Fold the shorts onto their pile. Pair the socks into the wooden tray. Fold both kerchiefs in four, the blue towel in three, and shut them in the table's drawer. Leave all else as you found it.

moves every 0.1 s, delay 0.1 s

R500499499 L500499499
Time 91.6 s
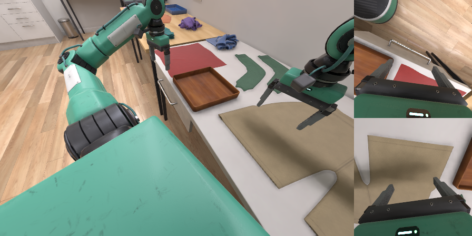C552 R581573310500600499435501576110e631548238 L481577395499600500435500576110e404561361 E550552

E491499
E467496
E433492
E400488
E377485
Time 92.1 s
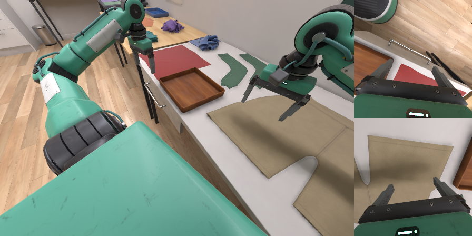C551 R567574321501600499424501565110e628548259 L455578389499600500424500565110e384562343 E540551

E369484
E376485
E400487
E435492
hold
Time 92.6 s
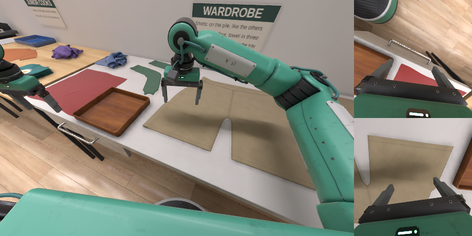C546 R501575341501600500400501507110e588550327 L371579330500600499400500507110e341563251 E504546

hold
hold
hold
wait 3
E487499
E459497
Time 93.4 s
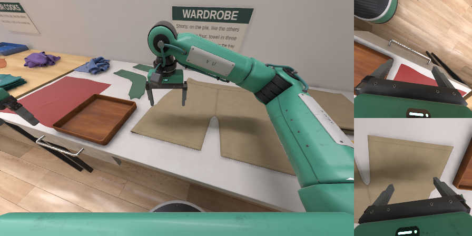C546 R492575341501600500400501499110e580550334 L363579318500600499400500499110e340563238 E499546

E425495
E394493
E376493
E375493
E392494
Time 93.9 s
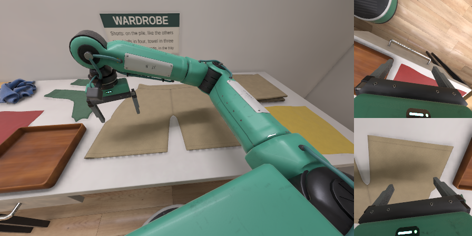C544 R438576321501600500414501449110e518551358 L337580237500600499414500449110e358564155 E470544

E423495
hold
hold
hold
hold
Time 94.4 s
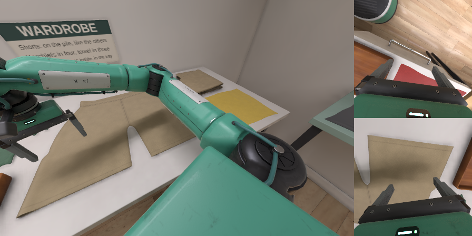C543 R416576301501600501430501428110e483551358 L341580193500600499430500428110e383564120 E454543

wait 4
R502500500
Re500499500 Le500500500
Re500498500 Le500499501
R501499500e500497500 Le501499500
Re500497501 Le501499500
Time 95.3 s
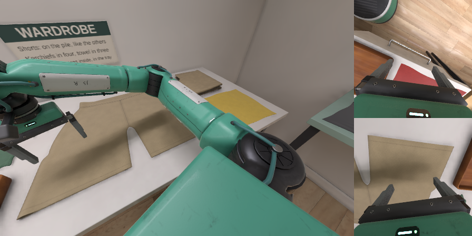C543 R416578301501600501431501428110e483552358 L341582193500600499431500428110e383566120 E454543

Re500497501 L502500500e501498500
Re500496501 Le502498499
R501500500e501495501 Le502498500
Re501493501 L501499499e502497500
Re501493501 Le503496500
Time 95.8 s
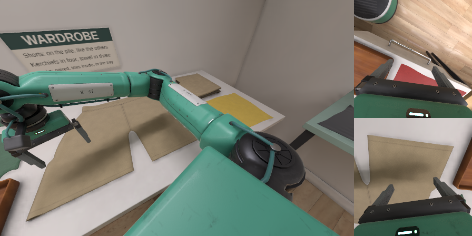C543 R416585301501600501431501428110e484557359 L342589193500600499431500428110e384573120 E454543

Re501493501 L501500500e503495500
Re501492501 Le503494500
Re501494501 Le503495500
Re501494500 Le503494500
Re501493500 Le504493500
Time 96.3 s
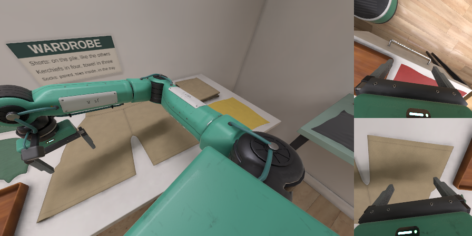C543 R416595300501600500431501428110e485562359 L342599193500600499431500428110e386581120 E454543

Re502492500 Le504492500
Re502492500 Le504491500
Re502492500 Le504491500
Re502491500 Le504490500
Re502492500 Le504490500
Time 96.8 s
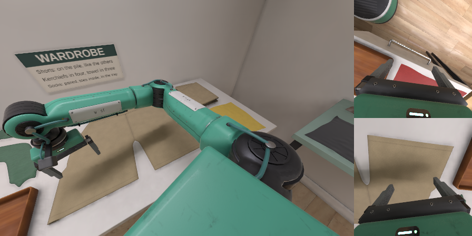C543 R416606301501600500431501428110e486568360 L342609193500600499431500428110e389587120 E454543

R501500500e501492499 Le504490500
Re501492499 Le504489500
Re502491499 Le504488500
Re502490499 Le504488500
Re501491499 Le504487500
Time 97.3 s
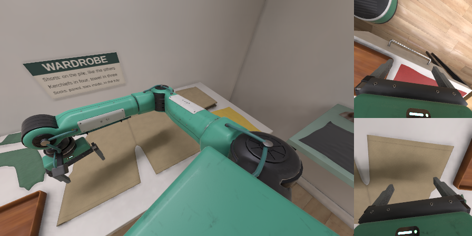C543 R416616301501600500431501428110e487573360 L342620193500600499431500428110e391593120 E454543

R502499500e501491499 L501499500e504487500
Re501491499 Le504487500
Re501491498 L501498500e504487501
Re501490498 Le504486501
Re501489498 Le504485500
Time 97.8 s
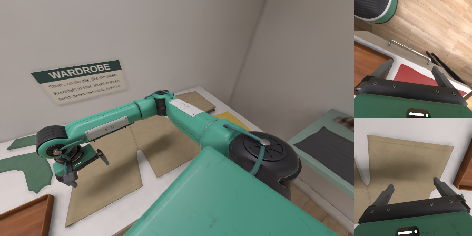C543 R416627300501600500431501428110e488579359 L342631193500600499430500428110e394597119 E454543

Re501491498 Le503487500
Re501493498 Le502490501
Re500495498 Le501492501
R501498500e500496498 Le501493501
Re500496499 L502498500
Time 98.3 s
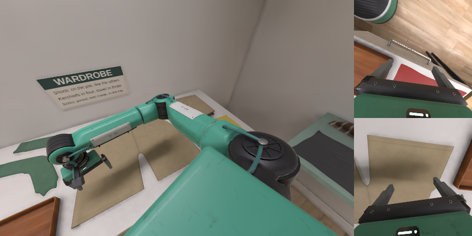C543 R416635300501600500431501428110e489583358 L342639193500600499430500428110e396599119 E454543

L502497500
Re499498499 Le499497501
L501498500
hold
hold
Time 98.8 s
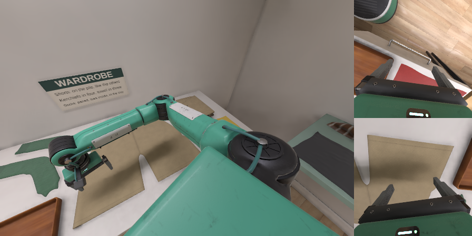C543 R416636300501600500431501428110e489584358 L342640193500600500430500428110e396600119 E454543

hold
B501500498
B504500488
B509500472
B514499455
B518499443
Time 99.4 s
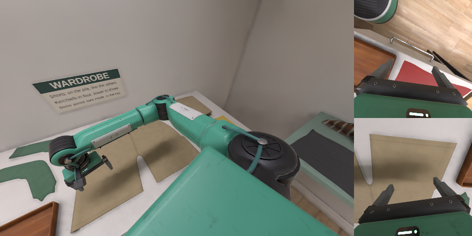C543 R416636301501600500431501428110e491584361 L342640193500600500431500428110e393600123 E454543

B519499438
B518499440
B516499449
B512500463
B506500481
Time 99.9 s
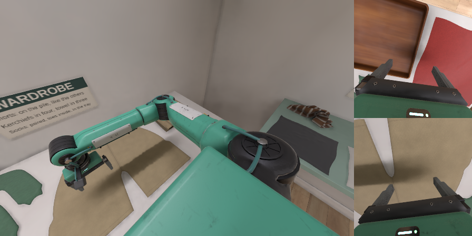C543 R417636300501600500431501428110e490583358 L342640192500600499431500428110e395600120 E454543

hold
hold
hold
hold
hold
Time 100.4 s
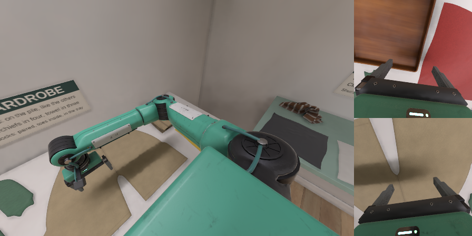C543 R416636300501600500431501428110e489583359 L342640193500600500431500428110e396600119 E454543

hold
hold
R505497510
R508494521500501501500
R511492529
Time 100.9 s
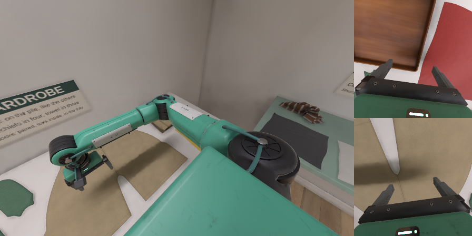C543 R417636303501600500431501428110e492583361 L342640193500600500431500428110e397600119 E454543

R512492531501501500500
R513492534501502500500
R513491537501502501500
R515490541501502501500
R516489544501502501500
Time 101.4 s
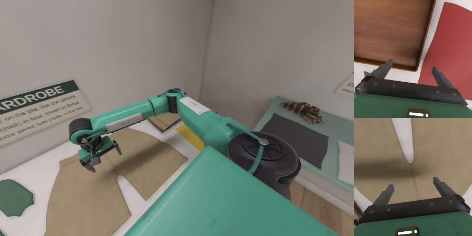C543 R423631321500600501429501430110e506578369 L342640193500600500430500428110e396600119 E454543

R517488546501502501500
R517488547501502501500
R518488548501502500500
R518488549501502500500
R518488550501502501500
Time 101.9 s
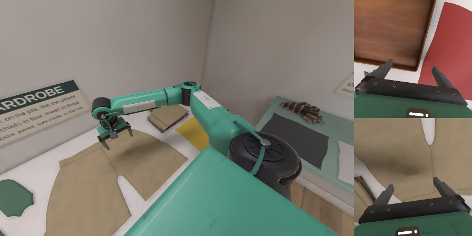C543 R432626346499600503426501433110e523573375 L342640192500600500430500428110e396600119 E454543

R518488551501503501500
R518487551501503501500
R518487550501502501500
R518488549501502501500
R518488548501502501500
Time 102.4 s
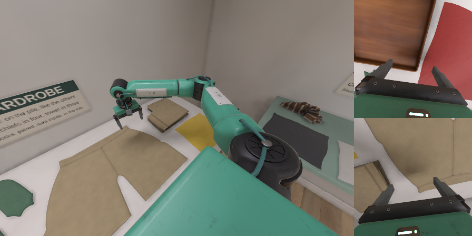C543 R439620371497600504423500436110e534570377 L342640192500600500431500428110e396600119 E454543

R518489547501502501500
R517489545502502500500
R515489542502502500500
R514490540501502501500
R514491537501502501500
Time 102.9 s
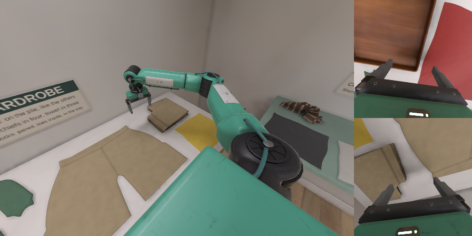C543 R448614395496600505421500438110e542567377 L342640192500600500431500428110e396600119 E454543

R513491534501502501500
R512492530
R511493526501501500500
R509494522501501500500
R507495517
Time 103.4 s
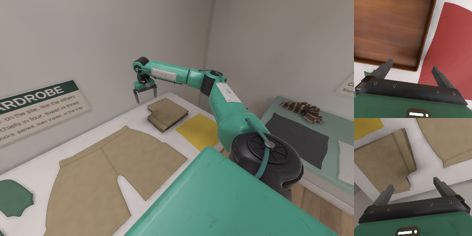C543 R454610414495600506419500441110e544564377 L342640192500600499431500428110e396600119 E454543

R504497509
hold
R501499500
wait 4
R502499499
hold
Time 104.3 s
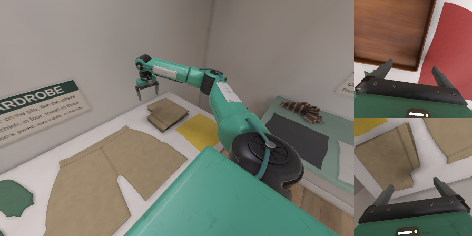C543 R455609418495600507419500441110e544564377 L342640192500600499431500428110e396600119 E454543

hold
hold
E509503
E533513
E566525
E596537
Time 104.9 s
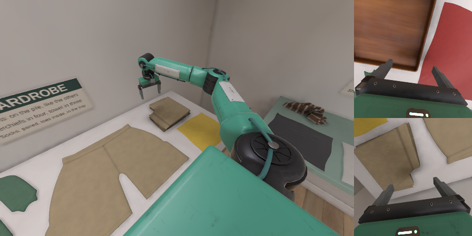C544 R463609420495600507417500444110e550564376 L340640199500600499428500431110e392600123 E456544

R501499499 E612543
E609542
E586533
E552520
hold
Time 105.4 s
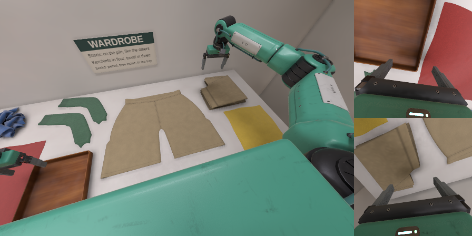C556 R570605414500600508400500497110e620560331 L348636292500600499402500480110e352596201 E488556

hold
hold
hold
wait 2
B500502500
B500512499
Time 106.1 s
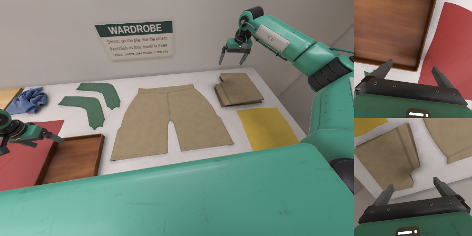C557 R579604411500600508400500502110e625559325 L352635301500600499401500485110e350595209 E491557

B500528499
B500541499
B500546500
B500541500
B500528499
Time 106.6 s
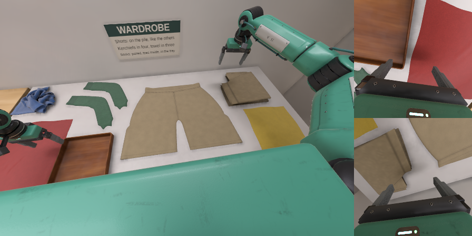C557 R579604411500600508400500502110e624559325 L352636301500600499401500485110e350595209 E491557

hold
hold
hold
hold
hold
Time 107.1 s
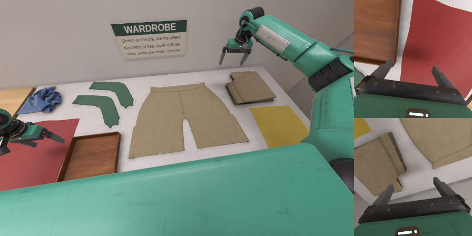C557 R579605411500600508400500502110e624559325 L351635301499600499401499485110e349595209 E491557

hold
hold
hold
hold
hold
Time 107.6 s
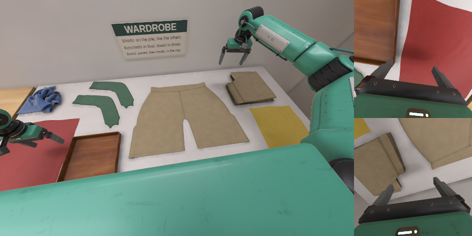C557 R579604411500600508400500502110e625559325 L352635301500600499401500485110e350595209 E491557

R494500490500499500497 L505496506500500500497e493488507
R487501481499498500494 L511492513500500500494e487476514
R483501476499498500500 L515489517e488479520
R481502475499498500500 L517489519e493491523
R479503472499498500500 L519489521
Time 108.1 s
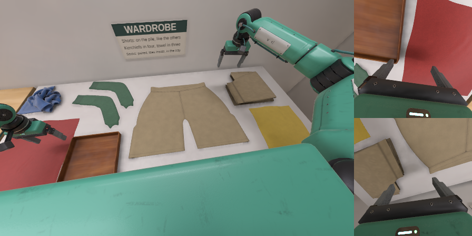C557 R573605403500600508400500500104e627560323 L356632307500600499401500485104e346588217 E491557

R477503470498497500495 L520489522501500500495e500506529
R475503468498497500500 L522490524e501507532
R473504467498497500497 L523490525501500500497e501504534
R472505465498497501500 L525490527e502502536
R471505465498497501497 L526490527500500500497e503501538
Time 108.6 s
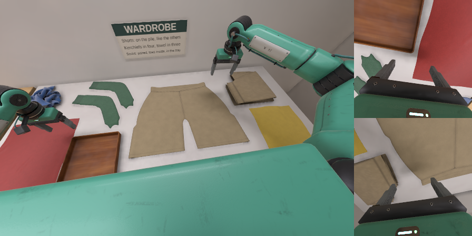C557 R560607387501600505400501495096e629561321 L368627320499600500401499485096e346590233 E491557

R470505464498497500500 L527490528e505502539
R468506463498497500497 L527490528501500499497e506501538
R467505463499497501500 L528491529e507498539
R468506464499497501497 L528491529501501500497e508495540
R468506464498498500500 L529491529e509493539
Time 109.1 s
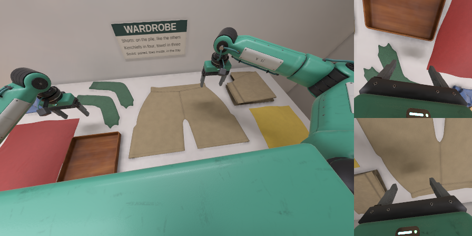C557 R543611367500600503401500489087e626564324 L382623335500600500401500485087e349588253 E491557

R467506465498498500497 L529493528500500500497e512496539
R466506466 L529494528e513496538
R467507466499498500500 L529494527e514495536
R468507467 L528494526e514492534
R468507469499499501494 L528496525501500500494e515494532
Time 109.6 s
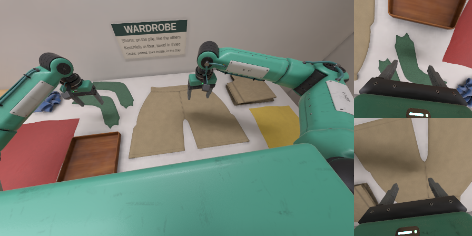C557 R525615349501600501401501486084e615568331 L397620351500600499401500485084e356585273 E491557

R468507471 L528497525e518499531
R468506473499500500497 L528499524501500500497
R467507473 L529501524
R465509473500500500496 L530503524500500500496
R463510472 L532504525
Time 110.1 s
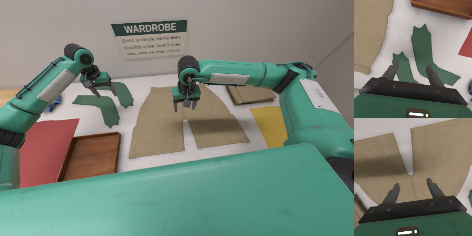C557 R508619335501600500401501485071e598572338 L412620364500600500401500485071e367586289 E491557

R462511471500500501496 L533506526501500500496
R462512471 L534508526501500500500
R462512471500500501496 L534509526501500500496
R461513471 L535510527
R461513472500499500497 L535511526500500500497
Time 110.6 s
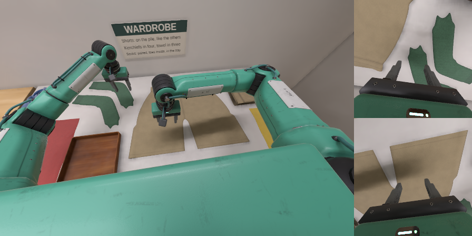C557 R489625321500600500401500485063e579578342 L428624377500600500401500485063e380588300 E491557

R462512473 L534512525
R463512473500500501496 L533512525501500500496e535497522
R465512474 L532512523
R467512476500500501496 L531511522501500500496
R469511478 L529511520
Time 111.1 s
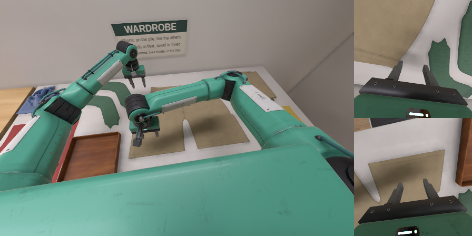C557 R467633306500600500401500485052e550585340 L447632392500600499401500485052e403587314 E491557

R471511480500500500497 L527511519501500500497
R474509482 L524510516
R477508484500500501496 L521509514501500500496
R481507487 L517508512
R485505490 L514506509
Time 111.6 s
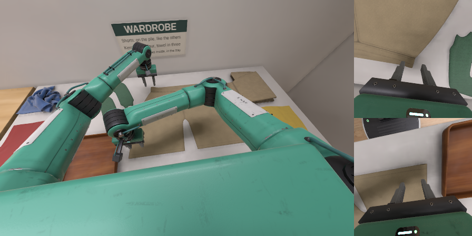C557 R454638297500600500401500485045e537587337 L459638401500600500401500485045e416586319 E491557

R492502494500500500500 L509502504
L503500501
L500499499
hold
R501500500 L501500499
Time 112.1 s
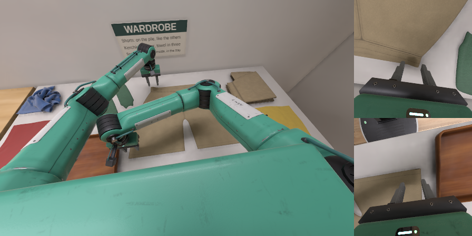C557 R449639295500600500401500485045e533588335 L463639404500600500401500485045e421585321 E491557

R501504500 L501504499
R501509499 L501509498
R500514499 L500513498
R500516499e503512496 L500515499
R501516499 L501516498
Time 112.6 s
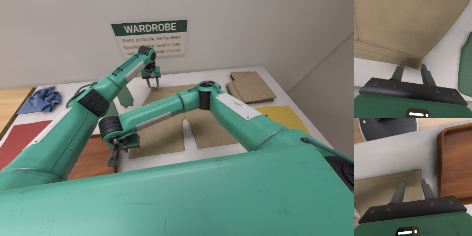C557 R449644295500600500401500485045e533591334 L463644404500600500401500485045e423588320 E491557

R501516500 L501516498
R501514500 L501513498
R501510499 L501509498
R501505499 L501504498
L501501499
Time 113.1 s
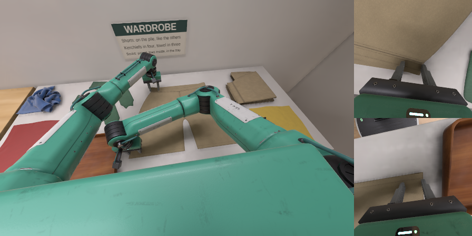C557 R449651295500600500401500485045e534594333 L463652404500600500401500485045e424590319 E491557

hold
hold
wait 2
L500498498
hold
hold
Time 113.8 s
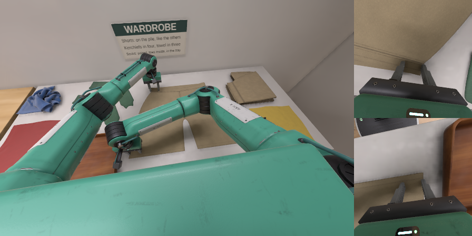C557 R449651295500600500401500485045e534594333 L463652404500600500401500485045e424590319 E491557

hold
L501500498
R500501499 L501501498
L501502499
L501502499
hold
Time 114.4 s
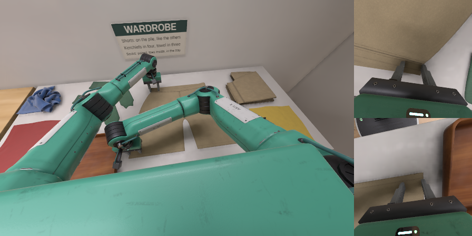C557 R449651295500600500401500485045e534594333 L463652404500600500401500485045e424591319 E491557

hold
R502501499500500500493 L501501499500500500493
R503501499500500500490 L502501499500500500490
R503501500 L503501499
R503501500500500501493 L503501499500500500493
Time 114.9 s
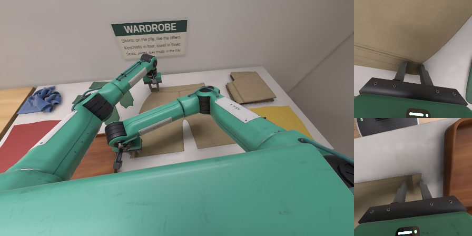C557 R450651295501600500401501485035e534594333 L464652404500600501401500485035e424591319 E491557

R503501500 L503501499
R503502500500500500495 L502501499500500501496
R504502500 L502501500
R504501499500500500495 L502501500500500500494
R504501499 L503501499
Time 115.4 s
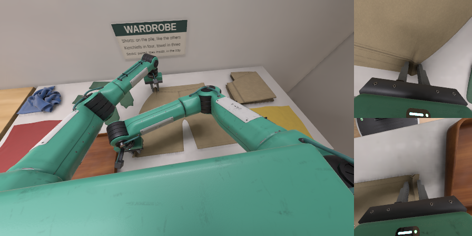C557 R451651295500600500401500485018e535594334 L465652404500600500401500485018e426591320 E491557

R503502499500500500495 L503501499500500500495
R503501500 L503501499
R503501500500500500496 L503501500500500500496
R504502500 L503501500
R504502499500500500496 L503501500500500500497
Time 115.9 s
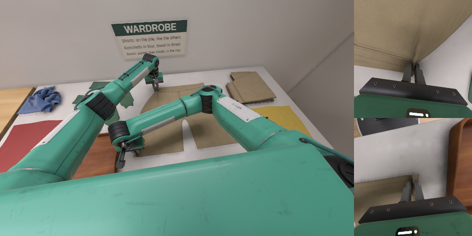C557 R452651296500600500401500485010e537594334 L466652404500600500401500485010e427590320 E491557

R504501499 L503501499
R504501500 L503501499
R504502500 L503501500
R504501499 L503501500
hold
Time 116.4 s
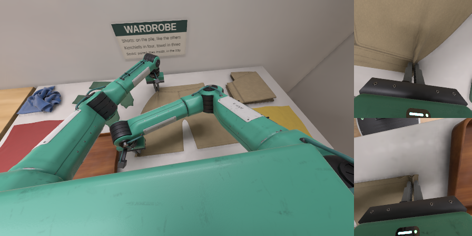C557 R453651296500600500401500485006e538594334 L468652404500600500401500485006e428590320 E491557

hold
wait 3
R502492499499500501500 L501496499501500501500
R504483500499500502500 L501490499502500503500e499494502
R505474500500500503500 L502485500503500504500e498491503
R506470499500500504500 L504481500503500504500
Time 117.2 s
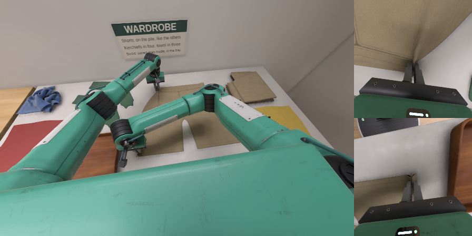C557 R455647296498600500401498485006e540592335 L468650404497600502401498485006e427588320 E491557

R507468499499500504500 L505480499503500504500
R508467500499500504500 L505480499503500504500
R510468501499500504500 L505481500503500504500
R513470501499500504500 L506482500503500504500
R516471501500500504500e520493506 L509483500503500504500
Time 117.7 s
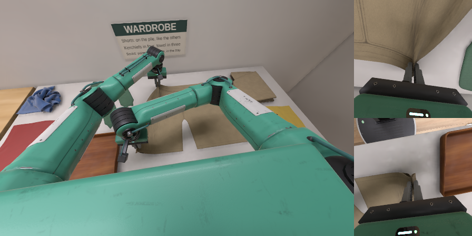C557 R459630296490599498402490485006e547585340 L470640405490599507402491485006e427585322 E491557

R518470501500500504500 L511483500503501505500
R521471502499500504500 L512483500503501505500
R523473502499500504500 L512484501504500504500
R524475502499500504500 L513485501504500504500
R524476502499500504500 L514486500503501504500
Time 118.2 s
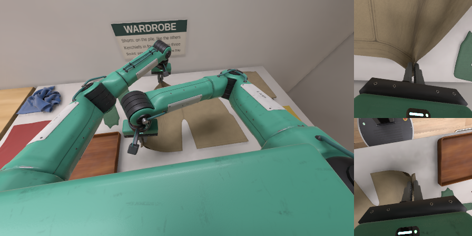C557 R469615298482598498403482485006e560580342 L476632405483598513402485485006e431581323 E491557

R526477503500500504500 L514486501503501504500
R527479503500500503490 L515487501503501504500
R528481503499500503500 L516488501503501504500
R528483503499500503500 L515489501503500504500
R528485503500500504500 L515490501503500504500
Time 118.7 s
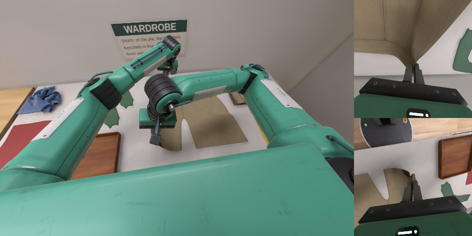C557 R484604300475597496404475486004e578576342 L484626406476595519403478486006e439576325 E491557

R529487503500500504500 L515491501503501504500
R530488503499500503500 L516492501503501504500
R530489503499500503500 L517493501503501504500
R529490503500500503500 L516493501503501504500
R526492503500500503500 L514493500503501503500
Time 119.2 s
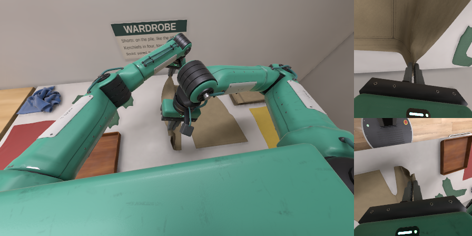C557 R500598302469595496406468486004e600575336 L493622408469592524405472485006e449573325 E491557

R521493502499500502500 L511495500502501502500
R515495501499500502500 L507497500501500502500
R508498500 L504498499501500501500
hold
hold
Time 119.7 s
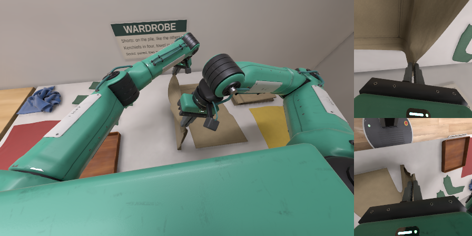C557 R508595303465594495407465486004e610574331 L497620408466590526406469485006e453572325 E491557

R498499499
hold
hold
hold
R498498499 L498499499
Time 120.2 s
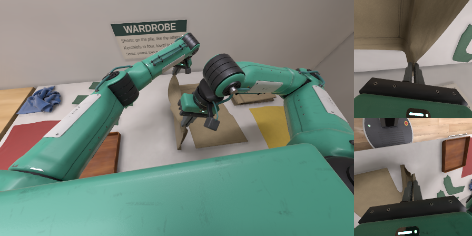C557 R508595303466594495407465486004e611574331 L498620408466590526406469485006e453572325 E491557

hold
R498499498
hold
L499498498
R499499499
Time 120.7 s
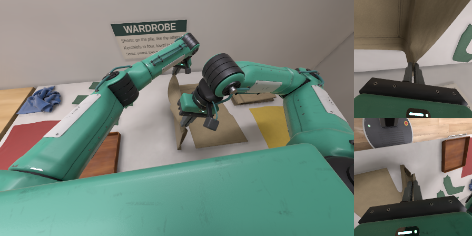C557 R508595303466594495407465486004e610574332 L497620408466590526406469485006e453572325 E491557

hold
hold
hold
hold
hold
hold
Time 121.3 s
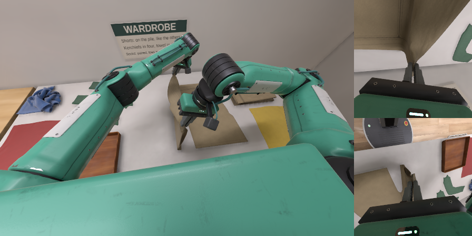C557 R508595303466594495407465486004e610574332 L497620408466590526406469485006e453572325 E491557

hold
hold
hold
R498499498 L498499498e500497500 B500499500
R497499498 L497499498 B500498500
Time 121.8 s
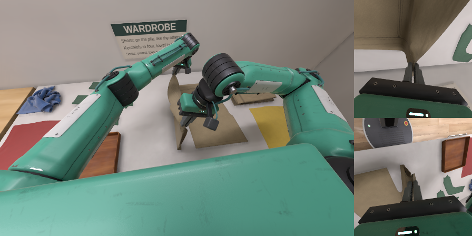C557 R508595303466594495407465486004e610574332 L497620408466590526406469485006e453571325 E491557

R496499498 L496498499 B500497500
R495499498 L495499499 B500496500
R494499498 L494499498 B500495500
R494499498 L494499497 B500494500
R493499498 L493498497 B500494500
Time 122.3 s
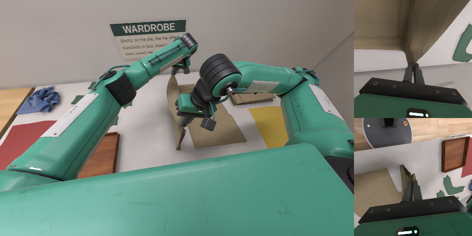C557 R506595303466594495407465486004e607574333 L495620408466590526406469485006e450572325 E491557

R492499498 L492498498 B500493500
R491499497 L491499498 B500492500
R491499497 L491499497 B500491500
R490499497 L490499497 B500491499
R489499497 L489499497 B500490499
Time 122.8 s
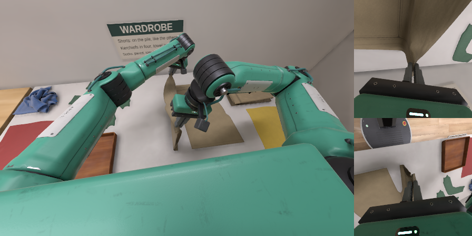C557 R502595303466594495407465486004e602575336 L491620407466590526406469485006e445573326 E491557

R488499497 L488499497 B500489500
R488499497 L488499497 B500488500
R487499497 L487499497 B500487500
R486499497 L487499497 B500487500
R486499496 L486499497 B500487500
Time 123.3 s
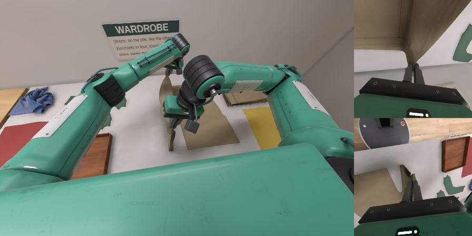C557 R496595302466594495407465486004e594575339 L485620406466590526406469485006e438574325 E491557

R485499496 L485499496 B500486499
R485499496 L484498496 B500485499
R485499496 L485498497 B500485500
R485499496 L485499497e486498499 B500484500
R483499496 L484499497 B500484500
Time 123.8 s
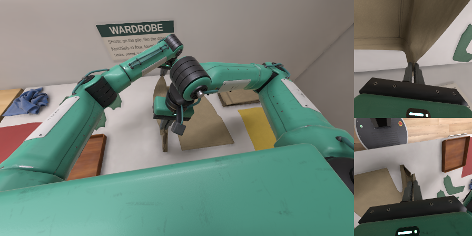C557 R488595300466594495407465486004e585574342 L478620405466590526406469485006e430575325 E491557

R484499496 L483498497 B500484500
R483499497 L483499496 B500484499
R483499496 L483499496 B500483499
R483499496 L484499496 B500483500
R484499496 L483499496 B500482500
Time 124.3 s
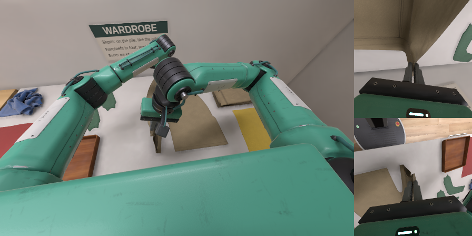C557 R481595299466594495407465486004e576574343 L470620404466590526406469485006e423576324 E491557

R483499496 L482499497 B500482499
R483499496 L483499497 B501482499
R483499496 L483499496 B501483500
R482499496 L483499496 B500483500
R482499496 L482499496 B500482500
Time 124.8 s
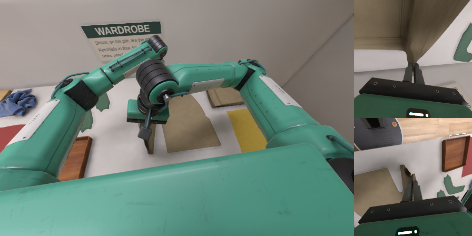C557 R470595298466594495407465486004e565573344 L460620402466590526406469485006e414577321 E491557

R483499495 L483498496 B500482500
R484499496 L484498497 B500482499
R484499497 L484499497 B500483499
R484499496 L484499496e488498496 B500483500
R484499496 L483499496 B500483500
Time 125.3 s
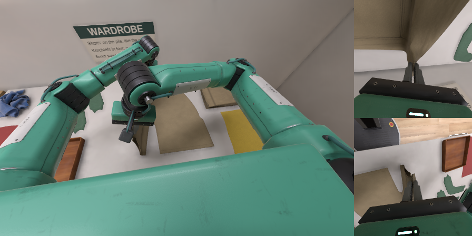C557 R461595296466594495407465486004e555572344 L451620401466590526406469485006e406577318 E491557

R485499496 L484498497 B500484500
R485499497 L486499497 B500484499
R485499497 L485499497 B500484499
R486499497 L486499497 B500484500
R487499497 L486498497 B500485500
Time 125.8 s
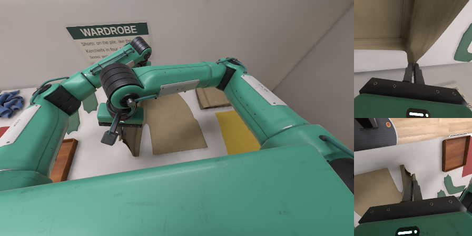C557 R454596295466594495407466486004e548571343 L443621400466590526406469485006e400578316 E491557

R487499496 L487499497 B500486500
R487499496 L487499497 B500487500
R487499497 L488499497 B500487500
R489499497 L488499497 B500487499
R490499497 L489499497 B500488499
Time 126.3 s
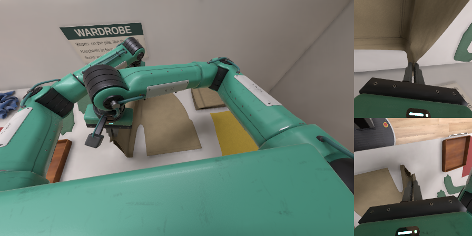C557 R446596294466594495407466486004e541570342 L435621399466590526406469485006e395578313 E491557

R490499497e491504497 L491499497 B500488500
R490499497 L490498497 B500489500
R491499497 L491498498 B500490500
R493499498 L492498498 B500491500
R493499498 L493499498 B500492500
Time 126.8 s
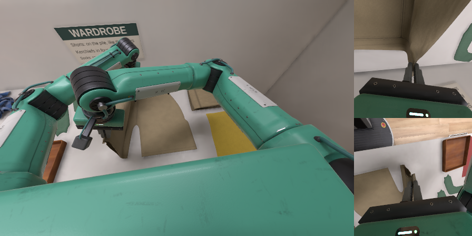C557 R440596293466594495407466486004e535571341 L430621398466590526406469485006e390578311 E491557

R494498498 L494499498 B500493500
R494498498 L494499498e496496499 B500493500
R495499498 L495498499e497497499 B500494500
R497499498 L497498499e499499500 B500495499
R498499498 L497499498 B500495499
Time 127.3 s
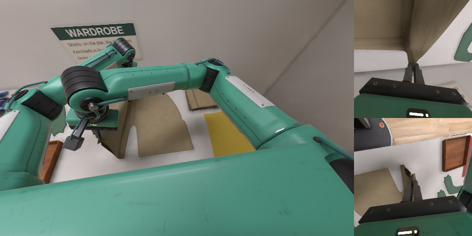C557 R436595292466594495407465486004e532570340 L426620397466590526406469485006e388577310 E491557

R498499498 L497499498
R499499499 B500498501
R499499499 L499499499 B500498500
hold
hold
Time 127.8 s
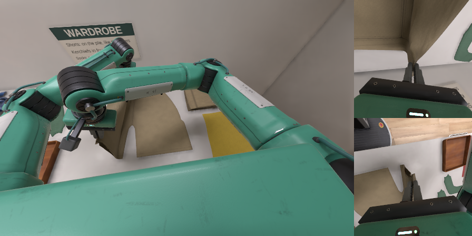C557 R435595292466594495407466486004e531570339 L425620397466590526406469485006e387577309 E491557

hold
hold
hold
hold
hold
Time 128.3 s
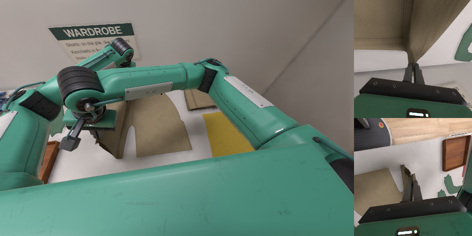C557 R435595292466594495407465486004e531570339 L425620397466590526406469485006e387577309 E491557

hold
hold
hold
hold
hold
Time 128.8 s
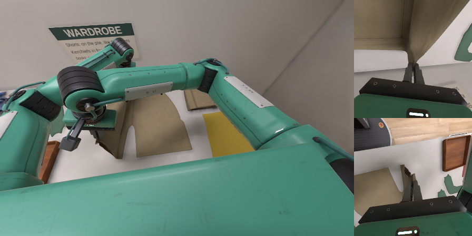C557 R435595292466594495407465486004e531570339 L425620397466590526406469485006e387577309 E491557

hold
hold
hold
hold
hold
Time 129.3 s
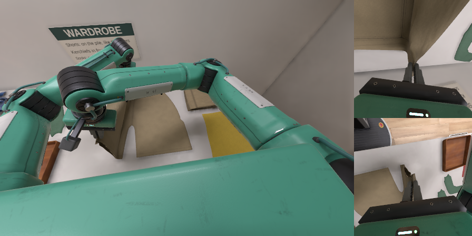C557 R435595292466594495407465486004e531570339 L425620397466590526406469485006e387577309 E491557

hold
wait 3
R508494500500500501500 L504496500500500501500
R516488501500500502500 L508494501500500502500
R522485502500499503500 L511493502500500502500
R525485503499499503500 L513493502500500503500
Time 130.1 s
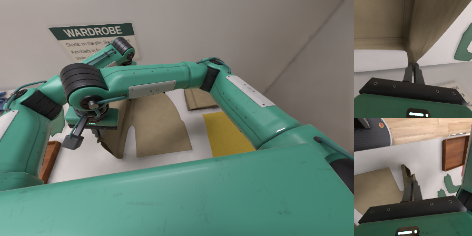C557 R438593293465593495408464486004e534569340 L426619397465590526406468485006e388576310 E491557

R527485503499499503500 L514493502500499503500
R529487503500500503500 L514494502500499503500
R530490503500500503500 L514495502500500503500
R530494502499499503500 L514497502500500503500
R529498502499499503500 L516499502500500503500
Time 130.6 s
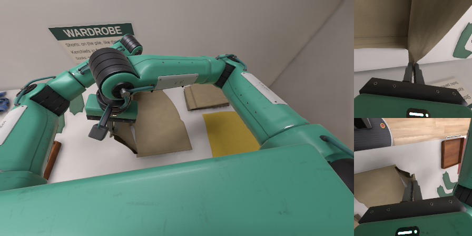C557 R454586295459591494410458485004e552569344 L433617399460588525408463485006e396575315 E491557

R529502503499500503500 L516500502500500504500
R530506503499500504500 L517501502500500504500
R531509503500500504500e541520496 L518503502500500503500
R531511504500500503500e541521493 L518505502500500503500
R530512504499500503500e544519491 L517505502500500503500
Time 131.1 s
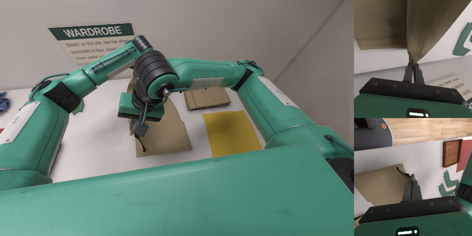C557 R468589297453588493413453486004e567575344 L441618400455586524411458485006e403575318 E491557

R528513503499500503500e544517489 L515505502500500503500
R527514503500500503500e543517487 L515506501500500503490
R526515503500500503500 L515507501500500503500
R526517502499499503500 L514508501500500503500
R525519502499499504500 L514508501500500503500
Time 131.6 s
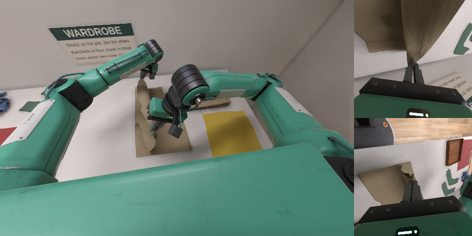C557 R484597300448585492416447486004e594586335 L450622401450584523413453485005e414576322 E491557

R524520503500500504500 L513509501500501504500
R522521502500500503500 L512510501500501504500
R520522502500500503500 L511510501500500503500
R519523502500500503500 L509511501500500503500
R519524502499500503500 L509512501500500503500
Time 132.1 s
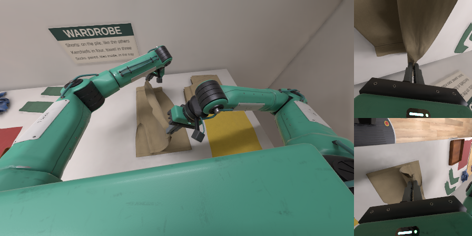C557 R495608301443582491420442486004e612593324 L456627402446581523416448485005e421578323 E491557

R518526502499500504500 L509512501500500503500
R517527501500500504500 L509512501500500504500
R514527501500500503500 L507513500500501504500e518502502
R511527501499500503500 L505513500499501503500
R508527501499500503500 L504513500499500503500
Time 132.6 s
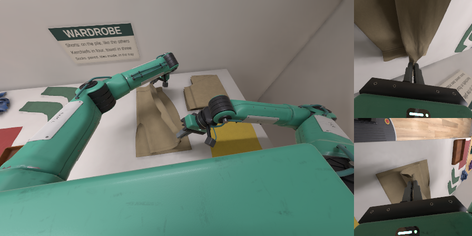C557 R504622303438578490424437487004e629596308 L461635403441577522419443486005e430580324 E491557

R507528500500500503500 L503514500500500503500
R506529500500500503500 L503514499500500503500
R506529499500500504500 L502514499500500503500
R505528499500500503500 L502513499500500503500
R504526499500500503500 L501512499500501503500
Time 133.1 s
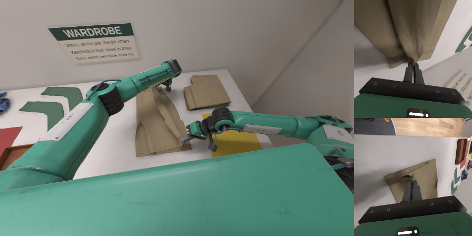C557 R508639303432573489428431487004e637599295 L463643404437574521423438486005e439584323 E491557

R502521499499500502500 L501510500500501502500
R501515499 L500508499500500502500
R500507499500500501500
R500502499 L499500499
hold
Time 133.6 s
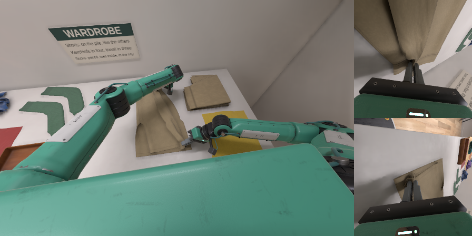C557 R509647304430570489431429488004e638600292 L464648404434572521425435487005e442586322 E491557

hold
hold
hold
R493494498500500499500 L495496498500500499500
R486489497500500498500 L491493498
R481485496500500497500 L488492498500500498500
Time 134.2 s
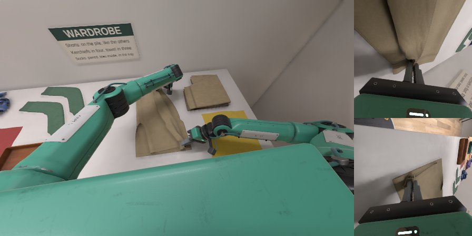C557 R507645303431571489430430488004e636602294 L462646404435573521424436487005e439585323 E491557

R479483496500500497500 L487491497500500497500
R477481495501500497500e475509523 L486489496501500497500
R475479495501500497500 L485488497501500497500
R474478495500500496500 L484488497500500497500
R473478494500500496500 L484488496500500497500
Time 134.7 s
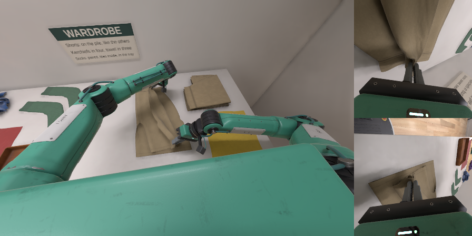C557 R495635302436576489425435487004e622607306 L456641403440577522420441487005e427584322 E491557

R472477494501500496500 L483488496501500497500
R472477494501500496500 L483488496501500497500e479492499
R471477494501500496500 L483488496500500496500e479492498
R472477494500500496500 L484487497500500496500
R472477494500500496500 L484488497500500496500
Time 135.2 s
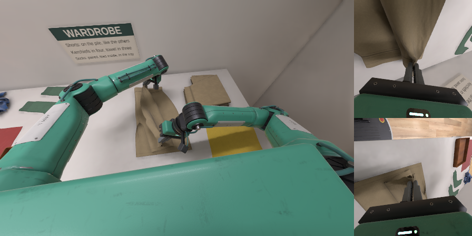C557 R481623299442581490420441487004e598609321 L447635401445580522417447486005e415581321 E491557

R473478495501500496500 L484488496501500497500
R474480495501500495500 L484488496501500497500
R475480494501500495500 L485489497501500497500
R474479494501500496500 L485489497501500496500
R473478494501500496500 L484488497500500496500
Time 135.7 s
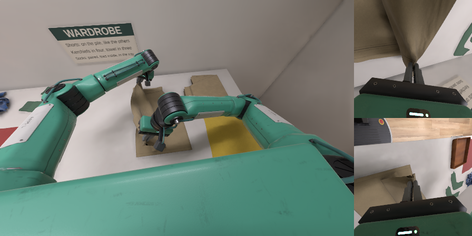C557 R467613297449586492416448486004e573603332 L439630400450583523413452485005e405579318 E491557

R472478494501500495500 L483488496500500496500
R472478494501500494500 L483488496501500496500
R472478494501500495500 L484488497501500496500
R473478494501500495500 L484488497501500496500
R475479494500500495500 L485488497501500496500
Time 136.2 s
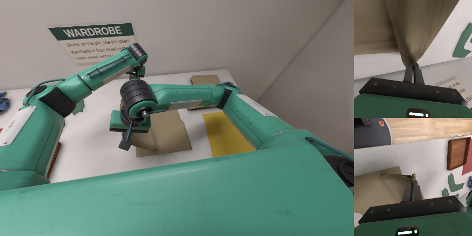C557 R452601294458591493411458485004e549591338 L430624399456587524410459485005e395577314 E491557

R476480495500500495500e464482499 L486489497501500496500
R479483495501500496500e469484498 L488490497501500496500
R482485495501500497500e473485497 L490491497501500497500
R485487496501500497500e479486498 L492493498500500498500
R489489497e487482501 L494494499500500498500
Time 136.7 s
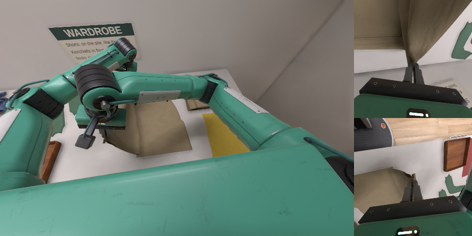C557 R441593292465594494408465485004e532582337 L424619398462589525408464485005e388576310 E491557

R495494498500500499500e496485503 L497496499
Re501494502
hold
hold
hold
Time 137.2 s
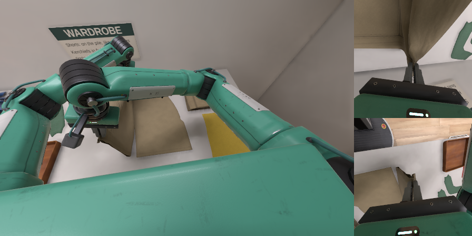C557 R439592292466594494407466485004e531578337 L422619398463589525407465485005e387575310 E491557

hold
R502499499 L502499499
hold
L502498500
R502499499
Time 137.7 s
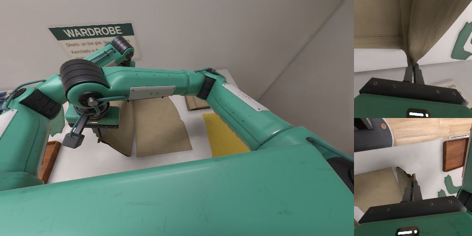C557 R439592292466594494407466485004e531578338 L423619398463589525407465485005e387576310 E491557

hold
hold
hold
hold
hold
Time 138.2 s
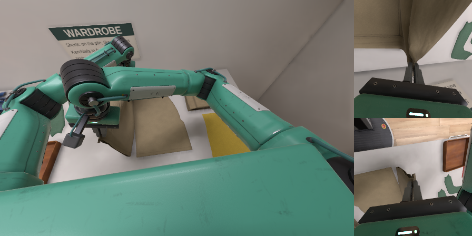C557 R439592292466594494407466485004e531578338 L423619398463589525407465485005e388575310 E491557

hold
hold
hold
R509499500 L505499499
R516499501500500501500 L509499500500500501500
R522499502 L513500501
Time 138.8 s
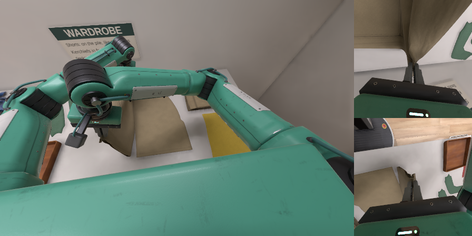C557 R443592293466594494408465485004e534579338 L424619398462589525408465485005e389576311 E491557

R526500502500500501500 L514500501500500501500e511499507
R527501502500500501500 L514500501500500501500e511497507
R526501502500500501500 L514500501501500502500
R525502502 L514501501500500501500
R524503502e522510501 L513502501
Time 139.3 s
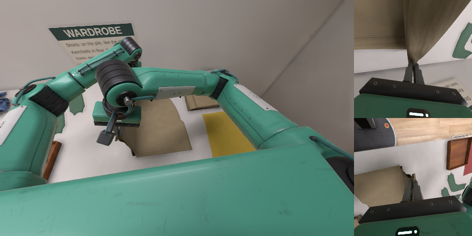C557 R455593294463593494408463485004e547582341 L431620399460588524409463485005e394575314 E491557

R523507502e523511500 L513504501
R522510501500500499500 L512506501500500499500
R522513501500500498500 L513507501499500498500
R522517501 L513508501
R522520502500500498500 L513509502500499499500
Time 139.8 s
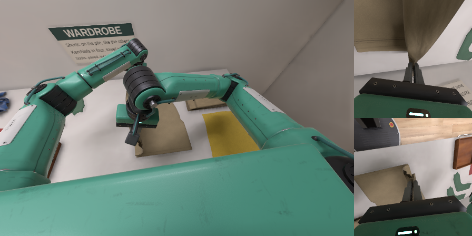C557 R467599296465593494408464485004e559587340 L438623400461589523408464485005e399577316 E491557

R521521502 L513510502500499498500
R521522501500500498500 L513510501499500498500
R521523501 L512511501499500498500
R520523502501500498500 L512511501499500498500
R520523502 L511511501499499498500
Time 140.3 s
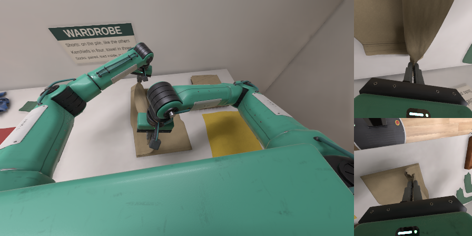C557 R478612297467594495407467485004e573594337 L444630401464591521407467485005e405580318 E491557

R520521501500500498500 L511509501499500498500
R520520501500500497500 L512509501499500498500
R520519502500500497500 L512509501499500497500
R521520502501500497500e525509490 L512509501500499496500
R522520502501500496500 L512509501500499495500
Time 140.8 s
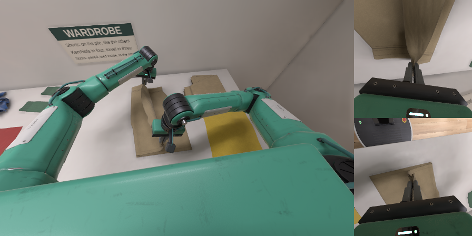C557 R487622299471595495406470485004e584597334 L450635402468593518406470485005e409582318 E491557

R522520502501500495500 L512510501499500495500
R522521502501500495500 L513509501499500495500e511502502
R523522502501500495500 L513509501499500494500e510503502
R523521502501500494500 L513509502499500494500e511504502
R522520502501500494500 L512510501499500494500
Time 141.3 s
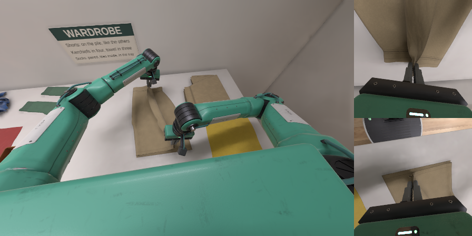C557 R500635301480598497403479484004e598600327 L457641403477596515403480484005e415585319 E491557

R520518501500500494500 L512509501499500494500
R519517501500500494500 L510508501499499495500
R517516501501500495500 L509506501500500495500
R515514501501500495500 L508505501500500495500
R512511500501500496500 L506504500500500496500
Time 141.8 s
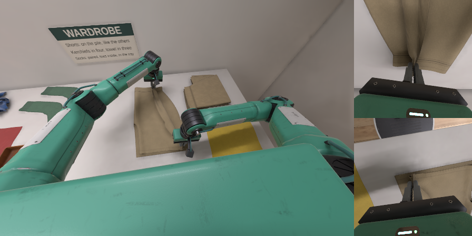C557 R509643302487599498402487484004e605600324 L462645404486598513402488484005e418587319 E491557

R509508500500500496500 L504503500500500497500
R505504499 L502501500
hold
L499499500
hold
L498499500500500500500
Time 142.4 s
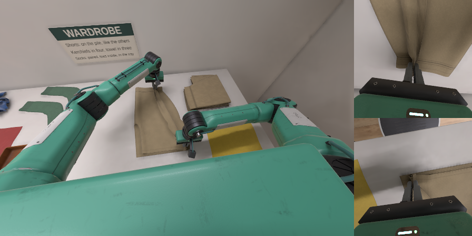C557 R512646302491600499402491484004e607600323 L464647404489599512402491484005e419589319 E491557

R499499498500500500514 L498498500500500500514
R501499498 L501498500500500500513
R504499499500500500519 L504499500500500500511
R506499501 L506499500
R507500501500500500510 L507499500501500500518
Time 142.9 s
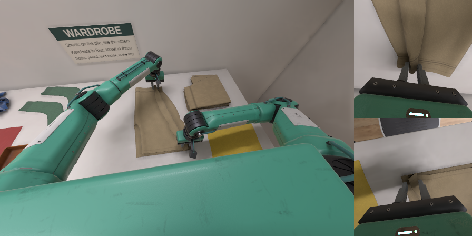C557 R514646302491600499402491484030e609600322 L466647404489599512402491483030e421588320 E491557

R506500500 L507500499
R505501500 L505501499
R504501500 L503500499
L501500499
hold
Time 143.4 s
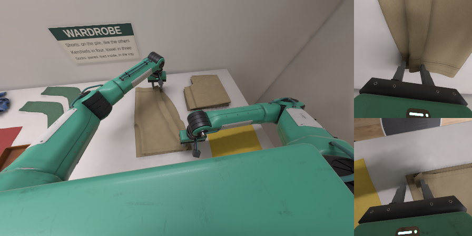C557 R517647303491600499402491484040e612599320 L468647405489599513402491483040e423588320 E491557

hold
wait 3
R498500499 L499499499
hold
hold
R499499499
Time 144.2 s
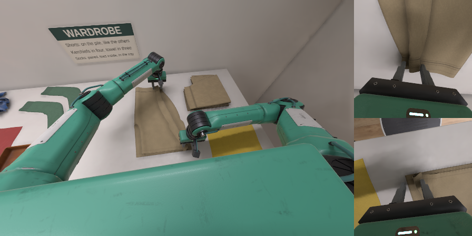C557 R516647303491600499402491484040e612599321 L468647405489599513402491483040e423588320 E491557

L499498498
hold
R500501500501500496500 L499501499499500496500
R500504502501500491500 L500504499498500491500
R500504502501500490500 L500505499498500490500
R500503501502500492500 L500503500499500491500
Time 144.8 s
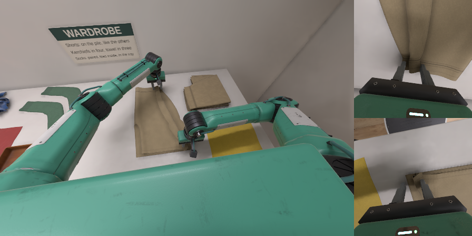C557 R516648304501600500401501483040e606600324 L468649405499599510401500483040e422590319 E491557

R502501500501500495500 L503501500499500494500
R505500500 L505499500
R508500500 L509499500
R511500500 L511499501
R513499501 L514499502
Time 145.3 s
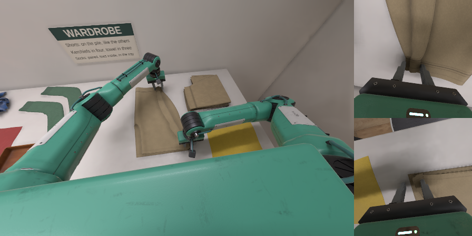C557 R519649304505600501401505484040e606599324 L471649405504600509402505483040e423591319 E491557

R514499502 L516498503
R516500502 L516499503
R516500502 L517499502
R516499502 L517499501
R515499503 L515498501
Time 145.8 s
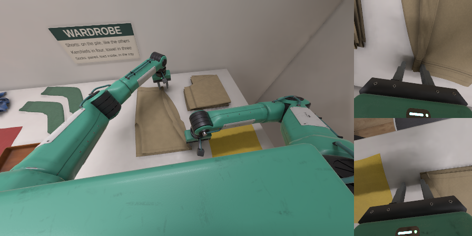C557 R528649306505600500401505484040e617595319 L481649407504600509402505483040e433589321 E491557

R513499503 L513498500
R511499503 L511499498
R508493504 L509494496500500501500e507494501
R507486505500500501500 L507486494e502492503
R505479506500500502500 L507477492500500502500
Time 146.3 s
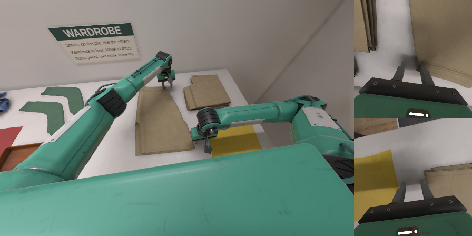C557 R533646308504600500401504483040e623591316 L487647407503600509401504483040e437586322 E491557

R505473506500500502500 L507472490500500502500
R503472506500500502500 L506471491500500502500
R502476505500500502500 L504475492499500502500
R500485503500500502500 L502484495499500502500
L501493497
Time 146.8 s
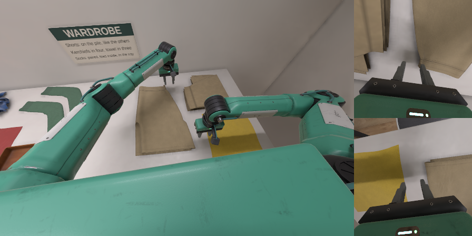C557 R535634312500600500401500483040e628583316 L490634403498600509401500483040e436582323 E491557

hold
R499499499 L499499499
hold
R500499499500500500503 L499498498500500500503
R499498501500503500500 L495497493500503500500
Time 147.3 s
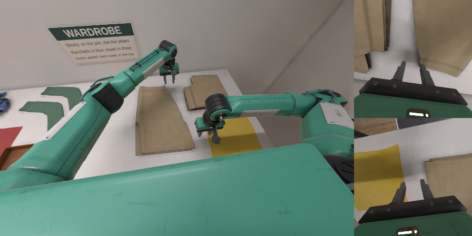C557 R535634312500600500401500483043e628583316 L490634403498600508401499483043e436582323 E491557

R497497503500507500500 L489496486500507500500
R494497504500511500500 L483495481499511500500
R493497505500513499505 L480495478499513500505
R493497506500514500500 L480495476498514500500e468504493
R493497508500515500503 L479495474498515500503
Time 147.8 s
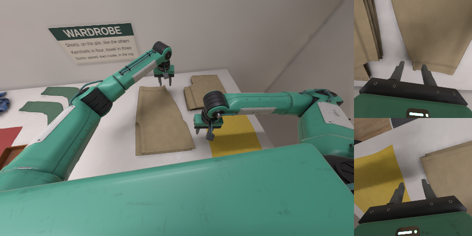C557 R533633315500600500400500503048e626584318 L482632394499600507400499503048e421586320 E491557

R493497509500516500500 L478495473498516501500
R491497509500517500500 L478496472498517501503
R490498509500518500500 L478495471497518500500
R490498510500518500505 L477496471497518500500
R490498511500518500500 L478497472498518501500
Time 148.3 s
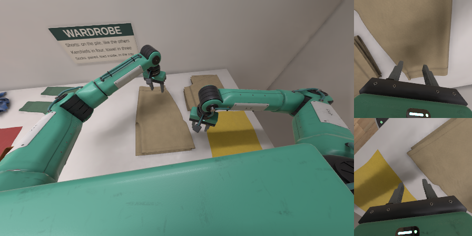C557 R529632320500600500406500535056e621586320 L470630379501600504406499534054e403588314 E491557

R489498511500518500503 L480497473498518501505
R489498511501518500500 L482497474497518501500
R489498511501517500500 L484498476497518501500
R489499512500517500500 L486499477498517500500
R489500512500517500500 L488500479499516500500e482497490
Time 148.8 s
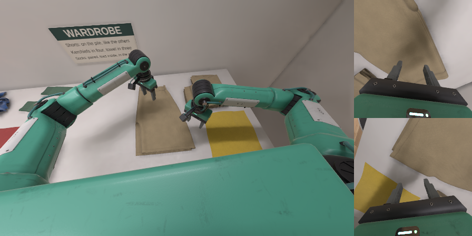C557 R524632326500600500421500561059e616588323 L462629367500600501421499561059e393588309 E491557

R487502513500517500500 L490502480499517500500
R485504514500517500500 L490504480499518500500
R484506515501518500500 L491508480500518500500
R483507516501518500500 L491510480500518500500
R482508517500518501500 L492511481500518500500
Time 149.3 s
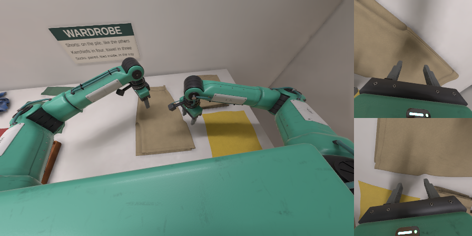C557 R515635335501600500447500585059e607592327 L456633356500600500447500585059e382588302 E491557

R481509517500518501500 L492511482500518501500
R482510516501517500500 L494512482500517501500
R483510516501516500500 L494512483500516500500
R484509515500515500500 L495512485499515500500
R485508513500514500500 L496511487499513500500
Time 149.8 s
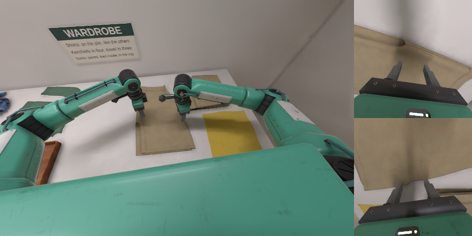C557 R506640345500600499476501597059e597597330 L453639347500600500476500597059e376590296 E491557

R488507511501511500500 L498509489500511500500
R491506509501508500500 L498507491500509500500
R494504504500505501500 L499504494500505500500
L500501498500502500500
hold
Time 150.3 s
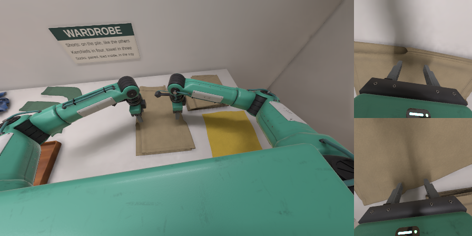C557 R501643348500600499490501599059e592599331 L452643343500600500489500599059e374591293 E491557

R500499500501500500500
R500499500 L501499499
hold
hold
R501499499
R502499499
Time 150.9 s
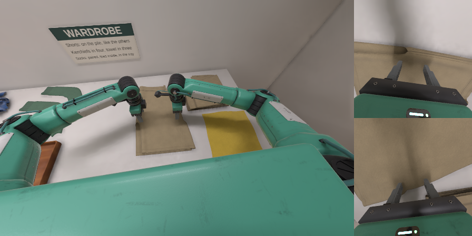C557 R501643349500600500490500599059e592599331 L452643344500600500489500599059e374591294 E491557

L501500500
hold
L501499499
hold
R500500499 L500500499
R499503499 L500503499
R499507499 L500507500
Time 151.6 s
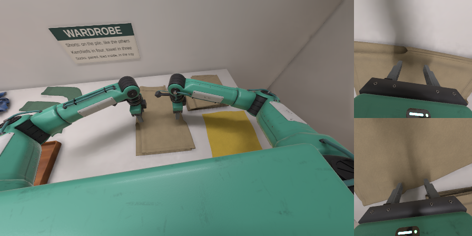C557 R501643349500600500490500599059e592599330 L452643344500600500489500599059e374591294 E491557

R499510500 L500510500
R498511500 L500511500
R498511500 L499512499
R498510499 L499511499
R499508499 L500509500
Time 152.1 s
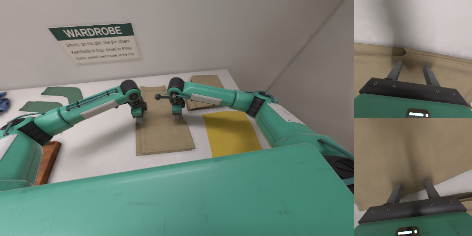C557 R500649349500600500490500599059e591601329 L452649344500600500489500599059e375594293 E491557

R499506499 L501506500
hold
hold
hold
R500502499500500500494 L500501499500500500494
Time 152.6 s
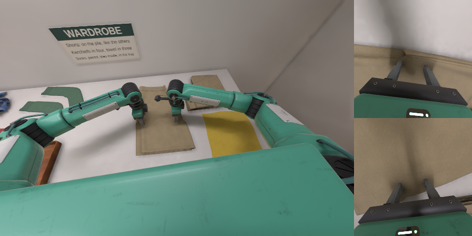C557 R500651349500600500490500599059e591602330 L452652344500600500489500599059e375594293 E491557

hold
L500501499500500500490
R501502500
L500501499500500500510
hold
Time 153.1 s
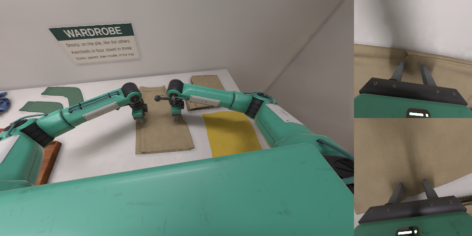C557 R500651349500600500490500599053e591602330 L452652344500600500490500599055e375594293 E491557

R501502499
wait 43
R501502499500500500495 L500501499500500500492
hold
hold
hold
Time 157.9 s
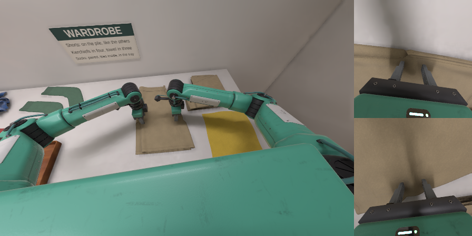C557 R500651349500600500489500599049e591602330 L452652344500600500490500599048e375594293 E491557

R501502500500500500494 L500501499500500500497
hold
hold
R501502499
R501502499500500499496 L500501500500500500493
hold
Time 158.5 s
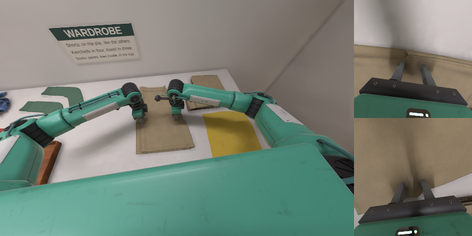C557 R500651349500600500489500599039e591602330 L452652344500600500490500599038e375595293 E491557

hold
hold
R501502499500500500494 L500501499500500500496
hold
R501502499500500500495 L499501499500499500494
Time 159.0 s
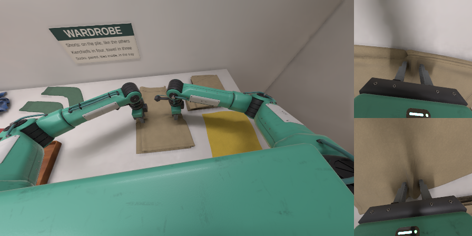C557 R500651349500600500489500599034e591602330 L452652344500600500490500599035e375594293 E491557

hold
hold
R501502499500501500494 L500501499500500501494
hold
hold
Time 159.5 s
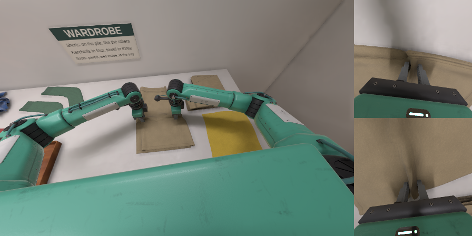C557 R500651349500600500490500599024e591602330 L452651344500600500489500599024e375594293 E491557

R502502499500500500494 L500501499500500500495
hold
L500502499
R501503499500500499494 L500502499500500500494
hold
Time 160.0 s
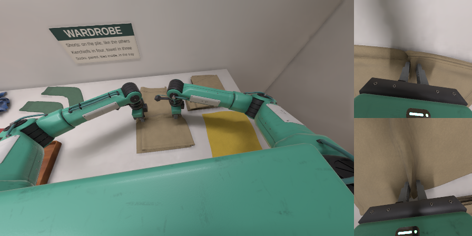C557 R500651349500600500490500599014e591602330 L452651344500600500489500599014e375594293 E491557

hold
R502503499500500500495 L500502499500500500495
hold
R502503499500500500494 L500502499499500500494
R501503499500500499494 L500502499499500500494
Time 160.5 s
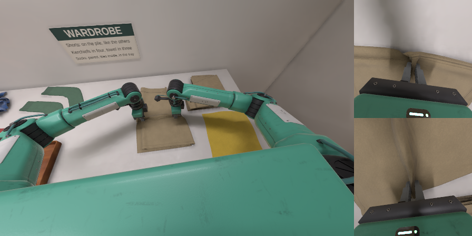C557 R500651349499600501490499599008e591602330 L452651344500600500489500599010e375594293 E491557

L500503499500500500495
L499503499500500501495
L499503499500500501495
hold
hold
hold
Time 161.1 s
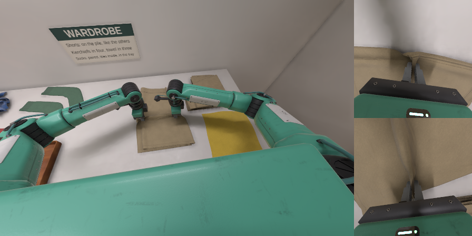C557 R499651349500600501489499599008e590602330 L452651345500600500489500599009e375594293 E491557

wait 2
R502497500 L499497499
R502492500 L499491499
R502486499 L500486499
R501481499 L500481499e498490504
R501478499 L500477499e498488505
R501477499 L500476499e499489505
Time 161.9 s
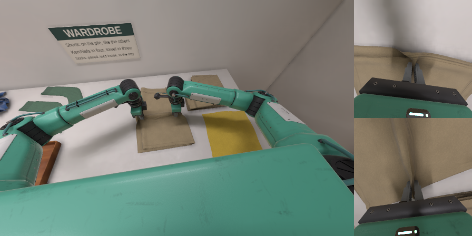C557 R500644349500600501490499599008e591598331 L452645344500600500489500599008e374590294 E491557

R501476500 L500476499
R500475500 L500475499
R500475499e499484508 L500474500
R501475499e501477510 L500475499
R501476500e500478509 L500476499
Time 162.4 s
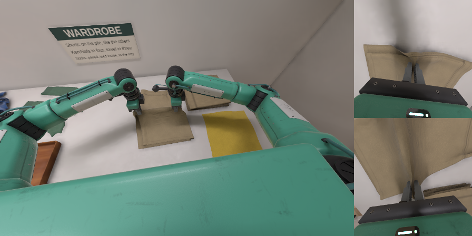C557 R500632349500600501489499599008e591590335 L451632344500600500489500599008e373585296 E491557

R500478500e501479508 L500478499
R500480499499500501500e502478507 L500480499
R501482499e500480506 L501482499
R501485499500500500500e501490503 L501485499
R501489499e498495502 L500488499
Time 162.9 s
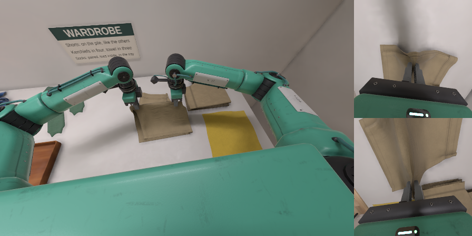C557 R500621349500600500489500599008e592581338 L451621344500600500489500599008e373581297 E491557

R500493499
hold
hold
hold
hold
R501498499 L501497499
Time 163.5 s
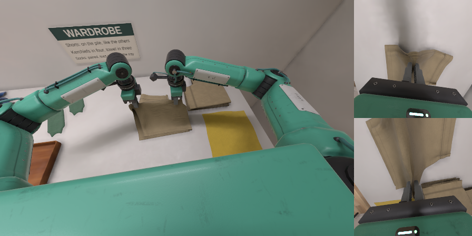C557 R500619349500600500489500599008e591580338 L451619344500600500489500599008e373580298 E491557

R500490499e500489503 L501490499
R500481499e500477506 L500481499500500499500e498484503
R500474499e499474506 L500474499e495475504
R500471499e499472506 L500470499500500498500e496477503
R500469499500500499500e498469506 L500469499500500498500e498484502
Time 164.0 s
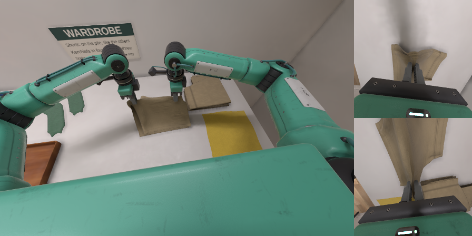C557 R500610349500600500489500599008e592569341 L451609344501600500489500599008e372572299 E491557

R500468499e497470505 L500468499501500497500e497479501
R500468499500500499500e497467504 L500468500501500497500e495473500
R500468500500500498500e497467503 L500468499500500497500e496477500
R500469501e496467501 L501470499500499496500e500489501
R499472503500498499500e496469500 L500472500501498496500e500490500
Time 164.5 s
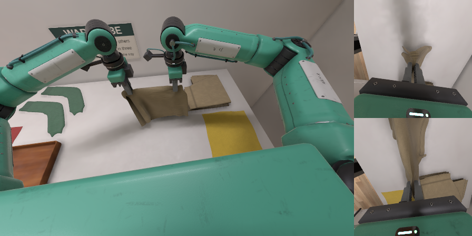C557 R500593350503600500489500599008e590551342 L451593345507600501488500599008e370561299 E491557

R498473510500494499500e492476501 L499473501501494497500
R496473518501490498500e490480501 L498473500501490497500
R494476523501486498500e488475500 L498477500501487497500
R493480526501485498500e486477500 L498480500501485496500
R491485525501485499500e483487502 L500485500501485497500
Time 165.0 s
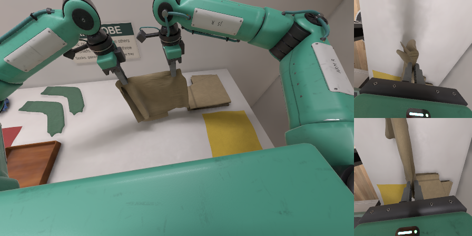C557 R497580360506600502470500595008e585538342 L450581346513599505469500595008e368556298 E491557

R491492523501486499500e483496503 L501492500501486497500
R491495522501486499500 L503494501501487498500
R491495521501486499500 L504495501501486499500
R491496520501486500500 L505495500501486499500
R491496520501485500500 L505496500502486498500
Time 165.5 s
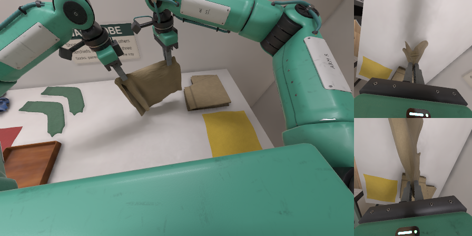C557 R492578372506600504447500585008e577537344 L451578346515598510446500584005e368555297 E491557

R490497520501485500500 L505496501502486498500
R490497521501486499500 L506497501501486499500
R490497521501486499500 L507497502501486499500
R491497520501485500500 L507497502501485499500
R491498518502485500500 L506498502501485498500
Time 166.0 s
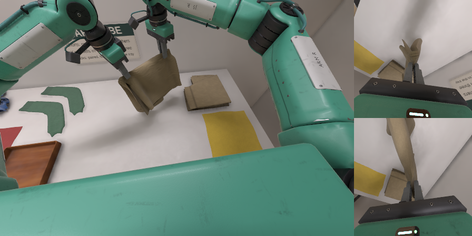C557 R487577383506600505428501569008e570536344 L454577348514598515428499569005e369554298 E491557

R491498517502486500500 L507498502501486499500
R491498517501486500500 L507498503501487499500
R491499517501486500500 L507498503501486499500
R490499516501485500500 L507499504501485500500
R488499516501485500500 L509499505501485500500
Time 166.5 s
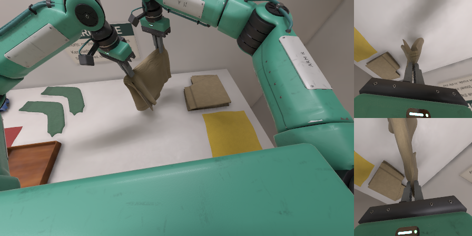C557 R480577394504600508411500545008e559536344 L457577350510597520411500545005e373553302 E491557

R487499516501484500500 L510498507501484500500
R487499515501484499500 L510498508502484500500e511493509
R486499514502484500500 L511498508501484500500
R485498513502484500500 L511498508501484500500
R485498512501485500500 L511498508501485500500
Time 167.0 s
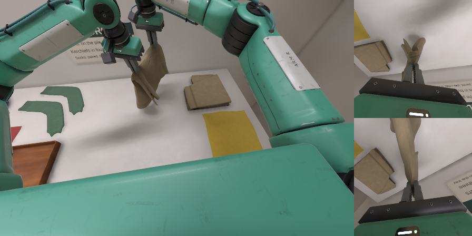C557 R472576402502600510401500517008e547536343 L463576355504597524401500517005e380549307 E491557

R486499511501486500500 L510499508501486500500
R486499510501486500500 L510499508501487500500
R487499509501487500500 L510498508501488500500e511489507
R489499507501489500500 L510498507501489500500e509484505
R491499506501490500500 L509498506501490500500e509489505
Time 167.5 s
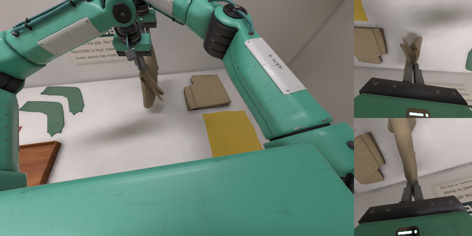C557 R464577408499600510400500493008e533536339 L467577360498597525400499493005e386545311 E491557

R492499504501492500500 L507499504501492500500e509496505
R494498503501494500500 L505498503501494500500
L504499501501496500500
R501498499501499500500
R502499498 L502498499500500500500
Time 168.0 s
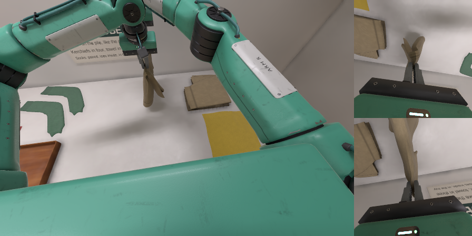C557 R461576411499599510401500484008e525536337 L470577362495596526401500483005e389543313 E491557

L501498499
hold
hold
hold
R503499497
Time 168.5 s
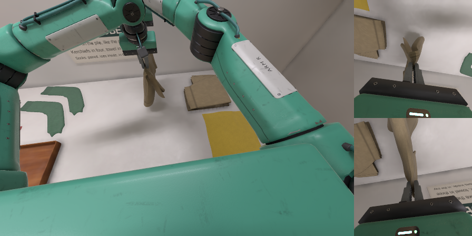C557 R461577411499599510401500484008e525536337 L470577362495597526401500484005e389543313 E491557

R503498496
hold
hold
R502499498
hold
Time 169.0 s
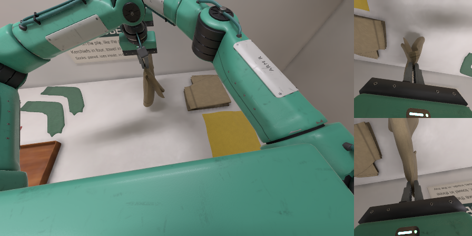C557 R461576410499599511401500484008e526536337 L470577362495597526401500484005e389543313 E491557

hold
B500495500
B500483501
B501468502
B501455503
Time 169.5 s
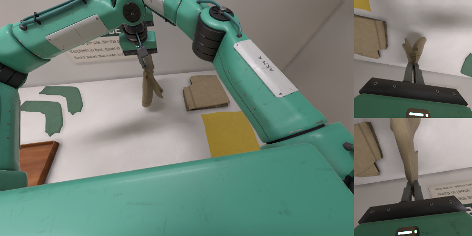C557 R462577410499599511401501484008e529536338 L471577362496597526401500484005e392543314 E491557

B501446503
B501441503
B502442503
R499499496500499500500 B501448503
B501458502
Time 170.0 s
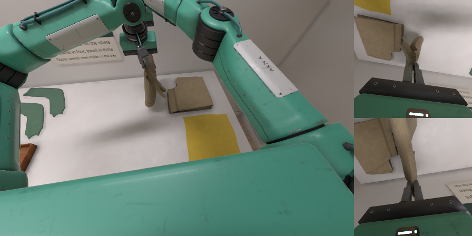C557 R461576410498599510401500484008e523536337 L469577362495597526401499484005e386543313 E491557

B501471501
B500485500
hold
hold
hold
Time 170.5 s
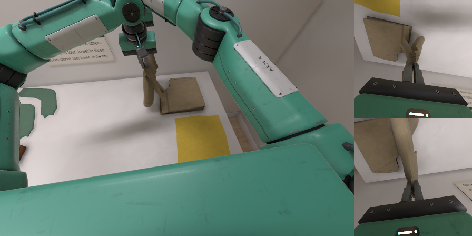C557 R461577410499599510401500483008e527536337 L469577362495597526401500484005e389543313 E491557

hold
hold
hold
hold
hold
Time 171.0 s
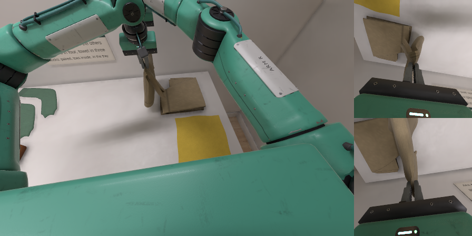C557 R462577410498599510401500483008e527536337 L470577362495597526401500484005e389543313 E491557

hold
L501499499
hold
hold
hold
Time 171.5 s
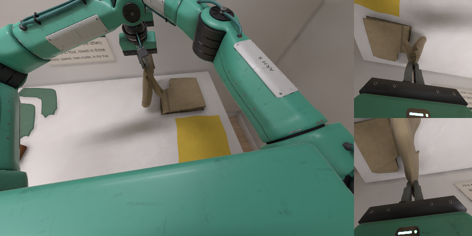C557 R462577410499599510401500484008e527536337 L469577362495597526401500484005e389543313 E491557

hold
hold
hold
hold
hold
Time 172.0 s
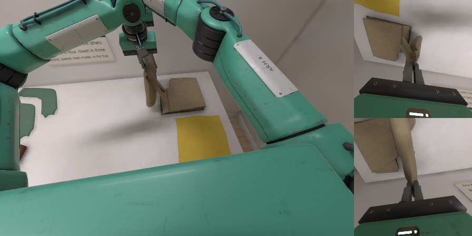C557 R462577410499599510401500483008e527536337 L470577362495597526401500484005e389543313 E491557

hold
hold
hold
hold
hold
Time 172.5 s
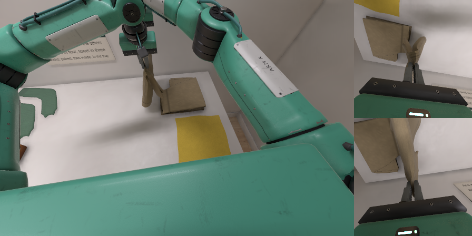C557 R462577410499599510401500483008e527536337 L469577362495597526401500484005e389543313 E491557

hold
hold
hold
hold
hold
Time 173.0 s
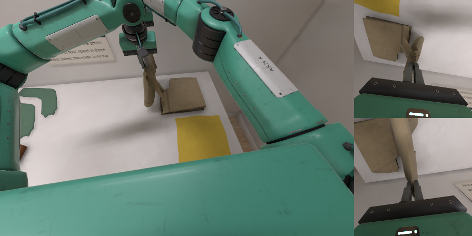C557 R462577410499599510401500483008e527536337 L470577362495597526401500484005e389543313 E491557

hold
hold
hold
hold
hold
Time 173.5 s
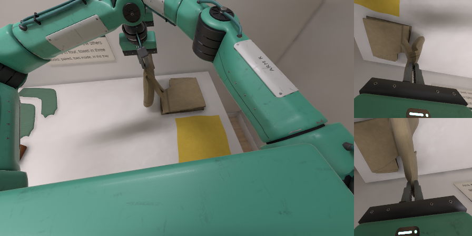C557 R462577410499599510401500483008e527536337 L470577362495597526401500484005e389543313 E491557

hold
hold
hold
hold
hold
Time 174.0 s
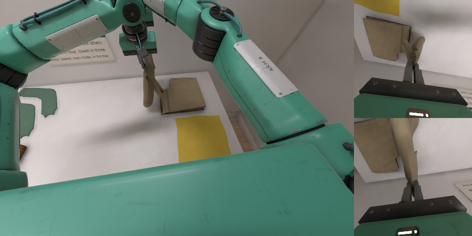C557 R462577410499599510401500483008e527536337 L470577362495597526401500484005e389543313 E491557

hold
hold
hold
hold
hold
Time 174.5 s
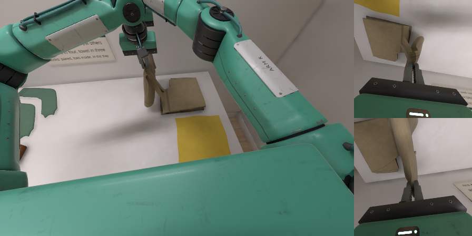C557 R462577410499599510401500483008e527536337 L470577362495597526401500484005e389543313 E491557

R493501496499500506500 L492501497499500505500e499490498
R485504495498500512500 L483503495498500511500e499478496
R481506494498500516500 L479504494497500514500e501474496
R480507494498500518500 L479506494497501516500e504474497
R481508495498501519500 L480508495497501516500e507475498
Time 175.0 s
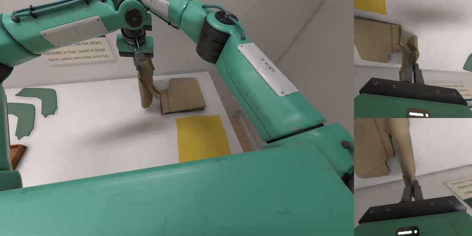C557 R454579408478597507403479484008e533541340 L461580360478595522403481485005e389533311 E491557

R482510495497501519500 L481508495497500515500e509477499
R485510496497500517500 L484509496497500513500e509479499
R489510497498500513500 L488510496498500511500e510483500
R494511497499500509500 L494511497499500507500e508493502
R500512498500500506500 L500512498e506502504
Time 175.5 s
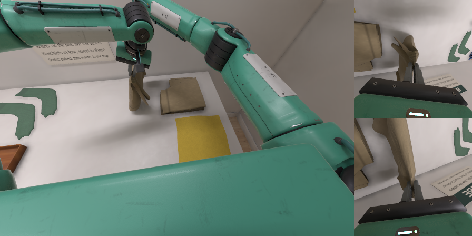C557 R446585407455589503411456486007e539549343 L453585359459589518409461487005e392524310 E491557

R508514500500500504500 L507514500
R514517501 L514517501
R519517502500500502500 L519518502
R522517502500500502500 L522517502
R523515502 L523515502
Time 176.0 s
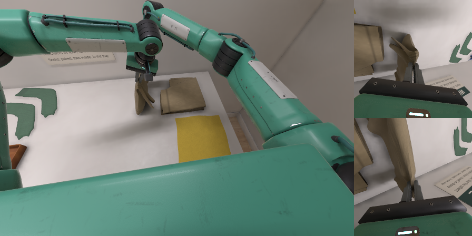C557 R452594408450587503414451487007e548557345 L459594360458589518409460487005e397527314 E491557

R523513502 L522513502
R522511501 L522511502
R522509501 L522509502
R523508502 L523507502501500499500e520505508
R524507502 L523507502e521506508
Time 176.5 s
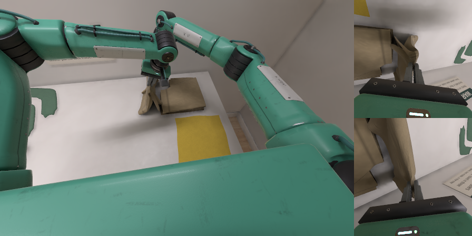C557 R463601410450586503414450487007e560562345 L470601361458589518409460487005e407532319 E491557

R524506502 L524506502500500498500e520505507
R524505502 L524506502500500498500e520507507
R523505502 L524506502501500498500
R523505503 L524506502501500498500
R524505503 L524504502501500498500
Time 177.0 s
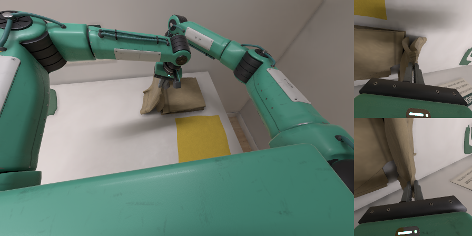C557 R477605412450586503414450487007e572566345 L484605363461590519408463486005e420535324 E491557

R524504502 L523504502500500497500
R524504502 L523504502500500497500
R523504502 L523505502501500497500
R523505502 L523505502501501497500
R522506502 L522506502501501497500e519507503
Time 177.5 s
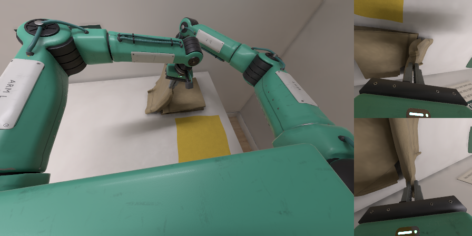C557 R490609414450586503414450487007e581568343 L497609365466592519406468486005e429540326 E491557

R521508502 L521508502501500497500e517506502
R520510502 L520510502501500497500
R519512502 L519511502501500497500
R519514502 L519513501501500496500
R519514501 L519515501501500496500
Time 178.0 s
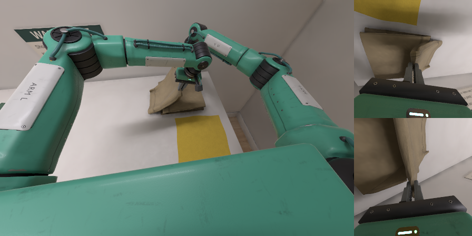C557 R501615415449586503414450487007e588571341 L508615367471593520405473486005e438544327 E491557

R519515501 L518515502501500497500e514518501
R519515501 L518515501500500497500e515520501
R518515502 L518514502500500497500
R518513502 L518514502501500496500
R518514501 L518514501501500496500
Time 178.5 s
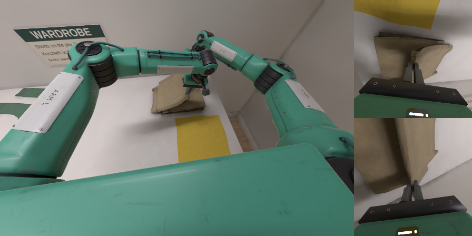C557 R510623417449586503414450487007e592574339 L517622368475595520404478486005e444551327 E491557

R518513501501501499500 L519514501501501496500
R520514502501501498500 L520514502501501496500
R521515502500500498500 L521514502501500495500
R521515502500500497500 L521514502501500495500
R520514502501500496500 L520514502501500496500
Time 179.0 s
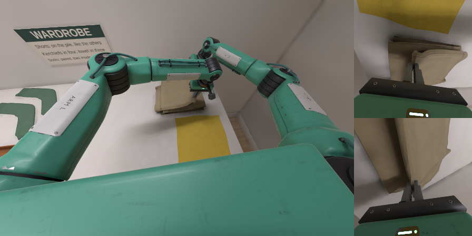C557 R522632419452588503413453487007e597578337 L529632370483596521402485486005e453559326 E491557

R519513502501500496500 L519513501501500496500e516510496
R517511501501500497500 L517512501501500496500
R515510501501500497500 L515510501501500496500
R513509500500500497500 L512509501501500497500
R509506500500500497500 L509506501501500497500
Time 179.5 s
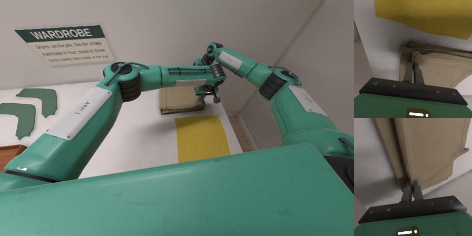C557 R531639420457590504410458486007e599579335 L538639372488597522401491485005e460565324 E491557

R505502500
R501500499 L501500499
hold
hold
R501499499500500500512 L501500499500500500515
R503499499500500500525 L502499499500500500528
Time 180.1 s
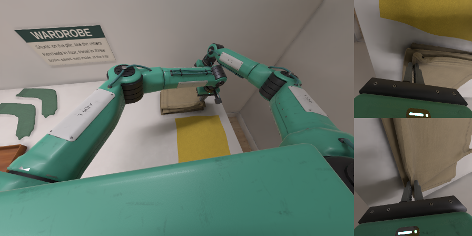C557 R532640420458591504410459486008e599580335 L539640372489597523401493485006e462566324 E491557

R504499500 L503499499
R503498499501500500514 L503499499501500499512
R502498499 L503499499
R502498499 L502498499500500500500
R501498499
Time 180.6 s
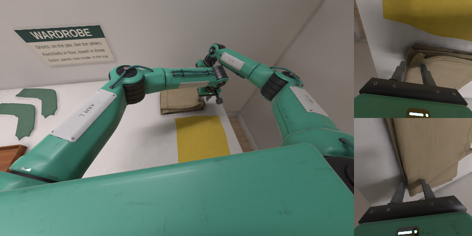C557 R534640420458591505410459486045e600580335 L541640372490597523401493485045e463566323 E491557

hold
hold
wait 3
R498498499 L499498499
R497498500
hold
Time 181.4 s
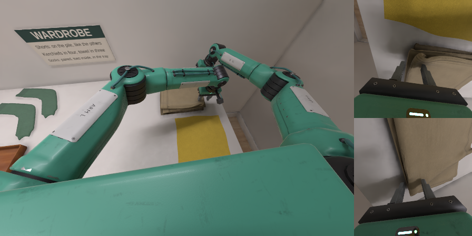C557 R534640421458591505410459486045e599579335 L542640372490597523401493485045e463566323 E491557

hold
hold
R501490498500500498500 L499491498500500499500
R503482498500500495500 L500483497500500498500
R504476498501500494500 L500477497499500497500
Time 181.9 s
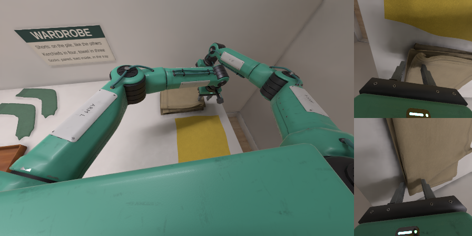C557 R534638421460592504409461486045e600577335 L542638372490597523401494485045e462564324 E491557

R505474497501500493500 L500475496499500497500e493487502
R507474497501500493500 L500474497499500496500
R507476496501500493500 L500476497499500496500
R507480495500500494500 L497480497498500498500
R508483494500500494500 L494484495497500499500
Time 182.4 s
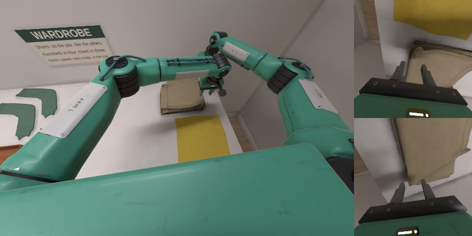C557 R538625420472596506405473486045e603569336 L542625371496598521401500485045e458558325 E491557

R510485491499500494500 L487486493496500499500
R511486487499500494500 L480486490496500499500
R512486484498499493500 L471486486496500499500e469494504
R514486483498499493500 L465486483495500499500e462493503
R515486481499500494500 L460487481495500499500e458494502
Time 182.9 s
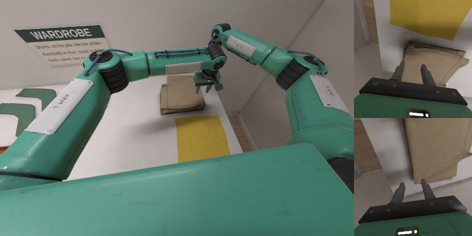C557 R544618414483598504402484486045e608564334 L532618366498599514401500486045e443555327 E491557

R517487479499500494500 L456489479495500500500
R518488477498500494500 L452489477495500500500
R517489477498500494500 L449489476495499499500
R516490476498499495500 L447491476495499499500
R516491475499499496500 L447493476496500500500e449497487
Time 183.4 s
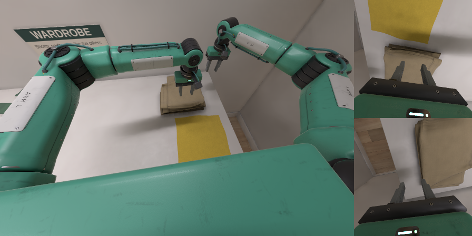C557 R553612404493600502401493486045e616560330 L510612356500600507401501485045e421553326 E491557

R516493474499500496500 L448494477496500500500e452496485
R516494475499500497500 L450494478497500500500e452497482
R514496476499500498500 L452496479497500500500
R512497476499500498500 L455498481
R510497475 L457499483
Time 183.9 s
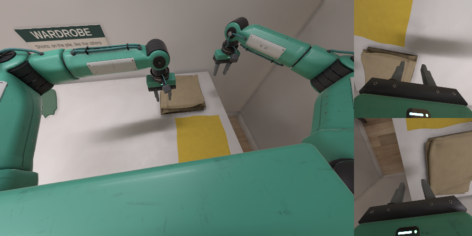C557 R563609390499600501401499485045e628558321 L482609344500600501401501485045e390552315 E491557

R508498474e514498487 L457500484
R508499473e515496486 L456499485
R507499471 L454500485
R506499469 L453500485e462501467
R504498469 L453498486e464497465
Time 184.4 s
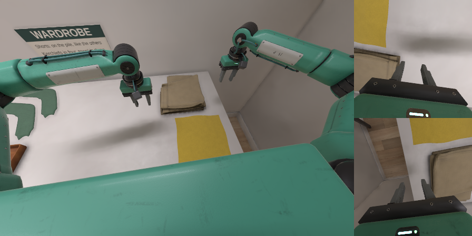C557 R567608376500600501401500485045e638556312 L458608336500600501401500485045e370552300 E491557

R504500468 L453499486e467500464
R504499467 L453500487e469501462
R503499468 L455500488e472500462
R503500469 L456500489e476501463
R502499471 L459499490e479502465
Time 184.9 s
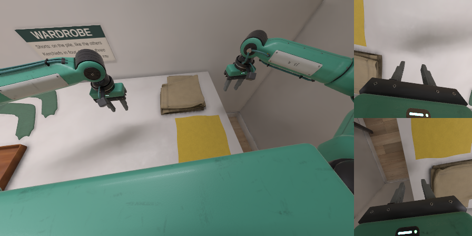C557 R570609360500600501401500485045e645556303 L434609330500600500401500485045e353552279 E491557

R501499472 L462499490e483501467
R501499475 L466500491e487501471
R501500478 L471500493e489501475
R500499482 L476499495e493500481
R500499485 L481499496
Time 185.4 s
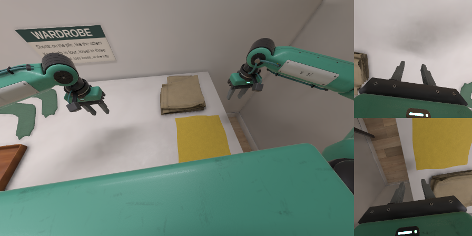C557 R571609348500600500401500485045e649556297 L417609326500600500401500485045e346553265 E491557

L490499497
R500499497 L497499498
hold
hold
hold
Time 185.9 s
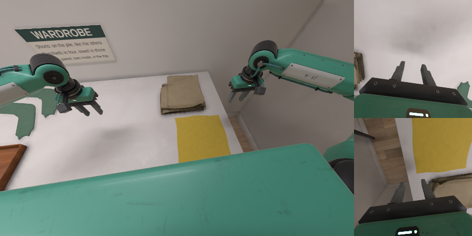C557 R571609344500600500401500485045e650556295 L412609325500600500401500485045e345553261 E491557

hold
R501500499 L501499499
R501500499
L501500500
hold
hold
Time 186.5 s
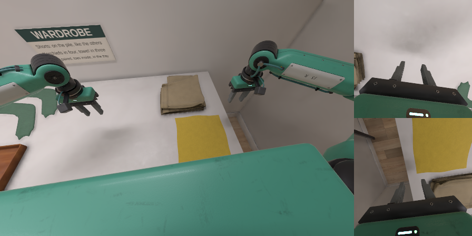C557 R571609344500600500401500485045e650556295 L412609326500600500401500485045e345553261 E491557

hold
B500503500
B500508500
B500514499
B500520499
B500526500
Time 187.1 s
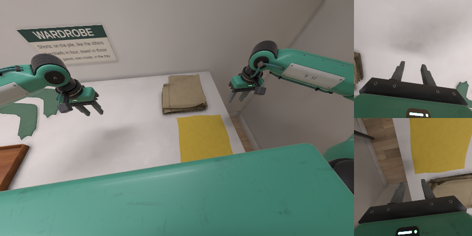C557 R571609344500600500401500485045e651556295 L412609325500600500401500485045e345553261 E491557

B501532500
B501537500
B500542500
B500547499
B501552499
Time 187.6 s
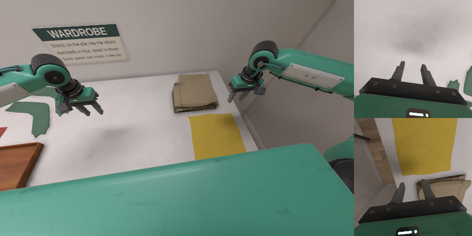C557 R571609344500600500401500485045e652556295 L412609325500600500401500485045e347553261 E491557

B501556499
B500560500
B500563500
L499499498 B501566499
B501569499
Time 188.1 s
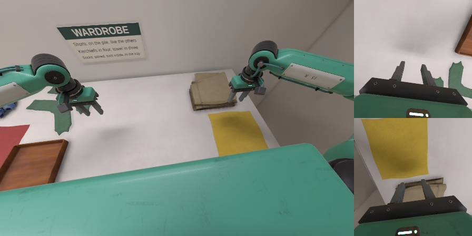C557 R571609344500600500401500485045e650556295 L412609326500600500401500485045e345553261 E491557

B500571499
B500572499
B501574499
B501575500
B501575500
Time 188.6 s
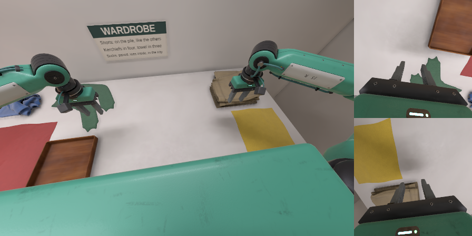C557 R571609344500600500401500485045e650556295 L412609325500600500401500485045e345553261 E491557

B501575499
B501574499
B501573499
B501571499
B500569499
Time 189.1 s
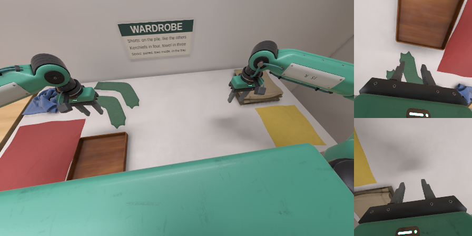C557 R571609344500600500401500485045e651556295 L412609325500600500401500485045e345553261 E491557

B500566500
B501563499
B501560499
B500556499
B500552500
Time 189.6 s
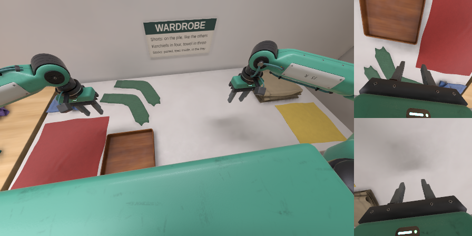C557 R571609344500600500401500485045e651556295 L412609325500600500401500485045e345553261 E491557

B500547500
B501543500
B501537499
B500532499
B500526500
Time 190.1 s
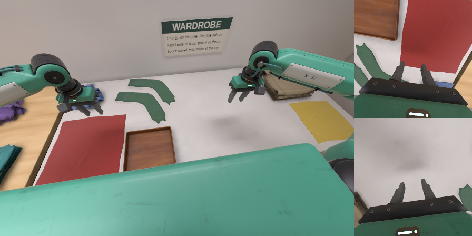C557 R571609344500600500401500485045e653556296 L412609326500600500401500485045e347553261 E491557

B500521500
B500515500
B500508500
hold
hold
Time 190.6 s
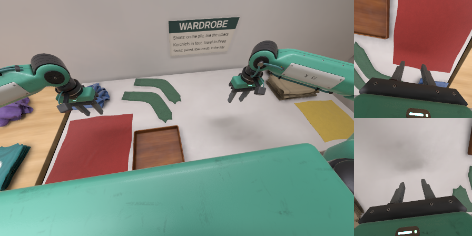C557 R571609344500600500401500485045e651556295 L412609326500600500401500485045e345553261 E491557

hold
hold
hold
E504499
E521493
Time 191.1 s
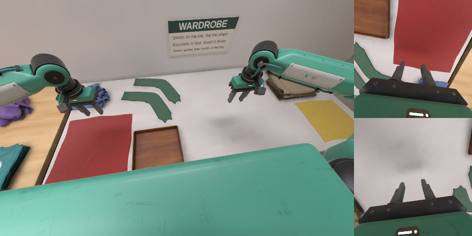C557 R571609344500600500401500485045e651556295 L412609326500600500401500485045e345553261 E492557

E544486
E558482
E551484
hold
hold
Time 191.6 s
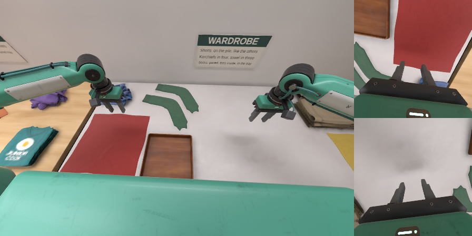C553 R594610324500600500400500508045e661557258 L436610343500600500400500508045e355554295 E505553

hold
hold
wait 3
R492501506500504500500 L505501509501501500500
R484504514500508500500 L511504520502501500500
R479507521500511500500 L515507529503501499500
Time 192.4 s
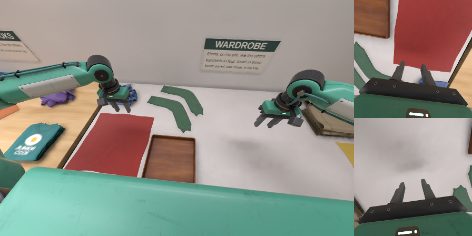C553 R594611325500600500401500514045e659558261 L439611347500600501401500511045e359554302 E506553

R477508524500512500500 L517508533504502499500
R474508525500513500500 L519508535504502499500
R472508526501515500500 L521508537505502500500e524501527
R470509527501516501500 L522509539505502500500
R470510528500516501500 L522509540505503499500
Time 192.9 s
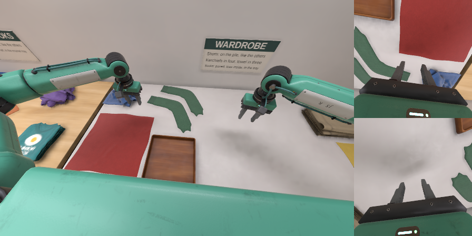C553 R580616338501600500407501538045e651562280 L449616365501600508401500514045e370556314 E506553

R471511529500515500500 L522511540505503499500
R471511528501515500500e473506535 L521511540506502499500
R472511526501515500500e474506531 L521511539506502499500
R473511525501514500500e475506528 L520511537505502499500
R474513525501514501500 L520513536505502499500
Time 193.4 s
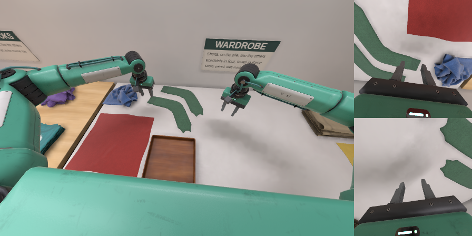C553 R566622352501600499420501560045e640565294 L459622385503599515402500518045e382559323 E506553

R474514526501514501500 L520514537506502499500
R473516527500515500500 L521515539506502499500e532509517
R472517527500515500500 L521517540506502499500e534510516
R472518528501515500500 L521518541506503498500e537512516
R473518527501515500500 L521518539506503498500
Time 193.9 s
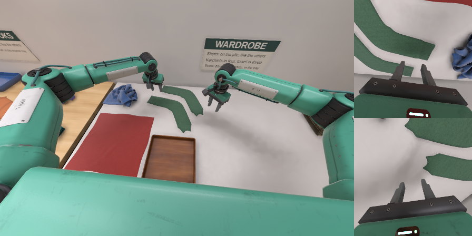C553 R550631368500600499442501581045e621571310 L472632408506597524402500522045e401565333 E506553

R474518525501515500500 L520517537506502499500
R476517524501514500500 L519516535506502499500
R479515521501512500500 L517514532506502499500
R481513518501510501500 L515514528505501499500
R485511515501509501500 L512511522504501499500
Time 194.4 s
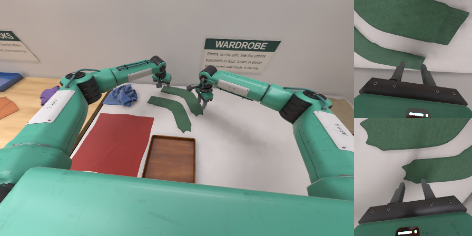C553 R537641381500600499464501593045e604576318 L482641427509594532403500526045e420572338 E506553

R489508511501507500500 L509508516504501499500
R494504506 L504503508
L501500502
R500499499500500500500
hold
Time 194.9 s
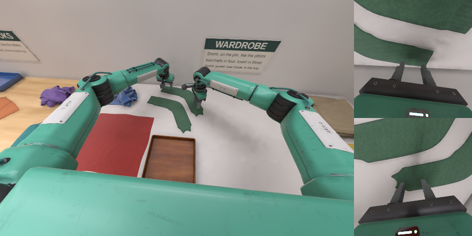C553 R533644386500600500472500596045e599577320 L485645433510593536404500527045e426575339 E506553

hold
R500503499 L500502499
R500506499 L500506500
R500510499 L501510501
R500511499 L500511501
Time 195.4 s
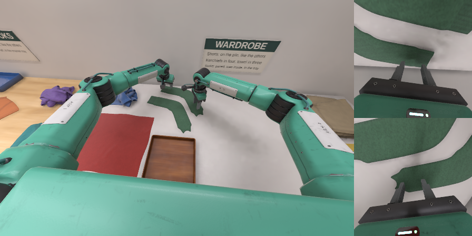C553 R533647386500600500472500596045e599579320 L485647434511593536404500527045e428576338 E506553

R500512498 L500512501
R500511498 L500511501
R500509499 L500509500
R501507499 L500506500
hold
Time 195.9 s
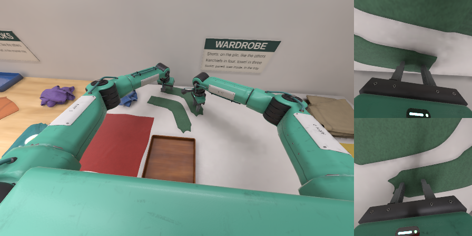C553 R533653385500600500472500596045e598581320 L485653435511593536404500527045e431579338 E506553

R501501499 L500500499
hold
hold
L499501499
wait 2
R500502500500500500492 L500501498500500500493
R500502501500500500490 L502501498500500500490
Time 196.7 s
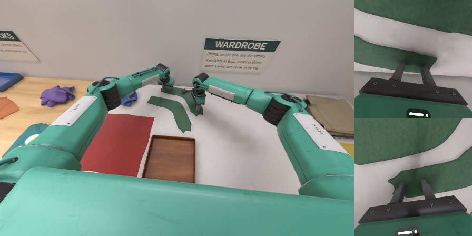C553 R533653386500600500472500596045e598582320 L486653435511593536404500527045e431580338 E506553

R500501501500500500494 Le507500501
R500501501500500500492 L502501498500500501493
R499502502 L503501498
R499501502500500500496 L503501498500500500496
L503501498
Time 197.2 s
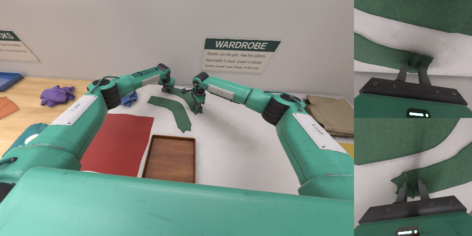C553 R533653387500600500472500596024e596581321 L487653435510593536404500527024e432579339 E506553

R500502501500500500495 L503501498500500500494
R499502501 L503501497
R499501501500500500495 L502501497500500500495
R499501501 L503501498
R500502502500500500495 L503501498499500500496
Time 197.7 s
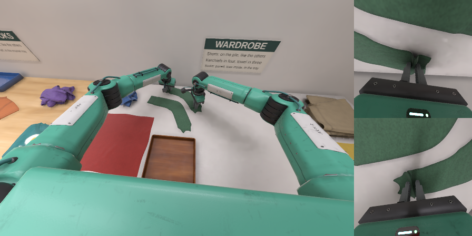C553 R533653388500600500472500596014e595581321 L488653435510592537404500527013e432579339 E506553

R500502502
R500501501500500500497 L502501498500500500497
R500501501 L503501497
R500502501 L503501497
R499502501 L502501498
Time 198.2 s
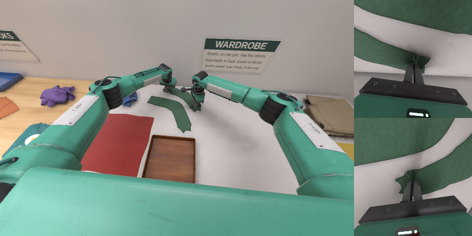C553 R532653390500600500472500596005e594581321 L489653434510593536404500527004e433579339 E506553

R499502501 L502501498
R500502501500500499490 L502501498
hold
hold
hold
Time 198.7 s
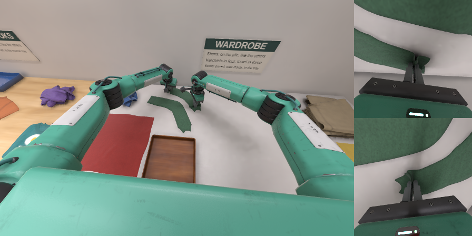C553 R532653391500600500472500596004e593581322 L490653434510593536404500527004e434579339 E506553

hold
R499496498 L499496497
R498490496 L498489496
R497484495 L497483495499500500500
R496480493 L496479493
R495480491 L495479491499500500500e491488502
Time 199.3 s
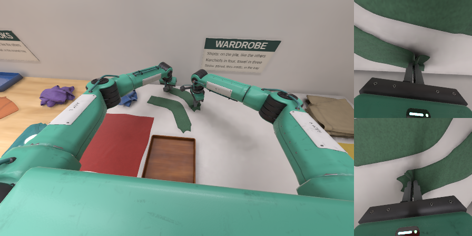C553 R531648389501600500472500596004e595578321 L489648432510593535404500527004e429576338 E506553

R495481491 L494480490
R494482491 L494481490498500500500
R493483490 L494483490498500501500
R492483488 L492484488498500501500
R491483486500500501500 L491483485498500501500
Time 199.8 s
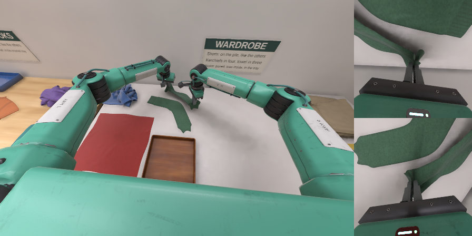C553 R528639384501600500472500596004e597575322 L486639428509594533404500527004e421570338 E506553

R489485484 L489485483498500501500
R488488482 L489488482497500500500
R488493483 L488493483497500500500
R489499484 L489498484497500501500
R489505483 L489505484497500501500
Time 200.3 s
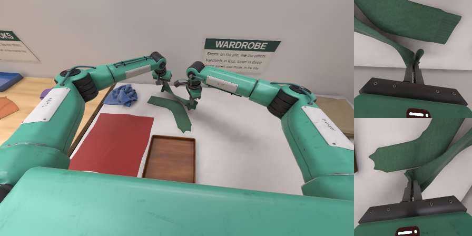C553 R522633376500600500472500596004e598573322 L480633420509595529404500527004e411567336 E506553

R490510483 L490510484497500501500e490502496
R490513484 L489513484
R490514485 L490514484498500501500
R490514486 L491514485497500501500
R491514486 L492513487
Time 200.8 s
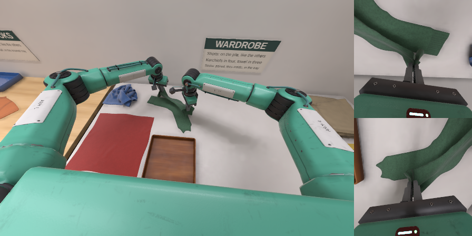C553 R517639368500600500473500596004e597577321 L474639412507597525404500527004e404569334 E506553

R492514487 L492514487498500500500
R492514487 L491514487498500500500
R492514488 L492514488498500501500
R493513489 L493513489498500501500
R496511491 L495510491
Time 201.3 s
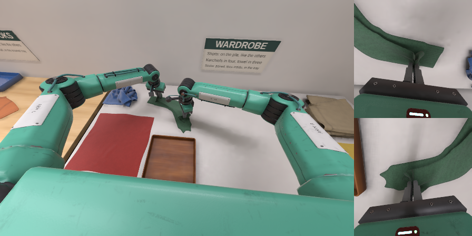C553 R512647363500600500472500596004e595581321 L470647406506597522404500527004e401572332 E506553

R497508493 L497507493499500500500
L499504495
R500500498
hold
L500499499
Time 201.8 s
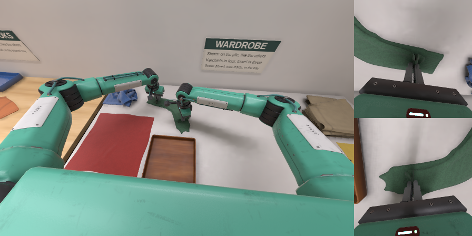C553 R511650360500600500472500596004e595583320 L469650403506598520404500527004e399574331 E506553

hold
R500497498498500499500 L499498499500500502500
R499494496493500498500 L497494499499500505500
R499491495488500496500 L496491498499500507500e509489506
R499489494485500495500 L495489498499499509500e511487507
R499489493483500495500 L494489498499499510500e514491508
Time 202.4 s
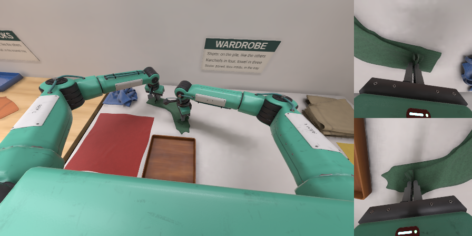C553 R510648359504599487473513595004e589582322 L467648403498598519404493527004e401570333 E506553

R499489493483499496500 L494489498498499511500
R499489494484499496500 L495490498498499510500
R500489494486500496500 L496491499499500509500
R500491495489500496500 L497493499499500507500
R500494496492500497500e487496502 L498495498499500505500
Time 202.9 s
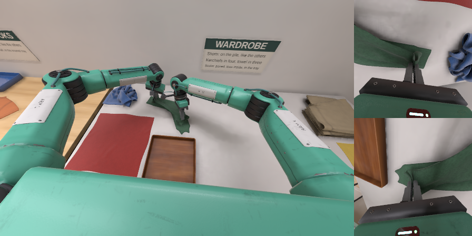C553 R510642356512591460475541587004e579581325 L464644403481597516406477527004e406566335 E506553

R500498497495500498500e489494503 L499498498500500503500
R500502499 L500501499
R500506500e495499500 L502504498
R500508502e494500500 L503506498
R500510502e493502500 L504508498
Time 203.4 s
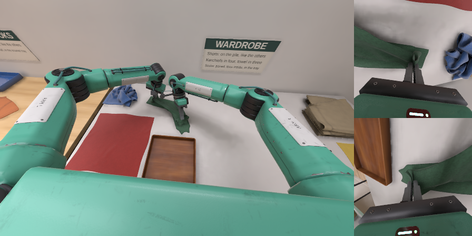C553 R509643356514588455476547585004e576579326 L464645402478596516407474527004e408567335 E506553

R500511502 L504509498
R500511502 L504509498
R500510502 L504507498
R500507501 L503505498
hold
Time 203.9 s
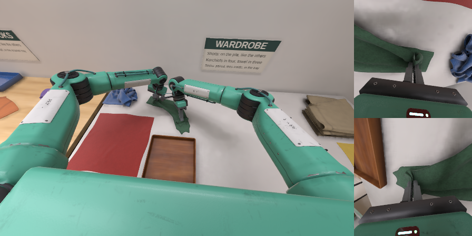C553 R509649358514588455476547585004e573581325 L466649402478596516407474527004e410569336 E506553

hold
R501499499
hold
hold
R501493499 L501493500
R501486500 L502486501501500500500
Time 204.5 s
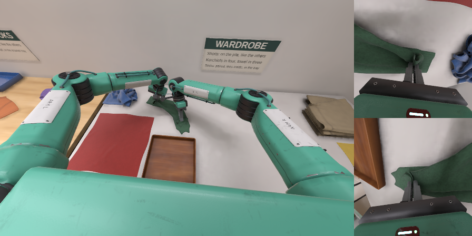C553 R509649358514588455475547585004e573581325 L466649402478596516407474527004e410569336 E506553

R502481501501500501500 L504481501502500500500
R502480502 L505479501
R502479503 L506478502502500499500e504488503
R502478504 L507478503e504488502
R503479504500500500500 L507479504501501500500
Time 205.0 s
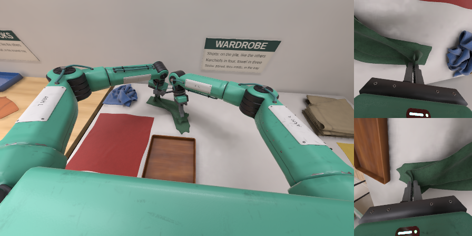C553 R509639360513589456475546585004e575575327 L468639404479596519407474526004e409564336 E506553

R504481505e500486502 L509480504501501500500
R504483505e498482503 L509482504
R504485506500500500500e497485502 L509484505501500500500
R506487507 L511488506
R509490509 L513490508
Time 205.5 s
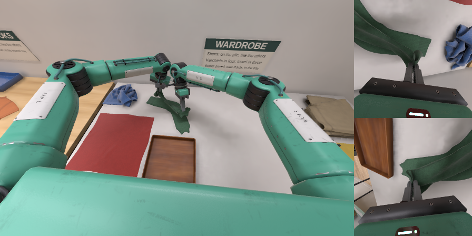C553 R512631364513589456475546585004e576568328 L473631407479596520407475527004e413560338 E506553

R514491513 L516492512
R517492516 L519492516
R519493516 L519493517
R519494515 L518494515
R515496511 L513495511
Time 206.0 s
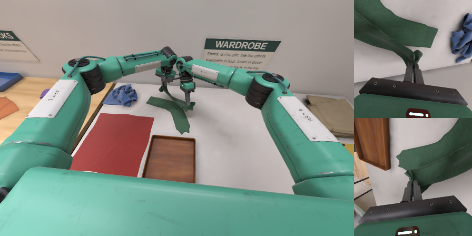C553 R520627372512589456475545585004e577565328 L482627415480596519407475527004e426560340 E506553

R509498506 L508497506
R502502500 L501501500
R496506494 L495506495
R490511489 L490511490
R487514487 L487515487
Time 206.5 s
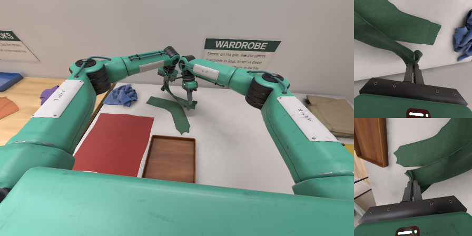C553 R520630372513589456475546585004e576567328 L481630415479596520407474527004e426561340 E506553

R486516486 L487516485e485506497
R486516485 L487516486e485505496
R487514485 L487514486
R487512486 L487512486
R488512486 L488512486
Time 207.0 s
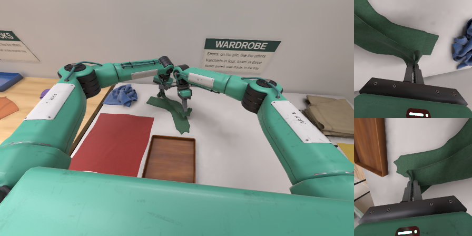C553 R513638365512589456475546585004e574572327 L474638408480596521407474527004e416564338 E506553

R489512487 L489512487
R491512489 L490512489
R493513491 L492513491
R495514493 L494514493
R496514494 L496514495
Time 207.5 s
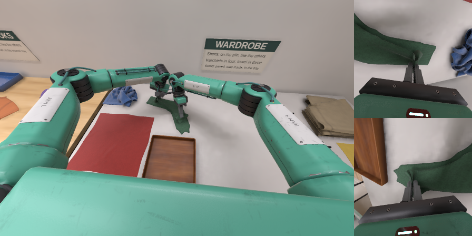C553 R508645360513589456475546585004e572576327 L469645403480596520407474527004e410568336 E506553

R497513495 L497512496
R498510496 L498510497
R499505497
hold
R501499499 L501499499
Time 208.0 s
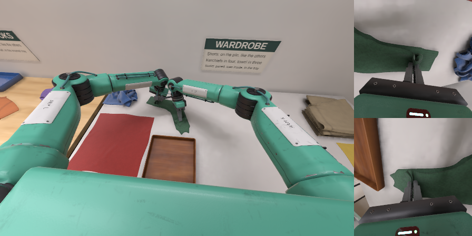C553 R507650359512589456475546585004e571579326 L468650402480596520407475527004e409570336 E506553

hold
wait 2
R501499499505500501500
R501500499509500502500
R501501499512499503500
R501502499513500504500
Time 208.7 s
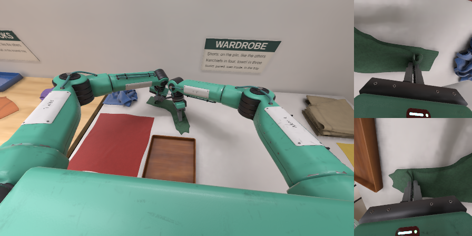C553 R507650359511593464474538589004e576578326 L468650402479596520407474527004e410570336 E506553

R501502499515500504500
R501502499515500505500
R501501499515500505500
R500501499513500504500
R500501499511500503500
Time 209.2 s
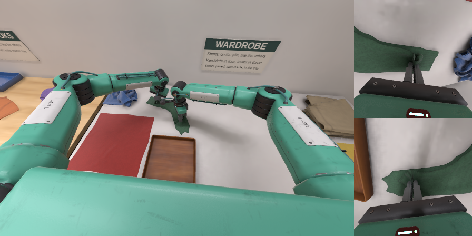C553 R507652359504599487472513595004e586576325 L468650402479596520407474526004e410570336 E506553

R500500500509500503500
hold
hold
hold
R501500496500500500514
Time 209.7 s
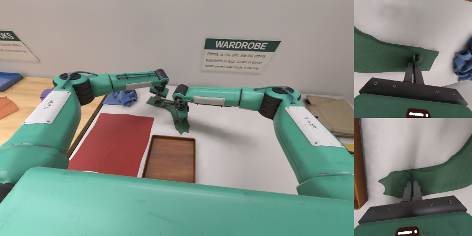C553 R507652359500600500472500596004e590575324 L468650402479596520407474526004e410570336 E506553

R502500494501500500518
R502500494
R502500495500500500507
R502500495
R502500495500500500507
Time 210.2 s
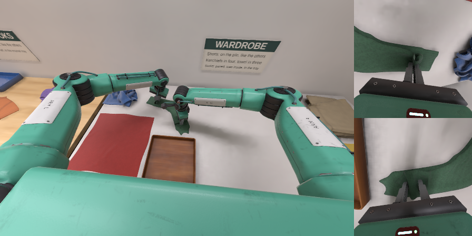C553 R507652357500600500472500596029e592575323 L468650402479596520407474526004e410570336 E506553

R502500495
R502500495500500500507
R502500495
R502500495500500500506
R501500495
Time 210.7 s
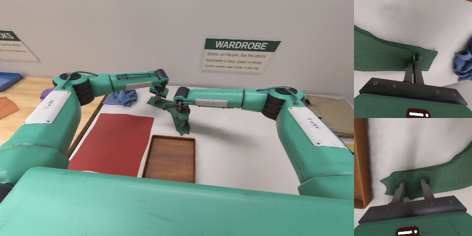C553 R508652355500600500472500596048e593575323 L468650402479596520407474526004e410570336 E506553

R501500496
R501500497
hold
hold
R500495499 L501494499501500504500
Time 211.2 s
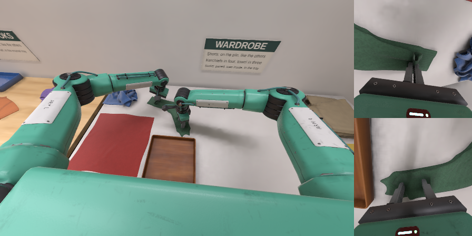C553 R508652354500600500472500596048e594575323 L468650402479596520407474526004e410570336 E506553

R500489499 L502490498501499508500e514492505
R500486499 L503488498501499511500e522490508
R500485498 L502488498501499514500
R500486498 L501490499502499515500
R500489499500500500505 L500493499502498515500
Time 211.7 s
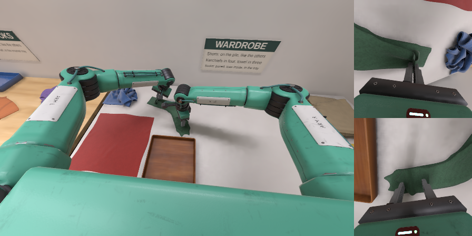C553 R508646353500600500472500596048e595572323 L469645402460589522414455524004e419566339 E506553

R501491497 L500495499502498516500
R502492494500500500507 L499497499501497518500
R503494492 L499498499501497519500
R503495491500500500504 L499499499502497519500
R502496491 L500500499502498514500
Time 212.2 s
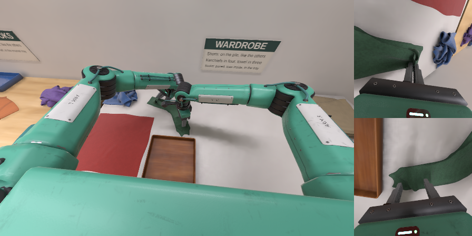C553 R509642351500600500472500596063e596570323 L468644402432571521432429519004e435567341 E506553

R501497491 L500503499501498509500
R501498492 L500506499500499505500
R501499493 L501509498
R501500495 L501509499
R500500496 L501508499e508504499
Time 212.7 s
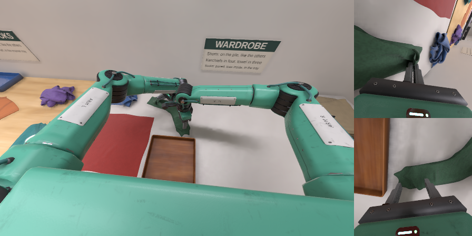C553 R510642347500600500472500596063e598570322 L468648402426564520438423518004e441571340 E506553

hold
L499500499
hold
hold
R500499499
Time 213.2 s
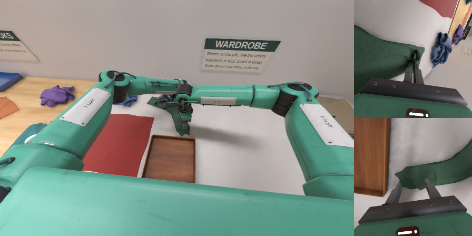C553 R510642347500600500472500596063e598570322 L469649402426564521438423518004e443571340 E506553

hold
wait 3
L499499499500500496500
L499500499499501491500
L499500499498501488500
L499500499498501486500
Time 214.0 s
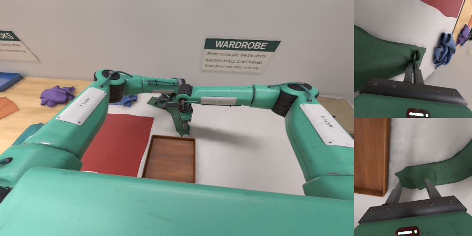C553 R510642347500600500472500596063e598570322 L468650402434572520431431519004e437570340 E506553

L499499499498501484500
L499499499497501483500
L500499499497501482500
L500500499497501482500
L500499499497501482500
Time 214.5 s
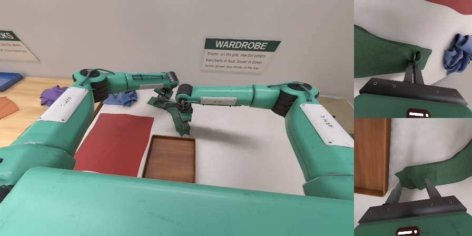C553 R510642347500600500472500596063e598570322 L468650402460590517413457523004e421569339 E506553

L500499499497501483500e476501494
L500498499497501485500
L501498499498501487500
L501499498498501489500
L500498499499501491500
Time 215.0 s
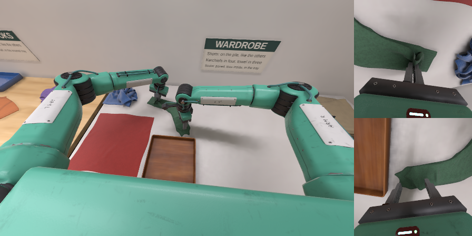C553 R510642347500600500472500596063e598570322 L469649402483598513406480526004e411570336 E506553

L500498499
hold
hold
hold
hold
L497499500500500500512
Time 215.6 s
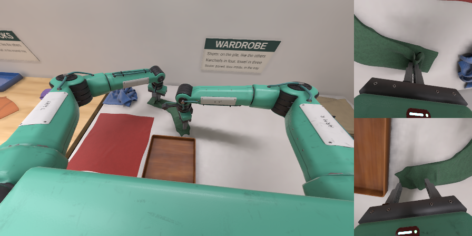C553 R510642347500600500472500596063e598570322 L468649402489599513405486527004e407571335 E506553

L495499500500500500522
L494499500
L494500501500500500510
L494500501
L495500500500500500510
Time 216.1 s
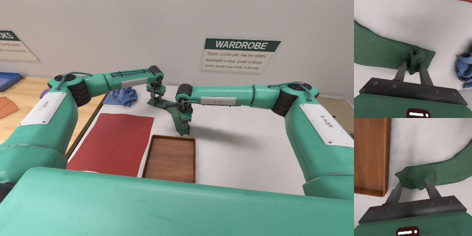C553 R510642347500600500472500596063e598570322 L466650403489599512405486527036e406571334 E506553

L495500500
L495500501500500500509
L495499501
L496499500
hold
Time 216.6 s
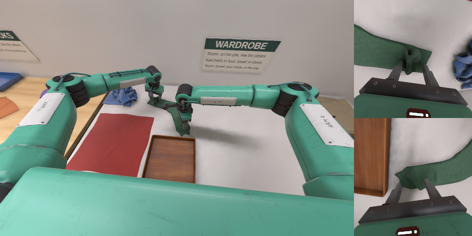C553 R510642347500600500472500596063e598570322 L463650404489599512405486527055e404571334 E506553

L499499499
hold
hold
L500495499500500498500
L500491499499500497500
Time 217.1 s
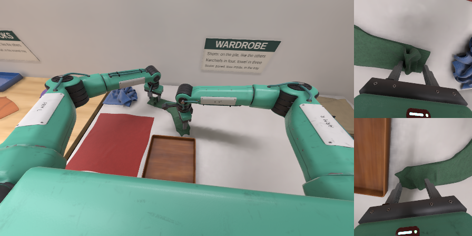C553 R510642347500600500472500596063e598570322 L462650404490599512405487527055e404571333 E506553

L499488499499500496500
L499487499499500495500
L499486499498500494500
L500486499498500494500e496495499
L500489499499500496500
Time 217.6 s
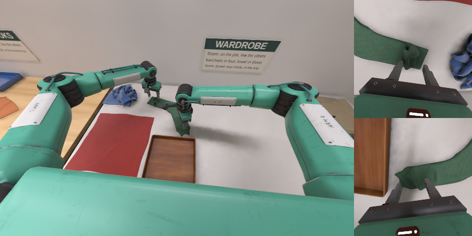C553 R510642347500600500472500596063e598570322 L462643404499600509404497527055e400569332 E506553

L500491499499500497500
L501495498
hold
hold
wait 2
R499498506500498500500 L491490494499499500500
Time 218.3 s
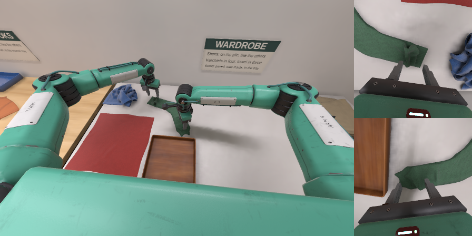C553 R510642347500600500472500596063e598570322 L462641404502600508404500527055e399568332 E506553

R497497512500496500500 L482481489498497500500
R495497517500494500500 L475475485497496501500
R494497519501493500500 L473474481496496501500
R494497520501493500500 L471473478496496501500
R495497520500493500500 L471473476497496501500
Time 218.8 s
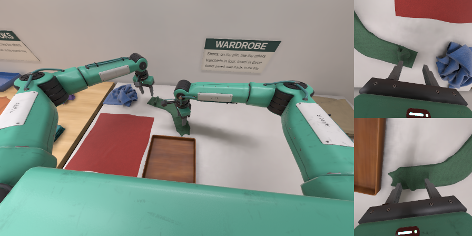C553 R508641354500600500464500593063e595570324 L452632398501600504402500522055e389564327 E506553

R495498518500493500500 L472475476497496500500e475486484
R496499517501494500500e487498504 L474479475498496500497
R496500516501494500500 L476481471499497500500
R496500516500494500500 L476481467499497500497
R495502514500495500500 L475483463499497501500
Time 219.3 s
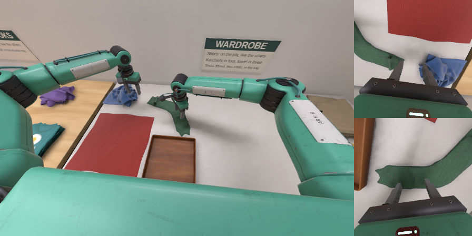C553 R505641365500600500452500588063e587568326 L436619383501600501401501515051e371557313 E506553

R495501515501495500500 L476483461499497501500
R496502515501495500500 L478484459499497500500
R496503513500495501500 L479485459500498500496
R497503512500496501500 L481487461500498500500
R498502510500497500500 L484489465
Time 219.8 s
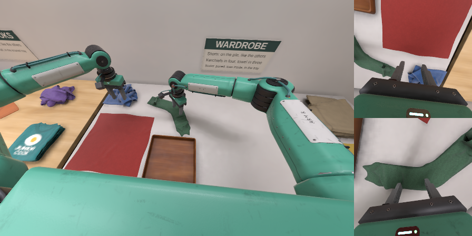C553 R502642373500600500444500583063e581570327 L424611363500600501401500510047e356555295 E506553

R498501508501497500500 L488491471499499500500
R499501505 L491494477
R500501502500499500500 L495496487
L499498495
hold
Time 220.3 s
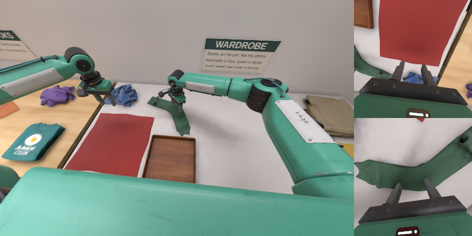C553 R501643377500600500441500581063e578570328 L418608352500600500400500509047e351555287 E506553

hold
hold
hold
L502499499
hold
hold
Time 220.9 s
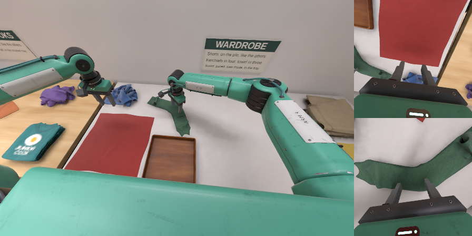C553 R501643377500600500441500581063e578570327 L419608352500600500400500509047e351555287 E506553

hold
R501501499500500500503
R501504499500500500505
R501507499
R501508499
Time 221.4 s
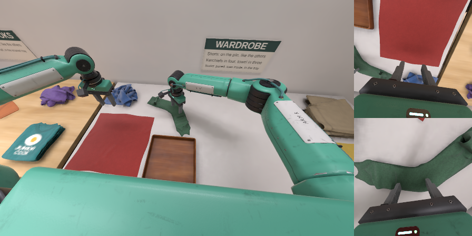C553 R501645377500600500441500581068e578571327 L419608352500600500400500509047e351555287 E506553

R501507499
R500504499
R500502499
R501500499501500500503
hold
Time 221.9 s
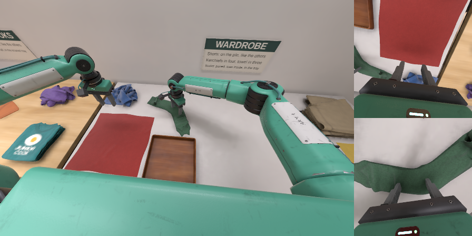C553 R501648377500600500441500581070e578573327 L419608352500600500400500509047e351555287 E506553

hold
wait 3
R501502499
R501505499
R500507499
R500507499
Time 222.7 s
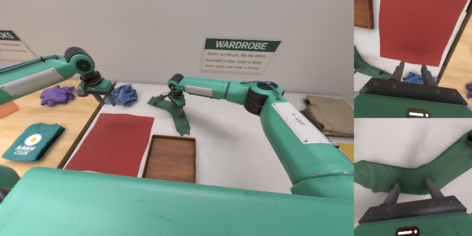C553 R501650377500600500441500581071e577574327 L419608352500600500400500509047e351555287 E506553

R501507498
R501506498
R501503499500500500497
hold
hold
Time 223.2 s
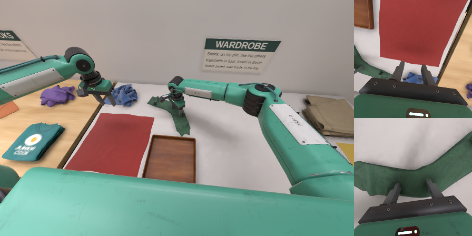C553 R501652377500600500441500581068e577575327 L419608352500600500400500509047e351555288 E506553

hold
hold
R501502499500500500495
hold
hold
hold
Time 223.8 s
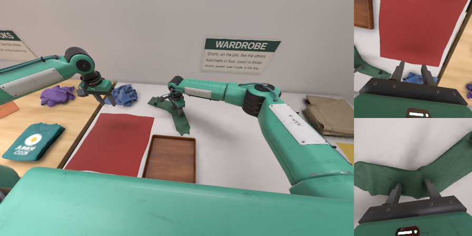C553 R501652377501600500441500581063e577575327 L419608352500600500400500509047e351555288 E506553

R501502499500500501494
hold
R501502499500500500500
hold
R500502499500500500495
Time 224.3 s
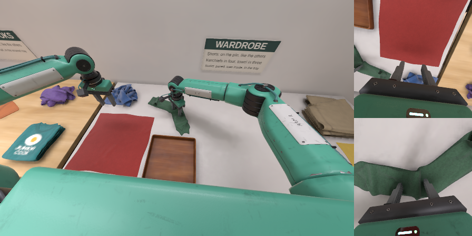C553 R501652377500600500441500581057e577575327 L419608352500600500400500509047e351555288 E506553

hold
hold
hold
R501502499500500500494
hold
hold
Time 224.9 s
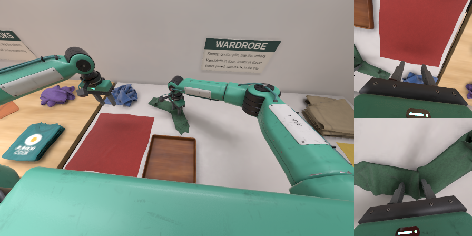C553 R501652378500600500441500581047e576575327 L419608352500600500400500509047e352555288 E506553

hold
R501502499501500500494
hold
R500502499
hold
R501502499500500500495
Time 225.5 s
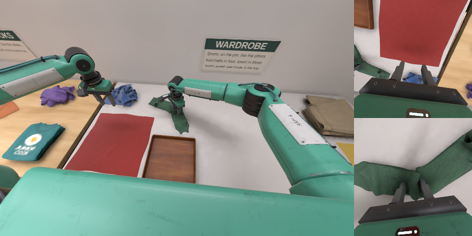C553 R501652378500600500441500581041e576575327 L419608352500600500400500509047e351555288 E506553

hold
hold
R500502499
R500502499500500500494
hold
hold
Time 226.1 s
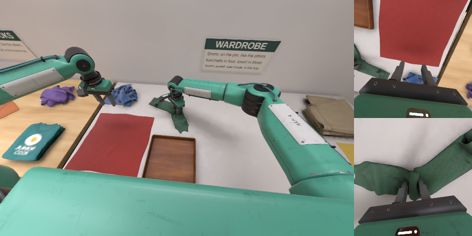C553 R501652378501600500441500581031e576575327 L419608352500600500400500509047e351555288 E506553

hold
R501502499500500501495
hold
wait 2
R500502499500500500494
hold
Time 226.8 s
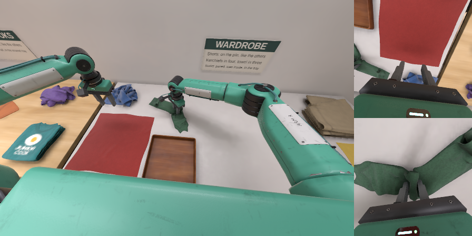C553 R501652378500600500441500581020e576575327 L419608352500600500400500509047e351555288 E506553

hold
hold
R501502499500500500494
hold
R500502499
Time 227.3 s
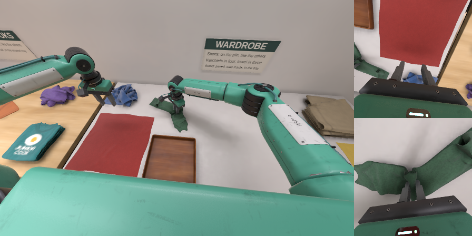C553 R501652378500600500441500581015e576575327 L419608352500600500400500509047e351555288 E506553

hold
R501502499500500500495
hold
R500502499
hold
R501502499500500500496
hold
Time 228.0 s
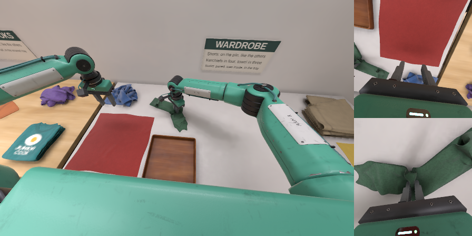C553 R500652378500600500441500581007e576575327 L419608352500600500400500509047e351555288 E506553

hold
hold
R500502499
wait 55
R501495499
R501487499
R500480499
R500476498
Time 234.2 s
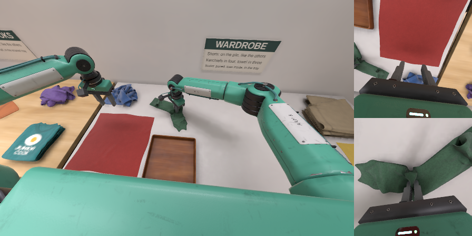C553 R500649378500600500441500581007e576572327 L419608352500600500400500509047e351555287 E506553

R500473499
R501472499
R501472499
R501471499
R501471498
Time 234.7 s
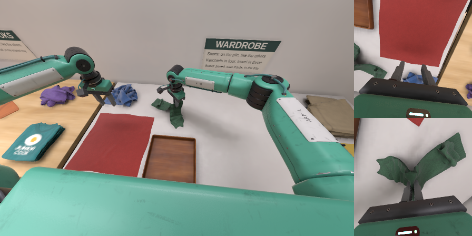C553 R500636378500600500441500581007e578566328 L419608352500600500400500509047e351555287 E506553

R501471498
R501473499
R500474499500499500500
R501474496500498500500
R502473494500497500500
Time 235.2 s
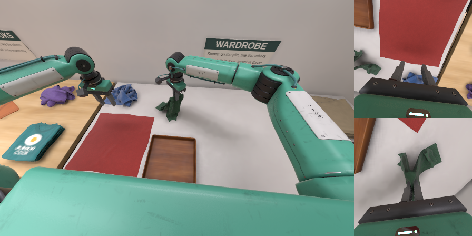C553 R500621378500600500440500580007e580557328 L419608352500600500400500509047e351555287 E506553

R503473491500496500500
R504472490500495500500
R504472488500494500500
R504472486500493500500
R504473485500492500500
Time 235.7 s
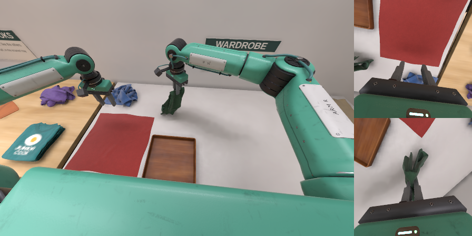C553 R501606373500600501433500575007e584550327 L419608352500600500400500509047e351555287 E506553

R505474485499491500500
R505476485499491500500
R504477485500492500500
R504479486500493500500
R504482487500493500500
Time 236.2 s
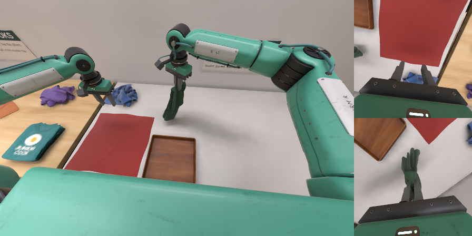C553 R503593366500600501423500564007e589544326 L419608352500600500400500509047e351555287 E506553

R504485489500494500500
R503489492500496500500
R502494495
R501497497499499500500
hold
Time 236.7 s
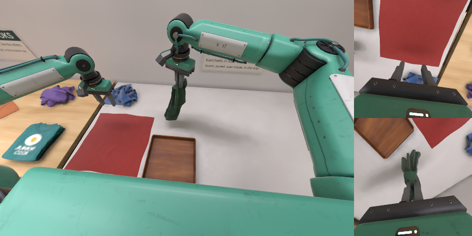C553 R504588362500600501418500558007e590541325 L419608352500600500400500509047e351555288 E506553

hold
hold
hold
hold
R502500499
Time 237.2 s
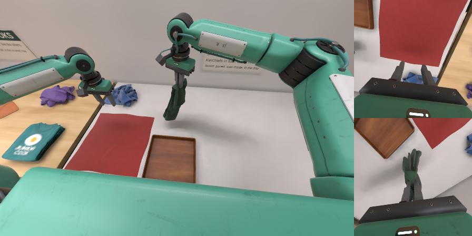C553 R504588362500600500418500557007e590541325 L419608352500600500400500509047e351555287 E506553

hold
hold
hold
hold
hold
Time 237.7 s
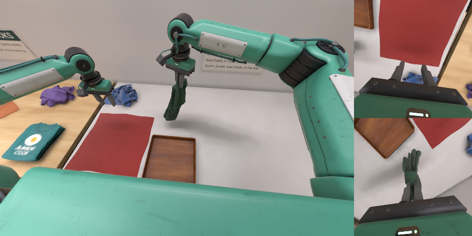C553 R505588362500600500418500557007e590542325 L419608352500600500400500509047e351555287 E506553

hold
hold
hold
hold
hold
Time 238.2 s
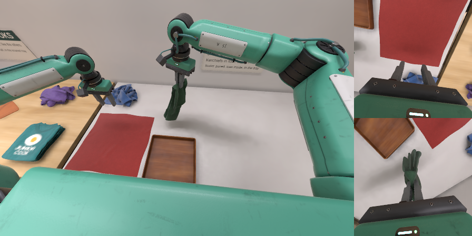C553 R505588362500600500418500557007e590542325 L419608352500600500400500509047e351555287 E506553

R503497489502497499500
R505496479503494499500
R507495471504492498500
R508495467505491498500
R509495464505490498500
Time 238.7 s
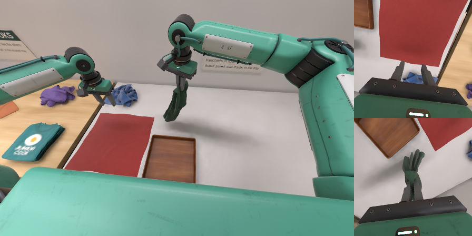C553 R507587353502600505413500550007e596539323 L419608352500600500400500509047e351555287 E506553

R509496461505490498500
R509497460505489497500
R509497460505489497500
R508498460504490498500e508491495
R508499459504491498500
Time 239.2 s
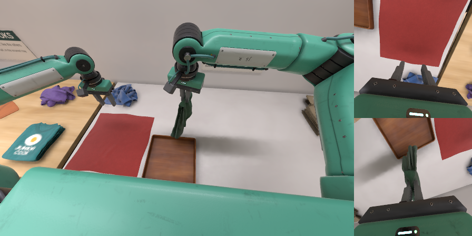C553 R511585333505599516405499532007e602535320 L418608352500600500400500509047e351555288 E506553

R509501456505491498500
R509503453506490498500
R509505453506490499500
R508506455505491499500
R506508462504493499500
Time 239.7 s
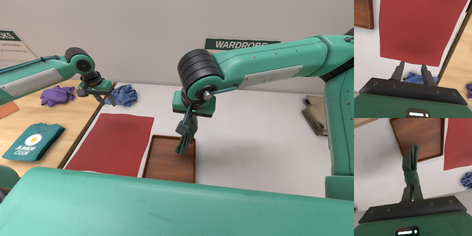C553 R515587312504597526401500517007e603533319 L418608352500600500400500509047e351555288 E506553

R504510471503494499500
R501514481
R499518490
R496519495
R492517497
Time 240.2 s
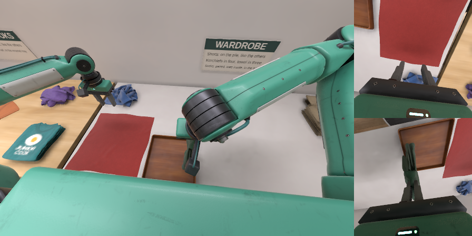C553 R517594299503595531400500508007e599534322 L418608352500600500400500509047e351555288 E506553

R486514498
R482511499e479504507
R479509501
R478509502
R479510501
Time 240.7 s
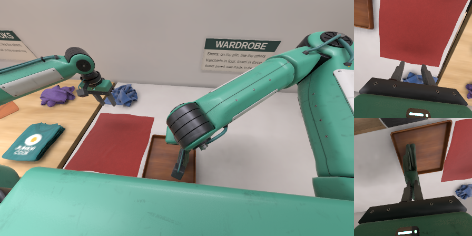C553 R507602299503595530400501508007e585538326 L418608352500600500400500509047e351555288 E506553

R481511500
R482513500
R482514500
R483514500
R484513500
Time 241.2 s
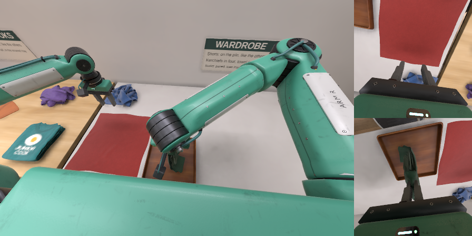C553 R497609300503595530400501508007e574543329 L419608352500600500400500509047e352555288 E506553

R485514500
R485515501
R485515501
R485515500
R486515500
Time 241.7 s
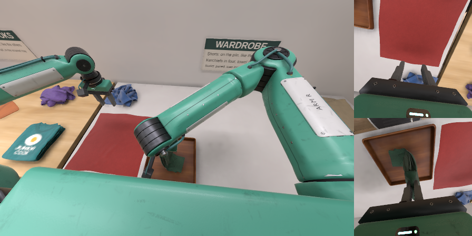C553 R488617301503595530400500509007e565549329 L419608352500600500400500509047e352555288 E506553

R488514500
R491511500
R494508499
R497504499
hold
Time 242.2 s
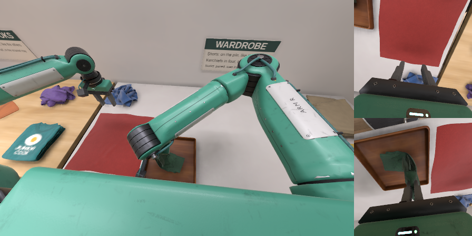C553 R482624301503595530400500508007e560552330 L419608352500600500400500509047e352555288 E506553

hold
hold
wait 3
R504500498500502504500
R508500497499505507500
R511501496497507510500
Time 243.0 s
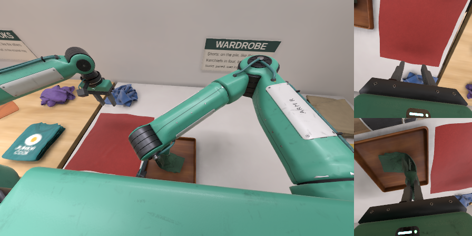C553 R484624301499595530401495512007e564554330 L419608352500600500400500509047e352555288 E506553

R512501495497508512500
R513502495497509512500
R512503495496509512500
R511506495496508512500
R512508494496507512500
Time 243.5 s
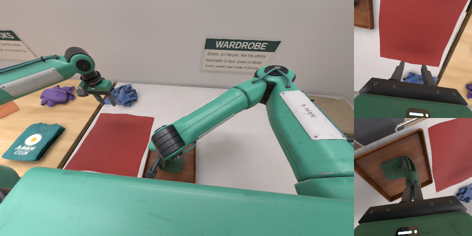C553 R489626299482595525407475528007e581562328 L419608352500600500400500509047e352555288 E506553

R512511493495507512500
R511512493495507513500
R511513494496506512500
R511513494497505511500
R510512495497505510500
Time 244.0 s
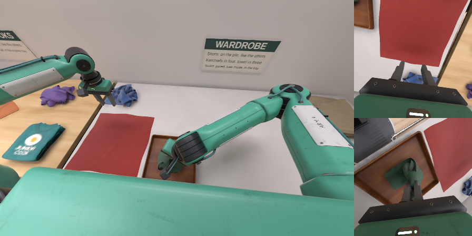C553 R495633296464591520419459541007e599575321 L418608352500600500400500509047e351555288 E506553

R510512495496504510500
R510512495496503510500
R511512494497503509500
R510512495498503508500
R508511496498503508500
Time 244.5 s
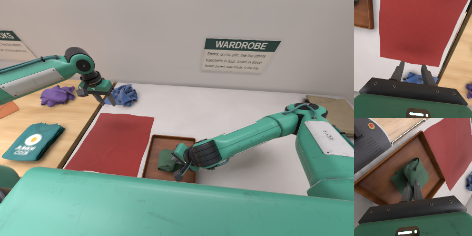C553 R499639294452586517428450549007e613584313 L418608352500600500400500509047e351555288 E506553

R507508497498502506500
R506506497499501504500
R503503498499501503500
hold
R500499499500500500500
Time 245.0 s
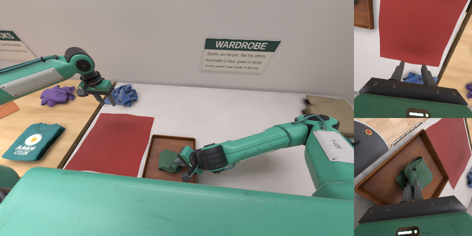C553 R502642293445582516435446552007e622589304 L418608352500600500400500509047e351555288 E506553

hold
hold
R501500499
hold
R501500500
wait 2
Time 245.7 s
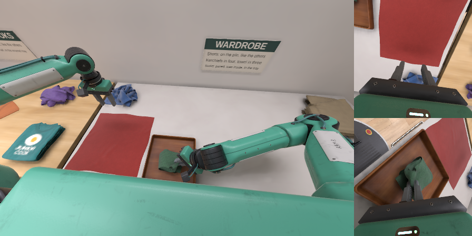C553 R502642293445582516434446552007e622589304 L418608352500600500400500509047e351555288 E506553

hold
R502500499
R503501498
R504501498
R504500498
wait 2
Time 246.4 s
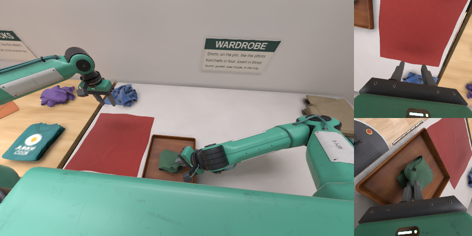C553 R503643292445582516434446552007e623589303 L418608352500600500400500509047e351555288 E506553

hold
R502499499500500500513
R503498499500500500525
R504498498
hold
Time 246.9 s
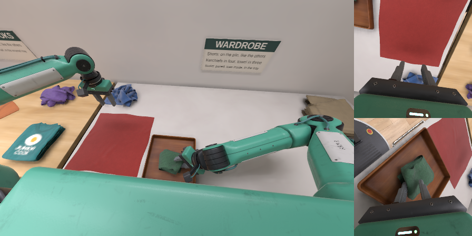C553 R504643292446582516434446552032e624589303 L418608352500600500400500509047e351555288 E506553

R502499498
hold
hold
R500499499
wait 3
R503496497
R506493495
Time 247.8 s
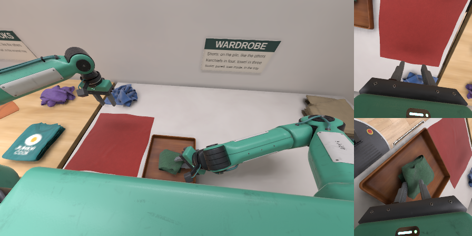C553 R504642292445582516434446552032e625588303 L418608352500600500400500509047e351555288 E506553

R509490495e509490497
R510490496e509488497
Re506492499
R502498499
hold
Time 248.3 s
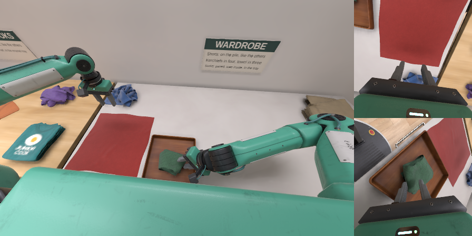C553 R507639291445582516434446552032e628585302 L418608352500600500400500509047e351555288 E506553

hold
hold
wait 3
B500506500
B499517501
B499529501
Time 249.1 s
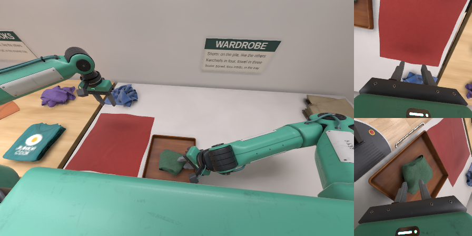C553 R507638291445582516434446552032e626585302 L418607352500600500400500509047e349555288 E506553

B499540501
B498550501
B498558502
B498563502
B498565502
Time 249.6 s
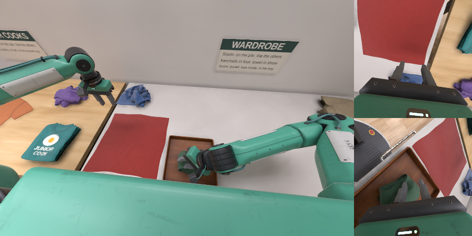C553 R507638291445582516434446552032e627585302 L418608352500600500400500509047e351555288 E506553

B497564502
B498562502
B498556501
B498547501
B499537501
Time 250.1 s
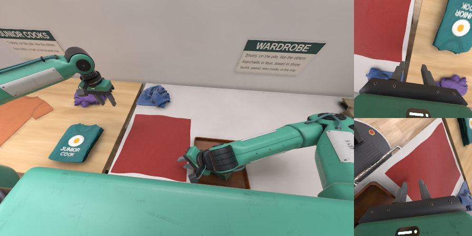C553 R508638291446582516434446552032e629585301 L419608352501600500400501509047e353555288 E506553

B499525501
B499513501
hold
hold
hold
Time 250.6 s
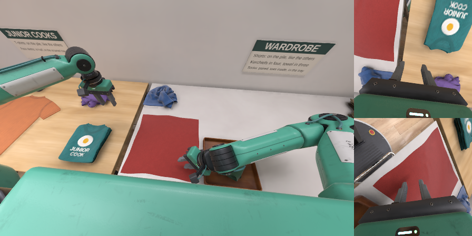C553 R508638291445582516434446552032e628585301 L419608352500600500400500509047e351555288 E506553

hold
hold
R500499499
hold
hold
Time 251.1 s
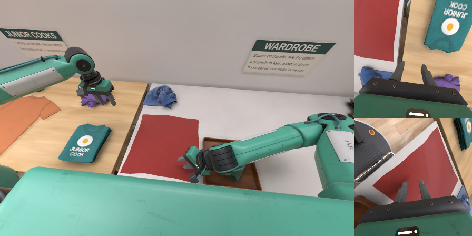C553 R507638291446582516434446552032e628585302 L418608352500600500400500509047e351555288 E506553

hold
R504494504498503498512 L505501506
R508489510496506495511 L510504513
R511486515494508493500 L513506519
R513485517493509492500 L515506521
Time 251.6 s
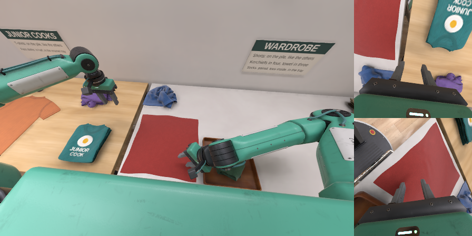C553 R510635295452586516435453560043e627579304 L421610357500600500400500509047e354555293 E506553

R514484518493510492500 L516506522500501500500
R514483517492511491500 L517507522
R513484517492511491500 L517507523
R512486517492511491497e494476508 L517507523
R511489515493512492500e494479507 L516506520
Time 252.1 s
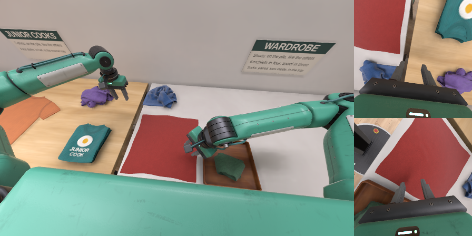C553 R517627304470595510443473577040e626566308 L430614370500600499400500509047e363557306 E506553

R511491514494512493500e494484505 L516506518
R510493514495513494500e495491503 L515505517e516500520
R509494514496515494500 L515505518
R509494514496516495500 L516504519
R509495514496516495503 L516506518
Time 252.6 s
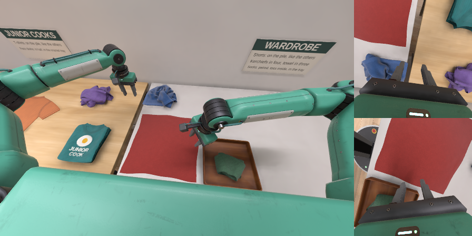C553 R522622313483598507463487592040e624559310 L438617380500600499400500509047e372557315 E506553

R509495514496516494500 L516505517
R508495513496516495500 L515505516
R508495512497516495500 L514505515
R508496511497515495500 L513504514
R506497510497513496500 L512503512
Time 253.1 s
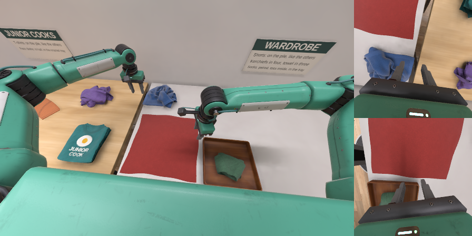C553 R526620320495600503490496599043e622556312 L445620389500600499400500509047e381559322 E506553

R505497508497512496503 L511503511
R504497506498509497500 L508502508
R503498504499507498500 L506501506
L504500502
R501500500500501499500 L502499500
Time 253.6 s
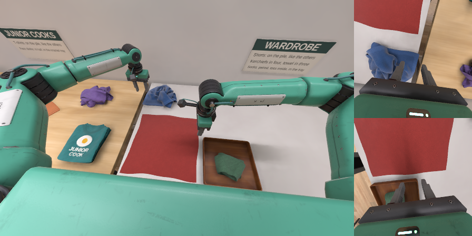C553 R528619323499600500506500600046e620555312 L449622394500600499400500509047e386560325 E506553

hold
hold
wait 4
R500498498
hold
R500499499
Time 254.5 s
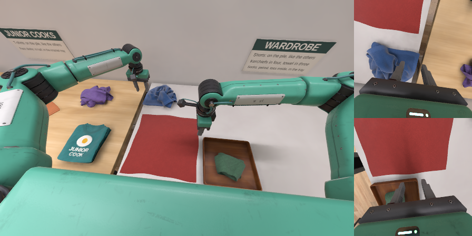C553 R528619323500600500506500600046e620555313 L449622394500600500400500509047e386560326 E506553

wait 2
R511498496 L501503500500504500500
R522497493 L501507501500508500500e505500503
R531495491 L502510502501511500500
R535495490 L503510502501513500500
R539495489 L502513502500514501500
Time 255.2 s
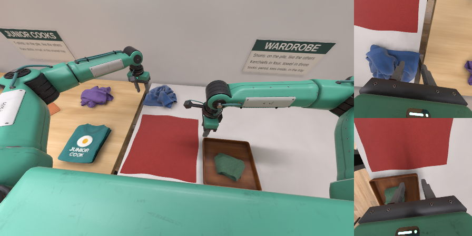C553 R535619321500600500506500600046e627555307 L450626395500600500402500519047e387561326 E506553

R542494489e537496464 L501514504500515500500
R545494488e537495459 L502516504500516500500
R546494487e534495456 L502516503500517500500
R546494487e532498453 L502516503500517500500
R545494487e528498452 L501515504501516500500
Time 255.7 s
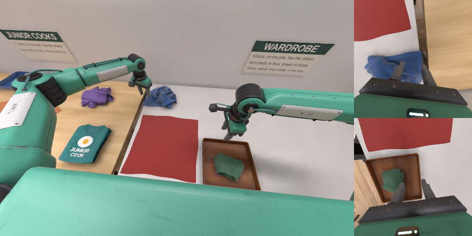C553 R560617315500600500506500600046e650554281 L451636397500600499413500550047e390567328 E506553

R543494488 L501514504501516500500
R541494489 L501513504500515500500
R537495489 L501514503500513500500
R532495491 L501511502500512500500
R526496492 L500508502501510500500
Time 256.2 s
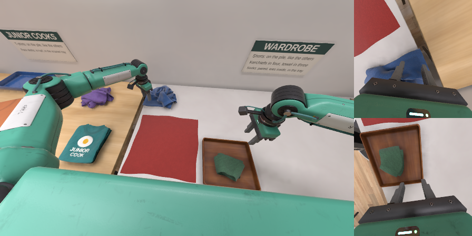C553 R582615309499600500506500600046e661554256 L451644399500600500430500571047e393570329 E506553

R520497494500501499500 L500506501501507500500
R510498496 L500503500
L500501500500501500500
hold
L499499499
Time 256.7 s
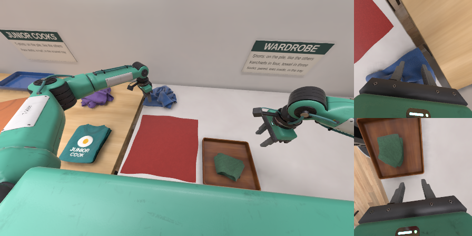C553 R589614307500600500506500600046e662554250 L452646400500600500437500577047e394571330 E506553

R500499499
R500499499
L498498499
hold
hold
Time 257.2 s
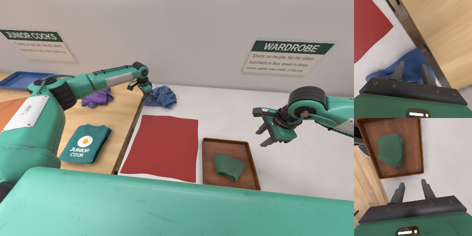C553 R589614308500600500506500600046e662554250 L451646400500600500436500577047e393571329 E506553

hold
L499503499
L499507499
L499510499
L500510499
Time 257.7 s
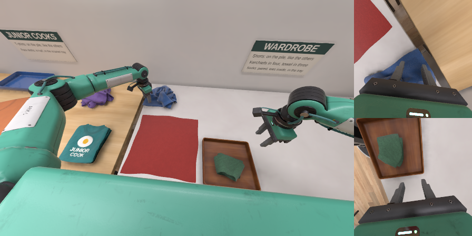C553 R589614307500600500506500600046e662554250 L451649400500600500436500577047e394572329 E506553

L500511499
L500511499
L499509499
L499506499
L499503499500500500497
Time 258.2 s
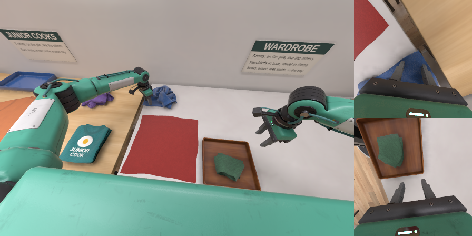C553 R589614307500600500506500600046e662554250 L451654400500600500436500577047e395575329 E506553

hold
hold
hold
hold
L500501499500500500493
L501501498500500500490
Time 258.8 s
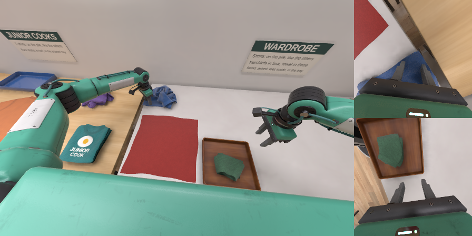C553 R589614308500600500506500600046e662554250 L451654400500600500437500577037e395575330 E506553

L501502497500500500493
L501502497500500500490
hold
L500501497500500500493
L501501497
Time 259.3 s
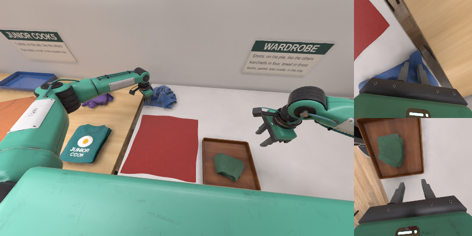C553 R589614308500600500506500600046e662554250 L452654400500600500437500577017e395575329 E506553

L501502497500500500494
L501502496
L501501496500500500496
hold
L501502497
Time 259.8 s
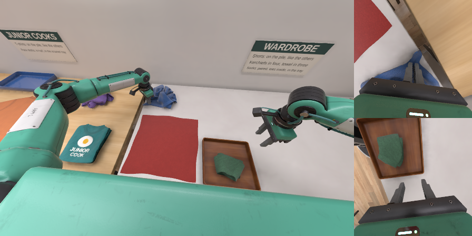C553 R589614308500600500506500600046e662554250 L452654399500600500437500577005e395575329 E506553

hold
L501502497
hold
hold
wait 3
L500492499500499500500
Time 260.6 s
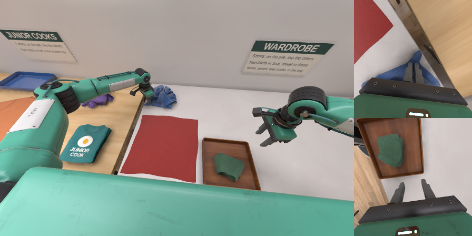C553 R589614308500600500506500600046e662554250 L453654398500600500436500577005e395575329 E506553

L501482500500498500500
L502472501500496500495e501486504
L503466502500495500500e502484504
L504463502500495500500e502482504
L505462502500494500500
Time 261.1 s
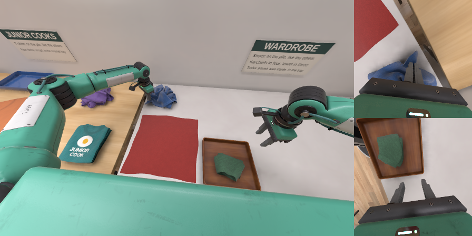C553 R589614307500600500506500600046e662554250 L454642399500600500432500573003e394568330 E506553

L505461502499493500500
L506460502500493499500
L506462501500493500500
L507464500500492500500
L509464500500490500500
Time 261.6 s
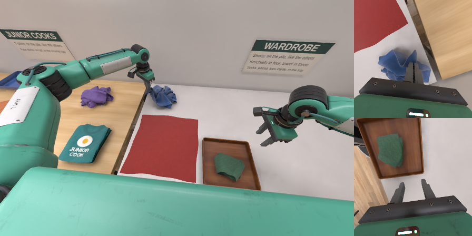C553 R589613307500600500506500600046e662554250 L457621401500600500423500564003e395559332 E506553

L511464499500489500500e510482506
L513462500500488500500
L514462499500488500500
L514463499500487500500
L515463499500486499500
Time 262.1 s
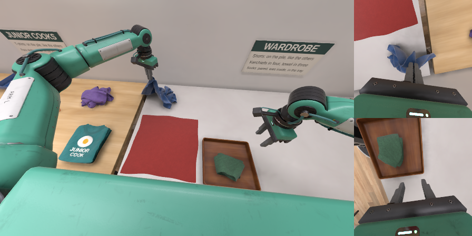C553 R589614307500600500506500600046e662554250 L464602401500600500412499547003e401550334 E506553

L515463499500485499500
L516463499500485500500e517480504
L516463498500486500500
L516463498500487500500
L515465498500487500500
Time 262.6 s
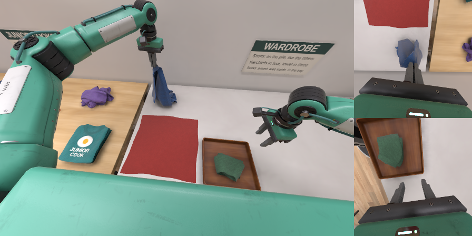C553 R589614307500600500506500600046e662554250 L473583401500600500402500522003e409541336 E506553

L514466498501488500500
L514465498503488500500
L515464497504488500500
L516463496505488500500e518478500
L516462496505488501500e519476498
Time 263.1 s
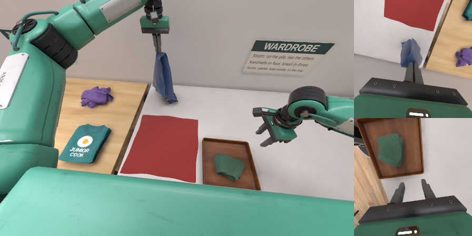C553 R589614307500600500506500600046e662554250 L481566401500600503400500501003e415533336 E506553

L517462495505489501500e521477498
L517463494505489500500e521479498
L516465494504489500500e521481497
L514467494504490500500e521482497
L513471494504491500500e519482496
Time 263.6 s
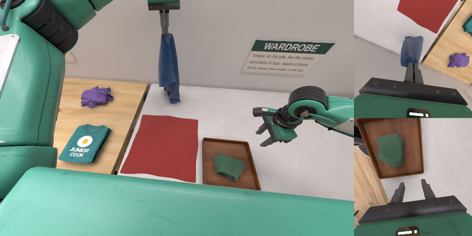C553 R589614307500600500506500600046e662554250 L491545399497599512402499479003e427519334 E506553

L512474494504492500500e518480494
L509479495503493500500e516480494
L506483496502495500500e513485495
L503490497
L500497498501499500500
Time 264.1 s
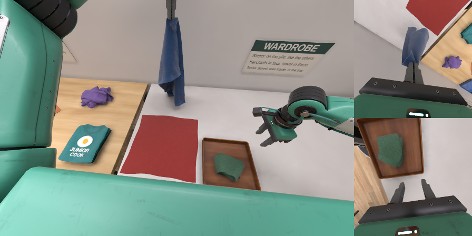C553 R589614308500600500506500600046e662554250 L497533397494599516406500467003e432511332 E506553

hold
L498499499
hold
hold
hold
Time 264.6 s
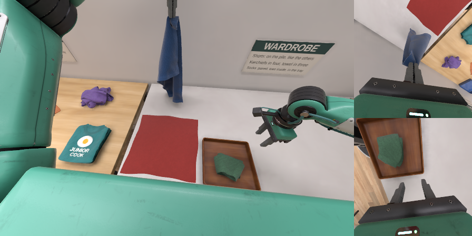C553 R589614307500600500506500600046e662554250 L497533397494598517406500467003e432510331 E506553

hold
hold
hold
hold
hold
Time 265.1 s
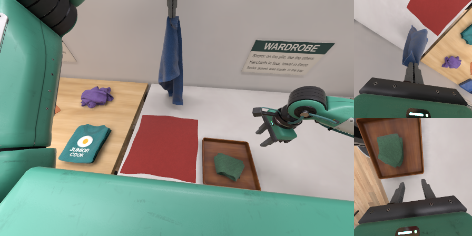C553 R589614307500600500506500600046e662554250 L497533397494598517406500467003e432511331 E506553

hold
hold
hold
hold
hold
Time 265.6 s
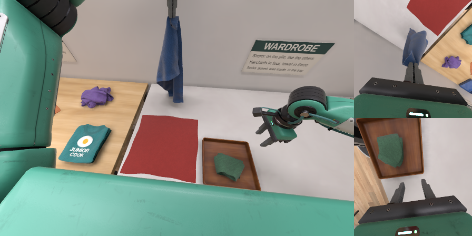C553 R589614307500600500506500600046e662554250 L497533397494598517406500467003e432511331 E506553

hold
hold
hold
hold
hold
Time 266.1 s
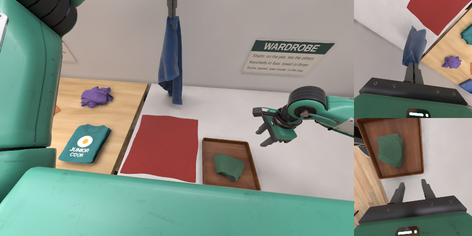C553 R589614307500600500506500600046e662554250 L497533397494598517406500467003e432511331 E506553

hold
hold
hold
hold
hold
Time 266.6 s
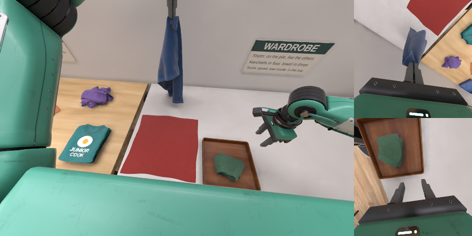C553 R589614307500600500506500600046e662554250 L497533397494598517406500467003e432511331 E506553

hold
hold
hold
hold
hold
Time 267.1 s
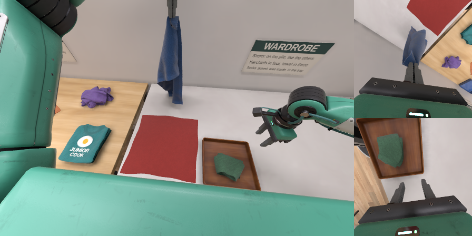C553 R589614307500600500506500600046e662554250 L497533397494598517406500467003e432511331 E506553

hold
hold
hold
hold
hold
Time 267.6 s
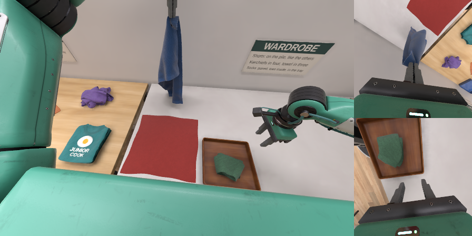C553 R589614307500600500506500600046e662554250 L497533397494598517406500467003e432511331 E506553

hold
hold
hold
hold
hold
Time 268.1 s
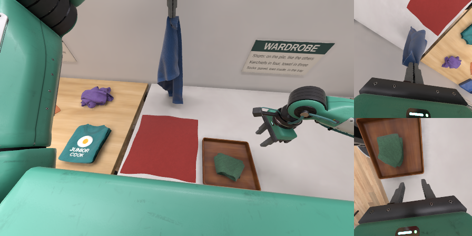C553 R589614307500600500506500600046e662554250 L497533397494598517406500467003e432511331 E506553

L498499499
L497499499 B500499500
L495499499 B500497500
L495499499 B500496500
L495499499 B500495500
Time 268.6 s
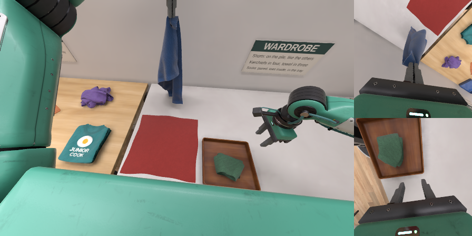C553 R589614307500600500506500600046e662554250 L496533397494598517406500467003e432511331 E506553

L493499499 B500494500
L491499499 B500493500
L490499499 B500492500
L489499500 B500490500
L488499500 B500489500
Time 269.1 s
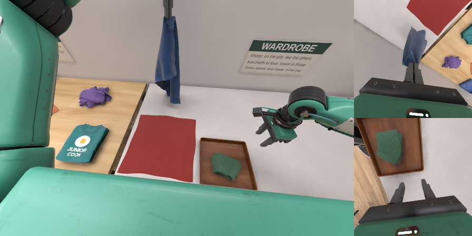C553 R589614307500600500506500600046e663554250 L492533397494598517406500467003e429511331 E506553

L488499500 B499489500
L487498500 B499488500
L485498499 B500487500
L485499500 B500486500
L485500501 B500486500
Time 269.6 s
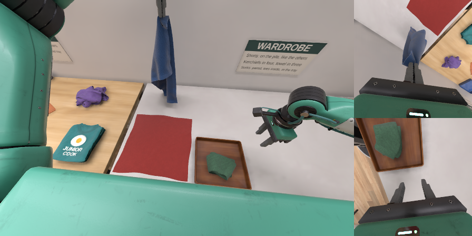C553 R589614308500600500506500600046e663554250 L486533398494598517406500467003e424512331 E506553

L484499501 B500485500
L483498500e492499498 B500484500
L482499500 B500484501
L482498500 B500484501
L482499501 B500483500
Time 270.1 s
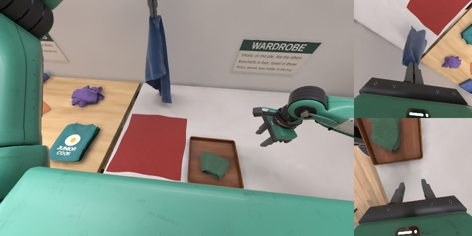C553 R589614307500600500506500600046e663554250 L477533399494598517406500467003e417512329 E506553

L481500501 B499483500
L482499500 B499483500
L481498500 B500483500
L481498500 B500482500
L482500501 B500483500
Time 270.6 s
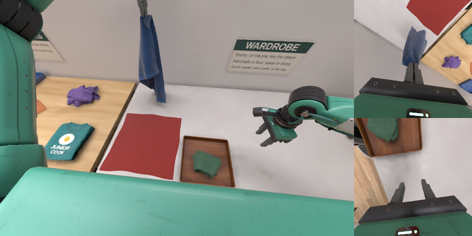C553 R589613308500600500506500600046e663554250 L468533400494598517406500467003e412513328 E506553

L483500501 B500483500
L483499500e493499497 B500483500
L482499500 B499483500
L483498500 B500484500
L483499500 B500485500
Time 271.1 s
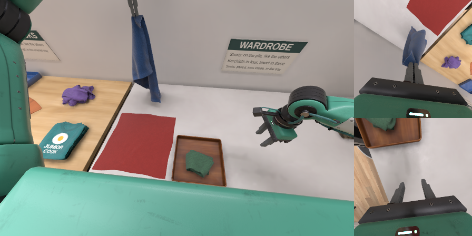C553 R589613307500600500506500600046e663554250 L459533401494598517406500467003e406514326 E506553

L483499501 B500485500
L484500501 B500485500
L486499500 B500486500
L487499500 B499487500
L487499500 B499488500
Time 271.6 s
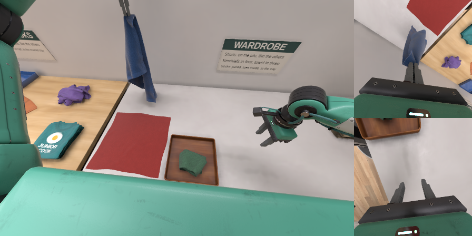C553 R589613307500600500506500600046e663554250 L452533402494598517406500467003e401515325 E506553

L488498499 B500489500
L489499500 B500490500
L489500501 B500491500
L490499500 B500492500
L492498499 B500493500
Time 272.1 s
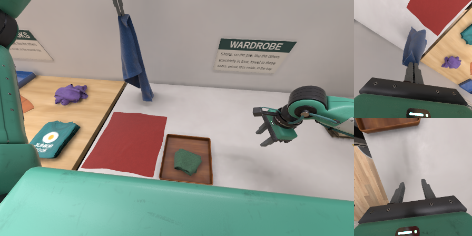C553 R589613308500600500506500600046e662554250 L446533403494598517406500467003e399516324 E506553

L493499499 B500494500
L494499499 B500495500
L496499499 B500496500
L497499499 B500497500
hold
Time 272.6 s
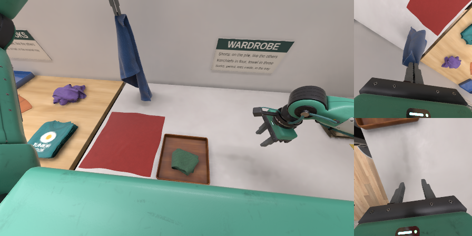C553 R589613308500600500506500600046e662554250 L444533403494598517406500467003e397516324 E506553

hold
hold
hold
hold
L500499499500503500500
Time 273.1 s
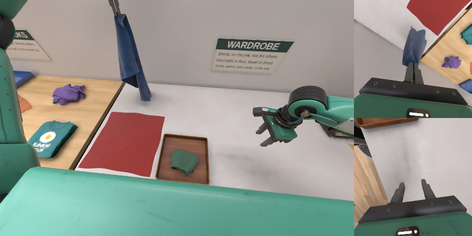C553 R589613308500600500506500600046e662554250 L443533403494598517406500467003e397516324 E506553

L500499499499507500500
L500499500499509500500
L500499500499510501500
L500499500498511501500
L500499499498512501500
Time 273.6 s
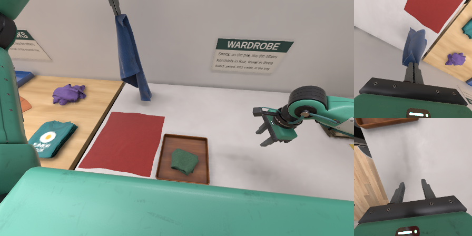C553 R589613308500600500506500600046e662554250 L444533403496599516402499479003e398516324 E506553

L501500499498513500500
L501500499498514500500
L501500500498515501500
L502500500498515501500e507495501
L502499499498516501500e506491499
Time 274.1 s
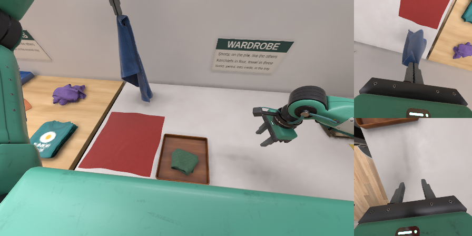C553 R589613307500600500506500600046e662554250 L445534404498599512400498506003e400516325 E506553

L501498499498516501500
L502499499498516500500
L502501499498517500500
L502500499498517501500
L502500499498517501500e509498503
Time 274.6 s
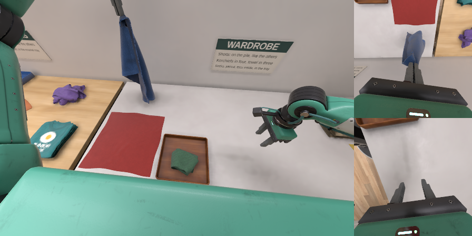C553 R589614307500600500506500600046e662554250 L446534404501600508407498536003e402516326 E506553

L503500499498517501500
L502499499498517501500
L503500499497517501500e511497502
L502500499497517501500
L502499499498516501500e510496502
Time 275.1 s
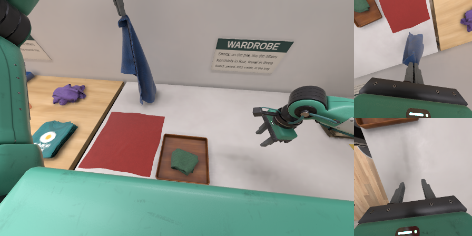C553 R589613307500600500506500600046e662554250 L448534405501600503423499563003e406514327 E506553

L503500499498515500500
L504500498499516500500
L503501498500517500500
L503501499500517500500
L504502498500517500500
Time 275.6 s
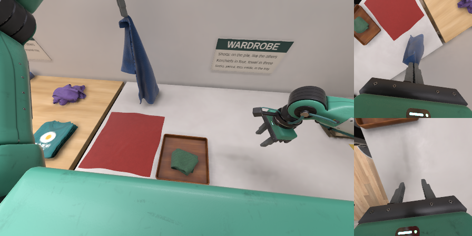C553 R589614307500600500506500600046e662554250 L450535405500600500445500584003e408514328 E506553

L506503498500519500500e506501502
L507504497500519500500
L508504496500519500500
L508504496500520500500
L508505497500519500500
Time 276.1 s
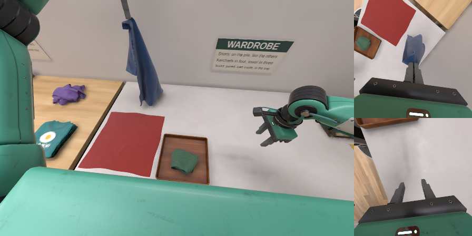C553 R589613307500600500506500600046e662554250 L453537404500600500473500596003e409515328 E506553

L509506496500518500500
L510506495501518500500
L511507495501517500500e503502503
L511507495500515500500
L511507495500513499500
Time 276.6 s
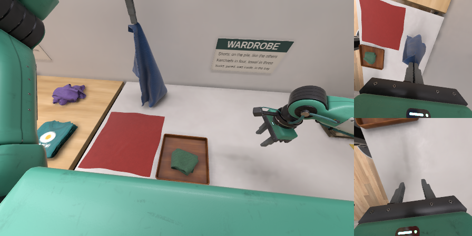C553 R589613307500600500506500600046e662554250 L459541402500600500510500600003e410517330 E506553

L512508495500511499500
L512509495500509500500
L513509495500507500500
L514510495500505500500
L515512494500504500500
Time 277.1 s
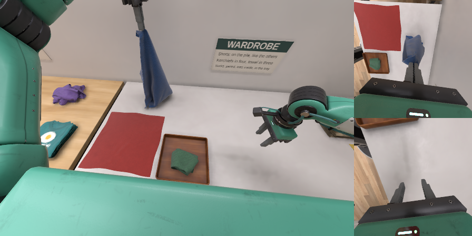C553 R589613307500600500506500600046e662554250 L466546400500600500526500597003e410519331 E506553

L516514493500503500500
L510509495
hold
hold
hold
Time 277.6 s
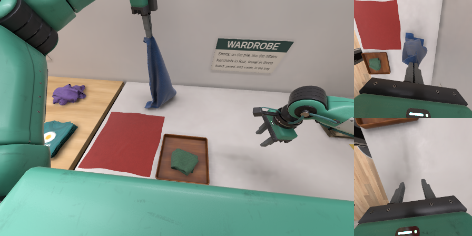C553 R589613307500600500506500600046e662554250 L472551398500600500530500595003e412522332 E506553

hold
hold
L499500499
hold
hold
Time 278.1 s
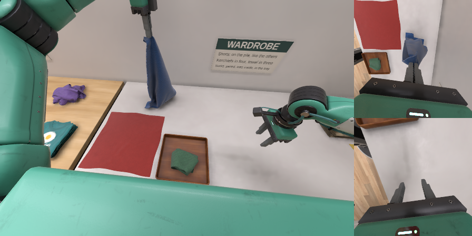C553 R589613307500600500506500600046e662554250 L472551399500600500530500595003e412522332 E506553

hold
L508508495500502500500e504501502
L518517492500503500500e507505504
L524522490e508509505
L525524490500502499500e508512506
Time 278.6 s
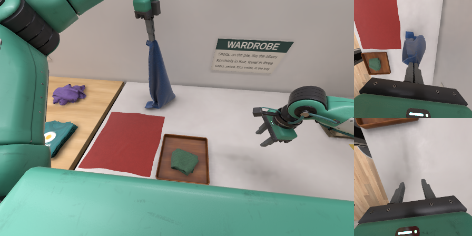C553 R589613307500600500506500600046e662554250 L477556397500600500532500595003e413524333 E506553

L525524490500502499500e509511506
L525524490500502500500
L524524489
L524523489
L522522490500501499500
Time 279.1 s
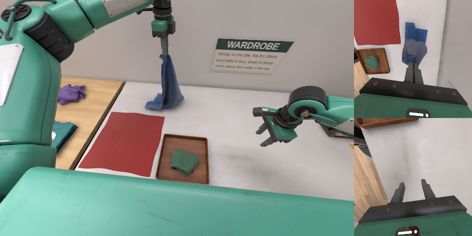C553 R589613307500600500506500600046e662554250 L491570392500600500534500594003e418530336 E506553

L521521491
L521522490
L521522489e513508504
L521522490
L521521490
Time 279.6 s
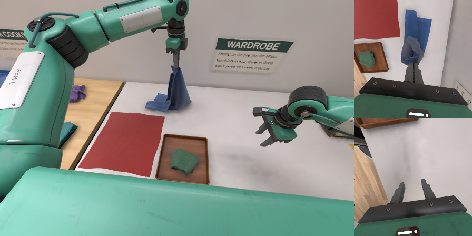C553 R589613307500600500506500600046e662554250 L503582387500600500535500594003e424534339 E506553

L521522489
L521522489
L520522490
L520521490
L520521489e518509503
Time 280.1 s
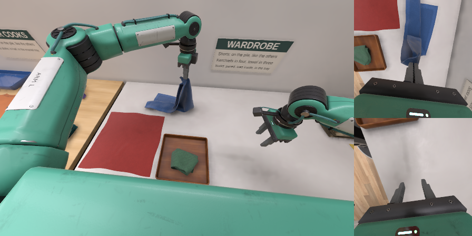C553 R589613307500600500506500600046e662554250 L515594382500600499535500594003e432541341 E506553

L520521489501500500500
L520521489
L520521489
L520520490
L520520489
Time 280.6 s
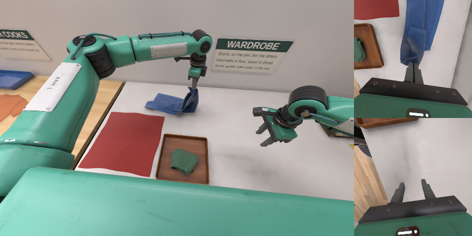C553 R589613307500600500506500600046e662554250 L526606376500600500535500594003e441546342 E506553

L520521489
L521521489e523510500
L521521488
L522521488
L523522487
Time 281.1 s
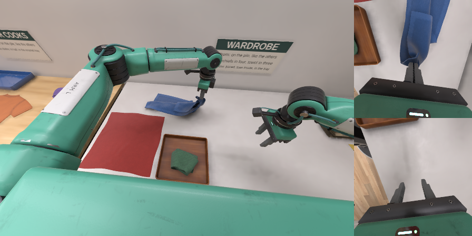C553 R589614307500600500506500600046e662554250 L538618371500600500535500594003e451553341 E506553

L524522488
L524522488
L524522487
L523521487
L522521487e525512493
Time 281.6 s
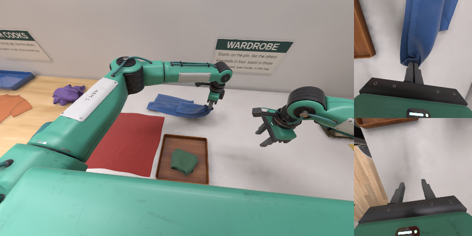C553 R589614308500600500506500600046e662554250 L551631364500600500535500594003e464561339 E506553

L522520488e526511492
L521519488
L519517489
L517516490
L515514491
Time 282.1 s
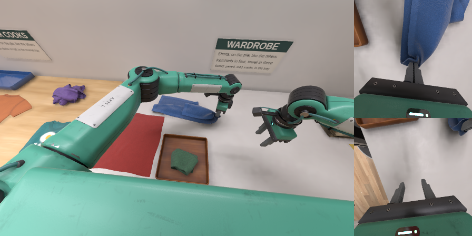C553 R589613308500600500506500600046e661554250 L563641359500600500535500594003e475567335 E506553

L513512492
L511510493
L508507494
L504503496
hold
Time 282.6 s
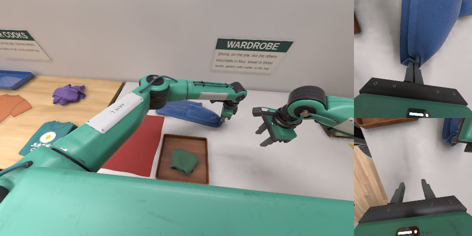C553 R588614308500600500506500600046e661554250 L569647355500600500535500594003e481570332 E506553

hold
hold
L500498499500500500520
L500497499500500500538
L501497499
L500497499
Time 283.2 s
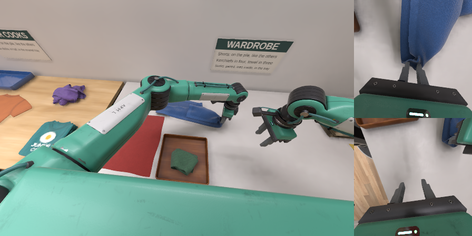C553 R588614308500600500506500600046e661554250 L570647355500600500535500594040e482570331 E506553

hold
L499498499
hold
hold
L501486498
L502472496e502484501
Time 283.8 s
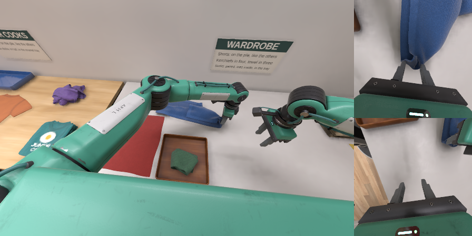C553 R588614308500600500506500600046e661554250 L571644355500600500535500594041e482569331 E506553

L502463496e502478502
L501463496e503480502
L500469497e501485501
L497476498
L492482499
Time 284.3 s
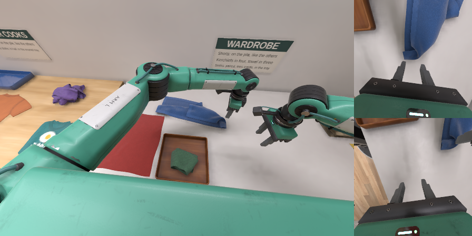C553 R588613308500600500506500600046e661554250 L571628354500600500535500594041e481559333 E506553

L486485500
L478485501500499500500
L472486501
L466487501500499500500e468492511
Re500498500 L461488502499498500500e464490510
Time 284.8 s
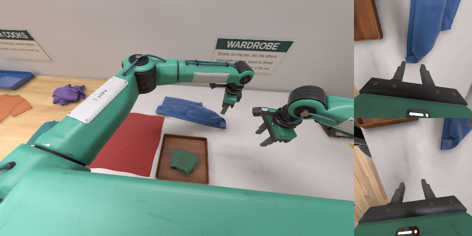C553 R588614308500600500506500600046e661554250 L559621355500600501534499594041e468555338 E506553

L456489502e460492510
Re501502500 L452490502500498500500e454492508
L449490501500498500500
L446491501500498501500
L445490501500498501500
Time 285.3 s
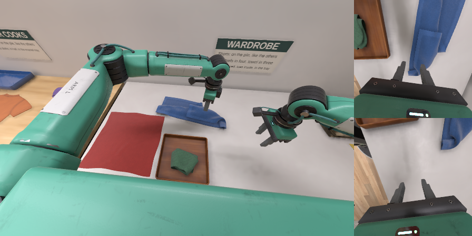C553 R589613308500600500506500600046e662553250 L534615356501600501530499595041e442549342 E506553

L443492501499498500500e449495498
L442494500499498500500e446494494
L442494499500498500500e447495491
L444495498500498501500e450498489
L445495498499498501500e453498487
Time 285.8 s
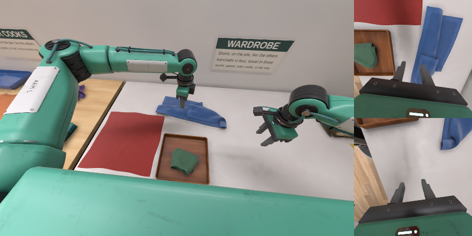C553 R589613308500600500506500600046e662553250 L504612356501600501527499596041e413546338 E506553

L447497496499498501500e453499484
L449497495500498500500e456501482
L453498494500498500500e459502481
L456499493e462500480
L457501492500499500500
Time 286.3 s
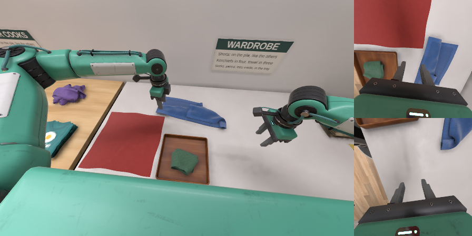C553 R589613308500600500506500600046e662554250 L479611354501600500524499597041e389546328 E506553

L457503491500498500500
L456504490
L455506489499498501500
L454508489e466504470
L454510489500498500500e467503467
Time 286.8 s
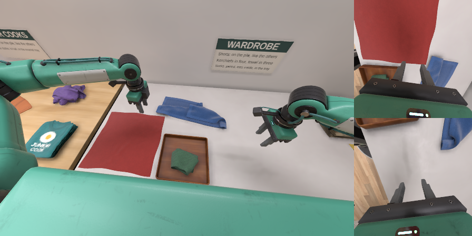C553 R589613308500600500506500600046e662554250 L455614349500600500521500598041e370549313 E506553

L454511489500498500500
L454511489
L454512489500498500500
L456513488500498500503
L457513488
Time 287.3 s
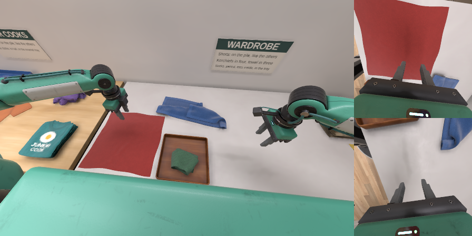C553 R589613308500600500506500600046e662554250 L431621343501600500517500599044e353553293 E506553

L458513489500499501500
L460513489500498501500
L463513490
L466513491500499500500
L469512491500499500500
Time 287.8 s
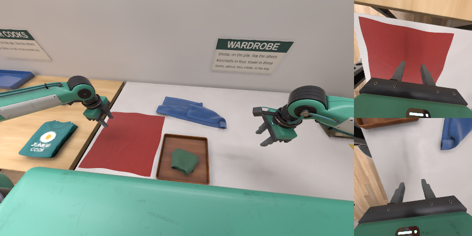C553 R589613308500600500506500600046e662554250 L410628338501600500515500599044e345556274 E506553

L472511492
L476510492500499500500
L480508493
L484506494500499501500
L491503497
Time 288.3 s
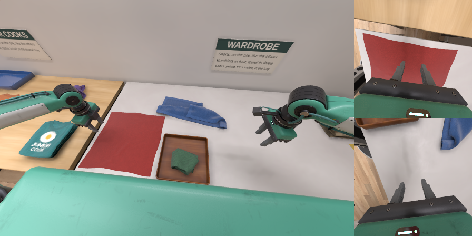C553 R589613308500600500506500600046e662554250 L398633335500600500513500599044e342557264 E506553

hold
hold
hold
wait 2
L502499499
hold
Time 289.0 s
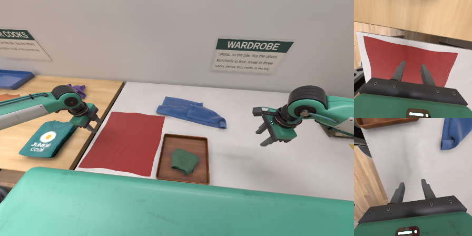C553 R589613308500600500506500600046e662554250 L397634335500600500513500599044e342557263 E506553

hold
hold
R488500501
R476500504
R468500506 L499501499
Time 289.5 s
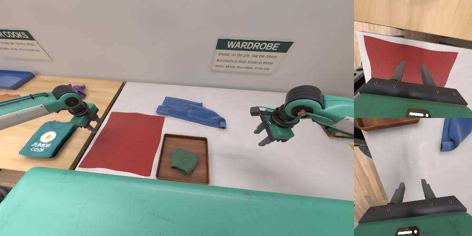C553 R584613309500600500506500600046e661554257 L398634335500600500513500599044e342557264 E506553

R465501506
R462502506 L499500499
R460502506500501501500 L499500499
R457503506 L499501498500499500500
R456503507e470501549 L499501498
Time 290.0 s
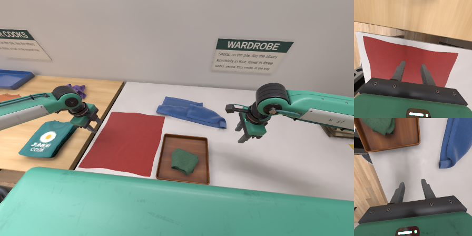C553 R564615313500600500507500600046e651554280 L397635334500600500513500599044e342557263 E506553

R454503507e466501549 L499501499
R453504507e463502547 L499501499
R452505507500501500500e459503546 L499502498
R452505507 L499502498
R453505506 L499502499
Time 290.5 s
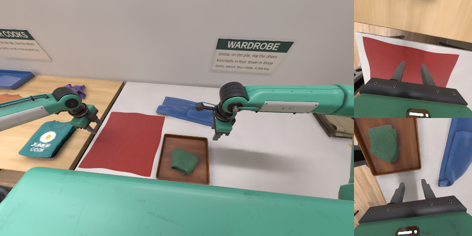C553 R541617317501600500508500600046e635555301 L396636334500600500512500599044e342557263 E506553

R454505506 L500502499
R454506506 L500502498
R455506505501501501500 L500502498
R456506504e456504522 L499502499
R458507504 L499502499500499500500
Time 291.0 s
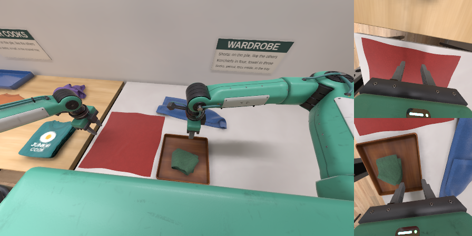C553 R514621320501600500509500600046e606558321 L396638334500600500512500599044e342557262 E506553

R461508504 L499503499
R463509503500501501500 L499503499
R463511503 L499505498
R462515503 L499507498
R462520502500501500500 L498509498
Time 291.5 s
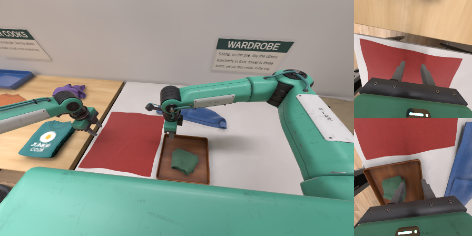C553 R493627323500600500510500599046e585563327 L395641334500600500511500599044e343557262 E506553

R462522502 L498510498
R465522501 L499510499
R469521501 L499509499
R476518501501501501500 L499508499
R482514500 L499506498
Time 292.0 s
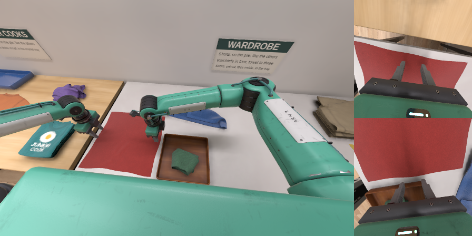C553 R475639324501600500512500599046e567571328 L394646333500600499512501599044e343558263 E506553

R491507500 L500503499
R498502499
hold
R501499499
hold
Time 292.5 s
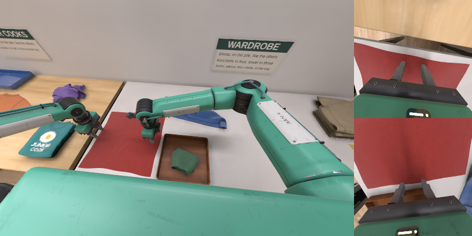C553 R472641324500600500512500599046e564572328 L394648333500600500512500599044e343558264 E506553

hold
R501503499 L501501499
R502507499 L501503499
R502511500 L501505499
R502513500 L501507499
R502514500 L501508499
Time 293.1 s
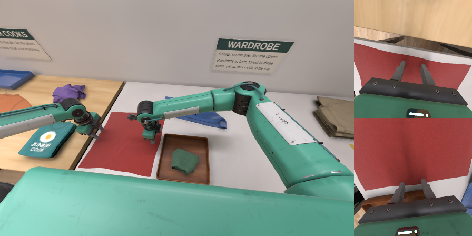C553 R473646324500600500512500599046e564574328 L394650333500600499512500599044e343558264 E506553

R502514499 L500507499
R502514499 L500507499
R502513500 L501506499e500499505
R502510500 L501505499e501498505
R502507499 L501503499
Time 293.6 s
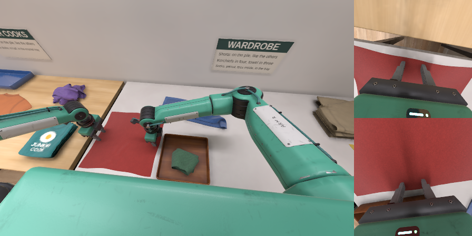C553 R473653325500600500512500599046e564579327 L394654333500600500512500599044e344559266 E506553

R501504499 L501504499
R501503499500500500497
hold
hold
R501503500
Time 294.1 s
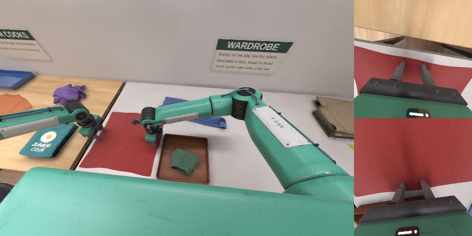C553 R473654325500600500512500599043e564579327 L393654334500600500512500599044e343559267 E506553

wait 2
R501503500500500500492 L501504499500500499491
hold
L500504499500500500503
hold
R501503499500500500493 L500504498500500500490
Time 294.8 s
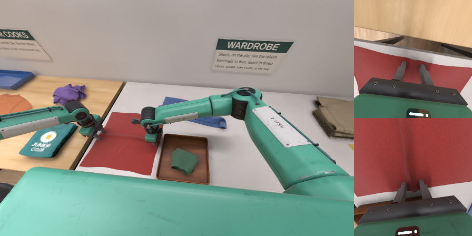C553 R473654325500600500512500599035e564579327 L393654334500600500512500599038e343559267 E506553

L500504498500500499490
L500504498500500499490
hold
R501503499500500500491 L500504499500500500492
hold
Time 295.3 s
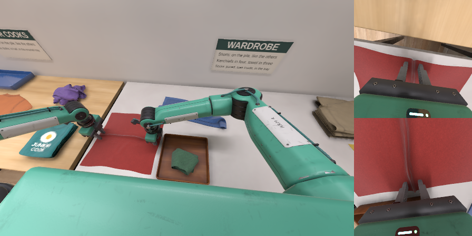C553 R473654325500600500512500599020e564579327 L393654334500600500512500599020e343559267 E506553

R501503499500500500503
hold
R501503499500500500490 L500504498500500500492
R501503499500500500490
hold
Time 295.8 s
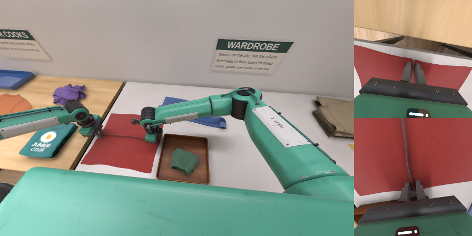C553 R473654325500600500512500599012e564579327 L393654334500600500512500599013e343559267 E506553

hold
R501503499500500500495 L500504499500500500495
hold
R501503500500500500503
hold
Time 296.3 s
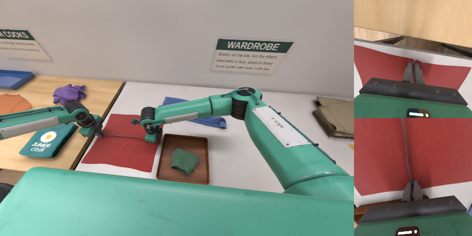C553 R473654325500600500512500599007e564579327 L393654334500600500512500599007e343559267 E506553

R501503500500500500495
hold
hold
R501503499
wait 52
R501496499 L500497498
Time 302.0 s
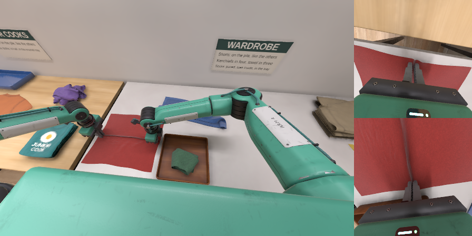C553 R473654325500600500512500599002e564579327 L393654334500600500512500599007e343559267 E506553

R501489499 L500490498
R500481499 L501481499501500500495
R501476498 L502475499
R501474498 L501473498500500500500
R501473499 L501473498
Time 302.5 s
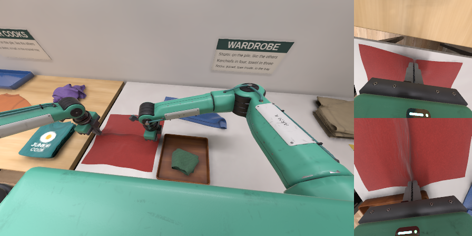C553 R473645325500600500512500599002e565575328 L394646333500600500512500599002e343558263 E506553

R500473500 L500473499
R501472499 L500472499
R501473498 L501472499
R501474499 L502473499
R501474499 L502474499
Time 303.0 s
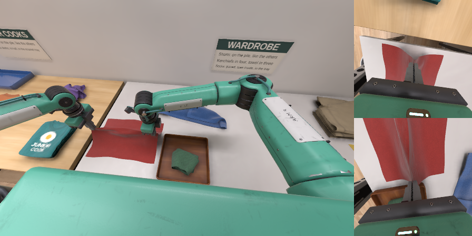C553 R473630325500600500512500599002e566566329 L394630333500600500512500599002e342556258 E506553

R502474498 L502475498
R504474497 L503474497
R506473496 L505472496
R507472496 L507471496
R508472496 L509472496
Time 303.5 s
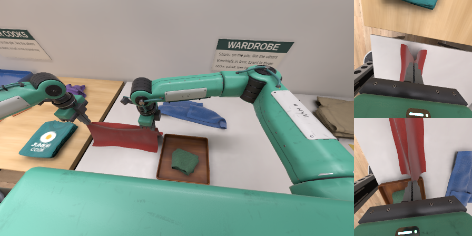C553 R475616324500600500512500599002e568558330 L395616332500600500512500599002e342555257 E506553

R508473496 L509473496
R508475496 L508475496
R508477496 L508477496
R508480495 L508480495
R507483496 L507483496
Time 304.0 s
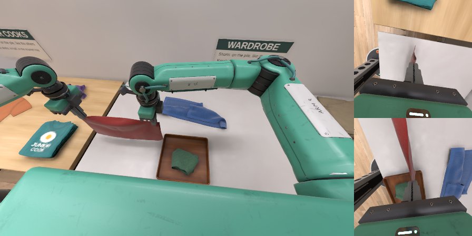C553 R479603322500600500512500599002e572551329 L399604331500600500512500599002e342554258 E506553

R505487497 L505487497
R503493498 L503492498
hold
hold
hold
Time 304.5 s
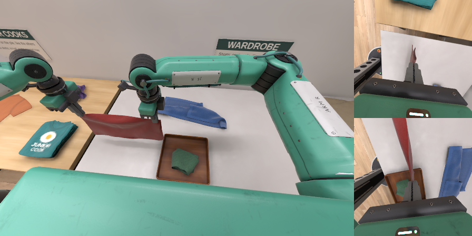C553 R480600322501600500512500599002e573550329 L401600330500600500512500599002e342554259 E506553

hold
hold
R502499499 L502499499
hold
hold
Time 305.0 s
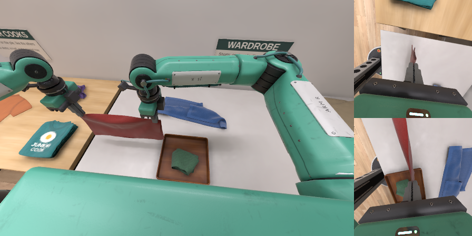C553 R480600322501600500512500599002e573550329 L401600330500600500512500599002e342554259 E506553

hold
hold
hold
R510492496501499500500 L510492495
R520485493 L520485492500499500500
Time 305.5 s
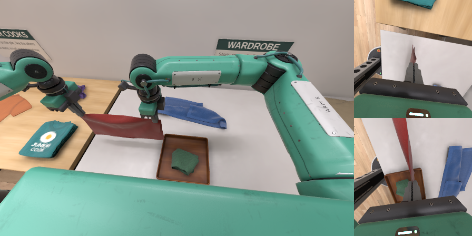C553 R482599321501600500512500599002e575549329 L402599329500600500512500599002e342554259 E506553

R529481491500499501500 L529481489
R532483490499499500500 L533483488500499500500
R533489489499499500500 L535489488499499500500
R534495489499499500500 L535495488
R537499488497499500500 L538498487498500500500e509487528
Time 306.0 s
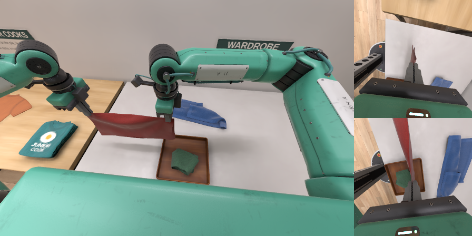C553 R496592317500600500510500599002e586546327 L417593325500600499510501600002e344552268 E506553

R541499486496500500500 L541499485497500500500e513482533
R544499485496500500500 L544498484496500500500e516484538
R545500484496500500500 L545499484496500500500e521490543
R545500484496500500500 L545499484496500500500e525490545
R545499484496500500500 L545499485495500500500e527489545
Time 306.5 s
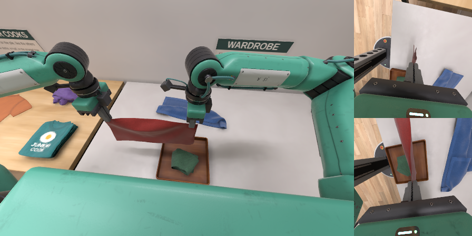C553 R518592310499600493510507599002e608549320 L439593317499600494510506599002e351545287 E506553

R544499484495500500500 L544499485495500500500e531488544
R542499485495500500500 L542499485496500500500e533490541
R538499486496500500500 L538499486496500500500e532491536
R534500487497500500500 L534499488496500500500
R528500490497500500500 L528500490497500500500
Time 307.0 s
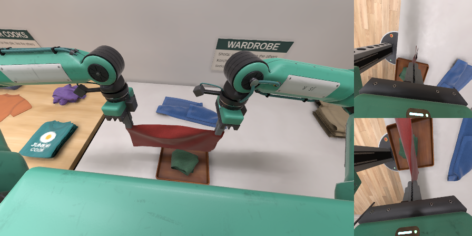C553 R541592302498599485510515598002e633553302 L462592309498599485510515598002e370538312 E506553

R522499492497500500500 L521500492498500500500
R512499495 L511499495
L504499498499500499500
hold
hold
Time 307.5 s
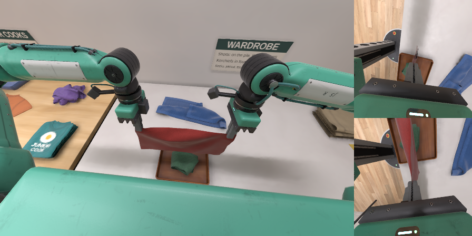C553 R547592300498598483510517598002e639554297 L468593307499598482510518598002e376538317 E506553

hold
hold
hold
B500496500
B500489500
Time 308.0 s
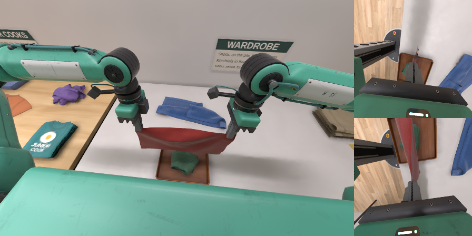C553 R547592300498598483510517598002e639554297 L468593308499598483510517598002e377538317 E506553

B500480500
B500471500
B501463500
B501456500
B500450500
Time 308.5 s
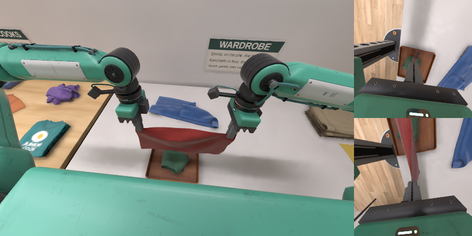C553 R547592300498599483510517598002e639554296 L468593308499598483510517598002e377538317 E506553

B500444501
B501439501
B501434500
B501431500
B501429500
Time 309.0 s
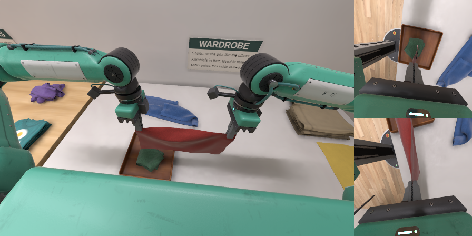C553 R547592300498598483510517598002e639554297 L468593308499598483510517598002e376538317 E506553

B500429500
B500429500
B501430500
B501432500
B501436500
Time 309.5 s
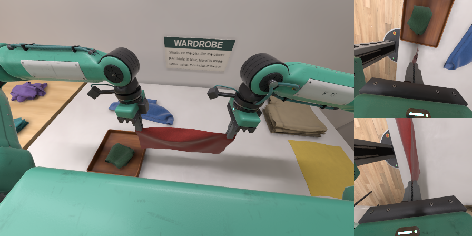C553 R547592300498599483510517598002e639554297 L468593308499598483510517598002e376538317 E506553

B501441500
B500446500
B500452500
B500459500
B501467500
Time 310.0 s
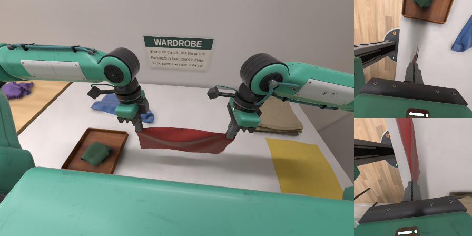C553 R547592300498599483510517598002e638554297 L468592308498598483510517598002e375538317 E506553

B500475500
B500484500
B500492500
hold
hold
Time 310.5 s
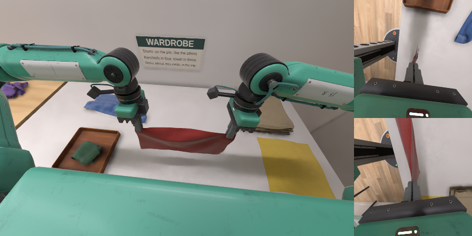C553 R547592300498599483510517598002e638553297 L468593308499598483510517598002e376538317 E506553

hold
hold
hold
hold
R499504492 L499504492
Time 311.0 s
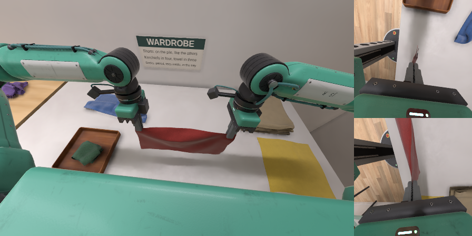C553 R547592300498598483510517598002e639554297 L468593308499598483510517598002e376538317 E506553

R498510485499500500500 L498510485499500500500
R499515483498500500500 L498515482498500500500
R499517484497500501500 L498517483497500501500
R499519485496500501500 L498519485496500501500
R499520487495500500500 L499520488495500501500
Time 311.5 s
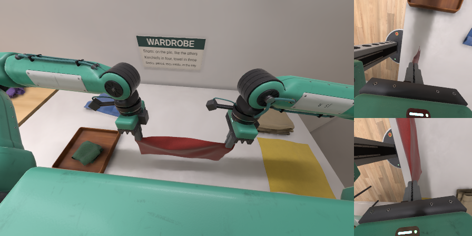C553 R547600292498598479510522597002e639559296 L467601300498598479510521597002e376542318 E506553

R499521493495500500500 L499520493495500500500
R500520498495500501500 L499520498495500500500
R501520505494500501500 L500520505493500501500
R501520511492500501500 L501520511492500501500e505512504
R502517515492500501500 L502516515493500501500
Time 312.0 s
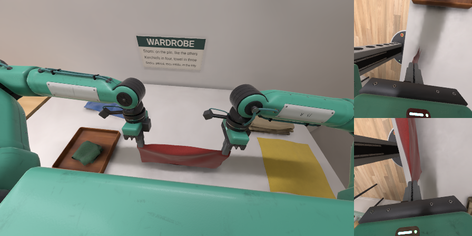C553 R547611293497594467509533594002e640567295 L467612301497594467509533594002e377550320 E506553

R502513517494500501500 L502512517494500501500
R502510519495500500500 L502510518494500500500
R502508521495500500500 L502509520494500500500
R502508522495500501500e493502506 L502508522495500501500
R502509522495500501500 L502508523495500501500
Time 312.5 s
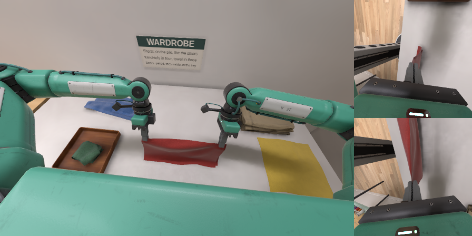C553 R548617304495590457509544590002e638571296 L468618311496590456509544589002e380555322 E506553

R503510521495500500500 L502509522496500500500
R503511520495500500500 L502511520496500500500
R502512519496499500500 L502512519496500501500
R502513519497500500500 L502513519496500501500
R502514519497500500500 L502513519496500500500e511507507
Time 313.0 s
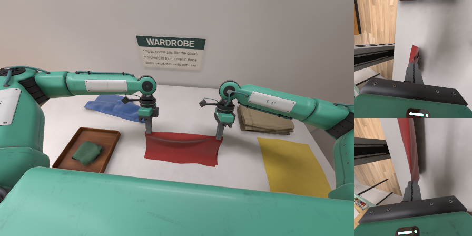C553 R549623314495586449508551586002e634573299 L469624322495586449509551586002e384558325 E506553

R502514519496500501500 L502514519497500500500e511505507
R502515518496500501500 L502514518497500500500
R502515518497500500500 L501514518497500501500
R501514517497500500500 L502514517497500501500
R502514516497500500500 L502515517497500500500
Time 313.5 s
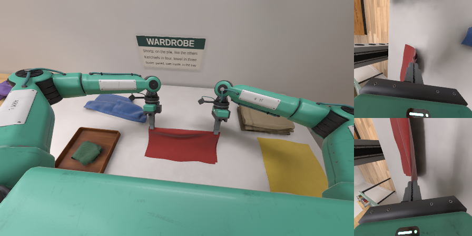C553 R550632326494582442508558581002e628578303 L470632333494582443508557582002e391563329 E506553

R502515516497500500500 L502515517497500500500
R502515517497500500500 L501515517497500500500
R501516518497500500500 L502515517497500500500
R502517518497500500500 L502516517497500501500
R502517517498500501500 L502516518497500501500
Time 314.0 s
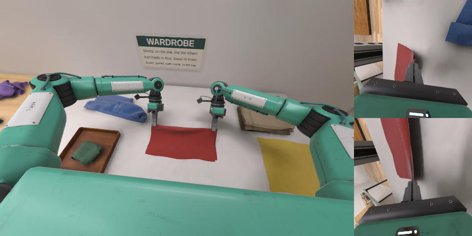C553 R551641335494578437508563577002e622582307 L471641343494578438508563578002e398569332 E506553

R502516516498500501500 L501516517497500500500e520510507
R502514514498500500500 L501514515498500500500e518508506
R501513513498500500500 L501513513498500500500e517508505
R501511510498500500500 L501511510
R500508507 L501508507499500500500
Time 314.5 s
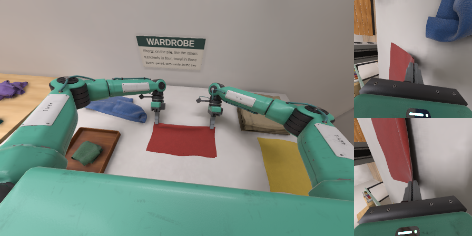C553 R551649343493575434507567574002e614586310 L472649351494575434508566574002e407574334 E506553

R501504503
R500500500 L500500500
hold
hold
hold
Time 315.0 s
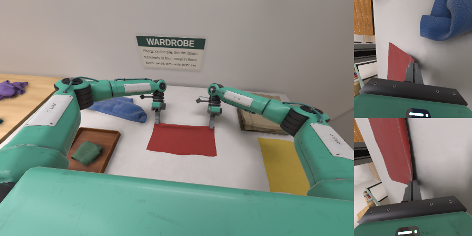C553 R552650344493575434507567574002e613586311 L472650352494575434507567574002e408574334 E506553

hold
R499499499
R499499500 L499499499
R499499500
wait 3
R500497500500500500514e496494505 L500497500500500500515
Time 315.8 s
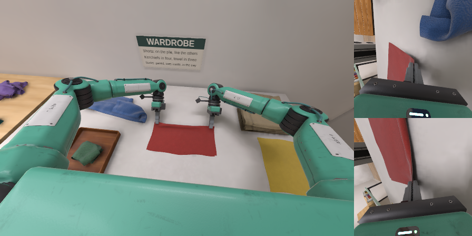C553 R551650345493575434507567574002e613586311 L472650352494575434508567574002e407574334 E506553

R500496501500500500522e496493505 L500496502500500500522
R500495502e496494505 L500495502
R501495502 L501495501
L500496501
R500498499 L500498500
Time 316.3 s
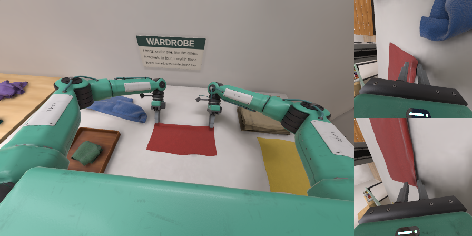C553 R551648346493575434507567574024e613583312 L472648353494574434508567574024e408573335 E506553

L500499499
hold
hold
R500495505 L501495505
R500490511e489491509 L502490511
R500486514e488483512 L502486514
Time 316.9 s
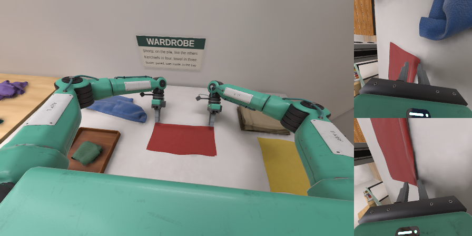C553 R551646348493574433507567574024e611582314 L472646356494574434508567574024e409573335 E506553

R501484514 L500485513
R502483510 L500484509
R504483505501499500504e498487504 L499481505501500500504
R507482501503498501500e505484501 L496479501503500500500
R510481499505496502505 L492477498506500500503
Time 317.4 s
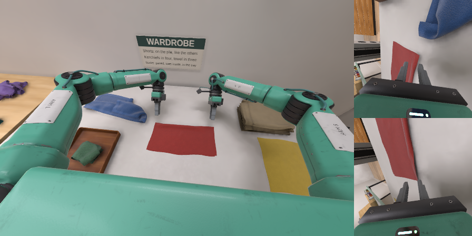C553 R553638353494576435506565575028e611573316 L472638360494576435508565575028e409568336 E506553

R512480497509494502500 L487475496509500499500
R513480496512493502503 L484474495511500499503e472479491
R514479496513492503500 L480473494512500499500e469477488
R515481496514491504503 L478474493514500499503
R515481495515490504500 L477476493515500498500
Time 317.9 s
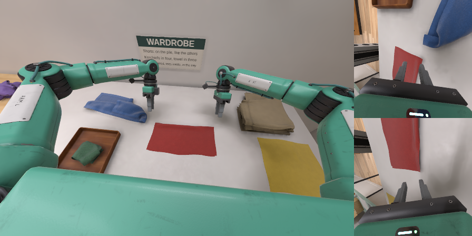C553 R560628352497588452492548587036e624565309 L463625359495588452509548587037e392557330 E506553

R514483494516490504503 L476478492515500498503
R513485494515490503500 L476481492514500499500
R511487494513491503500 L477486492513500499500
R509489493510490503500 L478491491512500499500
R508491491507488502500 L477493488511500499500
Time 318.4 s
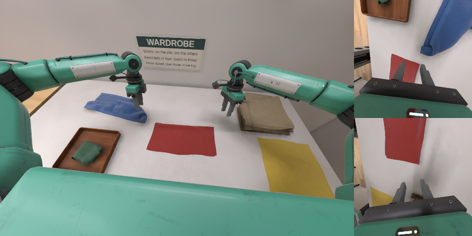C553 R567621349498597475472523593039e636560299 L450616355498597477510523597040e374551317 E506553

R508492489506487501500 L476494484511500499500e470495471
R508492488506486501503 L474495481512500499503e471494468
R507492487506485501500 L474495478512500499500e468499463
R507492486506486501500 L474494476512500499500
R507493486506486501500 L473495475512500499500
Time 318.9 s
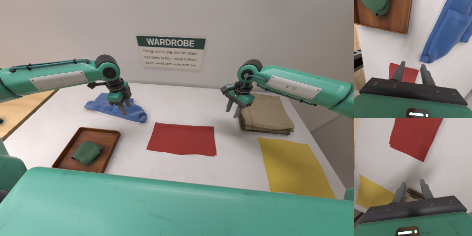C553 R571617343501599486448512585039e643558292 L437614345500600499510501600043e357550298 E506553

R507494486506486501504 L473497474512500499500
R506494487506487501500 L475496474511500499500
R505495487505488501500 L477496475510500499500
R505496488504490501500 L479497477509500499500
R505496489504491501500 L481498479507500500503
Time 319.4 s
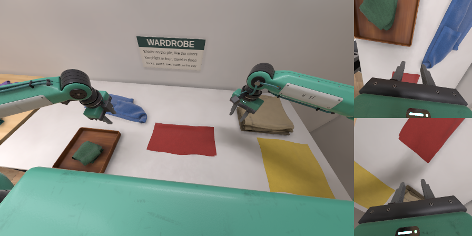C553 R574615337501600496430503571043e649557284 L424612332502598519510481598043e344554272 E506553

R504497491503492501500 L485498482506500500500
R503498493502494500500 L489499486505500500500
R501499496501497500500 L493499492
hold
hold
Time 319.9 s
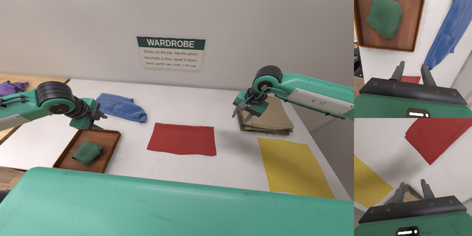C553 R575614334500600500424500565043e651557280 L419612327502597526510474596046e341555259 E506553

L501500499
hold
hold
hold
hold
hold
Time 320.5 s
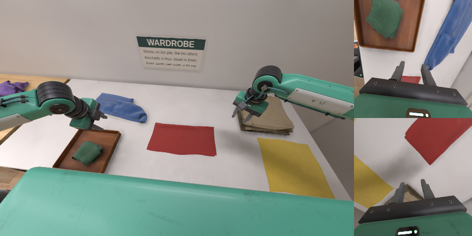C553 R575614334500600500424500565043e651557280 L419612327502597526510474596046e341555259 E506553

hold
R501500498
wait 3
B500500503
B498501510
B497502521
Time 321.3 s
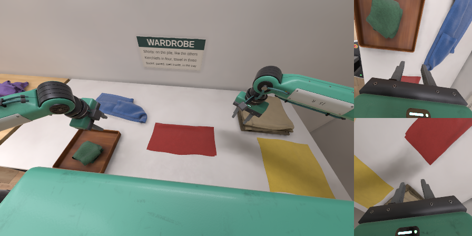C553 R575614334500600500424500565043e651557280 L419612326502597526510474596046e341555258 E506553

B495503533
B494504544
B492506553
B491506562
B489506569
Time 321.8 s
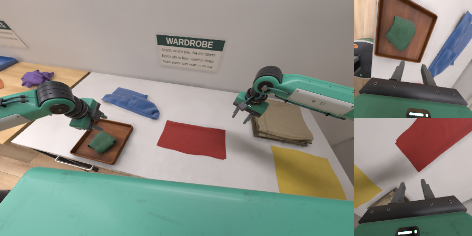C553 R575614334500600500424500565043e649557283 L419612326502597526510474596046e340555254 E506553

B489507574
B488508577
B488507579
B488507579
B489507578
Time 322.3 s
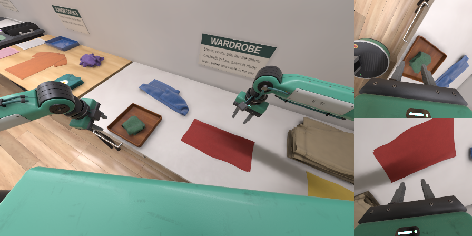C553 R575614334500600500424500565043e649557284 L419612326502597526510474596046e340555254 E506553

B489507574
B490506568
B491506561
B492505553
B493504543
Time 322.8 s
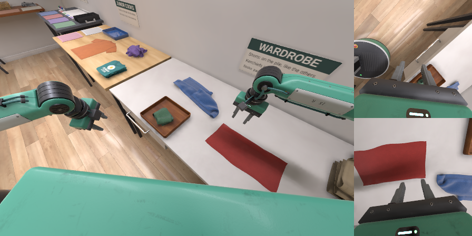C553 R575614334500600500424500565043e650557282 L419612327502597526510474596046e341555256 E506553

B495503532
B497502520
B499501509
hold
hold
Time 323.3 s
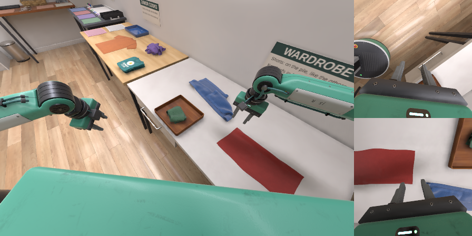C553 R575614334500600500424500565043e651557280 L419612327502597526510474596046e342555259 E506553

hold
hold
hold
hold
E502500
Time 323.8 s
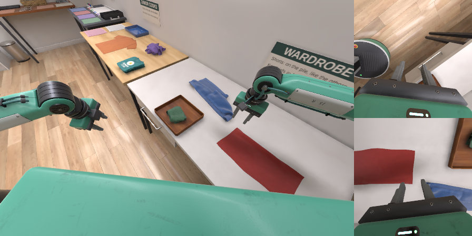C553 R575614334500600500424500565043e651557280 L419612327502597526510474596046e341555259 E506553

E517501
E543503
E568506
E576507
E561505
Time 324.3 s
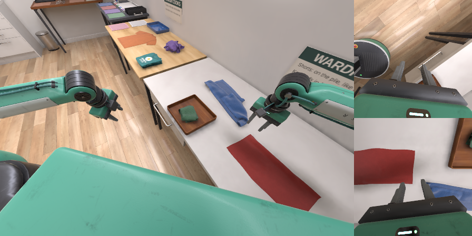C554 R596614315500600500441500580043e658557245 L442611343508597525531474591046e352555295 E519554

hold
hold
hold
hold
hold
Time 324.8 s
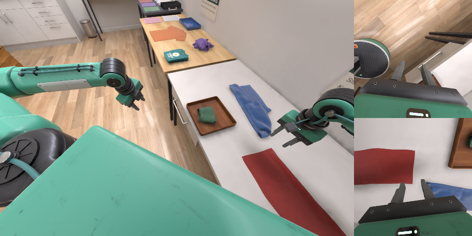C554 R606614303500600500451500587043e659557226 L457611350511597523542474587046e361555313 E526554

hold
L501500500
L504504507503503498500
L507509515506506496500
L510513520508508495500
L513517522509509494500
L515520522510510494500
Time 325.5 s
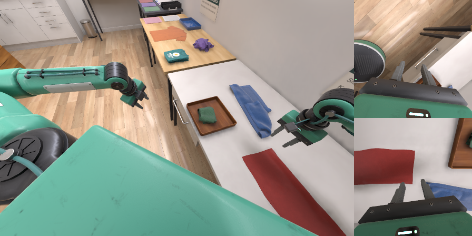C554 R606614303500600500451500587043e659557226 L460616357519593530548464580046e361555314 E526554

L516522521511511493500
L517525519511511492500
L516526518512511492500
L515527514512512493500
L513527510512511493500
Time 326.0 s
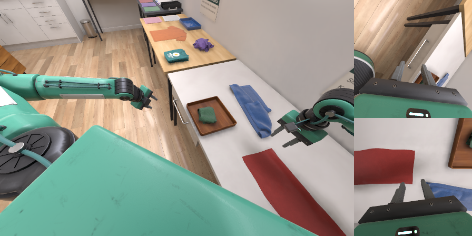C554 R606614303500600500451500587043e659557226 L469629368538583542556444560046e363557317 E526554

L513529504514507493500
L514532497515504492500
L516533490514503492500
L518532486514503493500
L519533485514503493500
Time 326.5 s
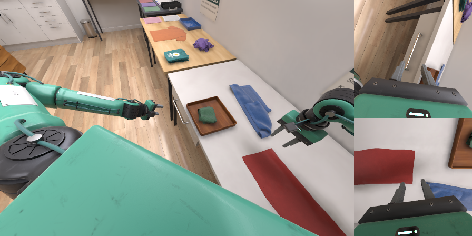C554 R606614303500600500451500587043e659557226 L477648367553563557553423536046e369566324 E526554

L521535483515503493500
L521535484514502493500
L520531489513501493500
L520528496511499492500
L523525503508496492500
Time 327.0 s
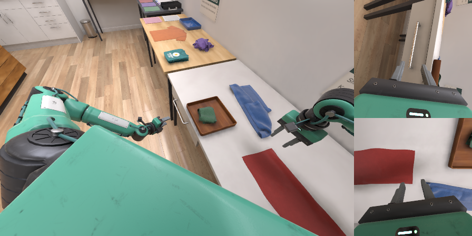C554 R606614303500600500451500587043e658557226 L488666361562540568542410515046e381588330 E526554

L524522507506495492500
L521517508504496494500
L515511507503497496500
L507504503
hold
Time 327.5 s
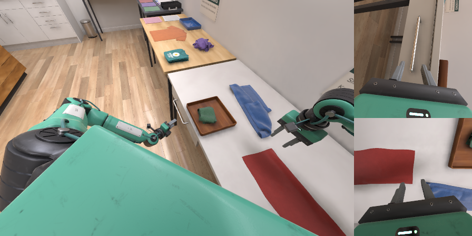C554 R606614303500600500451500587043e658557225 L497675364561529574532406511046e391601332 E526554

L499499499
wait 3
L499499500
Le502498503
hold
hold
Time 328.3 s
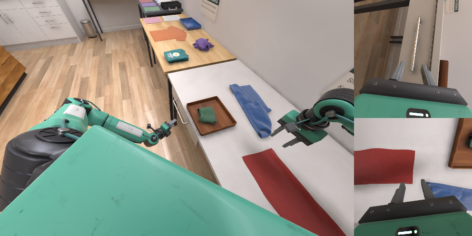C554 R606614303500600500451500587043e658557226 L497675365561530574532406511046e392601332 E526554

L504501505500500500497
L508503510500500500494
L511504515
L512504517500500500491
L512505517
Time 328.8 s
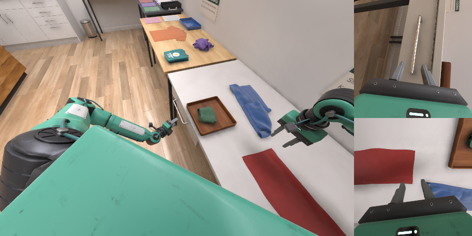C554 R606614303500600500451500587043e658557226 L500676369561530574532406511046e394602334 E526554

L513505516
L512505516e515504508
L512505515e515503508
L512504515e515504506
L512504514e514505505
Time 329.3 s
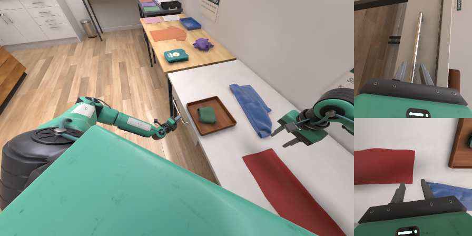C554 R606614303500600500451500587043e658556225 L508680379561530574532406511037e403605337 E526554

L510504512e513504504
L508503509
L504501505
hold
hold
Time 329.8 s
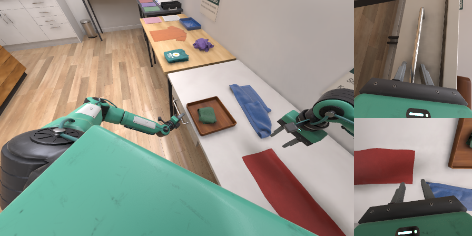C554 R606614303500600500451500587043e658557225 L512682384561530574532406511037e407607338 E526554

L499499499500500500463
hold
hold
hold
hold
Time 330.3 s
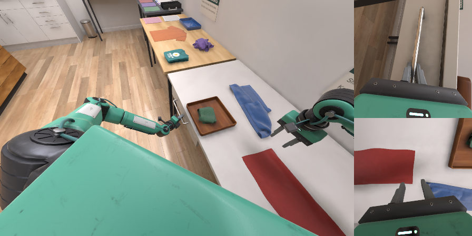C554 R606614303500600500451500587043e658557225 L512682384561530574532406511012e407607339 E526554

hold
L494499498
L489499496
L483499494
L478500492
L475500491
L475500491
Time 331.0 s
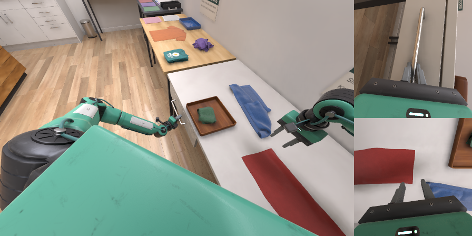C554 R606614302500600500451500587043e658557225 L505682381561530574532406511012e400605336 E526554

L475500492
L474500492
L473500491
L472500491e484490495
L472500491
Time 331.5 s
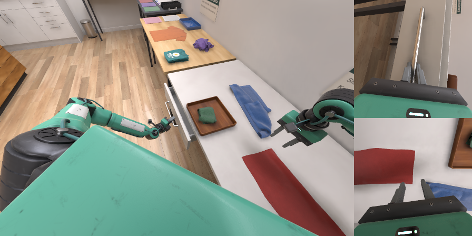C554 R606614303500600500451500587043e658557225 L493682377561530574532406512012e391600333 E526554

L472500491
L471500491
L471500491
L472500491
L473500492
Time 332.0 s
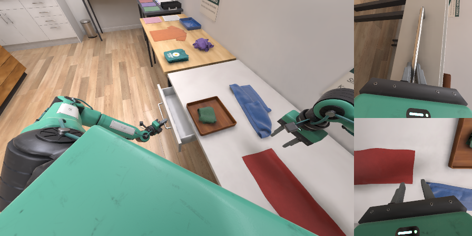C554 R606614303500600500451500587043e658557225 L480681373561530573532406512012e384596329 E526554

L474500492
L475501492
L476501493
L478501493
L480501494
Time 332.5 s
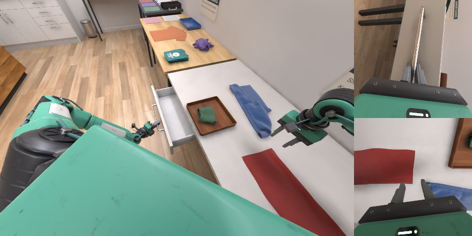C554 R606614303500600500451500587043e658557226 L467681369561530573532406512012e377591325 E526554

L482501495
L484501496
L487501497e498495500
L492501498
hold
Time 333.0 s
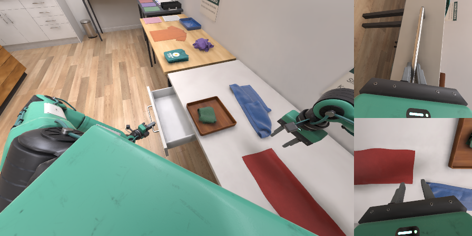C554 R606614303500600500451500587043e658557226 L460682367561530573532406512012e375588324 E526554

hold
hold
L494501499501500501506
L491501498
L488501497
L487501497
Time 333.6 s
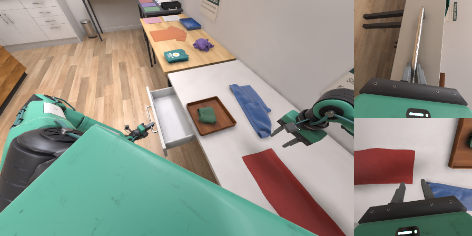C554 R606614303500600500451500587043e658557226 L458682366561530573532406511012e374587323 E526554

L486501496
L485501496
L485501496
L484501496
L483501495
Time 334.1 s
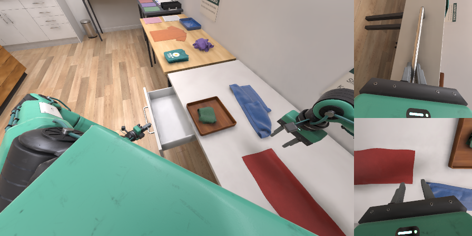C554 R606614303500600500451500587043e658557226 L452681364561530573532406511012e371585321 E526554

L482501495
L482501495
L481501495
L481501495
L481501495
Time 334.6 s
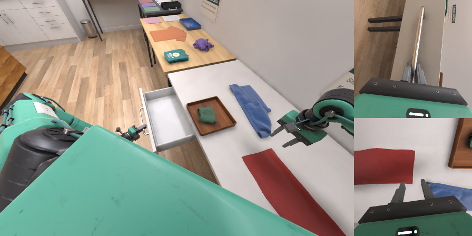C554 R606614303500600500451500587043e658557226 L444681361561530573532406511012e368582319 E526554

L482501495
L482501495
L482501495
L483501496
L484502496
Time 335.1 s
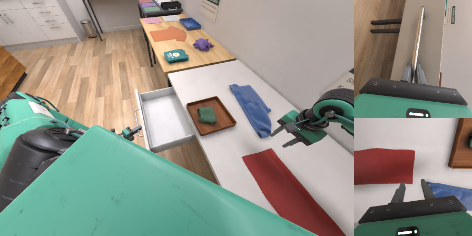C554 R606614303500600500451500587043e658557226 L437681359561530573532406511012e367580317 E526554

L484502496
L484502496
L485502497
L487502497
L489502498
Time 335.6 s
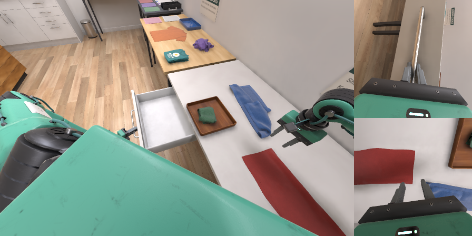C554 R606614303500600500451500587043e658557226 L430681357561530573532406511012e365578316 E526554

L490502498
L491502499
hold
L496502500
hold
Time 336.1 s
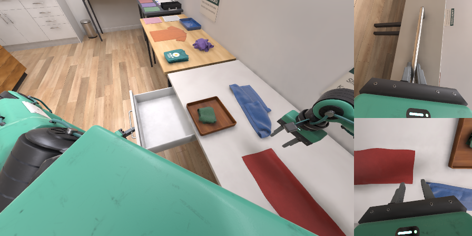C554 R606614303500600500451500587043e658557226 L427681356561530573532406511012e364577315 E526554

hold
L492502499
L487502497
L484502496
L486502497
L491502498
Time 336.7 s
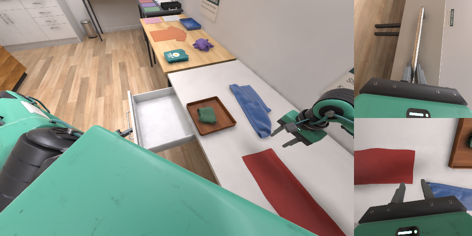C554 R606614303500600500451500587043e658557226 L423681354561530573532406511012e364576314 E526554

hold
hold
L493502499
L488502498
L485502497
L486502497
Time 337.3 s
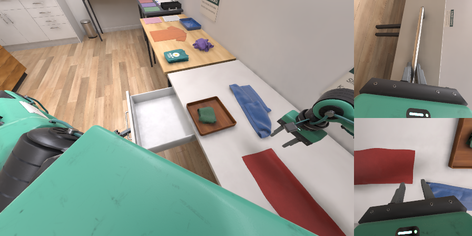C554 R606614303500600500451500587043e658557226 L420681353561530573532406511012e363575314 E526554

hold
L495502500
hold
hold
L493502499
L488502497
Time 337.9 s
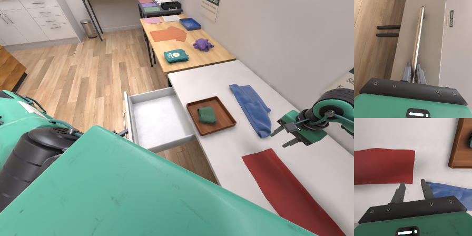C554 R606614303500600500451500587043e658557226 L417681353561530573532406511012e363575313 E526554

L485502496
L486502497
L490502498
hold
hold
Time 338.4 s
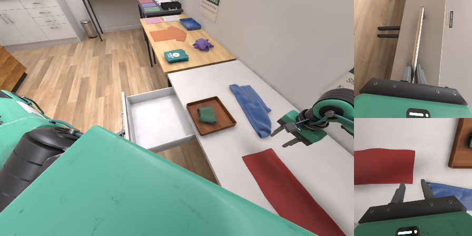C554 R606614303500600500451500587043e658557226 L412681351561530573532406511012e362574313 E526554

hold
L493502499
L489502498
L485502496
L481502495
hold
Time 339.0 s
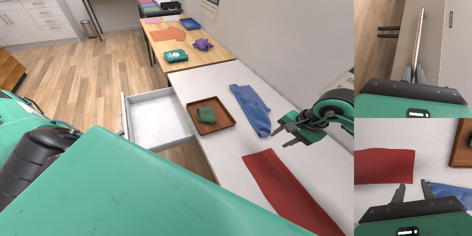C554 R606614303500600500451500587043e658557226 L411681351561529573532406511012e361574312 E526554

hold
L486504496500500501500
hold
hold
hold
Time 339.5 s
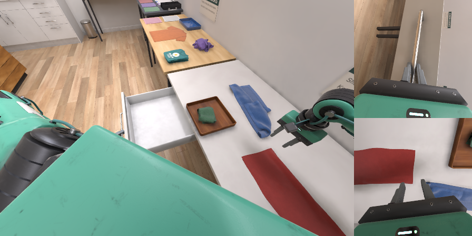C554 R606614303500600500451500587043e658557226 L409681351562528574531405510012e361574312 E526554

L496505498
L503505500
L504505500
L503505500
hold
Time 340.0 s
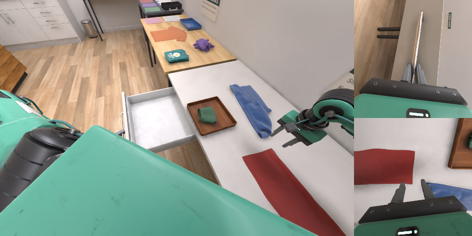C554 R606614303500600500451500587043e659557226 L411681351561528574531406511012e362574313 E526554

hold
L503505500500500501526
hold
L503504500500500501500
hold
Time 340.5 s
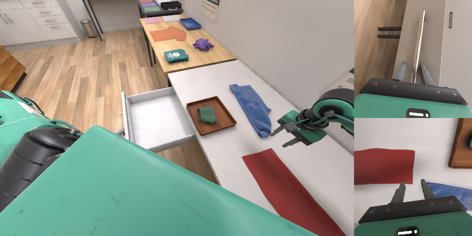C554 R606614303500600500451500587043e659557226 L412682351561529574532406511038e363575312 E526554

hold
hold
hold
hold
L494498492
L488496485
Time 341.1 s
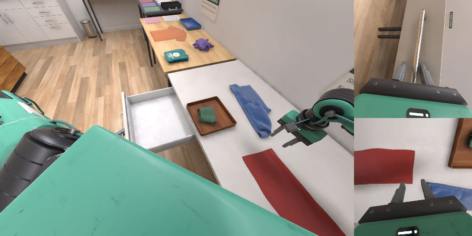C554 R606614303500600500451500587043e659557226 L412682351561529574532406511038e363574312 E526554

L485494481
L486492482
L490489488
L495485494500499501503
L499475499501497502500
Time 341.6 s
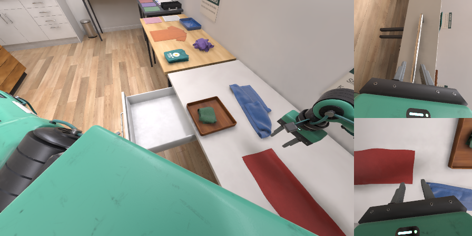C554 R606614303500600500451500587043e659557226 L405678343560530574532406511038e360569310 E526554

L499463503502495502500
L499453505502493503500
L500448505502491504503e490454480
L501447506503491504500
L501450506503491504500
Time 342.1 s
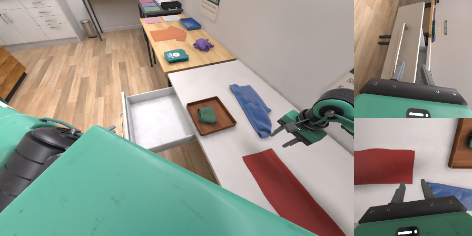C554 R606614303500600500451500587043e659557226 L405656345549531582537408513044e355546301 E526554

L503459506502491505500
L506468507501493505500
L513476509498495506500
L521482512495496507500
L530485516494497507500
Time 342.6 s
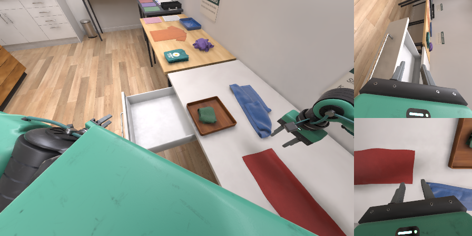C554 R606614303500600500451500587043e659557226 L407639350535534587543411517044e354534294 E526554

L536486519494498507500
L540488521494498507500
L542489522494497507500
L542489522493497507500
L539489521492497507500
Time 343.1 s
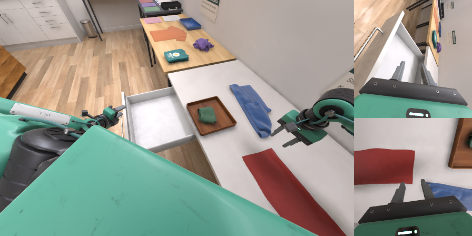C554 R606614303500600500451500587043e659557226 L429631362524549584554422530044e355538298 E526554

L534490518492496507500
L530490515491496506500
L527489514489494503500
L526488514488493500500
L525488513486492499500
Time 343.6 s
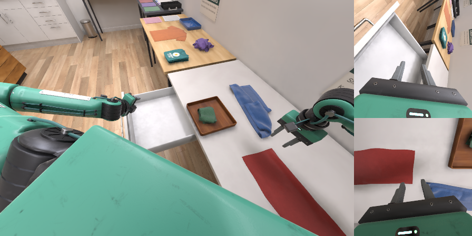C554 R606614303500600500451500587043e659557226 L446626371513565575557434548044e358554309 E526554

L523489512486492499500
L522490510486491499500
L519491507486491499500
L515493504486491499500
L511495502487491499500
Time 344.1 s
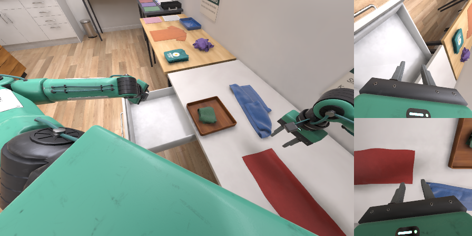C554 R606614303500600500451500587043e658557226 L458621377503582557547448571044e368568322 E526554

L508496500490489498500
L506498499493486497500
L506498499494485496500
L506498498494485496500
L506498498493484496500
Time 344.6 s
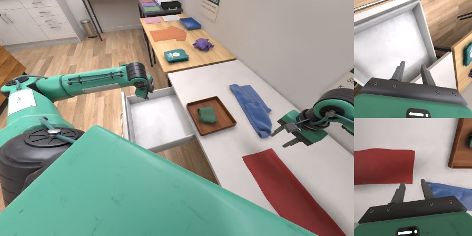C554 R606614303500600500451500587043e658557226 L461620378497590544528459587044e374573329 E526554

L505498497493484495500
L505498497493484495500e512504510
L505499496493484496500
L505499497493484496500
L506499496493484496500
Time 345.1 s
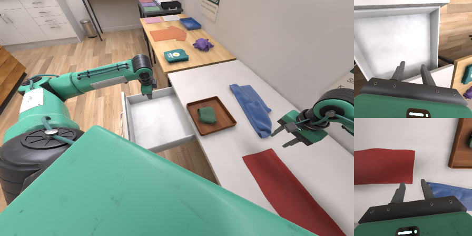C554 R606614303500600500451500587043e658557226 L465619377493596529495471596044e381577334 E526554

L506498496494484496500
L505498496494484496500
L504498496494485496500
L504499496494486496500
L505499496494487496500
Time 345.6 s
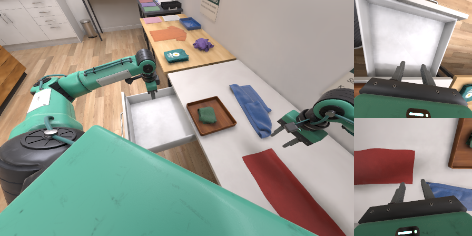C554 R606614303500600500451500587043e658557225 L467619375494599515465484592044e384580337 E526554

L504498496494487497500
L503499496495488497500
L504499496496490497500
L503499496496491497500
L502499496496492498500
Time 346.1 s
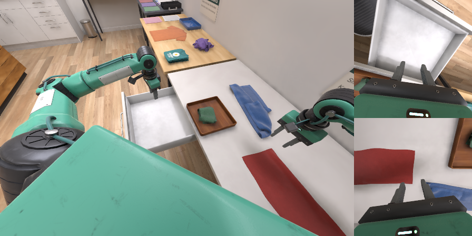C554 R606614303500600500451500587043e658557225 L470619373498600504445495584044e386581338 E526554

L502499497497493498500
L502499497498494498500
L501499498
hold
hold
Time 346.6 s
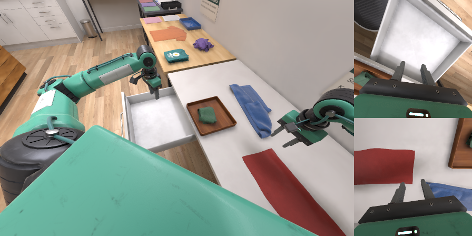C554 R606614303500600500451500587043e658557225 L471619373500600500437500578044e386582338 E526554

hold
hold
L500499498
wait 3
B500500498
B500500490
B501500478
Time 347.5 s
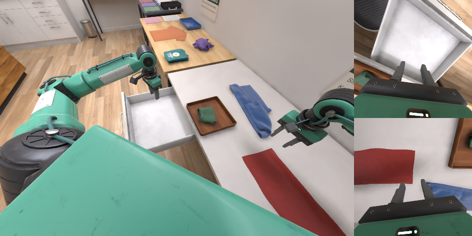C554 R606614303500600500451500587043e659557224 L471619372500600500437500578044e387582338 E526554

B502500467
B502500457
B503499447
B503499438
B503500432
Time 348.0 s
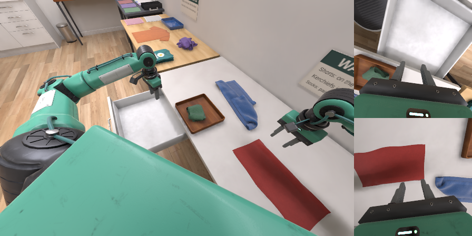C554 R606614303500600500451500587043e659557221 L471619372500600500437500578044e390582340 E526554

B503500426
B504499422
B504499421
B504499421
B504499422
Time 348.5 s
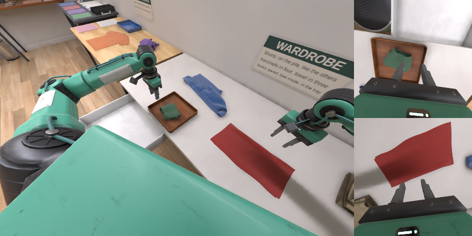C554 R606614302500600500451500587043e658557221 L471619372500600500437500578044e390582341 E526554

B504500425
B503500431
B503499438
B503499446
B502500455
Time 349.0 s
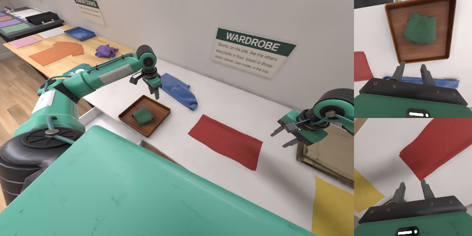C554 R606614302500600500451500587043e659557223 L471619372500600500437500578044e389582340 E526554

B501500465
B501500477
B501500489
hold
hold
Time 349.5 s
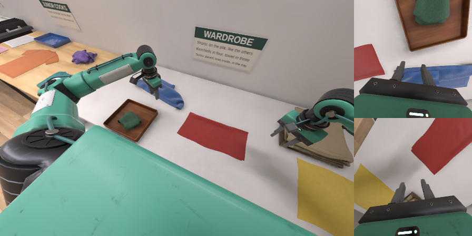C554 R606614303500600500451500587043e658557225 L471619372500600500437500578044e386582338 E526554

hold
hold
E496500
E476499
E446497
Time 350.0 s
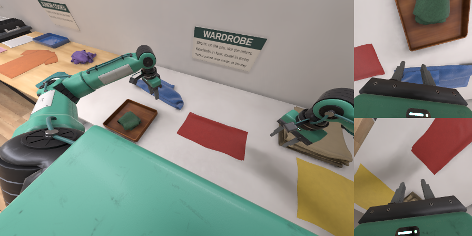C554 R604614305500600500449500586043e658557229 L467619372500600500435500576044e384582335 E524554

E419495
E409494
E422495
hold
hold
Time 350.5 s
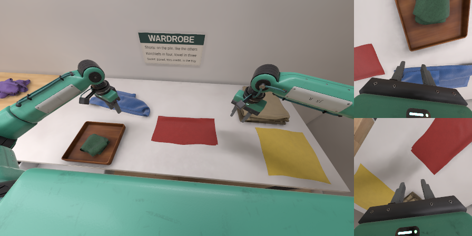C553 R570614337500600500421500561043e649557287 L419619349500600500412500547044e354582284 E503553

hold
hold
hold
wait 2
R494500497501498500503 L511499504499496500503
R488502495502495499505 L522500508499492500504
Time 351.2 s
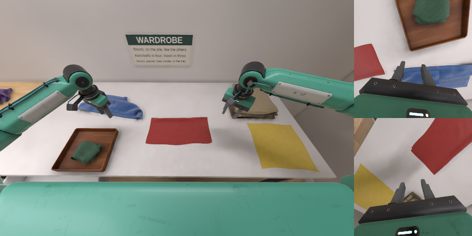C553 R565614340500600500418500557043e646557294 L413619345500600500409500542044e352582277 E500553

R484504495503494499500 L530501512498489501500e518505530
R482504494503493499500 L533501513498488501500e519497533
R480505492504492498500 L537500513498487500500e521496534
R478506492504492498503 L540502513498487500503e524497535
R476506492504492498500 L542503514498487500500e527495536
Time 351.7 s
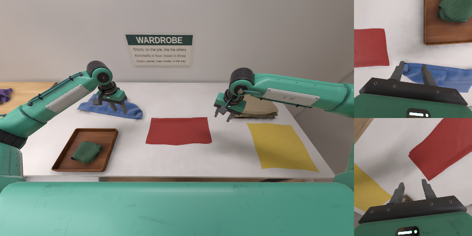C553 R554617337503600507411499545051e640558301 L433620352500600496402501520051e364583296 E500553

R475507492504492499500 L543503514499487500500e528494534
R474508492504491499500 L543503514499487500500e531499532
R474509491504491498503 L543503513498488500503e534504530
R475509491503492498500 L542504512498489500500e533499528
R475509492503493499500 L540504512499491500500e530494525
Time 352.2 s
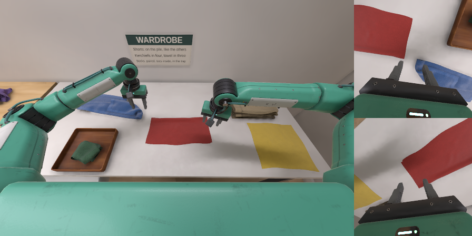C553 R542621333504599514405500532054e632560309 L454622359500600492400500498054e377583309 E500553

R475509492504493499500 L538505510499495500500e531498522
R475510493504493499500 L537507508498499500500
R474513494504493499500 L538510505498502500500
R472516495504493500500 L539514502498504500500
R471517495504493500500 L541517499498504499500
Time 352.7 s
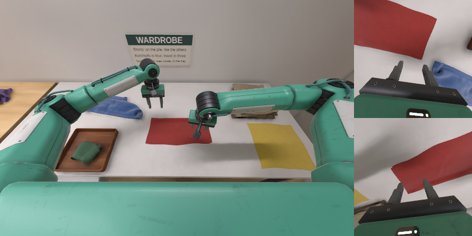C553 R526629330504598521402500518054e617566320 L476628364500599488400499495054e398584322 E500553

R470518496504494500500 L541519497498504499500
R471519497504494499500 L540519496498503500500
R471519498504494499500 L539519495498503500500
R474518497504494500500 L535519493499503499500e531508506
R477515498503495500500 L531518493499502499500e527507504
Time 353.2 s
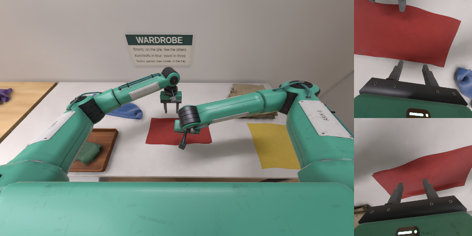C553 R511639329502596529400500506054e601573327 L498639362500599483400500501054e416590327 E500553

R481513498502497500500 L525514494
R485510499502498500500 L519511495500501500500
R492505499 L509506497
L503501498
R500499499500499501500
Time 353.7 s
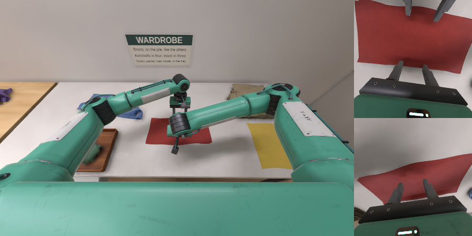C553 R505644329501595531400500503054e594576328 L506644360499598483400500502054e424592327 E500553

hold
R500499499500500500500
R500500499 L500500499
R499504499 L500504499
R499508499 L500508498
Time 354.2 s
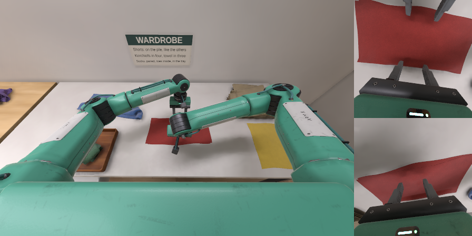C553 R505645329501595531400500502054e594577328 L506645360500599483400500502054e424592327 E500553

R500511499 L500511498
R500512498 L500513498
R499513498 L500514498
R499513499 L500514498
R499511499 L500511498
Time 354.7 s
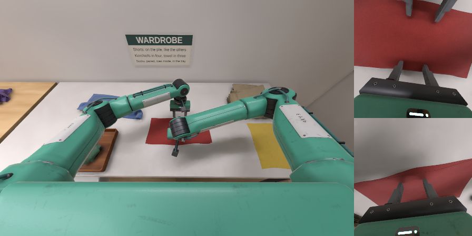C553 R505651328501595531400500502054e594580328 L506652360500598483400500502054e424595326 E500553

R499508499 L500508498
R500504499 L500504498
L500502499
R500502499
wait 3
L500501499
hold
hold
R500502499500500500490 L500501500500500500490
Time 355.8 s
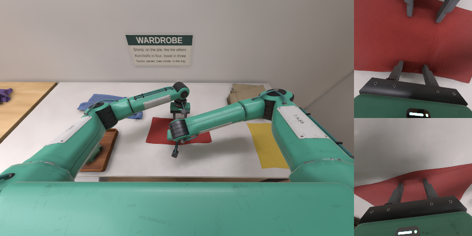C553 R505653329501595531400500502055e593582328 L506655360500599483400500502054e425597326 E500553

R500502499500500500490 L500501500500500500490
L499501499500500500496
L499501499500500500503
R500502499499500500492 L499501499500500500490
L500501499500500500490
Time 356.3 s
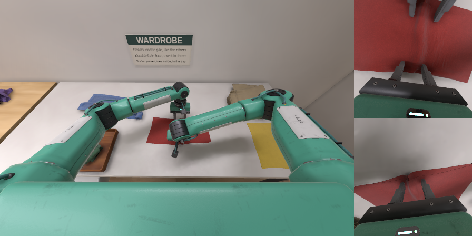C553 R504653329501595531400500502037e593582328 L506655360500599483400500502047e424597326 E500553

hold
hold
R501502499500500500492 L499501499500500500492
hold
hold
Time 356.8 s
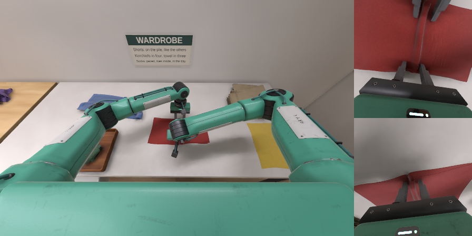C553 R504653329501595531400500502029e593581328 L506655360500599483400500502029e424597326 E500553

hold
R500502499500500500492 L500501500500500500492
hold
hold
hold
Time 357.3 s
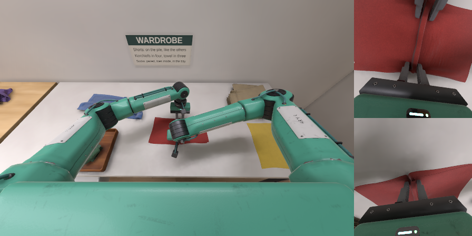C553 R504653329501595531400500502021e593582328 L506655360500599483400500502022e424597326 E500553

R501502499500500500492 L499501499500500500492
hold
hold
hold
R500502499499500500494 L499501499500500500493
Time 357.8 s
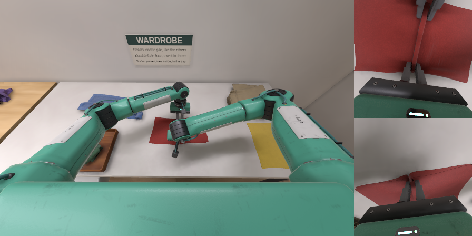C553 R504653329501595532400500502014e593582328 L506655360500599483400500502014e424597326 E500553

L499501499500500500493
L499502500500500501503
hold
R500502499500500500495 L500501500500500500495
hold
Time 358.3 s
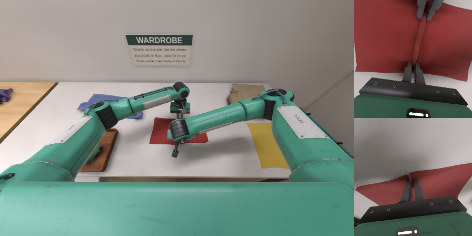C553 R504653329501595531400500502009e593582328 L506655360500599483400500503003e425597326 E500553

hold
hold
hold
hold
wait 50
R500497499 L499496500
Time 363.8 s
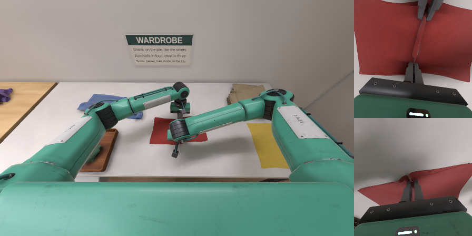C553 R504653329501595531400500502009e593582328 L506655360500598483400500503003e425597326 E500553

R500492499 L499491500
R500486499500501500500 L499485500
R500482498 L500481499
R500480498 L500479498e499488505
R500479499 L500478498500501500500
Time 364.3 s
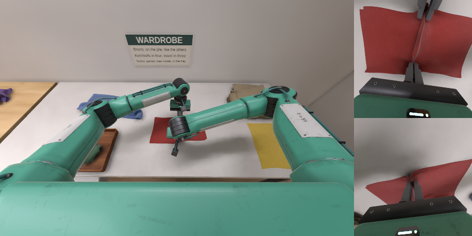C553 R505646328501595531400500503008e594578328 L506647359500599483400500503002e424594327 E500553

R500477499500501500500 L499477499
R500477499 L500476499
R500477499 L500476499
R499477499 L500477499
R499478499 L500478499500501500500
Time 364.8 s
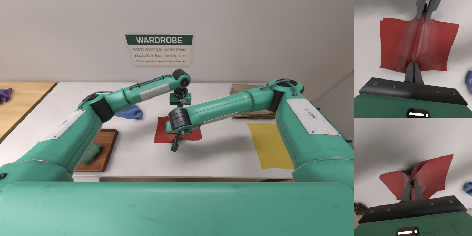C553 R505634328501595531400500504008e594571330 L506635359500599483400500503002e423588329 E500553

R500479499500501500500 L500479499
R500482499 L500481499e500483506
R500484499 L500483499e497478506
R500487498 L499485499e499482505
R500489499 L500489499
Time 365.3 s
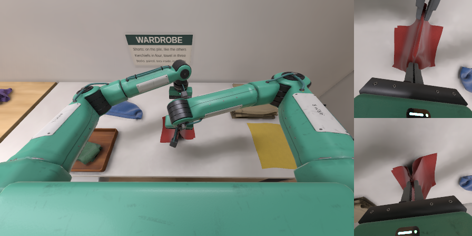C553 R505625328501595531400500505008e594566330 L506625359499599483400500504002e422580331 E500553

L500494499
hold
hold
hold
R500490500500499500500 L499491501
R501481502500498500500 L498482503500498500500
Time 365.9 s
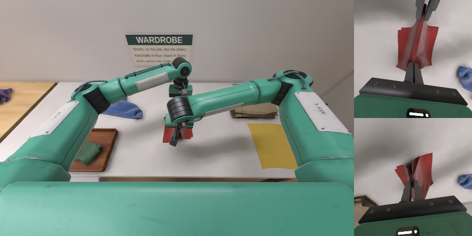C553 R505624328501595531400500504008e594564330 L506624359499598483400500504002e422578332 E500553

R501476505500497500500 L497475505500496500500e500482504
R501474508500495500500 L496474507500495500500e498473505
R502473510500494500500 L496473510500495500500e499475504
R502474510500494500500 L495474510500494500500
R502478511500494500500 L495477511500493500500
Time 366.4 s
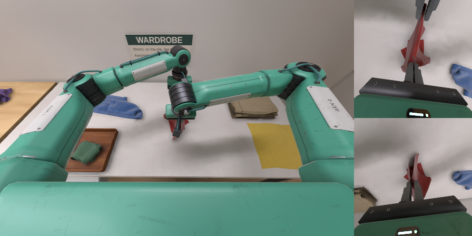C553 R506611333499595531400500496008e598556330 L504611364501598482400500497002e421568333 E500553

R502481514500493500500 L493481512500493500500e500484502
R502484517500491500500 L492484515500492500500e497479501
R501484521501490500500 L490485518501489500500e497480501
R501486524501489500500 L489486520501488500500
R502487525500487500500 L488486522500488500500
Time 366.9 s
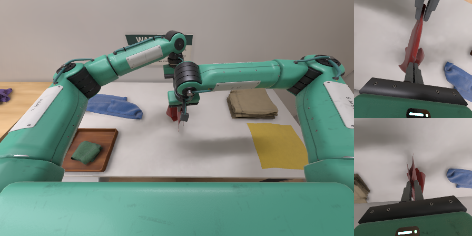C553 R506601342494595531402500481008e603551328 L500602372503599483402500480002e419559334 E500553

R502488525500487500500 L488488522500488500500
R502490524501489500500 L489490520500488500500
R501492520501491500500 L491492516501490500500
R500494515500493500500 L493494513501493500500
R500497508500496500500 L495497507500496500500
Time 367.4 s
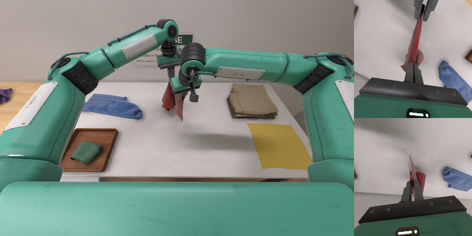C553 R507597355488595528408500461008e606550326 L495597383507599484408500461002e420556334 E500553

L498498501
R500499499
hold
hold
hold
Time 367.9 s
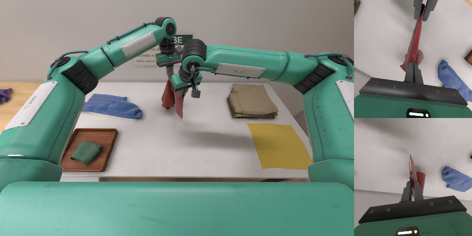C553 R507596356487595528409500459008e606550326 L494596385507598484409500459002e420556334 E500553

hold
B500501503
B501503511
R499499499500499500500 B501505520
B501507529
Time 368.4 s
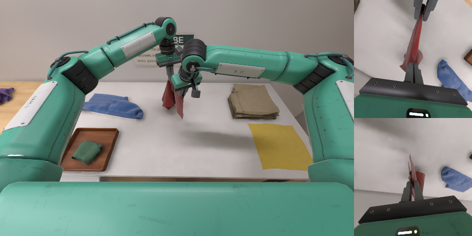C553 R507596357487595528409500459008e604550327 L494596385507598484409500459002e418556333 E500553

B502509537
R498499498 B502511545
B502513553
B503514560
B503516566
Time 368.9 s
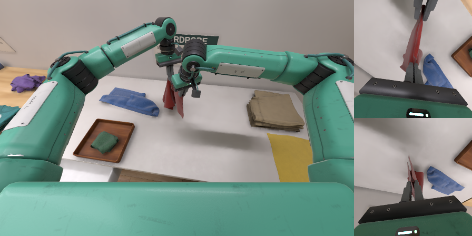C553 R507596356487595528409500458008e602550329 L494596385507598484409500459002e416556332 E500553

B503517571
B503518575
B503519578
B503520581
B503520583
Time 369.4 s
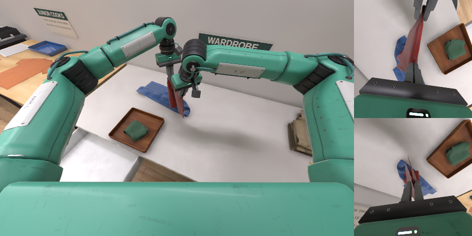C553 R507596356487595528409500458008e601550329 L494596385507598484409500459002e415556331 E500553

B503521584
B503521583
B503520582
B503519580
B503518576
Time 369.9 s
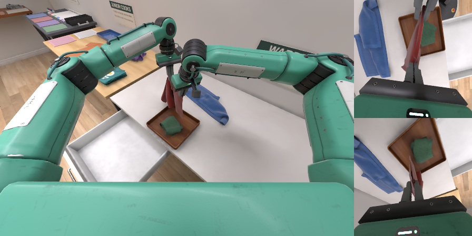C553 R507596356487595528409500458008e606550326 L494596384507598484409500459002e420556333 E500553

B503518572
B503516567
B503515562
B503513555
B502512547
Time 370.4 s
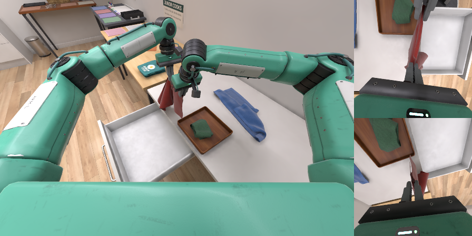C553 R507596356487595528409500458008e604550328 L494596385507598484409500459002e417556332 E500553

B502510540
B501508532
B501505523
B501503514
hold
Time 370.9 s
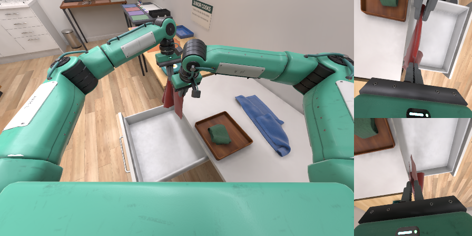C553 R507596356487595528409500458008e606550326 L494596385508598484409500459002e420556334 E500553

hold
hold
hold
hold
R499499499500500500490
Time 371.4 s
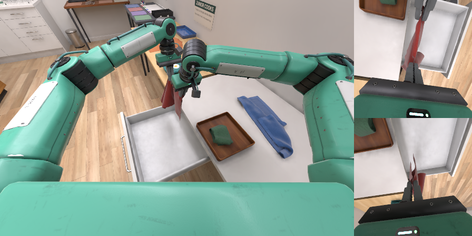C553 R507596356487595528409500458005e606550326 L494596385507598484409500459002e420556334 E500553

hold
hold
hold
hold
hold
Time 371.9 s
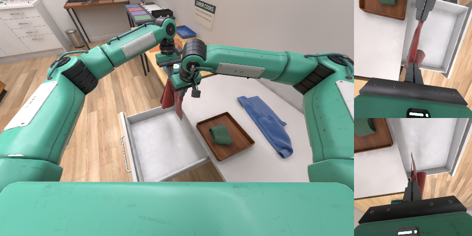C553 R507596357487595528409500458002e606550326 L494596385507598484409500459002e420556334 E500553

hold
hold
hold
hold
hold
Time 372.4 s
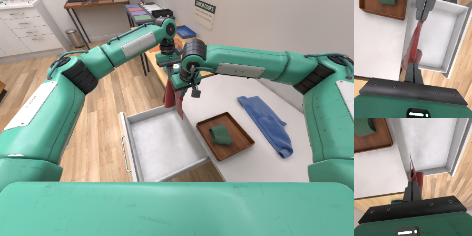C553 R507596356487595528409500458002e606550326 L494596385507598484409500459002e420556334 E500553

hold
hold
hold
hold
hold
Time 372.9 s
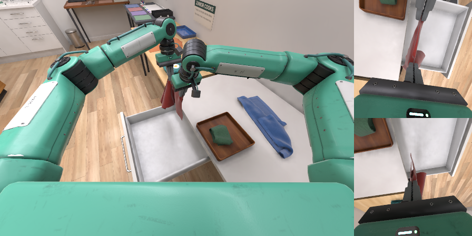C553 R507596356487595528409500458002e606550326 L494596385507598484409500459002e420556334 E500553

hold
hold
hold
hold
hold
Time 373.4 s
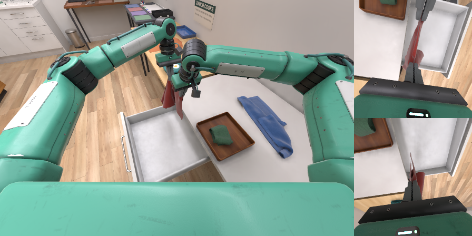C553 R507596356487595528409500458002e606550326 L494596385507598484409500459002e420556334 E500553

hold
hold
hold
hold
hold
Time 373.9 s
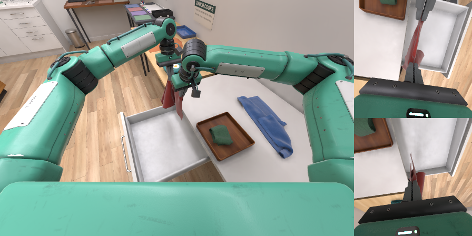C553 R507596356487595528409500458002e606550326 L494596385507598484409500459002e420556334 E500553

hold
hold
R502490497 L501490498
R503479496 L503479496
R504470495 L504470495
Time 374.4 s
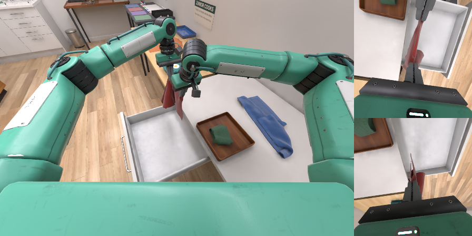C553 R508594356487595528409500458002e607548325 L494594384507598484409500459002e420554334 E500553

R504467494 L504466495e506476500
R504464494 L504464495e506469499
R505463494500501500500 L505463495e509471499
R505464494 L505465495e508471497
R504466495 L505467495e509473497
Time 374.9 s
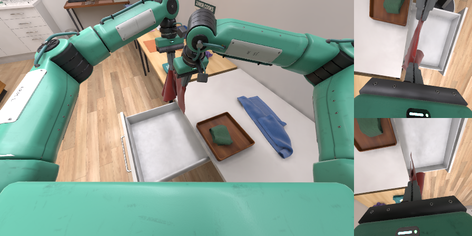C553 R510575354487595529409500459002e608538324 L497576382507598484409500459002e423539333 E500553

R503472496 L503472496e510481499
R502480496 L502480496e507490499
R501488498 L501488498
hold
hold
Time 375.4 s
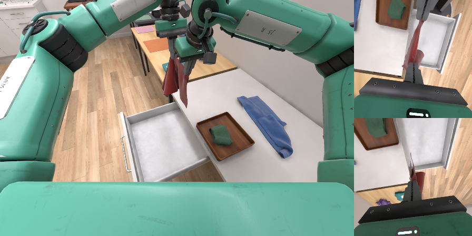C553 R511565353487595528409500459002e608534323 L499565381507598484409500458002e425533332 E500553

hold
hold
hold
R498499498 L498499498
hold
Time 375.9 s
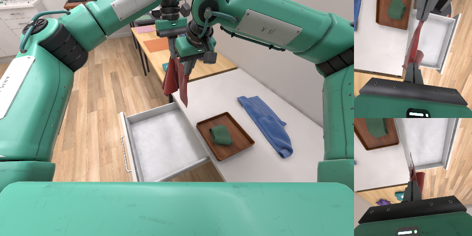C553 R511565353487595528409500459002e607534323 L498565381507598484409500459002e425533332 E500553

R499499498
hold
hold
hold
hold
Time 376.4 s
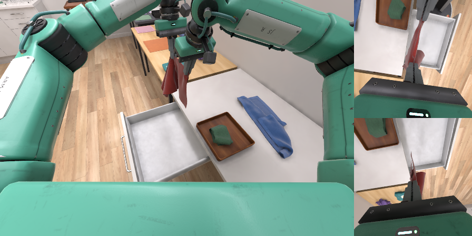C553 R511565353487595528409500459002e607534323 L498565381507598484409500459002e424533332 E500553

hold
hold
hold
hold
hold
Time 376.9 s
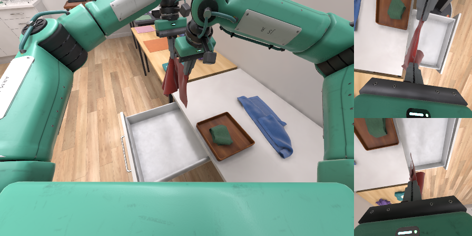C553 R511565353487595528409500459002e607534323 L498565381507598484409500459002e424533332 E500553

hold
hold
hold
hold
hold
hold
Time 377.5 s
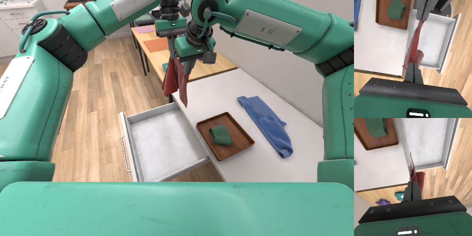C553 R511565353487595528409500459002e607534323 L498565381507598484409500459002e424533332 E500553

hold
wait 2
B500499495
B499496486
L501499499 B498494476
B497492467
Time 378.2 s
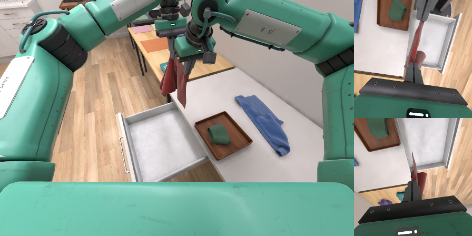C553 R511565353488595528409500459002e608533323 L498565381508598484409500459002e425533332 E500553

B497490459
B496488451
B495486444
B494485437
B494484431
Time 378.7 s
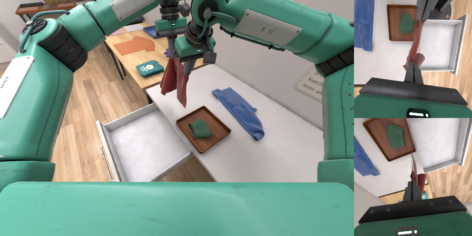C553 R511565353487595528409500459002e608534323 L498565381507598484409500459002e425533332 E500553

B494482427
B493481423
B492481420
B492480418
B493480417
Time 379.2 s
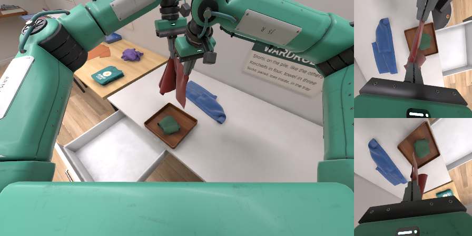C553 R511565352487595528409500459002e608534323 L498565381507598484409500459002e425533332 E500553

B493480417
B493480418
B493481421
B493482424
B493483428
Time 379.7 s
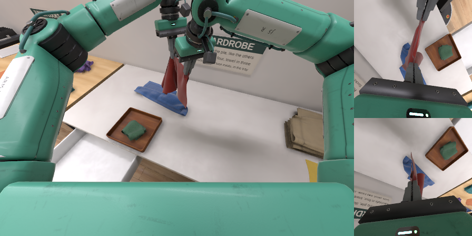C553 R511565353487595528409500459002e607534323 L498565381507598484409500459002e424533332 E500553

B494484434
B495485440
B495487447
B496489454
B497491462
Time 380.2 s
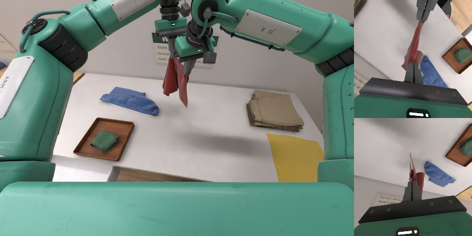C553 R511565353487595528409500459002e607534323 L498565381507598484409500458002e424533332 E500553

B498493471
B498495480
B499497489
hold
hold
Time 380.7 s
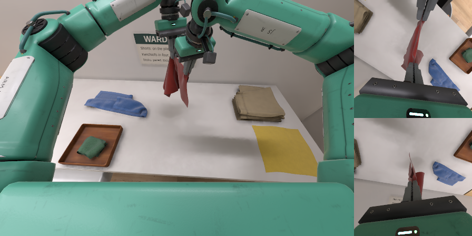C553 R511565353487595528409500459002e607534323 L498565381507598484409500458002e424533332 E500553

hold
hold
hold
hold
hold
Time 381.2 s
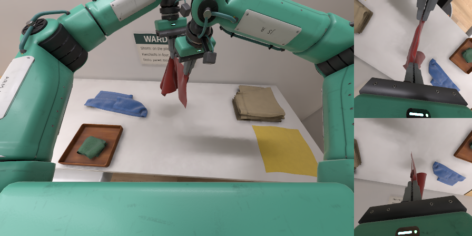C553 R511565353487595528409500459002e607534323 L498565381507598484409500458002e424533332 E500553

hold
hold
hold
hold
hold
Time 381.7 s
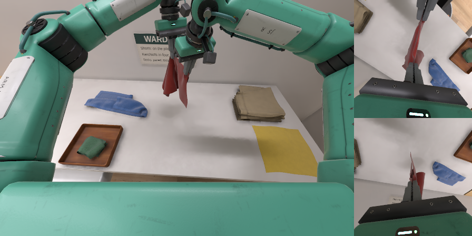C553 R511565353487595528409500459002e607534323 L498565381507598484409500458002e425533332 E500553

hold
hold
hold
hold
hold
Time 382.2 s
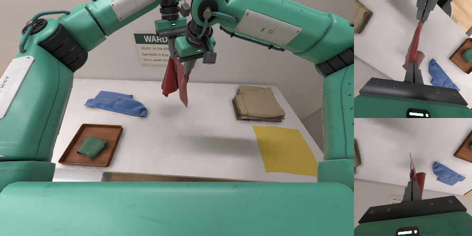C553 R511565353487595528409500459002e607534323 L498565381507598484409500458002e425533332 E500553

hold
hold
hold
hold
hold
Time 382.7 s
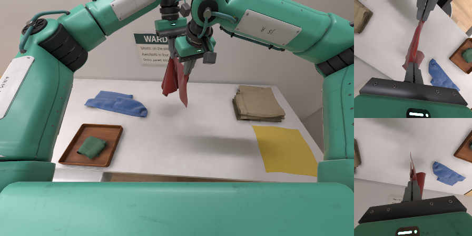C553 R511565353487595528409500459002e607534323 L498565381507598484409500458002e425533332 E500553

hold
hold
hold
hold
hold
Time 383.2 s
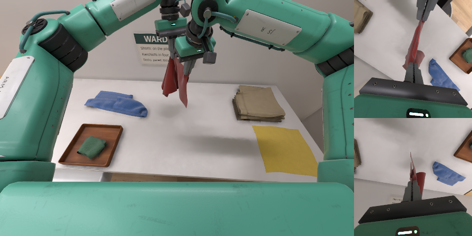C553 R511565353487595528409500459002e607534323 L498565381507598484409500458002e425533332 E500553

hold
hold
hold
hold
hold
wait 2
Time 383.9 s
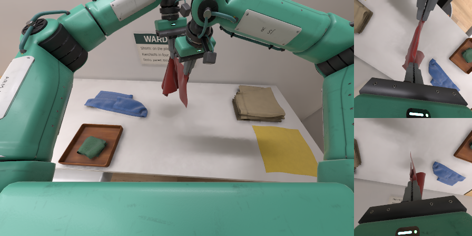C553 R511565353487595528409500459002e607534323 L498565381507598484409500458002e425533332 E500553

hold
hold
R487503494500502500500 L489502495500502500500e489498497
R473507489500504500500 L478506491500504500500e478495495
R463511485500506499500 L469511488500506500500e471500494
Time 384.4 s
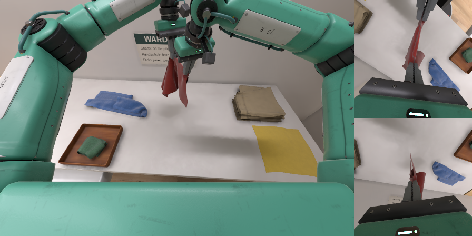C553 R509566352487595528408500460002e605533324 L497566381507598484409500460002e422533332 E500553

R461514484500507500500 L467515487500507500500
R461519484500508500500 L469519487500508500500
R463522484500509500500 L472522487500509500500
R466524484500509501500 L475524487500509500500
R471526485500509501500 L479526488500509500500
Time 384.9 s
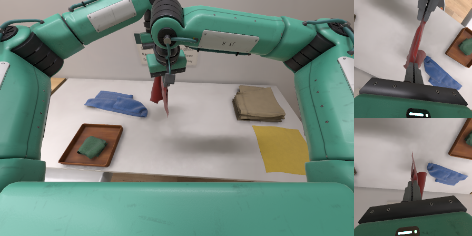C553 R490575345492595530404501473002e586533330 L482575374505598483404500472002e406536328 E500553

R478528487500509501500 L487528490500509501500
R485530490500509501500 L494530492500509501500e495513500
R491536492499509502500 L500535494500509503500e501513502
R493542493499509504500 L504542495500509504500e505519504
R496546494500509504500 L506546496500509504500e508521505
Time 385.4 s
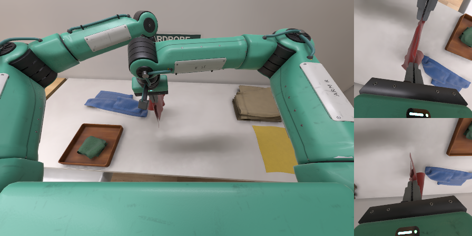C553 R478594339496595530400499491002e573543334 L475594370499598483400498490002e400546327 E500553

R497546495500508504500 L507546496500509504500e511521506
R501540495500506504500 L509539496500507504500e515517507
R506532495500504505500 L512531496500504505500
R515526496500502506500 L518525497500501505500
R524521498500500506500 L524521498501500505500
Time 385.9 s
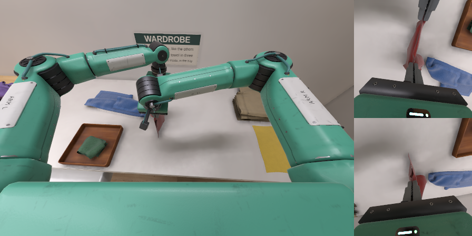C553 R479615337492595531400490503002e576556335 L480615368489598482401490502002e408554330 E500553

R529519498500500506500 L527520499501500506500
R531519499500500505500 L529519500501500506500
R529520499500500505500 L528519500501500505500
R527521498500500506500 L526521499501500505500
R525522498500500506500 L525521498501500505500e538510505
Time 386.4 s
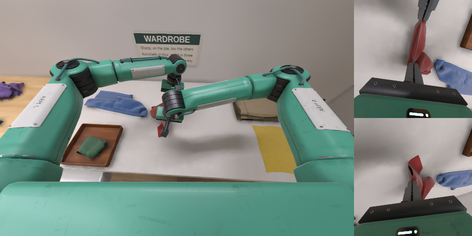C553 R491625337483593531402481503002e592562331 L492625368480597483402481502002e421559334 E500553

R525522498500500506500 L524521499501500506500e538508503
R524521498500500505500 L524521499500500506500
R524521498500500505500 L523521499500500505500
R522518499501500505500 L522518499501501504500
R521518498501500504500 L520517498501501504500
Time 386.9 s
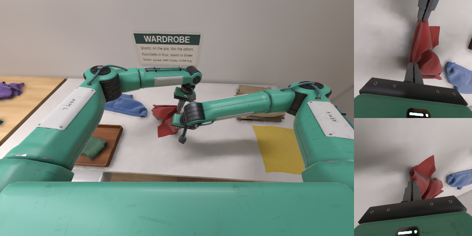C553 R506638336472591532405470503002e614573320 L507638367470594483405470502002e444566335 E500553

R520517497500500504500 L520516498501500504500
R520516498500500504500 L519516499501500504500
R519515499500500504500 L518515499501500503500
R517513499500500503500 L517513499501500503500
R513510498500500502500 L513510499
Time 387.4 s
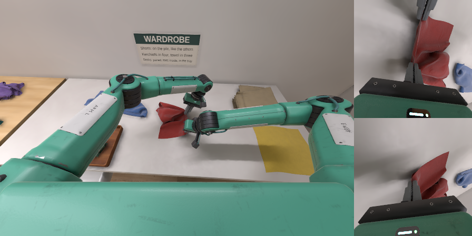C553 R517647336466588532407463502002e626577310 L517647367463591484407463502002e460572332 E500553

R509507498 L509506499500500501500
R504504499500500501500 L504503500
hold
L499499499
hold
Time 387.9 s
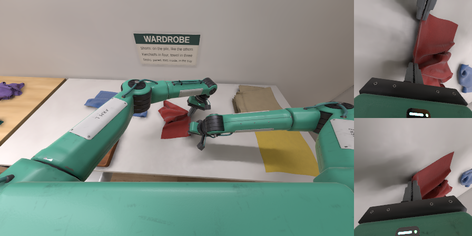C553 R520650336464588532408461502002e629578308 L521650367461591483408461502002e465574331 E500553

hold
hold
R500497499500500500515 L499497499500500500513
R499495499500500500524 L499496499500500500524
R499495499 L499495499
R499495499 L499495499
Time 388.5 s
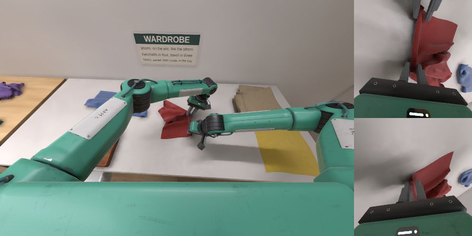C553 R520649336464588532408461502026e629578308 L521649367461591484408461502026e465573331 E500553

Re500494502
L499498499
R499499499
hold
hold
R503488497500500500503 L503487501500500500503e507492499
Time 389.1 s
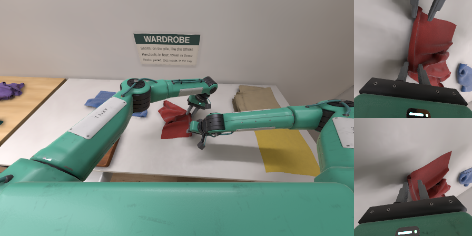C553 R520648336464588532408461503026e629576308 L521649367461591484408461502026e465573331 E500553

R506477496500500500505 L506476504500500500505e510486499
R505476496 L505470505
R502482496500499499500 L500472505500500499500
R497488498500497498500 L489472507501498496500
R493492498500496496504 L478474507502495493504
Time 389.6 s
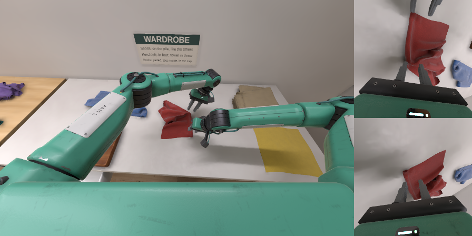C553 R522639335464588532408461501031e631570308 L522637370462591484408462502031e463565333 E500553

R489494498499494494500 L468475508502493490500
R487495497499492493500 L462476507502492487500e439487508
R485496497499490492500 L457477506503491485500e431490504
R484498496499489491505 L455479504503491485505e429495498
R484499497499489490500 L456483502502491485500e433499493
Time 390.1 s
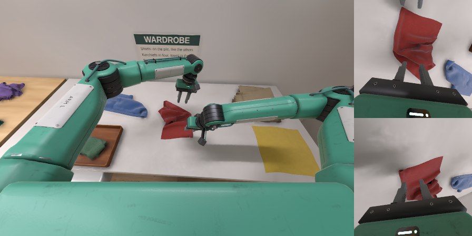C553 R517638334470592525405473488040e622566316 L504625374485598485402483487040e429560335 E500553

R484499498499490491500 L458485500502491487500e439499489
R483499498498489492500 L460488496503490492500
R482501497497488493500 L461491493503489497500
R479503498497487493500 L460493492503488500500
R477506498496487493503 L458494492503488502503
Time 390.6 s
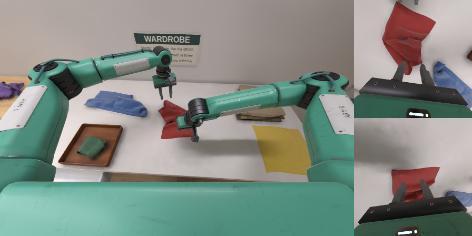C553 R508637333480597517406486469040e607561326 L483618373503599490405500468040e400558328 E500553

R475507499496486493500 L456494491503488502500
R474508499496485493500 L456494490503488502500e463494480
R475510499497485492500 L457495490503488502500e466493480
R476510500497486493500 L460495491503489502500
R478509500497488494500 L464496492503491501500
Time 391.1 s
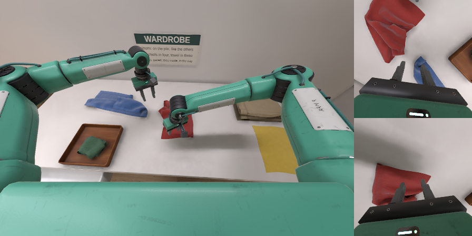C553 R495642333491599506417496445043e587561333 L460615369502600497415500448043e381555317 E500553

R480508500497489494500 L469497492502492501500
R484508500497490495500 L475498493501493501500
R488506500498493496500 L481498494501495501500
R494503500499496498500 L490498496
hold
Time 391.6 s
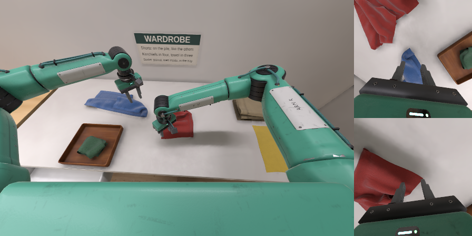C553 R486646333501600500427500432043e574563335 L445614366501600500422500438043e372555309 E500553

hold
R501499499
hold
hold
R502499499 L501499500
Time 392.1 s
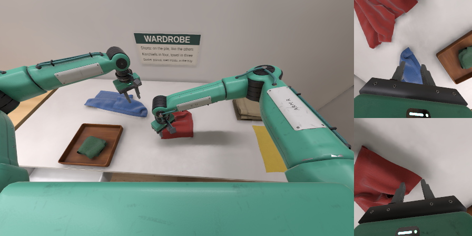C553 R485646333500600500428500431043e574563335 L445614366500600500422500438043e371555309 E500553

L503499500
R502499500
hold
hold
hold
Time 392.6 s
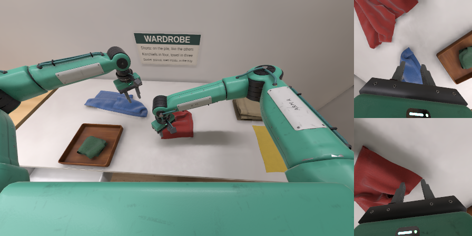C553 R486646334500600500428500431043e574563335 L446614366500600500422500438043e372555309 E500553

R501504499
R501509499
R501513498
R500513499
R500512499
R501510498
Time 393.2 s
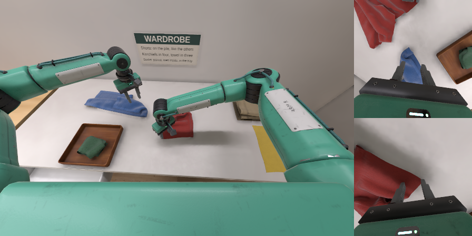C553 R486651333500600500428500431043e574566334 L446614366500600500422500438043e372555309 E500553

R501505498
hold
hold
R501501499500500500492
hold
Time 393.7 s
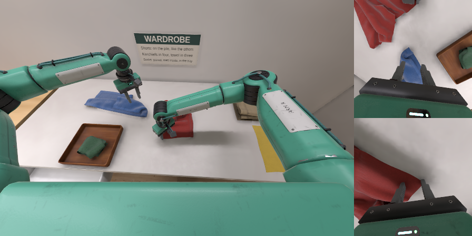C553 R486654333501600500428501431041e573567334 L446614366500600500422500438043e372555310 E500553

hold
R500501499500500501500
R500501499500500501495
hold
hold
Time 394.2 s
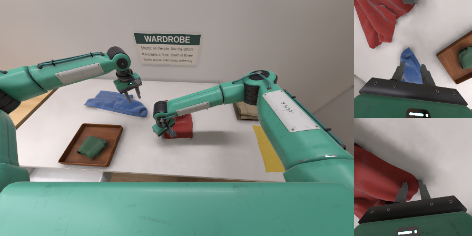C553 R486654334500600501427501431030e573567334 L446614366500600500422500438043e372555310 E500553

hold
R501501498499500500492
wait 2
R500501498500500501500
R501501498500500501495
hold
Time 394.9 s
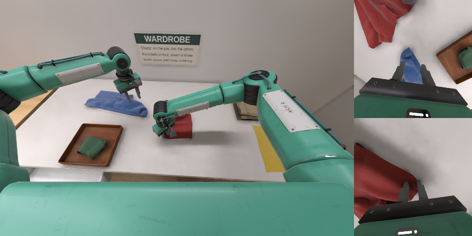C553 R486654334500600500427500431023e573567334 L446614366500600500422500438043e372555310 E500553

hold
hold
R501501499500500500492
hold
R500501498500500500503
hold
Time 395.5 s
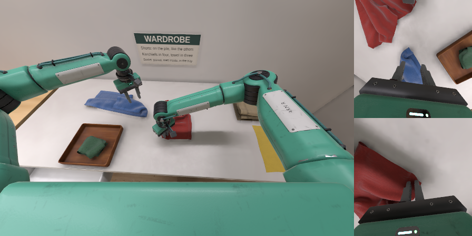C553 R486654334500600500427501431010e573567334 L446614366500600500422500438043e372555310 E500553

R501501499500500500494
hold
hold
R501501498499500501504
R501501498499500501495
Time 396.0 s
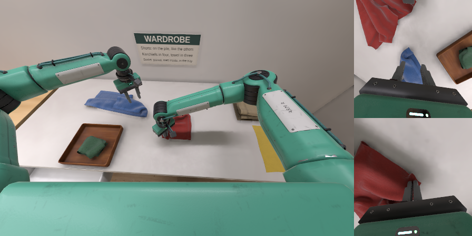C553 R486654334501600501428501431004e573567334 L446614366500600500422500438043e372555310 E500553

R501501499
R501501499500500500500
hold
hold
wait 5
R503493498500501500500
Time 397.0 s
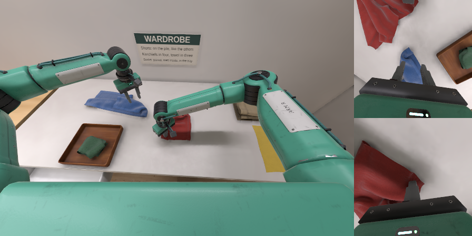C553 R486654333500600500427500431000e573567334 L446614366500600500422500438043e372555310 E500553

R505485498500503500500
R507479498500505500500
R510477497500506500500
R512478496500506500500
R513479497500507500500
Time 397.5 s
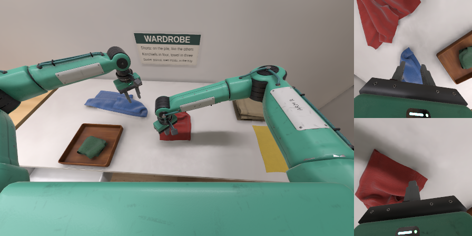C553 R490644332500600500422500438000e579562334 L446614366500600500422500438043e372555309 E500553

R515480497500509500500
R518480497500511500500e520487497
R520481497500511500500
R519482497500511500500
R516486497500510500500
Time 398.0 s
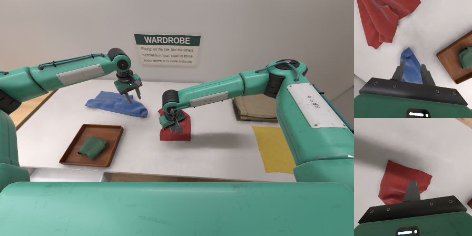C553 R498635331500600500411500454000e588557333 L446615366500600500422500438043e372555310 E500553

R513489498500508500500
R508494498
hold
hold
hold
R494505499500505500515
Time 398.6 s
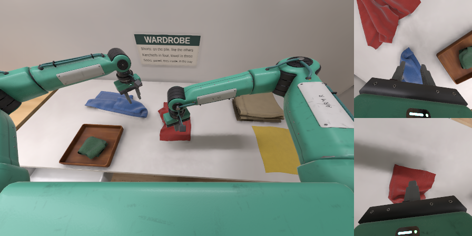C553 R502632331500600500408500460000e592555332 L446615366500600500422500438043e372555309 E500553

R488510498500511500529
R483514497500514500500
R482516498500515501516 L500499499
R483518497500515501500
R486519497500514500504
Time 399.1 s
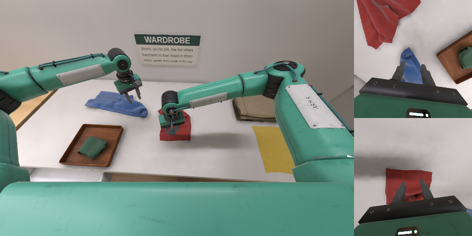C553 R494639330500600500402500481044e583561333 L445615366500600500422500438043e372555309 E500553

R488519498500512500500
R491519499500511500500
R494518499500509501500
R496516498500506501500
R498509499
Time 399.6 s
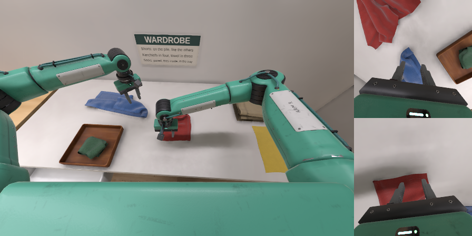C553 R489649330500600499400500500048e578567334 L445615366500600500422500438043e372555309 E500553

R500503499501501500503
R501499499
hold
hold
hold
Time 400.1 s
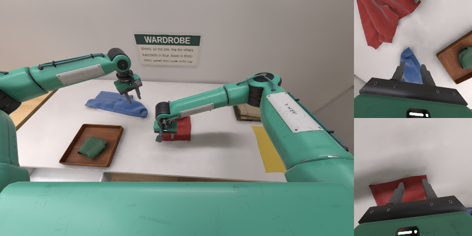C553 R488651330500600500400500503051e577569334 L445615366500600500422500438043e372555309 E500553

hold
R501502499
R501505499
R501507499
R501507499
R501506499
R500505499
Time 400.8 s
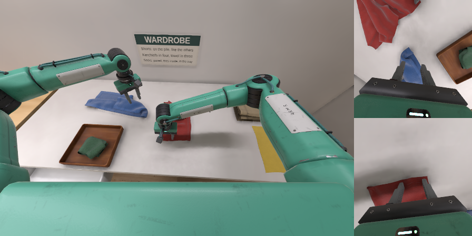C553 R488655330500600500400500503051e577571333 L445615366500600500422500438043e372555309 E500553

hold
R501502499500500500497
R501502499500500500496
R501502499500500501509
hold
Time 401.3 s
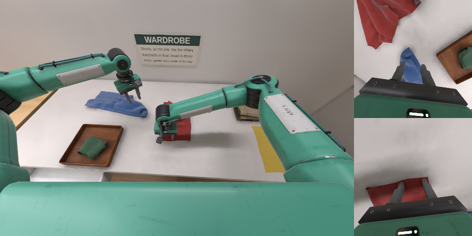C553 R488655330501600500400501503051e576571334 L445615366500600500422500438043e372555310 E500553

hold
hold
hold
R500502499500500500493
hold
hold
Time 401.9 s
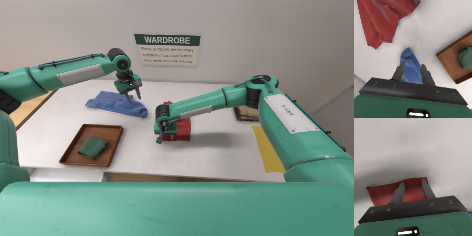C553 R488655330501600501400501503043e576571334 L445615366500600500422500438043e372555310 E500553

hold
R501502499500500501496
hold
hold
hold
R501502499499500501494
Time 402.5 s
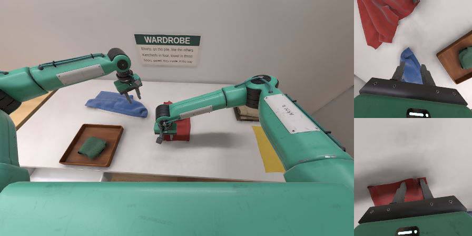C553 R488655330501600501400501503039e576571334 L445615366500600500422500438043e372555310 E500553

hold
hold
hold
R500502499500500500496
hold
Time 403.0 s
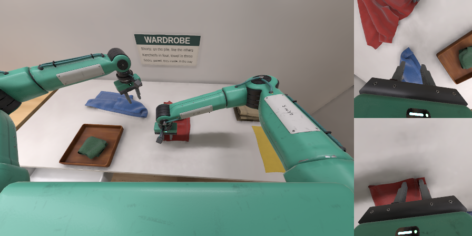C553 R488655330501600500400501503029e576571334 L445615366500600500422500438043e372555310 E500553

hold
R501502499
R501502499500500501494
hold
hold
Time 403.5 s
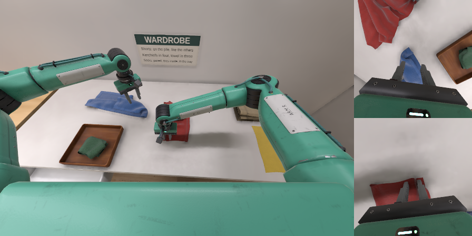C553 R488655330501600500400501503023e577571334 L445615366500600500422500438043e372555310 E500553

hold
R501502499500500501495
hold
hold
hold
R500502499500500500494
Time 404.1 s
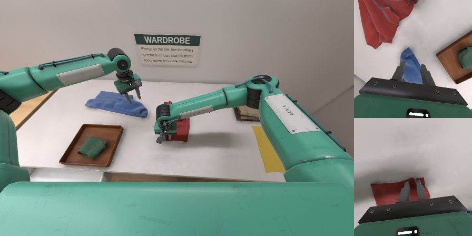C553 R488655330500600500400500503019e577571334 L445615366500600500422500438043e372555310 E500553

hold
hold
hold
R501502499500500501496
hold
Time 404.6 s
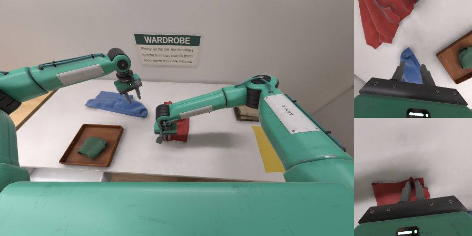C553 R488655330500600500400500503009e576571334 L445615366500600500422500438043e372555310 E500553

hold
hold
R501502499500500500497
hold
R501502499500500500505
hold
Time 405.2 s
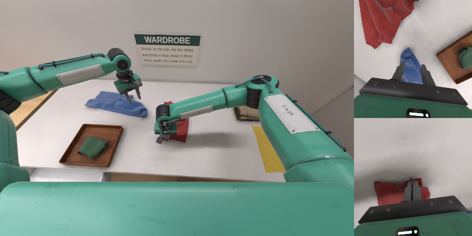C553 R488655330500600501400500503002e577571334 L445615366500600500422500438043e372555310 E500553

R501502499499500500495
hold
hold
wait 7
R504494498 L502500498500501500500
R507486497 L503500497500502500500
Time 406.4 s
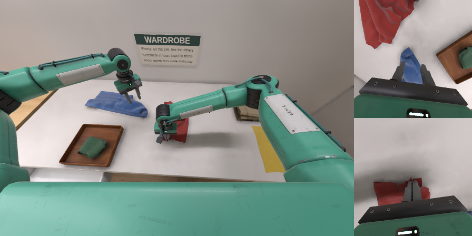C553 R488655330500600500400500503002e577571334 L445615366500600500422500438043e372555310 E500553

R511478497 L505501495500504501500
R514475497 L506501493501505501500
R516475496 L507502492500506500500
R518477496 L508503492500506500500
R521478496500500500500 L510503491500506500500
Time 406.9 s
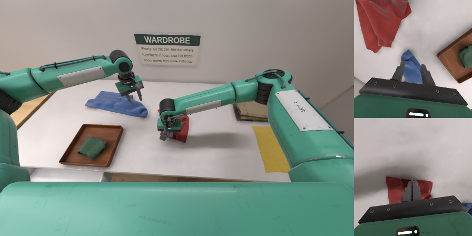C553 R495643328500600500400500503002e586563333 L448616363500600500417500445043e372556310 E500553

R524478497 L511504489500507500500
R528479497 L512505487500508500500
R530482496 L513506486500508500500
R531489496 L514506485500508500500
R532495497 L515507484500509500500
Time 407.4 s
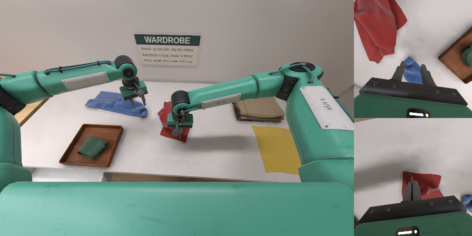C553 R509633327500600500400500503002e601557329 L454619357500600500410500457043e374558311 E500553

R533498498 L517509482500511500500
R533500499 L518510480500512500500
R533502499 L519511480500512500500
R532504498 L519511480500512500503
R529506498 L519511482500512500500
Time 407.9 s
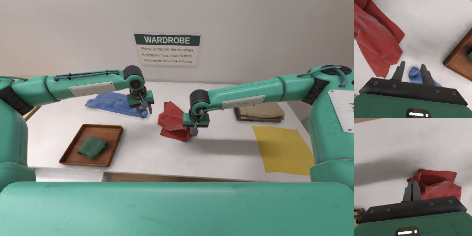C553 R526633327500600500400500503002e618557320 L463625348500600500403500477045e377561314 E500553

R527508498 L518511483500512500500
R525511499 L518512484500511500500
R523513499 L518511485500511500504
R518512499 L516509488500509500500
R513510499 L512506491500507500500
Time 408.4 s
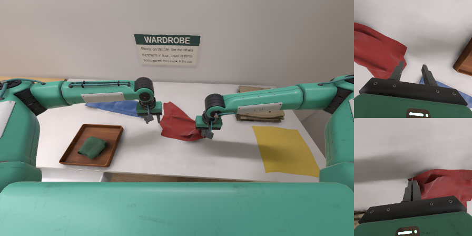C553 R539639326500600499400500503002e628559312 L472631339500600500400500498050e383565318 E500553

R507506499 L506503495500504500500
L501501497
hold
hold
hold
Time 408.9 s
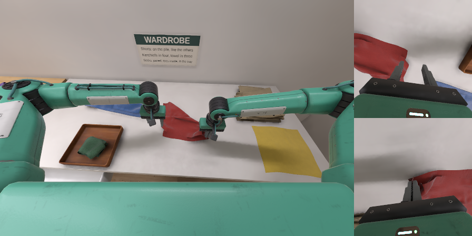C553 R542641326500600499400500503002e630560311 L475633338500600500400500503050e385566319 E500553

hold
L508505498500502500500
L516511496500504500500
L521516495500506500500
L522518495500506500500
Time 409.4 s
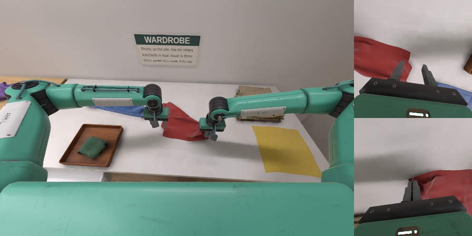C553 R542641326500600500400500503002e630560311 L479636337500600500400500506050e388567321 E500553

L521520495500506500500
L519520495501506500500
L516519495501506500500
L512518497500505500500
L509517498500504500500
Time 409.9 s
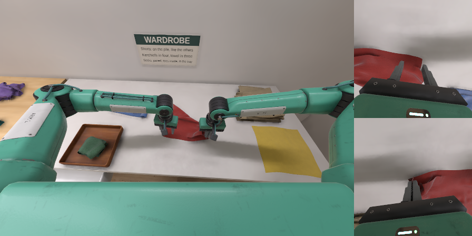C553 R541641326500600500400500503002e629560311 L490648335500600500402500518050e399575325 E500553

L506515497500503500500
L503508498
hold
hold
hold
hold
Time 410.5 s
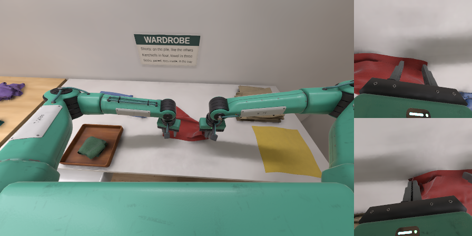C553 R542641326500600499400500503002e629560311 L491652334500600500402500521050e401578326 E500553

hold
L499499499
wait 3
L499502500
L499505500
L499507499
L500507499
L500506499
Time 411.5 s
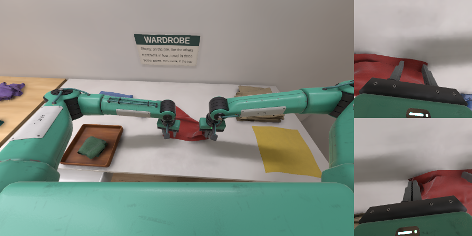C553 R542641326500600499400500503002e630560311 L491654334499600500402500521050e401580325 E500553

L500505499
hold
hold
hold
L499502499500500500493
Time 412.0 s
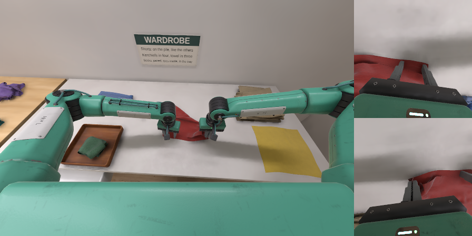C553 R542641326500600500400500503002e630560311 L491656335500600500402500521050e401580325 E500553

hold
hold
hold
L499502499500500500496
hold
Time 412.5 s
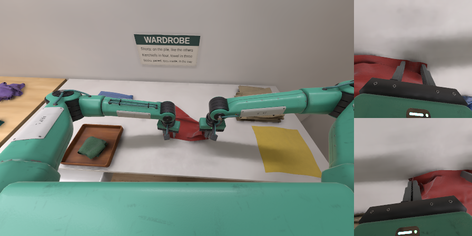C553 R541641326500600500400500503002e629560311 L491656335500600500402500521039e401580325 E500553

hold
hold
L499502499500500501494
hold
hold
hold
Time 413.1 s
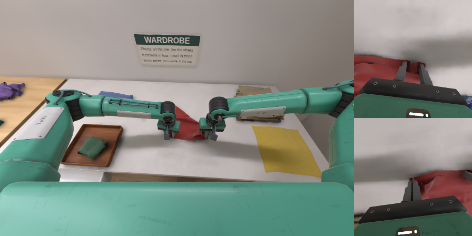C553 R541641326500600500400500503002e629560311 L491656335500600500402500521033e401580325 E500553

L499502499501500500495
hold
hold
hold
L499502499500500500495
hold
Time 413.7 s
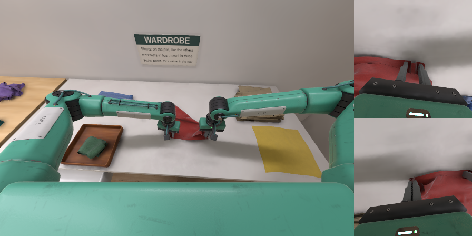C553 R542641326500600500400500503002e629560311 L491656335500600501402500521024e401580325 E500553

hold
hold
L499502499500500501495
hold
hold
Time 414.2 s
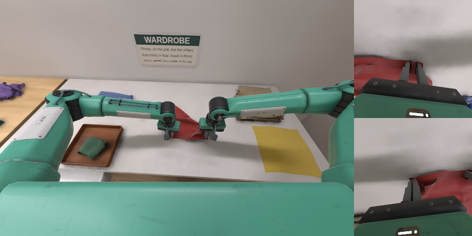C553 R542641326500600500400500503002e629560311 L491656335500600500402500521019e401580325 E500553

L499502499500500500500
L499502499500500500495
hold
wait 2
L498502499500500500495
hold
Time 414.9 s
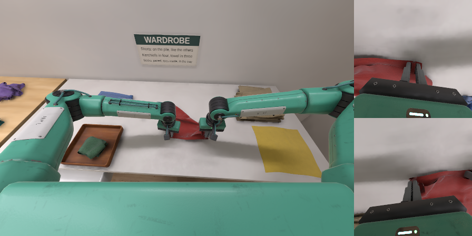C553 R541641326500600500400500503002e629560311 L491656335500600500402500521011e401580325 E500553

L499502499
hold
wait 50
L499502499500500500495
hold
L499502499500500500495
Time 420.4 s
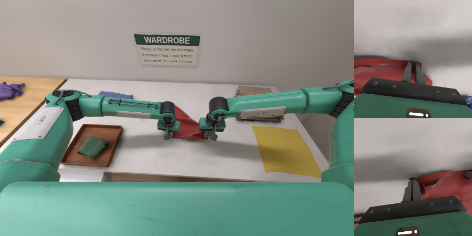C553 R542641326500600500400500503002e630560311 L491656335500600500402500522009e401580325 E500553

L499502499500500500495
L499502499500500500495
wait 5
R500496500 L497490499500499500500
R501491502 L494477498500498500500
R502486504 L493466499500498500500
R502483505 L493461499500498501500
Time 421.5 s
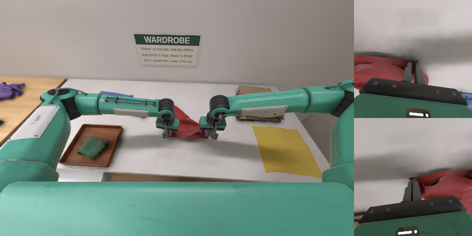C553 R542638327500600500400500503002e630558310 L490647334500600500402500519009e398576325 E500553

R502481507 L495459501500497500500
R503478509 L496459503500496500500
R503473513 L496459507500496500500
R502469517 L497459511500495500500
R502464521 L496459515500494500500e498477502
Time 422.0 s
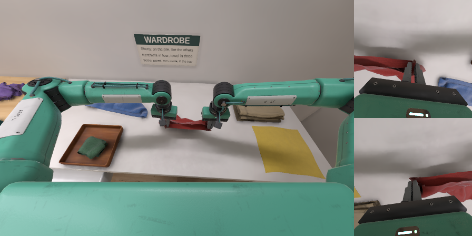C553 R544625334500600499400500503002e632552309 L487626338500600501401500512009e395566325 E500553

R502460524 L496458519500494500500e499477502
R502457526 L495458522500495500500e502478502
R502456527e497490502 L495459523500495500500e502478502
R501458527e492481504 L494460523500496501500
R502461527501500499500e489476505 L495460524
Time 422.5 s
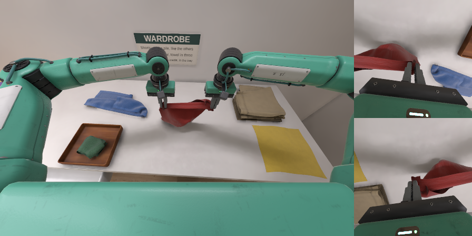C553 R544602348499600499400499502002e629542310 L485602350501600500400501503009e396551326 E500553

R501460527 L494460524
R501461526 L494461525
R502461527 L494461527
R502462528 L493461528500499501500
R501464528 L493464529
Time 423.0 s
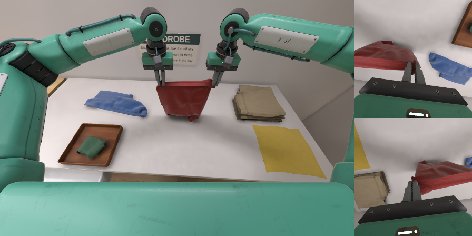C553 R544583361499600500400499502002e625534312 L484583363501600500400501503010e399544327 E500553

R501467529 L493467529
R502471529 L493471530
R503474530e479487510 L493474530e517478501
R503478534502501498500e477488510 L493477533502500502500e518473500
R503480536503501498500 L493479536504500502500e519480501
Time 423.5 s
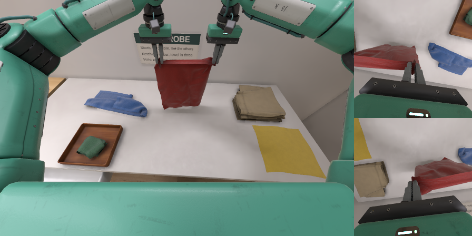C553 R543565379498600500400498501002e612526318 L483566381501600500400501503010e408531328 E500553

R504483537504502498500 L494482538505499501500e522488504
R504485537505502498500 L494485537505499502500e524491504
R504489532506501497500 L494488532505499502500
R504492524505501497500 L494492524505499502500
R505496513503502498500 L494496513
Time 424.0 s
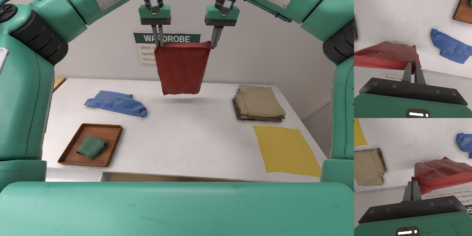C553 R542558397499600507400499501002e601523322 L482558398502600508400502503010e418526329 E500553

R504499504
hold
L495501500
hold
hold
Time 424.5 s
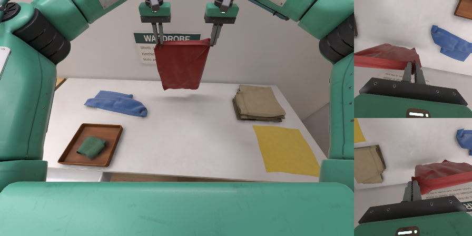C553 R542557398499600508400499501002e601523322 L482558399502600509400501503010e419526329 E500553

R505501500
hold
hold
hold
hold
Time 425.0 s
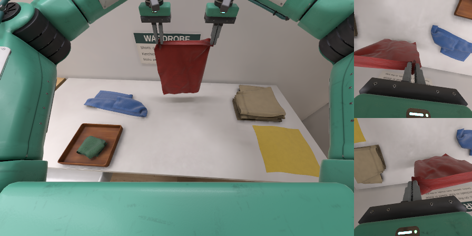C553 R542557398499600508400499501002e601523322 L482558399502600509400501503010e419526329 E500553

hold
hold
hold
hold
hold
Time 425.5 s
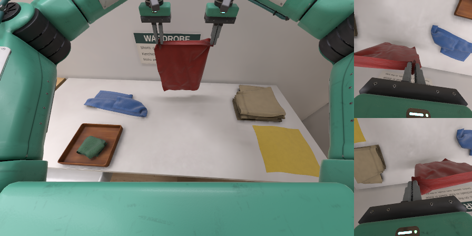C553 R542557398499600508400499501002e601523322 L482558399502600509400501503010e419526329 E500553

hold
hold
hold
hold
hold
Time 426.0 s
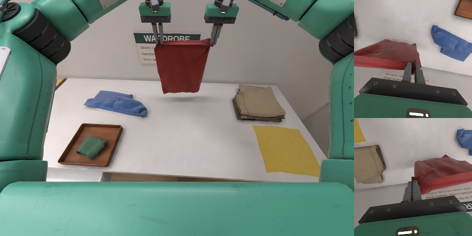C553 R542557398499600508400499501002e601523322 L482558399502600509400501503010e419526329 E500553

hold
hold
hold
hold
hold
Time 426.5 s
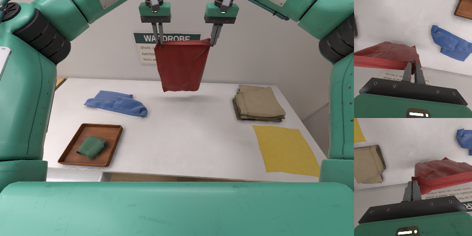C553 R542557398499600508400499501002e601523322 L482558399502600509400501503010e419526329 E500553

hold
hold
hold
hold
hold
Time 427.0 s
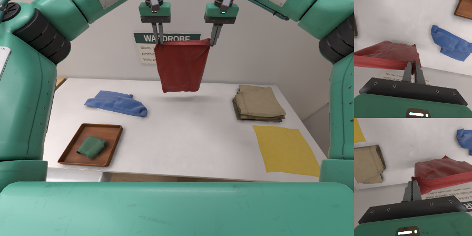C553 R542557398499600508400499501002e601523322 L482558399502600509400501503010e419526329 E500553

hold
hold
hold
hold
hold
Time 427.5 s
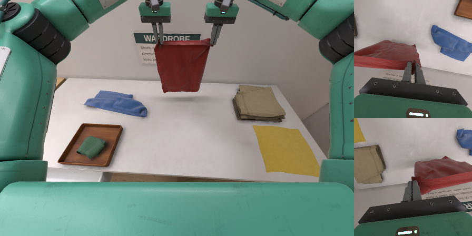C553 R542557398499600508400499501002e601523322 L482558399502600509400501503010e419526329 E500553

hold
hold
hold
R505501500501505498500 L495501500500498502500
R505501501500509498500
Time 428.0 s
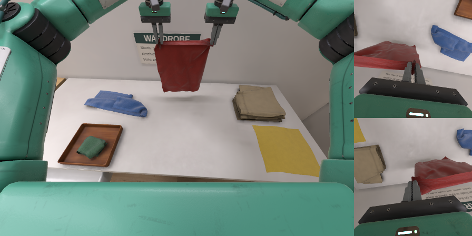C553 R542558398499600509400499503002e601523322 L482558399502600509400501503010e419526329 E500553

R504501501500512498500 L496501500500497502500
R504501501500514498500 L496501501500496501500
R504502501500516498500 L495502501500496501500
R503502501500517499500 L495502501501496502500
R503502501500518498500 L495502501501496502500
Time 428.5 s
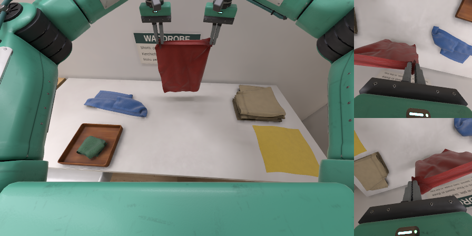C553 R541558399501600508403499526002e599522323 L483558400502600509400502498010e420526329 E500553

R504502501500519498500 L496501500500496502500
R504501501501520498500 L496502500500495502500
R504501501501521498500 L496502501500495502500
R504501500500521498500 L495502501500495502500
R503502500500521499500 L495501501500495502500
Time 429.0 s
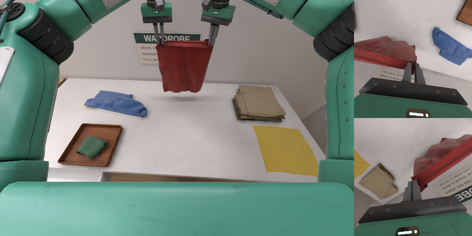C553 R541558399504600507417499556002e596521324 L483558401500600509400501491010e421526330 E500553

R502502501500520499500 L496501501500495501500
R502502501500520498500 L497502501500495501500
R502502501500520498500 L497502501500496501500
R502502500500519499500 L497502501501496502500
R502501500500518499500 L497501500501496502500
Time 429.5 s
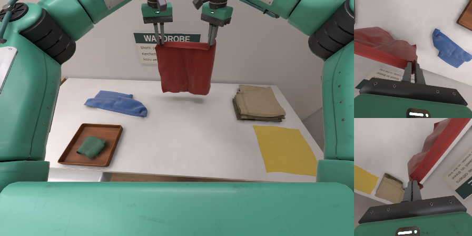C553 R540559400506600505441499581002e594521324 L483559401500600509401501484009e422526330 E500553

R502501500500518499500e491498502 L498501500500496501500
R502501500500517498500 L498502500500496501500
R501502500500515498500 L498502500500497501500
R501502500500513499500 L497502500500497501500
R502502500500512499500 L497501500500497501500
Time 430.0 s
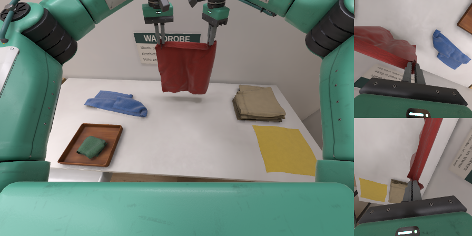C553 R540559401507600503466500594002e591520325 L484559402499600509402501479009e423526330 E500553

R502501499500510499500 L498501500
R502501499500508499500 L498501500500498501500
hold
hold
hold
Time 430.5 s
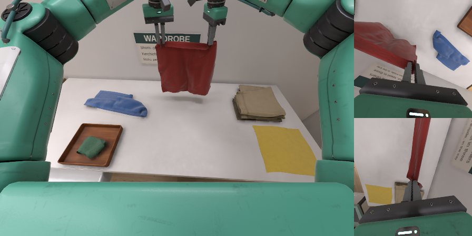C553 R539559401507600502476500597002e590519325 L484559402499600508403501477009e423526330 E500553

hold
hold
hold
hold
hold
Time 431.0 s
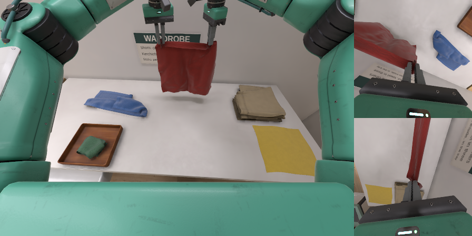C553 R539559401507600502475500597002e590519325 L484559402499600508403501477009e423526330 E500553

hold
hold
hold
hold
hold
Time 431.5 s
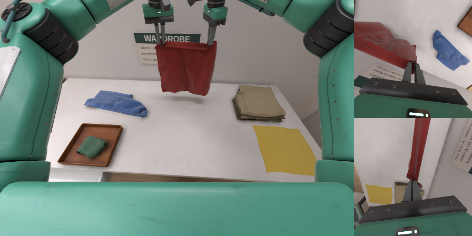C553 R539559401507600502475500597002e590519325 L484559402499600508403501477009e423526330 E500553

hold
hold
hold
hold
hold
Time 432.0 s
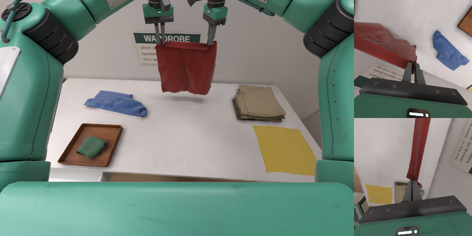C553 R539559401507600502475500597002e590519325 L484559402499600508403501477009e423526330 E500553

hold
hold
hold
hold
hold
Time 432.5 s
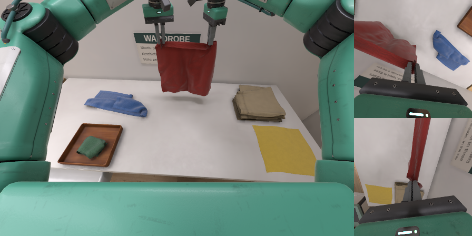C553 R539559401507600502475500597002e590519325 L484559402499600508403501477009e423526330 E500553

hold
hold
hold
hold
hold
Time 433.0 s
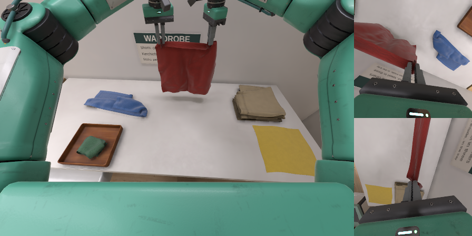C553 R539559401507600502475500597002e590519325 L484559402499600508403501477009e423526330 E500553

R501508501502506500500 L498507501
R501514504503511502500 L499514504
R501520505504513504500 L499521505501500500500e502510504
R501523504504514505500 L499524505e499511503
R500525502504514504500 L499526502501500499500e498513504
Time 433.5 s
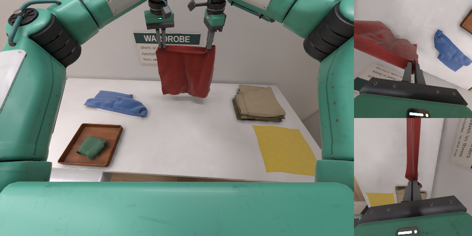C553 R539566403502600506493494600002e594523325 L484566404500600509403502477009e423530331 E500553

R500526500503513503500 L499527499
R501528495502512502500 L498529495
R501530489502511501500 L498530490
R501532484502510500500 L498532484501499500500
R500532480501509500500 L498533480
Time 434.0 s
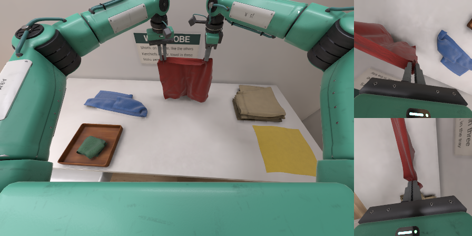C553 R539581399500599510513490599002e601529324 L484581401501600510403503477009e416537331 E500553

R500532477501506500500 L497532478501500501500
R500532476501504500500 L497531477501500501500e485513498
R501530475 L498530475
R501528472501501500500e514508495 L498529472501500500500
R500528469e514507494 L498528469
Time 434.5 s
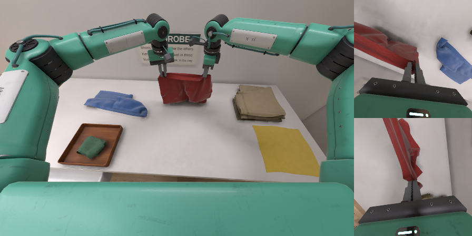C553 R538595389500599512519489597002e609533322 L484596390500599511403503477009e408543330 E500553

R500527466 L498527468501500500500
R500527465501500499500 L497527467501500501500
R500527465 L498527466501500501500
R500527466501501500500 L498527466501500500500e487510495
R500526467501501500500 L498527466501500500500e488510495
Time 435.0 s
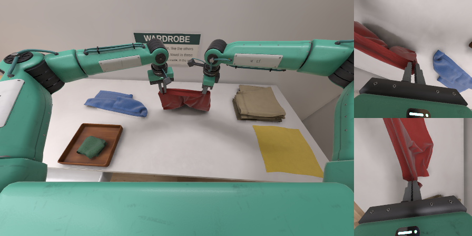C553 R538610370500599514520486597002e618538318 L483611372501599514403504477009e398550327 E500553

R500527466 L498527466502500500500
R500528466501500499500 L498528467
R499527466502500500500e505507498 L498528467501500501500
R500527465e505509498 L498527466501500501500
R500526466501500500500 L498526467501500500500
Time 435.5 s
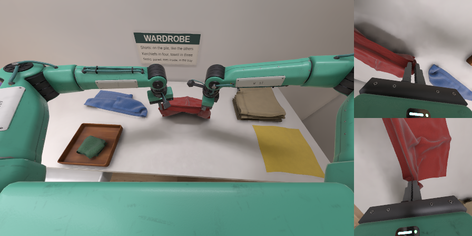C553 R538624353500599517520484597002e622542316 L483624355500599517403504477009e393556325 E500553

R500526467 L498526468501500500500
R500524469 L498524469
R500523469 L499523470
R500523469 L499523469
R500523469 L498524469
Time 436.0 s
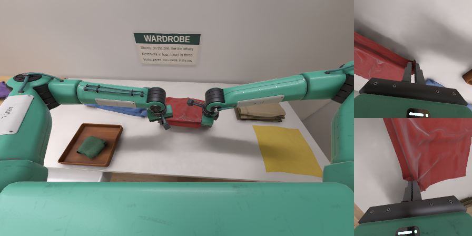C553 R537635339500599517520483597002e624548316 L483635341501598518403505477009e391563324 E500553

R500523469e497513503 L498523469e499515498
R499521470 L498521471e503512499
R499519472 L499519474
R500517476 L499517477
R500514480 L499514480
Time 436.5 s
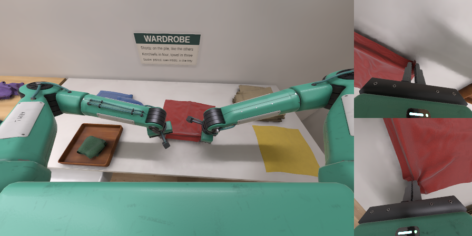C553 R537647324500599517520483597002e623557317 L482647325501598517403505477009e392572323 E500553

R500510485 L499510485
R500506490 L499506491
hold
hold
hold
R501499498500500499516 L499499499500500500515
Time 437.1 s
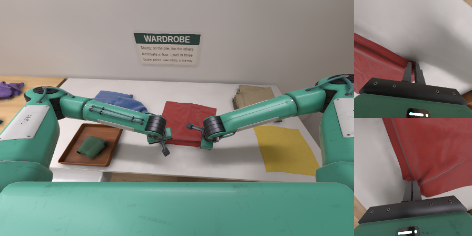C553 R537650320500599517520483597002e622560317 L482650322501599517403505477009e392574322 E500553

R501498499500500499528 L499498499501500500521
R500497499 L500497499
R499497499500501500510 L500497499500500500508
L500497499
R499498499 L500497500
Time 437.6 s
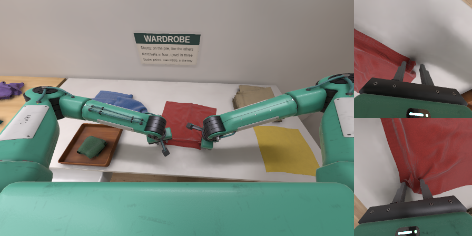C553 R537649320501599517520483597038e622559317 L482650321501598518403505477038e392574322 E500553

hold
R500498499
hold
hold
hold
R500487498 L500488497
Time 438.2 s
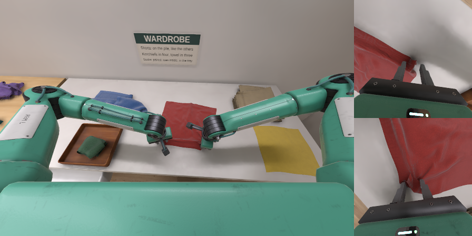C553 R537648320501599517520483597038e622559317 L482649322501598518403505477038e392574322 E500553

R499476497501500500503 L500476496500500500503
R499474497e503482498 L500473497500500500503e499484502
R500479498500500500500 L499478498e500484502
R501484500499500500500 L498483500500502501500e498488501
R503489501 L497487501500504501500e496492499
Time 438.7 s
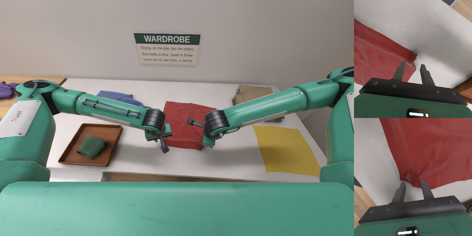C553 R537638320501598517520483596041e624552316 L482638321500598518403505477041e391566323 E500553

R504492502498500500500 L496490503499506500500e494491497
R506493502 L495491504498509501500
R507494504497500500500 L494491506498512501500
R508494505497500500500 L493492507498513501500
R510494506496500500500 L492492508497514502500
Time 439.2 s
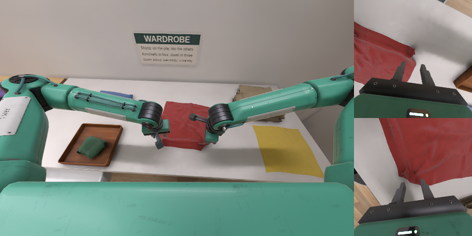C553 R540634322500599513520487597041e628549313 L479634324502599515400503493041e387561321 E500553

R511495505496500500500 L492493509497516502503
R512495507496500500500 L492493510497518502500
R511495507497500500503 L491494510497518502500
R511496507497500500500 L491495511497518502500
R512497507497500500500 L491495511497519502500
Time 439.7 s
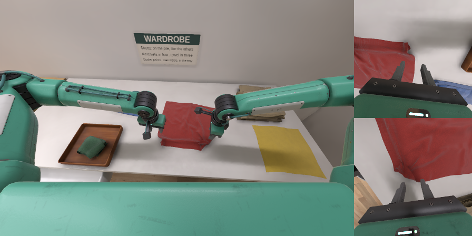C553 R546632325500600506520494598044e633547308 L475630329502600509403500524044e382557318 E500553

R512497507497500500500 L491495511497519502500e495491498
R512497507497500500500 L492496511497519502500
R511498507497500500500 L493497511497518502500
R510498506 L494498510497517501500
R509498506 L495498510498516501500
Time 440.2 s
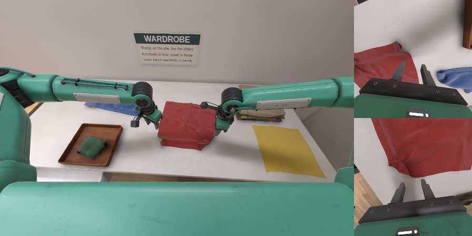C553 R552631330500600501520499598044e637547304 L471629336501600502417499556044e381554317 E500553

R509499505 L496499509499515501500
R509500505 L497499509499515501500
R508500505e501497498 L497500510500515501500
R508500505 L497500510500515500500
R508499505500500500503 L496500510500516500503
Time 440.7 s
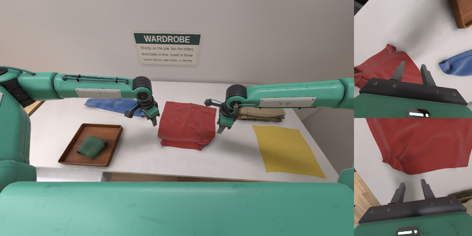C553 R557631333500600501520500598044e639546301 L469629341500600500437500577044e381554317 E500553

R509500505 L496501511500516500500
R509500505 L497501511500516500500e503498502
R508501505 L498501511500516500500
R508501505 L498501511501517500500
R508501505 L497502510501517500500
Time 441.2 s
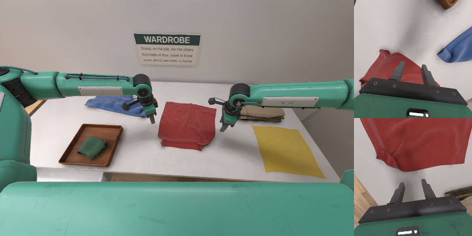C553 R561633336500600500520500598047e642547298 L467631348500600500463500593047e382555318 E500553

R508500505 L497502510501516500500
R507500504 L498502510500515500500
R507500504 L498502510500515501500
R507501504 L498502509500514501500
R507501504500500500503 L498502508500513500503
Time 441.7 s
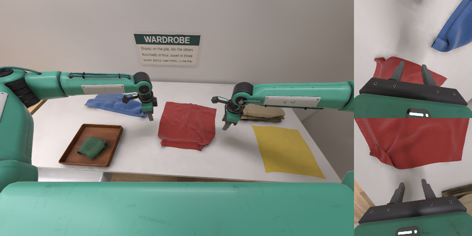C553 R566633339500600500520500598047e643548296 L466632354500600500492500600047e383555319 E500553

R506500503 L498502508500512500500
R505500503 L498502507500511500500
R504500502 L498502506501510500500e502499502
R504500502 L498502506501509500500e502500502
R503500502 L498501504500507500500e504500502
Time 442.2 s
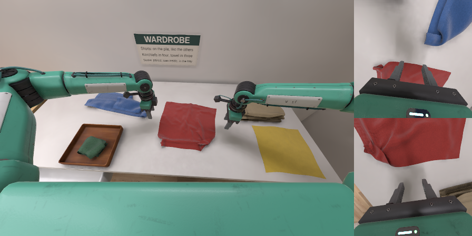C553 R568634341500600500520500598050e644548295 L465633358500600501513500599050e384555319 E500553

R502500501 L499501503500506500500
R501500500
hold
hold
hold
hold
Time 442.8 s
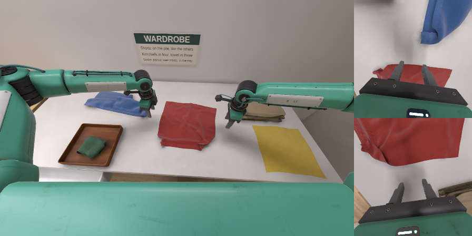C553 R569634342500600500520500598050e645548295 L465634359500600500519500598050e384554320 E500553

hold
R499499499
hold
R499499499
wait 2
R493504499 L506504499
R487510500 L512510498
R483515501 L516515497
R482516500 L517517497
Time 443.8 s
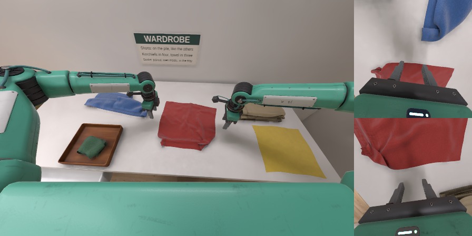C553 R566637342500600500520500598050e643549297 L468637359500600500519500598050e386556321 E500553

R483516499e484504518 L516517496
R484516499e484506517 L514516496
R486516500 L511517497
R488516499 L509517498
R491514499 L507515498
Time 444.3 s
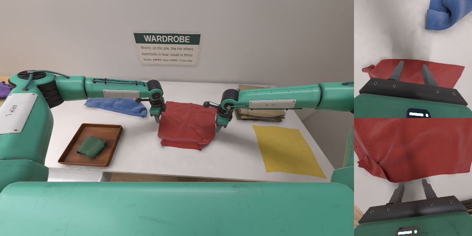C553 R558646342500600500520500598050e636552305 L476646358500600500520500598050e393561325 E500553

R493511499 L505512498
R496505499 L502506498
R498501499 L500502498
hold
hold
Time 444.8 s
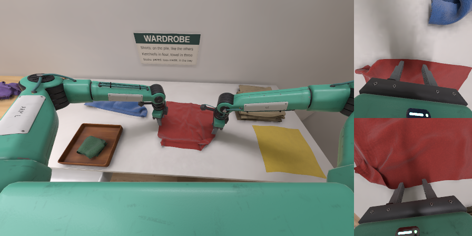C553 R555650342500600500520500598050e633555308 L478651357500600500519500598050e396565326 E500553

R500501499 L500501499
R500504499 L500504499
R500506499 L500506499
R500507499 L499507500e503503501
R500506499 L499506500e503502501
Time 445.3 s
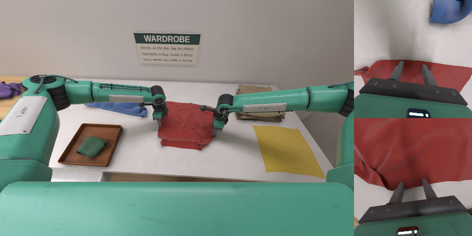C553 R555652342500600500520500598050e633556308 L478653357500600500519500598050e396566326 E500553

R500505499 L499504499e503502501
L500502499
hold
hold
hold
hold
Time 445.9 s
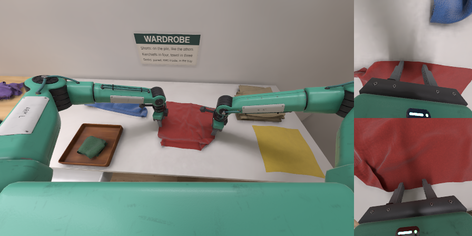C553 R555654342500600500520500598050e632557309 L478654358500600500520500598050e397566326 E500553

L500502499
hold
hold
R499502500500500500492 L500503499500500500493
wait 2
R500502499501500500503
R500502499501500500497 L499502499501500500495
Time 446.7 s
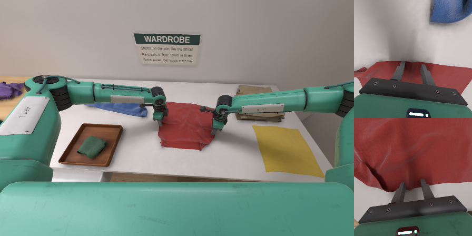C553 R555654343500600500520500598042e632557309 L478655358500600500520500598044e397566326 E500553

hold
hold
hold
R500502499500500499494 L499503499500500500495
hold
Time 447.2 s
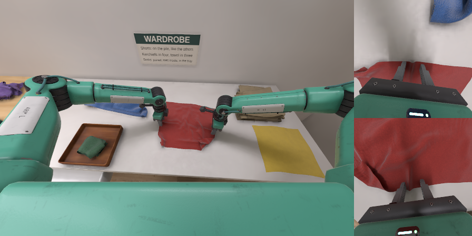C553 R555654342500600500520500598034e632557309 L478654357500600500520500598034e397566326 E500553

hold
hold
R500502500501499500495 L499502499501500500495
hold
R500502500500500500500
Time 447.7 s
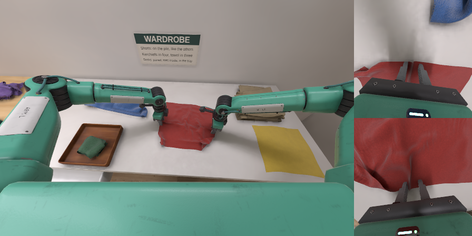C553 R555654343500600500520500598029e632557310 L478654357500600500520500598029e397566326 E500553

hold
R500502499501500500495 L499503500500500500495
hold
hold
hold
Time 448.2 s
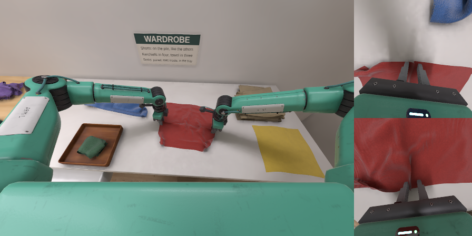C553 R555654343500600500520500598023e632557310 L478655358500600500520500598024e397567326 E500553

R500502499500500500495 L499502499501500500495
hold
hold
hold
R500502500500500500494 L500503499500500500494
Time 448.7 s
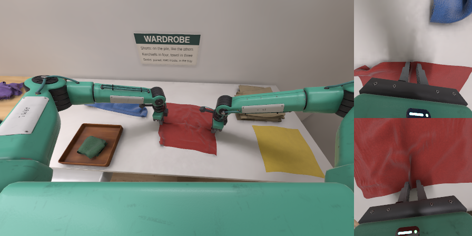C553 R555654342500600500520500598019e632557309 L478654357500600500520500598019e397566326 E500553

hold
hold
hold
R500502500500500500496 L499503499500500500496
hold
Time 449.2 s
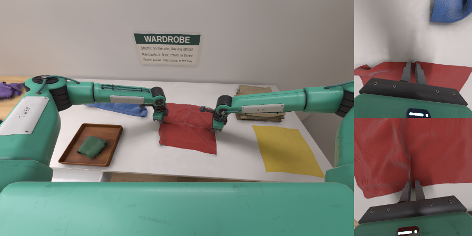C553 R555654343500600500520501598009e632557310 L478654358500600500520500598009e397567326 E500553

hold
hold
R500502499501500500497 L499503499500499500497
hold
R501502499500500500505 L499502499500500500504
hold
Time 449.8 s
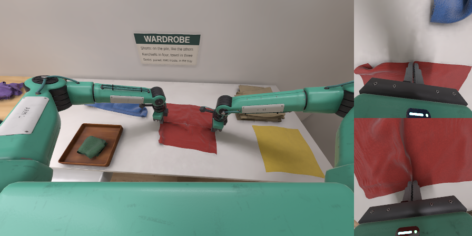C553 R555654343500600500520500598002e632557309 L478654358500600500520500598004e397567326 E500553

R500502499500500500495 L499503499500500500495
hold
hold
hold
hold
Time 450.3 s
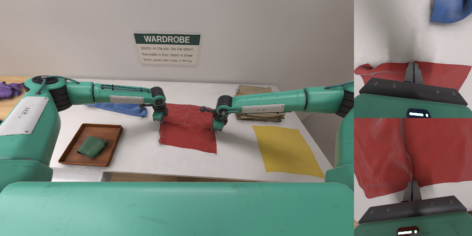C553 R555654343500600500520500598002e632557309 L478654358500600500520500598002e397567326 E500553

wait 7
R500493499 L499494499
R500484499 L499485498
R499475499 L500475498
R499469497500499500500 L500468497500499500500
R499465497e503482497 L500465496e497480501
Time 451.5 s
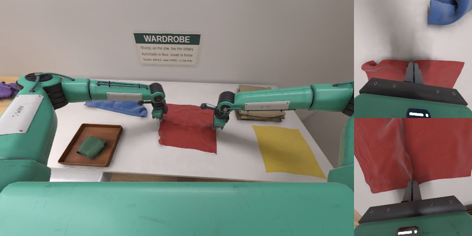C553 R555644342500600500519500598002e634553307 L478645357500600500519500598002e395562325 E500553

R499464497500499500500e501480497 L499464496500499500500
R499460496500498499500 L498460492500498500500
R498456495500497500500 L496456487500497500500
R497454492500496500500 L495455481500496500500
R496455489500496500500 L494456477500495500500
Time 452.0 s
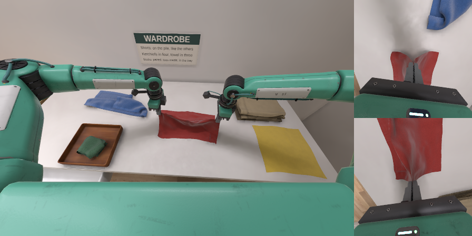C553 R554622340500600500515500599002e637542303 L477623352500600501515499599002e390550323 E500553

R494460487500496499500 L493461474499496500500e488479491
R493466484499495499500 L492466470499496500500
R492471477499495500500e499484496 L491471463500496500500
R491475471500496500500 L489475458500496501500
R491483469498496500500 L491484458498496501500
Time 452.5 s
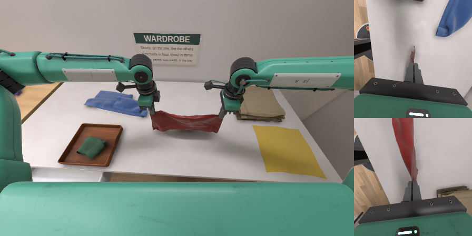C553 R551605330500600501507499600002e638533300 L472606335500600501507499600002e382540316 E500553

R492492470496497500500 L493492462495496500500
R494499472493498501500 L495499466492497500500e493500495
R495501472490498501500 L496502468490498500500e496502497
R497502475489499500500 L497503472490499501500e497503499
R498503479491499500500 L498503478491500500500
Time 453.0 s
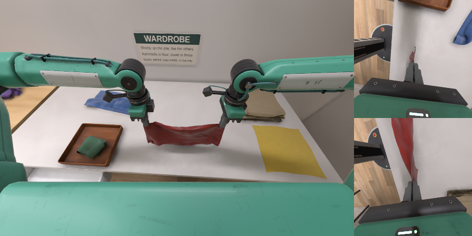C553 R548603315500599487503513599002e637533300 L470604317500599488503512599002e378540314 E500553

R499502488 L499502488494500500500
hold
R500499499 L500499499
hold
hold
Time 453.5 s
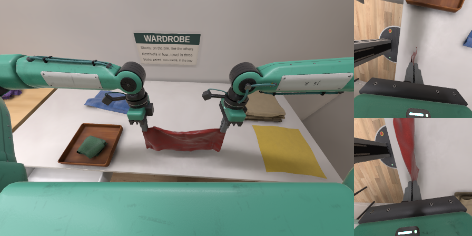C553 R548604312500599483502517599002e637534301 L469605314499598483503517598002e378541314 E500553

hold
hold
R500499499499500500500
hold
R500500499500500500500
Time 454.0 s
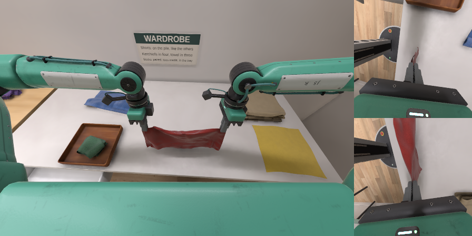C553 R548604312500598482503518598002e637534301 L469605314499598483503517598002e378541314 E500553

hold
hold
hold
hold
hold
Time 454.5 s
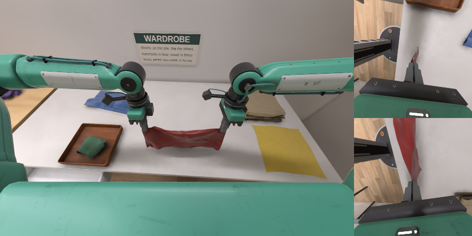C553 R548604312500598483503517598002e638534301 L469605314499598483503517598002e378541314 E500553

hold
hold
hold
hold
hold
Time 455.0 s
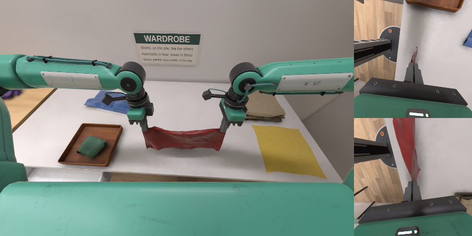C553 R548604312500598483503517598002e638534301 L469605314499598483503517598002e378541314 E500553

R500506500498500500500 L499507500498500500500
R501514502495500500500 L499515502495500500500
R502519505493500500500 L498519505493500500500
R502520509492500500500e495511509 L498520509492500500500
R502519514492500500500e492511511 L498518514492500500500
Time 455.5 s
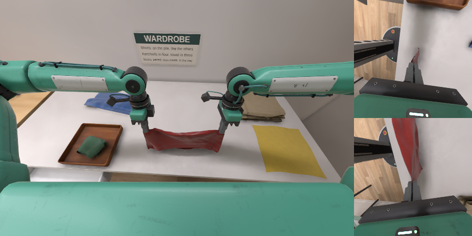C553 R549611315500596473503527596002e636539303 L469612317499596473503527596002e379547315 E500553

R501517519492500500500e491509512 L499516520492500500500
R501515525492500501500 L500515526492500500500
R500515530492500501500 L501515530492500501500
R501517531493500500500 L502516530493499501500
R501518528493500500500 L501517528493500500500
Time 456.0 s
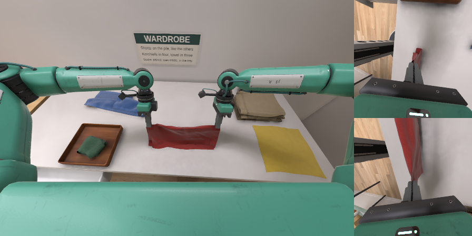C553 R549621329499591459502541591002e630545310 L469622331499591459502541591002e385554320 E500553

R501518526494500500500 L500518526494500500500e518511511
R500519526494500500500 L500519526494500500500
R500520525494500500500e478512517 L501519526494500500500
R501520524494500500500e478513516 L501519525494500500500e513510505
R501518523495500500500 L500519523495500500500e522514510
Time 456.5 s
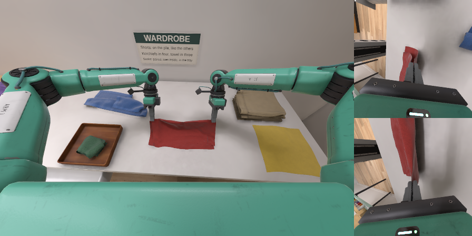C553 R549630342498586449502551586002e622550317 L469630344499586449502551586002e392559324 E500553

R501518521496500500500 L500518521496500500500
R500519520496499500500 L501519520496500501500
R500518521496499500500 L501518521496500500500
R501519520496500500500 L500519520496500500500
R501518519496500500500 L500518519496500500500
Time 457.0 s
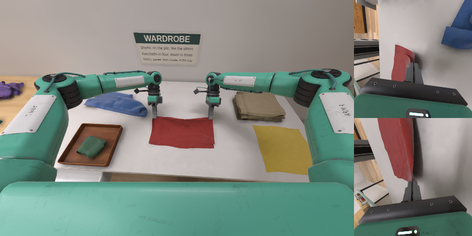C553 R550640354498581441502559581002e612559323 L470641356499581441502559581002e403567328 E500553

R500516516497500500500 L501516517497500500500
R500514514497500500500 L501514514497500501500
R500511511 L500511511498500501500
R500509508499500500500 L500508507499500500500
L499504503
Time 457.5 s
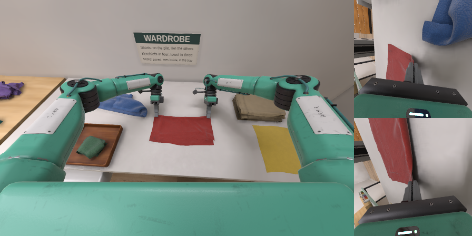C553 R550649363498577436502564577002e600568327 L470650365499577436502564577002e416575331 E500553

L499501500500500500500
R500499499 L500499499
hold
R500499499499500500500
hold
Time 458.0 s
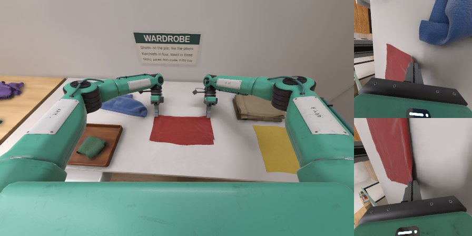C553 R550649363498577436502564577002e600569328 L470650365499577436502564577002e417575331 E500553

R500498499500500499514 L500498499500500500514
R500496499500500499512 L500496499500500500512
R500495499500500500509 L500495499500500500513
R499495499 L499495499
R499496499 L499496499e505497502
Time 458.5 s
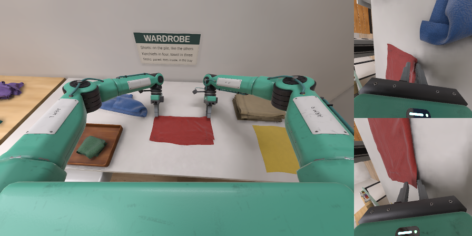C553 R550648363498577436502564576024e600568328 L470649365499577436502564577024e416574331 E500553

hold
L500498498
L500499498
hold
L500499499
hold
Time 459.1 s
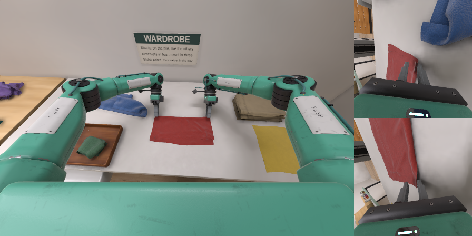C553 R550648363498576436502564576024e600568328 L470649365499577436502564577024e416574331 E500553

hold
R501490506 L500491506
R501483513500500500503 L499483513500500500503
R500480513 L501480513
R500482508501499500500 L502482509
R500484501502498501500 L504484504501498501500
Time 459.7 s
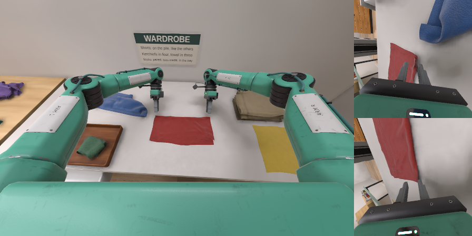C553 R550641368499577436502564577027e598565329 L470642371499577436502564577027e420571332 E500553

R499486495503496501503 L504486501503496502503
R498487491505494502500e508486498 L504487500504495503500
R497487489506492503500 L505487500505493504500
R497489486507490503500 L506488501506491504500
R497490485508489503504 L505489501507489505504e494487500
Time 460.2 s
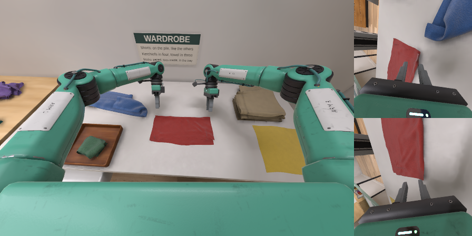C553 R550635365502582442491558581030e602559327 L473636372500581441491559580030e418567333 E500553

R496490484510488504500 L505489501508488506500
R495490483510487505500 L506490501509487506500
R495491482510486505500 L506491502510487506500
R494492482511485504503 L506492502509487506503
R492493482511485505500 L506493502509486507500
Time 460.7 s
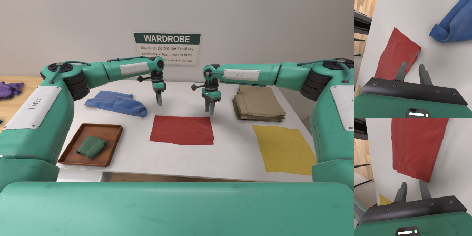C553 R547631356507591459467541585037e612552323 L476631373503589455466543584037e412559332 E500553

R492493482511486505500 L505494502509486507500
R492495483511486505500 L506495502509487506500
R491496484510486504504 L507496502509488506504e502488500
R491498485508487503500 L507498501508488506500
R490499486507488503500 L507498501506488505500
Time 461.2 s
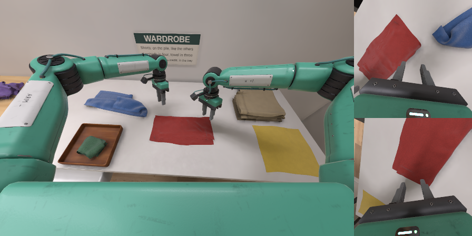C553 R543629347508598482440519578041e619548319 L480629375500596472440522577041e411552332 E500553

R489500486506487502500 L509500500504487503500
R488500486505486501503 L511501498504487502503
R485502486505486501500 L512502497503486502500
R484503485505485501500e490498506 L513503496503485502500
R483504484504485501500 L515504495503485502500
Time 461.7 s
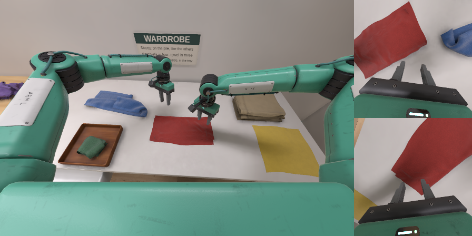C553 R536630340508600494421510561044e617547320 L486630374501598479421514560044e413551332 E500553

R482504485505485501503 L516505494503485503503e512499503
R481506484505485501500 L517505493503485503500e513497503
R480506484505485501500 L518505493503485502500
R479506485505485501500 L518506492503486502500
R479507486505486500503 L517507492503486502503
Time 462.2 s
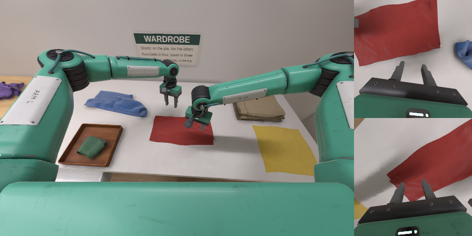C553 R526633332506600505407504537047e610548324 L495634371501599484407507537047e419551334 E500553

R480507486504486500500 L516507493503486502500
R480506486504487501500 L516507493503487502500
R481506487504488501500 L515506492503488502500
R483506488504489501504 L515506492502489501504
R484506489503490501500 L513505493502491501500e514499502
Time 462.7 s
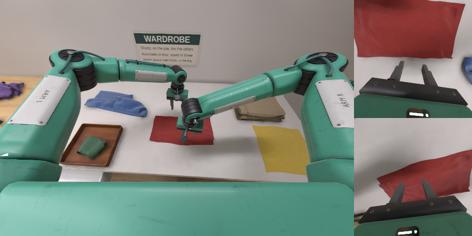C553 R516637326503599513401501514054e600551329 L504638368501599489401502514054e425551335 E500553

R486506491503491500500 L512505494502492501500
R488505492502493500500 L511504495502493501500
R490503494502495500500 L507504496501494501500
R494502496501497500500 L504502497
hold
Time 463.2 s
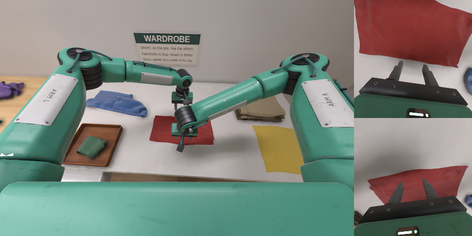C553 R510639322501599517400500503054e594552331 L509640366500600491400500502054e430550335 E500553

hold
hold
hold
R499505500 L501506498
R498512501 L502513497
R498517501 L503517497
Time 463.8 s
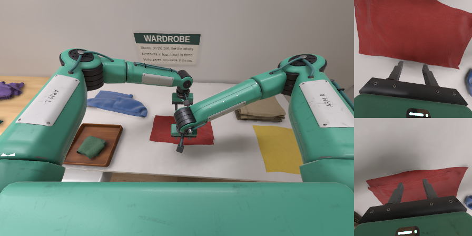C553 R510642323501599517400500503054e594554331 L509643365500600491400500503054e430552336 E500553

R498518502 L503518497
R498516501e497510501 L503517496
R498513500e495507501 L502513497
R499507500 L501507498
hold
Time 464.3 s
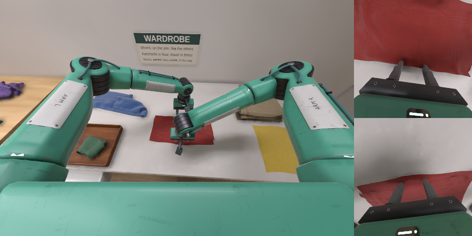C553 R509650324501599517400500503054e591559331 L511651364500600491400500503054e433557336 E500553

L500499499
hold
L500499499
R499501499 L500501499
R499504499 L500504499
R500506499 L499506499
R500506499 L499506499
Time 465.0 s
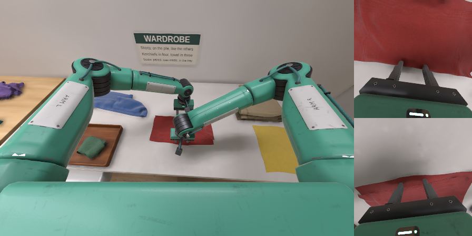C553 R509651324501599517400500503054e591559332 L511652364500600491400500503054e433558336 E500553

R500506499 L500505499
R500505499 L500504499
hold
hold
hold
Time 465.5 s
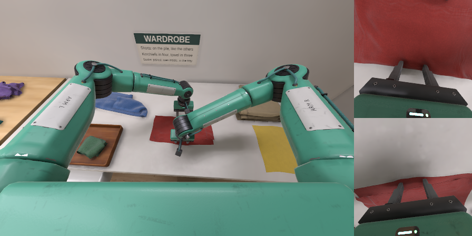C553 R509653324501598517400500503054e591561332 L511654365500600491400500503054e433560336 E500553

hold
L499502500
hold
L499503499
hold
hold
R500502499500500500494 L499503499500500500494
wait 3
R500502499500500501494 L500503499500500500494
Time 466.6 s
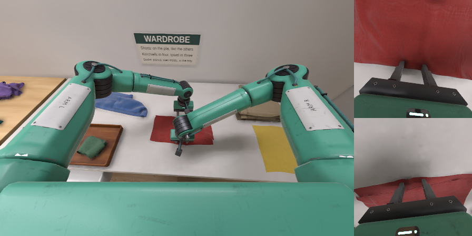C553 R509653324501598517400501503048e591561332 L511654365500600492400500503048e433560336 E500553

hold
R500502499500500500495 L499503499500500500495
hold
hold
R500502499500500500494 L499503499499500501494
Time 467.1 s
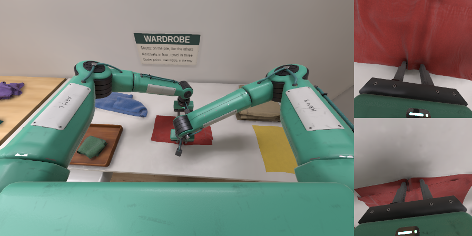C553 R509653324501598517400500503037e591561332 L511654365500600492400500503038e433560336 E500553

hold
R500502500500500500494 L499503499500500500494
hold
R500502499500500500495 L499503499500500500495
hold
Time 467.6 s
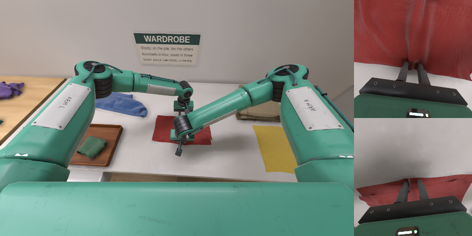C553 R509653324501598517400500503021e591561332 L511654365500600492400500503021e433560336 E500553

R501502499500500500494 L499503499499500500493
hold
hold
R500502499500500500495 L499503499500500501495
hold
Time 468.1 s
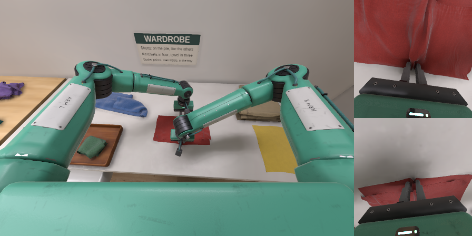C553 R509653324501598518400500503010e591561332 L511654365500600491400500503010e433560336 E500553

R500502499500500500496 L499503499500500500497
hold
R500502499500500500495 L499503499500500500495
hold
hold
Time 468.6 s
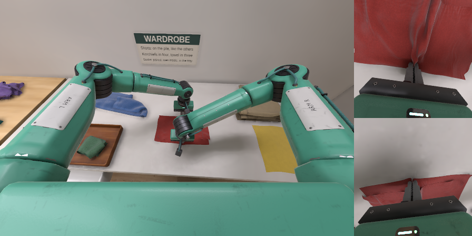C553 R509653324501598518400500503002e591561332 L511654365500600492400500503003e433560336 E500553

hold
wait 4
R500496499 L499497499e501496500
R500490499 L499490499
R500482498500501500500 L500481499
R500476497 L500475498500501500500
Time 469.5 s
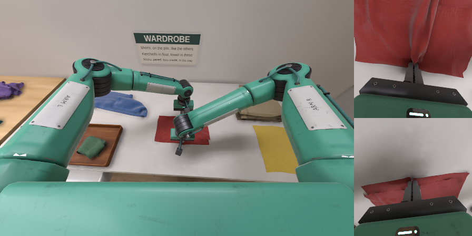C553 R509649324501598518400500503002e592558331 L511650364500600491400500503003e433557335 E500553

R500473498500501500500 L500472499
R500472499 L500472500
R500469500 L500469500e497483499
R500466500 L499466500e498480499
R499463501 L498462501e496479498
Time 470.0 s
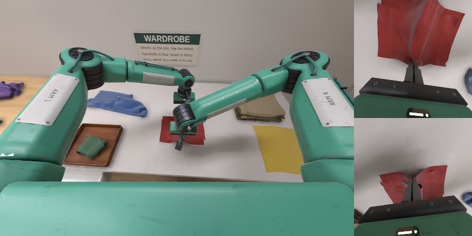C553 R509633324501598518400500504002e594548330 L511635364500600491400500504003e430548335 E500553

R499461502500499500500 L498460501500499500500e496482498
R500460503 L498460503e496482497
R501460505499498500500 L498460505500498500500e498481497
R502459511500495500500 L496458511500495500500e498483497
R503458516500493500500 L493458516500493500500e499483497
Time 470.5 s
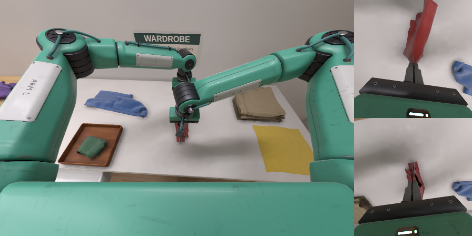C553 R509612327500598517400500500002e599535327 L510613368500600492400500499003e427537334 E500553

R505460521500491500500 L491461520500491500500e500485497
R505464524500489499500 L490464522500489500500e501487497
R506472525500488499500 L489472522500488500500
R505478525501488500500 L488477521501488500500
R505482525501487500500 L487482520501487500500
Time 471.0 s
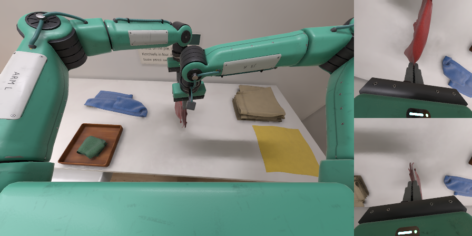C553 R512595340496599517402500480002e606529323 L504596380502600492402500480003e427530332 E500553

R505484525501487500500 L486484520500486500500
R504488522500488500500 L487488517500488500500
R503492517500491500500 L490492513500491500500
R501496509501495500500 L495496506501495500500
L498498501
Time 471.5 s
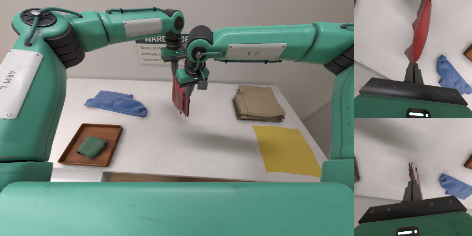C553 R514590350493598516407500462002e608529321 L499591388503600492408500462003e426529331 E500553

hold
hold
hold
hold
hold
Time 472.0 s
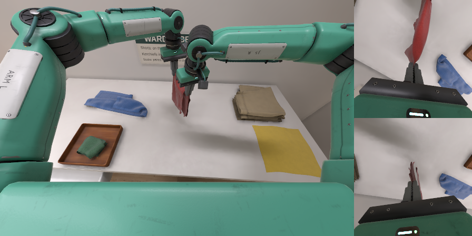C553 R514590351493598516407500462002e608529321 L499591388503600493408500462003e426529331 E500553

R500499499
hold
hold
hold
hold
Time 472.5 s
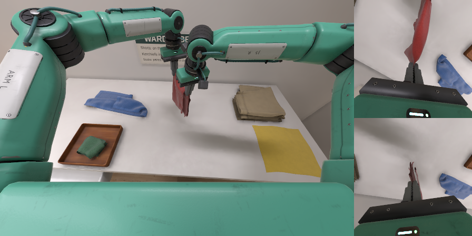C553 R514590351493598516407500462002e608529321 L499591388503600493408500462003e426529331 E500553

hold
hold
hold
hold
hold
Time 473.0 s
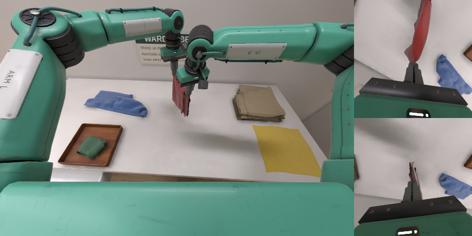C553 R514590351493598516407500462002e608529321 L499591388503600493408500462003e426529331 E500553

hold
hold
hold
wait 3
B500500502
B501502508
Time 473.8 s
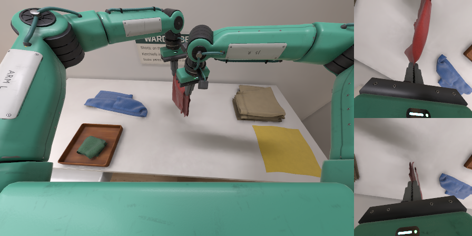C553 R514590351493598516407500462002e608529321 L499591388503600493408500462003e426529331 E500553

B501504516
B502507525
R497500499500499499500 B502509535
B503511543
B503512550
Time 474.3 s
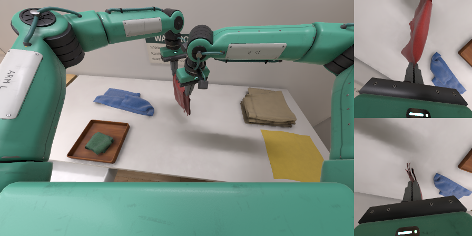C553 R514590351493598516408500462002e608530321 L499591388503600493408500462003e426529331 E500553

B504514557
B504516564
B505518570
B505519575
B505520578
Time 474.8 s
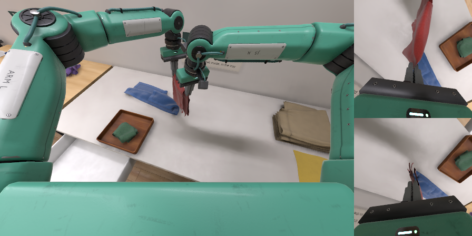C553 R514590351493598516408500461002e604529325 L499591388503600492408500462003e421529329 E500553

B504520580
B504521582
B505521583
B505521583
B505520582
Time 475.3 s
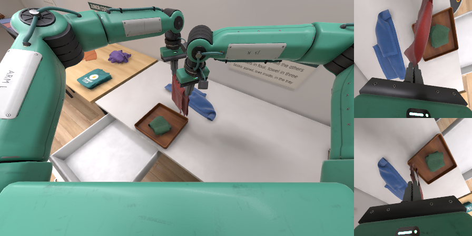C553 R514590351493598516408500461002e608529321 L499591388503600493408500462003e426529331 E500553

B505520579
B505519576
R500498498 B504518572
B504517567
B504515561
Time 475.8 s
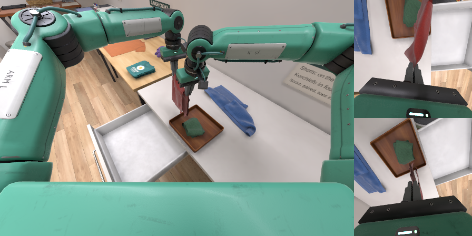C553 R514590350494598516408500461002e605529324 L499591388503600492408500462003e423529329 E500553

B503513554
B503512547
B503510538
B502507530
B501505521
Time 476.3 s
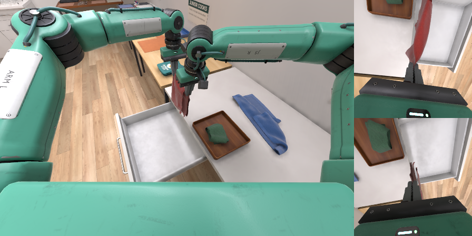C553 R514590351494598516408501461002e607529322 L499591388504600493408500462003e425529331 E500553

B501503513
hold
hold
hold
hold
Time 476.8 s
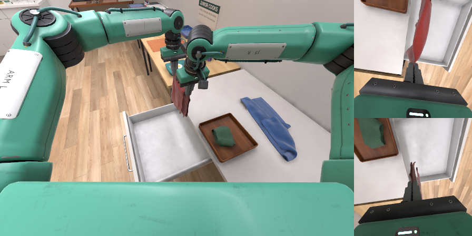C553 R514590351493598516408500461002e608529321 L499591388503600493408500462003e426529331 E500553

hold
hold
hold
hold
hold
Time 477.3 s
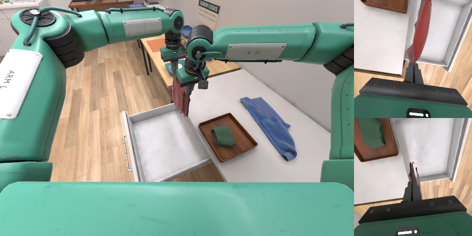C553 R514590351493598516408500461002e608529321 L499591388503600493408500462003e426529331 E500553

hold
hold
hold
hold
hold
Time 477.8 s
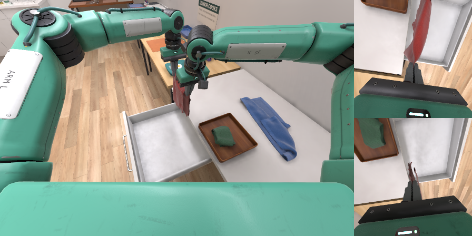C553 R514590351493598516408500461002e608529321 L499591388503600493408500462003e426529331 E500553

hold
hold
hold
hold
hold
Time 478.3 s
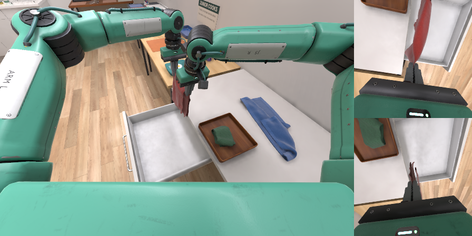C553 R514590351493598516408500461002e608529321 L499591388503600493408500462003e426529331 E500553

hold
hold
hold
hold
hold
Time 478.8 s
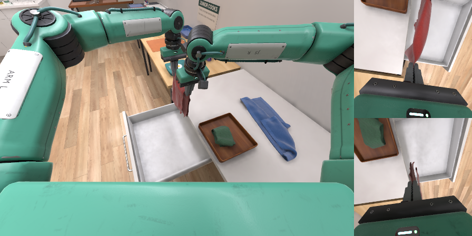C553 R514590351493598516408500461002e608529321 L499591388503600493408500462003e426529331 E500553

hold
hold
hold
hold
hold
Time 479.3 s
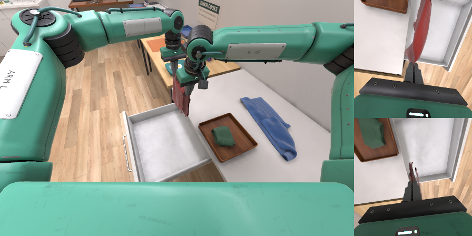C553 R514590351493598516408500461002e608529321 L499591388503600493408500462003e426529331 E500553

hold
hold
hold
R501510502 L500509502
R503521506500499500500 L501521506500499500500
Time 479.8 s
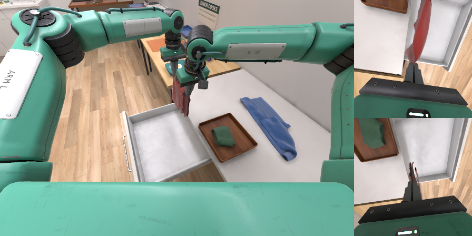C553 R514591351494598516408500461002e608530322 L499592389503600493408500462003e427530332 E500553

R504531510 L502531509500498500500
R505536511500499500500 L502536510
R505540510 L502539509500499500500e513525506
R505541509 L503540508500499500500e515524505
R505541508 L503541508e515526504
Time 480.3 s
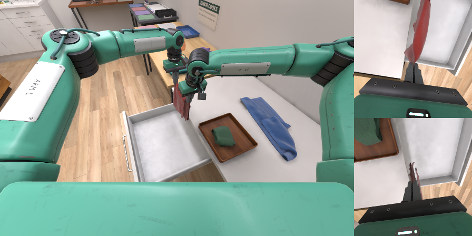C553 R517611357493599516408500460002e609542324 L500612394503600492409500460003e432541334 E500553

R505542507 L504542507e517528504
R506544506 L505544507e517531502
R505545506 L505545506e519532502
R504543505 L503543505e518530500
R501539503501499499500 L501538503501500499500e514527500
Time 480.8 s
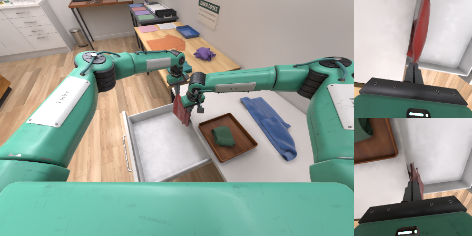C553 R519635361493599516408500460002e608554325 L503636398503600491409500460003e440556336 E500553

R498533499502499496500 L497532500502500496500
R493527496504500493500 L494527497504500492500
R488522494504500490500 L488522494505499490500
R483519492504500490500 L483519492505499490500
R478516490505500490500 L478516490505500490500
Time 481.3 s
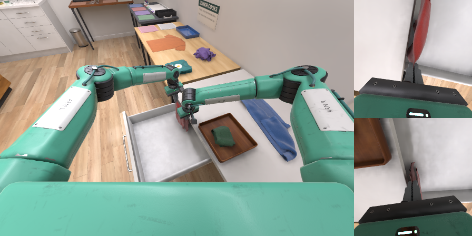C553 R515650359505598521409514460002e596561330 L499651396516599498410514460003e428565335 E500553

R475514488505500490500 L475514488504500490500e457509492
R474514487504500490500 L473514487504500490500e459510491
R474516487504500490500 L474516488504500490500e461513488
R475518487504500491500 L475518488504500491500
R476519488504500492500 L476519489504500491500
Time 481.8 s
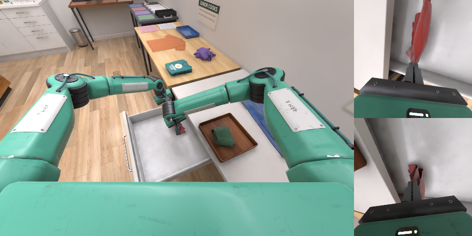C553 R503658354521594528413531461002e578565334 L487659391532595505413531461003e409568330 E500553

R477520488504500492500 L477519489504500492500
R478519489503500493500 L478520489503500493500
R480518489503500493500 L480518490503500493500
R482517491503500494500 L481517491503500494500
R483516491502500495500 L482516492503500495500
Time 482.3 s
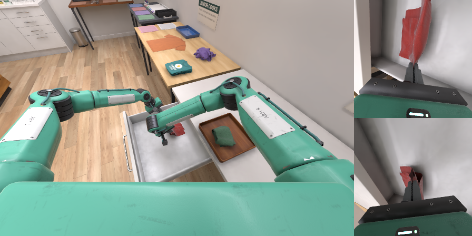C553 R490670348535587535419547464002e552575332 L474670385546588511419546464003e391579320 E500553

R484515491502500495500 L483516492502500495500e486514487
R485515491502500495500 L485515492502500495500
R486515492502500495500e476520489 L485514492503500495500
R487513493502500496500e483525488 L487513493502500496500
R489512493502500497500e485522488 L489511494502500497500
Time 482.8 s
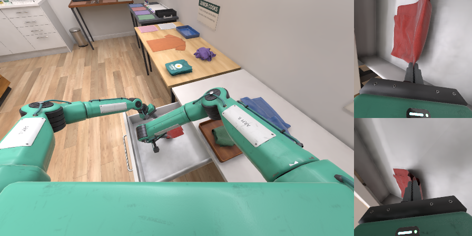C553 R482678345543582537424555466002e539585327 L466679381553583514423555466003e384586313 E500553

R492509494502500498500e488517490 L491508496501500497500
R495506496501500498500e492514492 L494506496501500498500
R497503498 L497503497
hold
hold
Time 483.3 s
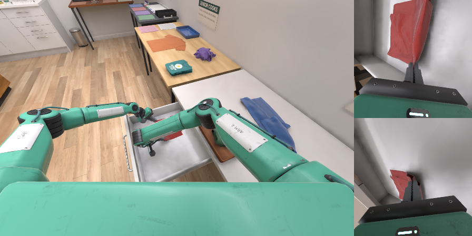C553 R479681343545581539425557467002e535591324 L462682380556582515425557467003e382589310 E500553

hold
R501499499
hold
R502499499
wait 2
L501499500
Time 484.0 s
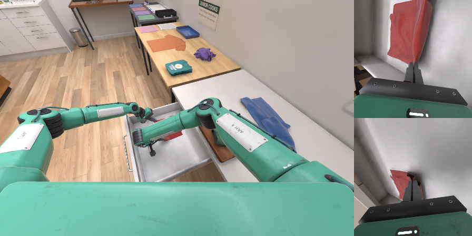C553 R479681343545581539425557467002e535590324 L463682380556582515425557467003e382589310 E500553

hold
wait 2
R499502498e497507497 L499501498501500499500
R497505497501500499500e496512494 L497504497
R495507496501500498500e493515491 L495507497501499498500
R495508496501500498500e492515490 L494508497
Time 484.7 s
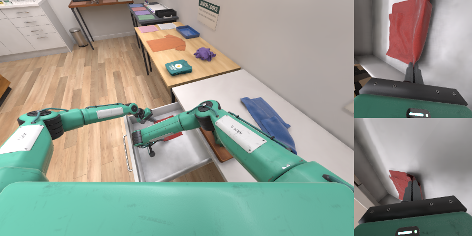C553 R478683343546580539426559467002e534594322 L461684379557581516426559467003e381591308 E500553

R496507497 L495507497501500499500
R497505497500500499500 L497505498501500499500
R499502498500500499500
R500501498 L500499499
hold
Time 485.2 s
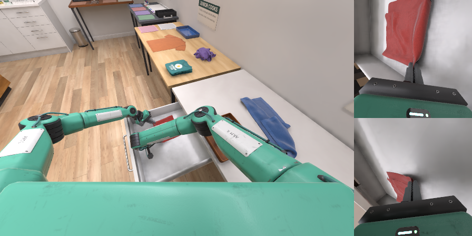C553 R476686342547579540427560468002e532597320 L459687379558580516427560467003e380593307 E500553

hold
R501497499500500500514 L501497499500500500515
R501496499500500500520 L501496499500500500520
R501495499 L501495499
R501496499 L501496499
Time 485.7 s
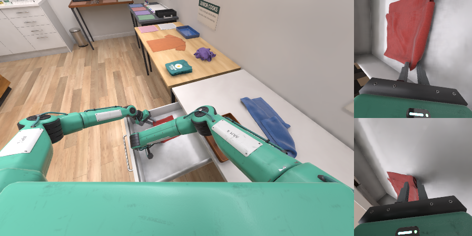C553 R476685342547579540427560468022e532597320 L459686379558580516427560467023e380593306 E500553

R501497500 L501497499
R501498500 L501498499
hold
hold
R495494497 L496493498
R489488494 L491488496
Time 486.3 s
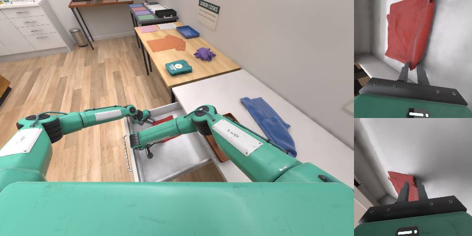C553 R476685342547579540427560468022e532596320 L459686379558580516427560467023e380592306 E500553

R487482493 L488482494
R490478494500500500503 L489478492500500500503
R497472494499501503500 L490471491499500503500
R503466493497501506506 L492464490497501506504e488468502
R508459490495502510500 L494457489495501511500
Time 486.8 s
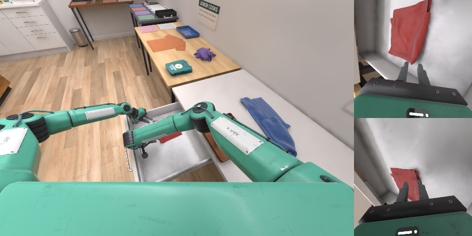C553 R472673339545580539425558467028e533589324 L454674375556581516426558467028e371581304 E500553

R511455487493503514500e540484518 L494453488494500514503
R512456485493504514500 L496455488494501514500
R514461485494505512504 L496460489495502513500
R517464487495507509500 L498465489498505511500
R523466490495509507500 L500469488500508509500
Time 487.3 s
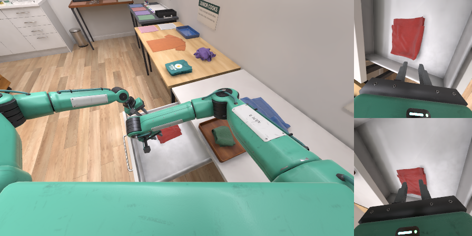C553 R477651332528592527412536468032e554581331 L450651370537593507414537465031e369562306 E500553

R528468492496510506500e537478508 L502470487501509508500
R533469494496510506500e541474507 L503470486501509508504
R537468496496510506500e546481503 L504471486501509508500e502480505
R540469497495509506504e551489498 L505473486501509508500e504481504
R541471499496509506500 L505474486501509507500e505483504
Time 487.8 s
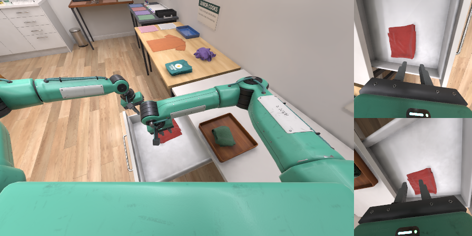C553 R493634329520597516404523482033e577571333 L451636363524597504405524480035e369552306 E500553

R542473500496509506500 L505477486500508507500
R541476500496508505500 L505479486500507507500
R539478501497507504500 L505481487501507506504
R537480502497506504500 L505483489501506505500
R533483502497506503504 L505486490501505504500
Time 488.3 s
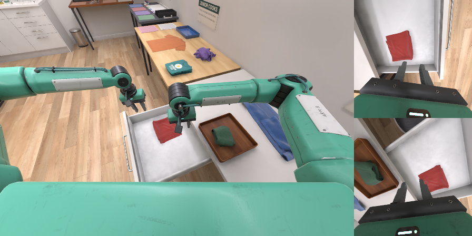C553 R514621329512599507401512494036e603566327 L453625357513599504401513495039e370545307 E500553

R528487502498505503500 L505490491500504503500
R522491501499503502500 L504493493500503503500
R513495500 L502496496
hold
hold
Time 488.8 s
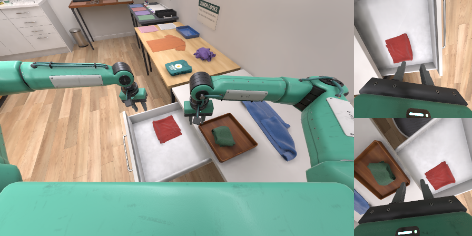C553 R525616330508600504400508500040e613565322 L455621354508600504400508500039e371543308 E500553

hold
R501499499
hold
L502499498
hold
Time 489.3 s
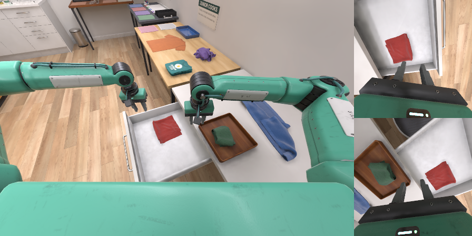C553 R525616330508600504400508500040e614565322 L455621354508600504400508500039e371543308 E500553

hold
hold
B499499499
B497495495
B493490489
B488485482
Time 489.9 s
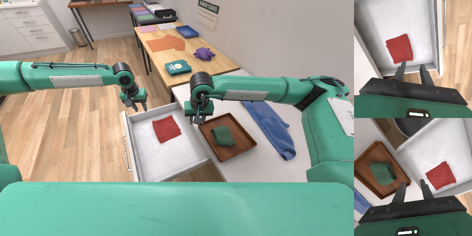C553 R526616330508600504400508500040e616565320 L455621353508600503400508500039e374543308 E500553

B484480476
R502499498 B480475470
B476470464
B473466459
B470462454
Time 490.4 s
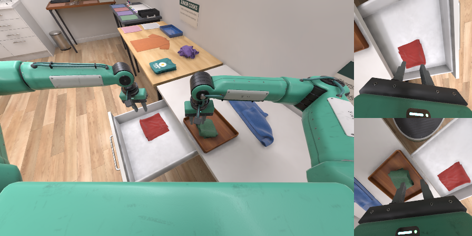C553 R526616330508600504400508500040e618565318 L455621353508600503400508500039e375543309 E500553

B466459450
B463455445
L501498498 B460452441
B458449438
B456448436
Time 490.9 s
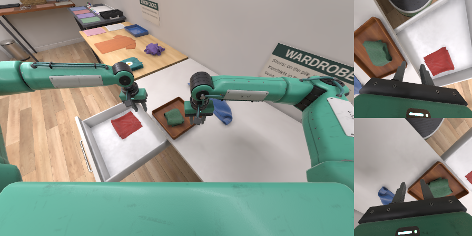C553 R526616330508600504400508500040e619565317 L455621353508600503400508500039e377543309 E500553

B454446433
B453444431
B453444431
B452444430
B452444430
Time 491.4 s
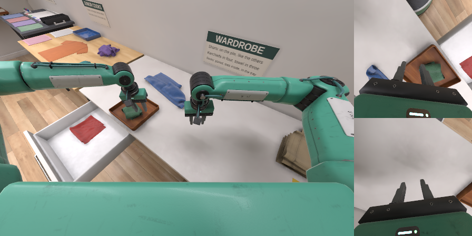C553 R525616330508600504400508500040e619565316 L455621353508600503400508500039e377543309 E500553

B453444431
B453444432
B454446434
B456448436
B459451439
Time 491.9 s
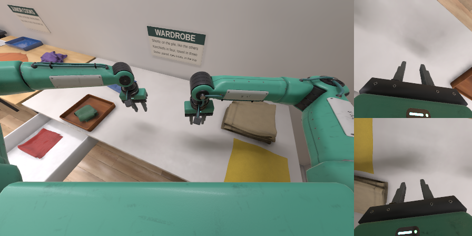C553 R525616330508600504400508500040e618565317 L455621353508600503400508500039e376543309 E500553

B462453443
B464457447
B467460451
B470463455
B474467461
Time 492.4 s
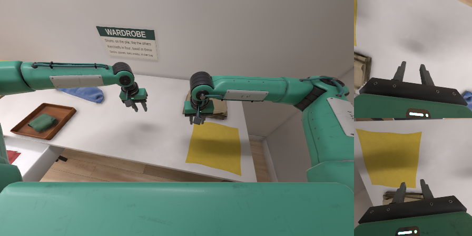C553 R525616330508600504400508500040e617565319 L455621354508600503400508500039e374543309 E500553

B478472467
B482477472
B485482477
B489487484
B494492490
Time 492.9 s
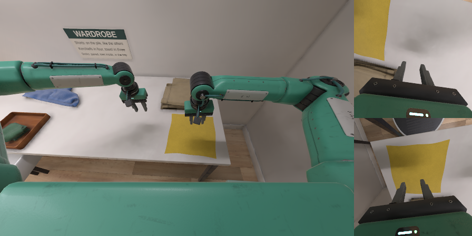C553 R525616331508600504400508500040e614565321 L455621354508600503400508500039e372543309 E500553

hold
hold
hold
hold
hold
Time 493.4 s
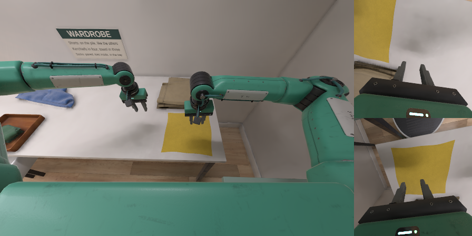C553 R526616330508600504400508500040e614565322 L455621353508600503400508500039e372543308 E500553

hold
hold
R501500499500501500500 L501499499500501500503
R503501500500504500500 L504500497500504500500
R507502500500508501500 L508500496500508501500
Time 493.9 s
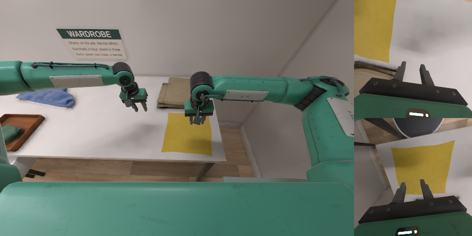C553 R526616330508600504400508501040e614565322 L455621354508600503400508500042e372543308 E500553

R509503501500511502500 L512501495500511502500
R511504502500513502503 L514501495500513502500
R511505502500515502500 L514502494500515502500
R511505502500516502500 L514503494500516501500
R512505502500517502500 L515503493500517501500
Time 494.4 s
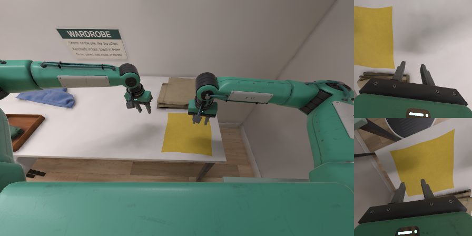C553 R530619332506600502403505524043e620567318 L461622351506600502403505524042e377543313 E500553

R512506502500517501500 L516504493500518502503e516498512
R512507502500518502500 L516504494501518502500
R512507502500518502503 L516504494501518502500
R511507502500518502500 L515505493500518502500
R510507502500518502500 L514505494500518502500
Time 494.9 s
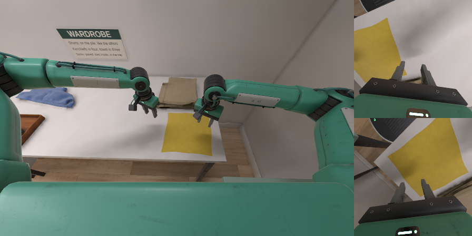C553 R537622333503600500416502555046e626570312 L470625348503600501416502555045e384543319 E500553

R509507502500518502500 L513505495500518502500
R509508501500517502500 L512505495500517502500
R508508501500517501500 L511505494500517502500
R507508501501517500500 L511506495500517501503
R506509501501517500500 L511507495500517500500e513501507
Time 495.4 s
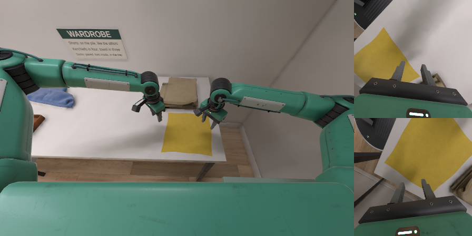C553 R541627335500600500438500579046e631573308 L476628346500600500439500579045e391545323 E500553

R507510501500518500500 L511508495500518500500e513503507
R507511501500519500500 L511509495500518500500e510505506
R506511501500519500503 L511511495500518500500
R506511501500518500500 L511511496500519500500
R506511501500518500500 L511510496500518500500
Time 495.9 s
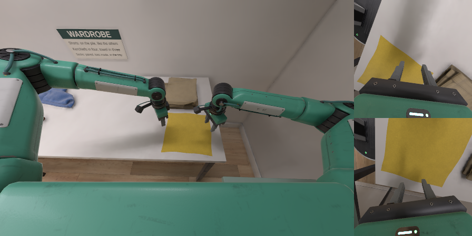C553 R545633336500600500469500595049e633577305 L482634343500600500468500595048e397548327 E500553

R506512501500517500500 L509510496500517500500
R505511501500516500500 L508510496500516500500
R503509500500514500500 L507509496500515500500
R502508500500513500500e502502498 L507508496501513500503
R502506500501510500500 L505507497501510500500
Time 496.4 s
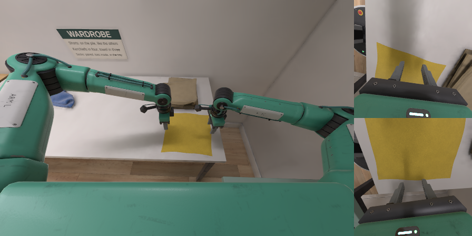C553 R547639336500600499498501600049e634580302 L487639342500600500498500600049e402551329 E500553

R502505500501508500500 L503505498500508500500
L501502499
R500500499 L500500499
R500499499500500500500
hold
hold
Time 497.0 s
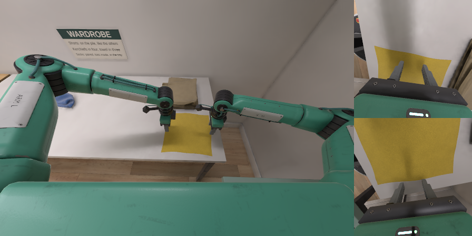C553 R548641337500600500508500600049e635580302 L489641341500600500508500600051e403552329 E500553

hold
R499499499
R498499499
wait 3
R500504498 L498505499
R500510498 L498511499e502505501
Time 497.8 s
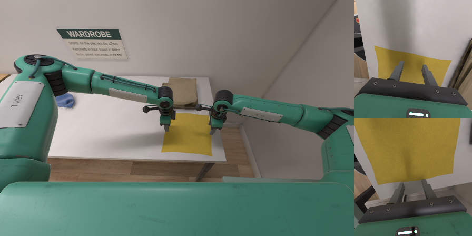C553 R548641337500600500508500600049e634581302 L489641341500600500507500600051e403553329 E500553

R499515499 L498516499e501508501
R499516499 L498517499e501509501
R500514499 L498515499
R500510498 L498511499
R499505498 L499506499
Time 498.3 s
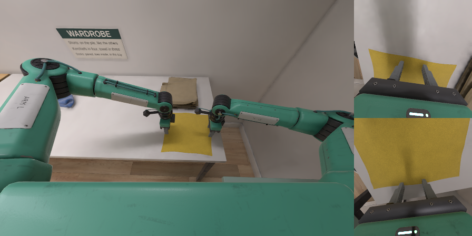C553 R548649336500600500508500600049e634584301 L488649341500600500507500600051e404556330 E500553

hold
hold
hold
R500502500 L500501499
R500505500 L500504499
R500506499 L499507499
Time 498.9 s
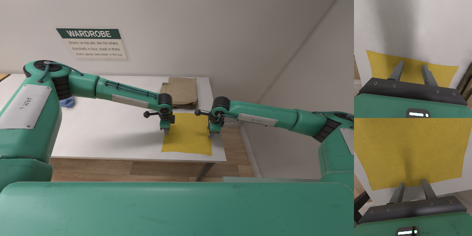C553 R548651337500600500508500600049e634585301 L488651341500600500507500600051e404557330 E500553

R499506499 L499508499
R499506499 L499506499
R500505499 L500504499
R500503499 L500503499500500500497
L499503500500500500496
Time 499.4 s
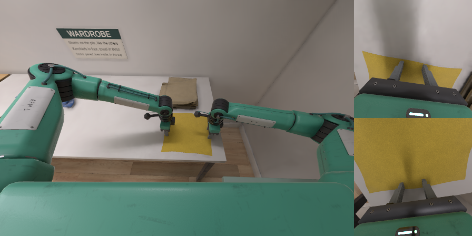C553 R548653337500600500508500600049e633586301 L488654342500600500507500600051e405559330 E500553

L499503500
L499503500501500500503
hold
hold
R500503499500500500494 L499503499500500500493
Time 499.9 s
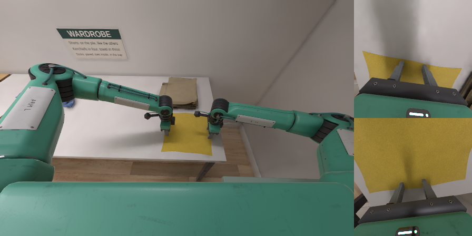C553 R548653337500600500508500600049e633586301 L488654342500600500508500600050e405559330 E500553

hold
hold
hold
R500503499500500500495 L499503500501500500496
hold
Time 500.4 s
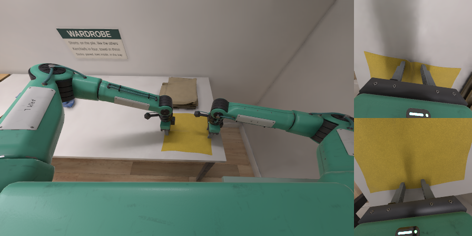C553 R548653337500600499508501600038e633586302 L488654342500600500508500600040e405559330 E500553

R500503499501500500495 L499503500501500500494
hold
R500503499500500500495 L499503499500500500495
hold
R500503500500500500494 L499503500501499500495
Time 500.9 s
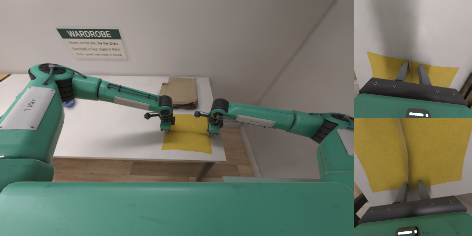C553 R548653337500600500507500600029e633586302 L488654342500600499508501600029e405559330 E500553

hold
R500503500500500500496 L498503500500500500494
hold
R500503499501500500494 L499503500501500500495
hold
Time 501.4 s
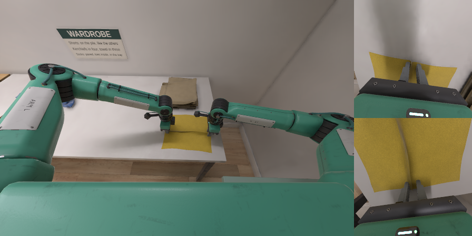C553 R548653337500600500507500600014e633586302 L488654342500600500508500600014e404559330 E500553

R500503499500501500495 L499503499500500500496
hold
hold
R501503499500500500497 L499503499500500500496
hold
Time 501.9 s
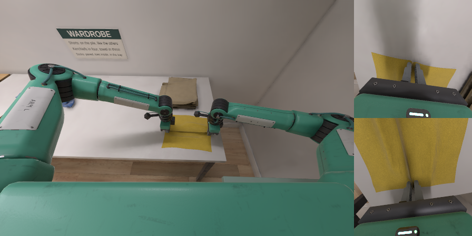C553 R548653337500600500508500600003e633586301 L488654342500600500508500600003e404559330 E500553

R501503499500500500505 L499503499500500500504
hold
R500503499500500499495 L499503499500499501495
hold
R500503499500500500500 L499503499500500500500
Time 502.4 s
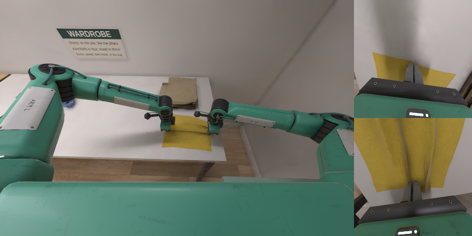C553 R548653337500600500508500600002e633586302 L488654342500600500507500600002e405559330 E500553

hold
hold
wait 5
R501496499 L499495499
R501487499 L499487499
R500477499 L499477499e498484500
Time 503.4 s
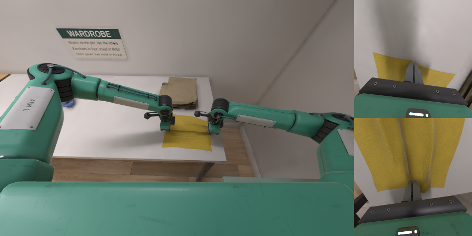C553 R548651336500600500508500600002e634585301 L488651341500600500508500600002e404558329 E500553

R499470498 L499470498
R499466497 L498466497
R498464497 L497464495500499500500
R495459494500498500500 L495460491500498500500
R493456491500497500500e498480508 L493457486500498500500
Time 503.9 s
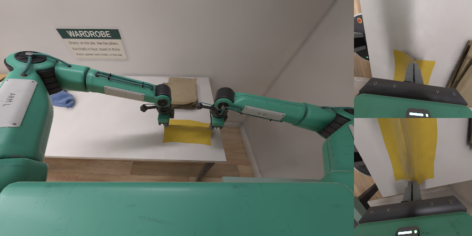C553 R547633335500600500507500600002e635578303 L487634339500600500506500600002e400547327 E500553

R491460488499497500500e496481509 L491459482500497500500
R489466485499497500500 L489466478
R488474480 L488474475500498501500
R488479477500498499500 L488481472
R489486475 L489487471499498500500e490491492
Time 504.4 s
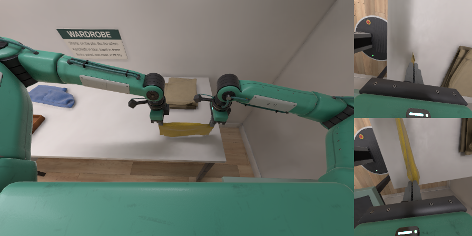C553 R543618328500600500503500600002e633572306 L482618330500600501503499600002e393539323 E500553

R490492475498499500500 L491492473498498500500e490492493
R493497477494499500500 L493497476494499500500
R496501480490499500500 L496501479490500500500
R497503484489500500500 L498502483489500500500
R498503487490500500500 L499503487490500500500
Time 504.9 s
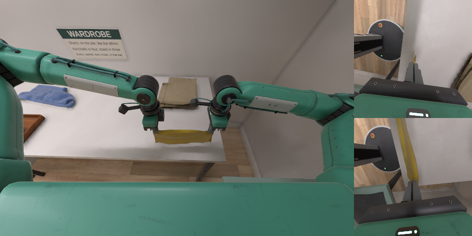C553 R539615316500599488501512599002e630572309 L478615316500599489501511599002e388537320 E500553

R499501491493500500500 L499502492493500500500
hold
hold
hold
hold
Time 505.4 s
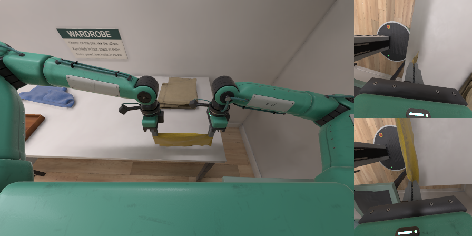C553 R539615314500598482501518598002e629572309 L478616314500598482501518598002e388539321 E500553

hold
hold
hold
hold
hold
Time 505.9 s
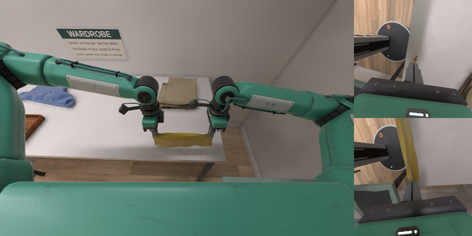C553 R539615314500598482501518598002e629572309 L478616314500598483501517598002e388539321 E500553

hold
hold
hold
hold
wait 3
R500507500499500500500 L500506499499500500500
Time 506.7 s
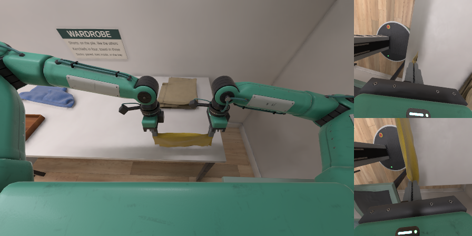C553 R539615314500598482501518598002e629572309 L478616314500598483501517598002e388539321 E500553

R500514501497500500500 L499514500497500500500
R501518502495500500500 L499518502495500500500
R501518505494500500500 L499518506494500500500
R500516511493500500500 L499516511493500499500
R500513518493500500500 L499513518493500499500e503512503
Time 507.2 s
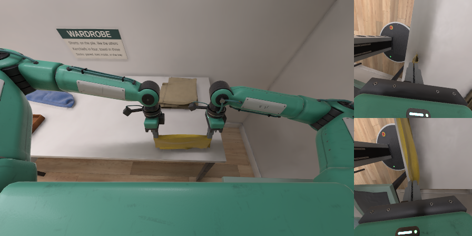C553 R539624317500596473501527596002e628577309 L478625317501596473501527596002e389546322 E500553

R500512523493500500500 L499512524493500500500e507510505
R500513526493500500500 L499513527493500500500e509511506
R500514527493500500500 L499514526493500500500
R500515525494500499500 L499514525494500500500
R499516523495499499500 L499515523494500500500
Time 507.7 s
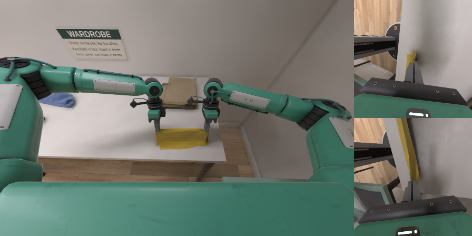C553 R538632330500592460501540592002e623581312 L477633331501592461501539592002e393553325 E500553

R500516523495499500500 L499516523495500500500
R500516521495500500500 L499516522495500500500
R500516520496500500500 L499516520496500500500
R500515518497500499500 L499515518497500500500
R500514517497500499500 L499514517497500500500e517510507
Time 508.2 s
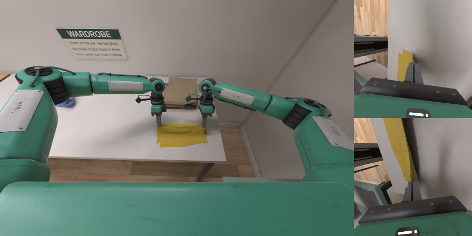C553 R538641342501588452501548588002e615585316 L477642343501588452501548588002e399561327 E500553

R500514517497500500500 L499513517497500501500
R500514516498500500500 L500513516498500501500
R500513514498500500500 L500513515498500500500
R500511512 L499511513498500500500
R500509510499500499500 L499509509
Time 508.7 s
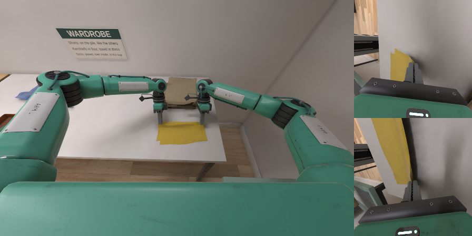C553 R538648351500585448501552585002e608587319 L477649351501585448501552585002e407566330 E500553

R500506507 L500506506500500500500
R500503503 L499503503500500500500
R501500500500500500500
hold
L500499499
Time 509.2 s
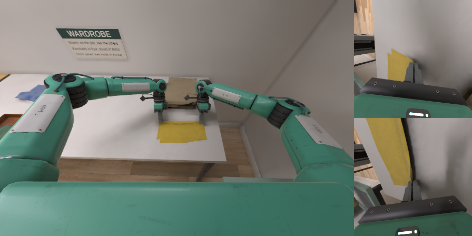C553 R538650353501585447501553585002e606588320 L477651354501585447501553585002e408568330 E500553

R500499499500500500515 L500499499500500500514
R500498499500500500512 L499498499500500500512
R500496499500500500519 L499496499500500500520
R499494499 L500494499
R499495499 L500495499
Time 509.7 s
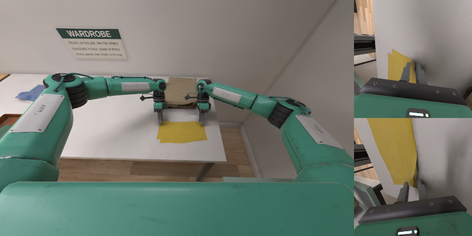C553 R538649353501585447501553585024e606588320 L477650354501585447501553585025e408567330 E500553

R500497499 L500497499
R500498499 L500498499
hold
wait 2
R500490504e496491505 L499490504
R500481509500500500503e495483508 L499481509500500500503
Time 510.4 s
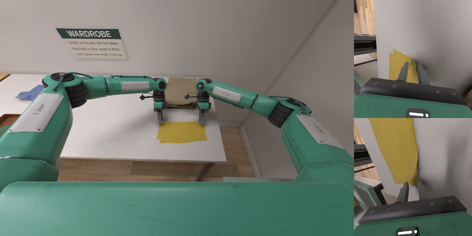C553 R538648353501585447501553585024e606586321 L477649354501585447501553585025e408566330 E500553

R499478509e495483508 L500478509
R499482504500499500500 L501482505
R500484500502497500500 L502484503501498501500
R501486495503495501503e503488502 L502485501502496502503
R501488491504493502500 L502487500503494503500
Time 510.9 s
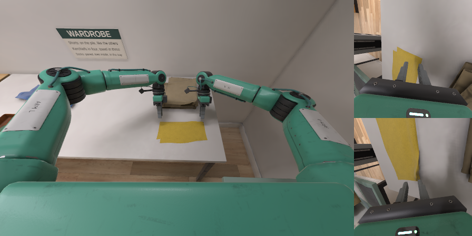C553 R538639356502585448500552585027e606580322 L477640358501585448500552585028e408562330 E500553

R501490489505492502500 L502488500504492504500
R501490488506490502500 L502489501505490505500e499486500
R501490486507487503504 L501489501505489506503e499485500
R501491484507486503500 L501490501506487506500
R501492484508485503500 L501491501506486507500
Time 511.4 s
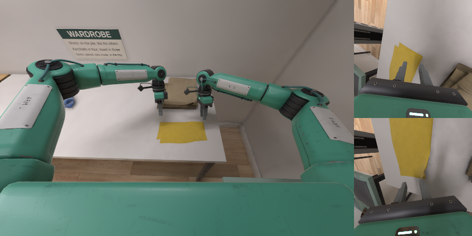C553 R539634350507591459480542589034e613575320 L478633359502589455479544587034e406554330 E500553

R501492484509485503500 L501491502507486507500
R500494483509484503504 L501492501507486507504
R499495484509484503500 L501493501507486507500
R498495485508484504500 L501494501507486507500
R498496486508485504500 L502495501507486506500
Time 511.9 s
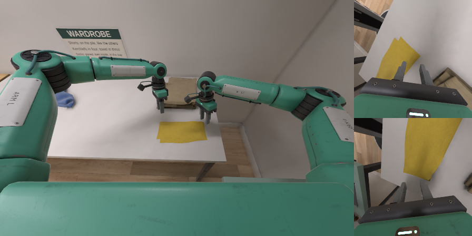C553 R539631342511597477452525584038e619572317 L479630360500595467452529583038e405547329 E500553

R497497487508486503503 L502496501506486506503e505489501
R497498488508486502500 L502498501505487506500
R496499489507487501500 L503499501505488505500
R495500490506487501500 L505500500504487503500
R493500490506486500500 L506500499503487502500
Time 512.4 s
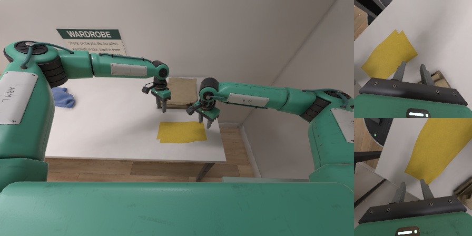C553 R538630336510599492432513573041e622572316 L480629361497597476432515572041e406544330 E500553

R492500490506486500500 L507500498503487502500
R491500489506486500503 L508501497503487502503
R491501489506487500500 L510501497503487503500e511496503
R490502489506487499500 L511502496502487503500e512496503
R489502490506487499500 L512502496503487502500e511498503
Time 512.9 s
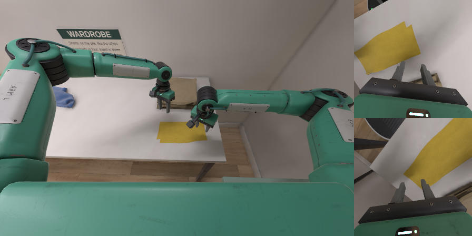C553 R533631331510599507415505552044e620572317 L485630360497598481415507552044e410541331 E500553

R487502491506487500500 L512503495503487502500e510500503
R486503491505487500500 L512502495503487502500e511499503
R486503491505487500503 L513503495502488502503e512499503
R485504493505488500500 L514503496502488502500
R483504494505489500500 L515504496502488502500
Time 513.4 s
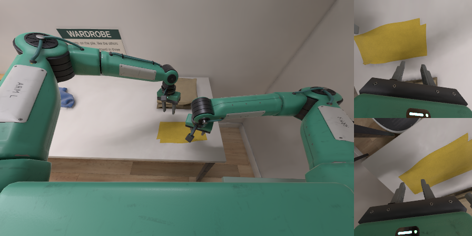C553 R527633327508598518405501532047e615573320 L491631358497599485405502532047e415540332 E500553

R480506495504488500500 L517507495501489501500
R478508496503488500500 L518510494500489500500
R476511497502488500500 L521513494499488500500
R475513498502489500503 L522515494498488500504
R477512499501491500500 L520514494498491500500e519512504
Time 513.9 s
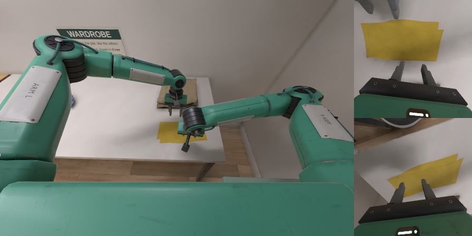C553 R515638325502596526400500508047e604576325 L502637356498599484400500508047e425544334 E500553

R482509500501493500500 L515511495499493499500e516508503
R490505499501496500500 L508505497e507504501
Le503504501
hold
hold
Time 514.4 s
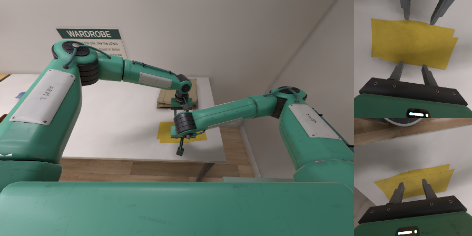C553 R509641325500596528400500500050e599578326 L508641354500598482400500500051e429546335 E500553

hold
R499499499
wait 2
R500499499
R500500499 L500500499
R500504499 L501505499
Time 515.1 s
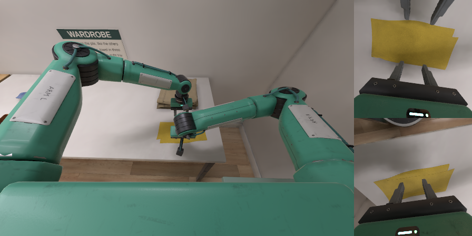C553 R509642325500596528400500500050e599578326 L508642355500598483400500500051e429546335 E500553

R500510500 L501511499
R500514500 L502515499
R501515500 L502517499
R501514500 L502515499
R500511500 L501511498
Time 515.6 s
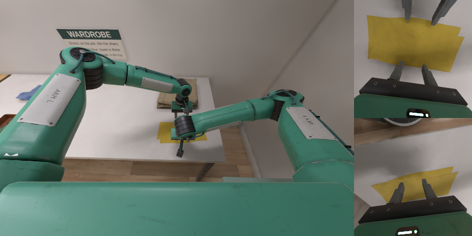C553 R509647325500596527400500500050e599581325 L508648354500598482400500500051e430551335 E500553

L501505498
R500501498
hold
hold
R499501499 L499502499
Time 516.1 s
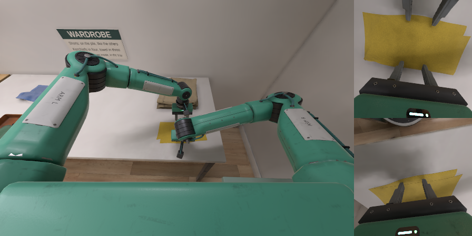C553 R509650325500596528400500500050e599583325 L509651354500598483400500500051e431553336 E500553

R499504500 L499505499
R500506500 L499506499
R500506499 L500506500
R500505499 L500506500
R499504499 L500505499
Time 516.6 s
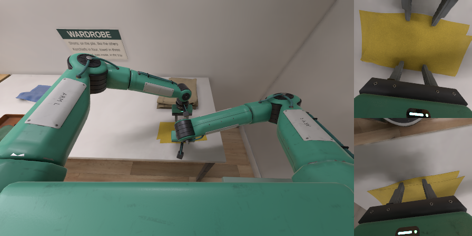C553 R509653325500596527400500500050e599584324 L509654354500598482400500500051e432555336 E500553

hold
hold
hold
R500503500500500500494 L499503499500500500496
hold
hold
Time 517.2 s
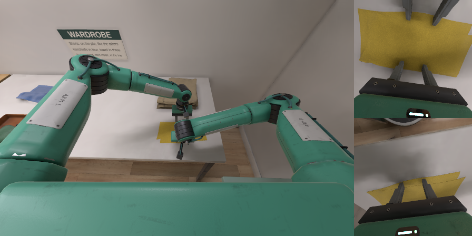C553 R509653326500596528400500500048e599584325 L509655355500599483400500500047e432556336 E500553

hold
R500503499499500500495 L499503499500500500494
hold
hold
hold
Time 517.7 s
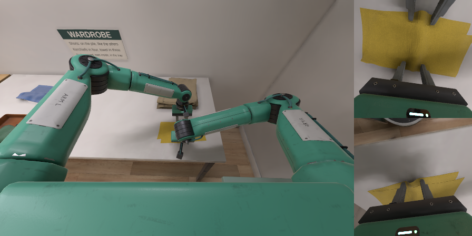C553 R509653326500596527400500500039e599584325 L509655355500599483400500500041e432556336 E500553

R500503499500500500496 L499503499500500500496
hold
hold
hold
R500503499500500500495 L499503499499500500494
Le504500501
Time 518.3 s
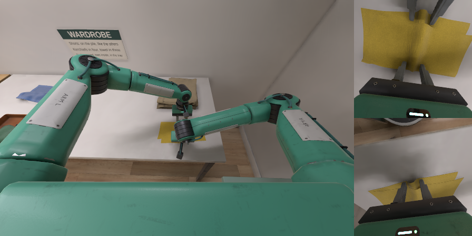C553 R509653326500596528400500500031e599584325 L509655355500599483400500500032e432556336 E500553

hold
hold
R500503500500500500495 L499503499500500500496
hold
hold
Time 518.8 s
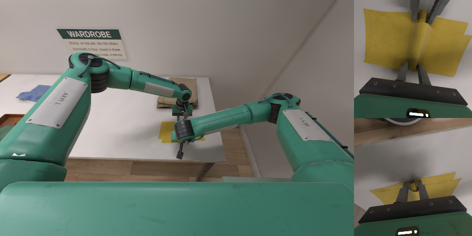C553 R509653326500596528400500500026e599584325 L509654355500599483400500500028e433554336 E500553

hold
R500503499499500500496 L499503499500500500494
hold
hold
hold
R500503499500500500494 L499503499500499500496
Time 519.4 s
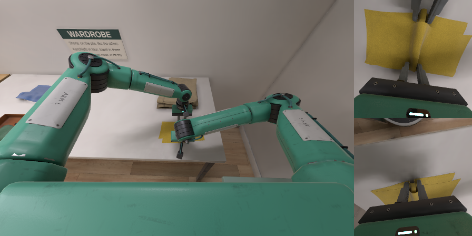C553 R509653326500596527400500500022e599584325 L509654355500599483400500500022e433554336 E500553

hold
hold
hold
R501503500500500500496 L499503498499500500494
hold
hold
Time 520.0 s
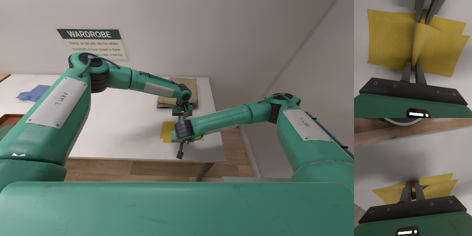C553 R509653326500596528400500500012e599584325 L509654355501599483400500500013e433554336 E500553

hold
R500503499500500500496 L499503499500500501496
hold
hold
hold
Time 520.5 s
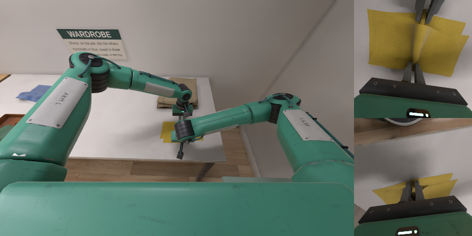C553 R509653326500596528400500499011e599584325 L509654355500599483400500500009e433554336 E500553

L499503498500500500497
hold
hold
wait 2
L498503499499500500490
hold
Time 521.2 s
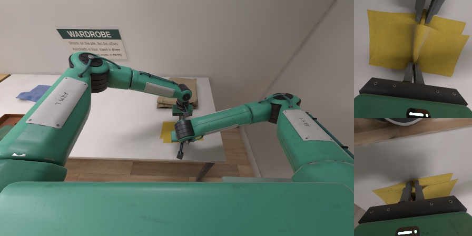C553 R509653326500596528400500499011e599584325 L509654355500599483400500500003e433554336 E500553

L499503499500500500505
hold
hold
R500500500 L500499499
hold
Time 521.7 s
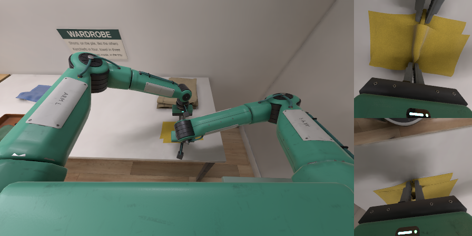C553 R509653326500596528400500499011e599584325 L509654355500599483400500500005e433554336 E500553

hold
L499500499
hold
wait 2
R499500499500500500494 L499500499500500500495
R499500499500500500494
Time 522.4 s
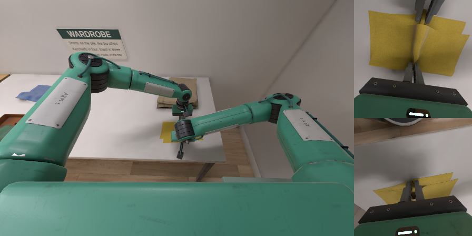C553 R509653325500596528400500500010e599584325 L509654355500599483400500500003e433554336 E500553

R500500499500500500495
hold
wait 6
R499493499 L500493499
R499486499 L500486499
R499479499501501500500 L500479499
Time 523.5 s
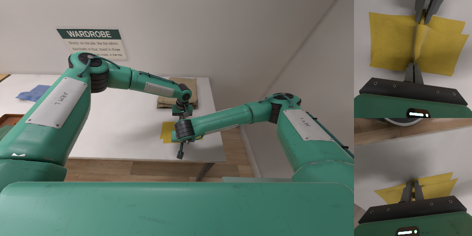C553 R509651325500596527400500499010e599582325 L509652354500599483400500500002e432552336 E500553

R500475498 L500475499500501500500
R500471499 L499471499e498483499
R500468500 L499468499
R499465501 L499463500500499500500
R498461502499499500500 L497460502
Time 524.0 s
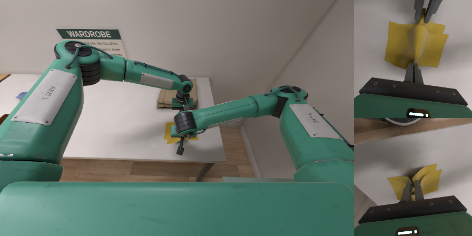C553 R509637325500596528400500500010e599574327 L509638355500599483400500501002e429543335 E500553

R498458504499498500500 L496459504500498500500e493479496
R498458506500497500500 L495459506500497500500e493478495
R499457512500494500500 L492457511500494500500e492480495
R498458518500492500500 L489457517500492500500e491483495
R497462523500491500500 L488462521500491500500e492486495
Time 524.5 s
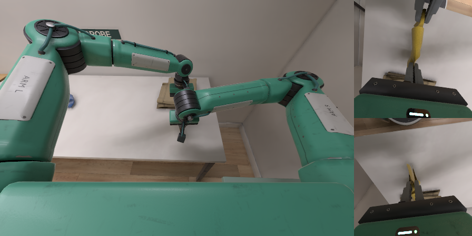C553 R508614330498596527400500493010e601560328 L506616359501599483400500493003e424531332 E500553

R498469525501490500500 L488469523500490500500e496491497
R499475527501489500500 L487475525500489500500e498494498
R499480529501489500500 L488481526500489500500e499498499
R499486527500491500500 L489486524500490500500e503500501
R499491522500493500500 L491490520500492500500
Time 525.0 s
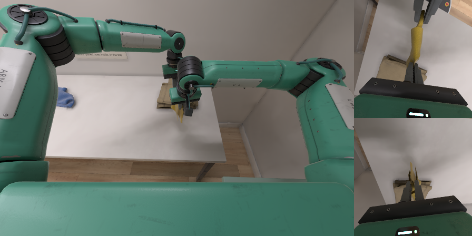C553 R507600345493596527403500474010e604553327 L500602373505599483403500474002e422527330 E500553

R500495512501496500500 L495495511
R500497503501498500500
R500499499 L500499498
hold
hold
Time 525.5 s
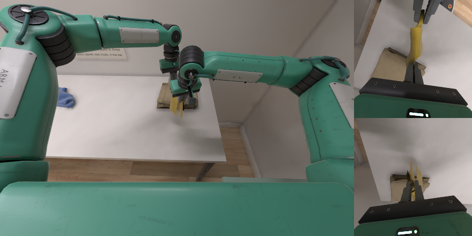C553 R507599349491596527405500469010e604552327 L498600377505599484405500470002e422527330 E500553

L500499499500499500500
L500499499
hold
hold
hold
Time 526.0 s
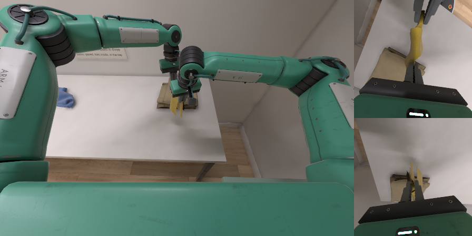C553 R507599349491596526405500469010e604552327 L498600377505599484405500469002e422527330 E500553

hold
hold
hold
hold
B501501501
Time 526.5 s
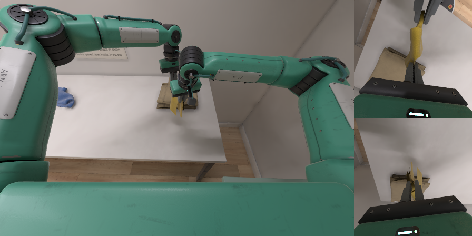C553 R507599349491596526405500469010e604552327 L498600377505599484405500469002e422527330 E500553

B504504506
B508509513
B512515519
B515520525
B519525532
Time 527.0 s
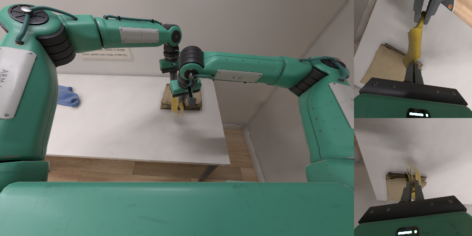C553 R507599350491596527405500469010e601553329 L497600378505599484405500469003e419527331 E500553

B523530539
B527534544
B529538549
B532542555
B534546559
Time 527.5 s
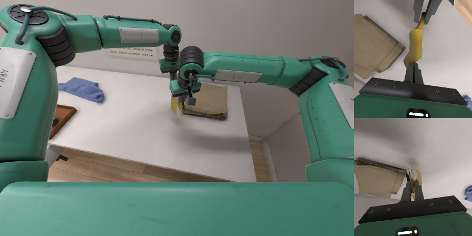C553 R507599350491596526405500469010e599552331 L498600377505599484405500469003e417527330 E500553

B537549563
B539552567
B540555570
B541557573
B542559575
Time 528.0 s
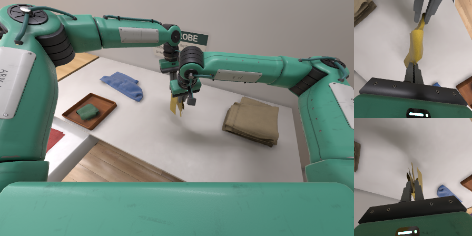C553 R507599349491596526405500469009e598552332 L498600377505598483405500469003e415527330 E500553

B543560576
B544560576
B544560577
B543560576
B543559575
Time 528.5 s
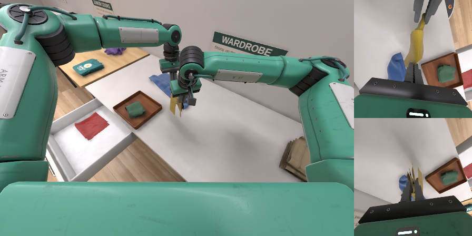C553 R507599349491596526405500469009e604552326 L498600377505598484405500469003e422527330 E500553

B542557573
B541555571
B539553568
B537551565
B535548561
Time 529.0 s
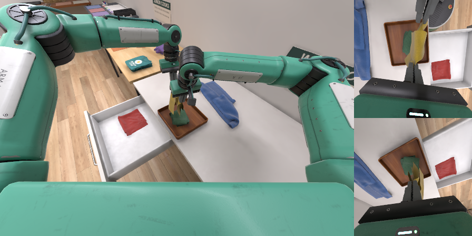C553 R507599349491596526405500469002e604552326 L498600377506598484405500469003e422527330 E500553

B533544556
B530540551
B527535546
B524530541
B521526535
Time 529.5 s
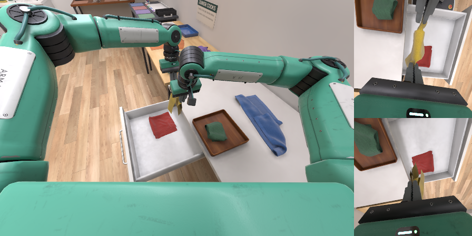C553 R507599349491596526405500469002e602552329 L498600377506598484405500469003e419527330 E500553

B517522528
B513517522
B509511515
B505506508
hold
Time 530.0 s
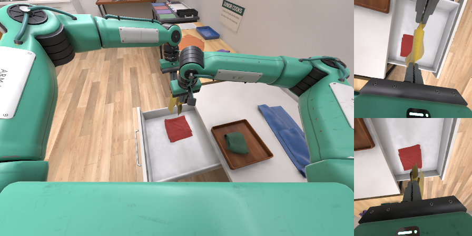C553 R507599349492596526405500469002e605552327 L498600377506598484405500469003e422527330 E500553

hold
hold
hold
hold
hold
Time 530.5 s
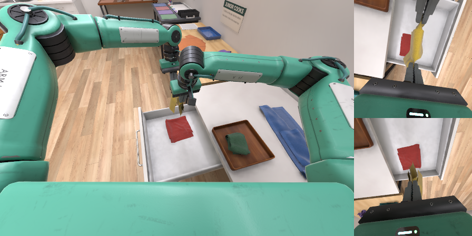C553 R507599349491596527405500469002e604552327 L498600377505599484405500469003e422527330 E500553

hold
hold
hold
hold
hold
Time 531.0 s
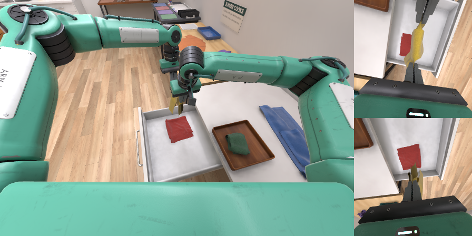C553 R507599349491596526405500469002e604552327 L498600377505599484405500469003e422527330 E500553

hold
hold
hold
hold
hold
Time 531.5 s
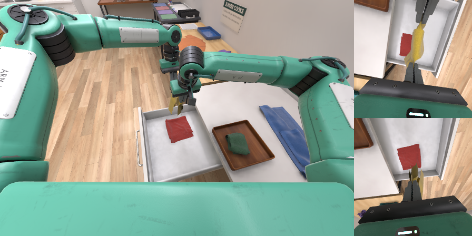C553 R507599349491596526405500469002e604552327 L498600377505599484405500469003e422527330 E500553

hold
hold
hold
hold
hold
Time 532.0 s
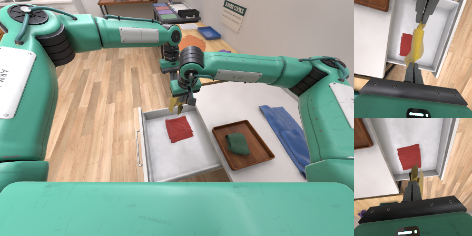C553 R507599349491596526405500469002e604552327 L498600377505599484405500469003e422527330 E500553

hold
hold
hold
hold
hold
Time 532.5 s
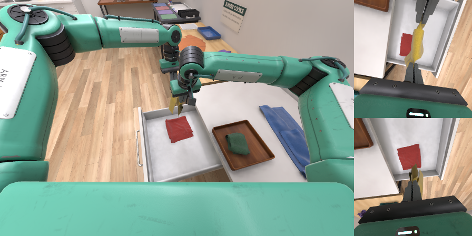C553 R507599349491596526405500469002e604552327 L498600377505599484405500469003e422527330 E500553

hold
hold
hold
hold
R489504497500501500500 L490504497500501500500
R478510495500502500500 L479510496500502500500
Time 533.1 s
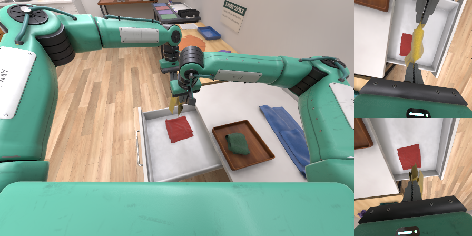C553 R507599349491596527405500469002e603553328 L498600377505599484405500469003e421527330 E500553

R468516494500502500500 L470516495500502500500
R464519493500502500500 L467519494500502500500
R464522492500502500500 L466522493500502500500e475509495
R464524493500502500500 L466524494500502500500e475509494
R466526493 L468526494e478511495
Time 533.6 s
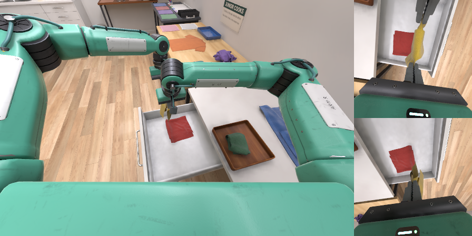C553 R490609346493596526404500473002e585558333 L482610375505599484404500473003e407531327 E500553

R469528494 L470528495
R471532495 L471532495
R472535495 L473535495
R474538495 L474537495
R475538495 L474538496e489519498
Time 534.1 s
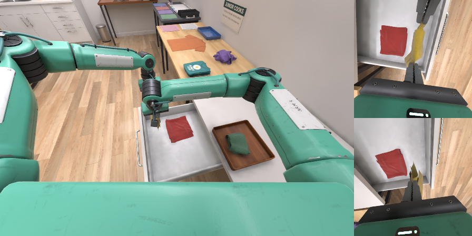C553 R473627344493596526404500474002e569568334 L466628372505598483404500474003e396540325 E500553

R478537494501500500500 L476537495
R479535494 L478534494
R480532493 L479532493
R481529493 L481529494
R487527495500500501500 L487527495500500501500e500514501
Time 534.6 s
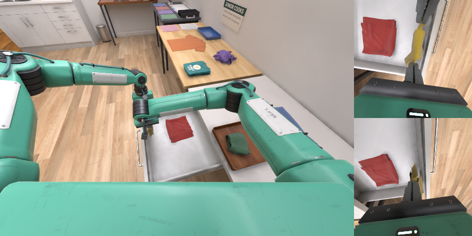C553 R461646341493596527404501474002e556579332 L453647369505598483404500474003e390550322 E500553

R493525496499500502500 L493525497500500502500
R499523498499500505500 L498523499499500505500
R502521499498500508500 L502521499498500508500
R508519501497500510500 L508518501498500510500
R515515504497500510500 L515515503497500510500
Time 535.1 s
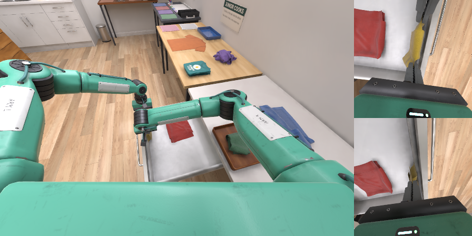C553 R458658340487596525404494474002e557586330 L451659369498598481404493474003e395554325 E500553

R522513506497500510500 L521513505497500510500
R526513507497500511500 L525512507497500510500e541523513
R526515506497500511500 L526514507497500511500
R523516506497500510500 L523516506498500511500
R521517506497500510500 L522517505498500510500
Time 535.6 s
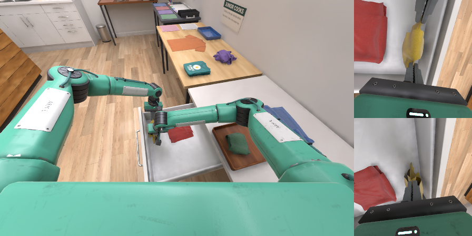C553 R469667344469593519407474475002e576593327 L461668372480595475407474475003e415564332 E500553

R520517505498500510500 L520517505498500510500
R519517505498500509500 L518517505498500509500
R517516504498500508500 L516515504498500508500
R515515504498500507500 L515515504498500507500e539533492
R514515503498500506500 L514515503499500506500
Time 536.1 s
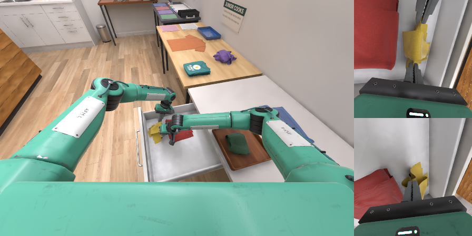C553 R479677347452587515413456477002e593601320 L472678375463588470413456477003e442580333 E500553

R514514504498500505500 L512514502499500506500
R512512503499500505500 L511512503499500505500
R510510502499500504500 L509510502499500504500
R506507500499500503500 L506506500500500503500
R503503500 L502502499
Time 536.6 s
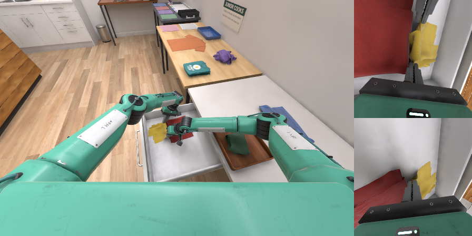C553 R485683349445583512417448478002e598603316 L477685377456584468417448478003e458590327 E500553

hold
L499499498
hold
hold
hold
R495493497501500497500 L495492497501500497500
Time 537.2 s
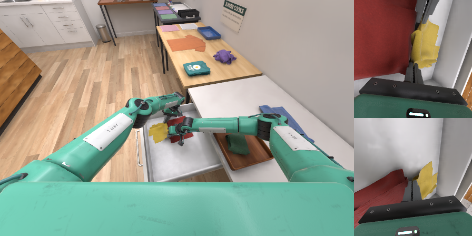C553 R486684349444582512418447479002e598603316 L478686378455583468418447478003e461592326 E500553

R491486496502500494500 L490486496502501494500
R488479496503500492500 L486478496503500492500
R487475495503500490500 L487474495502500490500
R488470495503500489500 L489469495503500489500
R489466496503500488500 L490466495503499488500
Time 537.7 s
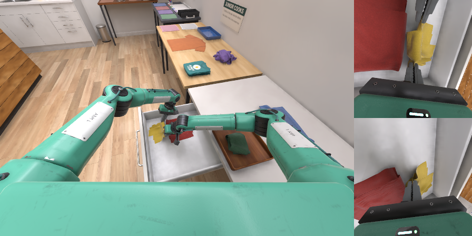C553 R481675348455588515412459477002e592597322 L474676376466590472412459477002e435576333 E500553

R490461496504500487500 L490460496504499487500
R490457496504500486500 L490456496504500486500
R493454497504500487500 L493453497504500486500e456471494
R496453498503500489500 L497452498503500488500e464473492
R503454499503500491500 L503453499502500490500e476476494
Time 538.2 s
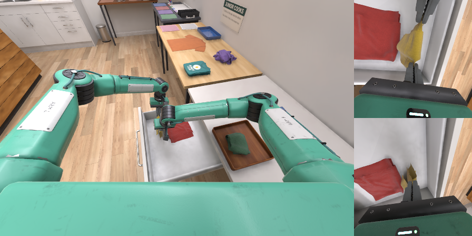C553 R478654346477595522405483475002e581581330 L470655375488597479405483474002e410560331 E500553

R508455499502500492500 L509454499502500492500
R514455500502500493500 L515454500502500494500
R518455501502500494500 L518455500501500495500
R521456501501500495500 L520456500501500495500
R521458501501500496500e514477500 L521458500501500496500e506482501
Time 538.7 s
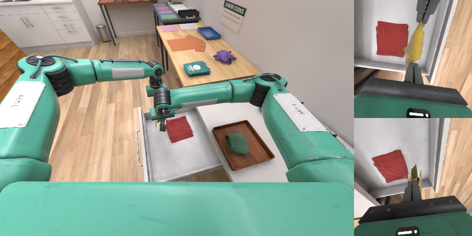C553 R484630347490596526404497474002e583564333 L476631375501598482404496474002e405550329 E500553

R520460501 L521459501501500497500
R521462501500500498500 L521462501
R523462500500499499500 L522463500500499499500
R523462500 L524463499500499500500
R524465500 L524464499500499500500e522483504
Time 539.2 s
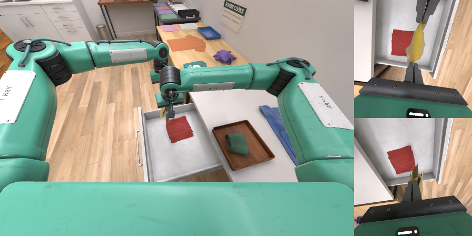C553 R495609348492596527404500473002e593553331 L487610376505598483404500473002e411541331 E500553

R523468500 L523467500
R520474500 L519474500
R515481500500499500500 L514482499
R508490500 L507490499
hold
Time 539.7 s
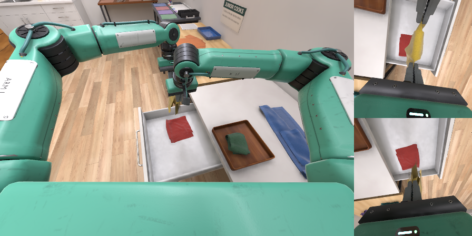C553 R505595348492596527404500472002e602547328 L497596376505598483404500473002e418535332 E500553

R499499499500500499500 L499499499
hold
hold
B500500498
B499499493
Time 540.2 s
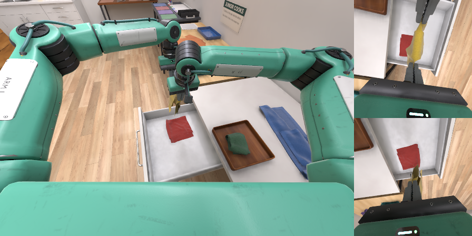C553 R505595348493596527404500472002e602546327 L497596376505598483404500473002e419535332 E500553

B498497486
B498495477
B497493469
L502499499 B496492462
B495491455
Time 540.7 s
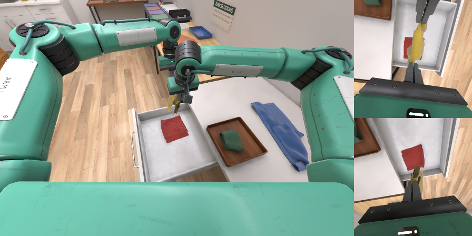C553 R505595348493596527404500472002e604546326 L497596376505598483404500473002e421535332 E500553

B495490448
B494488442
B493487436
B492486431
B492485426
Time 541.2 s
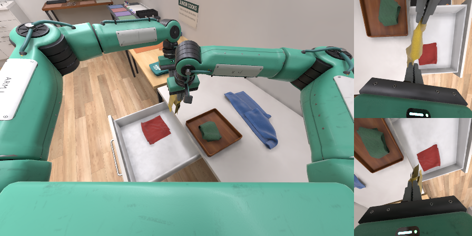C553 R505595348493596527404500472002e606546324 L497596376505598483404500473002e423535333 E500553

B491484422
B491484419
B490484418
B490483416
B490483416
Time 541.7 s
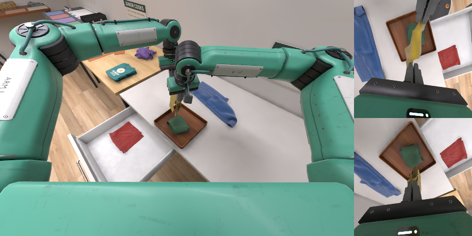C553 R505595348492596527404500472002e606546323 L497596376505598483404500473002e423535333 E500553

B491483416
B491483416
B491483418
B491484421
B491485424
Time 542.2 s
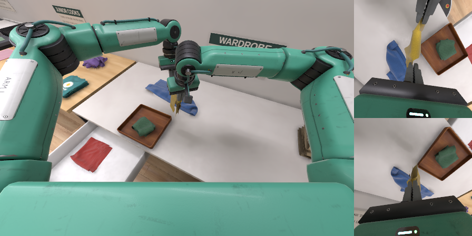C553 R505595348492596527404500472002e606546324 L497596376505598483404500473002e423535333 E500553

B492486428
B492487432
B493487437
B494488443
B495490450
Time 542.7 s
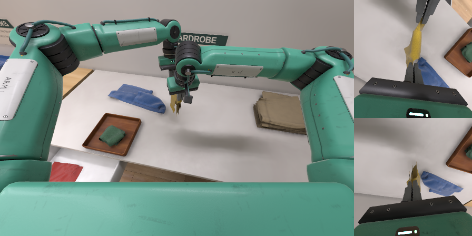C553 R505595348492596527404500472002e602546327 L497596376505598483404500473002e418535331 E500553

B495492457
B496493464
B497494472
L499499499 B498495480
B499497487
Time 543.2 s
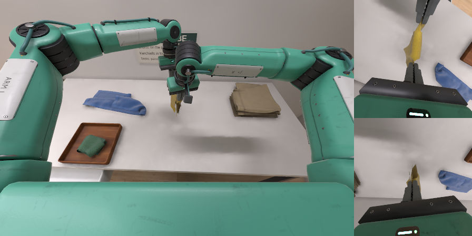C553 R505595348492596527404500472002e602547328 L497596376505598483404500473002e418535332 E500553

hold
hold
hold
hold
hold
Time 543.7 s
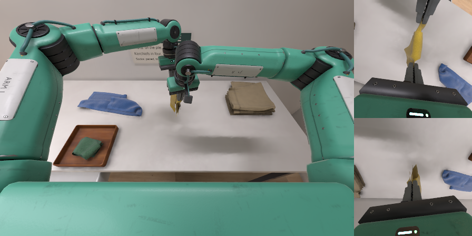C553 R505595348493596527404500472002e602546328 L497596376505598483404500473002e419535331 E500553

hold
hold
L499498499500500500518
L499498499500500500533
L500497499
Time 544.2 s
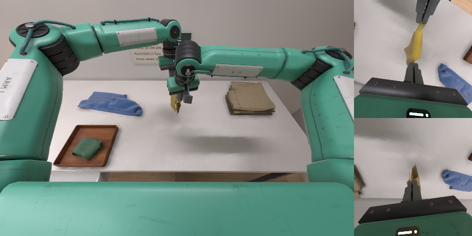C553 R505595348493596527404500472002e602546328 L497596376505598483404500473016e419535331 E500553

hold
L500498498
L500498498
hold
hold
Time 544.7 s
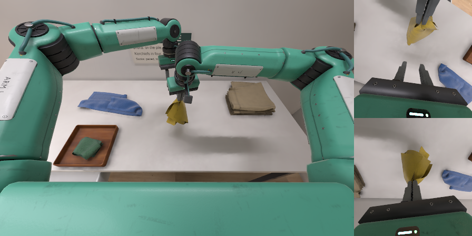C553 R505595348493596527404500472002e602546328 L497595376505598483404500473035e419534331 E500553

hold
hold
hold
R500498499 L499497499500500500503
R501494499 L497488503
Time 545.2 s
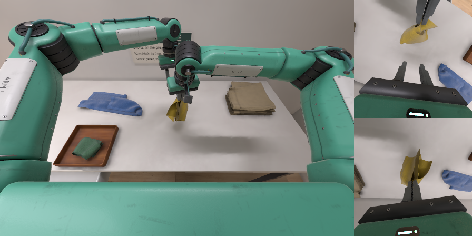C553 R505595348493596527404500472002e602546328 L497595376505598483404500473035e419534331 E500553

R502490499 L495478506500500500505
R503486499 L493474507
R504484499 L489476506501501500506
R504483502501502500500 L479480504501502500500
R504483505503504501500 L468484500502505500500e478492492
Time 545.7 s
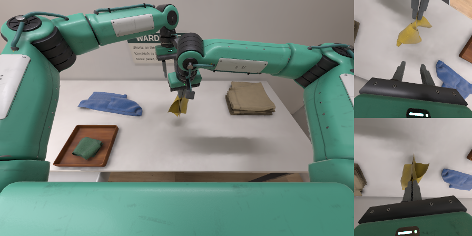C553 R507589349493596527404500472002e603543327 L493585380505599484404500474041e416530330 E500553

R504483508504506501500 L457488496503507500500e467492488
R505482510505506501500 L451489492504509501503e461494485
R504482511505507501500 L450492490504511501500e461497484
R504485512505507501500 L454494490504512501500
R502488512504505501500 L463497490503512501500
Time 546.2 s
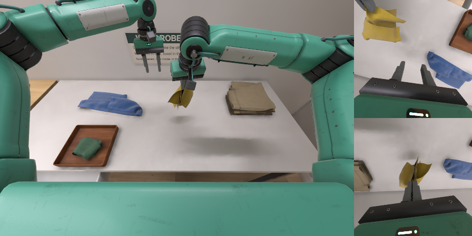C553 R509580354494593535401500483002e605538326 L469579377502599490401501489044e396527321 E500553

R501490511504504501500 L471500489502512501500
R500491512504504500500 L476504487502513500500
R499492513504504500500 L477507485502514500503
R498492514504504500500 L478510483502515500500
R498492515504504500500 L480512483502516500500
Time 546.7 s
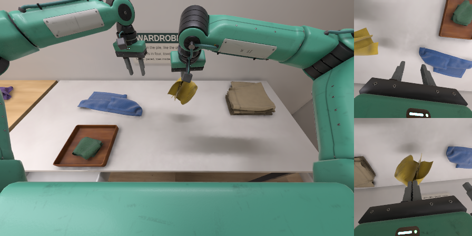C553 R509576361496591541400500491002e603536326 L456581372500600494401501511046e384529315 E500553

R498492515503503500500 L482514482501517500500e480508487
R498493515503503500500 L484514482501517500500e481506486
R498494515504503501500 L486514481502516499500
R498495514503503501500 L488515482502515499500
R498495513503502500500 L490515483502514500503
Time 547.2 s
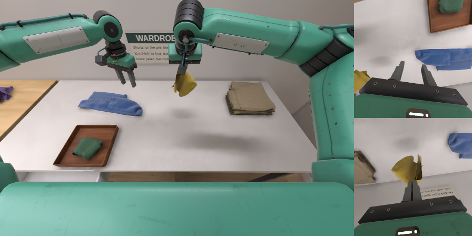C553 R508572370499588547400500497002e599535327 L445589362500600498410501543047e371535306 E500553

R498496511502502500500 L493514485501512500500
R498497509502502500500 L496512487501510500500
R499498507 L498509489501508500500
R500498503 L499505493
L501501497500501500500
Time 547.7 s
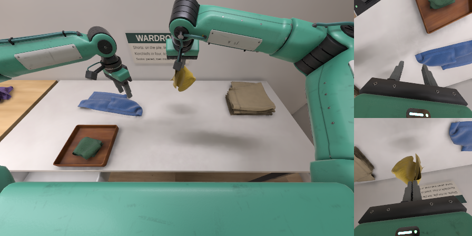C553 R506571376500587550400500500002e597534328 L442596355500600500420500560050e366538301 E500553

hold
hold
hold
hold
L501499499
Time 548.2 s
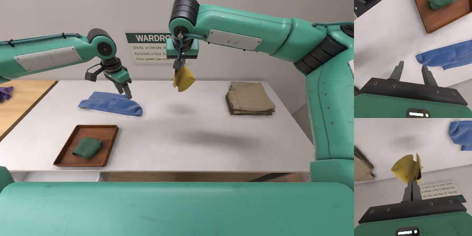C553 R506571376500587550400500500002e597534328 L442596355500600500420500560050e366538302 E500553

R502499499 L502499499
hold
hold
hold
R501499498
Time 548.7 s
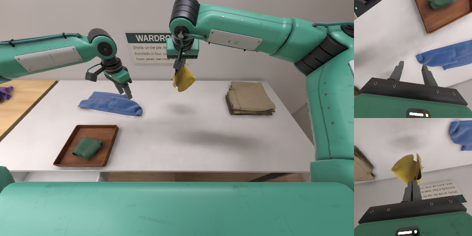C553 R507571376500587550400500500002e597534328 L442596355500600500420500560050e366538302 E500553

hold
hold
hold
hold
hold
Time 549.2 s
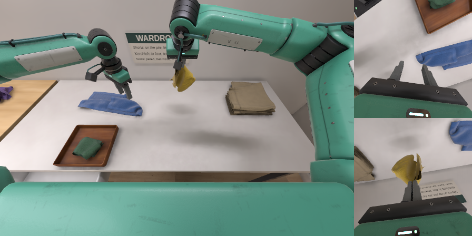C553 R507571376500587550400500500002e597534328 L442596355500600500420500560050e366538302 E500553

hold
hold
hold
hold
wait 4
R501480499
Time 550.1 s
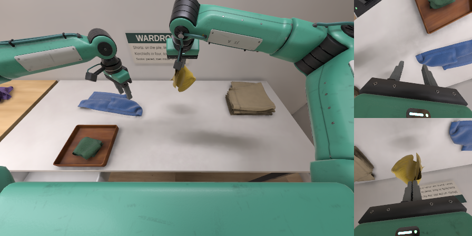C553 R507571376500587550400500500002e597534328 L442596355500600500420500560050e366538302 E500553

R501461499
R501451498
R501455498
R501472499
R503499499
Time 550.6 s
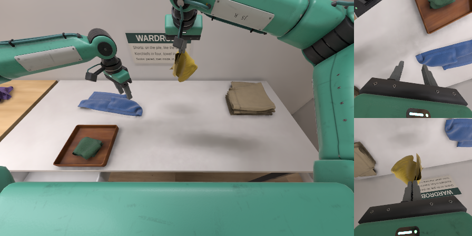C553 R507552376500587550400500500002e595524326 L442596355500600500420500560050e366538302 E500553

R516557501
R525591502
R509517500
R482430497
R463475493
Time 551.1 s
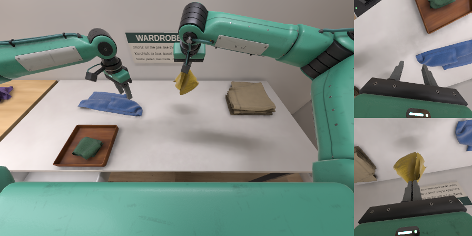C553 R510564376500587550400500500002e596528325 L442596355500600500420500560050e365538301 E500553

R465565494
R494526501
R522436503
R523440497
R509504493
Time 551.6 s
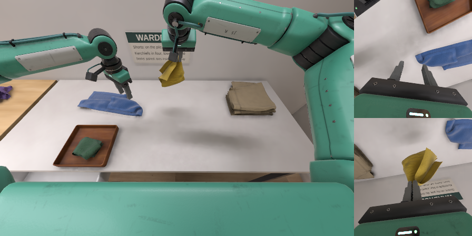C553 R505559376501587550400500500002e595528326 L443597355500600500420500560050e367538301 E500553

R499538499
R499539503
R500527501
R502515497
R501505496
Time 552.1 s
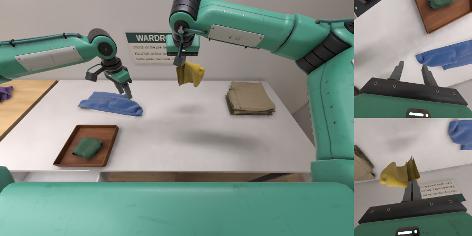C553 R507570376500587550400500500002e597534327 L443597355500600500420500560050e366538301 E500553

hold
hold
hold
hold
hold
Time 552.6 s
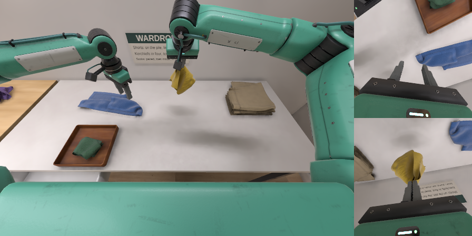C553 R507571376500587550400500500002e597534328 L442596355500600500420500560050e366538302 E500553

hold
hold
hold
hold
hold
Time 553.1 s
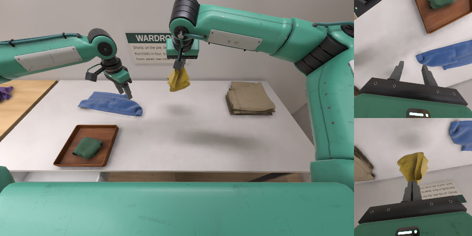C553 R506571376500587550400500500002e597534328 L442596355500600500420500560050e366538302 E500553

hold
hold
hold
hold
hold
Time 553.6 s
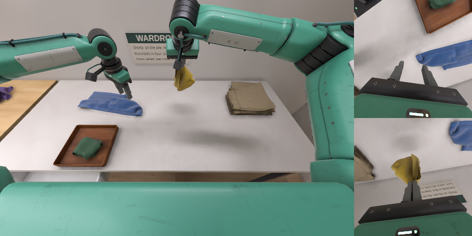C553 R506571376500587550400500500002e597534328 L442596355500600500420500560050e366538302 E500553

hold
hold
hold
hold
hold
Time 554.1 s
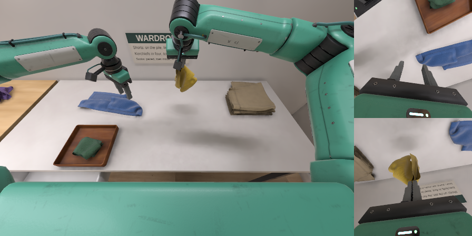C553 R506571376500587550400500500002e597534328 L442596355500600500420500560050e366538302 E500553

hold
hold
hold
hold
hold
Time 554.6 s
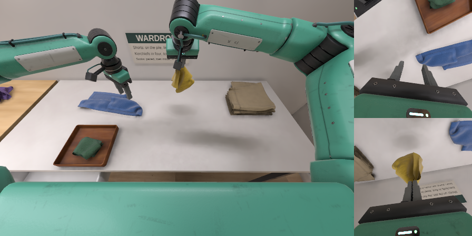C553 R506571376500587550400500500002e597534328 L442596355500600500420500560050e366538302 E500553

hold
hold
hold
hold
hold
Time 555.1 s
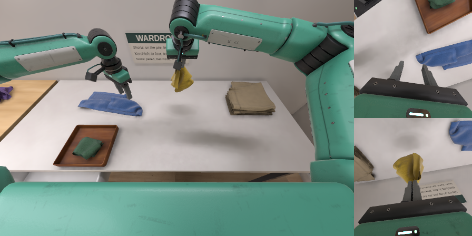C553 R506571376500587550400500500002e597534328 L442596355500600500420500560050e366538302 E500553

hold
hold
R502505488497500500500
R502511476494500500500
R503517467491500500500
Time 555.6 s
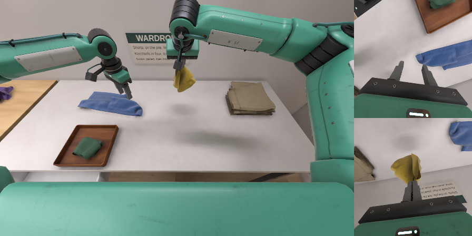C553 R507572374500587548400500500002e597534328 L442596355500600500420500560050e366538302 E500553

R503521463489500501500
R503525460488500501500
R503528459487500500500
R503530459487500500500
R502531461487500500500
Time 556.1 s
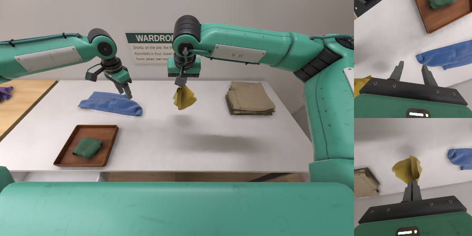C553 R508586353500596528400500500002e601543328 L442596355500600500420500560050e366538302 E500553

R502533462487500500500
R502535463488500500500
R502537466488500500500
R502538472488500500500
R502536485487500500500
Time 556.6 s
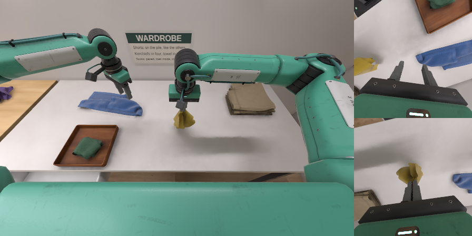C553 R509605334500600506400500500002e602555328 L442596355500600500420500560050e366538302 E500553

R501533498487500500500
R501529510487500500500e497519500
R500527516487500500500
R500525520487500500500
R500525522488500500500
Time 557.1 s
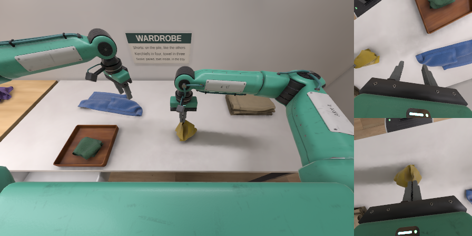C553 R509620336500599484400500500002e600564328 L442596355500600500420500560050e366538302 E500553

R500524523489500501500
R500523523490500501500
R499522523491500500500
R499521525491500500500
R500520524492500500500
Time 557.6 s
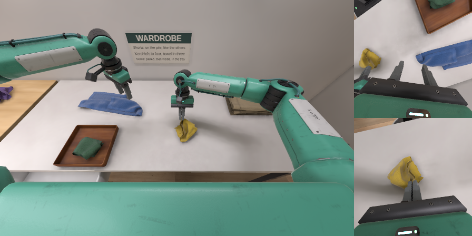C553 R508633348500593463400500500002e593574330 L442596355500600500420500560050e366538302 E500553

R500518523493500500500
R500517521494500500500
R500516521495500500500
R500515519495500500500
R500513517496500500500
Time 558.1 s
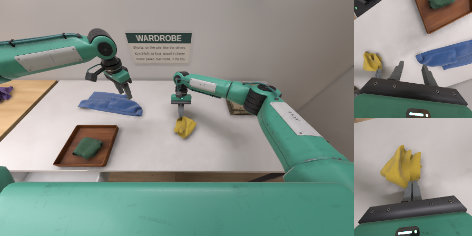C553 R507644362500586449400500500002e577580331 L442596355500600500420500560050e366538302 E500553

R500510514497500500500
R500507511
R501504505500500500500
hold
hold
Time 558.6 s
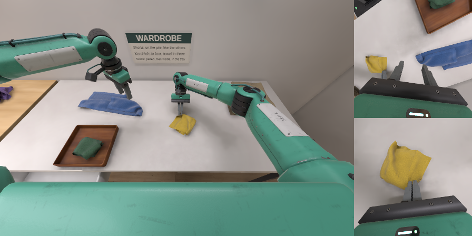C553 R507649368499584445400500500002e570582331 L443596355500600500420500560050e366538302 E500553

hold
R500498500500500500518
R500496500500500500533
R501495500
R501496501500500500540
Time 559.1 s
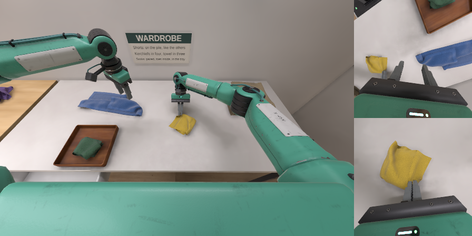C553 R507648369500584445400500500002e570582332 L443596355500600500420500560050e366538302 E500553

R501496501500500500530
R500496501
R501497500
R501498499
hold
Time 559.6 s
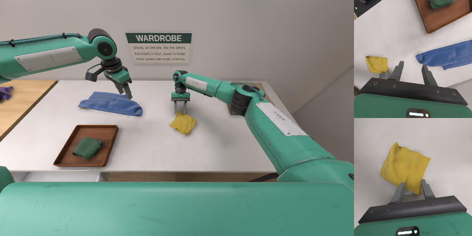C553 R507647370500584445400500500045e569581332 L443596355500600500420500560050e366538302 E500553

hold
hold
R502489506502500500503
R504479513504500500505
R506473514506500500500
R509473511507501500500
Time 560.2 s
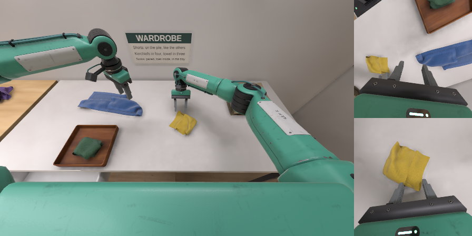C553 R508641373500586449400500500050e570576333 L443596355500600500420500560050e366538302 E500553

R514474507507504499500
R518476502506508498500
R522478497506511498500
R526477495507512498500
R530478492508513498500
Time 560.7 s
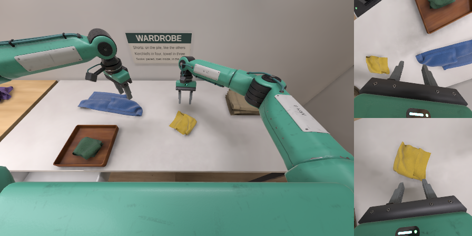C553 R515630376497591459401502511050e583570333 L443596355500600500420500560050e366538302 E500553

R532479490509514497500
R533479488509515497500
R533480487508515498500
R534482487508515498500e539486483
R533484487508514497500
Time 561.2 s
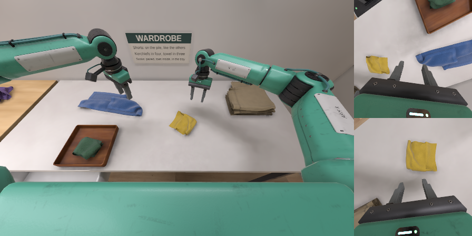C553 R533618370493597477408503539050e612561323 L442596355500600500420500560050e366539302 E500553

R531485487507513497500
R528487487506511498500
R524490488506509498500
R519493489505508498500
R511496493
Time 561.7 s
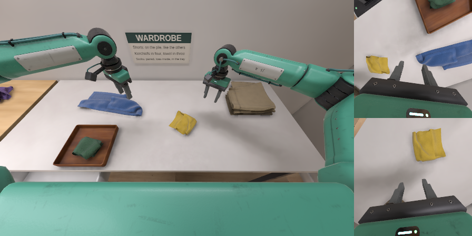C553 R547612365494599491418500557050e626557314 L442596355500600500420500560050e366538302 E500553

hold
hold
hold
hold
hold
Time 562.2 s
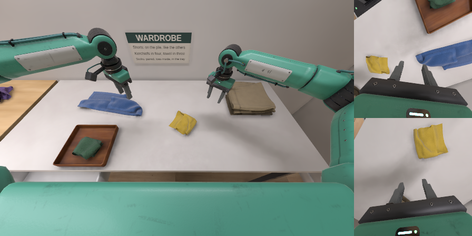C553 R550611363495600493420500560050e628556312 L442596355500600500420500560050e366538302 E500553

L509505498
L519512497500499500497
L527517496e517502518
L530518496500498500500
L532520495
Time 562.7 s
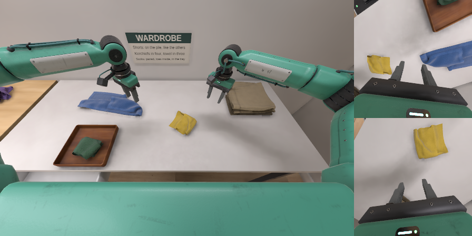C553 R550611363495600493420500560050e628556312 L453603354500600500419500558047e372539308 E500553

L533523494500498500500
L533524495501497500500
L531524495500497500500
L529522495500498499500e522508517
L528522495500498499500
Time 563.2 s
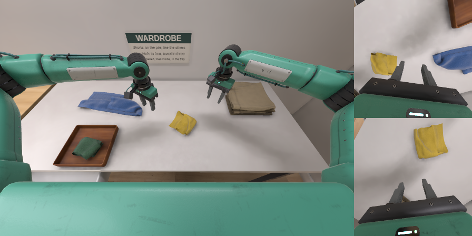C553 R550611363495600493420500560050e628557312 L469616352500600500416500555047e384545319 E500553

L528524495501498500500
L527526495501497500500
L526525495
L524524495500498499500
L520520496
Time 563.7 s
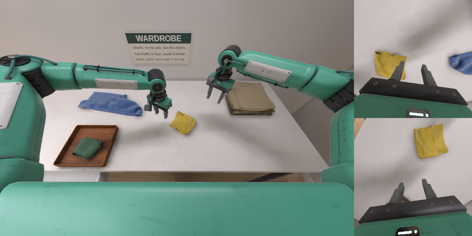C553 R549612363495600493420500560050e628557312 L484630349500600500414500551047e396552326 E500553

L514515497500499500500
L507508497
hold
hold
hold
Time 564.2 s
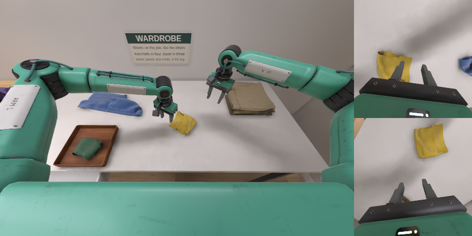C553 R549612363495600493420500560050e628557312 L488634349500600500414500551047e400555328 E500553

hold
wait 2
L499499499
Le501496500
hold
hold
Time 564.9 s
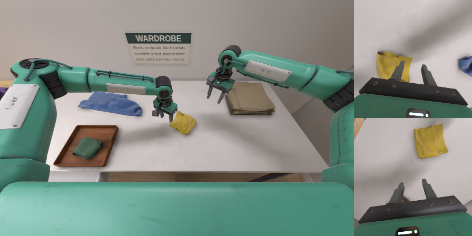C553 R550612363495600493420500560050e628557312 L487634349500600500414500551047e400554328 E500553

hold
L500499500500504500500
L501500501500508500500
L503501501500511500500
L504501500500513500500
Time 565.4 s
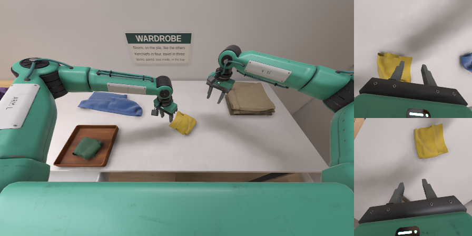C553 R550612363495600493420500560050e628557312 L488634349500600500418500557047e401554328 E500553

L503501500501514500500
L503502501501515500500
L503503501500516500500
L503503502500517500500
L504503502500517500500
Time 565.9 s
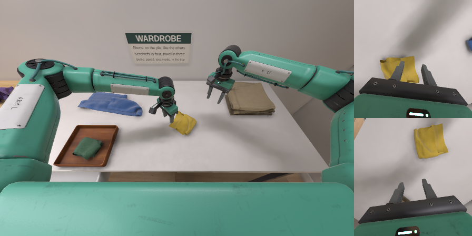C553 R549612363495600493420500560050e628557312 L490636350500600500440500580047e403555329 E500553

L504503501500517500500
L504504501500518500500e508501503
L504504502500519500500
L504504502500518500500
L503504501500518500500
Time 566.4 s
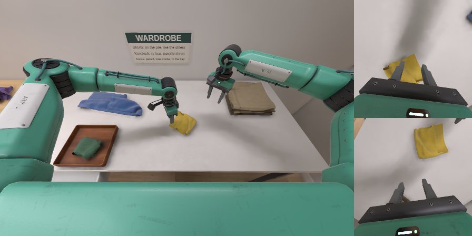C553 R549611363495600493420500560050e628556312 L493638352500600500469500595047e406556330 E500553

L503504501500518500500
L503504501500517500500
L503505501501517500500
L503505501501516500500
L503505502500516500500e506500502
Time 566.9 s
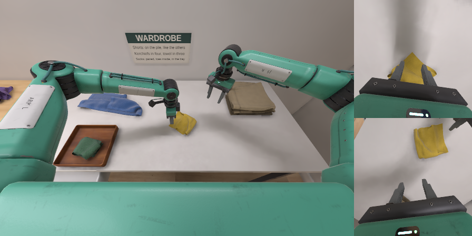C553 R549611363495600493420500560050e628556312 L494641352500600500498500600047e408557331 E500553

L503505502500516500500
L503506501500517500500
L503508501500518500500
L502509501500518500500
L502509501500517500500
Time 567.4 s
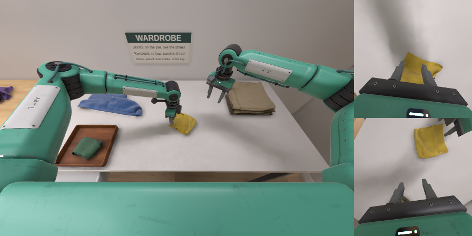C553 R549611363495600493420500560050e628556312 L496645354500600500533500594047e411559332 E500553

L502509501501515500500
L502508501501513500500
L501506500500511500500
L501504500500508500500
L500502500500504500500
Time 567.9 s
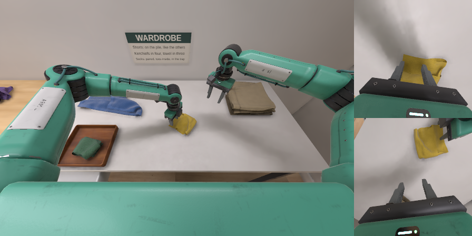C553 R549611363495600493420500560050e628556312 L497649355500600500553500584047e413562332 E500553

hold
hold
hold
L500502499
L500506499
L499508499e505503501
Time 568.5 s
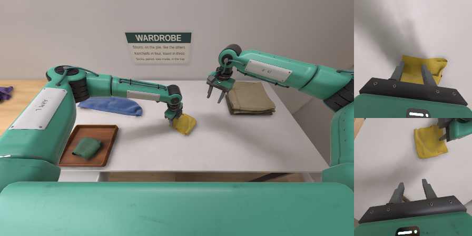C553 R549611363495600493420500560050e628556312 L498651355500600500554500584047e413563332 E500553

L499509499
L499508499
L499507499
L499503499500501500497
hold
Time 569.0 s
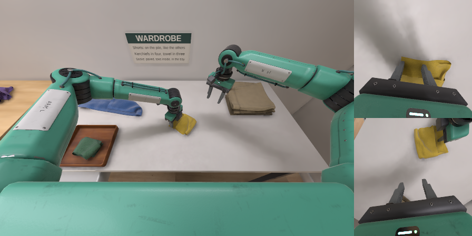C553 R549611363495600493420500560050e628557312 L498654355500600500555500584047e414564333 E500553

L499503499500500500500
hold
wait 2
L499503499500500500495
hold
hold
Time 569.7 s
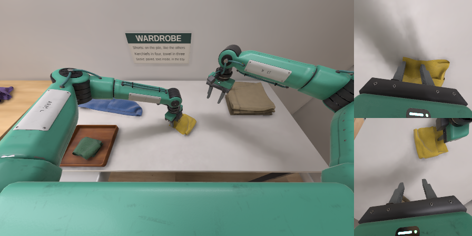C553 R549611363495600493420500560050e628557312 L498654355500600500555500584040e414564333 E500553

hold
L499503499500500500494
hold
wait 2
L499503499500500500495
hold
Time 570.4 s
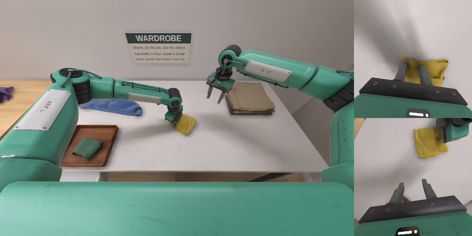C553 R549611363495600493420500560050e628557312 L498654355500600500555500584034e414564333 E500553

hold
hold
L498503499500499500495
hold
hold
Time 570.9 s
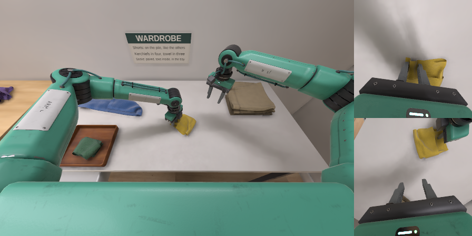C553 R549611363495600493420500560050e628557312 L498654355500600500554500584025e414564333 E500553

hold
L499503499500500500494
hold
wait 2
L498503498500500501495
hold
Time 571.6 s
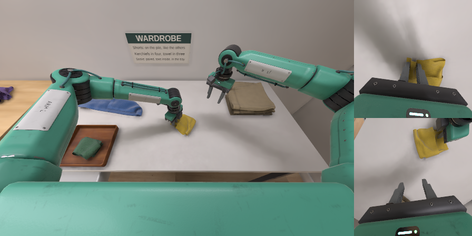C553 R549611363495600493420500560050e628557312 L498654355500600500554500584014e414564333 E500553

hold
L499503499500500500500
L499503499500500500496
hold
hold
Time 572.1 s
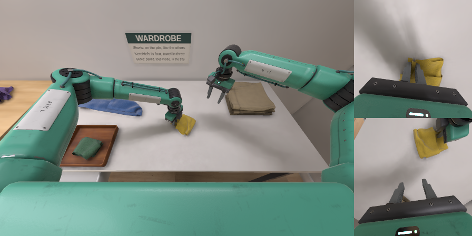C553 R549611363495600493420500560050e628557312 L498654355500600500555500584012e414564333 E500553

hold
L498503498500500500494
hold
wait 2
L499503498499500500495
hold
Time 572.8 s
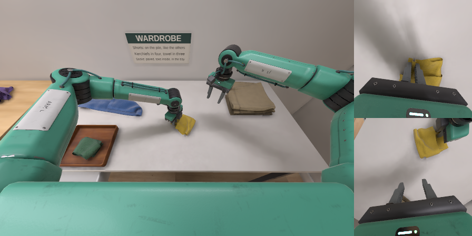C553 R549611363495600493420500560050e628557312 L498654355500600500555500584010e414564332 E500553

hold
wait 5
R502499498502499499500 L500492500500498500500
R506499496503497498500 L501479502500497500500
R508499495504495497500 L502467504500495500500
R509499494504495497500 L503461505500494500500e500480501
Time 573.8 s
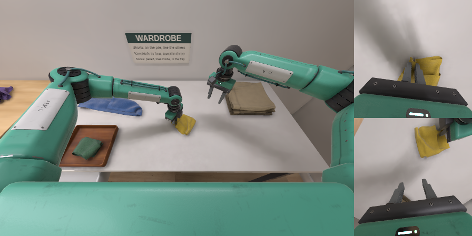C553 R551611362497600496418500558050e630556310 L498649356500600500552500585010e413560332 E500553

R510499493503496498500 L504459505500494500500e503478502
R511499493503496498500 L505459506500493500500e504478501
R512499492502496499500 L505458507500492500500
R513499491500496500500 L505456509500491500500
R513498490500497500500 L505455509500490500500
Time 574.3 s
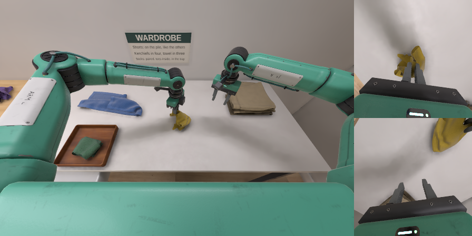C553 R558611359500600500414500551050e635555305 L501626360500600500540500592010e414548332 E500553

R513499489500497500500 L505455509500490500500
R512499490500497500500 L505455509500491500500e507477499
R511499491500497500500 L505456508500491500500e509476499
R510499491500497499500 L504457506500491500500e507478498
R508500492500498499500 L503457505500491500500
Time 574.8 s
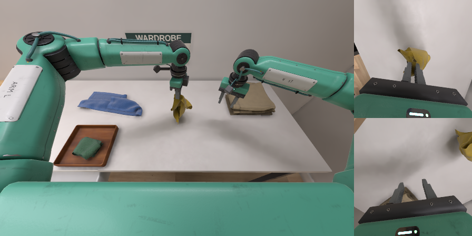C553 R564611354499600500411499546050e641556299 L504604365500600500523500597010e418536332 E500553

R507499493500498500500 L502455506500491500500
R506499493500497500500 L502454506500491500500
R505499493500497500500 L502455504500491500500e509479496
R505499493500497500500 L502456504500491500500e509478495
R505499494500497500500 L501459504500492500500e509481495
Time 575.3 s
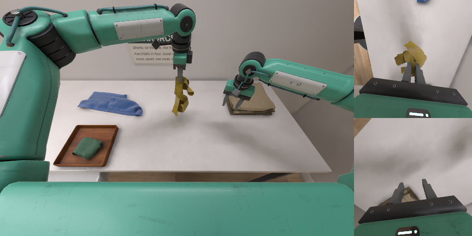C553 R568611351500600500409500541050e644556295 L506580369500600500506500600010e421525330 E500553

R503499495500497500500 L500464503500493500500e508484496
R502499496 L500470502500494500500
R501499497500499499500 L500477501501496500500
L499488500
hold
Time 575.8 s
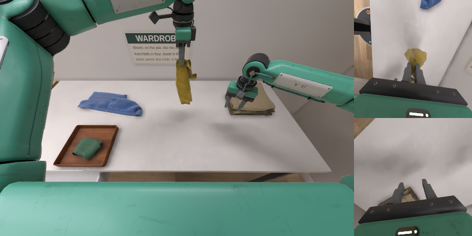C553 R570612349500600500407500538050e645556294 L506564371500600500495500600010e424518328 E500553

hold
hold
hold
R499498498
R498498498 L498499498
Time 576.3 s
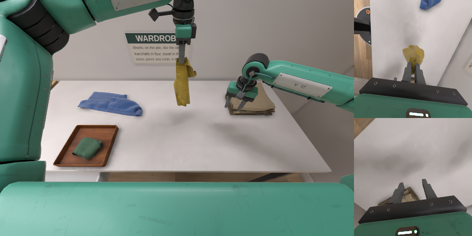C553 R570612349500600500407500538050e645556294 L506564371500600500495500600010e424518328 E500553

hold
hold
hold
hold
hold
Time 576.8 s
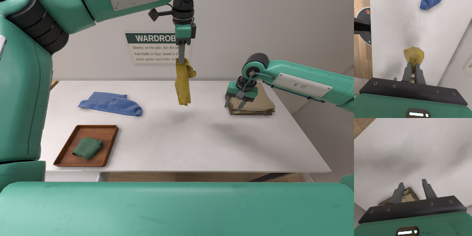C553 R570611349500600500407500538050e645556294 L506564371500600500495500600010e424518328 E500553

hold
hold
hold
hold
hold
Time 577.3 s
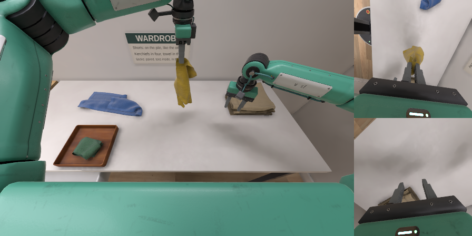C553 R570611349500600500407500538050e645556294 L506564371500600500495500600010e424518328 E500553

hold
hold
hold
hold
hold
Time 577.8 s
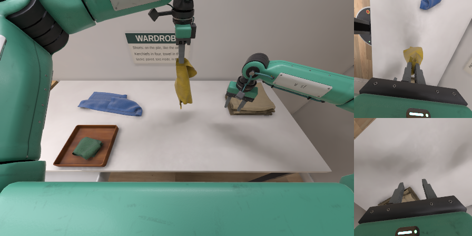C553 R570611349500600500407500538050e645556294 L506564371500600500495500600010e424518328 E500553

hold
hold
hold
hold
hold
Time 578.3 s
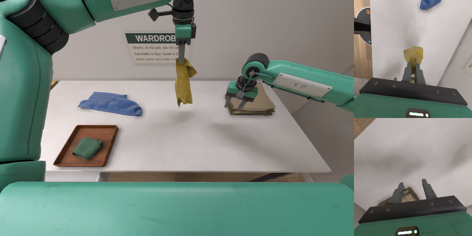C553 R570611349500600500407500538050e645556294 L506564371500600500495500600010e424518328 E500553

hold
hold
hold
hold
hold
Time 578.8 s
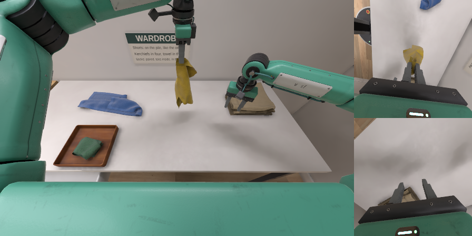C553 R570611349500600500407500538050e645556294 L506564371500600500495500600010e424518328 E500553

hold
hold
hold
hold
hold
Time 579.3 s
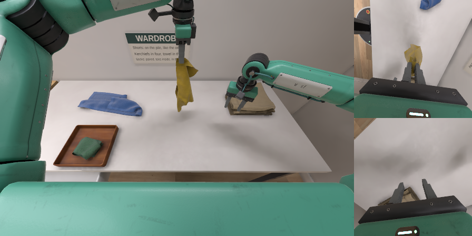C553 R570611349500600500407500538050e645556294 L506564371500600500495500600010e424518328 E500553

L510507493500500499500
L520516486
L526523482500500498500
L526525481500500497500e513510505
L523528480500500497500
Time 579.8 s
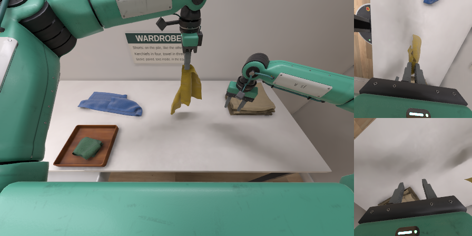C553 R570612349500600500407500538050e645556294 L515571365502600500495500600010e428522330 E500553

L517528480500500497500
L509528482500500496500
L502528483500500496500
L494528483501500495500e483514502
L489528483501500495500
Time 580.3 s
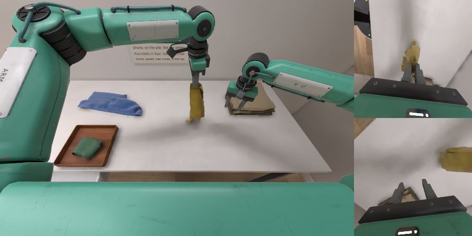C553 R570611349500600500407500538050e645556294 L521587356508600500495500600010e426529332 E500553

R499499499 L485527486500500494500
L483528489500500495500
L479527492500500495500
L476527492500500495500
L473527491500500495500e468517493
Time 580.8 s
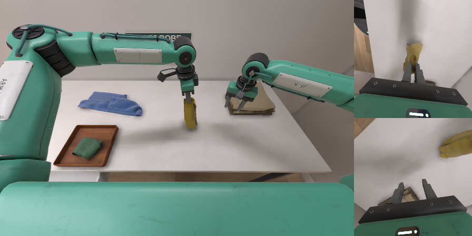C553 R570611349500600500407500538050e645556294 L513602350517598501495500600010e410539330 E500553

L470526491500500495500
L469525492500500495500
L469526492500500495500
L470526493500500496500
L471526494500500496500
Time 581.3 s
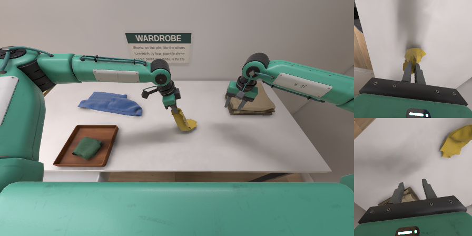C553 R570611349500600500407500538050e645556294 L497617346527596501495500600010e392549324 E500553

L470526495500500495500e469518482
L469527497501500495500e468516481
L469526498501500495500
L470525499500500496500
L471523499500500497500
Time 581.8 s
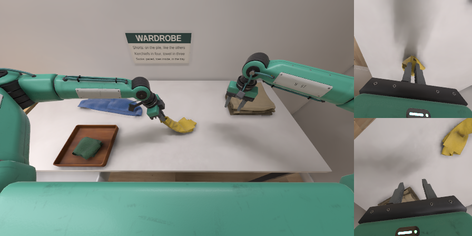C553 R570611349500600500407500538050e645556294 L483630344534594502495500600010e378556315 E500553

L473521499500500497500
L474520498501500497500
L474520498501500497500
L475519498500500497500e485508483
L477517498500500498500e488504486
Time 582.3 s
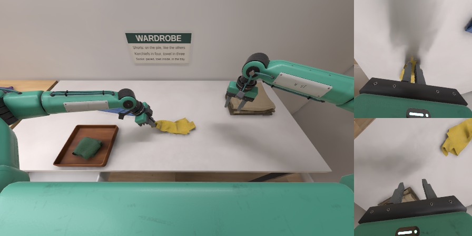C553 R570611349500600500407500538050e645556294 L467643344540592502495500600010e365564302 E500553

L482513498500500499500
L486509498500500499500
L493504499
hold
hold
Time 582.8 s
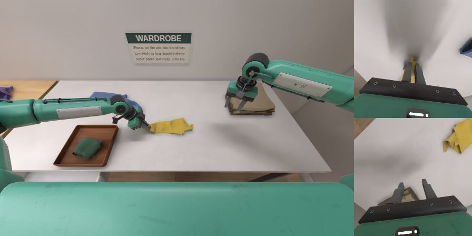C553 R570611349500600500407500538050e645556294 L460648344542591502495500600010e362565298 E500553

hold
hold
hold
L501499499
hold
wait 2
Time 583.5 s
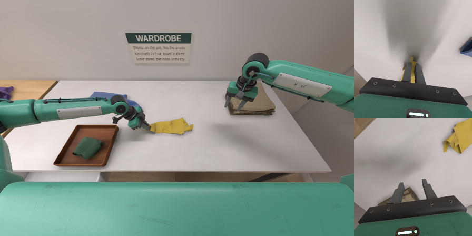C553 R570611349500600500407500538050e645556294 L460648344542591502495500600010e362565299 E500553

R488501500500497500500
R476504501500494500497
R467506503500492500500
R463507503500491500500e478502526 L500499500
R459508503500491501500e472502529
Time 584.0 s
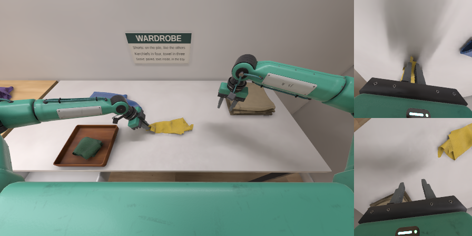C553 R558614351500600500404500527047e638557303 L460648344542591502495500600010e362565299 E500553

R458508503500491501500
R458509503500491500500
R460510503501491500500
R461510503501492500500
R461511503500492500500
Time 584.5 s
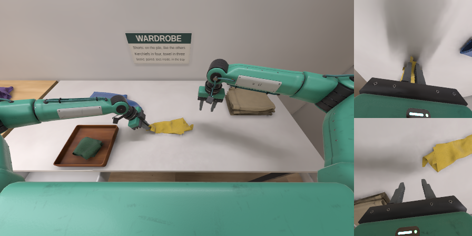C553 R538619353500600500401500513047e625559315 L461648344542591502495500600010e362565299 E500553

R461512504500492501500
R461513504500493501500
R463513504501494500500
R465512503501494500500
R472510503500495500500
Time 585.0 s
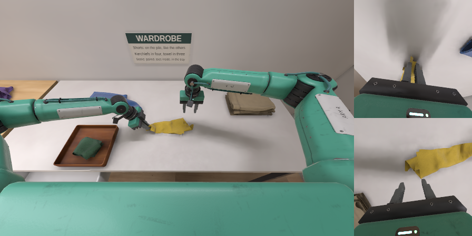C553 R515627355500600500400500499047e604564327 L461648344542591502495500600010e362565299 E500553

R480507502500496500500
R490503501
R497501499
hold
R501499499
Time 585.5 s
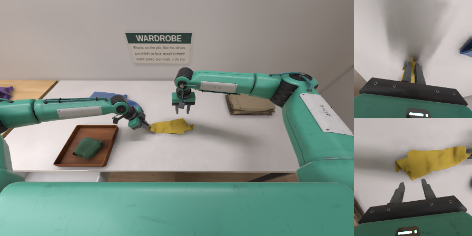C553 R509629356500600500400500495047e598566329 L461648344542591502495500600010e362565299 E500553

hold
hold
R502499499
R503499499
hold
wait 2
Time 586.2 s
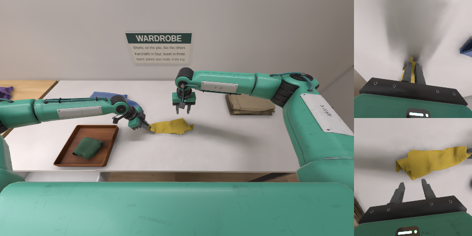C553 R510629356500600500400500495047e599566329 L461648344542591502495500600010e362565299 E500553

R514496497 L503489500500500504500
R527493494 L506477502500500508500
R537490492e532491487 L510467503500500512500
R540490491 L511464503499500515500
R537490492 L510461504499500516500
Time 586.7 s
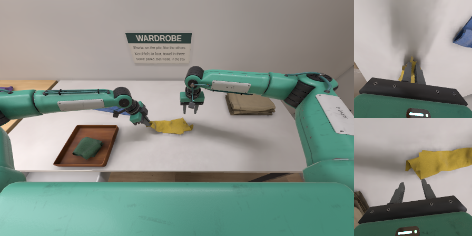C553 R522626354500600500400500495047e608563325 L463638345530595502495499600010e365560303 E500553

R532491493 L510460505499500515500e529470526
R529491493500500500500 L509459507499500516500e531466525
R527492493 L508458508499500517500
R525493493 L507456510499500517500
R523493493 L506454512499500517500
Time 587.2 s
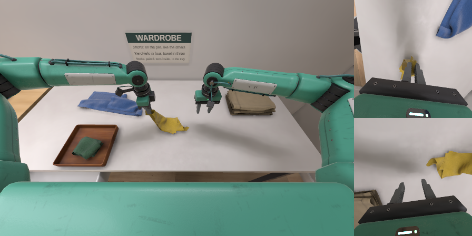C553 R539621350500600500400500495047e625560315 L468614350498600500495500600010e383540318 E500553

R521493494 L505455512499500518500e540466517
R519494495 L505456512499500518500e540466514
R516495495 L504458512499500517500e538471511
R513495495 L502460512500500517500e536475508
R511495496 L500461512500500517500e538472505
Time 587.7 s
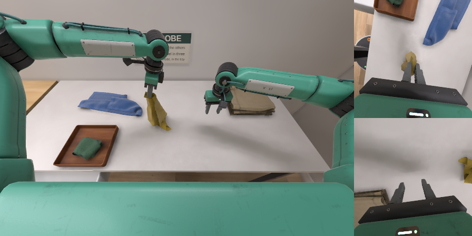C553 R548619348500600500400500495047e633559308 L470592357466594498495500600010e403524324 E500553

R511495496 L499461513499500517500e542462499
R510495496 L499461514499500517500e546457494
R509496496 L499461514500500517500e548459491
R508496497 L499464513500500516500e547464489
R506497497 L498469512500500514500e544471489
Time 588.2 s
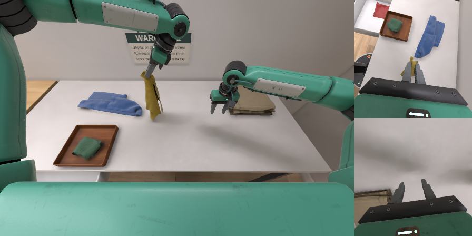C553 R553617347500600500400500495047e636558305 L469573364441581497495500600010e421506321 E500553

R504497498 L497475510500500511500e533483493
R502498498 L497481507500500508500e521494498
L497490503500500505500
R499499499 L498497500
hold
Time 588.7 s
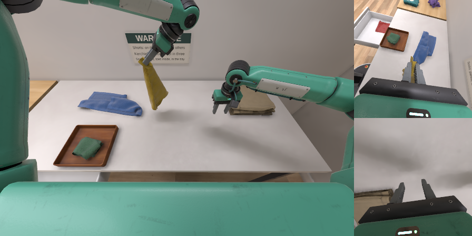C553 R555616346500600500400500495047e638557303 L469564369429571496495500600010e435497318 E500553

hold
hold
hold
R498499499 L498500499
hold
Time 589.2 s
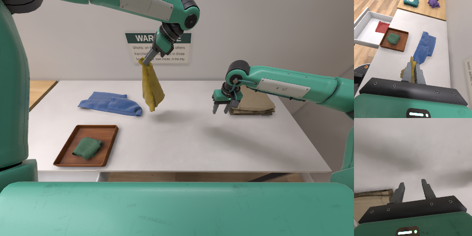C553 R555616346500600500400500495047e638557303 L469564369429571497495500600010e435497318 E500553

R498499498
hold
R499499499
hold
L498499499
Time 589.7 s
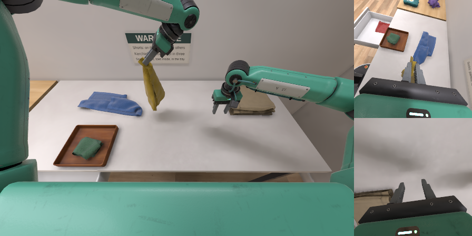C553 R555616346500600500400500495047e638557303 L469564369429571497495500600010e435497318 E500553

hold
hold
hold
hold
hold
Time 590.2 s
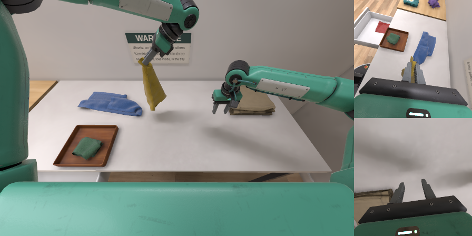C553 R555616346500600500400500495047e638557303 L469564369429571497495500600010e435497318 E500553

hold
hold
hold
hold
hold
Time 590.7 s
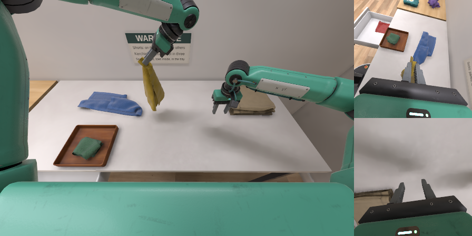C553 R555616346500600500400500495047e638557303 L469564369429571497495500600010e435497318 E500553

hold
hold
hold
hold
hold
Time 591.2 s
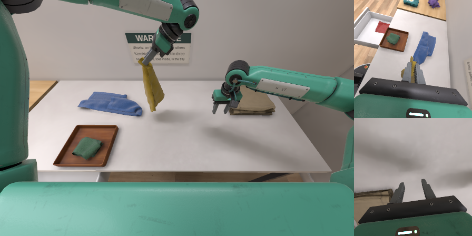C553 R555616346500600500400500495047e638557303 L469564369429571497495500600010e435497318 E500553

hold
hold
hold
hold
hold
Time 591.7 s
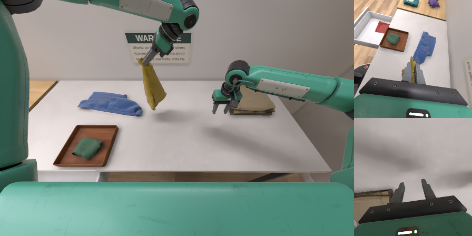C553 R555616346500600500400500495047e638557303 L469564369429571497495500600010e435497318 E500553

hold
hold
hold
hold
hold
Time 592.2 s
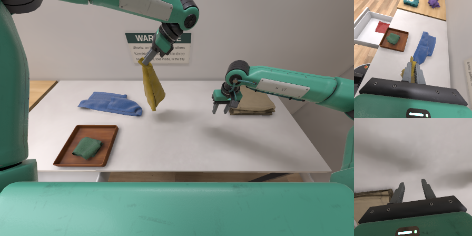C553 R555616346500600500400500495047e638557303 L469564369429571497495500600010e435497318 E500553

hold
R497500501499504500500 L499499498500500499500
R494500503498508501503 L499498498
R492501504497510501500 L499497499500500498500
R492501504497512502500 L499497499500500497500
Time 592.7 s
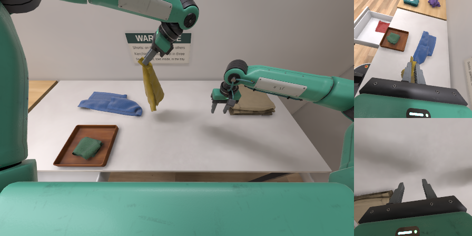C553 R553617347499600497400499505050e636558305 L469563369430572496495500600010e434497317 E500553

R491502505496513502500 L499497499500500497500
R490502505496514502503 L499496498500500498500
R489502506496515502500 L499496499501500497500
R488502507496516502500 L499496499501500497500
R487502506495516502500 L499496498500500496500
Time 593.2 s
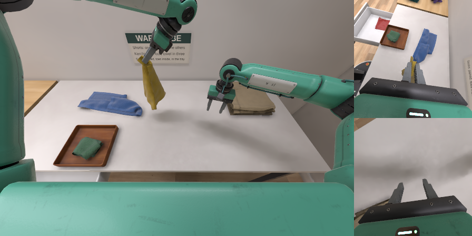C553 R548618351493599490405497531053e632560309 L469562369434575497495500600010e432496317 E500553

R487502507495517502504e490502509 L499496498500500496500
R486502507495517502500 L498496499500500496500
R486502507496517502500 L498496499500500497500
R486503506496517502500 L499495499500500497500
R486503507495516502503 L499495498501500496500
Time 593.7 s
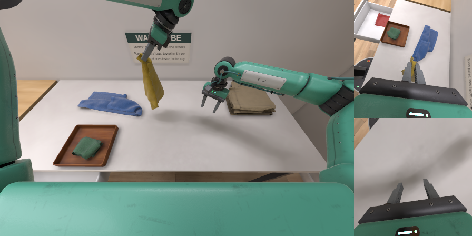C553 R542619355487598485418498557057e628561312 L469560369439579497495500600010e429496316 E500553

R486502506495515503500 L499496498501500496500
R485502506496515503500 L498496499500500496500
R485502506496514506500 L499496499500500496500e497498500
R483502506496513509500 L499495499500500496500
R482503506496512511500 L498495498500500496500
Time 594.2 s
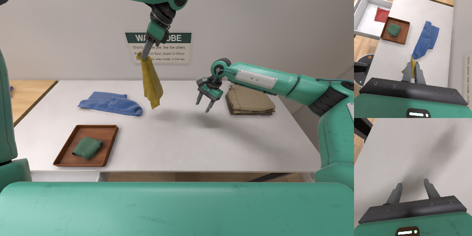C553 R533622359473594481439498579060e624566314 L469558369445584497495500600010e425495315 E500553

R480503506496513512500 L498495498500501495500
R479503507495514512500 L498494498501501495500
R478502506495513512500 L497494499501500495500
R478503506496513511500 L497494499500500495500
R479503507496513511500 L497494499500500495500
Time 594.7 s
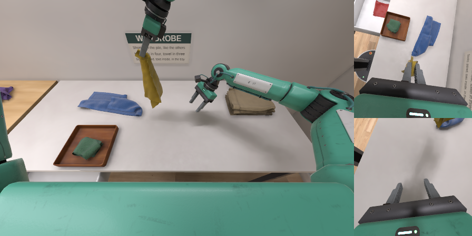C553 R523624362451585482458495591060e624572314 L468556369452588498495500600010e421494313 E500553

R479502506496513511500 L497494498500500495500
R480502506496513511500 L497494498500500495500
R481501506496512511500 L498494498501500495500
R482502505496511510500 L498495499501500495500
R483502504497509508500 L498495499500500496500
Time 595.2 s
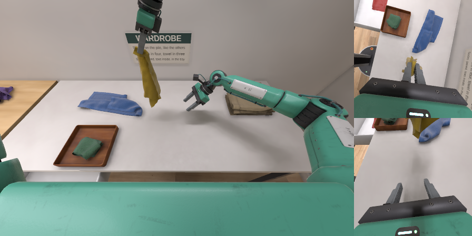C553 R512626367431571490484498599060e622582312 L467553369461592499495499600010e415495312 E500553

R485501504498508507500 L497496499500500496500
R488501503498507506500 L497496498500500497500
R491500502498506505500e498504500 L498497498500500498500
R495500501
hold
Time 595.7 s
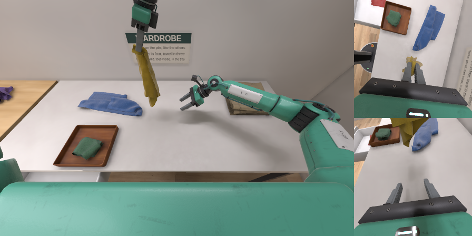C553 R506626369423564496495500600060e621584312 L466551369465594498495500600010e412495311 E500553

hold
hold
hold
hold
hold
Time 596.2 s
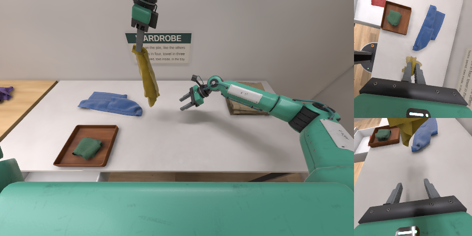C553 R506626369423564496495500600060e621585312 L466552369465594498495500600010e412495311 E500553

hold
hold
hold
hold
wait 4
R496493498500500503497
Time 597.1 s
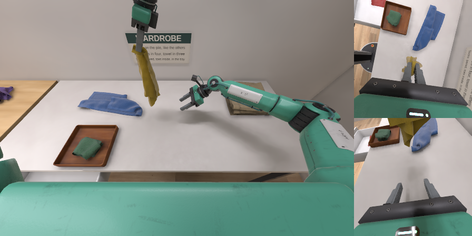C553 R506626369423564496495500600060e621585312 L466552369465594498495500600010e412495311 E500553

R493488497500500507494
R491484496500500510500
R489481496500500512497
R488479495499500513500
R488479495499500513497
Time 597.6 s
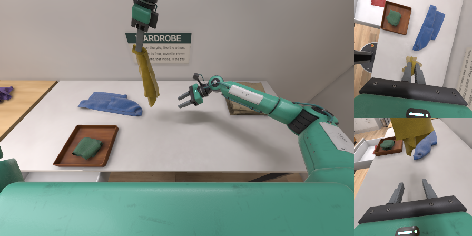C553 R502619367414551496495500600051e621590310 L466552369465594498495500600010e412495311 E500553

R489480495500500512500
R489481496500500511497
R491484496500500510500
R494488497499500508500
R497493498
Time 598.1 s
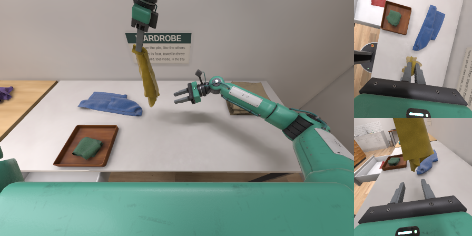C553 R497610366406533495495500600045e620596308 L466552369465594498495500600010e412495311 E500553

hold
hold
R499498499501501500500 L499499499500497499500
R498496500501503501500 L499499498500494499500
R498495500500504501500 L499499498500491500500e506499501
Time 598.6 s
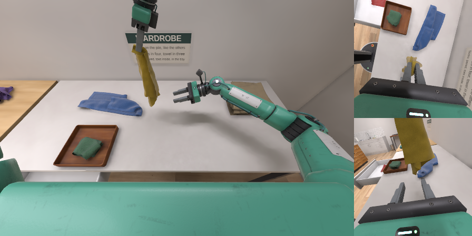C553 R496609366405531496496500600045e620596307 L466552369466594497492500600010e412495311 E500553

R499495499500504501500 L499499499500490500500
R499495499501504501500 L500498499500490500500
R499495500500505501500 L499499498500489500500
R498494500500506501500 L499500498501487500500
R498494501500506501500 L499500498500487500500
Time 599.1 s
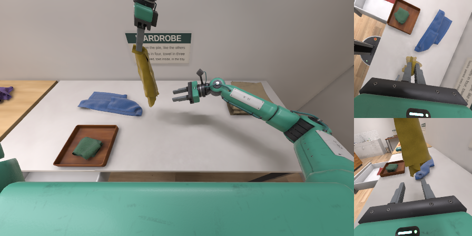C553 R496606366404529504504500600045e622595306 L466551369467594491473500596010e414495312 E500553

R498494500500506501500 L499499499500487500500
R498494500501506501497 L499499499500486500500e506501502
R498494501501506501500 L500499498500485500500
R498494500500507502500 L500498498500485500500
R498493500500507502500 L499499499500485500500
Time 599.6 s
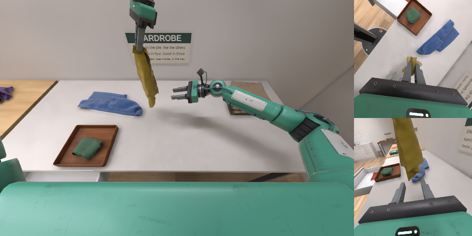C553 R495604367405527516516499599042e625592306 L466551368470594482449500586010e416495312 E500553

R498493500501506501500 L499500499500485500500
R498493501501506501500 L500499499501485499500e503501502
R498494500500506501500 L500499498501486499500
R498494500500507501500e504478506 L500499498500486500500
R498493500501506501500e503475507 L499499499500486500500
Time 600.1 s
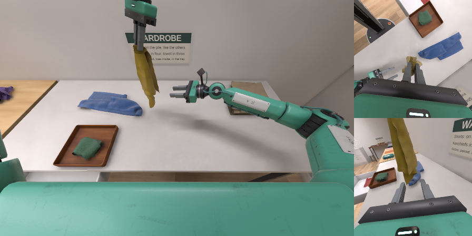C553 R494601368407524527528500596042e627583308 L466551368477594476427500569009e416495312 E500553

R499494501501506501500e502475507 L500499499500487500500
R498494499500505502500e500481506 L499499499500488500500
R497494496500504502500e499499501 L500500499500489500500
R498495497500504501500e498518496 L500499499500489499500
R498496498500504501500e497523495 L500499499500490499500
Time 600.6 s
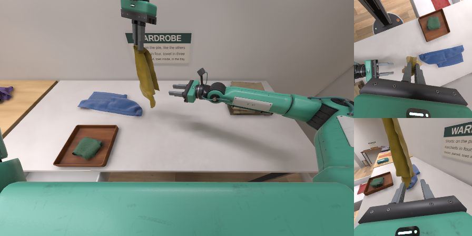C553 R494598368409522536537500593042e628580308 L466552369483594470413500550009e416495313 E500553

R499496500500504501500 L499499499500492500500
R499497500500503500500 L499499498500494500500
R499498499500503500500 L500499498500495500500
hold
hold
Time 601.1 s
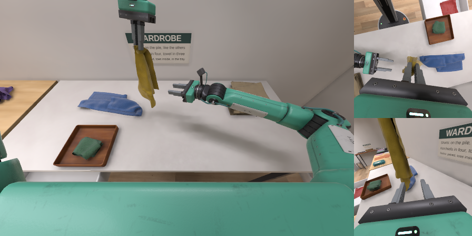C553 R494597368412521542543500590042e626589306 L466551369487594468408500538009e415495312 E500553

R500499499
hold
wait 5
R494500501500500500495
R488500502500500500491
R484501503
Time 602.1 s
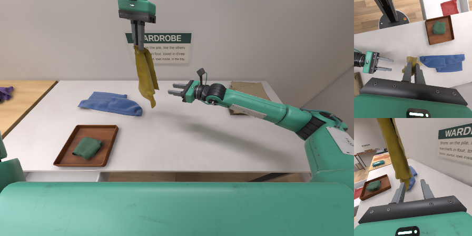C553 R492597369412521542543500590033e624590307 L466551369487594468408500538009e415495313 E500553

R482502505500500500497
R482502506
R482502505
R483502505
R484502505500500500497e483502510
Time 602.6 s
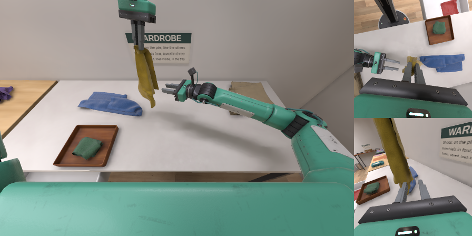C553 R483599372412521542543500590030e615595312 L466551369487594468408500538009e415495312 E500553

R484502505e485501509
R485502505e485502508
R488502505e487502507
R490502503e490500506
R495501501
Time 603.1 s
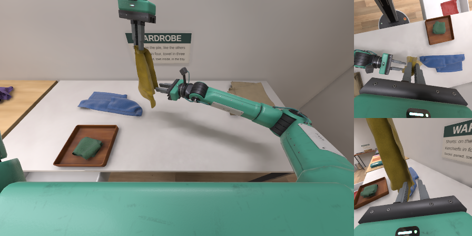C553 R476600376411521541542500591027e610596315 L466551369487594468408500538009e415495312 E500553

hold
hold
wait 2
R499499499501500500490
hold
R500499499500500500500
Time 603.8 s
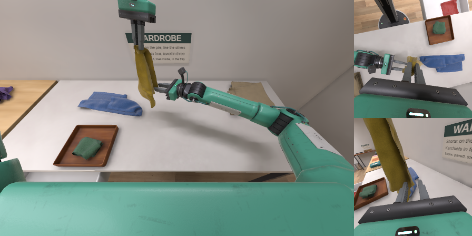C553 R475600376411521542543500590017e608596315 L466551369487594468408500538009e415495312 E500553

hold
R500499498500500500492
hold
hold
hold
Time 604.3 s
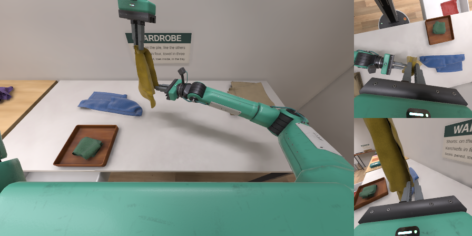C553 R475600376411521542543500590008e608596315 L466551369487594468408500538009e415495312 E500553

R500499499500500500492
hold
hold
hold
hold
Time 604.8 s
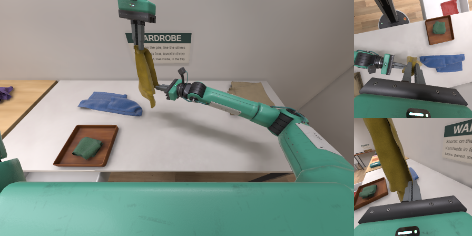C553 R475600376411521542543500590002e608596315 L466551369487594468408500538009e415495312 E500553

hold
hold
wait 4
R506499498499499497500 L501500500501502500500
R512499497497498494500 L501501501502504499500
R517498496496497491500 L501502501502505499500
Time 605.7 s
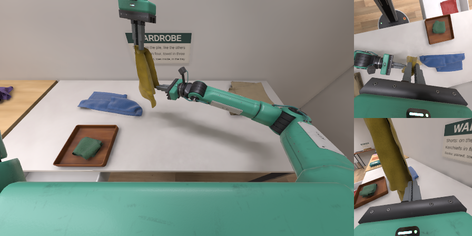C553 R477600376412525540542500591002e611591316 L467552369487594470409500541009e415495312 E500553

R519498495496496489500 L501502502503507499500
R521498497495496488500 L501503502503508499500
R521498498495496488500e511454505 L500503503503508499500e502501501
R521497499495495488500 L500504503503508498500
R520496500496495487500 L501504503503509498500
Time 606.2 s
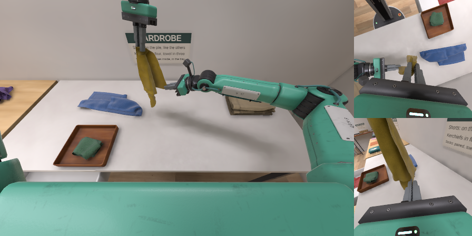C553 R489600375417546531535500594002e618568318 L467554371485596476415500553009e414495312 E500553

R519496501496495487500 L501505503502510498500
R519495501497495487500 L501506503502510498500
R520494502497495487500 L500506503503511498500
R520493502496495487500 L500507503503512498500
R520491502496495487500 L501507503502512498500e499504503
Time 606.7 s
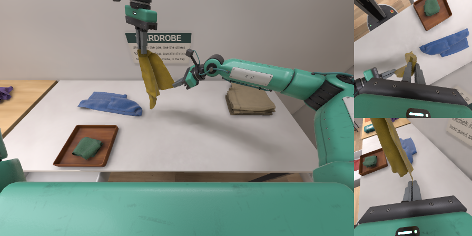C553 R499597377428566520526499597002e620559318 L468557373485598484427500569009e412498313 E500553

R520491502497495486500 L501508503502511498500e500504503
R519491502497496486500 L502508503503511497500
R517491502497496487500 L501508503503512497500
R516490502497495487500 L500506504502511498500
R515490502497495487500 L501506504502510498500
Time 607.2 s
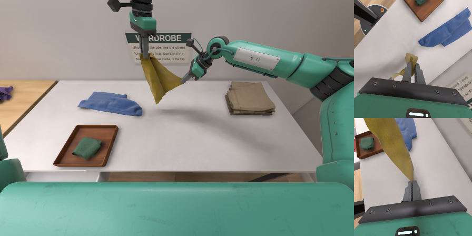C553 R510593378445583510517499599002e617550320 L468562376487599491443500582010e410500314 E500553

R515489503498496486500 L501507504502511497500
R514488503499496486500 L501508503501511497500
R514487504499496485500 L501508504501511497500e499507504
R514486504499495485500 L502507505501512496500
R514485505500495485500 L501507505501512496500
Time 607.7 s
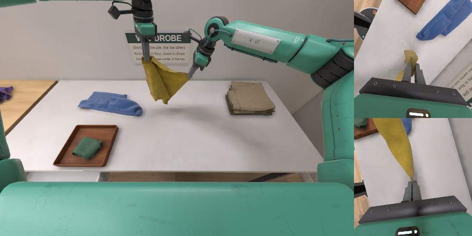C553 R518587381468595504509499600002e610539323 L469566379491599495462501593010e408503315 E500553

R513484505500496485500 L501508504502511497500
R513484505499496485500 L501508504502511497500
R512484505499496486500 L502507504501511497500
R511485505499496487500 L501507504501510497500
R510486504500496487500 L501506504501509497500
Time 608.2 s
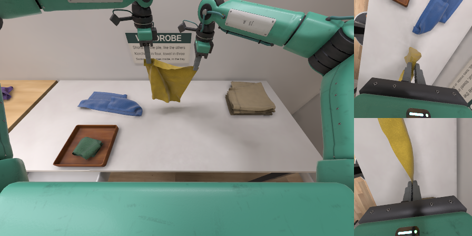C553 R525579384493600501501499600002e601530325 L470571382496600499481501598010e405508317 E500553

R509487504500496489500 L501505503501509497500e500506504
R507487503500497490500 L501504503501508498500
R506489503500498492500 L501503502501506499500
R504492502500498494500 L501503501501504499500
hold
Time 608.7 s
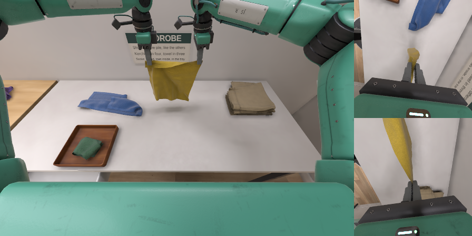C553 R528573387509600501495500600002e594524326 L471574384500600500494500600010e404510318 E500553

R501497499 L500500499500501500500
hold
hold
hold
hold
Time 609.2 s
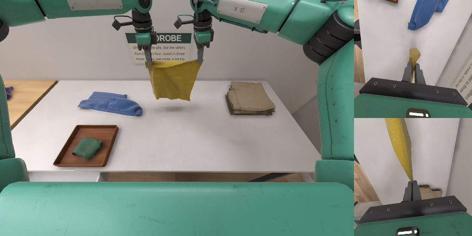C553 R529573387510600501495500600002e594524326 L471574384500600500495500600010e404510318 E500553

R501500499
hold
hold
hold
hold
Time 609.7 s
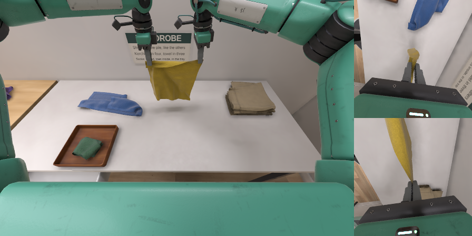C553 R529573387510600501495500600002e594524326 L471574384500600500495500600010e404510318 E500553

hold
hold
hold
hold
hold
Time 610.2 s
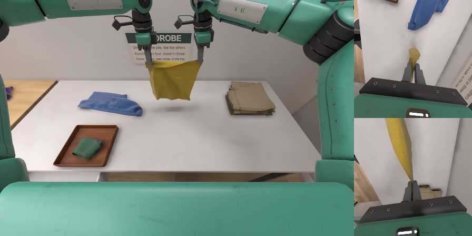C553 R529573387510600501495500600002e594524326 L471574384500600500495500600010e404510318 E500553

hold
hold
hold
hold
hold
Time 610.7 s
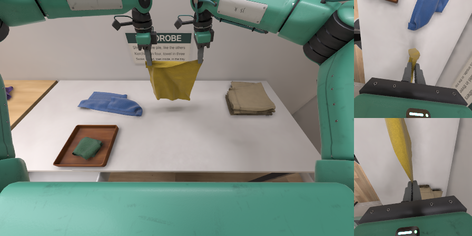C553 R529573387510600501495500600002e594524326 L471574384500600500495500600010e404510318 E500553

hold
hold
hold
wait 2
R500507505 L498506506501500500500
R499515512501500500500 L496514512
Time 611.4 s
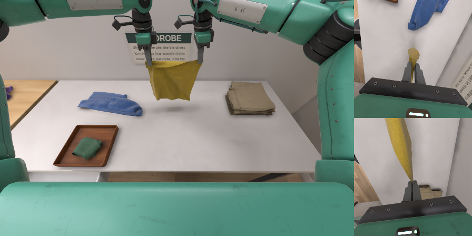C553 R529573387510600501495500600002e594525326 L471574384500600500495500600010e404511319 E500553

R499522515502500499500e490510506 L495522515502500500500
R499525514503500500500e493510505 L495524514503500500500
R500525508504500500500 L496525508504500500500
R500524501504500500500 L498524501504500500500e499510504
R501525491504500500500 L500525491504500500500e495506501
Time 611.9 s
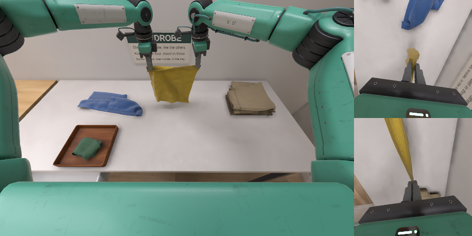C553 R528586394510599505495496600002e592530328 L468587390500600505495495600010e404517321 E500553

R502525483504500500500 L501525483504500500500
R502524477504500500500 L501525477504500501500
R502524474504500500500 L500524475504500501500
R502524472504500500500 L501523473504500500500
R502523471503500500500 L501523471503500500500e492501496
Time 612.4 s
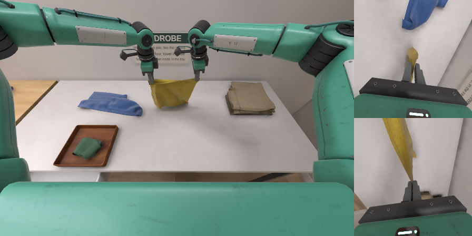C553 R529600384510599512495488599002e602534326 L469601381499599512495488599010e397519319 E500553

R502523469502500500500 L501523469503500500500e495500497
R502523468502500500500 L501522469502500500500e495502498
R502523468503500500500 L501523469502500500500
R502523469503500500500 L501523469503500500500
R502524469503500500500 L501524468503500501500
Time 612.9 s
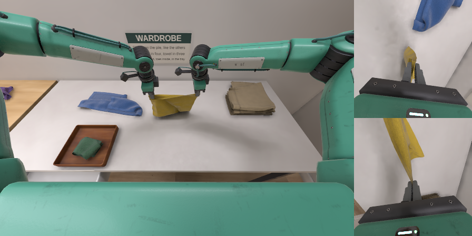C553 R529612368510598518495483598002e609538323 L470613365500598517495483598010e394519317 E500553

R502524469503500500500 L501525469503500501500e497513504
R502524469503500500500 L502525469e494521505
R502524469502500500500 L501524470502500500500
R501524470502500500500e501510501 L501523471503500500500
R502523471502500500500 L501523471503500500500
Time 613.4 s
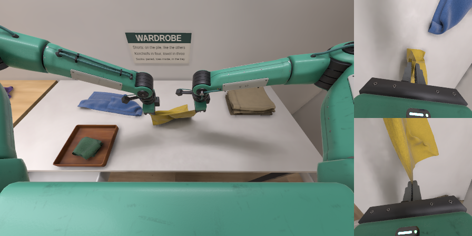C553 R530625352509597522495478597002e612543323 L470626349499597522495478597010e393526320 E500553

R502522472502500500500 L501522472
R501522473502500500500 L501522473501500500500e500525506
R501521473 L501521474502500501500e496533506
R501521473501500500500 L501522473
R501521473501500500500 L501521474501500500500
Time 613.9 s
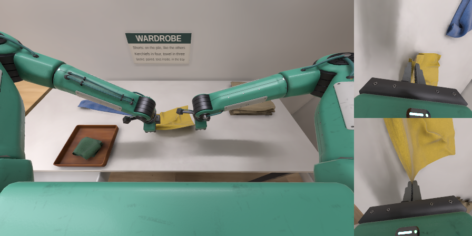C553 R531638338509596526496475597002e612551323 L471639334499597526495474596010e393539323 E500553

R502521474502500500500 L501520475501500500500
R502518477 L501519477
R501516479e496512502 L501516479501500500500
R501513484e496508502 L501513483
R501509487 L500509488
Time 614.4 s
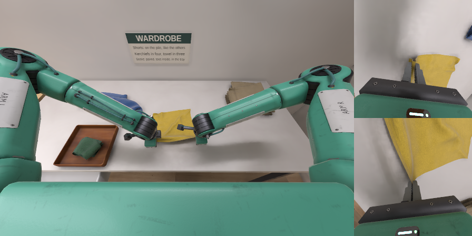C553 R531648326509596527495473596002e610558324 L472649322499596527495473596010e395548326 E500553

R500504493 L500504493
hold
hold
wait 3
L500500500
hold
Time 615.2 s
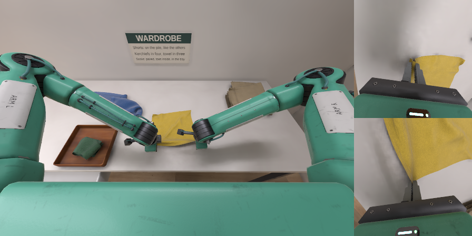C553 R532650324509596527496473596002e610559325 L472650320499596527495473596010e396550326 E500553

hold
hold
R501499498501500500516 L500499498501500500514
R501499497501500500528 L500498497501500500520
R500499496 L500498497
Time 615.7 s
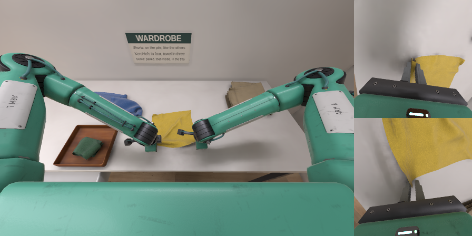C553 R532650323509596528496472596023e610559324 L472651320499596528495472596023e396550326 E500553

R500498495500500500510 L500498498500500500510
R500498495 L500498498
R500498496 L500498497
hold
hold
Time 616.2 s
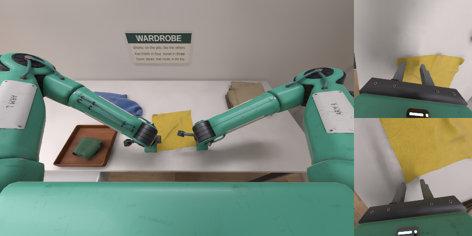C553 R532649321509596528496472596040e610559324 L472650319499596528495472596040e396550326 E500553

R500499499
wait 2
R500486495 L501487494
R501474491 L501475491e500482498
R501471493499499500500 L499471492499500500500e496475496
R503476501497499500500 L495474499497500500500e489476491
R506480520492497502500 L487478514492498500500
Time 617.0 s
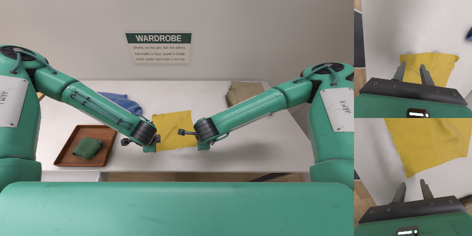C553 R532641319509596527495473596040e611554324 L472642317499596527495473596040e395544325 E500553

R509485536487496503503 L480483527487496499503
R509489542487496504500 L480488532487496498500
R507495541489496503500 L483494532489497498500
R505501538491496503500e501501499 L487500530491497499500
R503506535493497502500e494503504 L491505528493497500500
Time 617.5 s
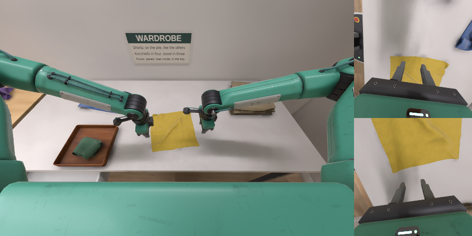C553 R536634338502600507489493599043e621548318 L463634332500600507489493599043e382535315 E500553

R501507528496498502500 L494507523495498500500
R500506521497499501500 L496507517
R500504511 L498504508499500500500
L500501502500500500500
hold
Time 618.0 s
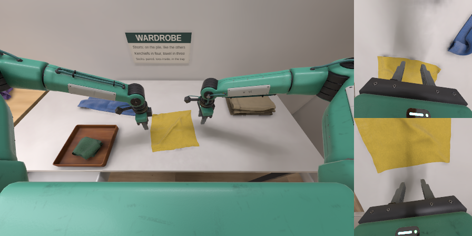C553 R536637350500600499487501599043e618549319 L460637341500600500487500599043e382538316 E500553

hold
R497503499 L502503499e506499504
R493508499500500500503 L504508499500500500503e508502506
R489511499 L506511499
R487512498500499500500 L507513499
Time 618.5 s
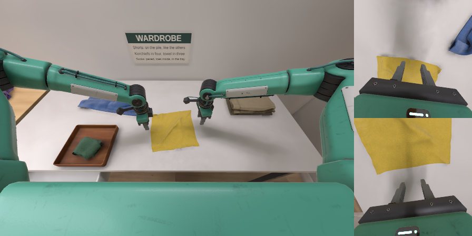C553 R535639350500600500487500599046e617551321 L461639341500600500486500599044e384538317 E500553

R486513498 L507514499500499500500
R485514498 L507515498
R486514498 L508514499
R487513498 L507513499
R490510499 L506510499
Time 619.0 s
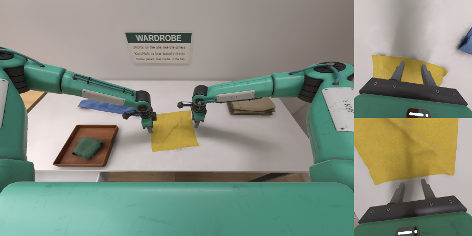C553 R527647349500600500486501599046e609556325 L465648341500600500486500599046e389544322 E500553

R492507499 L505507498
R496503499 L502503499
hold
L500499499
hold
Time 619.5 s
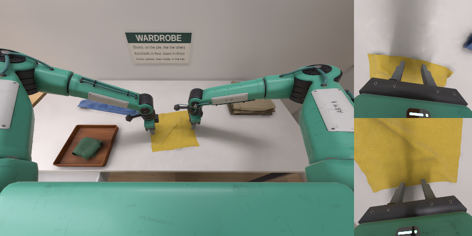C553 R524650349500600500486500599046e606558326 L467651341500600500486500599046e390545323 E500553

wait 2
R500502499 L500502499
R500505499 L500505499
R500507499 L500508499
R501508499 L500508499
R501507499 L500507499
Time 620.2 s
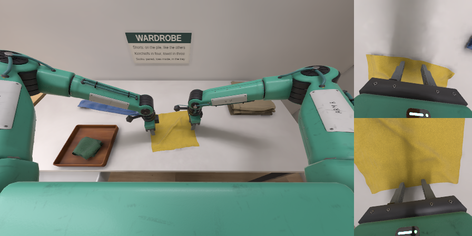C553 R524652350500600500486500599046e606560326 L467653341500600500486500599046e391548323 E500553

R500505499 L500505499
R500504499 L500505499
hold
hold
R500504499501500500494 L500505499501500500494
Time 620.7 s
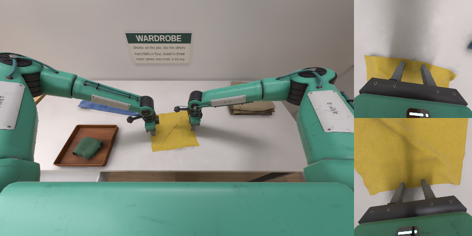C553 R524654350500600500486501599046e606560327 L467654341500600499486501599046e391548324 E500553

hold
hold
hold
R500504500500500500496 L500505500501500500496
hold
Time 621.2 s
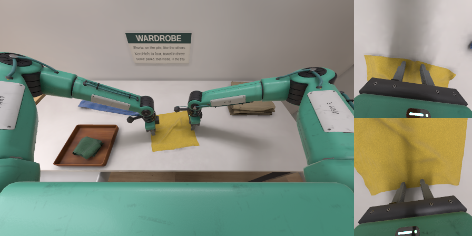C553 R524654350500600500486500599036e605560327 L467654341500600499486501599036e391548324 E500553

hold
hold
R500504499501500501495 L499505500501500500495
hold
hold
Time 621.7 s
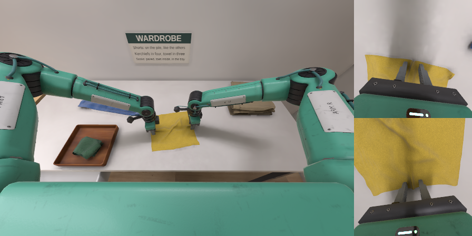C553 R524654350500600500486500599031e606560327 L467654341500600500486500599031e391548324 E500553

hold
R501504500500500500495 L499505501501500500495
Le504501502
hold
hold
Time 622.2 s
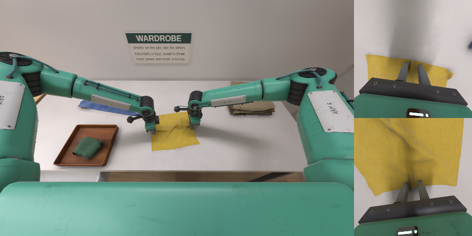C553 R524654350500600499486501599026e606560327 L467654341500600500486500599027e392548324 E500553

R500504500501500500495 L499505500501500500495
hold
hold
hold
R501504500500500500496 L499505500501500500495
hold
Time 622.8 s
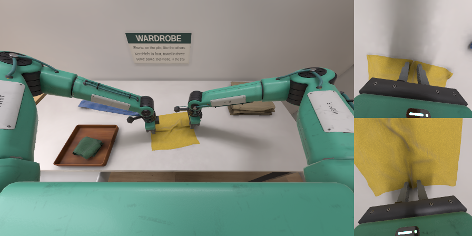C553 R524654350500600500486500599021e606560327 L467654341500600500486500599022e391548324 E500553

hold
hold
R501504499501500500494 L499505500500500500495
hold
hold
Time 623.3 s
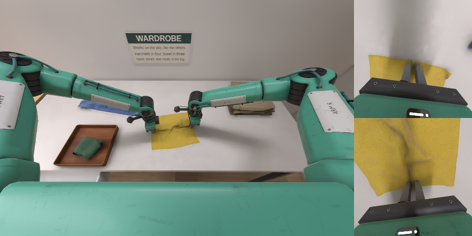C553 R524654350500600500486500599012e606560327 L467654341500600500486500599013e391548324 E500553

hold
R500504500500500500497 L499505500501500500496
hold
hold
hold
R501504500500500500497 L500505500500500500495
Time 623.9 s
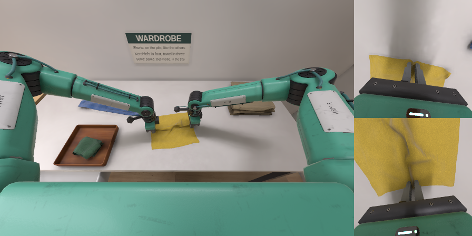C553 R524654350500600500486500599009e606560327 L467654341500600500486500599011e391548324 E500553

L500505500500500500495
R501504499500500500505
hold
R500504499500500500495
hold
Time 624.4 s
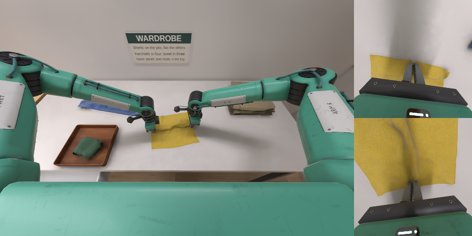C553 R524654350500600500486500599004e606560327 L467654341500600500486500599008e391548324 E500553

hold
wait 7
R501496499 L499497500
R501487499 L499488500
R500477499 L500477499
R500470497e503482500 L501469497
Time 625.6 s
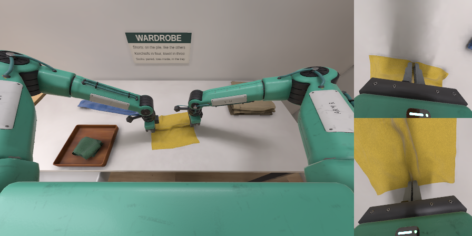C553 R524650349500600500486500599002e607557325 L467651341500600500486500599007e390545322 E500553

R500465497 L501465497
R501463496 L501463496e497478494
R503459492500501500500 L501459494500501501500
R505455486500502500500 L503455491500502501500
R507458480500503500500 L504459487500503500500
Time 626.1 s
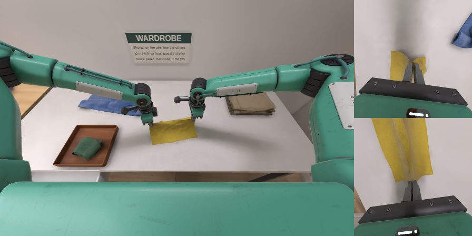C553 R525631347500600500487500599002e612546323 L467631339500600500487500599007e387533318 E500553

R507466477500504500500e511481491 L505467484500503500500
R507475473e511483491 L505475480500503500500
R506481469499503500500 L506481477500503500500
R506488469499504500500 L505488475499503500500e503492498
R505492471498503500500 L505492476498503500500e503493499
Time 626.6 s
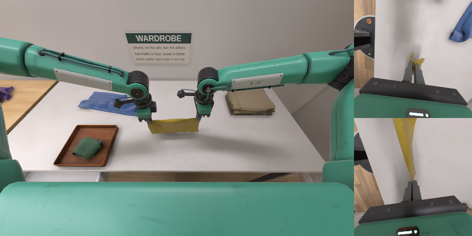C553 R529616334500600500493500600002e618538318 L470617330500600501492499600007e385525315 E500553

R504497474494502500500 L505497477494502500500
R503501478490501499500 L504501479490501500500
R503503483489500499500 L503503483489500499500
R502503487490500499500 L502503487490500499500
R501502492493500500500 L501502492493500500500
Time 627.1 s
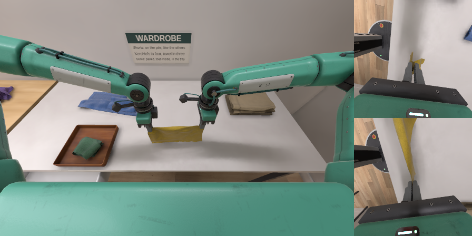C553 R531615322501599487495513599002e620540317 L472616319501599487495513599007e386527316 E500553

L501500496
hold
hold
R500499499
hold
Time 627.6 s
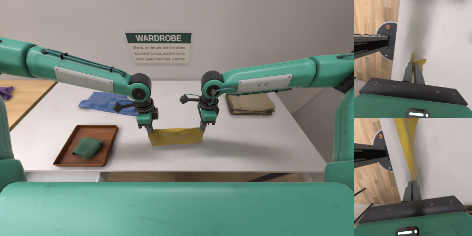C553 R531616321501598482495518598002e620540317 L472616318501598482495518598007e386528316 E500553

R500501499 L500502499
R500508500498500500500 L500508500499500499500
R500515501497500499500 L500515501497500499500
R500519503495500499500 L499518503495500500500
R500518506494500500500e494511506 L499518506493500500500e505514507
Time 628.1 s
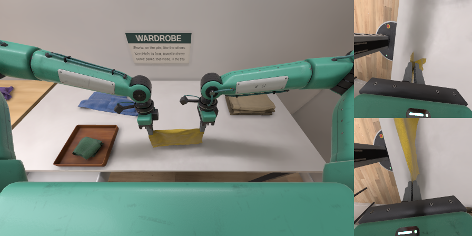C553 R531620322501598479495521598002e619544319 L472621319501598479495521598007e387532318 E500553

R500516513492500500500 L499516514492500499500e506514507
R499514520492500500500 L499514520492500499500
R499514525491500500500 L499513525491500500500
R499513528491500499500 L499512528491500500500
R499514528492500499500 L499514527492500499500
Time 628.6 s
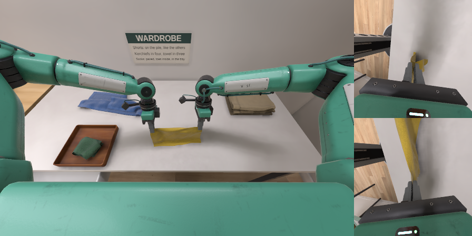C553 R530629332502593464495536593002e613551323 L472629329502593464495536593007e391541322 E500553

R499515526493500500500 L498515526493500499500
R499516524493500500500 L498516525493500500500e516517510
R499516523494500499500 L499515524494500500500
R499516522494500499500 L500515522495500500500
R499514521495500500500 L499515521495500500500
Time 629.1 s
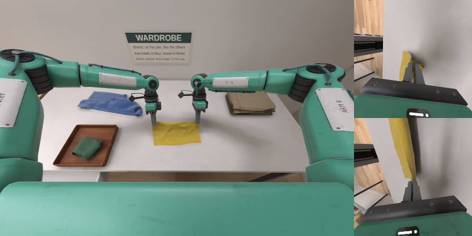C553 R530637346503587451496549587002e603559327 L471637343502587452496549587007e398550327 E500553

R499514519495500500500e479512507 L499514519495500499500
R499514518495500500500 L499514518495500499500
R499515517496500499500 L499514518496500500500
R500514517496500499500 L499513517496500500500
R500512516496500500500 L500512516496500500500
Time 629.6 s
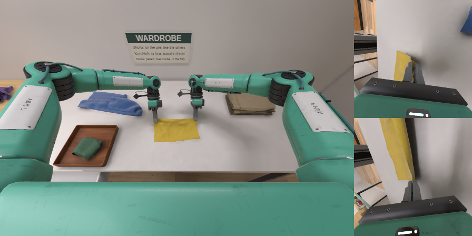C553 R529645356503582443496557582002e592567330 L470646353503582443496557582007e406560330 E500553

R500511513496500500500 L499511513497500500500
R500509509 L500508510498500500500e516511504
R500506506499500500500 L500505507498500500500e514508503
R500502503 L500502503e510504502
hold
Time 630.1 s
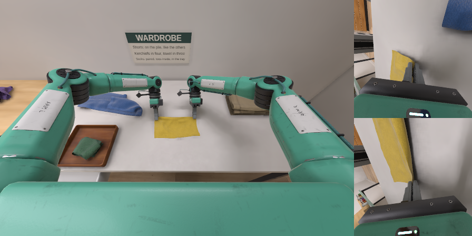C553 R529650362503579439496561579002e586571331 L470651359503579439496562579007e412564331 E500553

hold
hold
hold
R500497499499500499514 L500497499500500500509
R500495499499500499523 L500496499500500500519
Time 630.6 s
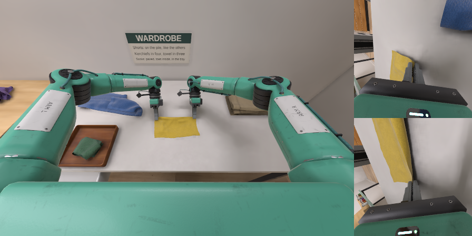C553 R529650363503579438496562579008e585571332 L470651360503579438496562579013e412564331 E500553

R500495499500500500500 L500495499
R500495499 L500495499
L500496499
hold
hold
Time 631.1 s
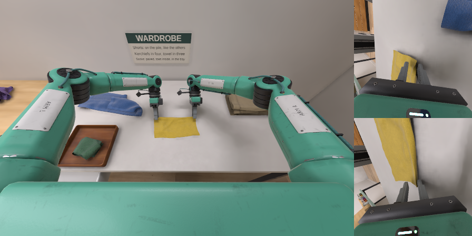C553 R529649363503579438496562579025e585570332 L470649360503579438496562579026e412564331 E500553

hold
R500490505 L500490505
R500482511500499500503 L499482511
R500479511 L500480511
R500482506501499500500 L501483507501499501503
R501485500502498501500 L502484503502498501500
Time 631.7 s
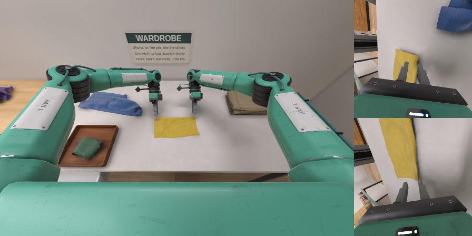C553 R529642367504579439495561579028e584567332 L470642364503579439496561579029e413561332 E500553

R501487494503496502500 L502485501503496502500
R502488490505494502500 L501487500503494504500
R502489489506492502504 L501487500504493505504e498486500
R503489487507490503500 L501488500506491505500e495484498
R503490485509488504500 L501488501507489506500e493485497
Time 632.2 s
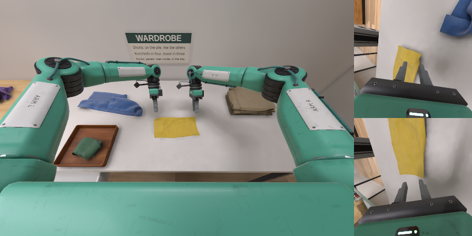C553 R529636363507584446485555582032e589562332 L471636365504583444485556582033e411555331 E500553

R503490484510487504500 L500490501508488507500e495485498
R502491484510486504504 L501490501508488507503
R502492484510486504500 L501491501508487507500
R502493483511485504500 L500492501509487508500
R501494484511485504500e514487494 L500493501509487508500
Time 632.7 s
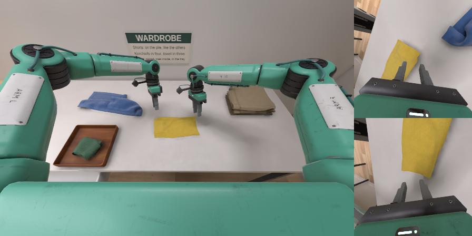C553 R531632354512594467457535584036e602553328 L471631366503591460457538582036e406544329 E500553

R500495484511485504503 L501493501509487507503
R499495486510485504500 L500495501509487507500
R499497487509486504500 L500497501508487507500
R498498489509487504500 L501497502507487506500e507487500
R497499490508487503503 L502498501505488506504
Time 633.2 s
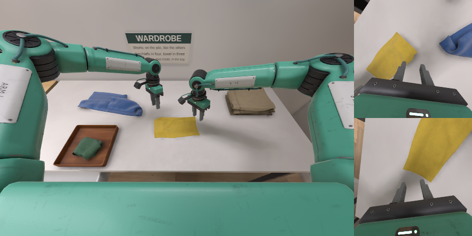C553 R531630348511598486436517575039e608549325 L471629368499596473436520574039e406538328 E500553

R496499490507487501500 L504499499504488504500
R494500491506487500500 L506500499503487503500
R492501490506486500500 L507500498503486503500
R492501490506486500504 L509501497503487502503
R491501490506486500500 L510502496503487502500
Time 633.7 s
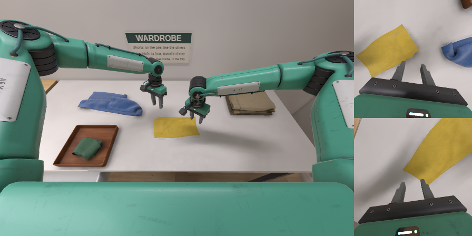C553 R527631343510599503417507556046e609548324 L475629367498598480417510555046e409533328 E500553

R489501490506486500500 L512502497503486502500
R488502490506486500500 L513502497503486502500
R488503491506487500503 L513502496503487502503
R487503491506487500500e488498505 L514502495502488503500
R485503491506487500500 L514503495502488503500e510506504
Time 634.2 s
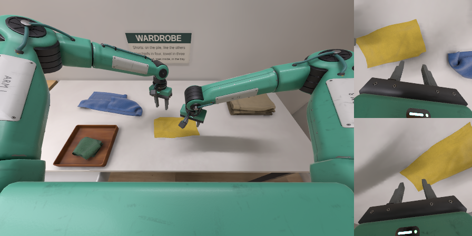C553 R521632338508598516406502533049e604547327 L482631366498599484406503534049e414531330 E500553

R484503493506488500500 L514503496503488502500e508509504
R484504494505488500503 L515505496502488501503e511507504
R481506494504488500500 L517507496500487501500
R478509494502487500500 L519510495499487501500
R476512495502487500500 L521513494499488500500
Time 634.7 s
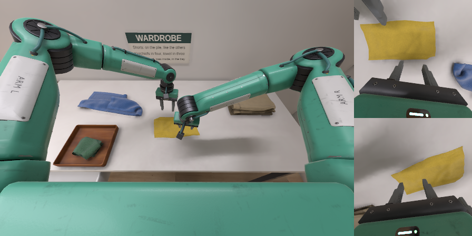C553 R511636335503597525401500511052e596548330 L490635364498599485401500511052e421534332 E500553

R476512496502489500503 L522515494499489499504
R478511497502491500500 L519514494499490499500
R483509498501492500500 L515511495499492500500
R491505498 L508505497
L503501499
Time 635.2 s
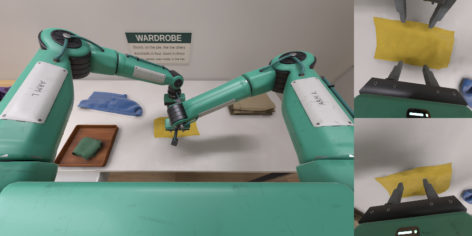C553 R502641334499596527400500495055e587552333 L499641362501598483400500495056e427539334 E500553

hold
hold
R500504503501500500503 L500504499499500500503e504504501
R499509506502499500505 L499510499498499500504
R499513508503499500500 L500514500497499500500
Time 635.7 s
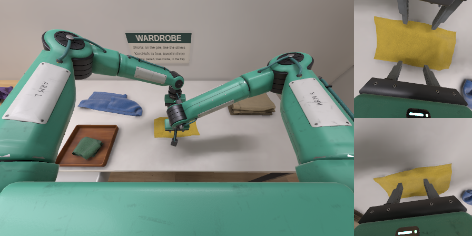C553 R501643336499596529400500494060e586553333 L499643362501598481400500495060e428541334 E500553

R499514509503499500500 L500514500496499499500
R500512508502499500500 L500513499496499499500
R500509506502499501500 L499510499
R500505503 L499505499499500500503
R500501500501500500503
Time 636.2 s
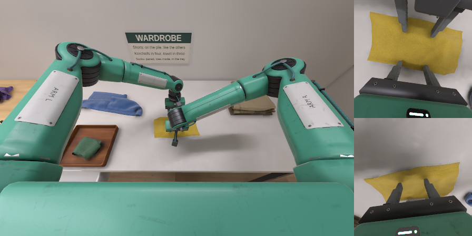C553 R501649340497595532400500493060e586557333 L499650362502597476400500493063e429547335 E500553

hold
hold
hold
hold
R500502499 L500503499
R499505499 L500506499
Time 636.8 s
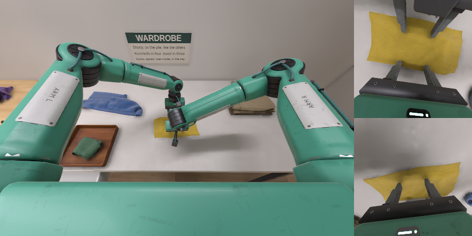C553 R501649340498595533400500493063e586557333 L499650362502597476400500493063e429548335 E500553

R500508499 L500509499
R500508499 L500509499
R500507500 L500508499
R500505500 L500505499e505505501
R500504499500500500497 L500504499e506503501
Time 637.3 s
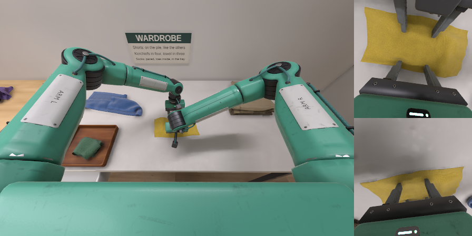C553 R501653340498594533400500493063e585560334 L499654363502597476400500493063e430551336 E500553

R500504499500500500496
hold
R500504499499500501503
hold
hold
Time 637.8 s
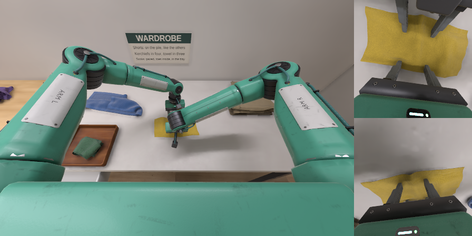C553 R501653340498594533400501493059e585560334 L499654363502597476400500493063e431550336 E500553

R500504499500500501497 L500504499500500500492
hold
hold
hold
R500504499499500501494 L499504499500500500496
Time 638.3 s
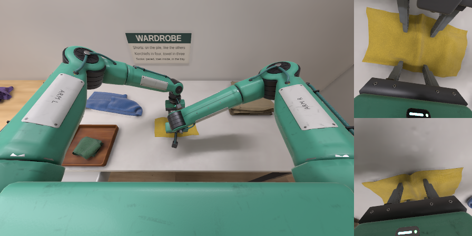C553 R501653340498594533400501493056e585560334 L499654363502597476400500493055e431550336 E500553

hold
R500504499499500501494 L499504498500500500494
hold
R499504499500501501495 L500504499500500500494
hold
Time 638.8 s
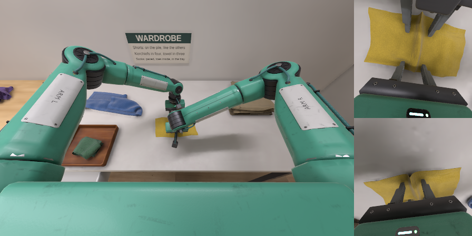C553 R501653340498594533400500493040e585560334 L499654363502597476400500493040e431550336 E500553

R499504499499500501495 L500504498500500500495
hold
R500504499499500501494 L499504499500500500494
hold
R499504499500500500495 L499504498499500500495
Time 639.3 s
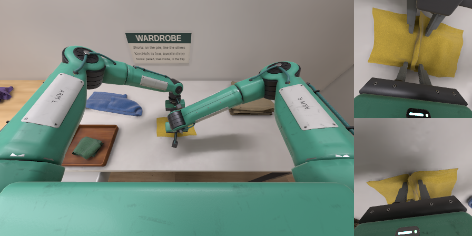C553 R501653340498594533400500493029e585560334 L499654363502597477400500493029e431550336 E500553

hold
R499504499499500501494 L499504498500501500494
R500504499499500501500
R500504499500500501495 L499504499500500500495
hold
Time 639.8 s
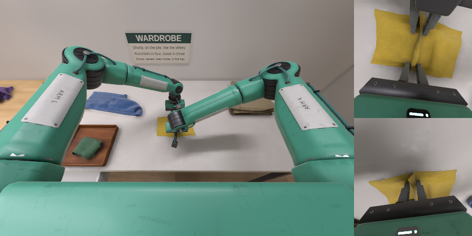C553 R501653340498594533400500493014e585560334 L499654363502597476400500493016e430550336 E500553

R500504499499500500495 L500504499500500500494
hold
R500504499500500500497 L500504498500500500494
L500504498500500500494
hold
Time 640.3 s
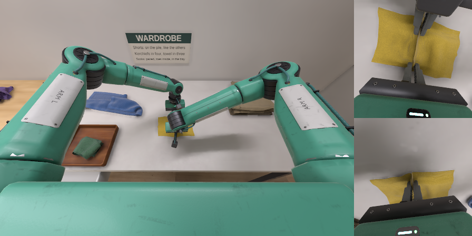C553 R501653341498594533400500493005e585560334 L499654363502597476400500493006e431550336 E500553

hold
hold
R500504499499500500500
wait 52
R500498499 L499498499
R500491499500499500500 L499491499
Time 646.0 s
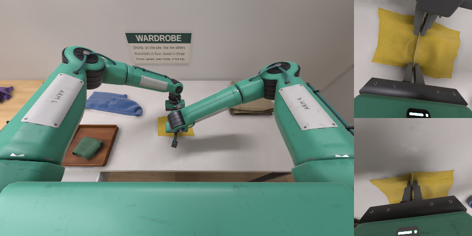C553 R501653340498594533400500493004e585559334 L499654363502597476400500493006e430550336 E500553

R500481499500499501495 L500482499500499500500
R500474498500499501500e505481500 L500474498
R500471498500499500500 L500471498500499500500
R500470499 L500469499
R500467500 L500467500e497483497
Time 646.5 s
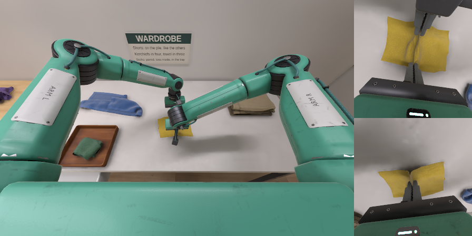C553 R501642340497594533400500492002e587551333 L499644362502597476400500492003e427543335 E500553

R500462502 L500462502e497480496
R499459503 L499460503e497481496
R499458504500499500500 L498458504500499500500e496482496
R500457508500496500500 L497456507500496500500e496481495
R502456513500493500500 L496455511500493500500e495481494
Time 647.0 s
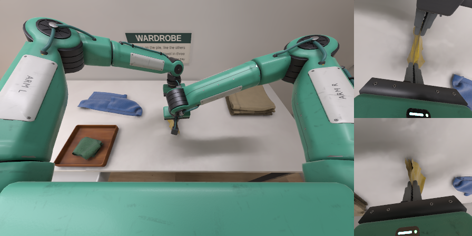C553 R501621342497595532400500490002e591537330 L499622364502597476400500490003e424530331 E500553

R503458516500491500500 L496459513500491500500e497484495
R505463516500489500500 L496464514500489500500e499487496
R507471517500488500500 L497471514500488500500e501491497
R509476517501488500500 L499476514500488500500e503494498
R509483515501489500500 L501483512500489500500
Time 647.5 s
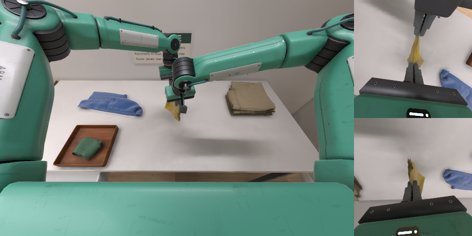C553 R503602351490595531404500472002e600529325 L497603372507597477404500472003e423522329 E500553

R508488512500491500500 L502487509500491500500
R505494506500495500500 L500493504500494500500
hold
L499500499
R499499499
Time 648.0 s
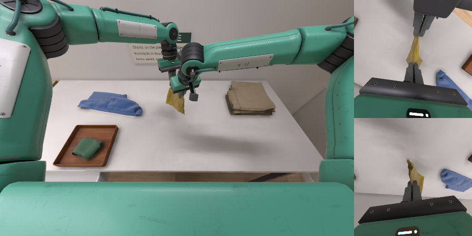C553 R506597355487594530408499462002e604528323 L497598376509597478408500461003e423521329 E500553

R500499499
L500499499
hold
hold
hold
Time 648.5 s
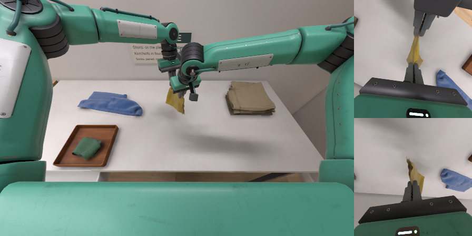C553 R506597355487594530408500462002e604528323 L497599376509597478408500461003e424521329 E500553

R500499499500499500500
hold
hold
hold
hold
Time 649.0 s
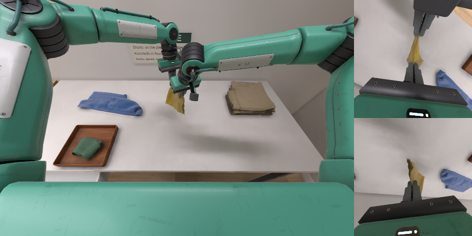C553 R506597355487595530408499461002e604528323 L497599376509597478408500461003e424521329 E500553

B500500501
B500501506
B500502514
B500503524
B500504533
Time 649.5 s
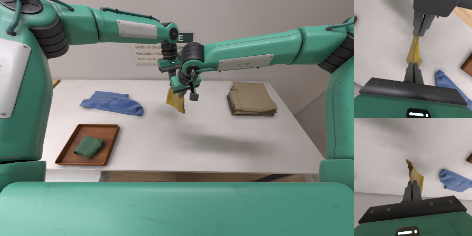C553 R506597355487594530408499461002e603528323 L497599376509597478408500461003e423521329 E500553

R498500499500500499500 B501505540
B501506548
R499499499 B500508555
B500509562
B500509568
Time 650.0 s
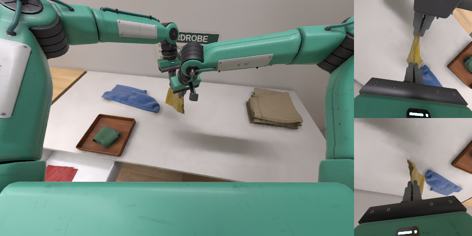C553 R506598355487595530408500461002e600528326 L497599376509597478408500461003e420521326 E500553

B500509573
B500510576
B501510579
B501511582
B500511584
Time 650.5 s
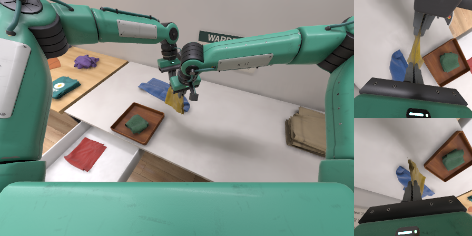C553 R506597355487595530408500461002e599528327 L497599376509597478408500461003e419521326 E500553

B500511583
B500511583
B500511581
B500510578
B500510574
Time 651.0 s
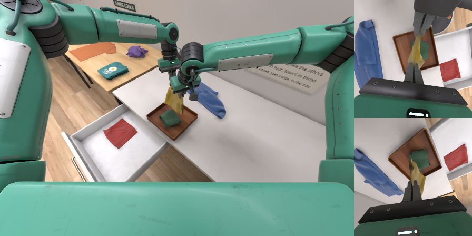C553 R506597355488595530408500461002e600528326 L497599376509597478408500461003e420521326 E500553

B500509570
B500508565
B501508558
B501507551
B500506544
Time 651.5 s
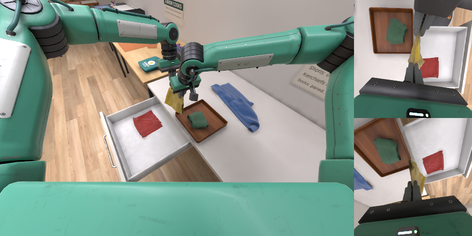C553 R506597355488595530408500461002e601528325 L497599376509597478408500461003e421521327 E500553

B500505537
B500504528
B500502519
B500501510
hold
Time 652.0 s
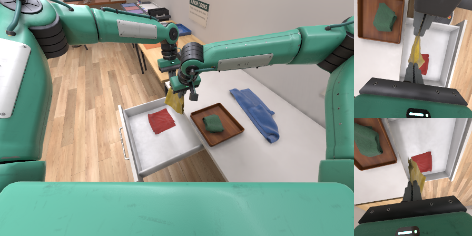C553 R506597355488595530408500461002e604528324 L497599376510597478408500461003e424521328 E500553

hold
hold
hold
hold
hold
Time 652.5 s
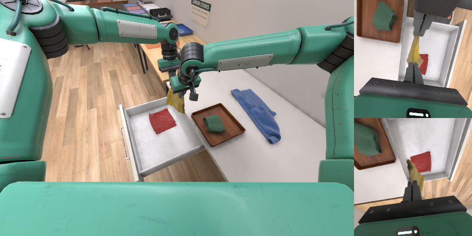C553 R506597355487595530408500461002e603528323 L497599376509597478408500461003e424521329 E500553

hold
hold
hold
hold
hold
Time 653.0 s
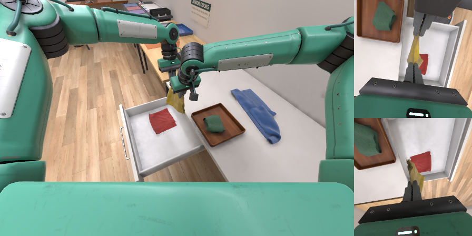C553 R506597355487595530408500461002e603528323 L497599376509597478408500461003e424521329 E500553

hold
R504510495 L503510495
R507521491 L507521491
R510531489500499500500 L510531488500499500500
R511535488500498500500 L511535487e507516506
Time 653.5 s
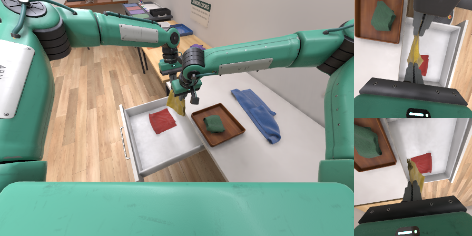C553 R508603353487595530408500461002e606533324 L499605374509597478408500461003e424525330 E500553

R511539487500498500500 L510539488500498500500e509517506
R510540488 L509540489e509519506
R509542490501499498500 L509542491501499498500e507524507
R509544493501499495500 L509543493502500495500e502526506
R508545494502500493500 L508544494503500493500
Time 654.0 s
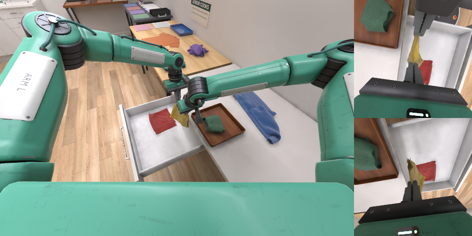C553 R514625348488595530409502459002e607544325 L505627368512597478409502459003e427535333 E500553

R508545495503500492500 L508545496503500492500
R506543497503500492500 L506543498503500492500
R504541498502500492500 L504540499503500492500e495531502
R502538498502500492500 L502537499503500492500e495528501
R502535499502500492500 L501535500503500492500
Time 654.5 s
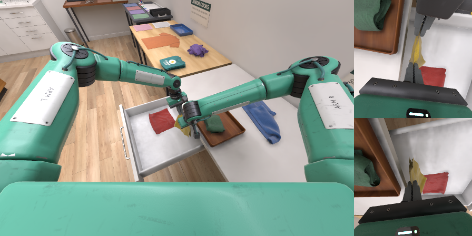C553 R517649346502594534410516459002e598557329 L508650367525595483410516459003e425551335 E500553

R500530499502500492500 L499530499503500492500
R496525497502501493500 L496525498503500493500
R488519493502501494500 L488518494502500494500
R481515489501500494500 L481515490501500494500
R477514487500500495500 L476514488501500495500e474510493
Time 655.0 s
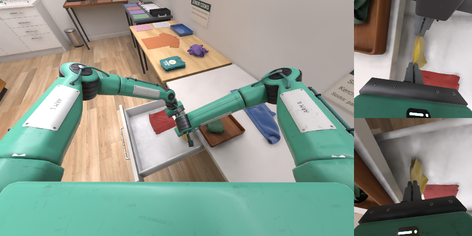C553 R514664345514592537413529460002e584566333 L505665365537592486413529460003e416563333 E500553

R476515487500501495500 L476515488501501496500
R478516487500501496500 L478516489501501496500
R478516488500500496500 L478517488501500496500
R479517488501500496500 L479516489501500497500
R480516488501501497500 L480515489501500497500
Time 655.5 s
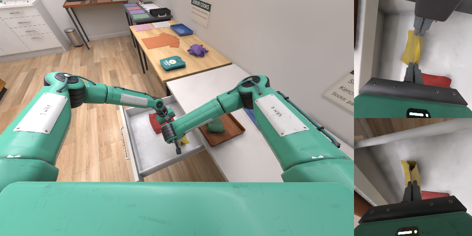C553 R502672339522590537416537461002e566575333 L493673359544589488415537461003e403569328 E500553

R482514489500501497500 L482515490501500497500
R484514490500500497500 L483514491501500497500
R485513491501500497500 L484513492501501497500
R485513491501500497500 L484513492501501498500e487511491
R486512492500501497500 L486512493501500498500e489510492
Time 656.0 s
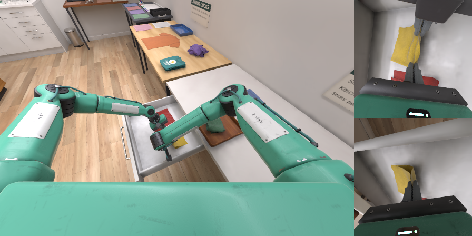C553 R494680335527588538417542462002e555581331 L485681355549586488417542463003e395575323 E500553

R489511492500501498500 L488510493501500498500e490510492
R492508494500500498500 L490508494501500498500
R494505495 L494505496
R497502497 L497502498
hold
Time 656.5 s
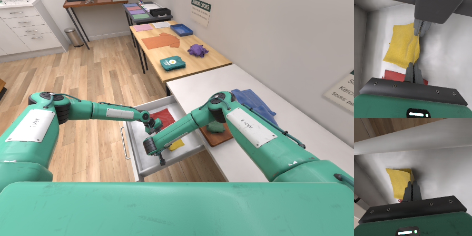C553 R488685332531587539419545463002e547587329 L479686352552585489419545464003e390579320 E500553

hold
hold
R501499499500500500514 L500499500500500500510
R501498499500500500510 L500498500
R501497499500500500515 L501497499500500500517
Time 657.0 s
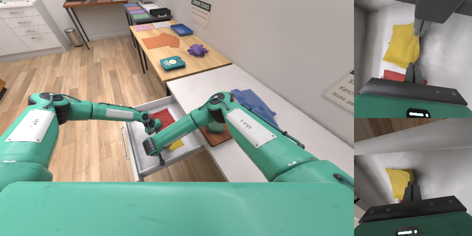C553 R487685331531587539419545463014e546587329 L478686352552585489419545464013e390579319 E500553

hold
R501497499 L501497499
hold
hold
hold
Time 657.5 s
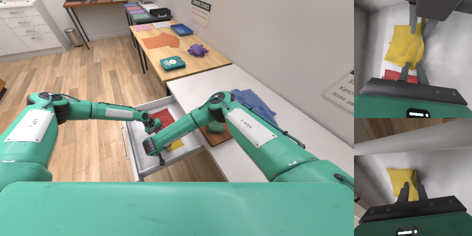C553 R488684331531587539419545463022e547586329 L478685352552585489419545464022e390578319 E500553

hold
R496492497 L498493497
R492485495 L494486495
R491480494 L492480494
R493478495500501500503 L490476495500500500504
R495474498500503502500 L486472500500499502500e487477496
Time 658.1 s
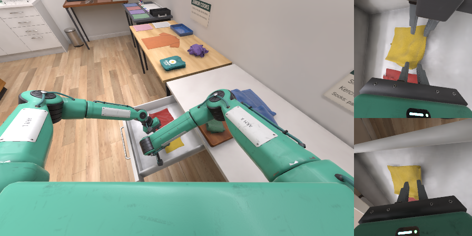C553 R485678330531587539419545463022e545582330 L476679350552585489419545464023e385573318 E500553

R498471501499505504505 L482467507500499504503e490473498
R500469503498507506500 L477463512500499507500e491467498
R501469504498509508503 L474461514501499509503e492468497
R503473503498510507500 L476461511502501509500e489475493
R508477504497509506503e509496502 L480462506503503509503e489479491
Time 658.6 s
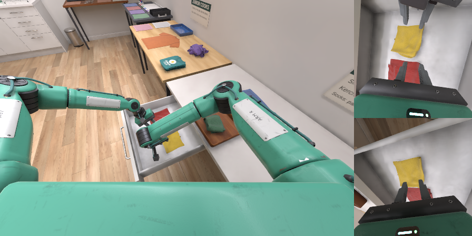C553 R483663331526591533411536472031e552575333 L464662356543590491415537463032e378557315 E500553

R515481509497509505500e527492505 L482462502505507509500e490475493
R522482514497509505503 L483460501507510509503e494471493
R527483517497508504500 L485461500508511509500
R528486517497507503503 L486465498507510509500
R525489516498506503500 L488471497506509508500e494484492
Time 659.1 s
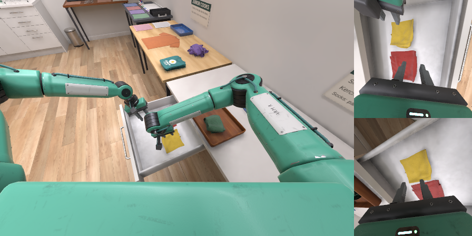C553 R493653337523594524405527485040e569569334 L454641357527596497406526480038e373541309 E500553

R521493512498504502500 L491478498505507507500e495491494
R512497507499502501500 L496488499503504504500e499495498
L500496499501502501503
R501499499
hold
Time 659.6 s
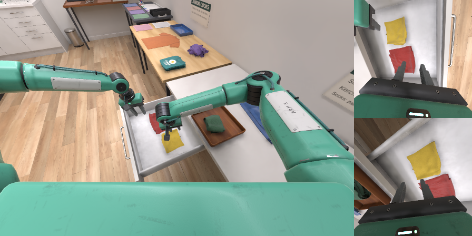C553 R500651342522596520403524490040e576568334 L451633357520598501403520490041e372538307 E500553

R501499499
hold
hold
hold
R502494500500504501500 L500497499
R504489502500508502500 L500495499501501501500
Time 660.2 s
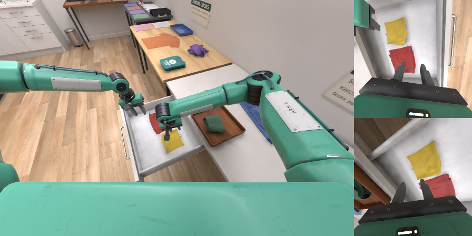C553 R500651342522595520403524490040e576567334 L451634357520598501403520490041e372538307 E500553

R505487503500510502500 L501494499
R505486502500511502503 L501494499501501501500
R504485502500512503500 L501494499502501501500
R504484503500513503500 L500493499502502502500
R504484502500513503500 L500493499502502502500
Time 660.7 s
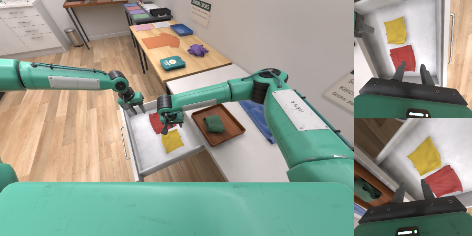C553 R502643344521597515403519512043e580565334 L450631357518598503402518493041e372536307 E500553

R504483502500514503500 L500492499502502501500
R503483502500515503500 L500492499503502501500
R503482503500516504500 L500492500503502502500
R503482502500516504500 L500492500503502502500
R503482503500517504503 L500491500503503502500
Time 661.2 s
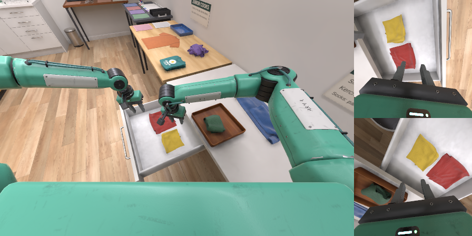C553 R503634346518598510409513539043e585563333 L450627357515599507401516497041e371534306 E500553

R502483502500517504500 L500491499503503502500
R502483502500518504500 L499491499503503503500
R502484502500518504500 L499491500503503503500
R502484502500518504500 L500490500504503502500e503492500
R501485502500518504500 L500490500504503502500
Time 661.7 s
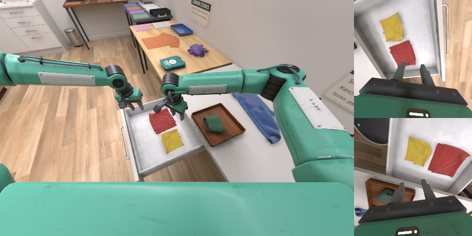C553 R504625347513599504426507567046e588561332 L449623357512599512401511504041e371531304 E500553

R501485502500518504500 L500490500504504503500
R501487502500518504500 L499491499504504503500
R501488502500519504503 L499490499504503503500
R500489502500518504500 L499490500504503503500
R499490502500518504500 L499491500504504503500
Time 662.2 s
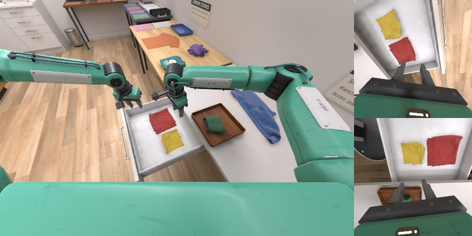C553 R504619349507600501453503588049e591560332 L448618358508598519401506511041e371528303 E500553

R499492501500518504500 L499491500504504502500
R499494501500517504500 L499491499504503502500e498502498
R499496501500517504500 L499491499504504503500e497502498
R498497502501517503500 L499491499504504502497
R495498503501516502503 L497490498504505501500
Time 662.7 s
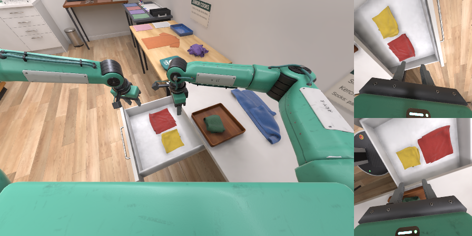C553 R502616351501600500484500599049e593561331 L447613358506597525402501519039e369527301 E500553

R491499503500516501500 L495491496504505499500
R486500505500517500500 L491490494505506498500
R483499507500517500500 L487489492505507498500
R479499508500517500500 L484489490505507498500
R477499508500517500503 L483490488505507498497
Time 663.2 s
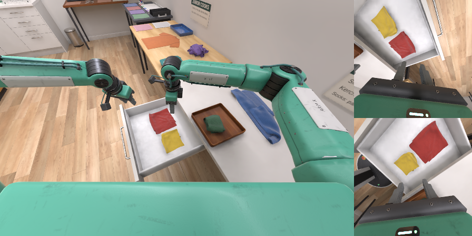C553 R494616354500600500515500599052e585561333 L442608355512594533405502530038e360529290 E500553

R475499509500517500500 L482489486506508497500
R474499510500517500500 L480489486506508497500e475521463
R473499511501517501500 L479489485506508498500e476524461
R473499511501517501500 L479490485506508498500
R475499510500517500500 L480490486506507498500
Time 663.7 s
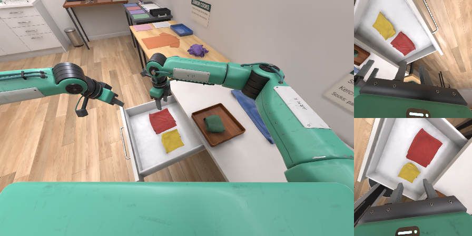C553 R480616360500600500546500589055e570562335 L431603348522589541410502544035e347540269 E500553

R477499509500517500503 L482490487506507498497
R480499508501517500500 L484492487505507498500
R483499507501516501500 L485493488505507498500
R487499506500516501500 L488494490505507498500
R491499505500516500500 L491494492504506498500
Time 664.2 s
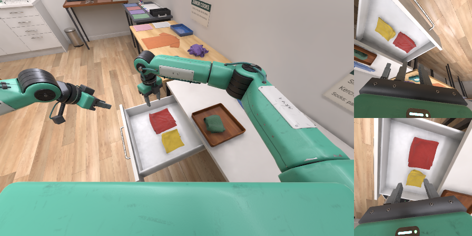C553 R469616365500600499571500571058e558562335 L422599342531583546417500555032e341550250 E500553

R495499504501516500500 L493495493504506498500
R497499502501517500500 L495496494503506498500
R498499501500518500500 L496497494503505497500
R499499501500518501500 L497497495503505497500
R499499501500518501500 L497498495503506498500
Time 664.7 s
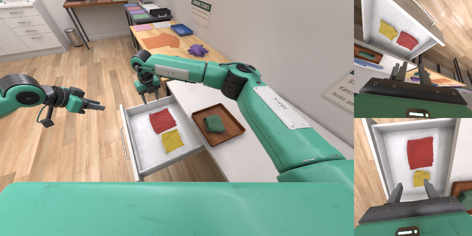C553 R467616367500600500590500544058e555562335 L418598340540579547423501564032e340556240 E500553

R499499501500519500500 L497497495502506498500
R499499501500519500500 L497497495502505497500
R499499501500518500500 L497497496503505497500
R500499500500517500500 L498498496503505498500
R500499500500517500500 L498497496502505498500
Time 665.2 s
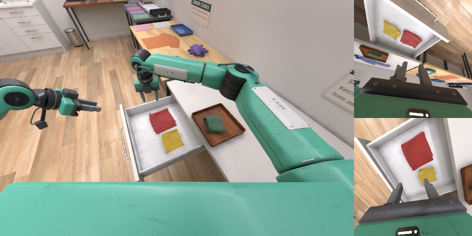C553 R466616368500600500599500512058e554562335 L416597338548574547430501571032e340559234 E500553

R500499500500516500500 L499497496502505498500
R500499500500514500500 L499498496502504499500
R500499500500513500500 L499499497502503499500
R501499499500512500500 L500498497501503498500
R501499499500509500500 L500498498501502499500
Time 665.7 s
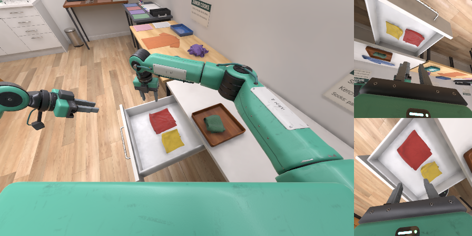C553 R465616368500600500599500485058e553562335 L415596337554571545435501576032e340561231 E500553

R501499500500507500500 L500498499501502500500
hold
hold
L502499498
hold
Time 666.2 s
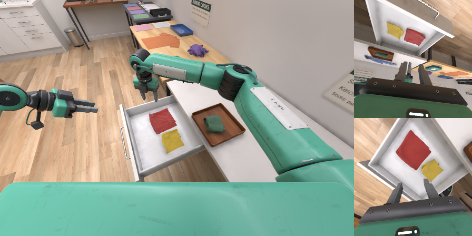C553 R465616369500600500598500479058e553562335 L415596336554571545437500577032e340561231 E500553

hold
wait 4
B500500498
B500499492
B500499483
B501498474
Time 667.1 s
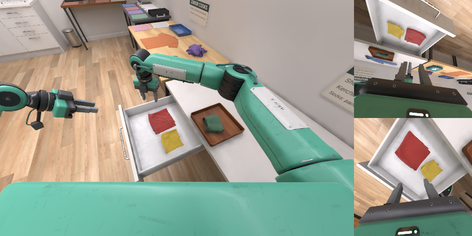C553 R466616369500600500598499479058e553562335 L415596336555571545437500577032e341561231 E500553

R502499499 B501497465
L502499499 B501496457
B501496449
B501495442
B501495436
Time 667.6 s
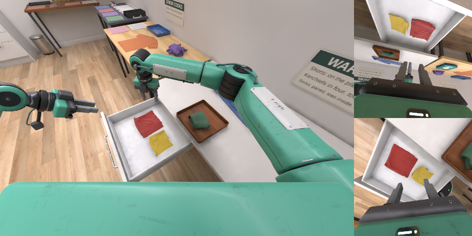C553 R466616368500600500598500479058e553562335 L416596336555571545437500577032e341561231 E500553

B501494430
B502494425
B502494422
B501494419
B501493417
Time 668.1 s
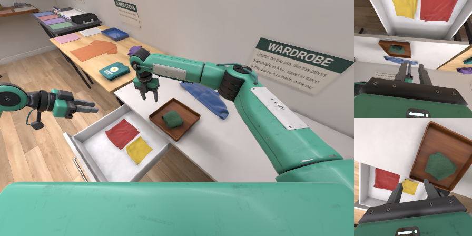C553 R466616368500600500598500479058e549562336 L415596336554571545437500577032e340561225 E500553

B502493416
B502493417
B501493419
B501493422
B501494425
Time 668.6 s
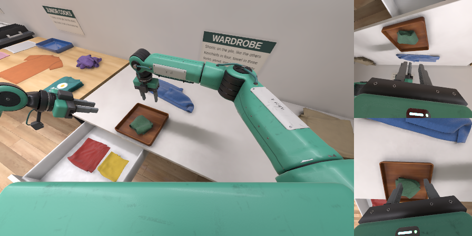C553 R465616368500600500598500479058e553562334 L415596336554571545437500577032e340561230 E500553

B501494430
B501495435
B502495441
B501496448
B501497456
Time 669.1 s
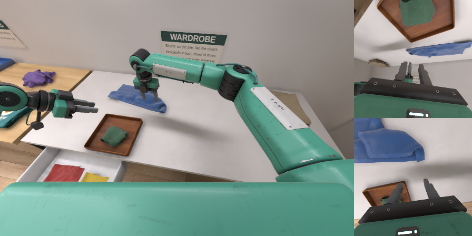C553 R465616368500600500598500479058e553562334 L415596336554571545437500577032e340561230 E500553

B501497464
B501498473
B500498482
B500499491
hold
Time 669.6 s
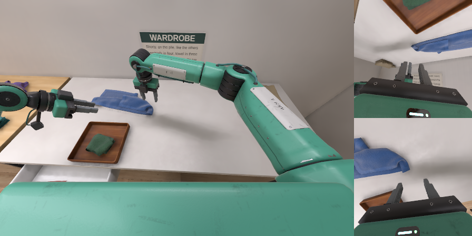C553 R465616368500600500598500479058e552562335 L415596336554571545437500577032e340561230 E500553

hold
hold
hold
hold
R497509502500497500500
R491519506500495500500
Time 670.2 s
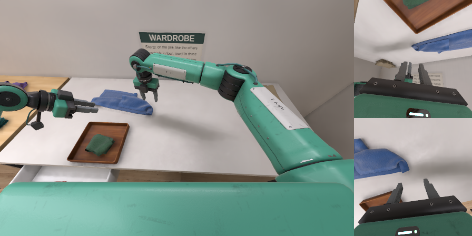C553 R465616369500600500598500479058e552563335 L415596336554571545437500577032e340561231 E500553

R488527508500494500500
R488529508501494500497
R490530508501494501500
R492530506501495501500
R494528504
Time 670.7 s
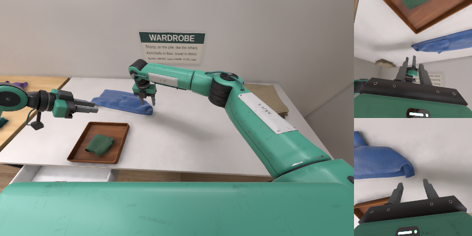C553 R459632373500600499600500490055e542571332 L415596336554571545437500577032e340561231 E500553

R497526502
R498522501
R500517501
R500509500
hold
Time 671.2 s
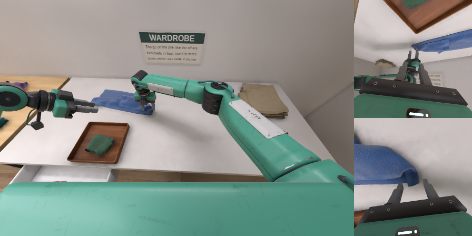C553 R457644375500600500600500491055e539576330 L415596336554571545437500577032e340561231 E500553

hold
hold
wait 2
R502498499
hold
hold
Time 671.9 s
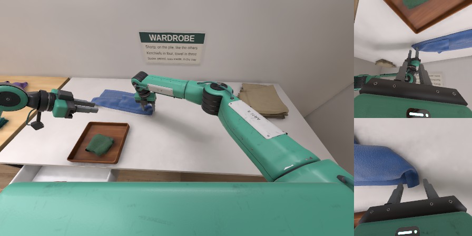C553 R457644375500600500600500491055e539576330 L415596336554571545437500577032e340561231 E500553

R501499499
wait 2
R501502499
R501507498
R501510498
R502511499
R502511499
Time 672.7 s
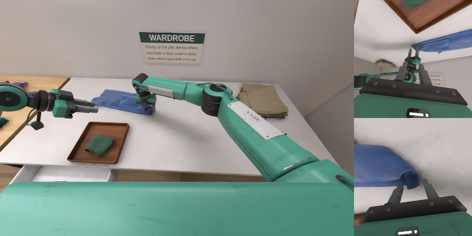C553 R457648375500600500600500491055e538578329 L415596336554571545437500577032e340561231 E500553

R501511498
R501510498
R501507498
R501503499
hold
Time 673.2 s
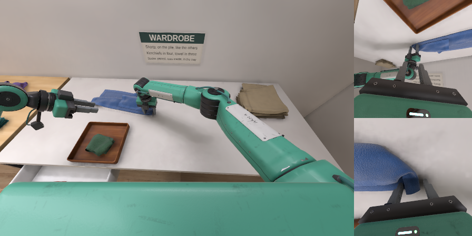C553 R457653375500600500600500491055e538580329 L415596336554571545437500577032e340561231 E500553

hold
R502501499500500499496
hold
R502501499500500499494
hold
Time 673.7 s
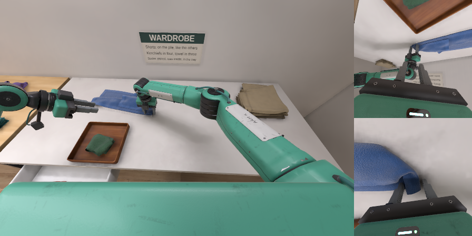C553 R457653375500600500600500492045e537580329 L415596336554571545437500577032e340561231 E500553

R502501499500500500493
hold
R503501499
R503501499500500499496
hold
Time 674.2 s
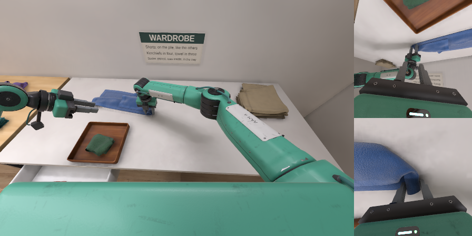C553 R457653375499600500600501492035e538580329 L415596336554571545437500577032e340561231 E500553

R502501499500500499494
hold
hold
R503501499500500499495
hold
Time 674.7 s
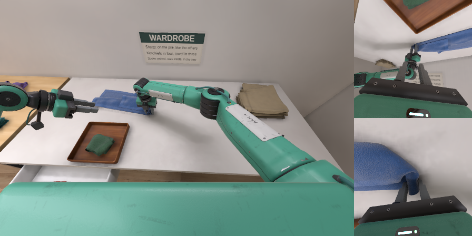C553 R457653375499600501600501492024e538580329 L415596336554571545437500577032e340561231 E500553

R503501499499500499494
hold
hold
hold
R502501499500500500495
hold
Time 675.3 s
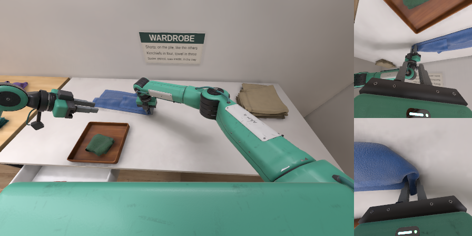C553 R457653375500600500600500492014e537580329 L415596336554571545437500577032e340561231 E500553

hold
hold
R502501499500501499495
hold
hold
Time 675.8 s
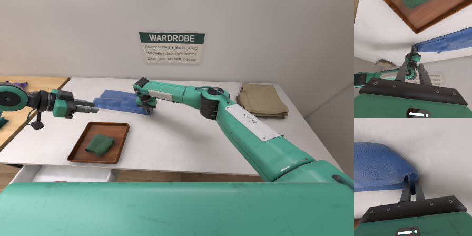C553 R457653375500600500600500492012e537580329 L415596336554571545437500577032e340561231 E500553

R502501499500500500500
R502501499500500500494
R502501499500500500494
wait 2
R503501499500500500495
hold
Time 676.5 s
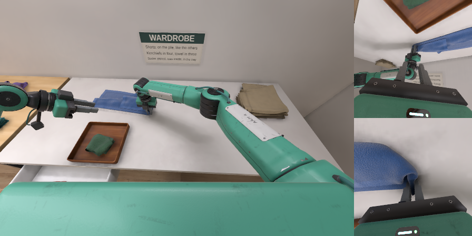C553 R457653375500600500600500492008e538580329 L415596336554571545437500577032e340561231 E500553

hold
hold
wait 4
R503491499
R504480500
R504470500
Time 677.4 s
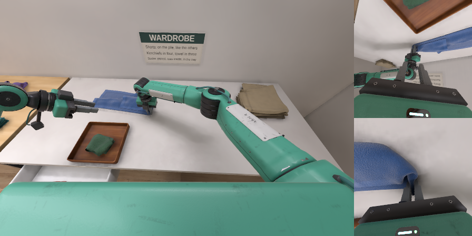C553 R458651374500600500600500492008e539578329 L415596336554571545437500577032e340561231 E500553

R505466499
R507464499
R508464499
R508463500501501500500
R510462501503502500500
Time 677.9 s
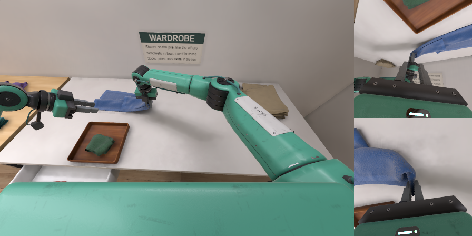C553 R461633375500600500600500492008e545569333 L415596336554571545437500577032e340561231 E500553

R512462500503502500500
R513460500504502500500
R513460501504502500500
R515460501505503500500
R516460500505503500500
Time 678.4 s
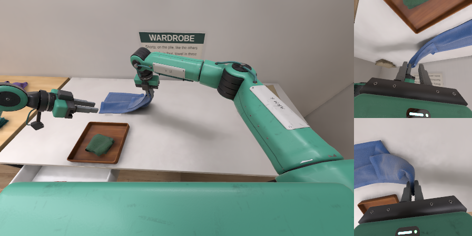C553 R467612376500600508599501488008e554557335 L415596336555571545437500577032e340561231 E500553

R516460500505503500500
R516461501505503500500
R516462500505503501500
R517462500505503502500
R518462499505504502500
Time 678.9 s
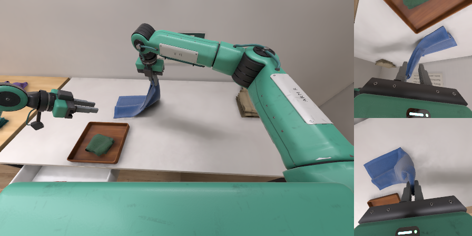C553 R475592376499598518598504483008e564546335 L415596336555571545437500577032e340561230 E500553

R519462499505505503500
R519462499505505503500
R520462499506505503500
R521463498506505503500
R522463497506505504500
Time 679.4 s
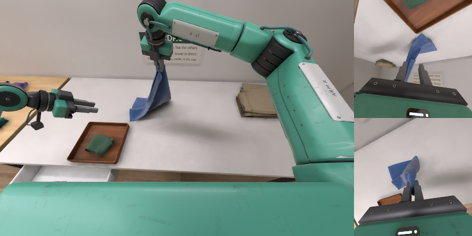C553 R484572376496596528596511475008e576536333 L415596336555571545437500577032e340561230 E500553

R522464497506505504500
R522465498506506504500
R523466498506506504500
R523467497506506503500
R523468497506505503500
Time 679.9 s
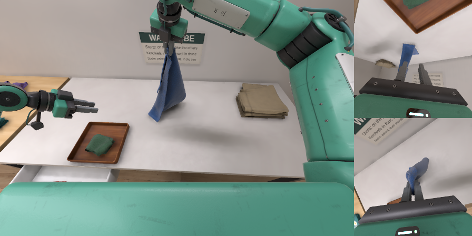C553 R496554376493592539592521467008e588528329 L415596336555571545437500577032e340561231 E500553

R523470497506505504500
R524471496505506506500
R526472496505506507500
R527472495505506507500
R527474495504506506500
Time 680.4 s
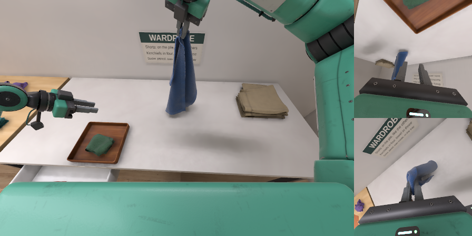C553 R508538375489586549586533461008e600524324 L415596336555571545437500577032e340561231 E500553

R525476495504505506500
R521481496504504505500
R517485497503504504500
R510491497
hold
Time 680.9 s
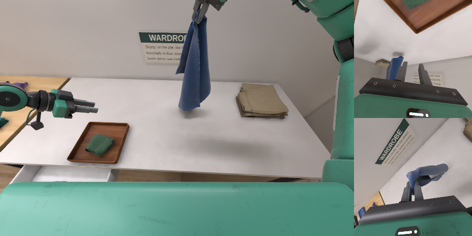C553 R518529373485582555579543457008e608523320 L415596336554571545437500577032e340561231 E500553

hold
hold
hold
hold
hold
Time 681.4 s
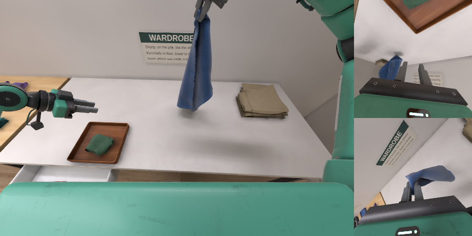C553 R519528373485582555579543456008e608523320 L415596336554571545437500577032e340561231 E500553

R502500498
hold
hold
R501499499
hold
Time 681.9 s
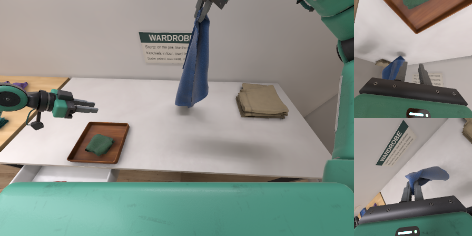C553 R519528373485582555579544456008e609523320 L415596336554571545437500577032e340561231 E500553

hold
hold
hold
hold
hold
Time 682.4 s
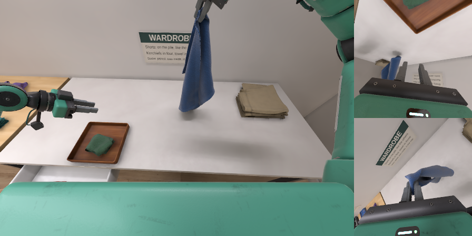C553 R519529373485582555579543456008e609523320 L415596336554571545437500577032e340561231 E500553

hold
hold
hold
hold
hold
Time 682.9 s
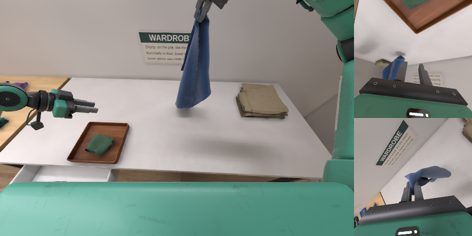C553 R519529373485582555579543456008e609523320 L415596336554571545437500577032e340561231 E500553

hold
hold
hold
hold
hold
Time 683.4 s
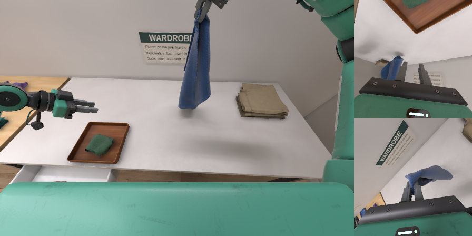C553 R519529373485582555579543456008e609523320 L415596336554571545437500577032e340561231 E500553

hold
hold
hold
hold
hold
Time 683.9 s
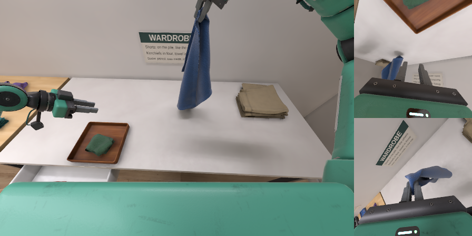C553 R519528373485582555579543456008e609523320 L415596336554571545437500577032e340561231 E500553

hold
hold
hold
hold
hold
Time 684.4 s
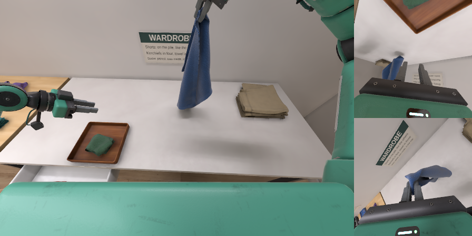C553 R519529373485582555579543456008e609523320 L415596336554571545437500577032e340561231 E500553

hold
hold
R502498499500497501500 L509493503502502497500
R502498499500493501500 L518487507504504494497
R502499499500490500500 L525483511506505492500
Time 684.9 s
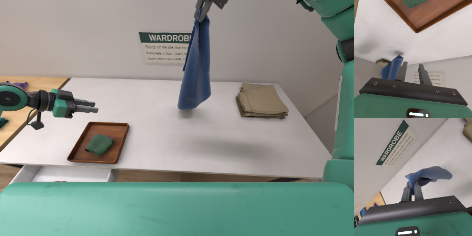C553 R519528373483582555580544459008e610524320 L417594338557568545438500578032e340560233 E500553

R502498499501489500500 L528481513507506491500
R501498499501489500500 L530480514507507490500
R501498498500488500500 L531480514507507490500
R501498498500488500500 L532481515507506490500
R501498498500489500500 L532483515506506490500
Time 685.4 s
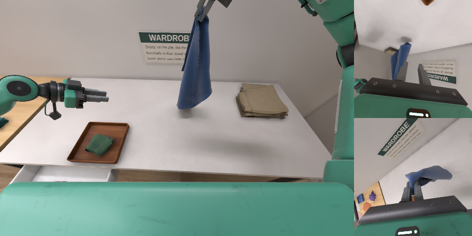C553 R519528373474582551586544474008e612527319 L431586344571554545447501585029e340554242 E500553

R501499498500490500500 L531487515505506492500
R502498499501491501500 L530490515505505493500
R502498499501492501500 L531491516504504493500e508486535
R502498498500492500500 L533492517503504493500e509493537
R501498498500492500500 L534493518503505493500e512503541
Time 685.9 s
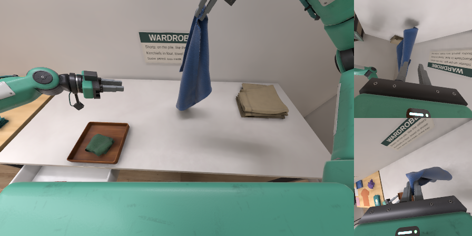C553 R519528373464582546589544490008e614530319 L447580353583538541455500589029e343547259 E500553

R501499499500492500500 L534494518503504493500e513513540
R501499499500492500500 L533493518503504494500e514517538
R501499498500493500500 L532494517503504495500e514520535
R501498498501494500500e498502501 L529495516503503495500e515521531
R500498498501495500500 L525495514502502496500e515520527
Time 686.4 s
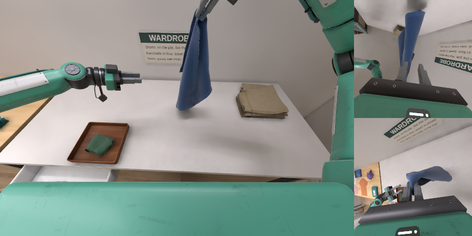C553 R519527373458582539590544504007e614532319 L466577365590526535463500593029e351555282 E500553

R501498498500496500500e498504503 L520496512502501497500e512518523
R501499498500497500500 L516497509501501497500e510514517
L509499504e507511510
Le503505504
L501498498501500500500
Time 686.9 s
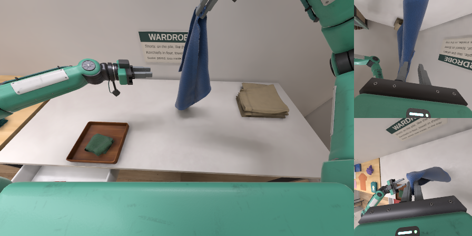C553 R519528372456582537589544509007e614533319 L474576370592521534466501594029e355561288 E500553

hold
hold
hold
R500499499
R500499499 L501500499
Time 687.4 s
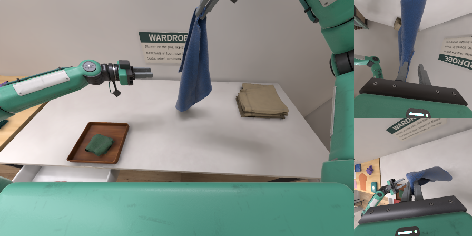C553 R519527372456582537589544509007e614533319 L474576370592521534466500594029e355561289 E500553

hold
hold
R501499499
hold
hold
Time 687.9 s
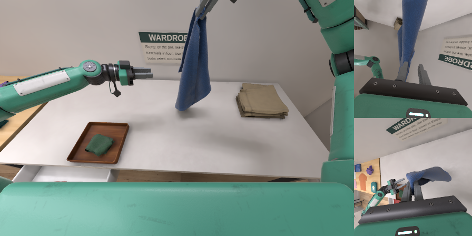C553 R519527373456582537589544509007e614533320 L474576370592521534466500594029e355561289 E500553

hold
hold
hold
L507499505500504500500
L513499512500509500497e517520522
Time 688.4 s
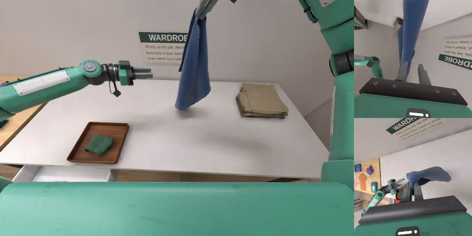C553 R519527373456582537589544509007e614533320 L474576370592521533466500594029e355561289 E500553

L518501516500511499500e524530528
L521502517500512499500e529532530
L523501515501512499500e532529530
L524501513501510499500e532523528
L524502509500508499500e529516524
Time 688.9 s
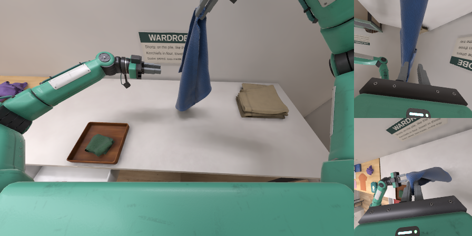C553 R519527373456582537589544509007e614533319 L486577380598519511489500599026e370576305 E500553

L525501506500507499500
L526501504500505499500
L526503504500504499500
L522502504500503500500
L517501503500502500500
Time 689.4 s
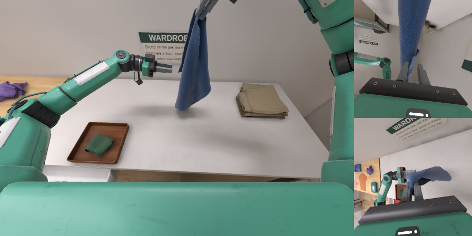C553 R519527373456582537589544509007e614533319 L498579383598518501499500600026e382580314 E500553

L509500501
hold
hold
hold
hold
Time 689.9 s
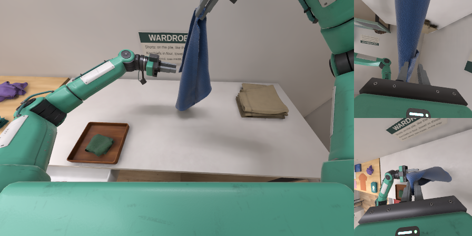C553 R519527372456582537589544509007e614533319 L501579384598518501499500600026e384581315 E500553

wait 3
L500499498501501500500
hold
L501499499500500500500
hold
hold
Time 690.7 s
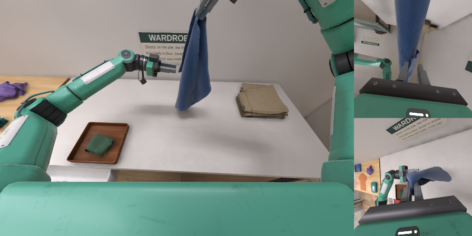C553 R519527372456582537589544509007e614533319 L501579384598518500500500600026e384581315 E500553

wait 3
L503499497
L506500496e503498503
L508501496
L509500498
L510500498
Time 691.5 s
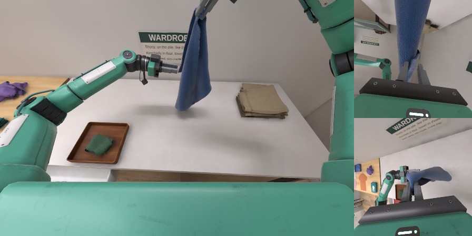C553 R519527373456582537589544509007e614533319 L503580383598518500500500600026e385580316 E500553

L510500499
L509500499
L507499500
L504499499
L501499499
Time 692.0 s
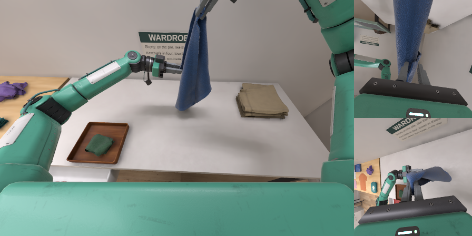C553 R519527372456582537589544509007e614533319 L508580383598518500500500600026e388581318 E500553

hold
hold
hold
hold
hold
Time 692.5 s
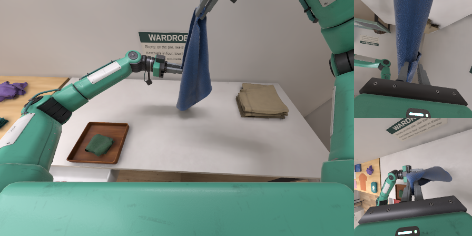C553 R519527372456582537589544509007e614533319 L508580383598518500500500600026e388581318 E500553

hold
hold
hold
hold
hold
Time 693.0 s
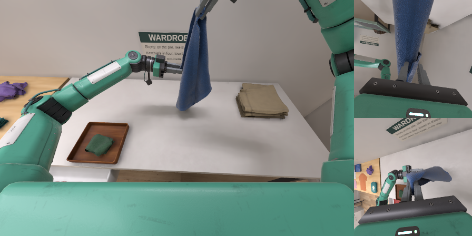C553 R519527372456582537589544509007e614533319 L508580383598518500500500600026e388581318 E500553

hold
hold
hold
hold
hold
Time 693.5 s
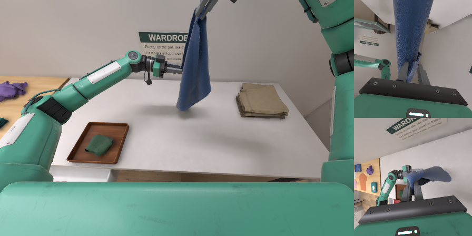C553 R519527372456582537589544509007e614533319 L508580383598518500500500600026e388581318 E500553

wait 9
L500499499500500500490
hold
L501499499500500500492
hold
L502499499500500500495
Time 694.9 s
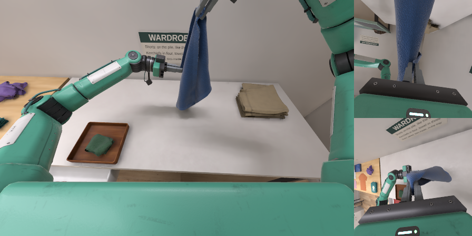C553 R519527372456582537589544509007e614533319 L508580383598518500500500600005e388581318 E500553

hold
L501499499
hold
hold
hold
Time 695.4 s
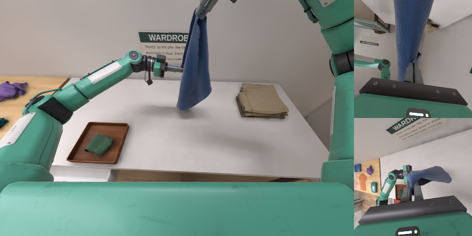C553 R519527372456582537589544509007e614533319 L509580383598518500500500600003e389581318 E500553

hold
hold
hold
R500499499502498498500 L494497498502500504500
R501498499503496497500 L487495497503499508500
R502498499505495495500 L481493496504499511500e486473498
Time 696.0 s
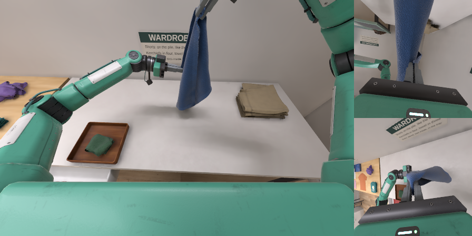C553 R519527373457582537590542511007e614533319 L507580383598521501500498600003e386577317 E500553

R503498499506494494500 L479493495505499513500e485468497
R503498500507493493500 L477491496505499515500
R504497500507493493500 L478491496505499516500
R504497501507493493500 L480490497505499515500
R505498501507493493500 L482489497506499515500
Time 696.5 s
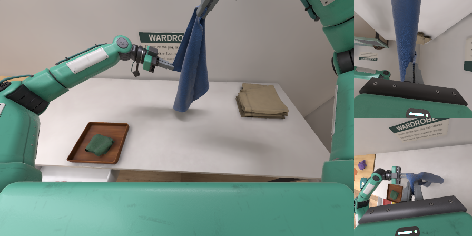C553 R521527373461582542592530526007e614531319 L496576381589545505499490599003e379560315 E500553

R505498501507492492500 L484487498506498514500
R505498501507491491500 L485486498506497513500
R505498501506491490500 L486484497506497512500e497471496
R506498501506491489500 L487482498506497512500
R507497501507490489500 L487481498506497512500
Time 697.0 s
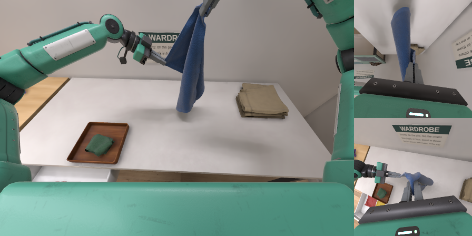C553 R523526375468583546589511544006e614529318 L487569381576563515499479598003e376545312 E500553

R507497502507490489500 L488481499506497512500
R507498503507490488500 L489480499505497512500
R506498503507489488500 L491480498505497512500
R506498503507489489500 L492480499506497512500
R506497502507490489500 L493480499506497511500e508475499
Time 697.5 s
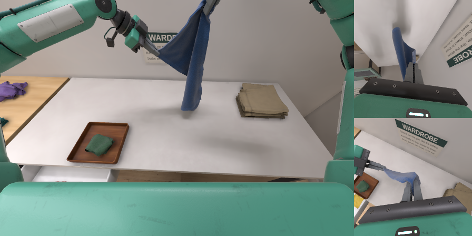C553 R526526377476583551579486560006e614527317 L481559381559576525499469595003e377532310 E500553

R506497502506490488500 L495480500505496511500
R506498502504489488500 L496479500506495510500
R505499503503489488500 L496480500506495510500
R505498503503489488500 L496479500506496510500
R505497502504489487500 L497479500505496509500
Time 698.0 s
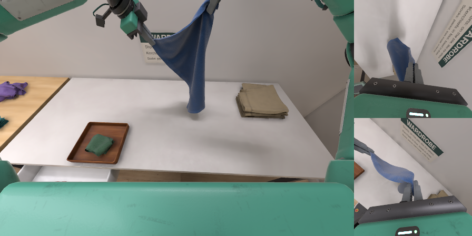C553 R529525379483583553560466572006e613524317 L478549382541583537499459591003e381520309 E500553

R505497502504489488500 L497479500505495509500
R504498503503489488500 L497479500506495509500e513478498
R504498504503489488500 L497479500506495509500
R504498503503490488500 L496479500505496509500
R504498503503490489500 L497480500505496508500
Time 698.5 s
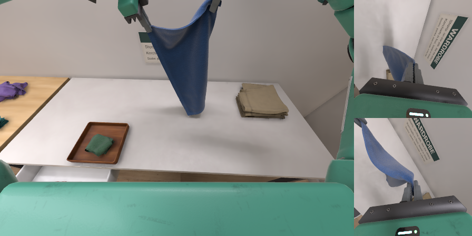C553 R532524381491583555535451580006e612522317 L476538383524584548499451587003e387509308 E500553

R503498503503490489500 L498480501505496508500
R503498503502490489500 L499481501504495508500
R503498503501491489500 L499480501504495508500
R503498504501491490500 L499480502504495508500
R502497503501493492500 L500483502503495507500e516485499
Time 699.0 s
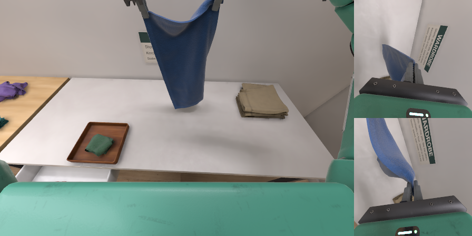C553 R533524384497582557510444582006e610520317 L475528384507583555500444583003e394501307 E500553

R501498502501494493500 L500487501502496505500e514488499
L500492499
R500499499
L500499499
hold
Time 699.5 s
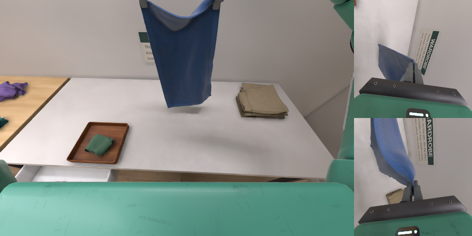C553 R534524385500582558500442582006e610519317 L475523385500582557500443582003e397497306 E500553

hold
hold
R500498498
R499498498
hold
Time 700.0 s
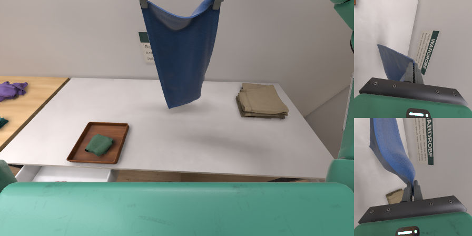C553 R534523385500582558500442582006e610519317 L475523385500582557500443582003e397497306 E500553

hold
R500499498
hold
hold
hold
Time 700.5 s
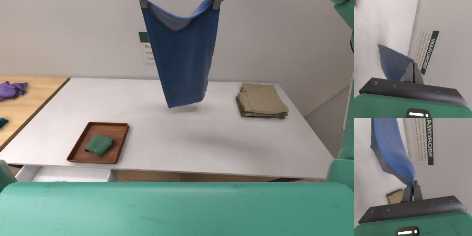C553 R534523385500582558500442582006e610519317 L475523385500582557500443582003e397497306 E500553

hold
hold
hold
hold
hold
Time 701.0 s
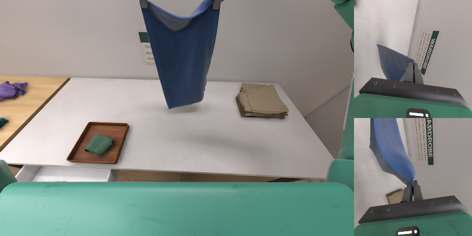C553 R534523385500582557500443582006e610519317 L475523385500582557500443582003e397497306 E500553

hold
hold
hold
hold
hold
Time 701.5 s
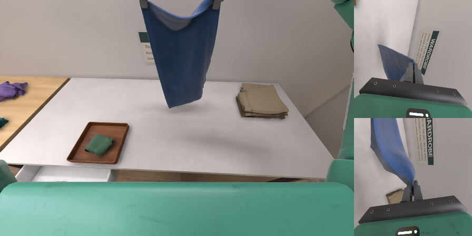C553 R534523385500582557500443582006e610519317 L475523385500582557500443582003e397497306 E500553

hold
hold
hold
hold
hold
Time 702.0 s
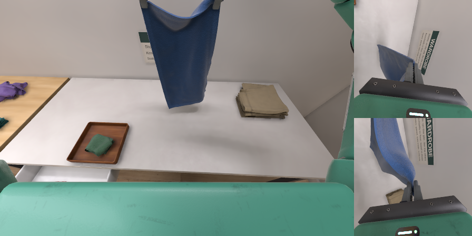C553 R534523385500582557500443582006e610519317 L475523385500582557500443582003e397497306 E500553

hold
hold
hold
hold
hold
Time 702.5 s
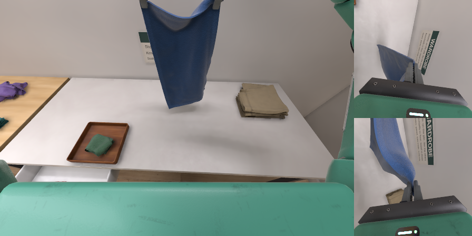C553 R534523385500582557500443582006e610519317 L475523385500582557500443582003e397497306 E500553

hold
hold
hold
hold
hold
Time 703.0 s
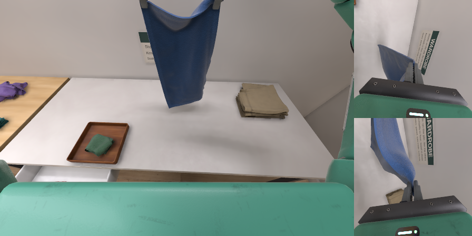C553 R534523385500582557500443582006e610519317 L475523385500582557500443582003e397497306 E500553

hold
R501501503 L498500503501500500500
R503502507 L496501507
R504504511 L494502511501500500500
R504504513501500500500 L494502513
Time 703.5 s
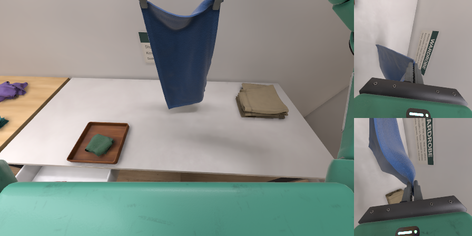C553 R534524387500582557500443582006e609520317 L474524387500582558500442582003e397499307 E500553

R504504513 L494502513
R505504512502500499500 L494503512502500500500
R504503509 L495502510
R503502507 L496500507
L497499503
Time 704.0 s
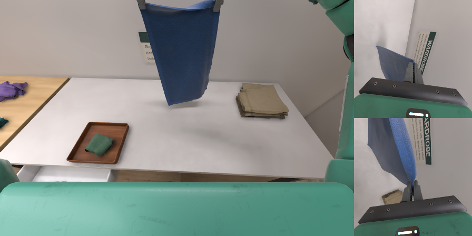C553 R537527394500581559500441581006e609521318 L471526394500581559500441581003e397501309 E500553

hold
hold
L500499498
hold
hold
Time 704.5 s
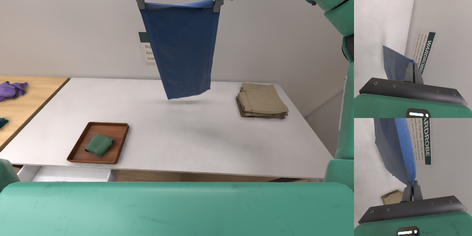C553 R537527395500581559500441581006e609521318 L471526395500581559500441581003e397501309 E500553

hold
R500499499
hold
hold
hold
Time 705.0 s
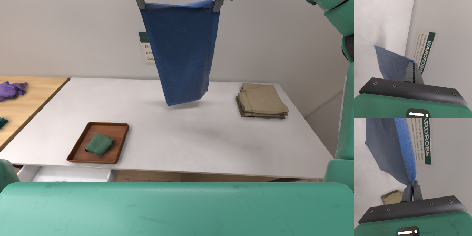C553 R537527395500581559500441581006e609521318 L471526395500581559500441581003e397501309 E500553

hold
hold
hold
hold
hold
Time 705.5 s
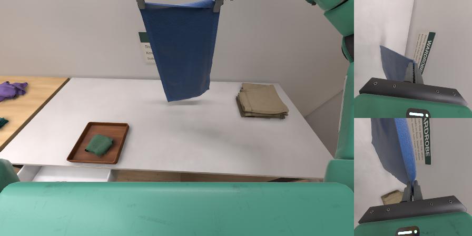C553 R537527395500581559500441581006e609521318 L471526395500581559500441581003e397501309 E500553

hold
hold
hold
hold
hold
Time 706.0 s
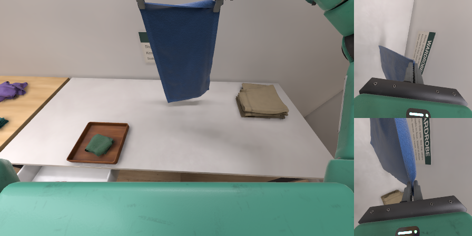C553 R537527395500581559500441581006e609521318 L471526395500581559500441581003e397501309 E500553

hold
hold
hold
hold
hold
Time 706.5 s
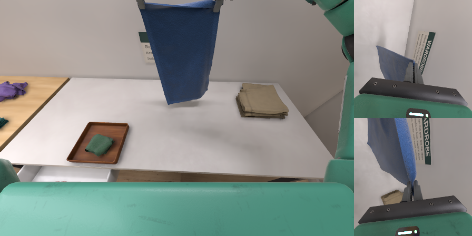C553 R537527395500581559500441581006e609521318 L471526395500581559500441581003e397501309 E500553

hold
hold
hold
hold
hold
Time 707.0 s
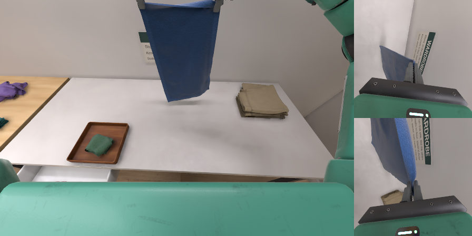C553 R537527395500581559500441581006e609521318 L471526395500581559500441581003e397501309 E500553

R500502505501499500500 L500499506502500501500
R500505513503499500500 L500499513503499501500e509499505
R500508519504500500500 L500500519504498502500
R500510521504500500500 L501499521505498502500
R499511523505500500500 L500499523505499502500
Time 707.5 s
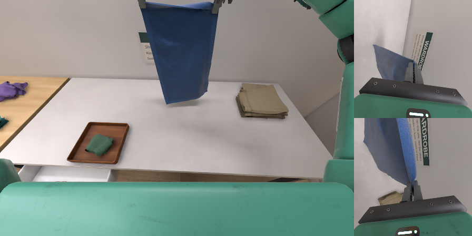C553 R537530401500579562500438579006e608524320 L471526401497578562500438578003e401501311 E500553

R499510524506500500500 L500499524505499502500
R499510524506500500500 L500500525505498502500
R499511525505500500500 L500500525506498502500e516504509
R500510525505500499500 L501500524506498502500e517503508
R499510523506500499500 L500499523505499502500
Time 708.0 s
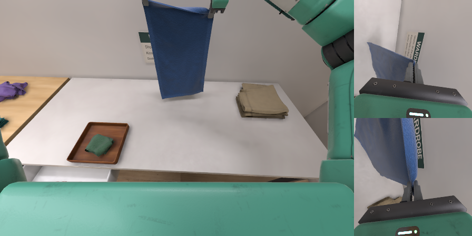C553 R536536415500573568500432573006e604528323 L471527415493573568500432573003e409503315 E500553

R499509522506500500500 L500500522505499501500
R500509523505500500500 L500501523506499501500
R500510524505500500500 L500502524506499501500
R499511524506500500500 L500502524506500500500
R500509523506500500500 L500502523505500500500
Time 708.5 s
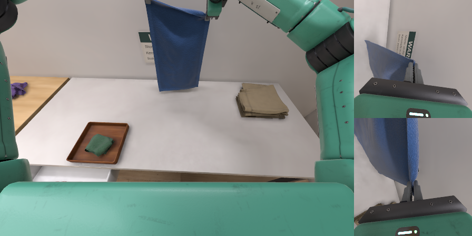C553 R536542427500568573500427568006e601532325 L472528427490567574500426567003e414506319 E500553

R500508520505500500500 L500502520505499500500e516508509
R500507516504500500500 L500501516504499501500e515506507
R500504511503500500500 L500501511503500501500e511506506
R500501505502500500500 L500500505502500500500
hold
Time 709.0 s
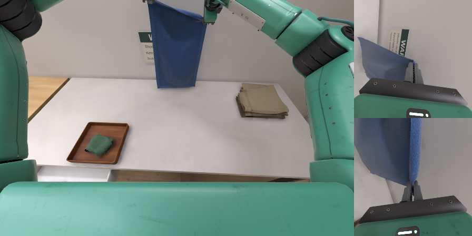C553 R536547438499562578500422562006e597536328 L472530438489562578500422562003e420509322 E500553

hold
L499498498501500500500
hold
hold
R500499499
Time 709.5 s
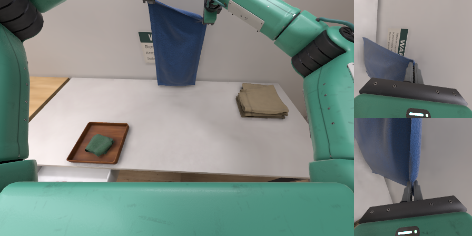C553 R536547438499562579500421562006e597536328 L472530438489561578500421561003e420509322 E500553

hold
hold
hold
hold
hold
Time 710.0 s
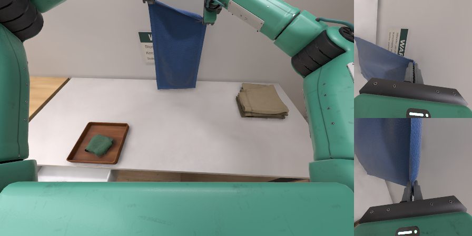C553 R536547438499562579500421562006e597536328 L472530438489561578500421561003e420509322 E500553

hold
hold
hold
hold
hold
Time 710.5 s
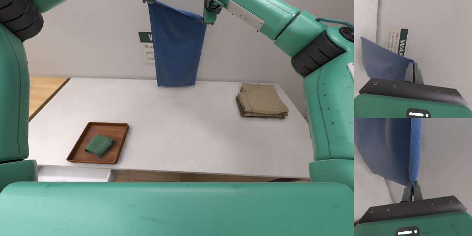C553 R536547438499562578500421562006e597536328 L472530438489561578500421561003e420509322 E500553

hold
hold
hold
hold
hold
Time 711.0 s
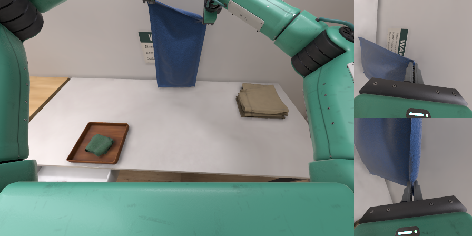C553 R536547438499562578500421562006e597536328 L472530438489561578500421561003e420509322 E500553

hold
hold
hold
hold
hold
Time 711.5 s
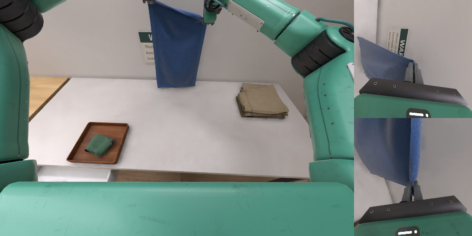C553 R536547438499562579500421562006e597536328 L472530438489561578500421561003e420509322 E500553

hold
hold
hold
hold
hold
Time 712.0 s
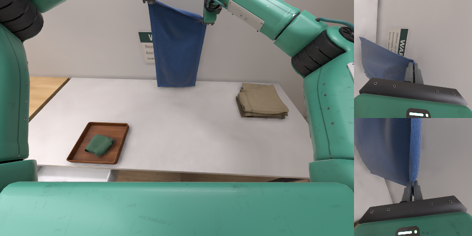C553 R536547438499562579500421562006e597536328 L472530438489561578500421561003e420509322 E500553

hold
hold
hold
hold
hold
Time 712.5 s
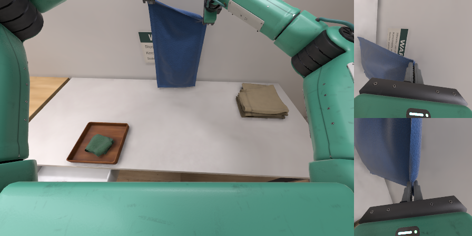C553 R536547438499562579500421562006e597536328 L472530438489561578500421561003e420509322 E500553

hold
hold
hold
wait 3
R500504497 L499504496
R500510495 L499510494
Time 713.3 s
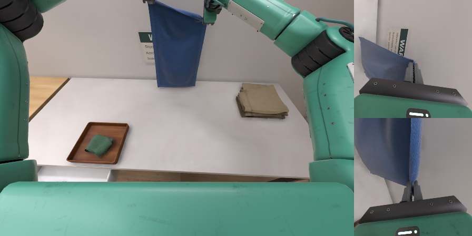C553 R536547438499562579500421562006e597536328 L472530438489561578500421561003e419509322 E500553

R500513492 L499513491
R500512488 L500513488
R501511482500500500500 L500512481499500500500
R500511476498500500500 L500511474498500500500
R500512473497500500500 L499511470497500499500e485498494
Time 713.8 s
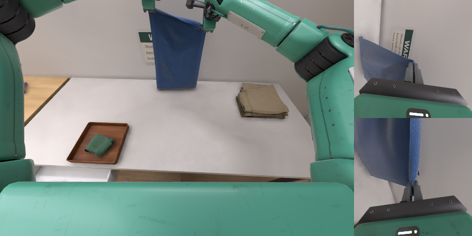C553 R536554432499562578500422562006e603540326 L472537432489562578500422562003e412510320 E500553

R499514473 L499513470497501499500e485498494
R500517474498500499500 L499517471497501500500e485501495
R500519474497500499500 L500520472498500500500e486503496
R500522473497500500500 L500523472498500500500e487504497
R500524472498500500500 L499524471497500499500e487505497
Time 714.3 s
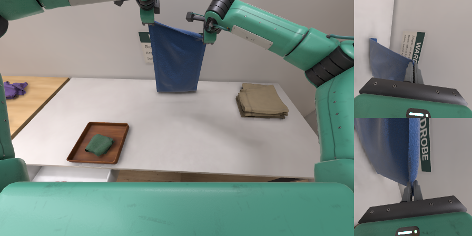C553 R536563418500566575499425566005e611543323 L472546417491565575500424565003e403509317 E500553

R500525472498500500500 L500525471
R500525473497500500500 L500526471498500500500
R500525473 L499526472498501500500
R500525473498500500500 L499525472497501500500
R500524473498500500500 L500525472e492505499
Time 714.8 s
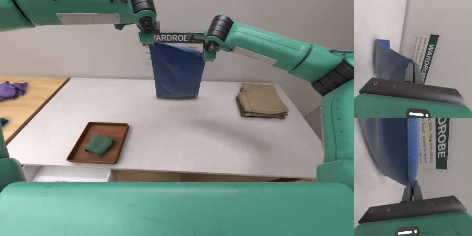C553 R536577404499569573500427569005e618549319 L472560402492568573500427568003e395512315 E500553

R500524474497500500500 L500525472498500499500e493505499
R500524474 L500525472498500499500
R500525473498500499500e506508496 L499525473
R500525473498500499500 L500525473498501500500
R500524474498500500500 L500524473
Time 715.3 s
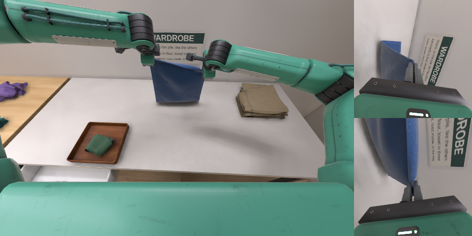C553 R536589392500571571499429571005e622553317 L472573389493570571500429570003e392515314 E500553

R500525474497500500500 L500524473498500500500
R500525474 L500525473e497506502
R500524475498500500500 L500526473498500499500
R500525475498500500500 L500525473
R500524475497500500500 L499525473498501500500
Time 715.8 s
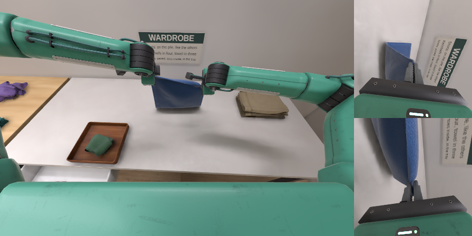C553 R536604377499573568500432573005e626561314 L472588373494573569499431573003e389520315 E500553

R500524476 L499525474498501500500
R500524477497500500500 L500525475498500499500
R499525476497500500500 L500525474498500499500
R499525476497500500500 L500525474497501500500e502510505
R500525477497500500500 L499525474497501500500e503510505
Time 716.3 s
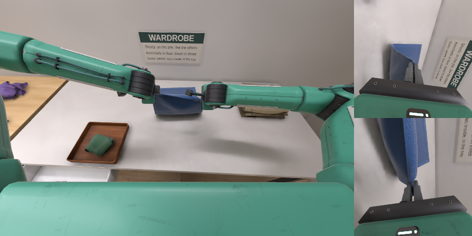C553 R536617365499576565500435576005e627568312 L472601360496575566500434575003e389526317 E500553

R500526477497500499500 L500525474497500500500
R500526478497500499500e500512498 L500526474497500500500
R500524479497500500500e499510498 L500526475497500500500
R500523479497500500500 L500525475497501499500
R500521480496500500500 L500524476497501499500
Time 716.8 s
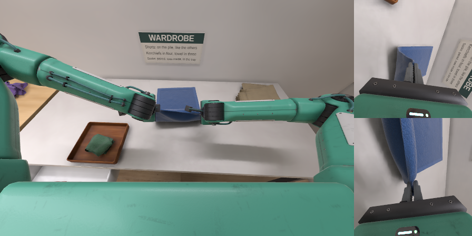C553 R536630354500579561499439579005e628573311 L472614348496578563500437578003e390532320 E500553

R500519481496500500500 L500523477497500499500
R500516483 L500522478497500500500
R500515484498500500500 L500521479497500500500
R500513486497500500500 L500521481497500500500e504515505
R500512486 L500520481497501499500e504513504
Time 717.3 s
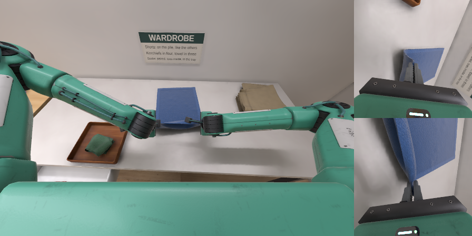C553 R536641344500582557499443582005e628580309 L472628335497581558500442581003e393544324 E500553

R500511487498500500500 L500520481497501499500
R500510488498500500500 L499519482497500500500
R500509488498500500500 L499519483497500500500
R500507489498500500500 L500517484497500500500
R499505490498500500500 L500515484497500499500
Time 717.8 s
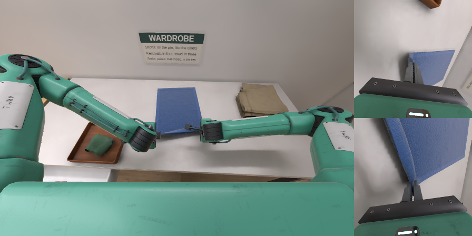C553 R536647338500584554499446584005e628584307 L472639326498584554500446584003e395553326 E500553

R499504490498500500500 L500514484
R500503490498500500500 L500514484497500500500
R500502490498500500500 L500514484496501500500
R500502491 L500513485496501500500e503511500
R500501492498500500500 L500511486497500499500e504510500
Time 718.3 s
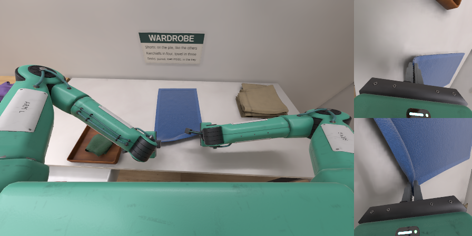C553 R536649333499586551500449586005e628586307 L472646318499587550500450587003e397560327 E500553

R500501493 L500509488e503507501
R500500495 L499506491498500500500
L499503495
L500501497
hold
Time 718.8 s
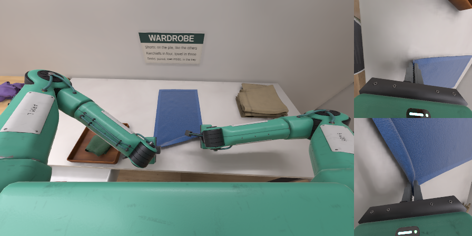C553 R536649331499586550500450586005e628586307 L472650314500588547500453588003e398563327 E500553

hold
hold
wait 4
R499499498500500500515 L500499498500500500514
R499499496500500500520 L500498497500500500524
R500499494 L500498497
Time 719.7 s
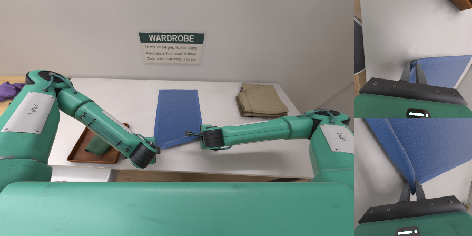C553 R536649331499586550500450586024e628586307 L472650313500588547500453588025e398563327 E500553

R500498494500500500510 L499498497500500500510
R500498494 L500498497
R499498494 L500498497
L500498498
R500499498
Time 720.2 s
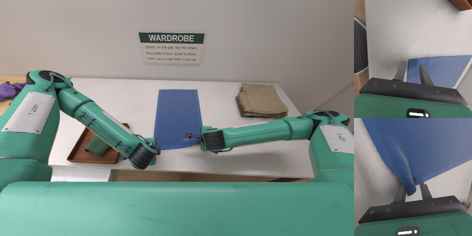C553 R536649328499586550500450586035e628587306 L472649312500588547500453588037e398563327 E500553

hold
R500499499
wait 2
R500493494499500500504 L500493495498500500500
R500487488498500500507e499492504 L500487491496500500503
R499481487497500500500 L500482490495500500500
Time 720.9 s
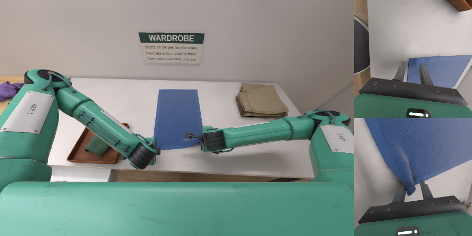C553 R536647327499587549500451587042e628586306 L472647311499589545500455589037e398562327 E500553

R499478490495500500503 L500480492494500500506
R500476497493500500500 L499477498493500500500
R500474506492500499503 L499475507492500500505e485468492
R500471518491500500500 L500471521492500500500
R500471528489500500500 L500470533492500500503
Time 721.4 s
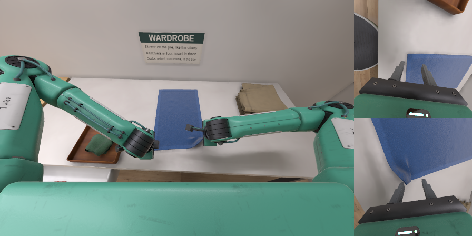C553 R536635326500592539499461592048e628578309 L472635311499594534500466594048e393551325 E500553

R500478533489500500500 L500478539492500499500
R500486535490500500503 L500487541492500499500
R500494536491500500500 L499494544493500500500
R501498538493500500500 L500497546494500500500e502496500
R501501539494500500500 L500500549494500500500e505499503
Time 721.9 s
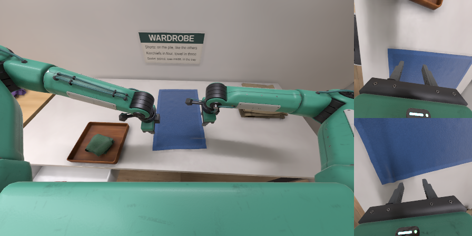C553 R536627347500598520499480598051e626569313 L472628336500598519500481598051e386539319 E500553

R501501540494500500500 L500501550495500500504e509504506
R501501540494500500500 L500501551495500500500e512505508
R500501540495500500504 L500501551495500500500
R501502538496500500500 L500501548496500500500
R501502536496500500500 L500502545497500500500
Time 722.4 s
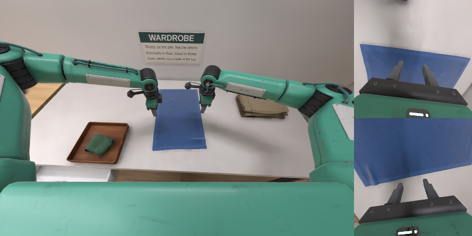C553 R536628366500600509499491600055e620568317 L472628361500600509500491600055e391541322 E500553

R501503532497500500500 L500503540497500500500
R501504529498500500500 L500505535497500500500e519509510
R501509527498500500500 L500509532498500500500e520511510
R501513526498500500500 L500513531498500500500e521515510
R501517525498500500500 L500516529498500500500
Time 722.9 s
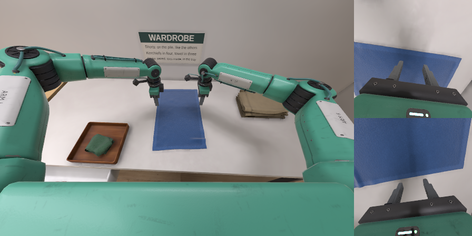C553 R537632383500600503499497600055e611569323 L472632382500600503500497600055e400546327 E500553

R501518523498500500500 L500517526
R500516517 L500516520499500500500
R500512511 L500512513
R500506505 L501506506
hold
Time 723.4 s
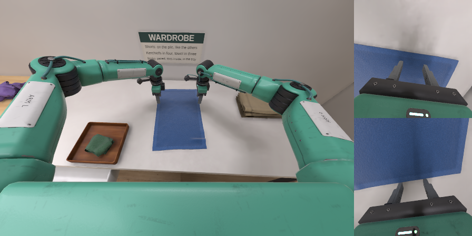C553 R537640393500600500499500600055e602574326 L472641393500600500500500600055e410555331 E500553

hold
hold
R500504501 L498504500
R500510502 L497510501
R500514503 L497514501
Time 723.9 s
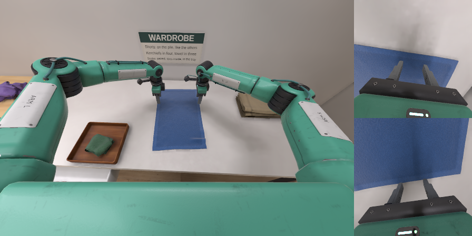C553 R537642394500600500499500600055e601575326 L472643394500600500500500600055e410556331 E500553

R500515503 L498515501
R500514502 L498513501e506507501
R499510501500500500500 L498510501
R500505500 L498505500
hold
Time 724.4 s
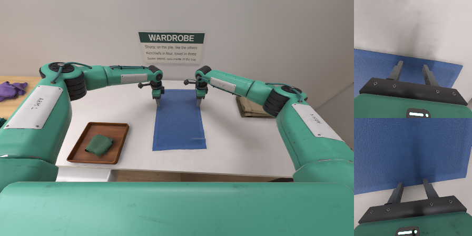C553 R537649396500600500499500600055e598578326 L471650395500600500500500600055e411559331 E500553

hold
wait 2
R500502499 L500502499
R500505499 L500505499
R500507499 L500508499
R500507500 L500508500
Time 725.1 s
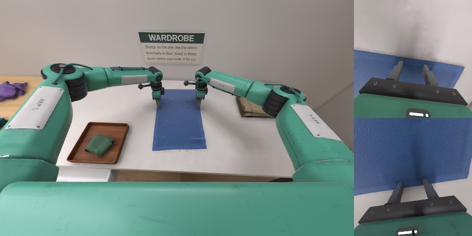C553 R537651396500600500499500600055e598579326 L471651395500600500500500600055e412561332 E500553

R500507499 L500507499
R500505499 L500505499
hold
hold
L500502499
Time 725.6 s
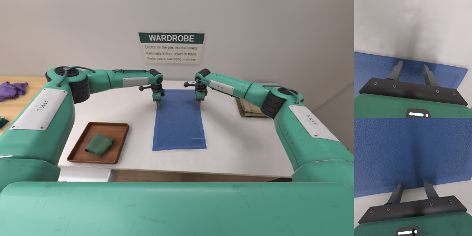C553 R537653396500600500499500600055e597580327 L471654395500600500500500600055e412563332 E500553

L500503499
hold
hold
R500503499500500500493 L499502499500500500495
hold
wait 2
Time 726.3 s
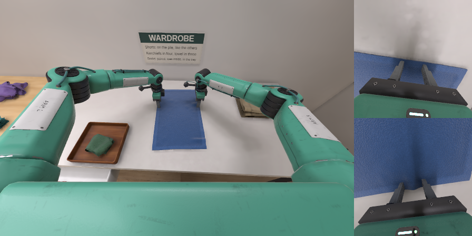C553 R537653396500600500499500600049e597580327 L471654396500600500500500600050e412563332 E500553

R500503499500500500496 L500503499500499500495
hold
L500502498500500500500
R500503499500500499494 L500502498500500500494
hold
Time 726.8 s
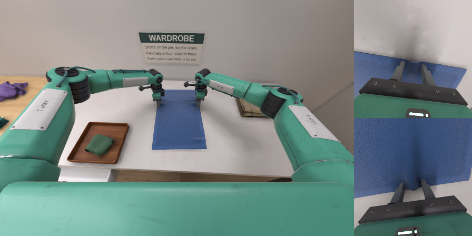C553 R537653397500600500500500600039e597580327 L471654395500600500500500600039e412563332 E500553

hold
hold
R500503498500500500495 L500502499500500500495
hold
hold
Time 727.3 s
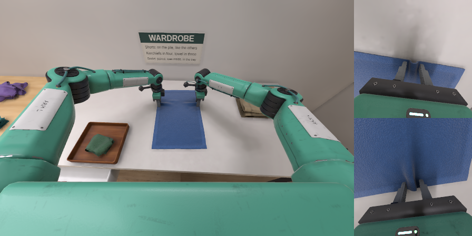C553 R537653396500600500500500600034e597580327 L471654395500600500499500600034e412563332 E500553

hold
R500503499500500500494 L500503499500500500495
hold
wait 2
R500503499500500500495 L500502499500500500494
hold
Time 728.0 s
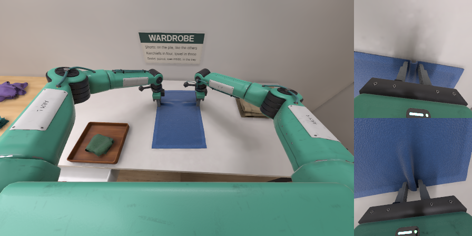C553 R537653397500600500500500600024e597580327 L471654396500600500499500600024e412563332 E500553

hold
hold
R500503498500500500495 L499502498500500501495
hold
hold
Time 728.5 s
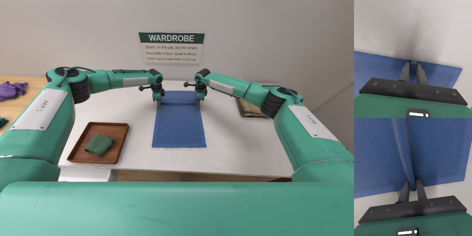C553 R537653396500600500500500600019e597580327 L471654395500600500499500600019e412563332 E500553

hold
R500503499500500500494 L500503499500500500495
hold
hold
hold
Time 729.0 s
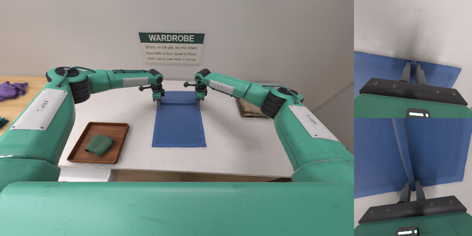C553 R537653397500600500500500600014e597580327 L471654396500600500499500600015e412563332 E500553

R500503499500500500495 L500502499500500500495
hold
hold
hold
R500503499500500500494 L500502498500501500494
R500503499500500500494 L500502498500501500494
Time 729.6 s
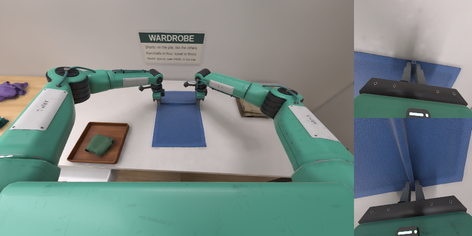C553 R537653396500600500500500600010e597580327 L471654395500600501500499600010e412563332 E500553

hold
hold
R500503499500499499495 L500503499499500500495
hold
R500503499500500500500 L500502498500500500500
hold
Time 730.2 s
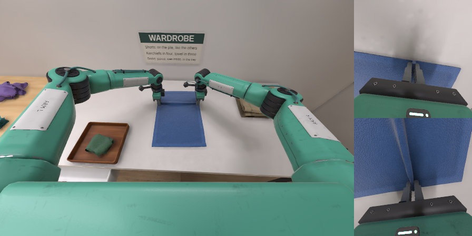C553 R537653396500600500500500600009e597580327 L471654396500600500500500600008e412563332 E500553

hold
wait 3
R500497499 L500496498
R500489498500499500500 L500488498500499500500
R500480498 L500479498
R500473497 L499472497500499500500e497485500
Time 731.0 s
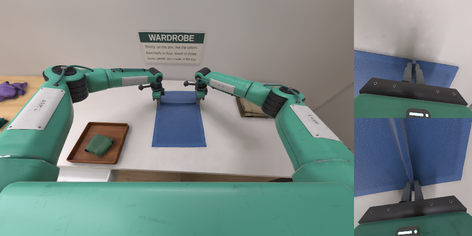C553 R537649396500600500499500600008e598577326 L471650395500600500499499600008e411560331 E500553

R500470496 L500469496e498482500
R500468496e499493503 L500468495e497484499
R499465494e503484502 L500466494e495483498
R499463492e505479502 L499462492e493481497
R499458491 L498459490e492480496
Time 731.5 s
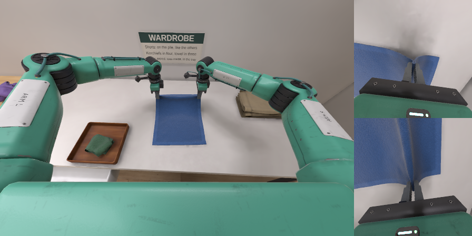C553 R537632393500600500499500600008e603569326 L471632392500600501498499600008e406549330 E500553

R498457489 L498457489e492479495
R498457488 L498457489499501500500e493481495
R498457487 L499457489e495480495
R497458487500501500500 L498458490500501500500e495480495
R497459486500502500500 L497460491500501500500e496482495
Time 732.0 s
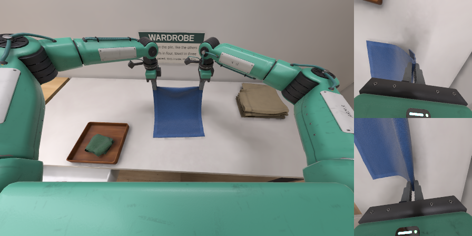C553 R536609388500600501499499600008e606559326 L470609388500600500500500600008e401537326 E500553

R497459485499503500500 L497460491500502500500e497483495
R498459484499503500500 L497459491500503500500e497482494
R497459483500504500500 L497458491500505500500
R497459481500505500500 L497459491500506500500
R496461480500506500500 L497461492500506500500
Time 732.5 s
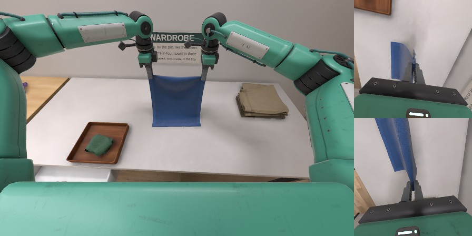C553 R534587379500600500506500600008e609549325 L468588384500600501507499600008e397527322 E500553

R495464479500506500500e501476497 L497464493499506500500
R495468479499507500500e502471495 L498468495499507500500
R495471479499508500500e502476495 L499472496500508501500
R494475478500509501500e501481496 L500475498500508500500
R493477476500509500500e501476494 L501478500500509500500
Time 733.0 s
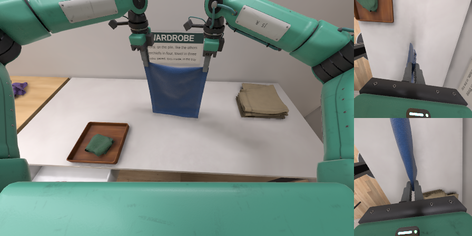C553 R532571369500600500520500598008e610536322 L467572382500600500520500598008e397521320 E500553

R492479475500511500500e500477494 L501480502500512500500
R490480473500513500500e499484496 L502480502500513500500
R489482473499514501500e497488498 L502482503500514500500
R489483473499515501500 L502483503501515501500
R488485473500515500500 L502486503501515501500
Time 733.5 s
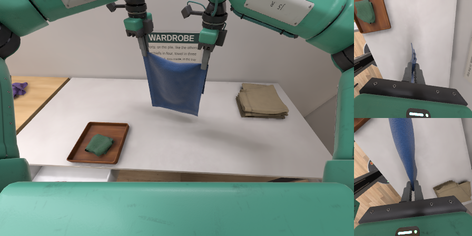C553 R527561355500600500543500590008e611526319 L468562384500600500543500590008e401518320 E500553

R487487473500514500500 L502487502500515500500
R486488475500514500500 L501489501500514500500e507497502
R485490476499513500500 L500491500500513500500e506497501
R484492477499513500500 L501492499500513500500e505499501
R482493477500513500500 L500492498500513500500
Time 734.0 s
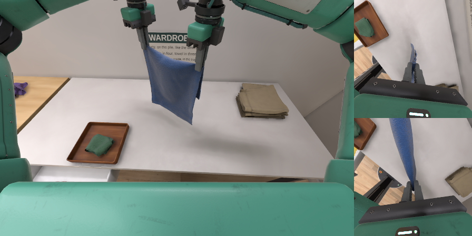C553 R519556342500600500565500576008e607520319 L469556385500600500565500576008e403516321 E500553

R480493477500513500500 L500493497500513500500
R479494477500513501500 L500494496500513500500
R478495477500513501500 L501494495500513500500
R478495477500512500500 L502495495500512500500
R478495478499512500500 L501495495500512500500
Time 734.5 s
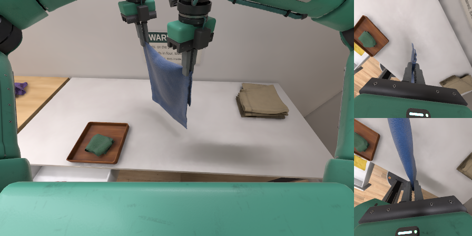C553 R508553331500600501581499558008e599513319 L469554384500600500581500558008e403516321 E500553

R479495480499511500500e482486500 L501496495500511500500
R481496482500510500500 L501496495500510500500
R483497484500508501500 L501497495500509500500
R486498487500507501500 L501497496500507500500
R490498490500505500500 L501498497500505500500e502498500
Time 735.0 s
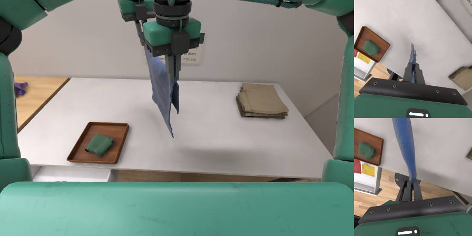C553 R498552322500600500590500543005e591507319 L470552382500600500590500543008e403517321 E500553

R494499494500503500500 L502499498500503500500
R498499497500501500490 L501499498
R501499499
hold
hold
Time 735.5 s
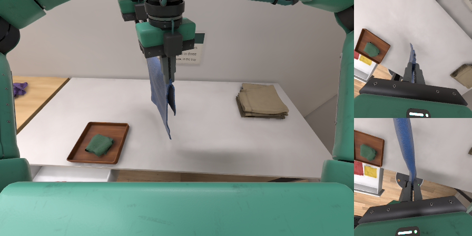C553 R497551321500600500591500541004e589506319 L470552382500600500592500540008e403516320 E500553

hold
hold
hold
L501498498
hold
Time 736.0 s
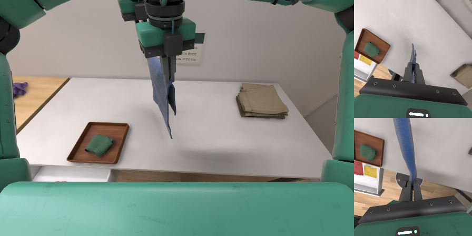C553 R497551321500600500591500541004e589506319 L470552382500600500591500540008e403516320 E500553

hold
hold
hold
hold
hold
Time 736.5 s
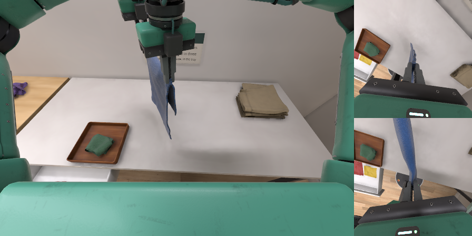C553 R497551321500600500591500541004e589506319 L470552382500600500591500540008e403516320 E500553

B500500501
B500501507
B500502516
B500503525
R499499498 B500503533
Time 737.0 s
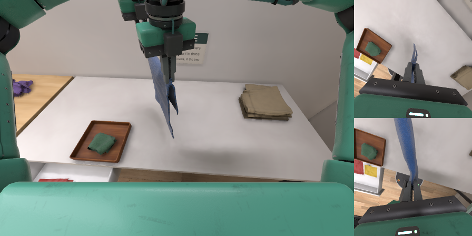C553 R497551321500600500591500541004e589506319 L470552382500600500591500540008e402516320 E500553

B501504542
B501505550
B500506557
R499499499 B500507563
B500508569
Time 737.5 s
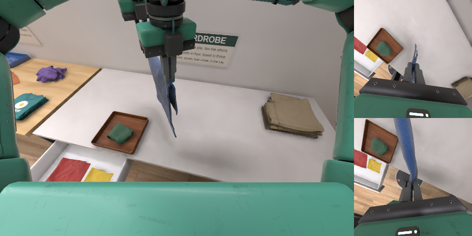C553 R497551321500600500592500540004e589505319 L470552382500600500591500540008e402516320 E500553

B500508573
B500508578
B500509581
B500509582
B501509583
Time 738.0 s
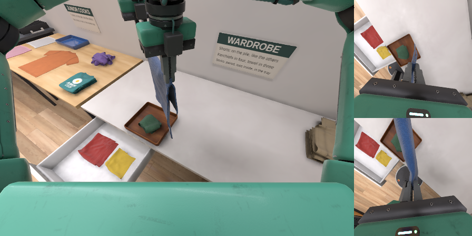C553 R497551321500600500592500540004e589505318 L470552381500600500591500540008e402516320 E500553

B501509583
B500509582
B500508580
B500508577
B500508573
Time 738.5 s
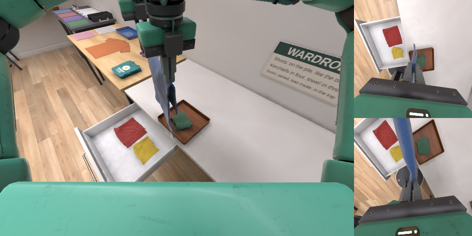C553 R497551321500600500592500540004e589505319 L470552381500600500591500540008e403516320 E500553

B500508567
B500507562
B500506556
B500505548
B501504540
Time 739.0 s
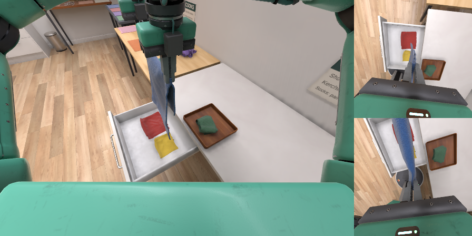C553 R497551321501600500592499540004e590505319 L470552382500600500591500540008e403516320 E500553

B501503532
B500502523
B500502514
hold
hold
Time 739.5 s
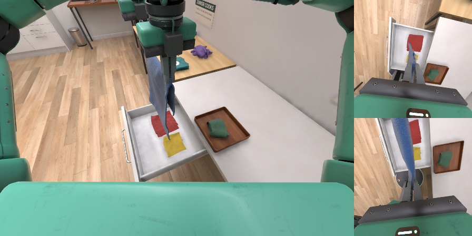C553 R497551321500600500592500540004e590505319 L470552382500600500591500540008e403516320 E500553

hold
hold
hold
hold
hold
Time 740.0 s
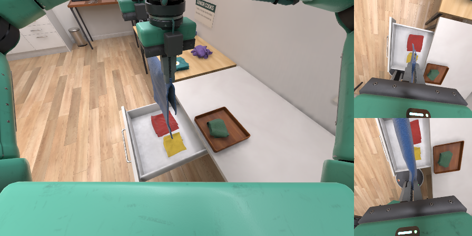C553 R497551321500600500592500540004e589505319 L470552382500600500591500540008e403516320 E500553

hold
hold
hold
hold
hold
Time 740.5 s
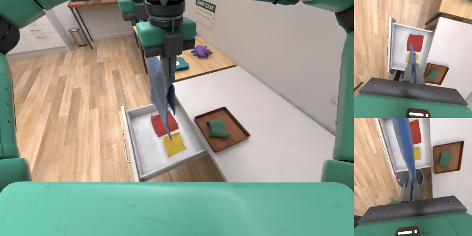C553 R497551321500600500592500540004e589505319 L470552382500600500591500540008e403516320 E500553

hold
hold
hold
hold
hold
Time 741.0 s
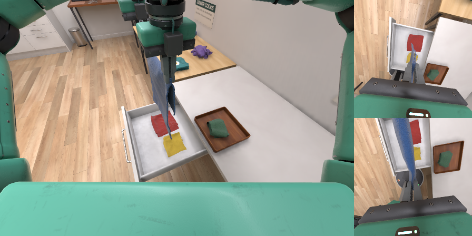C553 R497551321500600500592500540004e589505319 L470552382500600500591500540008e403516320 E500553

hold
hold
hold
hold
hold
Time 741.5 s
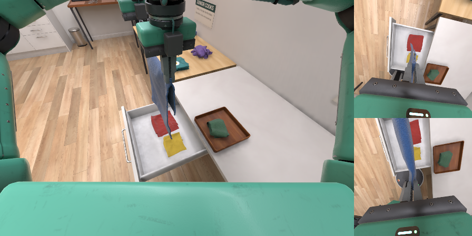C553 R497551321500600500592500540004e589505319 L470552382500600500591500540008e403516320 E500553

hold
hold
hold
hold
hold
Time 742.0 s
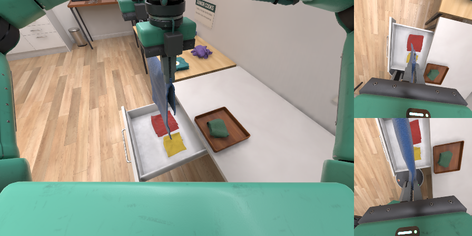C553 R497551321500600500592500540004e589505319 L470552382500600500591500540008e403516320 E500553

hold
hold
hold
R503509499 L503509499
R505519499500500500500 L506519500
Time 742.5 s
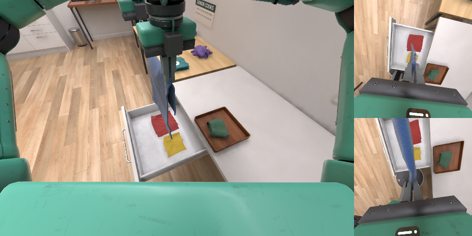C553 R497553321500600500592500540004e590506319 L470553382500600500591500540008e403517321 E500553

R507527500 L508527501500501500500
R507530501 L509530501
R507532500500501501500 L509532501e504513507
R507533500 L509532501501501500500e504514507
R507532500 L508531500e504514507
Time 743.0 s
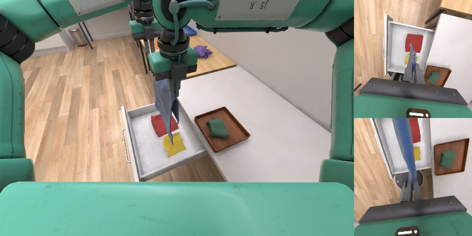C553 R500568322500600500592500539004e593513321 L474568383500600500592500539008e403522323 E500553

R506531500 L507531500e503515506
R505528500 L505528501e504514506
R504527500 L504527501e504514506
R503526500 L504526500
R503527500 L504527500
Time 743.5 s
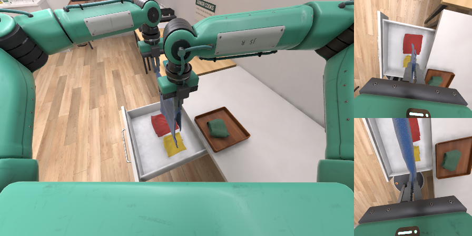C553 R503584322500600500592500539004e596521324 L477584383500600500592500539008e404529326 E500553

R503526500 L503525501
R503525500 L502524500
R503522500 L502522500
R502519500 L502520500e505509504
R501515500 L502515499
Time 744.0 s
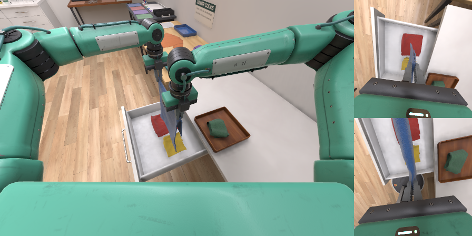C553 R504598323499600500592501539004e597529327 L479599384500600500592500539008e404537328 E500553

R501512499 L501510499
L500505499
L500501499
R500499499
hold
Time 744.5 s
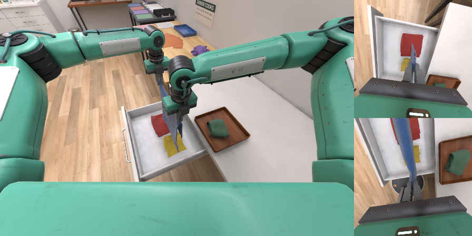C553 R505602323499600500592501539004e596531327 L479602384500600500592500539008e405539328 E500553

hold
hold
hold
R499499499 L499499500
hold
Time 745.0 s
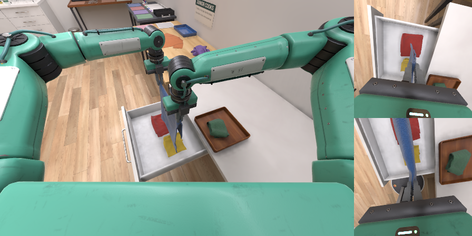C553 R504602323499600500592501539004e596531327 L479602384500600500592500539008e404539328 E500553

hold
hold
hold
hold
hold
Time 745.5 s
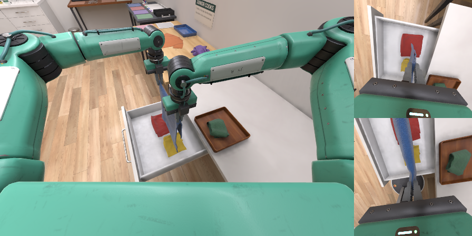C553 R504602323499600500592501539004e596531327 L479602384500600500592500539008e404539328 E500553

hold
hold
hold
hold
hold
R500505499 L500504498
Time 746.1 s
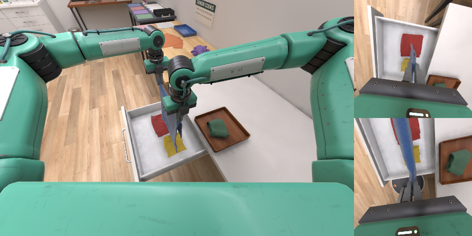C553 R504602323499600500592501539004e596531327 L479602384500600500592500539008e404539328 E500553

R500511499e497505502 L500510498
R499515498e496505502 L499515499
R498516498e496508503 L498516499
R497514497 L496515497
R494512496 L494511496
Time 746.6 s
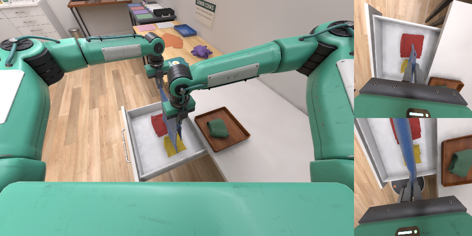C553 R503609323499600500592501539004e594534328 L478610384500600500592500539008e404542328 E500553

R488510493 L488510493
R481509490 L481509491
R477509488 L476509488e481503492
R475509488 L475509488
R476510489500500500500 L477509489
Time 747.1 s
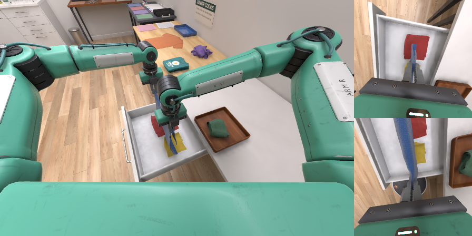C553 R494615318500600500592500539004e583537332 L468615379500600501592500539008e394544324 E500553

R478511489 L478511489
R479514489 L479514489
R479515489 L479515489
R479517488 L478516489
R478517488 L478517489e486506491
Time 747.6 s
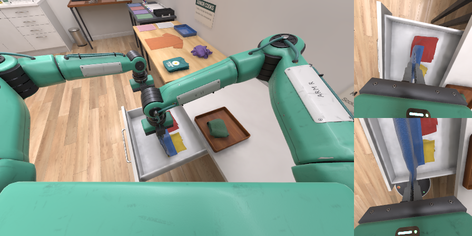C553 R482623313500600500592500538004e569543335 L456623374500600500592500539008e383548318 E500553

R478518488 L478518489
R478518489 L479518489
R479518489 L478519489
R479519489 L479518490
R480518489 L480517489
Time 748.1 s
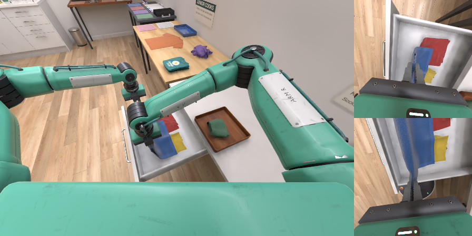C553 R470633308500600500592500539004e554550335 L444633369500600500592500539008e375552312 E500553

R481517489e476511497 L481517490
R483515491 L482516491500500501500e491504492
R484514491 L483514491
R485513491 L485512492
R485512492 L486512492
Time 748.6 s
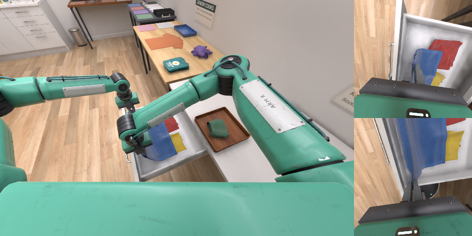C553 R461641303500600500592500539004e544555333 L435642365500600500592500539008e370554307 E500553

R486511493 L486510493
R486511492 L486510493
R488509492 L487510493
R489508493 L489508493
R492507495 L491506495
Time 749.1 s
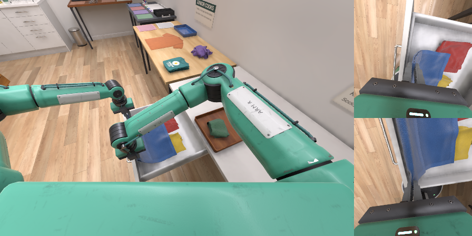C553 R453648300500600500592500539004e534561331 L427648361500600500592500539008e365558302 E500553

R494505497 L494504496
L497502498
R500499498
L501499499
hold
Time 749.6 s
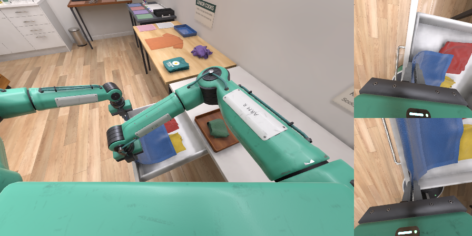C553 R451649299500600500592500539004e533562330 L425650360500600500592500539008e364558300 E500553

hold
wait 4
R508501502499500502500 L507500502499500501500
R514503505498500503500 L514502505499500503500
R520505507498499505500 L520504508498500505500
R522506508498499506500 L522505509498500507500
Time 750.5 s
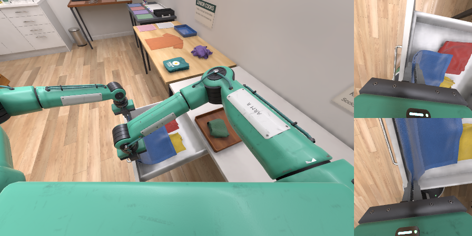C553 R454650301497600498592504539004e537562331 L429651362497600499592503539008e366559304 E500553

R523507509497500507500 L523506509498500507500e532501529
R524507509496500508500 L523506509497500508500
R523508509497500508500 L523507509497500508500
R522509509497500508500 L522508509497500508500
R520508508497500509500 L520508508497500508500
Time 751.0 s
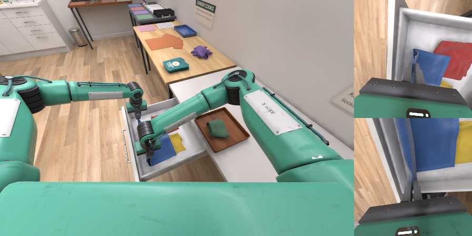C553 R466656306484598493591518538004e556567334 L440656367483598493591518538008e382561317 E500553

R519509508496500509500 L519508507497500508500
R519510507496500509500 L519509507497500509500
R518511507497500509500 L518511507497500509500
R518514507497500508500 L518513506497500508500
R518515507497500507500 L518514507498500507500
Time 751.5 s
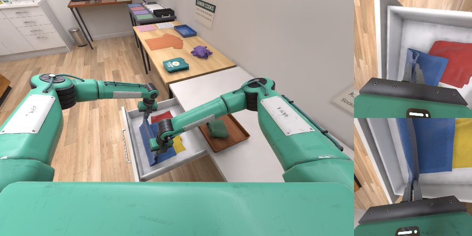C553 R476663310467593486586536536004e579575332 L451663371467593486586536536008e404567329 E500553

R518516507497500507500 L517515507498500506500
R518517507498500506500 L517516506498500506500
R517518507498500506500 L516516507498500506500e538516507
R516517506498500506500e521511492 L516517506498500506500e540517506
R516517506498500506500 L515517506498501505500
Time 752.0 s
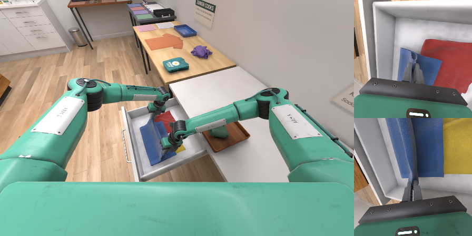C553 R485671314457588482581547534004e593582327 L459671376456588482581547535008e423574333 E500553

R514516506498500506500 L514516506498501505500
R513515505498500505500 L512515505499500505500
R511513504498500504500 L511512504499500504500
R509511503499500504500 L510510503499500504500
R509510502499500503500 L509510502499500503500
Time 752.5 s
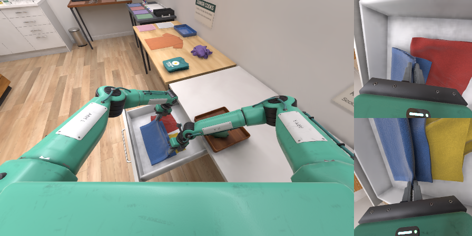C553 R492679317449584479577555532004e601588323 L466679379449583479577555532008e440584331 E500553

R507507503499500503500 L507507502500500502500
R505505501 L504505501500500502500
R502503500 L502502501
L500500499
hold
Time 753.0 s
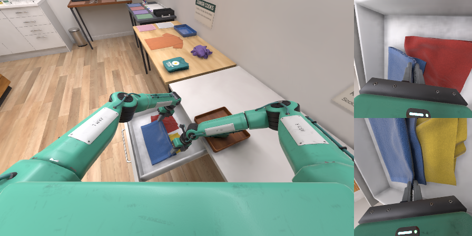C553 R494682319447582478576557532004e603590321 L468682380447582478575558532008e447588330 E500553

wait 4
R499499499 L499499499
hold
hold
R500498499500500500514 L500498500500500500514
R501497499500500500515 L501497500500500500512
R502497500 L502497500
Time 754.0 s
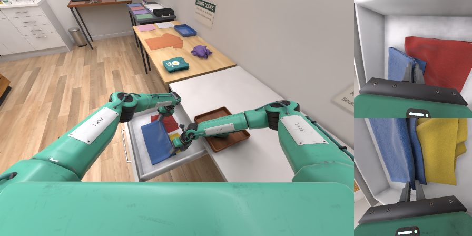C553 R494681319447582478576557532019e603590321 L468682380447582478575558532008e447588330 E500553

R502497501500500501504 L503497500500500500516
R502497501 L502497500
R503498500500500500500 L502497499
hold
R500498499 L500498499
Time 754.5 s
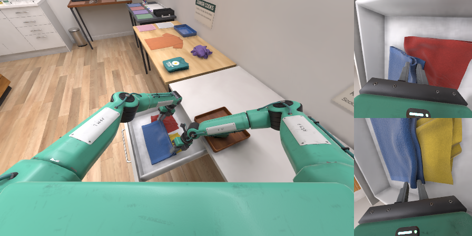C553 R495680319447582478575558532023e604589320 L470681380447582478575558532021e449588330 E500553

hold
hold
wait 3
R503496501 L503496500500500499500
R506493502500500499500 L506492502
R508489503 L508488503500500499500
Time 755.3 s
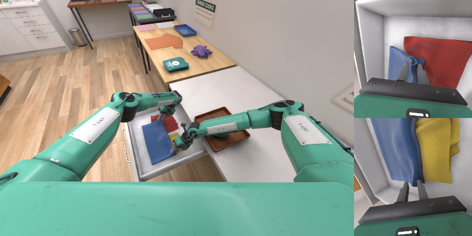C553 R496679320447582478576557532023e605589320 L471680381447582478576557532024e449587330 E500553

R508485503501500498500 L509485502501500498500
R508482502 L507482502
R505479502502500497500 L504479501501500497500e494484505
R503475501502500494500 L504474500502500494500
R502470500503500492500e494470511 L502469501504500492500
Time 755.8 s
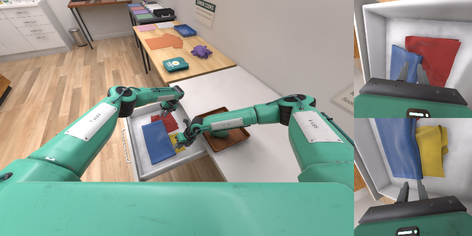C553 R500669322452585480579552533023e608579321 L474670383452585480579552533024e445579333 E500553

R501467500504500491500e492466512 L502467500504500490500
R501465500504500489500 L501465499504500490500
R498464498504500488500 L498464498505500489500
R493464496505500489500 L494464496505500489500
R489465494505500489500 L489465494504500489500e459476496
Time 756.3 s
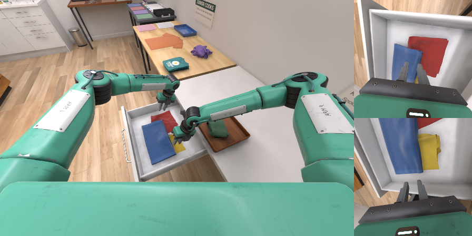C553 R501653322467594486586535536023e604564326 L475653383467594487586535536024e429567334 E500553

R487466493504499489500 L486466493504500489500e460478494
R487471493503499490500 L487471493503500490500e464483492
R488478494503500493500 L489478494502500492500
R494488496502500496500 L494488496501500496500
R499496498
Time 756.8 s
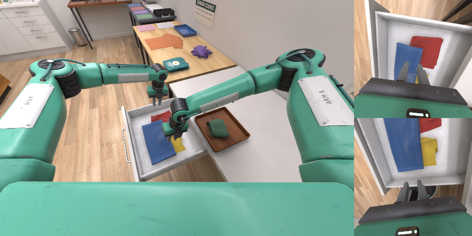C553 R495638319484598494591517538023e590549332 L469638380484598493591517538024e407556331 E500553

hold
hold
R500499499 L500499499
hold
R502496500500500499504 L495498496501499499500
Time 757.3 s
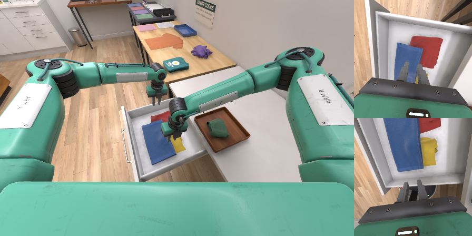C553 R495638319484598493591517538023e589549332 L469638380484598493591518538024e407556330 E500553

R506490502501499498500 L486496490503498496500
R510484503502498497507e504483497 L477493484504496493496
R513481503502497496500e506481496 L472492480505495491500
R515479504502497495503 L470493478505494490500
R518478505502497495500 L468494477505494489500
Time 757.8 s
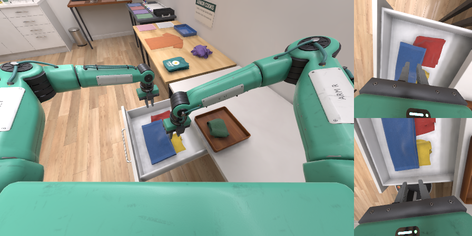C553 R501629321490599496590511542033e592540330 L458635372497600500589503545020e386554320 E500553

R520478506502497495504 L468495475506493488497e448501462
R521479506502497495500 L468495475507493488500
R521480506503497495503 L470495475506493488500
R521482506502497496500 L472497476506494488500
R521484506501497497504 L475499478506494488495
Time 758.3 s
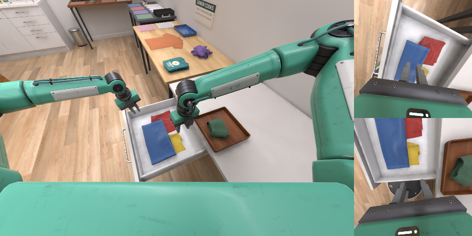C553 R510620325498600500588502547040e598533327 L442634361516598512581480554017e364556302 E500553

R522486506501497498500 L477501478506493488500
R523487506500496500504 L478502478507493487500
R524488506500496500500 L478504477507493487500
R526488506500497500503 L478507477507493487496
R526489506500497500500 L479509477507493487500
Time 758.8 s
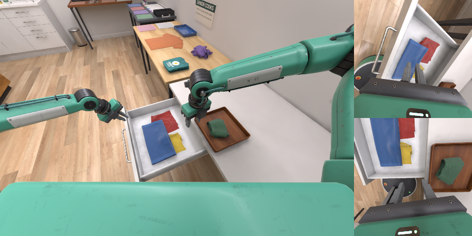C553 R522613328500600500585500553051e609529321 L430635349536589527566455560006e347559275 E500553

R527489507500497500504e524496484 L480510478507492486500
R528490507500497499500e522495484 L481510480507492486500
R528490506500497499504 L484511481507493487494
R528491505500497500500 L487512483507493487500
R526492505501497500503 L491511486506494488500
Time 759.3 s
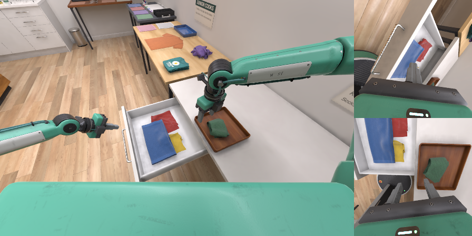C553 R538607333500600500582501558059e625528311 L419642338553572545541432560000e340559247 E500553

R523493503501497500500 L494509490505495491500
R519495502500498500500 L497508492504497492500
R517495502500498500500 L497508494504497493500
R512497501 L497506496503497496500
R505498500
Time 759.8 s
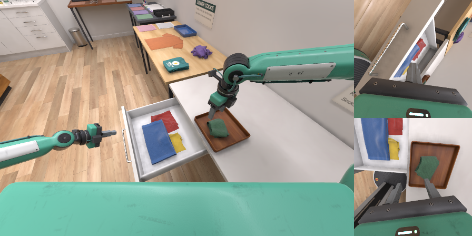C553 R547605334499600500579500561062e633529304 L416646334558561554527423557000e340559243 E500553

hold
hold
hold
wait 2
Le501502501
hold
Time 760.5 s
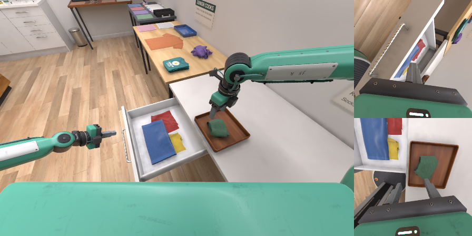C553 R547605335500600500579500561062e633529304 L416646334558560555527423557000e340559243 E500553

Le501501501
Le501500501
Le501501501
Le501501501
Le501501501
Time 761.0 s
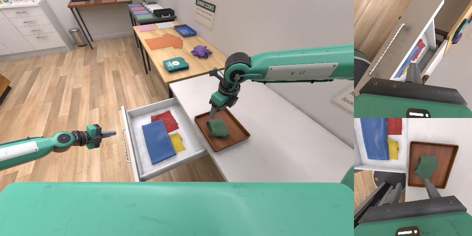C553 R547604335500600500579500561062e633529304 L416646334558560555527423557000e340559242 E500553

Le501501501
Le501501501
Le501501501
Le501501501
Le501501501
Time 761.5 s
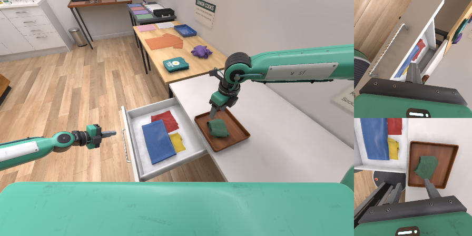C553 R547604335500600500579500561062e633529304 L416646334558560555527423557000e340559242 E500553

L500499499e501501501
Le501501500
Le501502500
Re499496501 Le501502501
Le501502500
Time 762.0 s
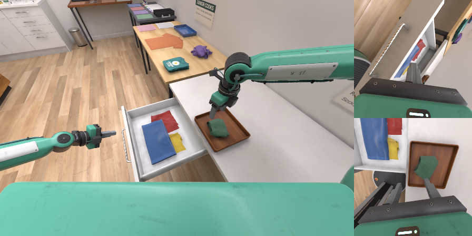C553 R547604335500600500579500561062e633528304 L416646334558560555527423557000e340559242 E500553

Le501502500
L500499499500499500500e501502500
L500499499e501523483
Le502528480
Le503533475
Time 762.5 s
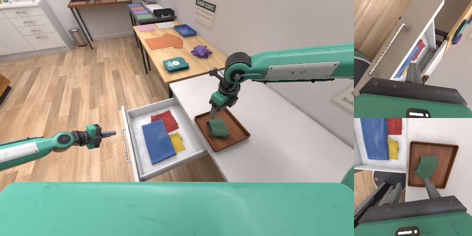C553 R547604335500600500579500561062e633528304 L417646335558560554527423557000e340561242 E500553

R504499499500500500503 L494502497500498500500e505542466
R517496500500498500500 L488512492503494495500e512566442
R530492502500496500500 L482523486506490491500e525592416
R536492502500496500500 L475532481508487487500e541609399
R535493501500496499504 L469538476508484486500e557612392
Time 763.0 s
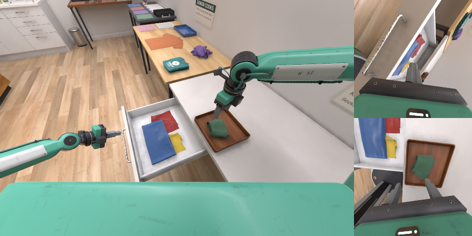C553 R555603335499600500577501564065e640529296 L423649335564554555522419554000e344584230 E500553

R529495501500496499500 L468538476507485488500e561593408
R523497501500497500500 L482532482505489491500e553565441
R520499501500498500500 L502521496504495494500e533539481
R517500503500498500500 L512514507503498496500e520526500
R514500502 L513514507502498497500
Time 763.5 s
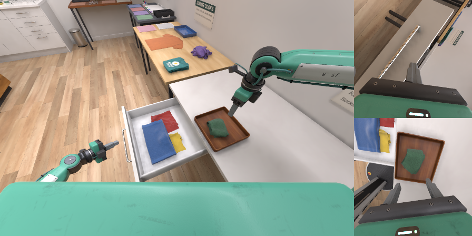C552 R567601337499600500573500568069e646532289 L416663329561539569500413549000e364612205 E500553

R512499500500499499500 L514511506501499498500
R509499499 L512508506501499498500
R506499499500499500500 L510505506
L506502503
hold
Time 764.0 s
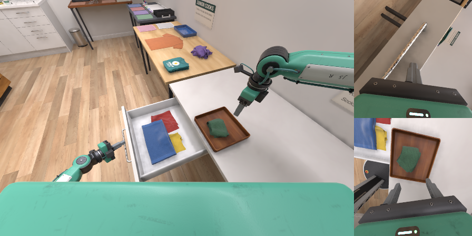C553 R573601337500600499571501570069e649534285 L422669333561534571495412547000e371622207 E500553

L500500499
hold
hold
L502499500
L504499501
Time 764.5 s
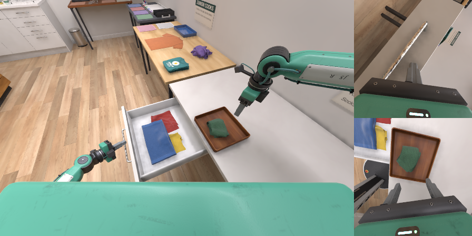C553 R573601337500600499571501570069e649533285 L423669333561535571495412547000e371622207 E500553

L506500502
L508500503
L509500503
L510500503
L512500504e498501509
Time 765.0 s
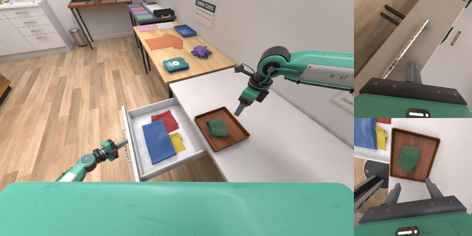C553 R573601337500600500572501570069e649533285 L427669335561534572495412547000e371623210 E500553

L514500505e497501511
L515500505e496501512
L516500506e496501514
L518499506e496500516
L519499507e495500518
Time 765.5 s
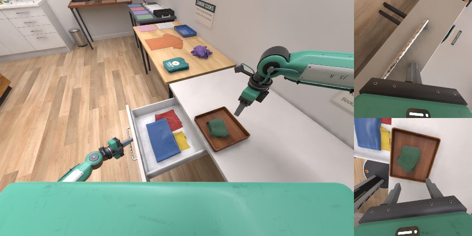C553 R573601337500600500572501570069e649534285 L434670338561534572495412547000e369623216 E500553

L520499508e494500520
L521499508e493498524
L523499509
L524499510e497500527
L526499510e514516513
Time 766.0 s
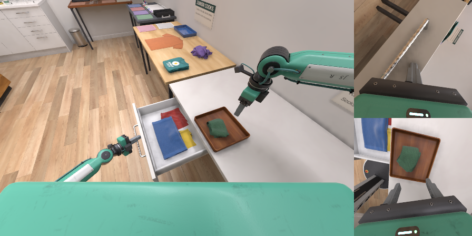C553 R573601337500600500572500570069e649534285 L446670343561534572495412547000e366622229 E500553

L529499511
L530499511
L531498512
L532498512
L533498512e540527506
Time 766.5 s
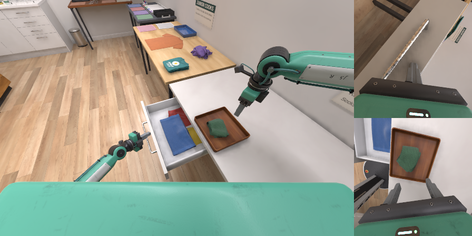C553 R573601337500600500572501570069e649534285 L461670349561535571495412547000e384638229 E500553

L534498512e540524508
L534498513e538520510
L533498512e536517512
L533498512
L532498512
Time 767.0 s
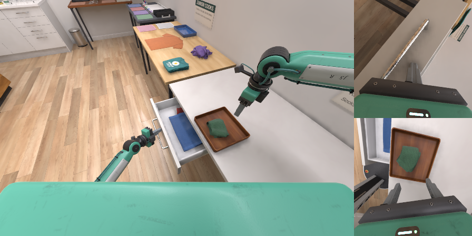C553 R573601337500600499572501570069e649533285 L478670356561535572495412547000e404649234 E500553

L531499512
L530499511
L528499511e530507512
L527498510
L525498509
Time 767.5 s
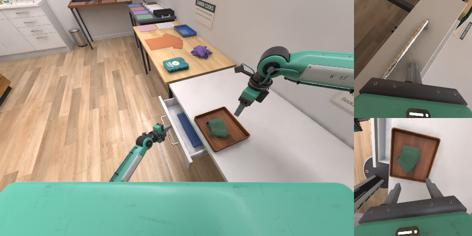C553 R573601337500600500572501570069e649534285 L493670363561535572495412547000e420653240 E500553

L522498508
L520499507
L519499507
L520499507
L519498507e520501509
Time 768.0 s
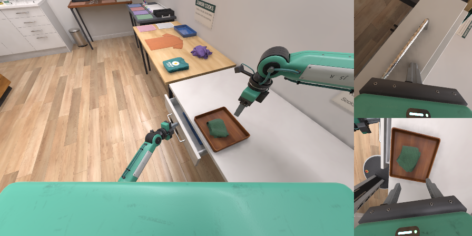C553 R573601337500600500572501570069e649534285 L504670367561534572495412547000e430654245 E500553

L519498507e519501508
L518498506e517500509
L517498506e515499509
L516498505e513499509
L515498505e512499509
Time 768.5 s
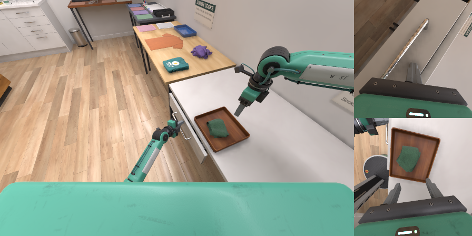C553 R573601337500600500572501570069e649533284 L513670371561535572495412547000e440654248 E500553

L513499504e510499508
L511498503e509499507
L508498502e507499506
L506499501
L503499500
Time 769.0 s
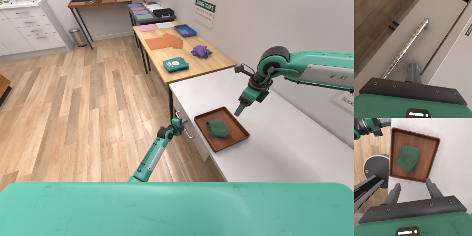C553 R573601337500600499572501570069e649533284 L519670373561534572495412546000e444654251 E500553

hold
hold
hold
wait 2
L498499500
hold
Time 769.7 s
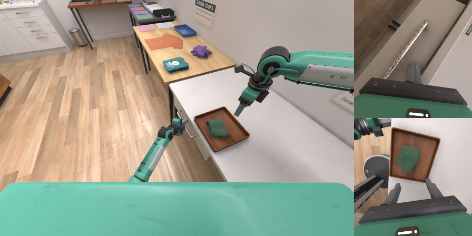C553 R573601337500600499572501570069e649533284 L519670373561534572495412547000e444654251 E500553

hold
hold
L501499500
L503499500
L505499501
L505499502
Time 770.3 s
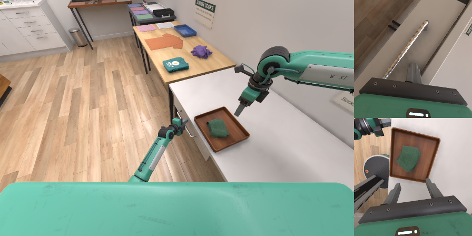C553 R573601337500600499572501570069e649533284 L520670374561534572495412547000e445654252 E500553

L504499501
L503499501
hold
hold
hold
L497498497
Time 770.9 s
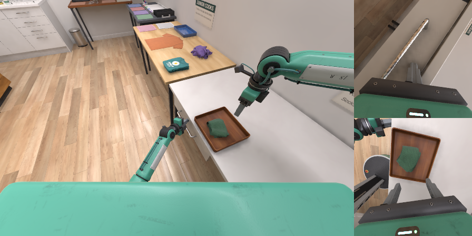C553 R573601337500600500571501570069e649533285 L521670374561534572495412546000e446654252 E500553

L491497492
L484495487
L480493484
L479491483e486502484
L478491482500500500514e485502482
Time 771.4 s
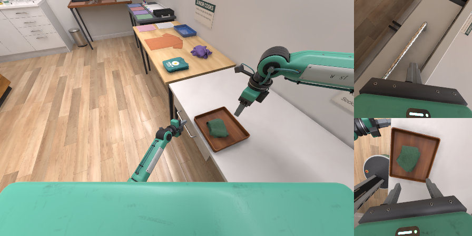C553 R573601337500600499572501570069e649533284 L515668370561534572495412546000e441654247 E500553

L477489480500500500512e483501481
L475487478500500500510e480500480
L473482476e478499478
L471479474500500500516e477498477
L471477475e477497478
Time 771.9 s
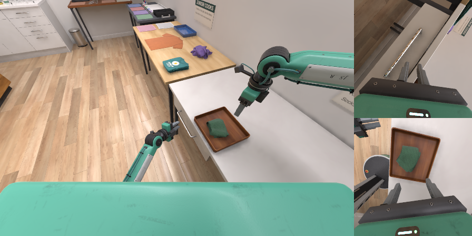C553 R573601337500600499572501570069e649533284 L501660357561535572495412547033e429655233 E500553

L473477477500500500510e478496480
L477477479e482496484
L479477482500500500509e485497487
L481477484498500502500e490498492
L483476485496500504508e493498498
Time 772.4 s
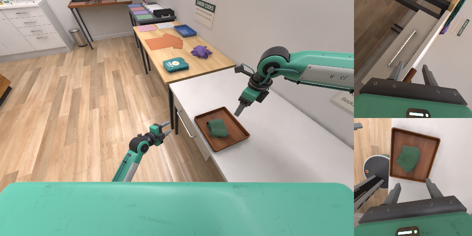C553 R573601337500600499572501570069e649534285 L488648346560536571496412548053e420653224 E500553

L485476486494500505500e495499504
L486478488493500505509e496500508
L488482490494500505500e497501511
L492486493495501504500e498501512
L495492496e499501508
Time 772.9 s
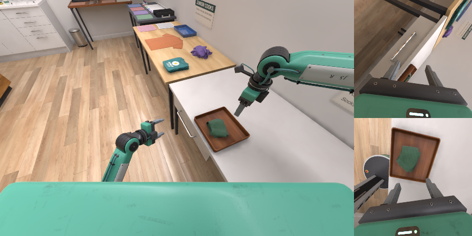C553 R573601337500600499572501570069e649534285 L482638340557547567503417556070e418653227 E500553

Le500500504
hold
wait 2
L500499499
L501499499
hold
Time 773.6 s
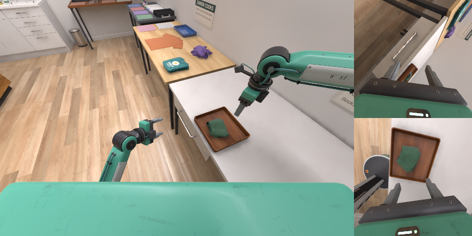C553 R573601337500600499572501570069e649533285 L481636339557550566505419558070e418653228 E500553

hold
hold
hold
hold
hold
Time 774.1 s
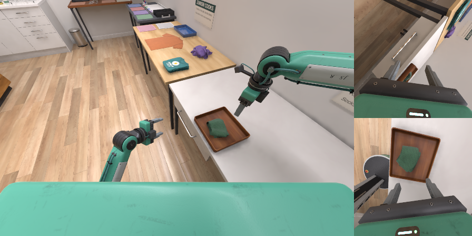C553 R573601337500600499572501570069e649533285 L481636340557550566505419558070e419653229 E500553

hold
hold
hold
hold
hold
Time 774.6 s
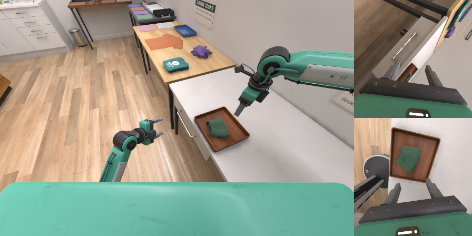C553 R573601337500600499572501570069e649533285 L481636340557550566505419558070e418653229 E500553

done
